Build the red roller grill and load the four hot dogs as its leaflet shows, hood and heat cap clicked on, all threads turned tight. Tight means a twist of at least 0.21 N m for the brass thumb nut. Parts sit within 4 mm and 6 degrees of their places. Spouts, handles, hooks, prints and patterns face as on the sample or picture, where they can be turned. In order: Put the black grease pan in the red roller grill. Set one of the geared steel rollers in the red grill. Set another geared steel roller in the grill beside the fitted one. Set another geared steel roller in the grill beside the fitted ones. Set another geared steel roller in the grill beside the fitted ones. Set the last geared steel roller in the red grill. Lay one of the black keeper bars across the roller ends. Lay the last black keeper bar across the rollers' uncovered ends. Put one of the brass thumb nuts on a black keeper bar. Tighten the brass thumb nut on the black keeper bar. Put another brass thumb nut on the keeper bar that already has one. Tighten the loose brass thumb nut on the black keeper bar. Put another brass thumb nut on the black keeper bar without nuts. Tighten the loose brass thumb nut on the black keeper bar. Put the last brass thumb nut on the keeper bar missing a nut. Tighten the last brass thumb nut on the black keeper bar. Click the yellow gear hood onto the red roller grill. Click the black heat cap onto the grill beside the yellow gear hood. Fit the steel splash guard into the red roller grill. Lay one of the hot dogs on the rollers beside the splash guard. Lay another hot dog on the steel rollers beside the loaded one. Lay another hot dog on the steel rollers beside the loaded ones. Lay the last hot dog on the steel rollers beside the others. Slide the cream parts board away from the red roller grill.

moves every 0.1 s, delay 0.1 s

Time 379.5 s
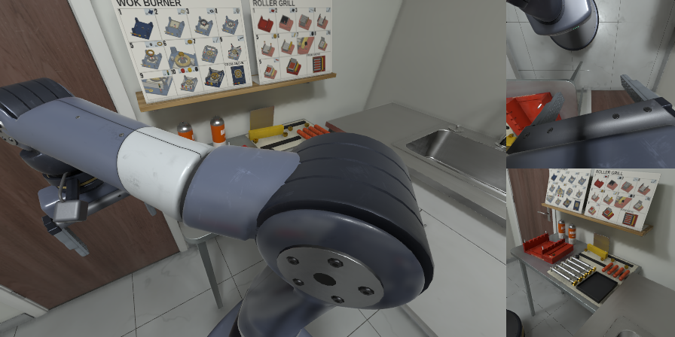C538 R437580307501600500429500430110e513526274 E455539

hold
R501497500
R501490500e500491500
R500483501e500482500
R500482501e500479500
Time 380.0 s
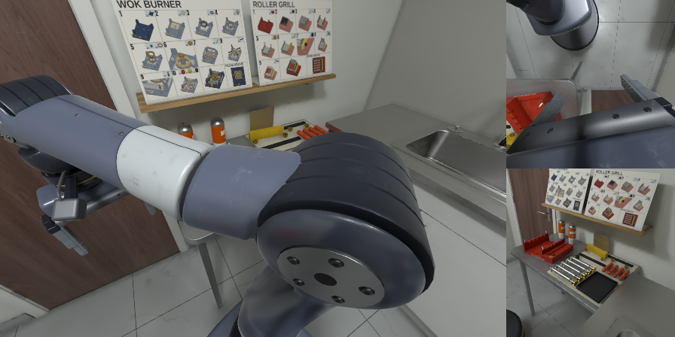C538 R437579307501600500429500430110e513526274 E455539

R501487500e500485500
R501494500e500493500
hold
hold
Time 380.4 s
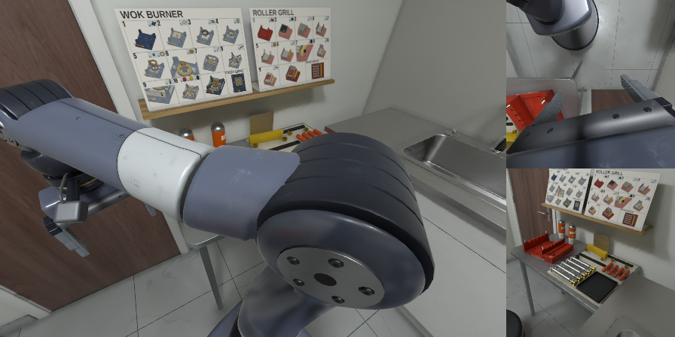C538 R437580307501600500429500430110e513526274 E455539

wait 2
B501498499
B503491496
B506482493
B509473490
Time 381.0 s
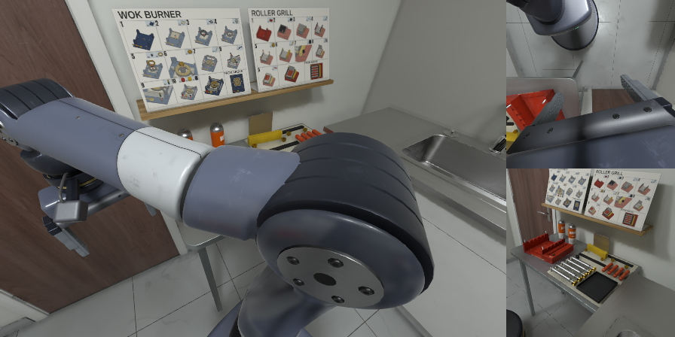C538 R437580307501600500429501430110e513526273 E455539

B512465486
B515457483
B517451480
B519446478
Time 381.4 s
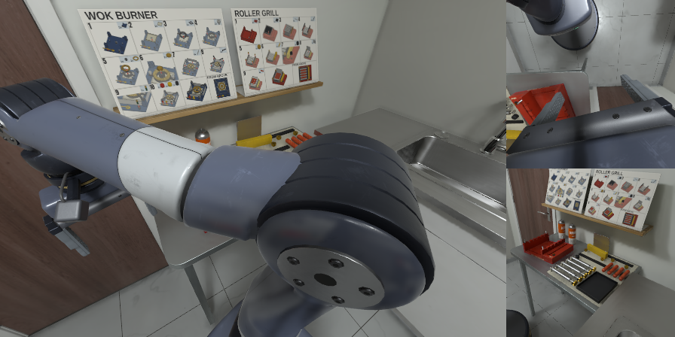C538 R437580307501600500429501430110e512526271 E455539

B520441477
B521438476
B521435474
B521434473
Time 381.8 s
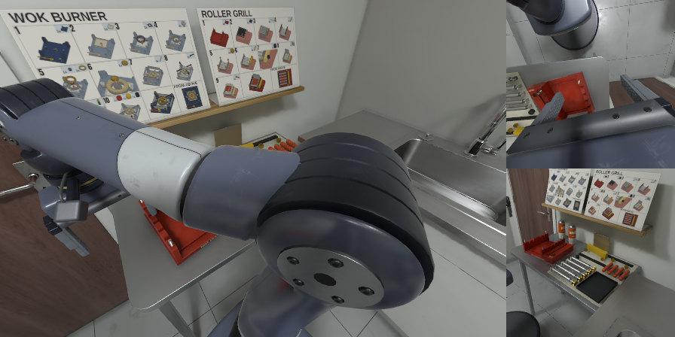C538 R437580307501600500429500430110e511526270 E455539

B521435474
B522437475
B521440476
B519444477
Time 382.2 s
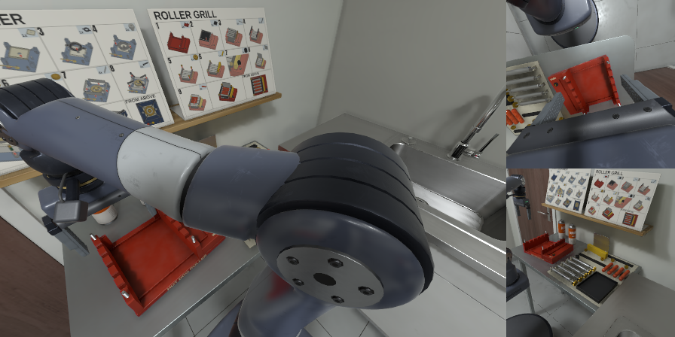C538 R437580307501600500429500430110e513526273 E455539

B517448479
B515454482
B513462485
B511471488
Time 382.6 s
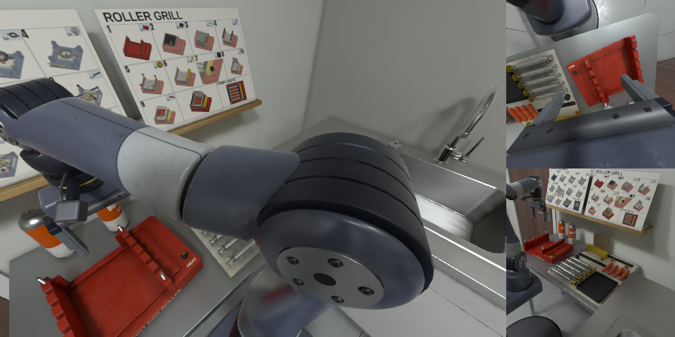C538 R437580307500600500429500430110e512526271 E455539

B508479491
B504487495
hold
hold
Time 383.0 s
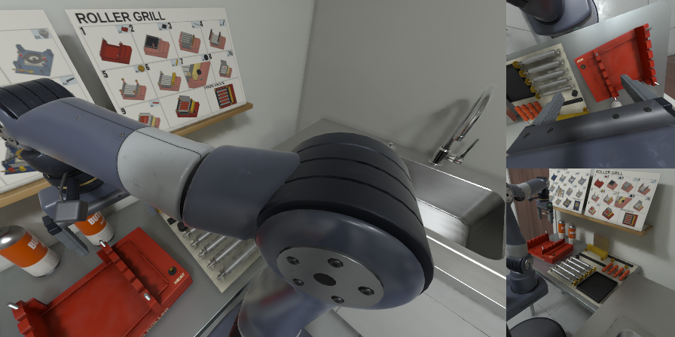C538 R437580307500600500429500430110e513526273 E455539

hold
hold
hold
E504500
E523500
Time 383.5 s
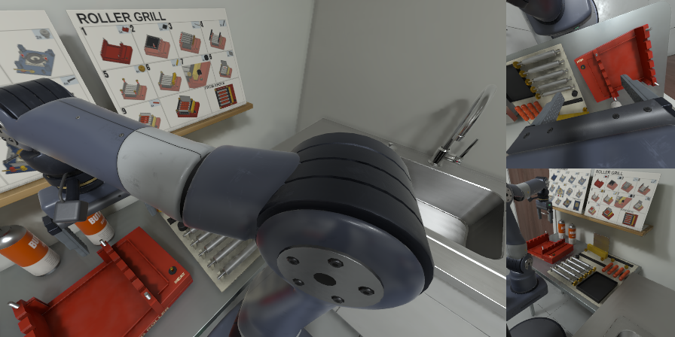C538 R437580307501600500429500430110e513526274 E455539

E554500
E589500
E615500
E625500
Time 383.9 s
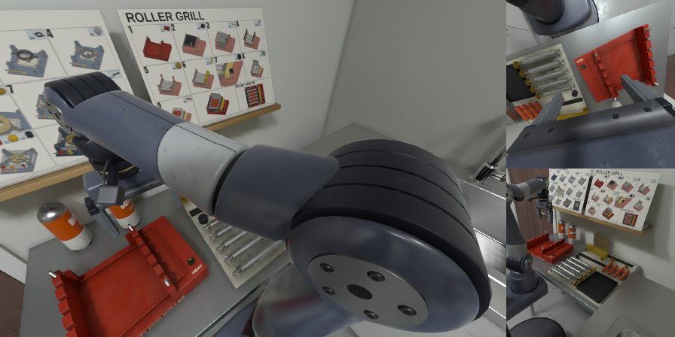C538 R452580317501600500417500444110e521526270 E465539

E617500
E593500
E558500
hold
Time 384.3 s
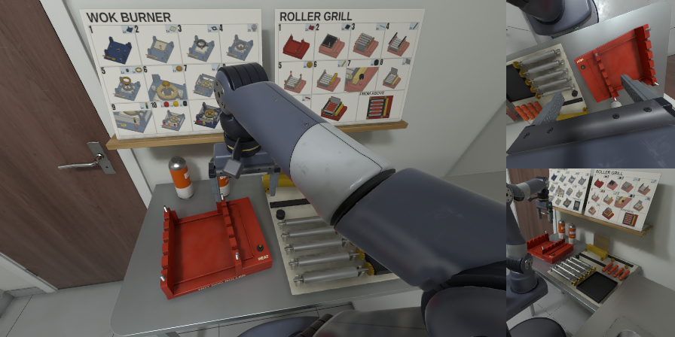C538 R500580328500600500400500491110e538526254 E494539

hold
hold
hold
hold
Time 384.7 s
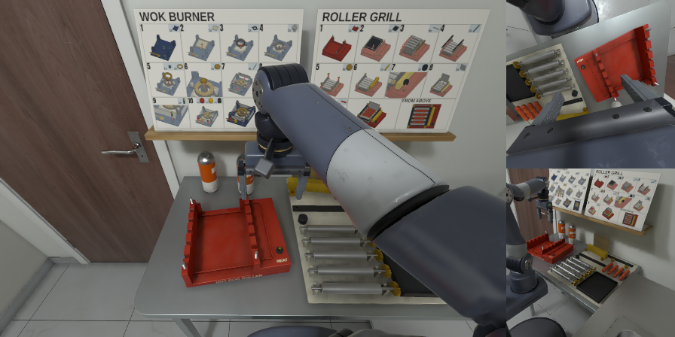C538 R510580327500600500400500501110e540526250 E500539

hold
R496502499500493500491
R492506498500486500477
R488515497500480501500
R486522497500476501474
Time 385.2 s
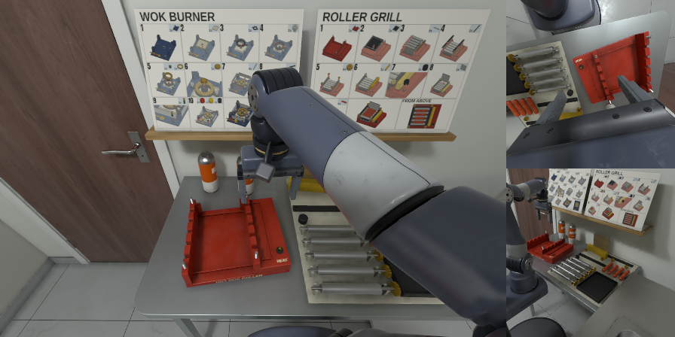C538 R507582327500600500401500487095e540526250 E500539

R486526496500475501500
R485527496501475501478
R485527496501475501500
R485527496500475500480
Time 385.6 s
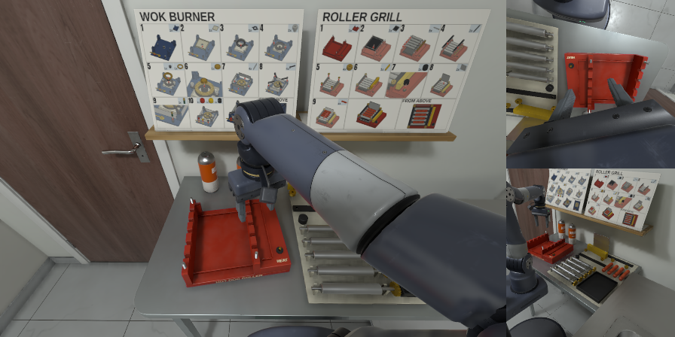C538 R501593325499600500413499451060e540526251 E500539

R485527496500475500500
R485527496501475501481
R486528495501474501500
R487532494500472500487
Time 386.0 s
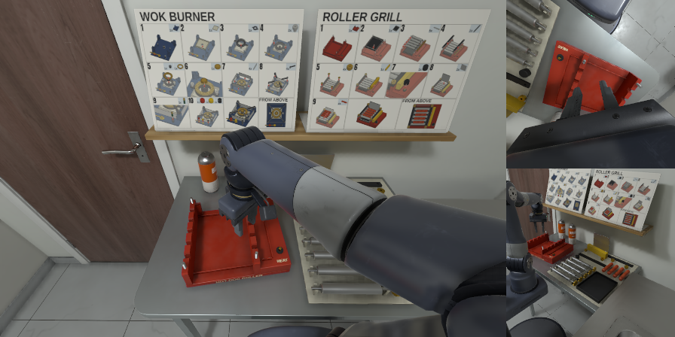C538 R494605324499600500438499422032e539526255 E500539

R491539494500467500500
R496546495501462500500
R502550496501463499500
R507550497500468499500
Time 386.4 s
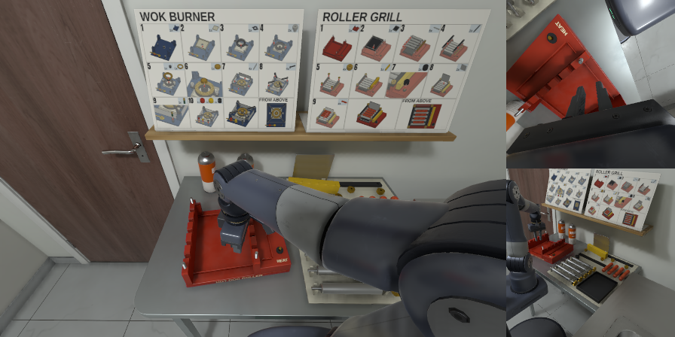C538 R490624322500600500484500401022e535525261 E500539

R507546497500478500500
R505540498500487500500
R502531499500494500500
R501520500
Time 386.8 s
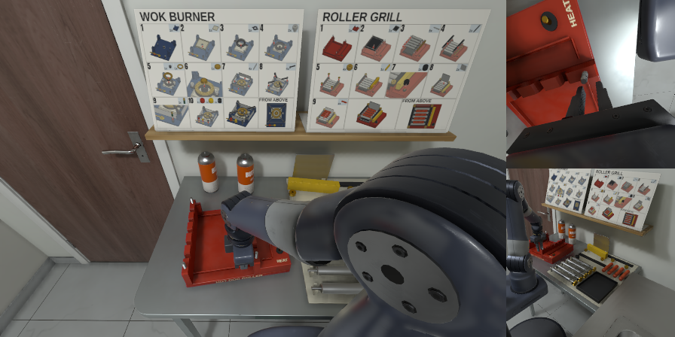C538 R493643321501600500514499401022e528527270 E500539

R501509500
R501502500
hold
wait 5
R501505500
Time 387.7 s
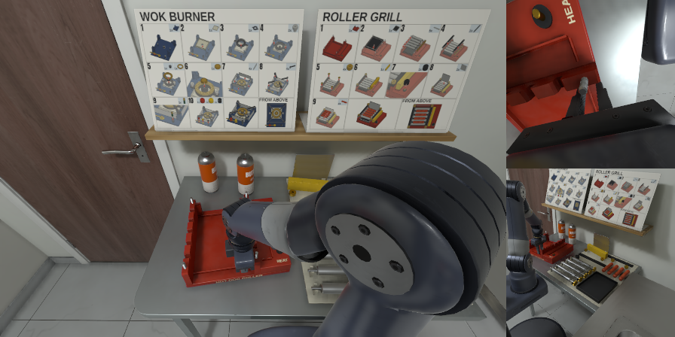C538 R493647321500600500514500401022e526527274 E500539

R500511500
R500513500
R500512499
R501507496
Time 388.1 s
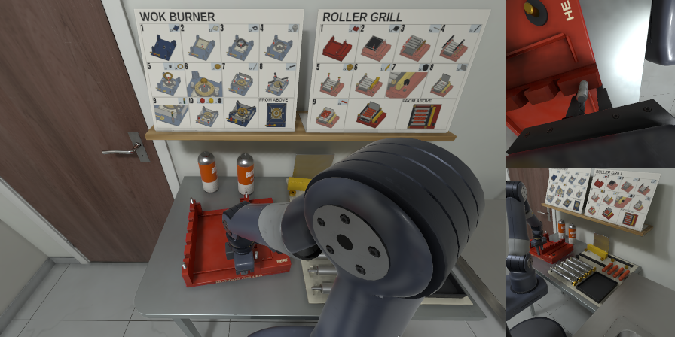C538 R492651321500600500514500401022e524528277 E500539

R501502492
R500499489
R500499484499501500500
R500499477
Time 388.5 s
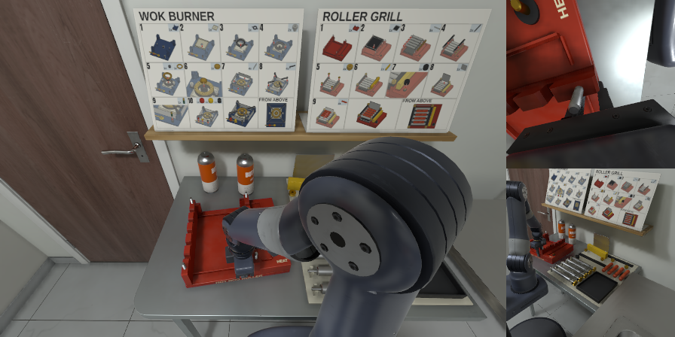C538 R492653320500600501514501401024e523528276 E500539

R500499471
R502499466497502499500
R502499463
R503499467
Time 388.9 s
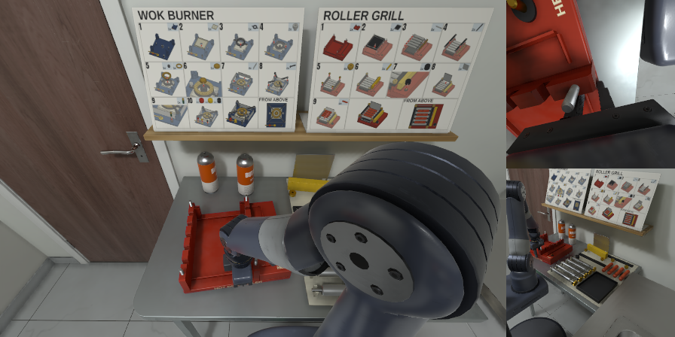C539 R491653313500600504513504401027e524527271 E500539

R504498470495501499504
R505498479
hold
hold
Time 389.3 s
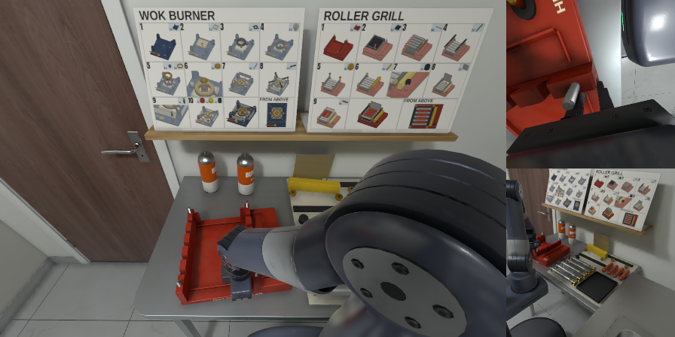C538 R491653307499600503512503401025e526527268 E500539

hold
hold
R504500491
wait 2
R503495496
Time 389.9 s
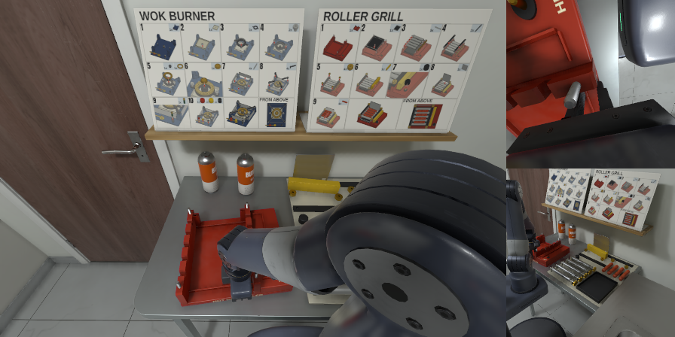C538 R491653307499600502512502401024e526527268 E500539

R503488500
R503471501
R503455501499500501500
R509449501497500504500
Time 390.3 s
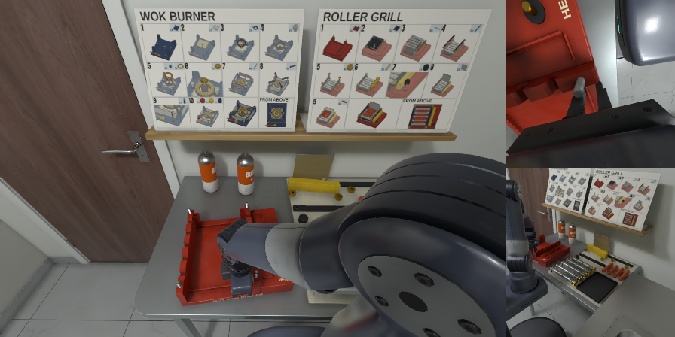C538 R491647308500600500511500401022e530526266 E500539

R517449501496500506500
R530460501495500507500
R542473502495500506500
R551487503496501504500
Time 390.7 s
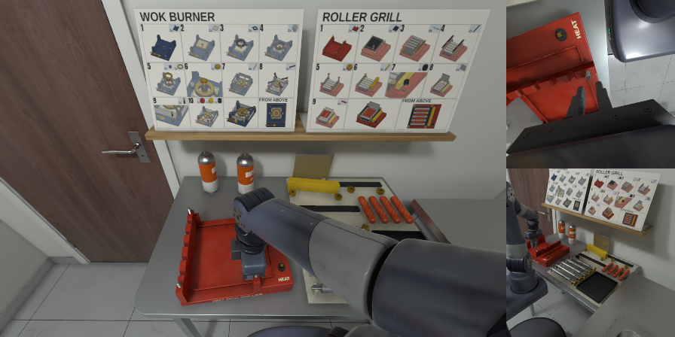C538 R498626308492600495512496401022e542526250 E500539

R556498504497502501500
R558506504498502498500
R557509504499502497500
R558511502499502497500
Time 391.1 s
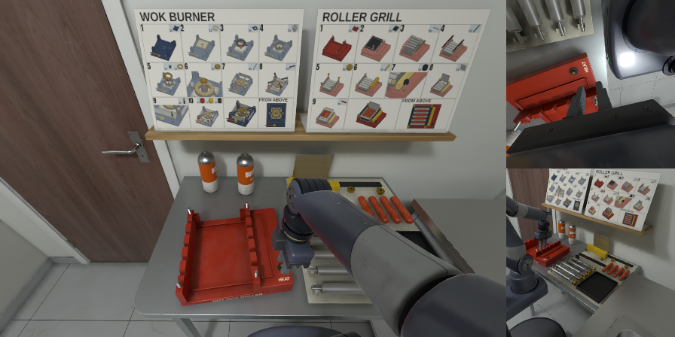C538 R521624309488599491510492401022e539527241 E500539

R558511502499502497500
R558512502500502496500
R558512501501502496500
R558511499501502497500
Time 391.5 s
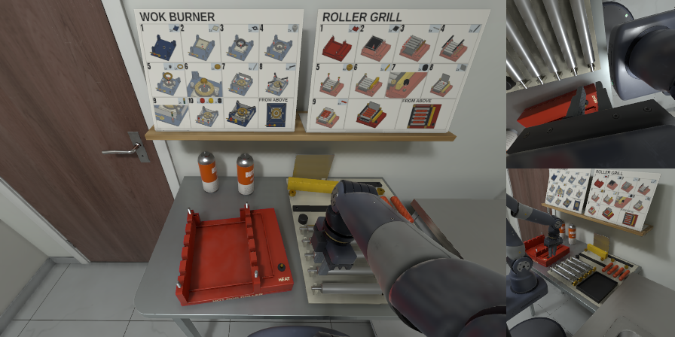C538 R545628310491599490506491401022e533526246 E500539

R558510499501502497500
R558511497501502497500
R557511496501501497500
R558510495501501497500
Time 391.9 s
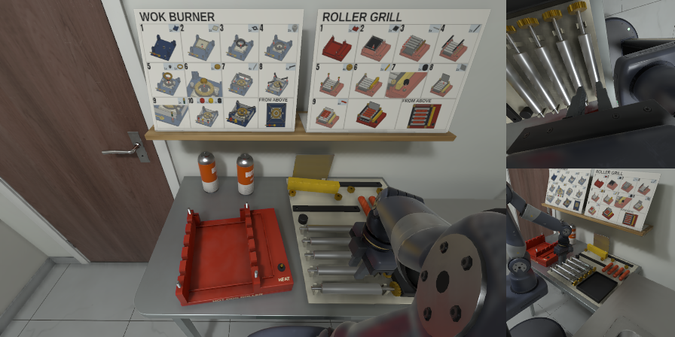C538 R569633309493599492503492400022e535525257 E500539

R558509495502502497500
R557510493502502497500
R557511492502501497500
R557512492502501497500
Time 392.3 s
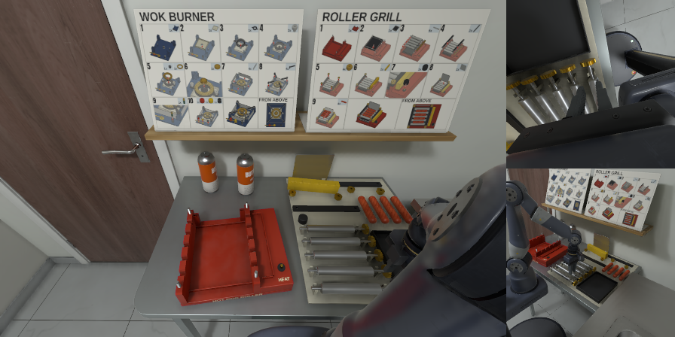C538 R593637306496600495500495400022e545526266 E500539

R555513493502501497500
R551516494502501498500
R543518494502501498500
R530518495
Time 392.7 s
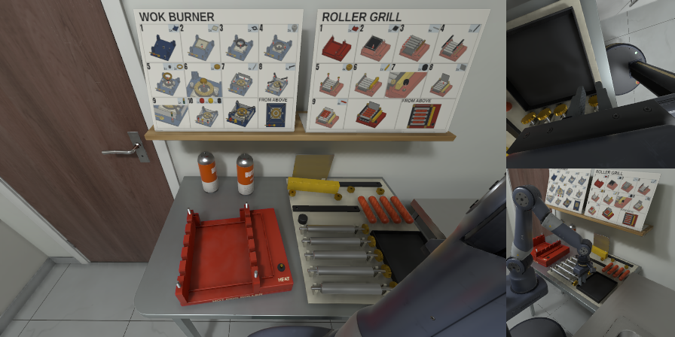C538 R615642303498600498499498400022e560530272 E500539

R516516497
R507510499
hold
hold
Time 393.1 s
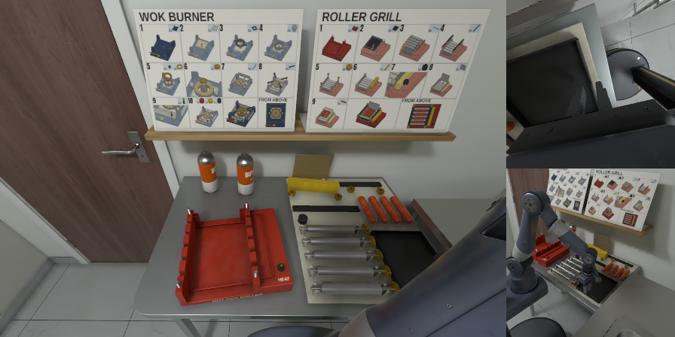C538 R624648301499600499498499400022e569533275 E500539

hold
hold
hold
R499500500
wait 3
R499505499501501500500
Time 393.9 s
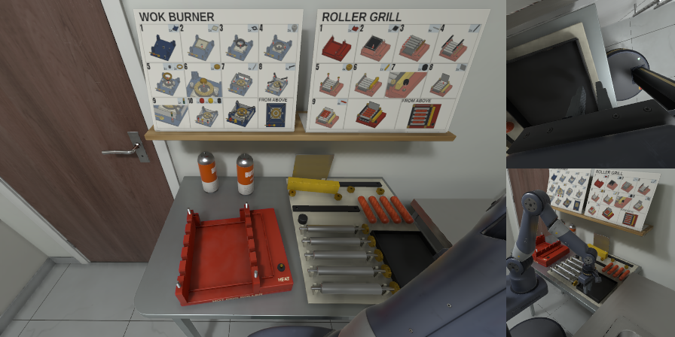C538 R624649302500600499498499400022e569533275 E500539

R499511499
R499513499
R500511500
hold
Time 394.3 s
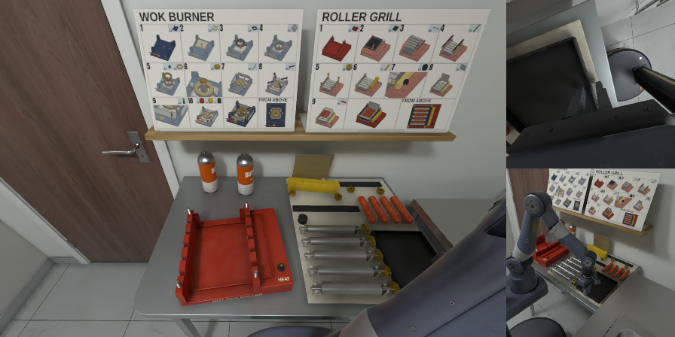C538 R624652301499600500497500400022e571534276 E500539

hold
hold
R499500500500500500478
hold
hold
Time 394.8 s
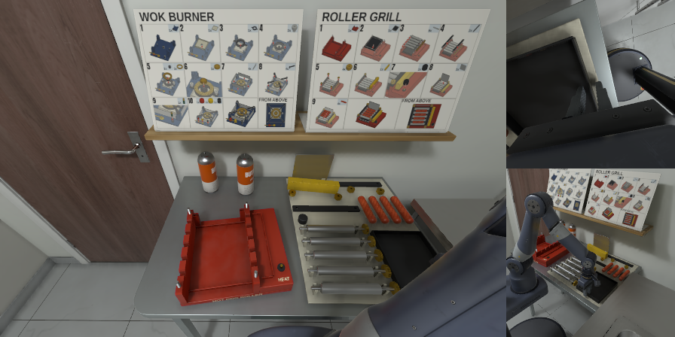C538 R624654301499600500497500400020e572535276 E500539

hold
hold
hold
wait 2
R500491500
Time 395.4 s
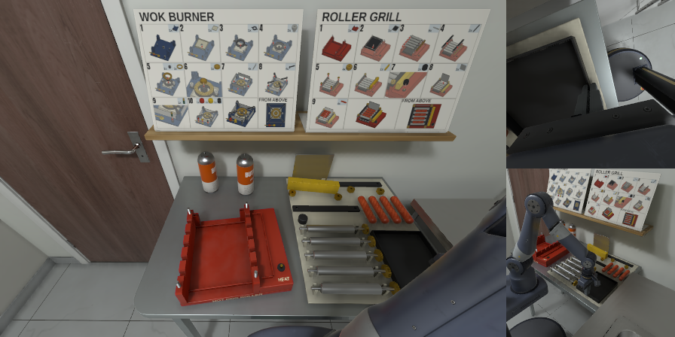C538 R624654301499600500497500400002e572535276 E500539

R499480500
R494467501500501500500
R487460503
R476459506500501499500
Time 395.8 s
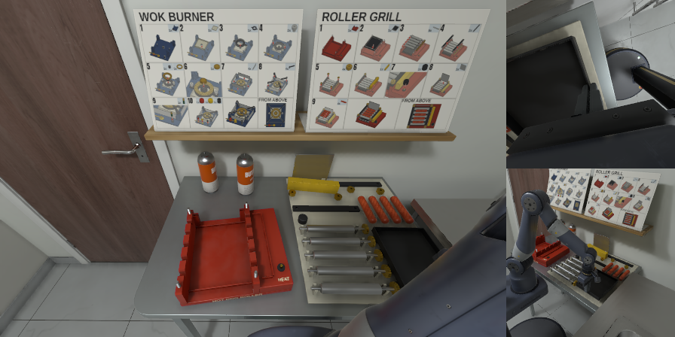C538 R623646301499600499497499400002e567532274 E500539

R465463507499502498500
R456471509499502498500
R452479510499502499500
R449485510499501500500
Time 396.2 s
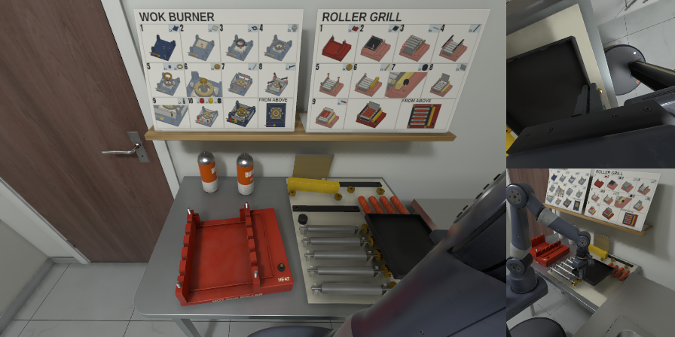C538 R609631304502600497494497400002e549527267 E500539

R448488509499501500500
R447490508
R447491508500500500500
R446493507500499500500
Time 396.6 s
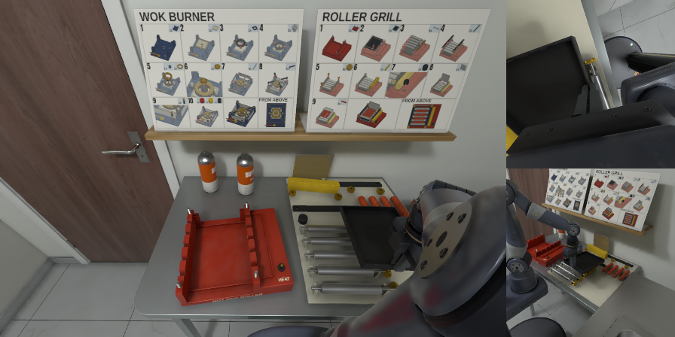C538 R587625308503600495493495400002e536525258 E500539

R446494506500498501500
R446495504500498501500
R446496504500497501500
R445497503500497502500
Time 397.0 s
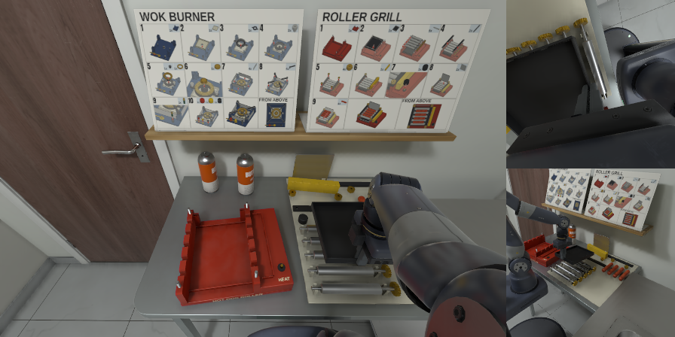C538 R564623311504600493495493400002e531526247 E500539

R445497502501497502500
R444497502501497502500
R446498501501497502500
R445498500501497502500
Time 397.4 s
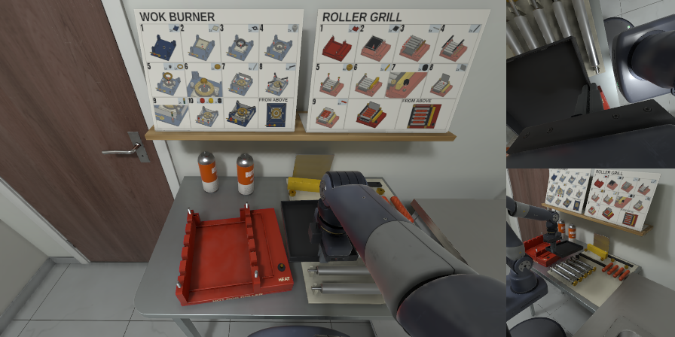C538 R540622312504600493500493400002e536527240 E500539

R445498499501497502500
R445498499502497502500
R445499498502497502500
R445499497502497502500
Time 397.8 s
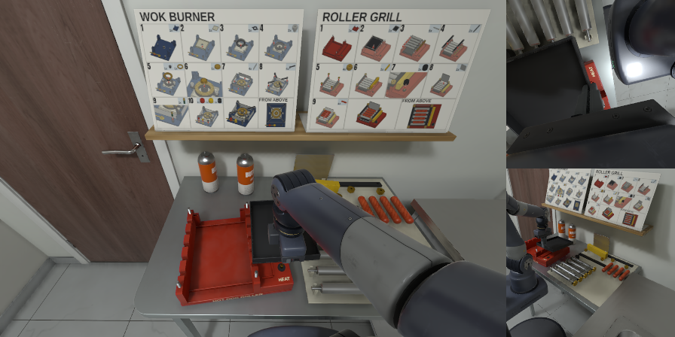C538 R517621312503600495505495400002e542527244 E500539

R445500497502497502500
R445503497502497502500
R446507497502497502500
R452513497502498502500
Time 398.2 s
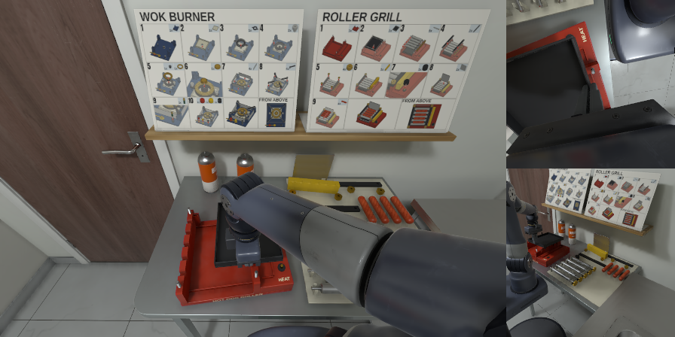C538 R494621311502600497509497400002e540526254 E500539

R462518497
R476519499501499501500
R489517500
R497510500
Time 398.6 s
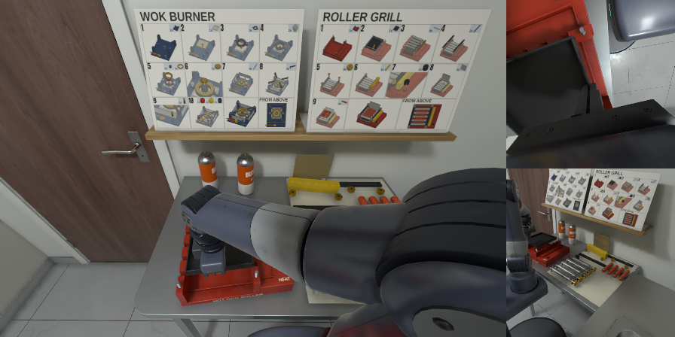C538 R478627309502600499511499401002e531526263 E500539

hold
hold
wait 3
R502499501
R502499501502500500500
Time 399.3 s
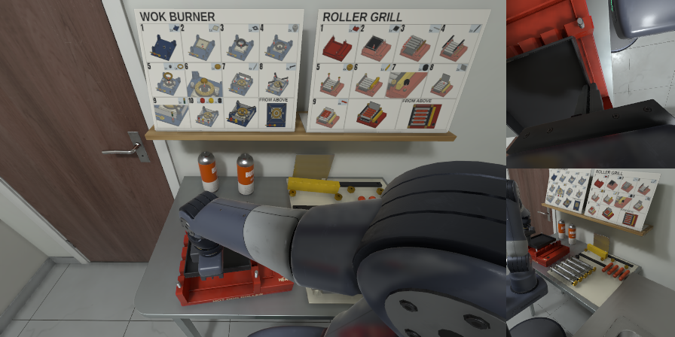C538 R476631310501600499512499401002e529526265 E500539

hold
hold
hold
R501506500501500501500
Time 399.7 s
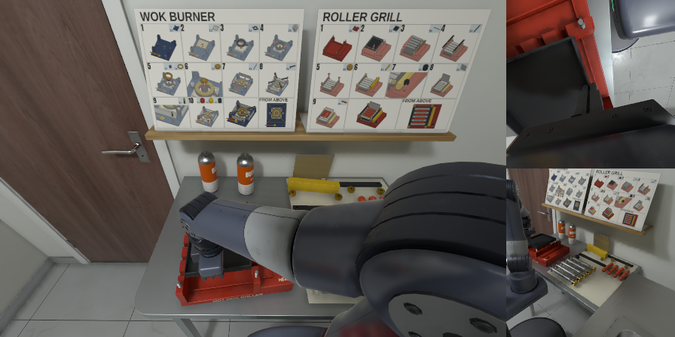C538 R477631310501600500512500401002e530526265 E500539

R500513499
R500518499501500501500
R500520500
R501521500
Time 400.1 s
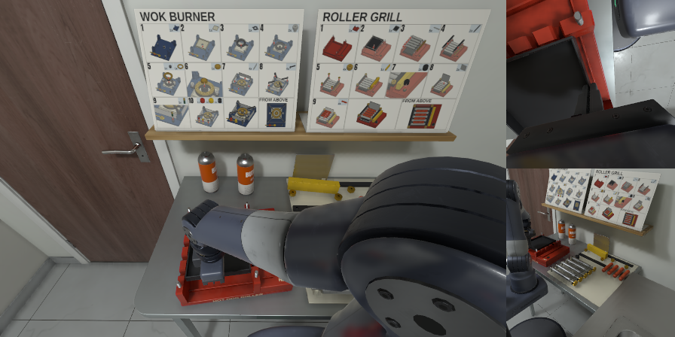C538 R476637310500600501512501401002e527526266 E500539

R501520500
R502517500
R502514500
R501507500
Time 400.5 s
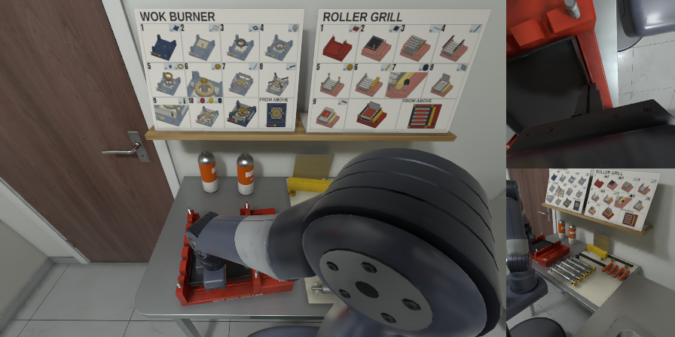C538 R476646310500600500512500401002e522527271 E500539

hold
hold
R501499500
R501501500
R501504500
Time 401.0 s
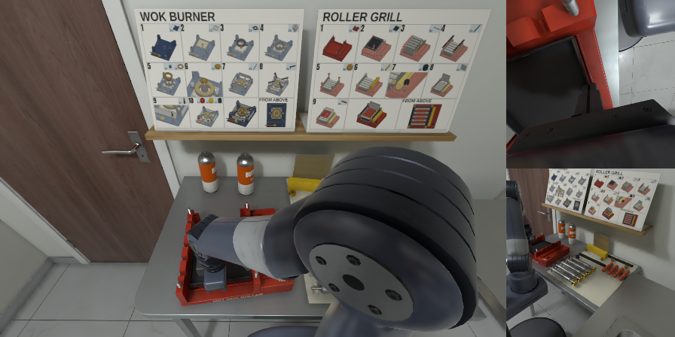C538 R476647310500600501512501401002e521528272 E500539

R501505500
R501505500
R501504500
R501504500
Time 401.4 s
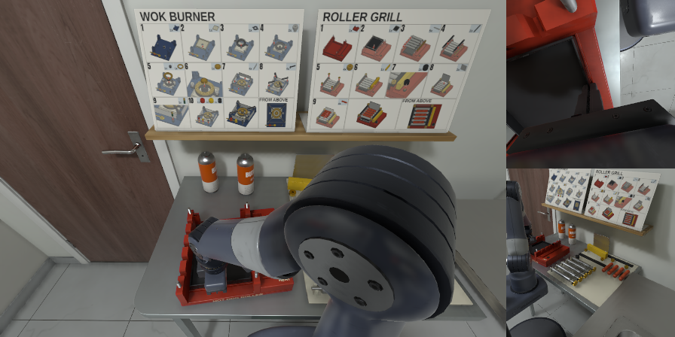C538 R476650309500600500512500401002e519528273 E500539

hold
hold
R501499500
hold
R501500500499500500511
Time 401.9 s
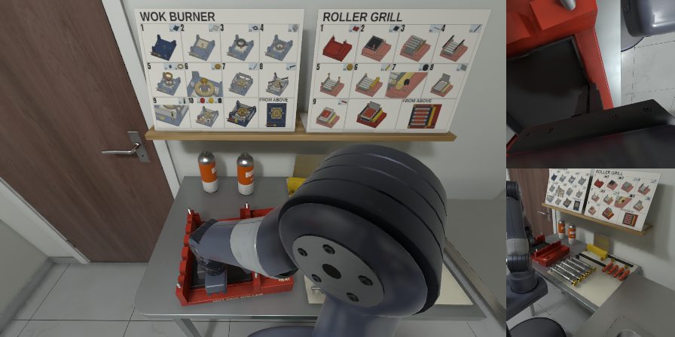C538 R476651309500600501512501401002e518529274 E500539

hold
hold
hold
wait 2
R501490500
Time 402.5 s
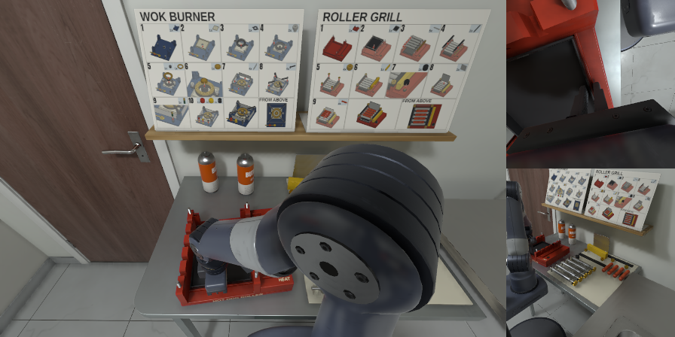C538 R476651310500600500512500401013e518529274 E500539

R502480501500500500503
R509472505
R518468511500501500506
R529469518
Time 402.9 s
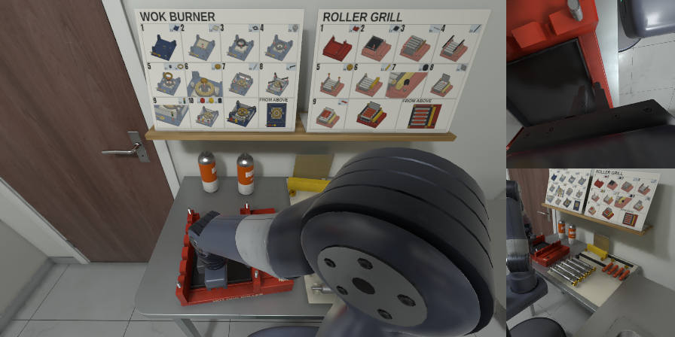C538 R478644310500600500512500401016e524527270 E500539

R538475523500502500504
R543482526500502500500
R545486527500502500505
R547490527500502499500
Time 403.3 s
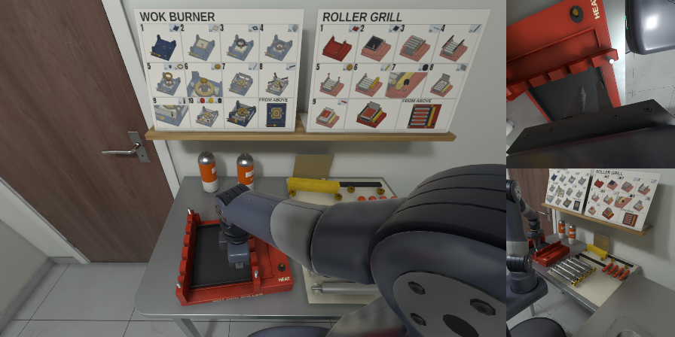C538 R492633319499600500509500400023e533526264 E500539

R547495526500502498504
R548499526500502498500
R549503525500502499503
R550506524500502499500
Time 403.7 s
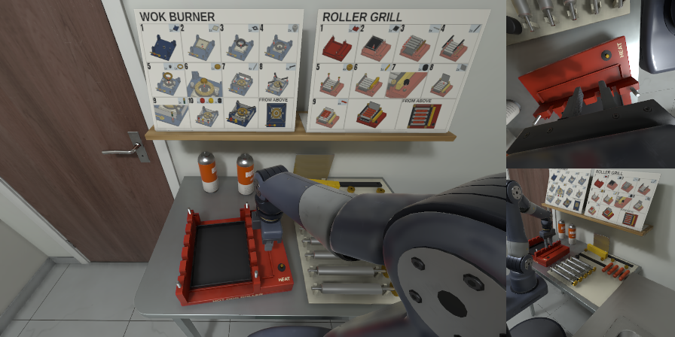C538 R512630330500600499506499400032e535526264 E500539

R549508522500503498503
R549510522
R550510522500502499500
R551509521
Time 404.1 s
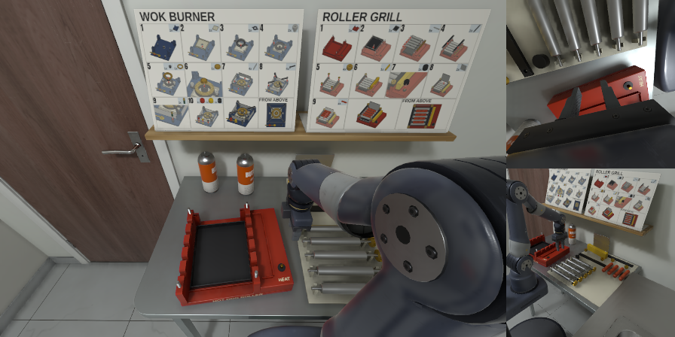C538 R533633340501600499503499400038e536526272 E500539

R551509520501502499500
R550510519501502500500
R549512519
R544515517500501500500
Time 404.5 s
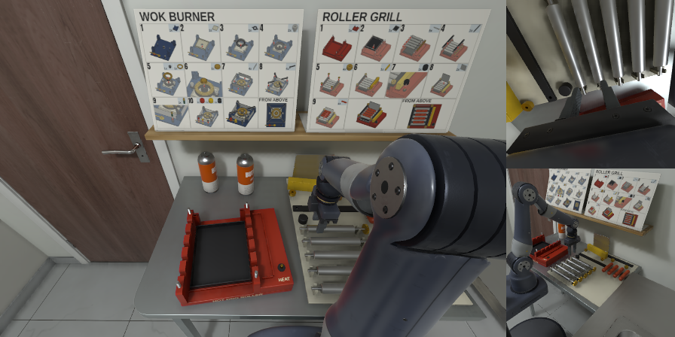C538 R554636348500600499500499400038e541529282 E500539

R536517514
R524517509
R513515504501501499500
R504509501
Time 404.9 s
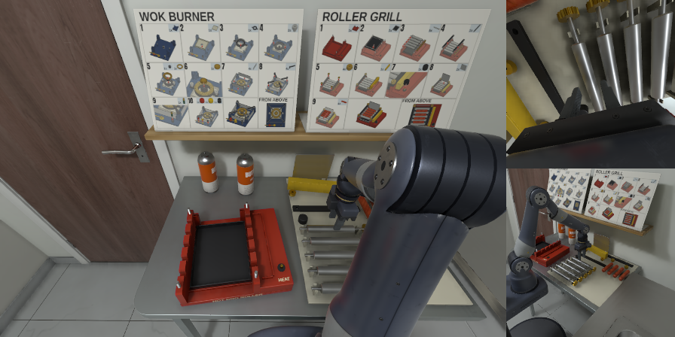C538 R570643354499600499499499400038e548533292 E500539

hold
R500500499500500500500
hold
R500501499
R499507499
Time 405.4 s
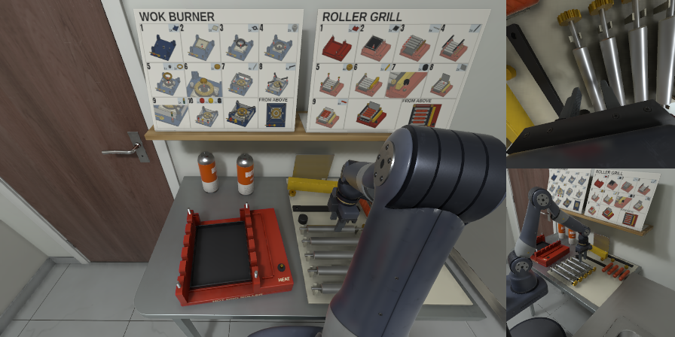C538 R571645354500600499499499400038e549533294 E500539

R498513498
R499515498
R500513499
R500508499
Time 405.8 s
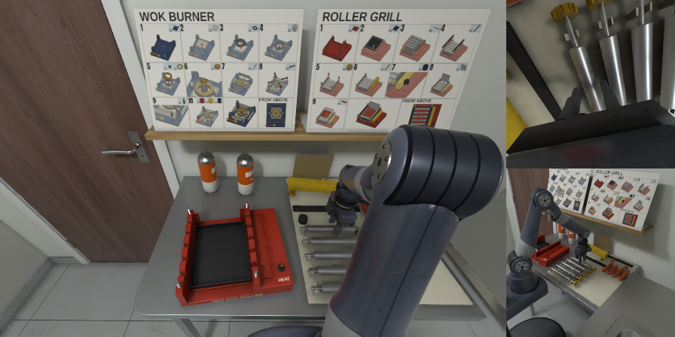C538 R571650354500600499499499400038e550535296 E500539

R500503499
hold
R500499500500500500482
hold
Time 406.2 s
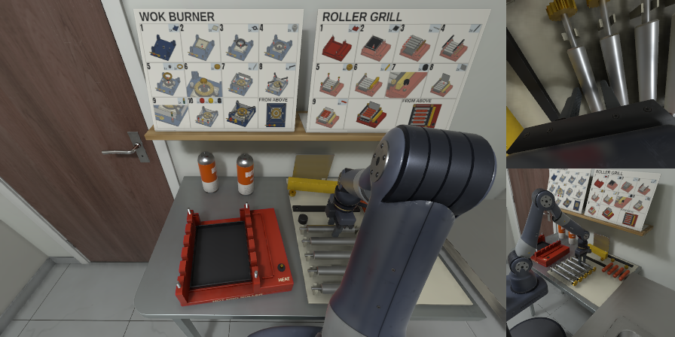C538 R571652354500600499499499400038e550535297 E500539

hold
R500500499
hold
hold
R500500499500500500492
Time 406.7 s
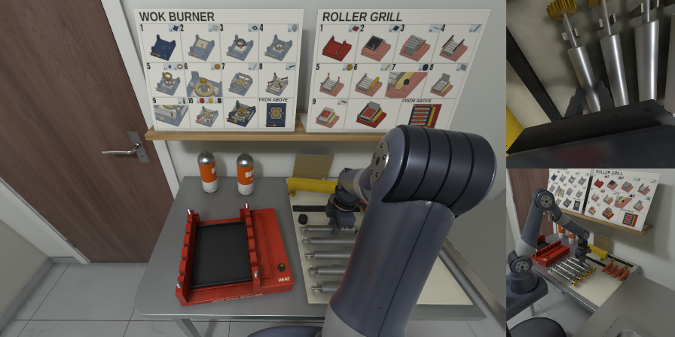C538 R571652354500600499499499400026e550535297 E500539

hold
hold
R500500498
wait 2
R500491499
R498480499
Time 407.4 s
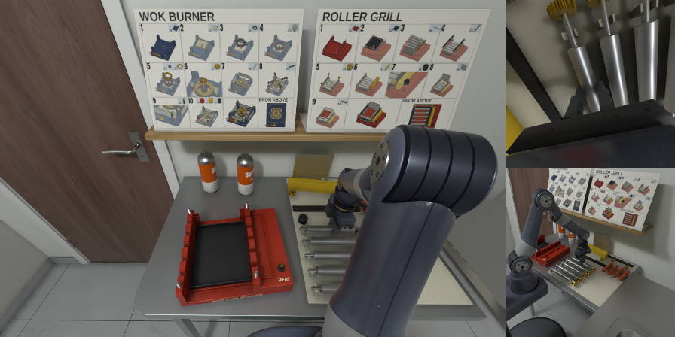C538 R571652354500600499499499400026e550535297 E500539

R492468499500499501500
R483462500
R467467502
R454475502499498501500
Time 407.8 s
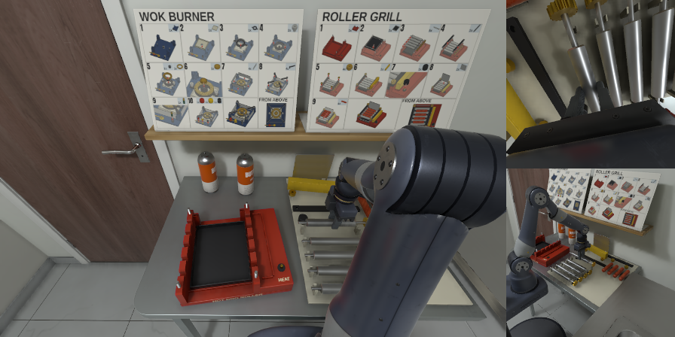C538 R567640353499600499499499400026e546532290 E500539

R447482502
R446486502500498501500
R446488501500498501500
R445489500499498501500
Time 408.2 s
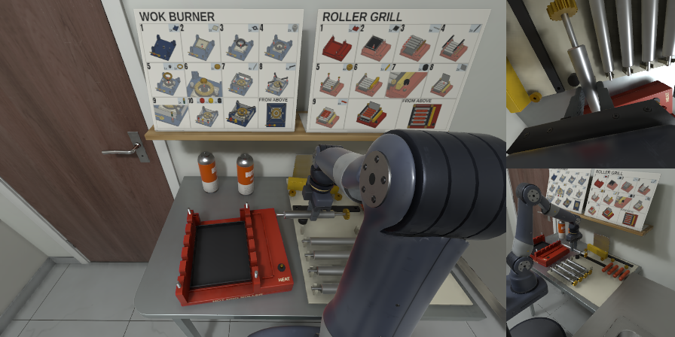C538 R545632355499600498502498400026e539529285 E500539

R445491500499497501500
R444492500500497501500
R445494500500498501500
R444495499500498501500
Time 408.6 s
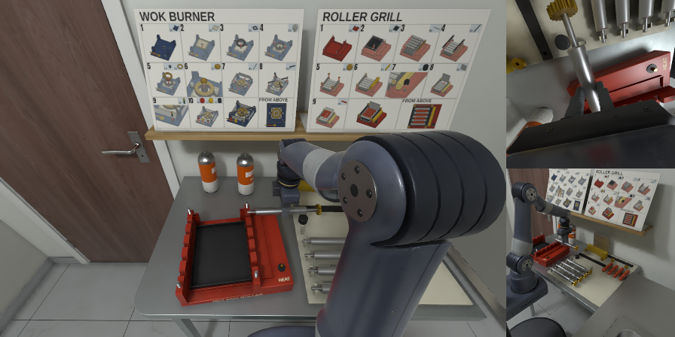C538 R522628355499600497506498400026e533529284 E500539

R445496499501498501500
R446496499501498500500
R445498499501497500500
R446501498501497499500
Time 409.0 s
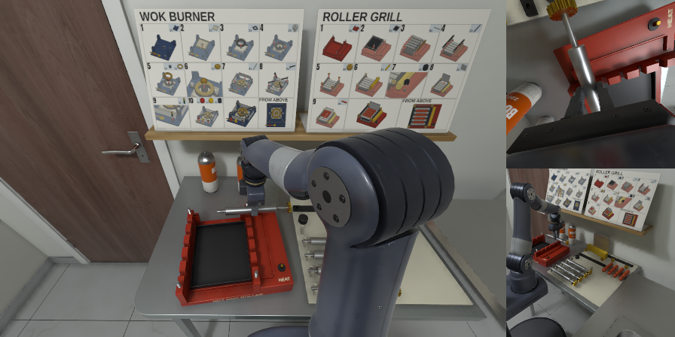C538 R501626355499600498508498400026e526530286 E500539

R452507498
R459512499501499500500
R475516499
R491516499
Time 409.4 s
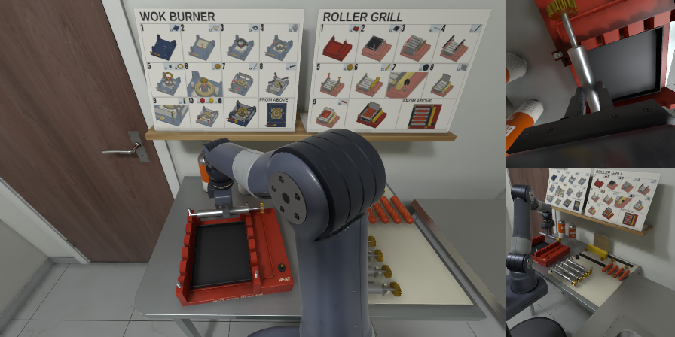C538 R477629355501600500512499401026e516534291 E500539

R500509500
hold
R501500499
hold
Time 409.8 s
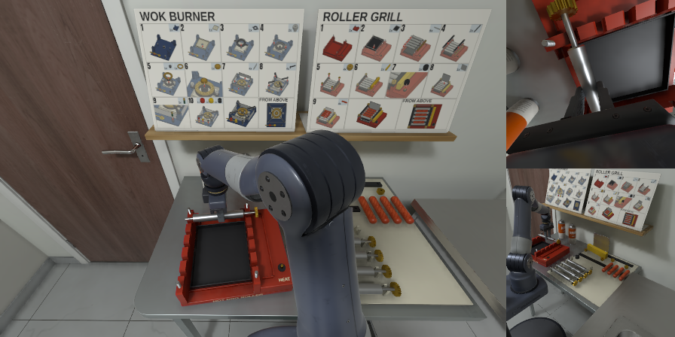C538 R474633355500600500512500401026e514535293 E500539

hold
hold
R502498500
hold
hold
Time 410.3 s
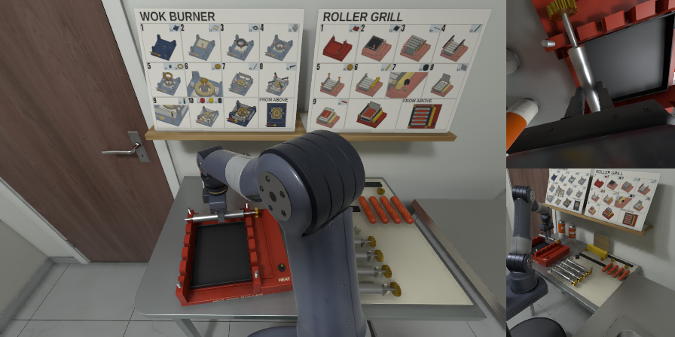C538 R474633355500600500512500401026e514535293 E500539

hold
R501503499
R501507499
R501510499
R501510499
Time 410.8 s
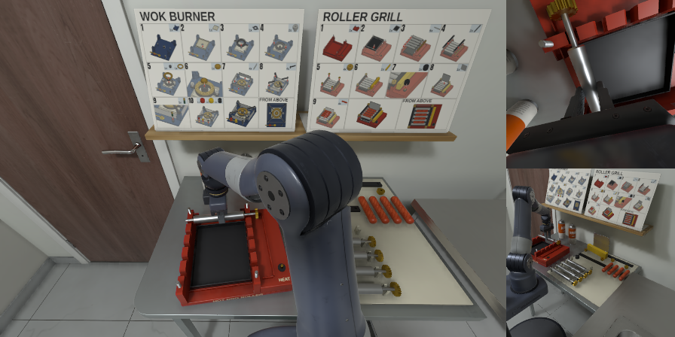C538 R474635355500600500512500401026e514536294 E500539

R501509499
R501508499
hold
hold
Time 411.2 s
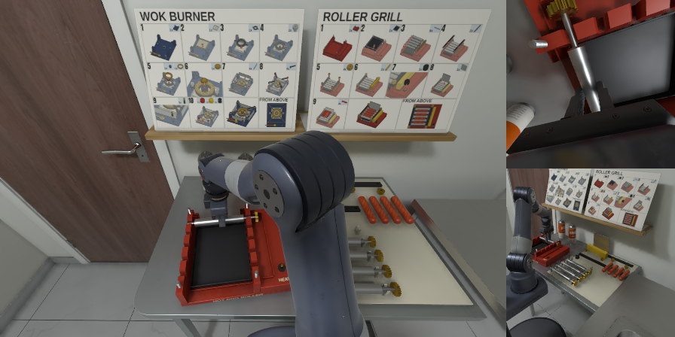C538 R474640355500600500512500401026e513537295 E500539

hold
R501500500500500499510
R501500500500500499506
hold
hold
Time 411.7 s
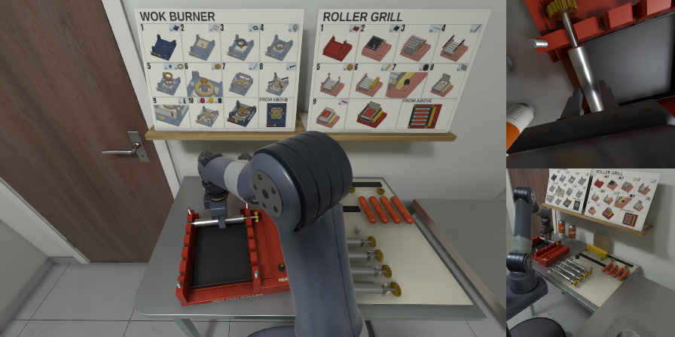C538 R474640355501600500512500401032e512537296 E500539

R501499499
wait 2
R501490499
R503481499
R513475499499500501500
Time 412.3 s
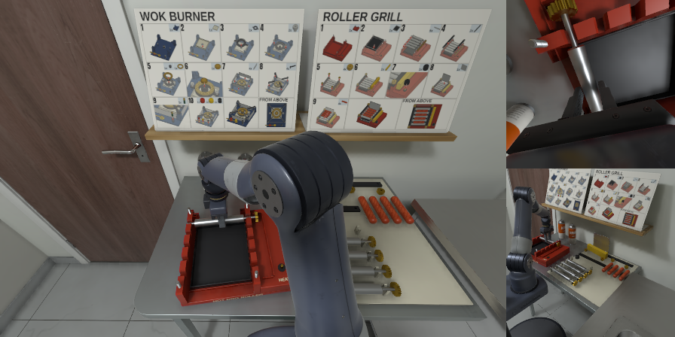C538 R474638355501600500512500401032e513536295 E500539

R526475498499500501503
R541483496500501501500
R550493494500502500500
R554500494499502500500
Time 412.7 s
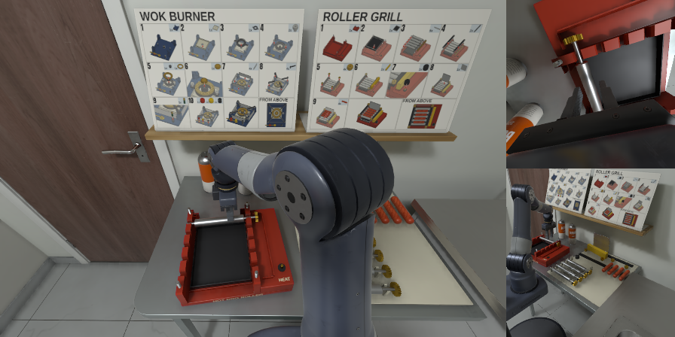C538 R484629354500600499511499401035e520532289 E500539

R556502495499502500500
R555504495499502500500
R555505494500502500503
R555506494500502499500
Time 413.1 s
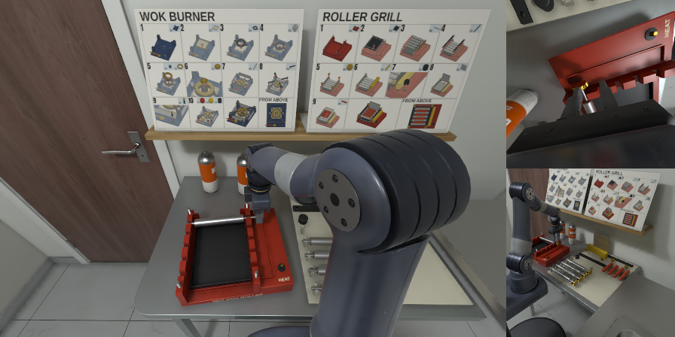C538 R507630352499600498508498400035e529529283 E500539

R555506494500502499500
R553507494500502499500
R554508493500503499500
R555508492500503499500
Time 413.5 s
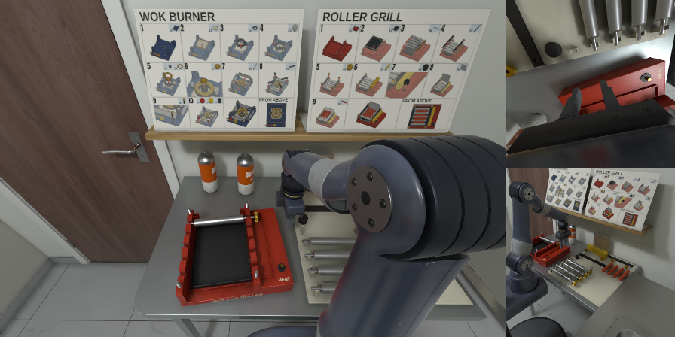C538 R530633349499600498505498400038e535528280 E500539

R554508492500502499500
R553508492501502499500
R552509492501502499500
R547512492501502499500
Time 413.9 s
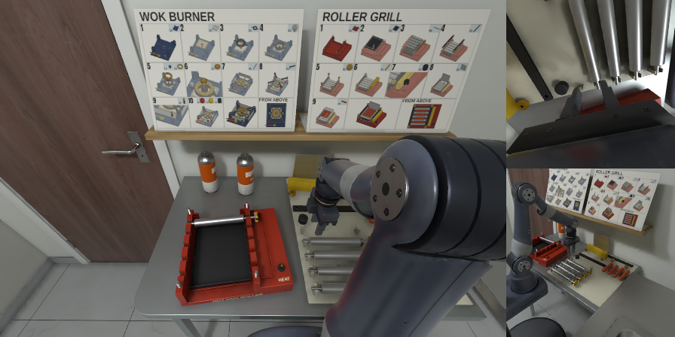C538 R553637345499600498501498400038e541528280 E500539

R540516493
R526517496500501499500
R514515498
R505509499
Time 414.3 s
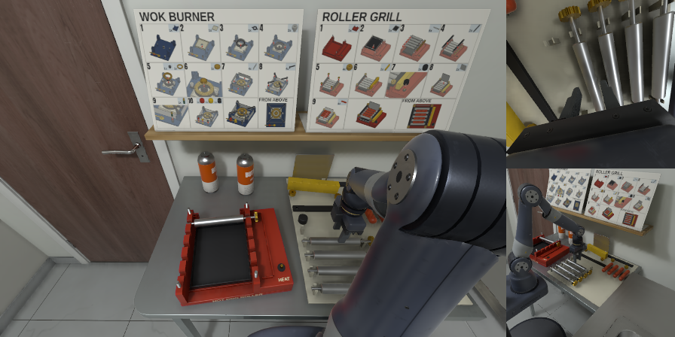C538 R570643342499600499499499400038e546529283 E500539

hold
hold
hold
hold
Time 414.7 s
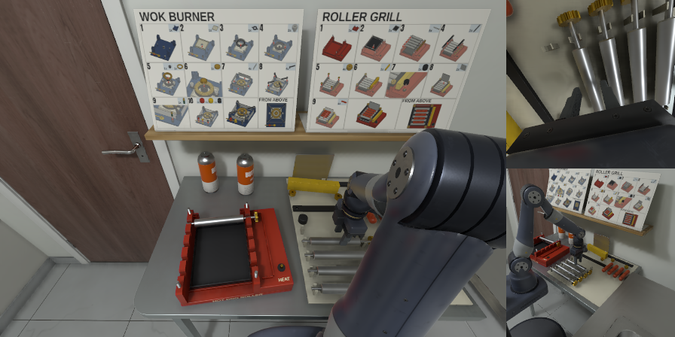C538 R571645342500600499499499400038e547530285 E500539

hold
R499500500
hold
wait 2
R499507500
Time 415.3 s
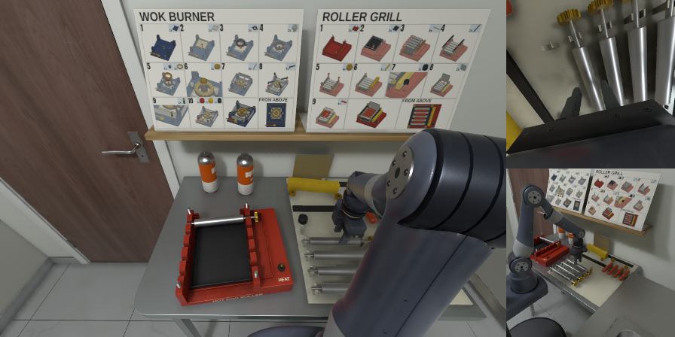C538 R571645342500600499499499400038e547530285 E500539

R499514500500501501500
R499516499
R500514499
R500508499
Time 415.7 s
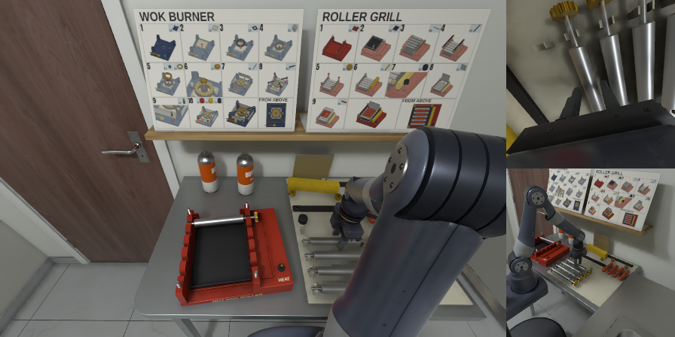C538 R570651342499600499498499400038e548531288 E500539

hold
hold
R500500500501500500482
hold
hold
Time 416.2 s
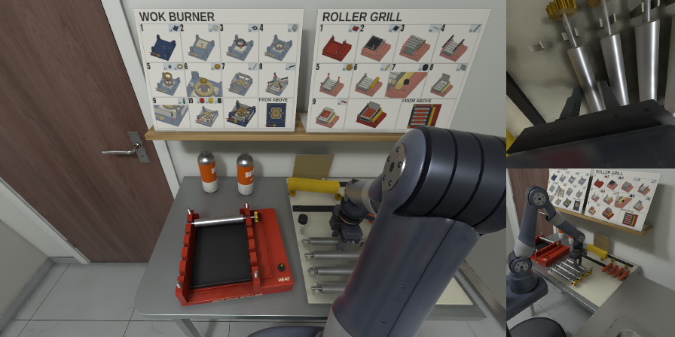C538 R570652342499600500498500400034e549532290 E500539

hold
hold
R500500499500500500492
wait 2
R500490500
R499479500
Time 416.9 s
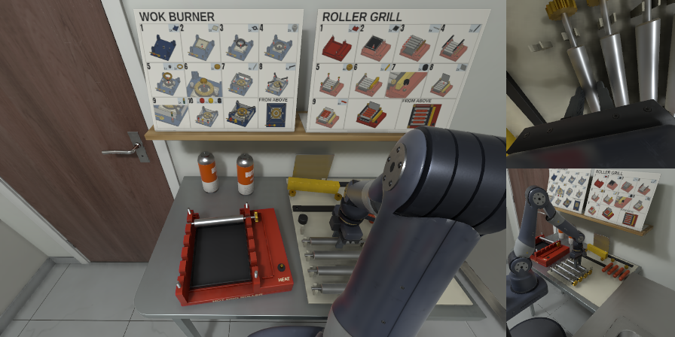C538 R570652342499600500498500400026e549532289 E500539

R493469500
R484463501499499500500
R469467502499498500500
R455475504499498501500
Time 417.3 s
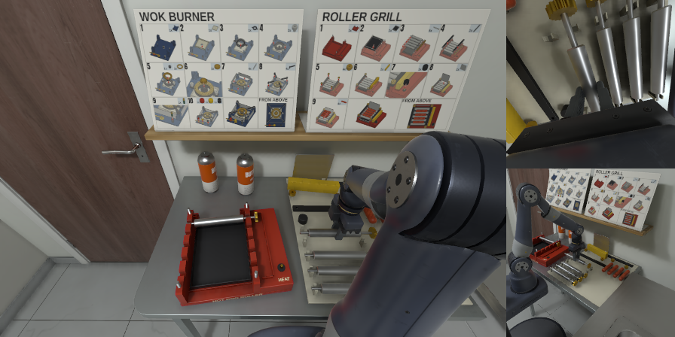C538 R567640342500600499499499400026e545529281 E500539

R448482504500498502500
R446485504500498502500
R446488503499498501500
R445490503499498501500
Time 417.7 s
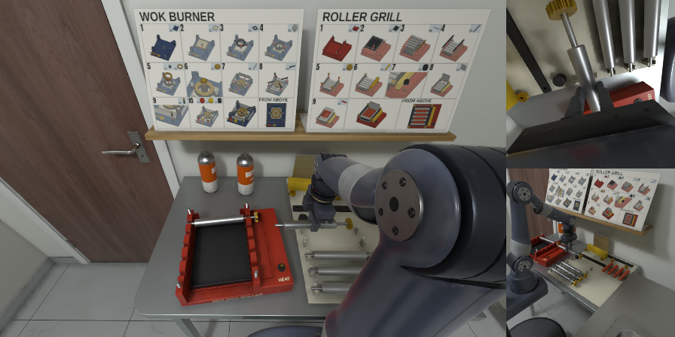C538 R546632344499600499502499400026e538527275 E500539

R446492502500497501500
R445492501500497501500
R444494500500498501500
R444495500500498501500
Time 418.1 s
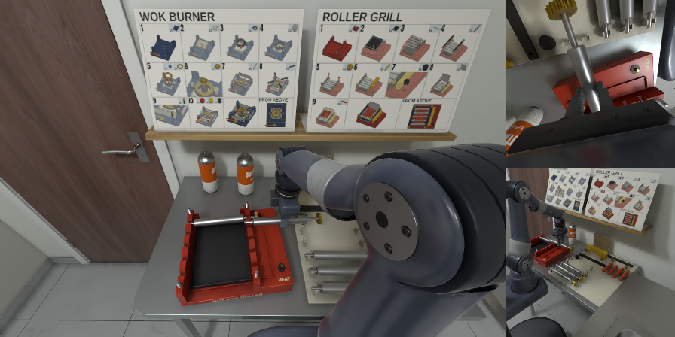C538 R519627345499600498506498400026e534527275 E500539

R445497500500498501500
R445498499501497500500
R445499499
R446501498501498500500
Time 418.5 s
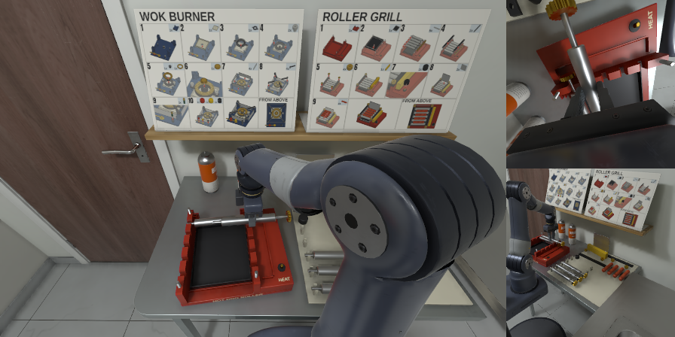C538 R496626345500600499510499400026e528528278 E500539

R451507498500498500500
R459512498500499500500
R476516499500499500500
R491517499
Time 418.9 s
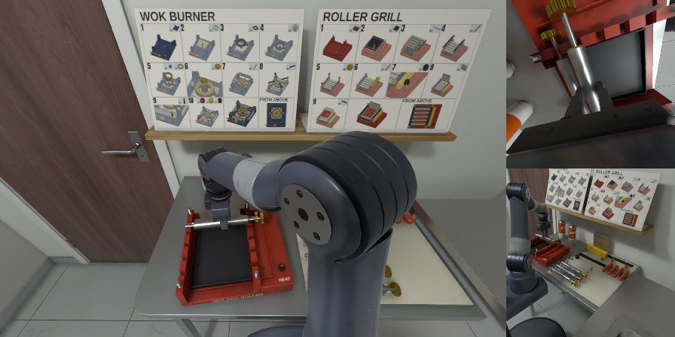C538 R478628345501600499512499401026e519531284 E500539

R499510500
R501503500
hold
hold
hold
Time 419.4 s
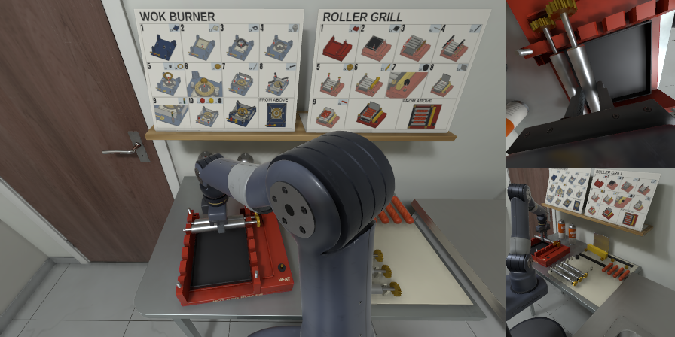C538 R475633345500600499512499401026e517532286 E500539

hold
hold
R502499499
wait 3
R500503499
R499507499501501501500
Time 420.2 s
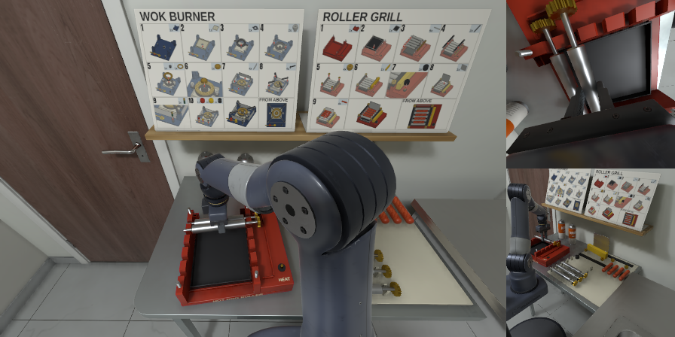C538 R475633345500600499512499401026e517532286 E500539

R500510499
R501510500
R501510500
R501508499
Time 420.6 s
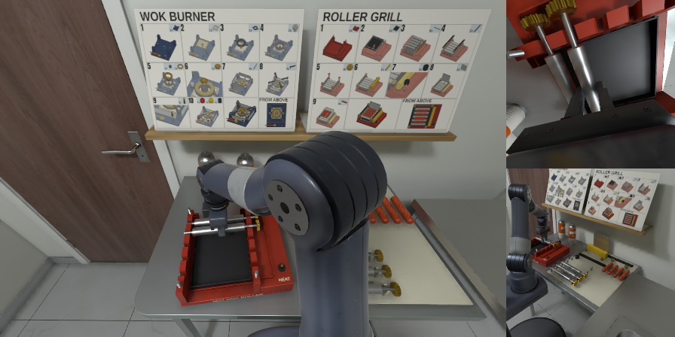C538 R475638345500600500511500401026e516533288 E500539

R501504499
hold
hold
R501500500500500500510
R501500500500500500506
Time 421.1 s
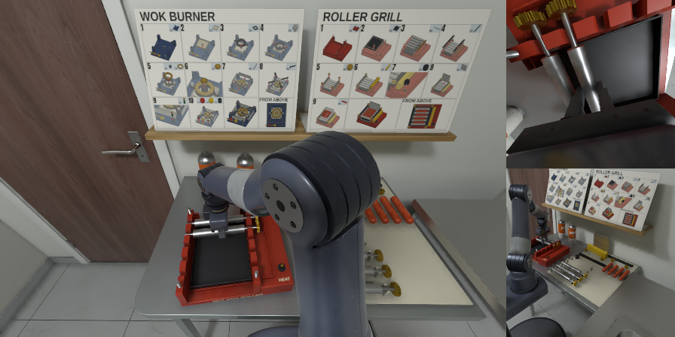C538 R475640345500600500512500401026e515533289 E500539

hold
R501499499
hold
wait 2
R501490500
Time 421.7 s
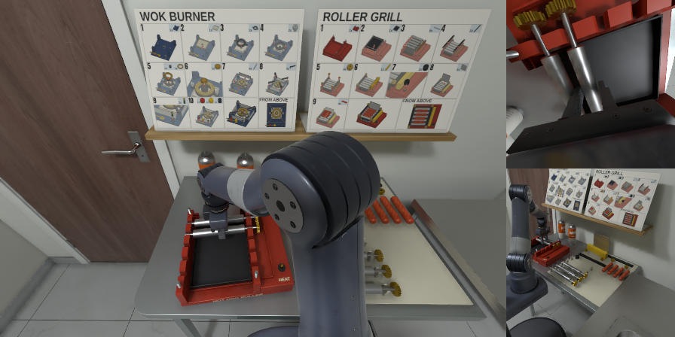C538 R475640345500600500512500401032e515533289 E500539

R503481500
R512474499
R524474497499500500503
R539483496499501501500
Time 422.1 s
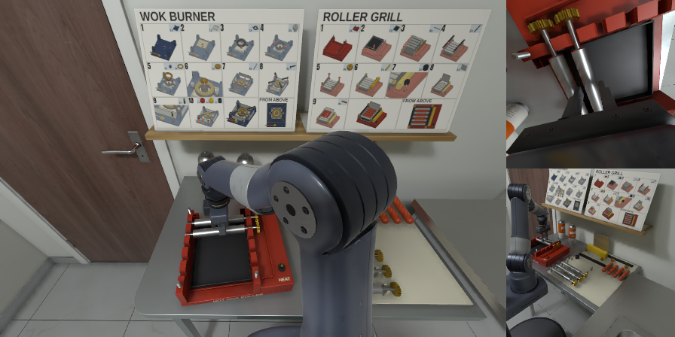C538 R477633345500600500512500401032e518531285 E500539

R549494496
R554500495499502500500
R554503495
R555505494499502500500
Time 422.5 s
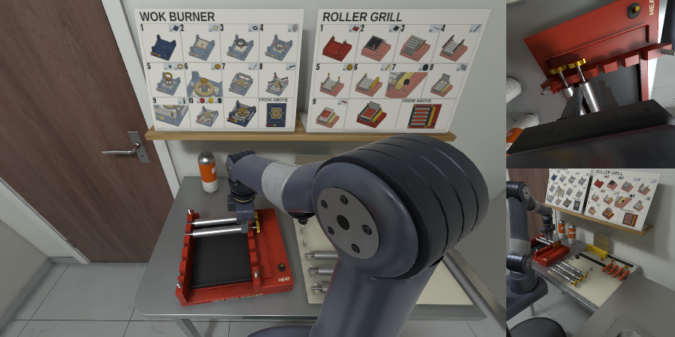C538 R496629343498600499510499400035e527528278 E500539

R555505494500502500503
R555506493500502499500
R553507492500502498500
R554508492500502499500
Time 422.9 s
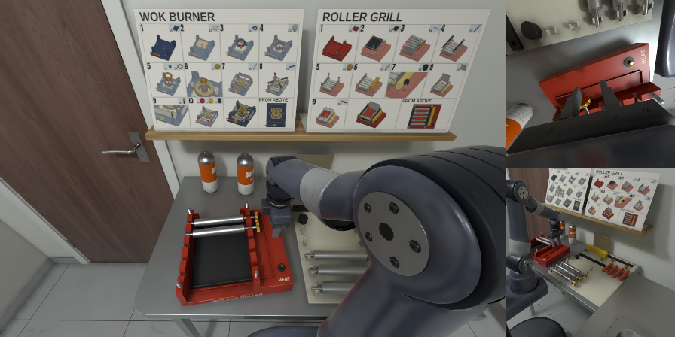C538 R519631340498600498507498400038e534527272 E500539

R554508492500503499500
R555508491
R554508490500502498500
R554509490501502498500
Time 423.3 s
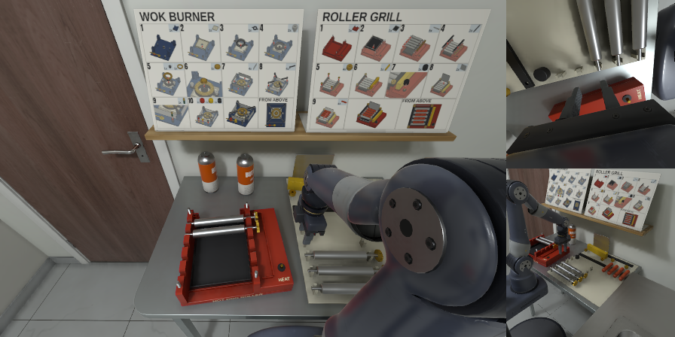C538 R541635336498600498503498400038e537526270 E500539

R553510489501502499500
R547513490500502499500
R540515492500502499500
R526516495
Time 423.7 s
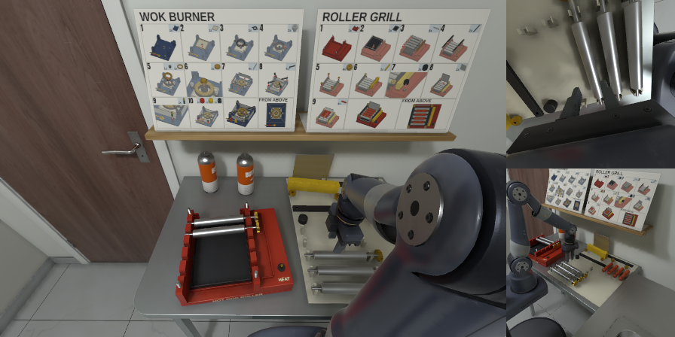C538 R563639331499600499500499400038e541527272 E500539

R514515497
R505510499
hold
hold
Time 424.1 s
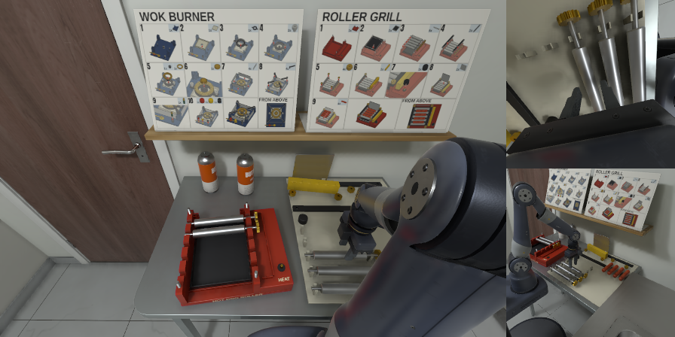C538 R571645329499600499499499400038e545528276 E500539

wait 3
R500500500
hold
R499500500
hold
R500500500
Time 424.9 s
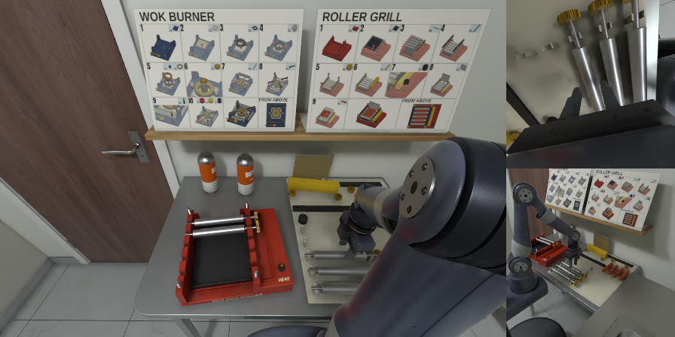C538 R570645330500600499499499400038e545528277 E500539

R501501500
R500507500501501500500
R499513499
R499516499
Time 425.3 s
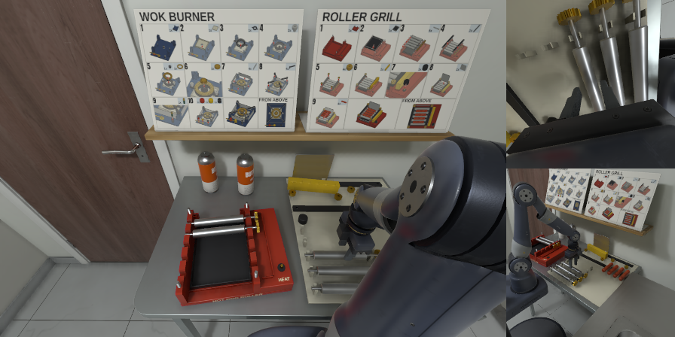C538 R570646330500600499499499400038e545528277 E500539

R500514499
R500508499
R500503500
R500500500
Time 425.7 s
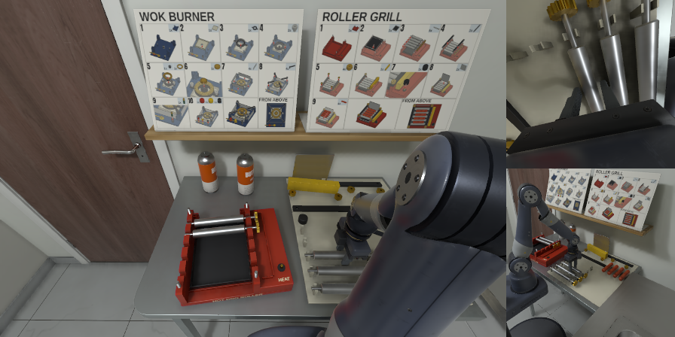C538 R570652329500600500498500400038e547529281 E500539

R501499500500500500482
hold
R500500500
hold
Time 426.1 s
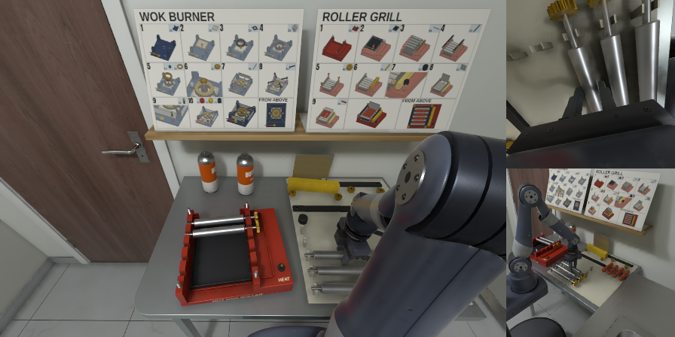C538 R570652330500600500498500400026e547529281 E500539

hold
R500500499500500500492
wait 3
R500491500
R499480500
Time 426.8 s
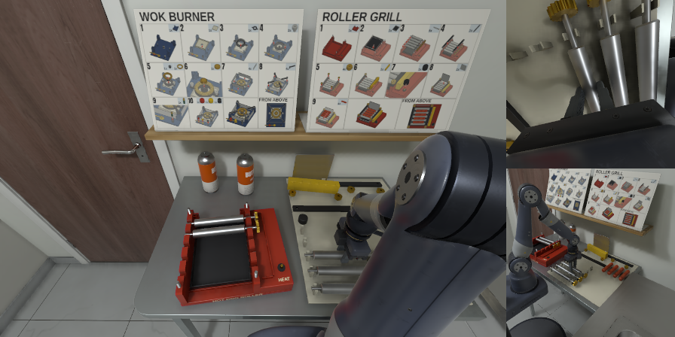C538 R570652329500600500498500400026e547529281 E500539

R493469501
R485463502
R470467504499499500500
R456475506499498501500
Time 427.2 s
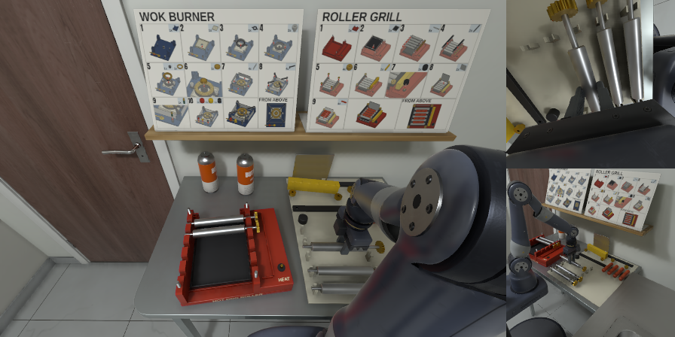C538 R565638330500600500498500400026e542527272 E500539

R449482506499497502500
R447485506
R446488505500498501500
R446490504500497501500
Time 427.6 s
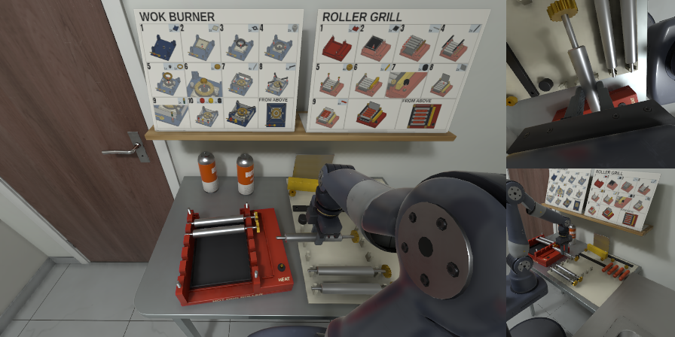C538 R546631333499600498501498400026e537526265 E500539

R445492504499497502500
R446493503499497502500
R445495502500497501500
R445495501501498501500
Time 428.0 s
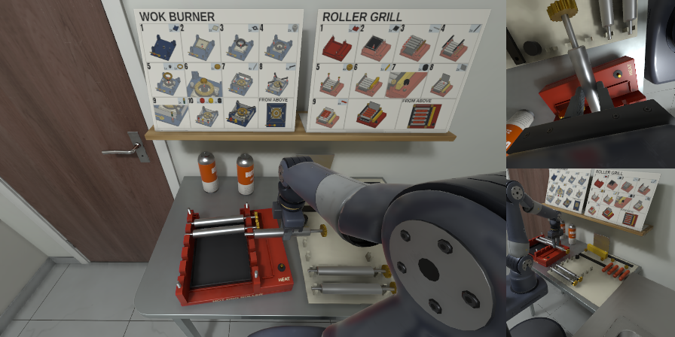C538 R520627335499600498506498400026e535526265 E500539

R445497500501498501500
R446498499500498500500
R445499499500498500500
R445501499501498500500
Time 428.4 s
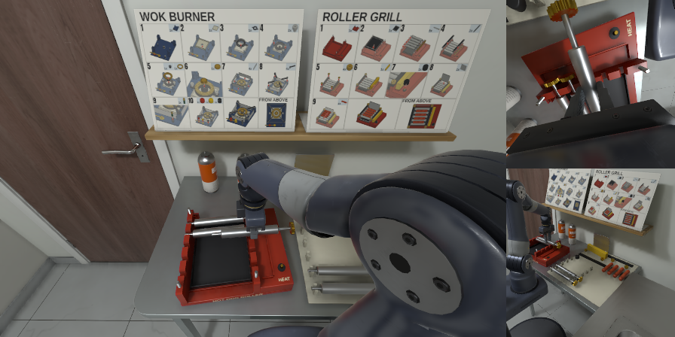C538 R500626335499600498509499400026e531526270 E500539

R451507499501498500500
R459513499500498500500
R476516499500499500500
R491516499
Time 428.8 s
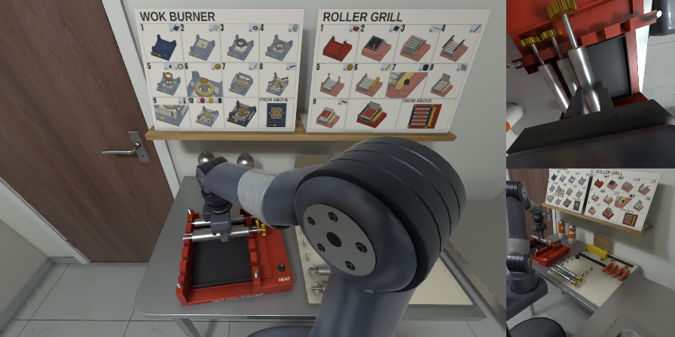C538 R477629335501600499512499401026e523528277 E500539

R499510500
hold
hold
hold
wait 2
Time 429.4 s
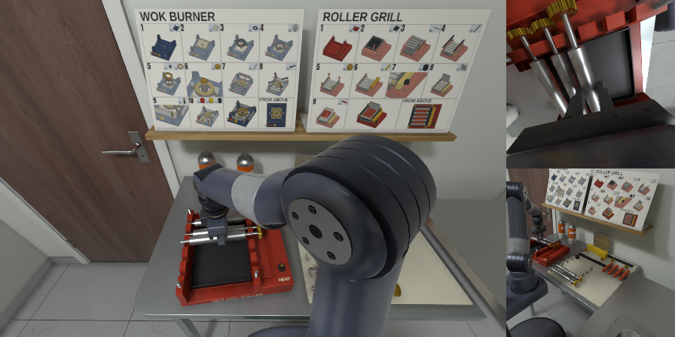C538 R476633335501600499512499401026e520529280 E500539

R502499499
hold
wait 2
R501504499
R501509499
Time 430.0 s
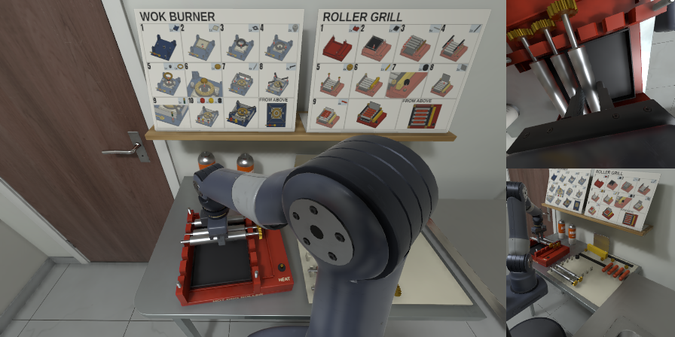C538 R476633335501600499512499401026e520529279 E500539

R501511499
R501510500
R501509500
R501508500
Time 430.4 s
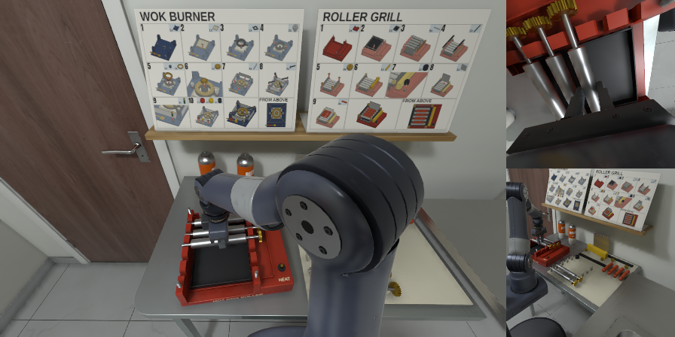C538 R476638335501600499512499401026e518530281 E500539

R501505499
hold
hold
R501499500
hold
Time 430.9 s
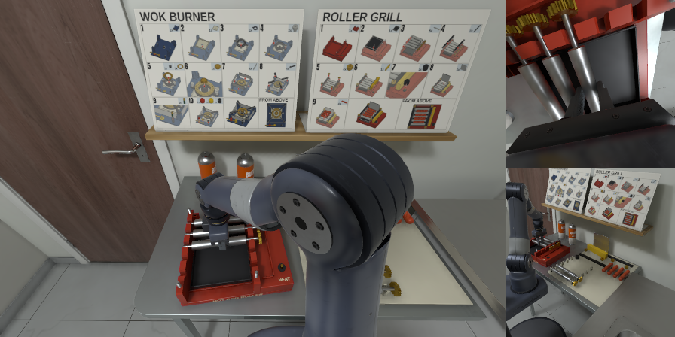C538 R476640335500600500512500401026e518531282 E500539

hold
hold
R501500499500500500510
R501500499500500500506
hold
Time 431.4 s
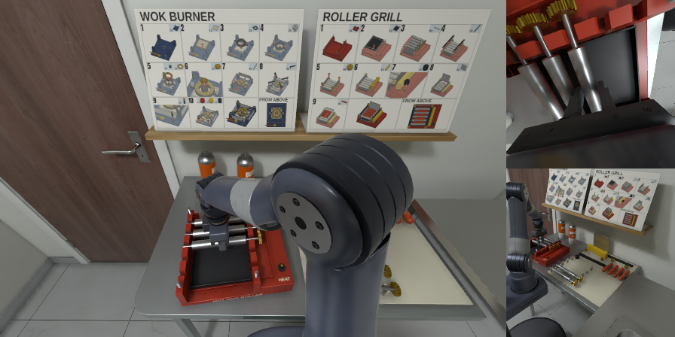C538 R476640335500600499512499401034e518531282 E500539

R501499500
hold
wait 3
R501491499
R503482499
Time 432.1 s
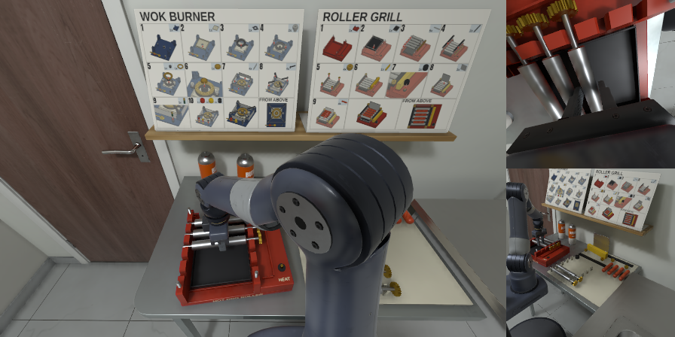C538 R476640335501600499512499401032e518531282 E500539

R511475498
R523474498500501501503
R538482497
R549493495499501501500
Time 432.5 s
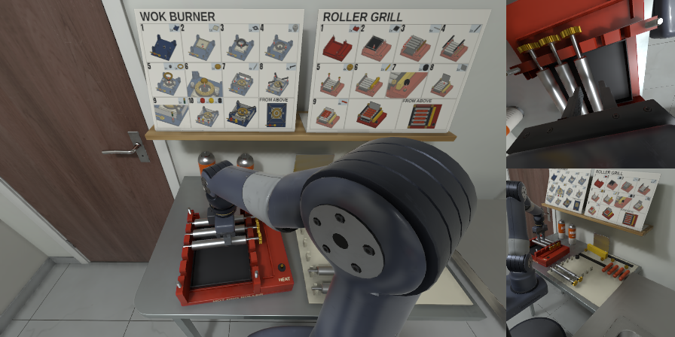C538 R483629334500600500511500401035e523528277 E500539

R553500495499502500500
R554503495499502500500
R553505494
R554506493499502500503
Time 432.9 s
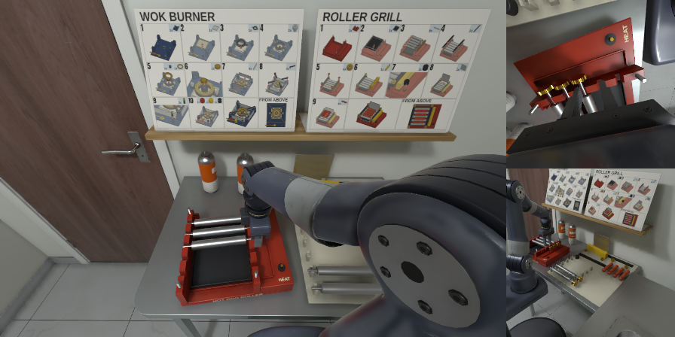C538 R502629332498600498509498400035e532526268 E500539

R554507492
R554507492500502499500
R553508491500503498500
R553508490500503498500
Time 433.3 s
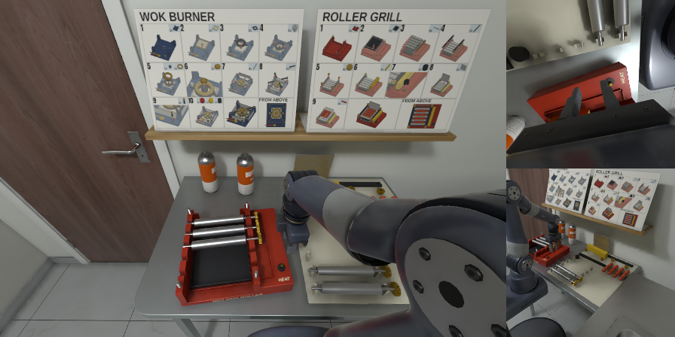C538 R528633328498600497506498400038e536526262 E500539

R553508490500502499500
R553508489501502499500
R553509488501503498500
R552510488
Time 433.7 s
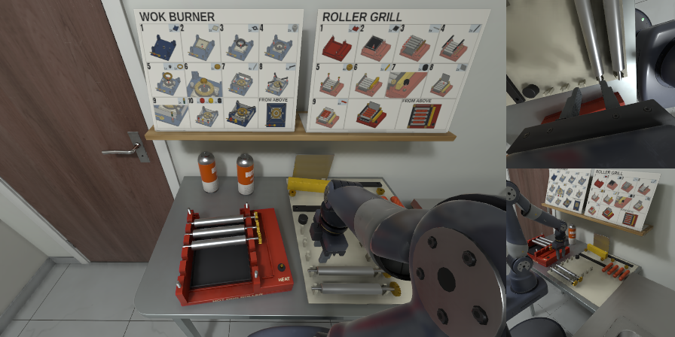C538 R550636323498600498502498400038e537525260 E500539

R547512489501502499500
R540515490501502499500
R526517494
R514516497
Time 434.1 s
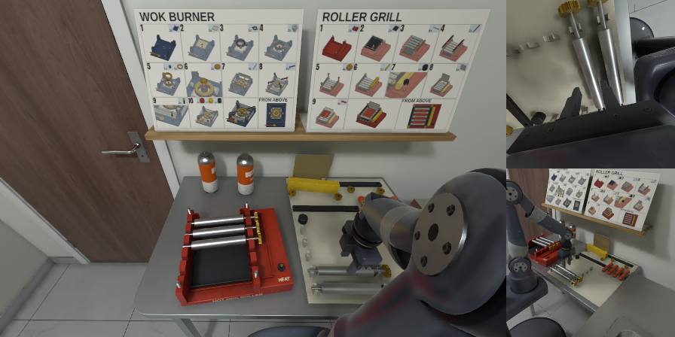C538 R567641318499600500499500400038e539526264 E500539

R506509499
hold
R500500500
hold
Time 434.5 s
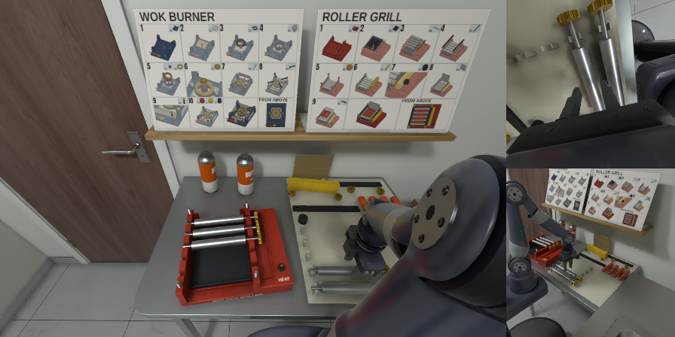C538 R570645317499600499499499400038e541526268 E500539

hold
hold
R500500501
hold
hold
R500500500
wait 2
R499507499
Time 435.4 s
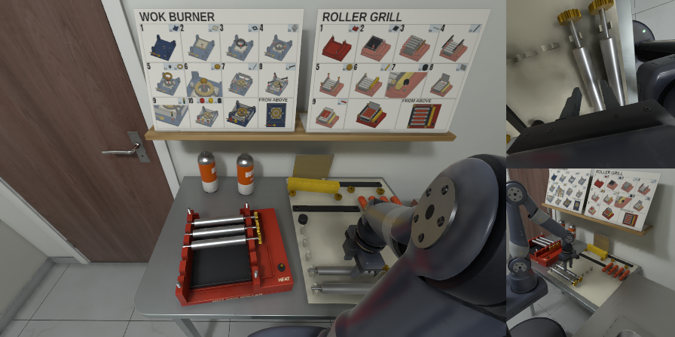C538 R570645318500600499499499400038e542526268 E500539

R498514499500501500500
R499516499
R500515499
R500509499
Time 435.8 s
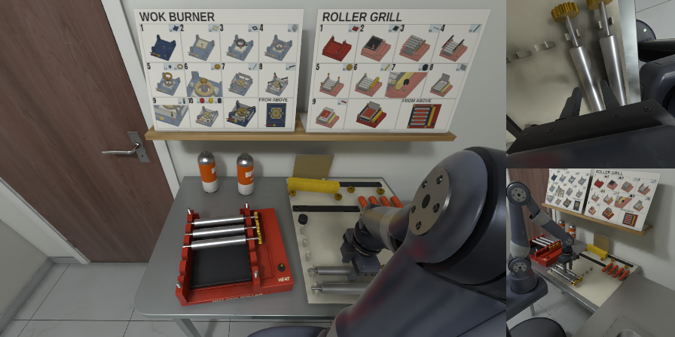C538 R570650317500600499498499400038e544527272 E500539

hold
hold
R500499500500500500482
hold
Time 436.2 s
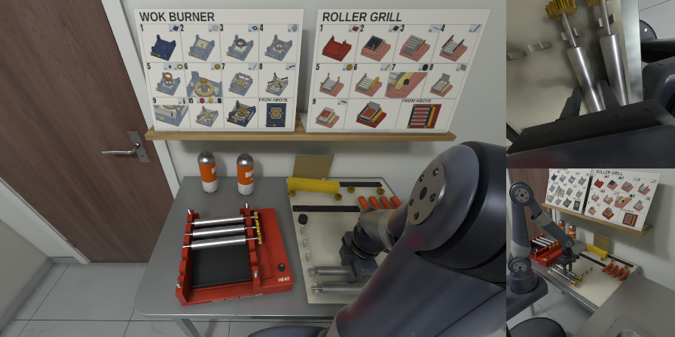C538 R570653317500600499498499400038e545527274 E500539

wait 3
R500500500500500500492
hold
hold
R500491500
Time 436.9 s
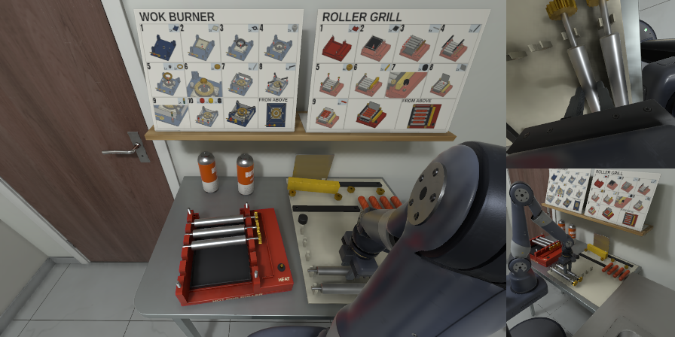C538 R570652317500600499498499400026e545527274 E500539

R499481500
R494470501
R486464502500499500500
R471467505500498501500
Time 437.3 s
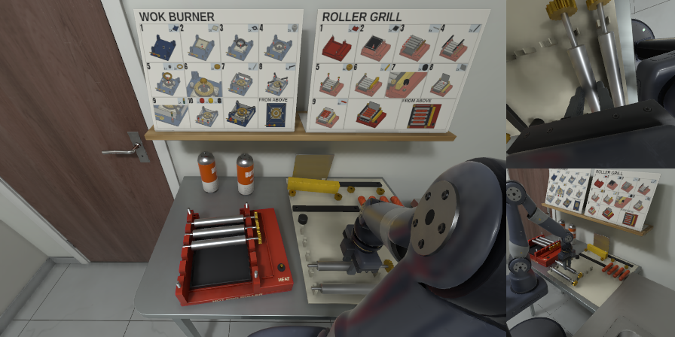C538 R568645318500600499498499400026e541526267 E500539

R457474507499498502500
R450481507499498502500
R448486507499498502500
R447488507499498502500
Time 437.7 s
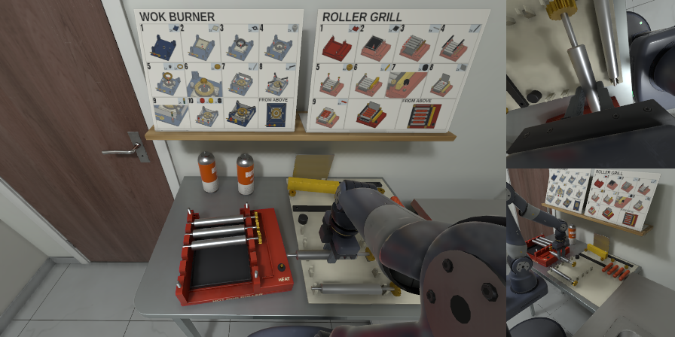C538 R549632321499600498501498400026e535526255 E500539

R446489507499497502500
R445491505500497502500
R446493504500497501500
R447494503500498501500
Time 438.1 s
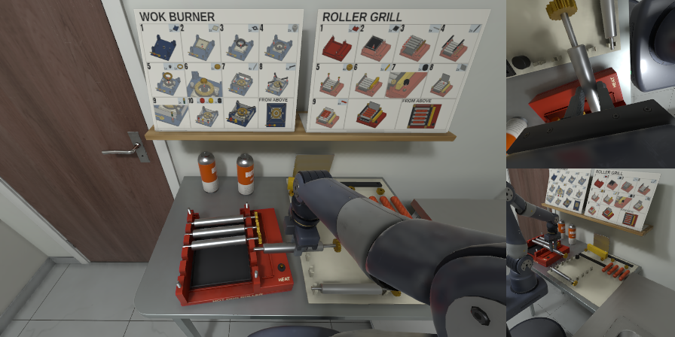C538 R526628323498600498506498400026e537526254 E500539

R445495503500498501500
R445497502500498501500
R446498501501498500500
R446499500501498500500
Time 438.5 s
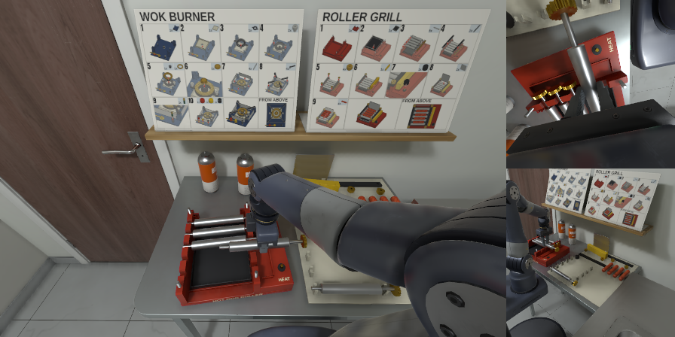C538 R503626325498600498509498400026e536525259 E500539

R447501499501498499500
R452507499501498499500
R460513499
R477517500500499500500
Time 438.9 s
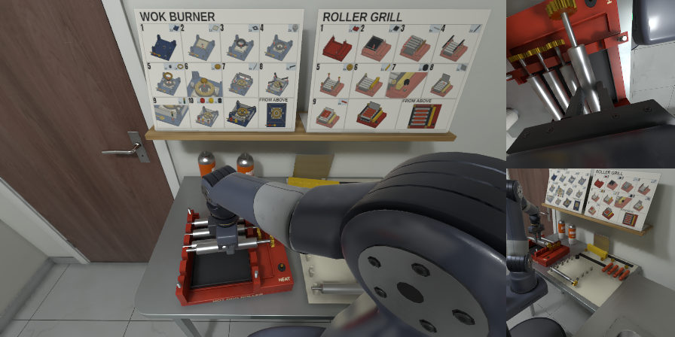C538 R482628324501600499512499401026e529526268 E500539

R491517500
R500511500
hold
hold
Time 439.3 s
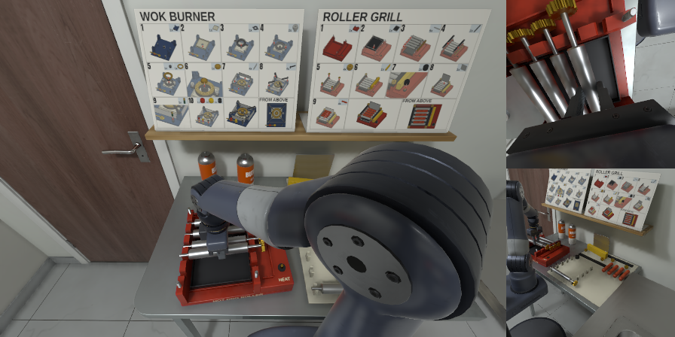C538 R478633325501600499512499401026e524528273 E500539

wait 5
R500503499
R499507498501500501500
R500510499
R501510499
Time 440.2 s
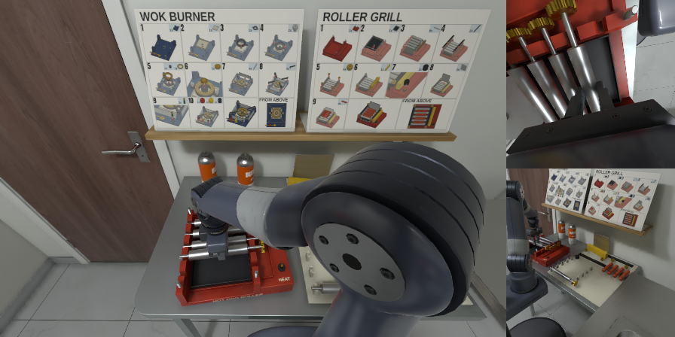C538 R477635324500600500512500401026e523528274 E500539

R501510500
R501508500
R501505500
hold
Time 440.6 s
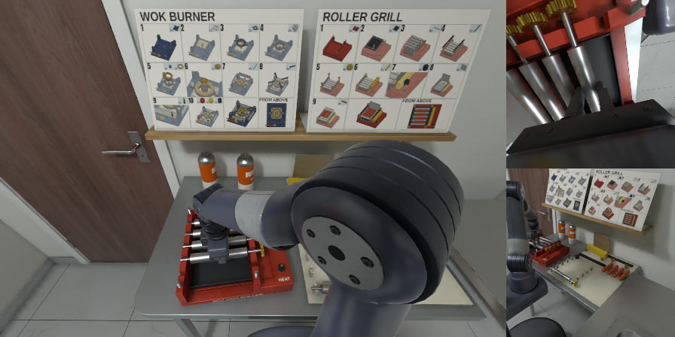C538 R477639324500600500512500401026e521528276 E500539

hold
R501500499500501500510
R501500499500501500506
hold
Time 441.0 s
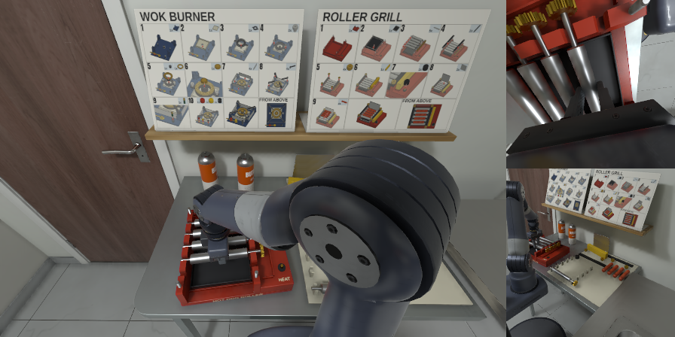C538 R477640324500600500511500401031e521528276 E500539

hold
hold
hold
R501491500
R502481500
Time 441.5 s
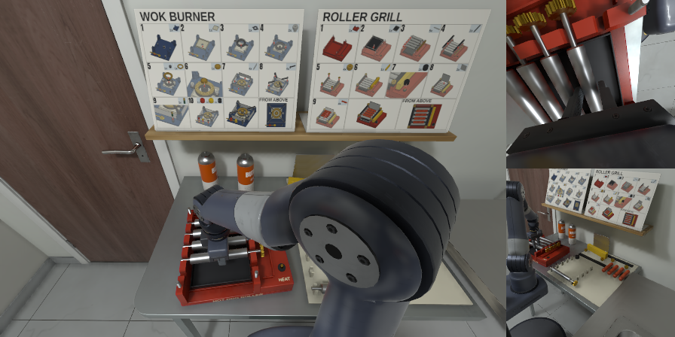C538 R477640324500600500511500401032e521528276 E500539

R511474499
R523473499499500501500
R538482498
R548494497499501501503
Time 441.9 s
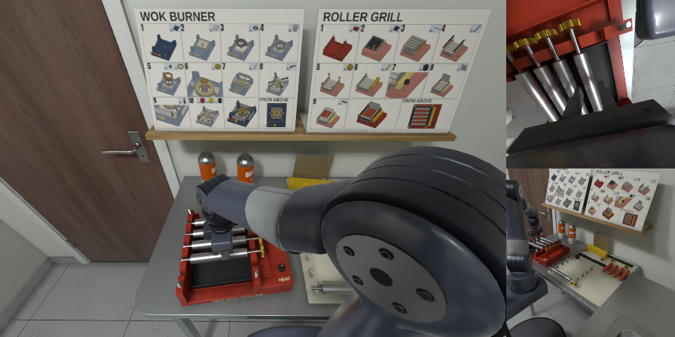C538 R482630324500600500511500401032e528527270 E500539

R553500495499502501500
R555503495499502500500
R554505494499502500500
R554506493499502500503
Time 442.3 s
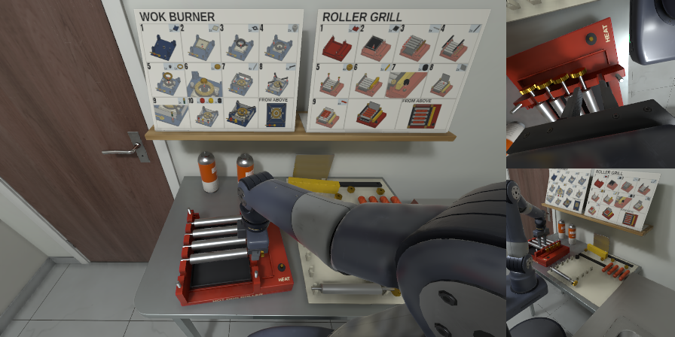C538 R503629322498600498509498400035e536525260 E500539

R553507492499502499500
R554508491500502498500
R553509490500502498500
R553509489500502498500
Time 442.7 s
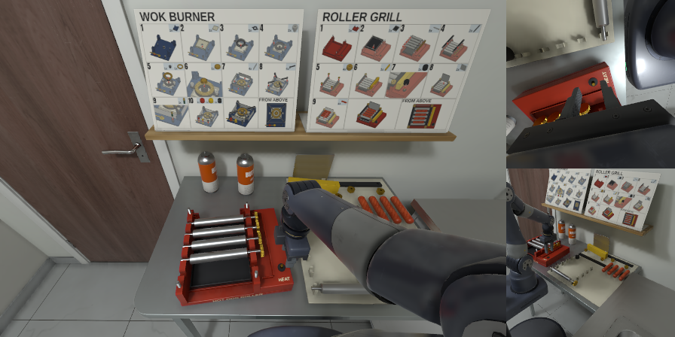C538 R523632319497600497507497400038e537526252 E500539

R552509488500503498500
R553508486
R553509485501502499500
R552510485501503498500
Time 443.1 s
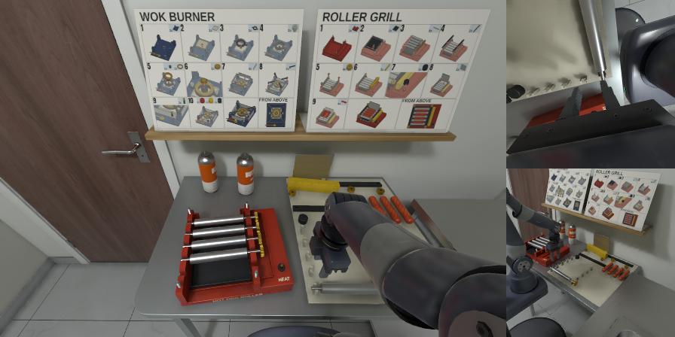C538 R548636312498600497503497400038e534526249 E500539

R547513486501503498500
R539515489
R526516493
R514515496
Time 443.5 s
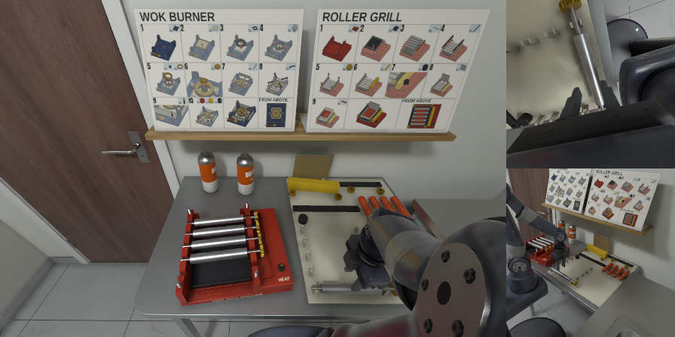C538 R565640307499600499499499400038e534526255 E500539

R505510498500501499500
hold
hold
hold
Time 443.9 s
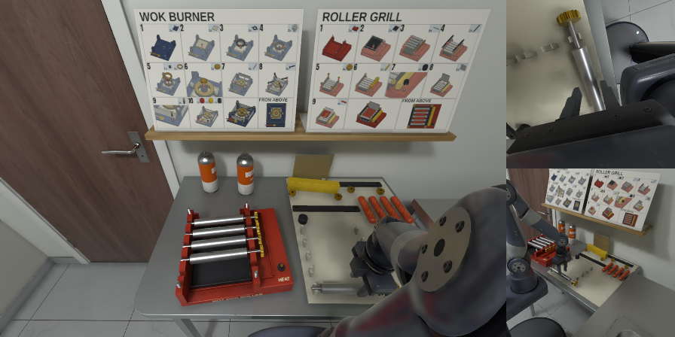C538 R570645305499600499498499400038e537525259 E500539

hold
hold
R500500501
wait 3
R499507499
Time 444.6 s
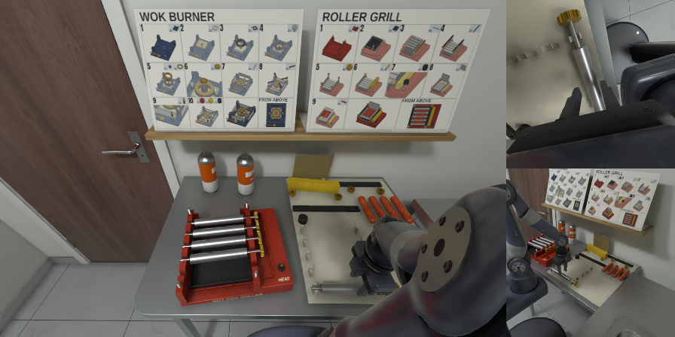C538 R570645305500600499498499400038e537525260 E500539

R498514498500499500500
R499516499
R500514500
R500509500
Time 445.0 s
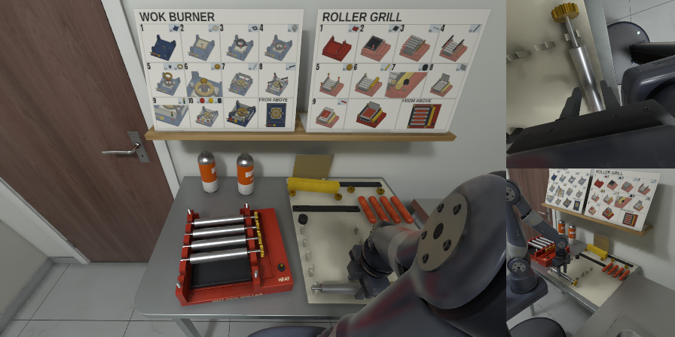C538 R569650305500600499499499400038e540526263 E500539

hold
hold
R500499500501500500482
hold
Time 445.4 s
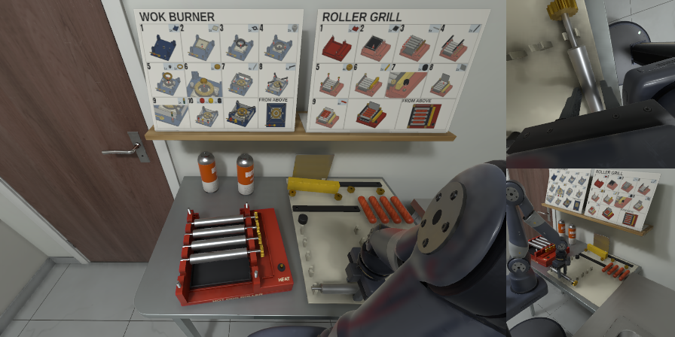C538 R569652305500600499499499400038e541526265 E500539

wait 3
R501500500500500500492
hold
R500500500
hold
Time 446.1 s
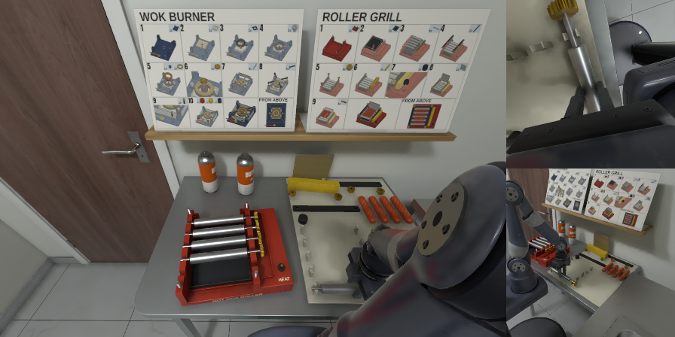C538 R569652305500600500499500400026e541526265 E500539

R500499500
R500491500
R499480500
R494469503
R485463507
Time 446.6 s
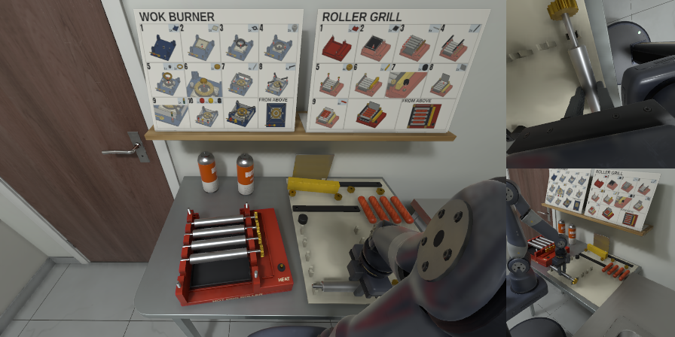C538 R569648305500600500499500400026e538526261 E500539

R472467513
R460476518499499501500
R452482520499499502500
R450486519500499502500
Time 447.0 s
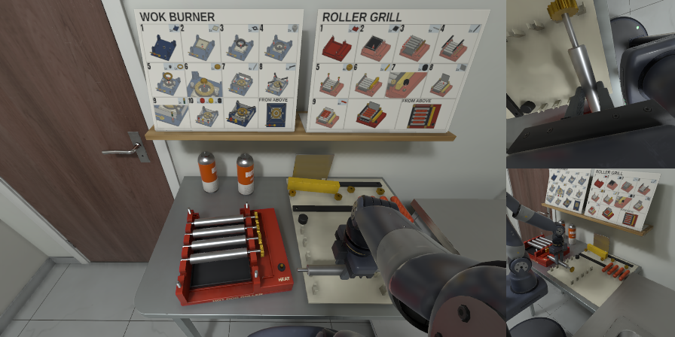C538 R555634312500600499500499400026e532526249 E500539

R449488516500498502500
R447489514500498502500
R445490511500498502500
R445491508500497501500
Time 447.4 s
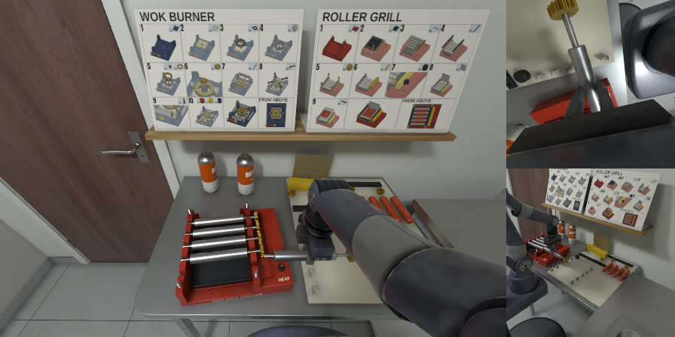C538 R533629318499600499502499400026e536526247 E500539

R445493504500497501500
R446495500500497501500
R446496497500497501500
R445497494500497500500
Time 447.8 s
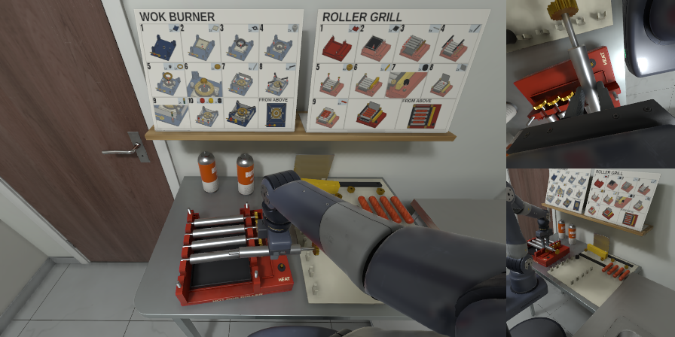C538 R510625320499600499507499400026e539526252 E500539

R445499491500497500500
R447502489500498500500
R453509489500498500500
R462515491500498500500
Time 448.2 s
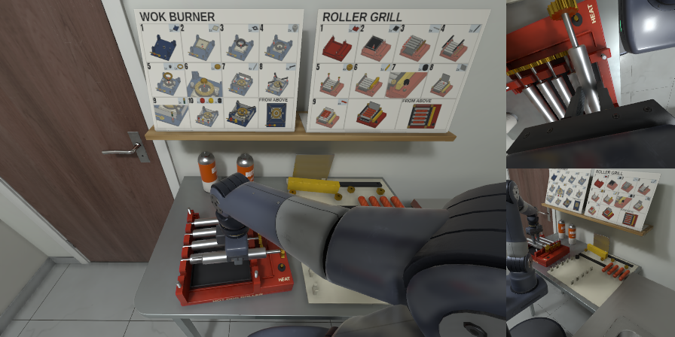C538 R487626316500600500511500401026e535525260 E500539

R477518495
R491518498
R499511499
R501503500
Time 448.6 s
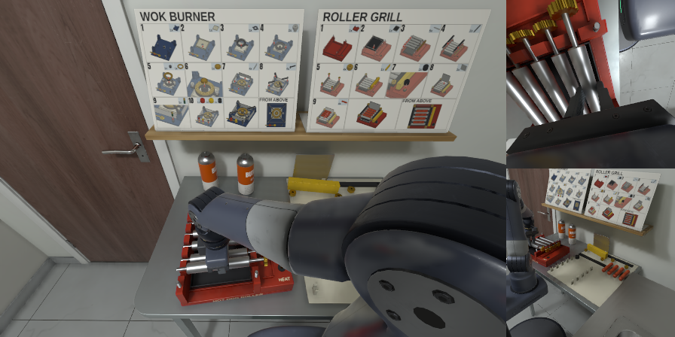C538 R479633314501600499512499401026e528526266 E500539

hold
R501500500
hold
R500504500
R500508499500499500500
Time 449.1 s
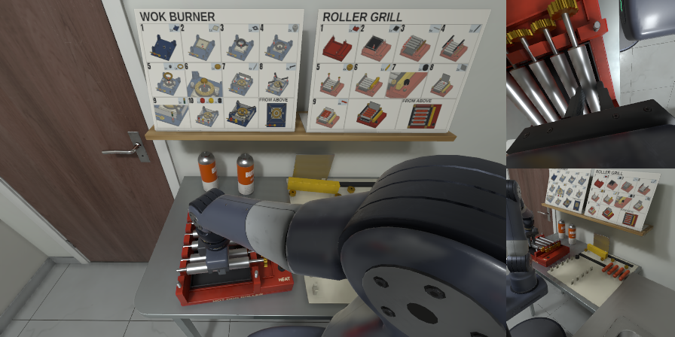C538 R479633314500600500512500401026e528526267 E500539

R500510499
R501510500
R501510500
R501508500
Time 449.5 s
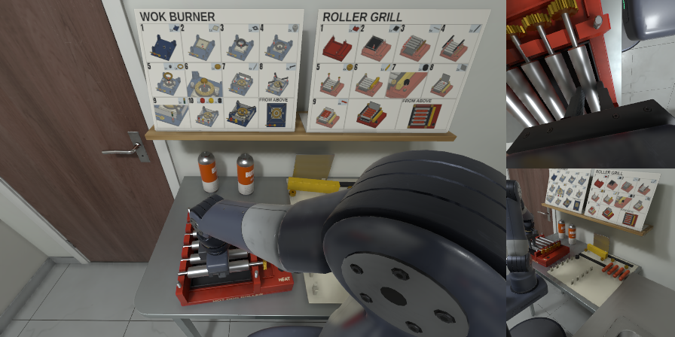C538 R478638314501600499513499401026e526527269 E500539

R501504500
hold
R501501500
hold
R501499500
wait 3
R501500500500500500510
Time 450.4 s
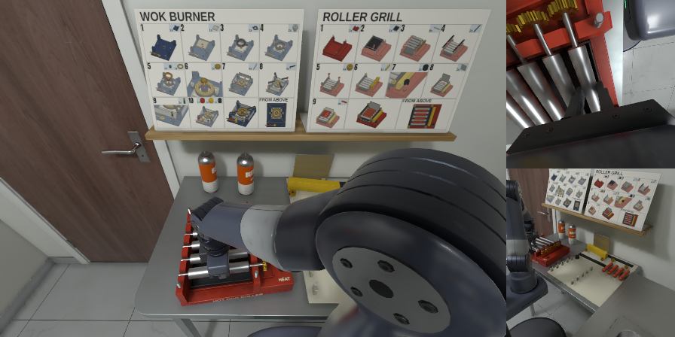C538 R478640314500600500513499401026e525527270 E500539

R501500500500500500506
hold
hold
hold
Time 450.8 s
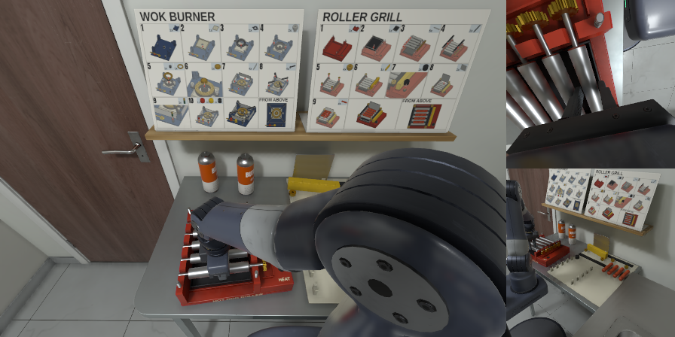C538 R478640314500600499513499401032e524527270 E500539

hold
hold
hold
R501499499
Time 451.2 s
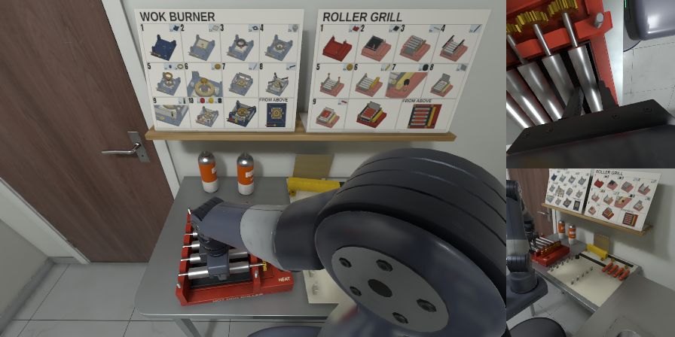C538 R478640314501600499513499401032e524527270 E500539

hold
hold
hold
R501491500
R503482501
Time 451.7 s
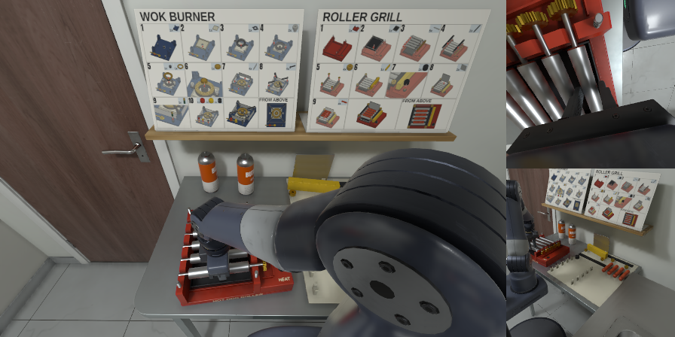C538 R478640314501600499513499401032e525527270 E500539

R512476505
R523475510500501500500
R536483516499502499500
R546493520499502499500
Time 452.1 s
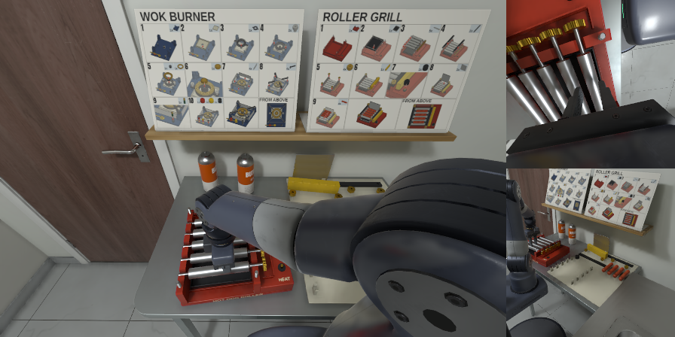C538 R483631316500600499512499401032e531526265 E500539

R550500522499502499500
R551502522499502499500
R551504522499502499500
R551505521499502499500
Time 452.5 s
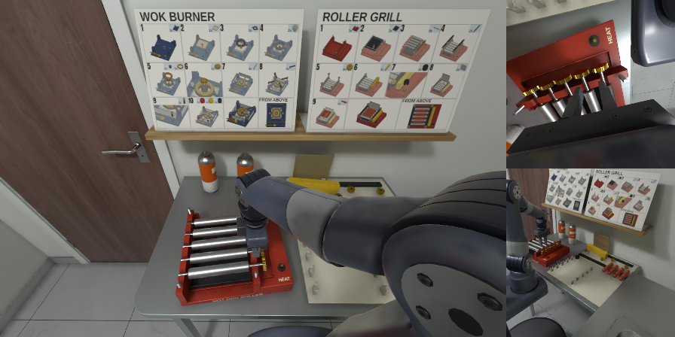C538 R504629325501600497509497400032e534526263 E500539

R551506520500502499500
R551506519500502499500
R551506519500502498500
R552506519500502498500
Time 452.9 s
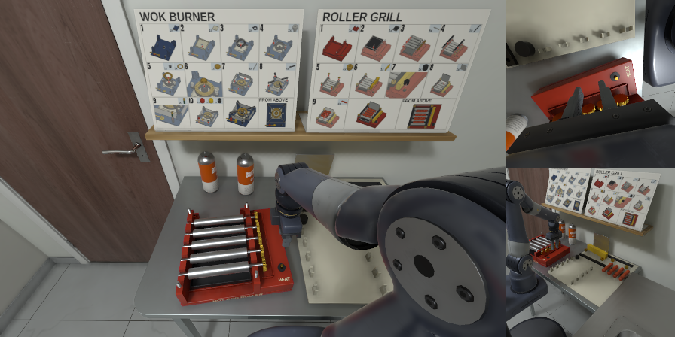C538 R523631332501600496506496400032e535526267 E500539

R553507518500502499500
R552508517501502499500
R552508516
R552507515501501499500
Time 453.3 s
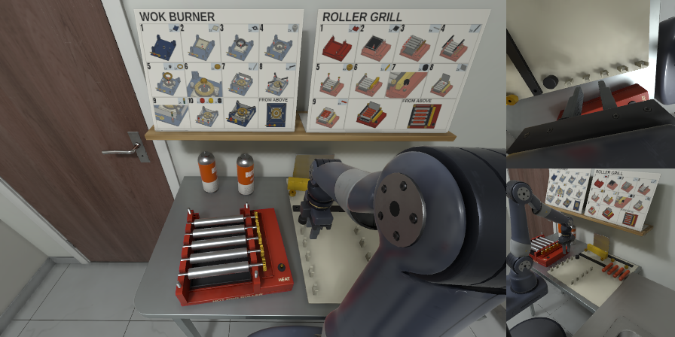C538 R547634340501600496503496400032e538527275 E500539

R553507515501502500500
R553508515
R552509514501501500500
R551510514502501500500
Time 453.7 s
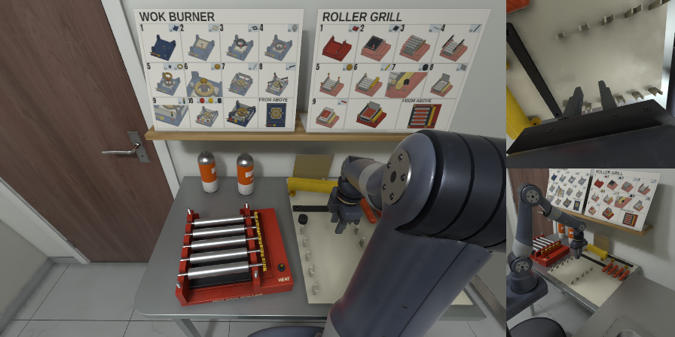C538 R570637347501600497501497400032e546530285 E500539

R547513513502501500500
R539516510501501500500
R526517507
R514515504
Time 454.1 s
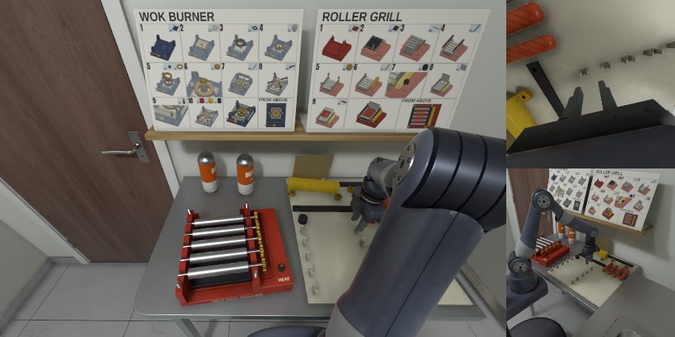C538 R587642351500600498499498400032e556535293 E500539

R505508501
R501502499501500500500
hold
hold
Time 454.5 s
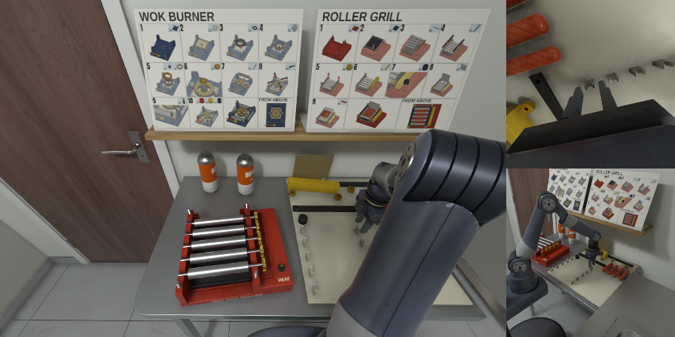C538 R593647353500600499499499400032e559537296 E500539

R500500500
hold
R499503500
R498507499
R498511499
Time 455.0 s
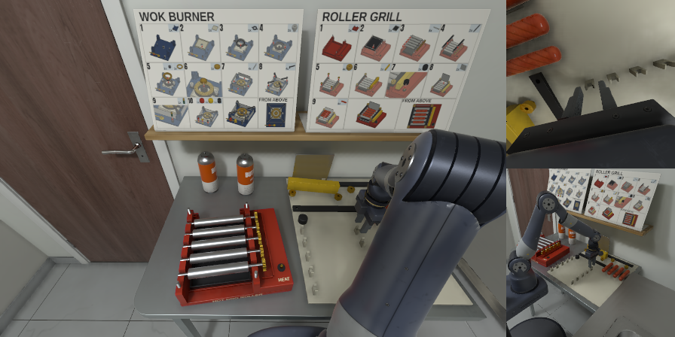C538 R593647353500600499499499400032e559537297 E500539

R499512499
R499512499
R500511499
R500507498
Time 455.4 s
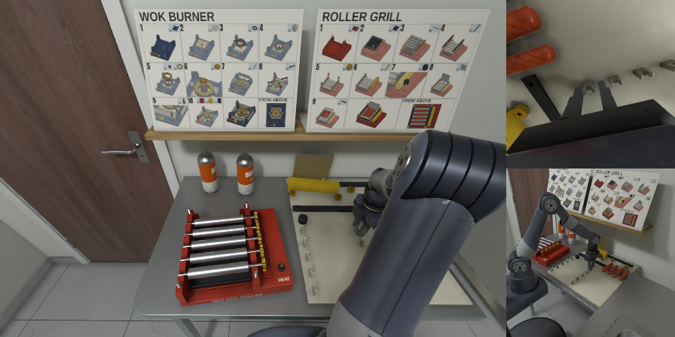C538 R592652353500600499499499400032e560539299 E500539

R500503495
R500500493
R500499493
R500499490
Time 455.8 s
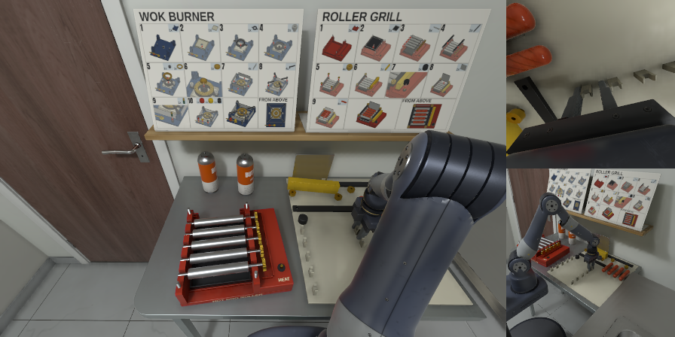C538 R592654351500600500499500400032e561539299 E500539

R500499488
R500499485
R500499483
R499499482
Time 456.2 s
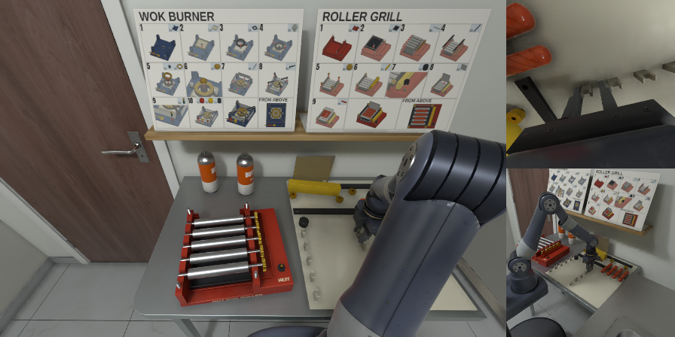C538 R593655348500600500499500400032e560538297 E500539

R499499483
R500499485
R500499488
R500499492
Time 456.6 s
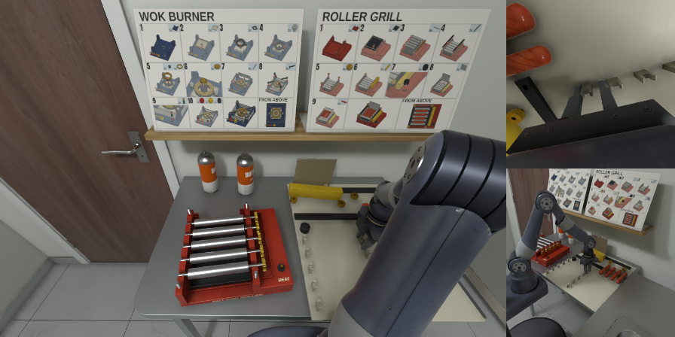C538 R592655341500600500499500400032e560536293 E500539

hold
hold
R500491499
R499483503500500499500
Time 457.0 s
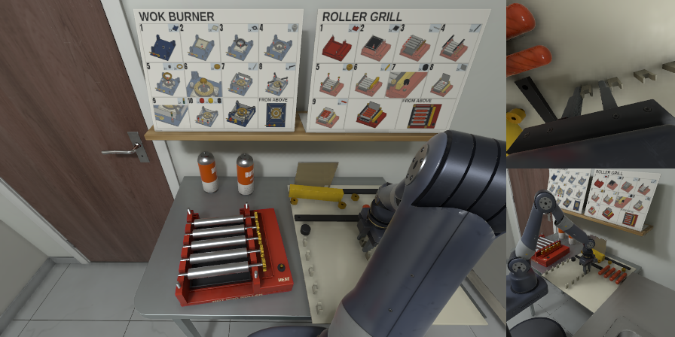C538 R592655340500600500499500400032e560535292 E500539

R495477513500500497500
R491478525499500494504
R486488537499500490500
R483499546500499488500
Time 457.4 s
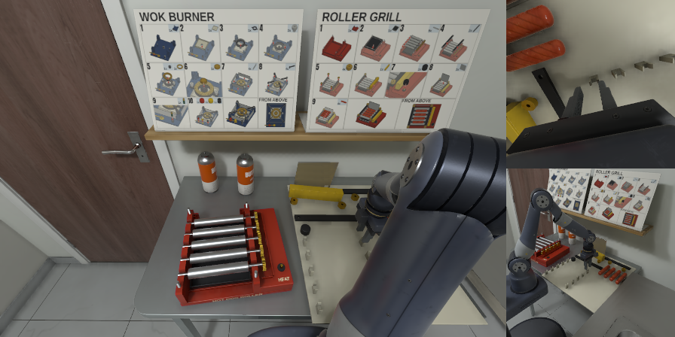C538 R591647344503600499499499400032e555534291 E500539

R481504548501499488500
R483506541501499489500
R489509527501499492500
R495512513501500496500
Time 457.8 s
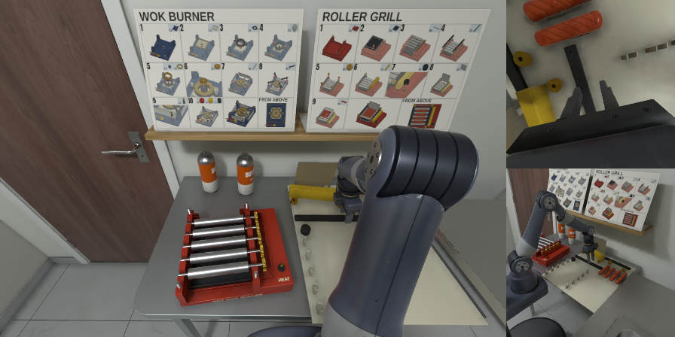C538 R584647365522597499500499400036e550538303 E500539

R498509504
R499503501500500500500
hold
hold
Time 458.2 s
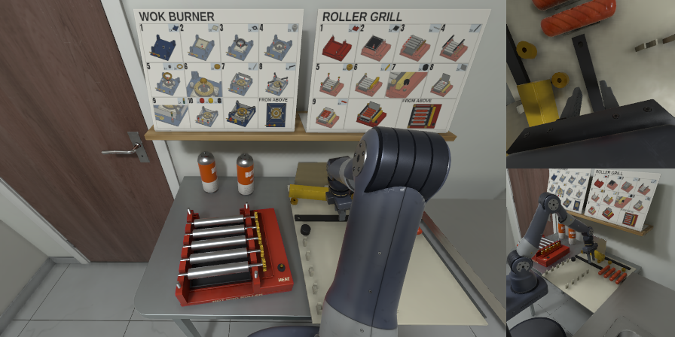C538 R582650369526597499500499400036e550541307 E500539

hold
hold
R500499498
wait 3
R499505499
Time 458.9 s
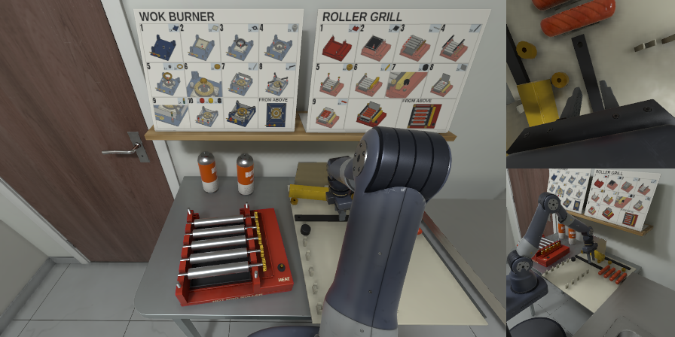C538 R582650369526597499500499400036e550541307 E500539

R499509498500501500500
R499511498
R500509499
R500505499
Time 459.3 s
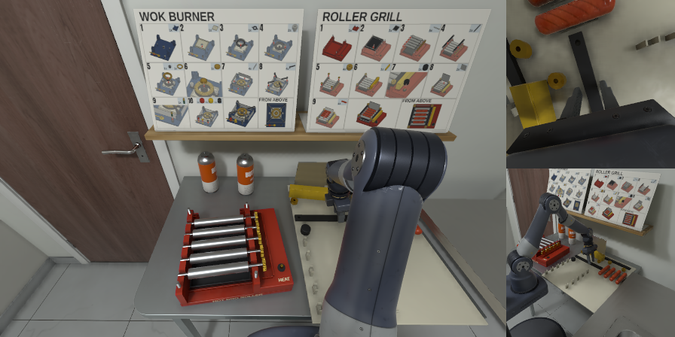C538 R582654368526597499499499400036e550542308 E500539

R500501499
hold
R500499500501500500464
hold
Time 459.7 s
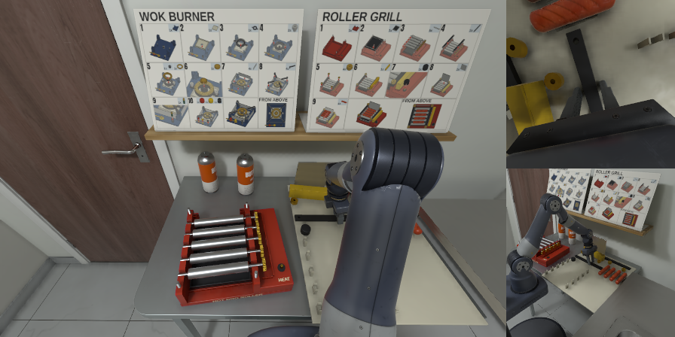C538 R582655368526597499499499400036e550542309 E500539

R500500499500500500500
hold
hold
hold
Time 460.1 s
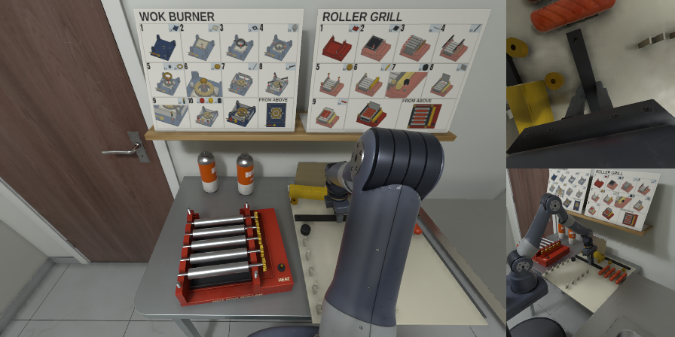C538 R582655369526597499499499400024e550542309 E500539

R500491499
R497481497500502500500
R485473492501508501500
R472471486501514502500
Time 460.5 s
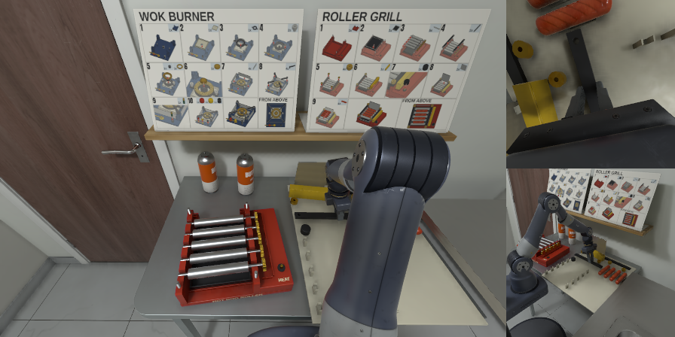C538 R580650368526597499496500400024e549540307 E500539

R462474480501519502500
R455478477501522503500
R453481476501524503500
R452482475500525503500
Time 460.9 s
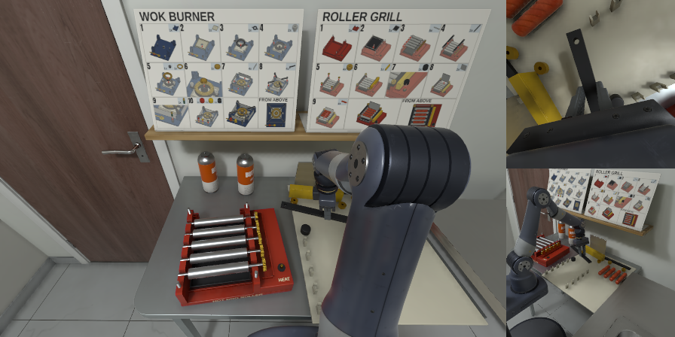C538 R566640361522597495472501404024e542534297 E500539

R451483475499525502500
R452484476499524502500
R451484475499525502500
R451484475499525502500
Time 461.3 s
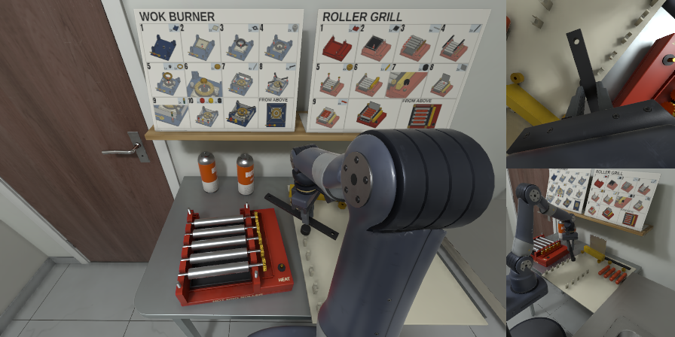C538 R542632349516598487436500424024e536530287 E500539

R451485475499525501500
R451486475498525500500
R450487474498525500500
R451488474497525500500
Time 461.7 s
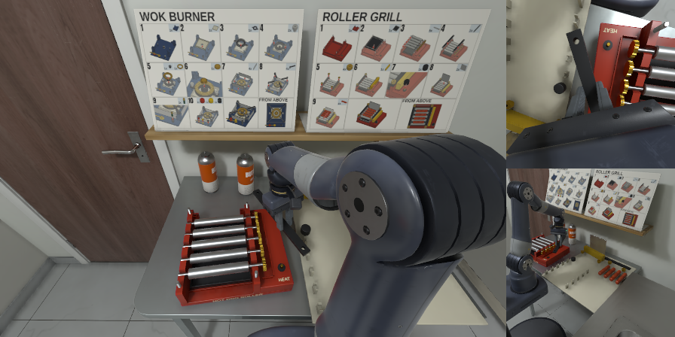C538 R521626339510598481412500452024e532528280 E500539

R454492476497524500500
R460497480497521499500
R472503486498514499500
R484508492499508500500
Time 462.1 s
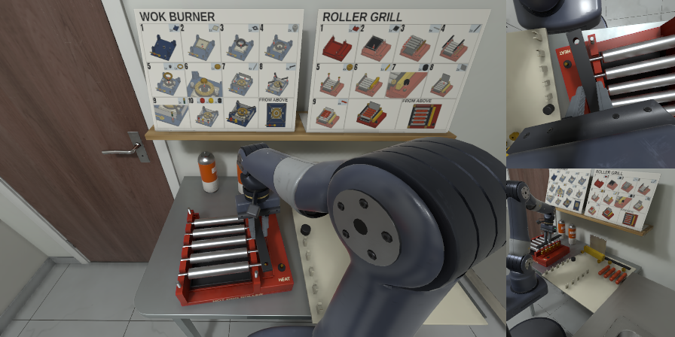C538 R504623331505597475402500481024e529528276 E500539

R493507496
hold
hold
hold
hold
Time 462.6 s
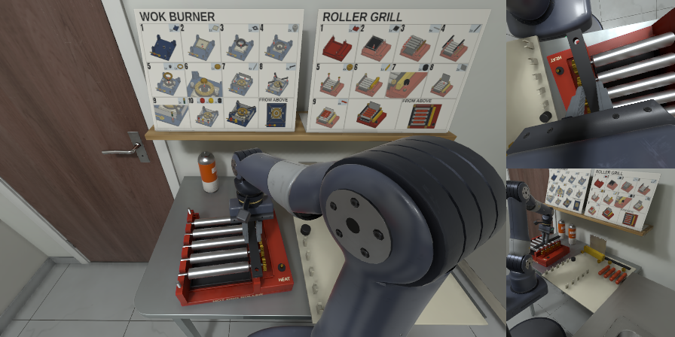C538 R499625328504596474401500487024e528528277 E500539

hold
R502500501
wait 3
R500500500
R499502500
R498504499
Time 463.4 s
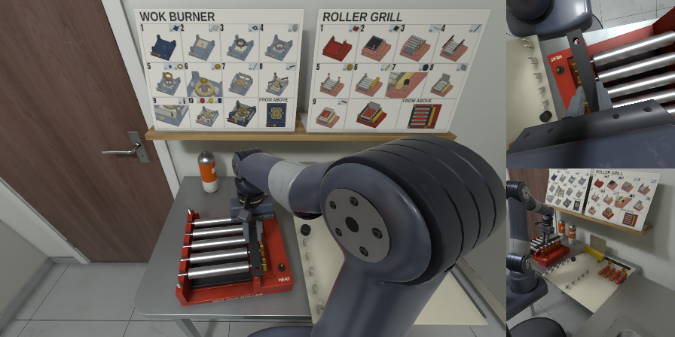C538 R499626329504596474401500487024e528528278 E500539

R499505499
R501505500
R501505500
R501506499
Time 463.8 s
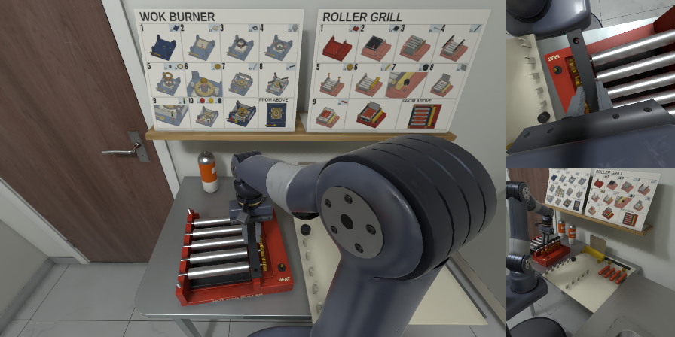C538 R499627329504597474401500488024e527528279 E500539

R501506499
R501505499
R501504500
R501505500
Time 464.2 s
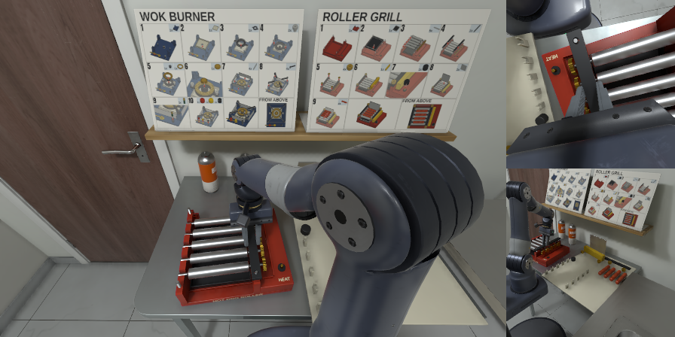C538 R499630329504596474401500487024e527529280 E500539

R501505500
R501505500
R501505499
R501504499
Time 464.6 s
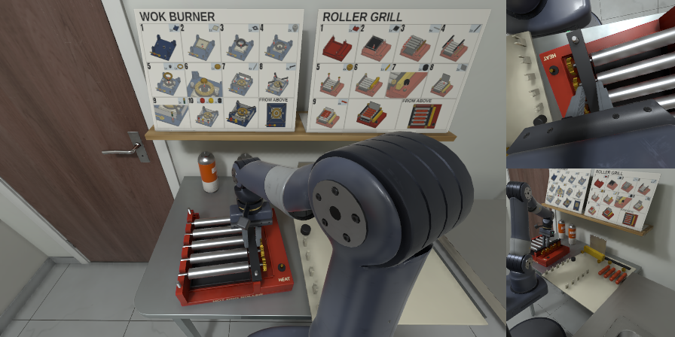C538 R499633329504596474401500487024e526529281 E500539

hold
hold
R500500500500501500510
R500500500500500500508
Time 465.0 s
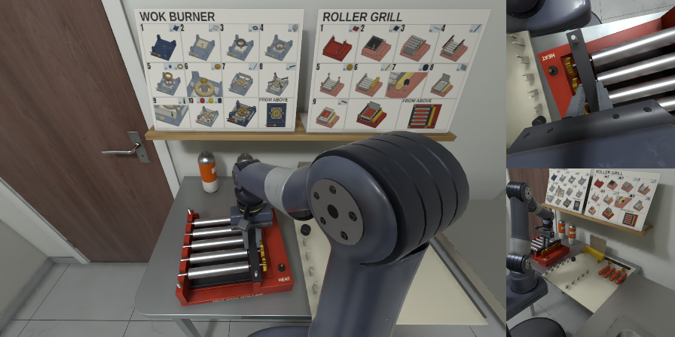C538 R499634329503597474401500487024e526529282 E500539

hold
R501499499
hold
hold
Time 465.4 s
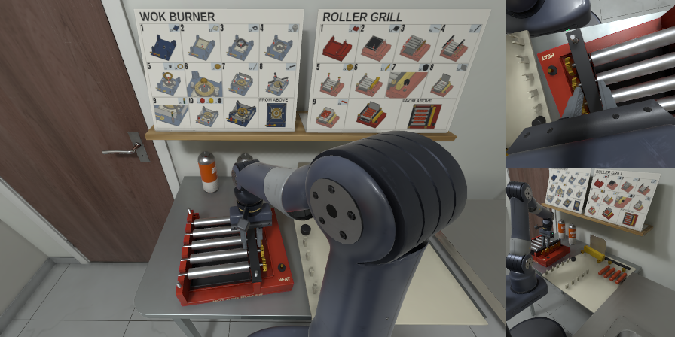C538 R499634329504597474401500487032e526529282 E500539

hold
R502491501
R506484503500499500500
R520487509501494498500
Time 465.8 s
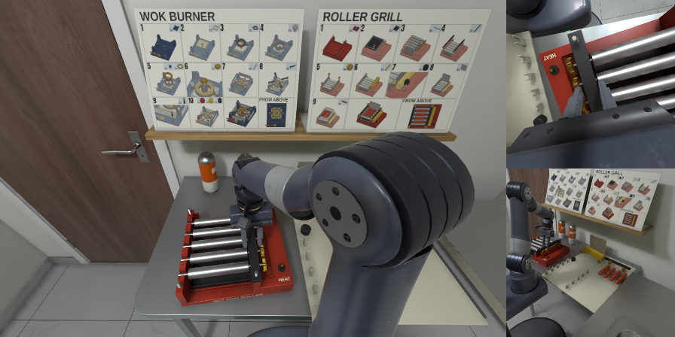C538 R499631329504597474401500487032e526529281 E500539

R535493517501489496500
R545500523500486495500
R549505525500485494500
R550508525500484493500
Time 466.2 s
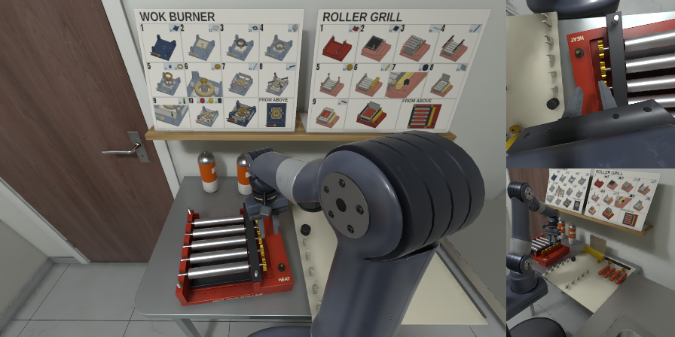C538 R514629337513596476404506471032e528529282 E500539

R550508525500484493503
R550509525499484493500
R550509524499485493500
R551509524498485492500
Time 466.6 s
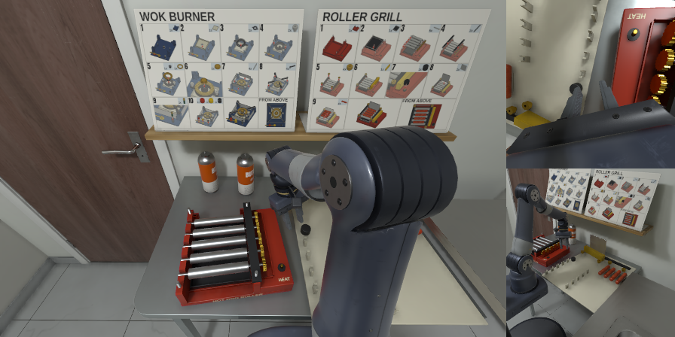C538 R536633347527594479415514450035e531531289 E500539

R550509524498484492500
R550509524497484492500
R550508524497485492500
R550508523497485492500
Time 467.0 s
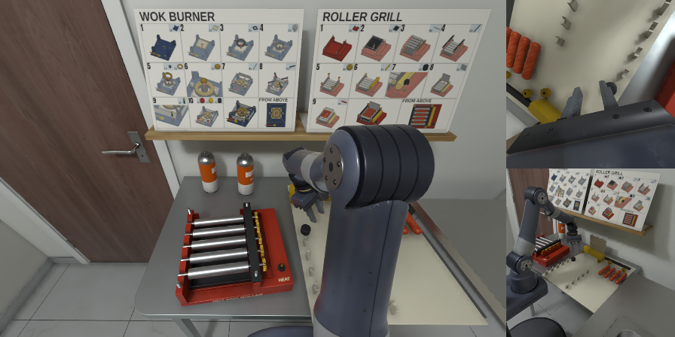C538 R558637357542589483430519431035e535535298 E500539

R550508523496485492500
R550509524495485492500
R548509525495486493500
R548508526495486494500
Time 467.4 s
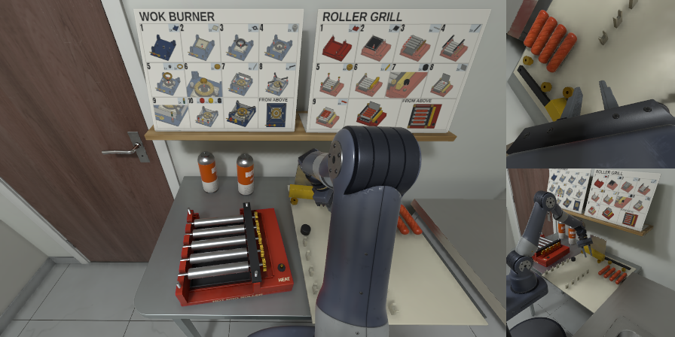C538 R579640367554583487449520417035e540540307 E500539

R547507527495486495500
R545507528495487497500
R545507530494487499503
R544507531494487500500
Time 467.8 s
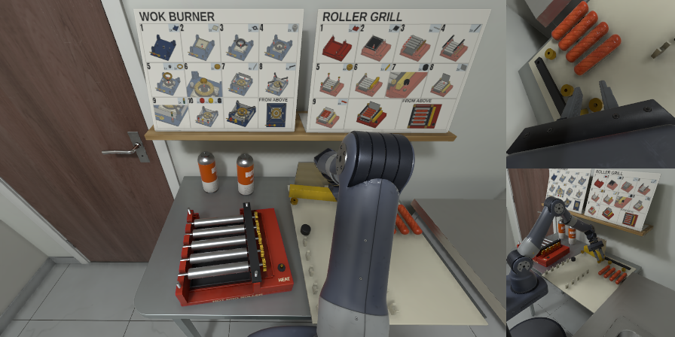C538 R599644379560579491467515407035e548547316 E500539

R543507532495488501500
R541506533495488502500
R540506533495487502500
R537507530496488502500
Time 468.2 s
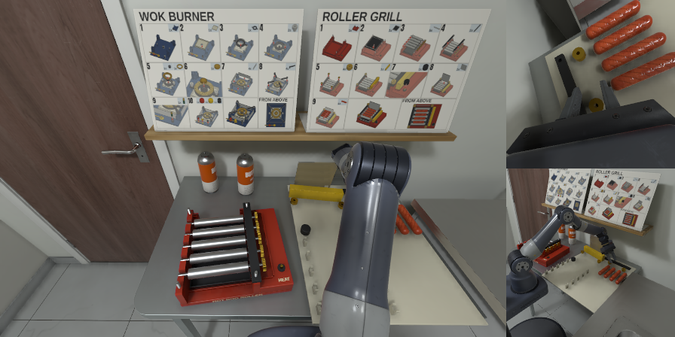C538 R618646393560580495484505401038e558558325 E500539

R532507526496490502500
R525506520497492502500
R515505513499495501500
R507503506
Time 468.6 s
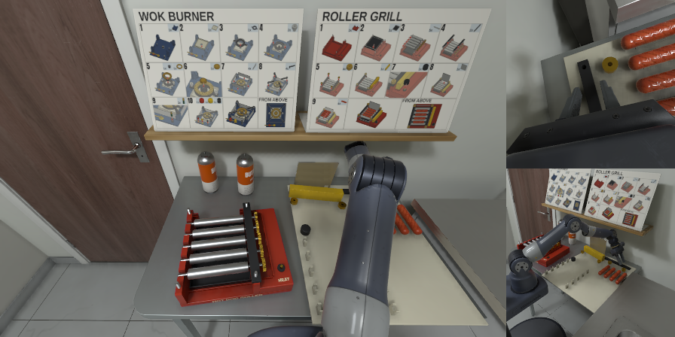C538 R630649402557582497497499400038e566571331 E500539

R501501502500499500500
hold
hold
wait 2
R499498499
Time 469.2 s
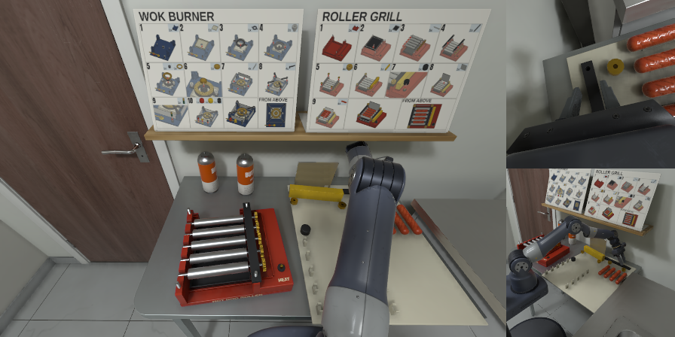C538 R632650404557582498499499400038e567573332 E500539

R499498498
R499499498
hold
hold
R499504499
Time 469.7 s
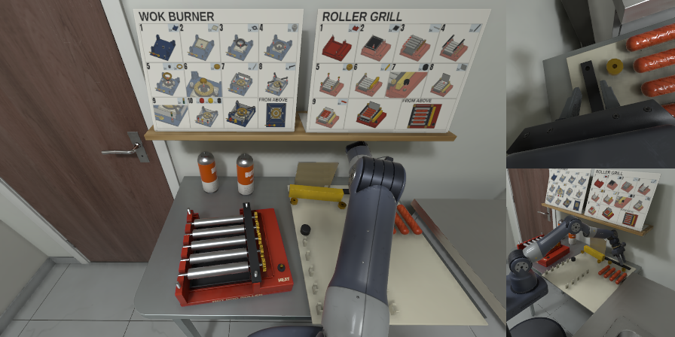C538 R631650404557582498499499400038e567573332 E500539

R499509498501500500500
R500511498
R500508498
R500504499
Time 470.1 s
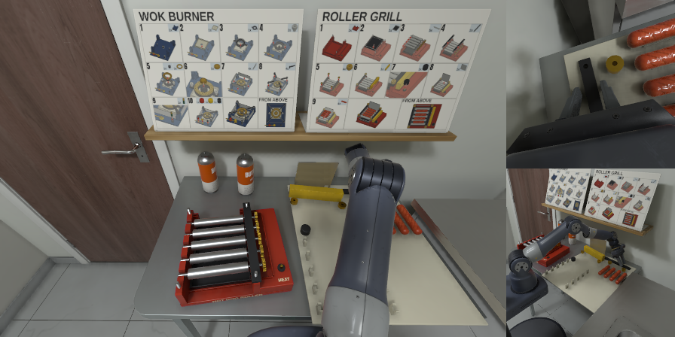C538 R631653403557582499499499400038e567573332 E500539

hold
R500499499
R500499499500500500462
hold
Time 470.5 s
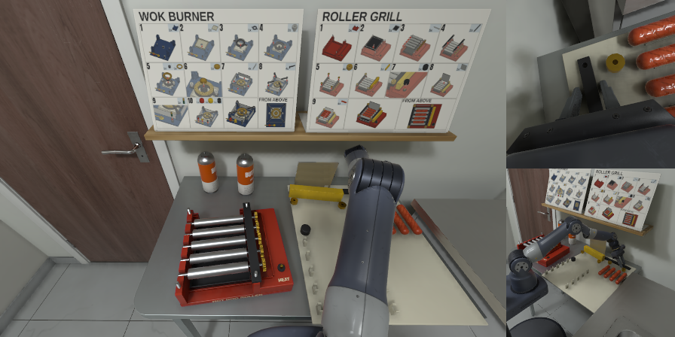C538 R631655403557582499499499400038e567574333 E500539

hold
hold
hold
hold
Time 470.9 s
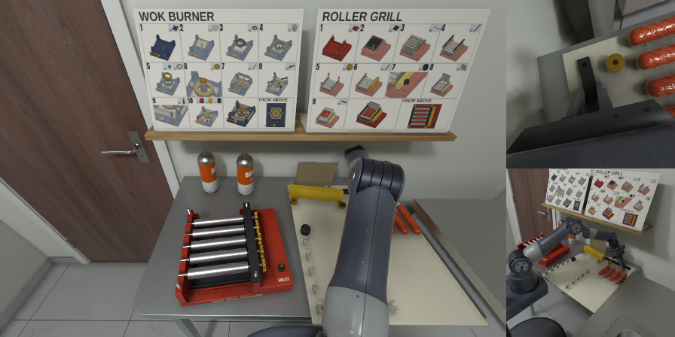C538 R631655403557582499499499400023e567574333 E500539

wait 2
R499493499
R499486499501500500500
R499483500504500501500
R499486500508500502500
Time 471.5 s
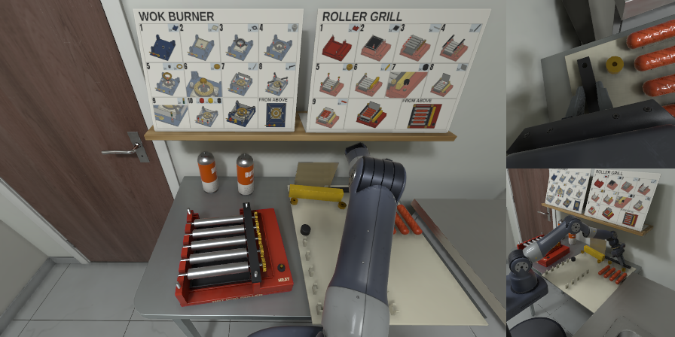C538 R631651403557582500499501400023e567572332 E500539

R498490501512500504500
R498494501514499505500
R498496502514499505500
R497496502514499504500
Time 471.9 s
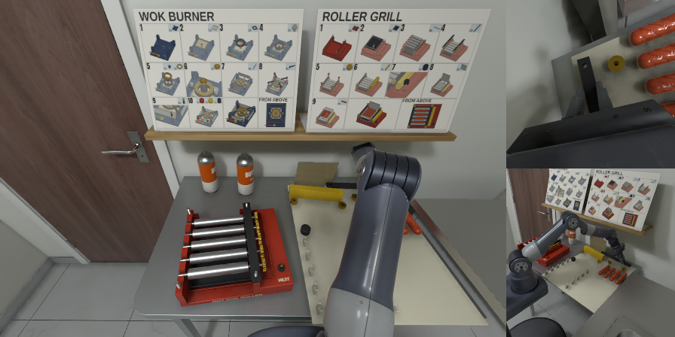C538 R631648404553584515499518402023e567565327 E500539

R495494501514498504500
R492493500514497505500
R482489499513496506500
R471486497512494505500
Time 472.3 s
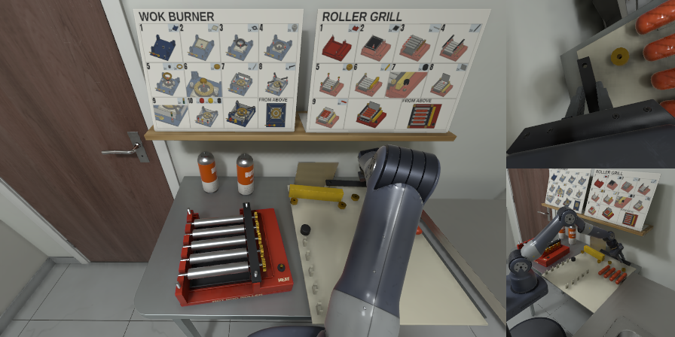C538 R628646405546582534500538408023e567558321 E500539

R460482495508491504500
R453481493503489502500
R449480491498489500500
R447481490496489499500
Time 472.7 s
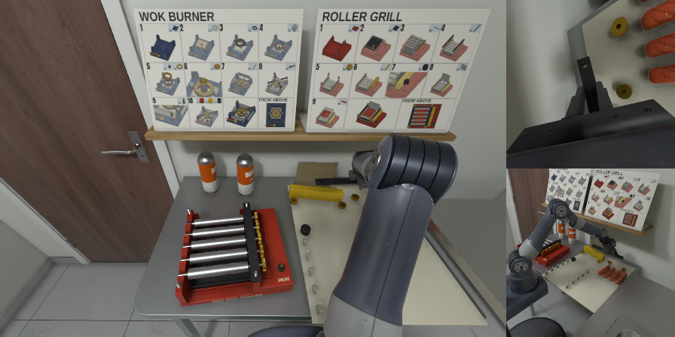C538 R613639404538580547509547412023e561547312 E500539

R448483490495488499500
R447485489495488498500
R447487487495488497500
R447488486495487497500
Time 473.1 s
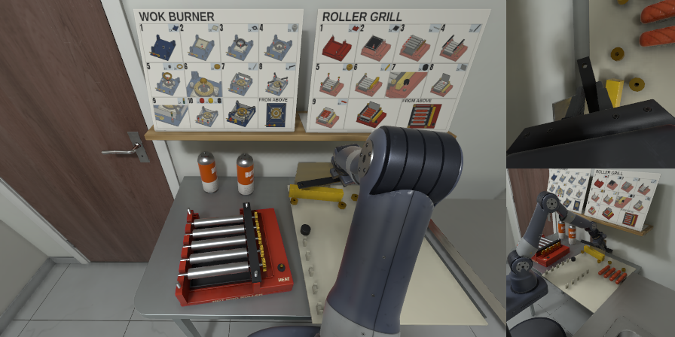C538 R587631399532582548528540413023e550539304 E500539

R447490485495486497500
R447492484496486497500
R448494483496486497500
R447496482496486497500
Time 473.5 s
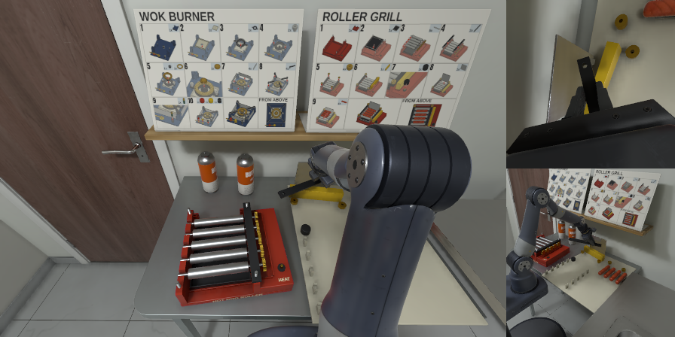C538 R564628393526584548547532418023e541534296 E500539

R448496482497486496500
R447496482497485496500
R448496481497485497500
R448497481497485497500
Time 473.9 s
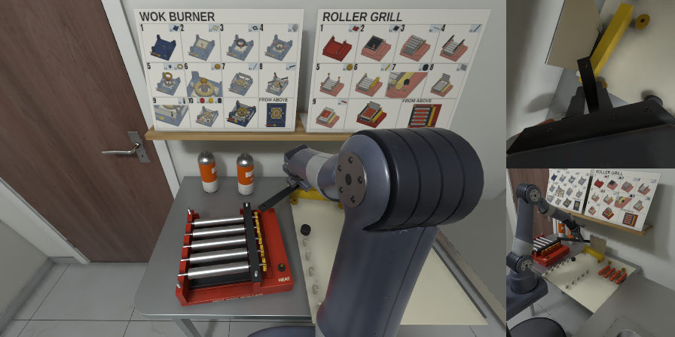C538 R541626386521585549566525429023e535530288 E500539

R448496481498485496500
R448496481498485496500
R448496480498485497500
R449496480499485497500
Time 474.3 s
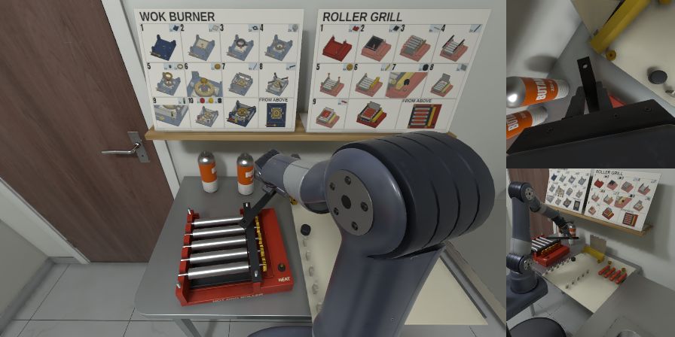C538 R521625379516585550580519443023e530529282 E500539

R448496480499485497500
R448497479499485497500
R449497479500485496500
R449496479501485496500
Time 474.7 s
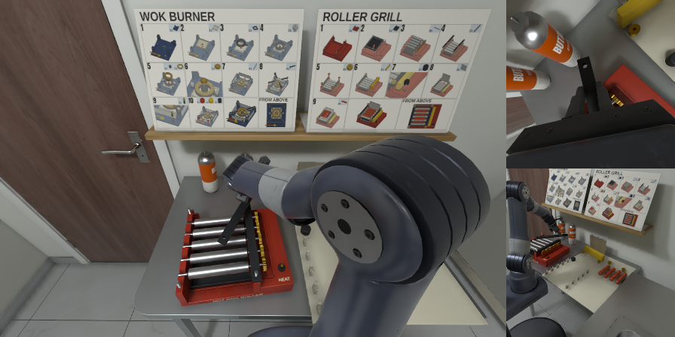C538 R495623370508585552593513464023e526528278 E500539

R449496479501485496500
R449497478500485496500
R450497478501485496500
R452497478501485497500
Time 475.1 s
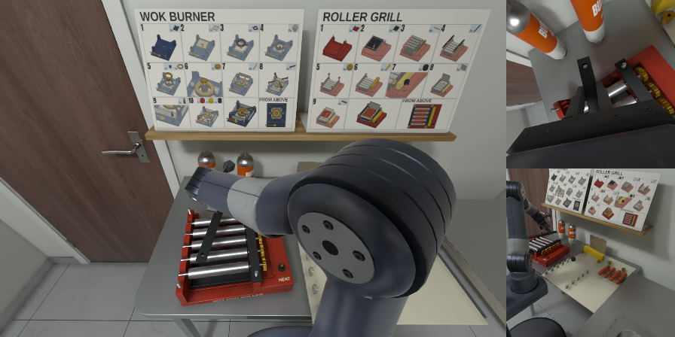C538 R475622362503584554598507483023e521529276 E500539

R456499480501487497500
R461501482502489497500
R468503485502490497500
R475505488501492498500
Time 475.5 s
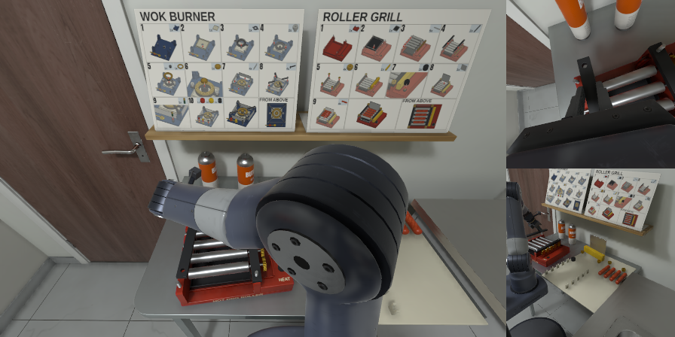C538 R456621354497583556600501503023e514530276 E500539

R484507493500495499500
R492508496500497500500
R497505498
hold
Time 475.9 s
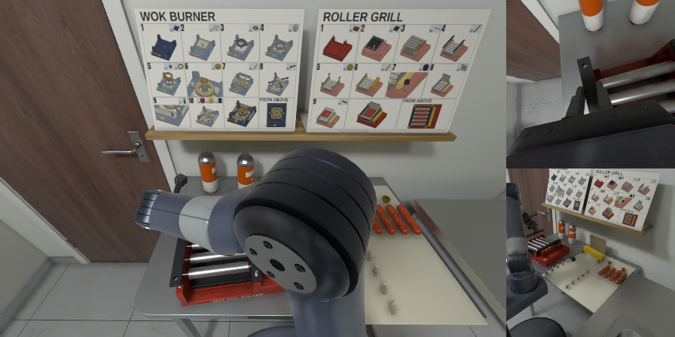C538 R447625350494582557599499512023e510531277 E500539

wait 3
R502499500
R503500501
hold
hold
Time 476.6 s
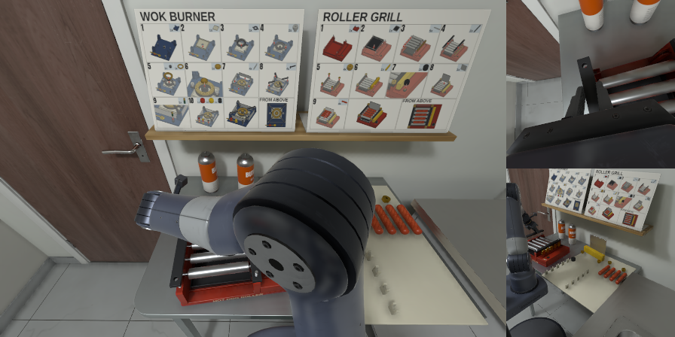C538 R447625350494582557599499512023e509532277 E500539

hold
R501500499
R501502498
R501504498
R501505499
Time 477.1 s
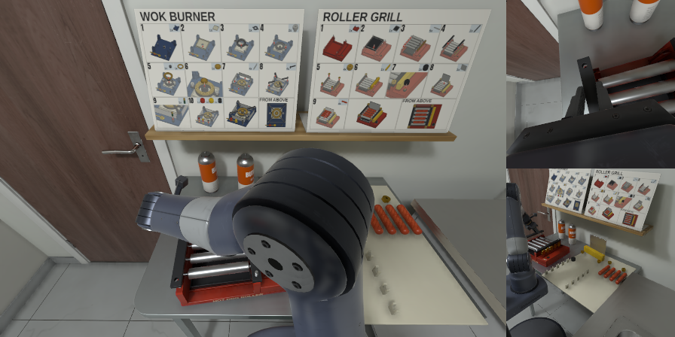C538 R448626350494582557599499512023e509532277 E500539

R501505499
R501505499
R501504500
R501504500
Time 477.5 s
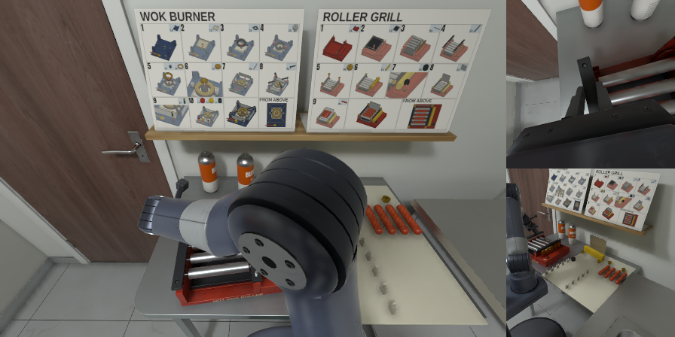C538 R448629350494582557599499512023e508532278 E500539

R501505500
R501505499
R501505499
R501505499
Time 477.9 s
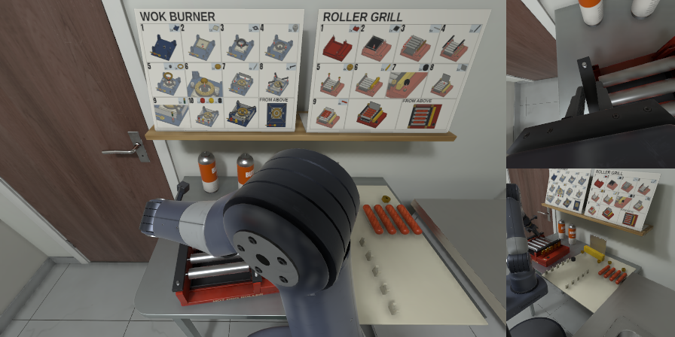C538 R448630350494582557599499512023e507533278 E500539

R501505500
R501505500
R501503500
R501501499
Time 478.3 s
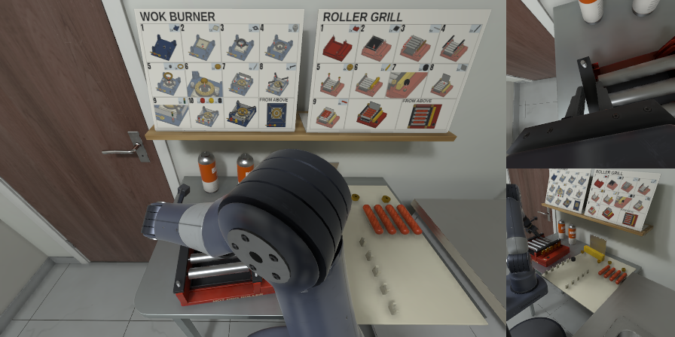C538 R447633350494582557599499512023e506533279 E500539

hold
hold
R501499500500500500510
R501499500500500500508
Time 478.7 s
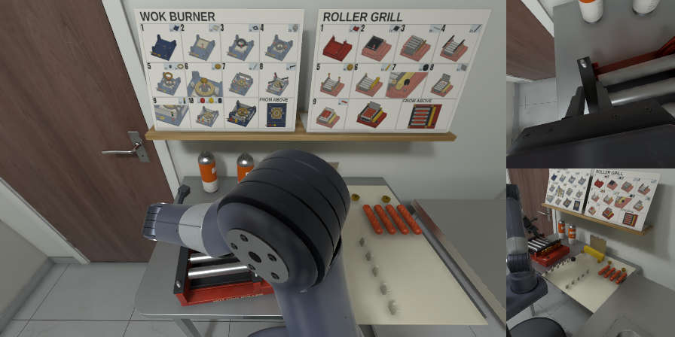C538 R447633350494582557599499512023e506533279 E500539

hold
hold
hold
hold
R501491500
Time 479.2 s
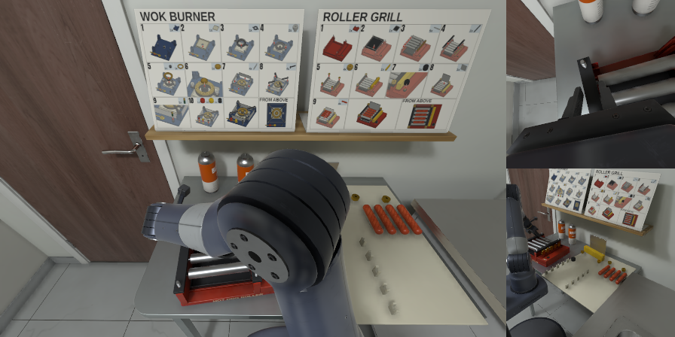C538 R447633350494582557599499512031e506533279 E500539

R504482501500501500500
R516479507499502500500
R529480514497503500503
R540485519496504499500
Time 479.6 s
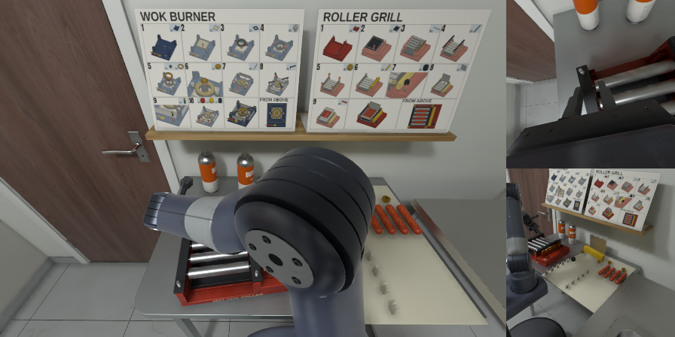C538 R450628351495582557599499510031e510532278 E500539

R545491522496505499500
R547496523496506499500
R548498523497506499503
R548500522497506499500
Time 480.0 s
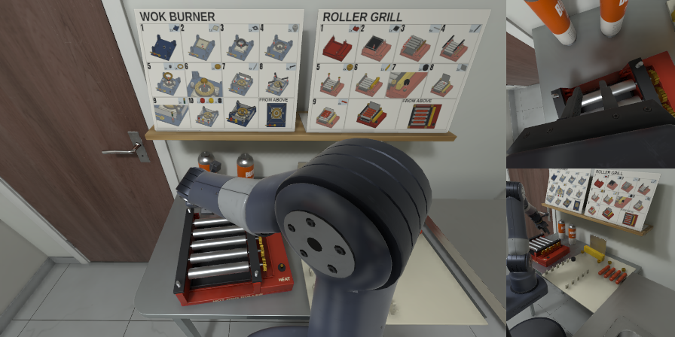C538 R471623361500586551600498502037e518529278 E500539

R548503521496506499500
R549506521496506499500
R548508521497506500504
R548510520497506500500
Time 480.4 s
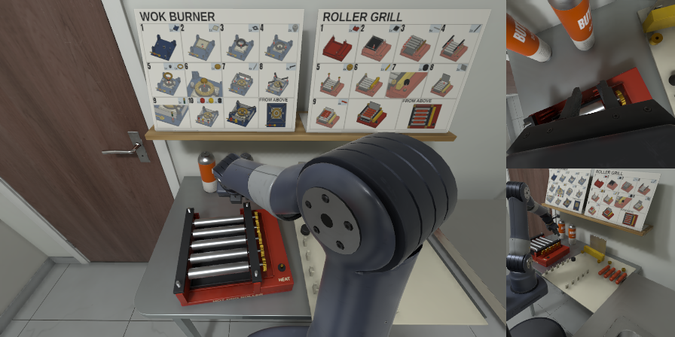C538 R492625370505589545600498494041e523529281 E500539

R548511520497506500500
R548513520497506500500
R547514518497506500500
R547515517497506500500
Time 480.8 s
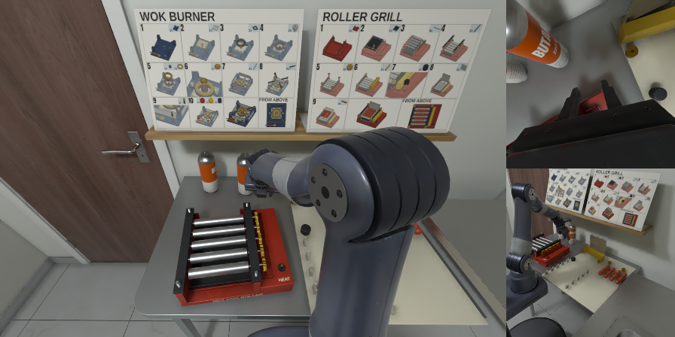C538 R510630378508591541599498486041e527531287 E500539

R546515517497505501500
R546517517497505501500
R546519516498505501500
R539522513498504501500
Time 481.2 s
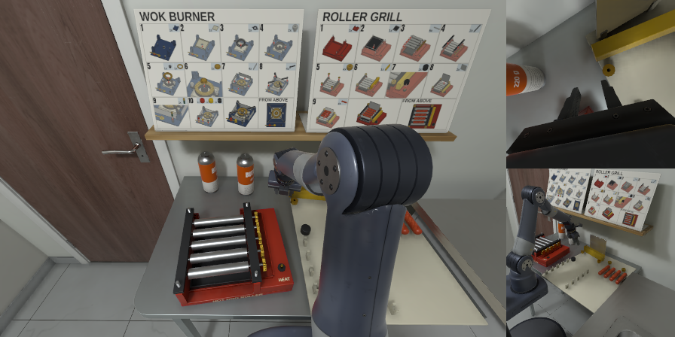C538 R532638386509593535597499477041e532534296 E500539

R531523510498504501500
R520521507
R509515503
R503508500
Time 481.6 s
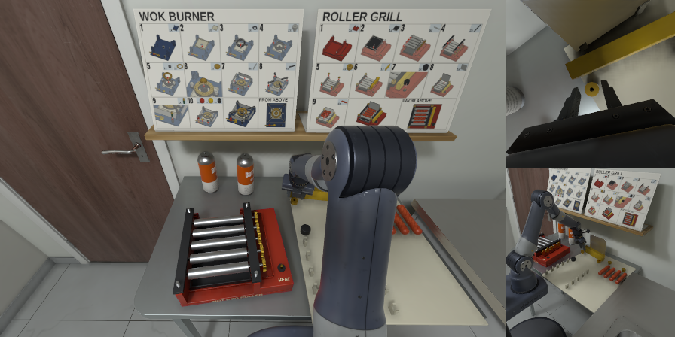C538 R543647390509594532596500473041e537539306 E500539

hold
hold
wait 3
R500499498
R499499498
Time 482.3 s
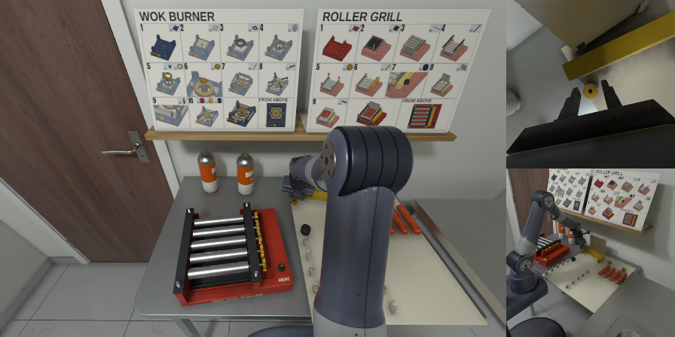C538 R544649390510594533596499473041e537539307 E500539

hold
hold
hold
R500506499500501500500
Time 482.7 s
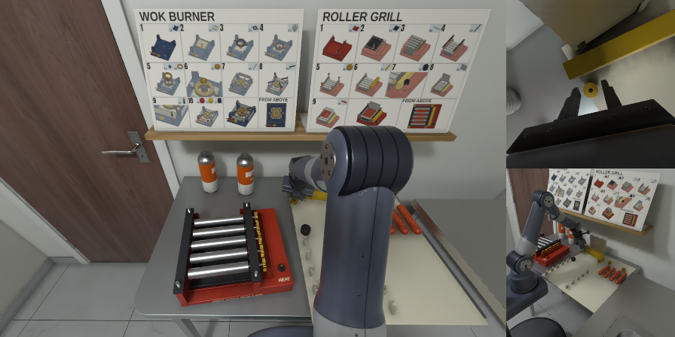C538 R543649390510594532596499473041e537539307 E500539

R498512498
R498514498
R500511499
R501506499
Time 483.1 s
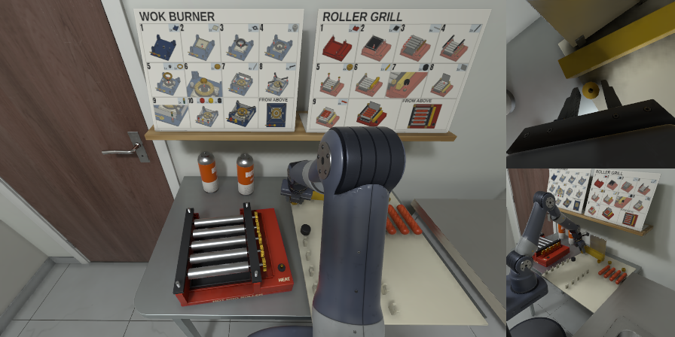C538 R543654389510594532596499472041e537541309 E500539

hold
hold
R500499499500500500481
hold
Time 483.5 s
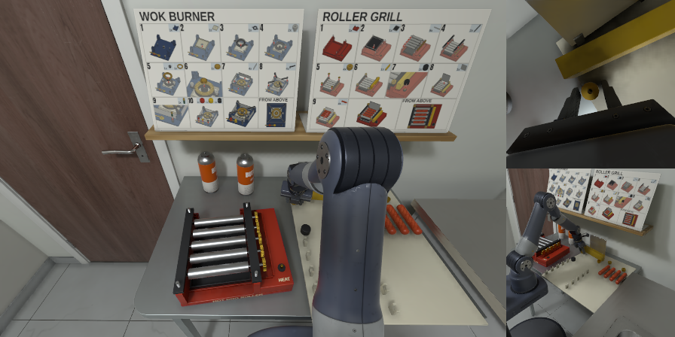C538 R543655389510594532596499472041e537541310 E500539

hold
hold
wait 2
R500490499500500501490
R498480498
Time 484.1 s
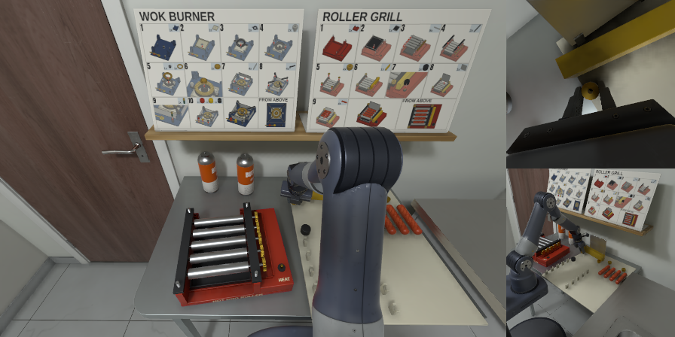C538 R543655389510594532596499472030e537541310 E500539

R487471494500497500500
R474467488500494499500
R464469482499491499500
R457473479499490500500
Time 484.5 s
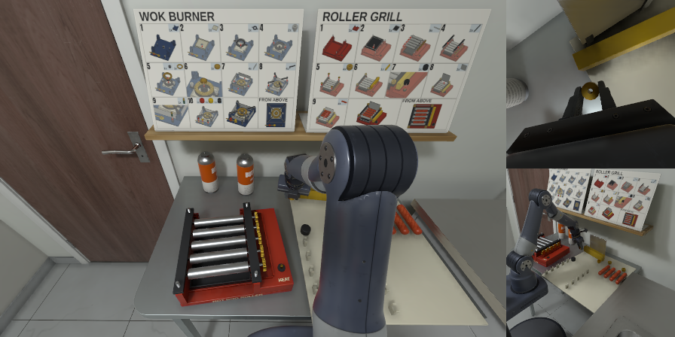C538 R537644387509594533597499477030e534537302 E500539

R454475478500489501500
R454475478500489501500
R454475477500489500500
R454476477500488500500
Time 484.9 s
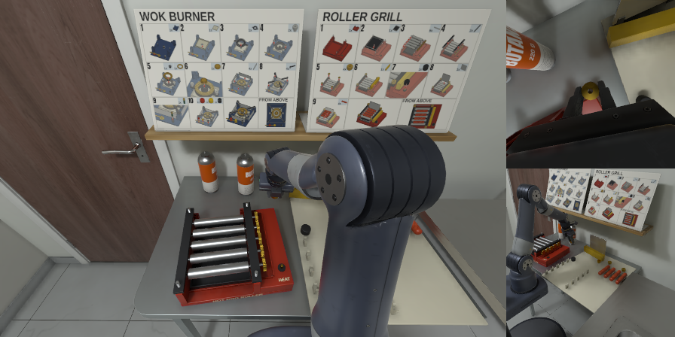C538 R520634379504594533600499490030e530531290 E500539

R458479478500489501500
R462483480500490501500
R473494486500493501500
R485504492500496500500
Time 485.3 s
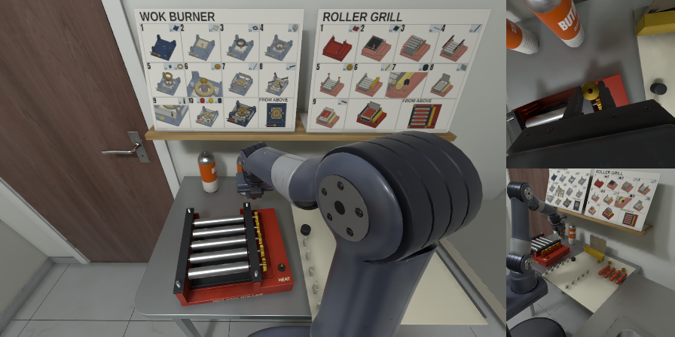C538 R501625370499594534600499507030e528529281 E500539

R494506496
hold
R501500500500500501500
R501499500
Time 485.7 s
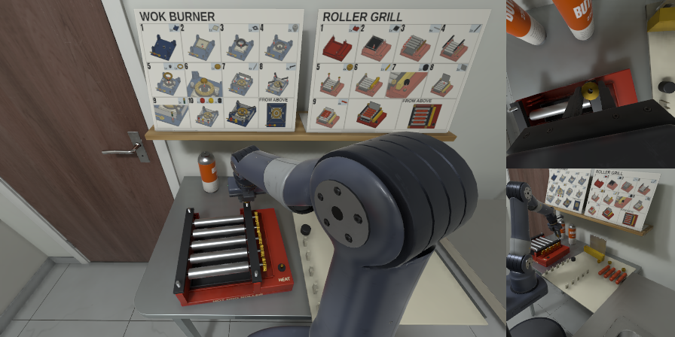C538 R495625367497594534599499512030e526529281 E500539

hold
hold
R501501499
R501504498
R501505498
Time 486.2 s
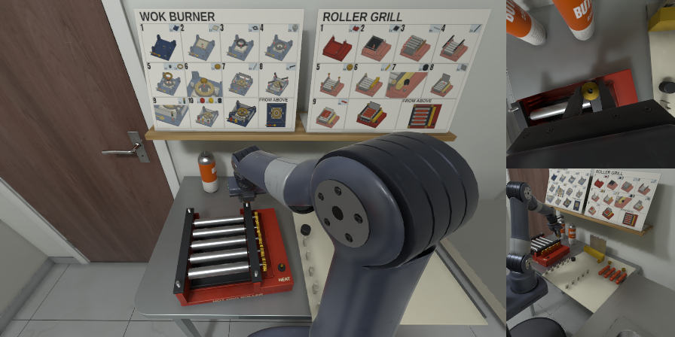C538 R495626367496594534599499512030e527529281 E500539

R501505499
R501505500
R501505499
R501504499
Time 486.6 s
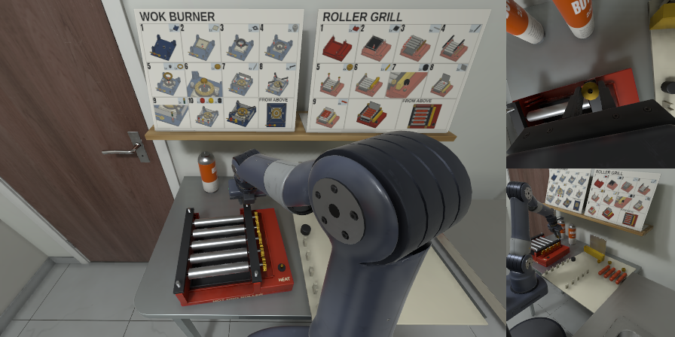C538 R495628367496594534599499512030e526529282 E500539

R501504499
R501503499
hold
R501499499
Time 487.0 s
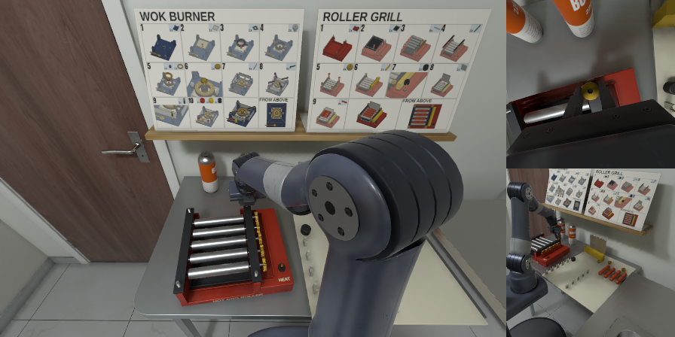C538 R495630367496594534599499512030e526529283 E500539

hold
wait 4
R501499499500500500510
R501499499500501500508
hold
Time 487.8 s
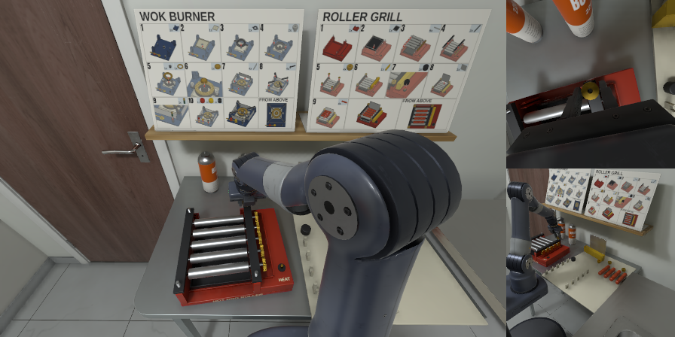C538 R495630367497594534599499512039e526529283 E500539

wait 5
R502500500
hold
hold
R501500499490499499500
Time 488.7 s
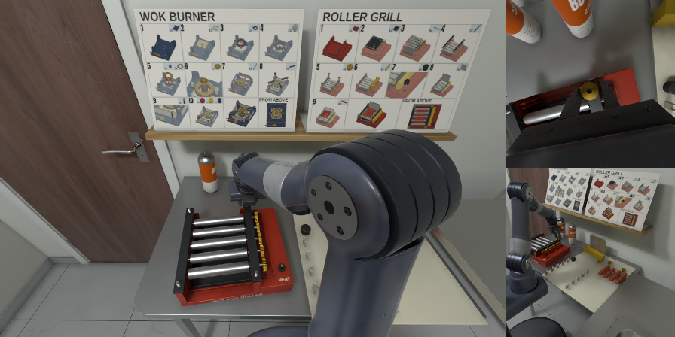C538 R495630367497594534599499511038e526529283 E500539

R501500498481498497500
R501501499477497497500
R501500499478496497500
R501499499487496498500
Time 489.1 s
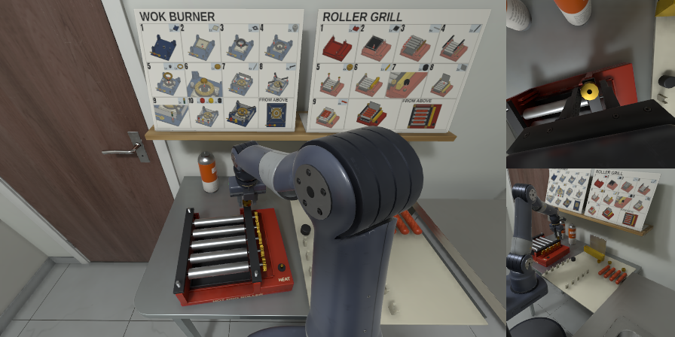C538 R495630366499599511599499514038e523532291 E500539

R502499499496497499500
hold
hold
hold
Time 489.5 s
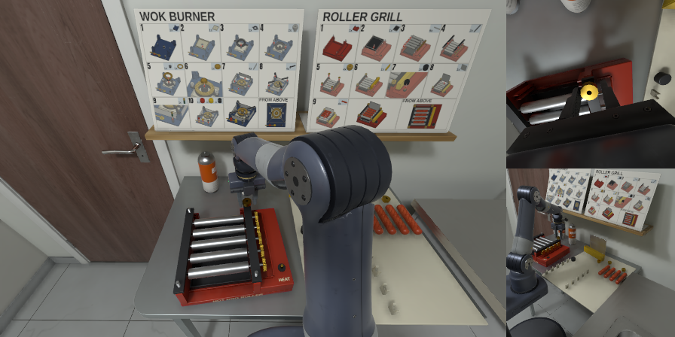C538 R495630366501600499598500518038e522535296 E500539

R499499499500515500487
R498499498500531500500
R499500499500545501500
R501500499500554501500
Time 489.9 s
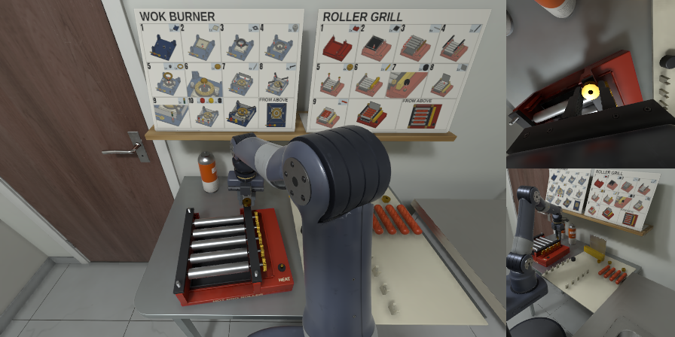C538 R495630366501600499600499496030e522535296 E500539

R501500499500558500500
R501500499500559500492
R501500499500560500500
R501500499500560500500
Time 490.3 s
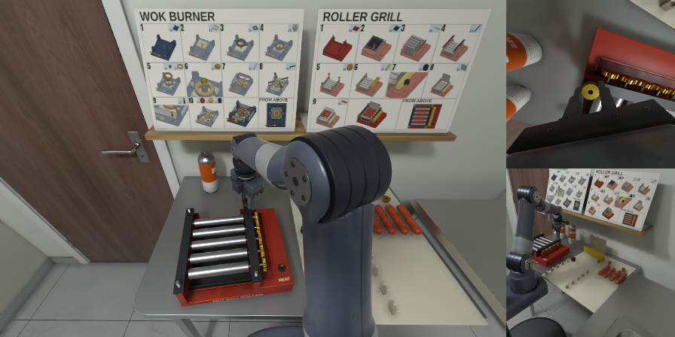C538 R495630366500600500555500417030e522535296 E500539

R501500499500559500500
R501500499500558500500
R501500499500559500500
R501500499500560500500
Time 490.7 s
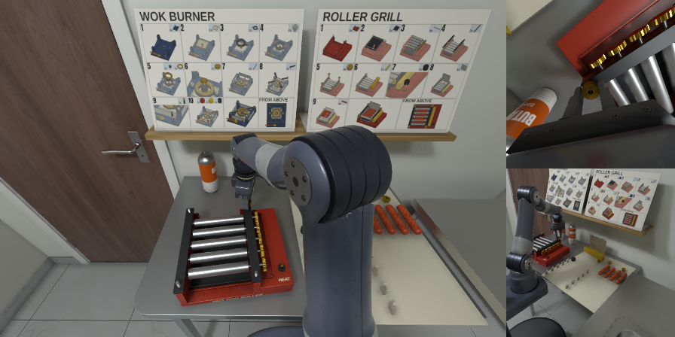C538 R495630366500600500470500404030e522535296 E500539

R501500499500560500500
R501500499500559500500
R501500499500559500500
R501500499500559500500
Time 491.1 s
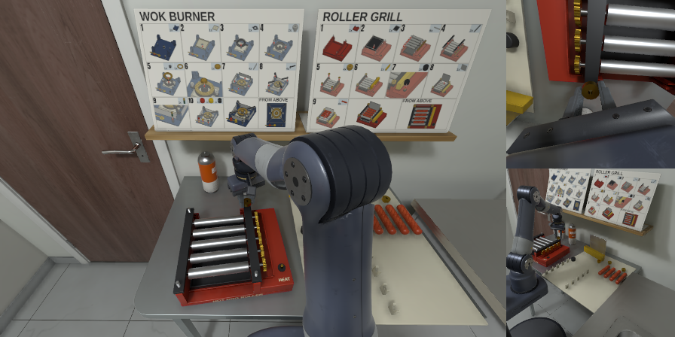C538 R495630366500600500407500463030e522535296 E500539

R501500499500559500500
R501500499500560500500
R501500499500560501500
R500500499500559501500
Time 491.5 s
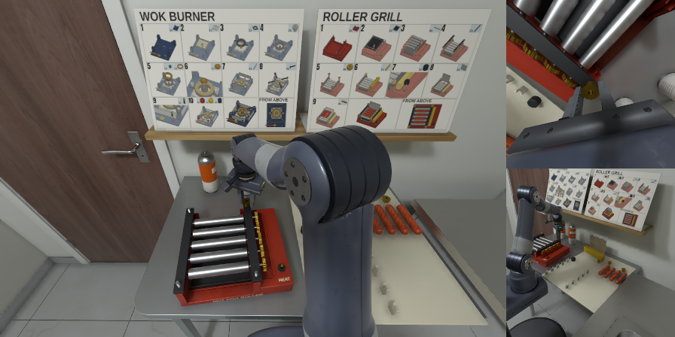C538 R495630366500600500413500549030e522535296 E500539

R500500499500559500500
R500500499500559500500
R500500499500559501500
R500500499500559501500
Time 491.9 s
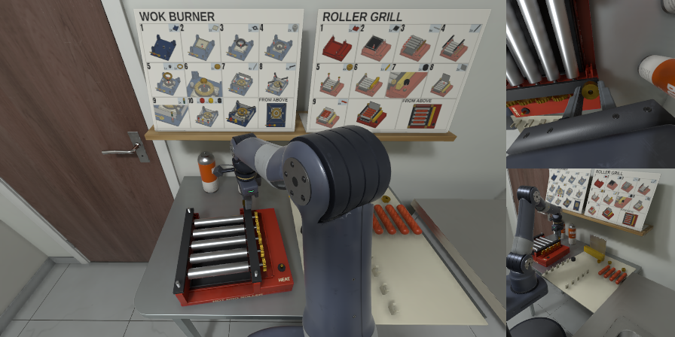C538 R495630366501600500483500598030e522535296 E500539

R500500499500560500500
R500500499500558500500
R500500499500551501500
R500500499500540500510
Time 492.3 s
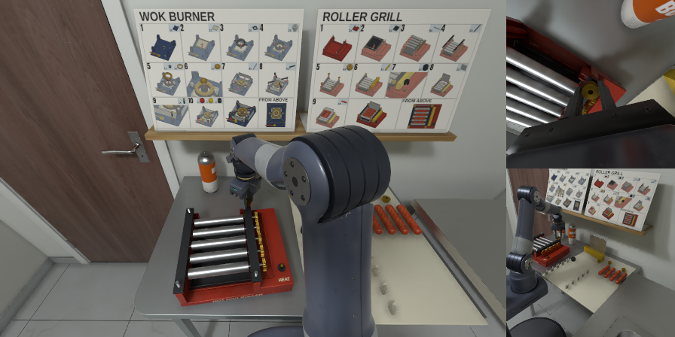C538 R495630366501600500556500583030e522535296 E500539

R500500499500511500507
R500500499500479501500
R500500499500457501500
R500500499500445500500
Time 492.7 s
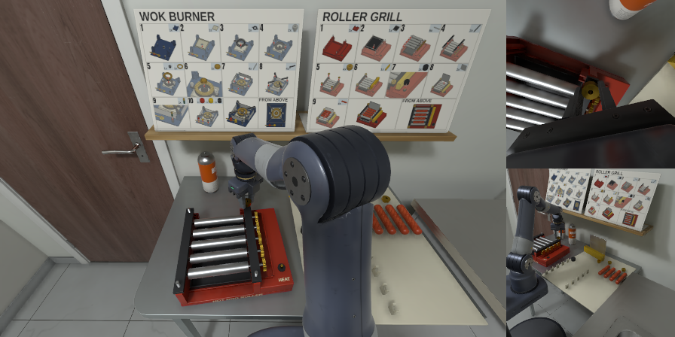C538 R495630366500600499564500577030e522535296 E500539

R501500499500441500500
R501499500500440501500
R501499500500440501500
R501499500500441500500
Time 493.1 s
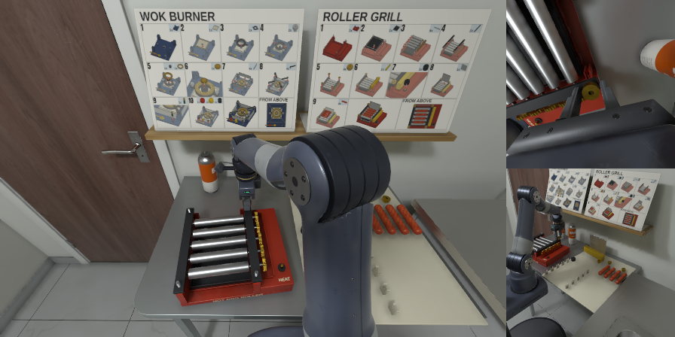C538 R495630366500600499482501598037e522535296 E500539

R501499499500442500500
R501499499500441500500
R501499499500440501500
R501499499500440501500
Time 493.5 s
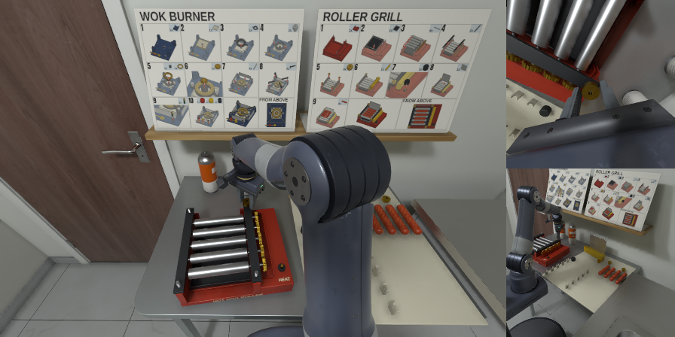C538 R495630366500600500413501549037e522535296 E500539

R501500500500441500500
R501500500501441500500
R500499499500440500500
R501499499500441500500
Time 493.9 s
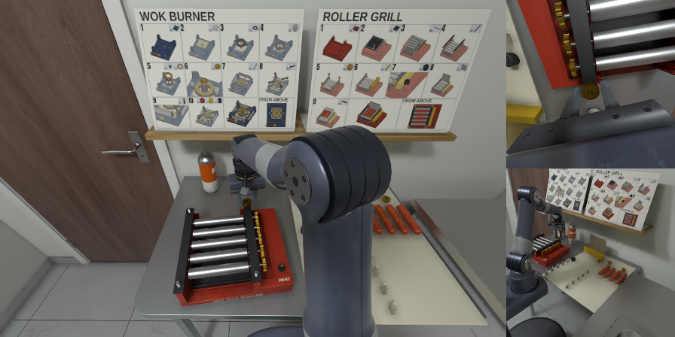C538 R495630366500600500404500473037e522535296 E500539

R501500499500441500500
R501500499500441500500
R501499499500441500500
R501499500501440500500
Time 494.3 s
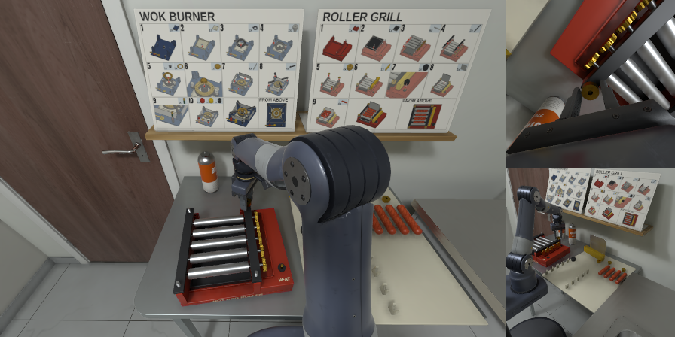C538 R495630366500600499470499405037e522535296 E500539

R501499500501441500500
R501499499500441500500
R501499499500441500500
R501500499500441500500
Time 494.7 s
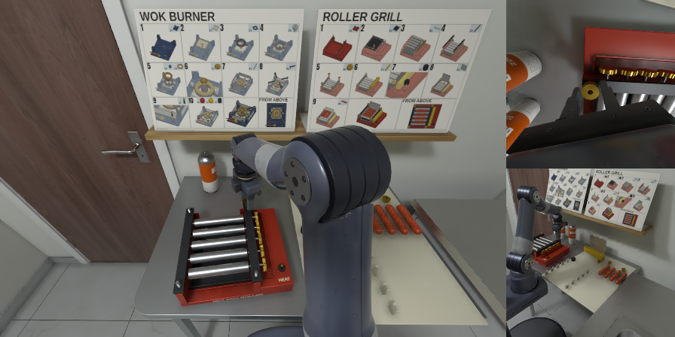C538 R495630366500600499555499416037e522535296 E500539

R501500499500440500500
R500499500500443500500
R500499500500448500500
R501500499500458500500
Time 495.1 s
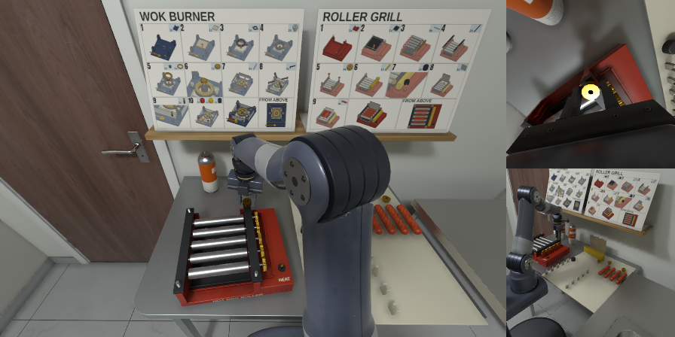C538 R495630366501600499598499479037e522535296 E500539

R501500499500475501500
hold
R501499499500499500500
R501499499
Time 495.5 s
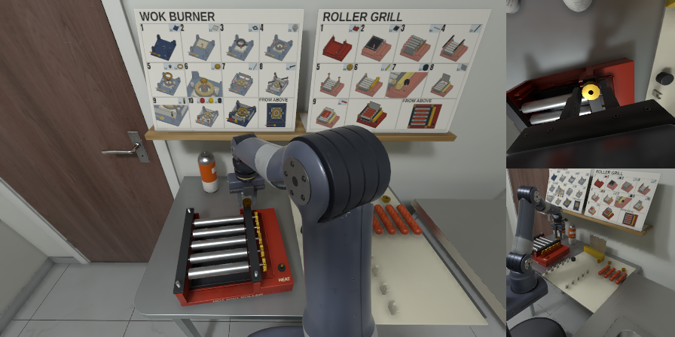C538 R495630366500600499598500518037e522535296 E500539

R501499500500503500488
R501499500500515500500
R501500499500530500500
R501500499500544500500
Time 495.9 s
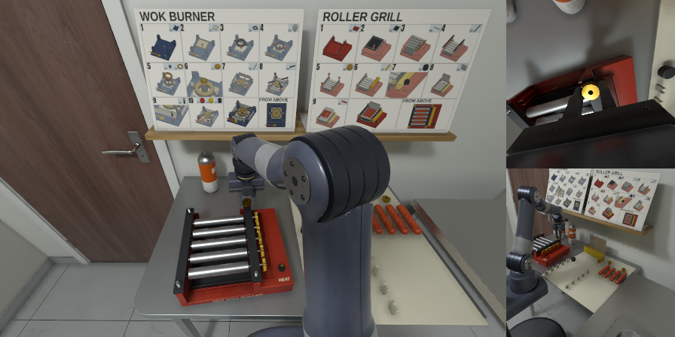C538 R495630366500600499600500503030e522535296 E500539

R501500499500554500500
R501500499500558500493
R501500499500559500500
R500500499500559500504
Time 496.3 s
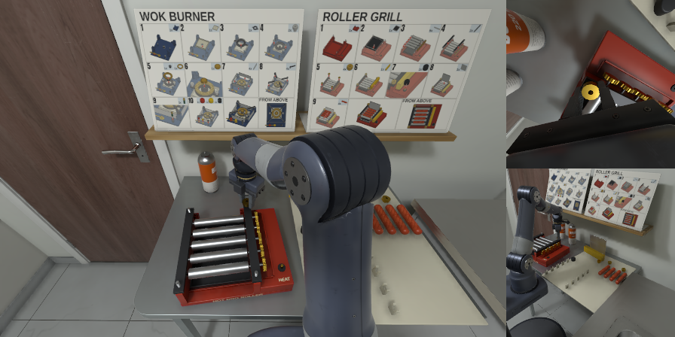C538 R495630366500600499572500430030e522535296 E500539

R500500499500559500500
R500500499500559500500
R500500499500559500500
R500500499500560500500
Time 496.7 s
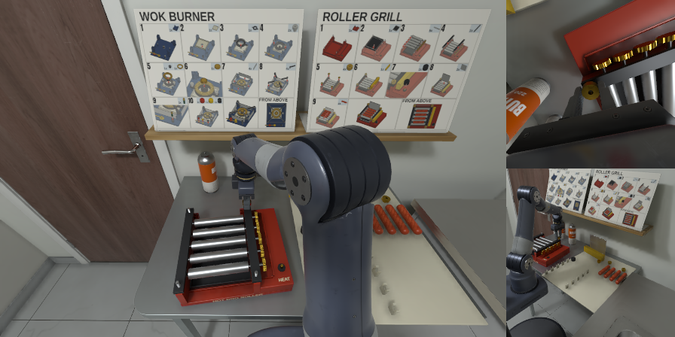C538 R495630366500600500492500400030e522535296 E500539

R500500499500560500500
R500500499500559500500
R500500499500559500500
R501500499500559500500
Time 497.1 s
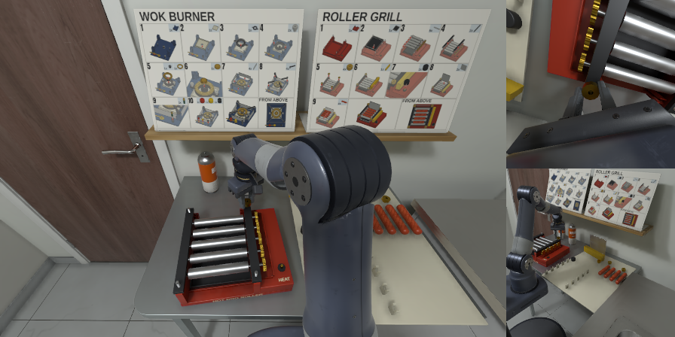C538 R495630366500600500418500443030e522535296 E500539

R501500499500560500500
R501500499500560500500
R501500499500559501500
R501500499500559501500
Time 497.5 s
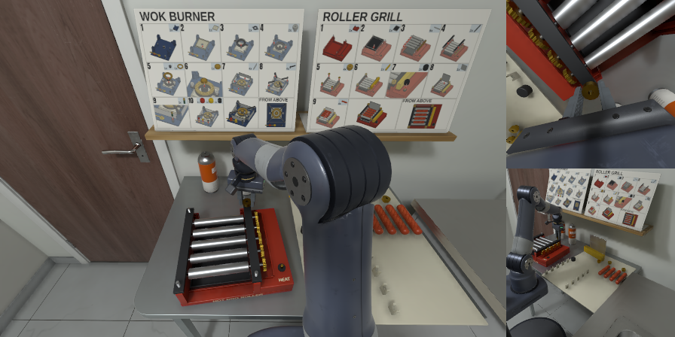C538 R495630366500600500404500529030e522535296 E500539

R501500499500559501500
R501500499500560501500
R501500499500560501500
R501500499500559501500
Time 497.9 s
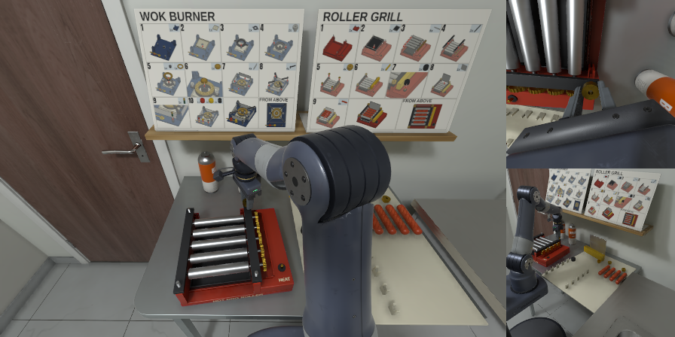C538 R495631366501600500451500587030e522535296 E500539

R501500499500559501500
R501500499500559500500
R501500499500558500500
R501500499500552500500
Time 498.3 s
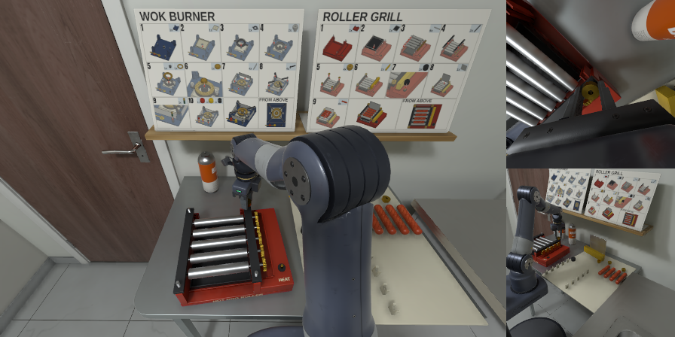C538 R495631366500600500547500588030e522535296 E500539

R501500499500540500510
R501500499500510500507
R501499499500479500500
R501499499500457500500
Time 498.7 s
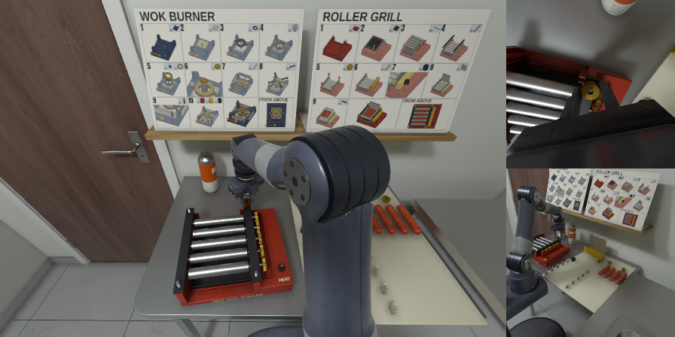C538 R495631366500600499575500566037e522535296 E500539

R500499500500446500500
R500499500500442500500
R501499499500441501500
R501499499500441501500
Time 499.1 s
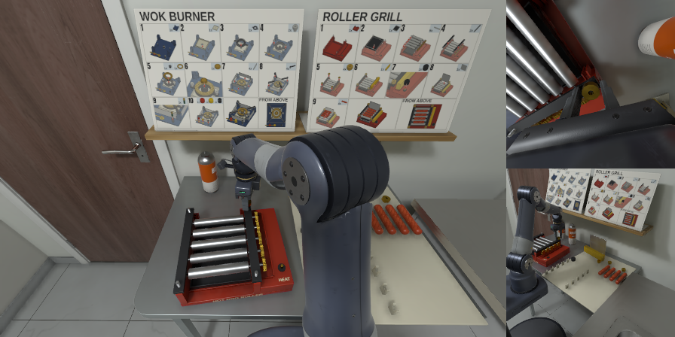C538 R495631366501600499504501600037e522535296 E500539

R501500500500441500500
R501500500501441500500
R501499499500441500500
R501499499500441500500
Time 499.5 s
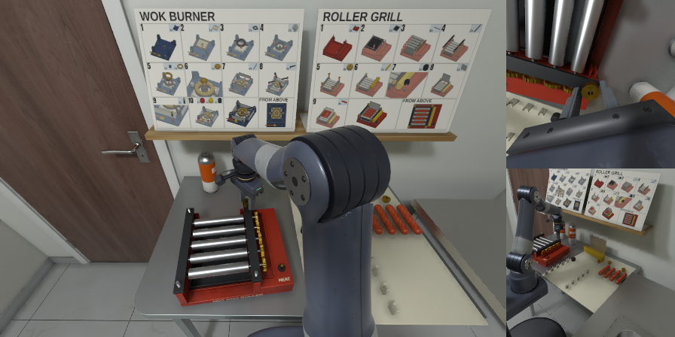C538 R495631366500600500426500567037e522535296 E500539

R500500499500441500500
R501500499500441500500
R501499499500440500500
R501499500500441500500
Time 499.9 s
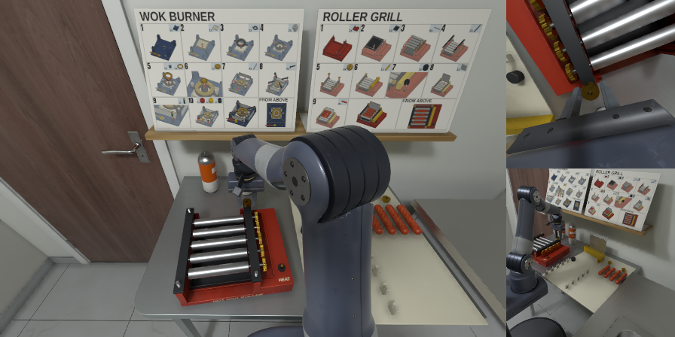C538 R495631366500600500401500484037e522535296 E500539

R501499500500441500500
R501499499500441500500
R501499499500441500500
R501500499500441500500
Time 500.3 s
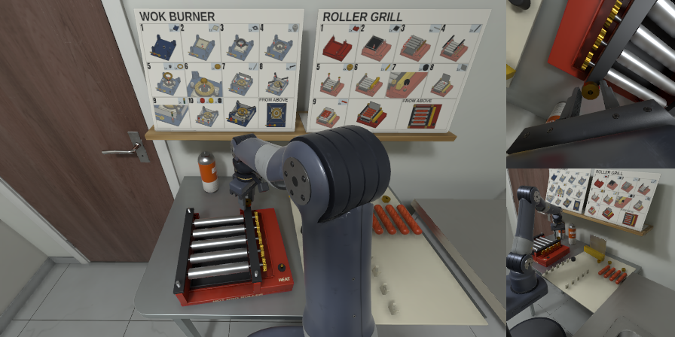C538 R495631366500600500450500413037e522535296 E500539

R501500499500442500500
R501499499500441500500
R501499500500440500500
R500499500500440500500
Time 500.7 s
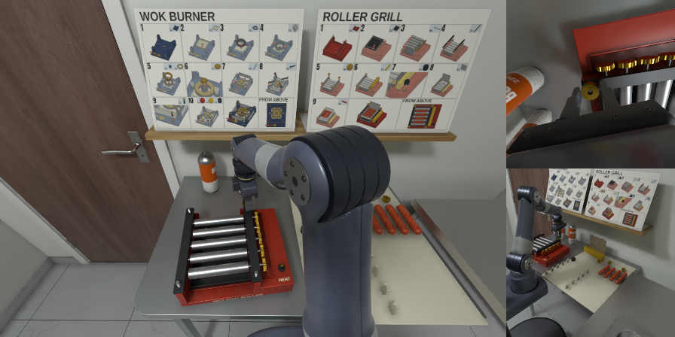C538 R495631366500600499535499406037e522535296 E500539

R501500499500441501500
R501500499500441501500
R501499499501443500500
R500499500501448500500
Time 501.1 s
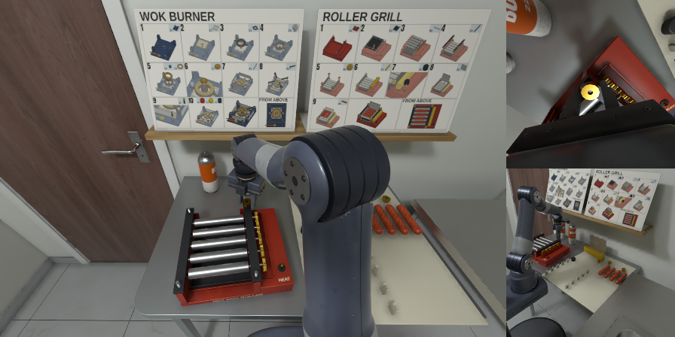C538 R495631366500600499595500468037e522535296 E500539

R501499499500457500500
R501500499500475500500
R501499499500492500500
hold
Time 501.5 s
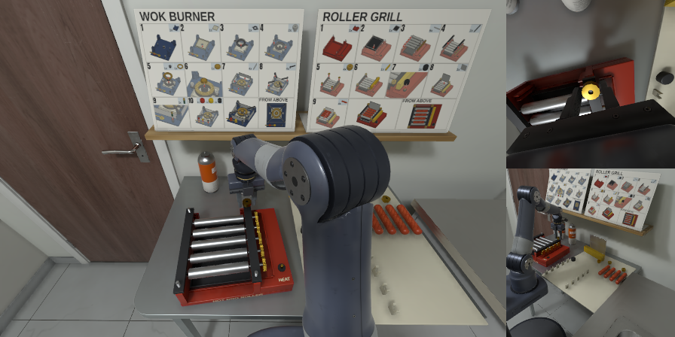C538 R495631366500600500598500518037e522535296 E500539

R501499500
R501500500500502500485
R501500499500514500500
R501500499500528500500
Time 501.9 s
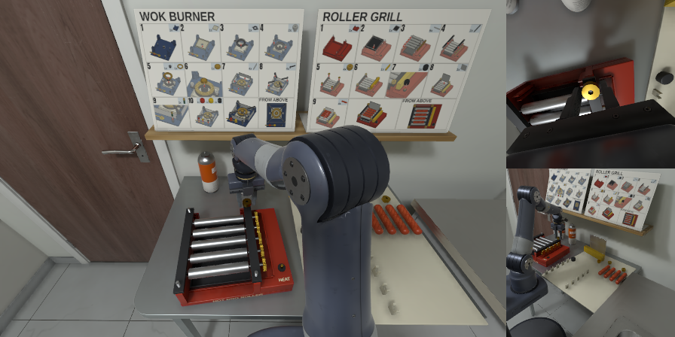C538 R495631366501600499599500515032e522535296 E500539

R501499499500541500500
R501499499500550500500
R501499499500554500500
R501499499500555500500
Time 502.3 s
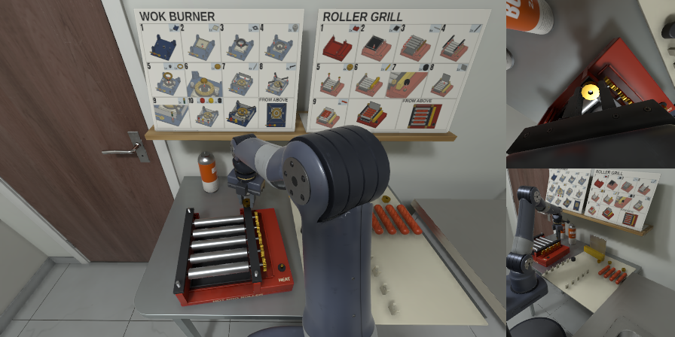C538 R495631366500600499588499453030e522535296 E500539

R501499499500556500500
R501499499500555500500
R501499499500555500500
R501499499500555500500
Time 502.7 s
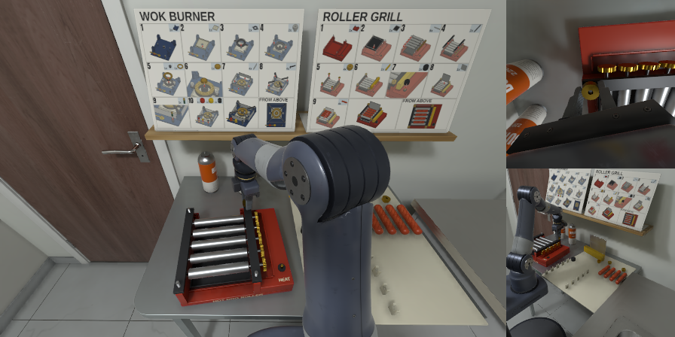C538 R495631366500600499524499403030e522535296 E500539

R501499499500554500500
R501499499500555500500
R501499499500556500500
R501499499500555500500
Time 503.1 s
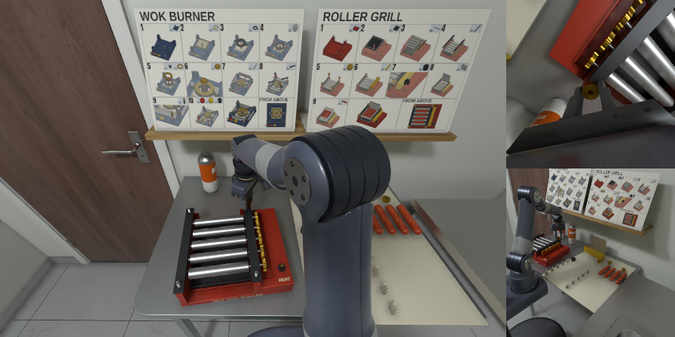C538 R495631366500600500445500416030e522535296 E500539

R501499499500554500500
R501499499500555500500
R501499499500555500500
R501499499500555500500
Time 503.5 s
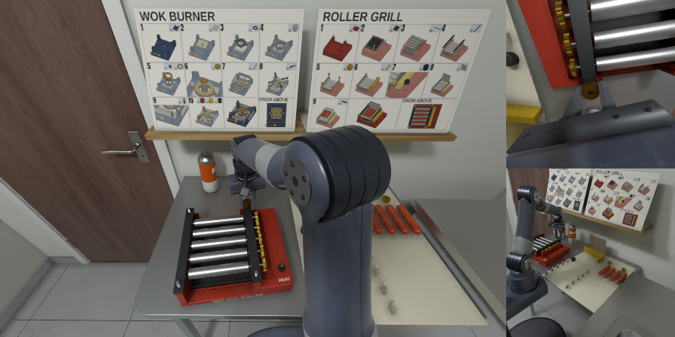C538 R495631366500600500402500483030e522535296 E500539

R501499499500556500500
R501499499500555500500
R501499499500555500500
R500499499500556500500
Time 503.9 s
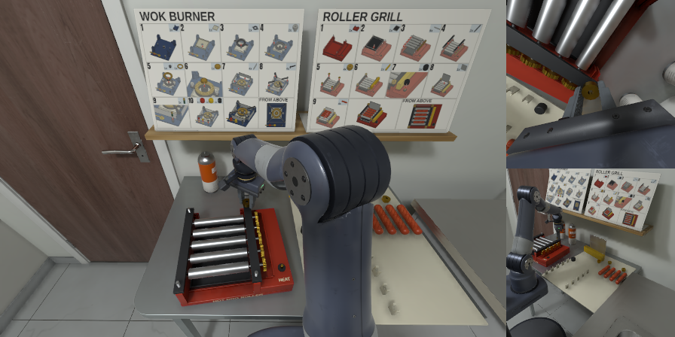C538 R495631366500600500421500561030e522535296 E500539

R500499499500554500500
R500499499500555501500
R500500499500555501500
R500500499500556501500
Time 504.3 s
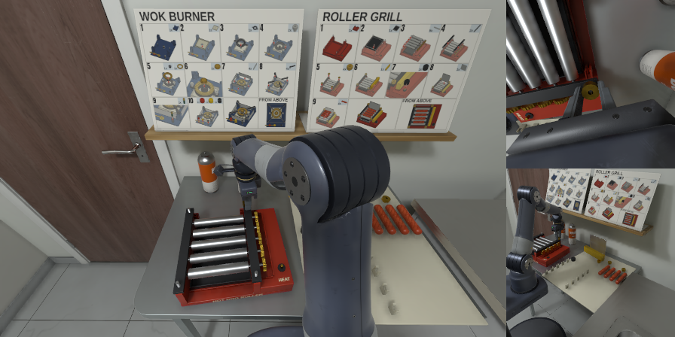C538 R495631366501600500491500600030e522535296 E500539

R500500499500555501500
R500500499500553501500
R500500499500549501500
R500500499500540501500
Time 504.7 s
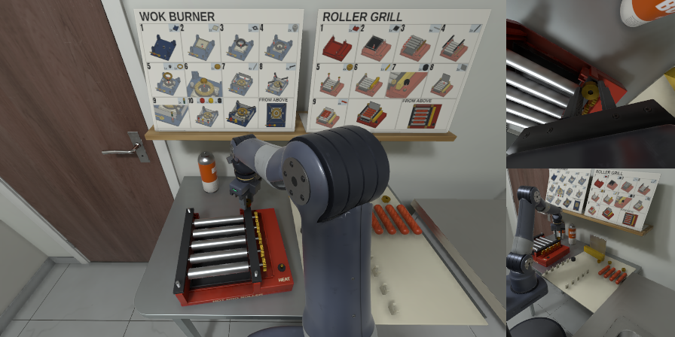C538 R495631366501600500565500576030e522535296 E500539

R500500499500523501500
R500499499500508501500
hold
hold
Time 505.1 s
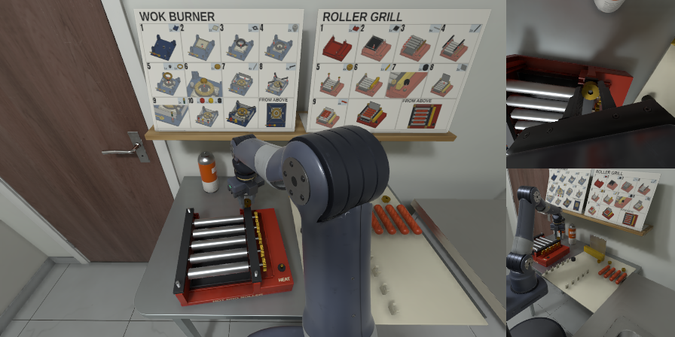C538 R495631366501600500584500554030e522535296 E500539

R500499499500486501510
R500499499500471501507
R501500499500459500500
R502500500500450500500
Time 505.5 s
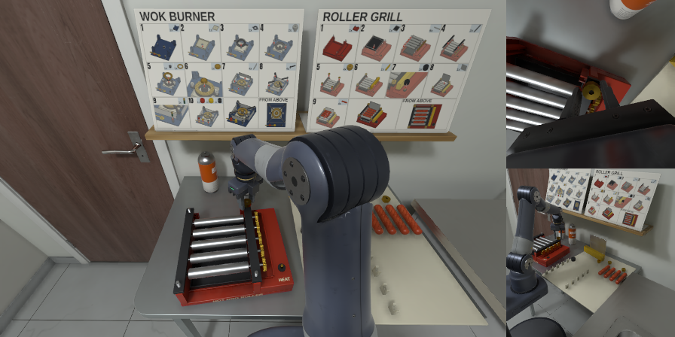C538 R494631366500600499565500576037e522535296 E500539

R501499500500446500500
R501499499500445501500
R501499499500445501500
R501499500500445500500
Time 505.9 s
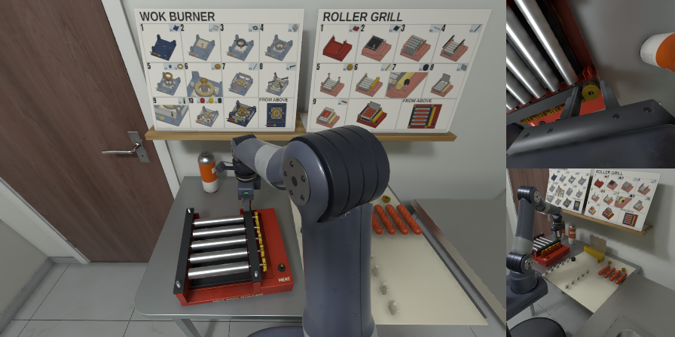C538 R495631366500600499491501600037e522535296 E500539

R501499500500445500500
R500500499500445500500
R501500499500445500500
R501499499500445500500
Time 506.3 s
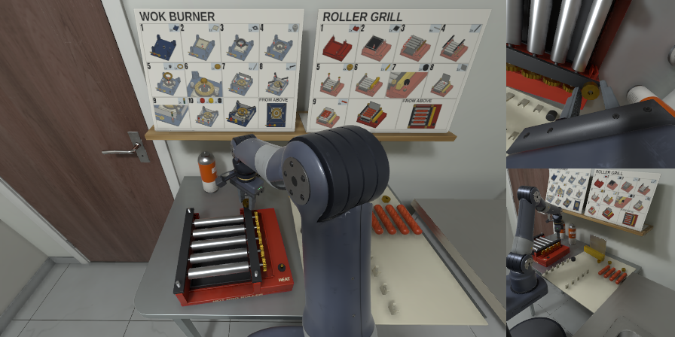C538 R495631366500600499420501560037e522535296 E500539

R501499499500445501500
R501499499500444501500
R501500499501445500500
R501500500501445500500
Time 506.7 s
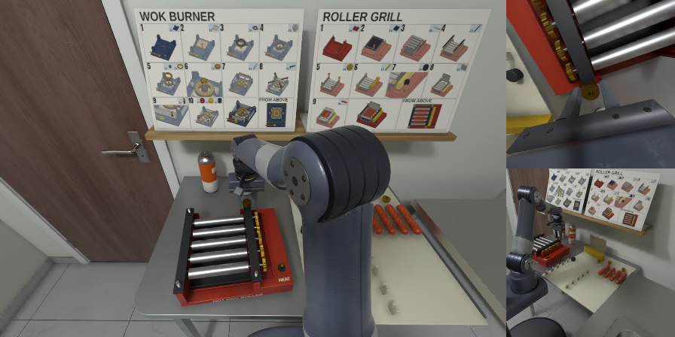C538 R495631366500600499402500483037e522535296 E500539

R501499499500445500500
R501499499500445500500
R500499499500445500500
R501499500500445500500
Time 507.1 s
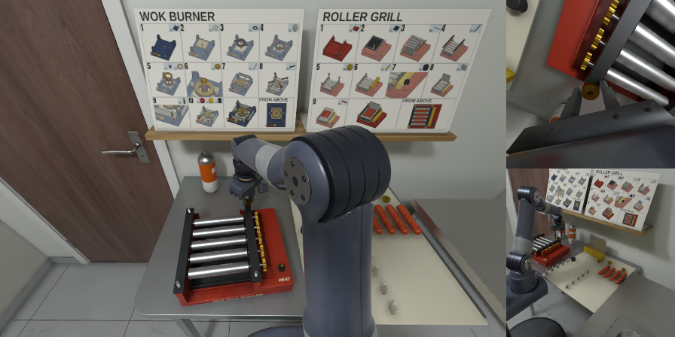C538 R495631366500600500446499416037e522535296 E500539

R501500500500445500500
R501500499501445500500
R501499499501445500500
R501499499500446500500
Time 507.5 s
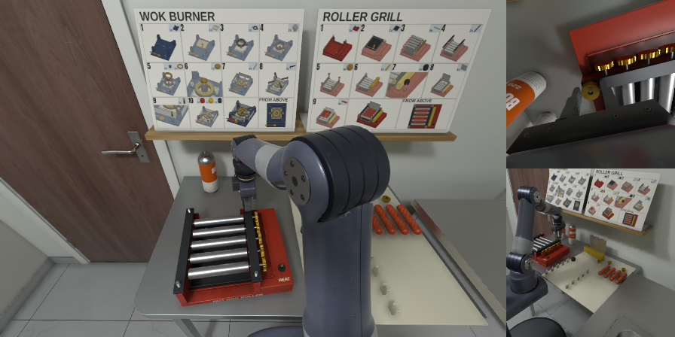C538 R495631366500600500525500403037e522535296 E500539

R501499500500451500500
R501500500500461500500
R501499499500477500500
hold
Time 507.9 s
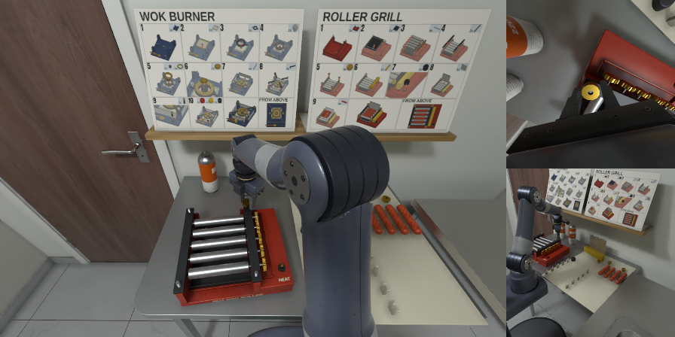C538 R495631366500600499579499438037e522535296 E500539

hold
hold
R500500500500514500485
R500500500500529500500
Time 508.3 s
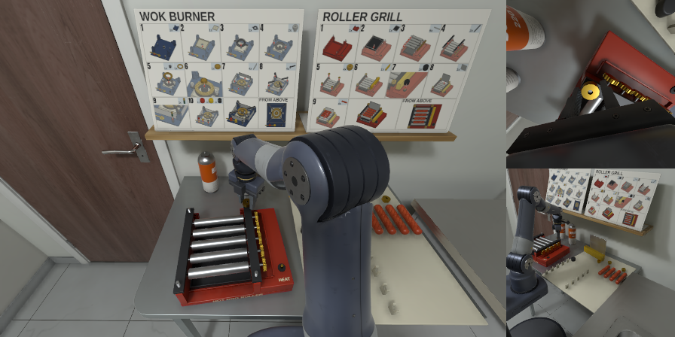C538 R495631366500600499581499441037e522535296 E500539

R501500499500542500500
R501500499500550500500
R501500499500554500500
R501500499500556500500
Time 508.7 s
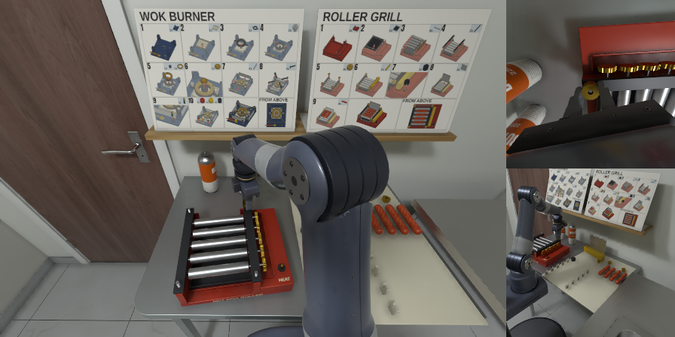C538 R495631366500600499525499403029e522535296 E500539

R501500499500555500490
R501500499500555500500
R501500499500555500500
R501500499500555500500
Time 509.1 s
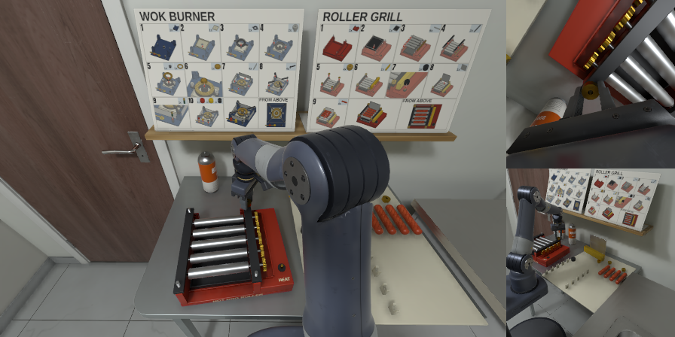C538 R495631366500600499454499411029e522535296 E500539

R501500499500555500500
R501500499500555500500
R501500499500556500500
R501500499500555500500
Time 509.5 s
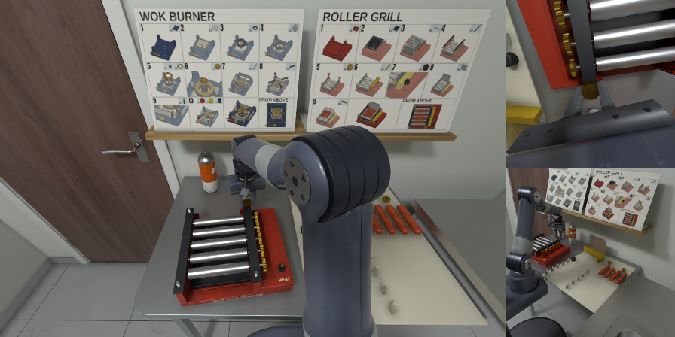C538 R495631366500600500402500482029e522535296 E500539

R501500499500556500500
R501499499500482500500
R501499500500460500490
R501499500
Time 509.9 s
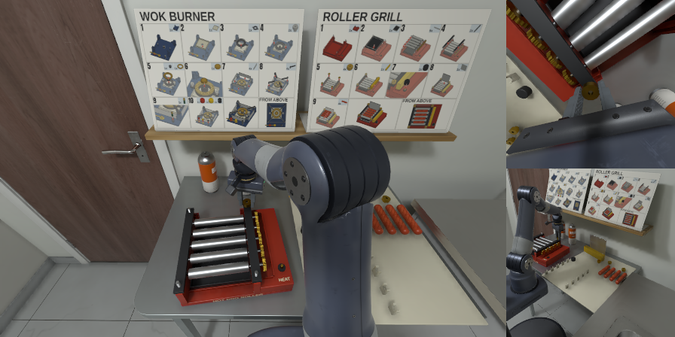C538 R495631366500600500402500519030e522535296 E500539

hold
hold
R501499500500512501500
R501499500500522501490
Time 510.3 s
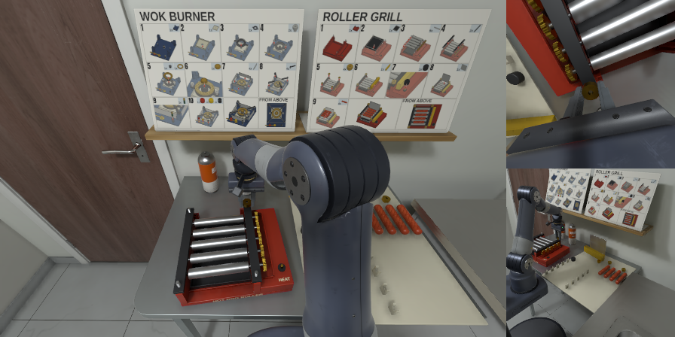C538 R495631366500600500400500498028e522535296 E500539

R501499500500520500500
hold
hold
hold
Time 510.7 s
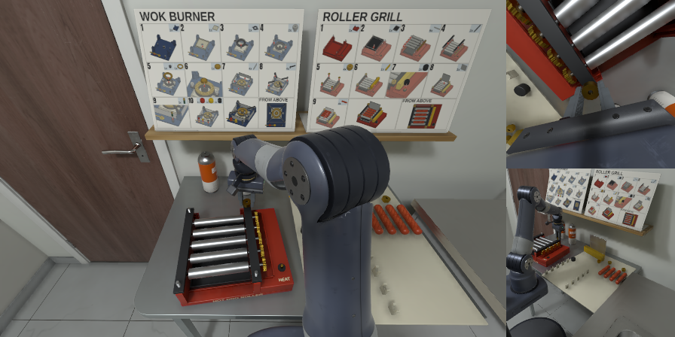C538 R495631366500600500401500515028e522535296 E500539

hold
hold
R501499499500504500510
hold
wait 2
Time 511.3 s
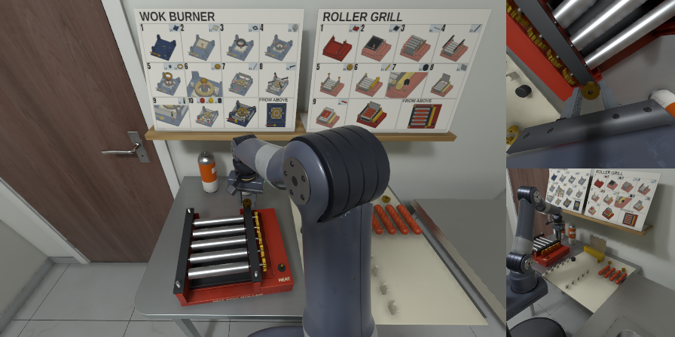C538 R495631366500600500402500518038e522535296 E500539

hold
hold
R501492500
R501484500
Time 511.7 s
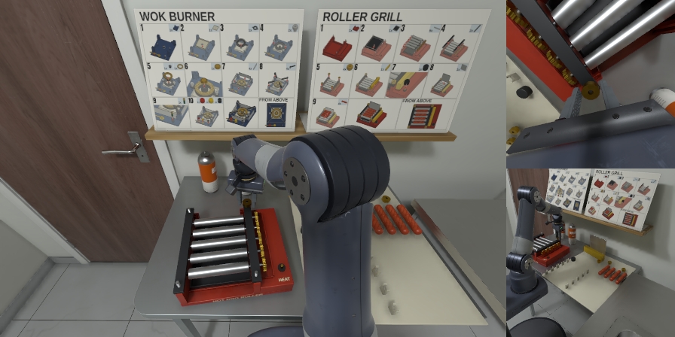C538 R495631366500600500402500519038e522535296 E500539

R503483500501499501500
R508487500501498501500
R516492502500497500500
R524496504500495500500
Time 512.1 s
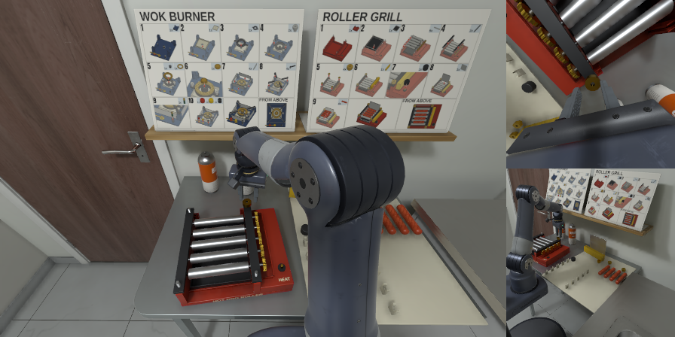C538 R497625367499600501402499517038e523534294 E500539

R536501507501492501500
R545505508502490502503
R550508509502490502500
R553510509502490501500
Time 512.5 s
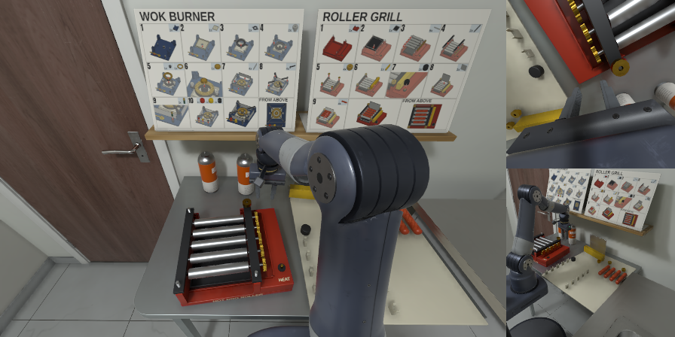C538 R513626370497600502400497505041e529533293 E500539

R553511509502489501500
R553510508502489500500
R553510507503489500500
R553511507504489500500
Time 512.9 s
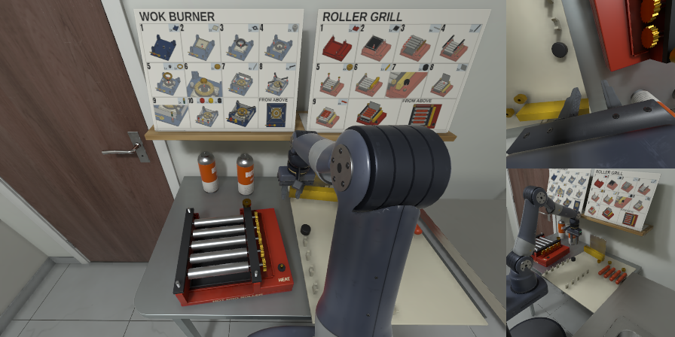C538 R533630373495600504401495491041e536534296 E500539

R553511507503490500500
R553511508503489499500
R552511509504489499500
R553511510504489500500
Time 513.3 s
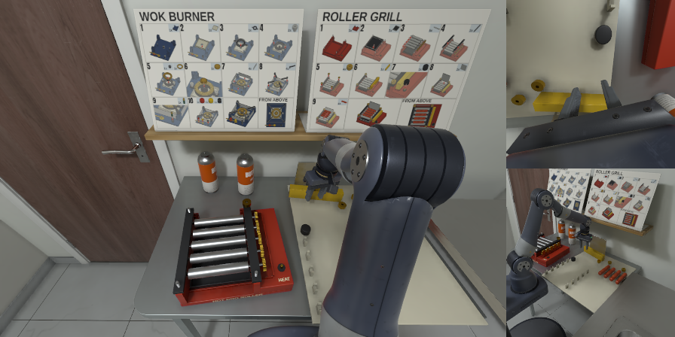C538 R556635376494600507403496474041e545536300 E500539

R552512510504489500500
R551513510504489499500
R545516509504490499500
R538518508503491500500
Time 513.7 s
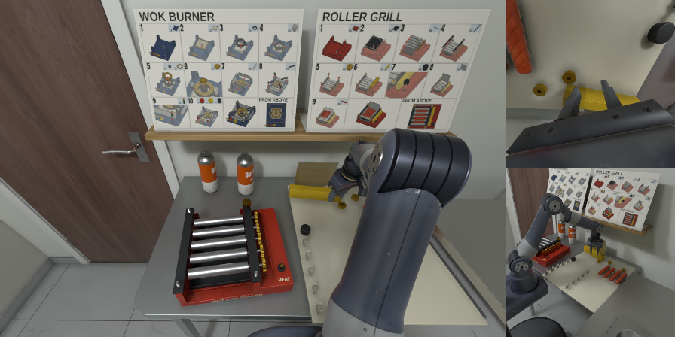C538 R581641381492599513410498457041e555541306 E500539

R524518505502494500500
R512516502
R503508500
R501502499
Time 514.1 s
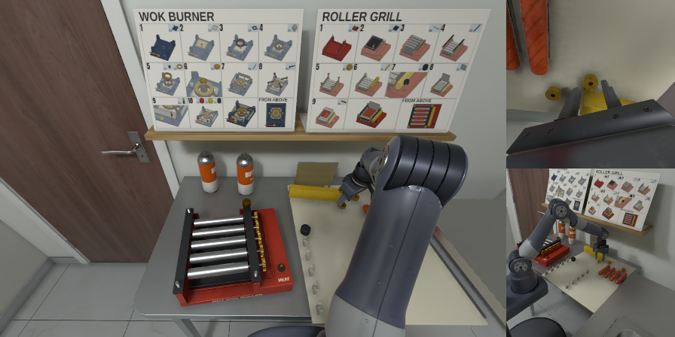C538 R590649383490599514413498450041e563547311 E500539

R500499499
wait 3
R499499499
hold
R499499499
hold
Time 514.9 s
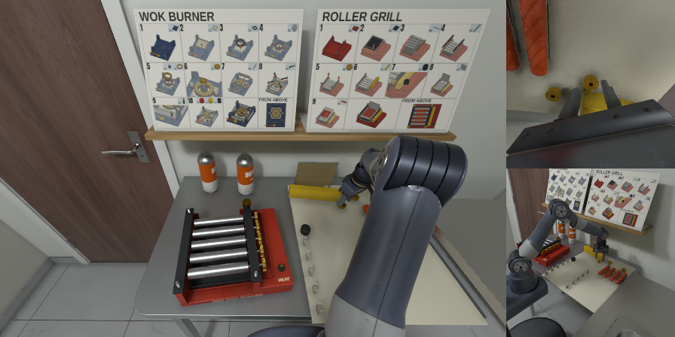C538 R590649383491599514413499451041e563547311 E500539

hold
hold
R500506499501500499500
R499512499
R499514499
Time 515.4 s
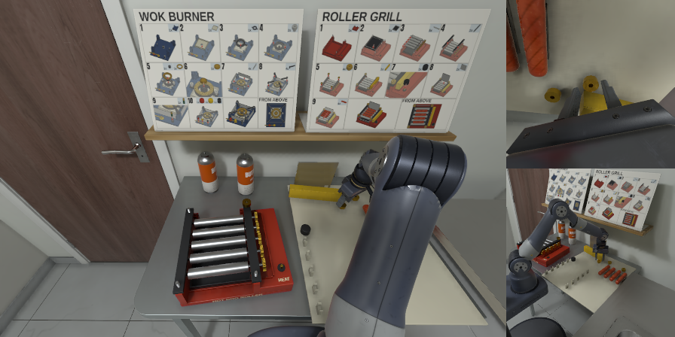C538 R589651383491599515413500451041e563547311 E500539

R500511499
R500507499
R500502499
hold
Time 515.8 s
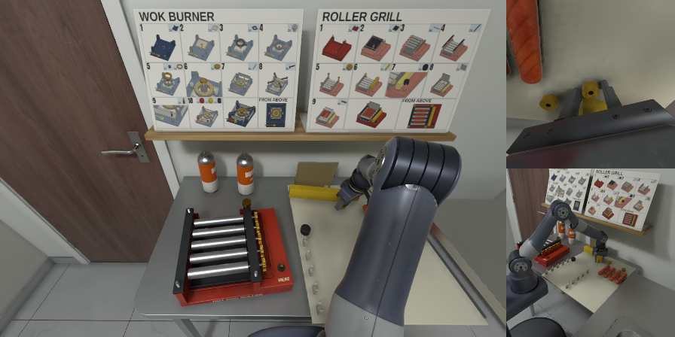C538 R589655383491599515413500451041e563549313 E500539

R500499499500500500481
hold
hold
hold
hold
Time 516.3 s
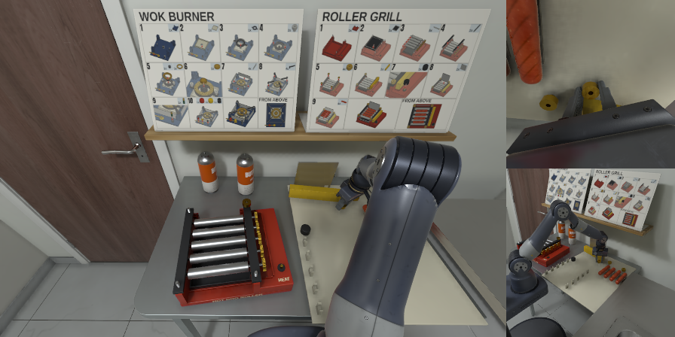C538 R589655383491599515413500450030e563549313 E500539

hold
R499490499500499500490
R496480496500497499500
R486474488500488498500
R474474479499478496500
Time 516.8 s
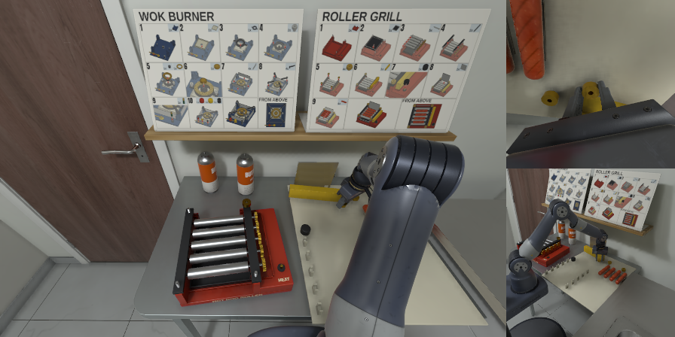C538 R589651382492599515414500449030e562547311 E500539

R464477472498471495500
R459482468497467495500
R459486466496465496500
R458487465496463496500
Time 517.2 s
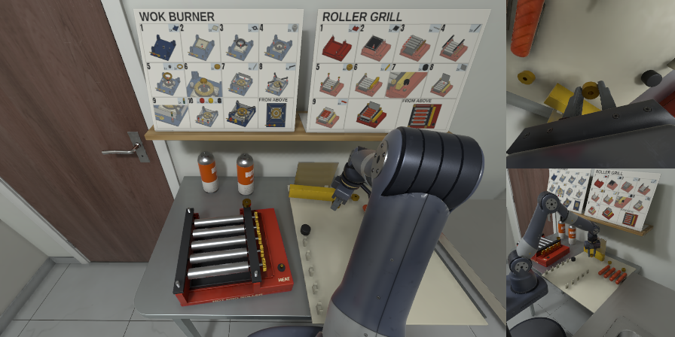C538 R577642373493599510436504423030e553538301 E500539

R458487466497464497500
R457487465496463498500
R458487465496464499500
R459488465496464499500
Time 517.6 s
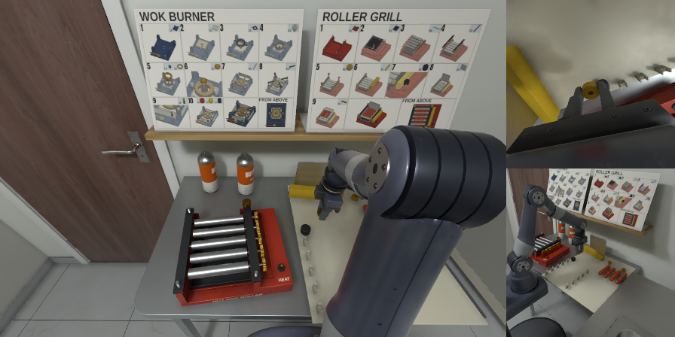C538 R558637359496600502486501401030e543531289 E500539

R459488464496463500500
R459488464496463500500
R459488464496464501500
R459488463496463502500
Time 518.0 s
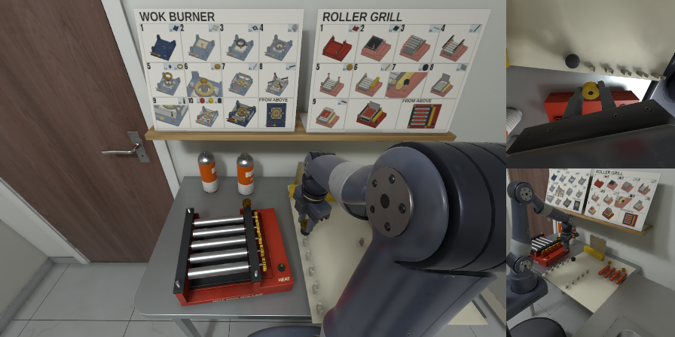C538 R540632344498600495540496409030e537527275 E500539

R460488463496463503500
R461488463496463503500
R461489463495463504500
R461489462495463505500
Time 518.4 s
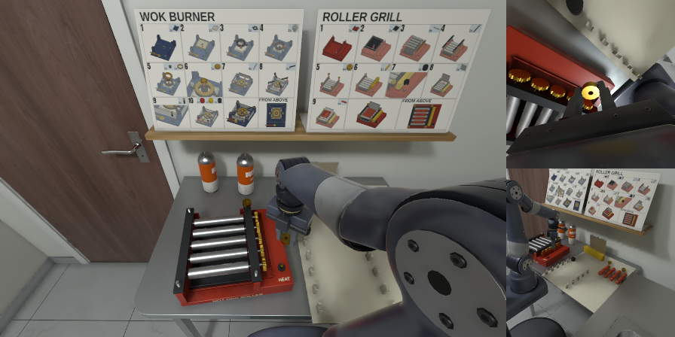C538 R523627328501599489583493444030e536526262 E500539

R463492464496465505500
R468496468496470505500
R477502477497478504500
R487506487498487502500
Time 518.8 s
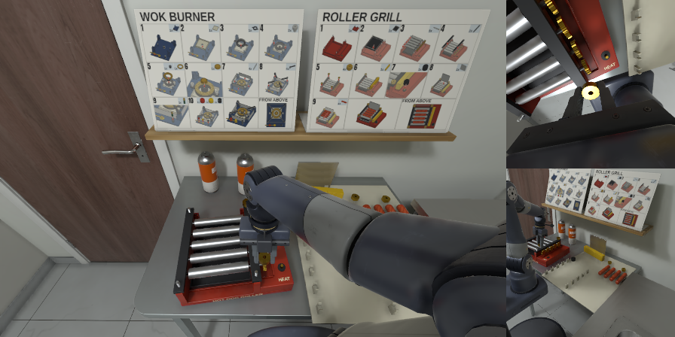C538 R505623311503599484600497501030e538526256 E500539

R494505494498494501500
R498502499499499501500
hold
hold
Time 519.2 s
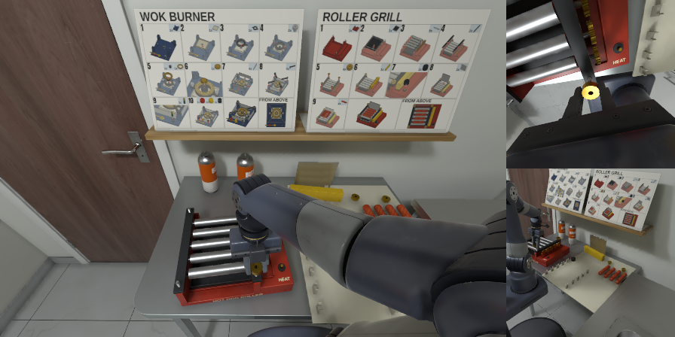C538 R501625307503598482599499513030e538525256 E500539

hold
hold
hold
R501500501
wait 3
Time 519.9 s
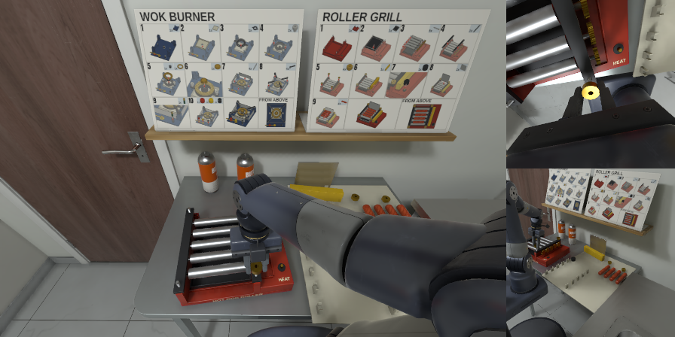C538 R501625308503598482599499513030e538525257 E500539

R501500500
R501502500501500500500
R501504499
R501504499
R501504500
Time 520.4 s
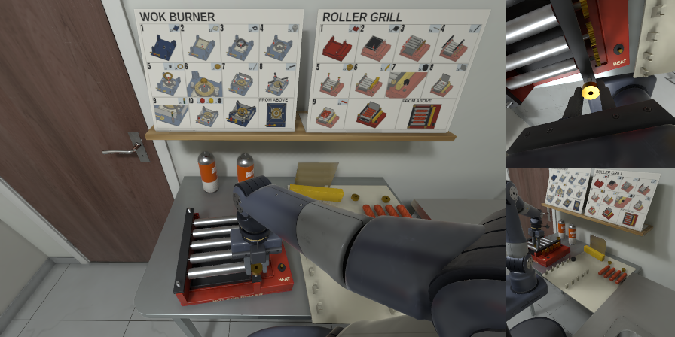C538 R502627308503598483599499513030e538525257 E500539

R501504500
R500504500
R501505500
R501505500
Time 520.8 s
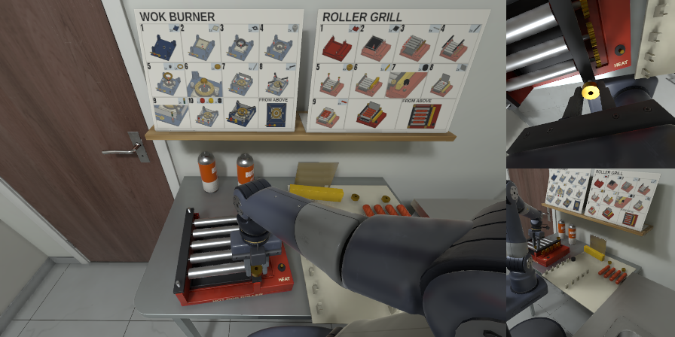C538 R501629308503598483599499513030e537525258 E500539

R501504500
R501503500
hold
R501500500
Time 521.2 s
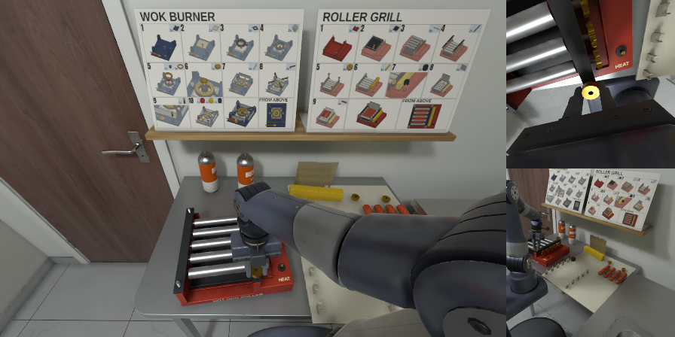C538 R501630308503598483599500513030e537525259 E500539

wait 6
R501500500500500500510
R501500500500500500508
hold
hold
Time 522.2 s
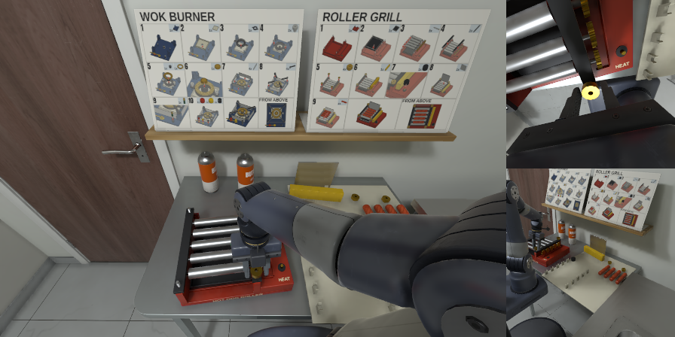C538 R501631308503598483599500513038e536525259 E500539

hold
hold
R501499501509492502500
R501498502517484503500
R501498500513480503500
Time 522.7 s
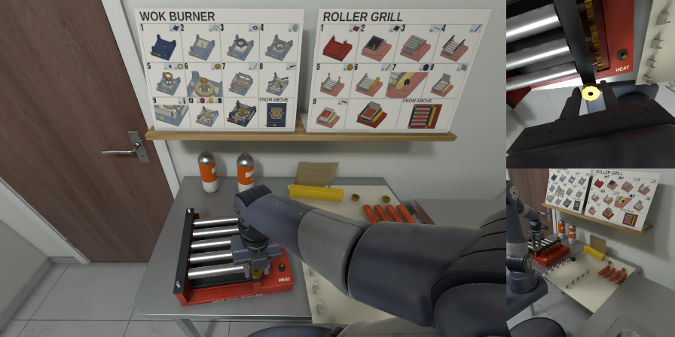C538 R502630308502600492598500521038e538525256 E500539

R500499501504480502500
R500500501500487500500
hold
hold
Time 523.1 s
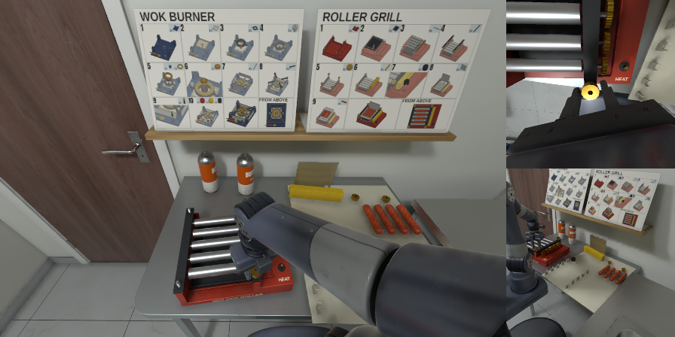C538 R501630308501600500591499542038e542526251 E500539

hold
R501500500500515501487
R501500499500531501500
R500500499500544501500
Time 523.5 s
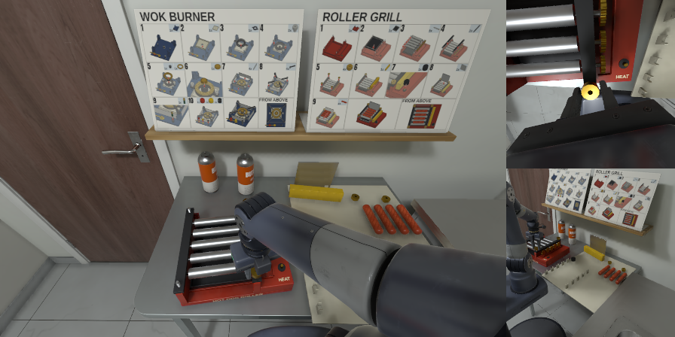C538 R501630308500600500596500528031e542526251 E500539

R501500500500554501500
R501500500500559500500
R501500500499560500493
R501500500499559501504
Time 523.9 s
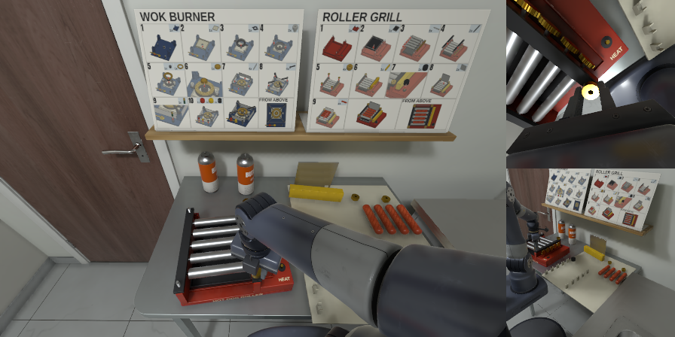C538 R501630308500600500587500451029e542526251 E500539

R500500500499559500500
R500500500499560500500
R500500500499560500500
R500500500499559500500
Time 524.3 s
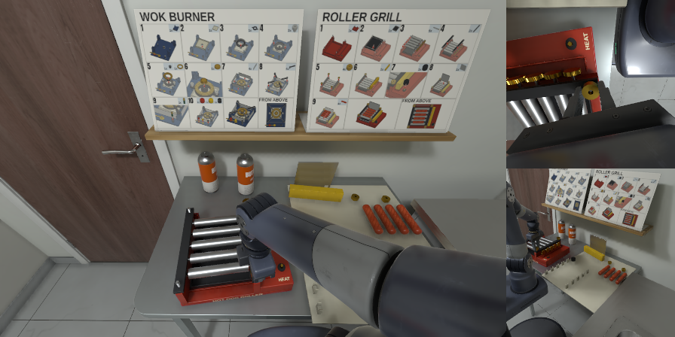C538 R501630308499600500527500404029e542526251 E500539

R500500500499559501500
R500500500499559501500
R500500500499560501500
R500500500499560501500
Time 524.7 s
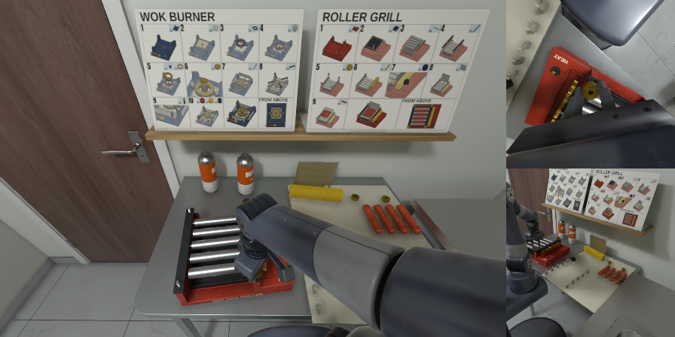C538 R501630308500600500434500425029e542526251 E500539

R500500501499559501500
R500500501499558501500
R501500501499559502500
R501500501500560501500
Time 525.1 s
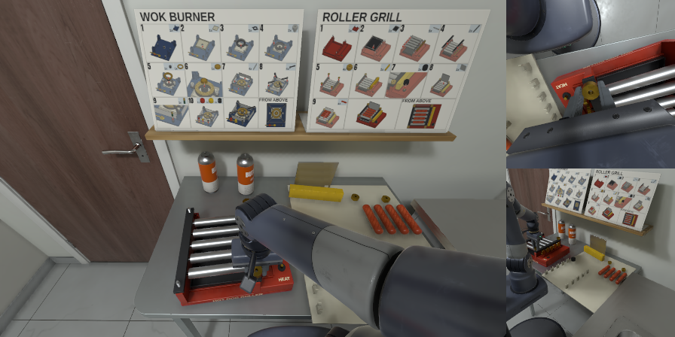C538 R501630308500600500400500503029e542526251 E500539

R501500501500560501500
R501500501500559501500
R501500501500560500500
R501500501500559500500
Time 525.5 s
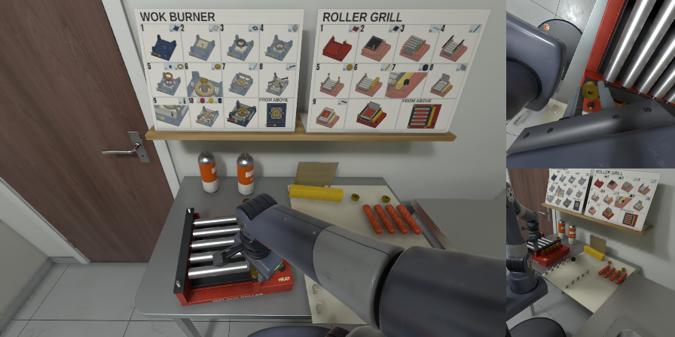C538 R501630308499600500440500580029e542526251 E500539

R501500501500559500500
R501500500500559500500
R501500500499558500500
R501500500499552500500
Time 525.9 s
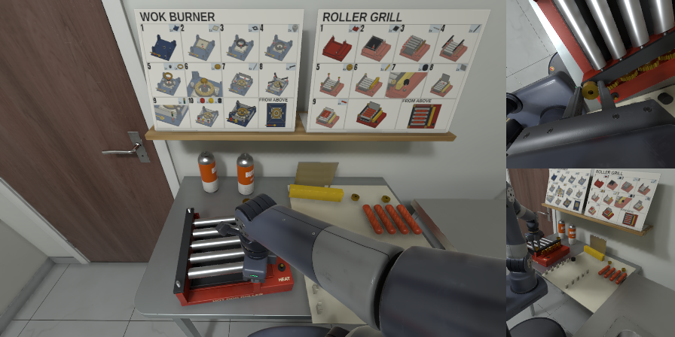C538 R501631308500600501523499597029e542526251 E500539

R501500500500540501510
R501500500500511501508
R501500500500480500500
R501500500500457500500
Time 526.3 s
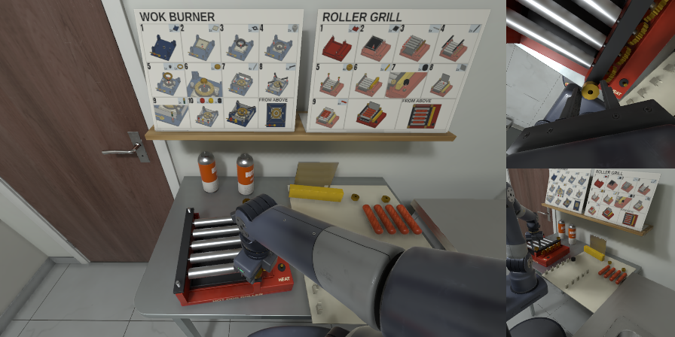C538 R501631308500600501556500583037e542526251 E500539

R501500500500445500500
R501500500500442500500
R500500500501441500500
R500499500501440500500
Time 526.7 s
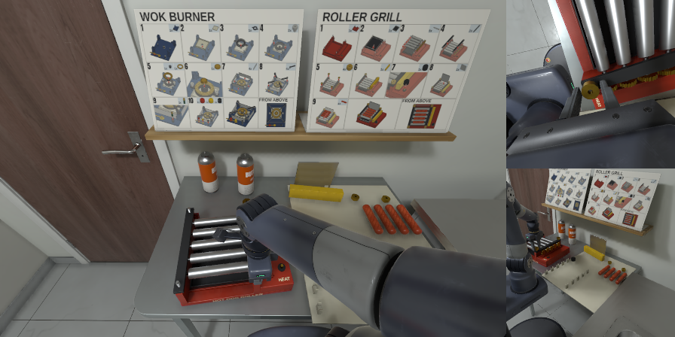C538 R501631308499600500480500598037e542526251 E500539

R501499500501440500500
R501500500500441500500
R500500500500441500500
R500500500501440500500
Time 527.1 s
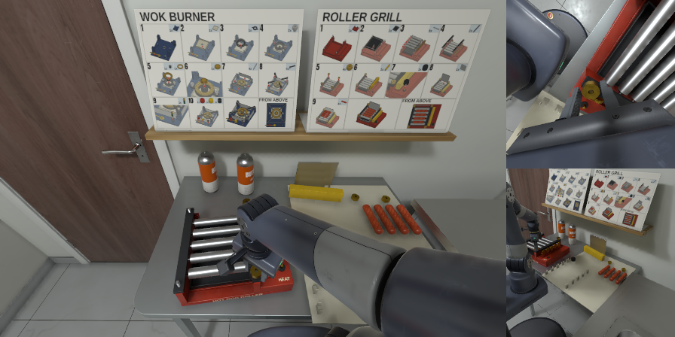C538 R501631308499600500411499546037e542526250 E500539

R501500500501441500500
R501500500501441499500
R501499500501440499500
R501499500500441500500
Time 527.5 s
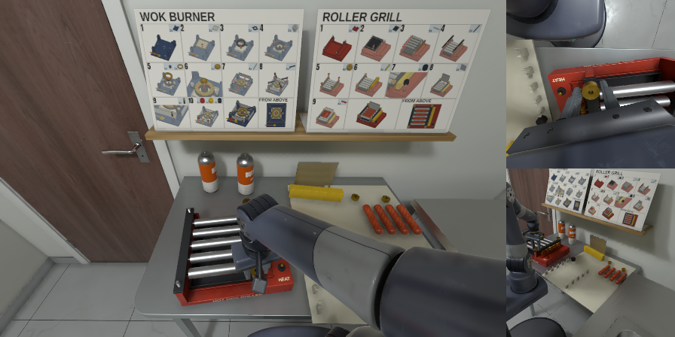C538 R501631308499600500408499460037e542526251 E500539

R500500500500441500500
R500500500500441500500
R501500500501440500500
R501500500501441500500
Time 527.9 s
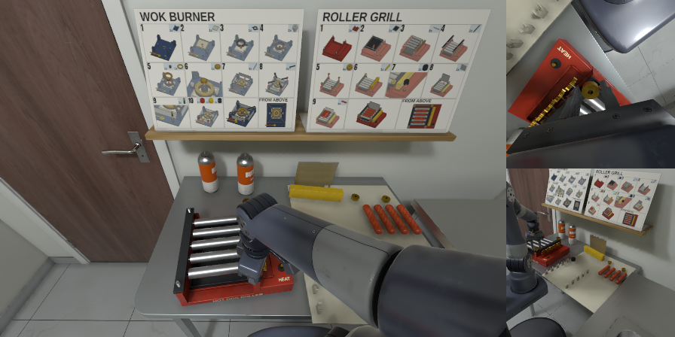C538 R501631308499600499473499404037e542526251 E500539

R501500500501441500500
R501500500500441500500
R501500500500440500500
R500500500501441500500
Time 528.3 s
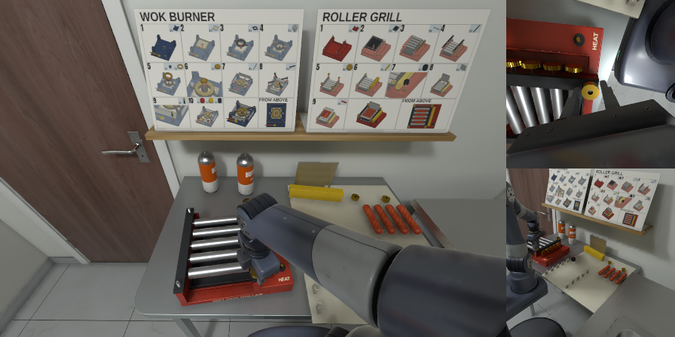C538 R501631308499600499558499418037e542526251 E500539

R500500500501441500500
R501499500501441500500
R501499501501442500500
R501500500500448500500
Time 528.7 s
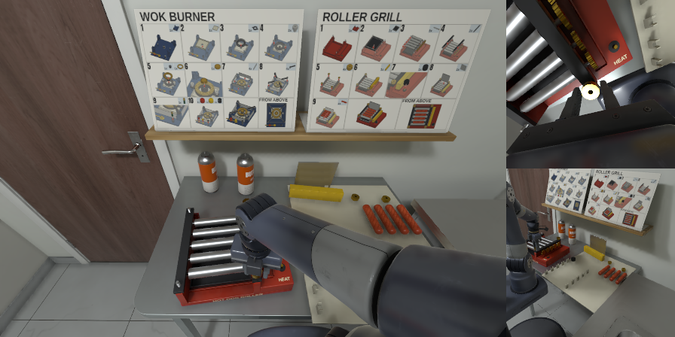C538 R501631308500600500598500482037e542526251 E500539

R500500500500457500500
R500500500500475500500
R501500500500492500500
hold
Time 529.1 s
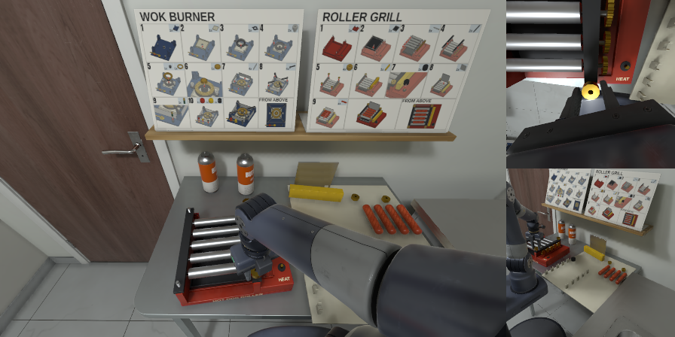C538 R501631308500600500591500542037e542526251 E500539

hold
R500500500500515500488
R500500500500531500500
R501500500500544500500
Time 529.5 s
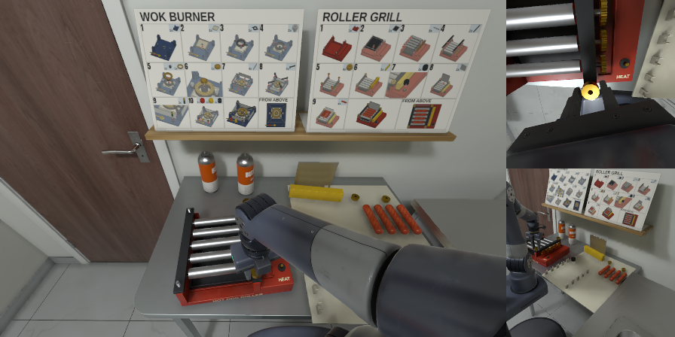C538 R501631308500600500594500534035e542526251 E500539

R501499500500554500500
R501499500500558500500
R501500500499559500494
R501500500499560501500
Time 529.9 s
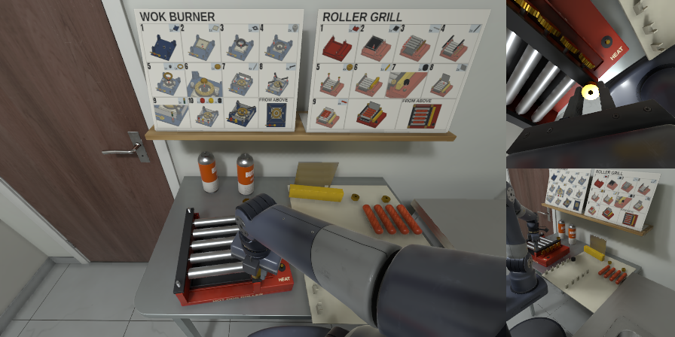C538 R501631308500600500587500451029e542526251 E500539

R501500500500559500500
R501500500499559500500
R501500500499559500500
R501500500499559500500
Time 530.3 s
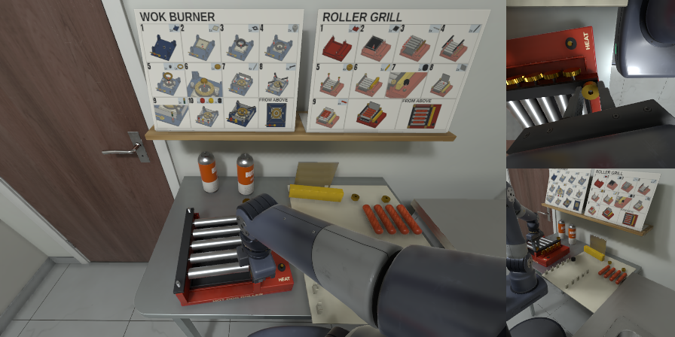C538 R501631308499600500517500401028e542526251 E500539

R501500500499559500500
R501500500499560501500
R501500500499560501500
R501499500499559501500
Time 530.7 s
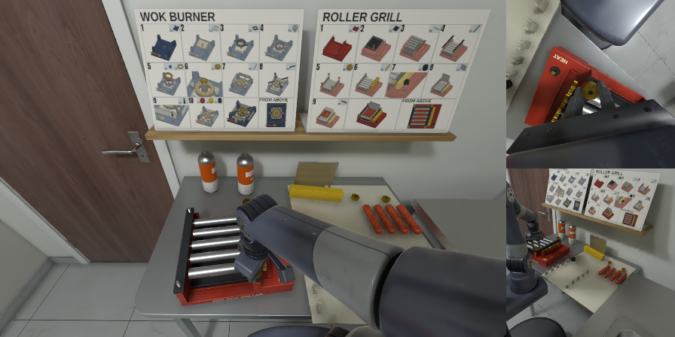C538 R501631308499600500434500425028e542526251 E500539

R501499500499559501500
R501500500499560501500
R501500500499559501500
R501500500499559501500
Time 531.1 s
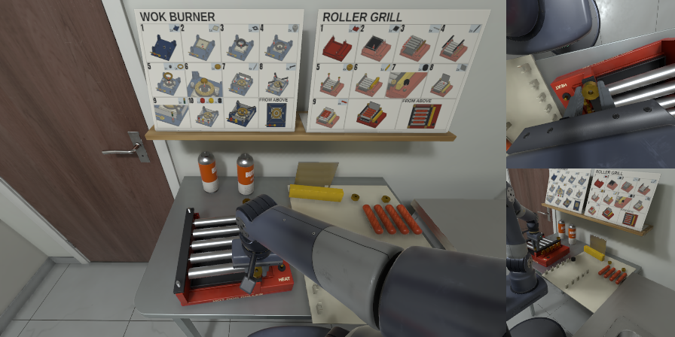C538 R501631308500600500400500504028e542526251 E500539

R501500500500559501500
R501500500500560501500
R501500500500560501500
R501500500500559500500
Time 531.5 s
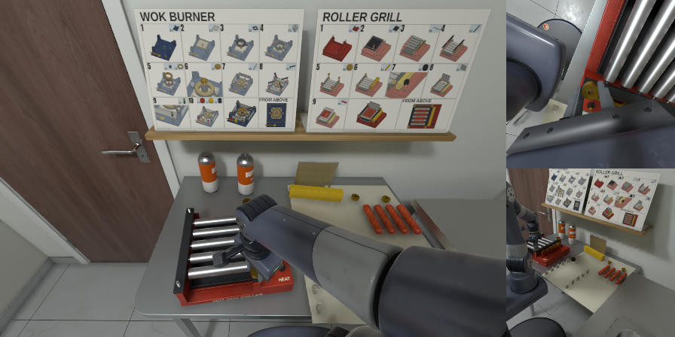C538 R501631308500600500440499580028e542526251 E500539

R501500500500559500500
R501500500499559500500
R501500500499557501500
R501500500499552501500
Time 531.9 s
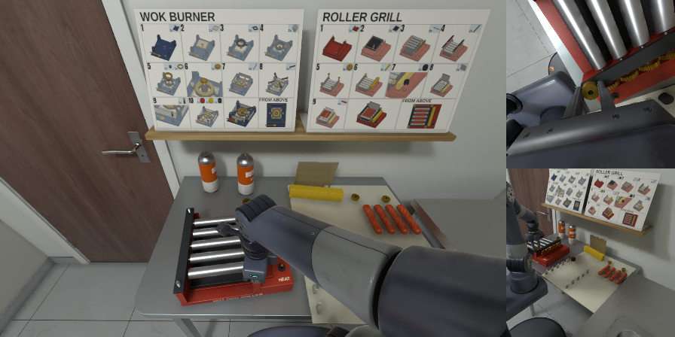C538 R501631308500600501523499597028e542526251 E500539

R501500500499540501510
R501500500499510500508
R501499500500479500500
R500499500500457501500
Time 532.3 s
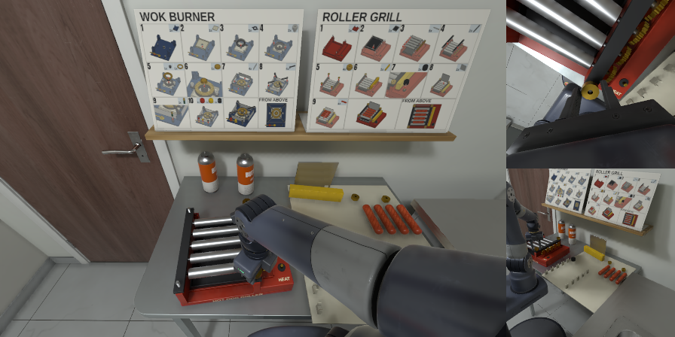C538 R501631308501600500556499583036e542526251 E500539

R500500500500446501500
R500500500500441500500
R501500500501441500500
R501500500501441500500
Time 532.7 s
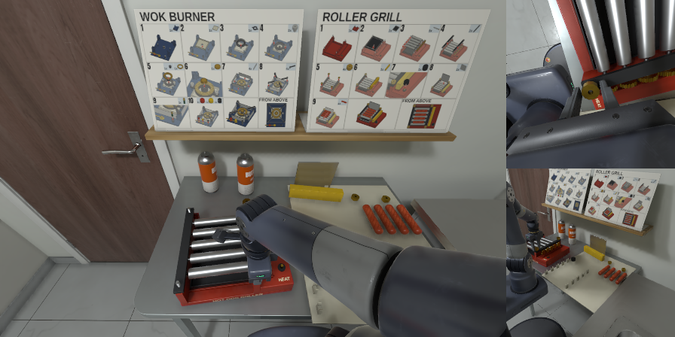C538 R501631308500600500479500598036e542526251 E500539

R501500500500442500500
R500499500500440500500
R500499500501440500500
R501500500501441500500
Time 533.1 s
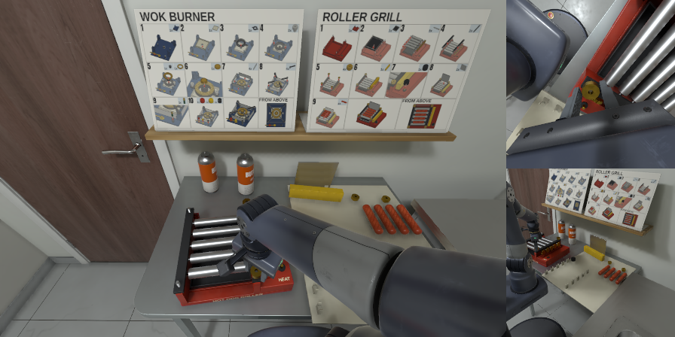C538 R501631308499600500411499546036e542526251 E500539

R501500500501441500500
R500500500500441500500
R500500500500441500500
R501500501501441500500
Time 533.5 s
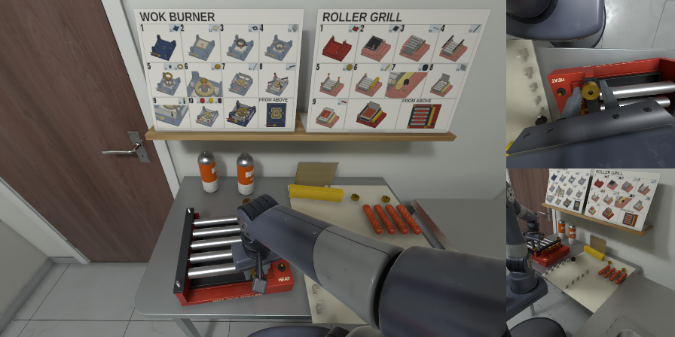C538 R501631308499600500405499470036e542526251 E500539

R501500500501440500500
R501499500501441500500
R501499500501441500500
R501500500501441500500
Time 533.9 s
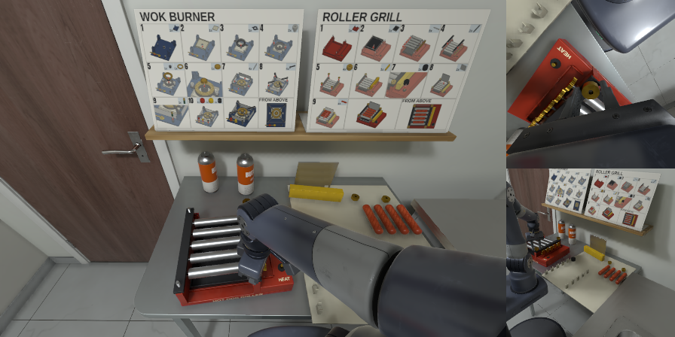C538 R501631308499600499462499407036e542526251 E500539

R501500500501441499500
R501500500501440499500
R500500500500440500500
R500500500500441500500
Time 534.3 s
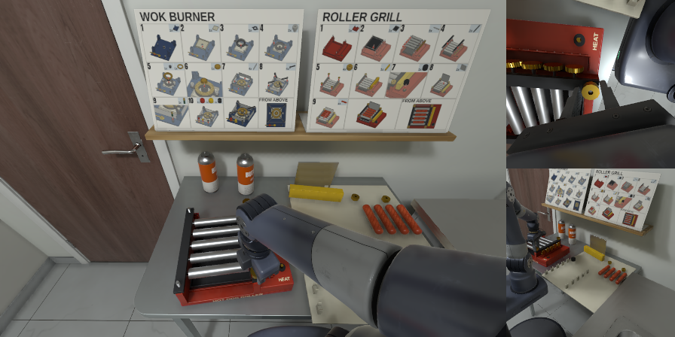C538 R502631308500600500548500412036e542526251 E500539

R501500500501441500500
R501500500501441500500
R501500500500441500500
R500499500500449500500
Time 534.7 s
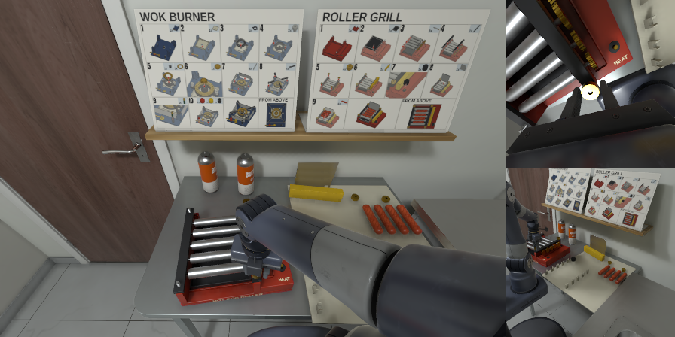C538 R501631308500600500600500492036e542526251 E500539

R500499500501457500500
R501500500501475500500
hold
hold
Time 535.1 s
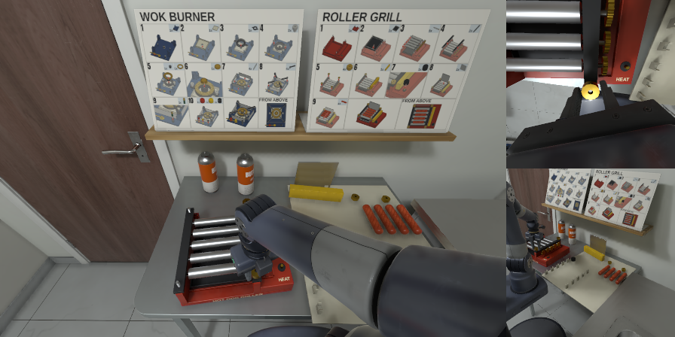C538 R501631308500600500591500542036e542526251 E500539

hold
R500499500499515500488
R500500500499531500500
R501500500500545500500
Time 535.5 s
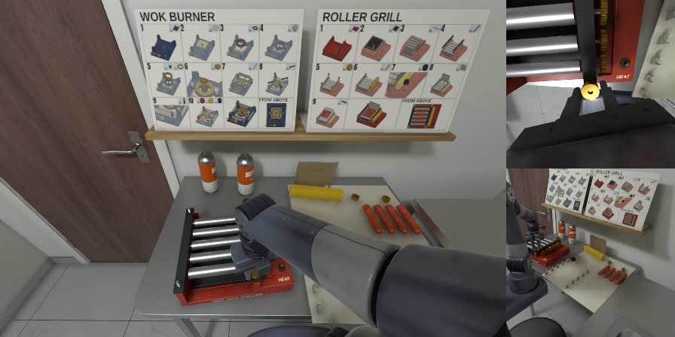C538 R501631308500600499596500528032e542526251 E500539

R501500500500554500500
R501500500500557500500
R501500500500559500495
R501500500499559501500
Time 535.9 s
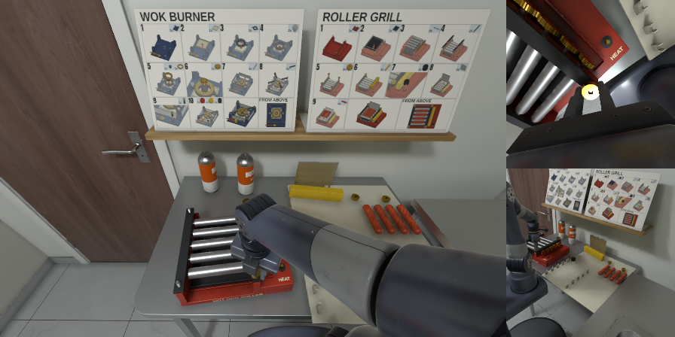C538 R501631308500600500587500451028e542526251 E500539

R501500500499559501500
R501500500499559500500
R501500500499560500500
R501500500499559501500
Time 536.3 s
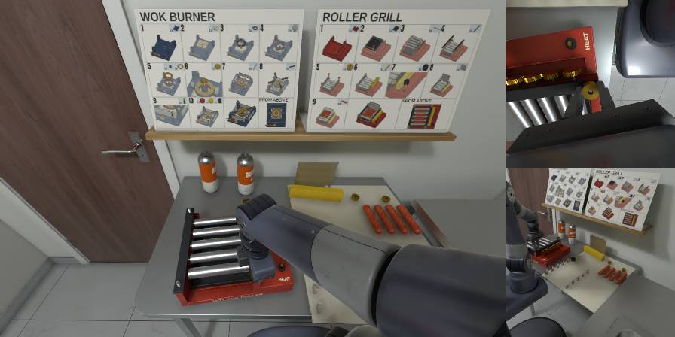C538 R501631308500600500527500404028e542526251 E500539

R501500500499559501500
R501500500499559501500
R501500500499558501500
R501500500499559501500
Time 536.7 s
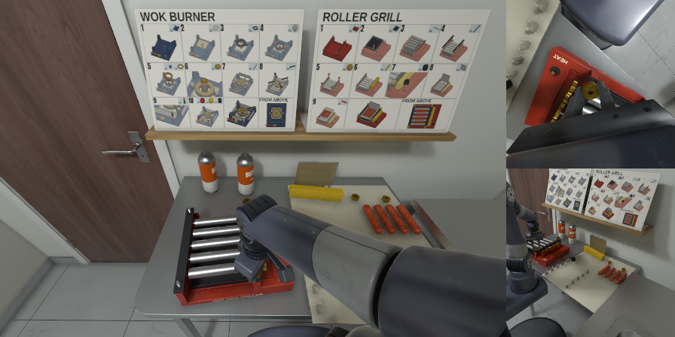C538 R501631308500600500434500425028e542526251 E500539

R501500500499560501500
R501500500499559501500
R501500500499560502500
R501500500499559502500
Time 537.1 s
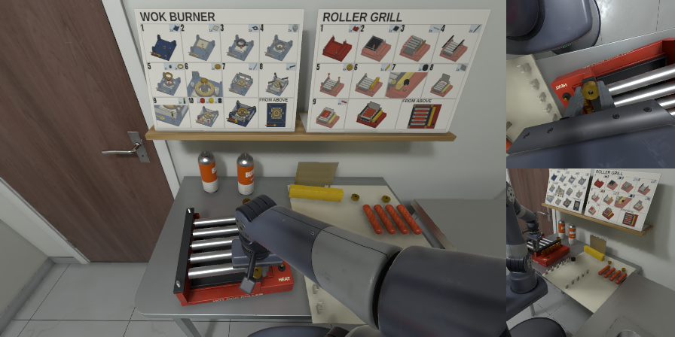C538 R501631308500600501400500504028e542526251 E500539

R501500500499559502500
R501500500500559501500
R501500500500560501500
R501500500500560501500
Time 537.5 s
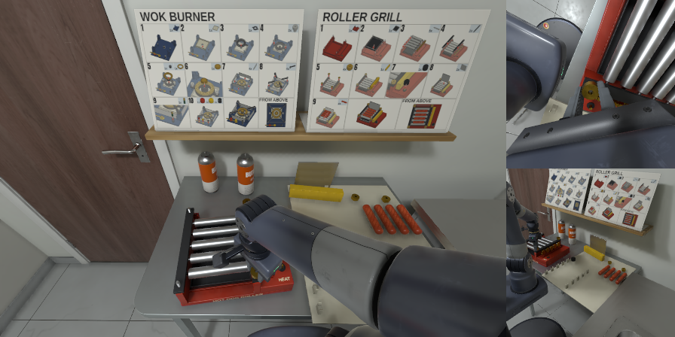C538 R501631308500600500439500579028e542526251 E500539

R501500500500559501500
R501500500500558501500
R501500500500559501500
R501500500500553501500
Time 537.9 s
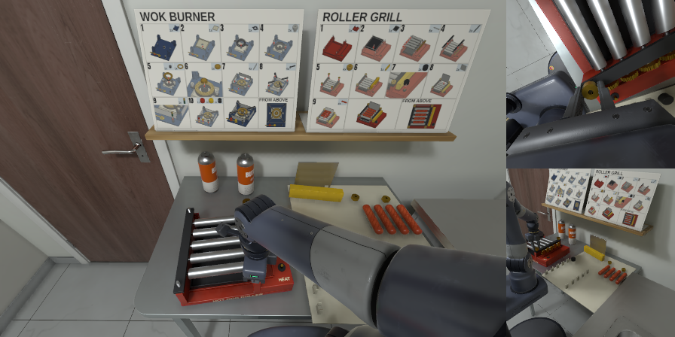C538 R501631308501600500523500597028e542526251 E500539

R501500500500540501510
R501500500500511501508
R501500500500481501500
R500500500500460501500
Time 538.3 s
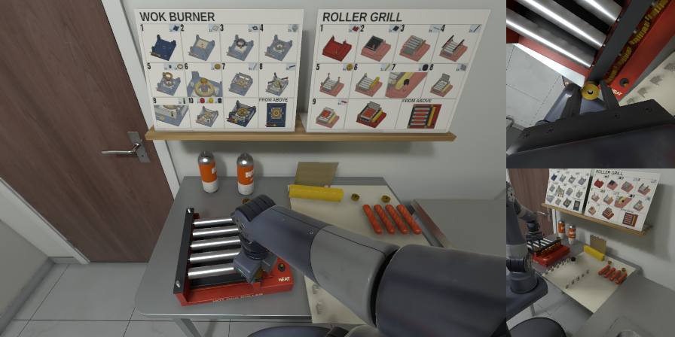C538 R501631308500600500557500582036e542526251 E500539

R500500500501449500500
R501500500501446500500
R501499500500445500500
R500499501500445500500
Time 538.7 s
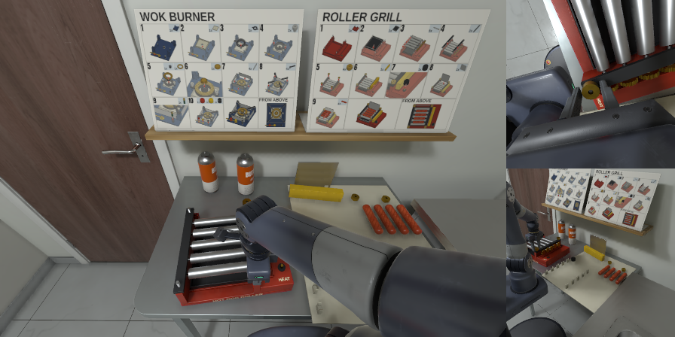C538 R502631308500600501486499599036e542526251 E500539

R500500500501445500500
R500500500501445500500
R501500500500445500500
R501500500500445500500
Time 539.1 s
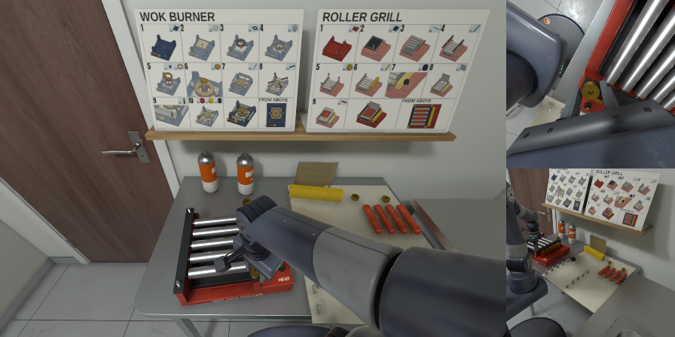C538 R501631308499600501424499565036e542526251 E500539

R501500500500445500500
R500499500501445500500
R500499500501446500500
R501500500500445500500
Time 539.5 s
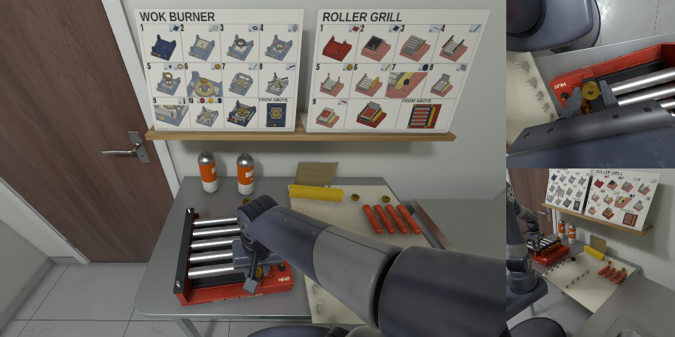C538 R501631308499600500401499488036e542526251 E500539

R501500500500445500500
R501500500501445500500
R501500500501446500500
R501500500501452500500
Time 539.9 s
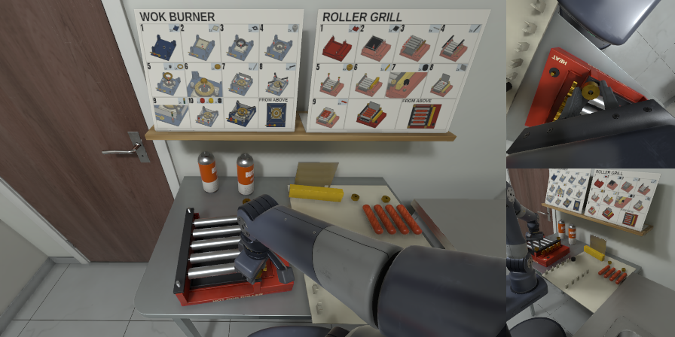C538 R501631308499600500450499413036e542526251 E500539

R500500500500461500500
R500500500500477499500
hold
R501499500500499500500
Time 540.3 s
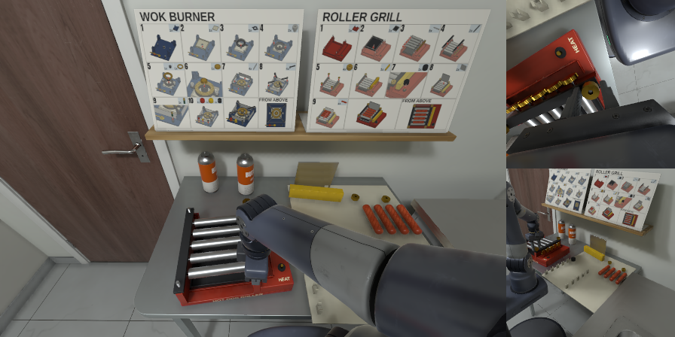C538 R501631308499600499494499400036e541526251 E500539

hold
hold
R501500500500514500486
R501500500500529500500
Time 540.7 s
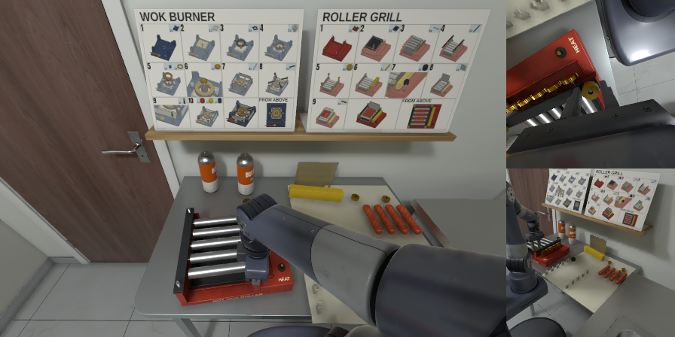C538 R501631308499600499492499400036e542526251 E500539

R501500500500542500500
R500500500500550500500
R500500500499554501500
R500500500499555501500
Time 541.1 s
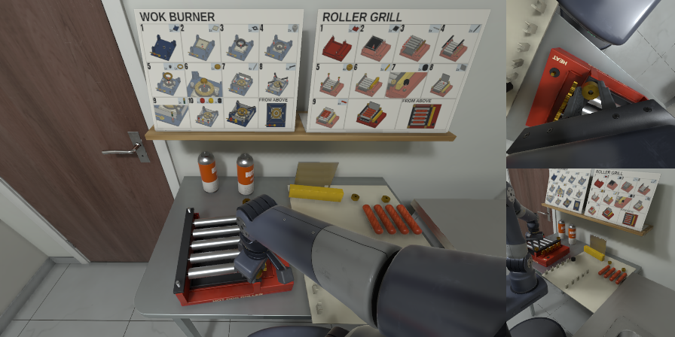C538 R501631308499600500433499426030e542526251 E500539

R501500500499556500490
R501500500499555500500
R501500501499555501500
R501500501499555501500
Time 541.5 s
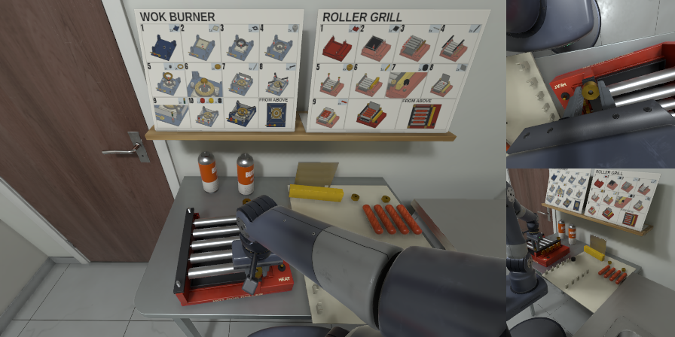C538 R501631308499600500401499489030e542526251 E500539

R501500501499555501500
R501500501499555501500
R501500500499555501500
R501500500500555501500
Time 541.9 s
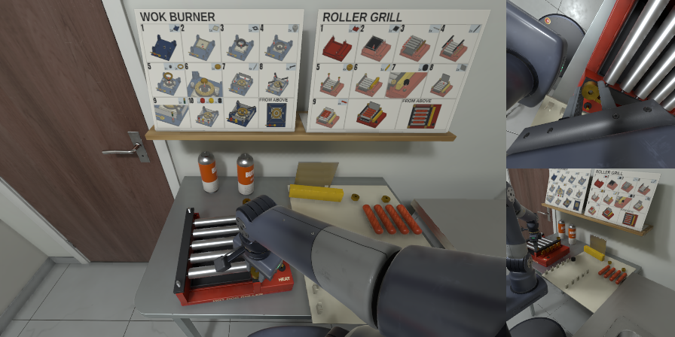C538 R501631308500600500424500565030e542526251 E500539

R501500500500555501500
R501500500500493500500
R501500500500471500490
hold
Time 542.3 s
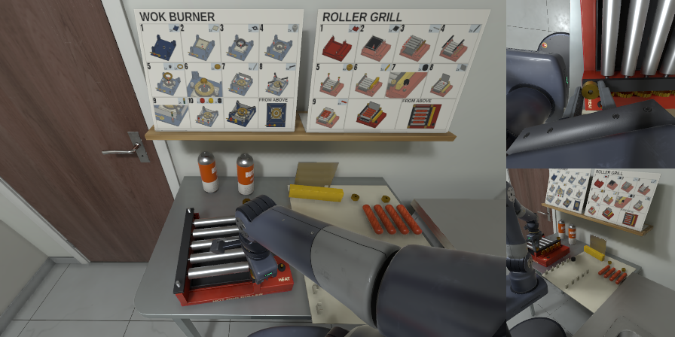C538 R501631308500600500461500592030e542526251 E500539

hold
hold
R501500500500513500500
R501500500500524500500
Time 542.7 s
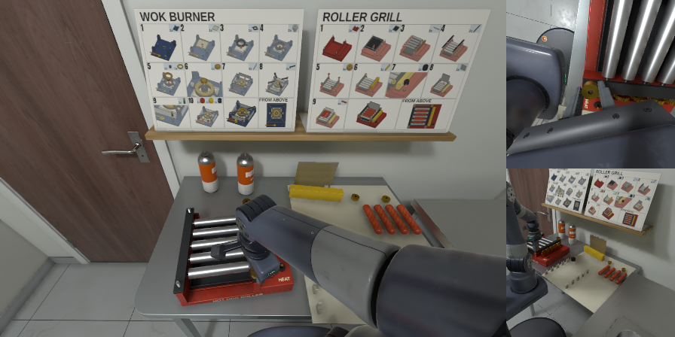C538 R501631308500600500452500588030e542526251 E500539

R501500500500518500500
hold
hold
R500500500500510500500
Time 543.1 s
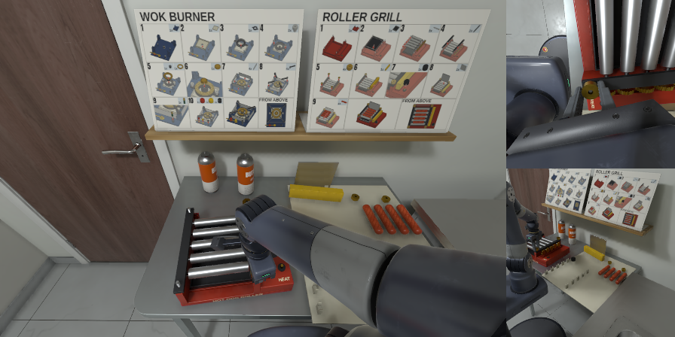C538 R501631308500600500470500595029e542526251 E500539

R500500500500517500500
R501500500500513501500
R501500500500505501490
hold
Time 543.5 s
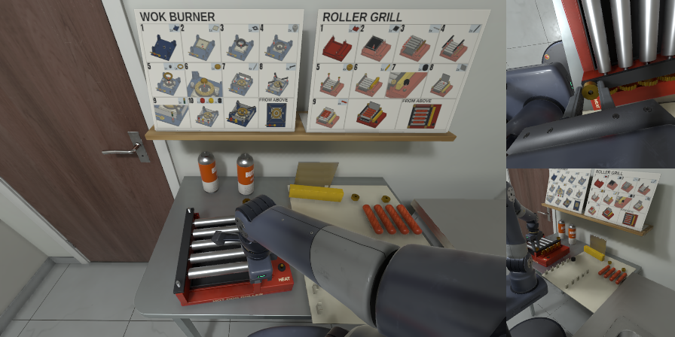C538 R501631308500600500485500599028e542526251 E500539

hold
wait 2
R501500500500512500500
R501500500500521500500
R501500500500517500500
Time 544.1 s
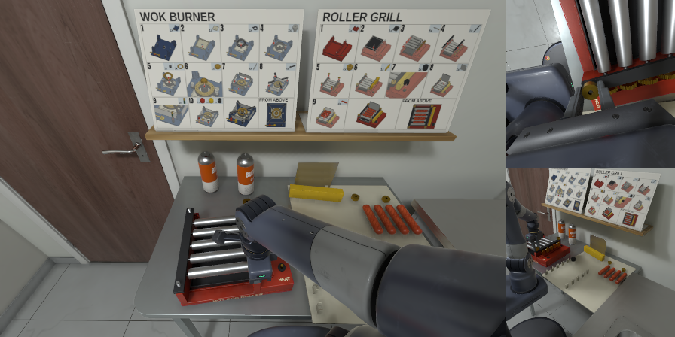C538 R501631308500600500491500600028e542526251 E500539

hold
hold
R501500500500503500510
hold
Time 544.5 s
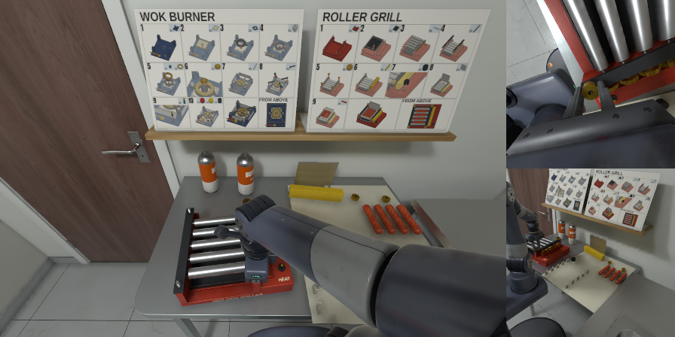C538 R501631308500600500504500600028e542526251 E500539

hold
hold
hold
hold
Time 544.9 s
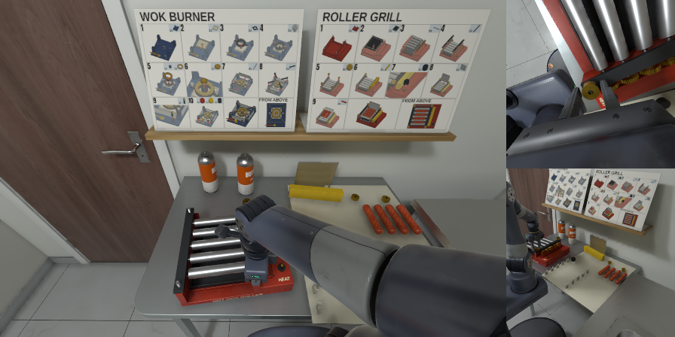C538 R501632308500600500506500600038e542526251 E500539

R501490500
R502482501501499500500
R508483507501492500500
R515488514501484499500
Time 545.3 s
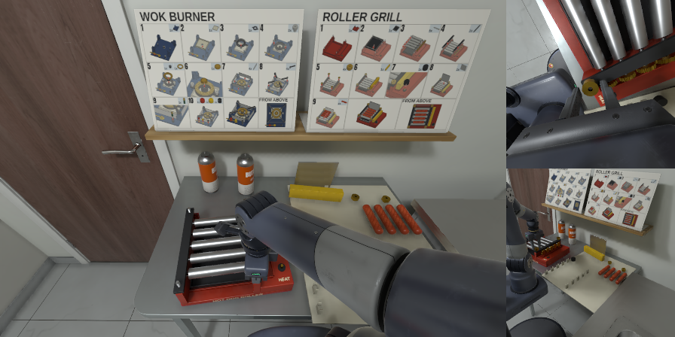C538 R502628308500600501506499600038e543526249 E500539

R523495522501475497500
R530500528501467496500
R534503532500463495500
R535505532500463495500
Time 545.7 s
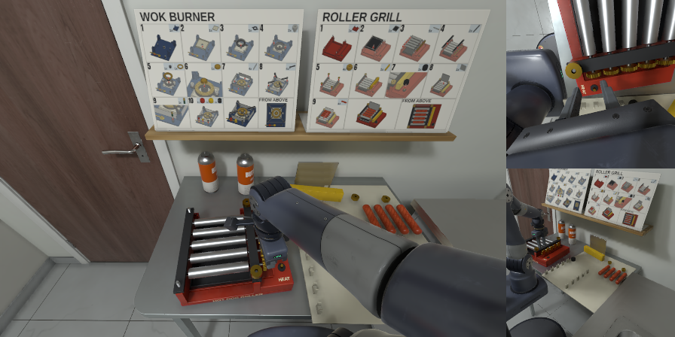C538 R511625317503600502470499595038e541526249 E500539

R536507533500461495500
R536508533500460495500
R537508533500460494500
R539507534499459493503
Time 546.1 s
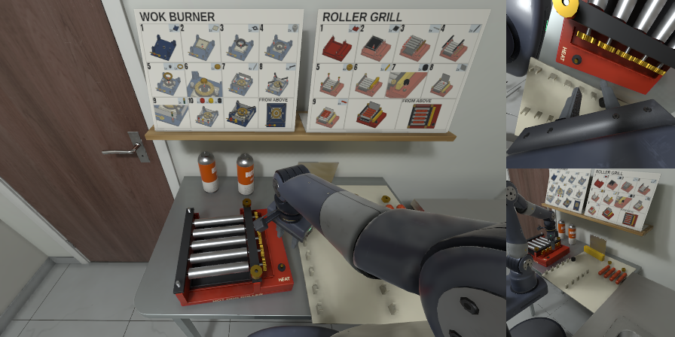C538 R526627330507600504423503564038e537525258 E500539

R538507533499458493500
R540508534498457492500
R540508534498457491500
R541508535497456491500
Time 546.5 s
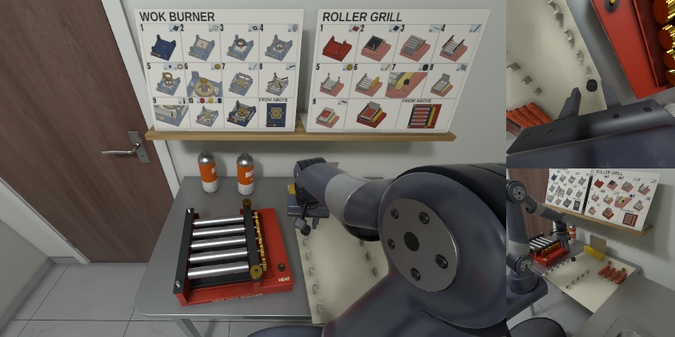C538 R543631344513599508401512507041e536526270 E500539

R541508534496457490500
R542508534496456490500
R542507533496456489500
R543507533495456489500
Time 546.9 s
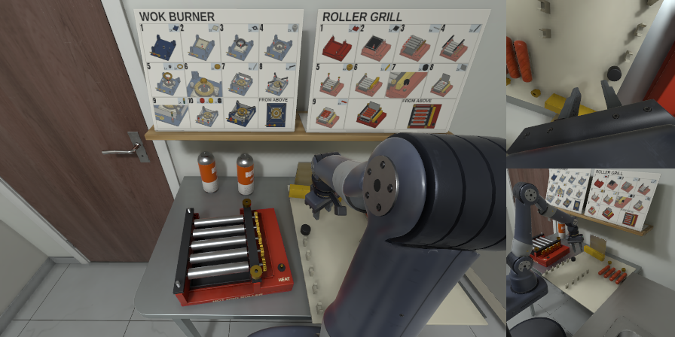C538 R560634359519597512420523445041e540529284 E500539

R542508533494457488500
R543508533494456488500
R542508532494457488500
R543508531494457487500
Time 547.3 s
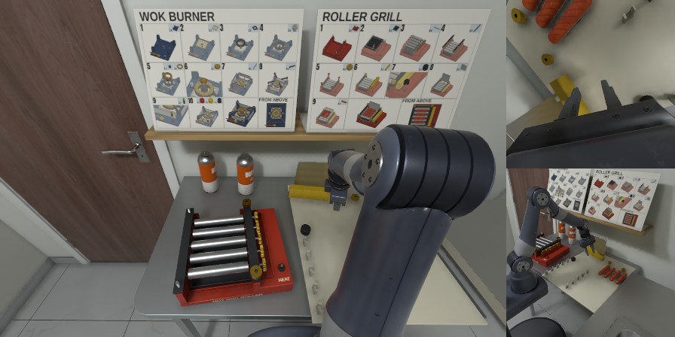C538 R579637373525595518474524406041e546534296 E500539

R543509531493457487500
R542510531493459486500
R538513529493462487500
R533515524494467488500
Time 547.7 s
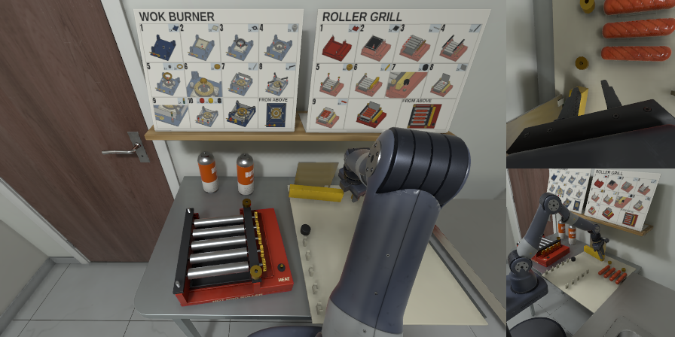C538 R595641384528593523531514406041e555541306 E500539

R522516516496478491500
R512514509498488495500
R504508504500495498500
hold
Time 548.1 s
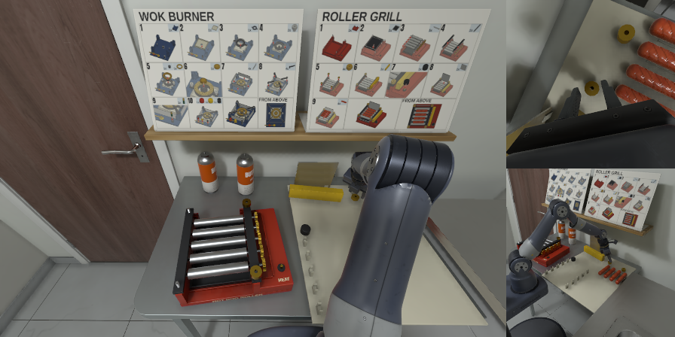C538 R608648393531591527567499426041e561549314 E500539

hold
hold
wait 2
R499499498
hold
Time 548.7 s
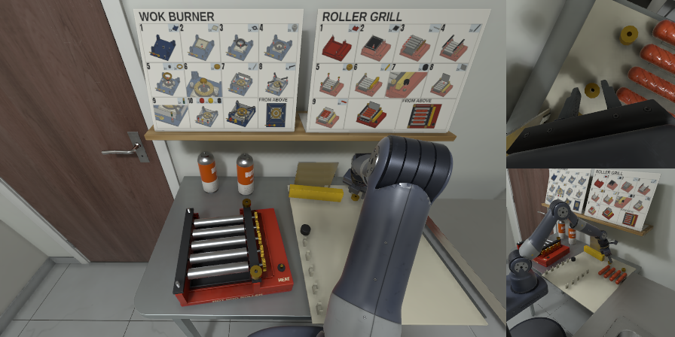C538 R608649394531591528569499428041e561549314 E500539

hold
hold
R500505499500499500500
R499511499
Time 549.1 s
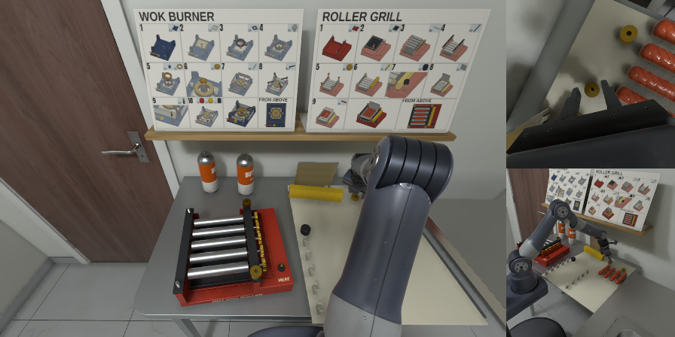C538 R608649394531591528569499428041e561549314 E500539

R499513499
R500511499
R500507499
hold
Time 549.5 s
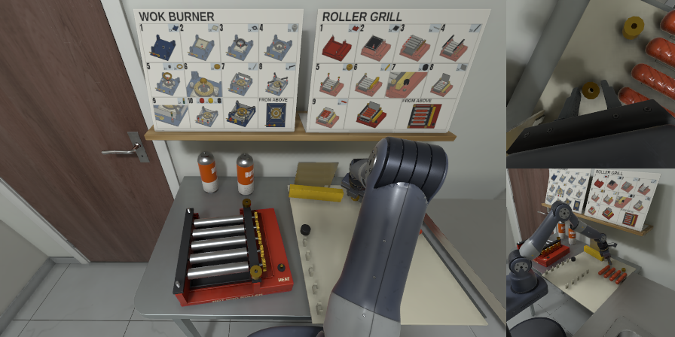C538 R608654394531591529570499428041e562551316 E500539

hold
R500499499500500500481
hold
hold
hold
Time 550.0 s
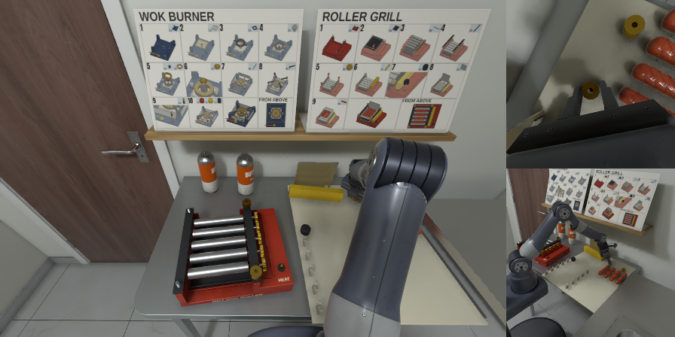C538 R608655394531591528570499428035e562551316 E500539

hold
hold
R499490499500499500490
R497479498
R487470496500498501500
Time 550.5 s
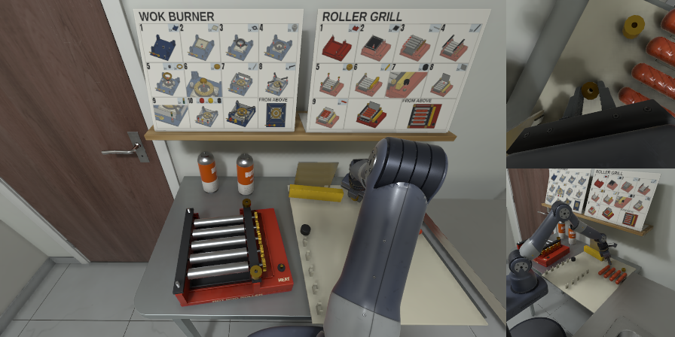C538 R608653394530591528570499429029e562550315 E500539

R475467493500496501500
R463471489499493501500
R454476486498491501500
R448482485498490501500
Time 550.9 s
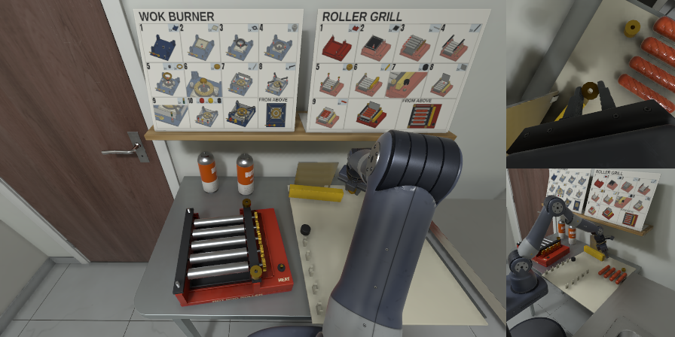C538 R598641391528591530574499433029e555542308 E500539

R446487485499490501500
R446489486499490501500
R446490486499489501500
R445490486498489502500
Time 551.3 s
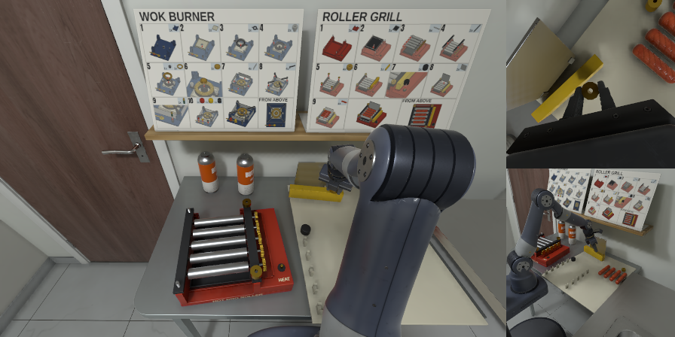C538 R575634385522592532584499445029e546535298 E500539

R446490487498489502500
R445490488499488501500
R445490489500488501500
R445490490499488501500
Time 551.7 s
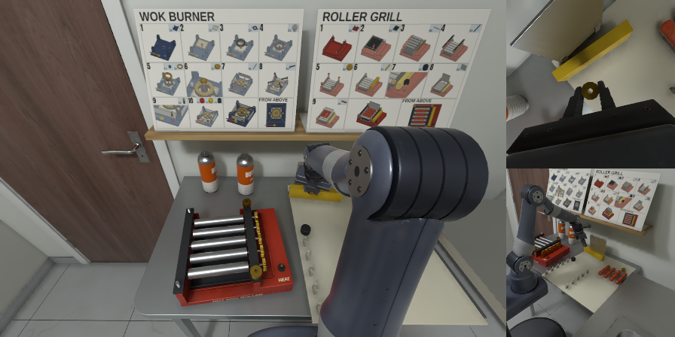C538 R551630380516593533592499460029e538531290 E500539

R444489490499488501500
R444490491499488501500
R444491491500488501500
R444491491500488501500
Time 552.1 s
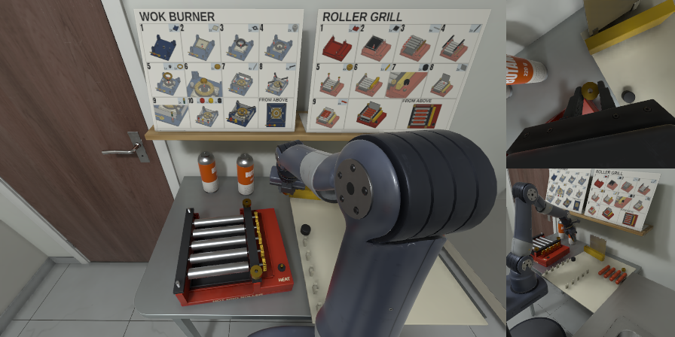C538 R527626376509593534597499477029e533529284 E500539

R445492490500488501500
R444493490500487501500
R445494490501487501500
R444495489501488501500
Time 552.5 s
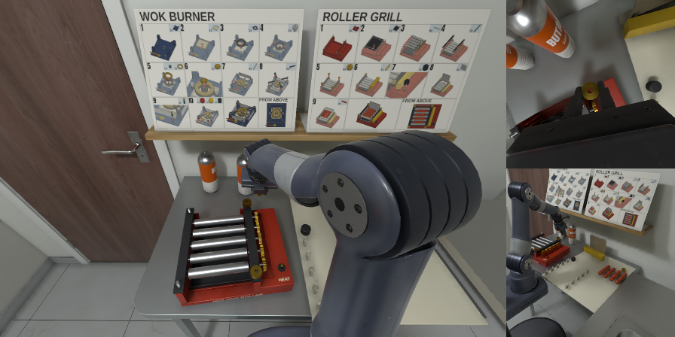C538 R503623373502593536600500495029e528529282 E500539

R444495489501488501500
R445496489502488501500
R445497488502488501500
R445499487502488501500
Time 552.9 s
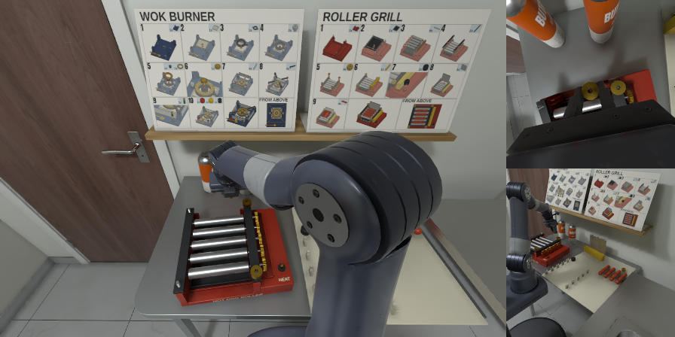C538 R478621368495593537599500514029e521530282 E500539

R446500488502489501500
R450502489502489500500
R456505490502490500500
R469509493502493501500
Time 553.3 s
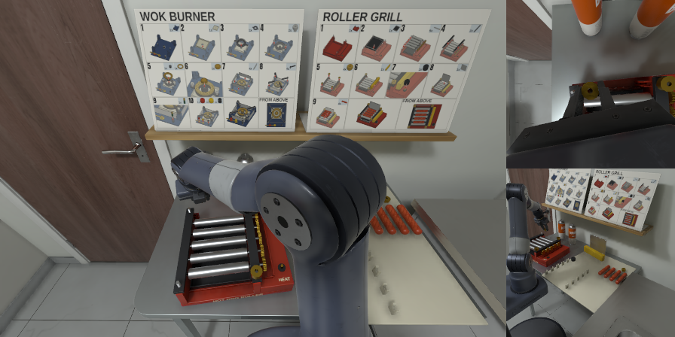C538 R455621364489592538595499530029e513533285 E500539

R483510496
R494506498500499501500
hold
hold
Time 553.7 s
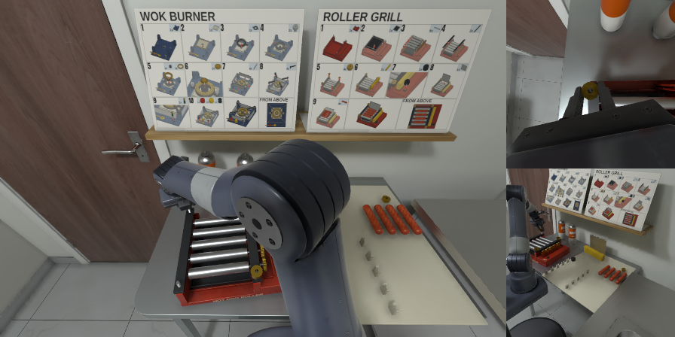C538 R446625362486591539593499536029e508535286 E500539

hold
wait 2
R503499500
hold
hold
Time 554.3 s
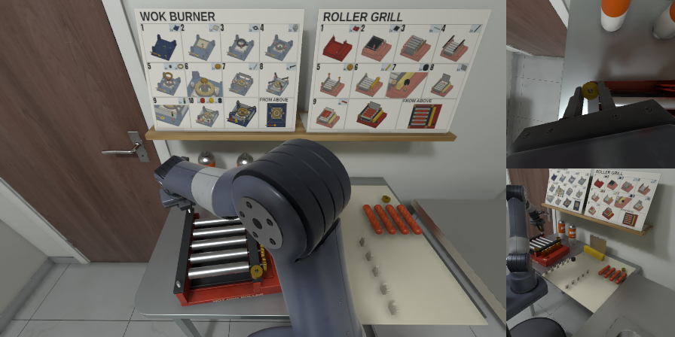C538 R446625362485591539593499536029e508535286 E500539

hold
R501500499
R501502498
R501504498
R501505499
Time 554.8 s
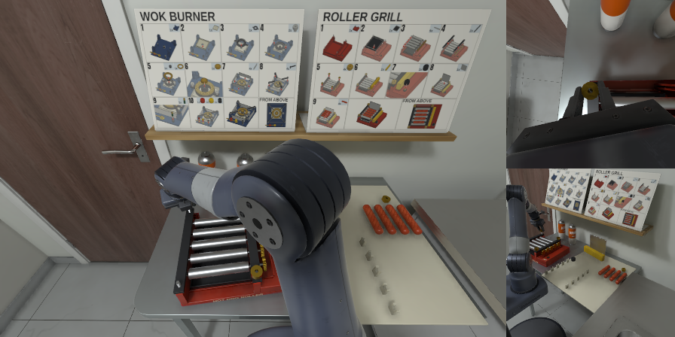C538 R446626362485591539593499536029e508535286 E500539

R501505500
R501505500
R501504499
R501504499501500500500
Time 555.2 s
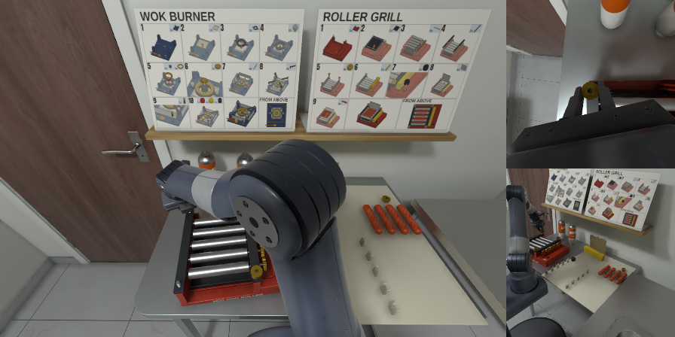C538 R446628362485591539593499536029e507535287 E500539

R501503499
R501502500
hold
R501499499
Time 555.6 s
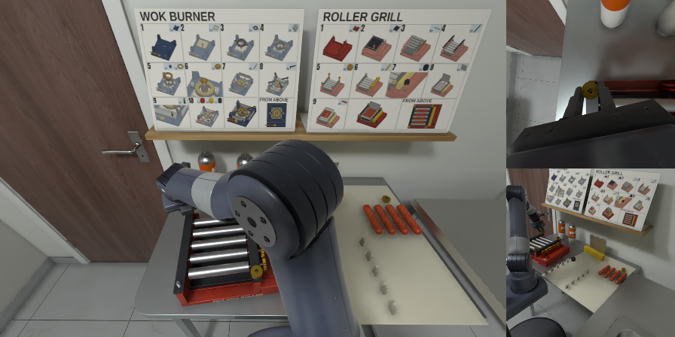C538 R446630362485591540593499536029e507535287 E500539

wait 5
R501499500500500500510
hold
hold
hold
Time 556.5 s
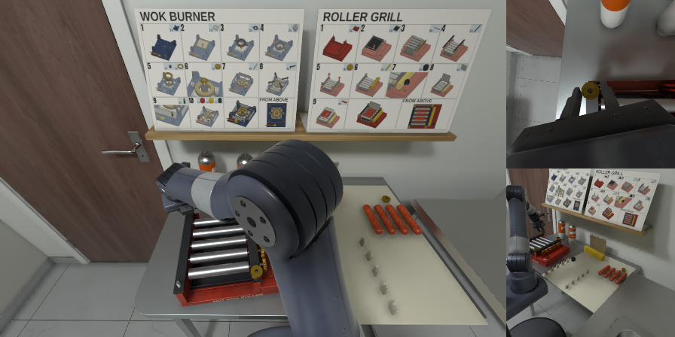C538 R446630362486591540593499536039e507535287 E500539

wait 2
R502500499493498497500
R502500498485496494500
R501500499482495492500
R501500499482494492500
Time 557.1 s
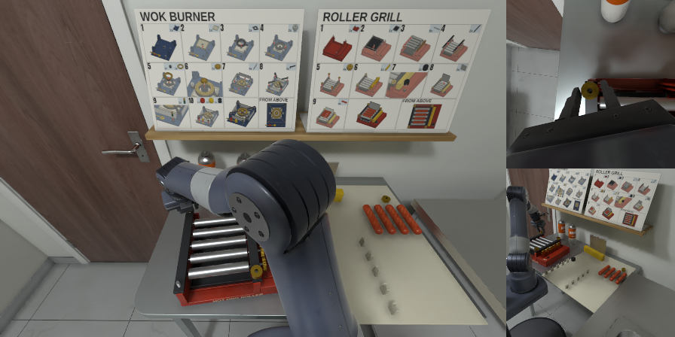C538 R446630361489595529592499539039e505537290 E500539

R502500498482494492500
R503499499484494492497
R501499499490495494500
R501500499497496498500
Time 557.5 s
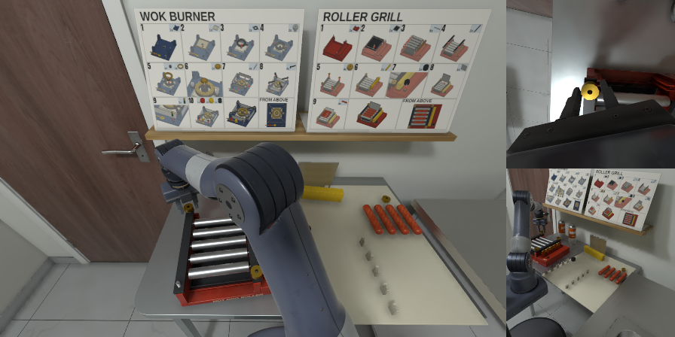C538 R446630361499600503588500548036e500544300 E500539

R501499499500497500500
hold
hold
hold
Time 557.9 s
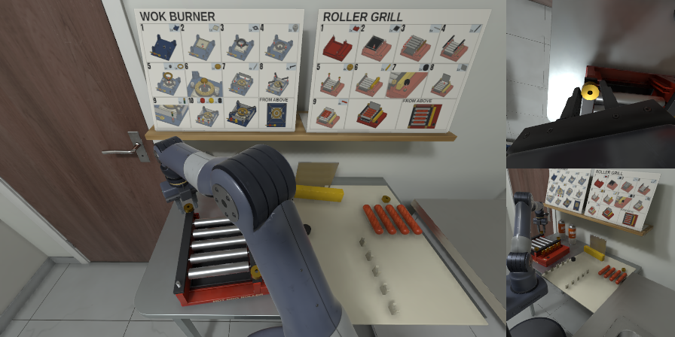C538 R446630361501600500586499551036e499545301 E500539

R501500499500515500489
R501499498500532501500
R501499499500545501500
R501499499500554500500
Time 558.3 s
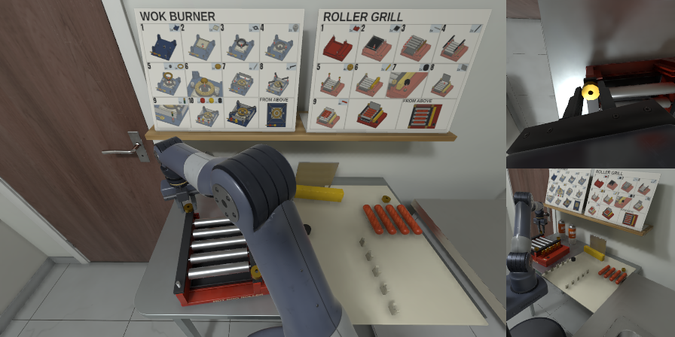C538 R446630361500600500597500523029e499545301 E500539

R501499499500559500500
R501499499500559500494
R501499499500560500500
R501499499500559500500
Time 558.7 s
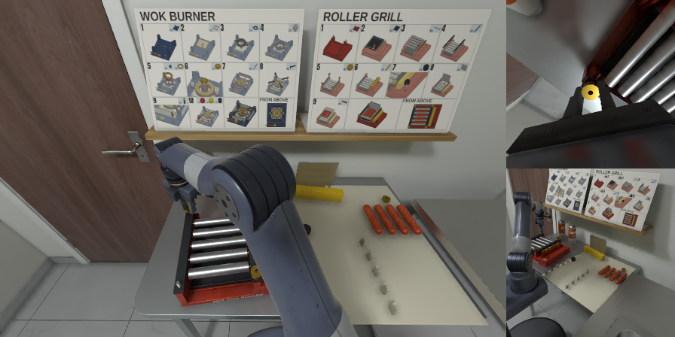C538 R446630361500600500580499440029e499545301 E500539

R501499499500559500500
R501499499500560500500
R501499499500560501500
R501499499500558501500
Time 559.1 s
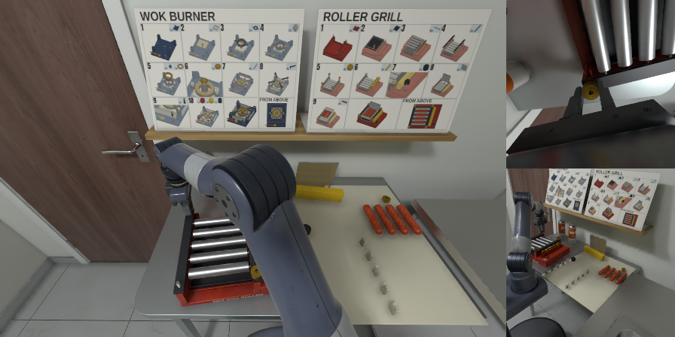C538 R446630361500600500504500400029e499545301 E500539

R501499499500558500500
R501499499499560500500
R501499499499559501500
R501499499500560501500
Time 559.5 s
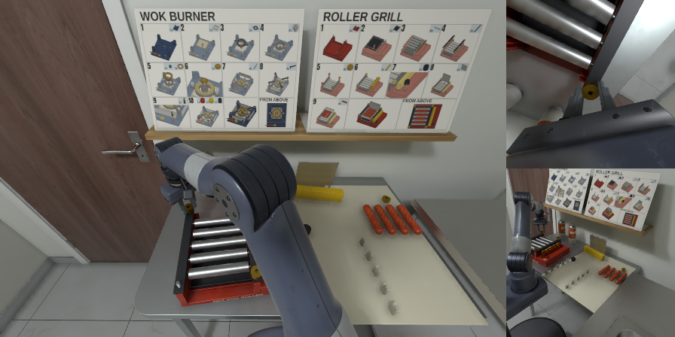C538 R446630361500600500425500433029e499545301 E500539

R501499500500560501500
R501499500500559501500
R501499500500559501500
R501499500500559501500
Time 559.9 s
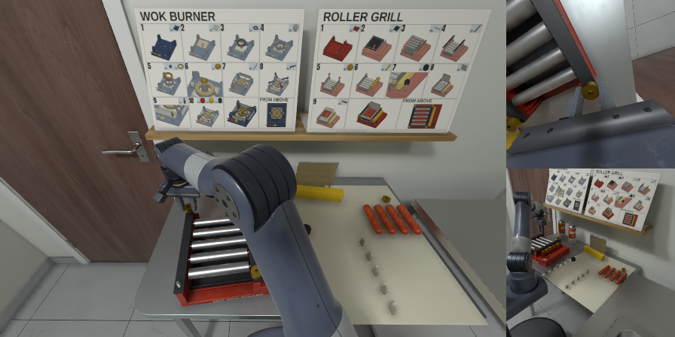C538 R446630361500600500401500516029e499545301 E500539

R501499500500560501500
R501499500500559501500
R501499499500559501500
R501499499500559500500
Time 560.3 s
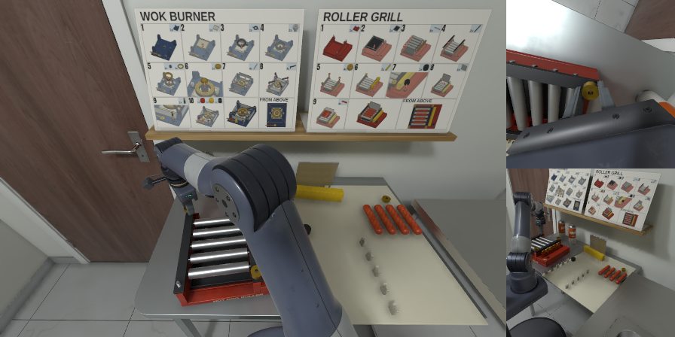C538 R446630361500600500450500586029e499545301 E500539

R501499499500559500500
R501499499500558500500
R502499499500552500500
R502499499500541500510
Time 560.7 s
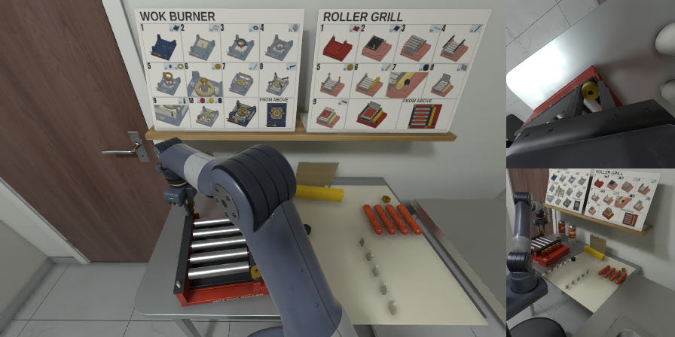C538 R446630361500600500524500597029e499545301 E500539

R501499499500511500508
R501499500500479500500
R501499500500457500500
R501499499500446500500
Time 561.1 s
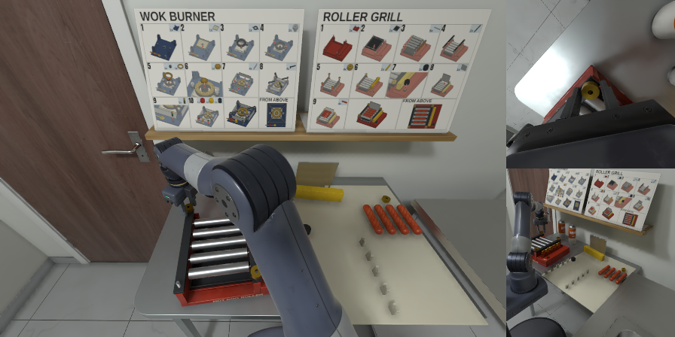C538 R446630361500600500534500594037e499545301 E500539

R501499499500442500500
R501499499500440500500
R501499499500440500500
R501499499500441501500
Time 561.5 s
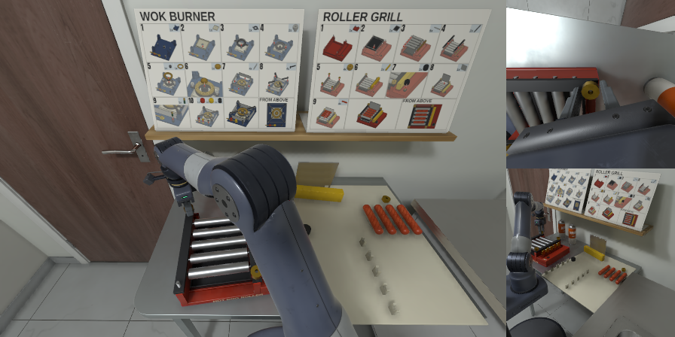C538 R446630361500600500449500586037e499545301 E500539

R501499500500441501500
R501499500501440500500
R501500499501441500500
R501500499500441500500
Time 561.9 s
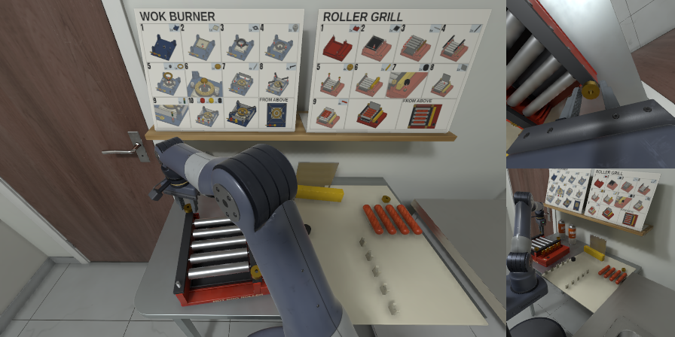C538 R446630361500600500401500516037e499545301 E500539

R501499499500441500500
R501499499500442500500
R501499499500441500500
R501499500501440500500
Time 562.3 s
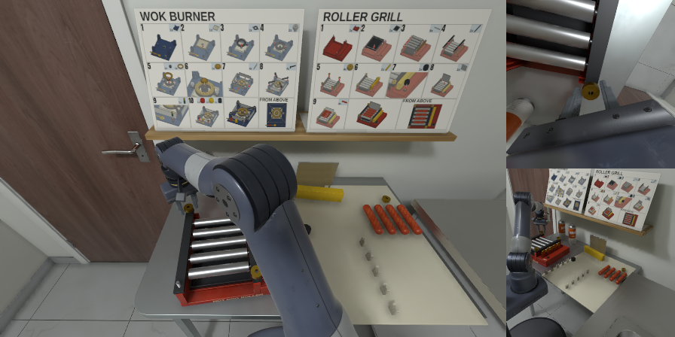C538 R446630361500600499425499434037e499545301 E500539

R501499500501441500500
R501499499500441500500
R501499499500440500500
R501499499501441500500
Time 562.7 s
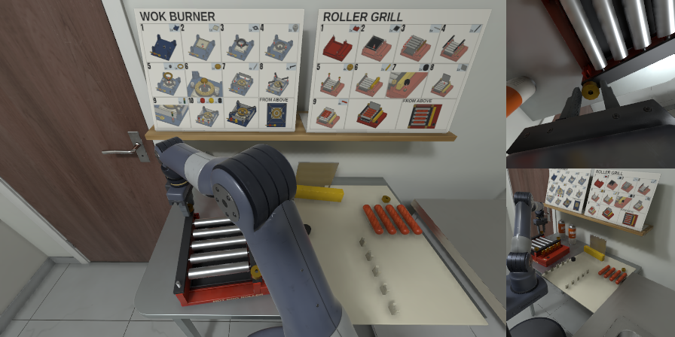C538 R446630361500600499505499400037e499545301 E500539

R501499499501441500500
R501499499500441500500
R501500500500441500500
R501500500500441500500
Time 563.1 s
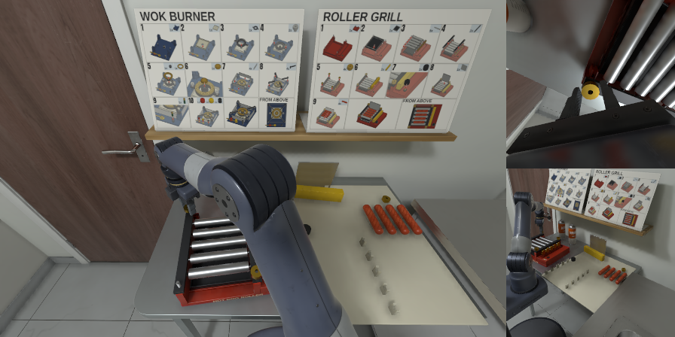C538 R446630361500600499573500432037e499545301 E500539

R501499499501442500500
R501499499501442500500
R501499499500448500500
R501499500500458500500
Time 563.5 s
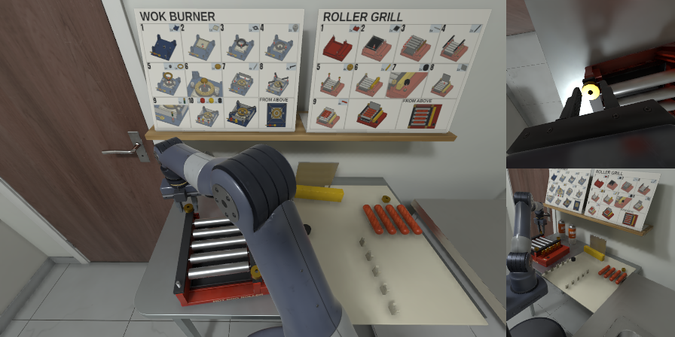C538 R446630361501600500597499523037e499545301 E500539

R501499500500475500500
hold
hold
hold
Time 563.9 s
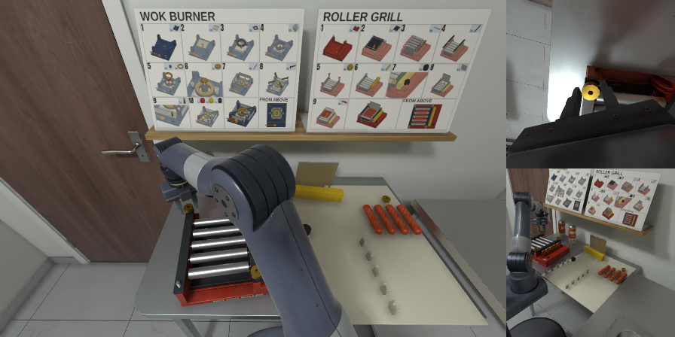C538 R446630361501600500586500551037e499546301 E500539

R501499499500515500488
R501499499500531500500
R501500499500545500500
R502500499500554500500
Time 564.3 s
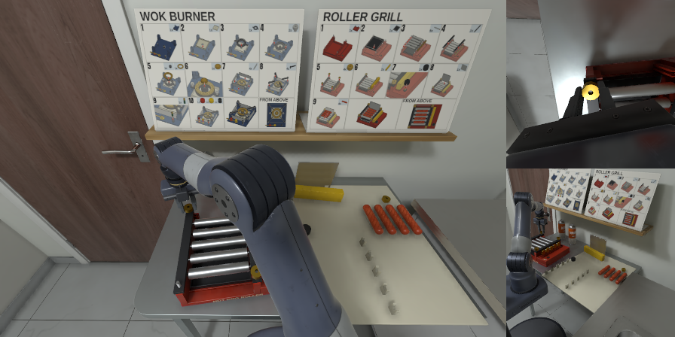C538 R446630361501600500597499522029e499546301 E500539

R501500499500558500500
R501500499500559500495
R501500499500560501500
R501500499500559501500
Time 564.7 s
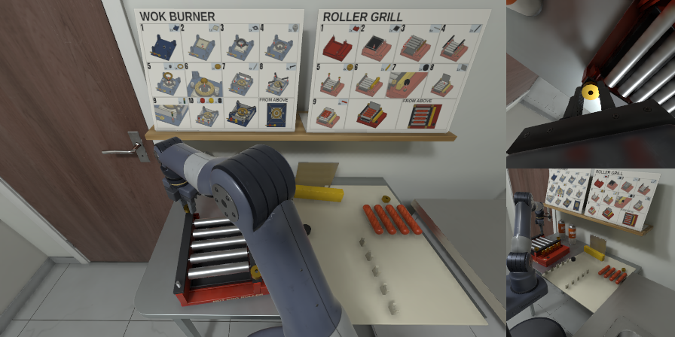C538 R446630361501600499580499440028e499546301 E500539

R501500499500559500500
R501500499500560500500
R501500499500559500500
R501500499500559500500
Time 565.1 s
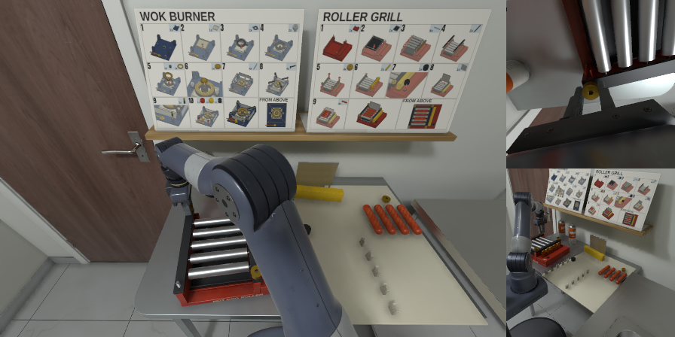C538 R446630361500600500516500401028e499545301 E500539

R501500499500559500500
R501500500500560500500
R501500500500560501500
R501500500500560501500
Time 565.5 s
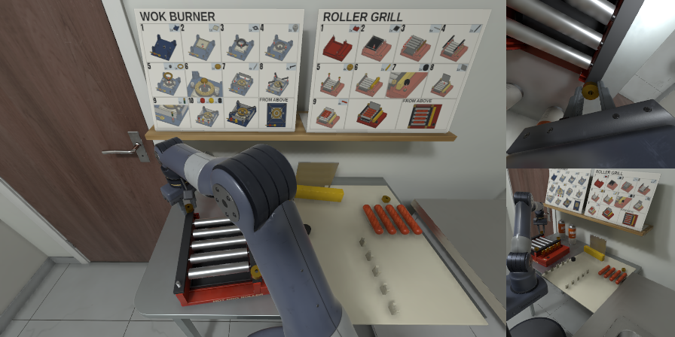C538 R446630361500600500425500433028e499545301 E500539

R501500500500559500500
R501500500500560501500
R501500500500560501500
R501500500500559501500
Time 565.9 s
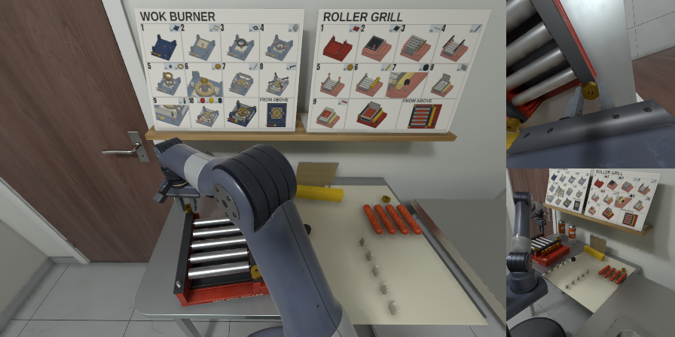C538 R446630361500600500401500516028e499545301 E500539

R501500500500559501500
R501500500500559501500
R502500500500559501500
R502500500500559501500
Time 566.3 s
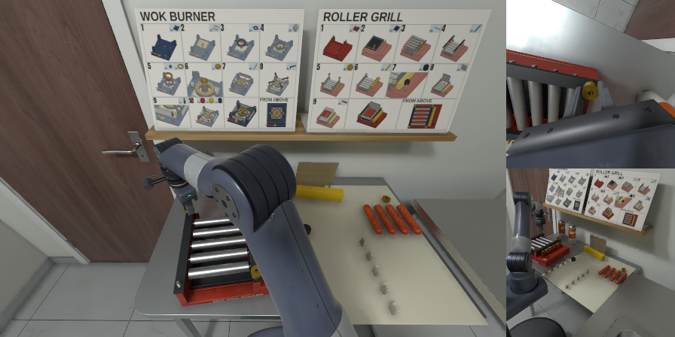C538 R446630361500600500449500586028e499545301 E500539

R502500500500560500500
R502500500500558500500
R502500499500552500500
R502500499500539500510
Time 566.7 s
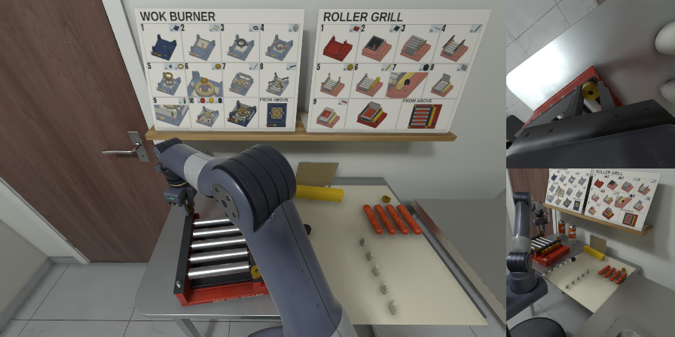C538 R446630361500600500533500594028e499545301 E500539

R502500499500510500508
R501499500500480500500
R500499500500457500500
R500499499500446500500
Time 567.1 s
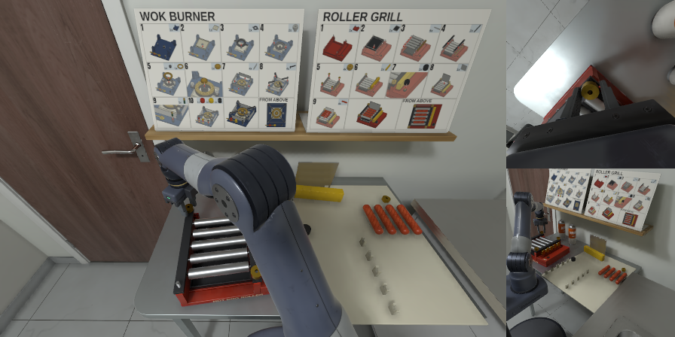C538 R446631361501600500541500591036e499545301 E500539

R501499499500441501500
R501499499500441501500
R501499499500440500500
R501499499500441500500
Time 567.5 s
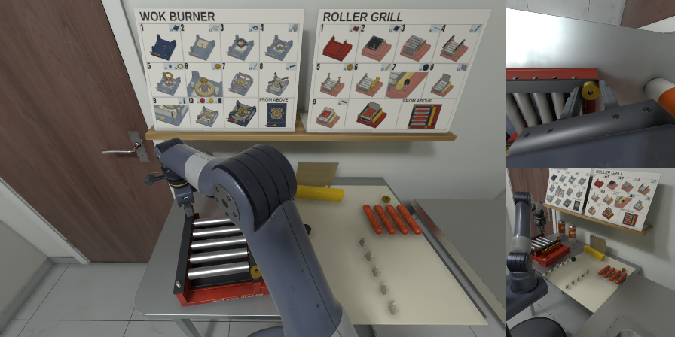C538 R446631361500600500450500586036e499545301 E500539

R501499500500441500500
R501499500501441500500
R501499499501441500500
R501499499500441500500
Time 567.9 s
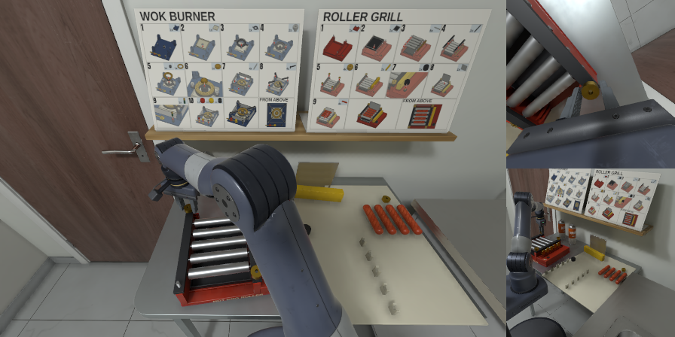C538 R446631361500600500401500516036e499545301 E500539

R501499499500441500500
R501499499500441500500
R501499499500441500500
R501500500500440500500
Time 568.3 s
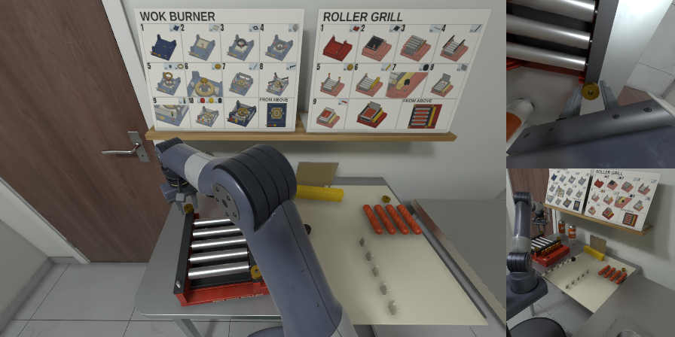C538 R446630361500600500418500442036e499545301 E500539

R501500500501440500500
R501499499501440500500
R501499499500441500500
R501499499500441500500
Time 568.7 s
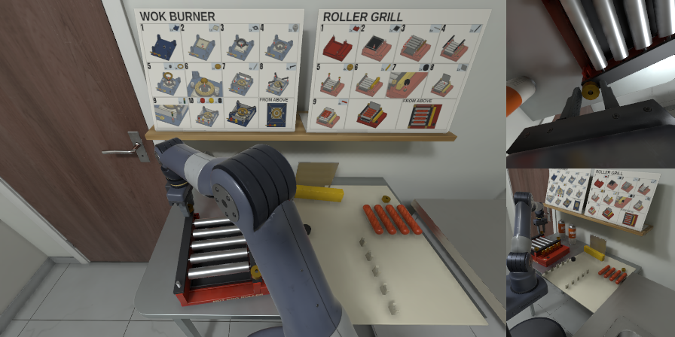C538 R446631361500600500505500400036e499545301 E500539

R502499499500441500500
R502499499500440500500
R501499500501440500500
R501499500501441500500
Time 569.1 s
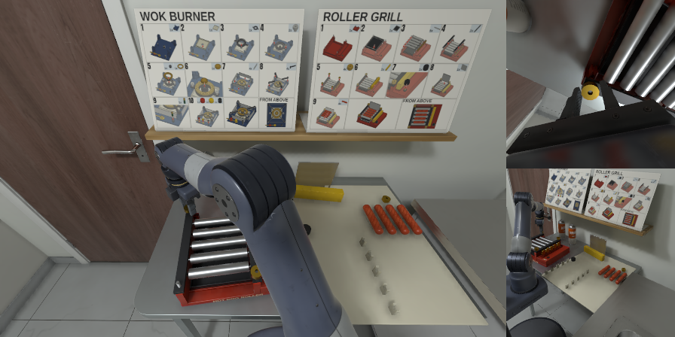C538 R446631361500600499581499441036e499546301 E500539

R501499499500441500500
R501499499500442500500
R501500499500449500500
R501499499500458500500
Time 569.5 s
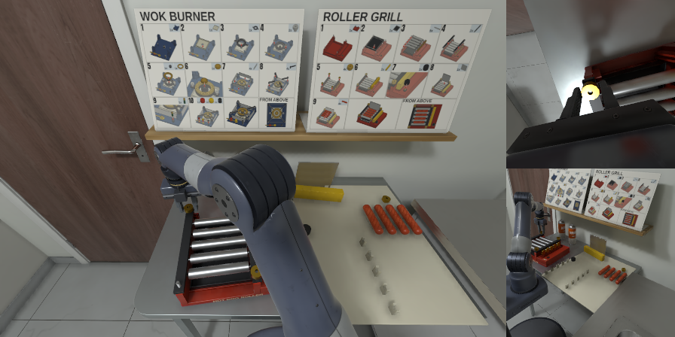C538 R446631361501600500597499523036e499545301 E500539

R501499499500475500500
hold
hold
hold
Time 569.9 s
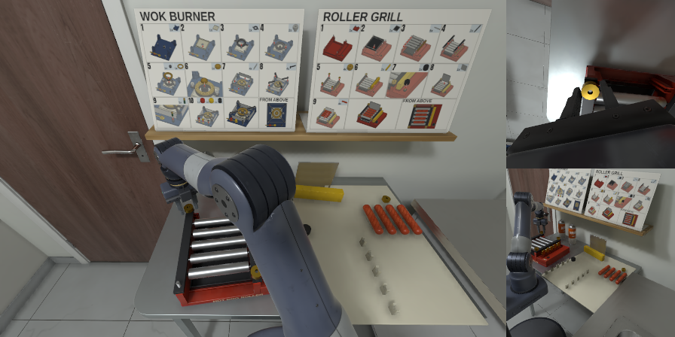C538 R446631361501600500586499551036e499545301 E500539

R501499500500515501488
R501499500500531501500
R501500499500545500500
R501500500500554500500
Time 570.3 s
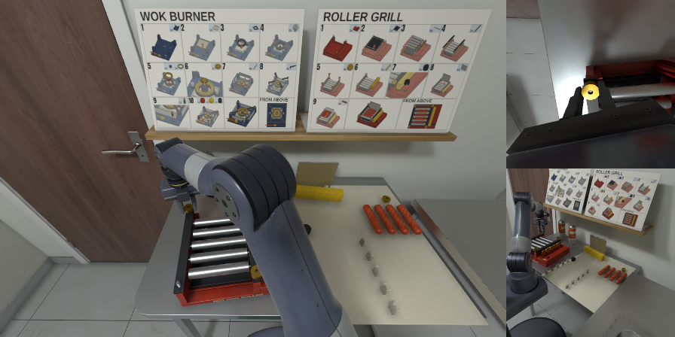C538 R446631361500600500597500523029e499545301 E500539

R501500500500558500500
R501500500500559500494
R501500500500560500500
R502500500499559500500
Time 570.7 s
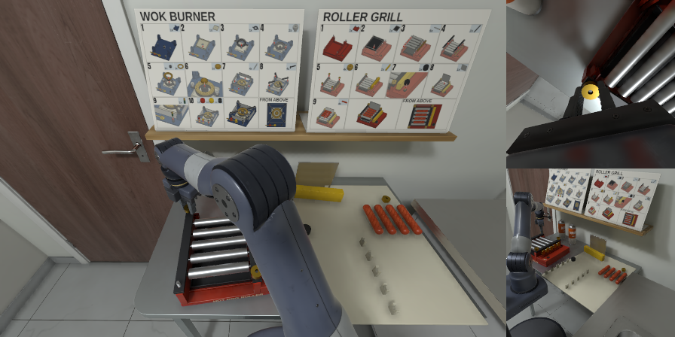C538 R446631361500600500580500440029e499545301 E500539

R502500500499558500500
R502500500500560500500
R502500499500560500500
R502500499500559500500
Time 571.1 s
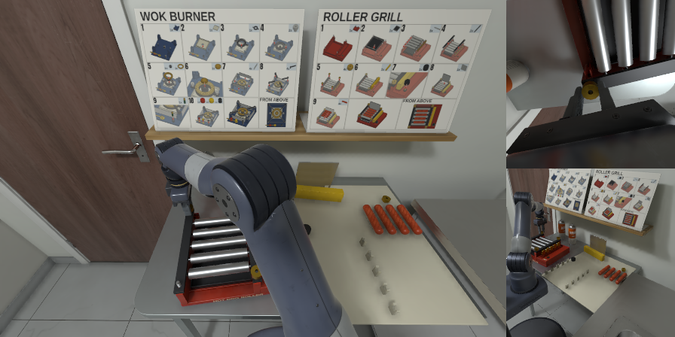C538 R446631361500600500505500400029e499545301 E500539

R502500499499560500500
R502500499499559500500
R502500499499559500500
R502500499499559500500
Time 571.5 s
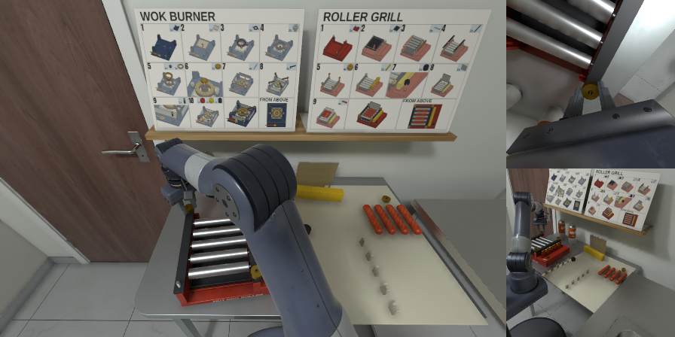C538 R446631361500600500426500433029e499545301 E500539

R501500499499560500500
R501500499499560500500
R501500499499560501500
R501500499500559501500
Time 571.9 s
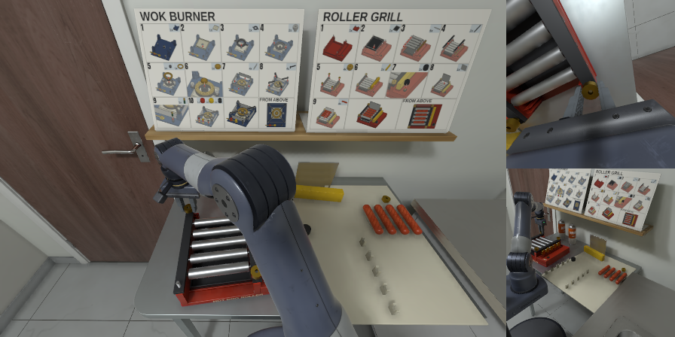C538 R446631361500600500401500516028e499545301 E500539

R501500499500560501500
R501500499500559501500
R501500499500559501500
R501500499500560501500
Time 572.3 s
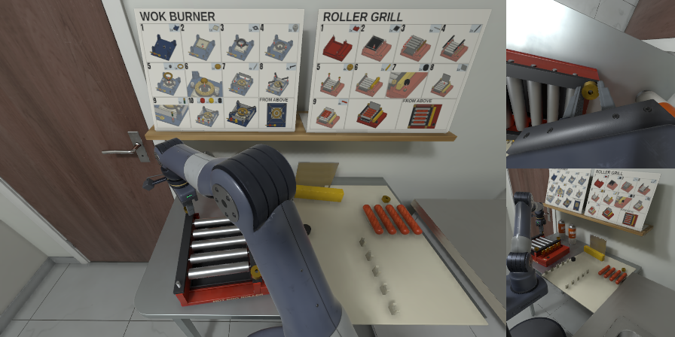C538 R446631361500600500449500586028e499545301 E500539

R501500499500560501500
R501500499500558500500
R501500500500552500500
R501500500500540500510
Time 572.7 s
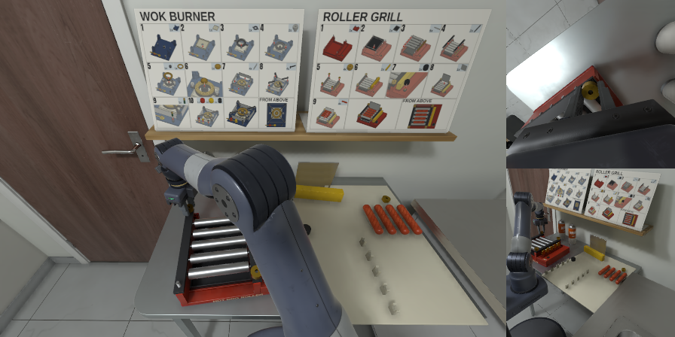C538 R446631361500600500525500597028e499545301 E500539

R501500500500511500508
R501499499500481500500
R501498499500460500500
R501499499500449500500
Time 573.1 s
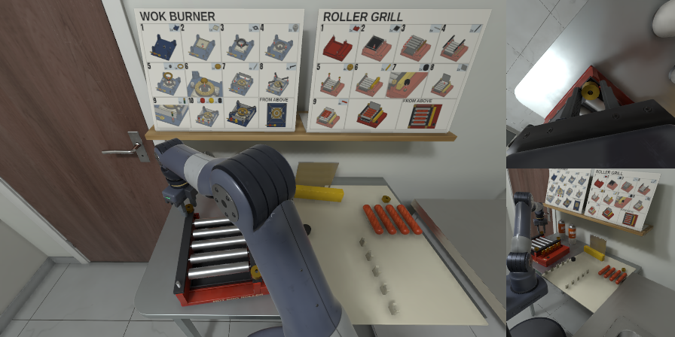C538 R446631361501600500536500593036e499545301 E500539

R501499500500445500500
R501499500500445501500
R501499499500444501500
R501499499501444500500
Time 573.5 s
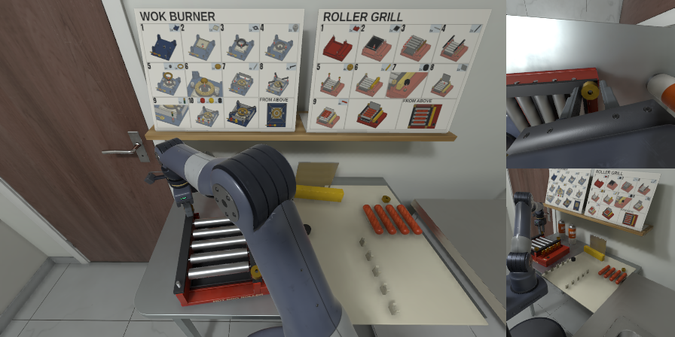C538 R446631361500600500456500590036e499545301 E500539

R501499499501445500500
R501499499500445500500
R501499499500445500500
R501500499500444500500
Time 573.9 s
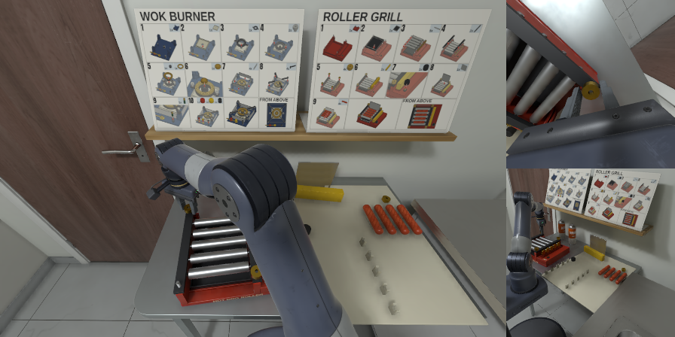C538 R446631361500600500404500528036e499545301 E500539

R501499499500445500500
R501499500500445500500
R501499500501445500500
R501500499501445500500
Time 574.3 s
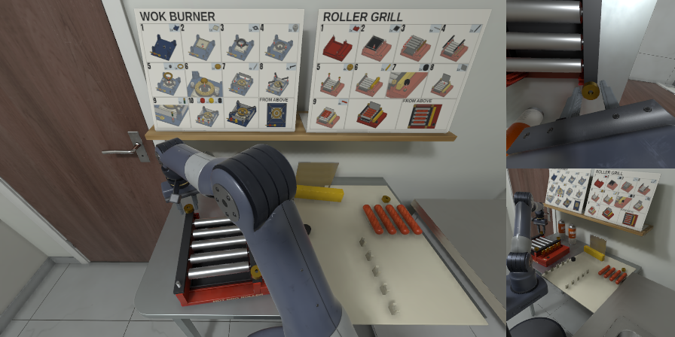C538 R446631361500600499409499458036e499545301 E500539

R501499499500444500500
R501499499500445500500
R501499500500445500500
R501499499501445500500
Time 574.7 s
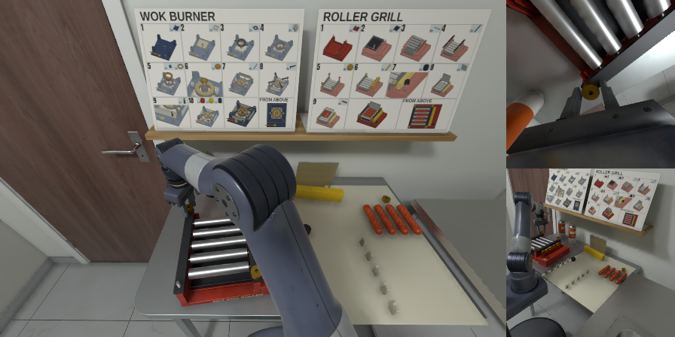C538 R446631361500600499480499402036e499545301 E500539

R501499499501452500500
R501499499500461500500
R501499500500477500500
R501500500500492500500
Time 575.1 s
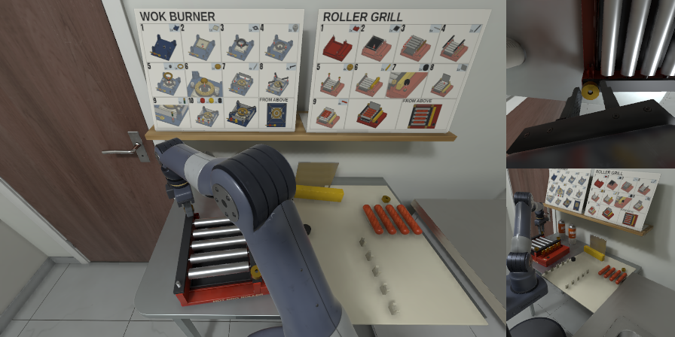C538 R446631361500600499540499408036e499545301 E500539

hold
hold
R501499499500514500486
R501499499500529500500
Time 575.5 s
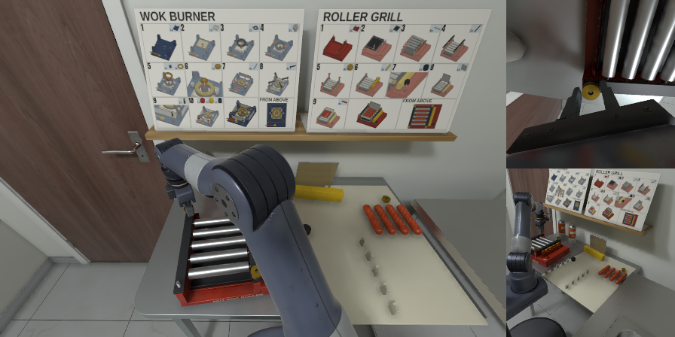C538 R446631361500600499544499410036e499546301 E500539

R501499499500542500500
R501499499500550500500
R501499499500555500500
R501499499500556500500
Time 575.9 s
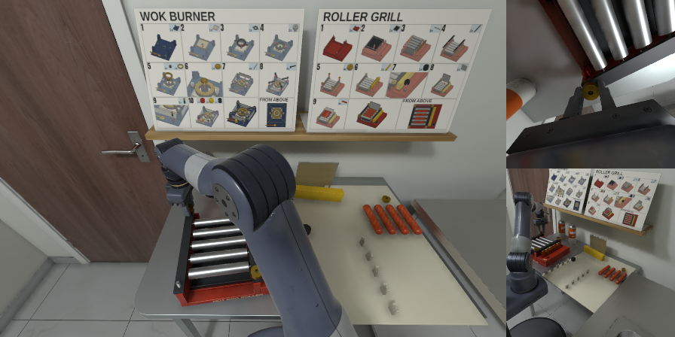C538 R446631361500600499481499402029e499546301 E500539

R501499499500556500490
R501499499500555500500
R501499500500555500500
R501499500500556500500
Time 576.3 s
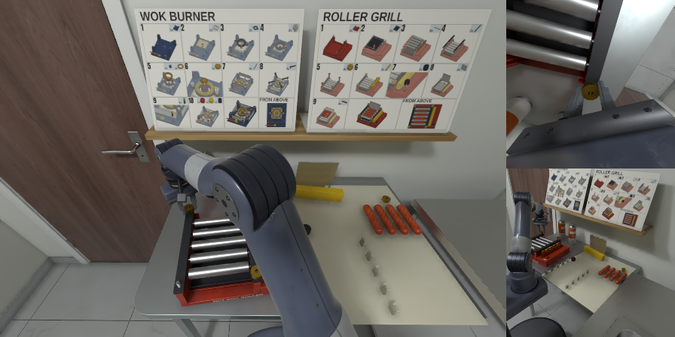C538 R446631361500600500414500449029e499545301 E500539

R501499500500555500500
R501499500500556501500
R501499500500556501500
R501499500500555501500
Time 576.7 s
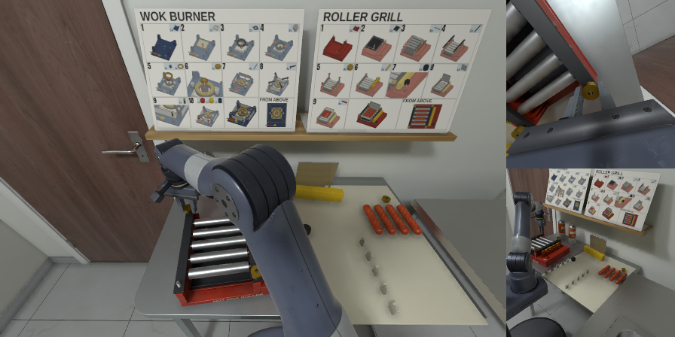C538 R446631361500600500404500529029e499545301 E500539

R501499499500556501500
R501499499500554501490
R501499499500486500490
R501499500500465500490
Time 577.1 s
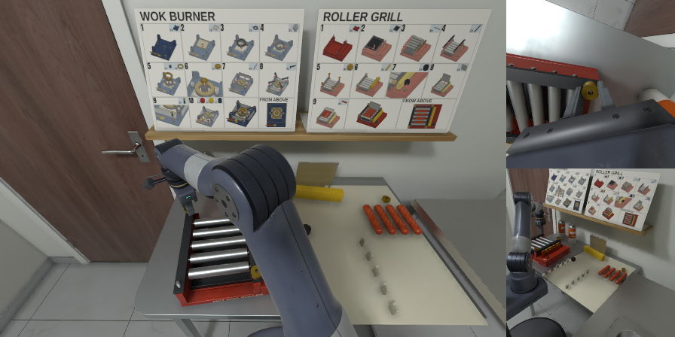C538 R446631361500600500443500582028e499545301 E500539

hold
hold
hold
R501499499500511500500
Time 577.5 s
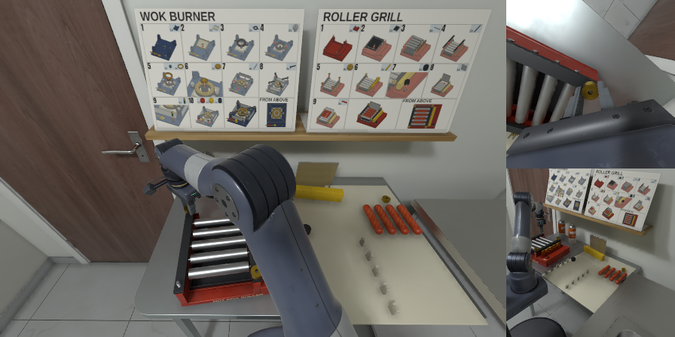C538 R446631361500600500423500563028e499545301 E500539

R501499499500521500500
R501499499500518500500
hold
hold
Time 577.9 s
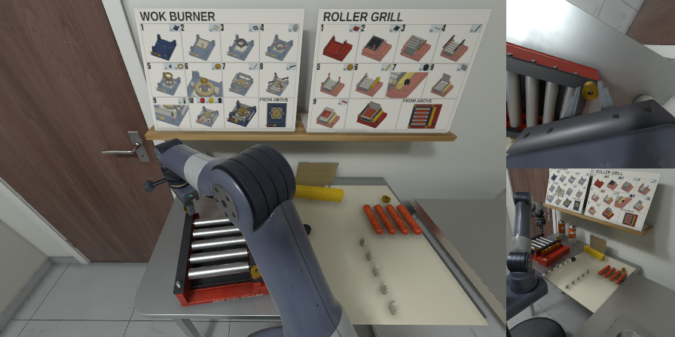C538 R446631361500600500435500576028e499545301 E500539

R501499500500504500510
hold
hold
hold
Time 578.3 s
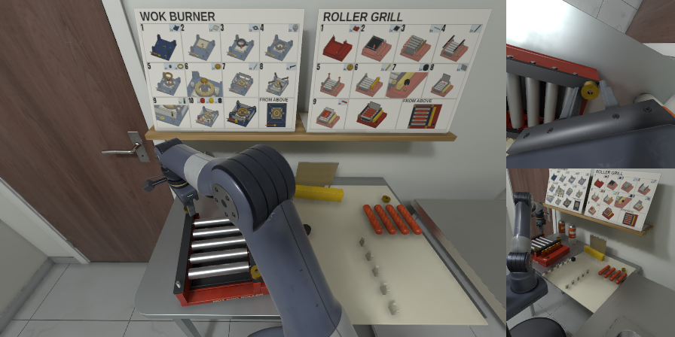C538 R446631361500600500436500577037e499546301 E500539

hold
hold
R501491499
R503482499
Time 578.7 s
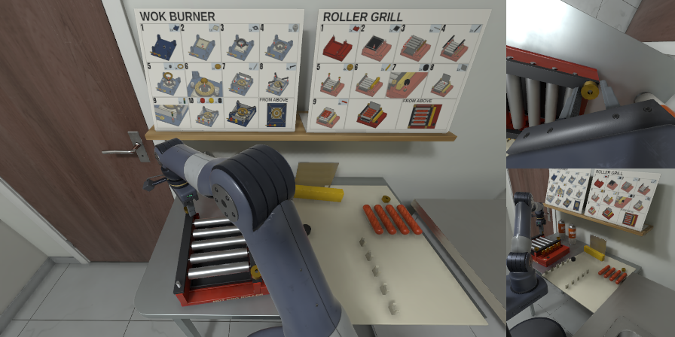C538 R446631361501600500437500578038e499546301 E500539

R511480501501496500500
R521483503501491499500
R535488506501485498500
R546491508501480498500
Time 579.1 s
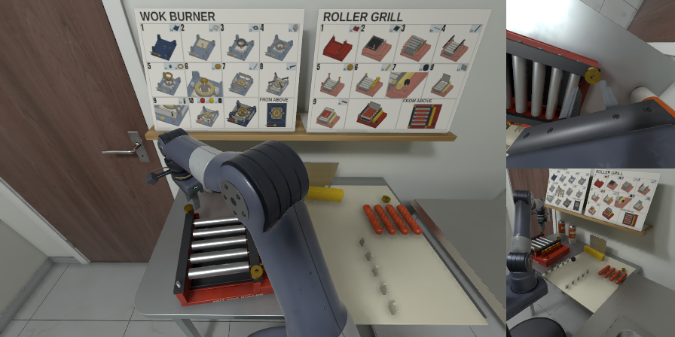C538 R450624362501600501432500574038e502543299 E500539

R553494509501477497500
R555497509501476496500
R555499509500475496500
R555500509500475496500
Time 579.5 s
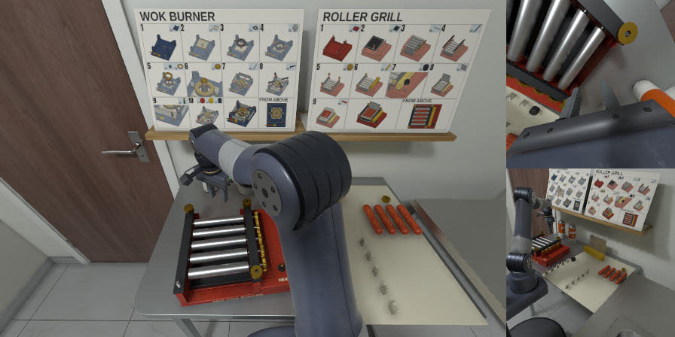C538 R475622366505600503410503544038e512537296 E500539

R556502508500476496500
R557502508500476496500
R556503508500476495500
R555504508500475495503
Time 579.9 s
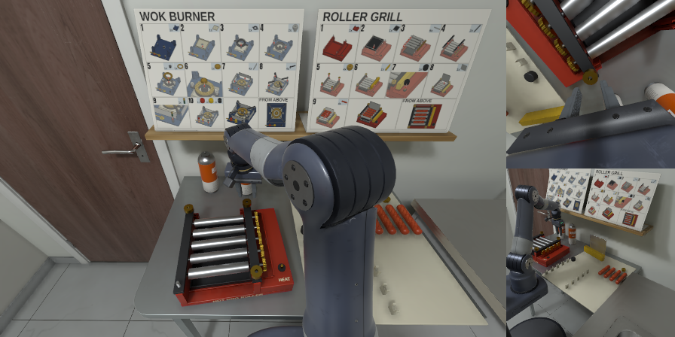C538 R499623369509599505401508509038e521534294 E500539

R555506507500475494500
R555506507500476494500
R555507506499477494500
R555508506499477493500
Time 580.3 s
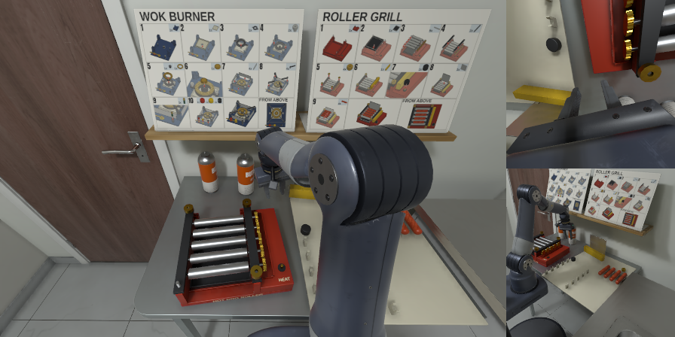C538 R522626372514599509405516473041e529532293 E500539

R555510505499476493500
R555511505499476493500
R555511505498477492500
R554511505498477492500
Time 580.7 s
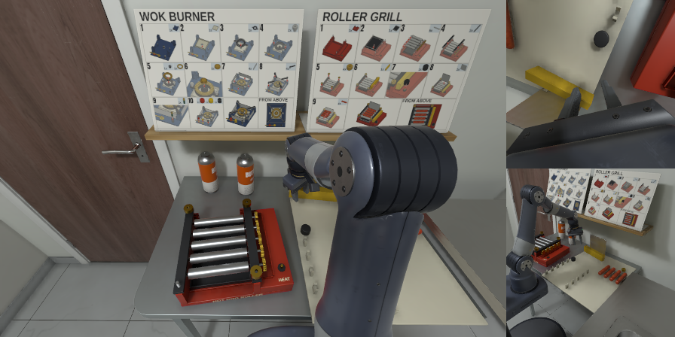C538 R546630374520597512423523441041e535532293 E500539

R554511506497477492500
R554511507497477492500
R554510508497477492500
R554510508496477492500
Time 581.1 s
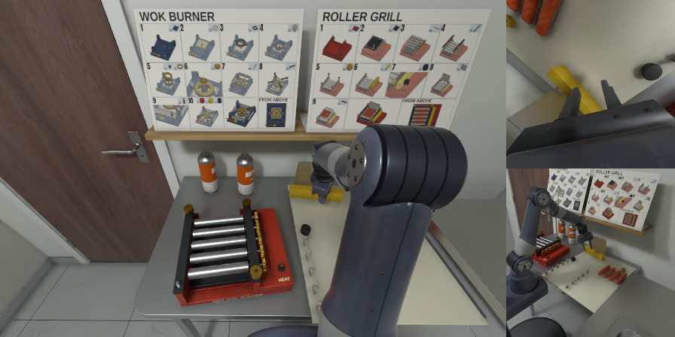C538 R569635377525595516450527418041e542534297 E500539

R554509509495477492500
R553509509495478492500
R554509510494478492500
R554509511494478492500
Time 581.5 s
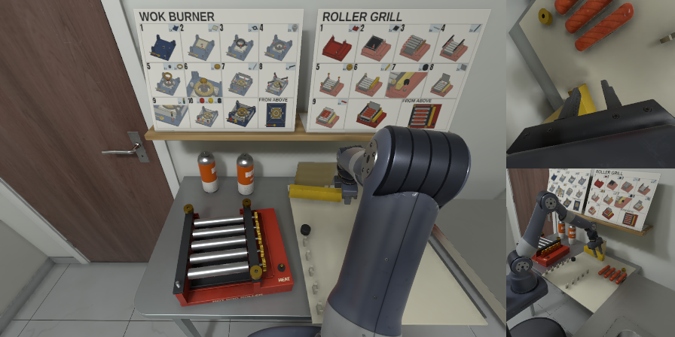C538 R593640381530594517483523404041e551538303 E500539

R553509511494478493500
R553509511493478493500
R552508512493478492500
R552508512493478492500
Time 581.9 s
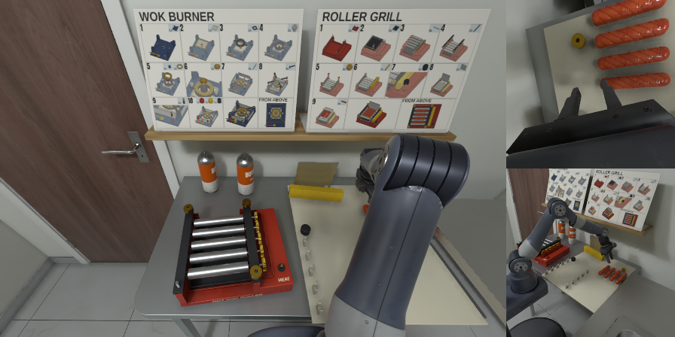C538 R613643385533593518513514402041e562546310 E500539

R548508510494480493500
R543508509494482494500
R531507507496487495500
R520506504497492497500
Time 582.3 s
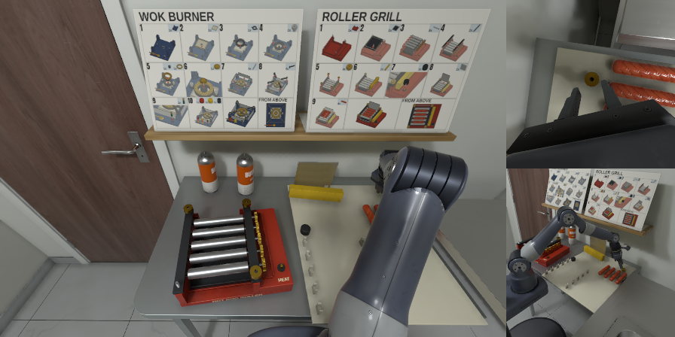C538 R636647390536591519545501411041e572555315 E500539

R509502502499496498500
hold
hold
hold
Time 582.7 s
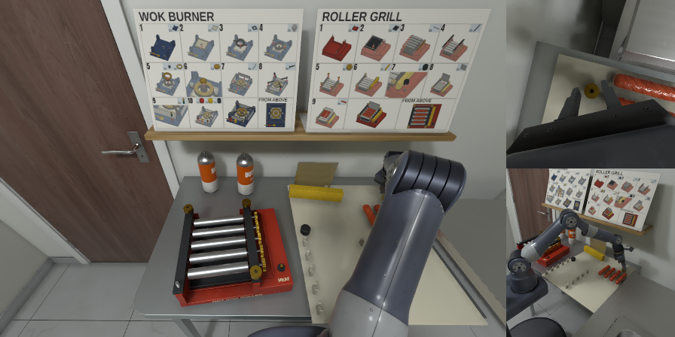C538 R640649391537591520550498413041e575559317 E500539

hold
R498499499
hold
R498499499
hold
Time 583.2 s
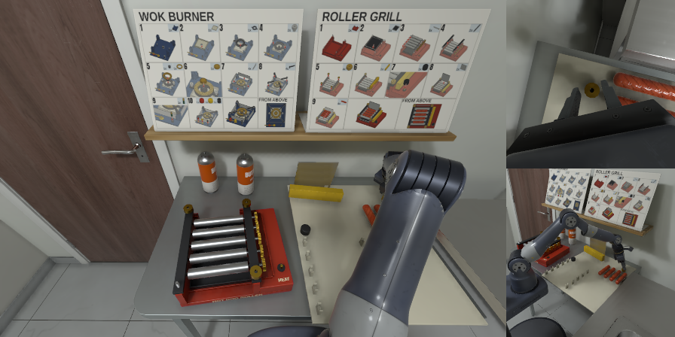C538 R639649391537591520550498413041e575558317 E500539

hold
hold
R500506498
R499512498501501501500
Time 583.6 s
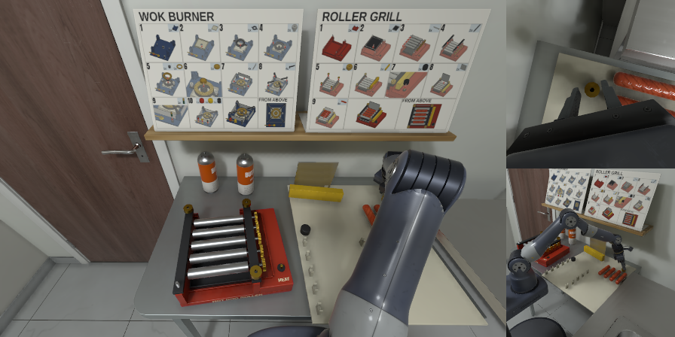C538 R639649391537591520550498413041e575558317 E500539

R499514499
R500511499
R500506499
hold
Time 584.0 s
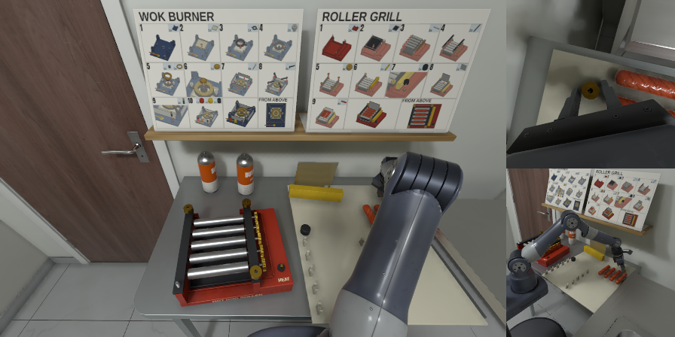C538 R639655390537591520549499413041e576560318 E500539

hold
R499499499500500500481
hold
hold
R500499499
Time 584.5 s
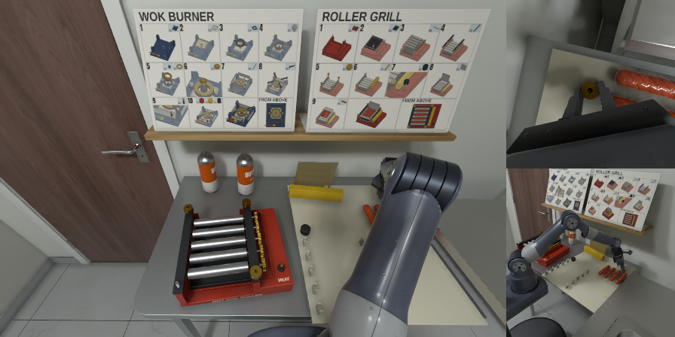C538 R639655391537591520549499413029e576561318 E500539

hold
hold
R498490499
R494481497500499500490
R481476492498495500500
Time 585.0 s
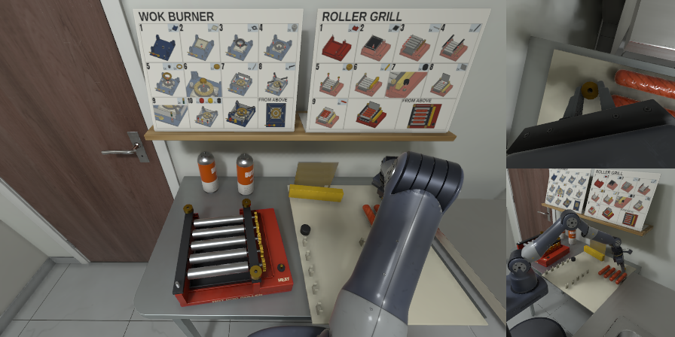C538 R639653390537591520549499413028e576560318 E500539

R467476487497491500500
R456479483496489500500
R450483481495487501500
R447487480495486501500
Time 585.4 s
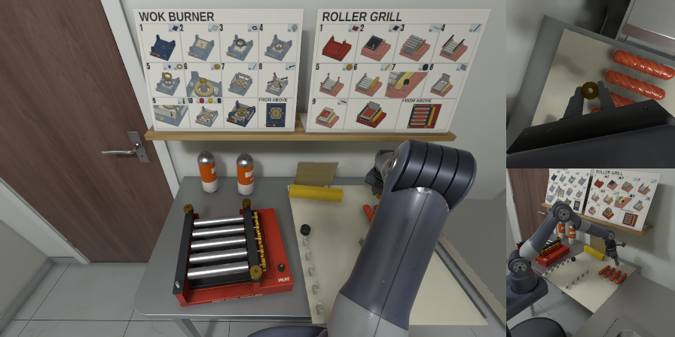C538 R623643385534592520561495421028e568549311 E500539

R447489479496486501500
R448491479496486501500
R447491480496486502500
R447492480496486502500
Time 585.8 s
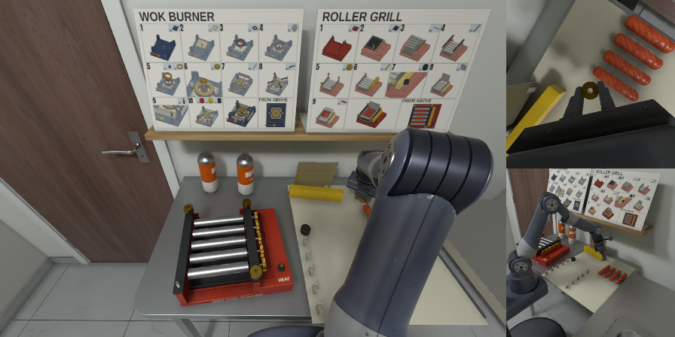C538 R601639377529593521576491436028e556539302 E500539

R447492479496486501500
R447492478496485501500
R447492478497485501500
R449493478497486502500
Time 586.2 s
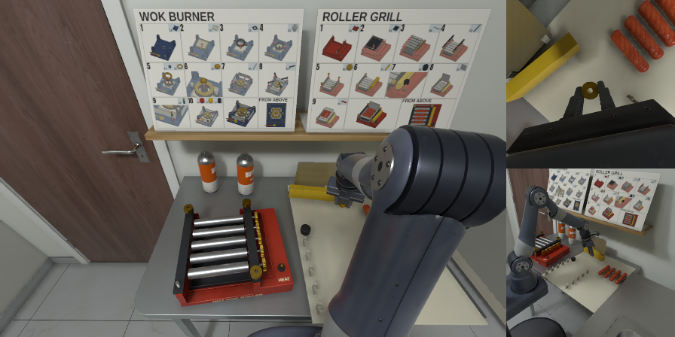C538 R578636368523595522588489454028e546532291 E500539

R448493477497486502500
R448493477498485502500
R448493477498485501500
R449494477498485501500
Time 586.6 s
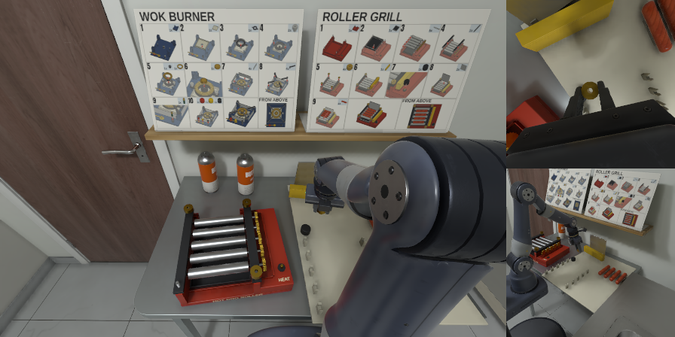C538 R556633359516596523596490475028e539528279 E500539

R448494476499485502500
R448494475499485502500
R448494475499485502500
R449493475499484503500
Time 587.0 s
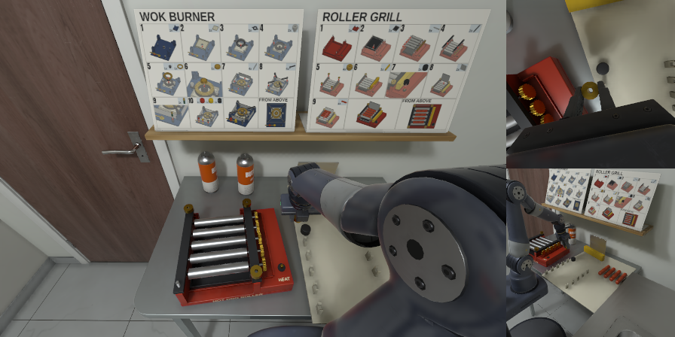C538 R533631349510596524599490497028e536526268 E500539

R449493474499484503500
R449494474500484503500
R449494473500484503500
R450493473500484504500
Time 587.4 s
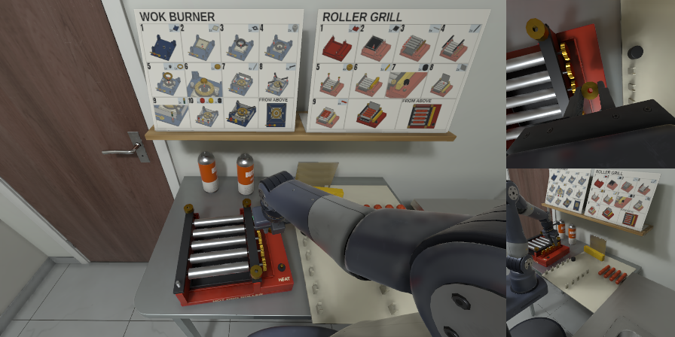C538 R511628338501597526598493521028e537525258 E500539

R449493472501483504500
R449494471501482504500
R449494471502482504500
R450493471502483505500
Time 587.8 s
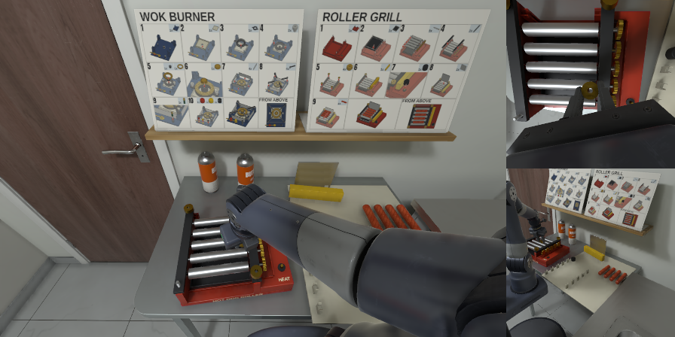C538 R490626326490596526589497545028e540526254 E500539

R450493470502483505500
R451494470503482505500
R450495470504482505500
R453498472504484505500
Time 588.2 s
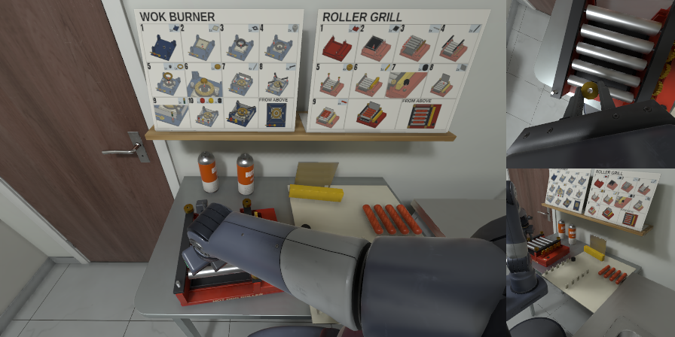C538 R468623313478594527575499566028e541526255 E500539

R459501475504486504500
R470504481503489503500
R481506489501493502500
R491505496
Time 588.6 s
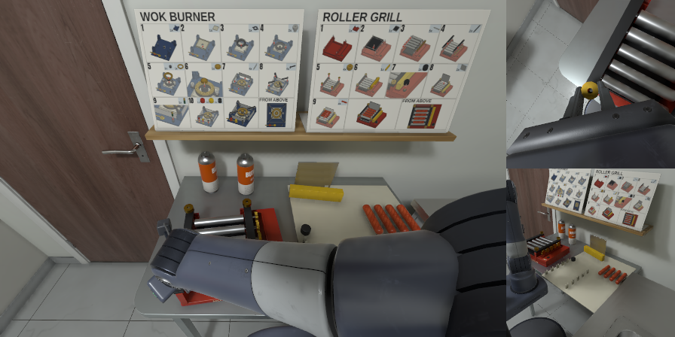C538 R453624304469591527561498579028e536525259 E500539

hold
R501499500500500501500
R501499500
hold
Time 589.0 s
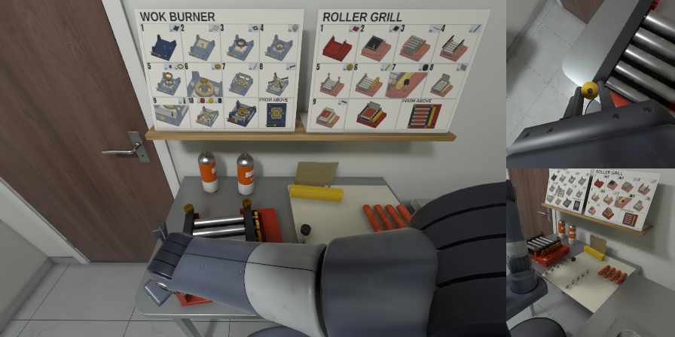C538 R452625303467591526560499580028e534525260 E500539

hold
hold
R502500501
hold
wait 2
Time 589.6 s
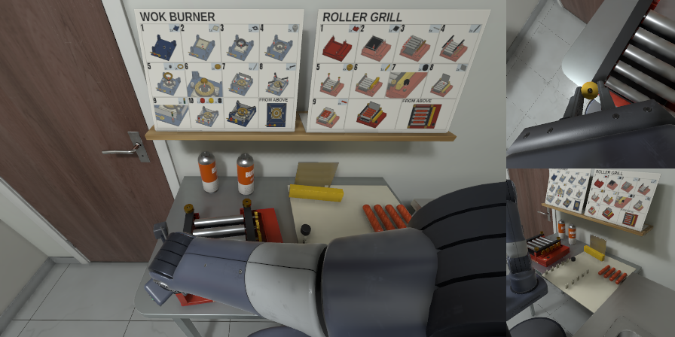C538 R452626304467591526560499580028e535525260 E500539

R502500500
R502502499500502501500
R502504499
R501505500
R501505500
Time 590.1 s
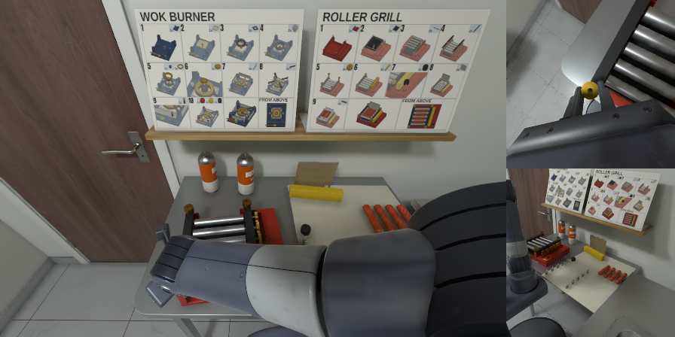C538 R452627303467591527562499579028e534525260 E500539

R501505500
R501505500
R501505500
R501503500
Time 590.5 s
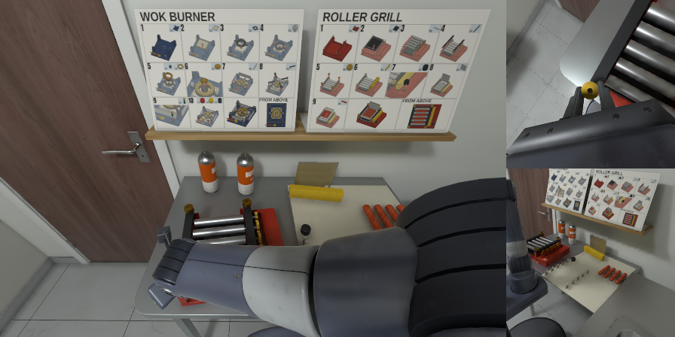C538 R452629303467591527562499579028e533526260 E500539

R501501500
hold
hold
R501499500500500500510
hold
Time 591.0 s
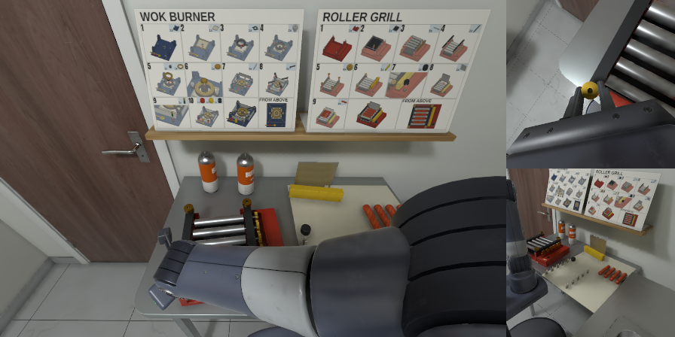C538 R452630303467591527562499579028e532526261 E500539

hold
R501500500
hold
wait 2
R501500500495500494500
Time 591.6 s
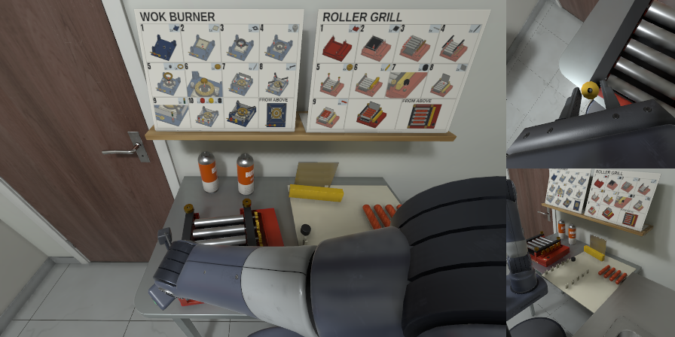C538 R452630303467591527562499579038e532526261 E500539

R501500500490500487500
R501500500488500484500
R502500500488499484500
R502500499488499485500
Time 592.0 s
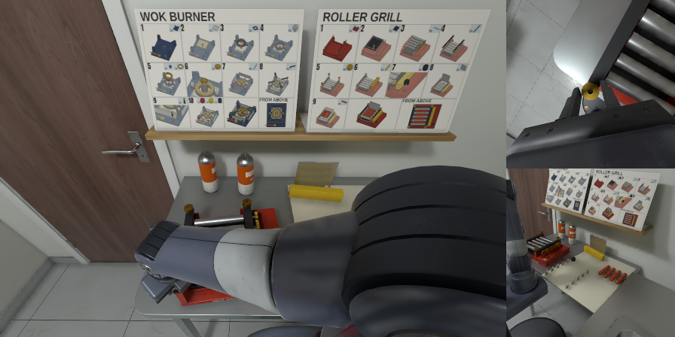C538 R452630303482597515562499579038e526526264 E500539

R502500499489500486500
R501500500493500491500
hold
hold
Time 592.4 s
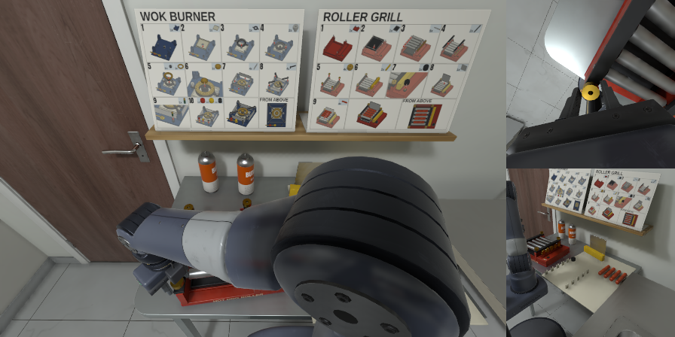C538 R453630303501600500561500580038e516528269 E500539

hold
hold
R501500499501514500486
R502500499501531500500
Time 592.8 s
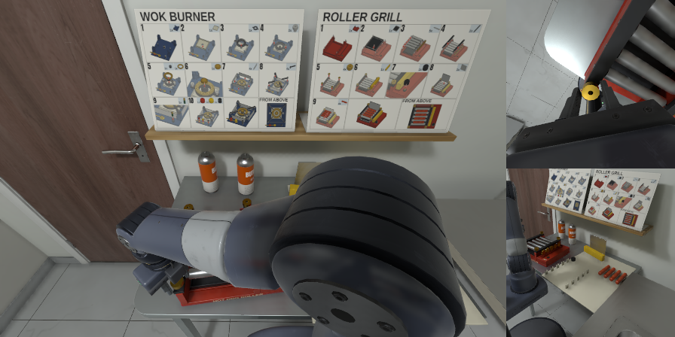C538 R453630303501600500563500578038e516528269 E500539

R502499500500545501500
R501499500500554501500
R501499500500559501500
R501499500500559501494
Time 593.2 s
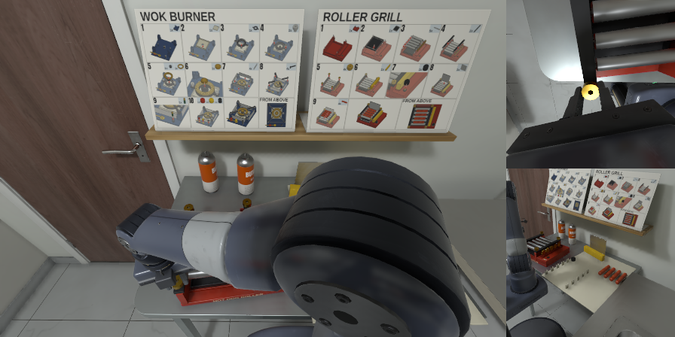C538 R453630303501600500598499519029e516528269 E500539

R501499500500559501500
R501499500500560501500
R501499500500560501500
R501499500500559500500
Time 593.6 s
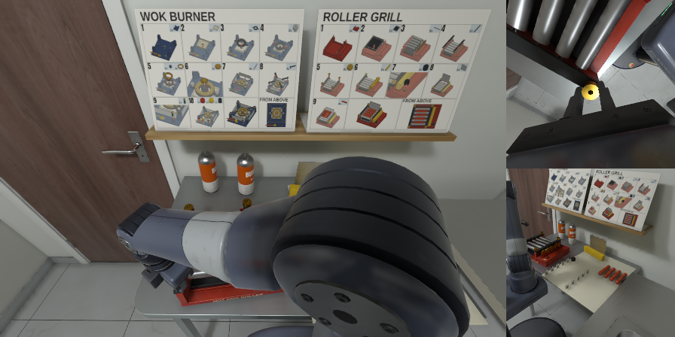C538 R453630303501600500577500436028e516528269 E500539

R501499500500559500500
R501499500500559500500
R501499500500560500500
R501499500500559500500
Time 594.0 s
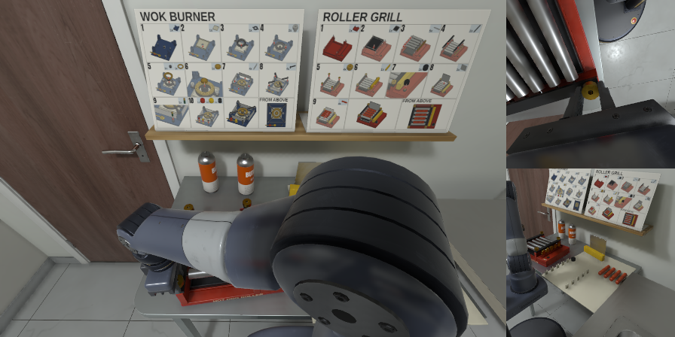C538 R453630303501600500510500400028e516528269 E500539

R501499500500560500500
R501499500500559500500
R501499500500559500500
R501499500500559500500
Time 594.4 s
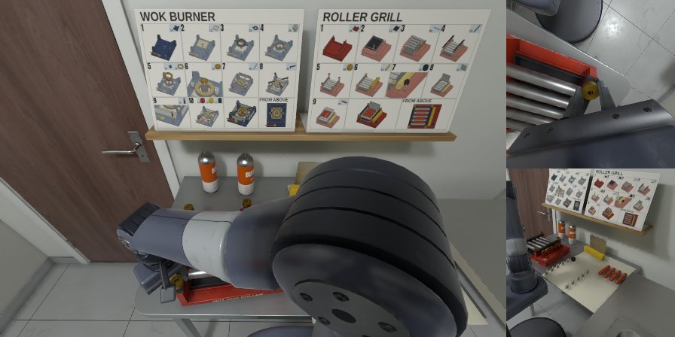C538 R453630303500600500422500438028e516528269 E500539

R501499500500560501500
R501499500500560500500
R501499500500559500500
R501499500500559501500
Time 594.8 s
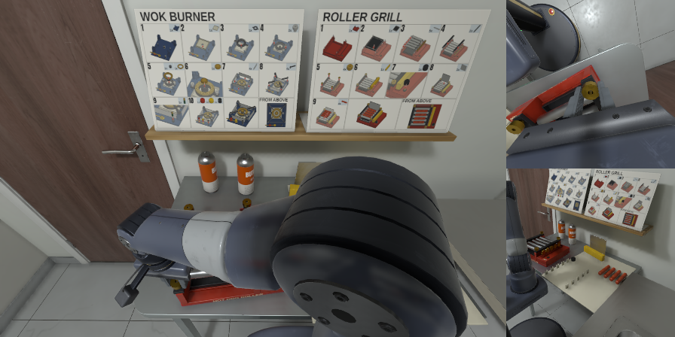C538 R453630303500600500401500511028e516528269 E500539

R501499500500559500500
R501499500500560500500
R501499500500560500500
R501499500500558500500
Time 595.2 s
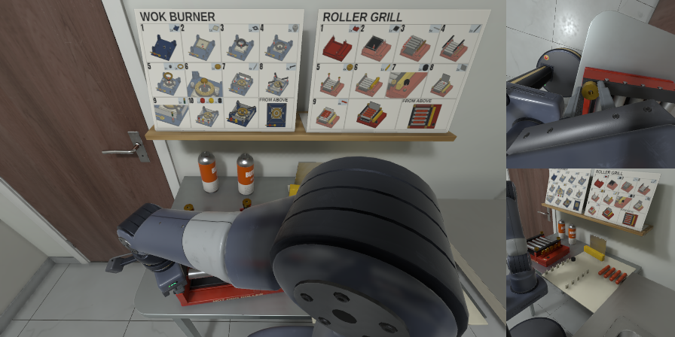C538 R453631303500600500455500589028e516528269 E500539

R501499500501552501500
R501499500500539501510
R501499500500510500508
R501499500501479499500
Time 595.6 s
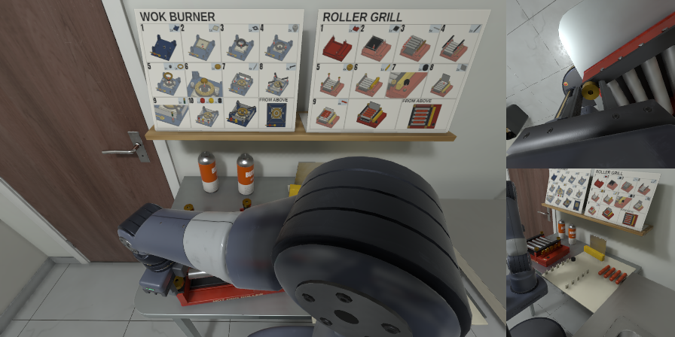C538 R453630303500600500519500598038e516528269 E500539

R501500500501457500500
R501500500500446500500
R502500500500442500500
R501499500500442500500
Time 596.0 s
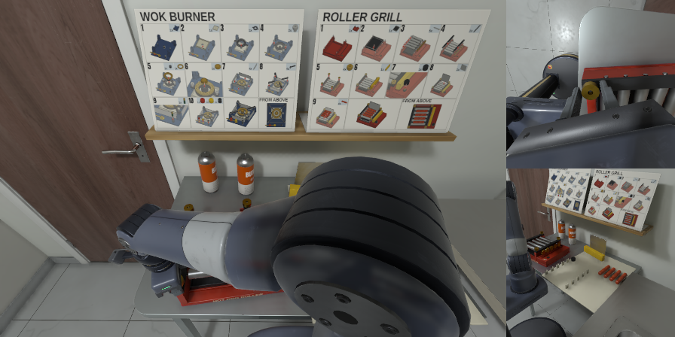C538 R453631303500600501454500589036e516528269 E500539

R501499500500441500500
R501500500500440500500
R502500500500440500500
R502499500500440500500
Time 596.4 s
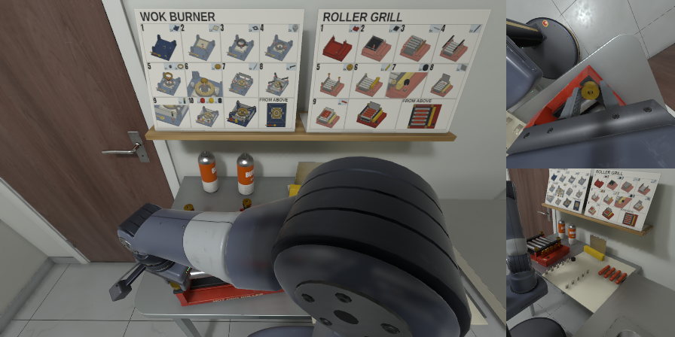C538 R453631303500600500402500521036e516528269 E500539

R501499500500441499500
R501499500500441499500
R501500499500441500500
R501499500500441501500
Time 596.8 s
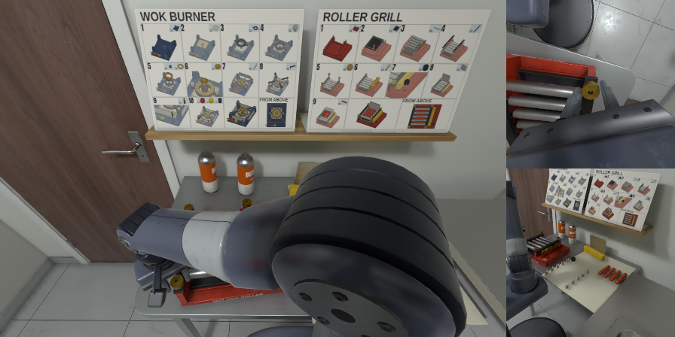C538 R453630303501600500422500437036e516528269 E500539

R501499500500441500500
R501500500500441500500
R501500500500441500500
R501499500501441500500
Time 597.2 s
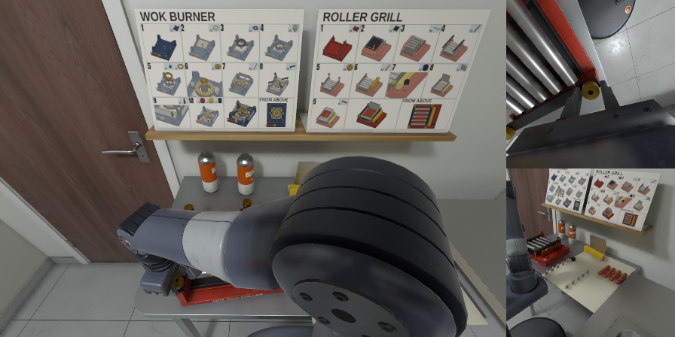C538 R453631303500600500499500400036e516528269 E500539

R501499500501441500500
R501499500500441500500
R501500500500441500500
R501500500500441500500
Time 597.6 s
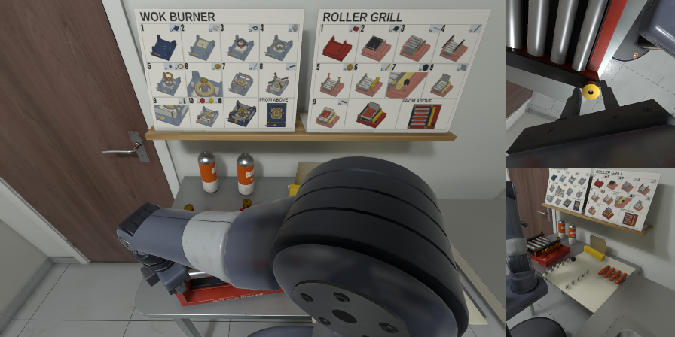C538 R453630303500600500569500428036e516528269 E500539

R502499500500441500500
R501499500500441500500
R501500500501441500500
R501500500501442500500
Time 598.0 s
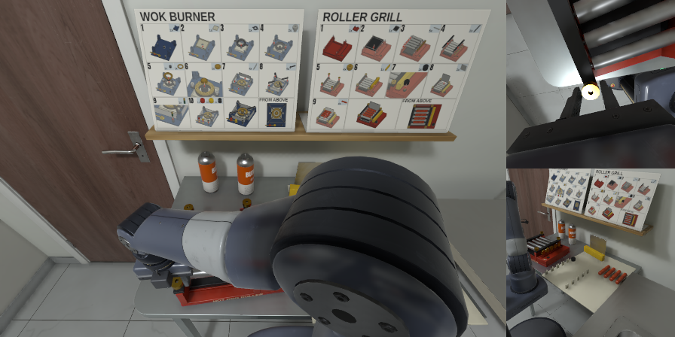C538 R453630303500600500598500519036e516528269 E500539

R501499500500448500500
R501499500500458500500
R501499500500475500500
hold
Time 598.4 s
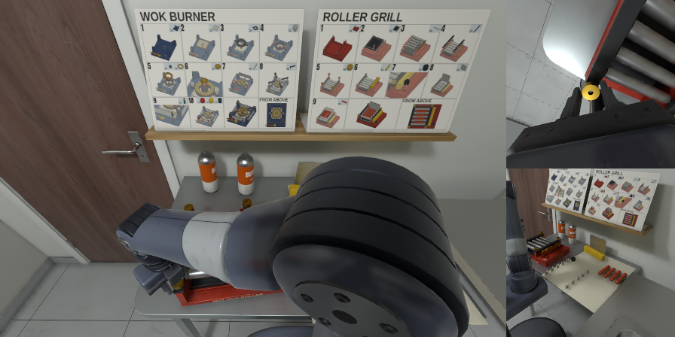C538 R453630303500600501563499578036e516528269 E500539

R502500500500499500500
hold
R501499500500503500488
R501499500500515500500
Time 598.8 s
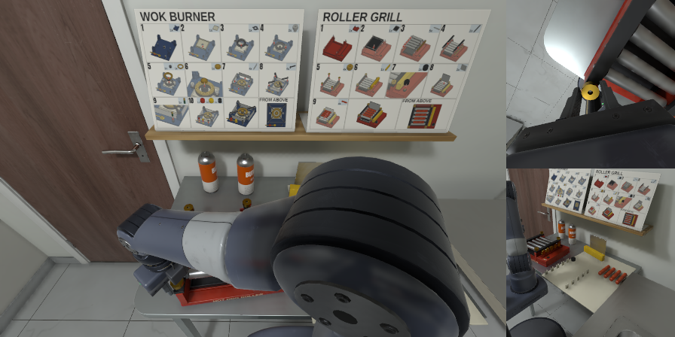C538 R453631303501600501561499579036e516528269 E500539

R501500500500529500500
R501500500500544501500
R501500500500555501500
R501500500500559500493
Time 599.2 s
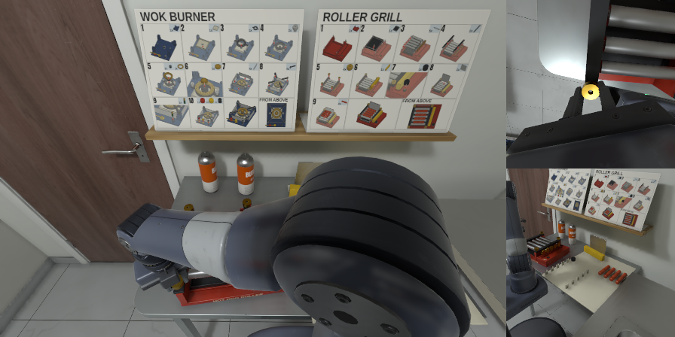C538 R453630303500600501592500540029e516528269 E500539

R501500500500560500504
R501500500500559501500
R501500500500559501500
R501500500500559501500
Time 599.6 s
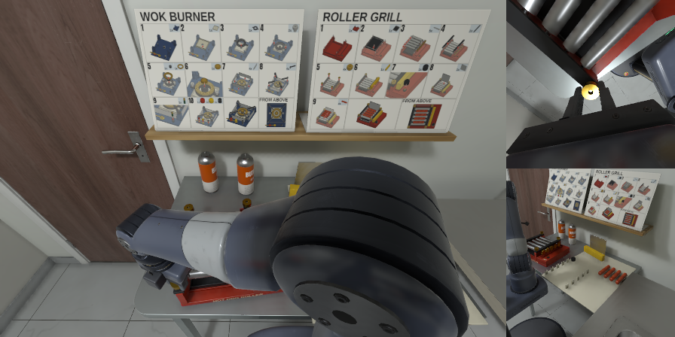C538 R453630303501600500589499454029e516528269 E500539

R501500500500559501500
R501500500500559501500
R501500500500559501500
R501500500500559501500
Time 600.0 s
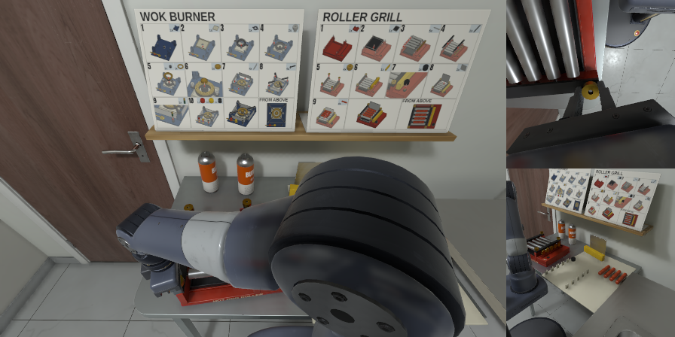C538 R453631303501600500521500402029e516528269 E500539

R501500500500559501500
R501500500500559501500
R501500500501559501500
R501500500500560500500
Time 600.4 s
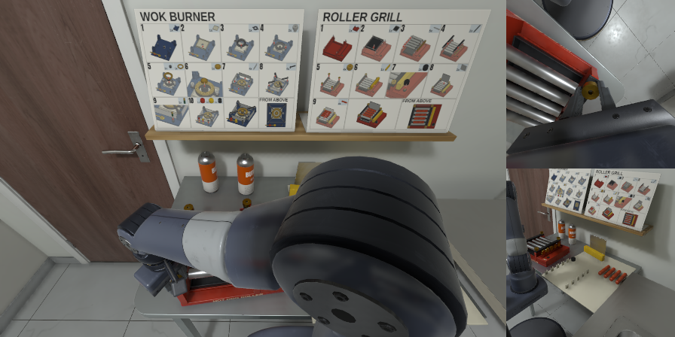C538 R453631303500600500437500422029e516528269 E500539

R501500500500559500500
R501500500500559500500
R501500500500559500500
R501500500500559500500
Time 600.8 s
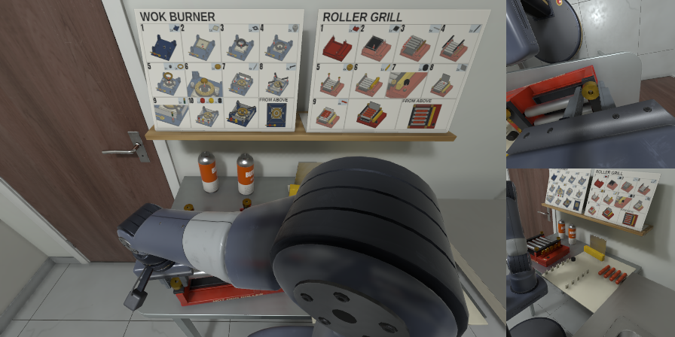C538 R453631303500600500401500489029e516528269 E500539

R501500500500559500500
R501500500500559500500
R501500500500560500500
R501500500500559500500
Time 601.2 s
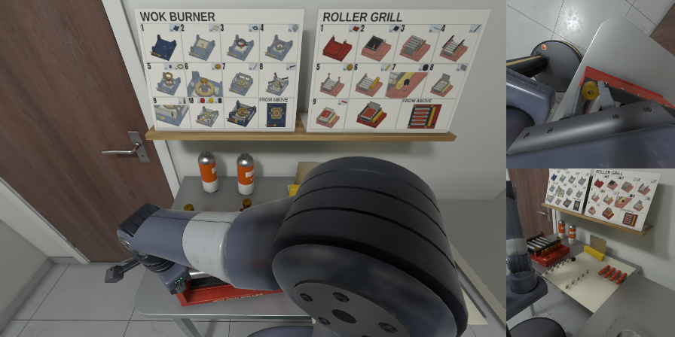C538 R453631303500600500437500577029e516528269 E500539

R501500500500558500500
R501500500500552500500
R501500500500539500510
R501500500500510500508
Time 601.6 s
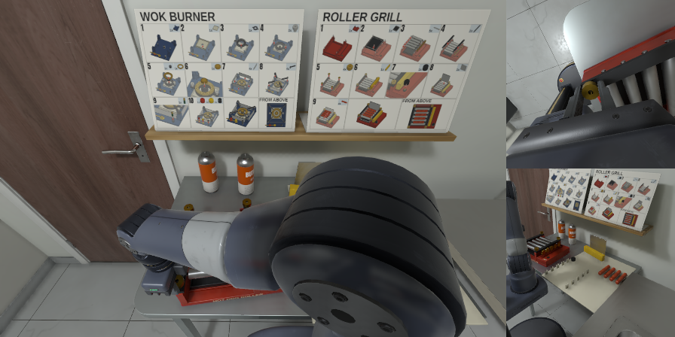C538 R453631303501600500511500599029e516528269 E500539

R501500500500479500500
R501500500500457500500
R501499500500446500500
R501499500500441500500
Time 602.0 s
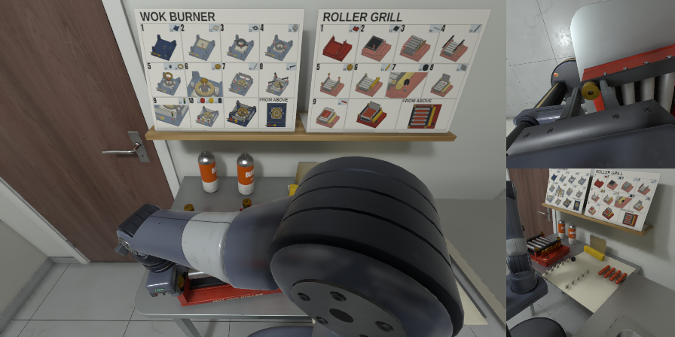C538 R453631303501600500486500599037e516529270 E500539

R501499500500441501500
R501500500500442501500
R502500500500441500500
R502499500500440499500
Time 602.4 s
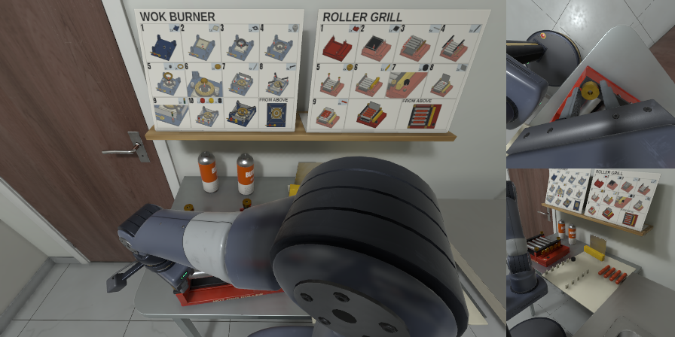C538 R452631303500600500409500542037e516528269 E500539

R501499500500441500500
R501500500500441500500
R501500500500441500500
R501499500500442500500
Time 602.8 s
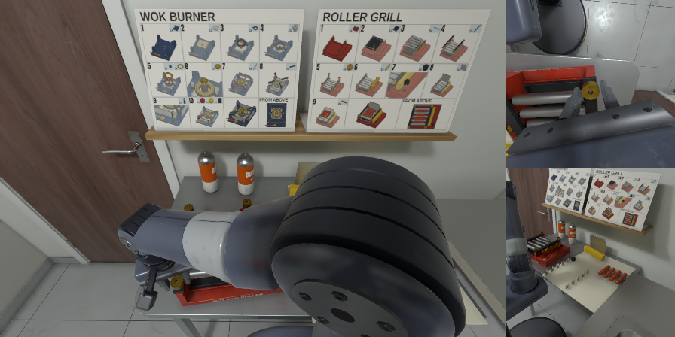C538 R453631303500600500410500456037e516528269 E500539

R501499500500442500500
R501499500500441500500
R501500500500440500500
R501500500500441500500
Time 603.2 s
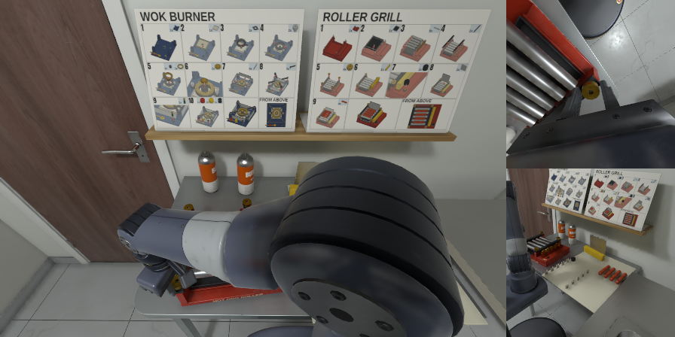C538 R453631303500600500477500403037e516528270 E500539

R501499500501441500500
R501499500501441500500
R502499499500440500500
R502500500500441500500
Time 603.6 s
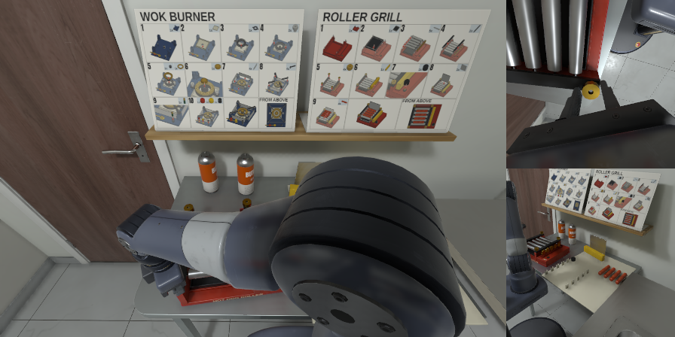C538 R453631303501600500561500421037e516528269 E500539

R501500500500441500500
R501499500500441500500
R501499500500441500500
R501499500500441500500
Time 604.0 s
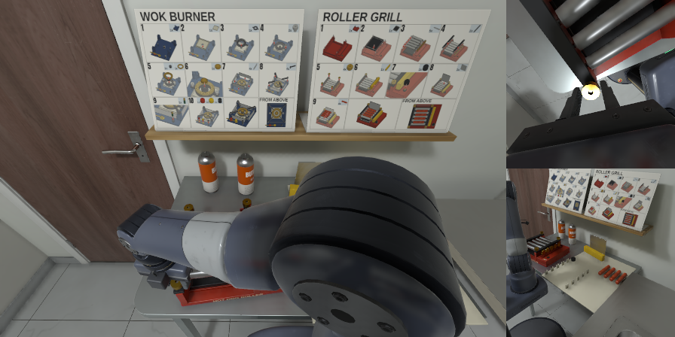C538 R453631303500600500599500486037e516528269 E500539

R501500500500442500500
R501500500500448500500
R501500500500458500500
R501499500500475500500
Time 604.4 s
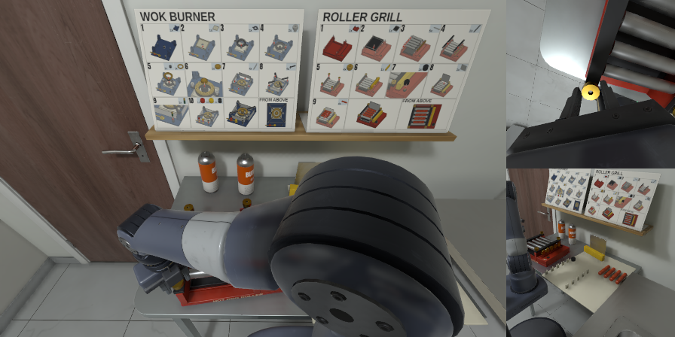C538 R453631303501600500571500570037e516528270 E500539

hold
hold
hold
R501500500500515501488
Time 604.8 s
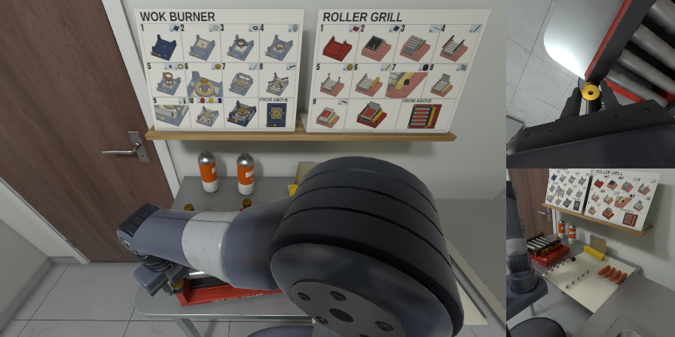C538 R453631303501600500561500580037e516528270 E500539

R501500500500531501500
R502499500500544500500
R502499500500553500500
R502499499500559500500
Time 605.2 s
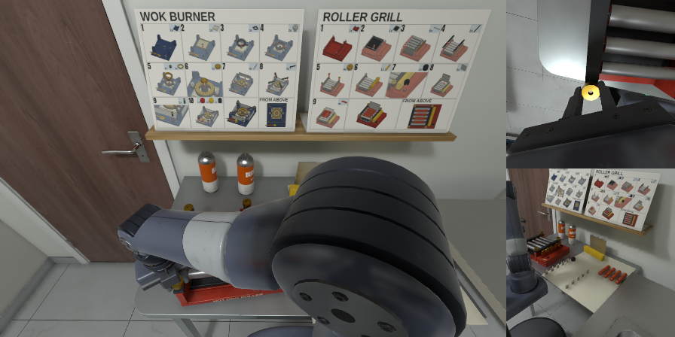C538 R453631303500600500592500540030e516528269 E500539

R501499499500559500492
R501499499500559500500
R501499499500560500500
R501499499500559500504
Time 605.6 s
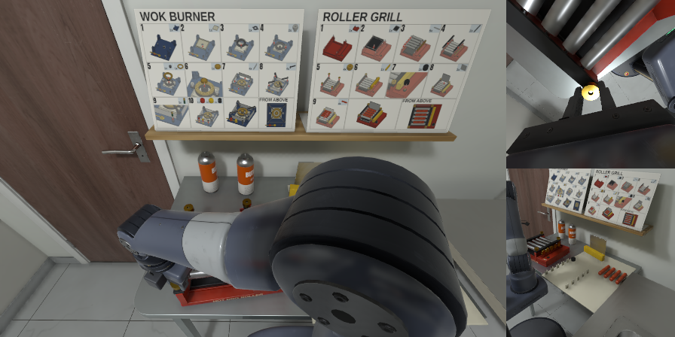C538 R453631303500600500589500455030e516528269 E500539

R501499499500560500500
R501499500500559501500
R500499500500559501500
R500499500500559501500
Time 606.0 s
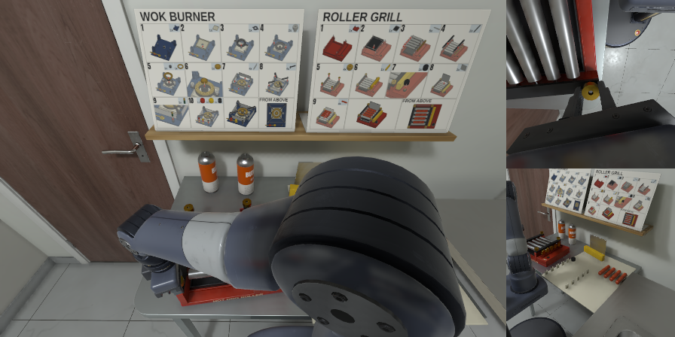C538 R453631303501600500531500405030e516528269 E500539

R500499500500560501500
R500499500500559501500
R500499500500559501500
R500499500500559501500
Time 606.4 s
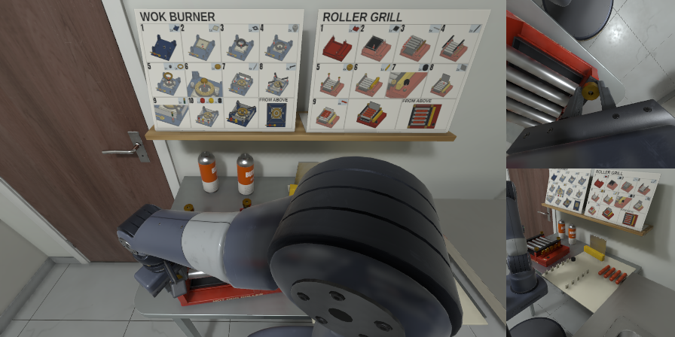C538 R453631303501600500437500422030e516529270 E500539

R500499501500559501500
R501499501501560501500
R501499501501560501500
R501499501501559501500
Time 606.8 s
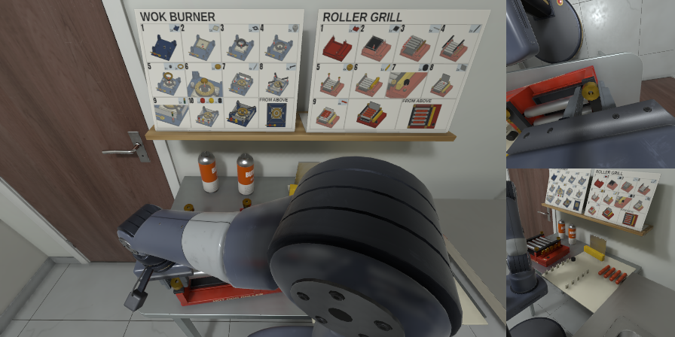C538 R453631303501600500400501500030e516529270 E500539

R501499501500558501500
R501499501500559501500
R501499501501559501500
R502499501501559501500
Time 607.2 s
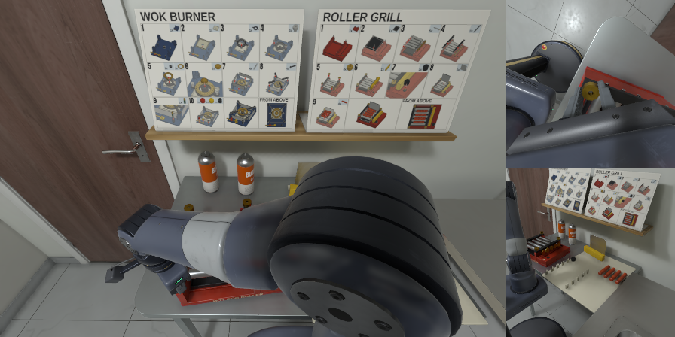C538 R453631303501600500429501570030e516529270 E500539

R502499501501558501500
R502499500501551500500
R502499500501540500510
R502499500501511500507
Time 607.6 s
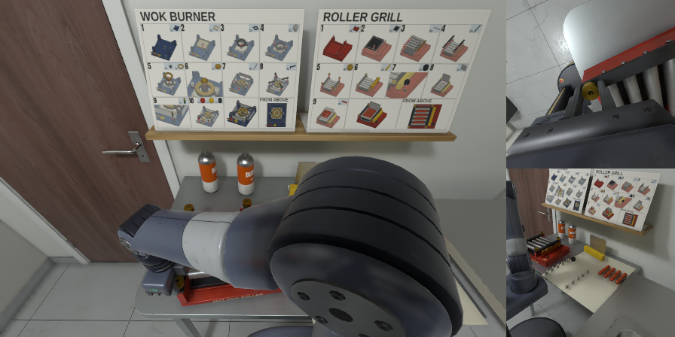C538 R453631303500600500511500599030e516529270 E500539

R502499500501481500500
R501500500500460500500
R501500500500449500500
R501500500500446500500
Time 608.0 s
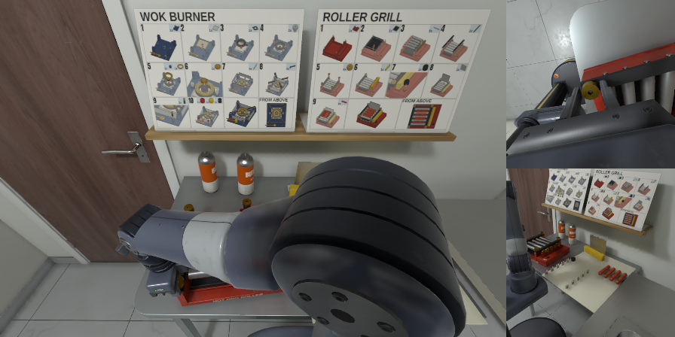C538 R453631303500600500478500598037e516528269 E500539

R501499500500445500500
R501499500500445500500
R501500500500445500500
R501500500500445500500
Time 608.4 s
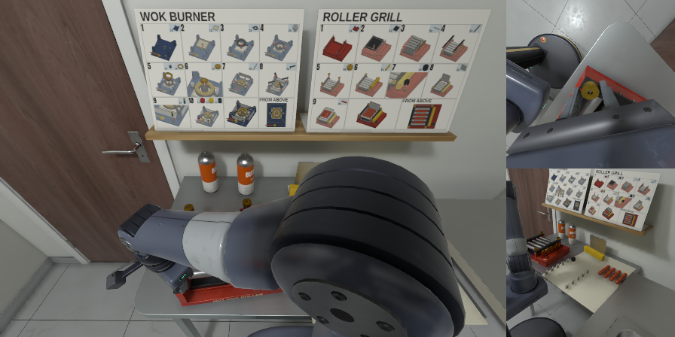C538 R453631303500600500413500550037e516528270 E500539

R501499500500445500500
R502499500500444500500
R502499499500445500500
R501500499500445500500
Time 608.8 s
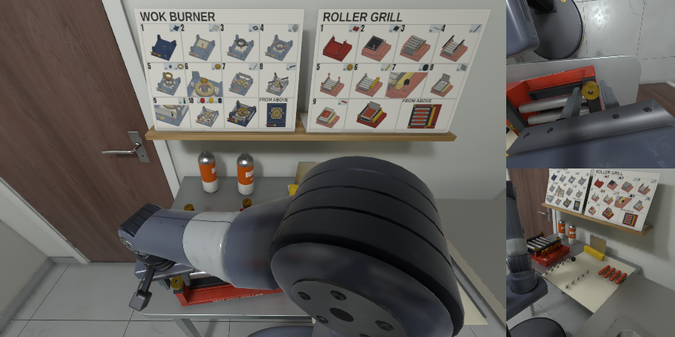C538 R453631303500600500405500470037e516528270 E500539

R501500500501444500500
R501500500501444500500
R501499500500444500500
R501499500500445500500
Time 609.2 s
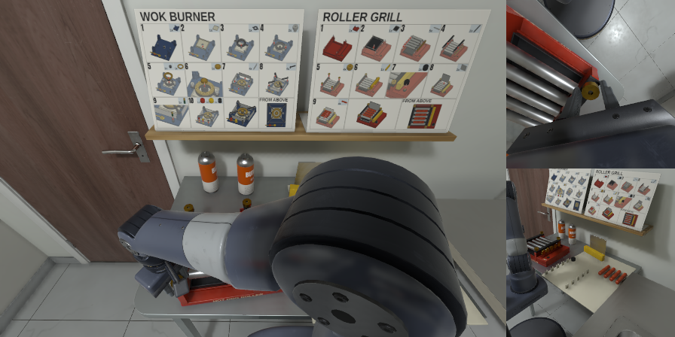C538 R453631303500600500458500409037e516528269 E500539

R501499500500445500500
R501499500500445499500
R501500500500446499500
R501500500500452500500
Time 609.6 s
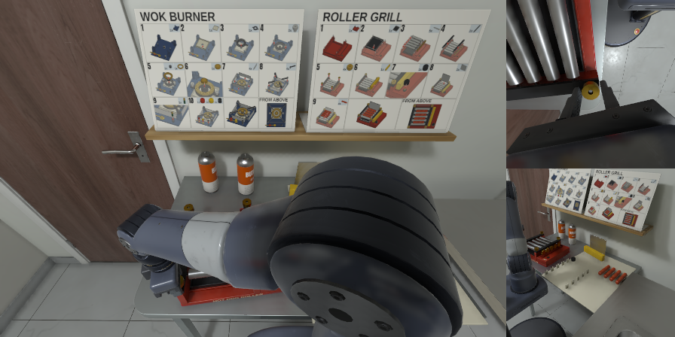C538 R453631303501600500529500404037e516529270 E500539

R501499500500460501500
R501499500500477501500
hold
hold
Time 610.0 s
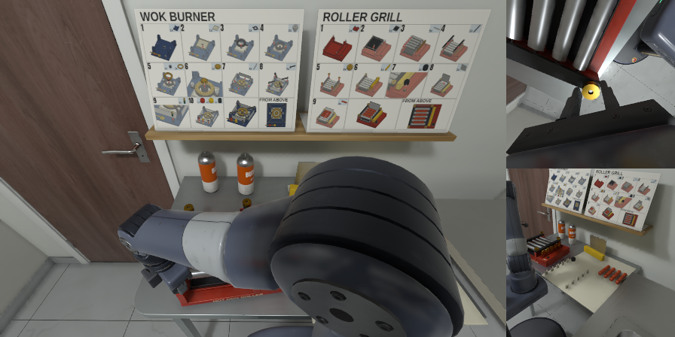C538 R453631303500600500577500436037e516528270 E500539

hold
R502500500500514500485
R502500500500529500500
R501499500500542500500
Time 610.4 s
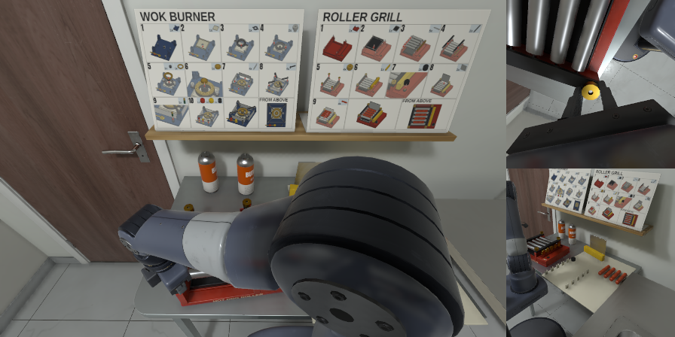C538 R453631303500600500567500426031e516528270 E500539

R501499500500551500500
R501499500500555500500
R501499500500556500500
R501499500500556500500
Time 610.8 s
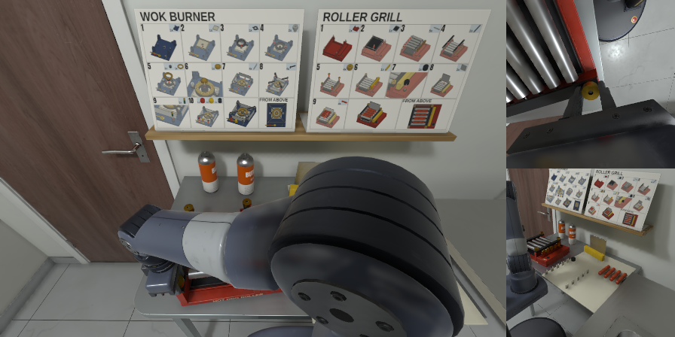C538 R453631303500600500498500400030e516528270 E500539

R501499500500555500500
R501499500500556500500
R501499500500556500500
R501499500500555501500
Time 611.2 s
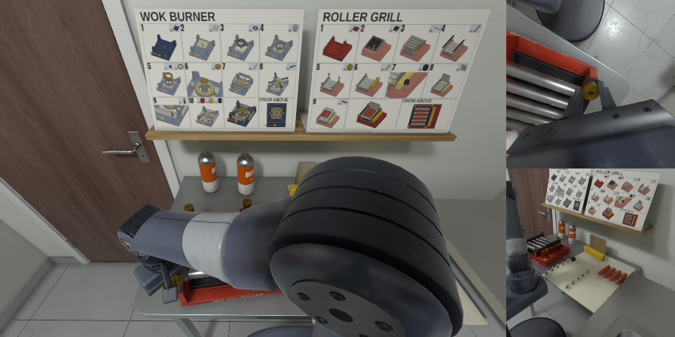C538 R453631303501600500424501435030e516529270 E500539

R501499500500555501500
R501499500500555501500
R501499500500553501500
R501499500500491500500
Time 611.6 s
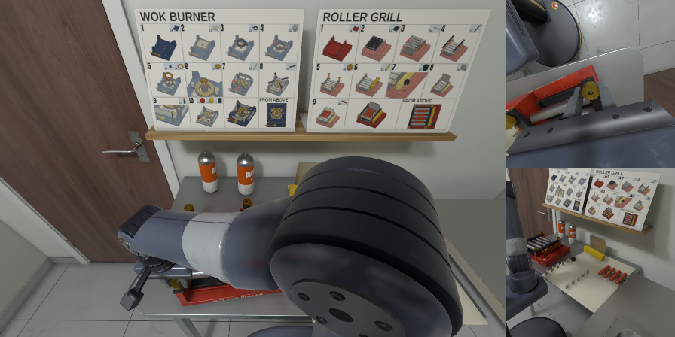C538 R453631303500600500400500510030e516529270 E500539

hold
R501500500500485500490
hold
hold
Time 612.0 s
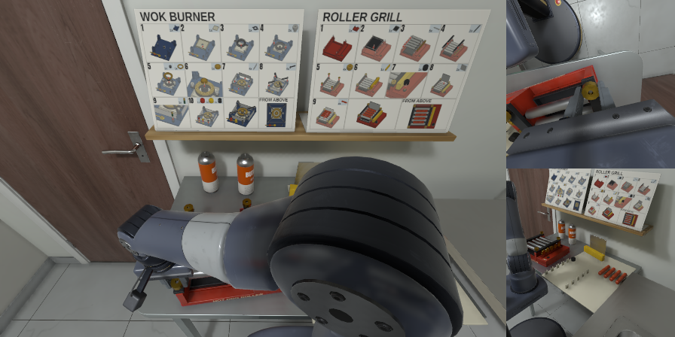C538 R453631303500600500400500491029e516529270 E500539

R501500500500513500500
R501500500500523500500
R501500500500518500500
hold
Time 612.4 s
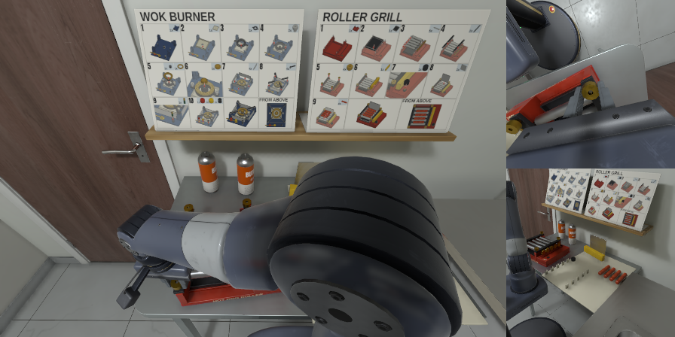C538 R453631303501600500400501508028e516529270 E500539

hold
R501499500500510500500
R501499500500517500500
R501499500500513501500
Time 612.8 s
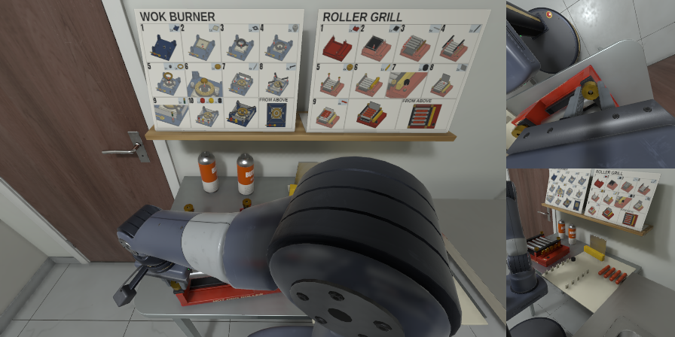C538 R453631303501600500402501522028e516529270 E500539

hold
hold
R501499500500502500510
hold
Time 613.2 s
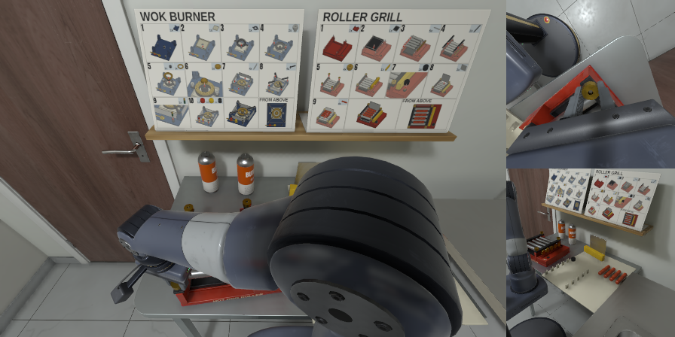C538 R453631303501600500404501528028e516529270 E500539

hold
hold
hold
hold
R501491500
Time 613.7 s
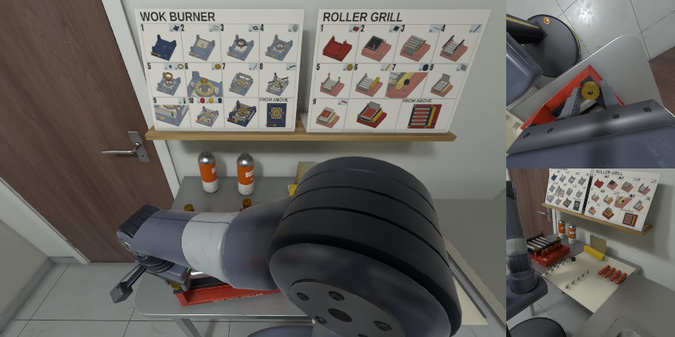C538 R453631303501600500404501529038e516529270 E500539

R502483501500500501500
R509482506500502502500
R517485513499505503500
R526491522498509505500
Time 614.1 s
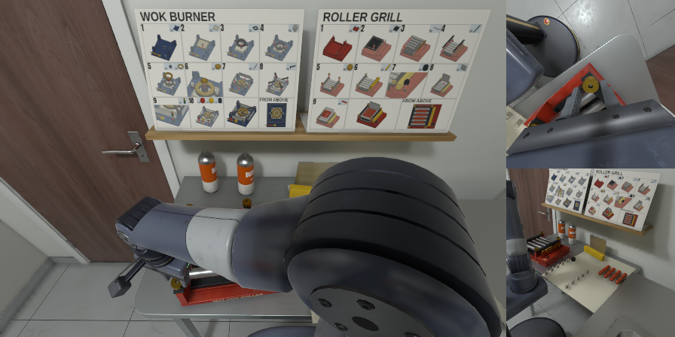C538 R454626304499600500405499530038e519528268 E500539

R534496530498512506500
R540499534498514507500
R541501535497514508500
R542503535497514508500
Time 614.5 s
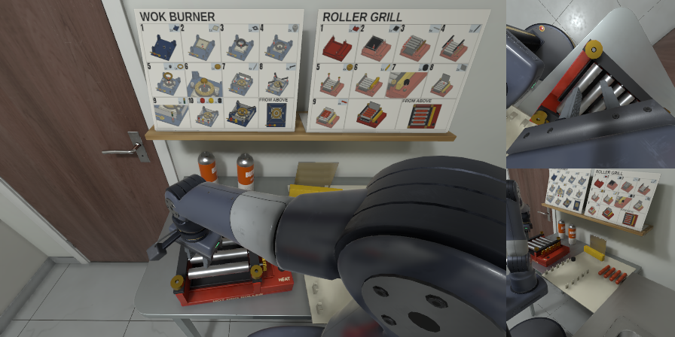C538 R467624315490600498411492546038e528526266 E500539

R542505534497514507500
R542506534497514507500
R543507535497514507503
R542507533496514507500
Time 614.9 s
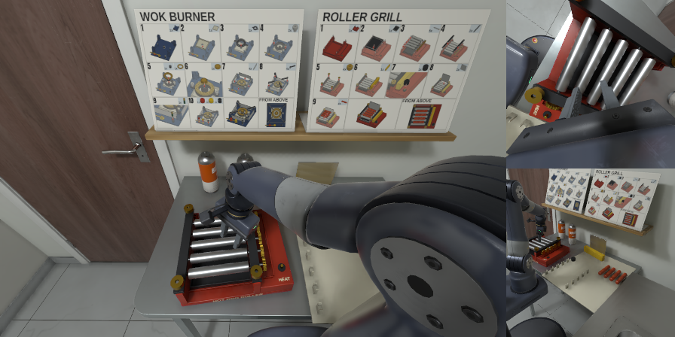C538 R485626330477597496425485564038e532526268 E500539

R543508533496514508500
R543509532497514508500
R544510532497515508500
R543511530496514509500
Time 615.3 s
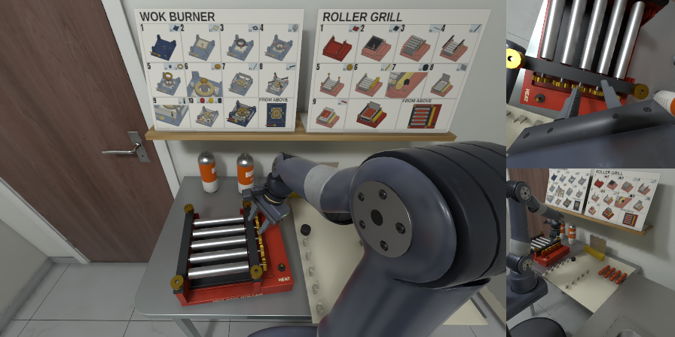C538 R504629344465593497442481579041e534527277 E500539

R543511530496513509500
R544510530496513509500
R543509529495513509500
R544508530495513509500
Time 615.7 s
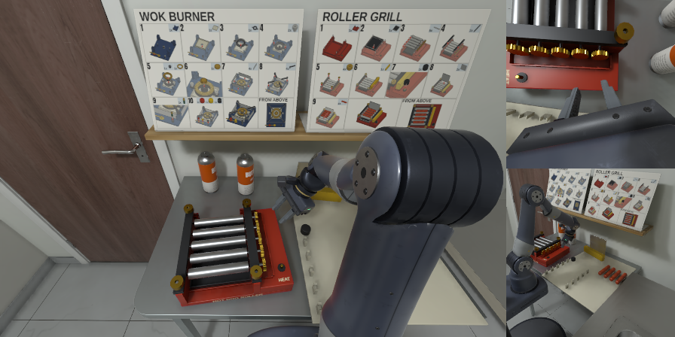C538 R522633357451587500462479590041e541532291 E500539

R543507530495512508500
R543506530495512508500
R544505530495512508500
R544503530495511509500
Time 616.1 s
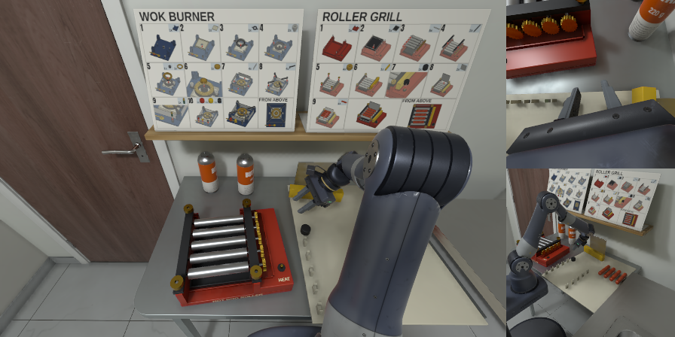C538 R541636370440580503483483597041e553540305 E500539

R543502530495510508500
R544502530494510508500
R543502530494510508500
R540501528495509508500
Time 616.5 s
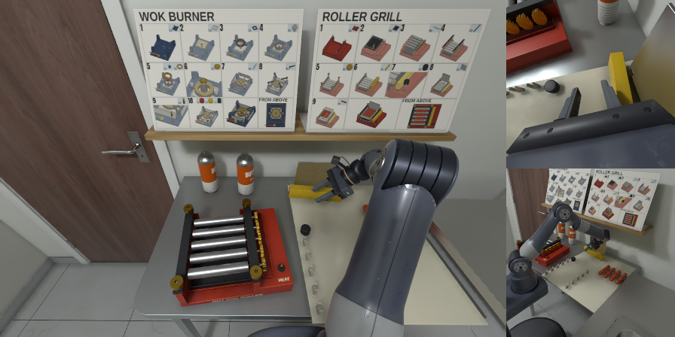C538 R558637382432573507498489599041e567553316 E500539

R536501525495508507500
R527501518497506505500
R517501511498504504500
R508500505
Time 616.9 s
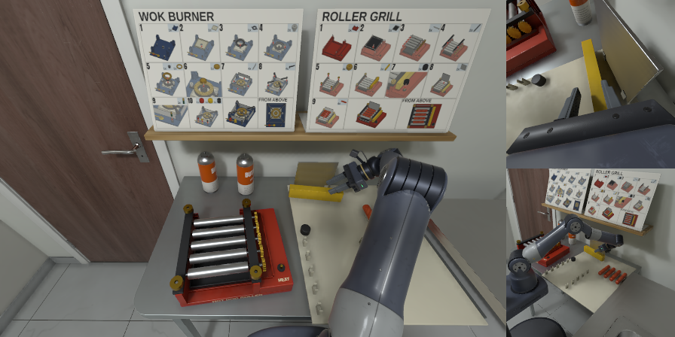C538 R576638394425565510512499599041e578568323 E500539

R502500501
hold
hold
hold
hold
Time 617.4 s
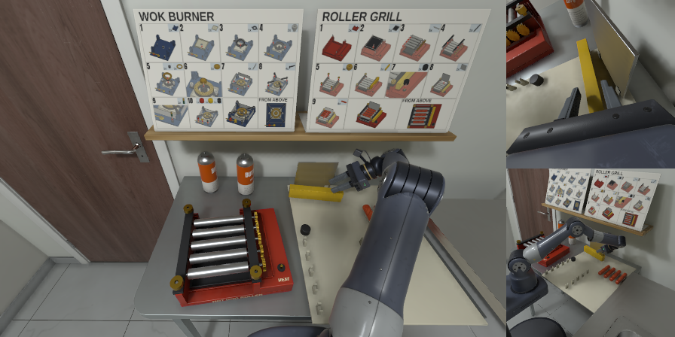C538 R579639395424564511514500599041e580571324 E500539

R499499499
R498499499
hold
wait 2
R500504498
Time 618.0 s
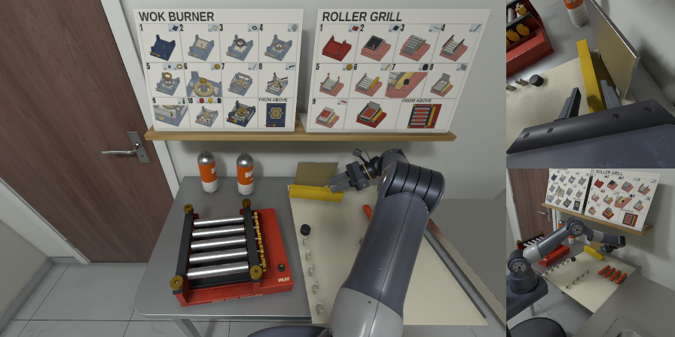C538 R578639395424564511514500599041e579570324 E500539

R500509498500499500500
R500511498
R499509499
R499505499
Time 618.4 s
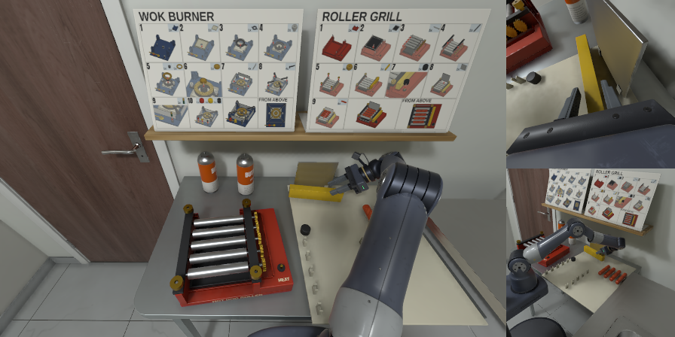C538 R578642395424564510513500599041e580572325 E500539

hold
hold
R500499499500500500482
hold
hold
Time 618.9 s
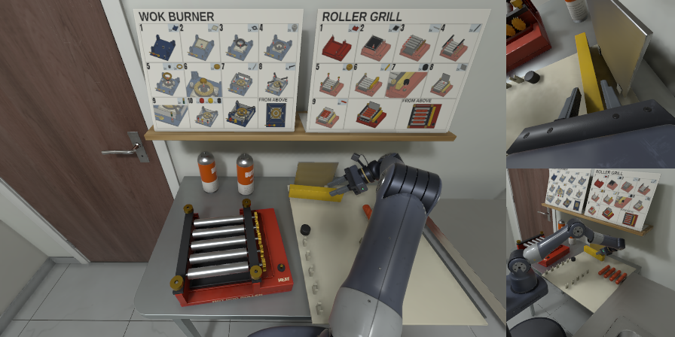C538 R578643395424564510513500599036e580573325 E500539

hold
hold
hold
R500499499500500500492
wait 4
R499491498
R500484495
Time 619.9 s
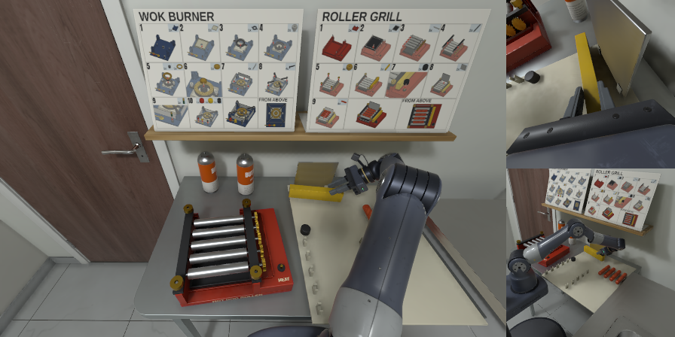C538 R578643395424564510513500599028e580573325 E500539

R501486481
R502492466500498500500
R503496458
R503499458500498500500
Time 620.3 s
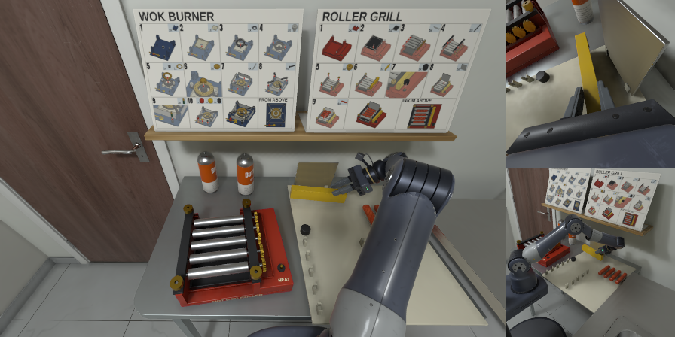C538 R579639388424564509512500599028e579565320 E500539

R502505467500498500500
R500509480
R500510490
R500509496
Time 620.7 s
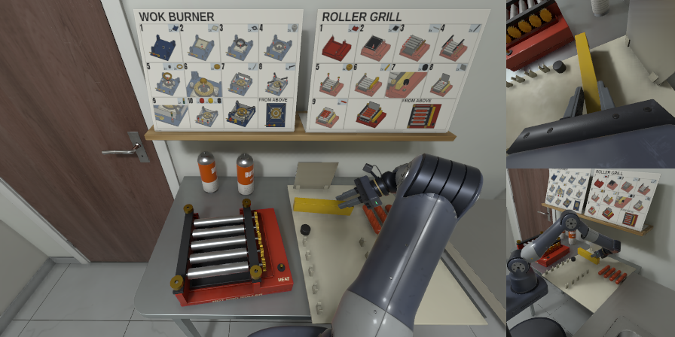C538 R579640375424564508510499600028e580559314 E500539

hold
hold
hold
R499500500500500500514
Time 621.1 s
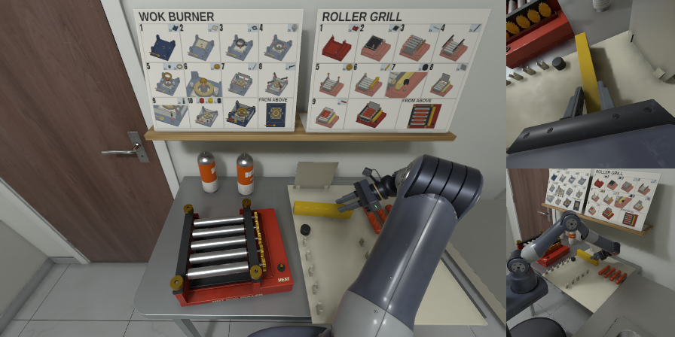C538 R579643373424564508510500600028e580560314 E500539

hold
R500499499
hold
R500499499
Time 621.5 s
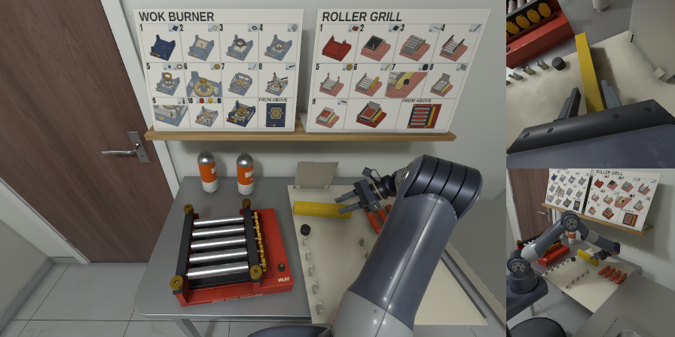C538 R579643373424564508510500600042e580560314 E500539

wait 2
R498492499500500499500
R496486500500500497500
R487487501499500491500
R478492502498500484500
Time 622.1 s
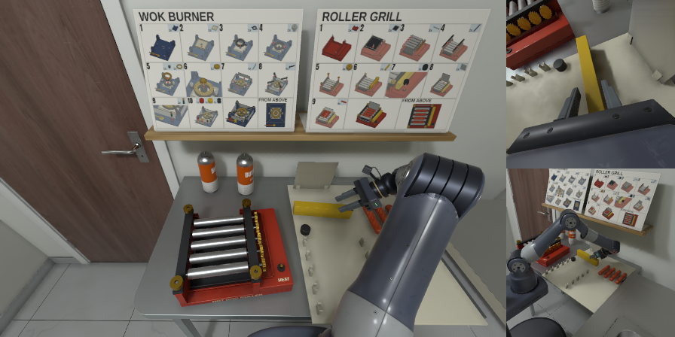C538 R579640373425566508510500600042e579557313 E500539

R474493502498499481500
R476495502499500482500
R483500501500500487500
R489504500500500492500
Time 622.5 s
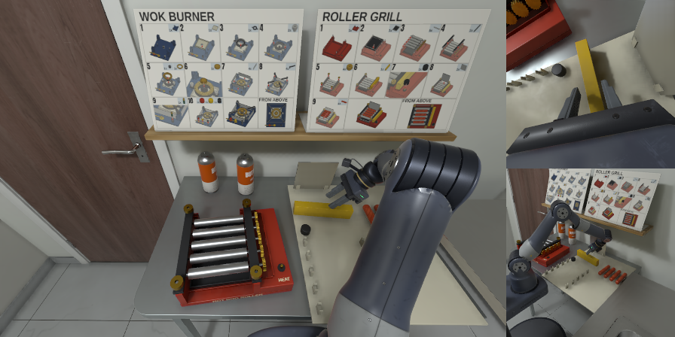C538 R569638375443582505510500600042e566547309 E500539

R495504499500500496500
hold
R500499499
hold
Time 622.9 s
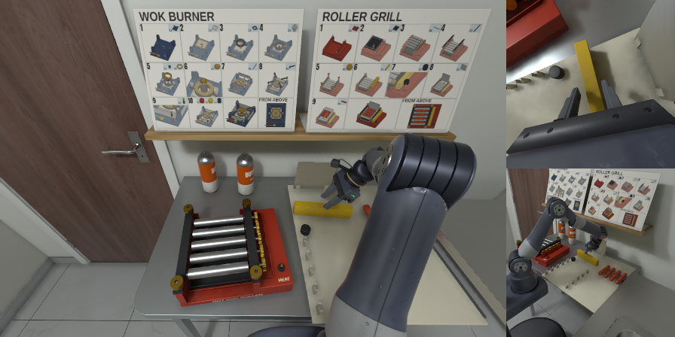C538 R566639375450587505509499600042e562545308 E500539

hold
hold
hold
R501500499
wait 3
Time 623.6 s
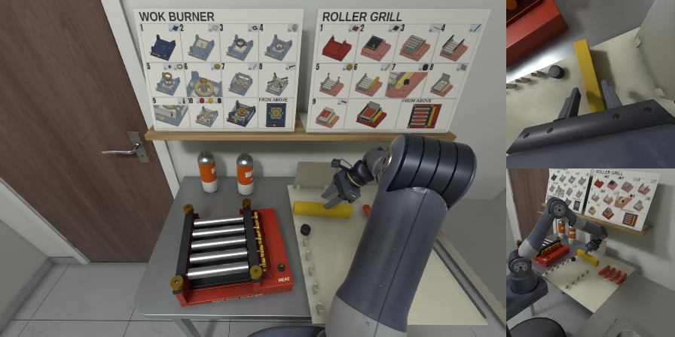C538 R566639375450586505509500600042e562545308 E500539

R500504499
R500509499499501500500
R501511499
R501510499
R500506499
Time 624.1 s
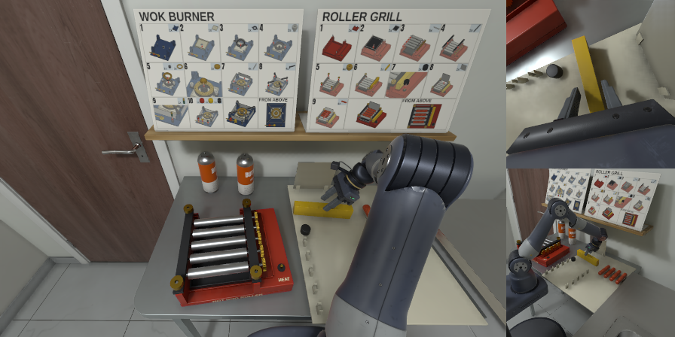C538 R566642375450587505510500599042e563546310 E500539

hold
hold
R500499499500500500481
hold
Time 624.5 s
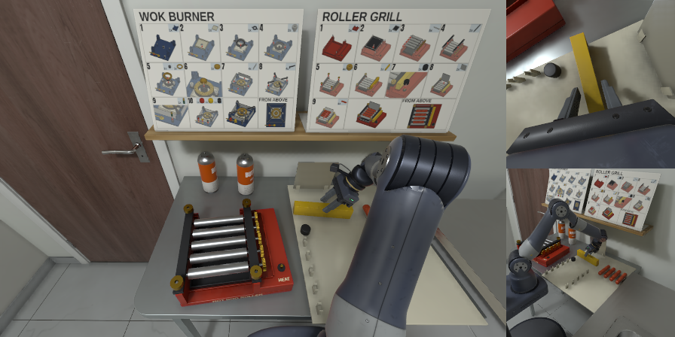C538 R566644375450586505510501599042e563547310 E500539

hold
hold
hold
R500499500501500500492
hold
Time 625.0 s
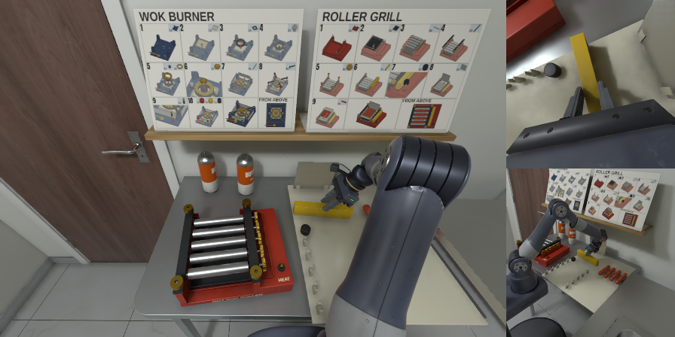C538 R566644375450586505510501599028e563547310 E500539

R500499499500500500500
hold
hold
R499491499
R497481498500498500500
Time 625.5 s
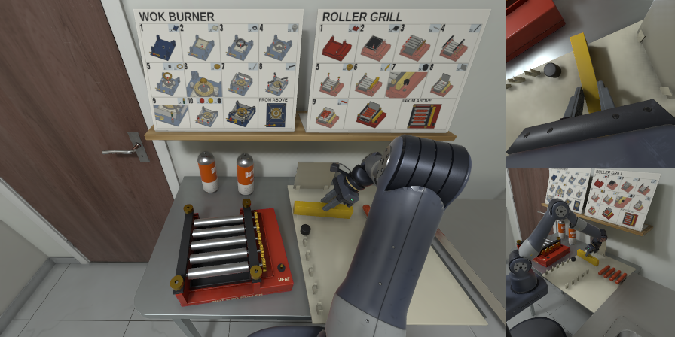C538 R566644375450586505510500599028e563547310 E500539

R489473493501490497500
R481469487503482495500
R473472483503476494500
R468477480502472493500
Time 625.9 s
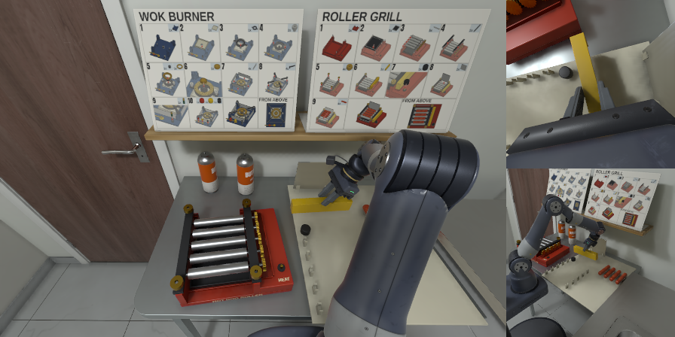C538 R562634372453588500496498600028e558542305 E500539

R466481479502469494500
R465483478501469495500
R465486478500469496500
R464488477499469497500
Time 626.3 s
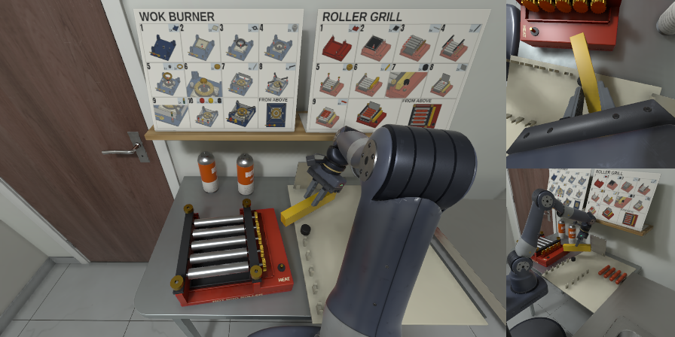C538 R546625363467593482449498586028e548536299 E500539

R464489477498469498500
R464489477498469499500
R463491477497470500500
R463491476496469500500
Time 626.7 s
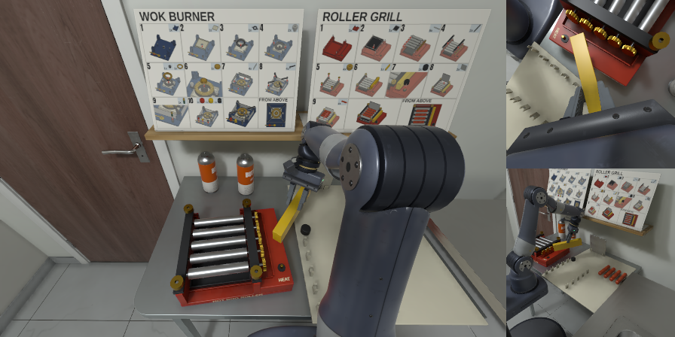C538 R530620353482593468415502553028e539533295 E500539

R464492476494470501500
R465493476493471502500
R467496477493473503500
R471500479493476503500
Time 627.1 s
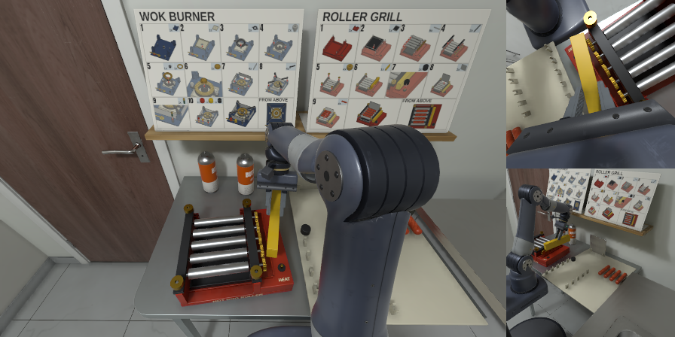C538 R514617343498589455400503510028e531533293 E500539

R480506486495484502500
R489510492497491502500
R496507496
hold
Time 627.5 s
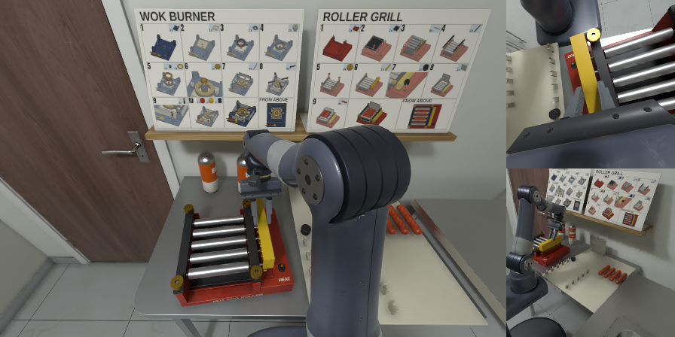C538 R506619338506587450401500488028e525534295 E500539

R501500500500500500500
hold
hold
R501501499
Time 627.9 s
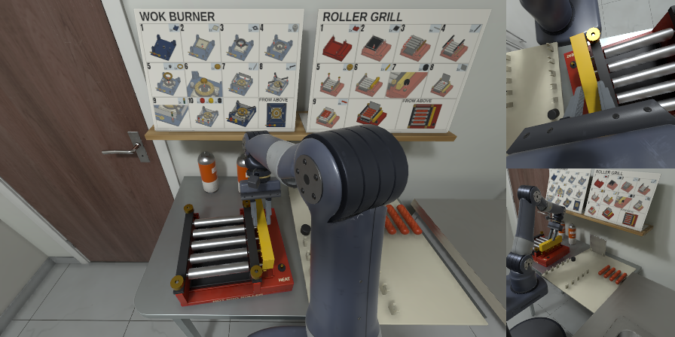C538 R506620338506586450401499488028e525534295 E500539

R502503499500500499500
R502505499
R501505499
R501505499
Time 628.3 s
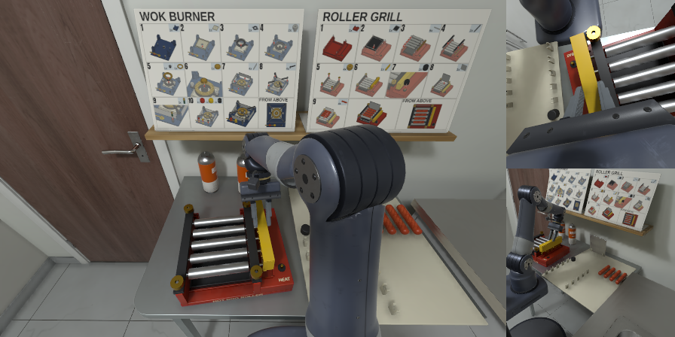C538 R506622338507586450401500488028e525534296 E500539

R501505500
R501505500
R501504499
R501504499
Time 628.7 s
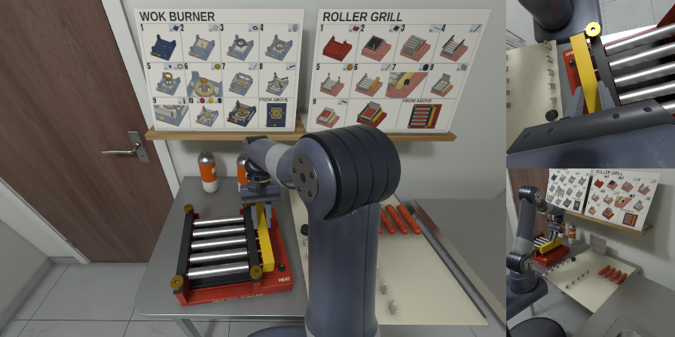C538 R506624338507586450401500488028e525535297 E500539

R500505499
R500505500
R501505500
R501505499
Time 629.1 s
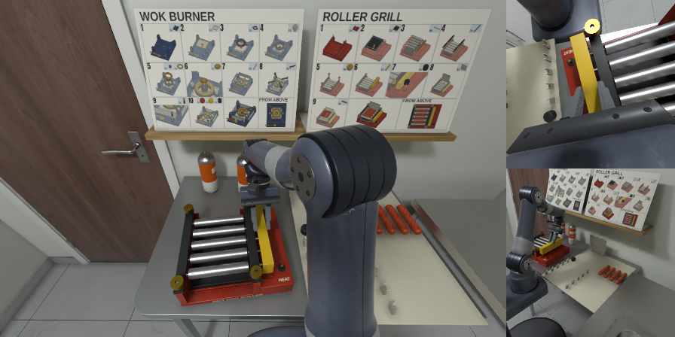C538 R506627338507586450401500488028e524535297 E500539

R501505499
R501504499
R501504499
R501505499
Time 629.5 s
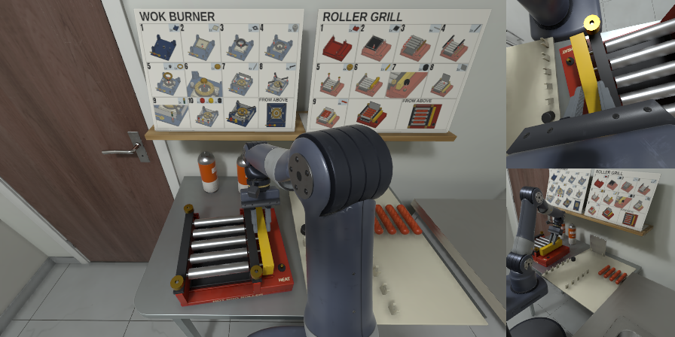C538 R506629338507586450401500488028e524536298 E500539

R501505500
R501504500
R501504499
R500503499
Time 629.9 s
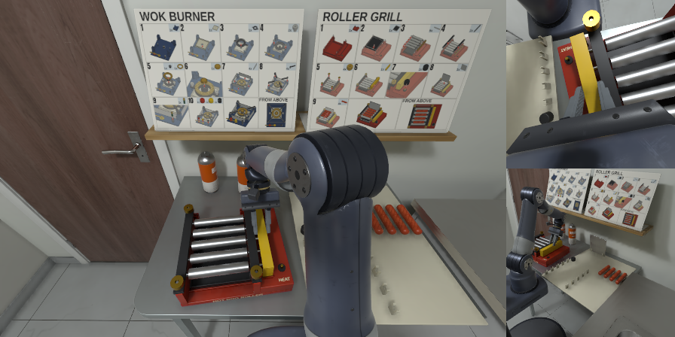C538 R506631338506586450401500488028e524536299 E500539

R501499499
hold
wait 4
R501500500500500500510
R501500500500500500508
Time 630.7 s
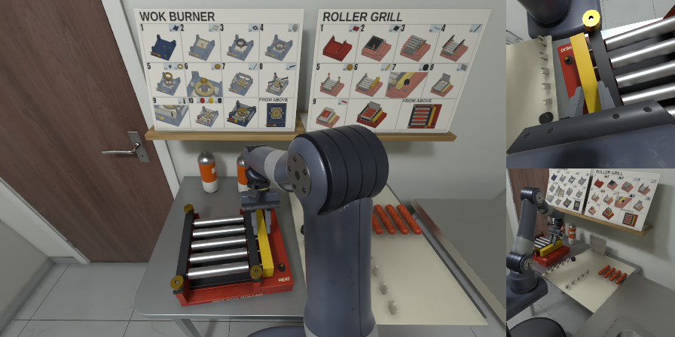C538 R506631338507586450401500488028e524536299 E500539

hold
hold
hold
hold
hold
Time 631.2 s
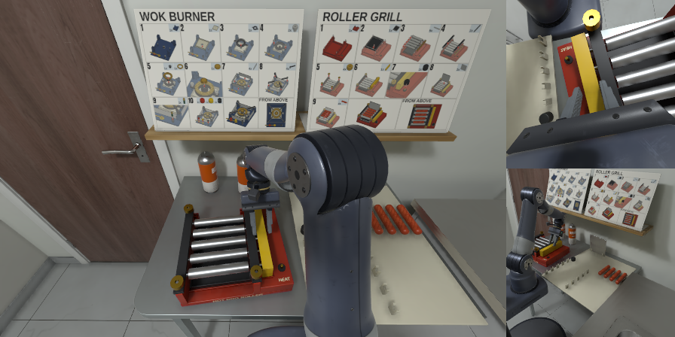C538 R506631338507586450401500488036e524536300 E500539

hold
R500493499
R500487499503500501489
R500490499509500502500
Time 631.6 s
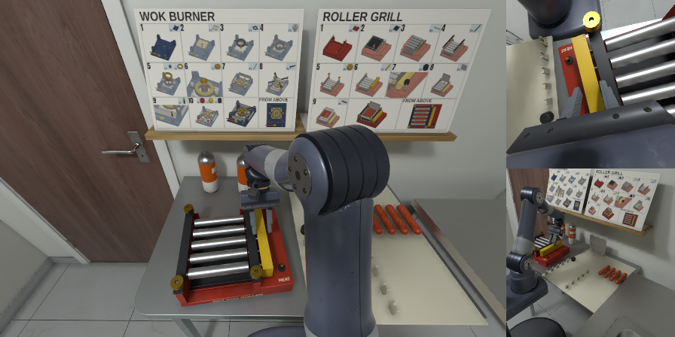C538 R506630338507586450401500488036e524536299 E500539

R501496499516500502481
R501499499521500503500
R501500499523500503490
R500500500522499503500
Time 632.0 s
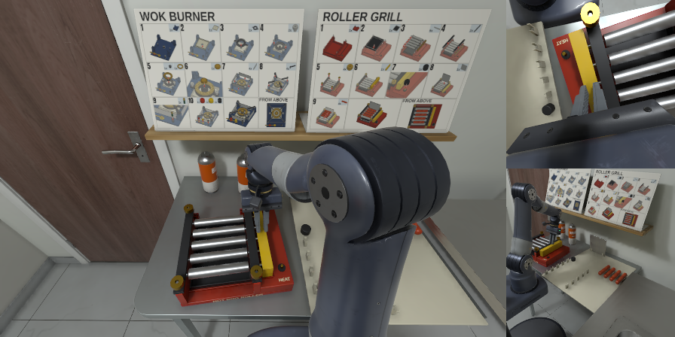C538 R506628338503596474401500488007e527530287 E500539

R500500500519499503495
R501502500513500502500
R501504500507500501500
R500503500503500501500
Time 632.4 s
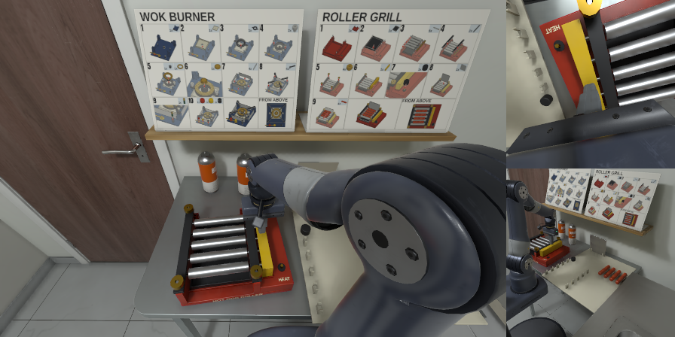C538 R506629338501600497401500487000e531527273 E500539

hold
hold
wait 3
R502500500
hold
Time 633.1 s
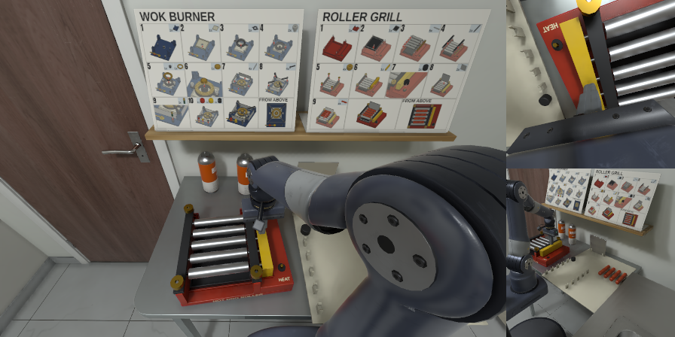C538 R506630338500600499401500487000e531527272 E500539

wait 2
R500501500
R500503500
R501504499
R501504499
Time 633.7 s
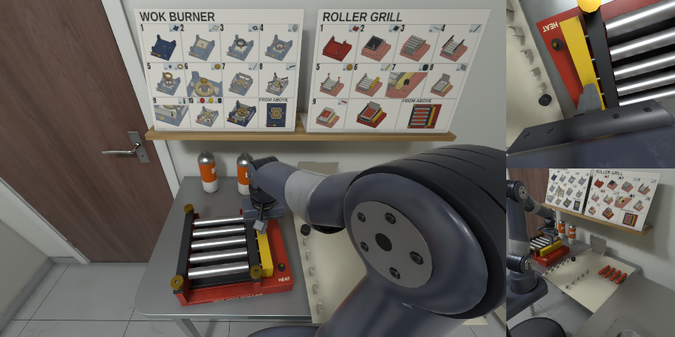C538 R506630338500600499401500487000e531527273 E500539

R501505500
R501505500
R500507500
R500508500
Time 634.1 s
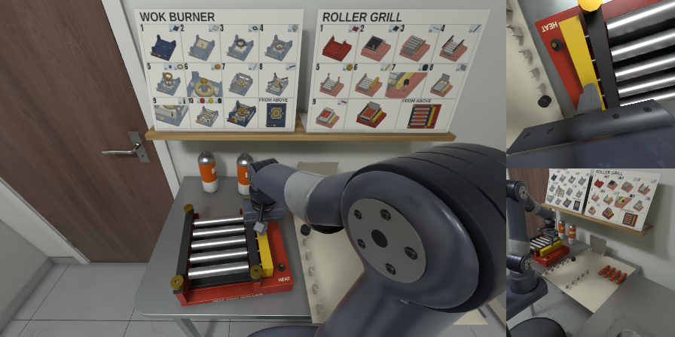C538 R506632338500600499401500487000e531527273 E500539

R500510500
R500513500500500500500
R500515500
R500517500
R500519500
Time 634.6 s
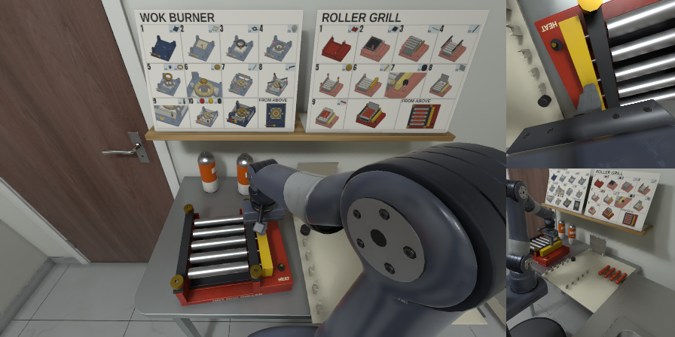C538 R506632339500600500401500487000e530527274 E500539

R500500501
hold
hold
hold
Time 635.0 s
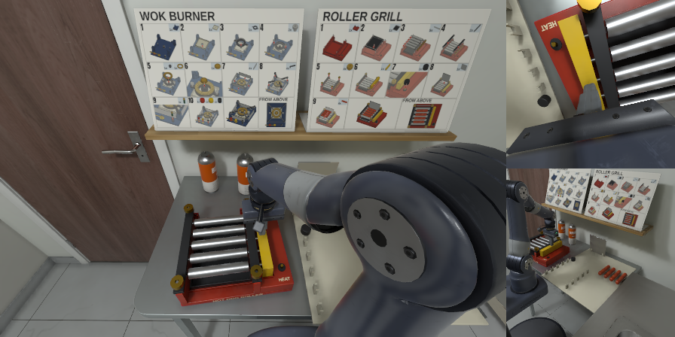C538 R506632338500600499401500487000e531527273 E500539

hold
hold
R502492500500499500500
R506485501500498500514
R518487507500493500500
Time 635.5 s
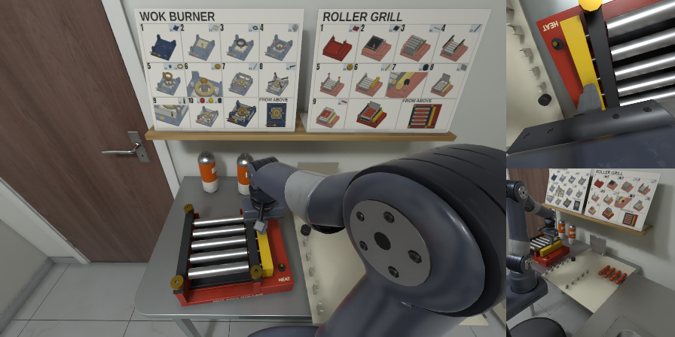C538 R507630338500600499401500486000e531527273 E500539

R530496513500487500528
R536505516500485500500
R538511517500484500524
R538515517500483500500
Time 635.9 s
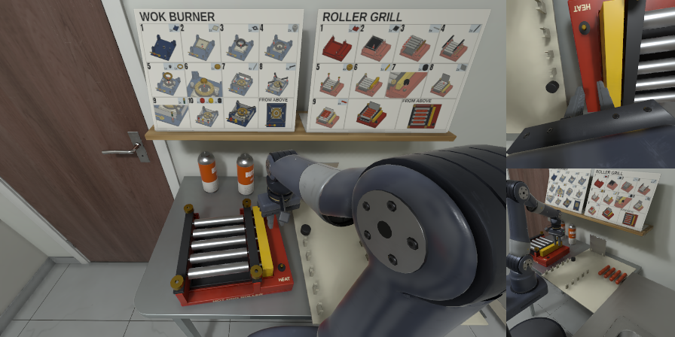C538 R517629343500600499404500471026e533527273 E500539

R539518517500482499512
R541520516500481499500
R542521516501481499500
R538524515501483500500
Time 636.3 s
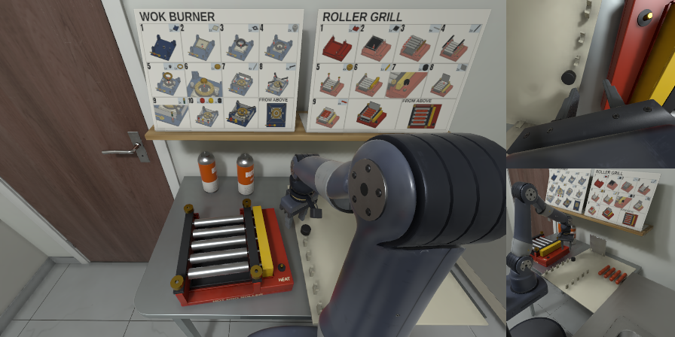C538 R536637351500600499418499443047e536529283 E500539

R530525511500487500500
R518522507500492500500
R507517502501496499500
R502509500
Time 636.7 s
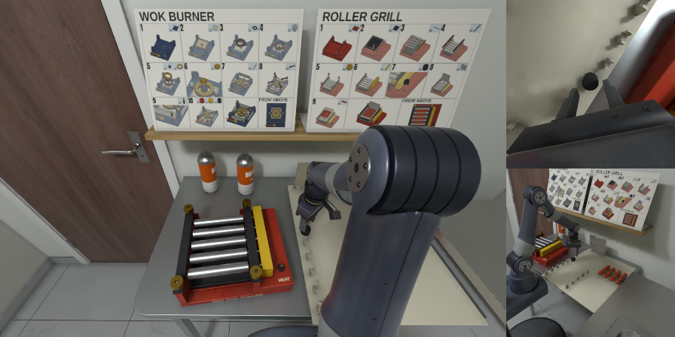C538 R547647355499600499428499431047e540532293 E500539

hold
hold
hold
hold
R500506499500500501500
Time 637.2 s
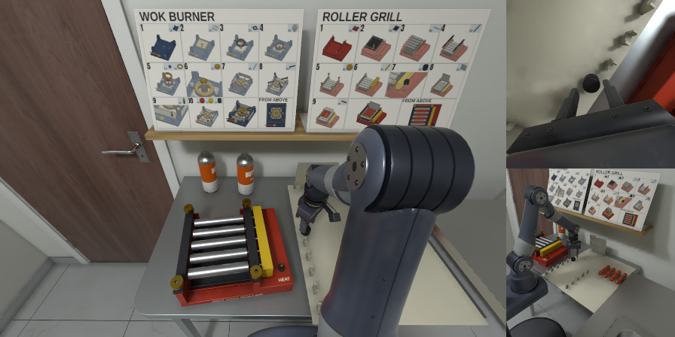C538 R547649355500600500429500430047e540533295 E500539

R499512498
R499515498
R500512499
R501507499
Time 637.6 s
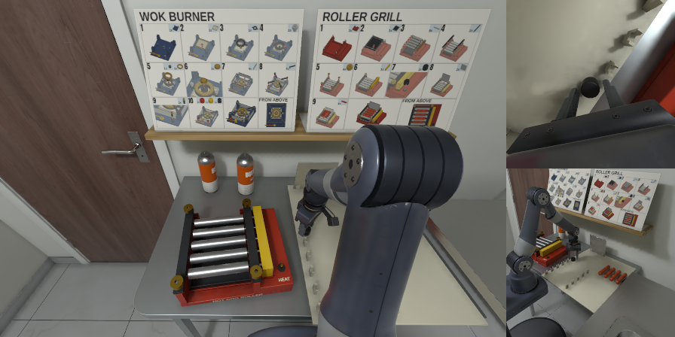C538 R547654355500600499429499430047e541534297 E500539

hold
R500500499
R500500500500500500460
R500500500500500500460
R500499499500500500460
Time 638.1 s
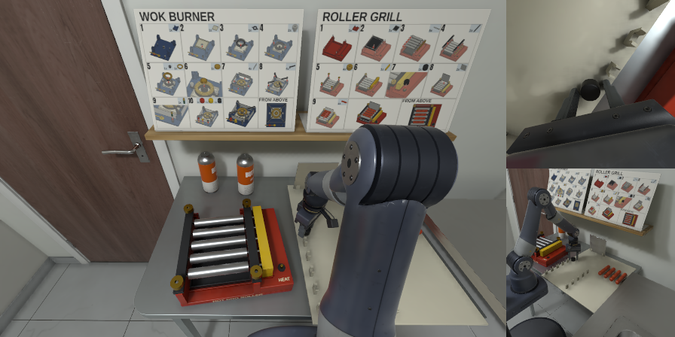C538 R547655355500600499429499430047e541535299 E500539

R500499499500500500461
hold
hold
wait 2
R500492499
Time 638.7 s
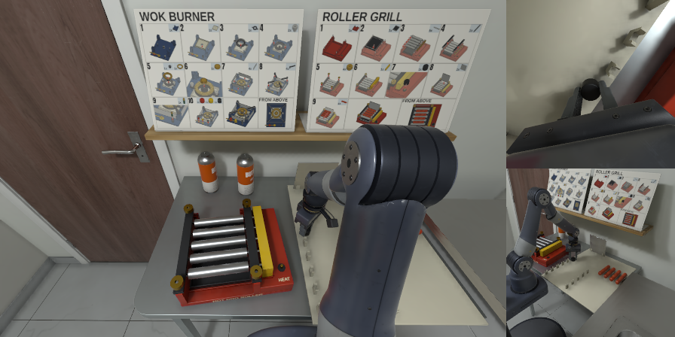C538 R547655355500600499429499430033e541535299 E500539

R499483498500499500500
R494476491500496500500
R487473482500491500500
R480476472500486500500
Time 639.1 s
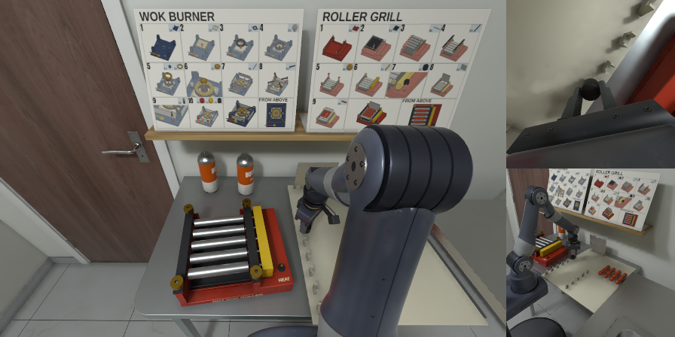C538 R546649353500600499430499428033e540532293 E500539

R474481465500482500500
R472485462500481499500
R472486461499481500500
R473486460499480500500
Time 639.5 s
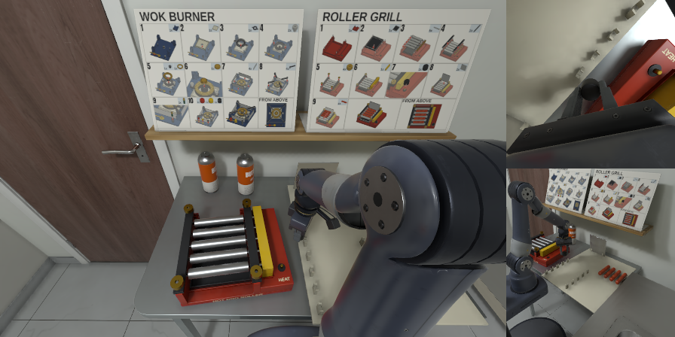C538 R535640340501600500450501413033e536527276 E500539

R475488461499481501500
R477491464500483501500
R480496469500485501500
R488503479499490501500
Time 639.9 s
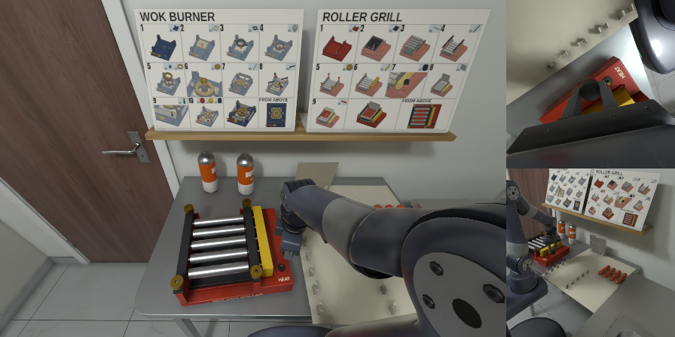C538 R524635323501600500476500403033e537525258 E500539

R494509489499495500500
R498507497
hold
R501500500500500501500
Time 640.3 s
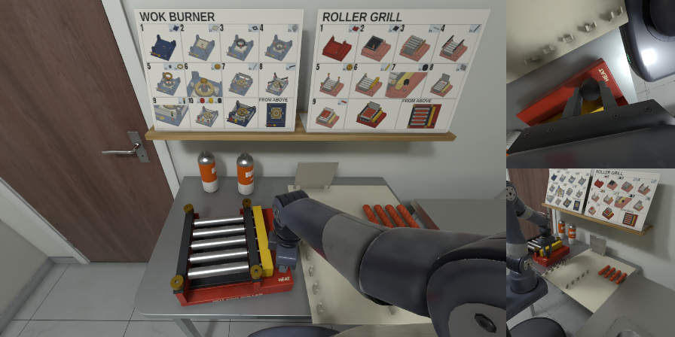C538 R520637317501600499486499401033e537526256 E500539

hold
hold
R500500500
R499502500
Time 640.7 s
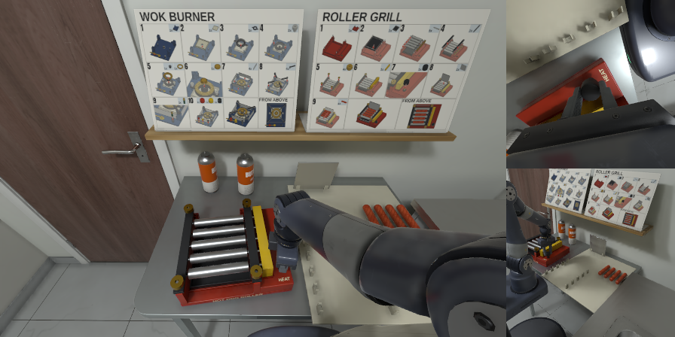C538 R520638317500600499486499401033e537526255 E500539

R499503500
R500504500
R500504500
R500505500
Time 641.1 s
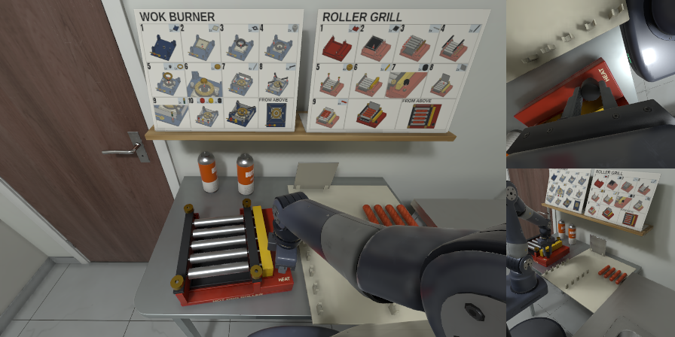C538 R520639317500600499486499401033e537525257 E500539

R501505499
R500499500
hold
R501498500
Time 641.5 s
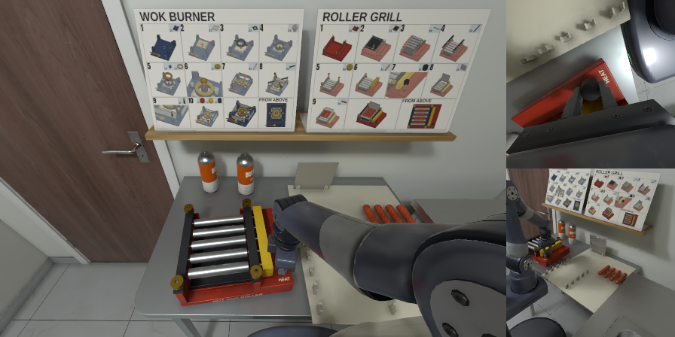C538 R520641317500600499486499401033e537525258 E500539

hold
hold
hold
hold
R500499500501500502500
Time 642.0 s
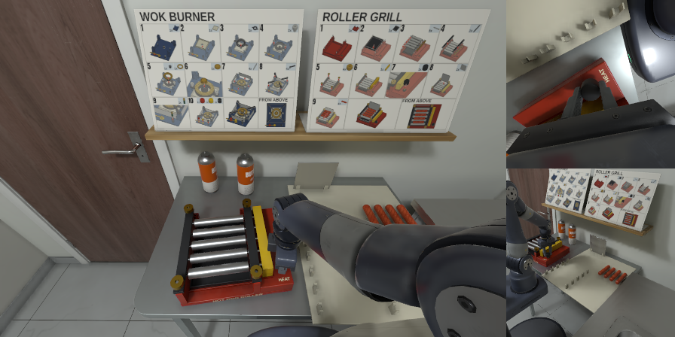C538 R520640317500600499486499401033e537525257 E500539

R500499500501500504500
R501499499501500505500
R501501499500500504500
R500502500
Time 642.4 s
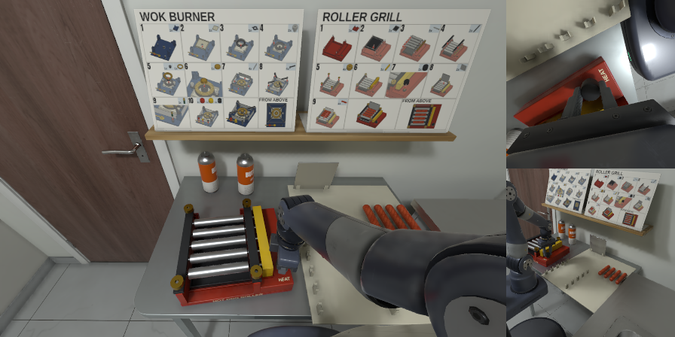C538 R520639317494600501486500401033e537526256 E500539

R500504500
R500506500
R500506500
R500505500
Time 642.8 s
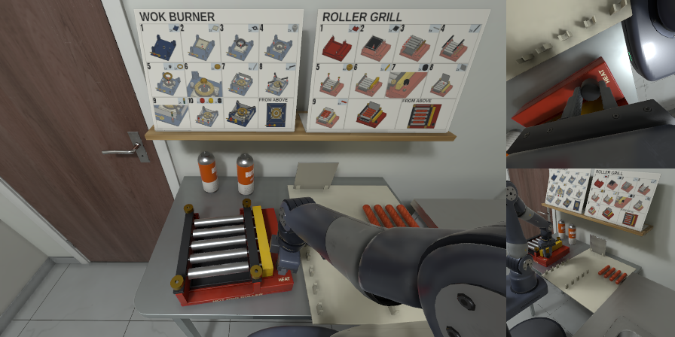C538 R520641317494600500486500401033e537525257 E500539

R500504500
hold
hold
R500500500
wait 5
R500501499
R500503499
R500505499
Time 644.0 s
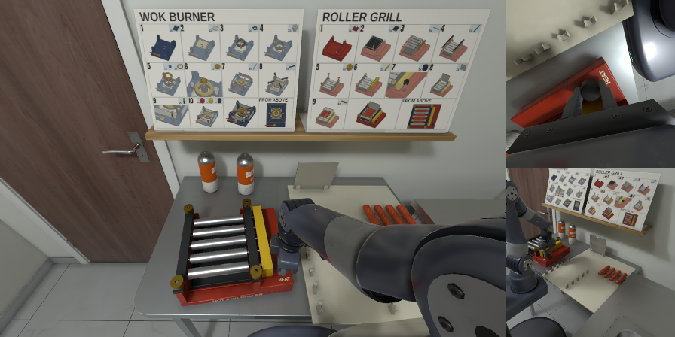C538 R520642317494600501486500401033e536525258 E500539

R500507499
R500508499
R500510499
R500512499
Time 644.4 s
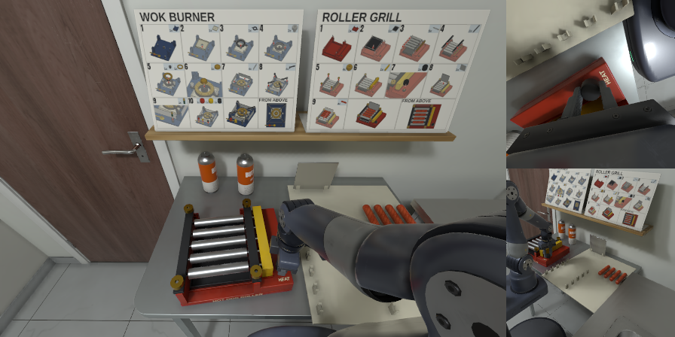C538 R520642318494600501486500401033e536525258 E500539

R500514499
R500515499
R500517499
R500500501
R500500500
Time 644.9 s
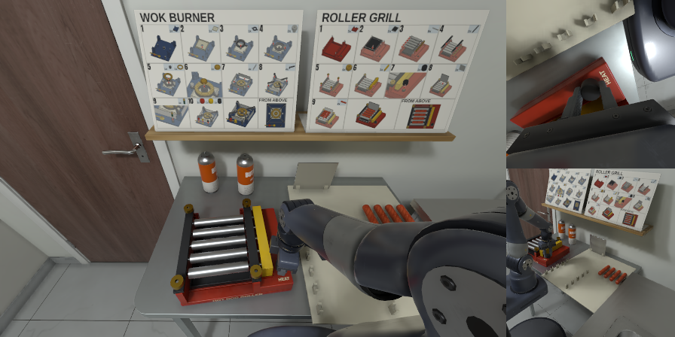C538 R519643318493600501486500401033e536525259 E500539

hold
hold
hold
hold
R500500500500500500510
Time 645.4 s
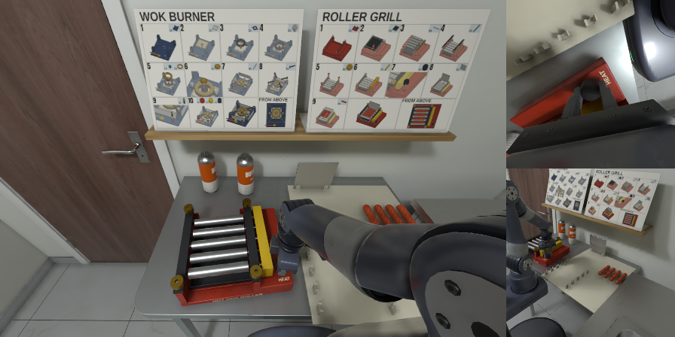C538 R520642317494600501486500401033e536525258 E500539

R500500499500500500508
hold
hold
R501500500
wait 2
R501494500
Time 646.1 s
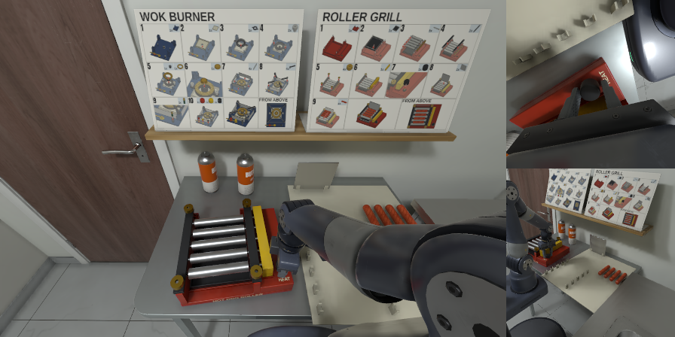C538 R520642317494600501486500401041e537525258 E500539

R501488500
R500482500
R500479500
R500482500
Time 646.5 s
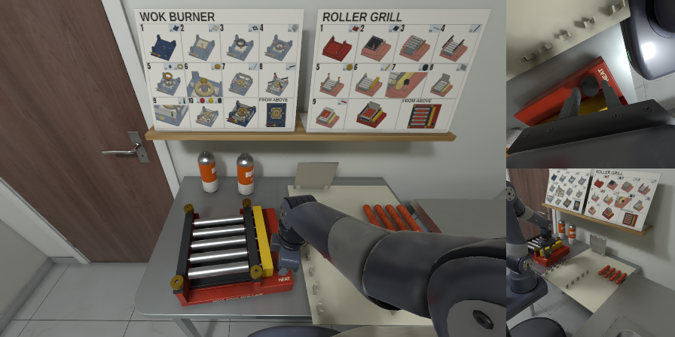C538 R520639317494600501486500401041e537526254 E500539

R501487500
hold
hold
R500500500
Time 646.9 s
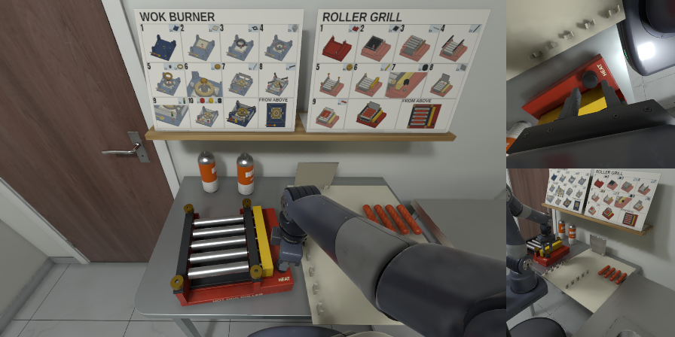C538 R520632317494600501486500401041e538526249 E500539

hold
hold
hold
B499496500
B498485498
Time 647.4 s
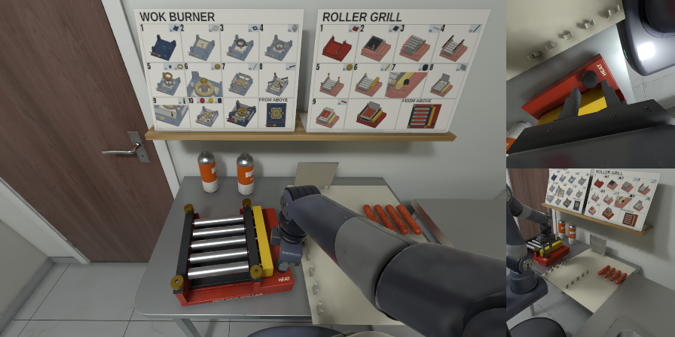C538 R520632317494600501486500401041e539526249 E500539

B496470496
B494456495
B492448494
B492446494
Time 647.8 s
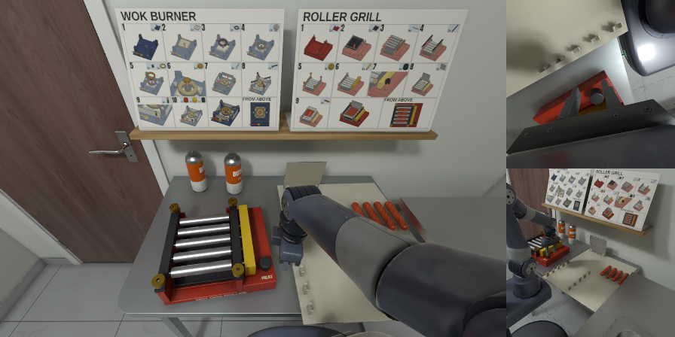C538 R520632317494600501486500401041e536526250 E500539

B493449494
B494459495
B496472496
B498487499
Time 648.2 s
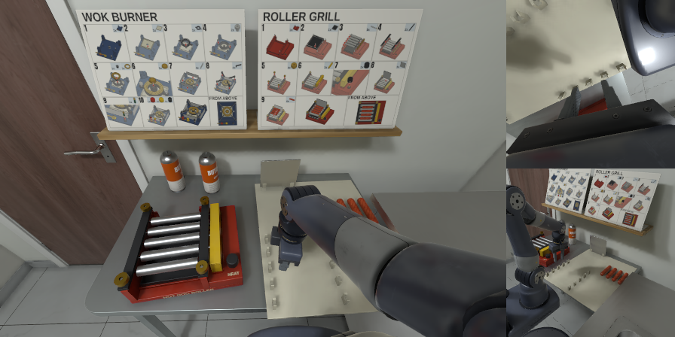C538 R519632317493600501486500401041e536526250 E500539

hold
hold
hold
hold
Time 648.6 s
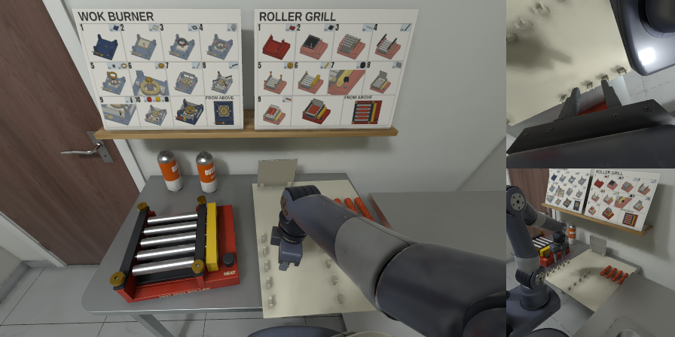C538 R520632317494600501486500401041e539526249 E500539

hold
hold
hold
hold
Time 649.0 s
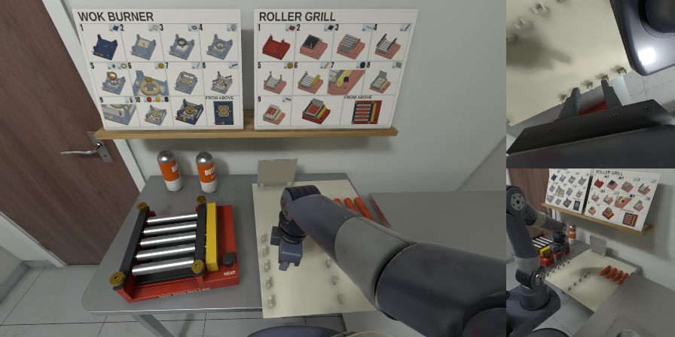C538 R520632317494600501486500401041e538526250 E500539

hold
hold
hold
hold
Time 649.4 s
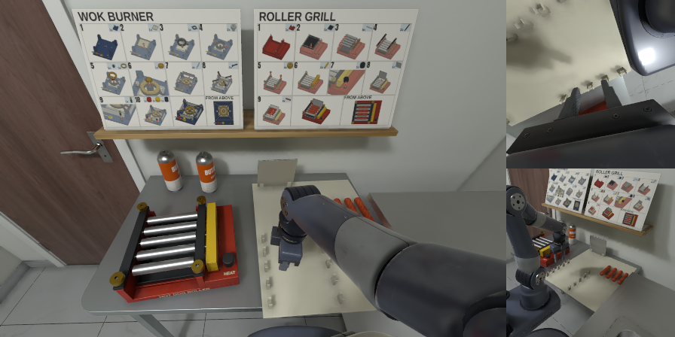C538 R520632317494600501486500401041e538526250 E500539

hold
hold
hold
hold
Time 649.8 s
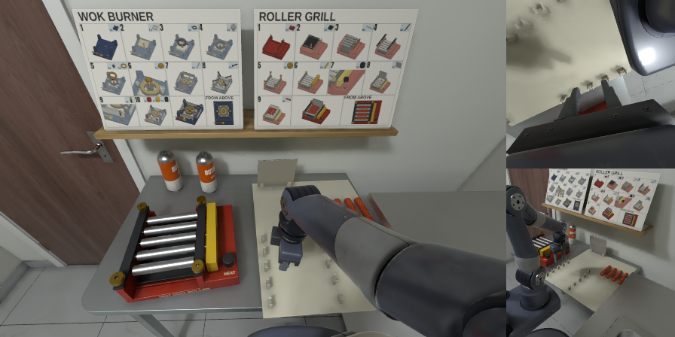C538 R520632317494600501486500401041e538526250 E500539

hold
hold
hold
hold
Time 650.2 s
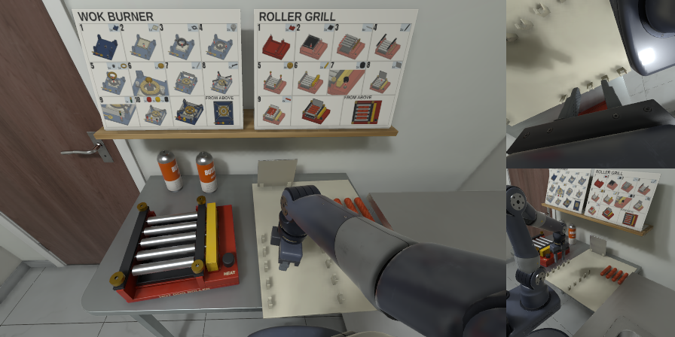C538 R520632317494600501486500401041e538526250 E500539

hold
hold
hold
hold
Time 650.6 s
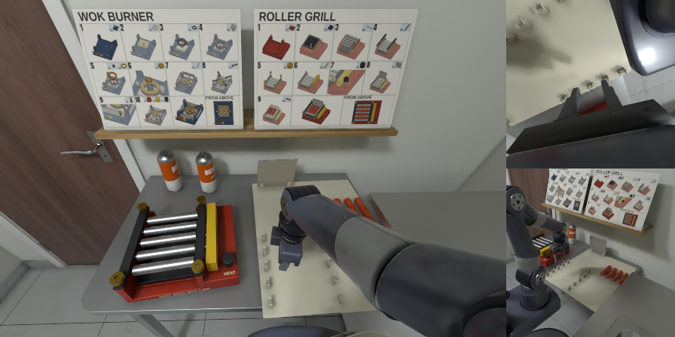C538 R520632317494600501486500401041e538526250 E500539

hold
hold
hold
hold
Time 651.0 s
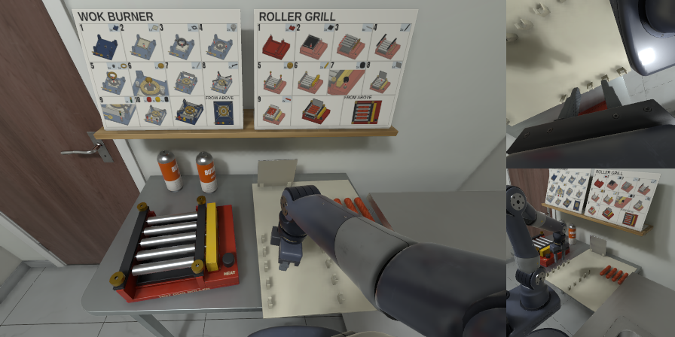C538 R520632317494600501486500401041e538526250 E500539

hold
hold
hold
hold
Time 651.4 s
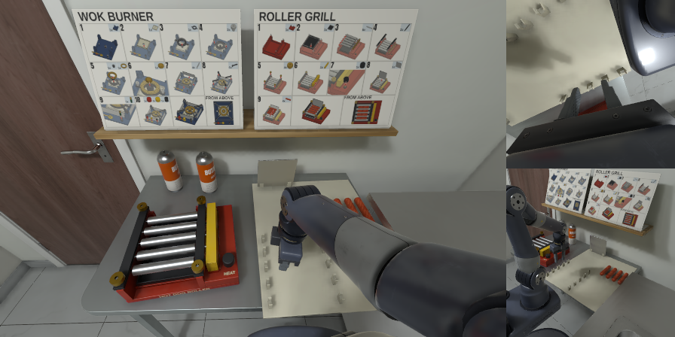C538 R520632317494600501486500401041e538526250 E500539

hold
hold
hold
R502494506500500502500
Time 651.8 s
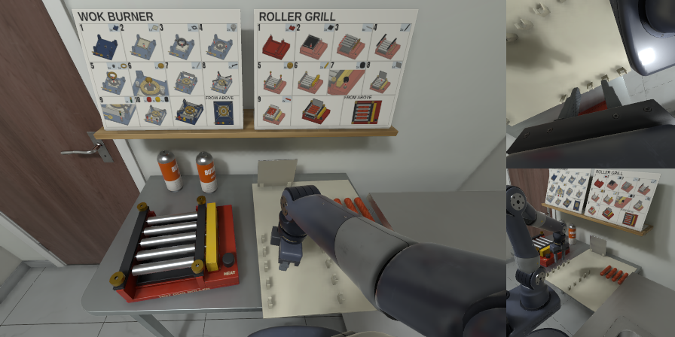C538 R520632317494600501486500401041e538526250 E500539

R504488513499500505503
R506490526498500509500
R509495538497500513500
R511500548496499517500
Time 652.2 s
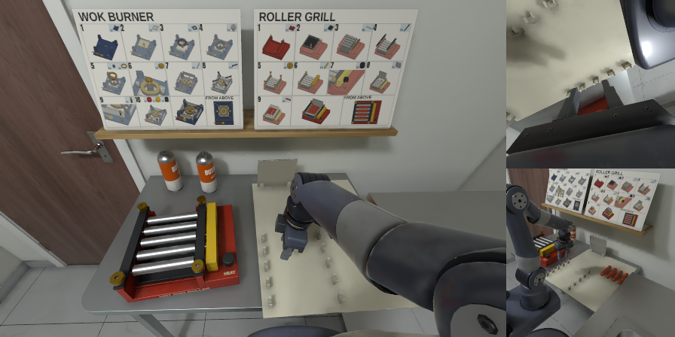C538 R521628325484599499486496401044e537526253 E500539

R512502550496499518503
R513504550497500519500
R513505550499500519500
R514506550500499520500
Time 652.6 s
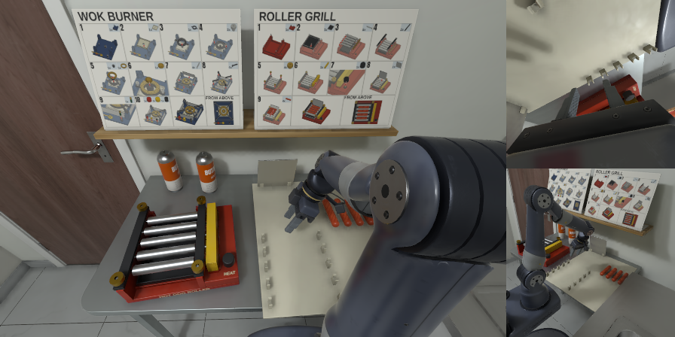C538 R527629347457590493489488401047e539528279 E500539

R514506549500499521503
R516506550501499521500
R516505549503499521500
R516500549504499520500
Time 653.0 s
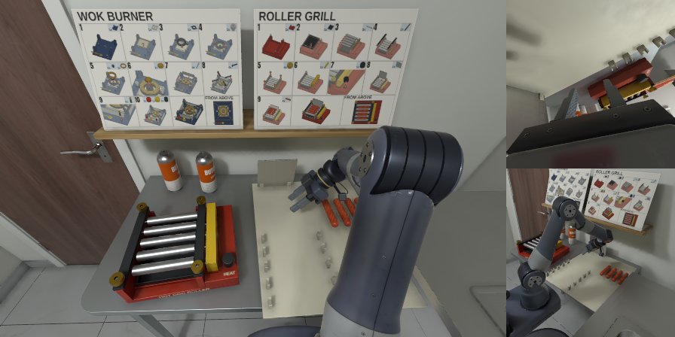C538 R532631366435575493495486401050e550539304 E500539

R517495548504500519500
R518490548505500517500
R518486547506499515500
R516483543506499513500
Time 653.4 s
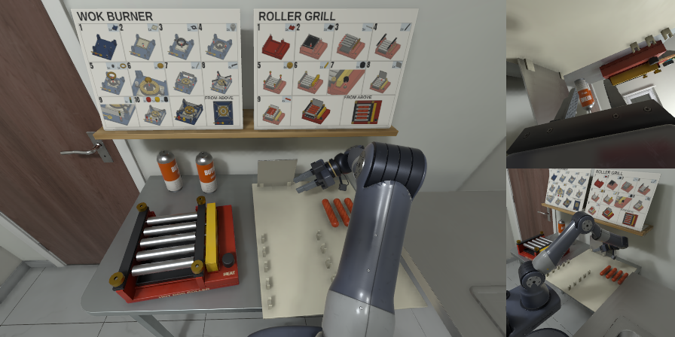C538 R541629390415552496500493400050e562557322 E500539

R514483540506500512500
R511485535505500510500
R507488529504500508500
R500493521503500505500
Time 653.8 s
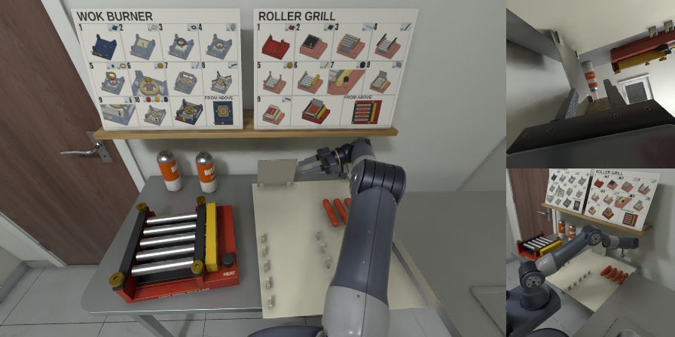C538 R548623406407538498503501400050e569575333 E500539

R495496513502501503500
hold
R498499501
hold
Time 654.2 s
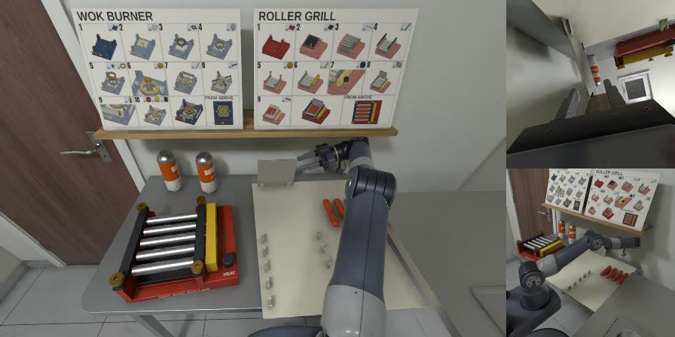C538 R547621411406534499502503400050e570583336 E500539

hold
R500499499
hold
hold
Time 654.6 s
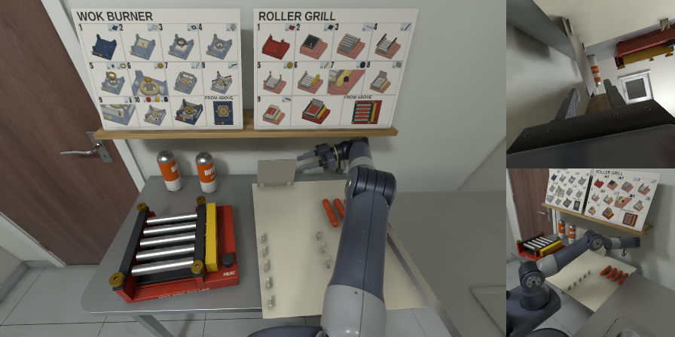C538 R547622412406534499502503400050e569583336 E500539

R499498498
hold
hold
hold
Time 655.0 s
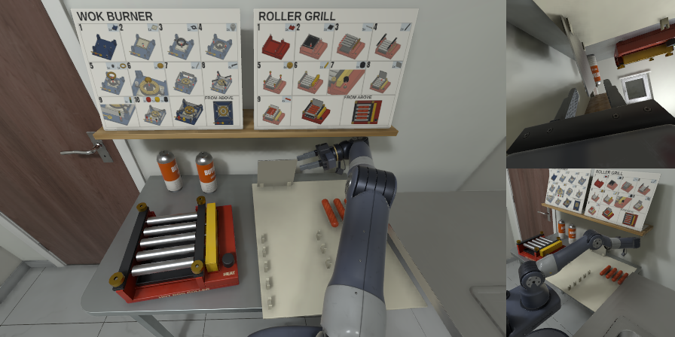C538 R547621411406534500502504400050e569583336 E500539

hold
hold
hold
hold
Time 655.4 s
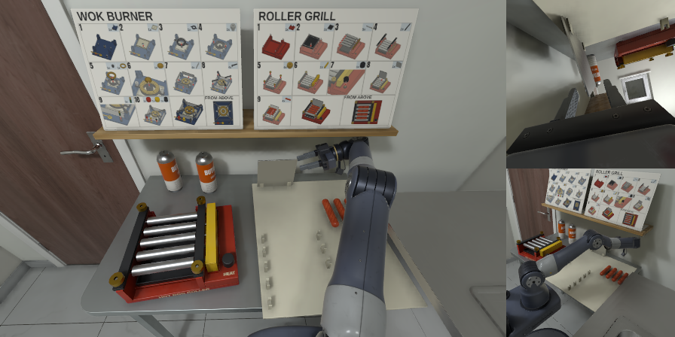C538 R547621411406534499502503400050e569583336 E500539

hold
hold
hold
hold
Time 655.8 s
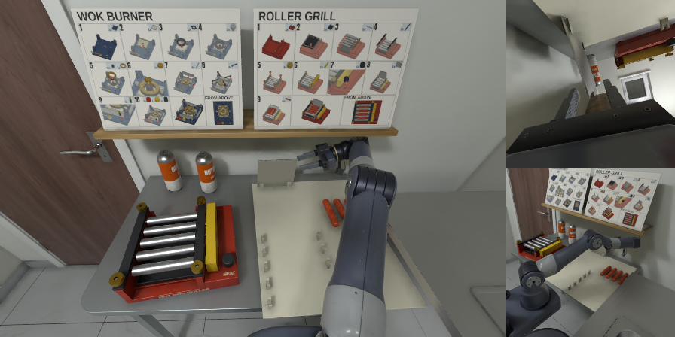C538 R547621411406534499502503400050e569583336 E500539

hold
hold
hold
hold
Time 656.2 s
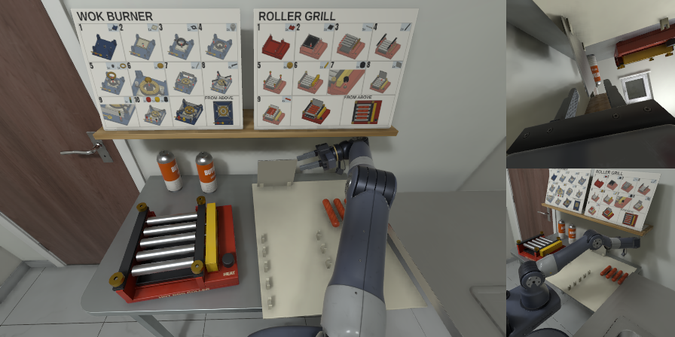C538 R547621411406534499502503400050e569583336 E500539

hold
hold
hold
hold
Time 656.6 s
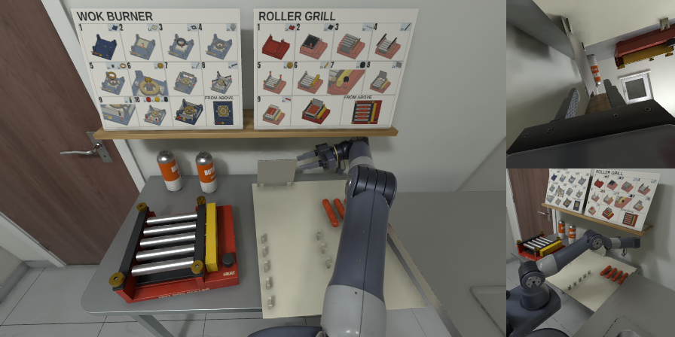C538 R547621411406534499502503400050e569583336 E500539

hold
hold
hold
hold
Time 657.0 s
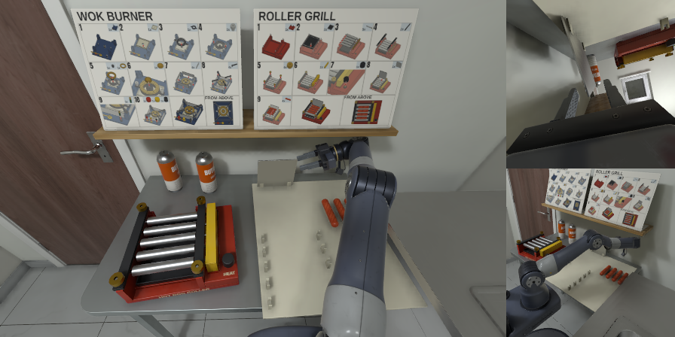C538 R547621411406534499502503400050e569583336 E500539

hold
hold
hold
hold
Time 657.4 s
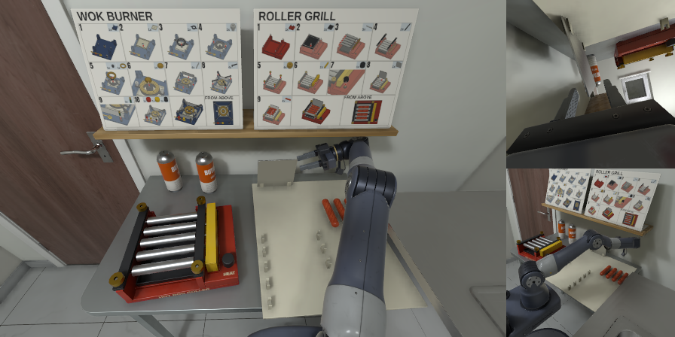C538 R547621411406534499502503400050e569583336 E500539

hold
hold
hold
hold
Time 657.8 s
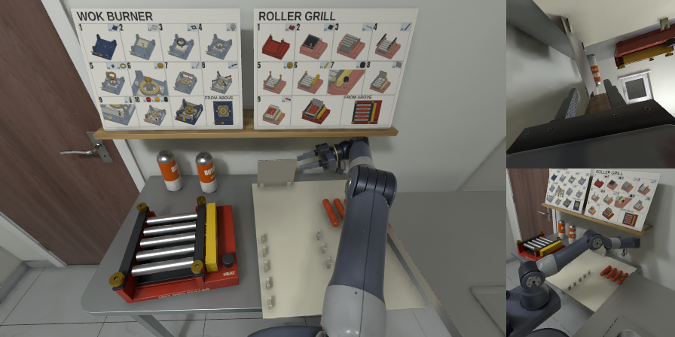C538 R547621411406534499502503400050e569583336 E500539

hold
hold
hold
hold
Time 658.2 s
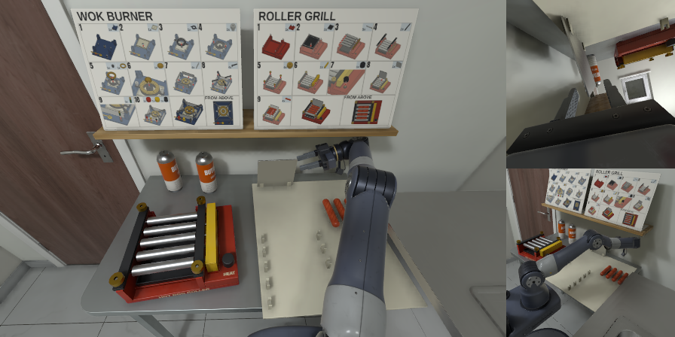C538 R547621411406534499502503400050e569583336 E500539

hold
hold
hold
hold
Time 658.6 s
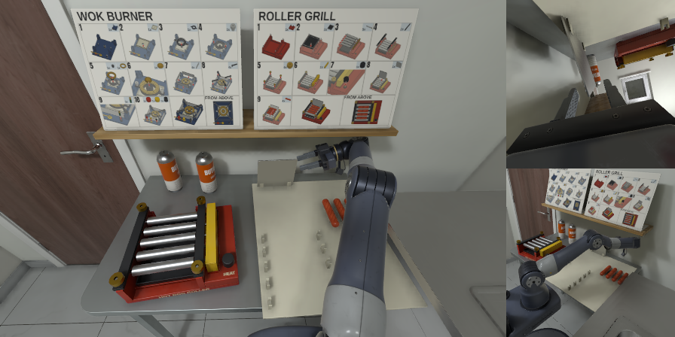C538 R547621411406534499502503400050e569583336 E500539

R493503498502498500494
R486506498503497500480
R479508501503497500500
R477508503502498500484
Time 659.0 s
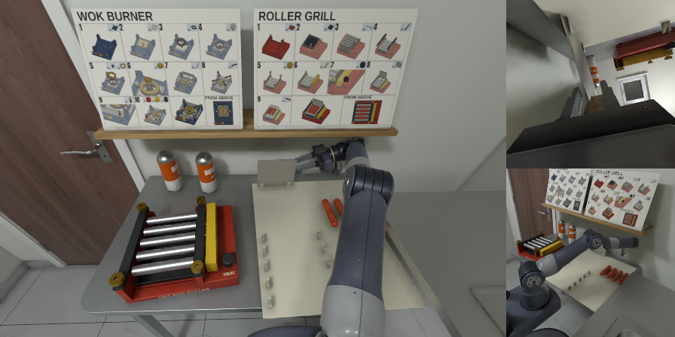C538 R543623411406534498505506400033e568582337 E500539

R478508503
R483506503
R491502501
R497500500
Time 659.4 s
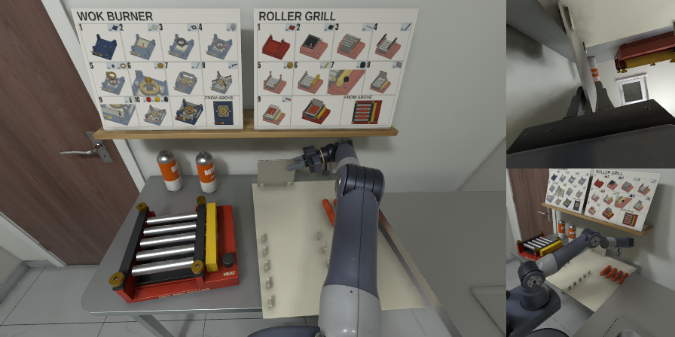C538 R534626413406534497506507400022e564583338 E500539

hold
R500499499500500500478
hold
hold
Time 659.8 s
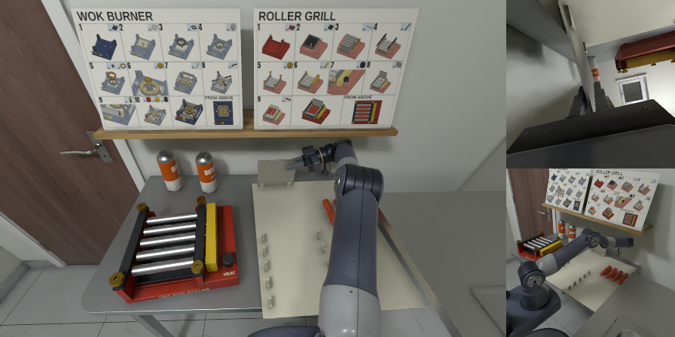C538 R534626413406534497506507400011e563583339 E500539

hold
hold
hold
hold
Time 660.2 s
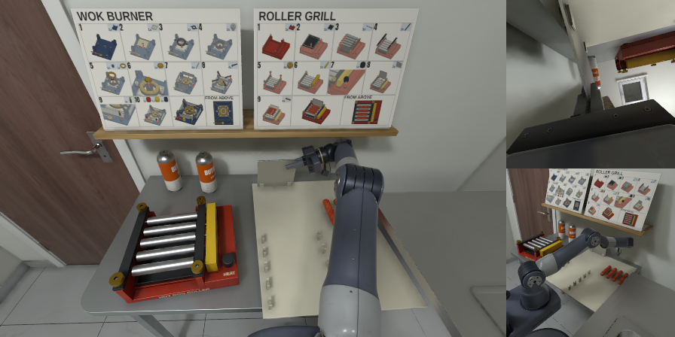C538 R534626413406534497506508400004e563583338 E500539

hold
hold
hold
hold
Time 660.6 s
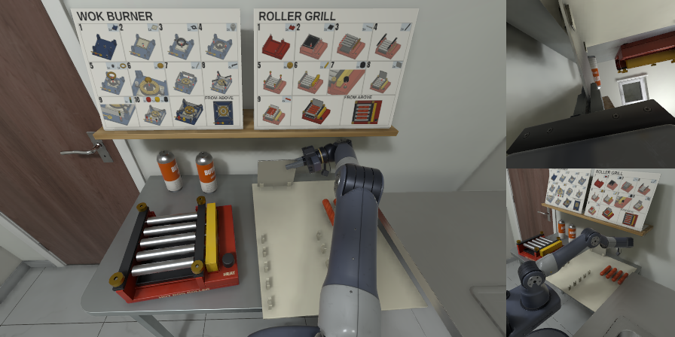C538 R534626413406534497506508400004e563583338 E500539

hold
hold
hold
hold
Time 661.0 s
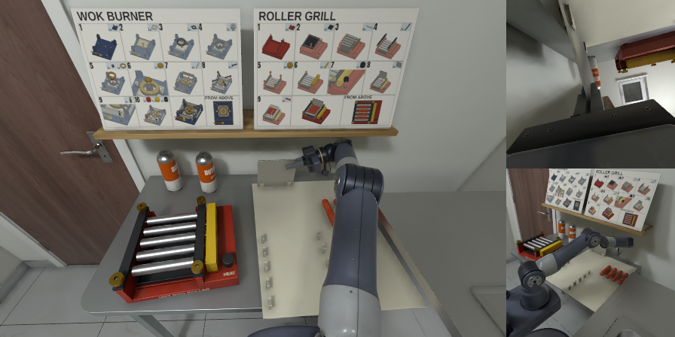C538 R534626413406534497506508400004e563583338 E500539

hold
hold
hold
hold
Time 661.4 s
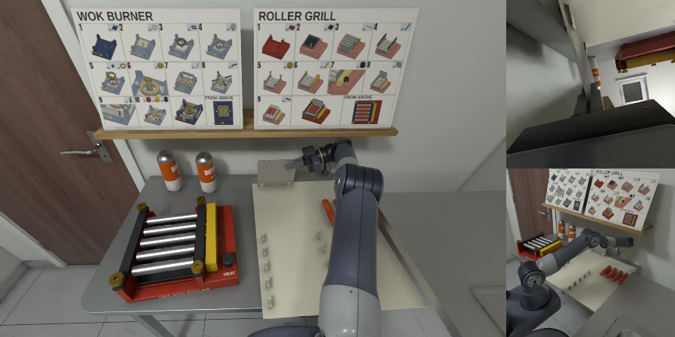C538 R534626413406534497506508400004e563583338 E500539

hold
hold
hold
hold
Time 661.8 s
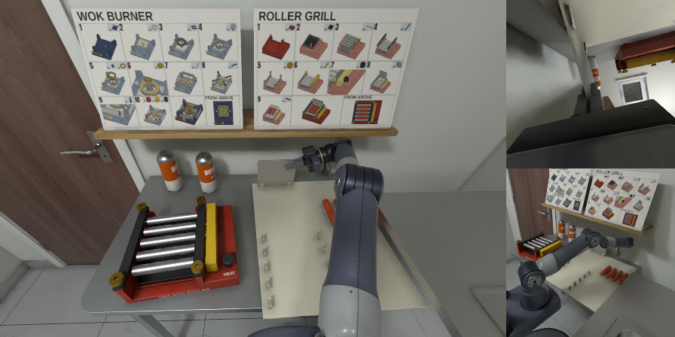C538 R534626413406534497506508400004e563583338 E500539

hold
hold
hold
hold
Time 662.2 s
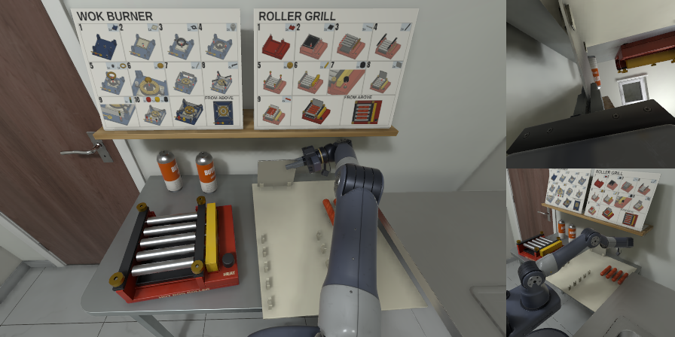C538 R534626413406534497506508400004e563583338 E500539

hold
hold
hold
hold
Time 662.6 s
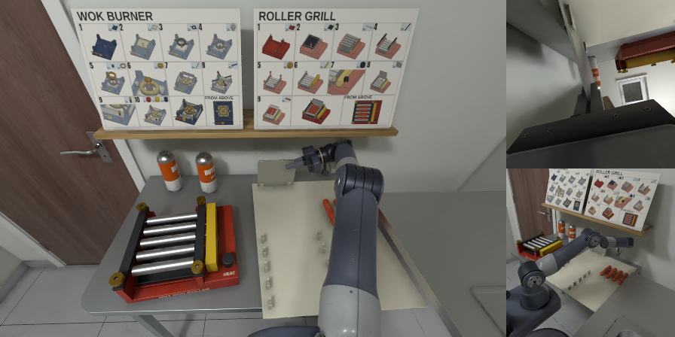C538 R534626413406534497506508400004e563583338 E500539

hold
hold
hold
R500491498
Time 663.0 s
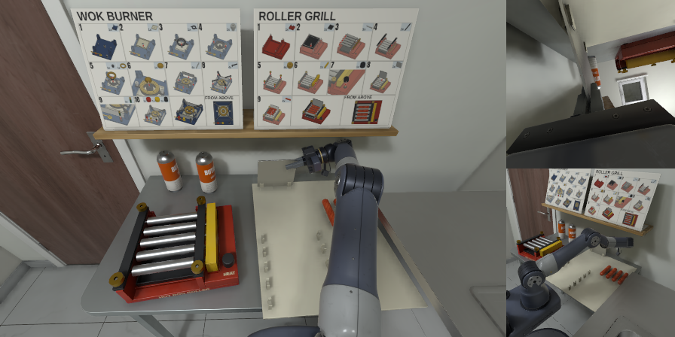C538 R534626413406534497506508400004e563583338 E500539

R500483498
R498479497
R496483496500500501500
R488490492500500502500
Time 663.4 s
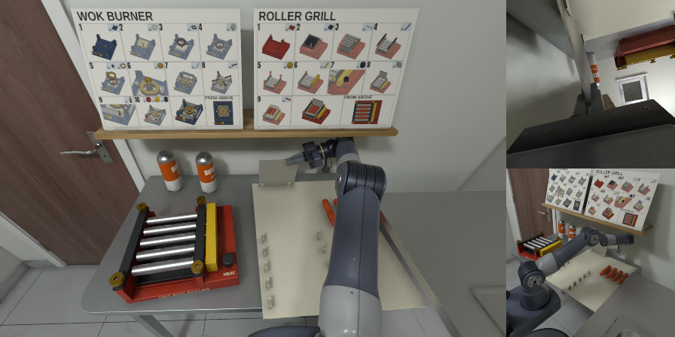C538 R534620413406534497506507400005e563580337 E500539

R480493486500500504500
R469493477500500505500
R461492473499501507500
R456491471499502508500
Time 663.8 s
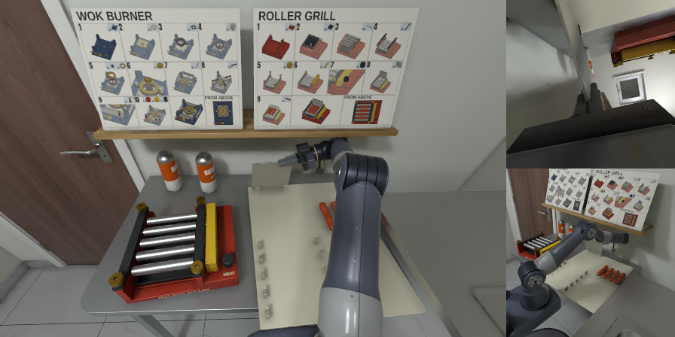C538 R523618406405530495507508401004e558571334 E500539

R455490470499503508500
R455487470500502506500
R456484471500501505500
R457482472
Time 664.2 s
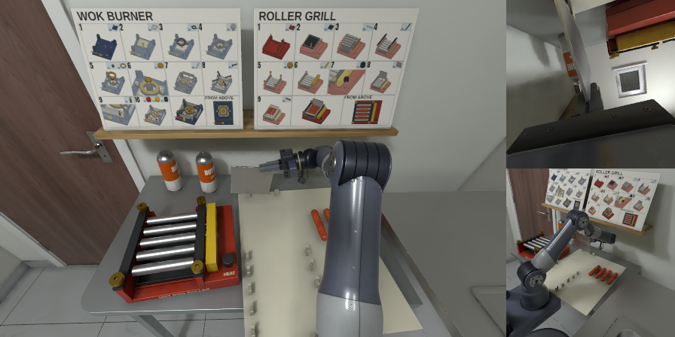C538 R504613394402521499503509400004e549557326 E500539

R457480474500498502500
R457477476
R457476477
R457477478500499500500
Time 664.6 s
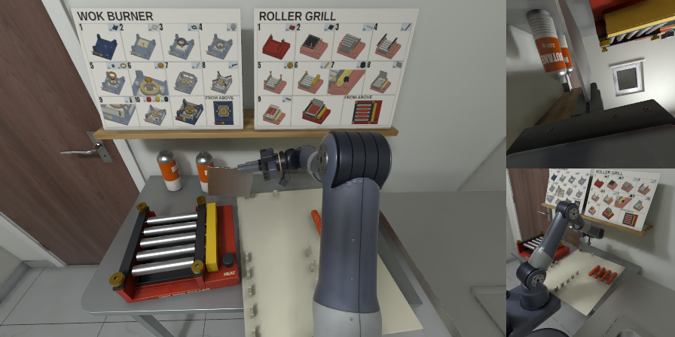C538 R484605384402519497505509401004e540547317 E500539

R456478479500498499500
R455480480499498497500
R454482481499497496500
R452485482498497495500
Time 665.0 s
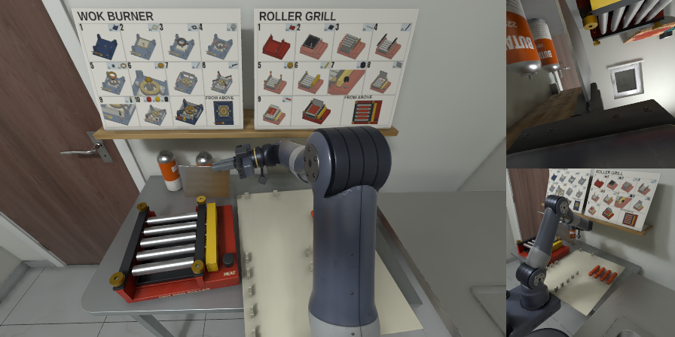C538 R467597376403522495507508401004e531540308 E500539

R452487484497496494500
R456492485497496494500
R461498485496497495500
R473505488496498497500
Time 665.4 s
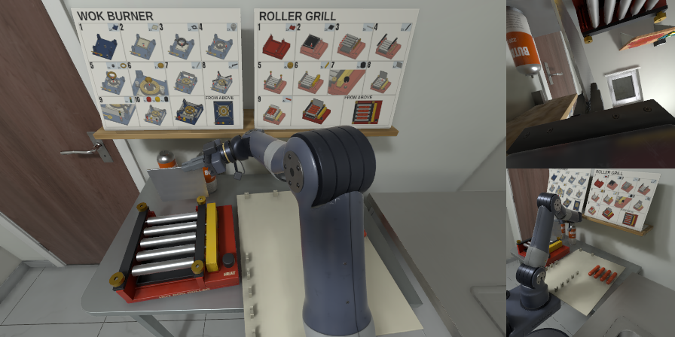C538 R446593370406531489513505401004e523538303 E500539

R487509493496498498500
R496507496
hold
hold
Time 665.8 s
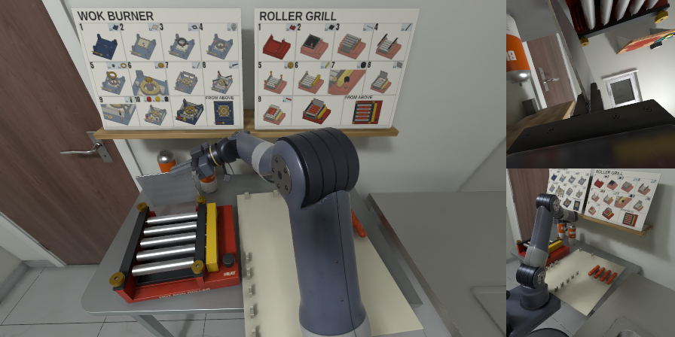C538 R437595367407534486516502401004e519540304 E500539

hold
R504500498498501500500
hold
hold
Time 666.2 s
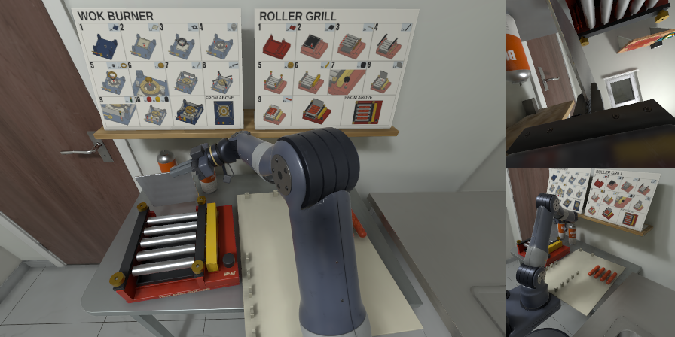C538 R438595367407534486516503401004e519540304 E500539

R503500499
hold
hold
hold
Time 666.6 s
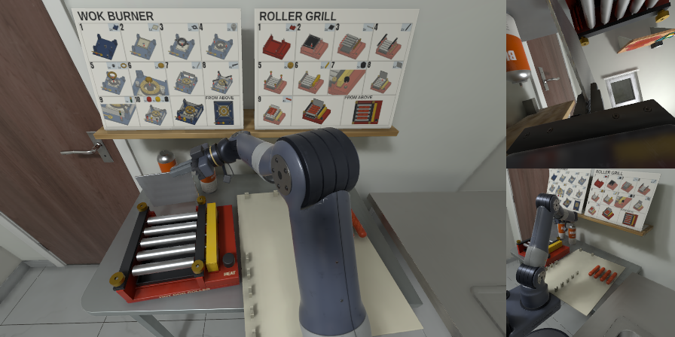C538 R437595367407534486516503401004e519540304 E500539

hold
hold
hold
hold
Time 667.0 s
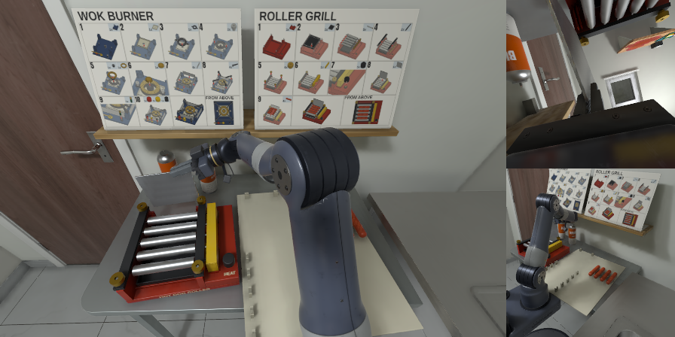C538 R437595367407534486516503401004e519540304 E500539

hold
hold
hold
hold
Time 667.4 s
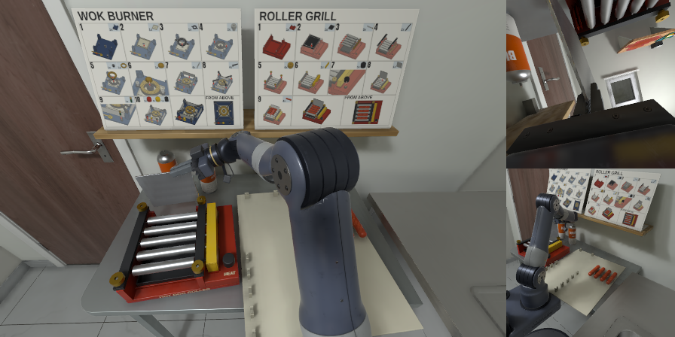C538 R437595367407534486516503401004e519540304 E500539

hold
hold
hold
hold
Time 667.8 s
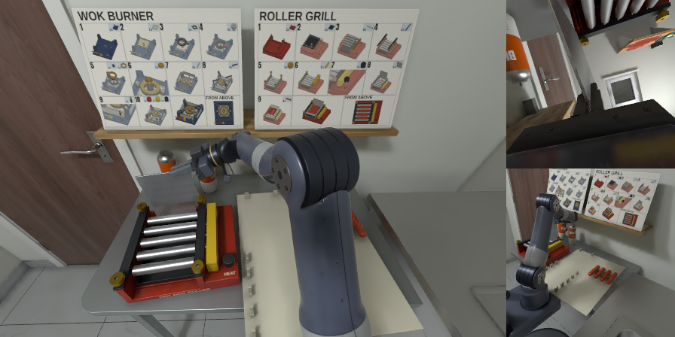C538 R437595367407534486516503401004e519540304 E500539

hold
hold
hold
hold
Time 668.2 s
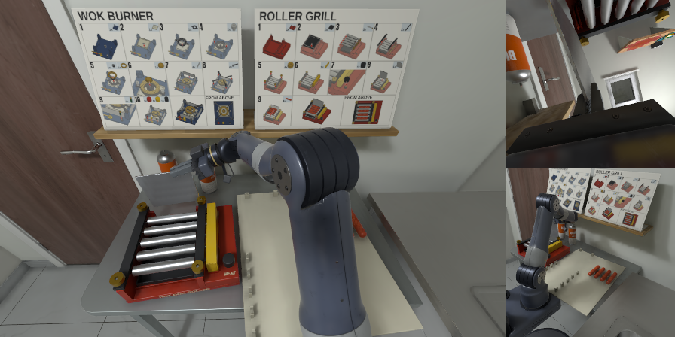C538 R437595367407534486516503401004e519540304 E500539

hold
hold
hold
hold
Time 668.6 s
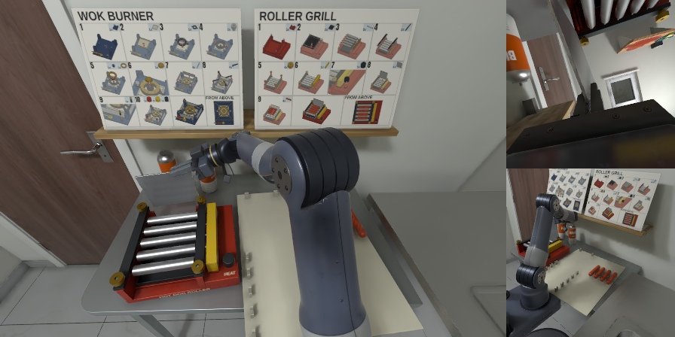C538 R437595367407534486516503401004e519540304 E500539

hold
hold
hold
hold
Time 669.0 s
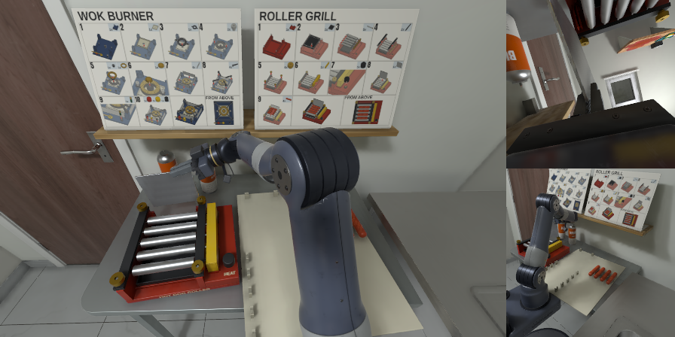C538 R437595367407534486516503401004e519540304 E500539

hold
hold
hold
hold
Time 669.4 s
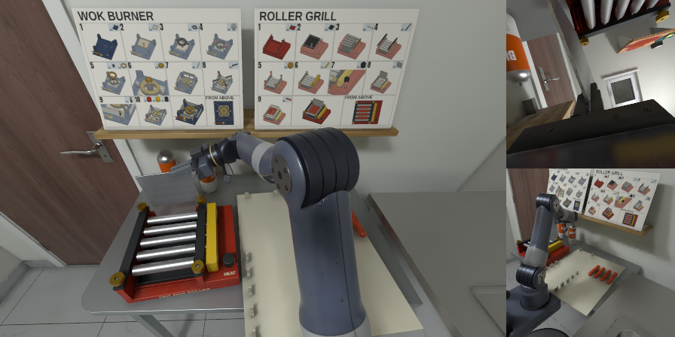C538 R437595367407534486516503401004e519540304 E500539

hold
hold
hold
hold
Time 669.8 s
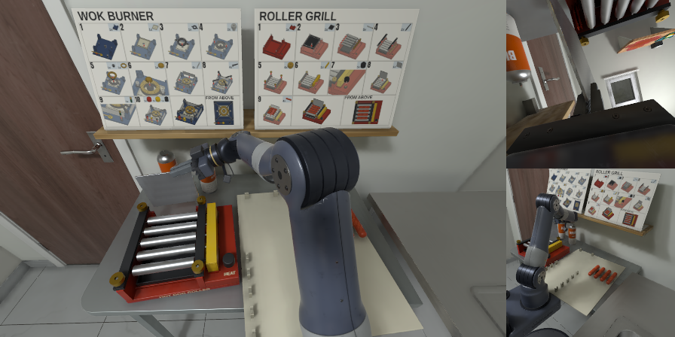C538 R437595367407534486516503401004e519540304 E500539

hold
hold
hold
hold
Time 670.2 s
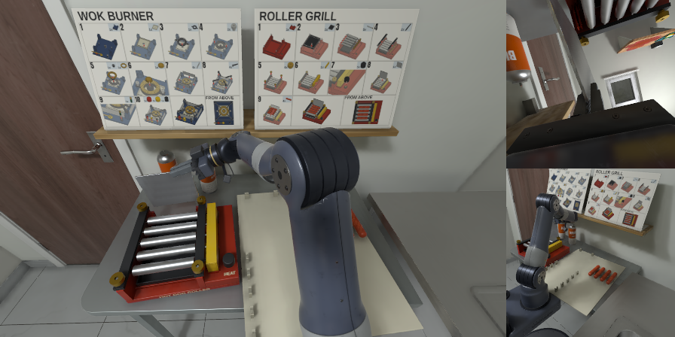C538 R437595367407534486516503401004e519540304 E500539

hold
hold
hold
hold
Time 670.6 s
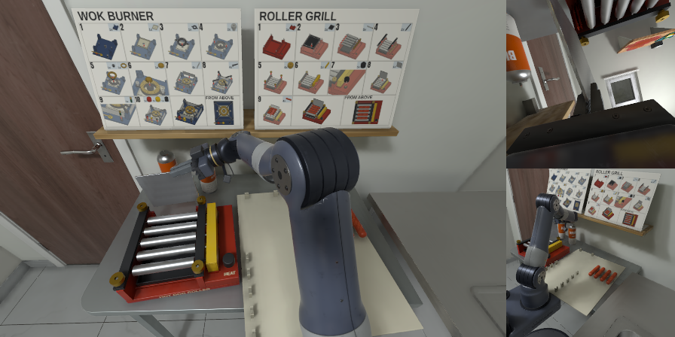C538 R437595367407534486516503401004e519540304 E500539

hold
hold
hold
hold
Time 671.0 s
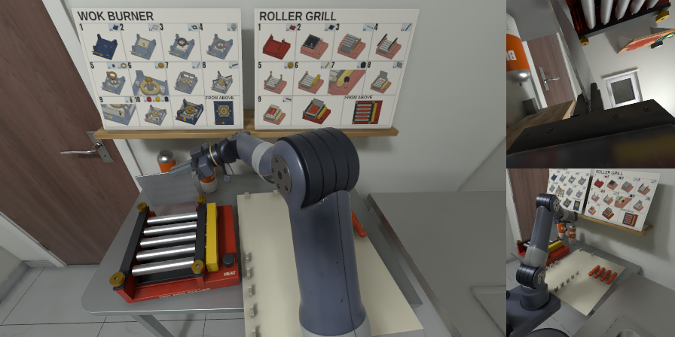C538 R437595367407534486516503401004e519540304 E500539

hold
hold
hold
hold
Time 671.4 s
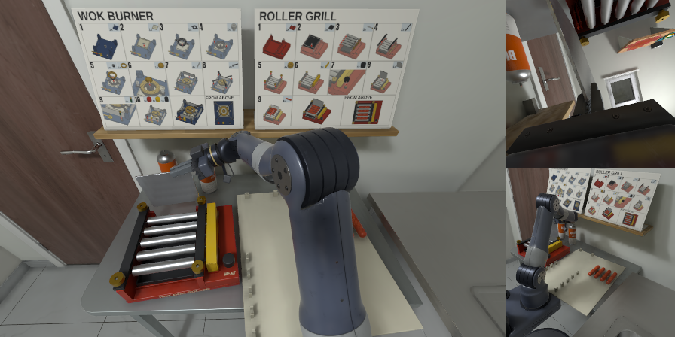C538 R437595367407534486516503401004e519540304 E500539

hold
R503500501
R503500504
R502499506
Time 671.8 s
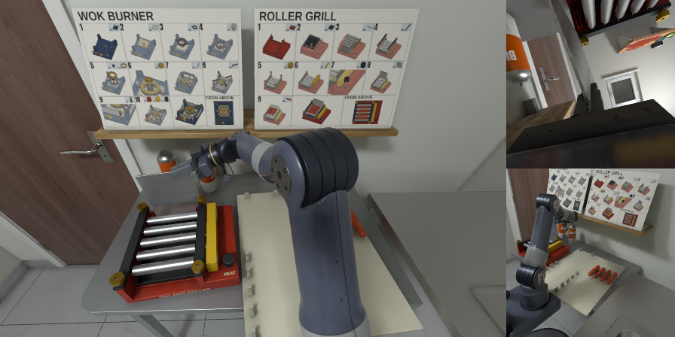C538 R437595368407534486516502401004e519540305 E500539

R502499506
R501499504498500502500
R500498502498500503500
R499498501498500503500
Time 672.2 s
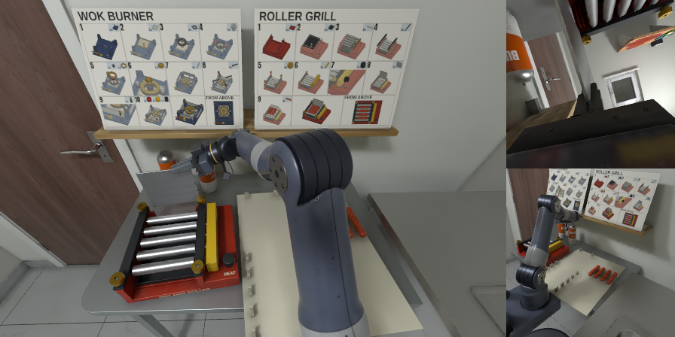C538 R437595370407533485516500401004e518542307 E500539

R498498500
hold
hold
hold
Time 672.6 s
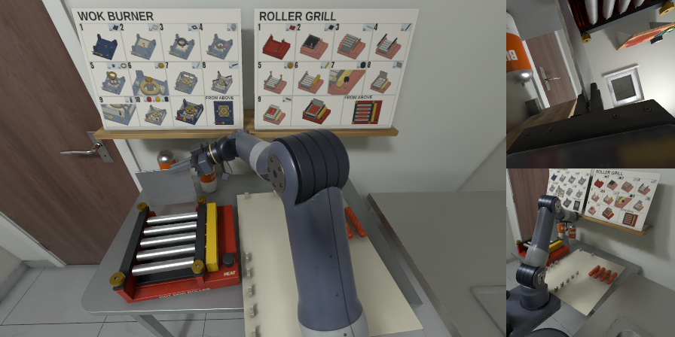C538 R436595371406531485516499401004e518542308 E500539

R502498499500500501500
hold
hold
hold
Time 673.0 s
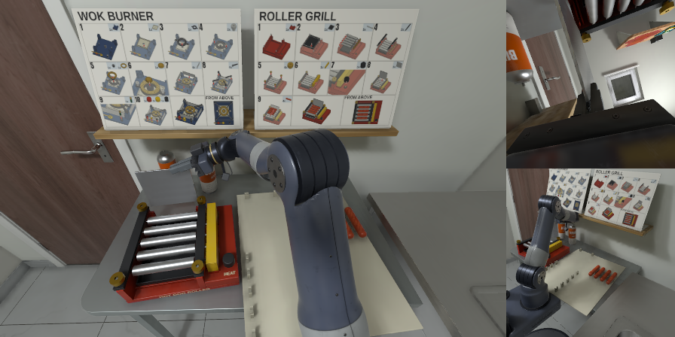C538 R436595371406531485516499401004e518542308 E500539

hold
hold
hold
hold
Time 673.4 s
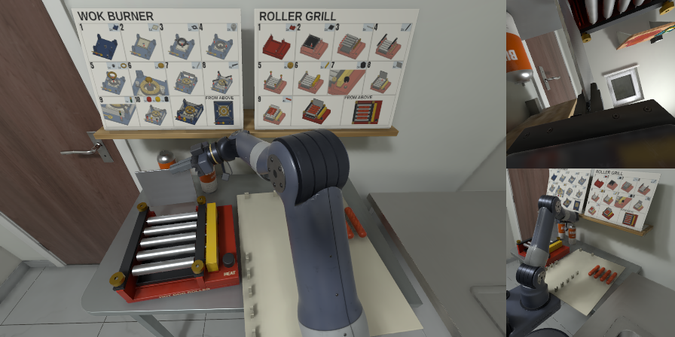C538 R436595371406531485516499401004e518542308 E500539

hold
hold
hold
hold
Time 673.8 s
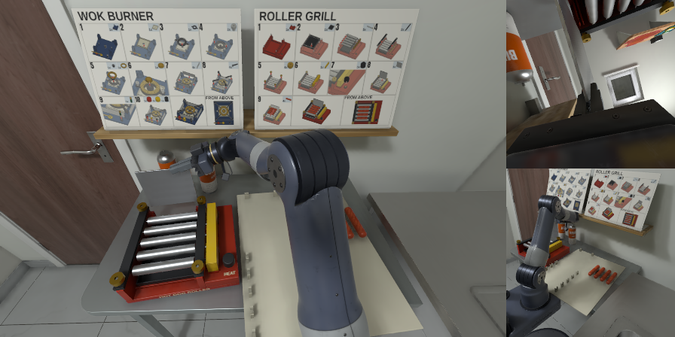C538 R436595371406531485516499401004e518542308 E500539

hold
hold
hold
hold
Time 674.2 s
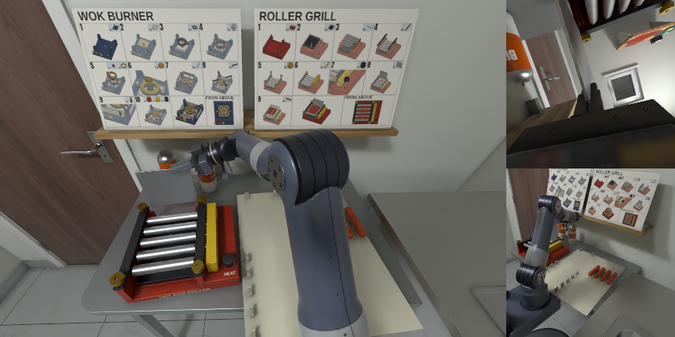C538 R436595371406531485516499401004e518542308 E500539

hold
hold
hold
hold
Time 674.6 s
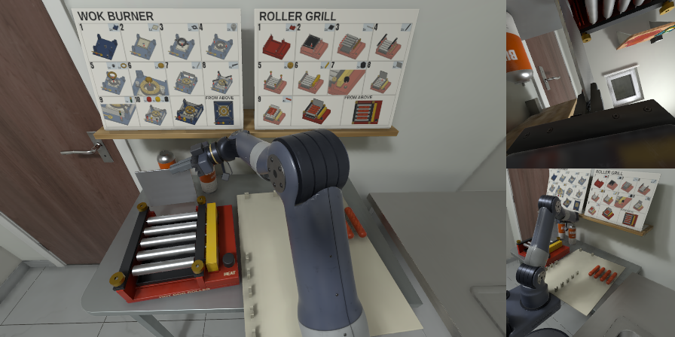C538 R436595371406531485516499401004e518542308 E500539

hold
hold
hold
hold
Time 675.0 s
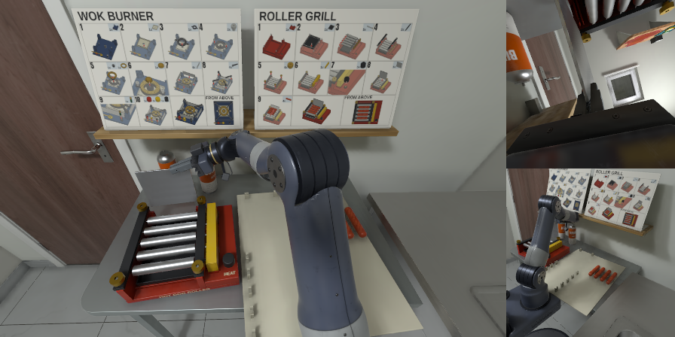C538 R436595371406531485516499401004e518542308 E500539

hold
hold
hold
hold
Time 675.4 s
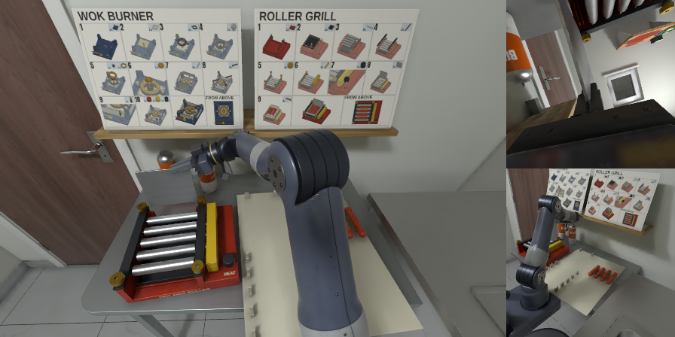C538 R436595371406531485516499401004e518542308 E500539

hold
hold
hold
hold
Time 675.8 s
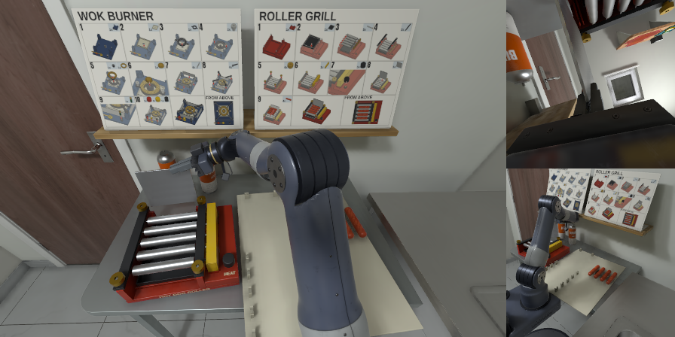C538 R436595371406531485516499401004e518542308 E500539

hold
hold
hold
hold
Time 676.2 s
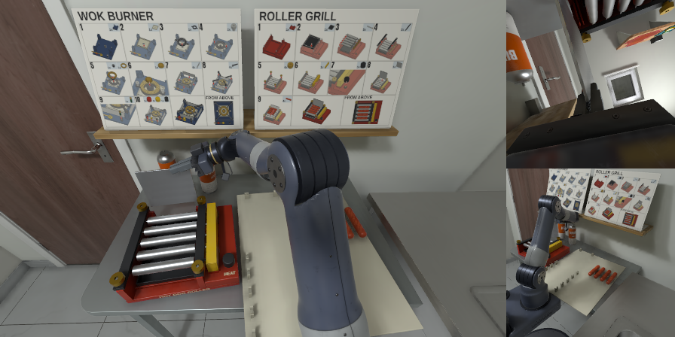C538 R436595371406531485516499401004e518542308 E500539

hold
hold
hold
hold
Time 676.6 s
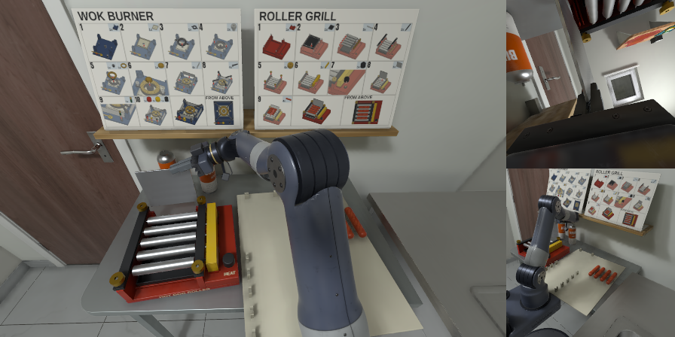C538 R436595371406531485516499401004e518542308 E500539

hold
hold
hold
hold
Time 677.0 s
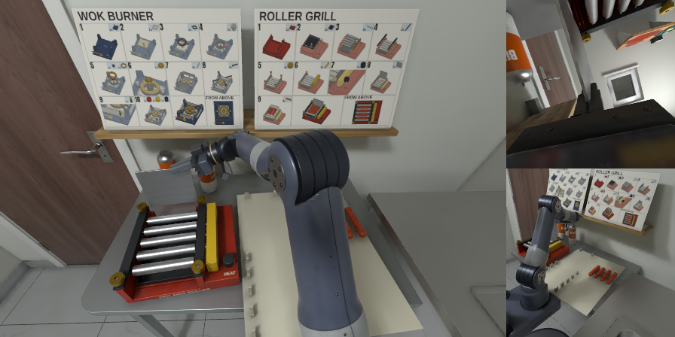C538 R436595371406531485516499401004e518542308 E500539

hold
hold
hold
hold
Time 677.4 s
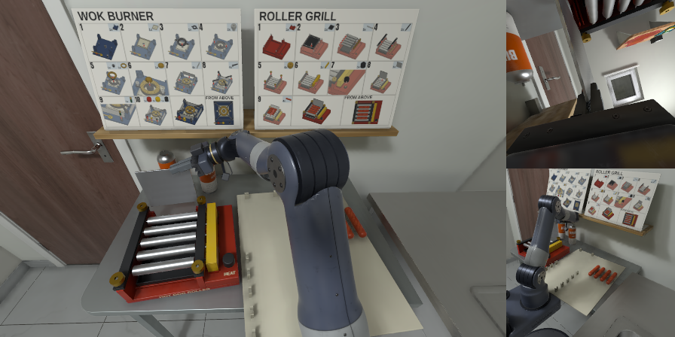C538 R436595371406531485516499401004e518542308 E500539

hold
hold
hold
hold
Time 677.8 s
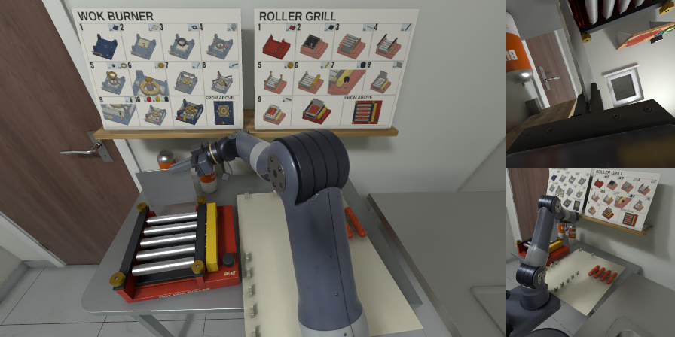C538 R436595371406531485516499401004e518542308 E500539

hold
hold
hold
hold
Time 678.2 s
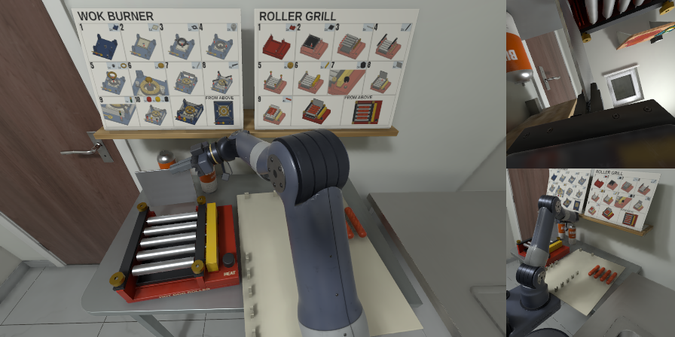C538 R436595371406531485516499401004e518542308 E500539

hold
hold
hold
hold
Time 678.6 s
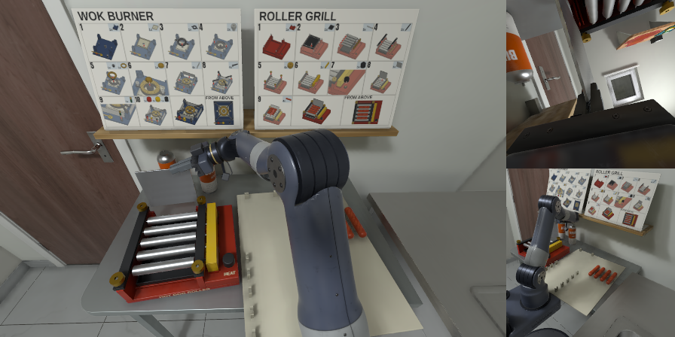C538 R436595371406531485516499401004e518542308 E500539

hold
hold
hold
hold
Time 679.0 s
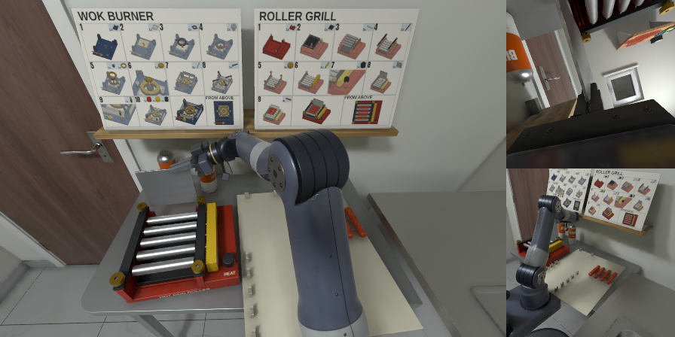C538 R436595371406531485516499401004e518542308 E500539

hold
hold
hold
hold
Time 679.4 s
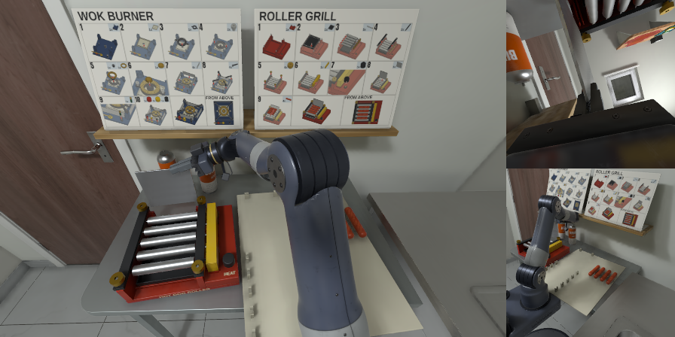C538 R436595371406531485516499401004e518542308 E500539

hold
hold
hold
hold
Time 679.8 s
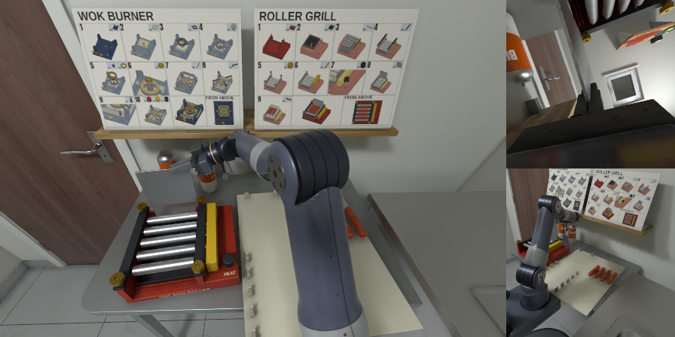C538 R436595371406531485516499401004e518542308 E500539

hold
hold
hold
hold
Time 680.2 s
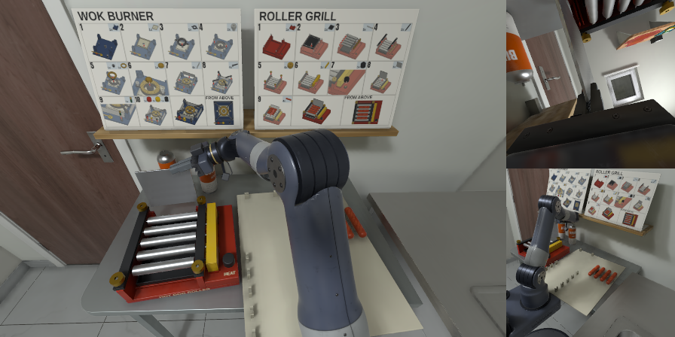C538 R436595371406531485516499401004e518542308 E500539

hold
hold
hold
hold
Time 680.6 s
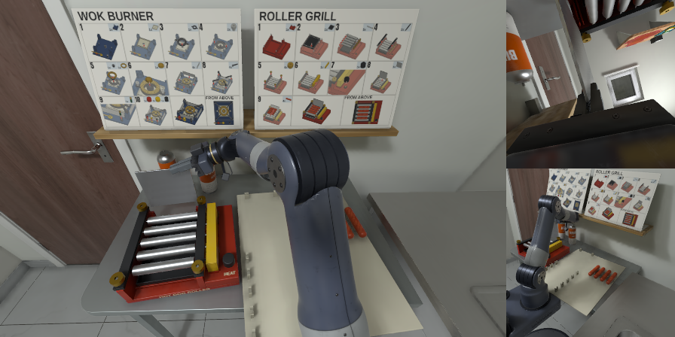C538 R436595371406531485516499401004e518542308 E500539

hold
R500499496500501501500
R499500494501501501500
R500500493
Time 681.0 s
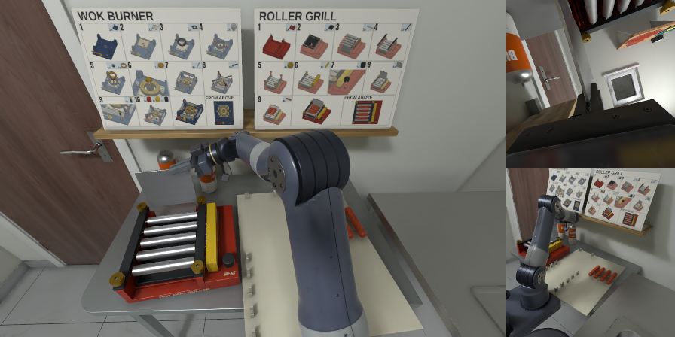C538 R436595370406530486515499401004e518542307 E500539

R502501493
R502502493
R502504494
R502504497
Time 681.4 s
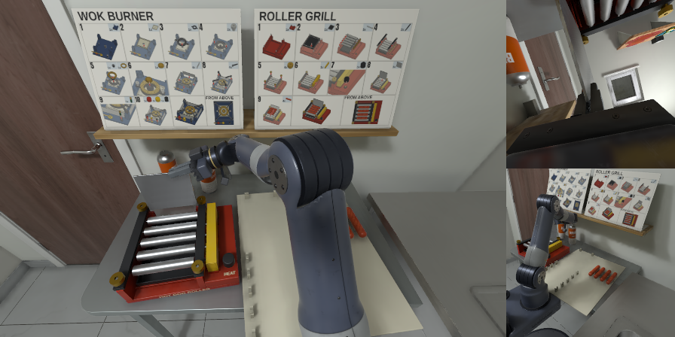C538 R436597368406530486515500401004e518541306 E500539

R502505498
R501503499
hold
hold
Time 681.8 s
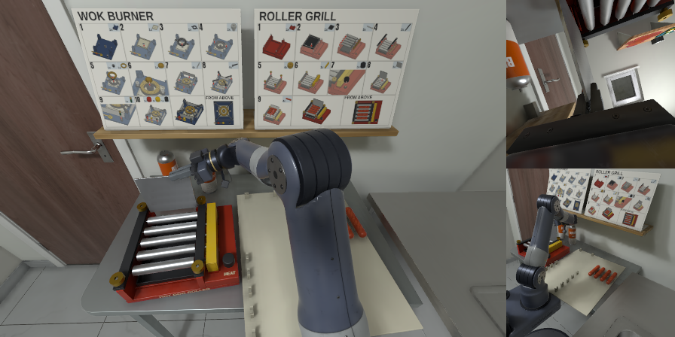C538 R436599367406530486515500401004e518541306 E500539

R502498499500500501500
hold
hold
hold
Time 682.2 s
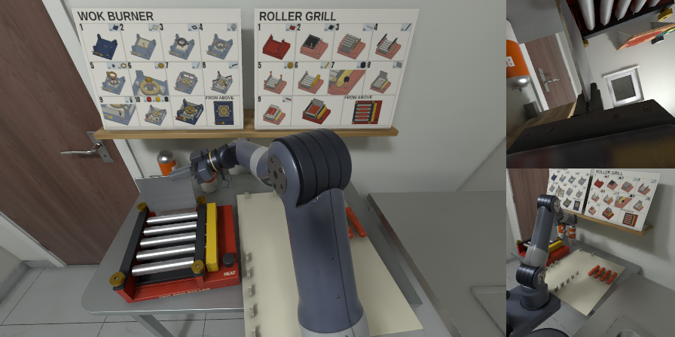C538 R436599367406530486515500401004e518541306 E500539

hold
hold
hold
hold
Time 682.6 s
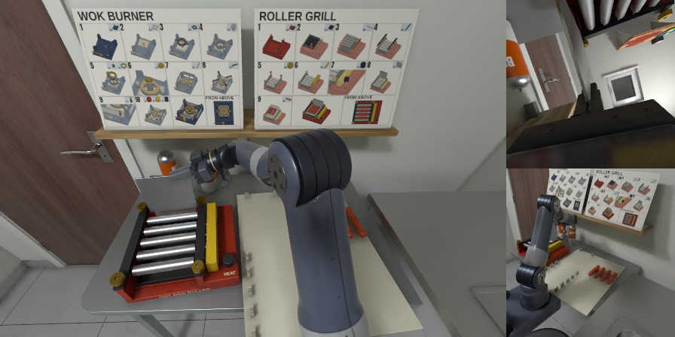C538 R436599367406530486515500401004e518541306 E500539

hold
hold
hold
hold
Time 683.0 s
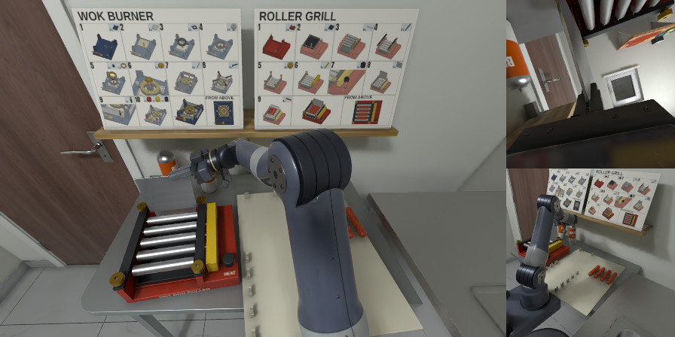C538 R436599367406530486515500401004e518541306 E500539

hold
hold
hold
hold
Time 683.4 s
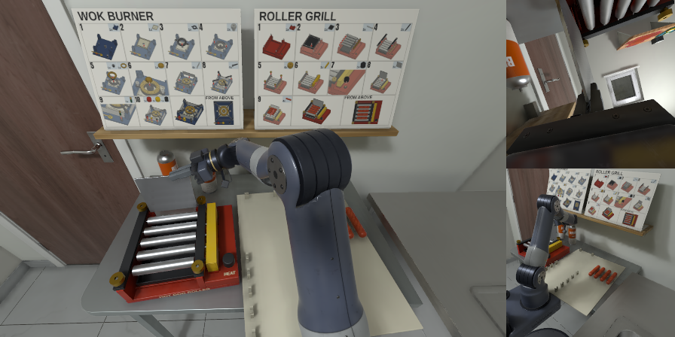C538 R436599367406530486515500401004e518541306 E500539

hold
hold
hold
hold
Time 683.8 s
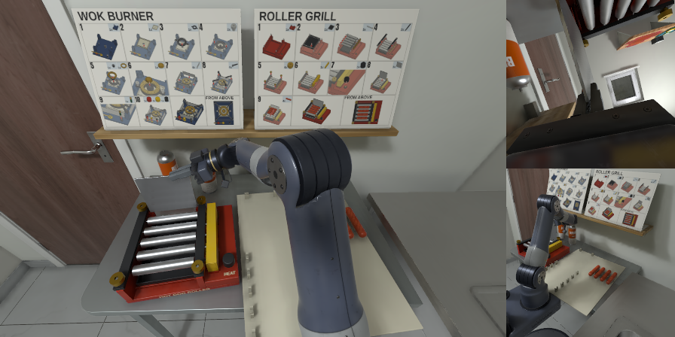C538 R436599367406530486515500401004e518541306 E500539

hold
hold
hold
hold
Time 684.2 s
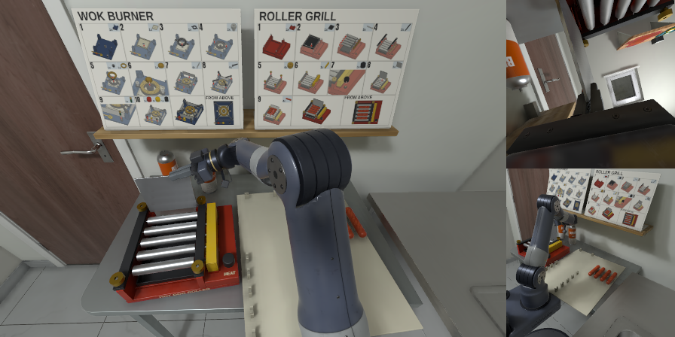C538 R436599367406530486515500401004e518541306 E500539

hold
hold
hold
hold
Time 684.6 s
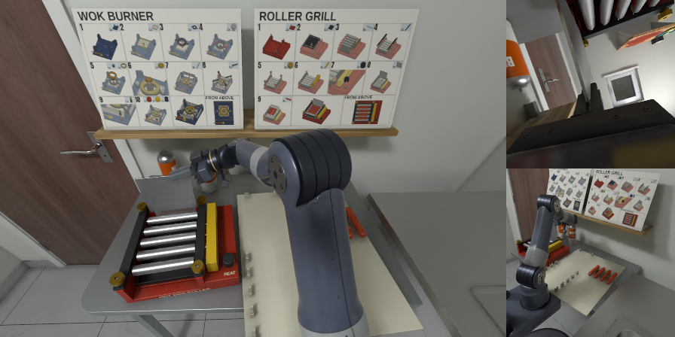C538 R436599367406530486515500401004e518541306 E500539

hold
hold
hold
R501500499
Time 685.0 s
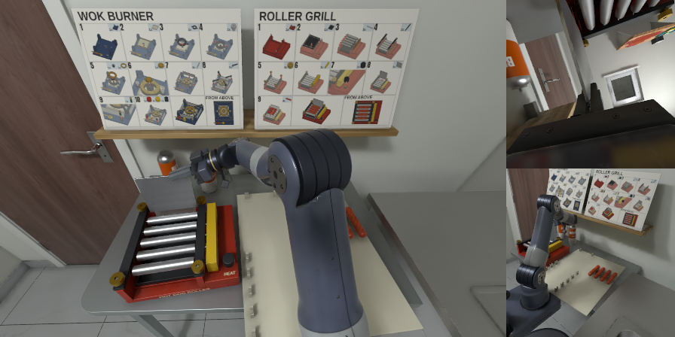C538 R436599367406530486515500401004e518541306 E500539

R501502499501499500500
R501503498
R501502498
R501502499
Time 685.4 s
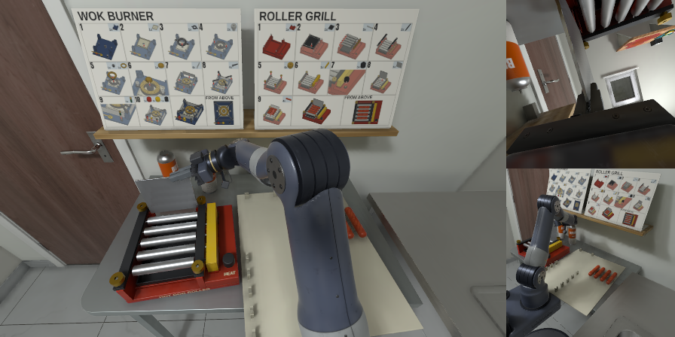C538 R436600367406531485516501401004e518542307 E500539

R502503499
R502503499
R501502499
R501501499
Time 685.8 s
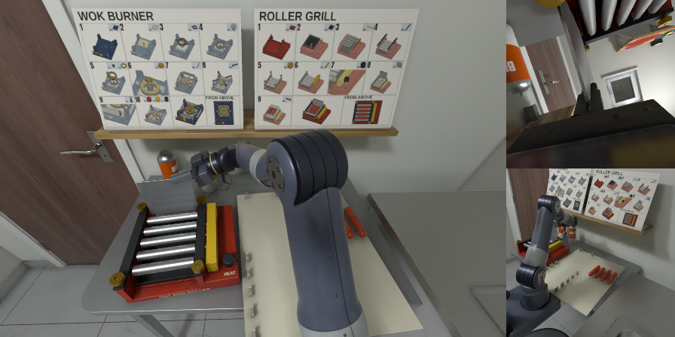C538 R436602367406531485516501401004e517542308 E500539

hold
hold
hold
hold
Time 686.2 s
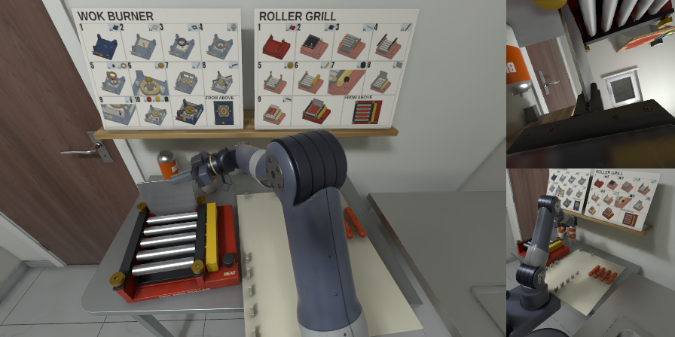C538 R436603367406531485516501401004e517542308 E500539

hold
R502498499
hold
hold
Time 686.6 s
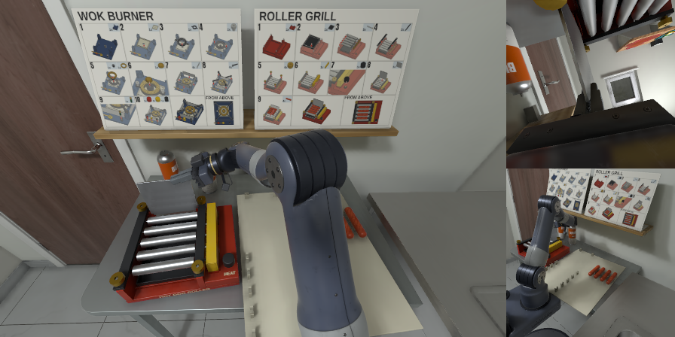C538 R436603367406531485516501401004e517542308 E500539

hold
hold
hold
hold
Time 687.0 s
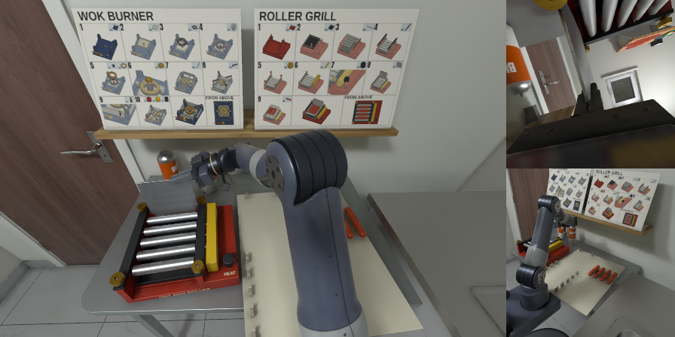C538 R436603367406531485516501401004e517542308 E500539

hold
hold
hold
hold
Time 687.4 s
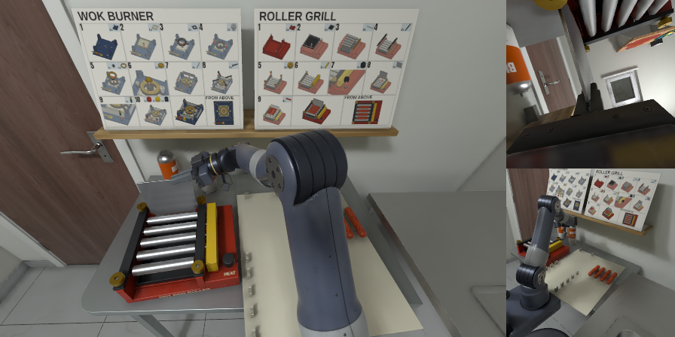C538 R436603367406531485516501401004e517542308 E500539

hold
hold
hold
R502504499
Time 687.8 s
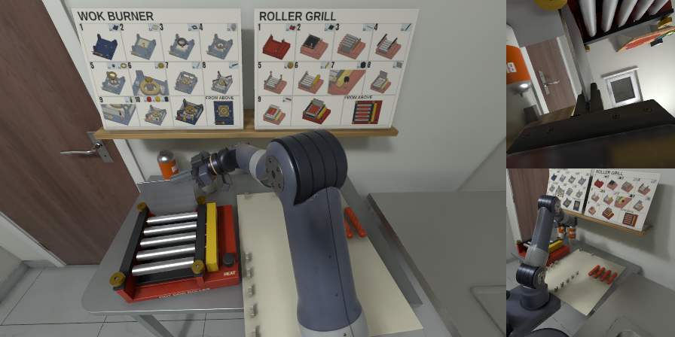C538 R436603367406531485516501401004e517542308 E500539

R502510499
R501514499
R501514499
R501515499
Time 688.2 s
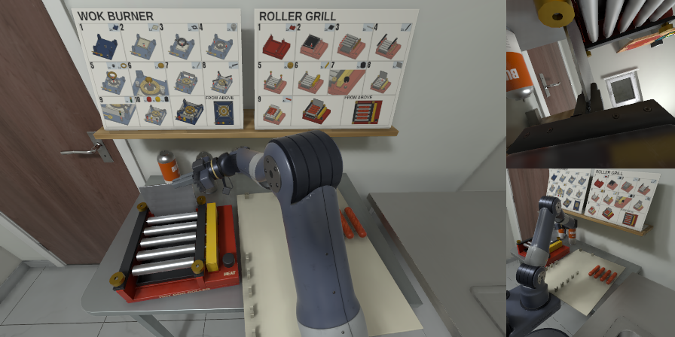C538 R436608367406531485516501401004e517544309 E500539

R502514499
R502513499
R502510499
R501506499
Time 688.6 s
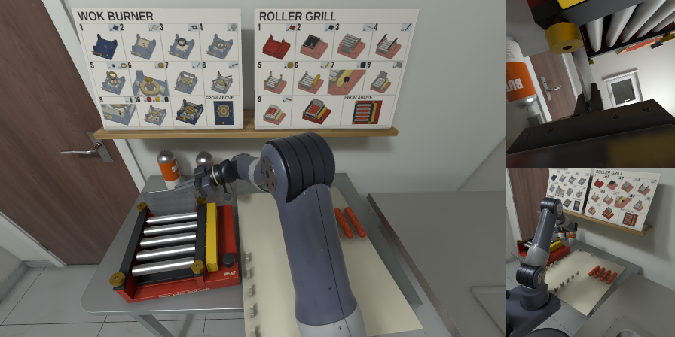C538 R436614367406531486515501401004e516546312 E500539

hold
hold
hold
hold
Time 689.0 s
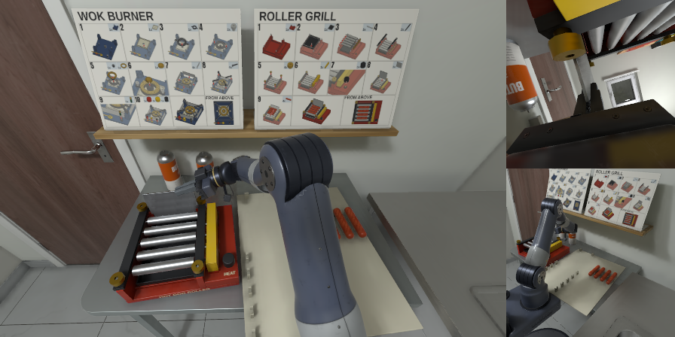C538 R436615367406530485515501401004e515547313 E500539

hold
hold
hold
hold
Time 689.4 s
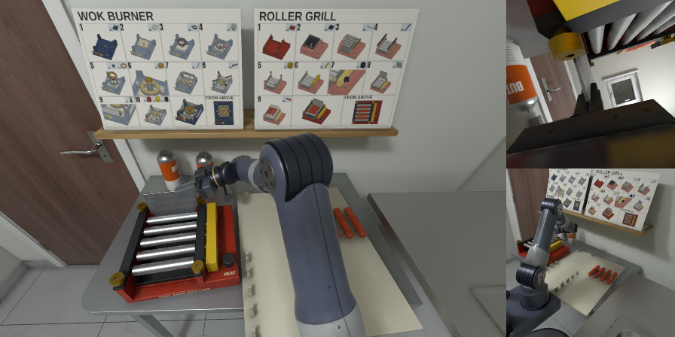C538 R436615367406530486515501401004e515547313 E500539

hold
hold
hold
hold
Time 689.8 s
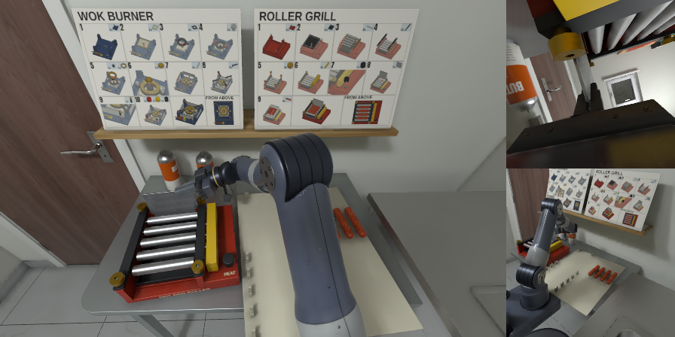C538 R436615367406530486515501401004e515547313 E500539

R501499498500500500512
hold
R501499499
hold
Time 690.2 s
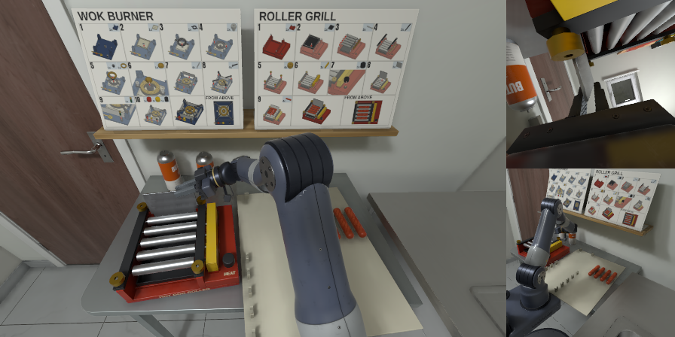C538 R436615367406530486515501401016e515547313 E500539

hold
hold
hold
hold
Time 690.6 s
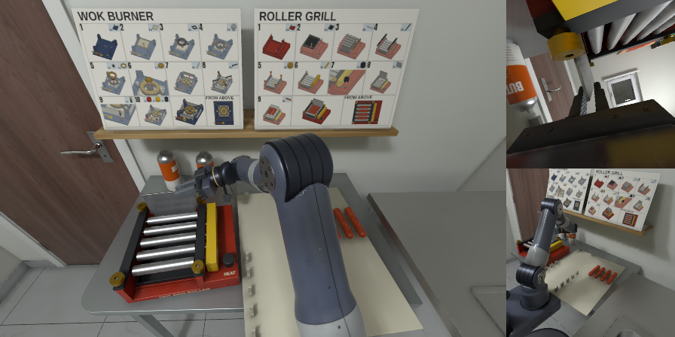C538 R436615367406530486515501401016e515547313 E500539

hold
hold
hold
hold
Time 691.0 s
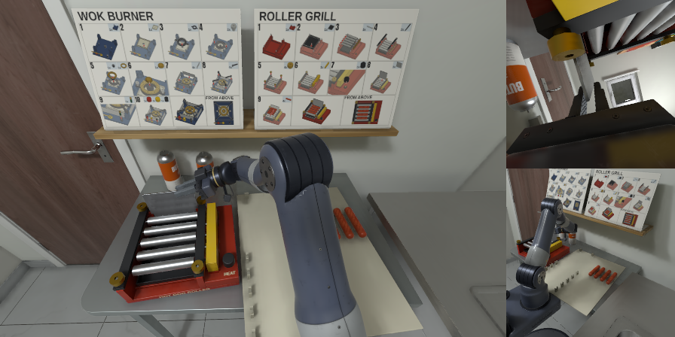C538 R436615367406530486515501401016e515547313 E500539

hold
hold
hold
hold
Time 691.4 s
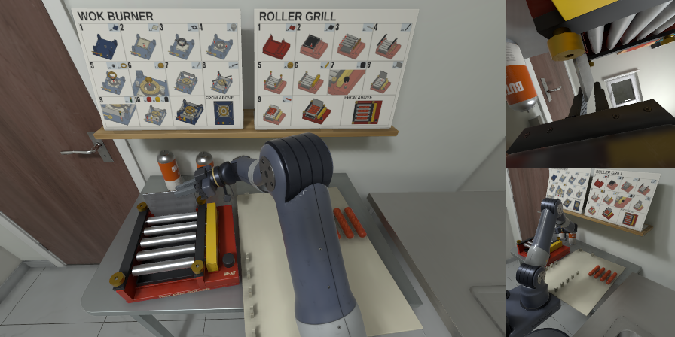C538 R436615367406530486515501401016e515547313 E500539

hold
hold
hold
hold
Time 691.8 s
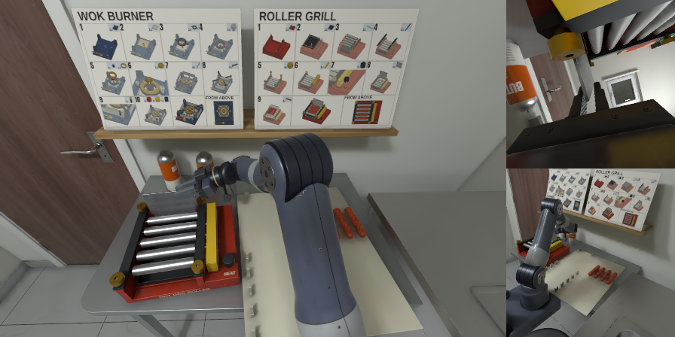C538 R436615367406530486515501401016e515547313 E500539

hold
hold
hold
hold
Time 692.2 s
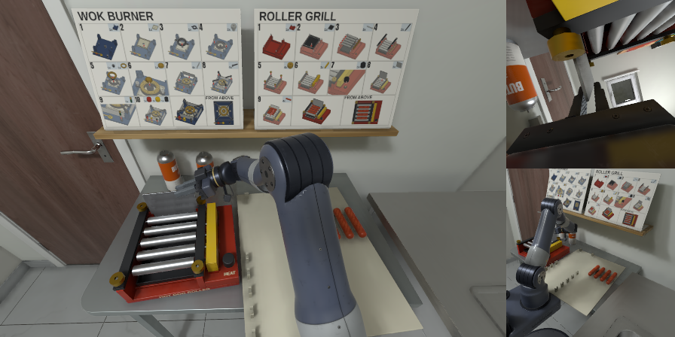C538 R436615367406530486515501401016e515547313 E500539

hold
hold
hold
hold
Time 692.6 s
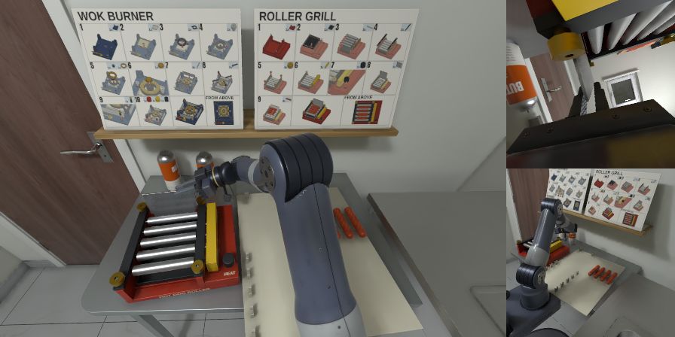C538 R436615367406530486515501401016e515547313 E500539

hold
hold
hold
hold
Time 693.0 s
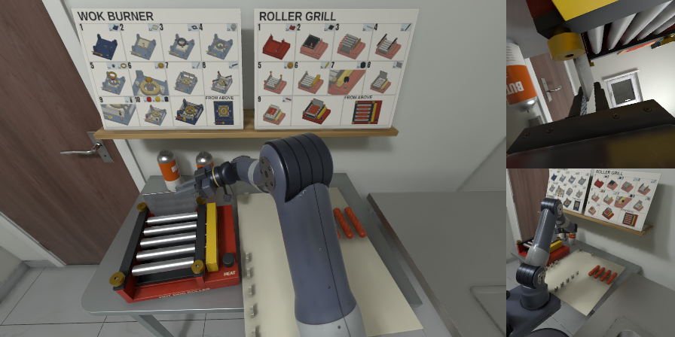C538 R436615367406530486515501401016e515547313 E500539

hold
hold
hold
hold
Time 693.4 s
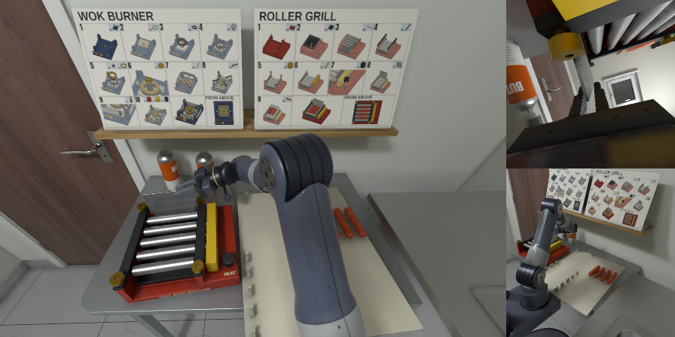C538 R436615367406530486515501401016e515547313 E500539

hold
hold
hold
hold
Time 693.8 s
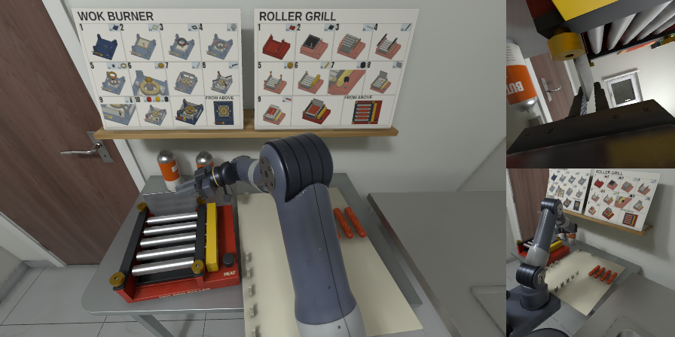C538 R436615367406530486515501401016e515547313 E500539

R510496501
R521493502
R533489504
R540488505499500499503
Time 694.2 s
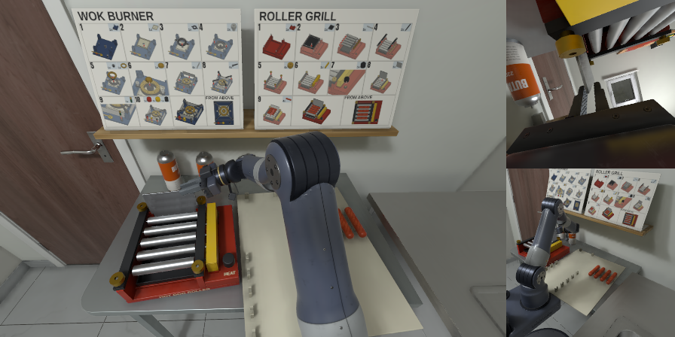C538 R442614368406530486515501401016e518546313 E500539

R548492505496502494500
R552500502491504489500
R555507499486507485500
R556514496483510481506
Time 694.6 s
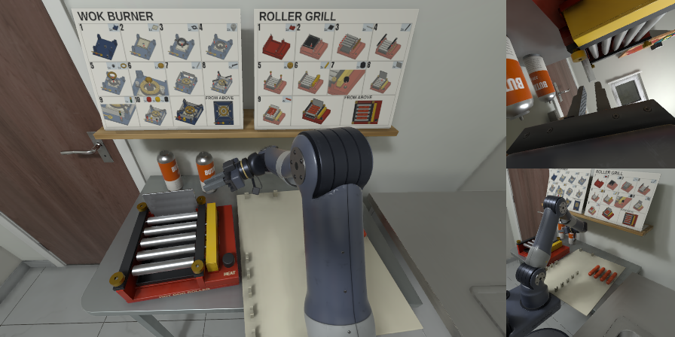C538 R463612370409539486510490401019e527542310 E500539

R557517495482513479500
R557518495482515478503
R557519495483516478500
R558519495484517478504
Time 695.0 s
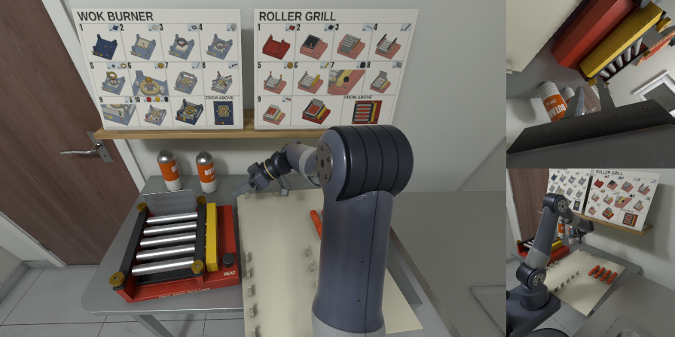C538 R487619367422562490484464408028e534538304 E500539

R559519495485518478500
R559519494486520479500
R557517494488521480500
R558517495489522479503
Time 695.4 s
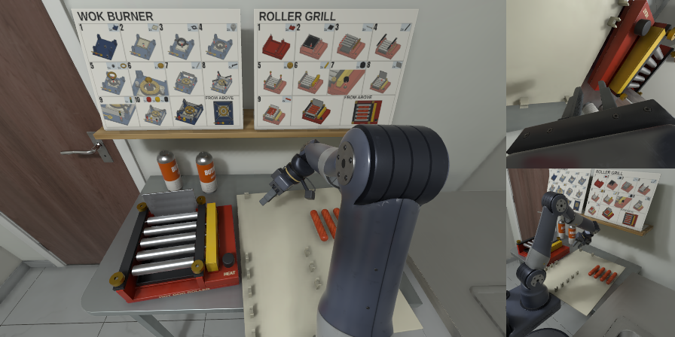C538 R512628365442581493447456427032e539535299 E500539

R559517495491522479500
R560516495492523479500
R559515494494524480500
R558516494495525480500
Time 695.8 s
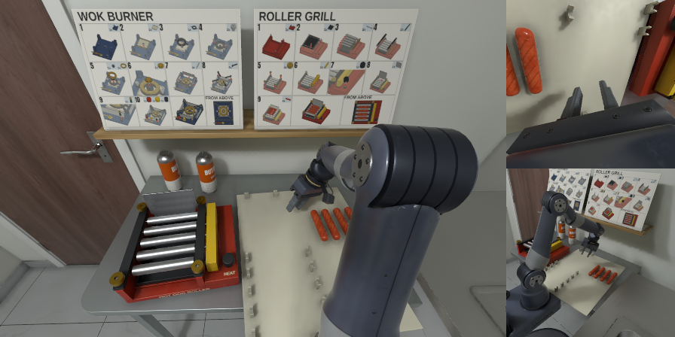C538 R537635362467594496416469457035e543534296 E500539

R553519495497523482500
R545521496498520484500
R530521498499513489500
R515518499500507494500
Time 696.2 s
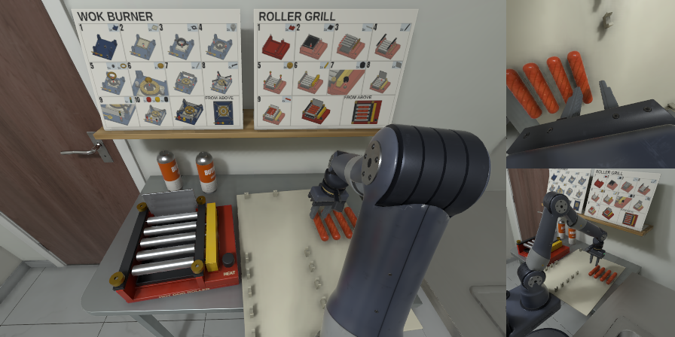C538 R557642360488599498402488485035e546534296 E500539

R505510499
hold
hold
R500500500
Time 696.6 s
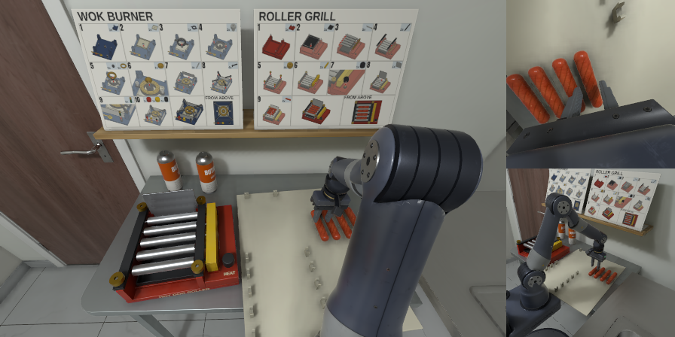C538 R561647360493600499401493491035e547535298 E500539

hold
hold
R500500500
R499500500
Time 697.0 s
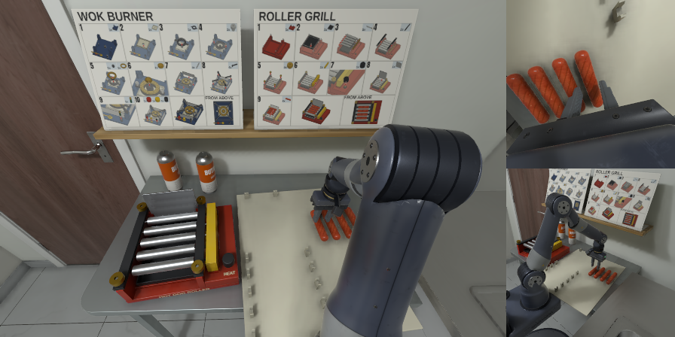C538 R561647360493600499401493491035e547535298 E500539

hold
hold
hold
R501500499500500500497
R502500499
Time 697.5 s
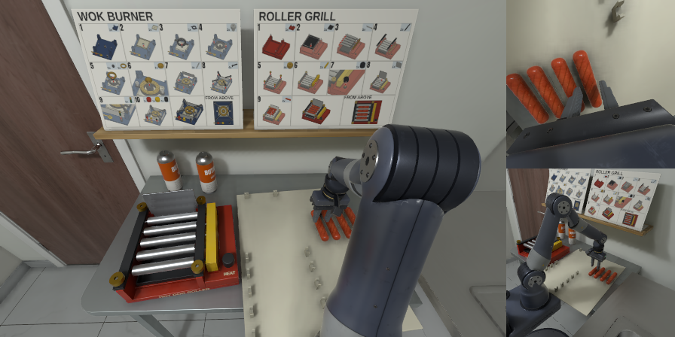C538 R560647360493600499401493491034e547535298 E500539

R502500499
hold
hold
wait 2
R500506499
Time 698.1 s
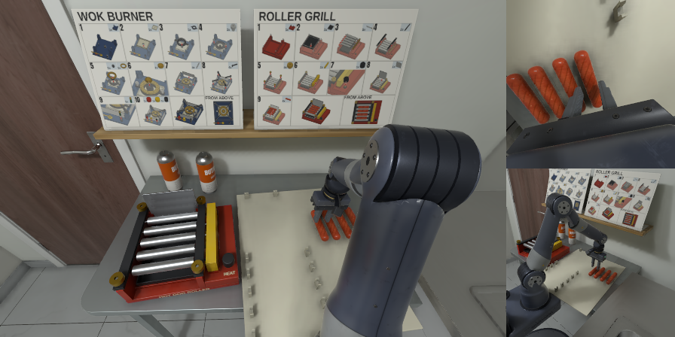C538 R561647360493600499401493491032e547535298 E500539

R500513498
R500515499
R500513499
R500508499
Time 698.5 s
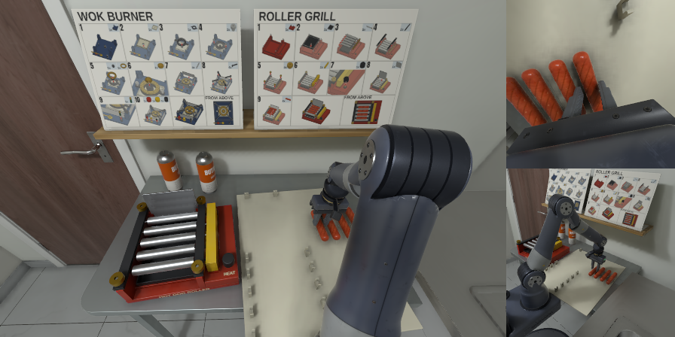C538 R561652360493600499401493491032e548537301 E500539

hold
hold
R500499499501499500497
R500499499501499500496
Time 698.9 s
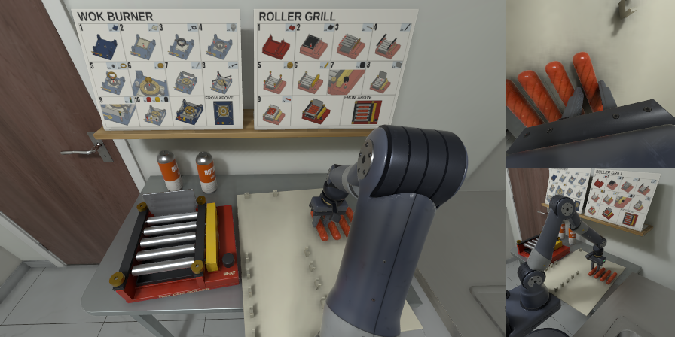C538 R561654360493600499401493491032e548537302 E500539

R501499500500500500500
R501500500500501500497
hold
hold
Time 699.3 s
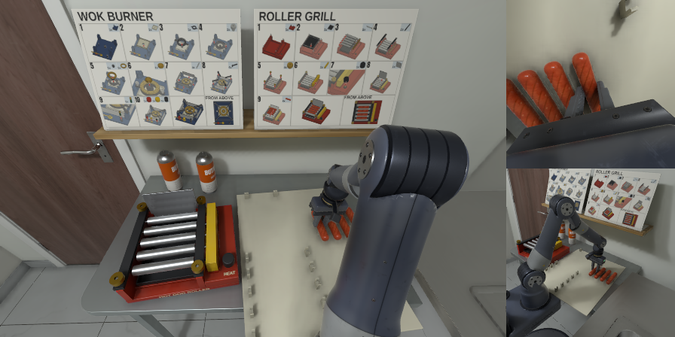C538 R561654360493600499401493490026e548537302 E500539

hold
hold
hold
hold
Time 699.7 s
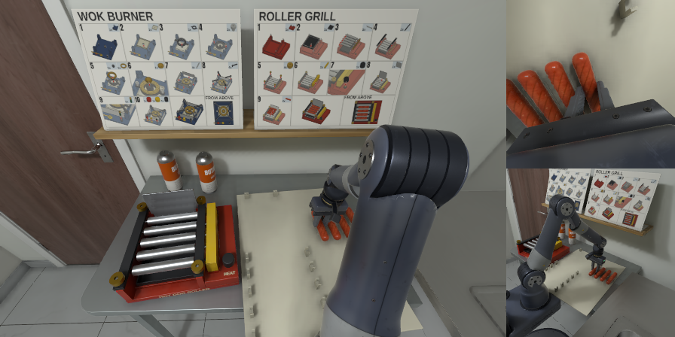C538 R561654360493600499401493491026e548537302 E500539

hold
hold
hold
hold
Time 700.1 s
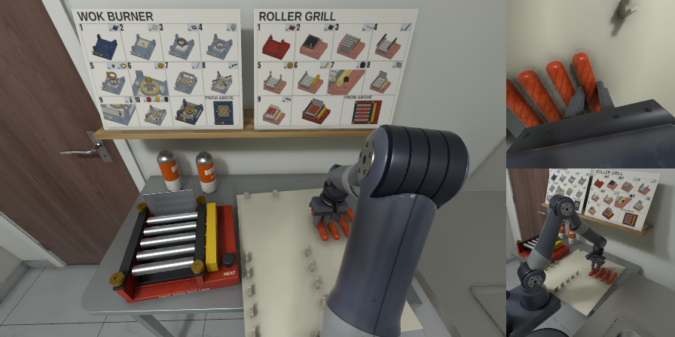C538 R561654360493600499401493491026e548537302 E500539

hold
hold
R500490499
R496480500500501500500
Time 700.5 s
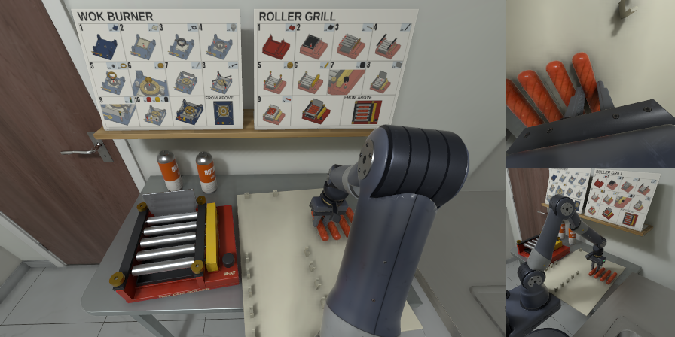C538 R561653360493600499401493491026e548537302 E500539

R483474500499506499500
R468473500498511499500
R456475500498514499500
R449479500498517499500
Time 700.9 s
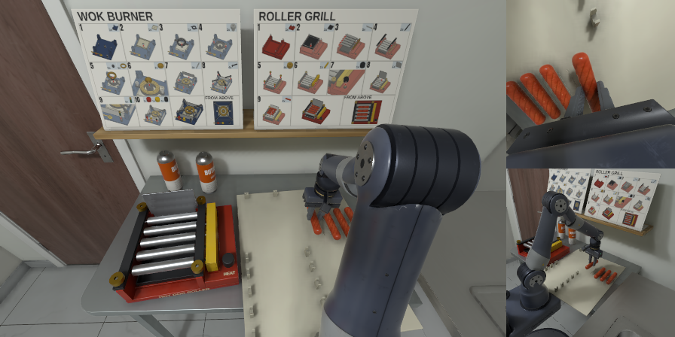C538 R554644360494600498400494499026e544534296 E500539

R447484500499518499500
R445486499499519499500
R445486499499519500500
R446487499498519500500
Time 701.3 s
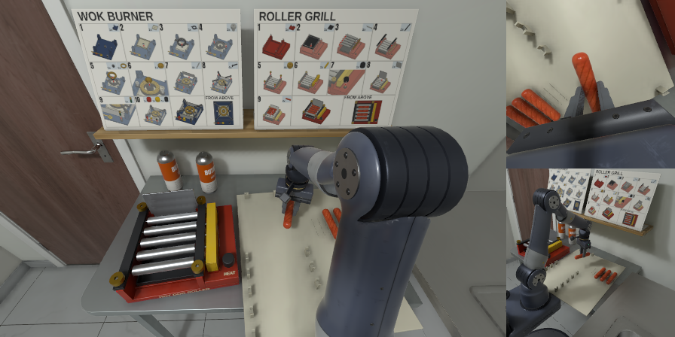C538 R528635361496600498404497529026e535532292 E500539

R446488498499518500500
R445488497499518500500
R446488496500519500500
R445489496500519500500
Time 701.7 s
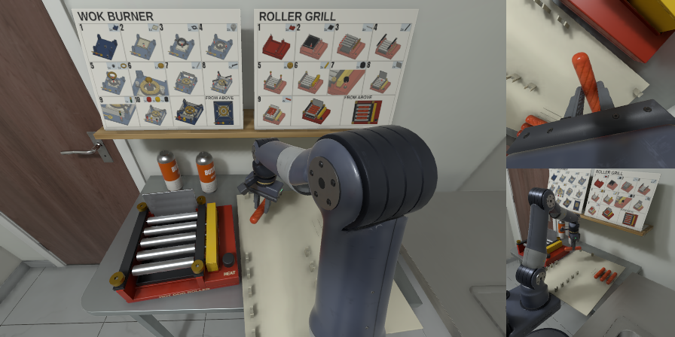C538 R504630360497600497416499554026e528532291 E500539

R445490495500519500500
R445491495500519500500
R446493495501519500500
R445494494501519500500
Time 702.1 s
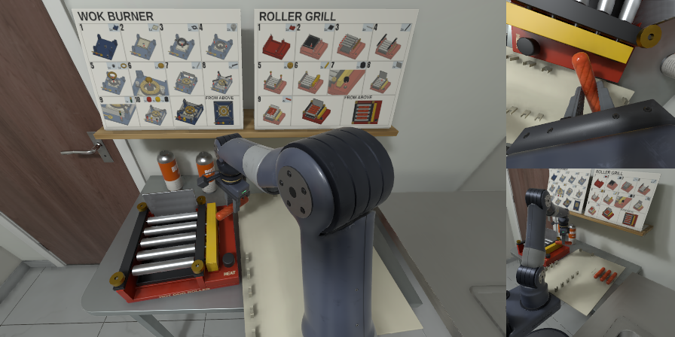C538 R480626359497600499434499575026e520533292 E500539

R445495493502519501500
R446497493502519500500
R446498492502519500500
R447500492503518500500
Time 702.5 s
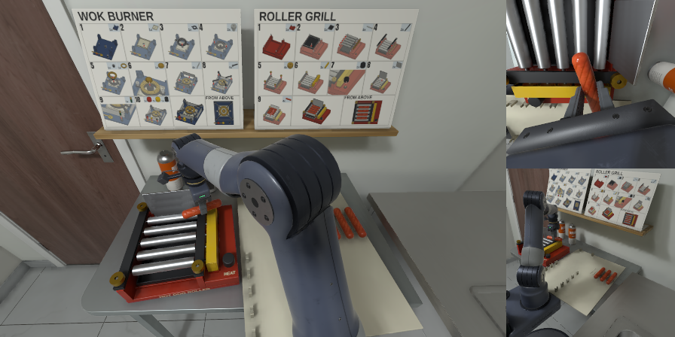C538 R459625357498600502455498589026e509537294 E500539

R451503492503517500500
R457506494502516501500
R470509495501511501500
R484510497501506501500
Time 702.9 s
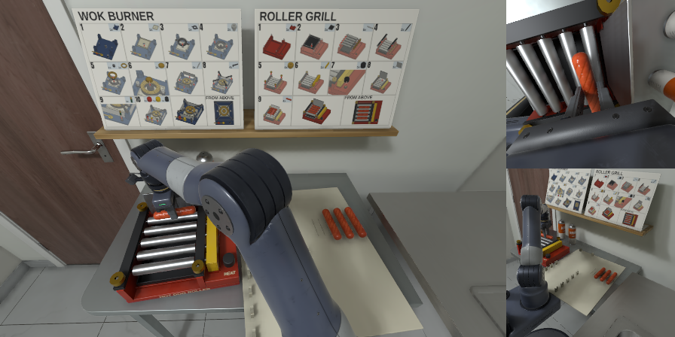C538 R437626354500600506480494598026e496544296 E500539

R494507499
hold
hold
R501499499
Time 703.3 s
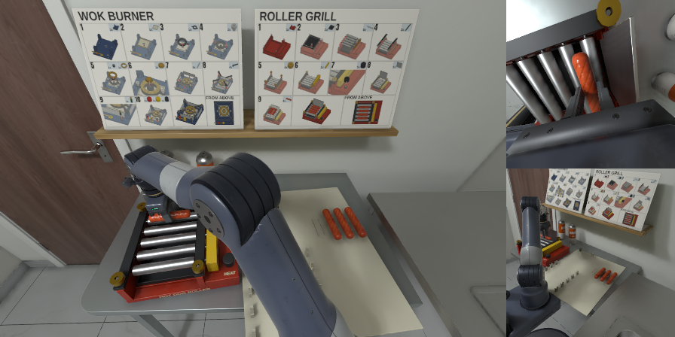C538 R433629354500600507485493599026e493546297 E500539

hold
hold
hold
R502498499
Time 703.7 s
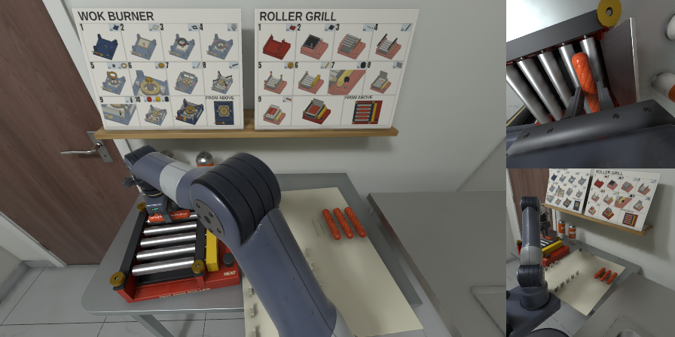C538 R432629353500600507485493599026e493546297 E500539

hold
hold
hold
hold
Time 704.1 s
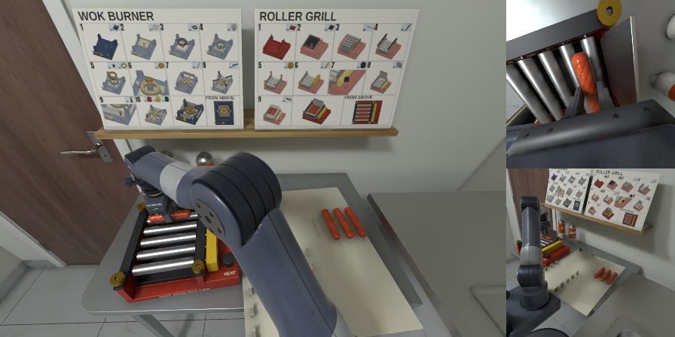C538 R433629353500600507485493599026e493546296 E500539

hold
hold
hold
hold
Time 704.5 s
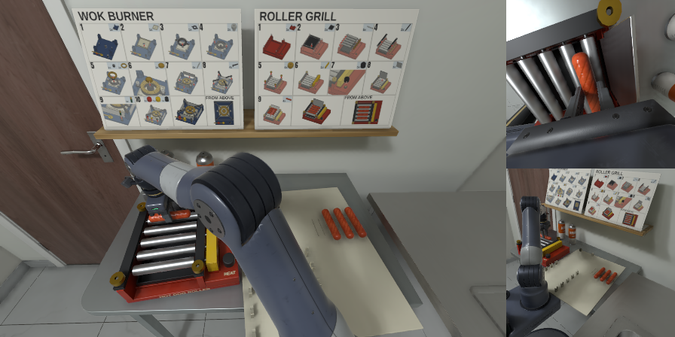C538 R433629353500600507485493599026e493546296 E500539

hold
hold
hold
hold
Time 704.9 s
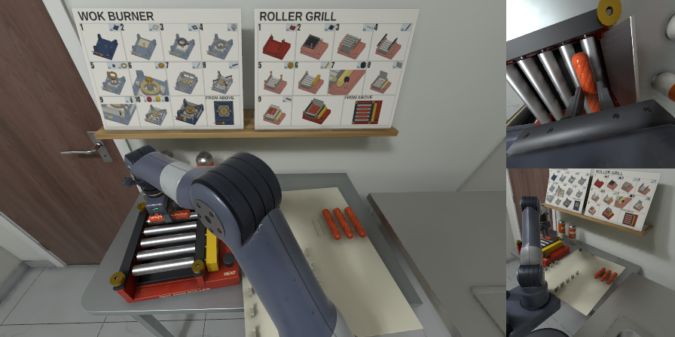C538 R433629353500600507485493599026e493546296 E500539

hold
hold
hold
hold
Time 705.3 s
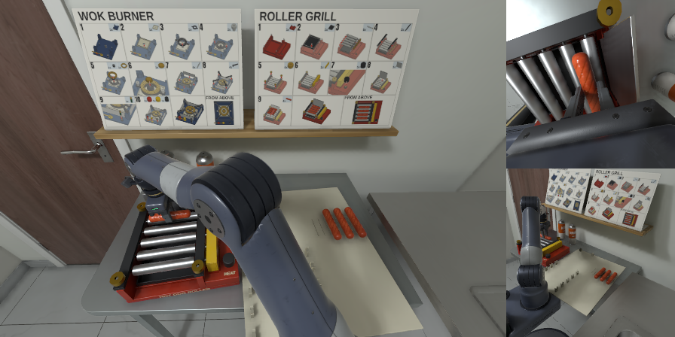C538 R433629353500600507485493599026e493546296 E500539

hold
hold
hold
hold
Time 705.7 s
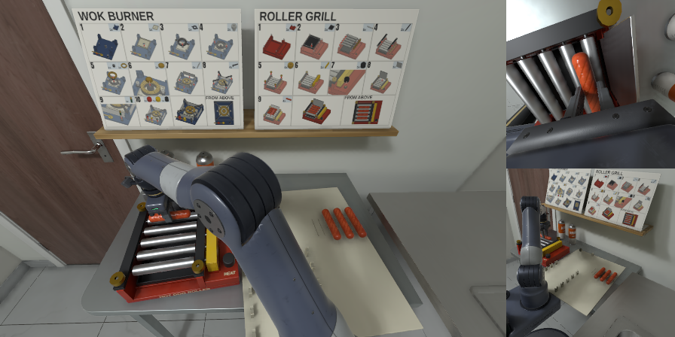C538 R433629353500600507485493599026e493546296 E500539

R501504499500500499500
R501510498
R501512498
R501510499501500500500
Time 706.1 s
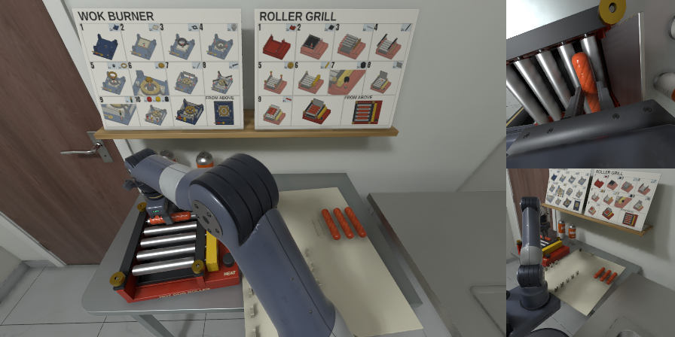C538 R433632353500600506485494599026e493547297 E500539

R501506499
hold
hold
hold
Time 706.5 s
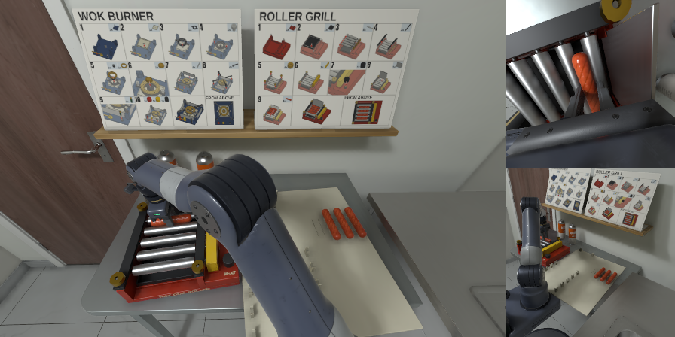C538 R433634353501600507485493599026e492547297 E500539

hold
hold
hold
hold
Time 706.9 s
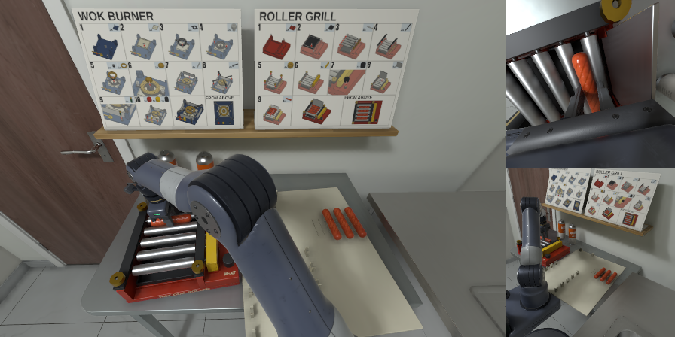C538 R433634353501600507485493599026e492547297 E500539

hold
hold
hold
hold
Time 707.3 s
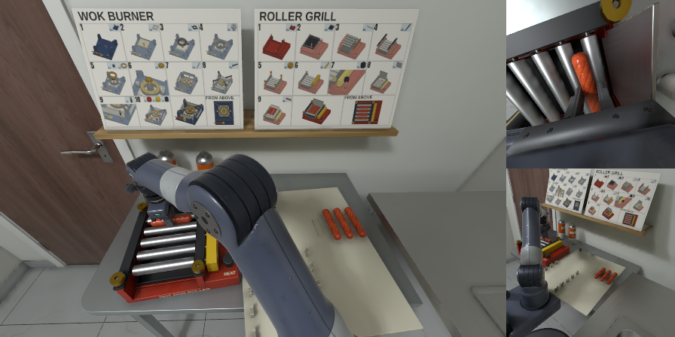C538 R433634353501600507485493599026e492547297 E500539

hold
R501500500500500500505
hold
hold
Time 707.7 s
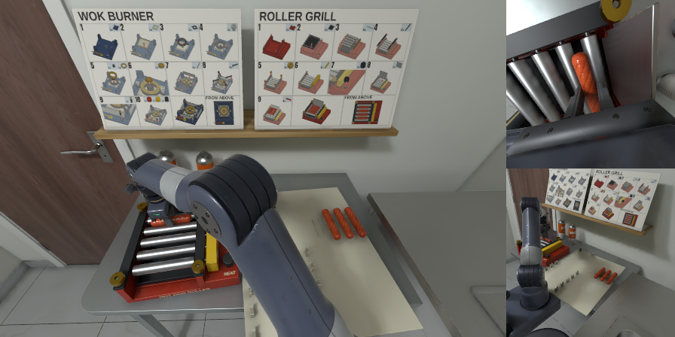C538 R433634353500600507485493599030e492547297 E500539

R501500499
hold
hold
hold
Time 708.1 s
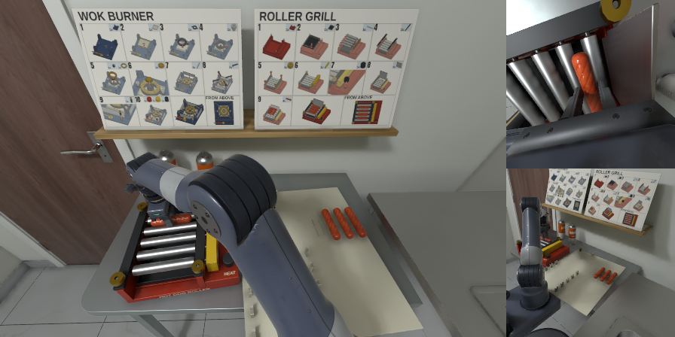C538 R433634353501600507485493599031e492547297 E500539

hold
hold
hold
hold
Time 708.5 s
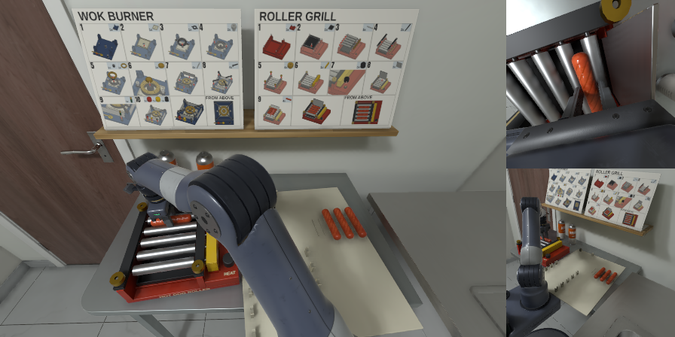C538 R433634353501600507485493599031e492547297 E500539

hold
hold
hold
hold
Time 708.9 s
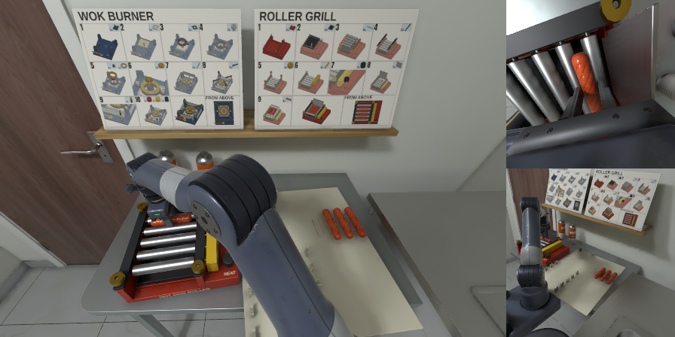C538 R433634353501600507485493599031e492547297 E500539

hold
hold
hold
hold
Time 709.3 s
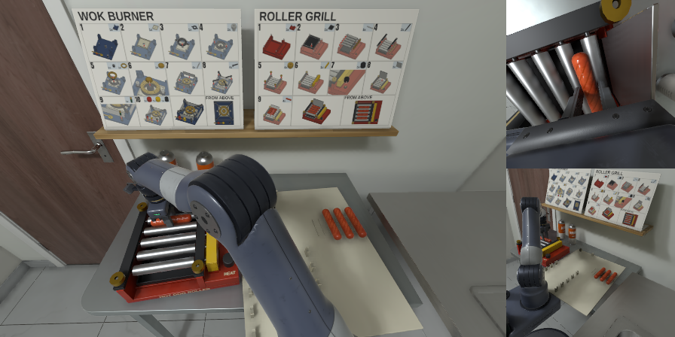C538 R433634353501600507485493599031e492547297 E500539

hold
hold
hold
hold
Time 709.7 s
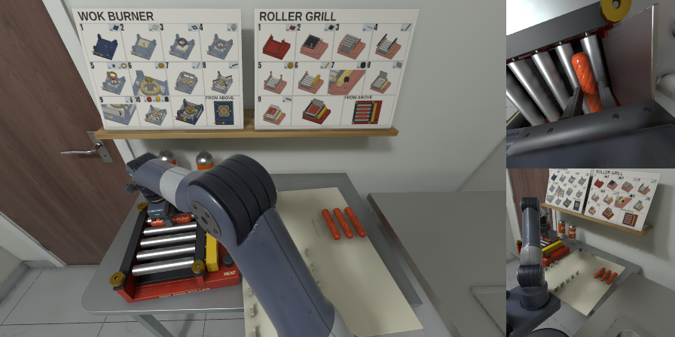C538 R433634353501600507485493599031e492547297 E500539

hold
hold
hold
hold
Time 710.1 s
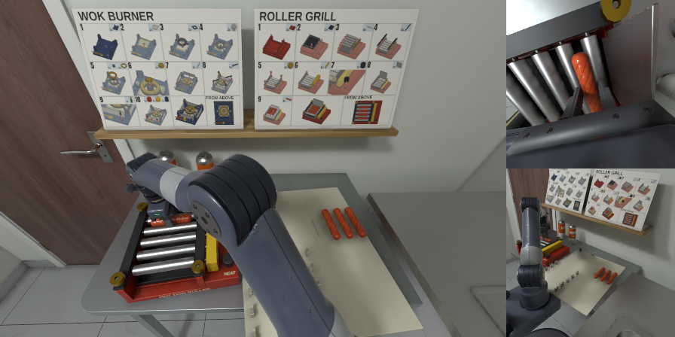C538 R433634353501600507485493599031e492547297 E500539

R501490500
R504481500500499500500
R518478502500495500500
R535483503499490499503
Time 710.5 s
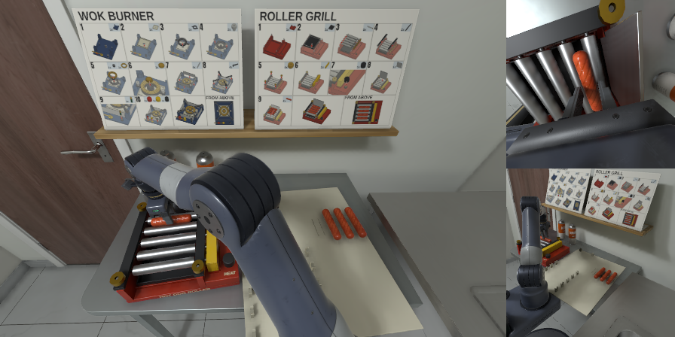C538 R434629353501600507483493598031e493546296 E500539

R547490505498485499500
R553497506498483499500
R556502506498483499500
R556503505499483499500
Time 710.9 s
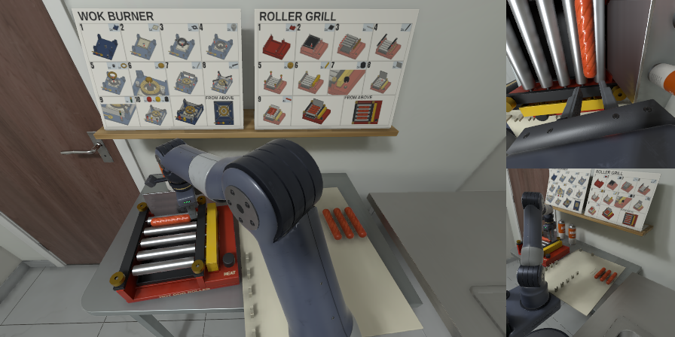C538 R454627355500600505462496592034e504539294 E500539

R555504505499482499500
R555504505498482499503
R557505505498483499500
R557505504499483499500
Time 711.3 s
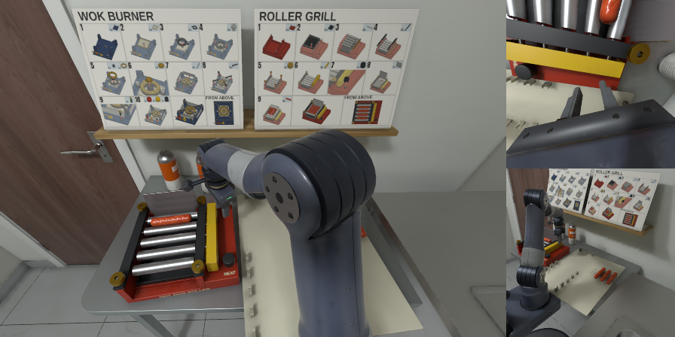C538 R475628357500600502441498581035e516534291 E500539

R556505504499483499500
R555505504499483499500
R555506504499483499500
R555506504500483499500
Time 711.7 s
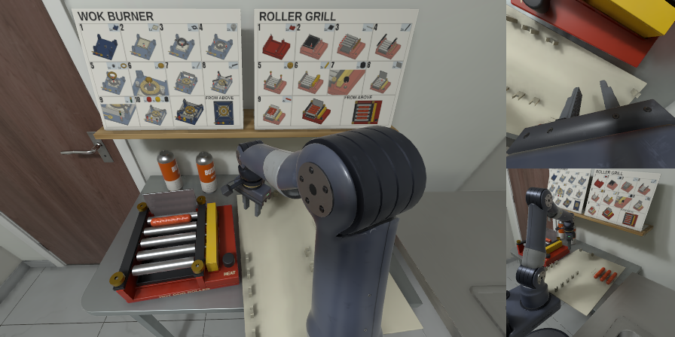C538 R502631359500600500421500561037e525532290 E500539

R556507503500483499500
R556507502499483499500
R555507503499482499500
R555507503500482499500
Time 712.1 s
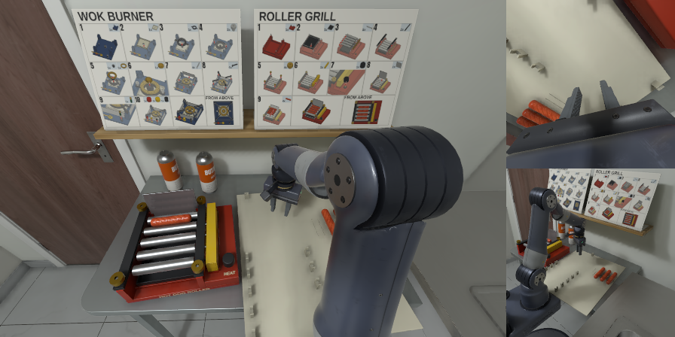C538 R526634360501600499408501539037e532531290 E500539

R555507502500483500500
R556507502500483500500
R556509502500483500500
R554510501500483500500
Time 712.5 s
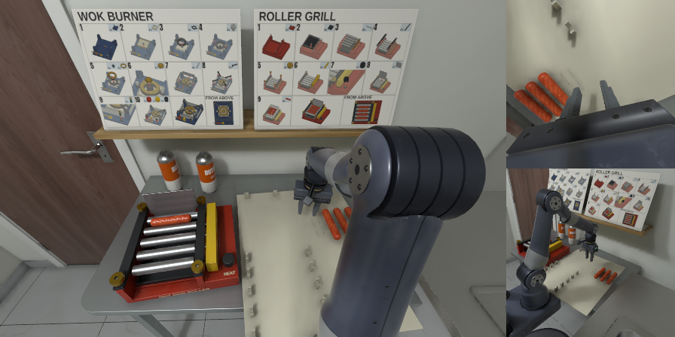C538 R549638361500600499401500514037e540532292 E500539

R549513501501484499500
R541515501501487499500
R528516501500491500500
R515514500500495500500
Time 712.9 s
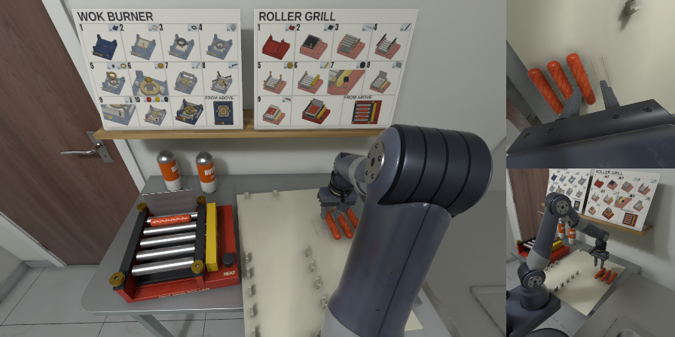C538 R569644361500600500400500493037e548535297 E500539

R506508500
hold
R500500500
hold
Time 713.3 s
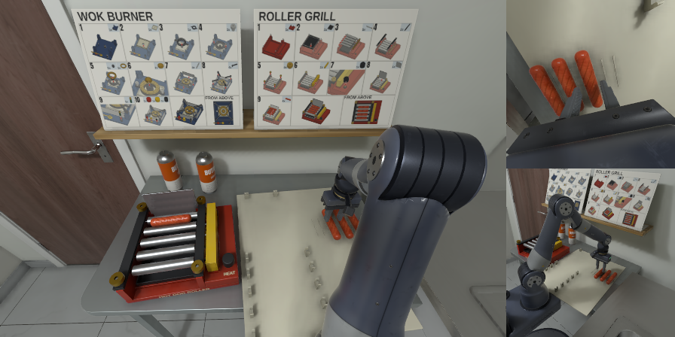C538 R572647361500600500401500490037e550536299 E500539

hold
hold
R499500499
hold
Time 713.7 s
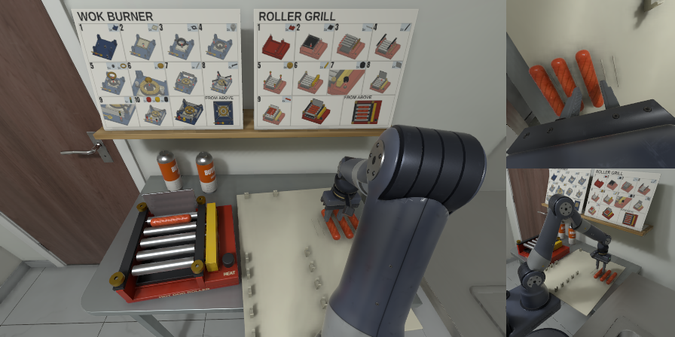C538 R571647361500600500401500490037e550536299 E500539

hold
hold
hold
hold
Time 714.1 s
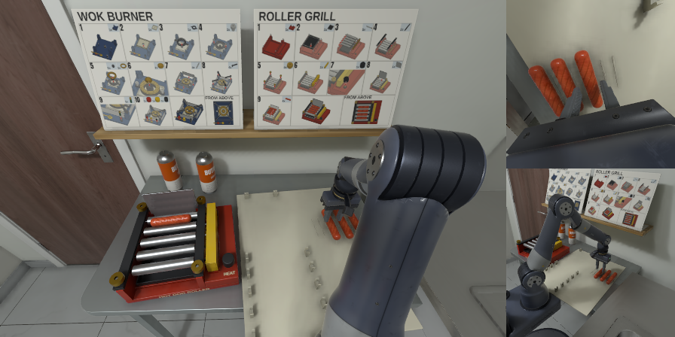C538 R571647361500600500401500490037e550536299 E500539

hold
hold
hold
hold
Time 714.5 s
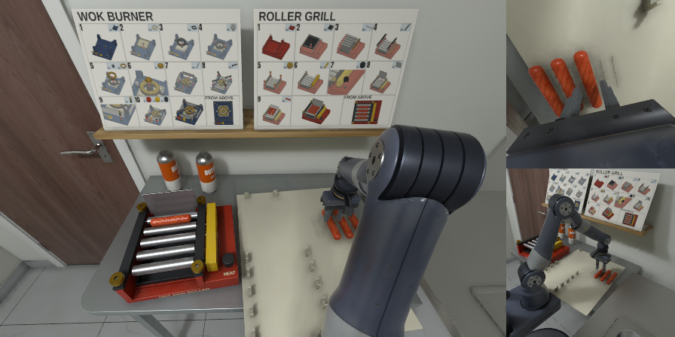C538 R571647361500600500401500490037e550536299 E500539

hold
hold
hold
hold
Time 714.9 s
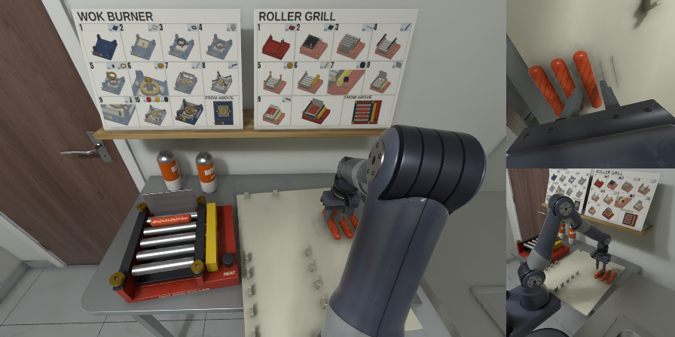C538 R571647361500600500401500490037e550536299 E500539

hold
hold
hold
hold
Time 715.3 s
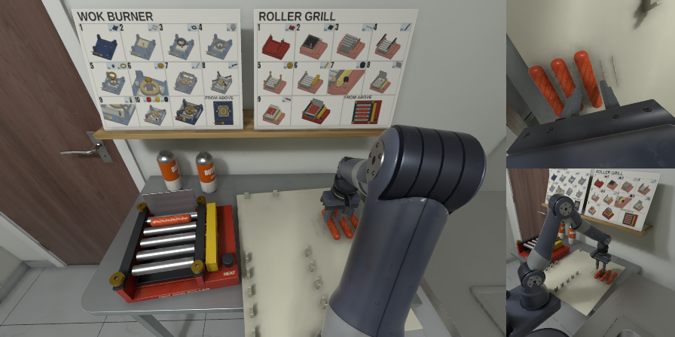C538 R571647361500600500401500490037e550536299 E500539

hold
hold
hold
hold
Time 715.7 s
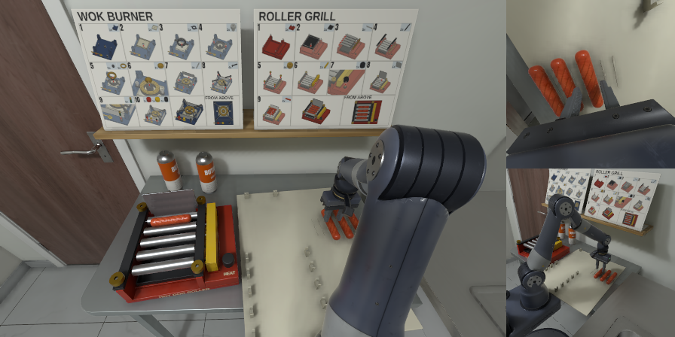C538 R571647361500600500401500490037e550536299 E500539

hold
hold
hold
hold
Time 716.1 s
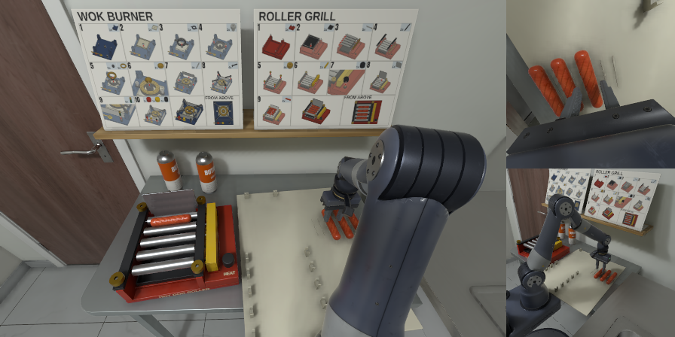C538 R571647361500600500401500490037e550536299 E500539

hold
hold
hold
hold
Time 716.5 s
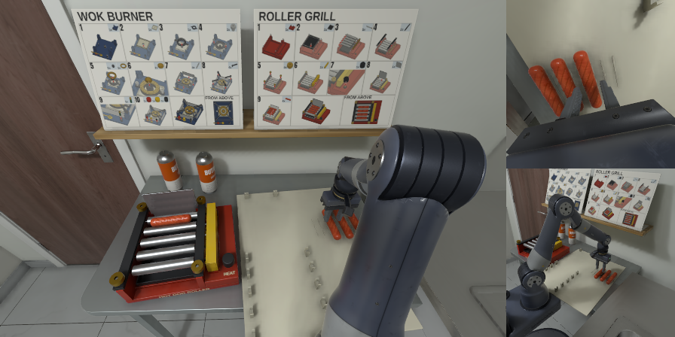C538 R571647361500600500401500490037e550536299 E500539

hold
hold
R501506499
R503513498
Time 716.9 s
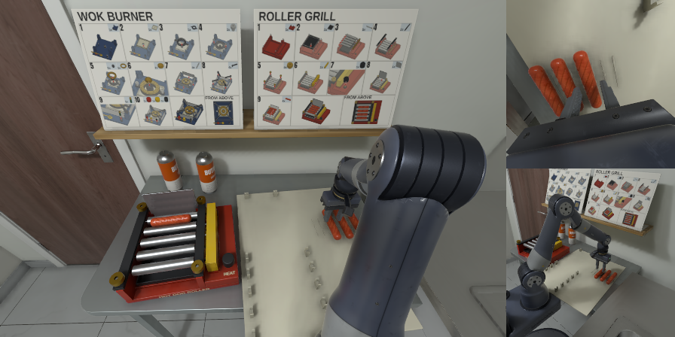C538 R571647361500600500401500490037e550536299 E500539

R502516498
R501513499
R500508499
hold
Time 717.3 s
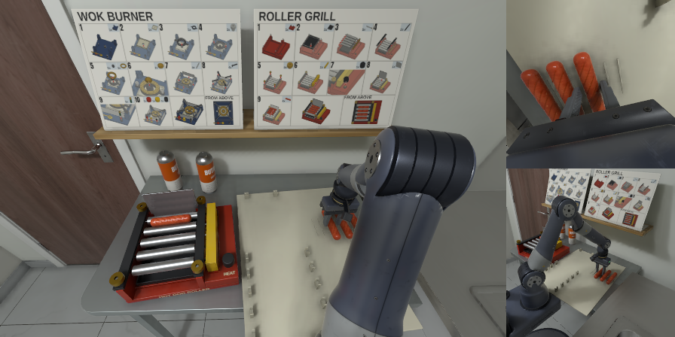C538 R572654361500600500401500490037e551538302 E500539

hold
R500499499500500500488
hold
hold
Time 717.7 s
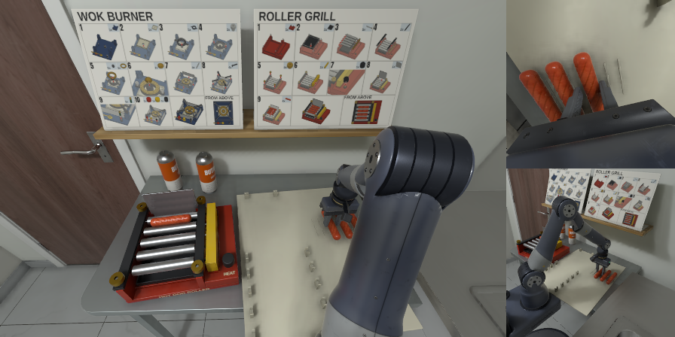C538 R572654361500600500401500490029e552538303 E500539

R500499500500500500497
hold
hold
hold
R499490499
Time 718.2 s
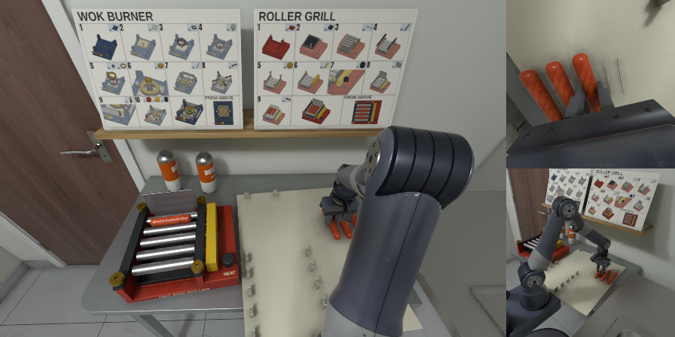C538 R572654361500600500401500490026e552538303 E500539

R496480499500502500500
R483475498499506500500
R468474498499510500500
R456477497499513500500
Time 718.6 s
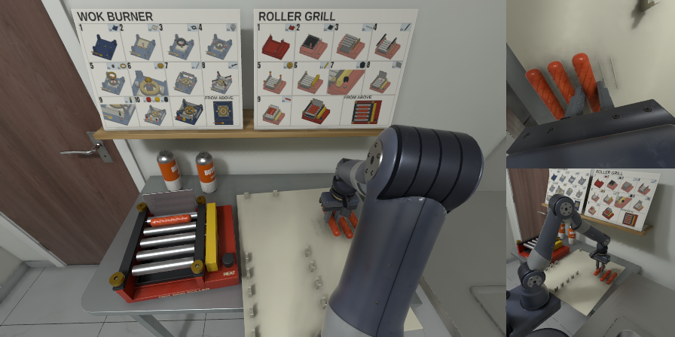C538 R568647361500600499400500494026e549536299 E500539

R450482495498515500500
R447485495498516500500
R447487495498517500500
R446488495498517500500
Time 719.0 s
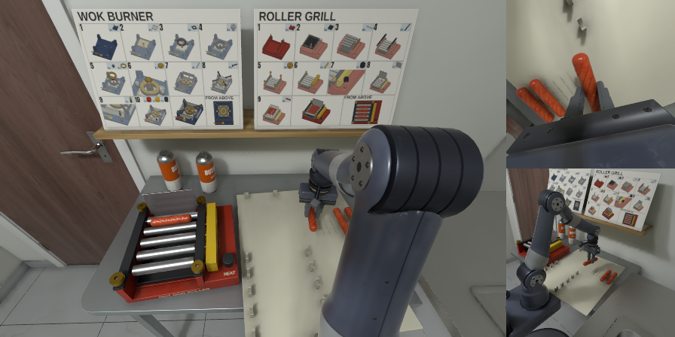C538 R551639360500600497401501513026e540532293 E500539

R446488495499517500500
R446489494499516500500
R446489493499516500500
R446489493499517501500
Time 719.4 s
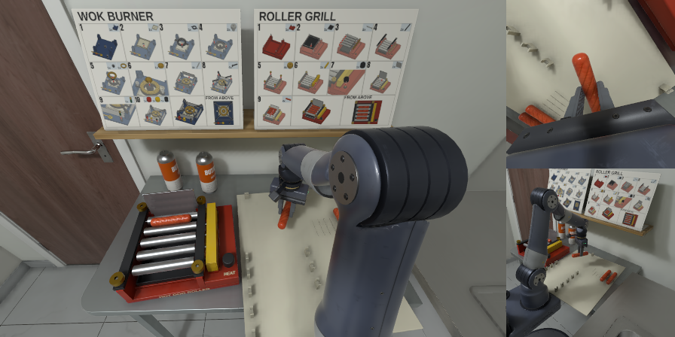C538 R525634358500600495408503540026e533531290 E500539

R446489493499517501500
R446490492499517500500
R446490492500516500500
R446491491500517501500
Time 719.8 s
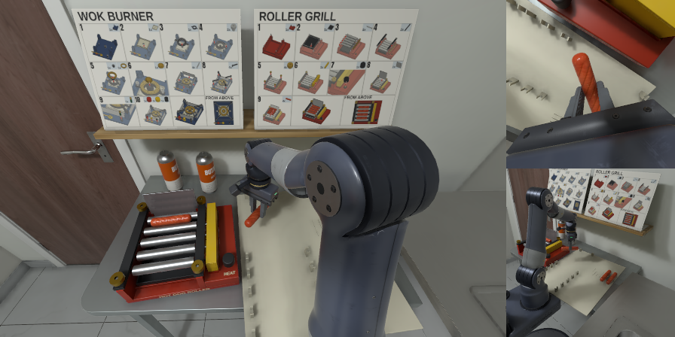C538 R501629355500600493421504561026e526531289 E500539

R447492490500517501500
R446494490501517500500
R446495490501518499500
R447496489501518499500
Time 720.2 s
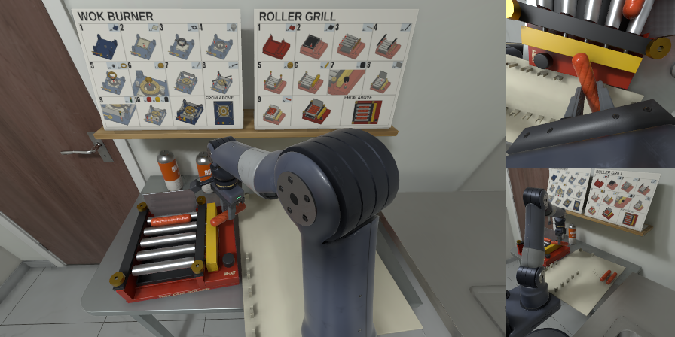C538 R477626351499600494439504579026e518533289 E500539

R447497489501518500500
R447498488502518500500
R448500488502518499500
R453503489502516499500
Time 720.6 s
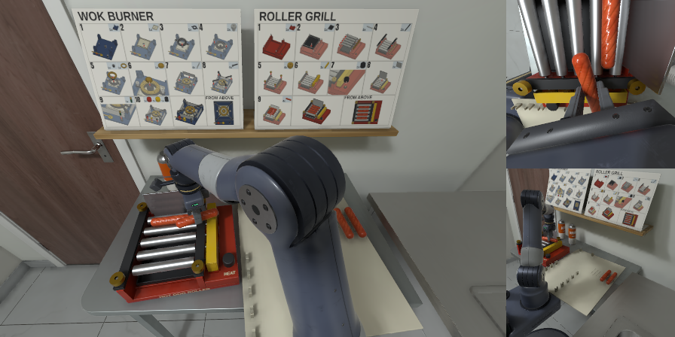C538 R457625348499600496459503591026e507537291 E500539

R459506490502515499500
R472508493501510500500
R484510496501506501500
R494506498
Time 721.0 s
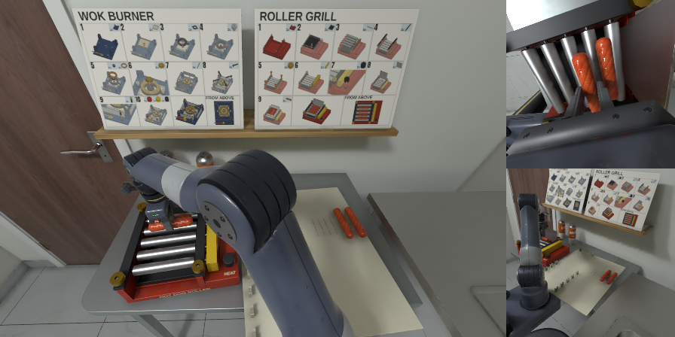C538 R437627343501600499482501598026e496542292 E500539

R499502499
hold
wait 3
R503498500
hold
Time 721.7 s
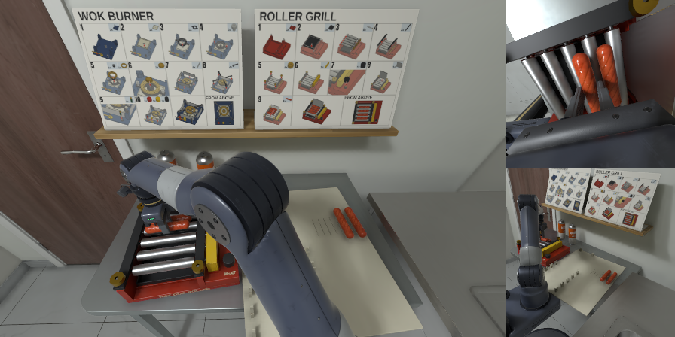C538 R434629343501600500485500599026e495543293 E500539

hold
hold
R500505499
R500510498500500499500
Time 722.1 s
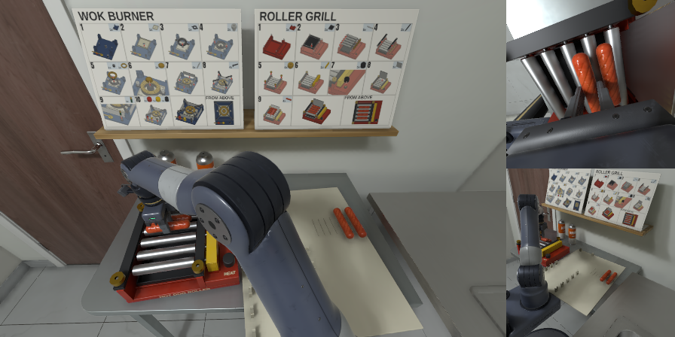C538 R434629343501600500485500599026e495543293 E500539

R500512498
R501510499
R501506499
hold
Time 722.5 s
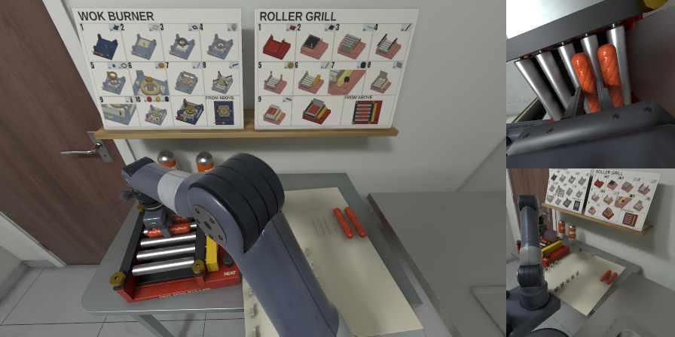C538 R434634343501600500485500599026e494544293 E500539

R501500499
hold
R501500500500500500505
hold
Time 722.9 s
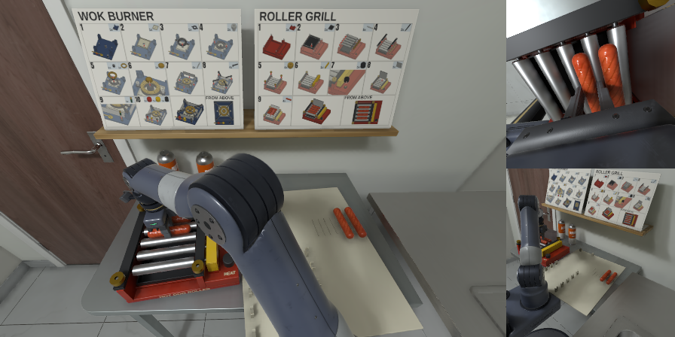C538 R434635343501600500485500599026e494544293 E500539

hold
hold
hold
hold
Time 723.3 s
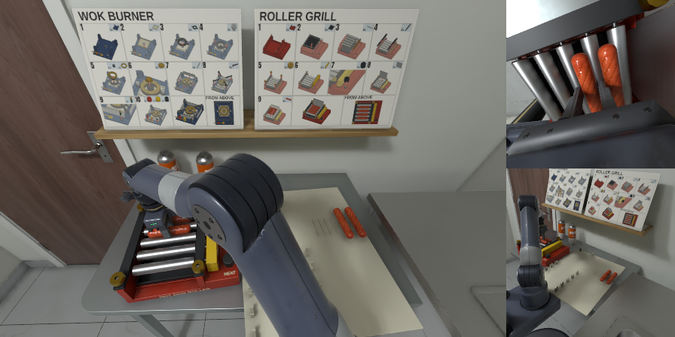C538 R434635343501600500485500599031e494544294 E500539

R501490499
R504481500
R518478503499495500500
R534482506499490500503
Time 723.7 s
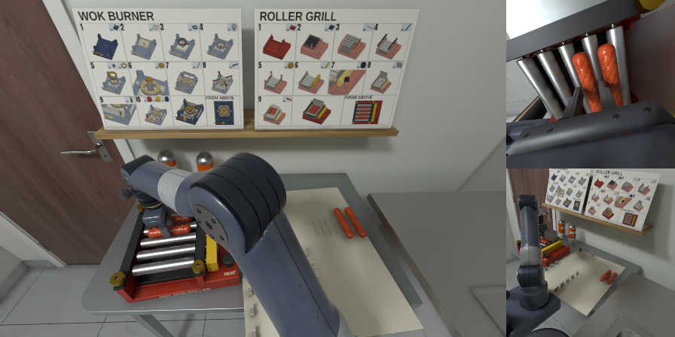C538 R435631343501600500485500599031e495543293 E500539

R547490508499487501500
R552497509499485501500
R555501510499483500500
R555502510499483500500
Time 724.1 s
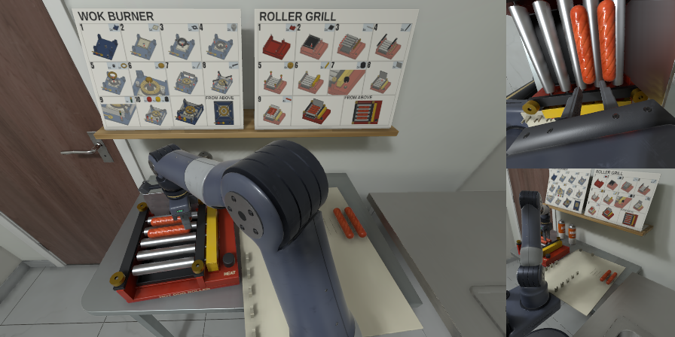C538 R452627346500600498467502594034e506537290 E500539

R555503509499484500500
R556504509499484500500
R556504509500484500500
R555504509500484499503
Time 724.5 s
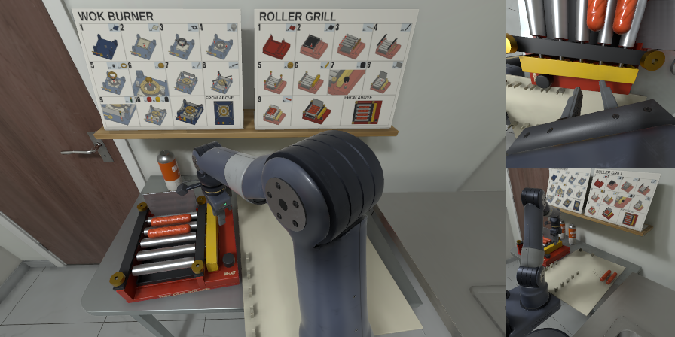C538 R476628350500600497445503583034e517533288 E500539

R555504509500484499500
R555505508500484500500
R556505508500484500500
R555506508500484500500
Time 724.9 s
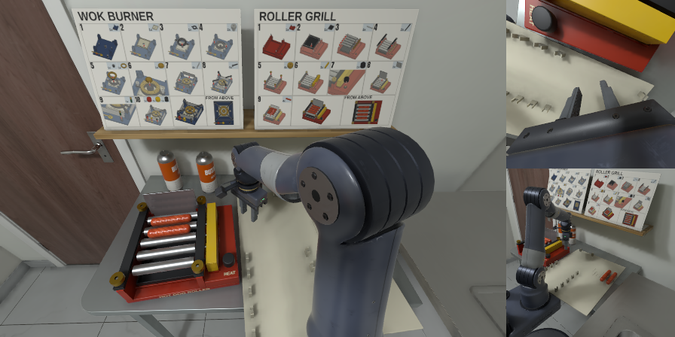C538 R499630353501600497427503568037e525531287 E500539

R555506507500484500500
R555505507500484500500
R555505507500484499500
R554506507500485499503
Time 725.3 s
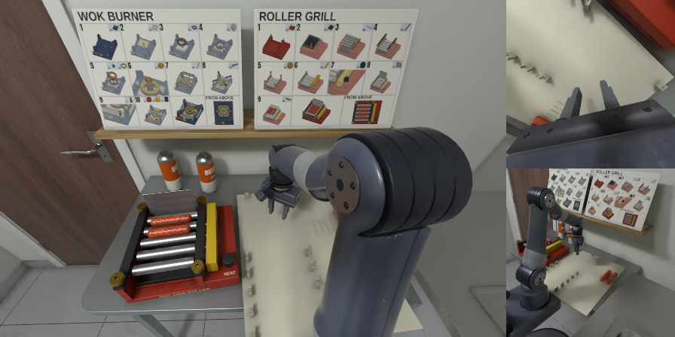C538 R523633356500600496412502548037e532530288 E500539

R554507506501485500500
R555507506501484500500
R555506506501484500500
R554506506501484500500
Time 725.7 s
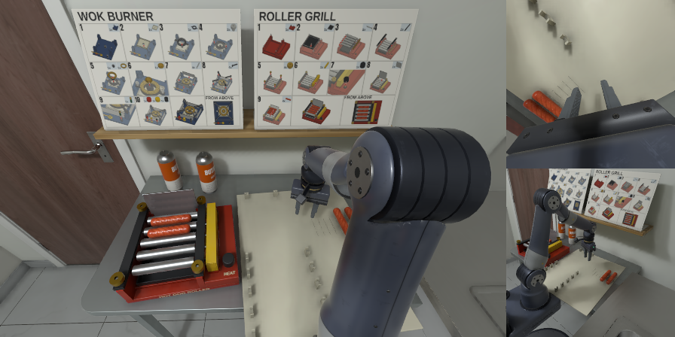C538 R547636359501600497404501527040e540531291 E500539

R555509505501484500500
R553510505501484500500
R548512505501486500500
R541514504501488500500
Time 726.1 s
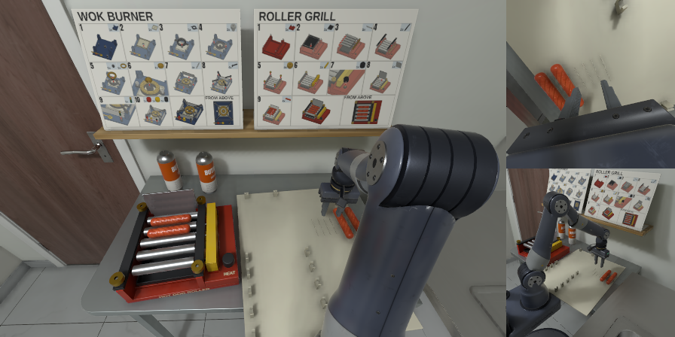C538 R570640361500600499400500503040e549534296 E500539

R528516502501491499500
R515514501501495499500
R506508500
R501502500500500500500
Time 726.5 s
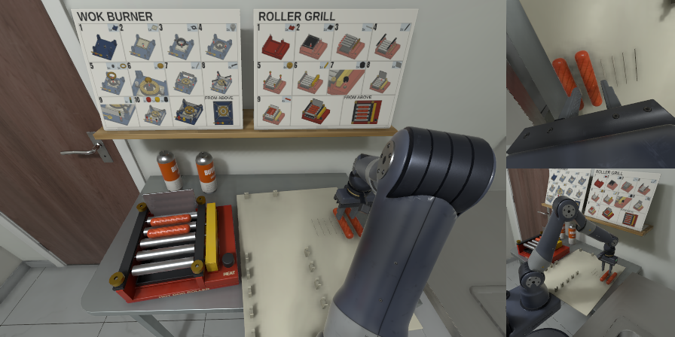C538 R583646362500600500401500489040e555538301 E500539

hold
hold
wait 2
R499500499
hold
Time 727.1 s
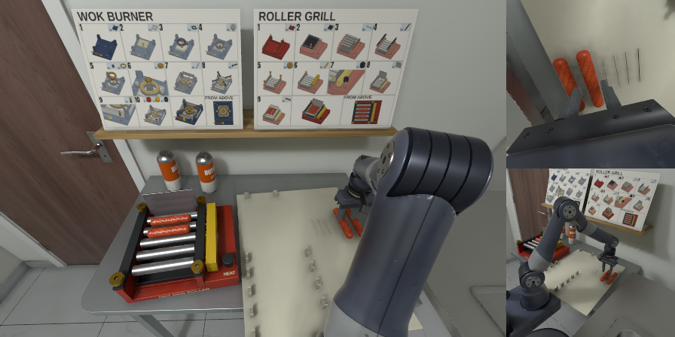C538 R584647362500600500401500489040e556538301 E500539

hold
hold
R499506499
R498513498
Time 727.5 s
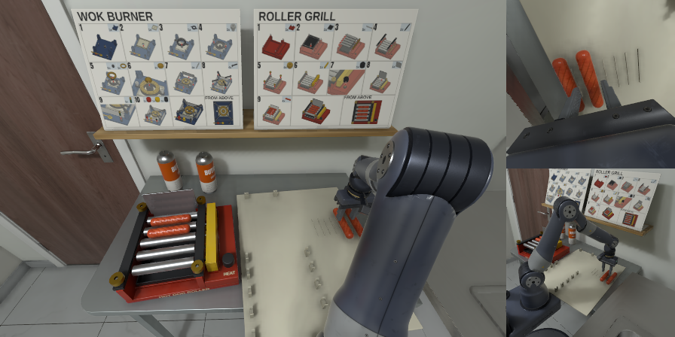C538 R583647362500600500401500489040e555538301 E500539

R498516498
R499514499
R500508499
hold
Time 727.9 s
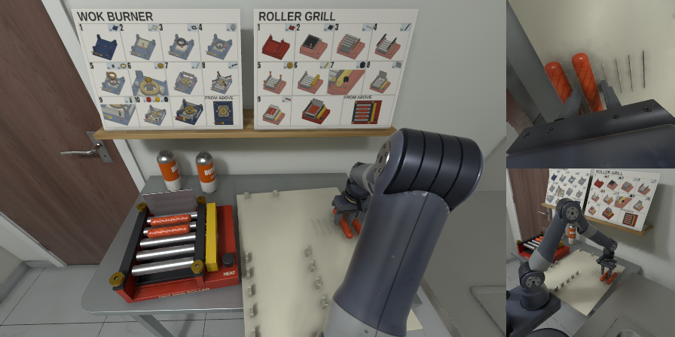C538 R583654362500600500401500489040e556540304 E500539

hold
R500499500500500500485
hold
hold
hold
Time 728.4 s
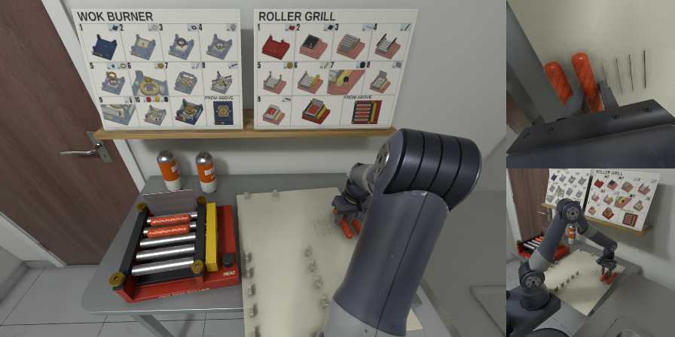C538 R583654362500600500401500489035e557540304 E500539

hold
R500500499500500500497
hold
R500500499500500500496
R500500499500500500509
R500498499
R499490499
R496481499500501500500
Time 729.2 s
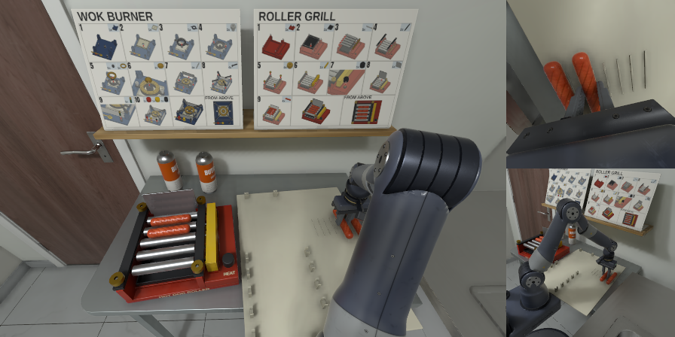C538 R583654362500600499401500489026e557540304 E500539

R483476497499505500500
R468475495499510500500
R456478494499513499500
R450483493498514499500
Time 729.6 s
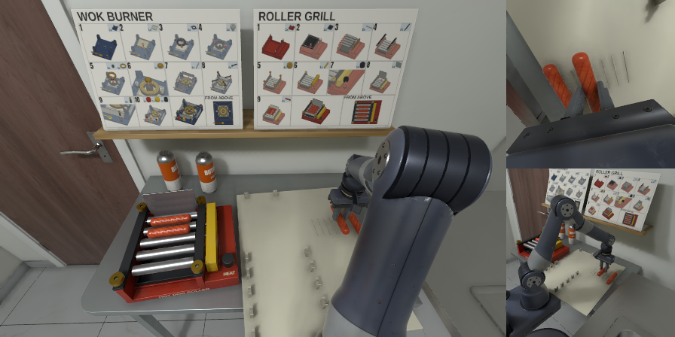C538 R575644361500600499400500497026e551536299 E500539

R448486493498515500500
R447488492498516500500
R446489492499516500500
R446490491499516500500
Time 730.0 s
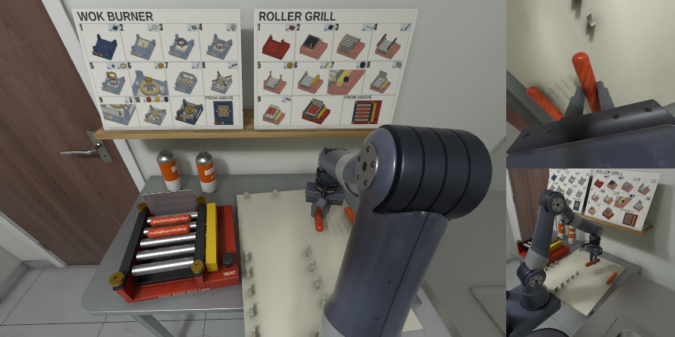C538 R556639359501600496401502517026e542532292 E500539

R447489491499516500500
R447489491499516500500
R446490490499515500500
R447490489499515500500
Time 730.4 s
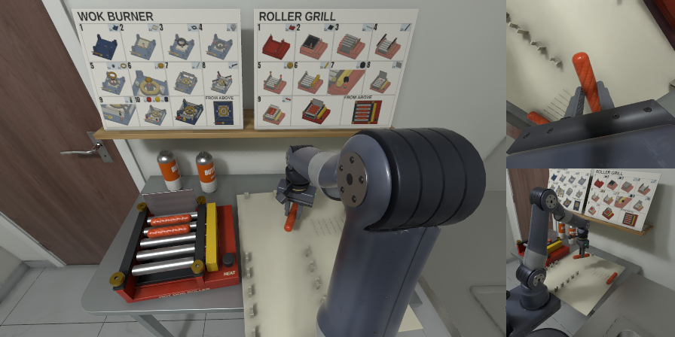C538 R530634355502600494410504542026e534530288 E500539

R447490489500516501500
R447490489500516501500
R447491488500515500500
R447492488500515500500
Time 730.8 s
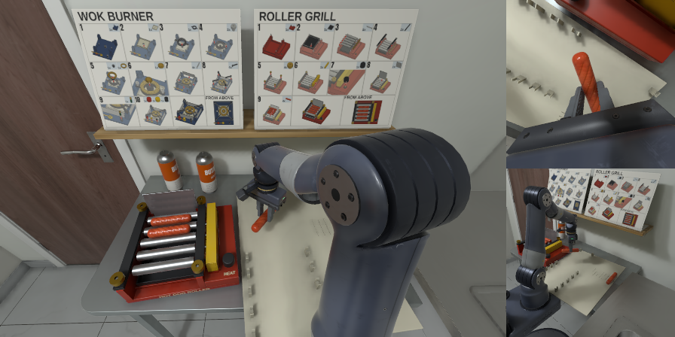C538 R507629351501600494422504562026e528530285 E500539

R447492487500516501500
R448493486501516500500
R448494486501516500500
R448496486501516500500
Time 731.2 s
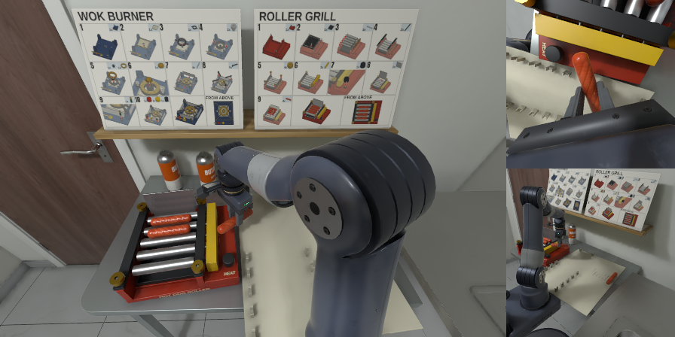C538 R484626346501600495438505579026e521530284 E500539

R448497485501516500500
R448497485502516500500
R448498485502516500500
R449500484502516500500
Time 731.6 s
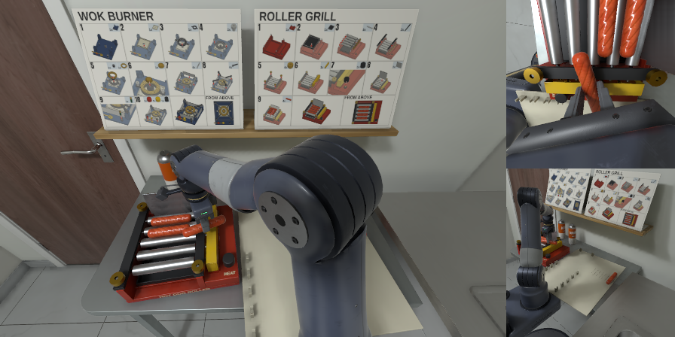C538 R464625340501600496456504590026e512533285 E500539

R453504485501515500500
R460506487501513500500
R472509491501510501500
R485510495501506501500
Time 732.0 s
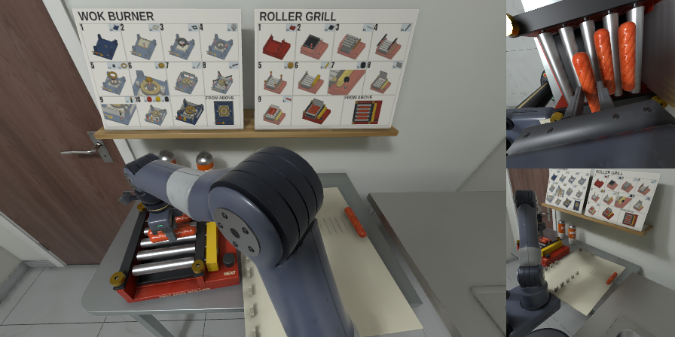C538 R440626334502600499480501598026e501537286 E500539

R495506498
hold
R501499500
hold
hold
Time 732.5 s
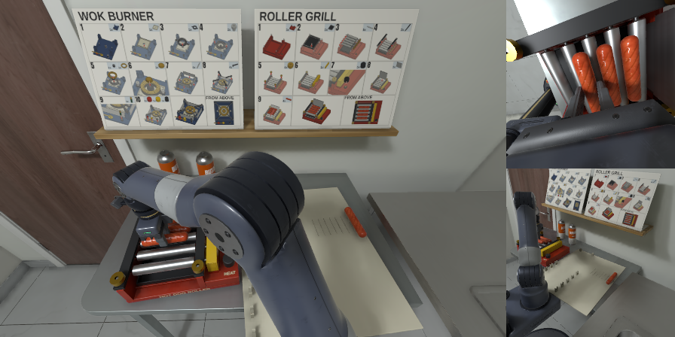C538 R435629333501600500485500599026e498539287 E500539

hold
R502500500
hold
R502499500
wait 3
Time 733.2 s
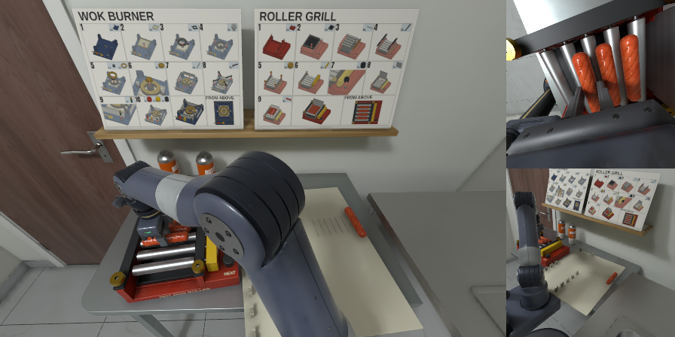C538 R436629333501600500485500599026e498539287 E500539

R501504499
R501509498500500501500
R501512498
R501510499
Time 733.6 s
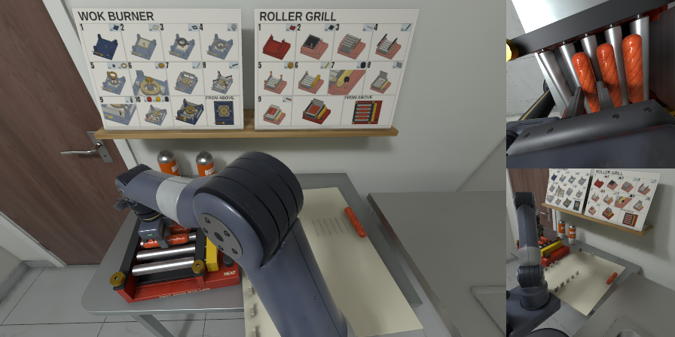C538 R436632333500600500485500599026e498539287 E500539

R501506499
hold
hold
R501499500
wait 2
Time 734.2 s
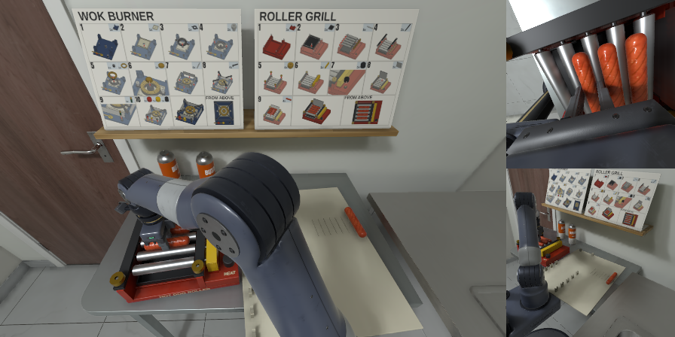C538 R436634333500600500485500599026e497540288 E500539

hold
R501499499500500500510
R501499499500500500505
hold
hold
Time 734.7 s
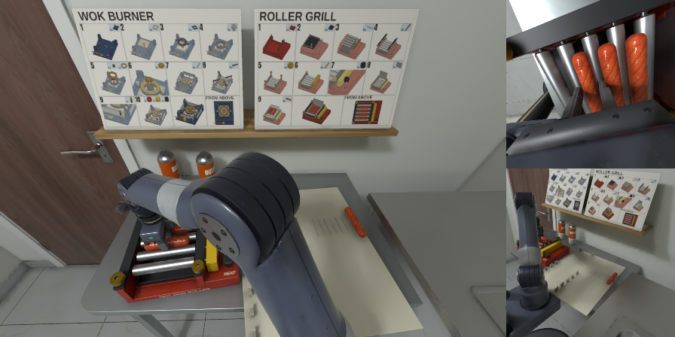C538 R436634332500600499485501599032e497540288 E500539

hold
hold
R501491500
R503482501500499500500
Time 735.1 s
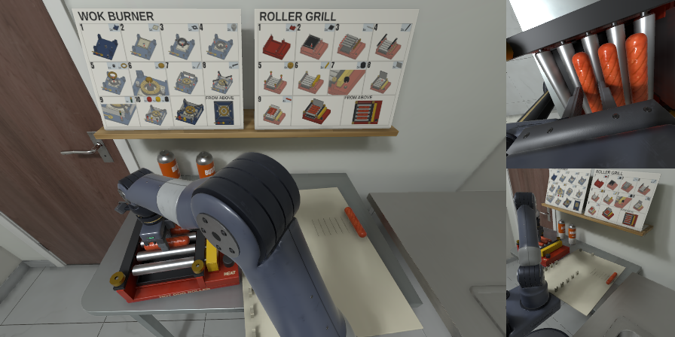C538 R436634332500600499485501599031e497540288 E500539

R517480505500495500500
R534484510499491500500
R546491513499488500500
R551497515498486500503
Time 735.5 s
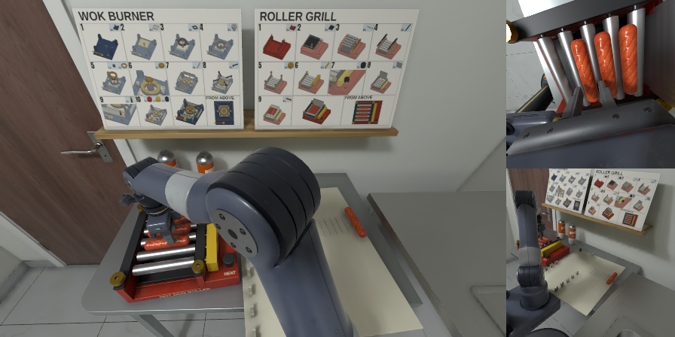C538 R443627335500600499478501598031e503536286 E500539

R553501515498485500500
R554503515498485500500
R554504515499485500500
R554504515499485500500
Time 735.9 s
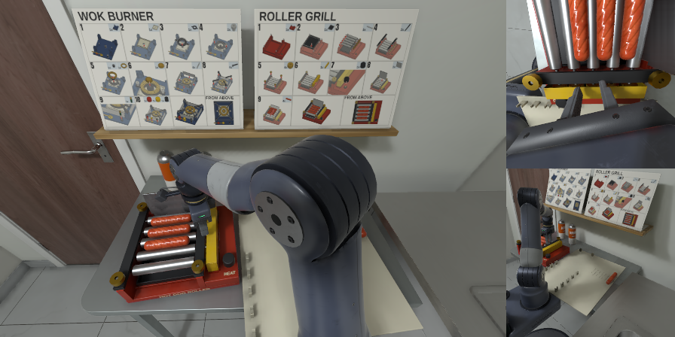C538 R465627341500600496457504590034e514532285 E500539

R554504514499485500500
R554504514499485500503
R553504513499486500500
R555505513499486499500
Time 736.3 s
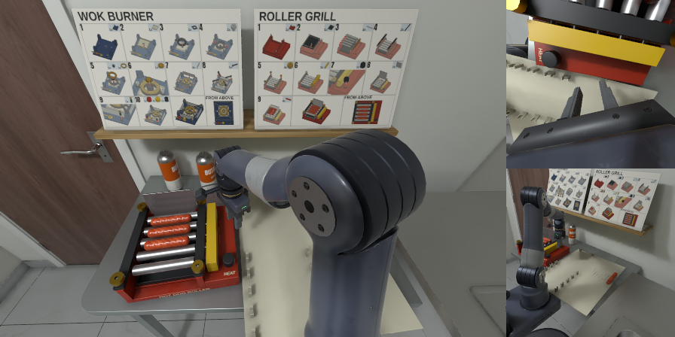C538 R488629347500600494438505579037e522531285 E500539

R554505512500485499500
R555505512500485500500
R555505511500486500500
R555505511500486500500
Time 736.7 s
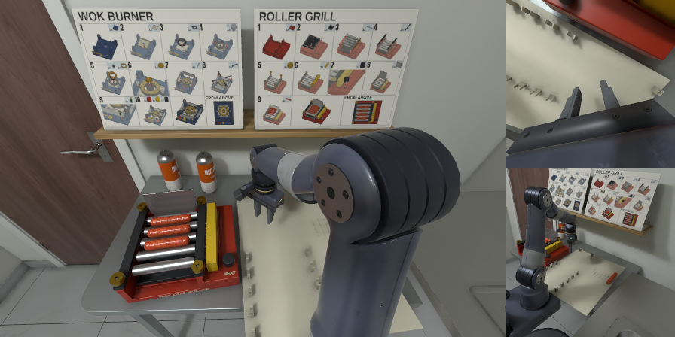C538 R508631351501600493425505565037e529530286 E500539

R554505510500485500500
R554505510501485500500
R554505509501485500500
R555506508501485500503
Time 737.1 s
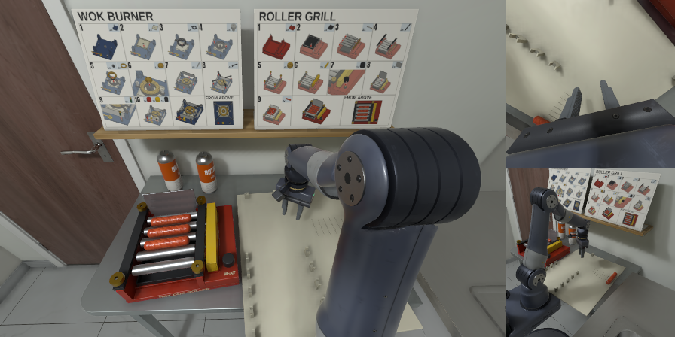C538 R532634356501600493412504548037e536531289 E500539

R554506508501486500500
R554505508501486500500
R555506507502485501500
R555506506502485501500
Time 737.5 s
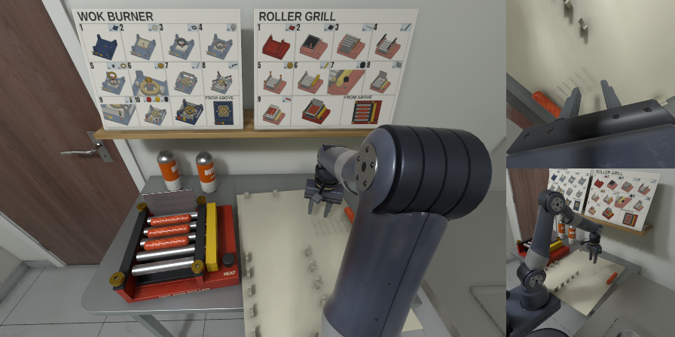C538 R558637359501600495403502525040e543533293 E500539

R554507506502485500500
R554509506502485500500
R549512506502486500500
R541514505502488500500
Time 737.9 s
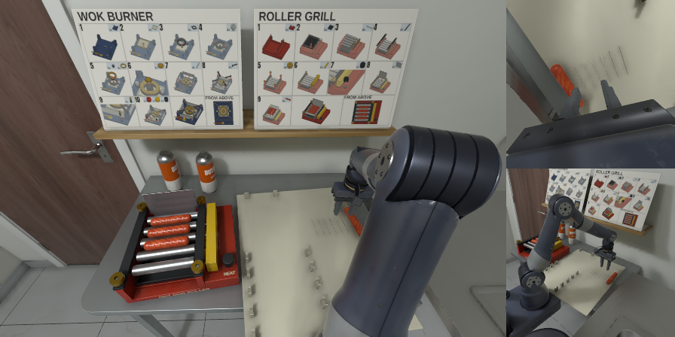C538 R579640362500600498400500505040e554536298 E500539

R528514503501492500500
R515513501
R506508500500499499500
hold
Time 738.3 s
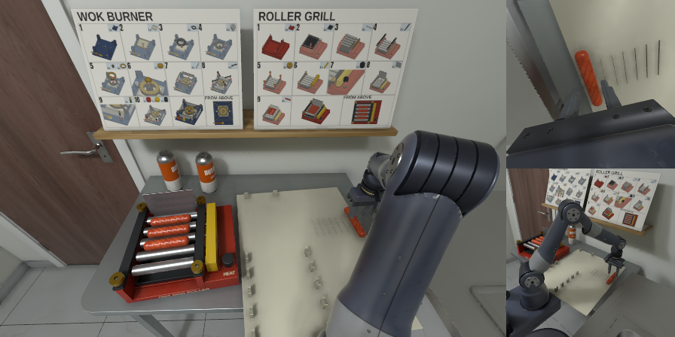C538 R595646363499600499400499491040e561541303 E500539

hold
hold
hold
R499500499
R498500499
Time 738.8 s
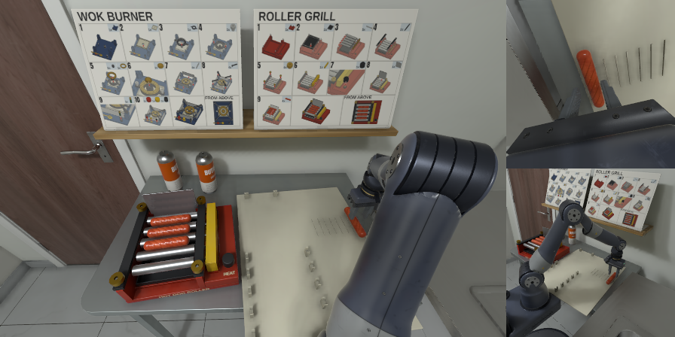C538 R595647363500600499400500490040e561541303 E500539

hold
hold
hold
R499506499501499500500
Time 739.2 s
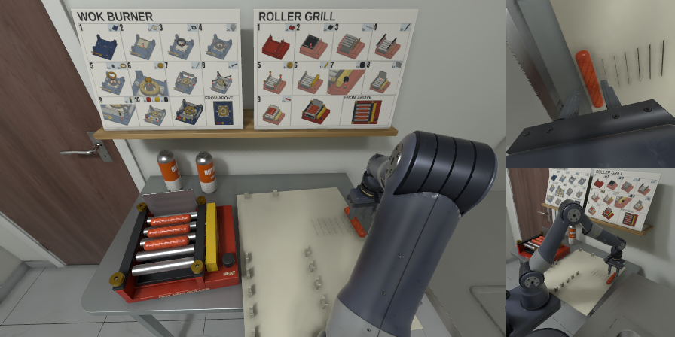C538 R595647363500600499400500490040e561541303 E500539

R499513498
R499516498500499501500
R500513499
R500507499500500500500
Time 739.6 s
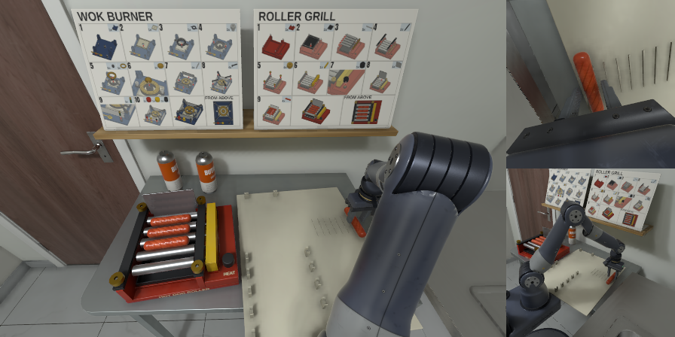C538 R594652363499600500401499489040e562542305 E500539

hold
hold
R500500500500500500485
R500500500
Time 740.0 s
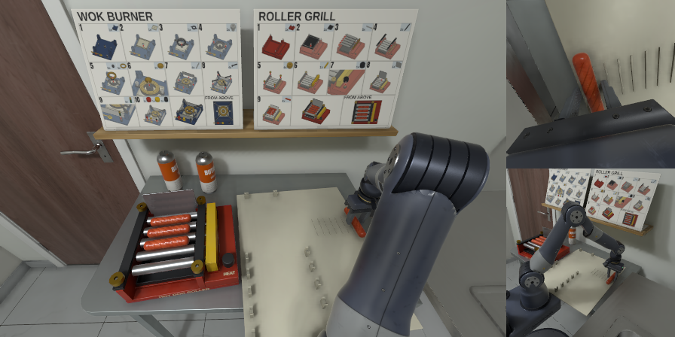C538 R594654363499600500401499489040e562543306 E500539

hold
hold
R500499499501500500497
hold
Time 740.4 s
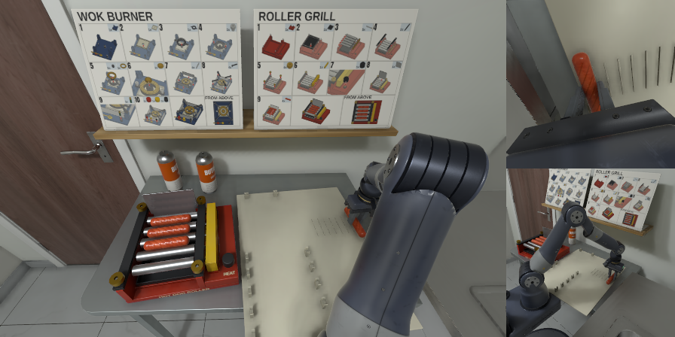C538 R594654363499600500401499489026e562543306 E500539

R500499499500500500500
hold
hold
R499490499
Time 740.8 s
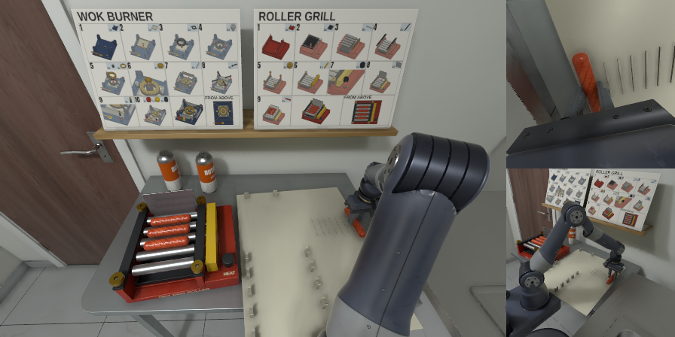C538 R594654363499600500401499489026e562543306 E500539

R496481499500501500500
R482475497499505500500
R467475494499509499500
R455479491499512499500
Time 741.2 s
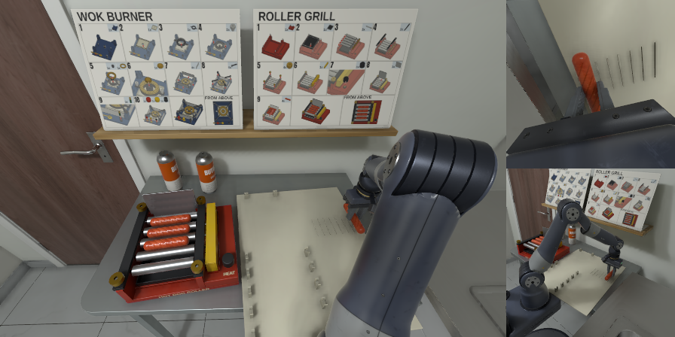C538 R589646362500600499400500494026e559540302 E500539

R450483490498514500500
R448486490498515500500
R447488490498515500500
R447490490498514500500
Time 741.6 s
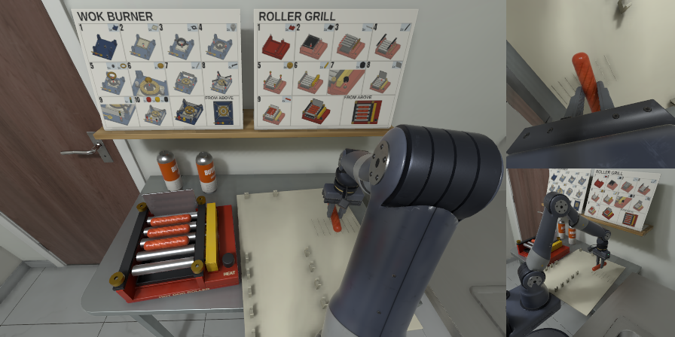C538 R568639359501600497401501515026e548534295 E500539

R446490489498514499500
R447490488498514499500
R446490488499515500500
R447491488499515501500
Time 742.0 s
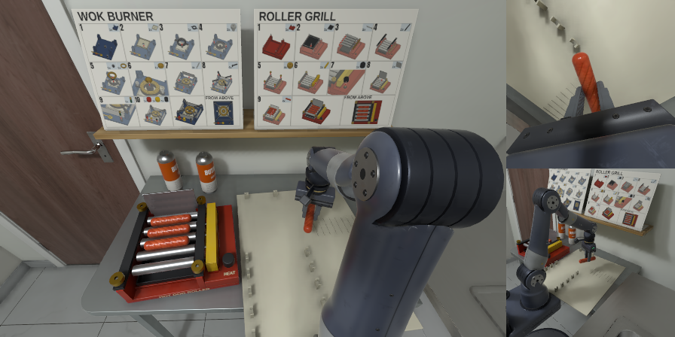C538 R547635355502600494406504533026e539531289 E500539

R447490487499514500500
R448491487499514500500
R448491486499514500500
R447491486499514501500
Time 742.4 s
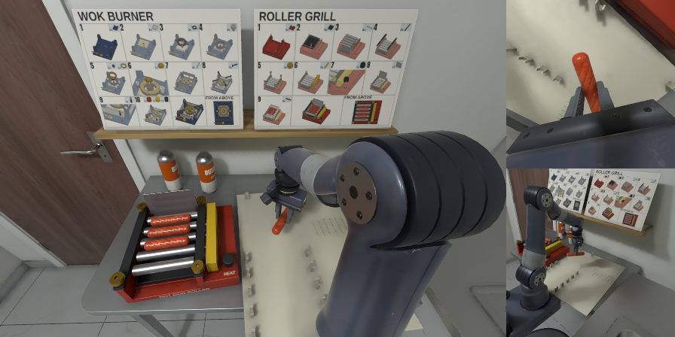C538 R522631349501600493417505555026e533529283 E500539

R446491485500514501500
R447492485500515500500
R448493484500515500500
R447494484501515500500
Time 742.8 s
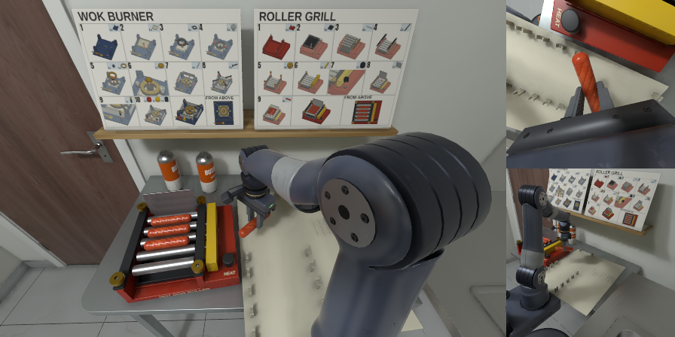C538 R499628343501600492430506572026e528528280 E500539

R447494483501515500500
R448495482501514500500
R448497482501514500500
R449498482502515500500
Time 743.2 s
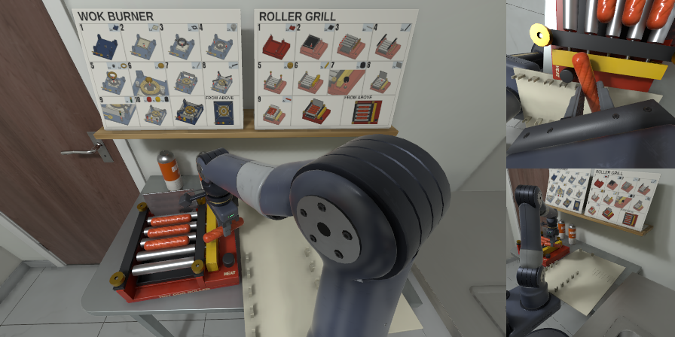C538 R476625336501600494448505585026e522529279 E500539

R450498482502515500500
R449499481502515500500
R449501481502515500500
R454504482502514500500
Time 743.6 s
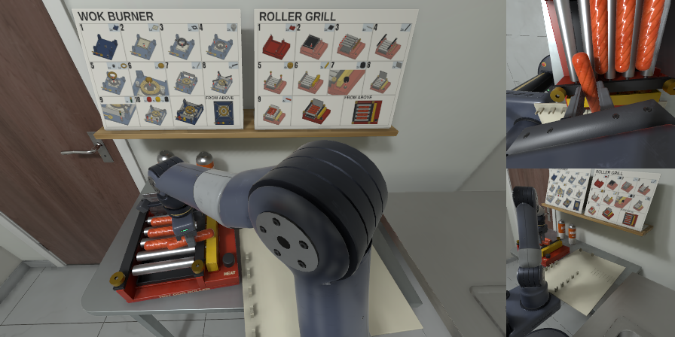C538 R456625329501600497466503594026e512531280 E500539

R461506485501513501500
R472508489501509501500
R484509494501505500500
R494506497
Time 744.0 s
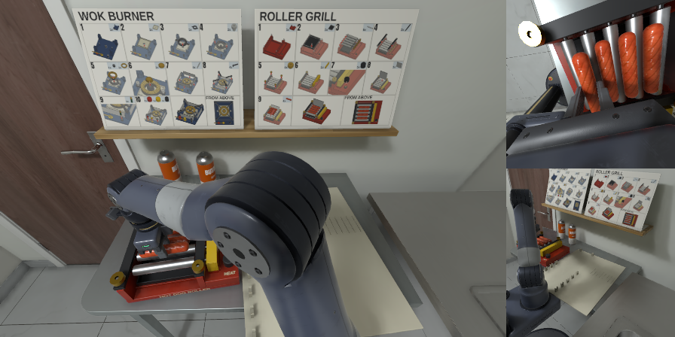C538 R438628323501600500484500599026e503535281 E500539

hold
R501499500500500501500
hold
R501500500
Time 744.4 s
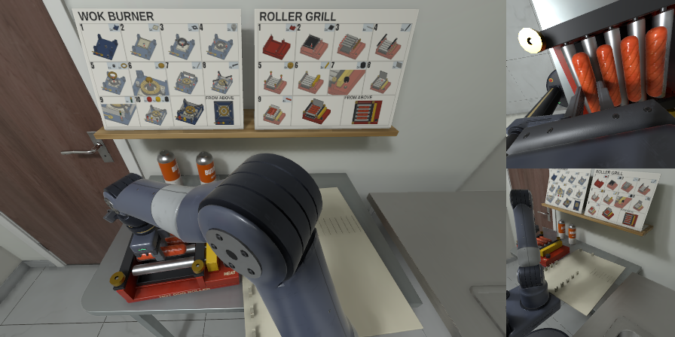C538 R437629323501600500485500599026e501536281 E500539

R502505500
R503509500
R502511500
R501510500
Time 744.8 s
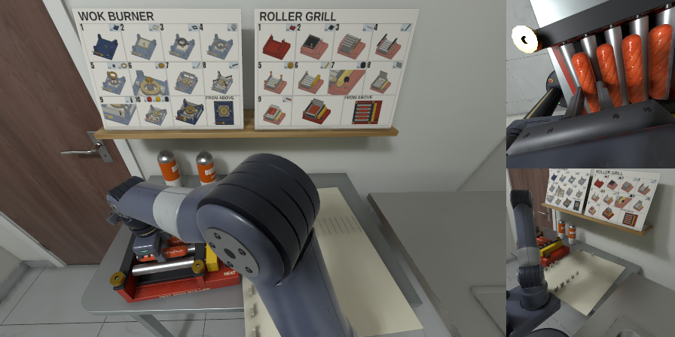C538 R437632323501600500485500599026e500536282 E500539

R501507499
hold
hold
R501499500
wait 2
R502499500
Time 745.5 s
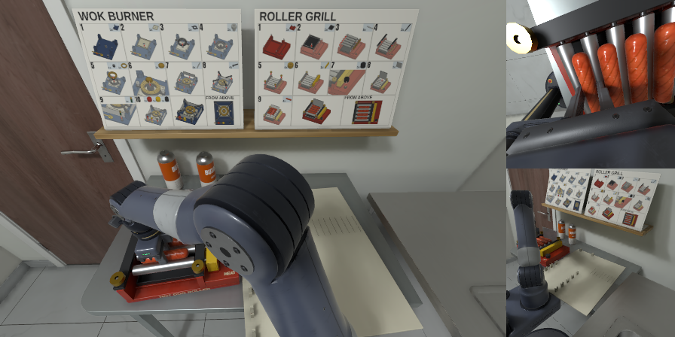C538 R437635323501600500485500599026e499537282 E500539

hold
hold
R501499500
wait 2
R501500500500500500505
hold
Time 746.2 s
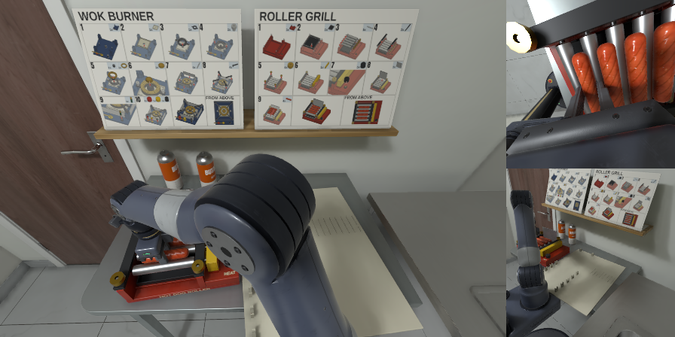C538 R437635323501600500485500599026e500537282 E500539

hold
hold
hold
hold
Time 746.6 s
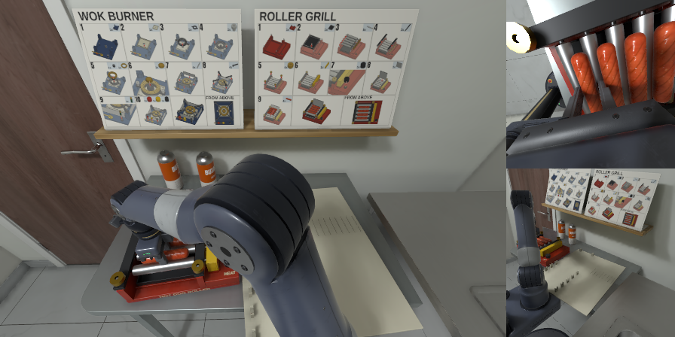C538 R437635323501600500485500599031e499537283 E500539

R501490500
R504482500
R515478502
R529480506
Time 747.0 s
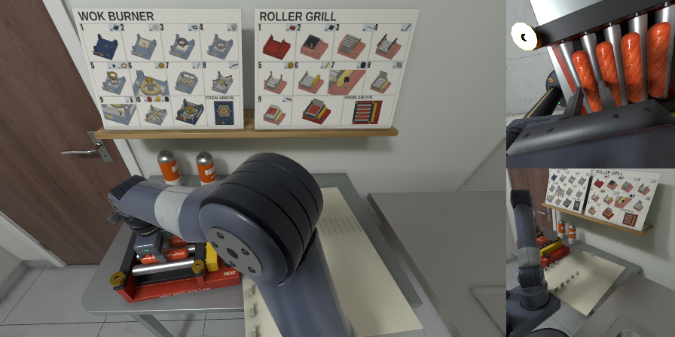C538 R439630323501600500485500599031e501536282 E500539

R542488508499500501500
R549497510
R551502510
R552504509
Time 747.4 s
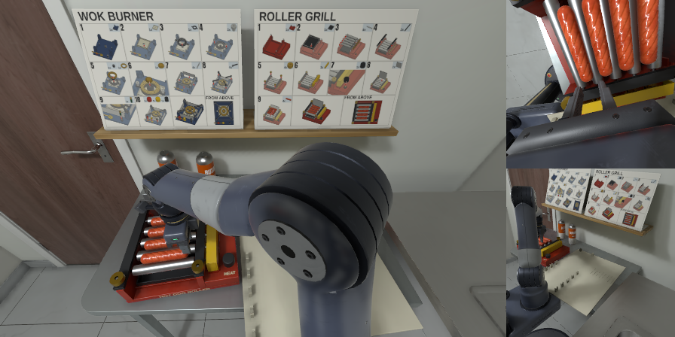C538 R457626326499600499485501599031e513531278 E500539

R553505508499501499500
R553505508
R553506508
R553507507
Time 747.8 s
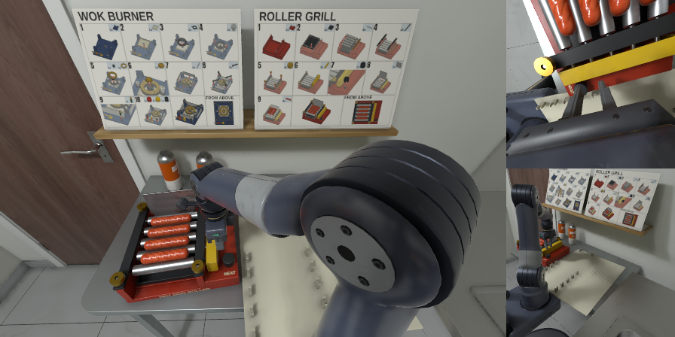C538 R479629330500600498486502599031e523528275 E500539

R552508505500501499500
R552509505
R552509505501501499500
R553509504501501499500
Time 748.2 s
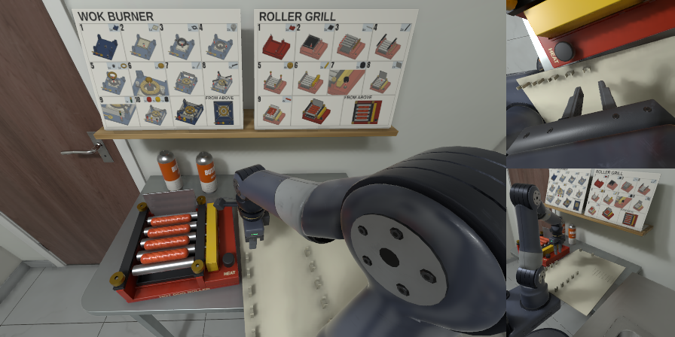C538 R501633332500600498487502599031e530527271 E500539

R554509504
R553509504501501500500
R552510504
R552511504501501499500
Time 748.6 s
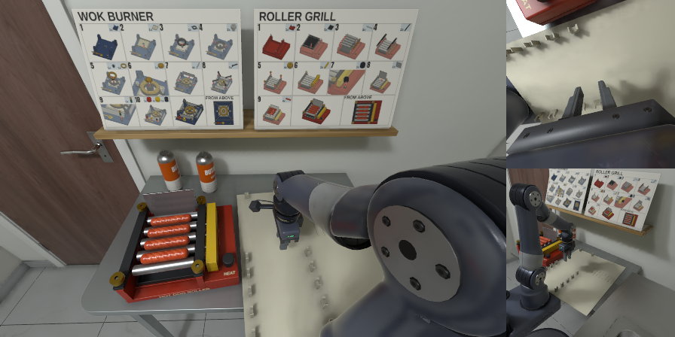C538 R524637333499600499488501599031e534526269 E500539

R546514503
R537517503500501499500
R525517502
R513515501
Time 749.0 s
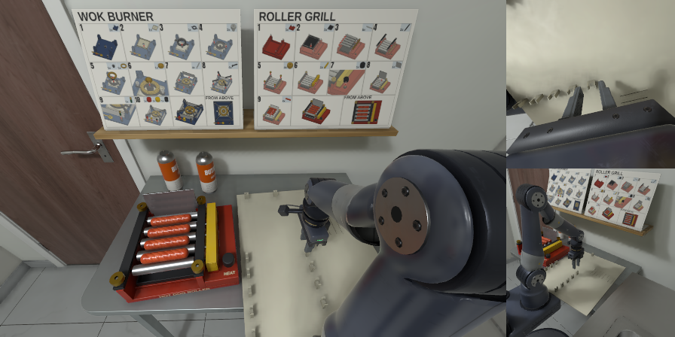C538 R540642334500600499490501599031e537527273 E500539

R505509500
hold
hold
hold
hold
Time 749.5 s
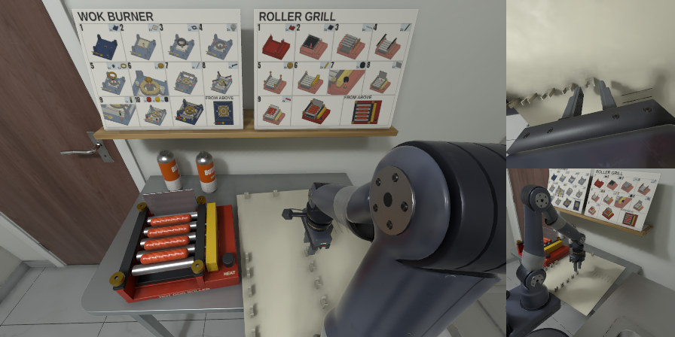C538 R544647334500600499490501599031e538527277 E500539

hold
R499500500
hold
R500500500
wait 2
R501505499501500500500
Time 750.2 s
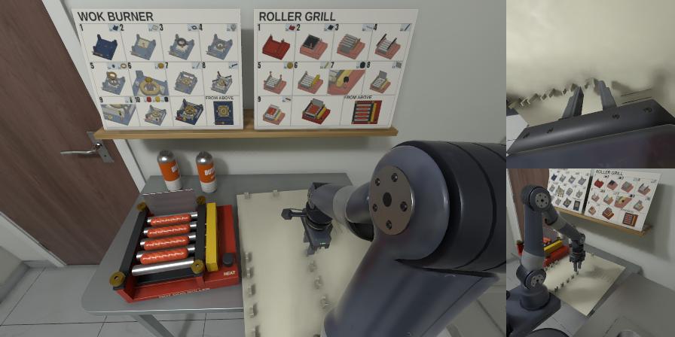C538 R543647334500600499490501599031e538527277 E500539

R500510499
R500513498
R500513499
R501511499
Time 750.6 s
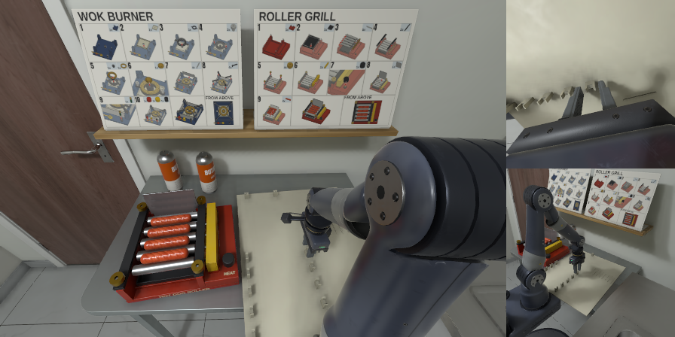C538 R543651334500600500490500599031e538528280 E500539

R501509499
R500505500
R500502500
hold
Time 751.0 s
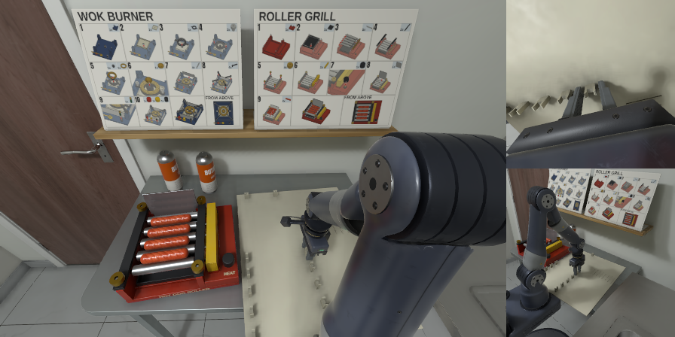C538 R543654334500600500490500599031e539529283 E500539

R501500499500500500482
hold
hold
hold
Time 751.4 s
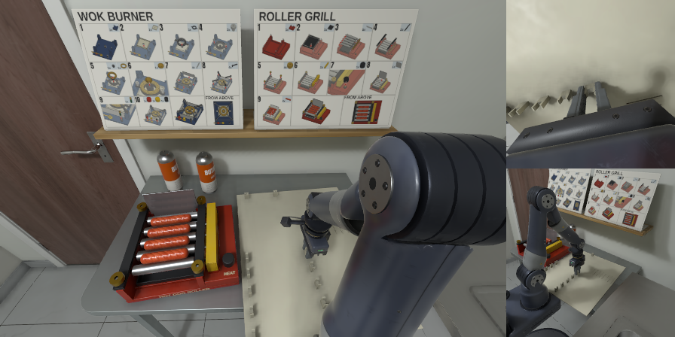C538 R544654334500600500490500599019e539529283 E500539

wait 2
R502499506500501500490
R505500513500502500500
R508500523
R511500529501503500500
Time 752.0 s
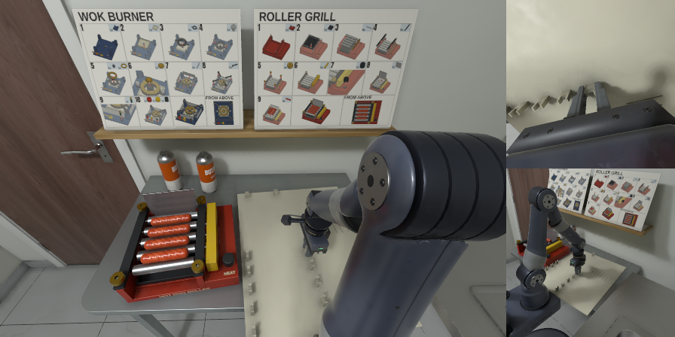C538 R544654335500600499490501600019e539529285 E500539

R512500531501504500500
R512500531501504500500
R512499531501504499500
R512499530501504499500
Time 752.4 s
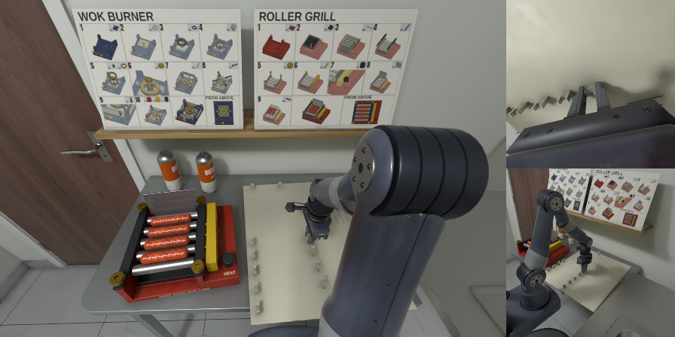C538 R549654348499600499494501600019e541533294 E500539

R510499524501504500500
R507499518
R504499509
R502499504
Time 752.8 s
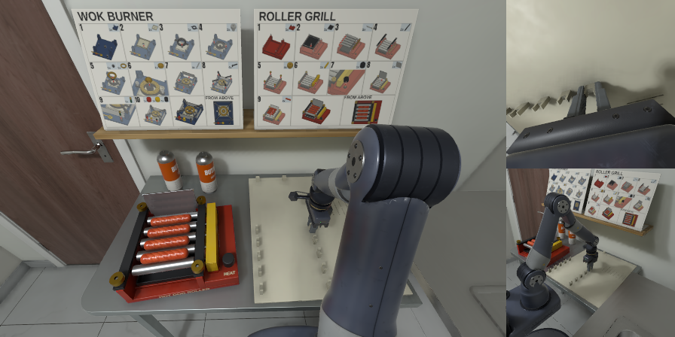C538 R553655358500600499498501600019e543536300 E500539

hold
hold
R500499500501501500513
hold
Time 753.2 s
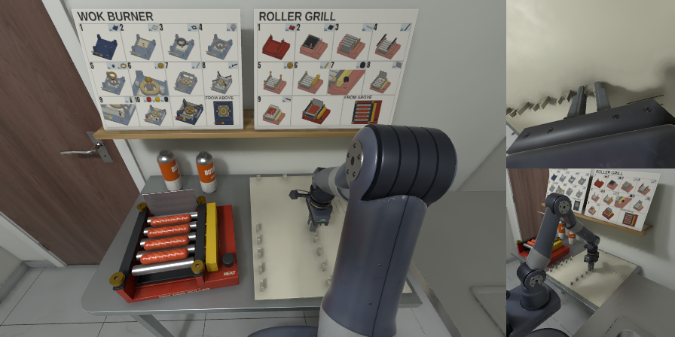C538 R553655359500600499498501600019e543536301 E500539

hold
hold
hold
hold
R500491499
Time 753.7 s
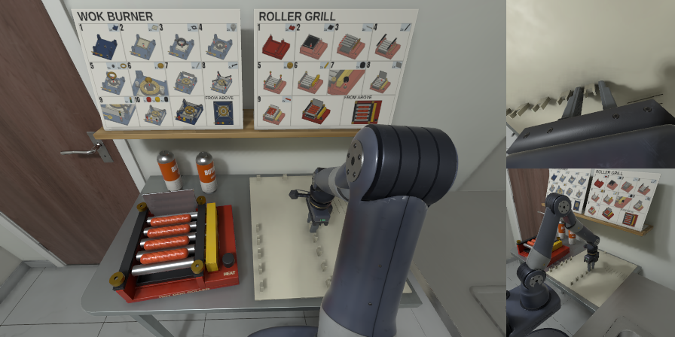C538 R553654359500600500499500600032e543536301 E500539

R500481499500500500507
R500473497
R500470496500500500517
R500472494
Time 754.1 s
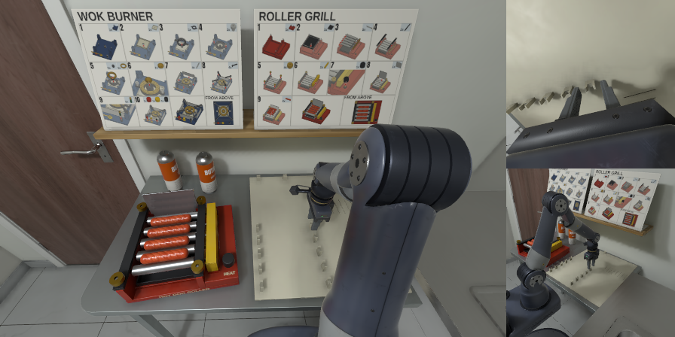C538 R553648358500600500499500600039e543534296 E500539

R500476493500500500512
R499475491
R499473490
R499476491
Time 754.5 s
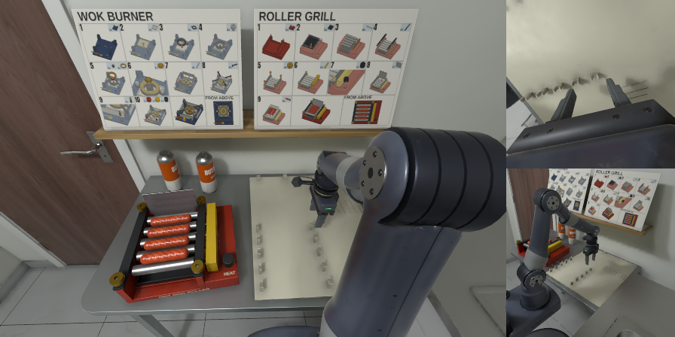C538 R553636355500600500499500600060e541530287 E500539

R500482494
R500490497
hold
hold
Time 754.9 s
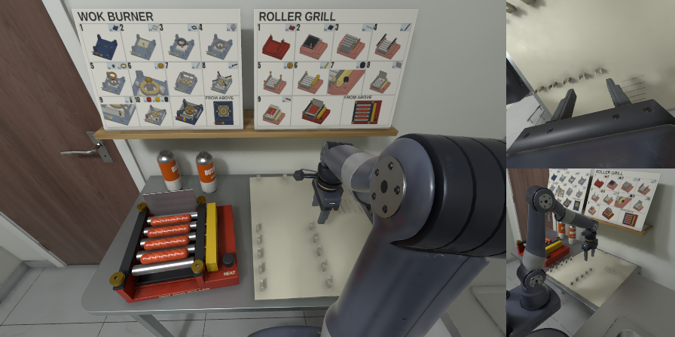C538 R552628353500600501499499600060e540528281 E500539

hold
hold
hold
hold
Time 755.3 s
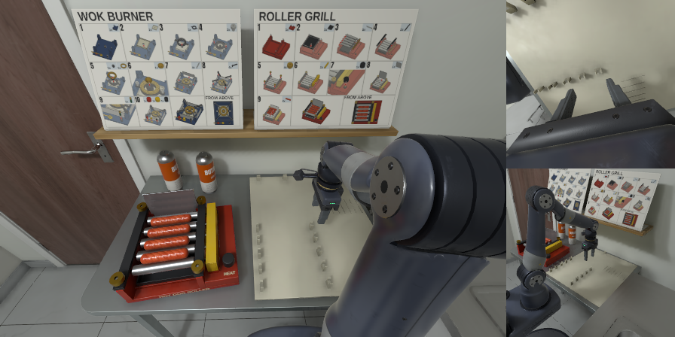C538 R552628353500600500499500600060e540528281 E500539

hold
hold
hold
hold
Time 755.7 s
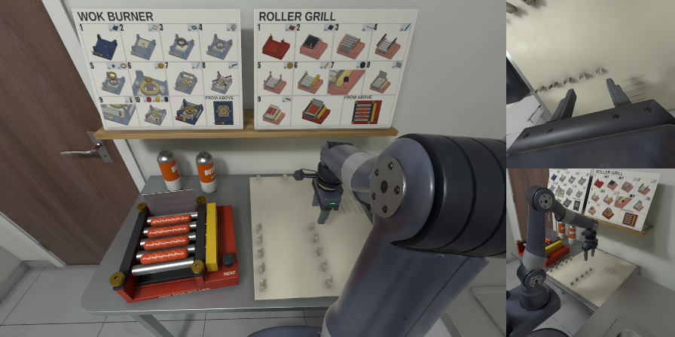C538 R552628353500600500499500600060e540528281 E500539

done
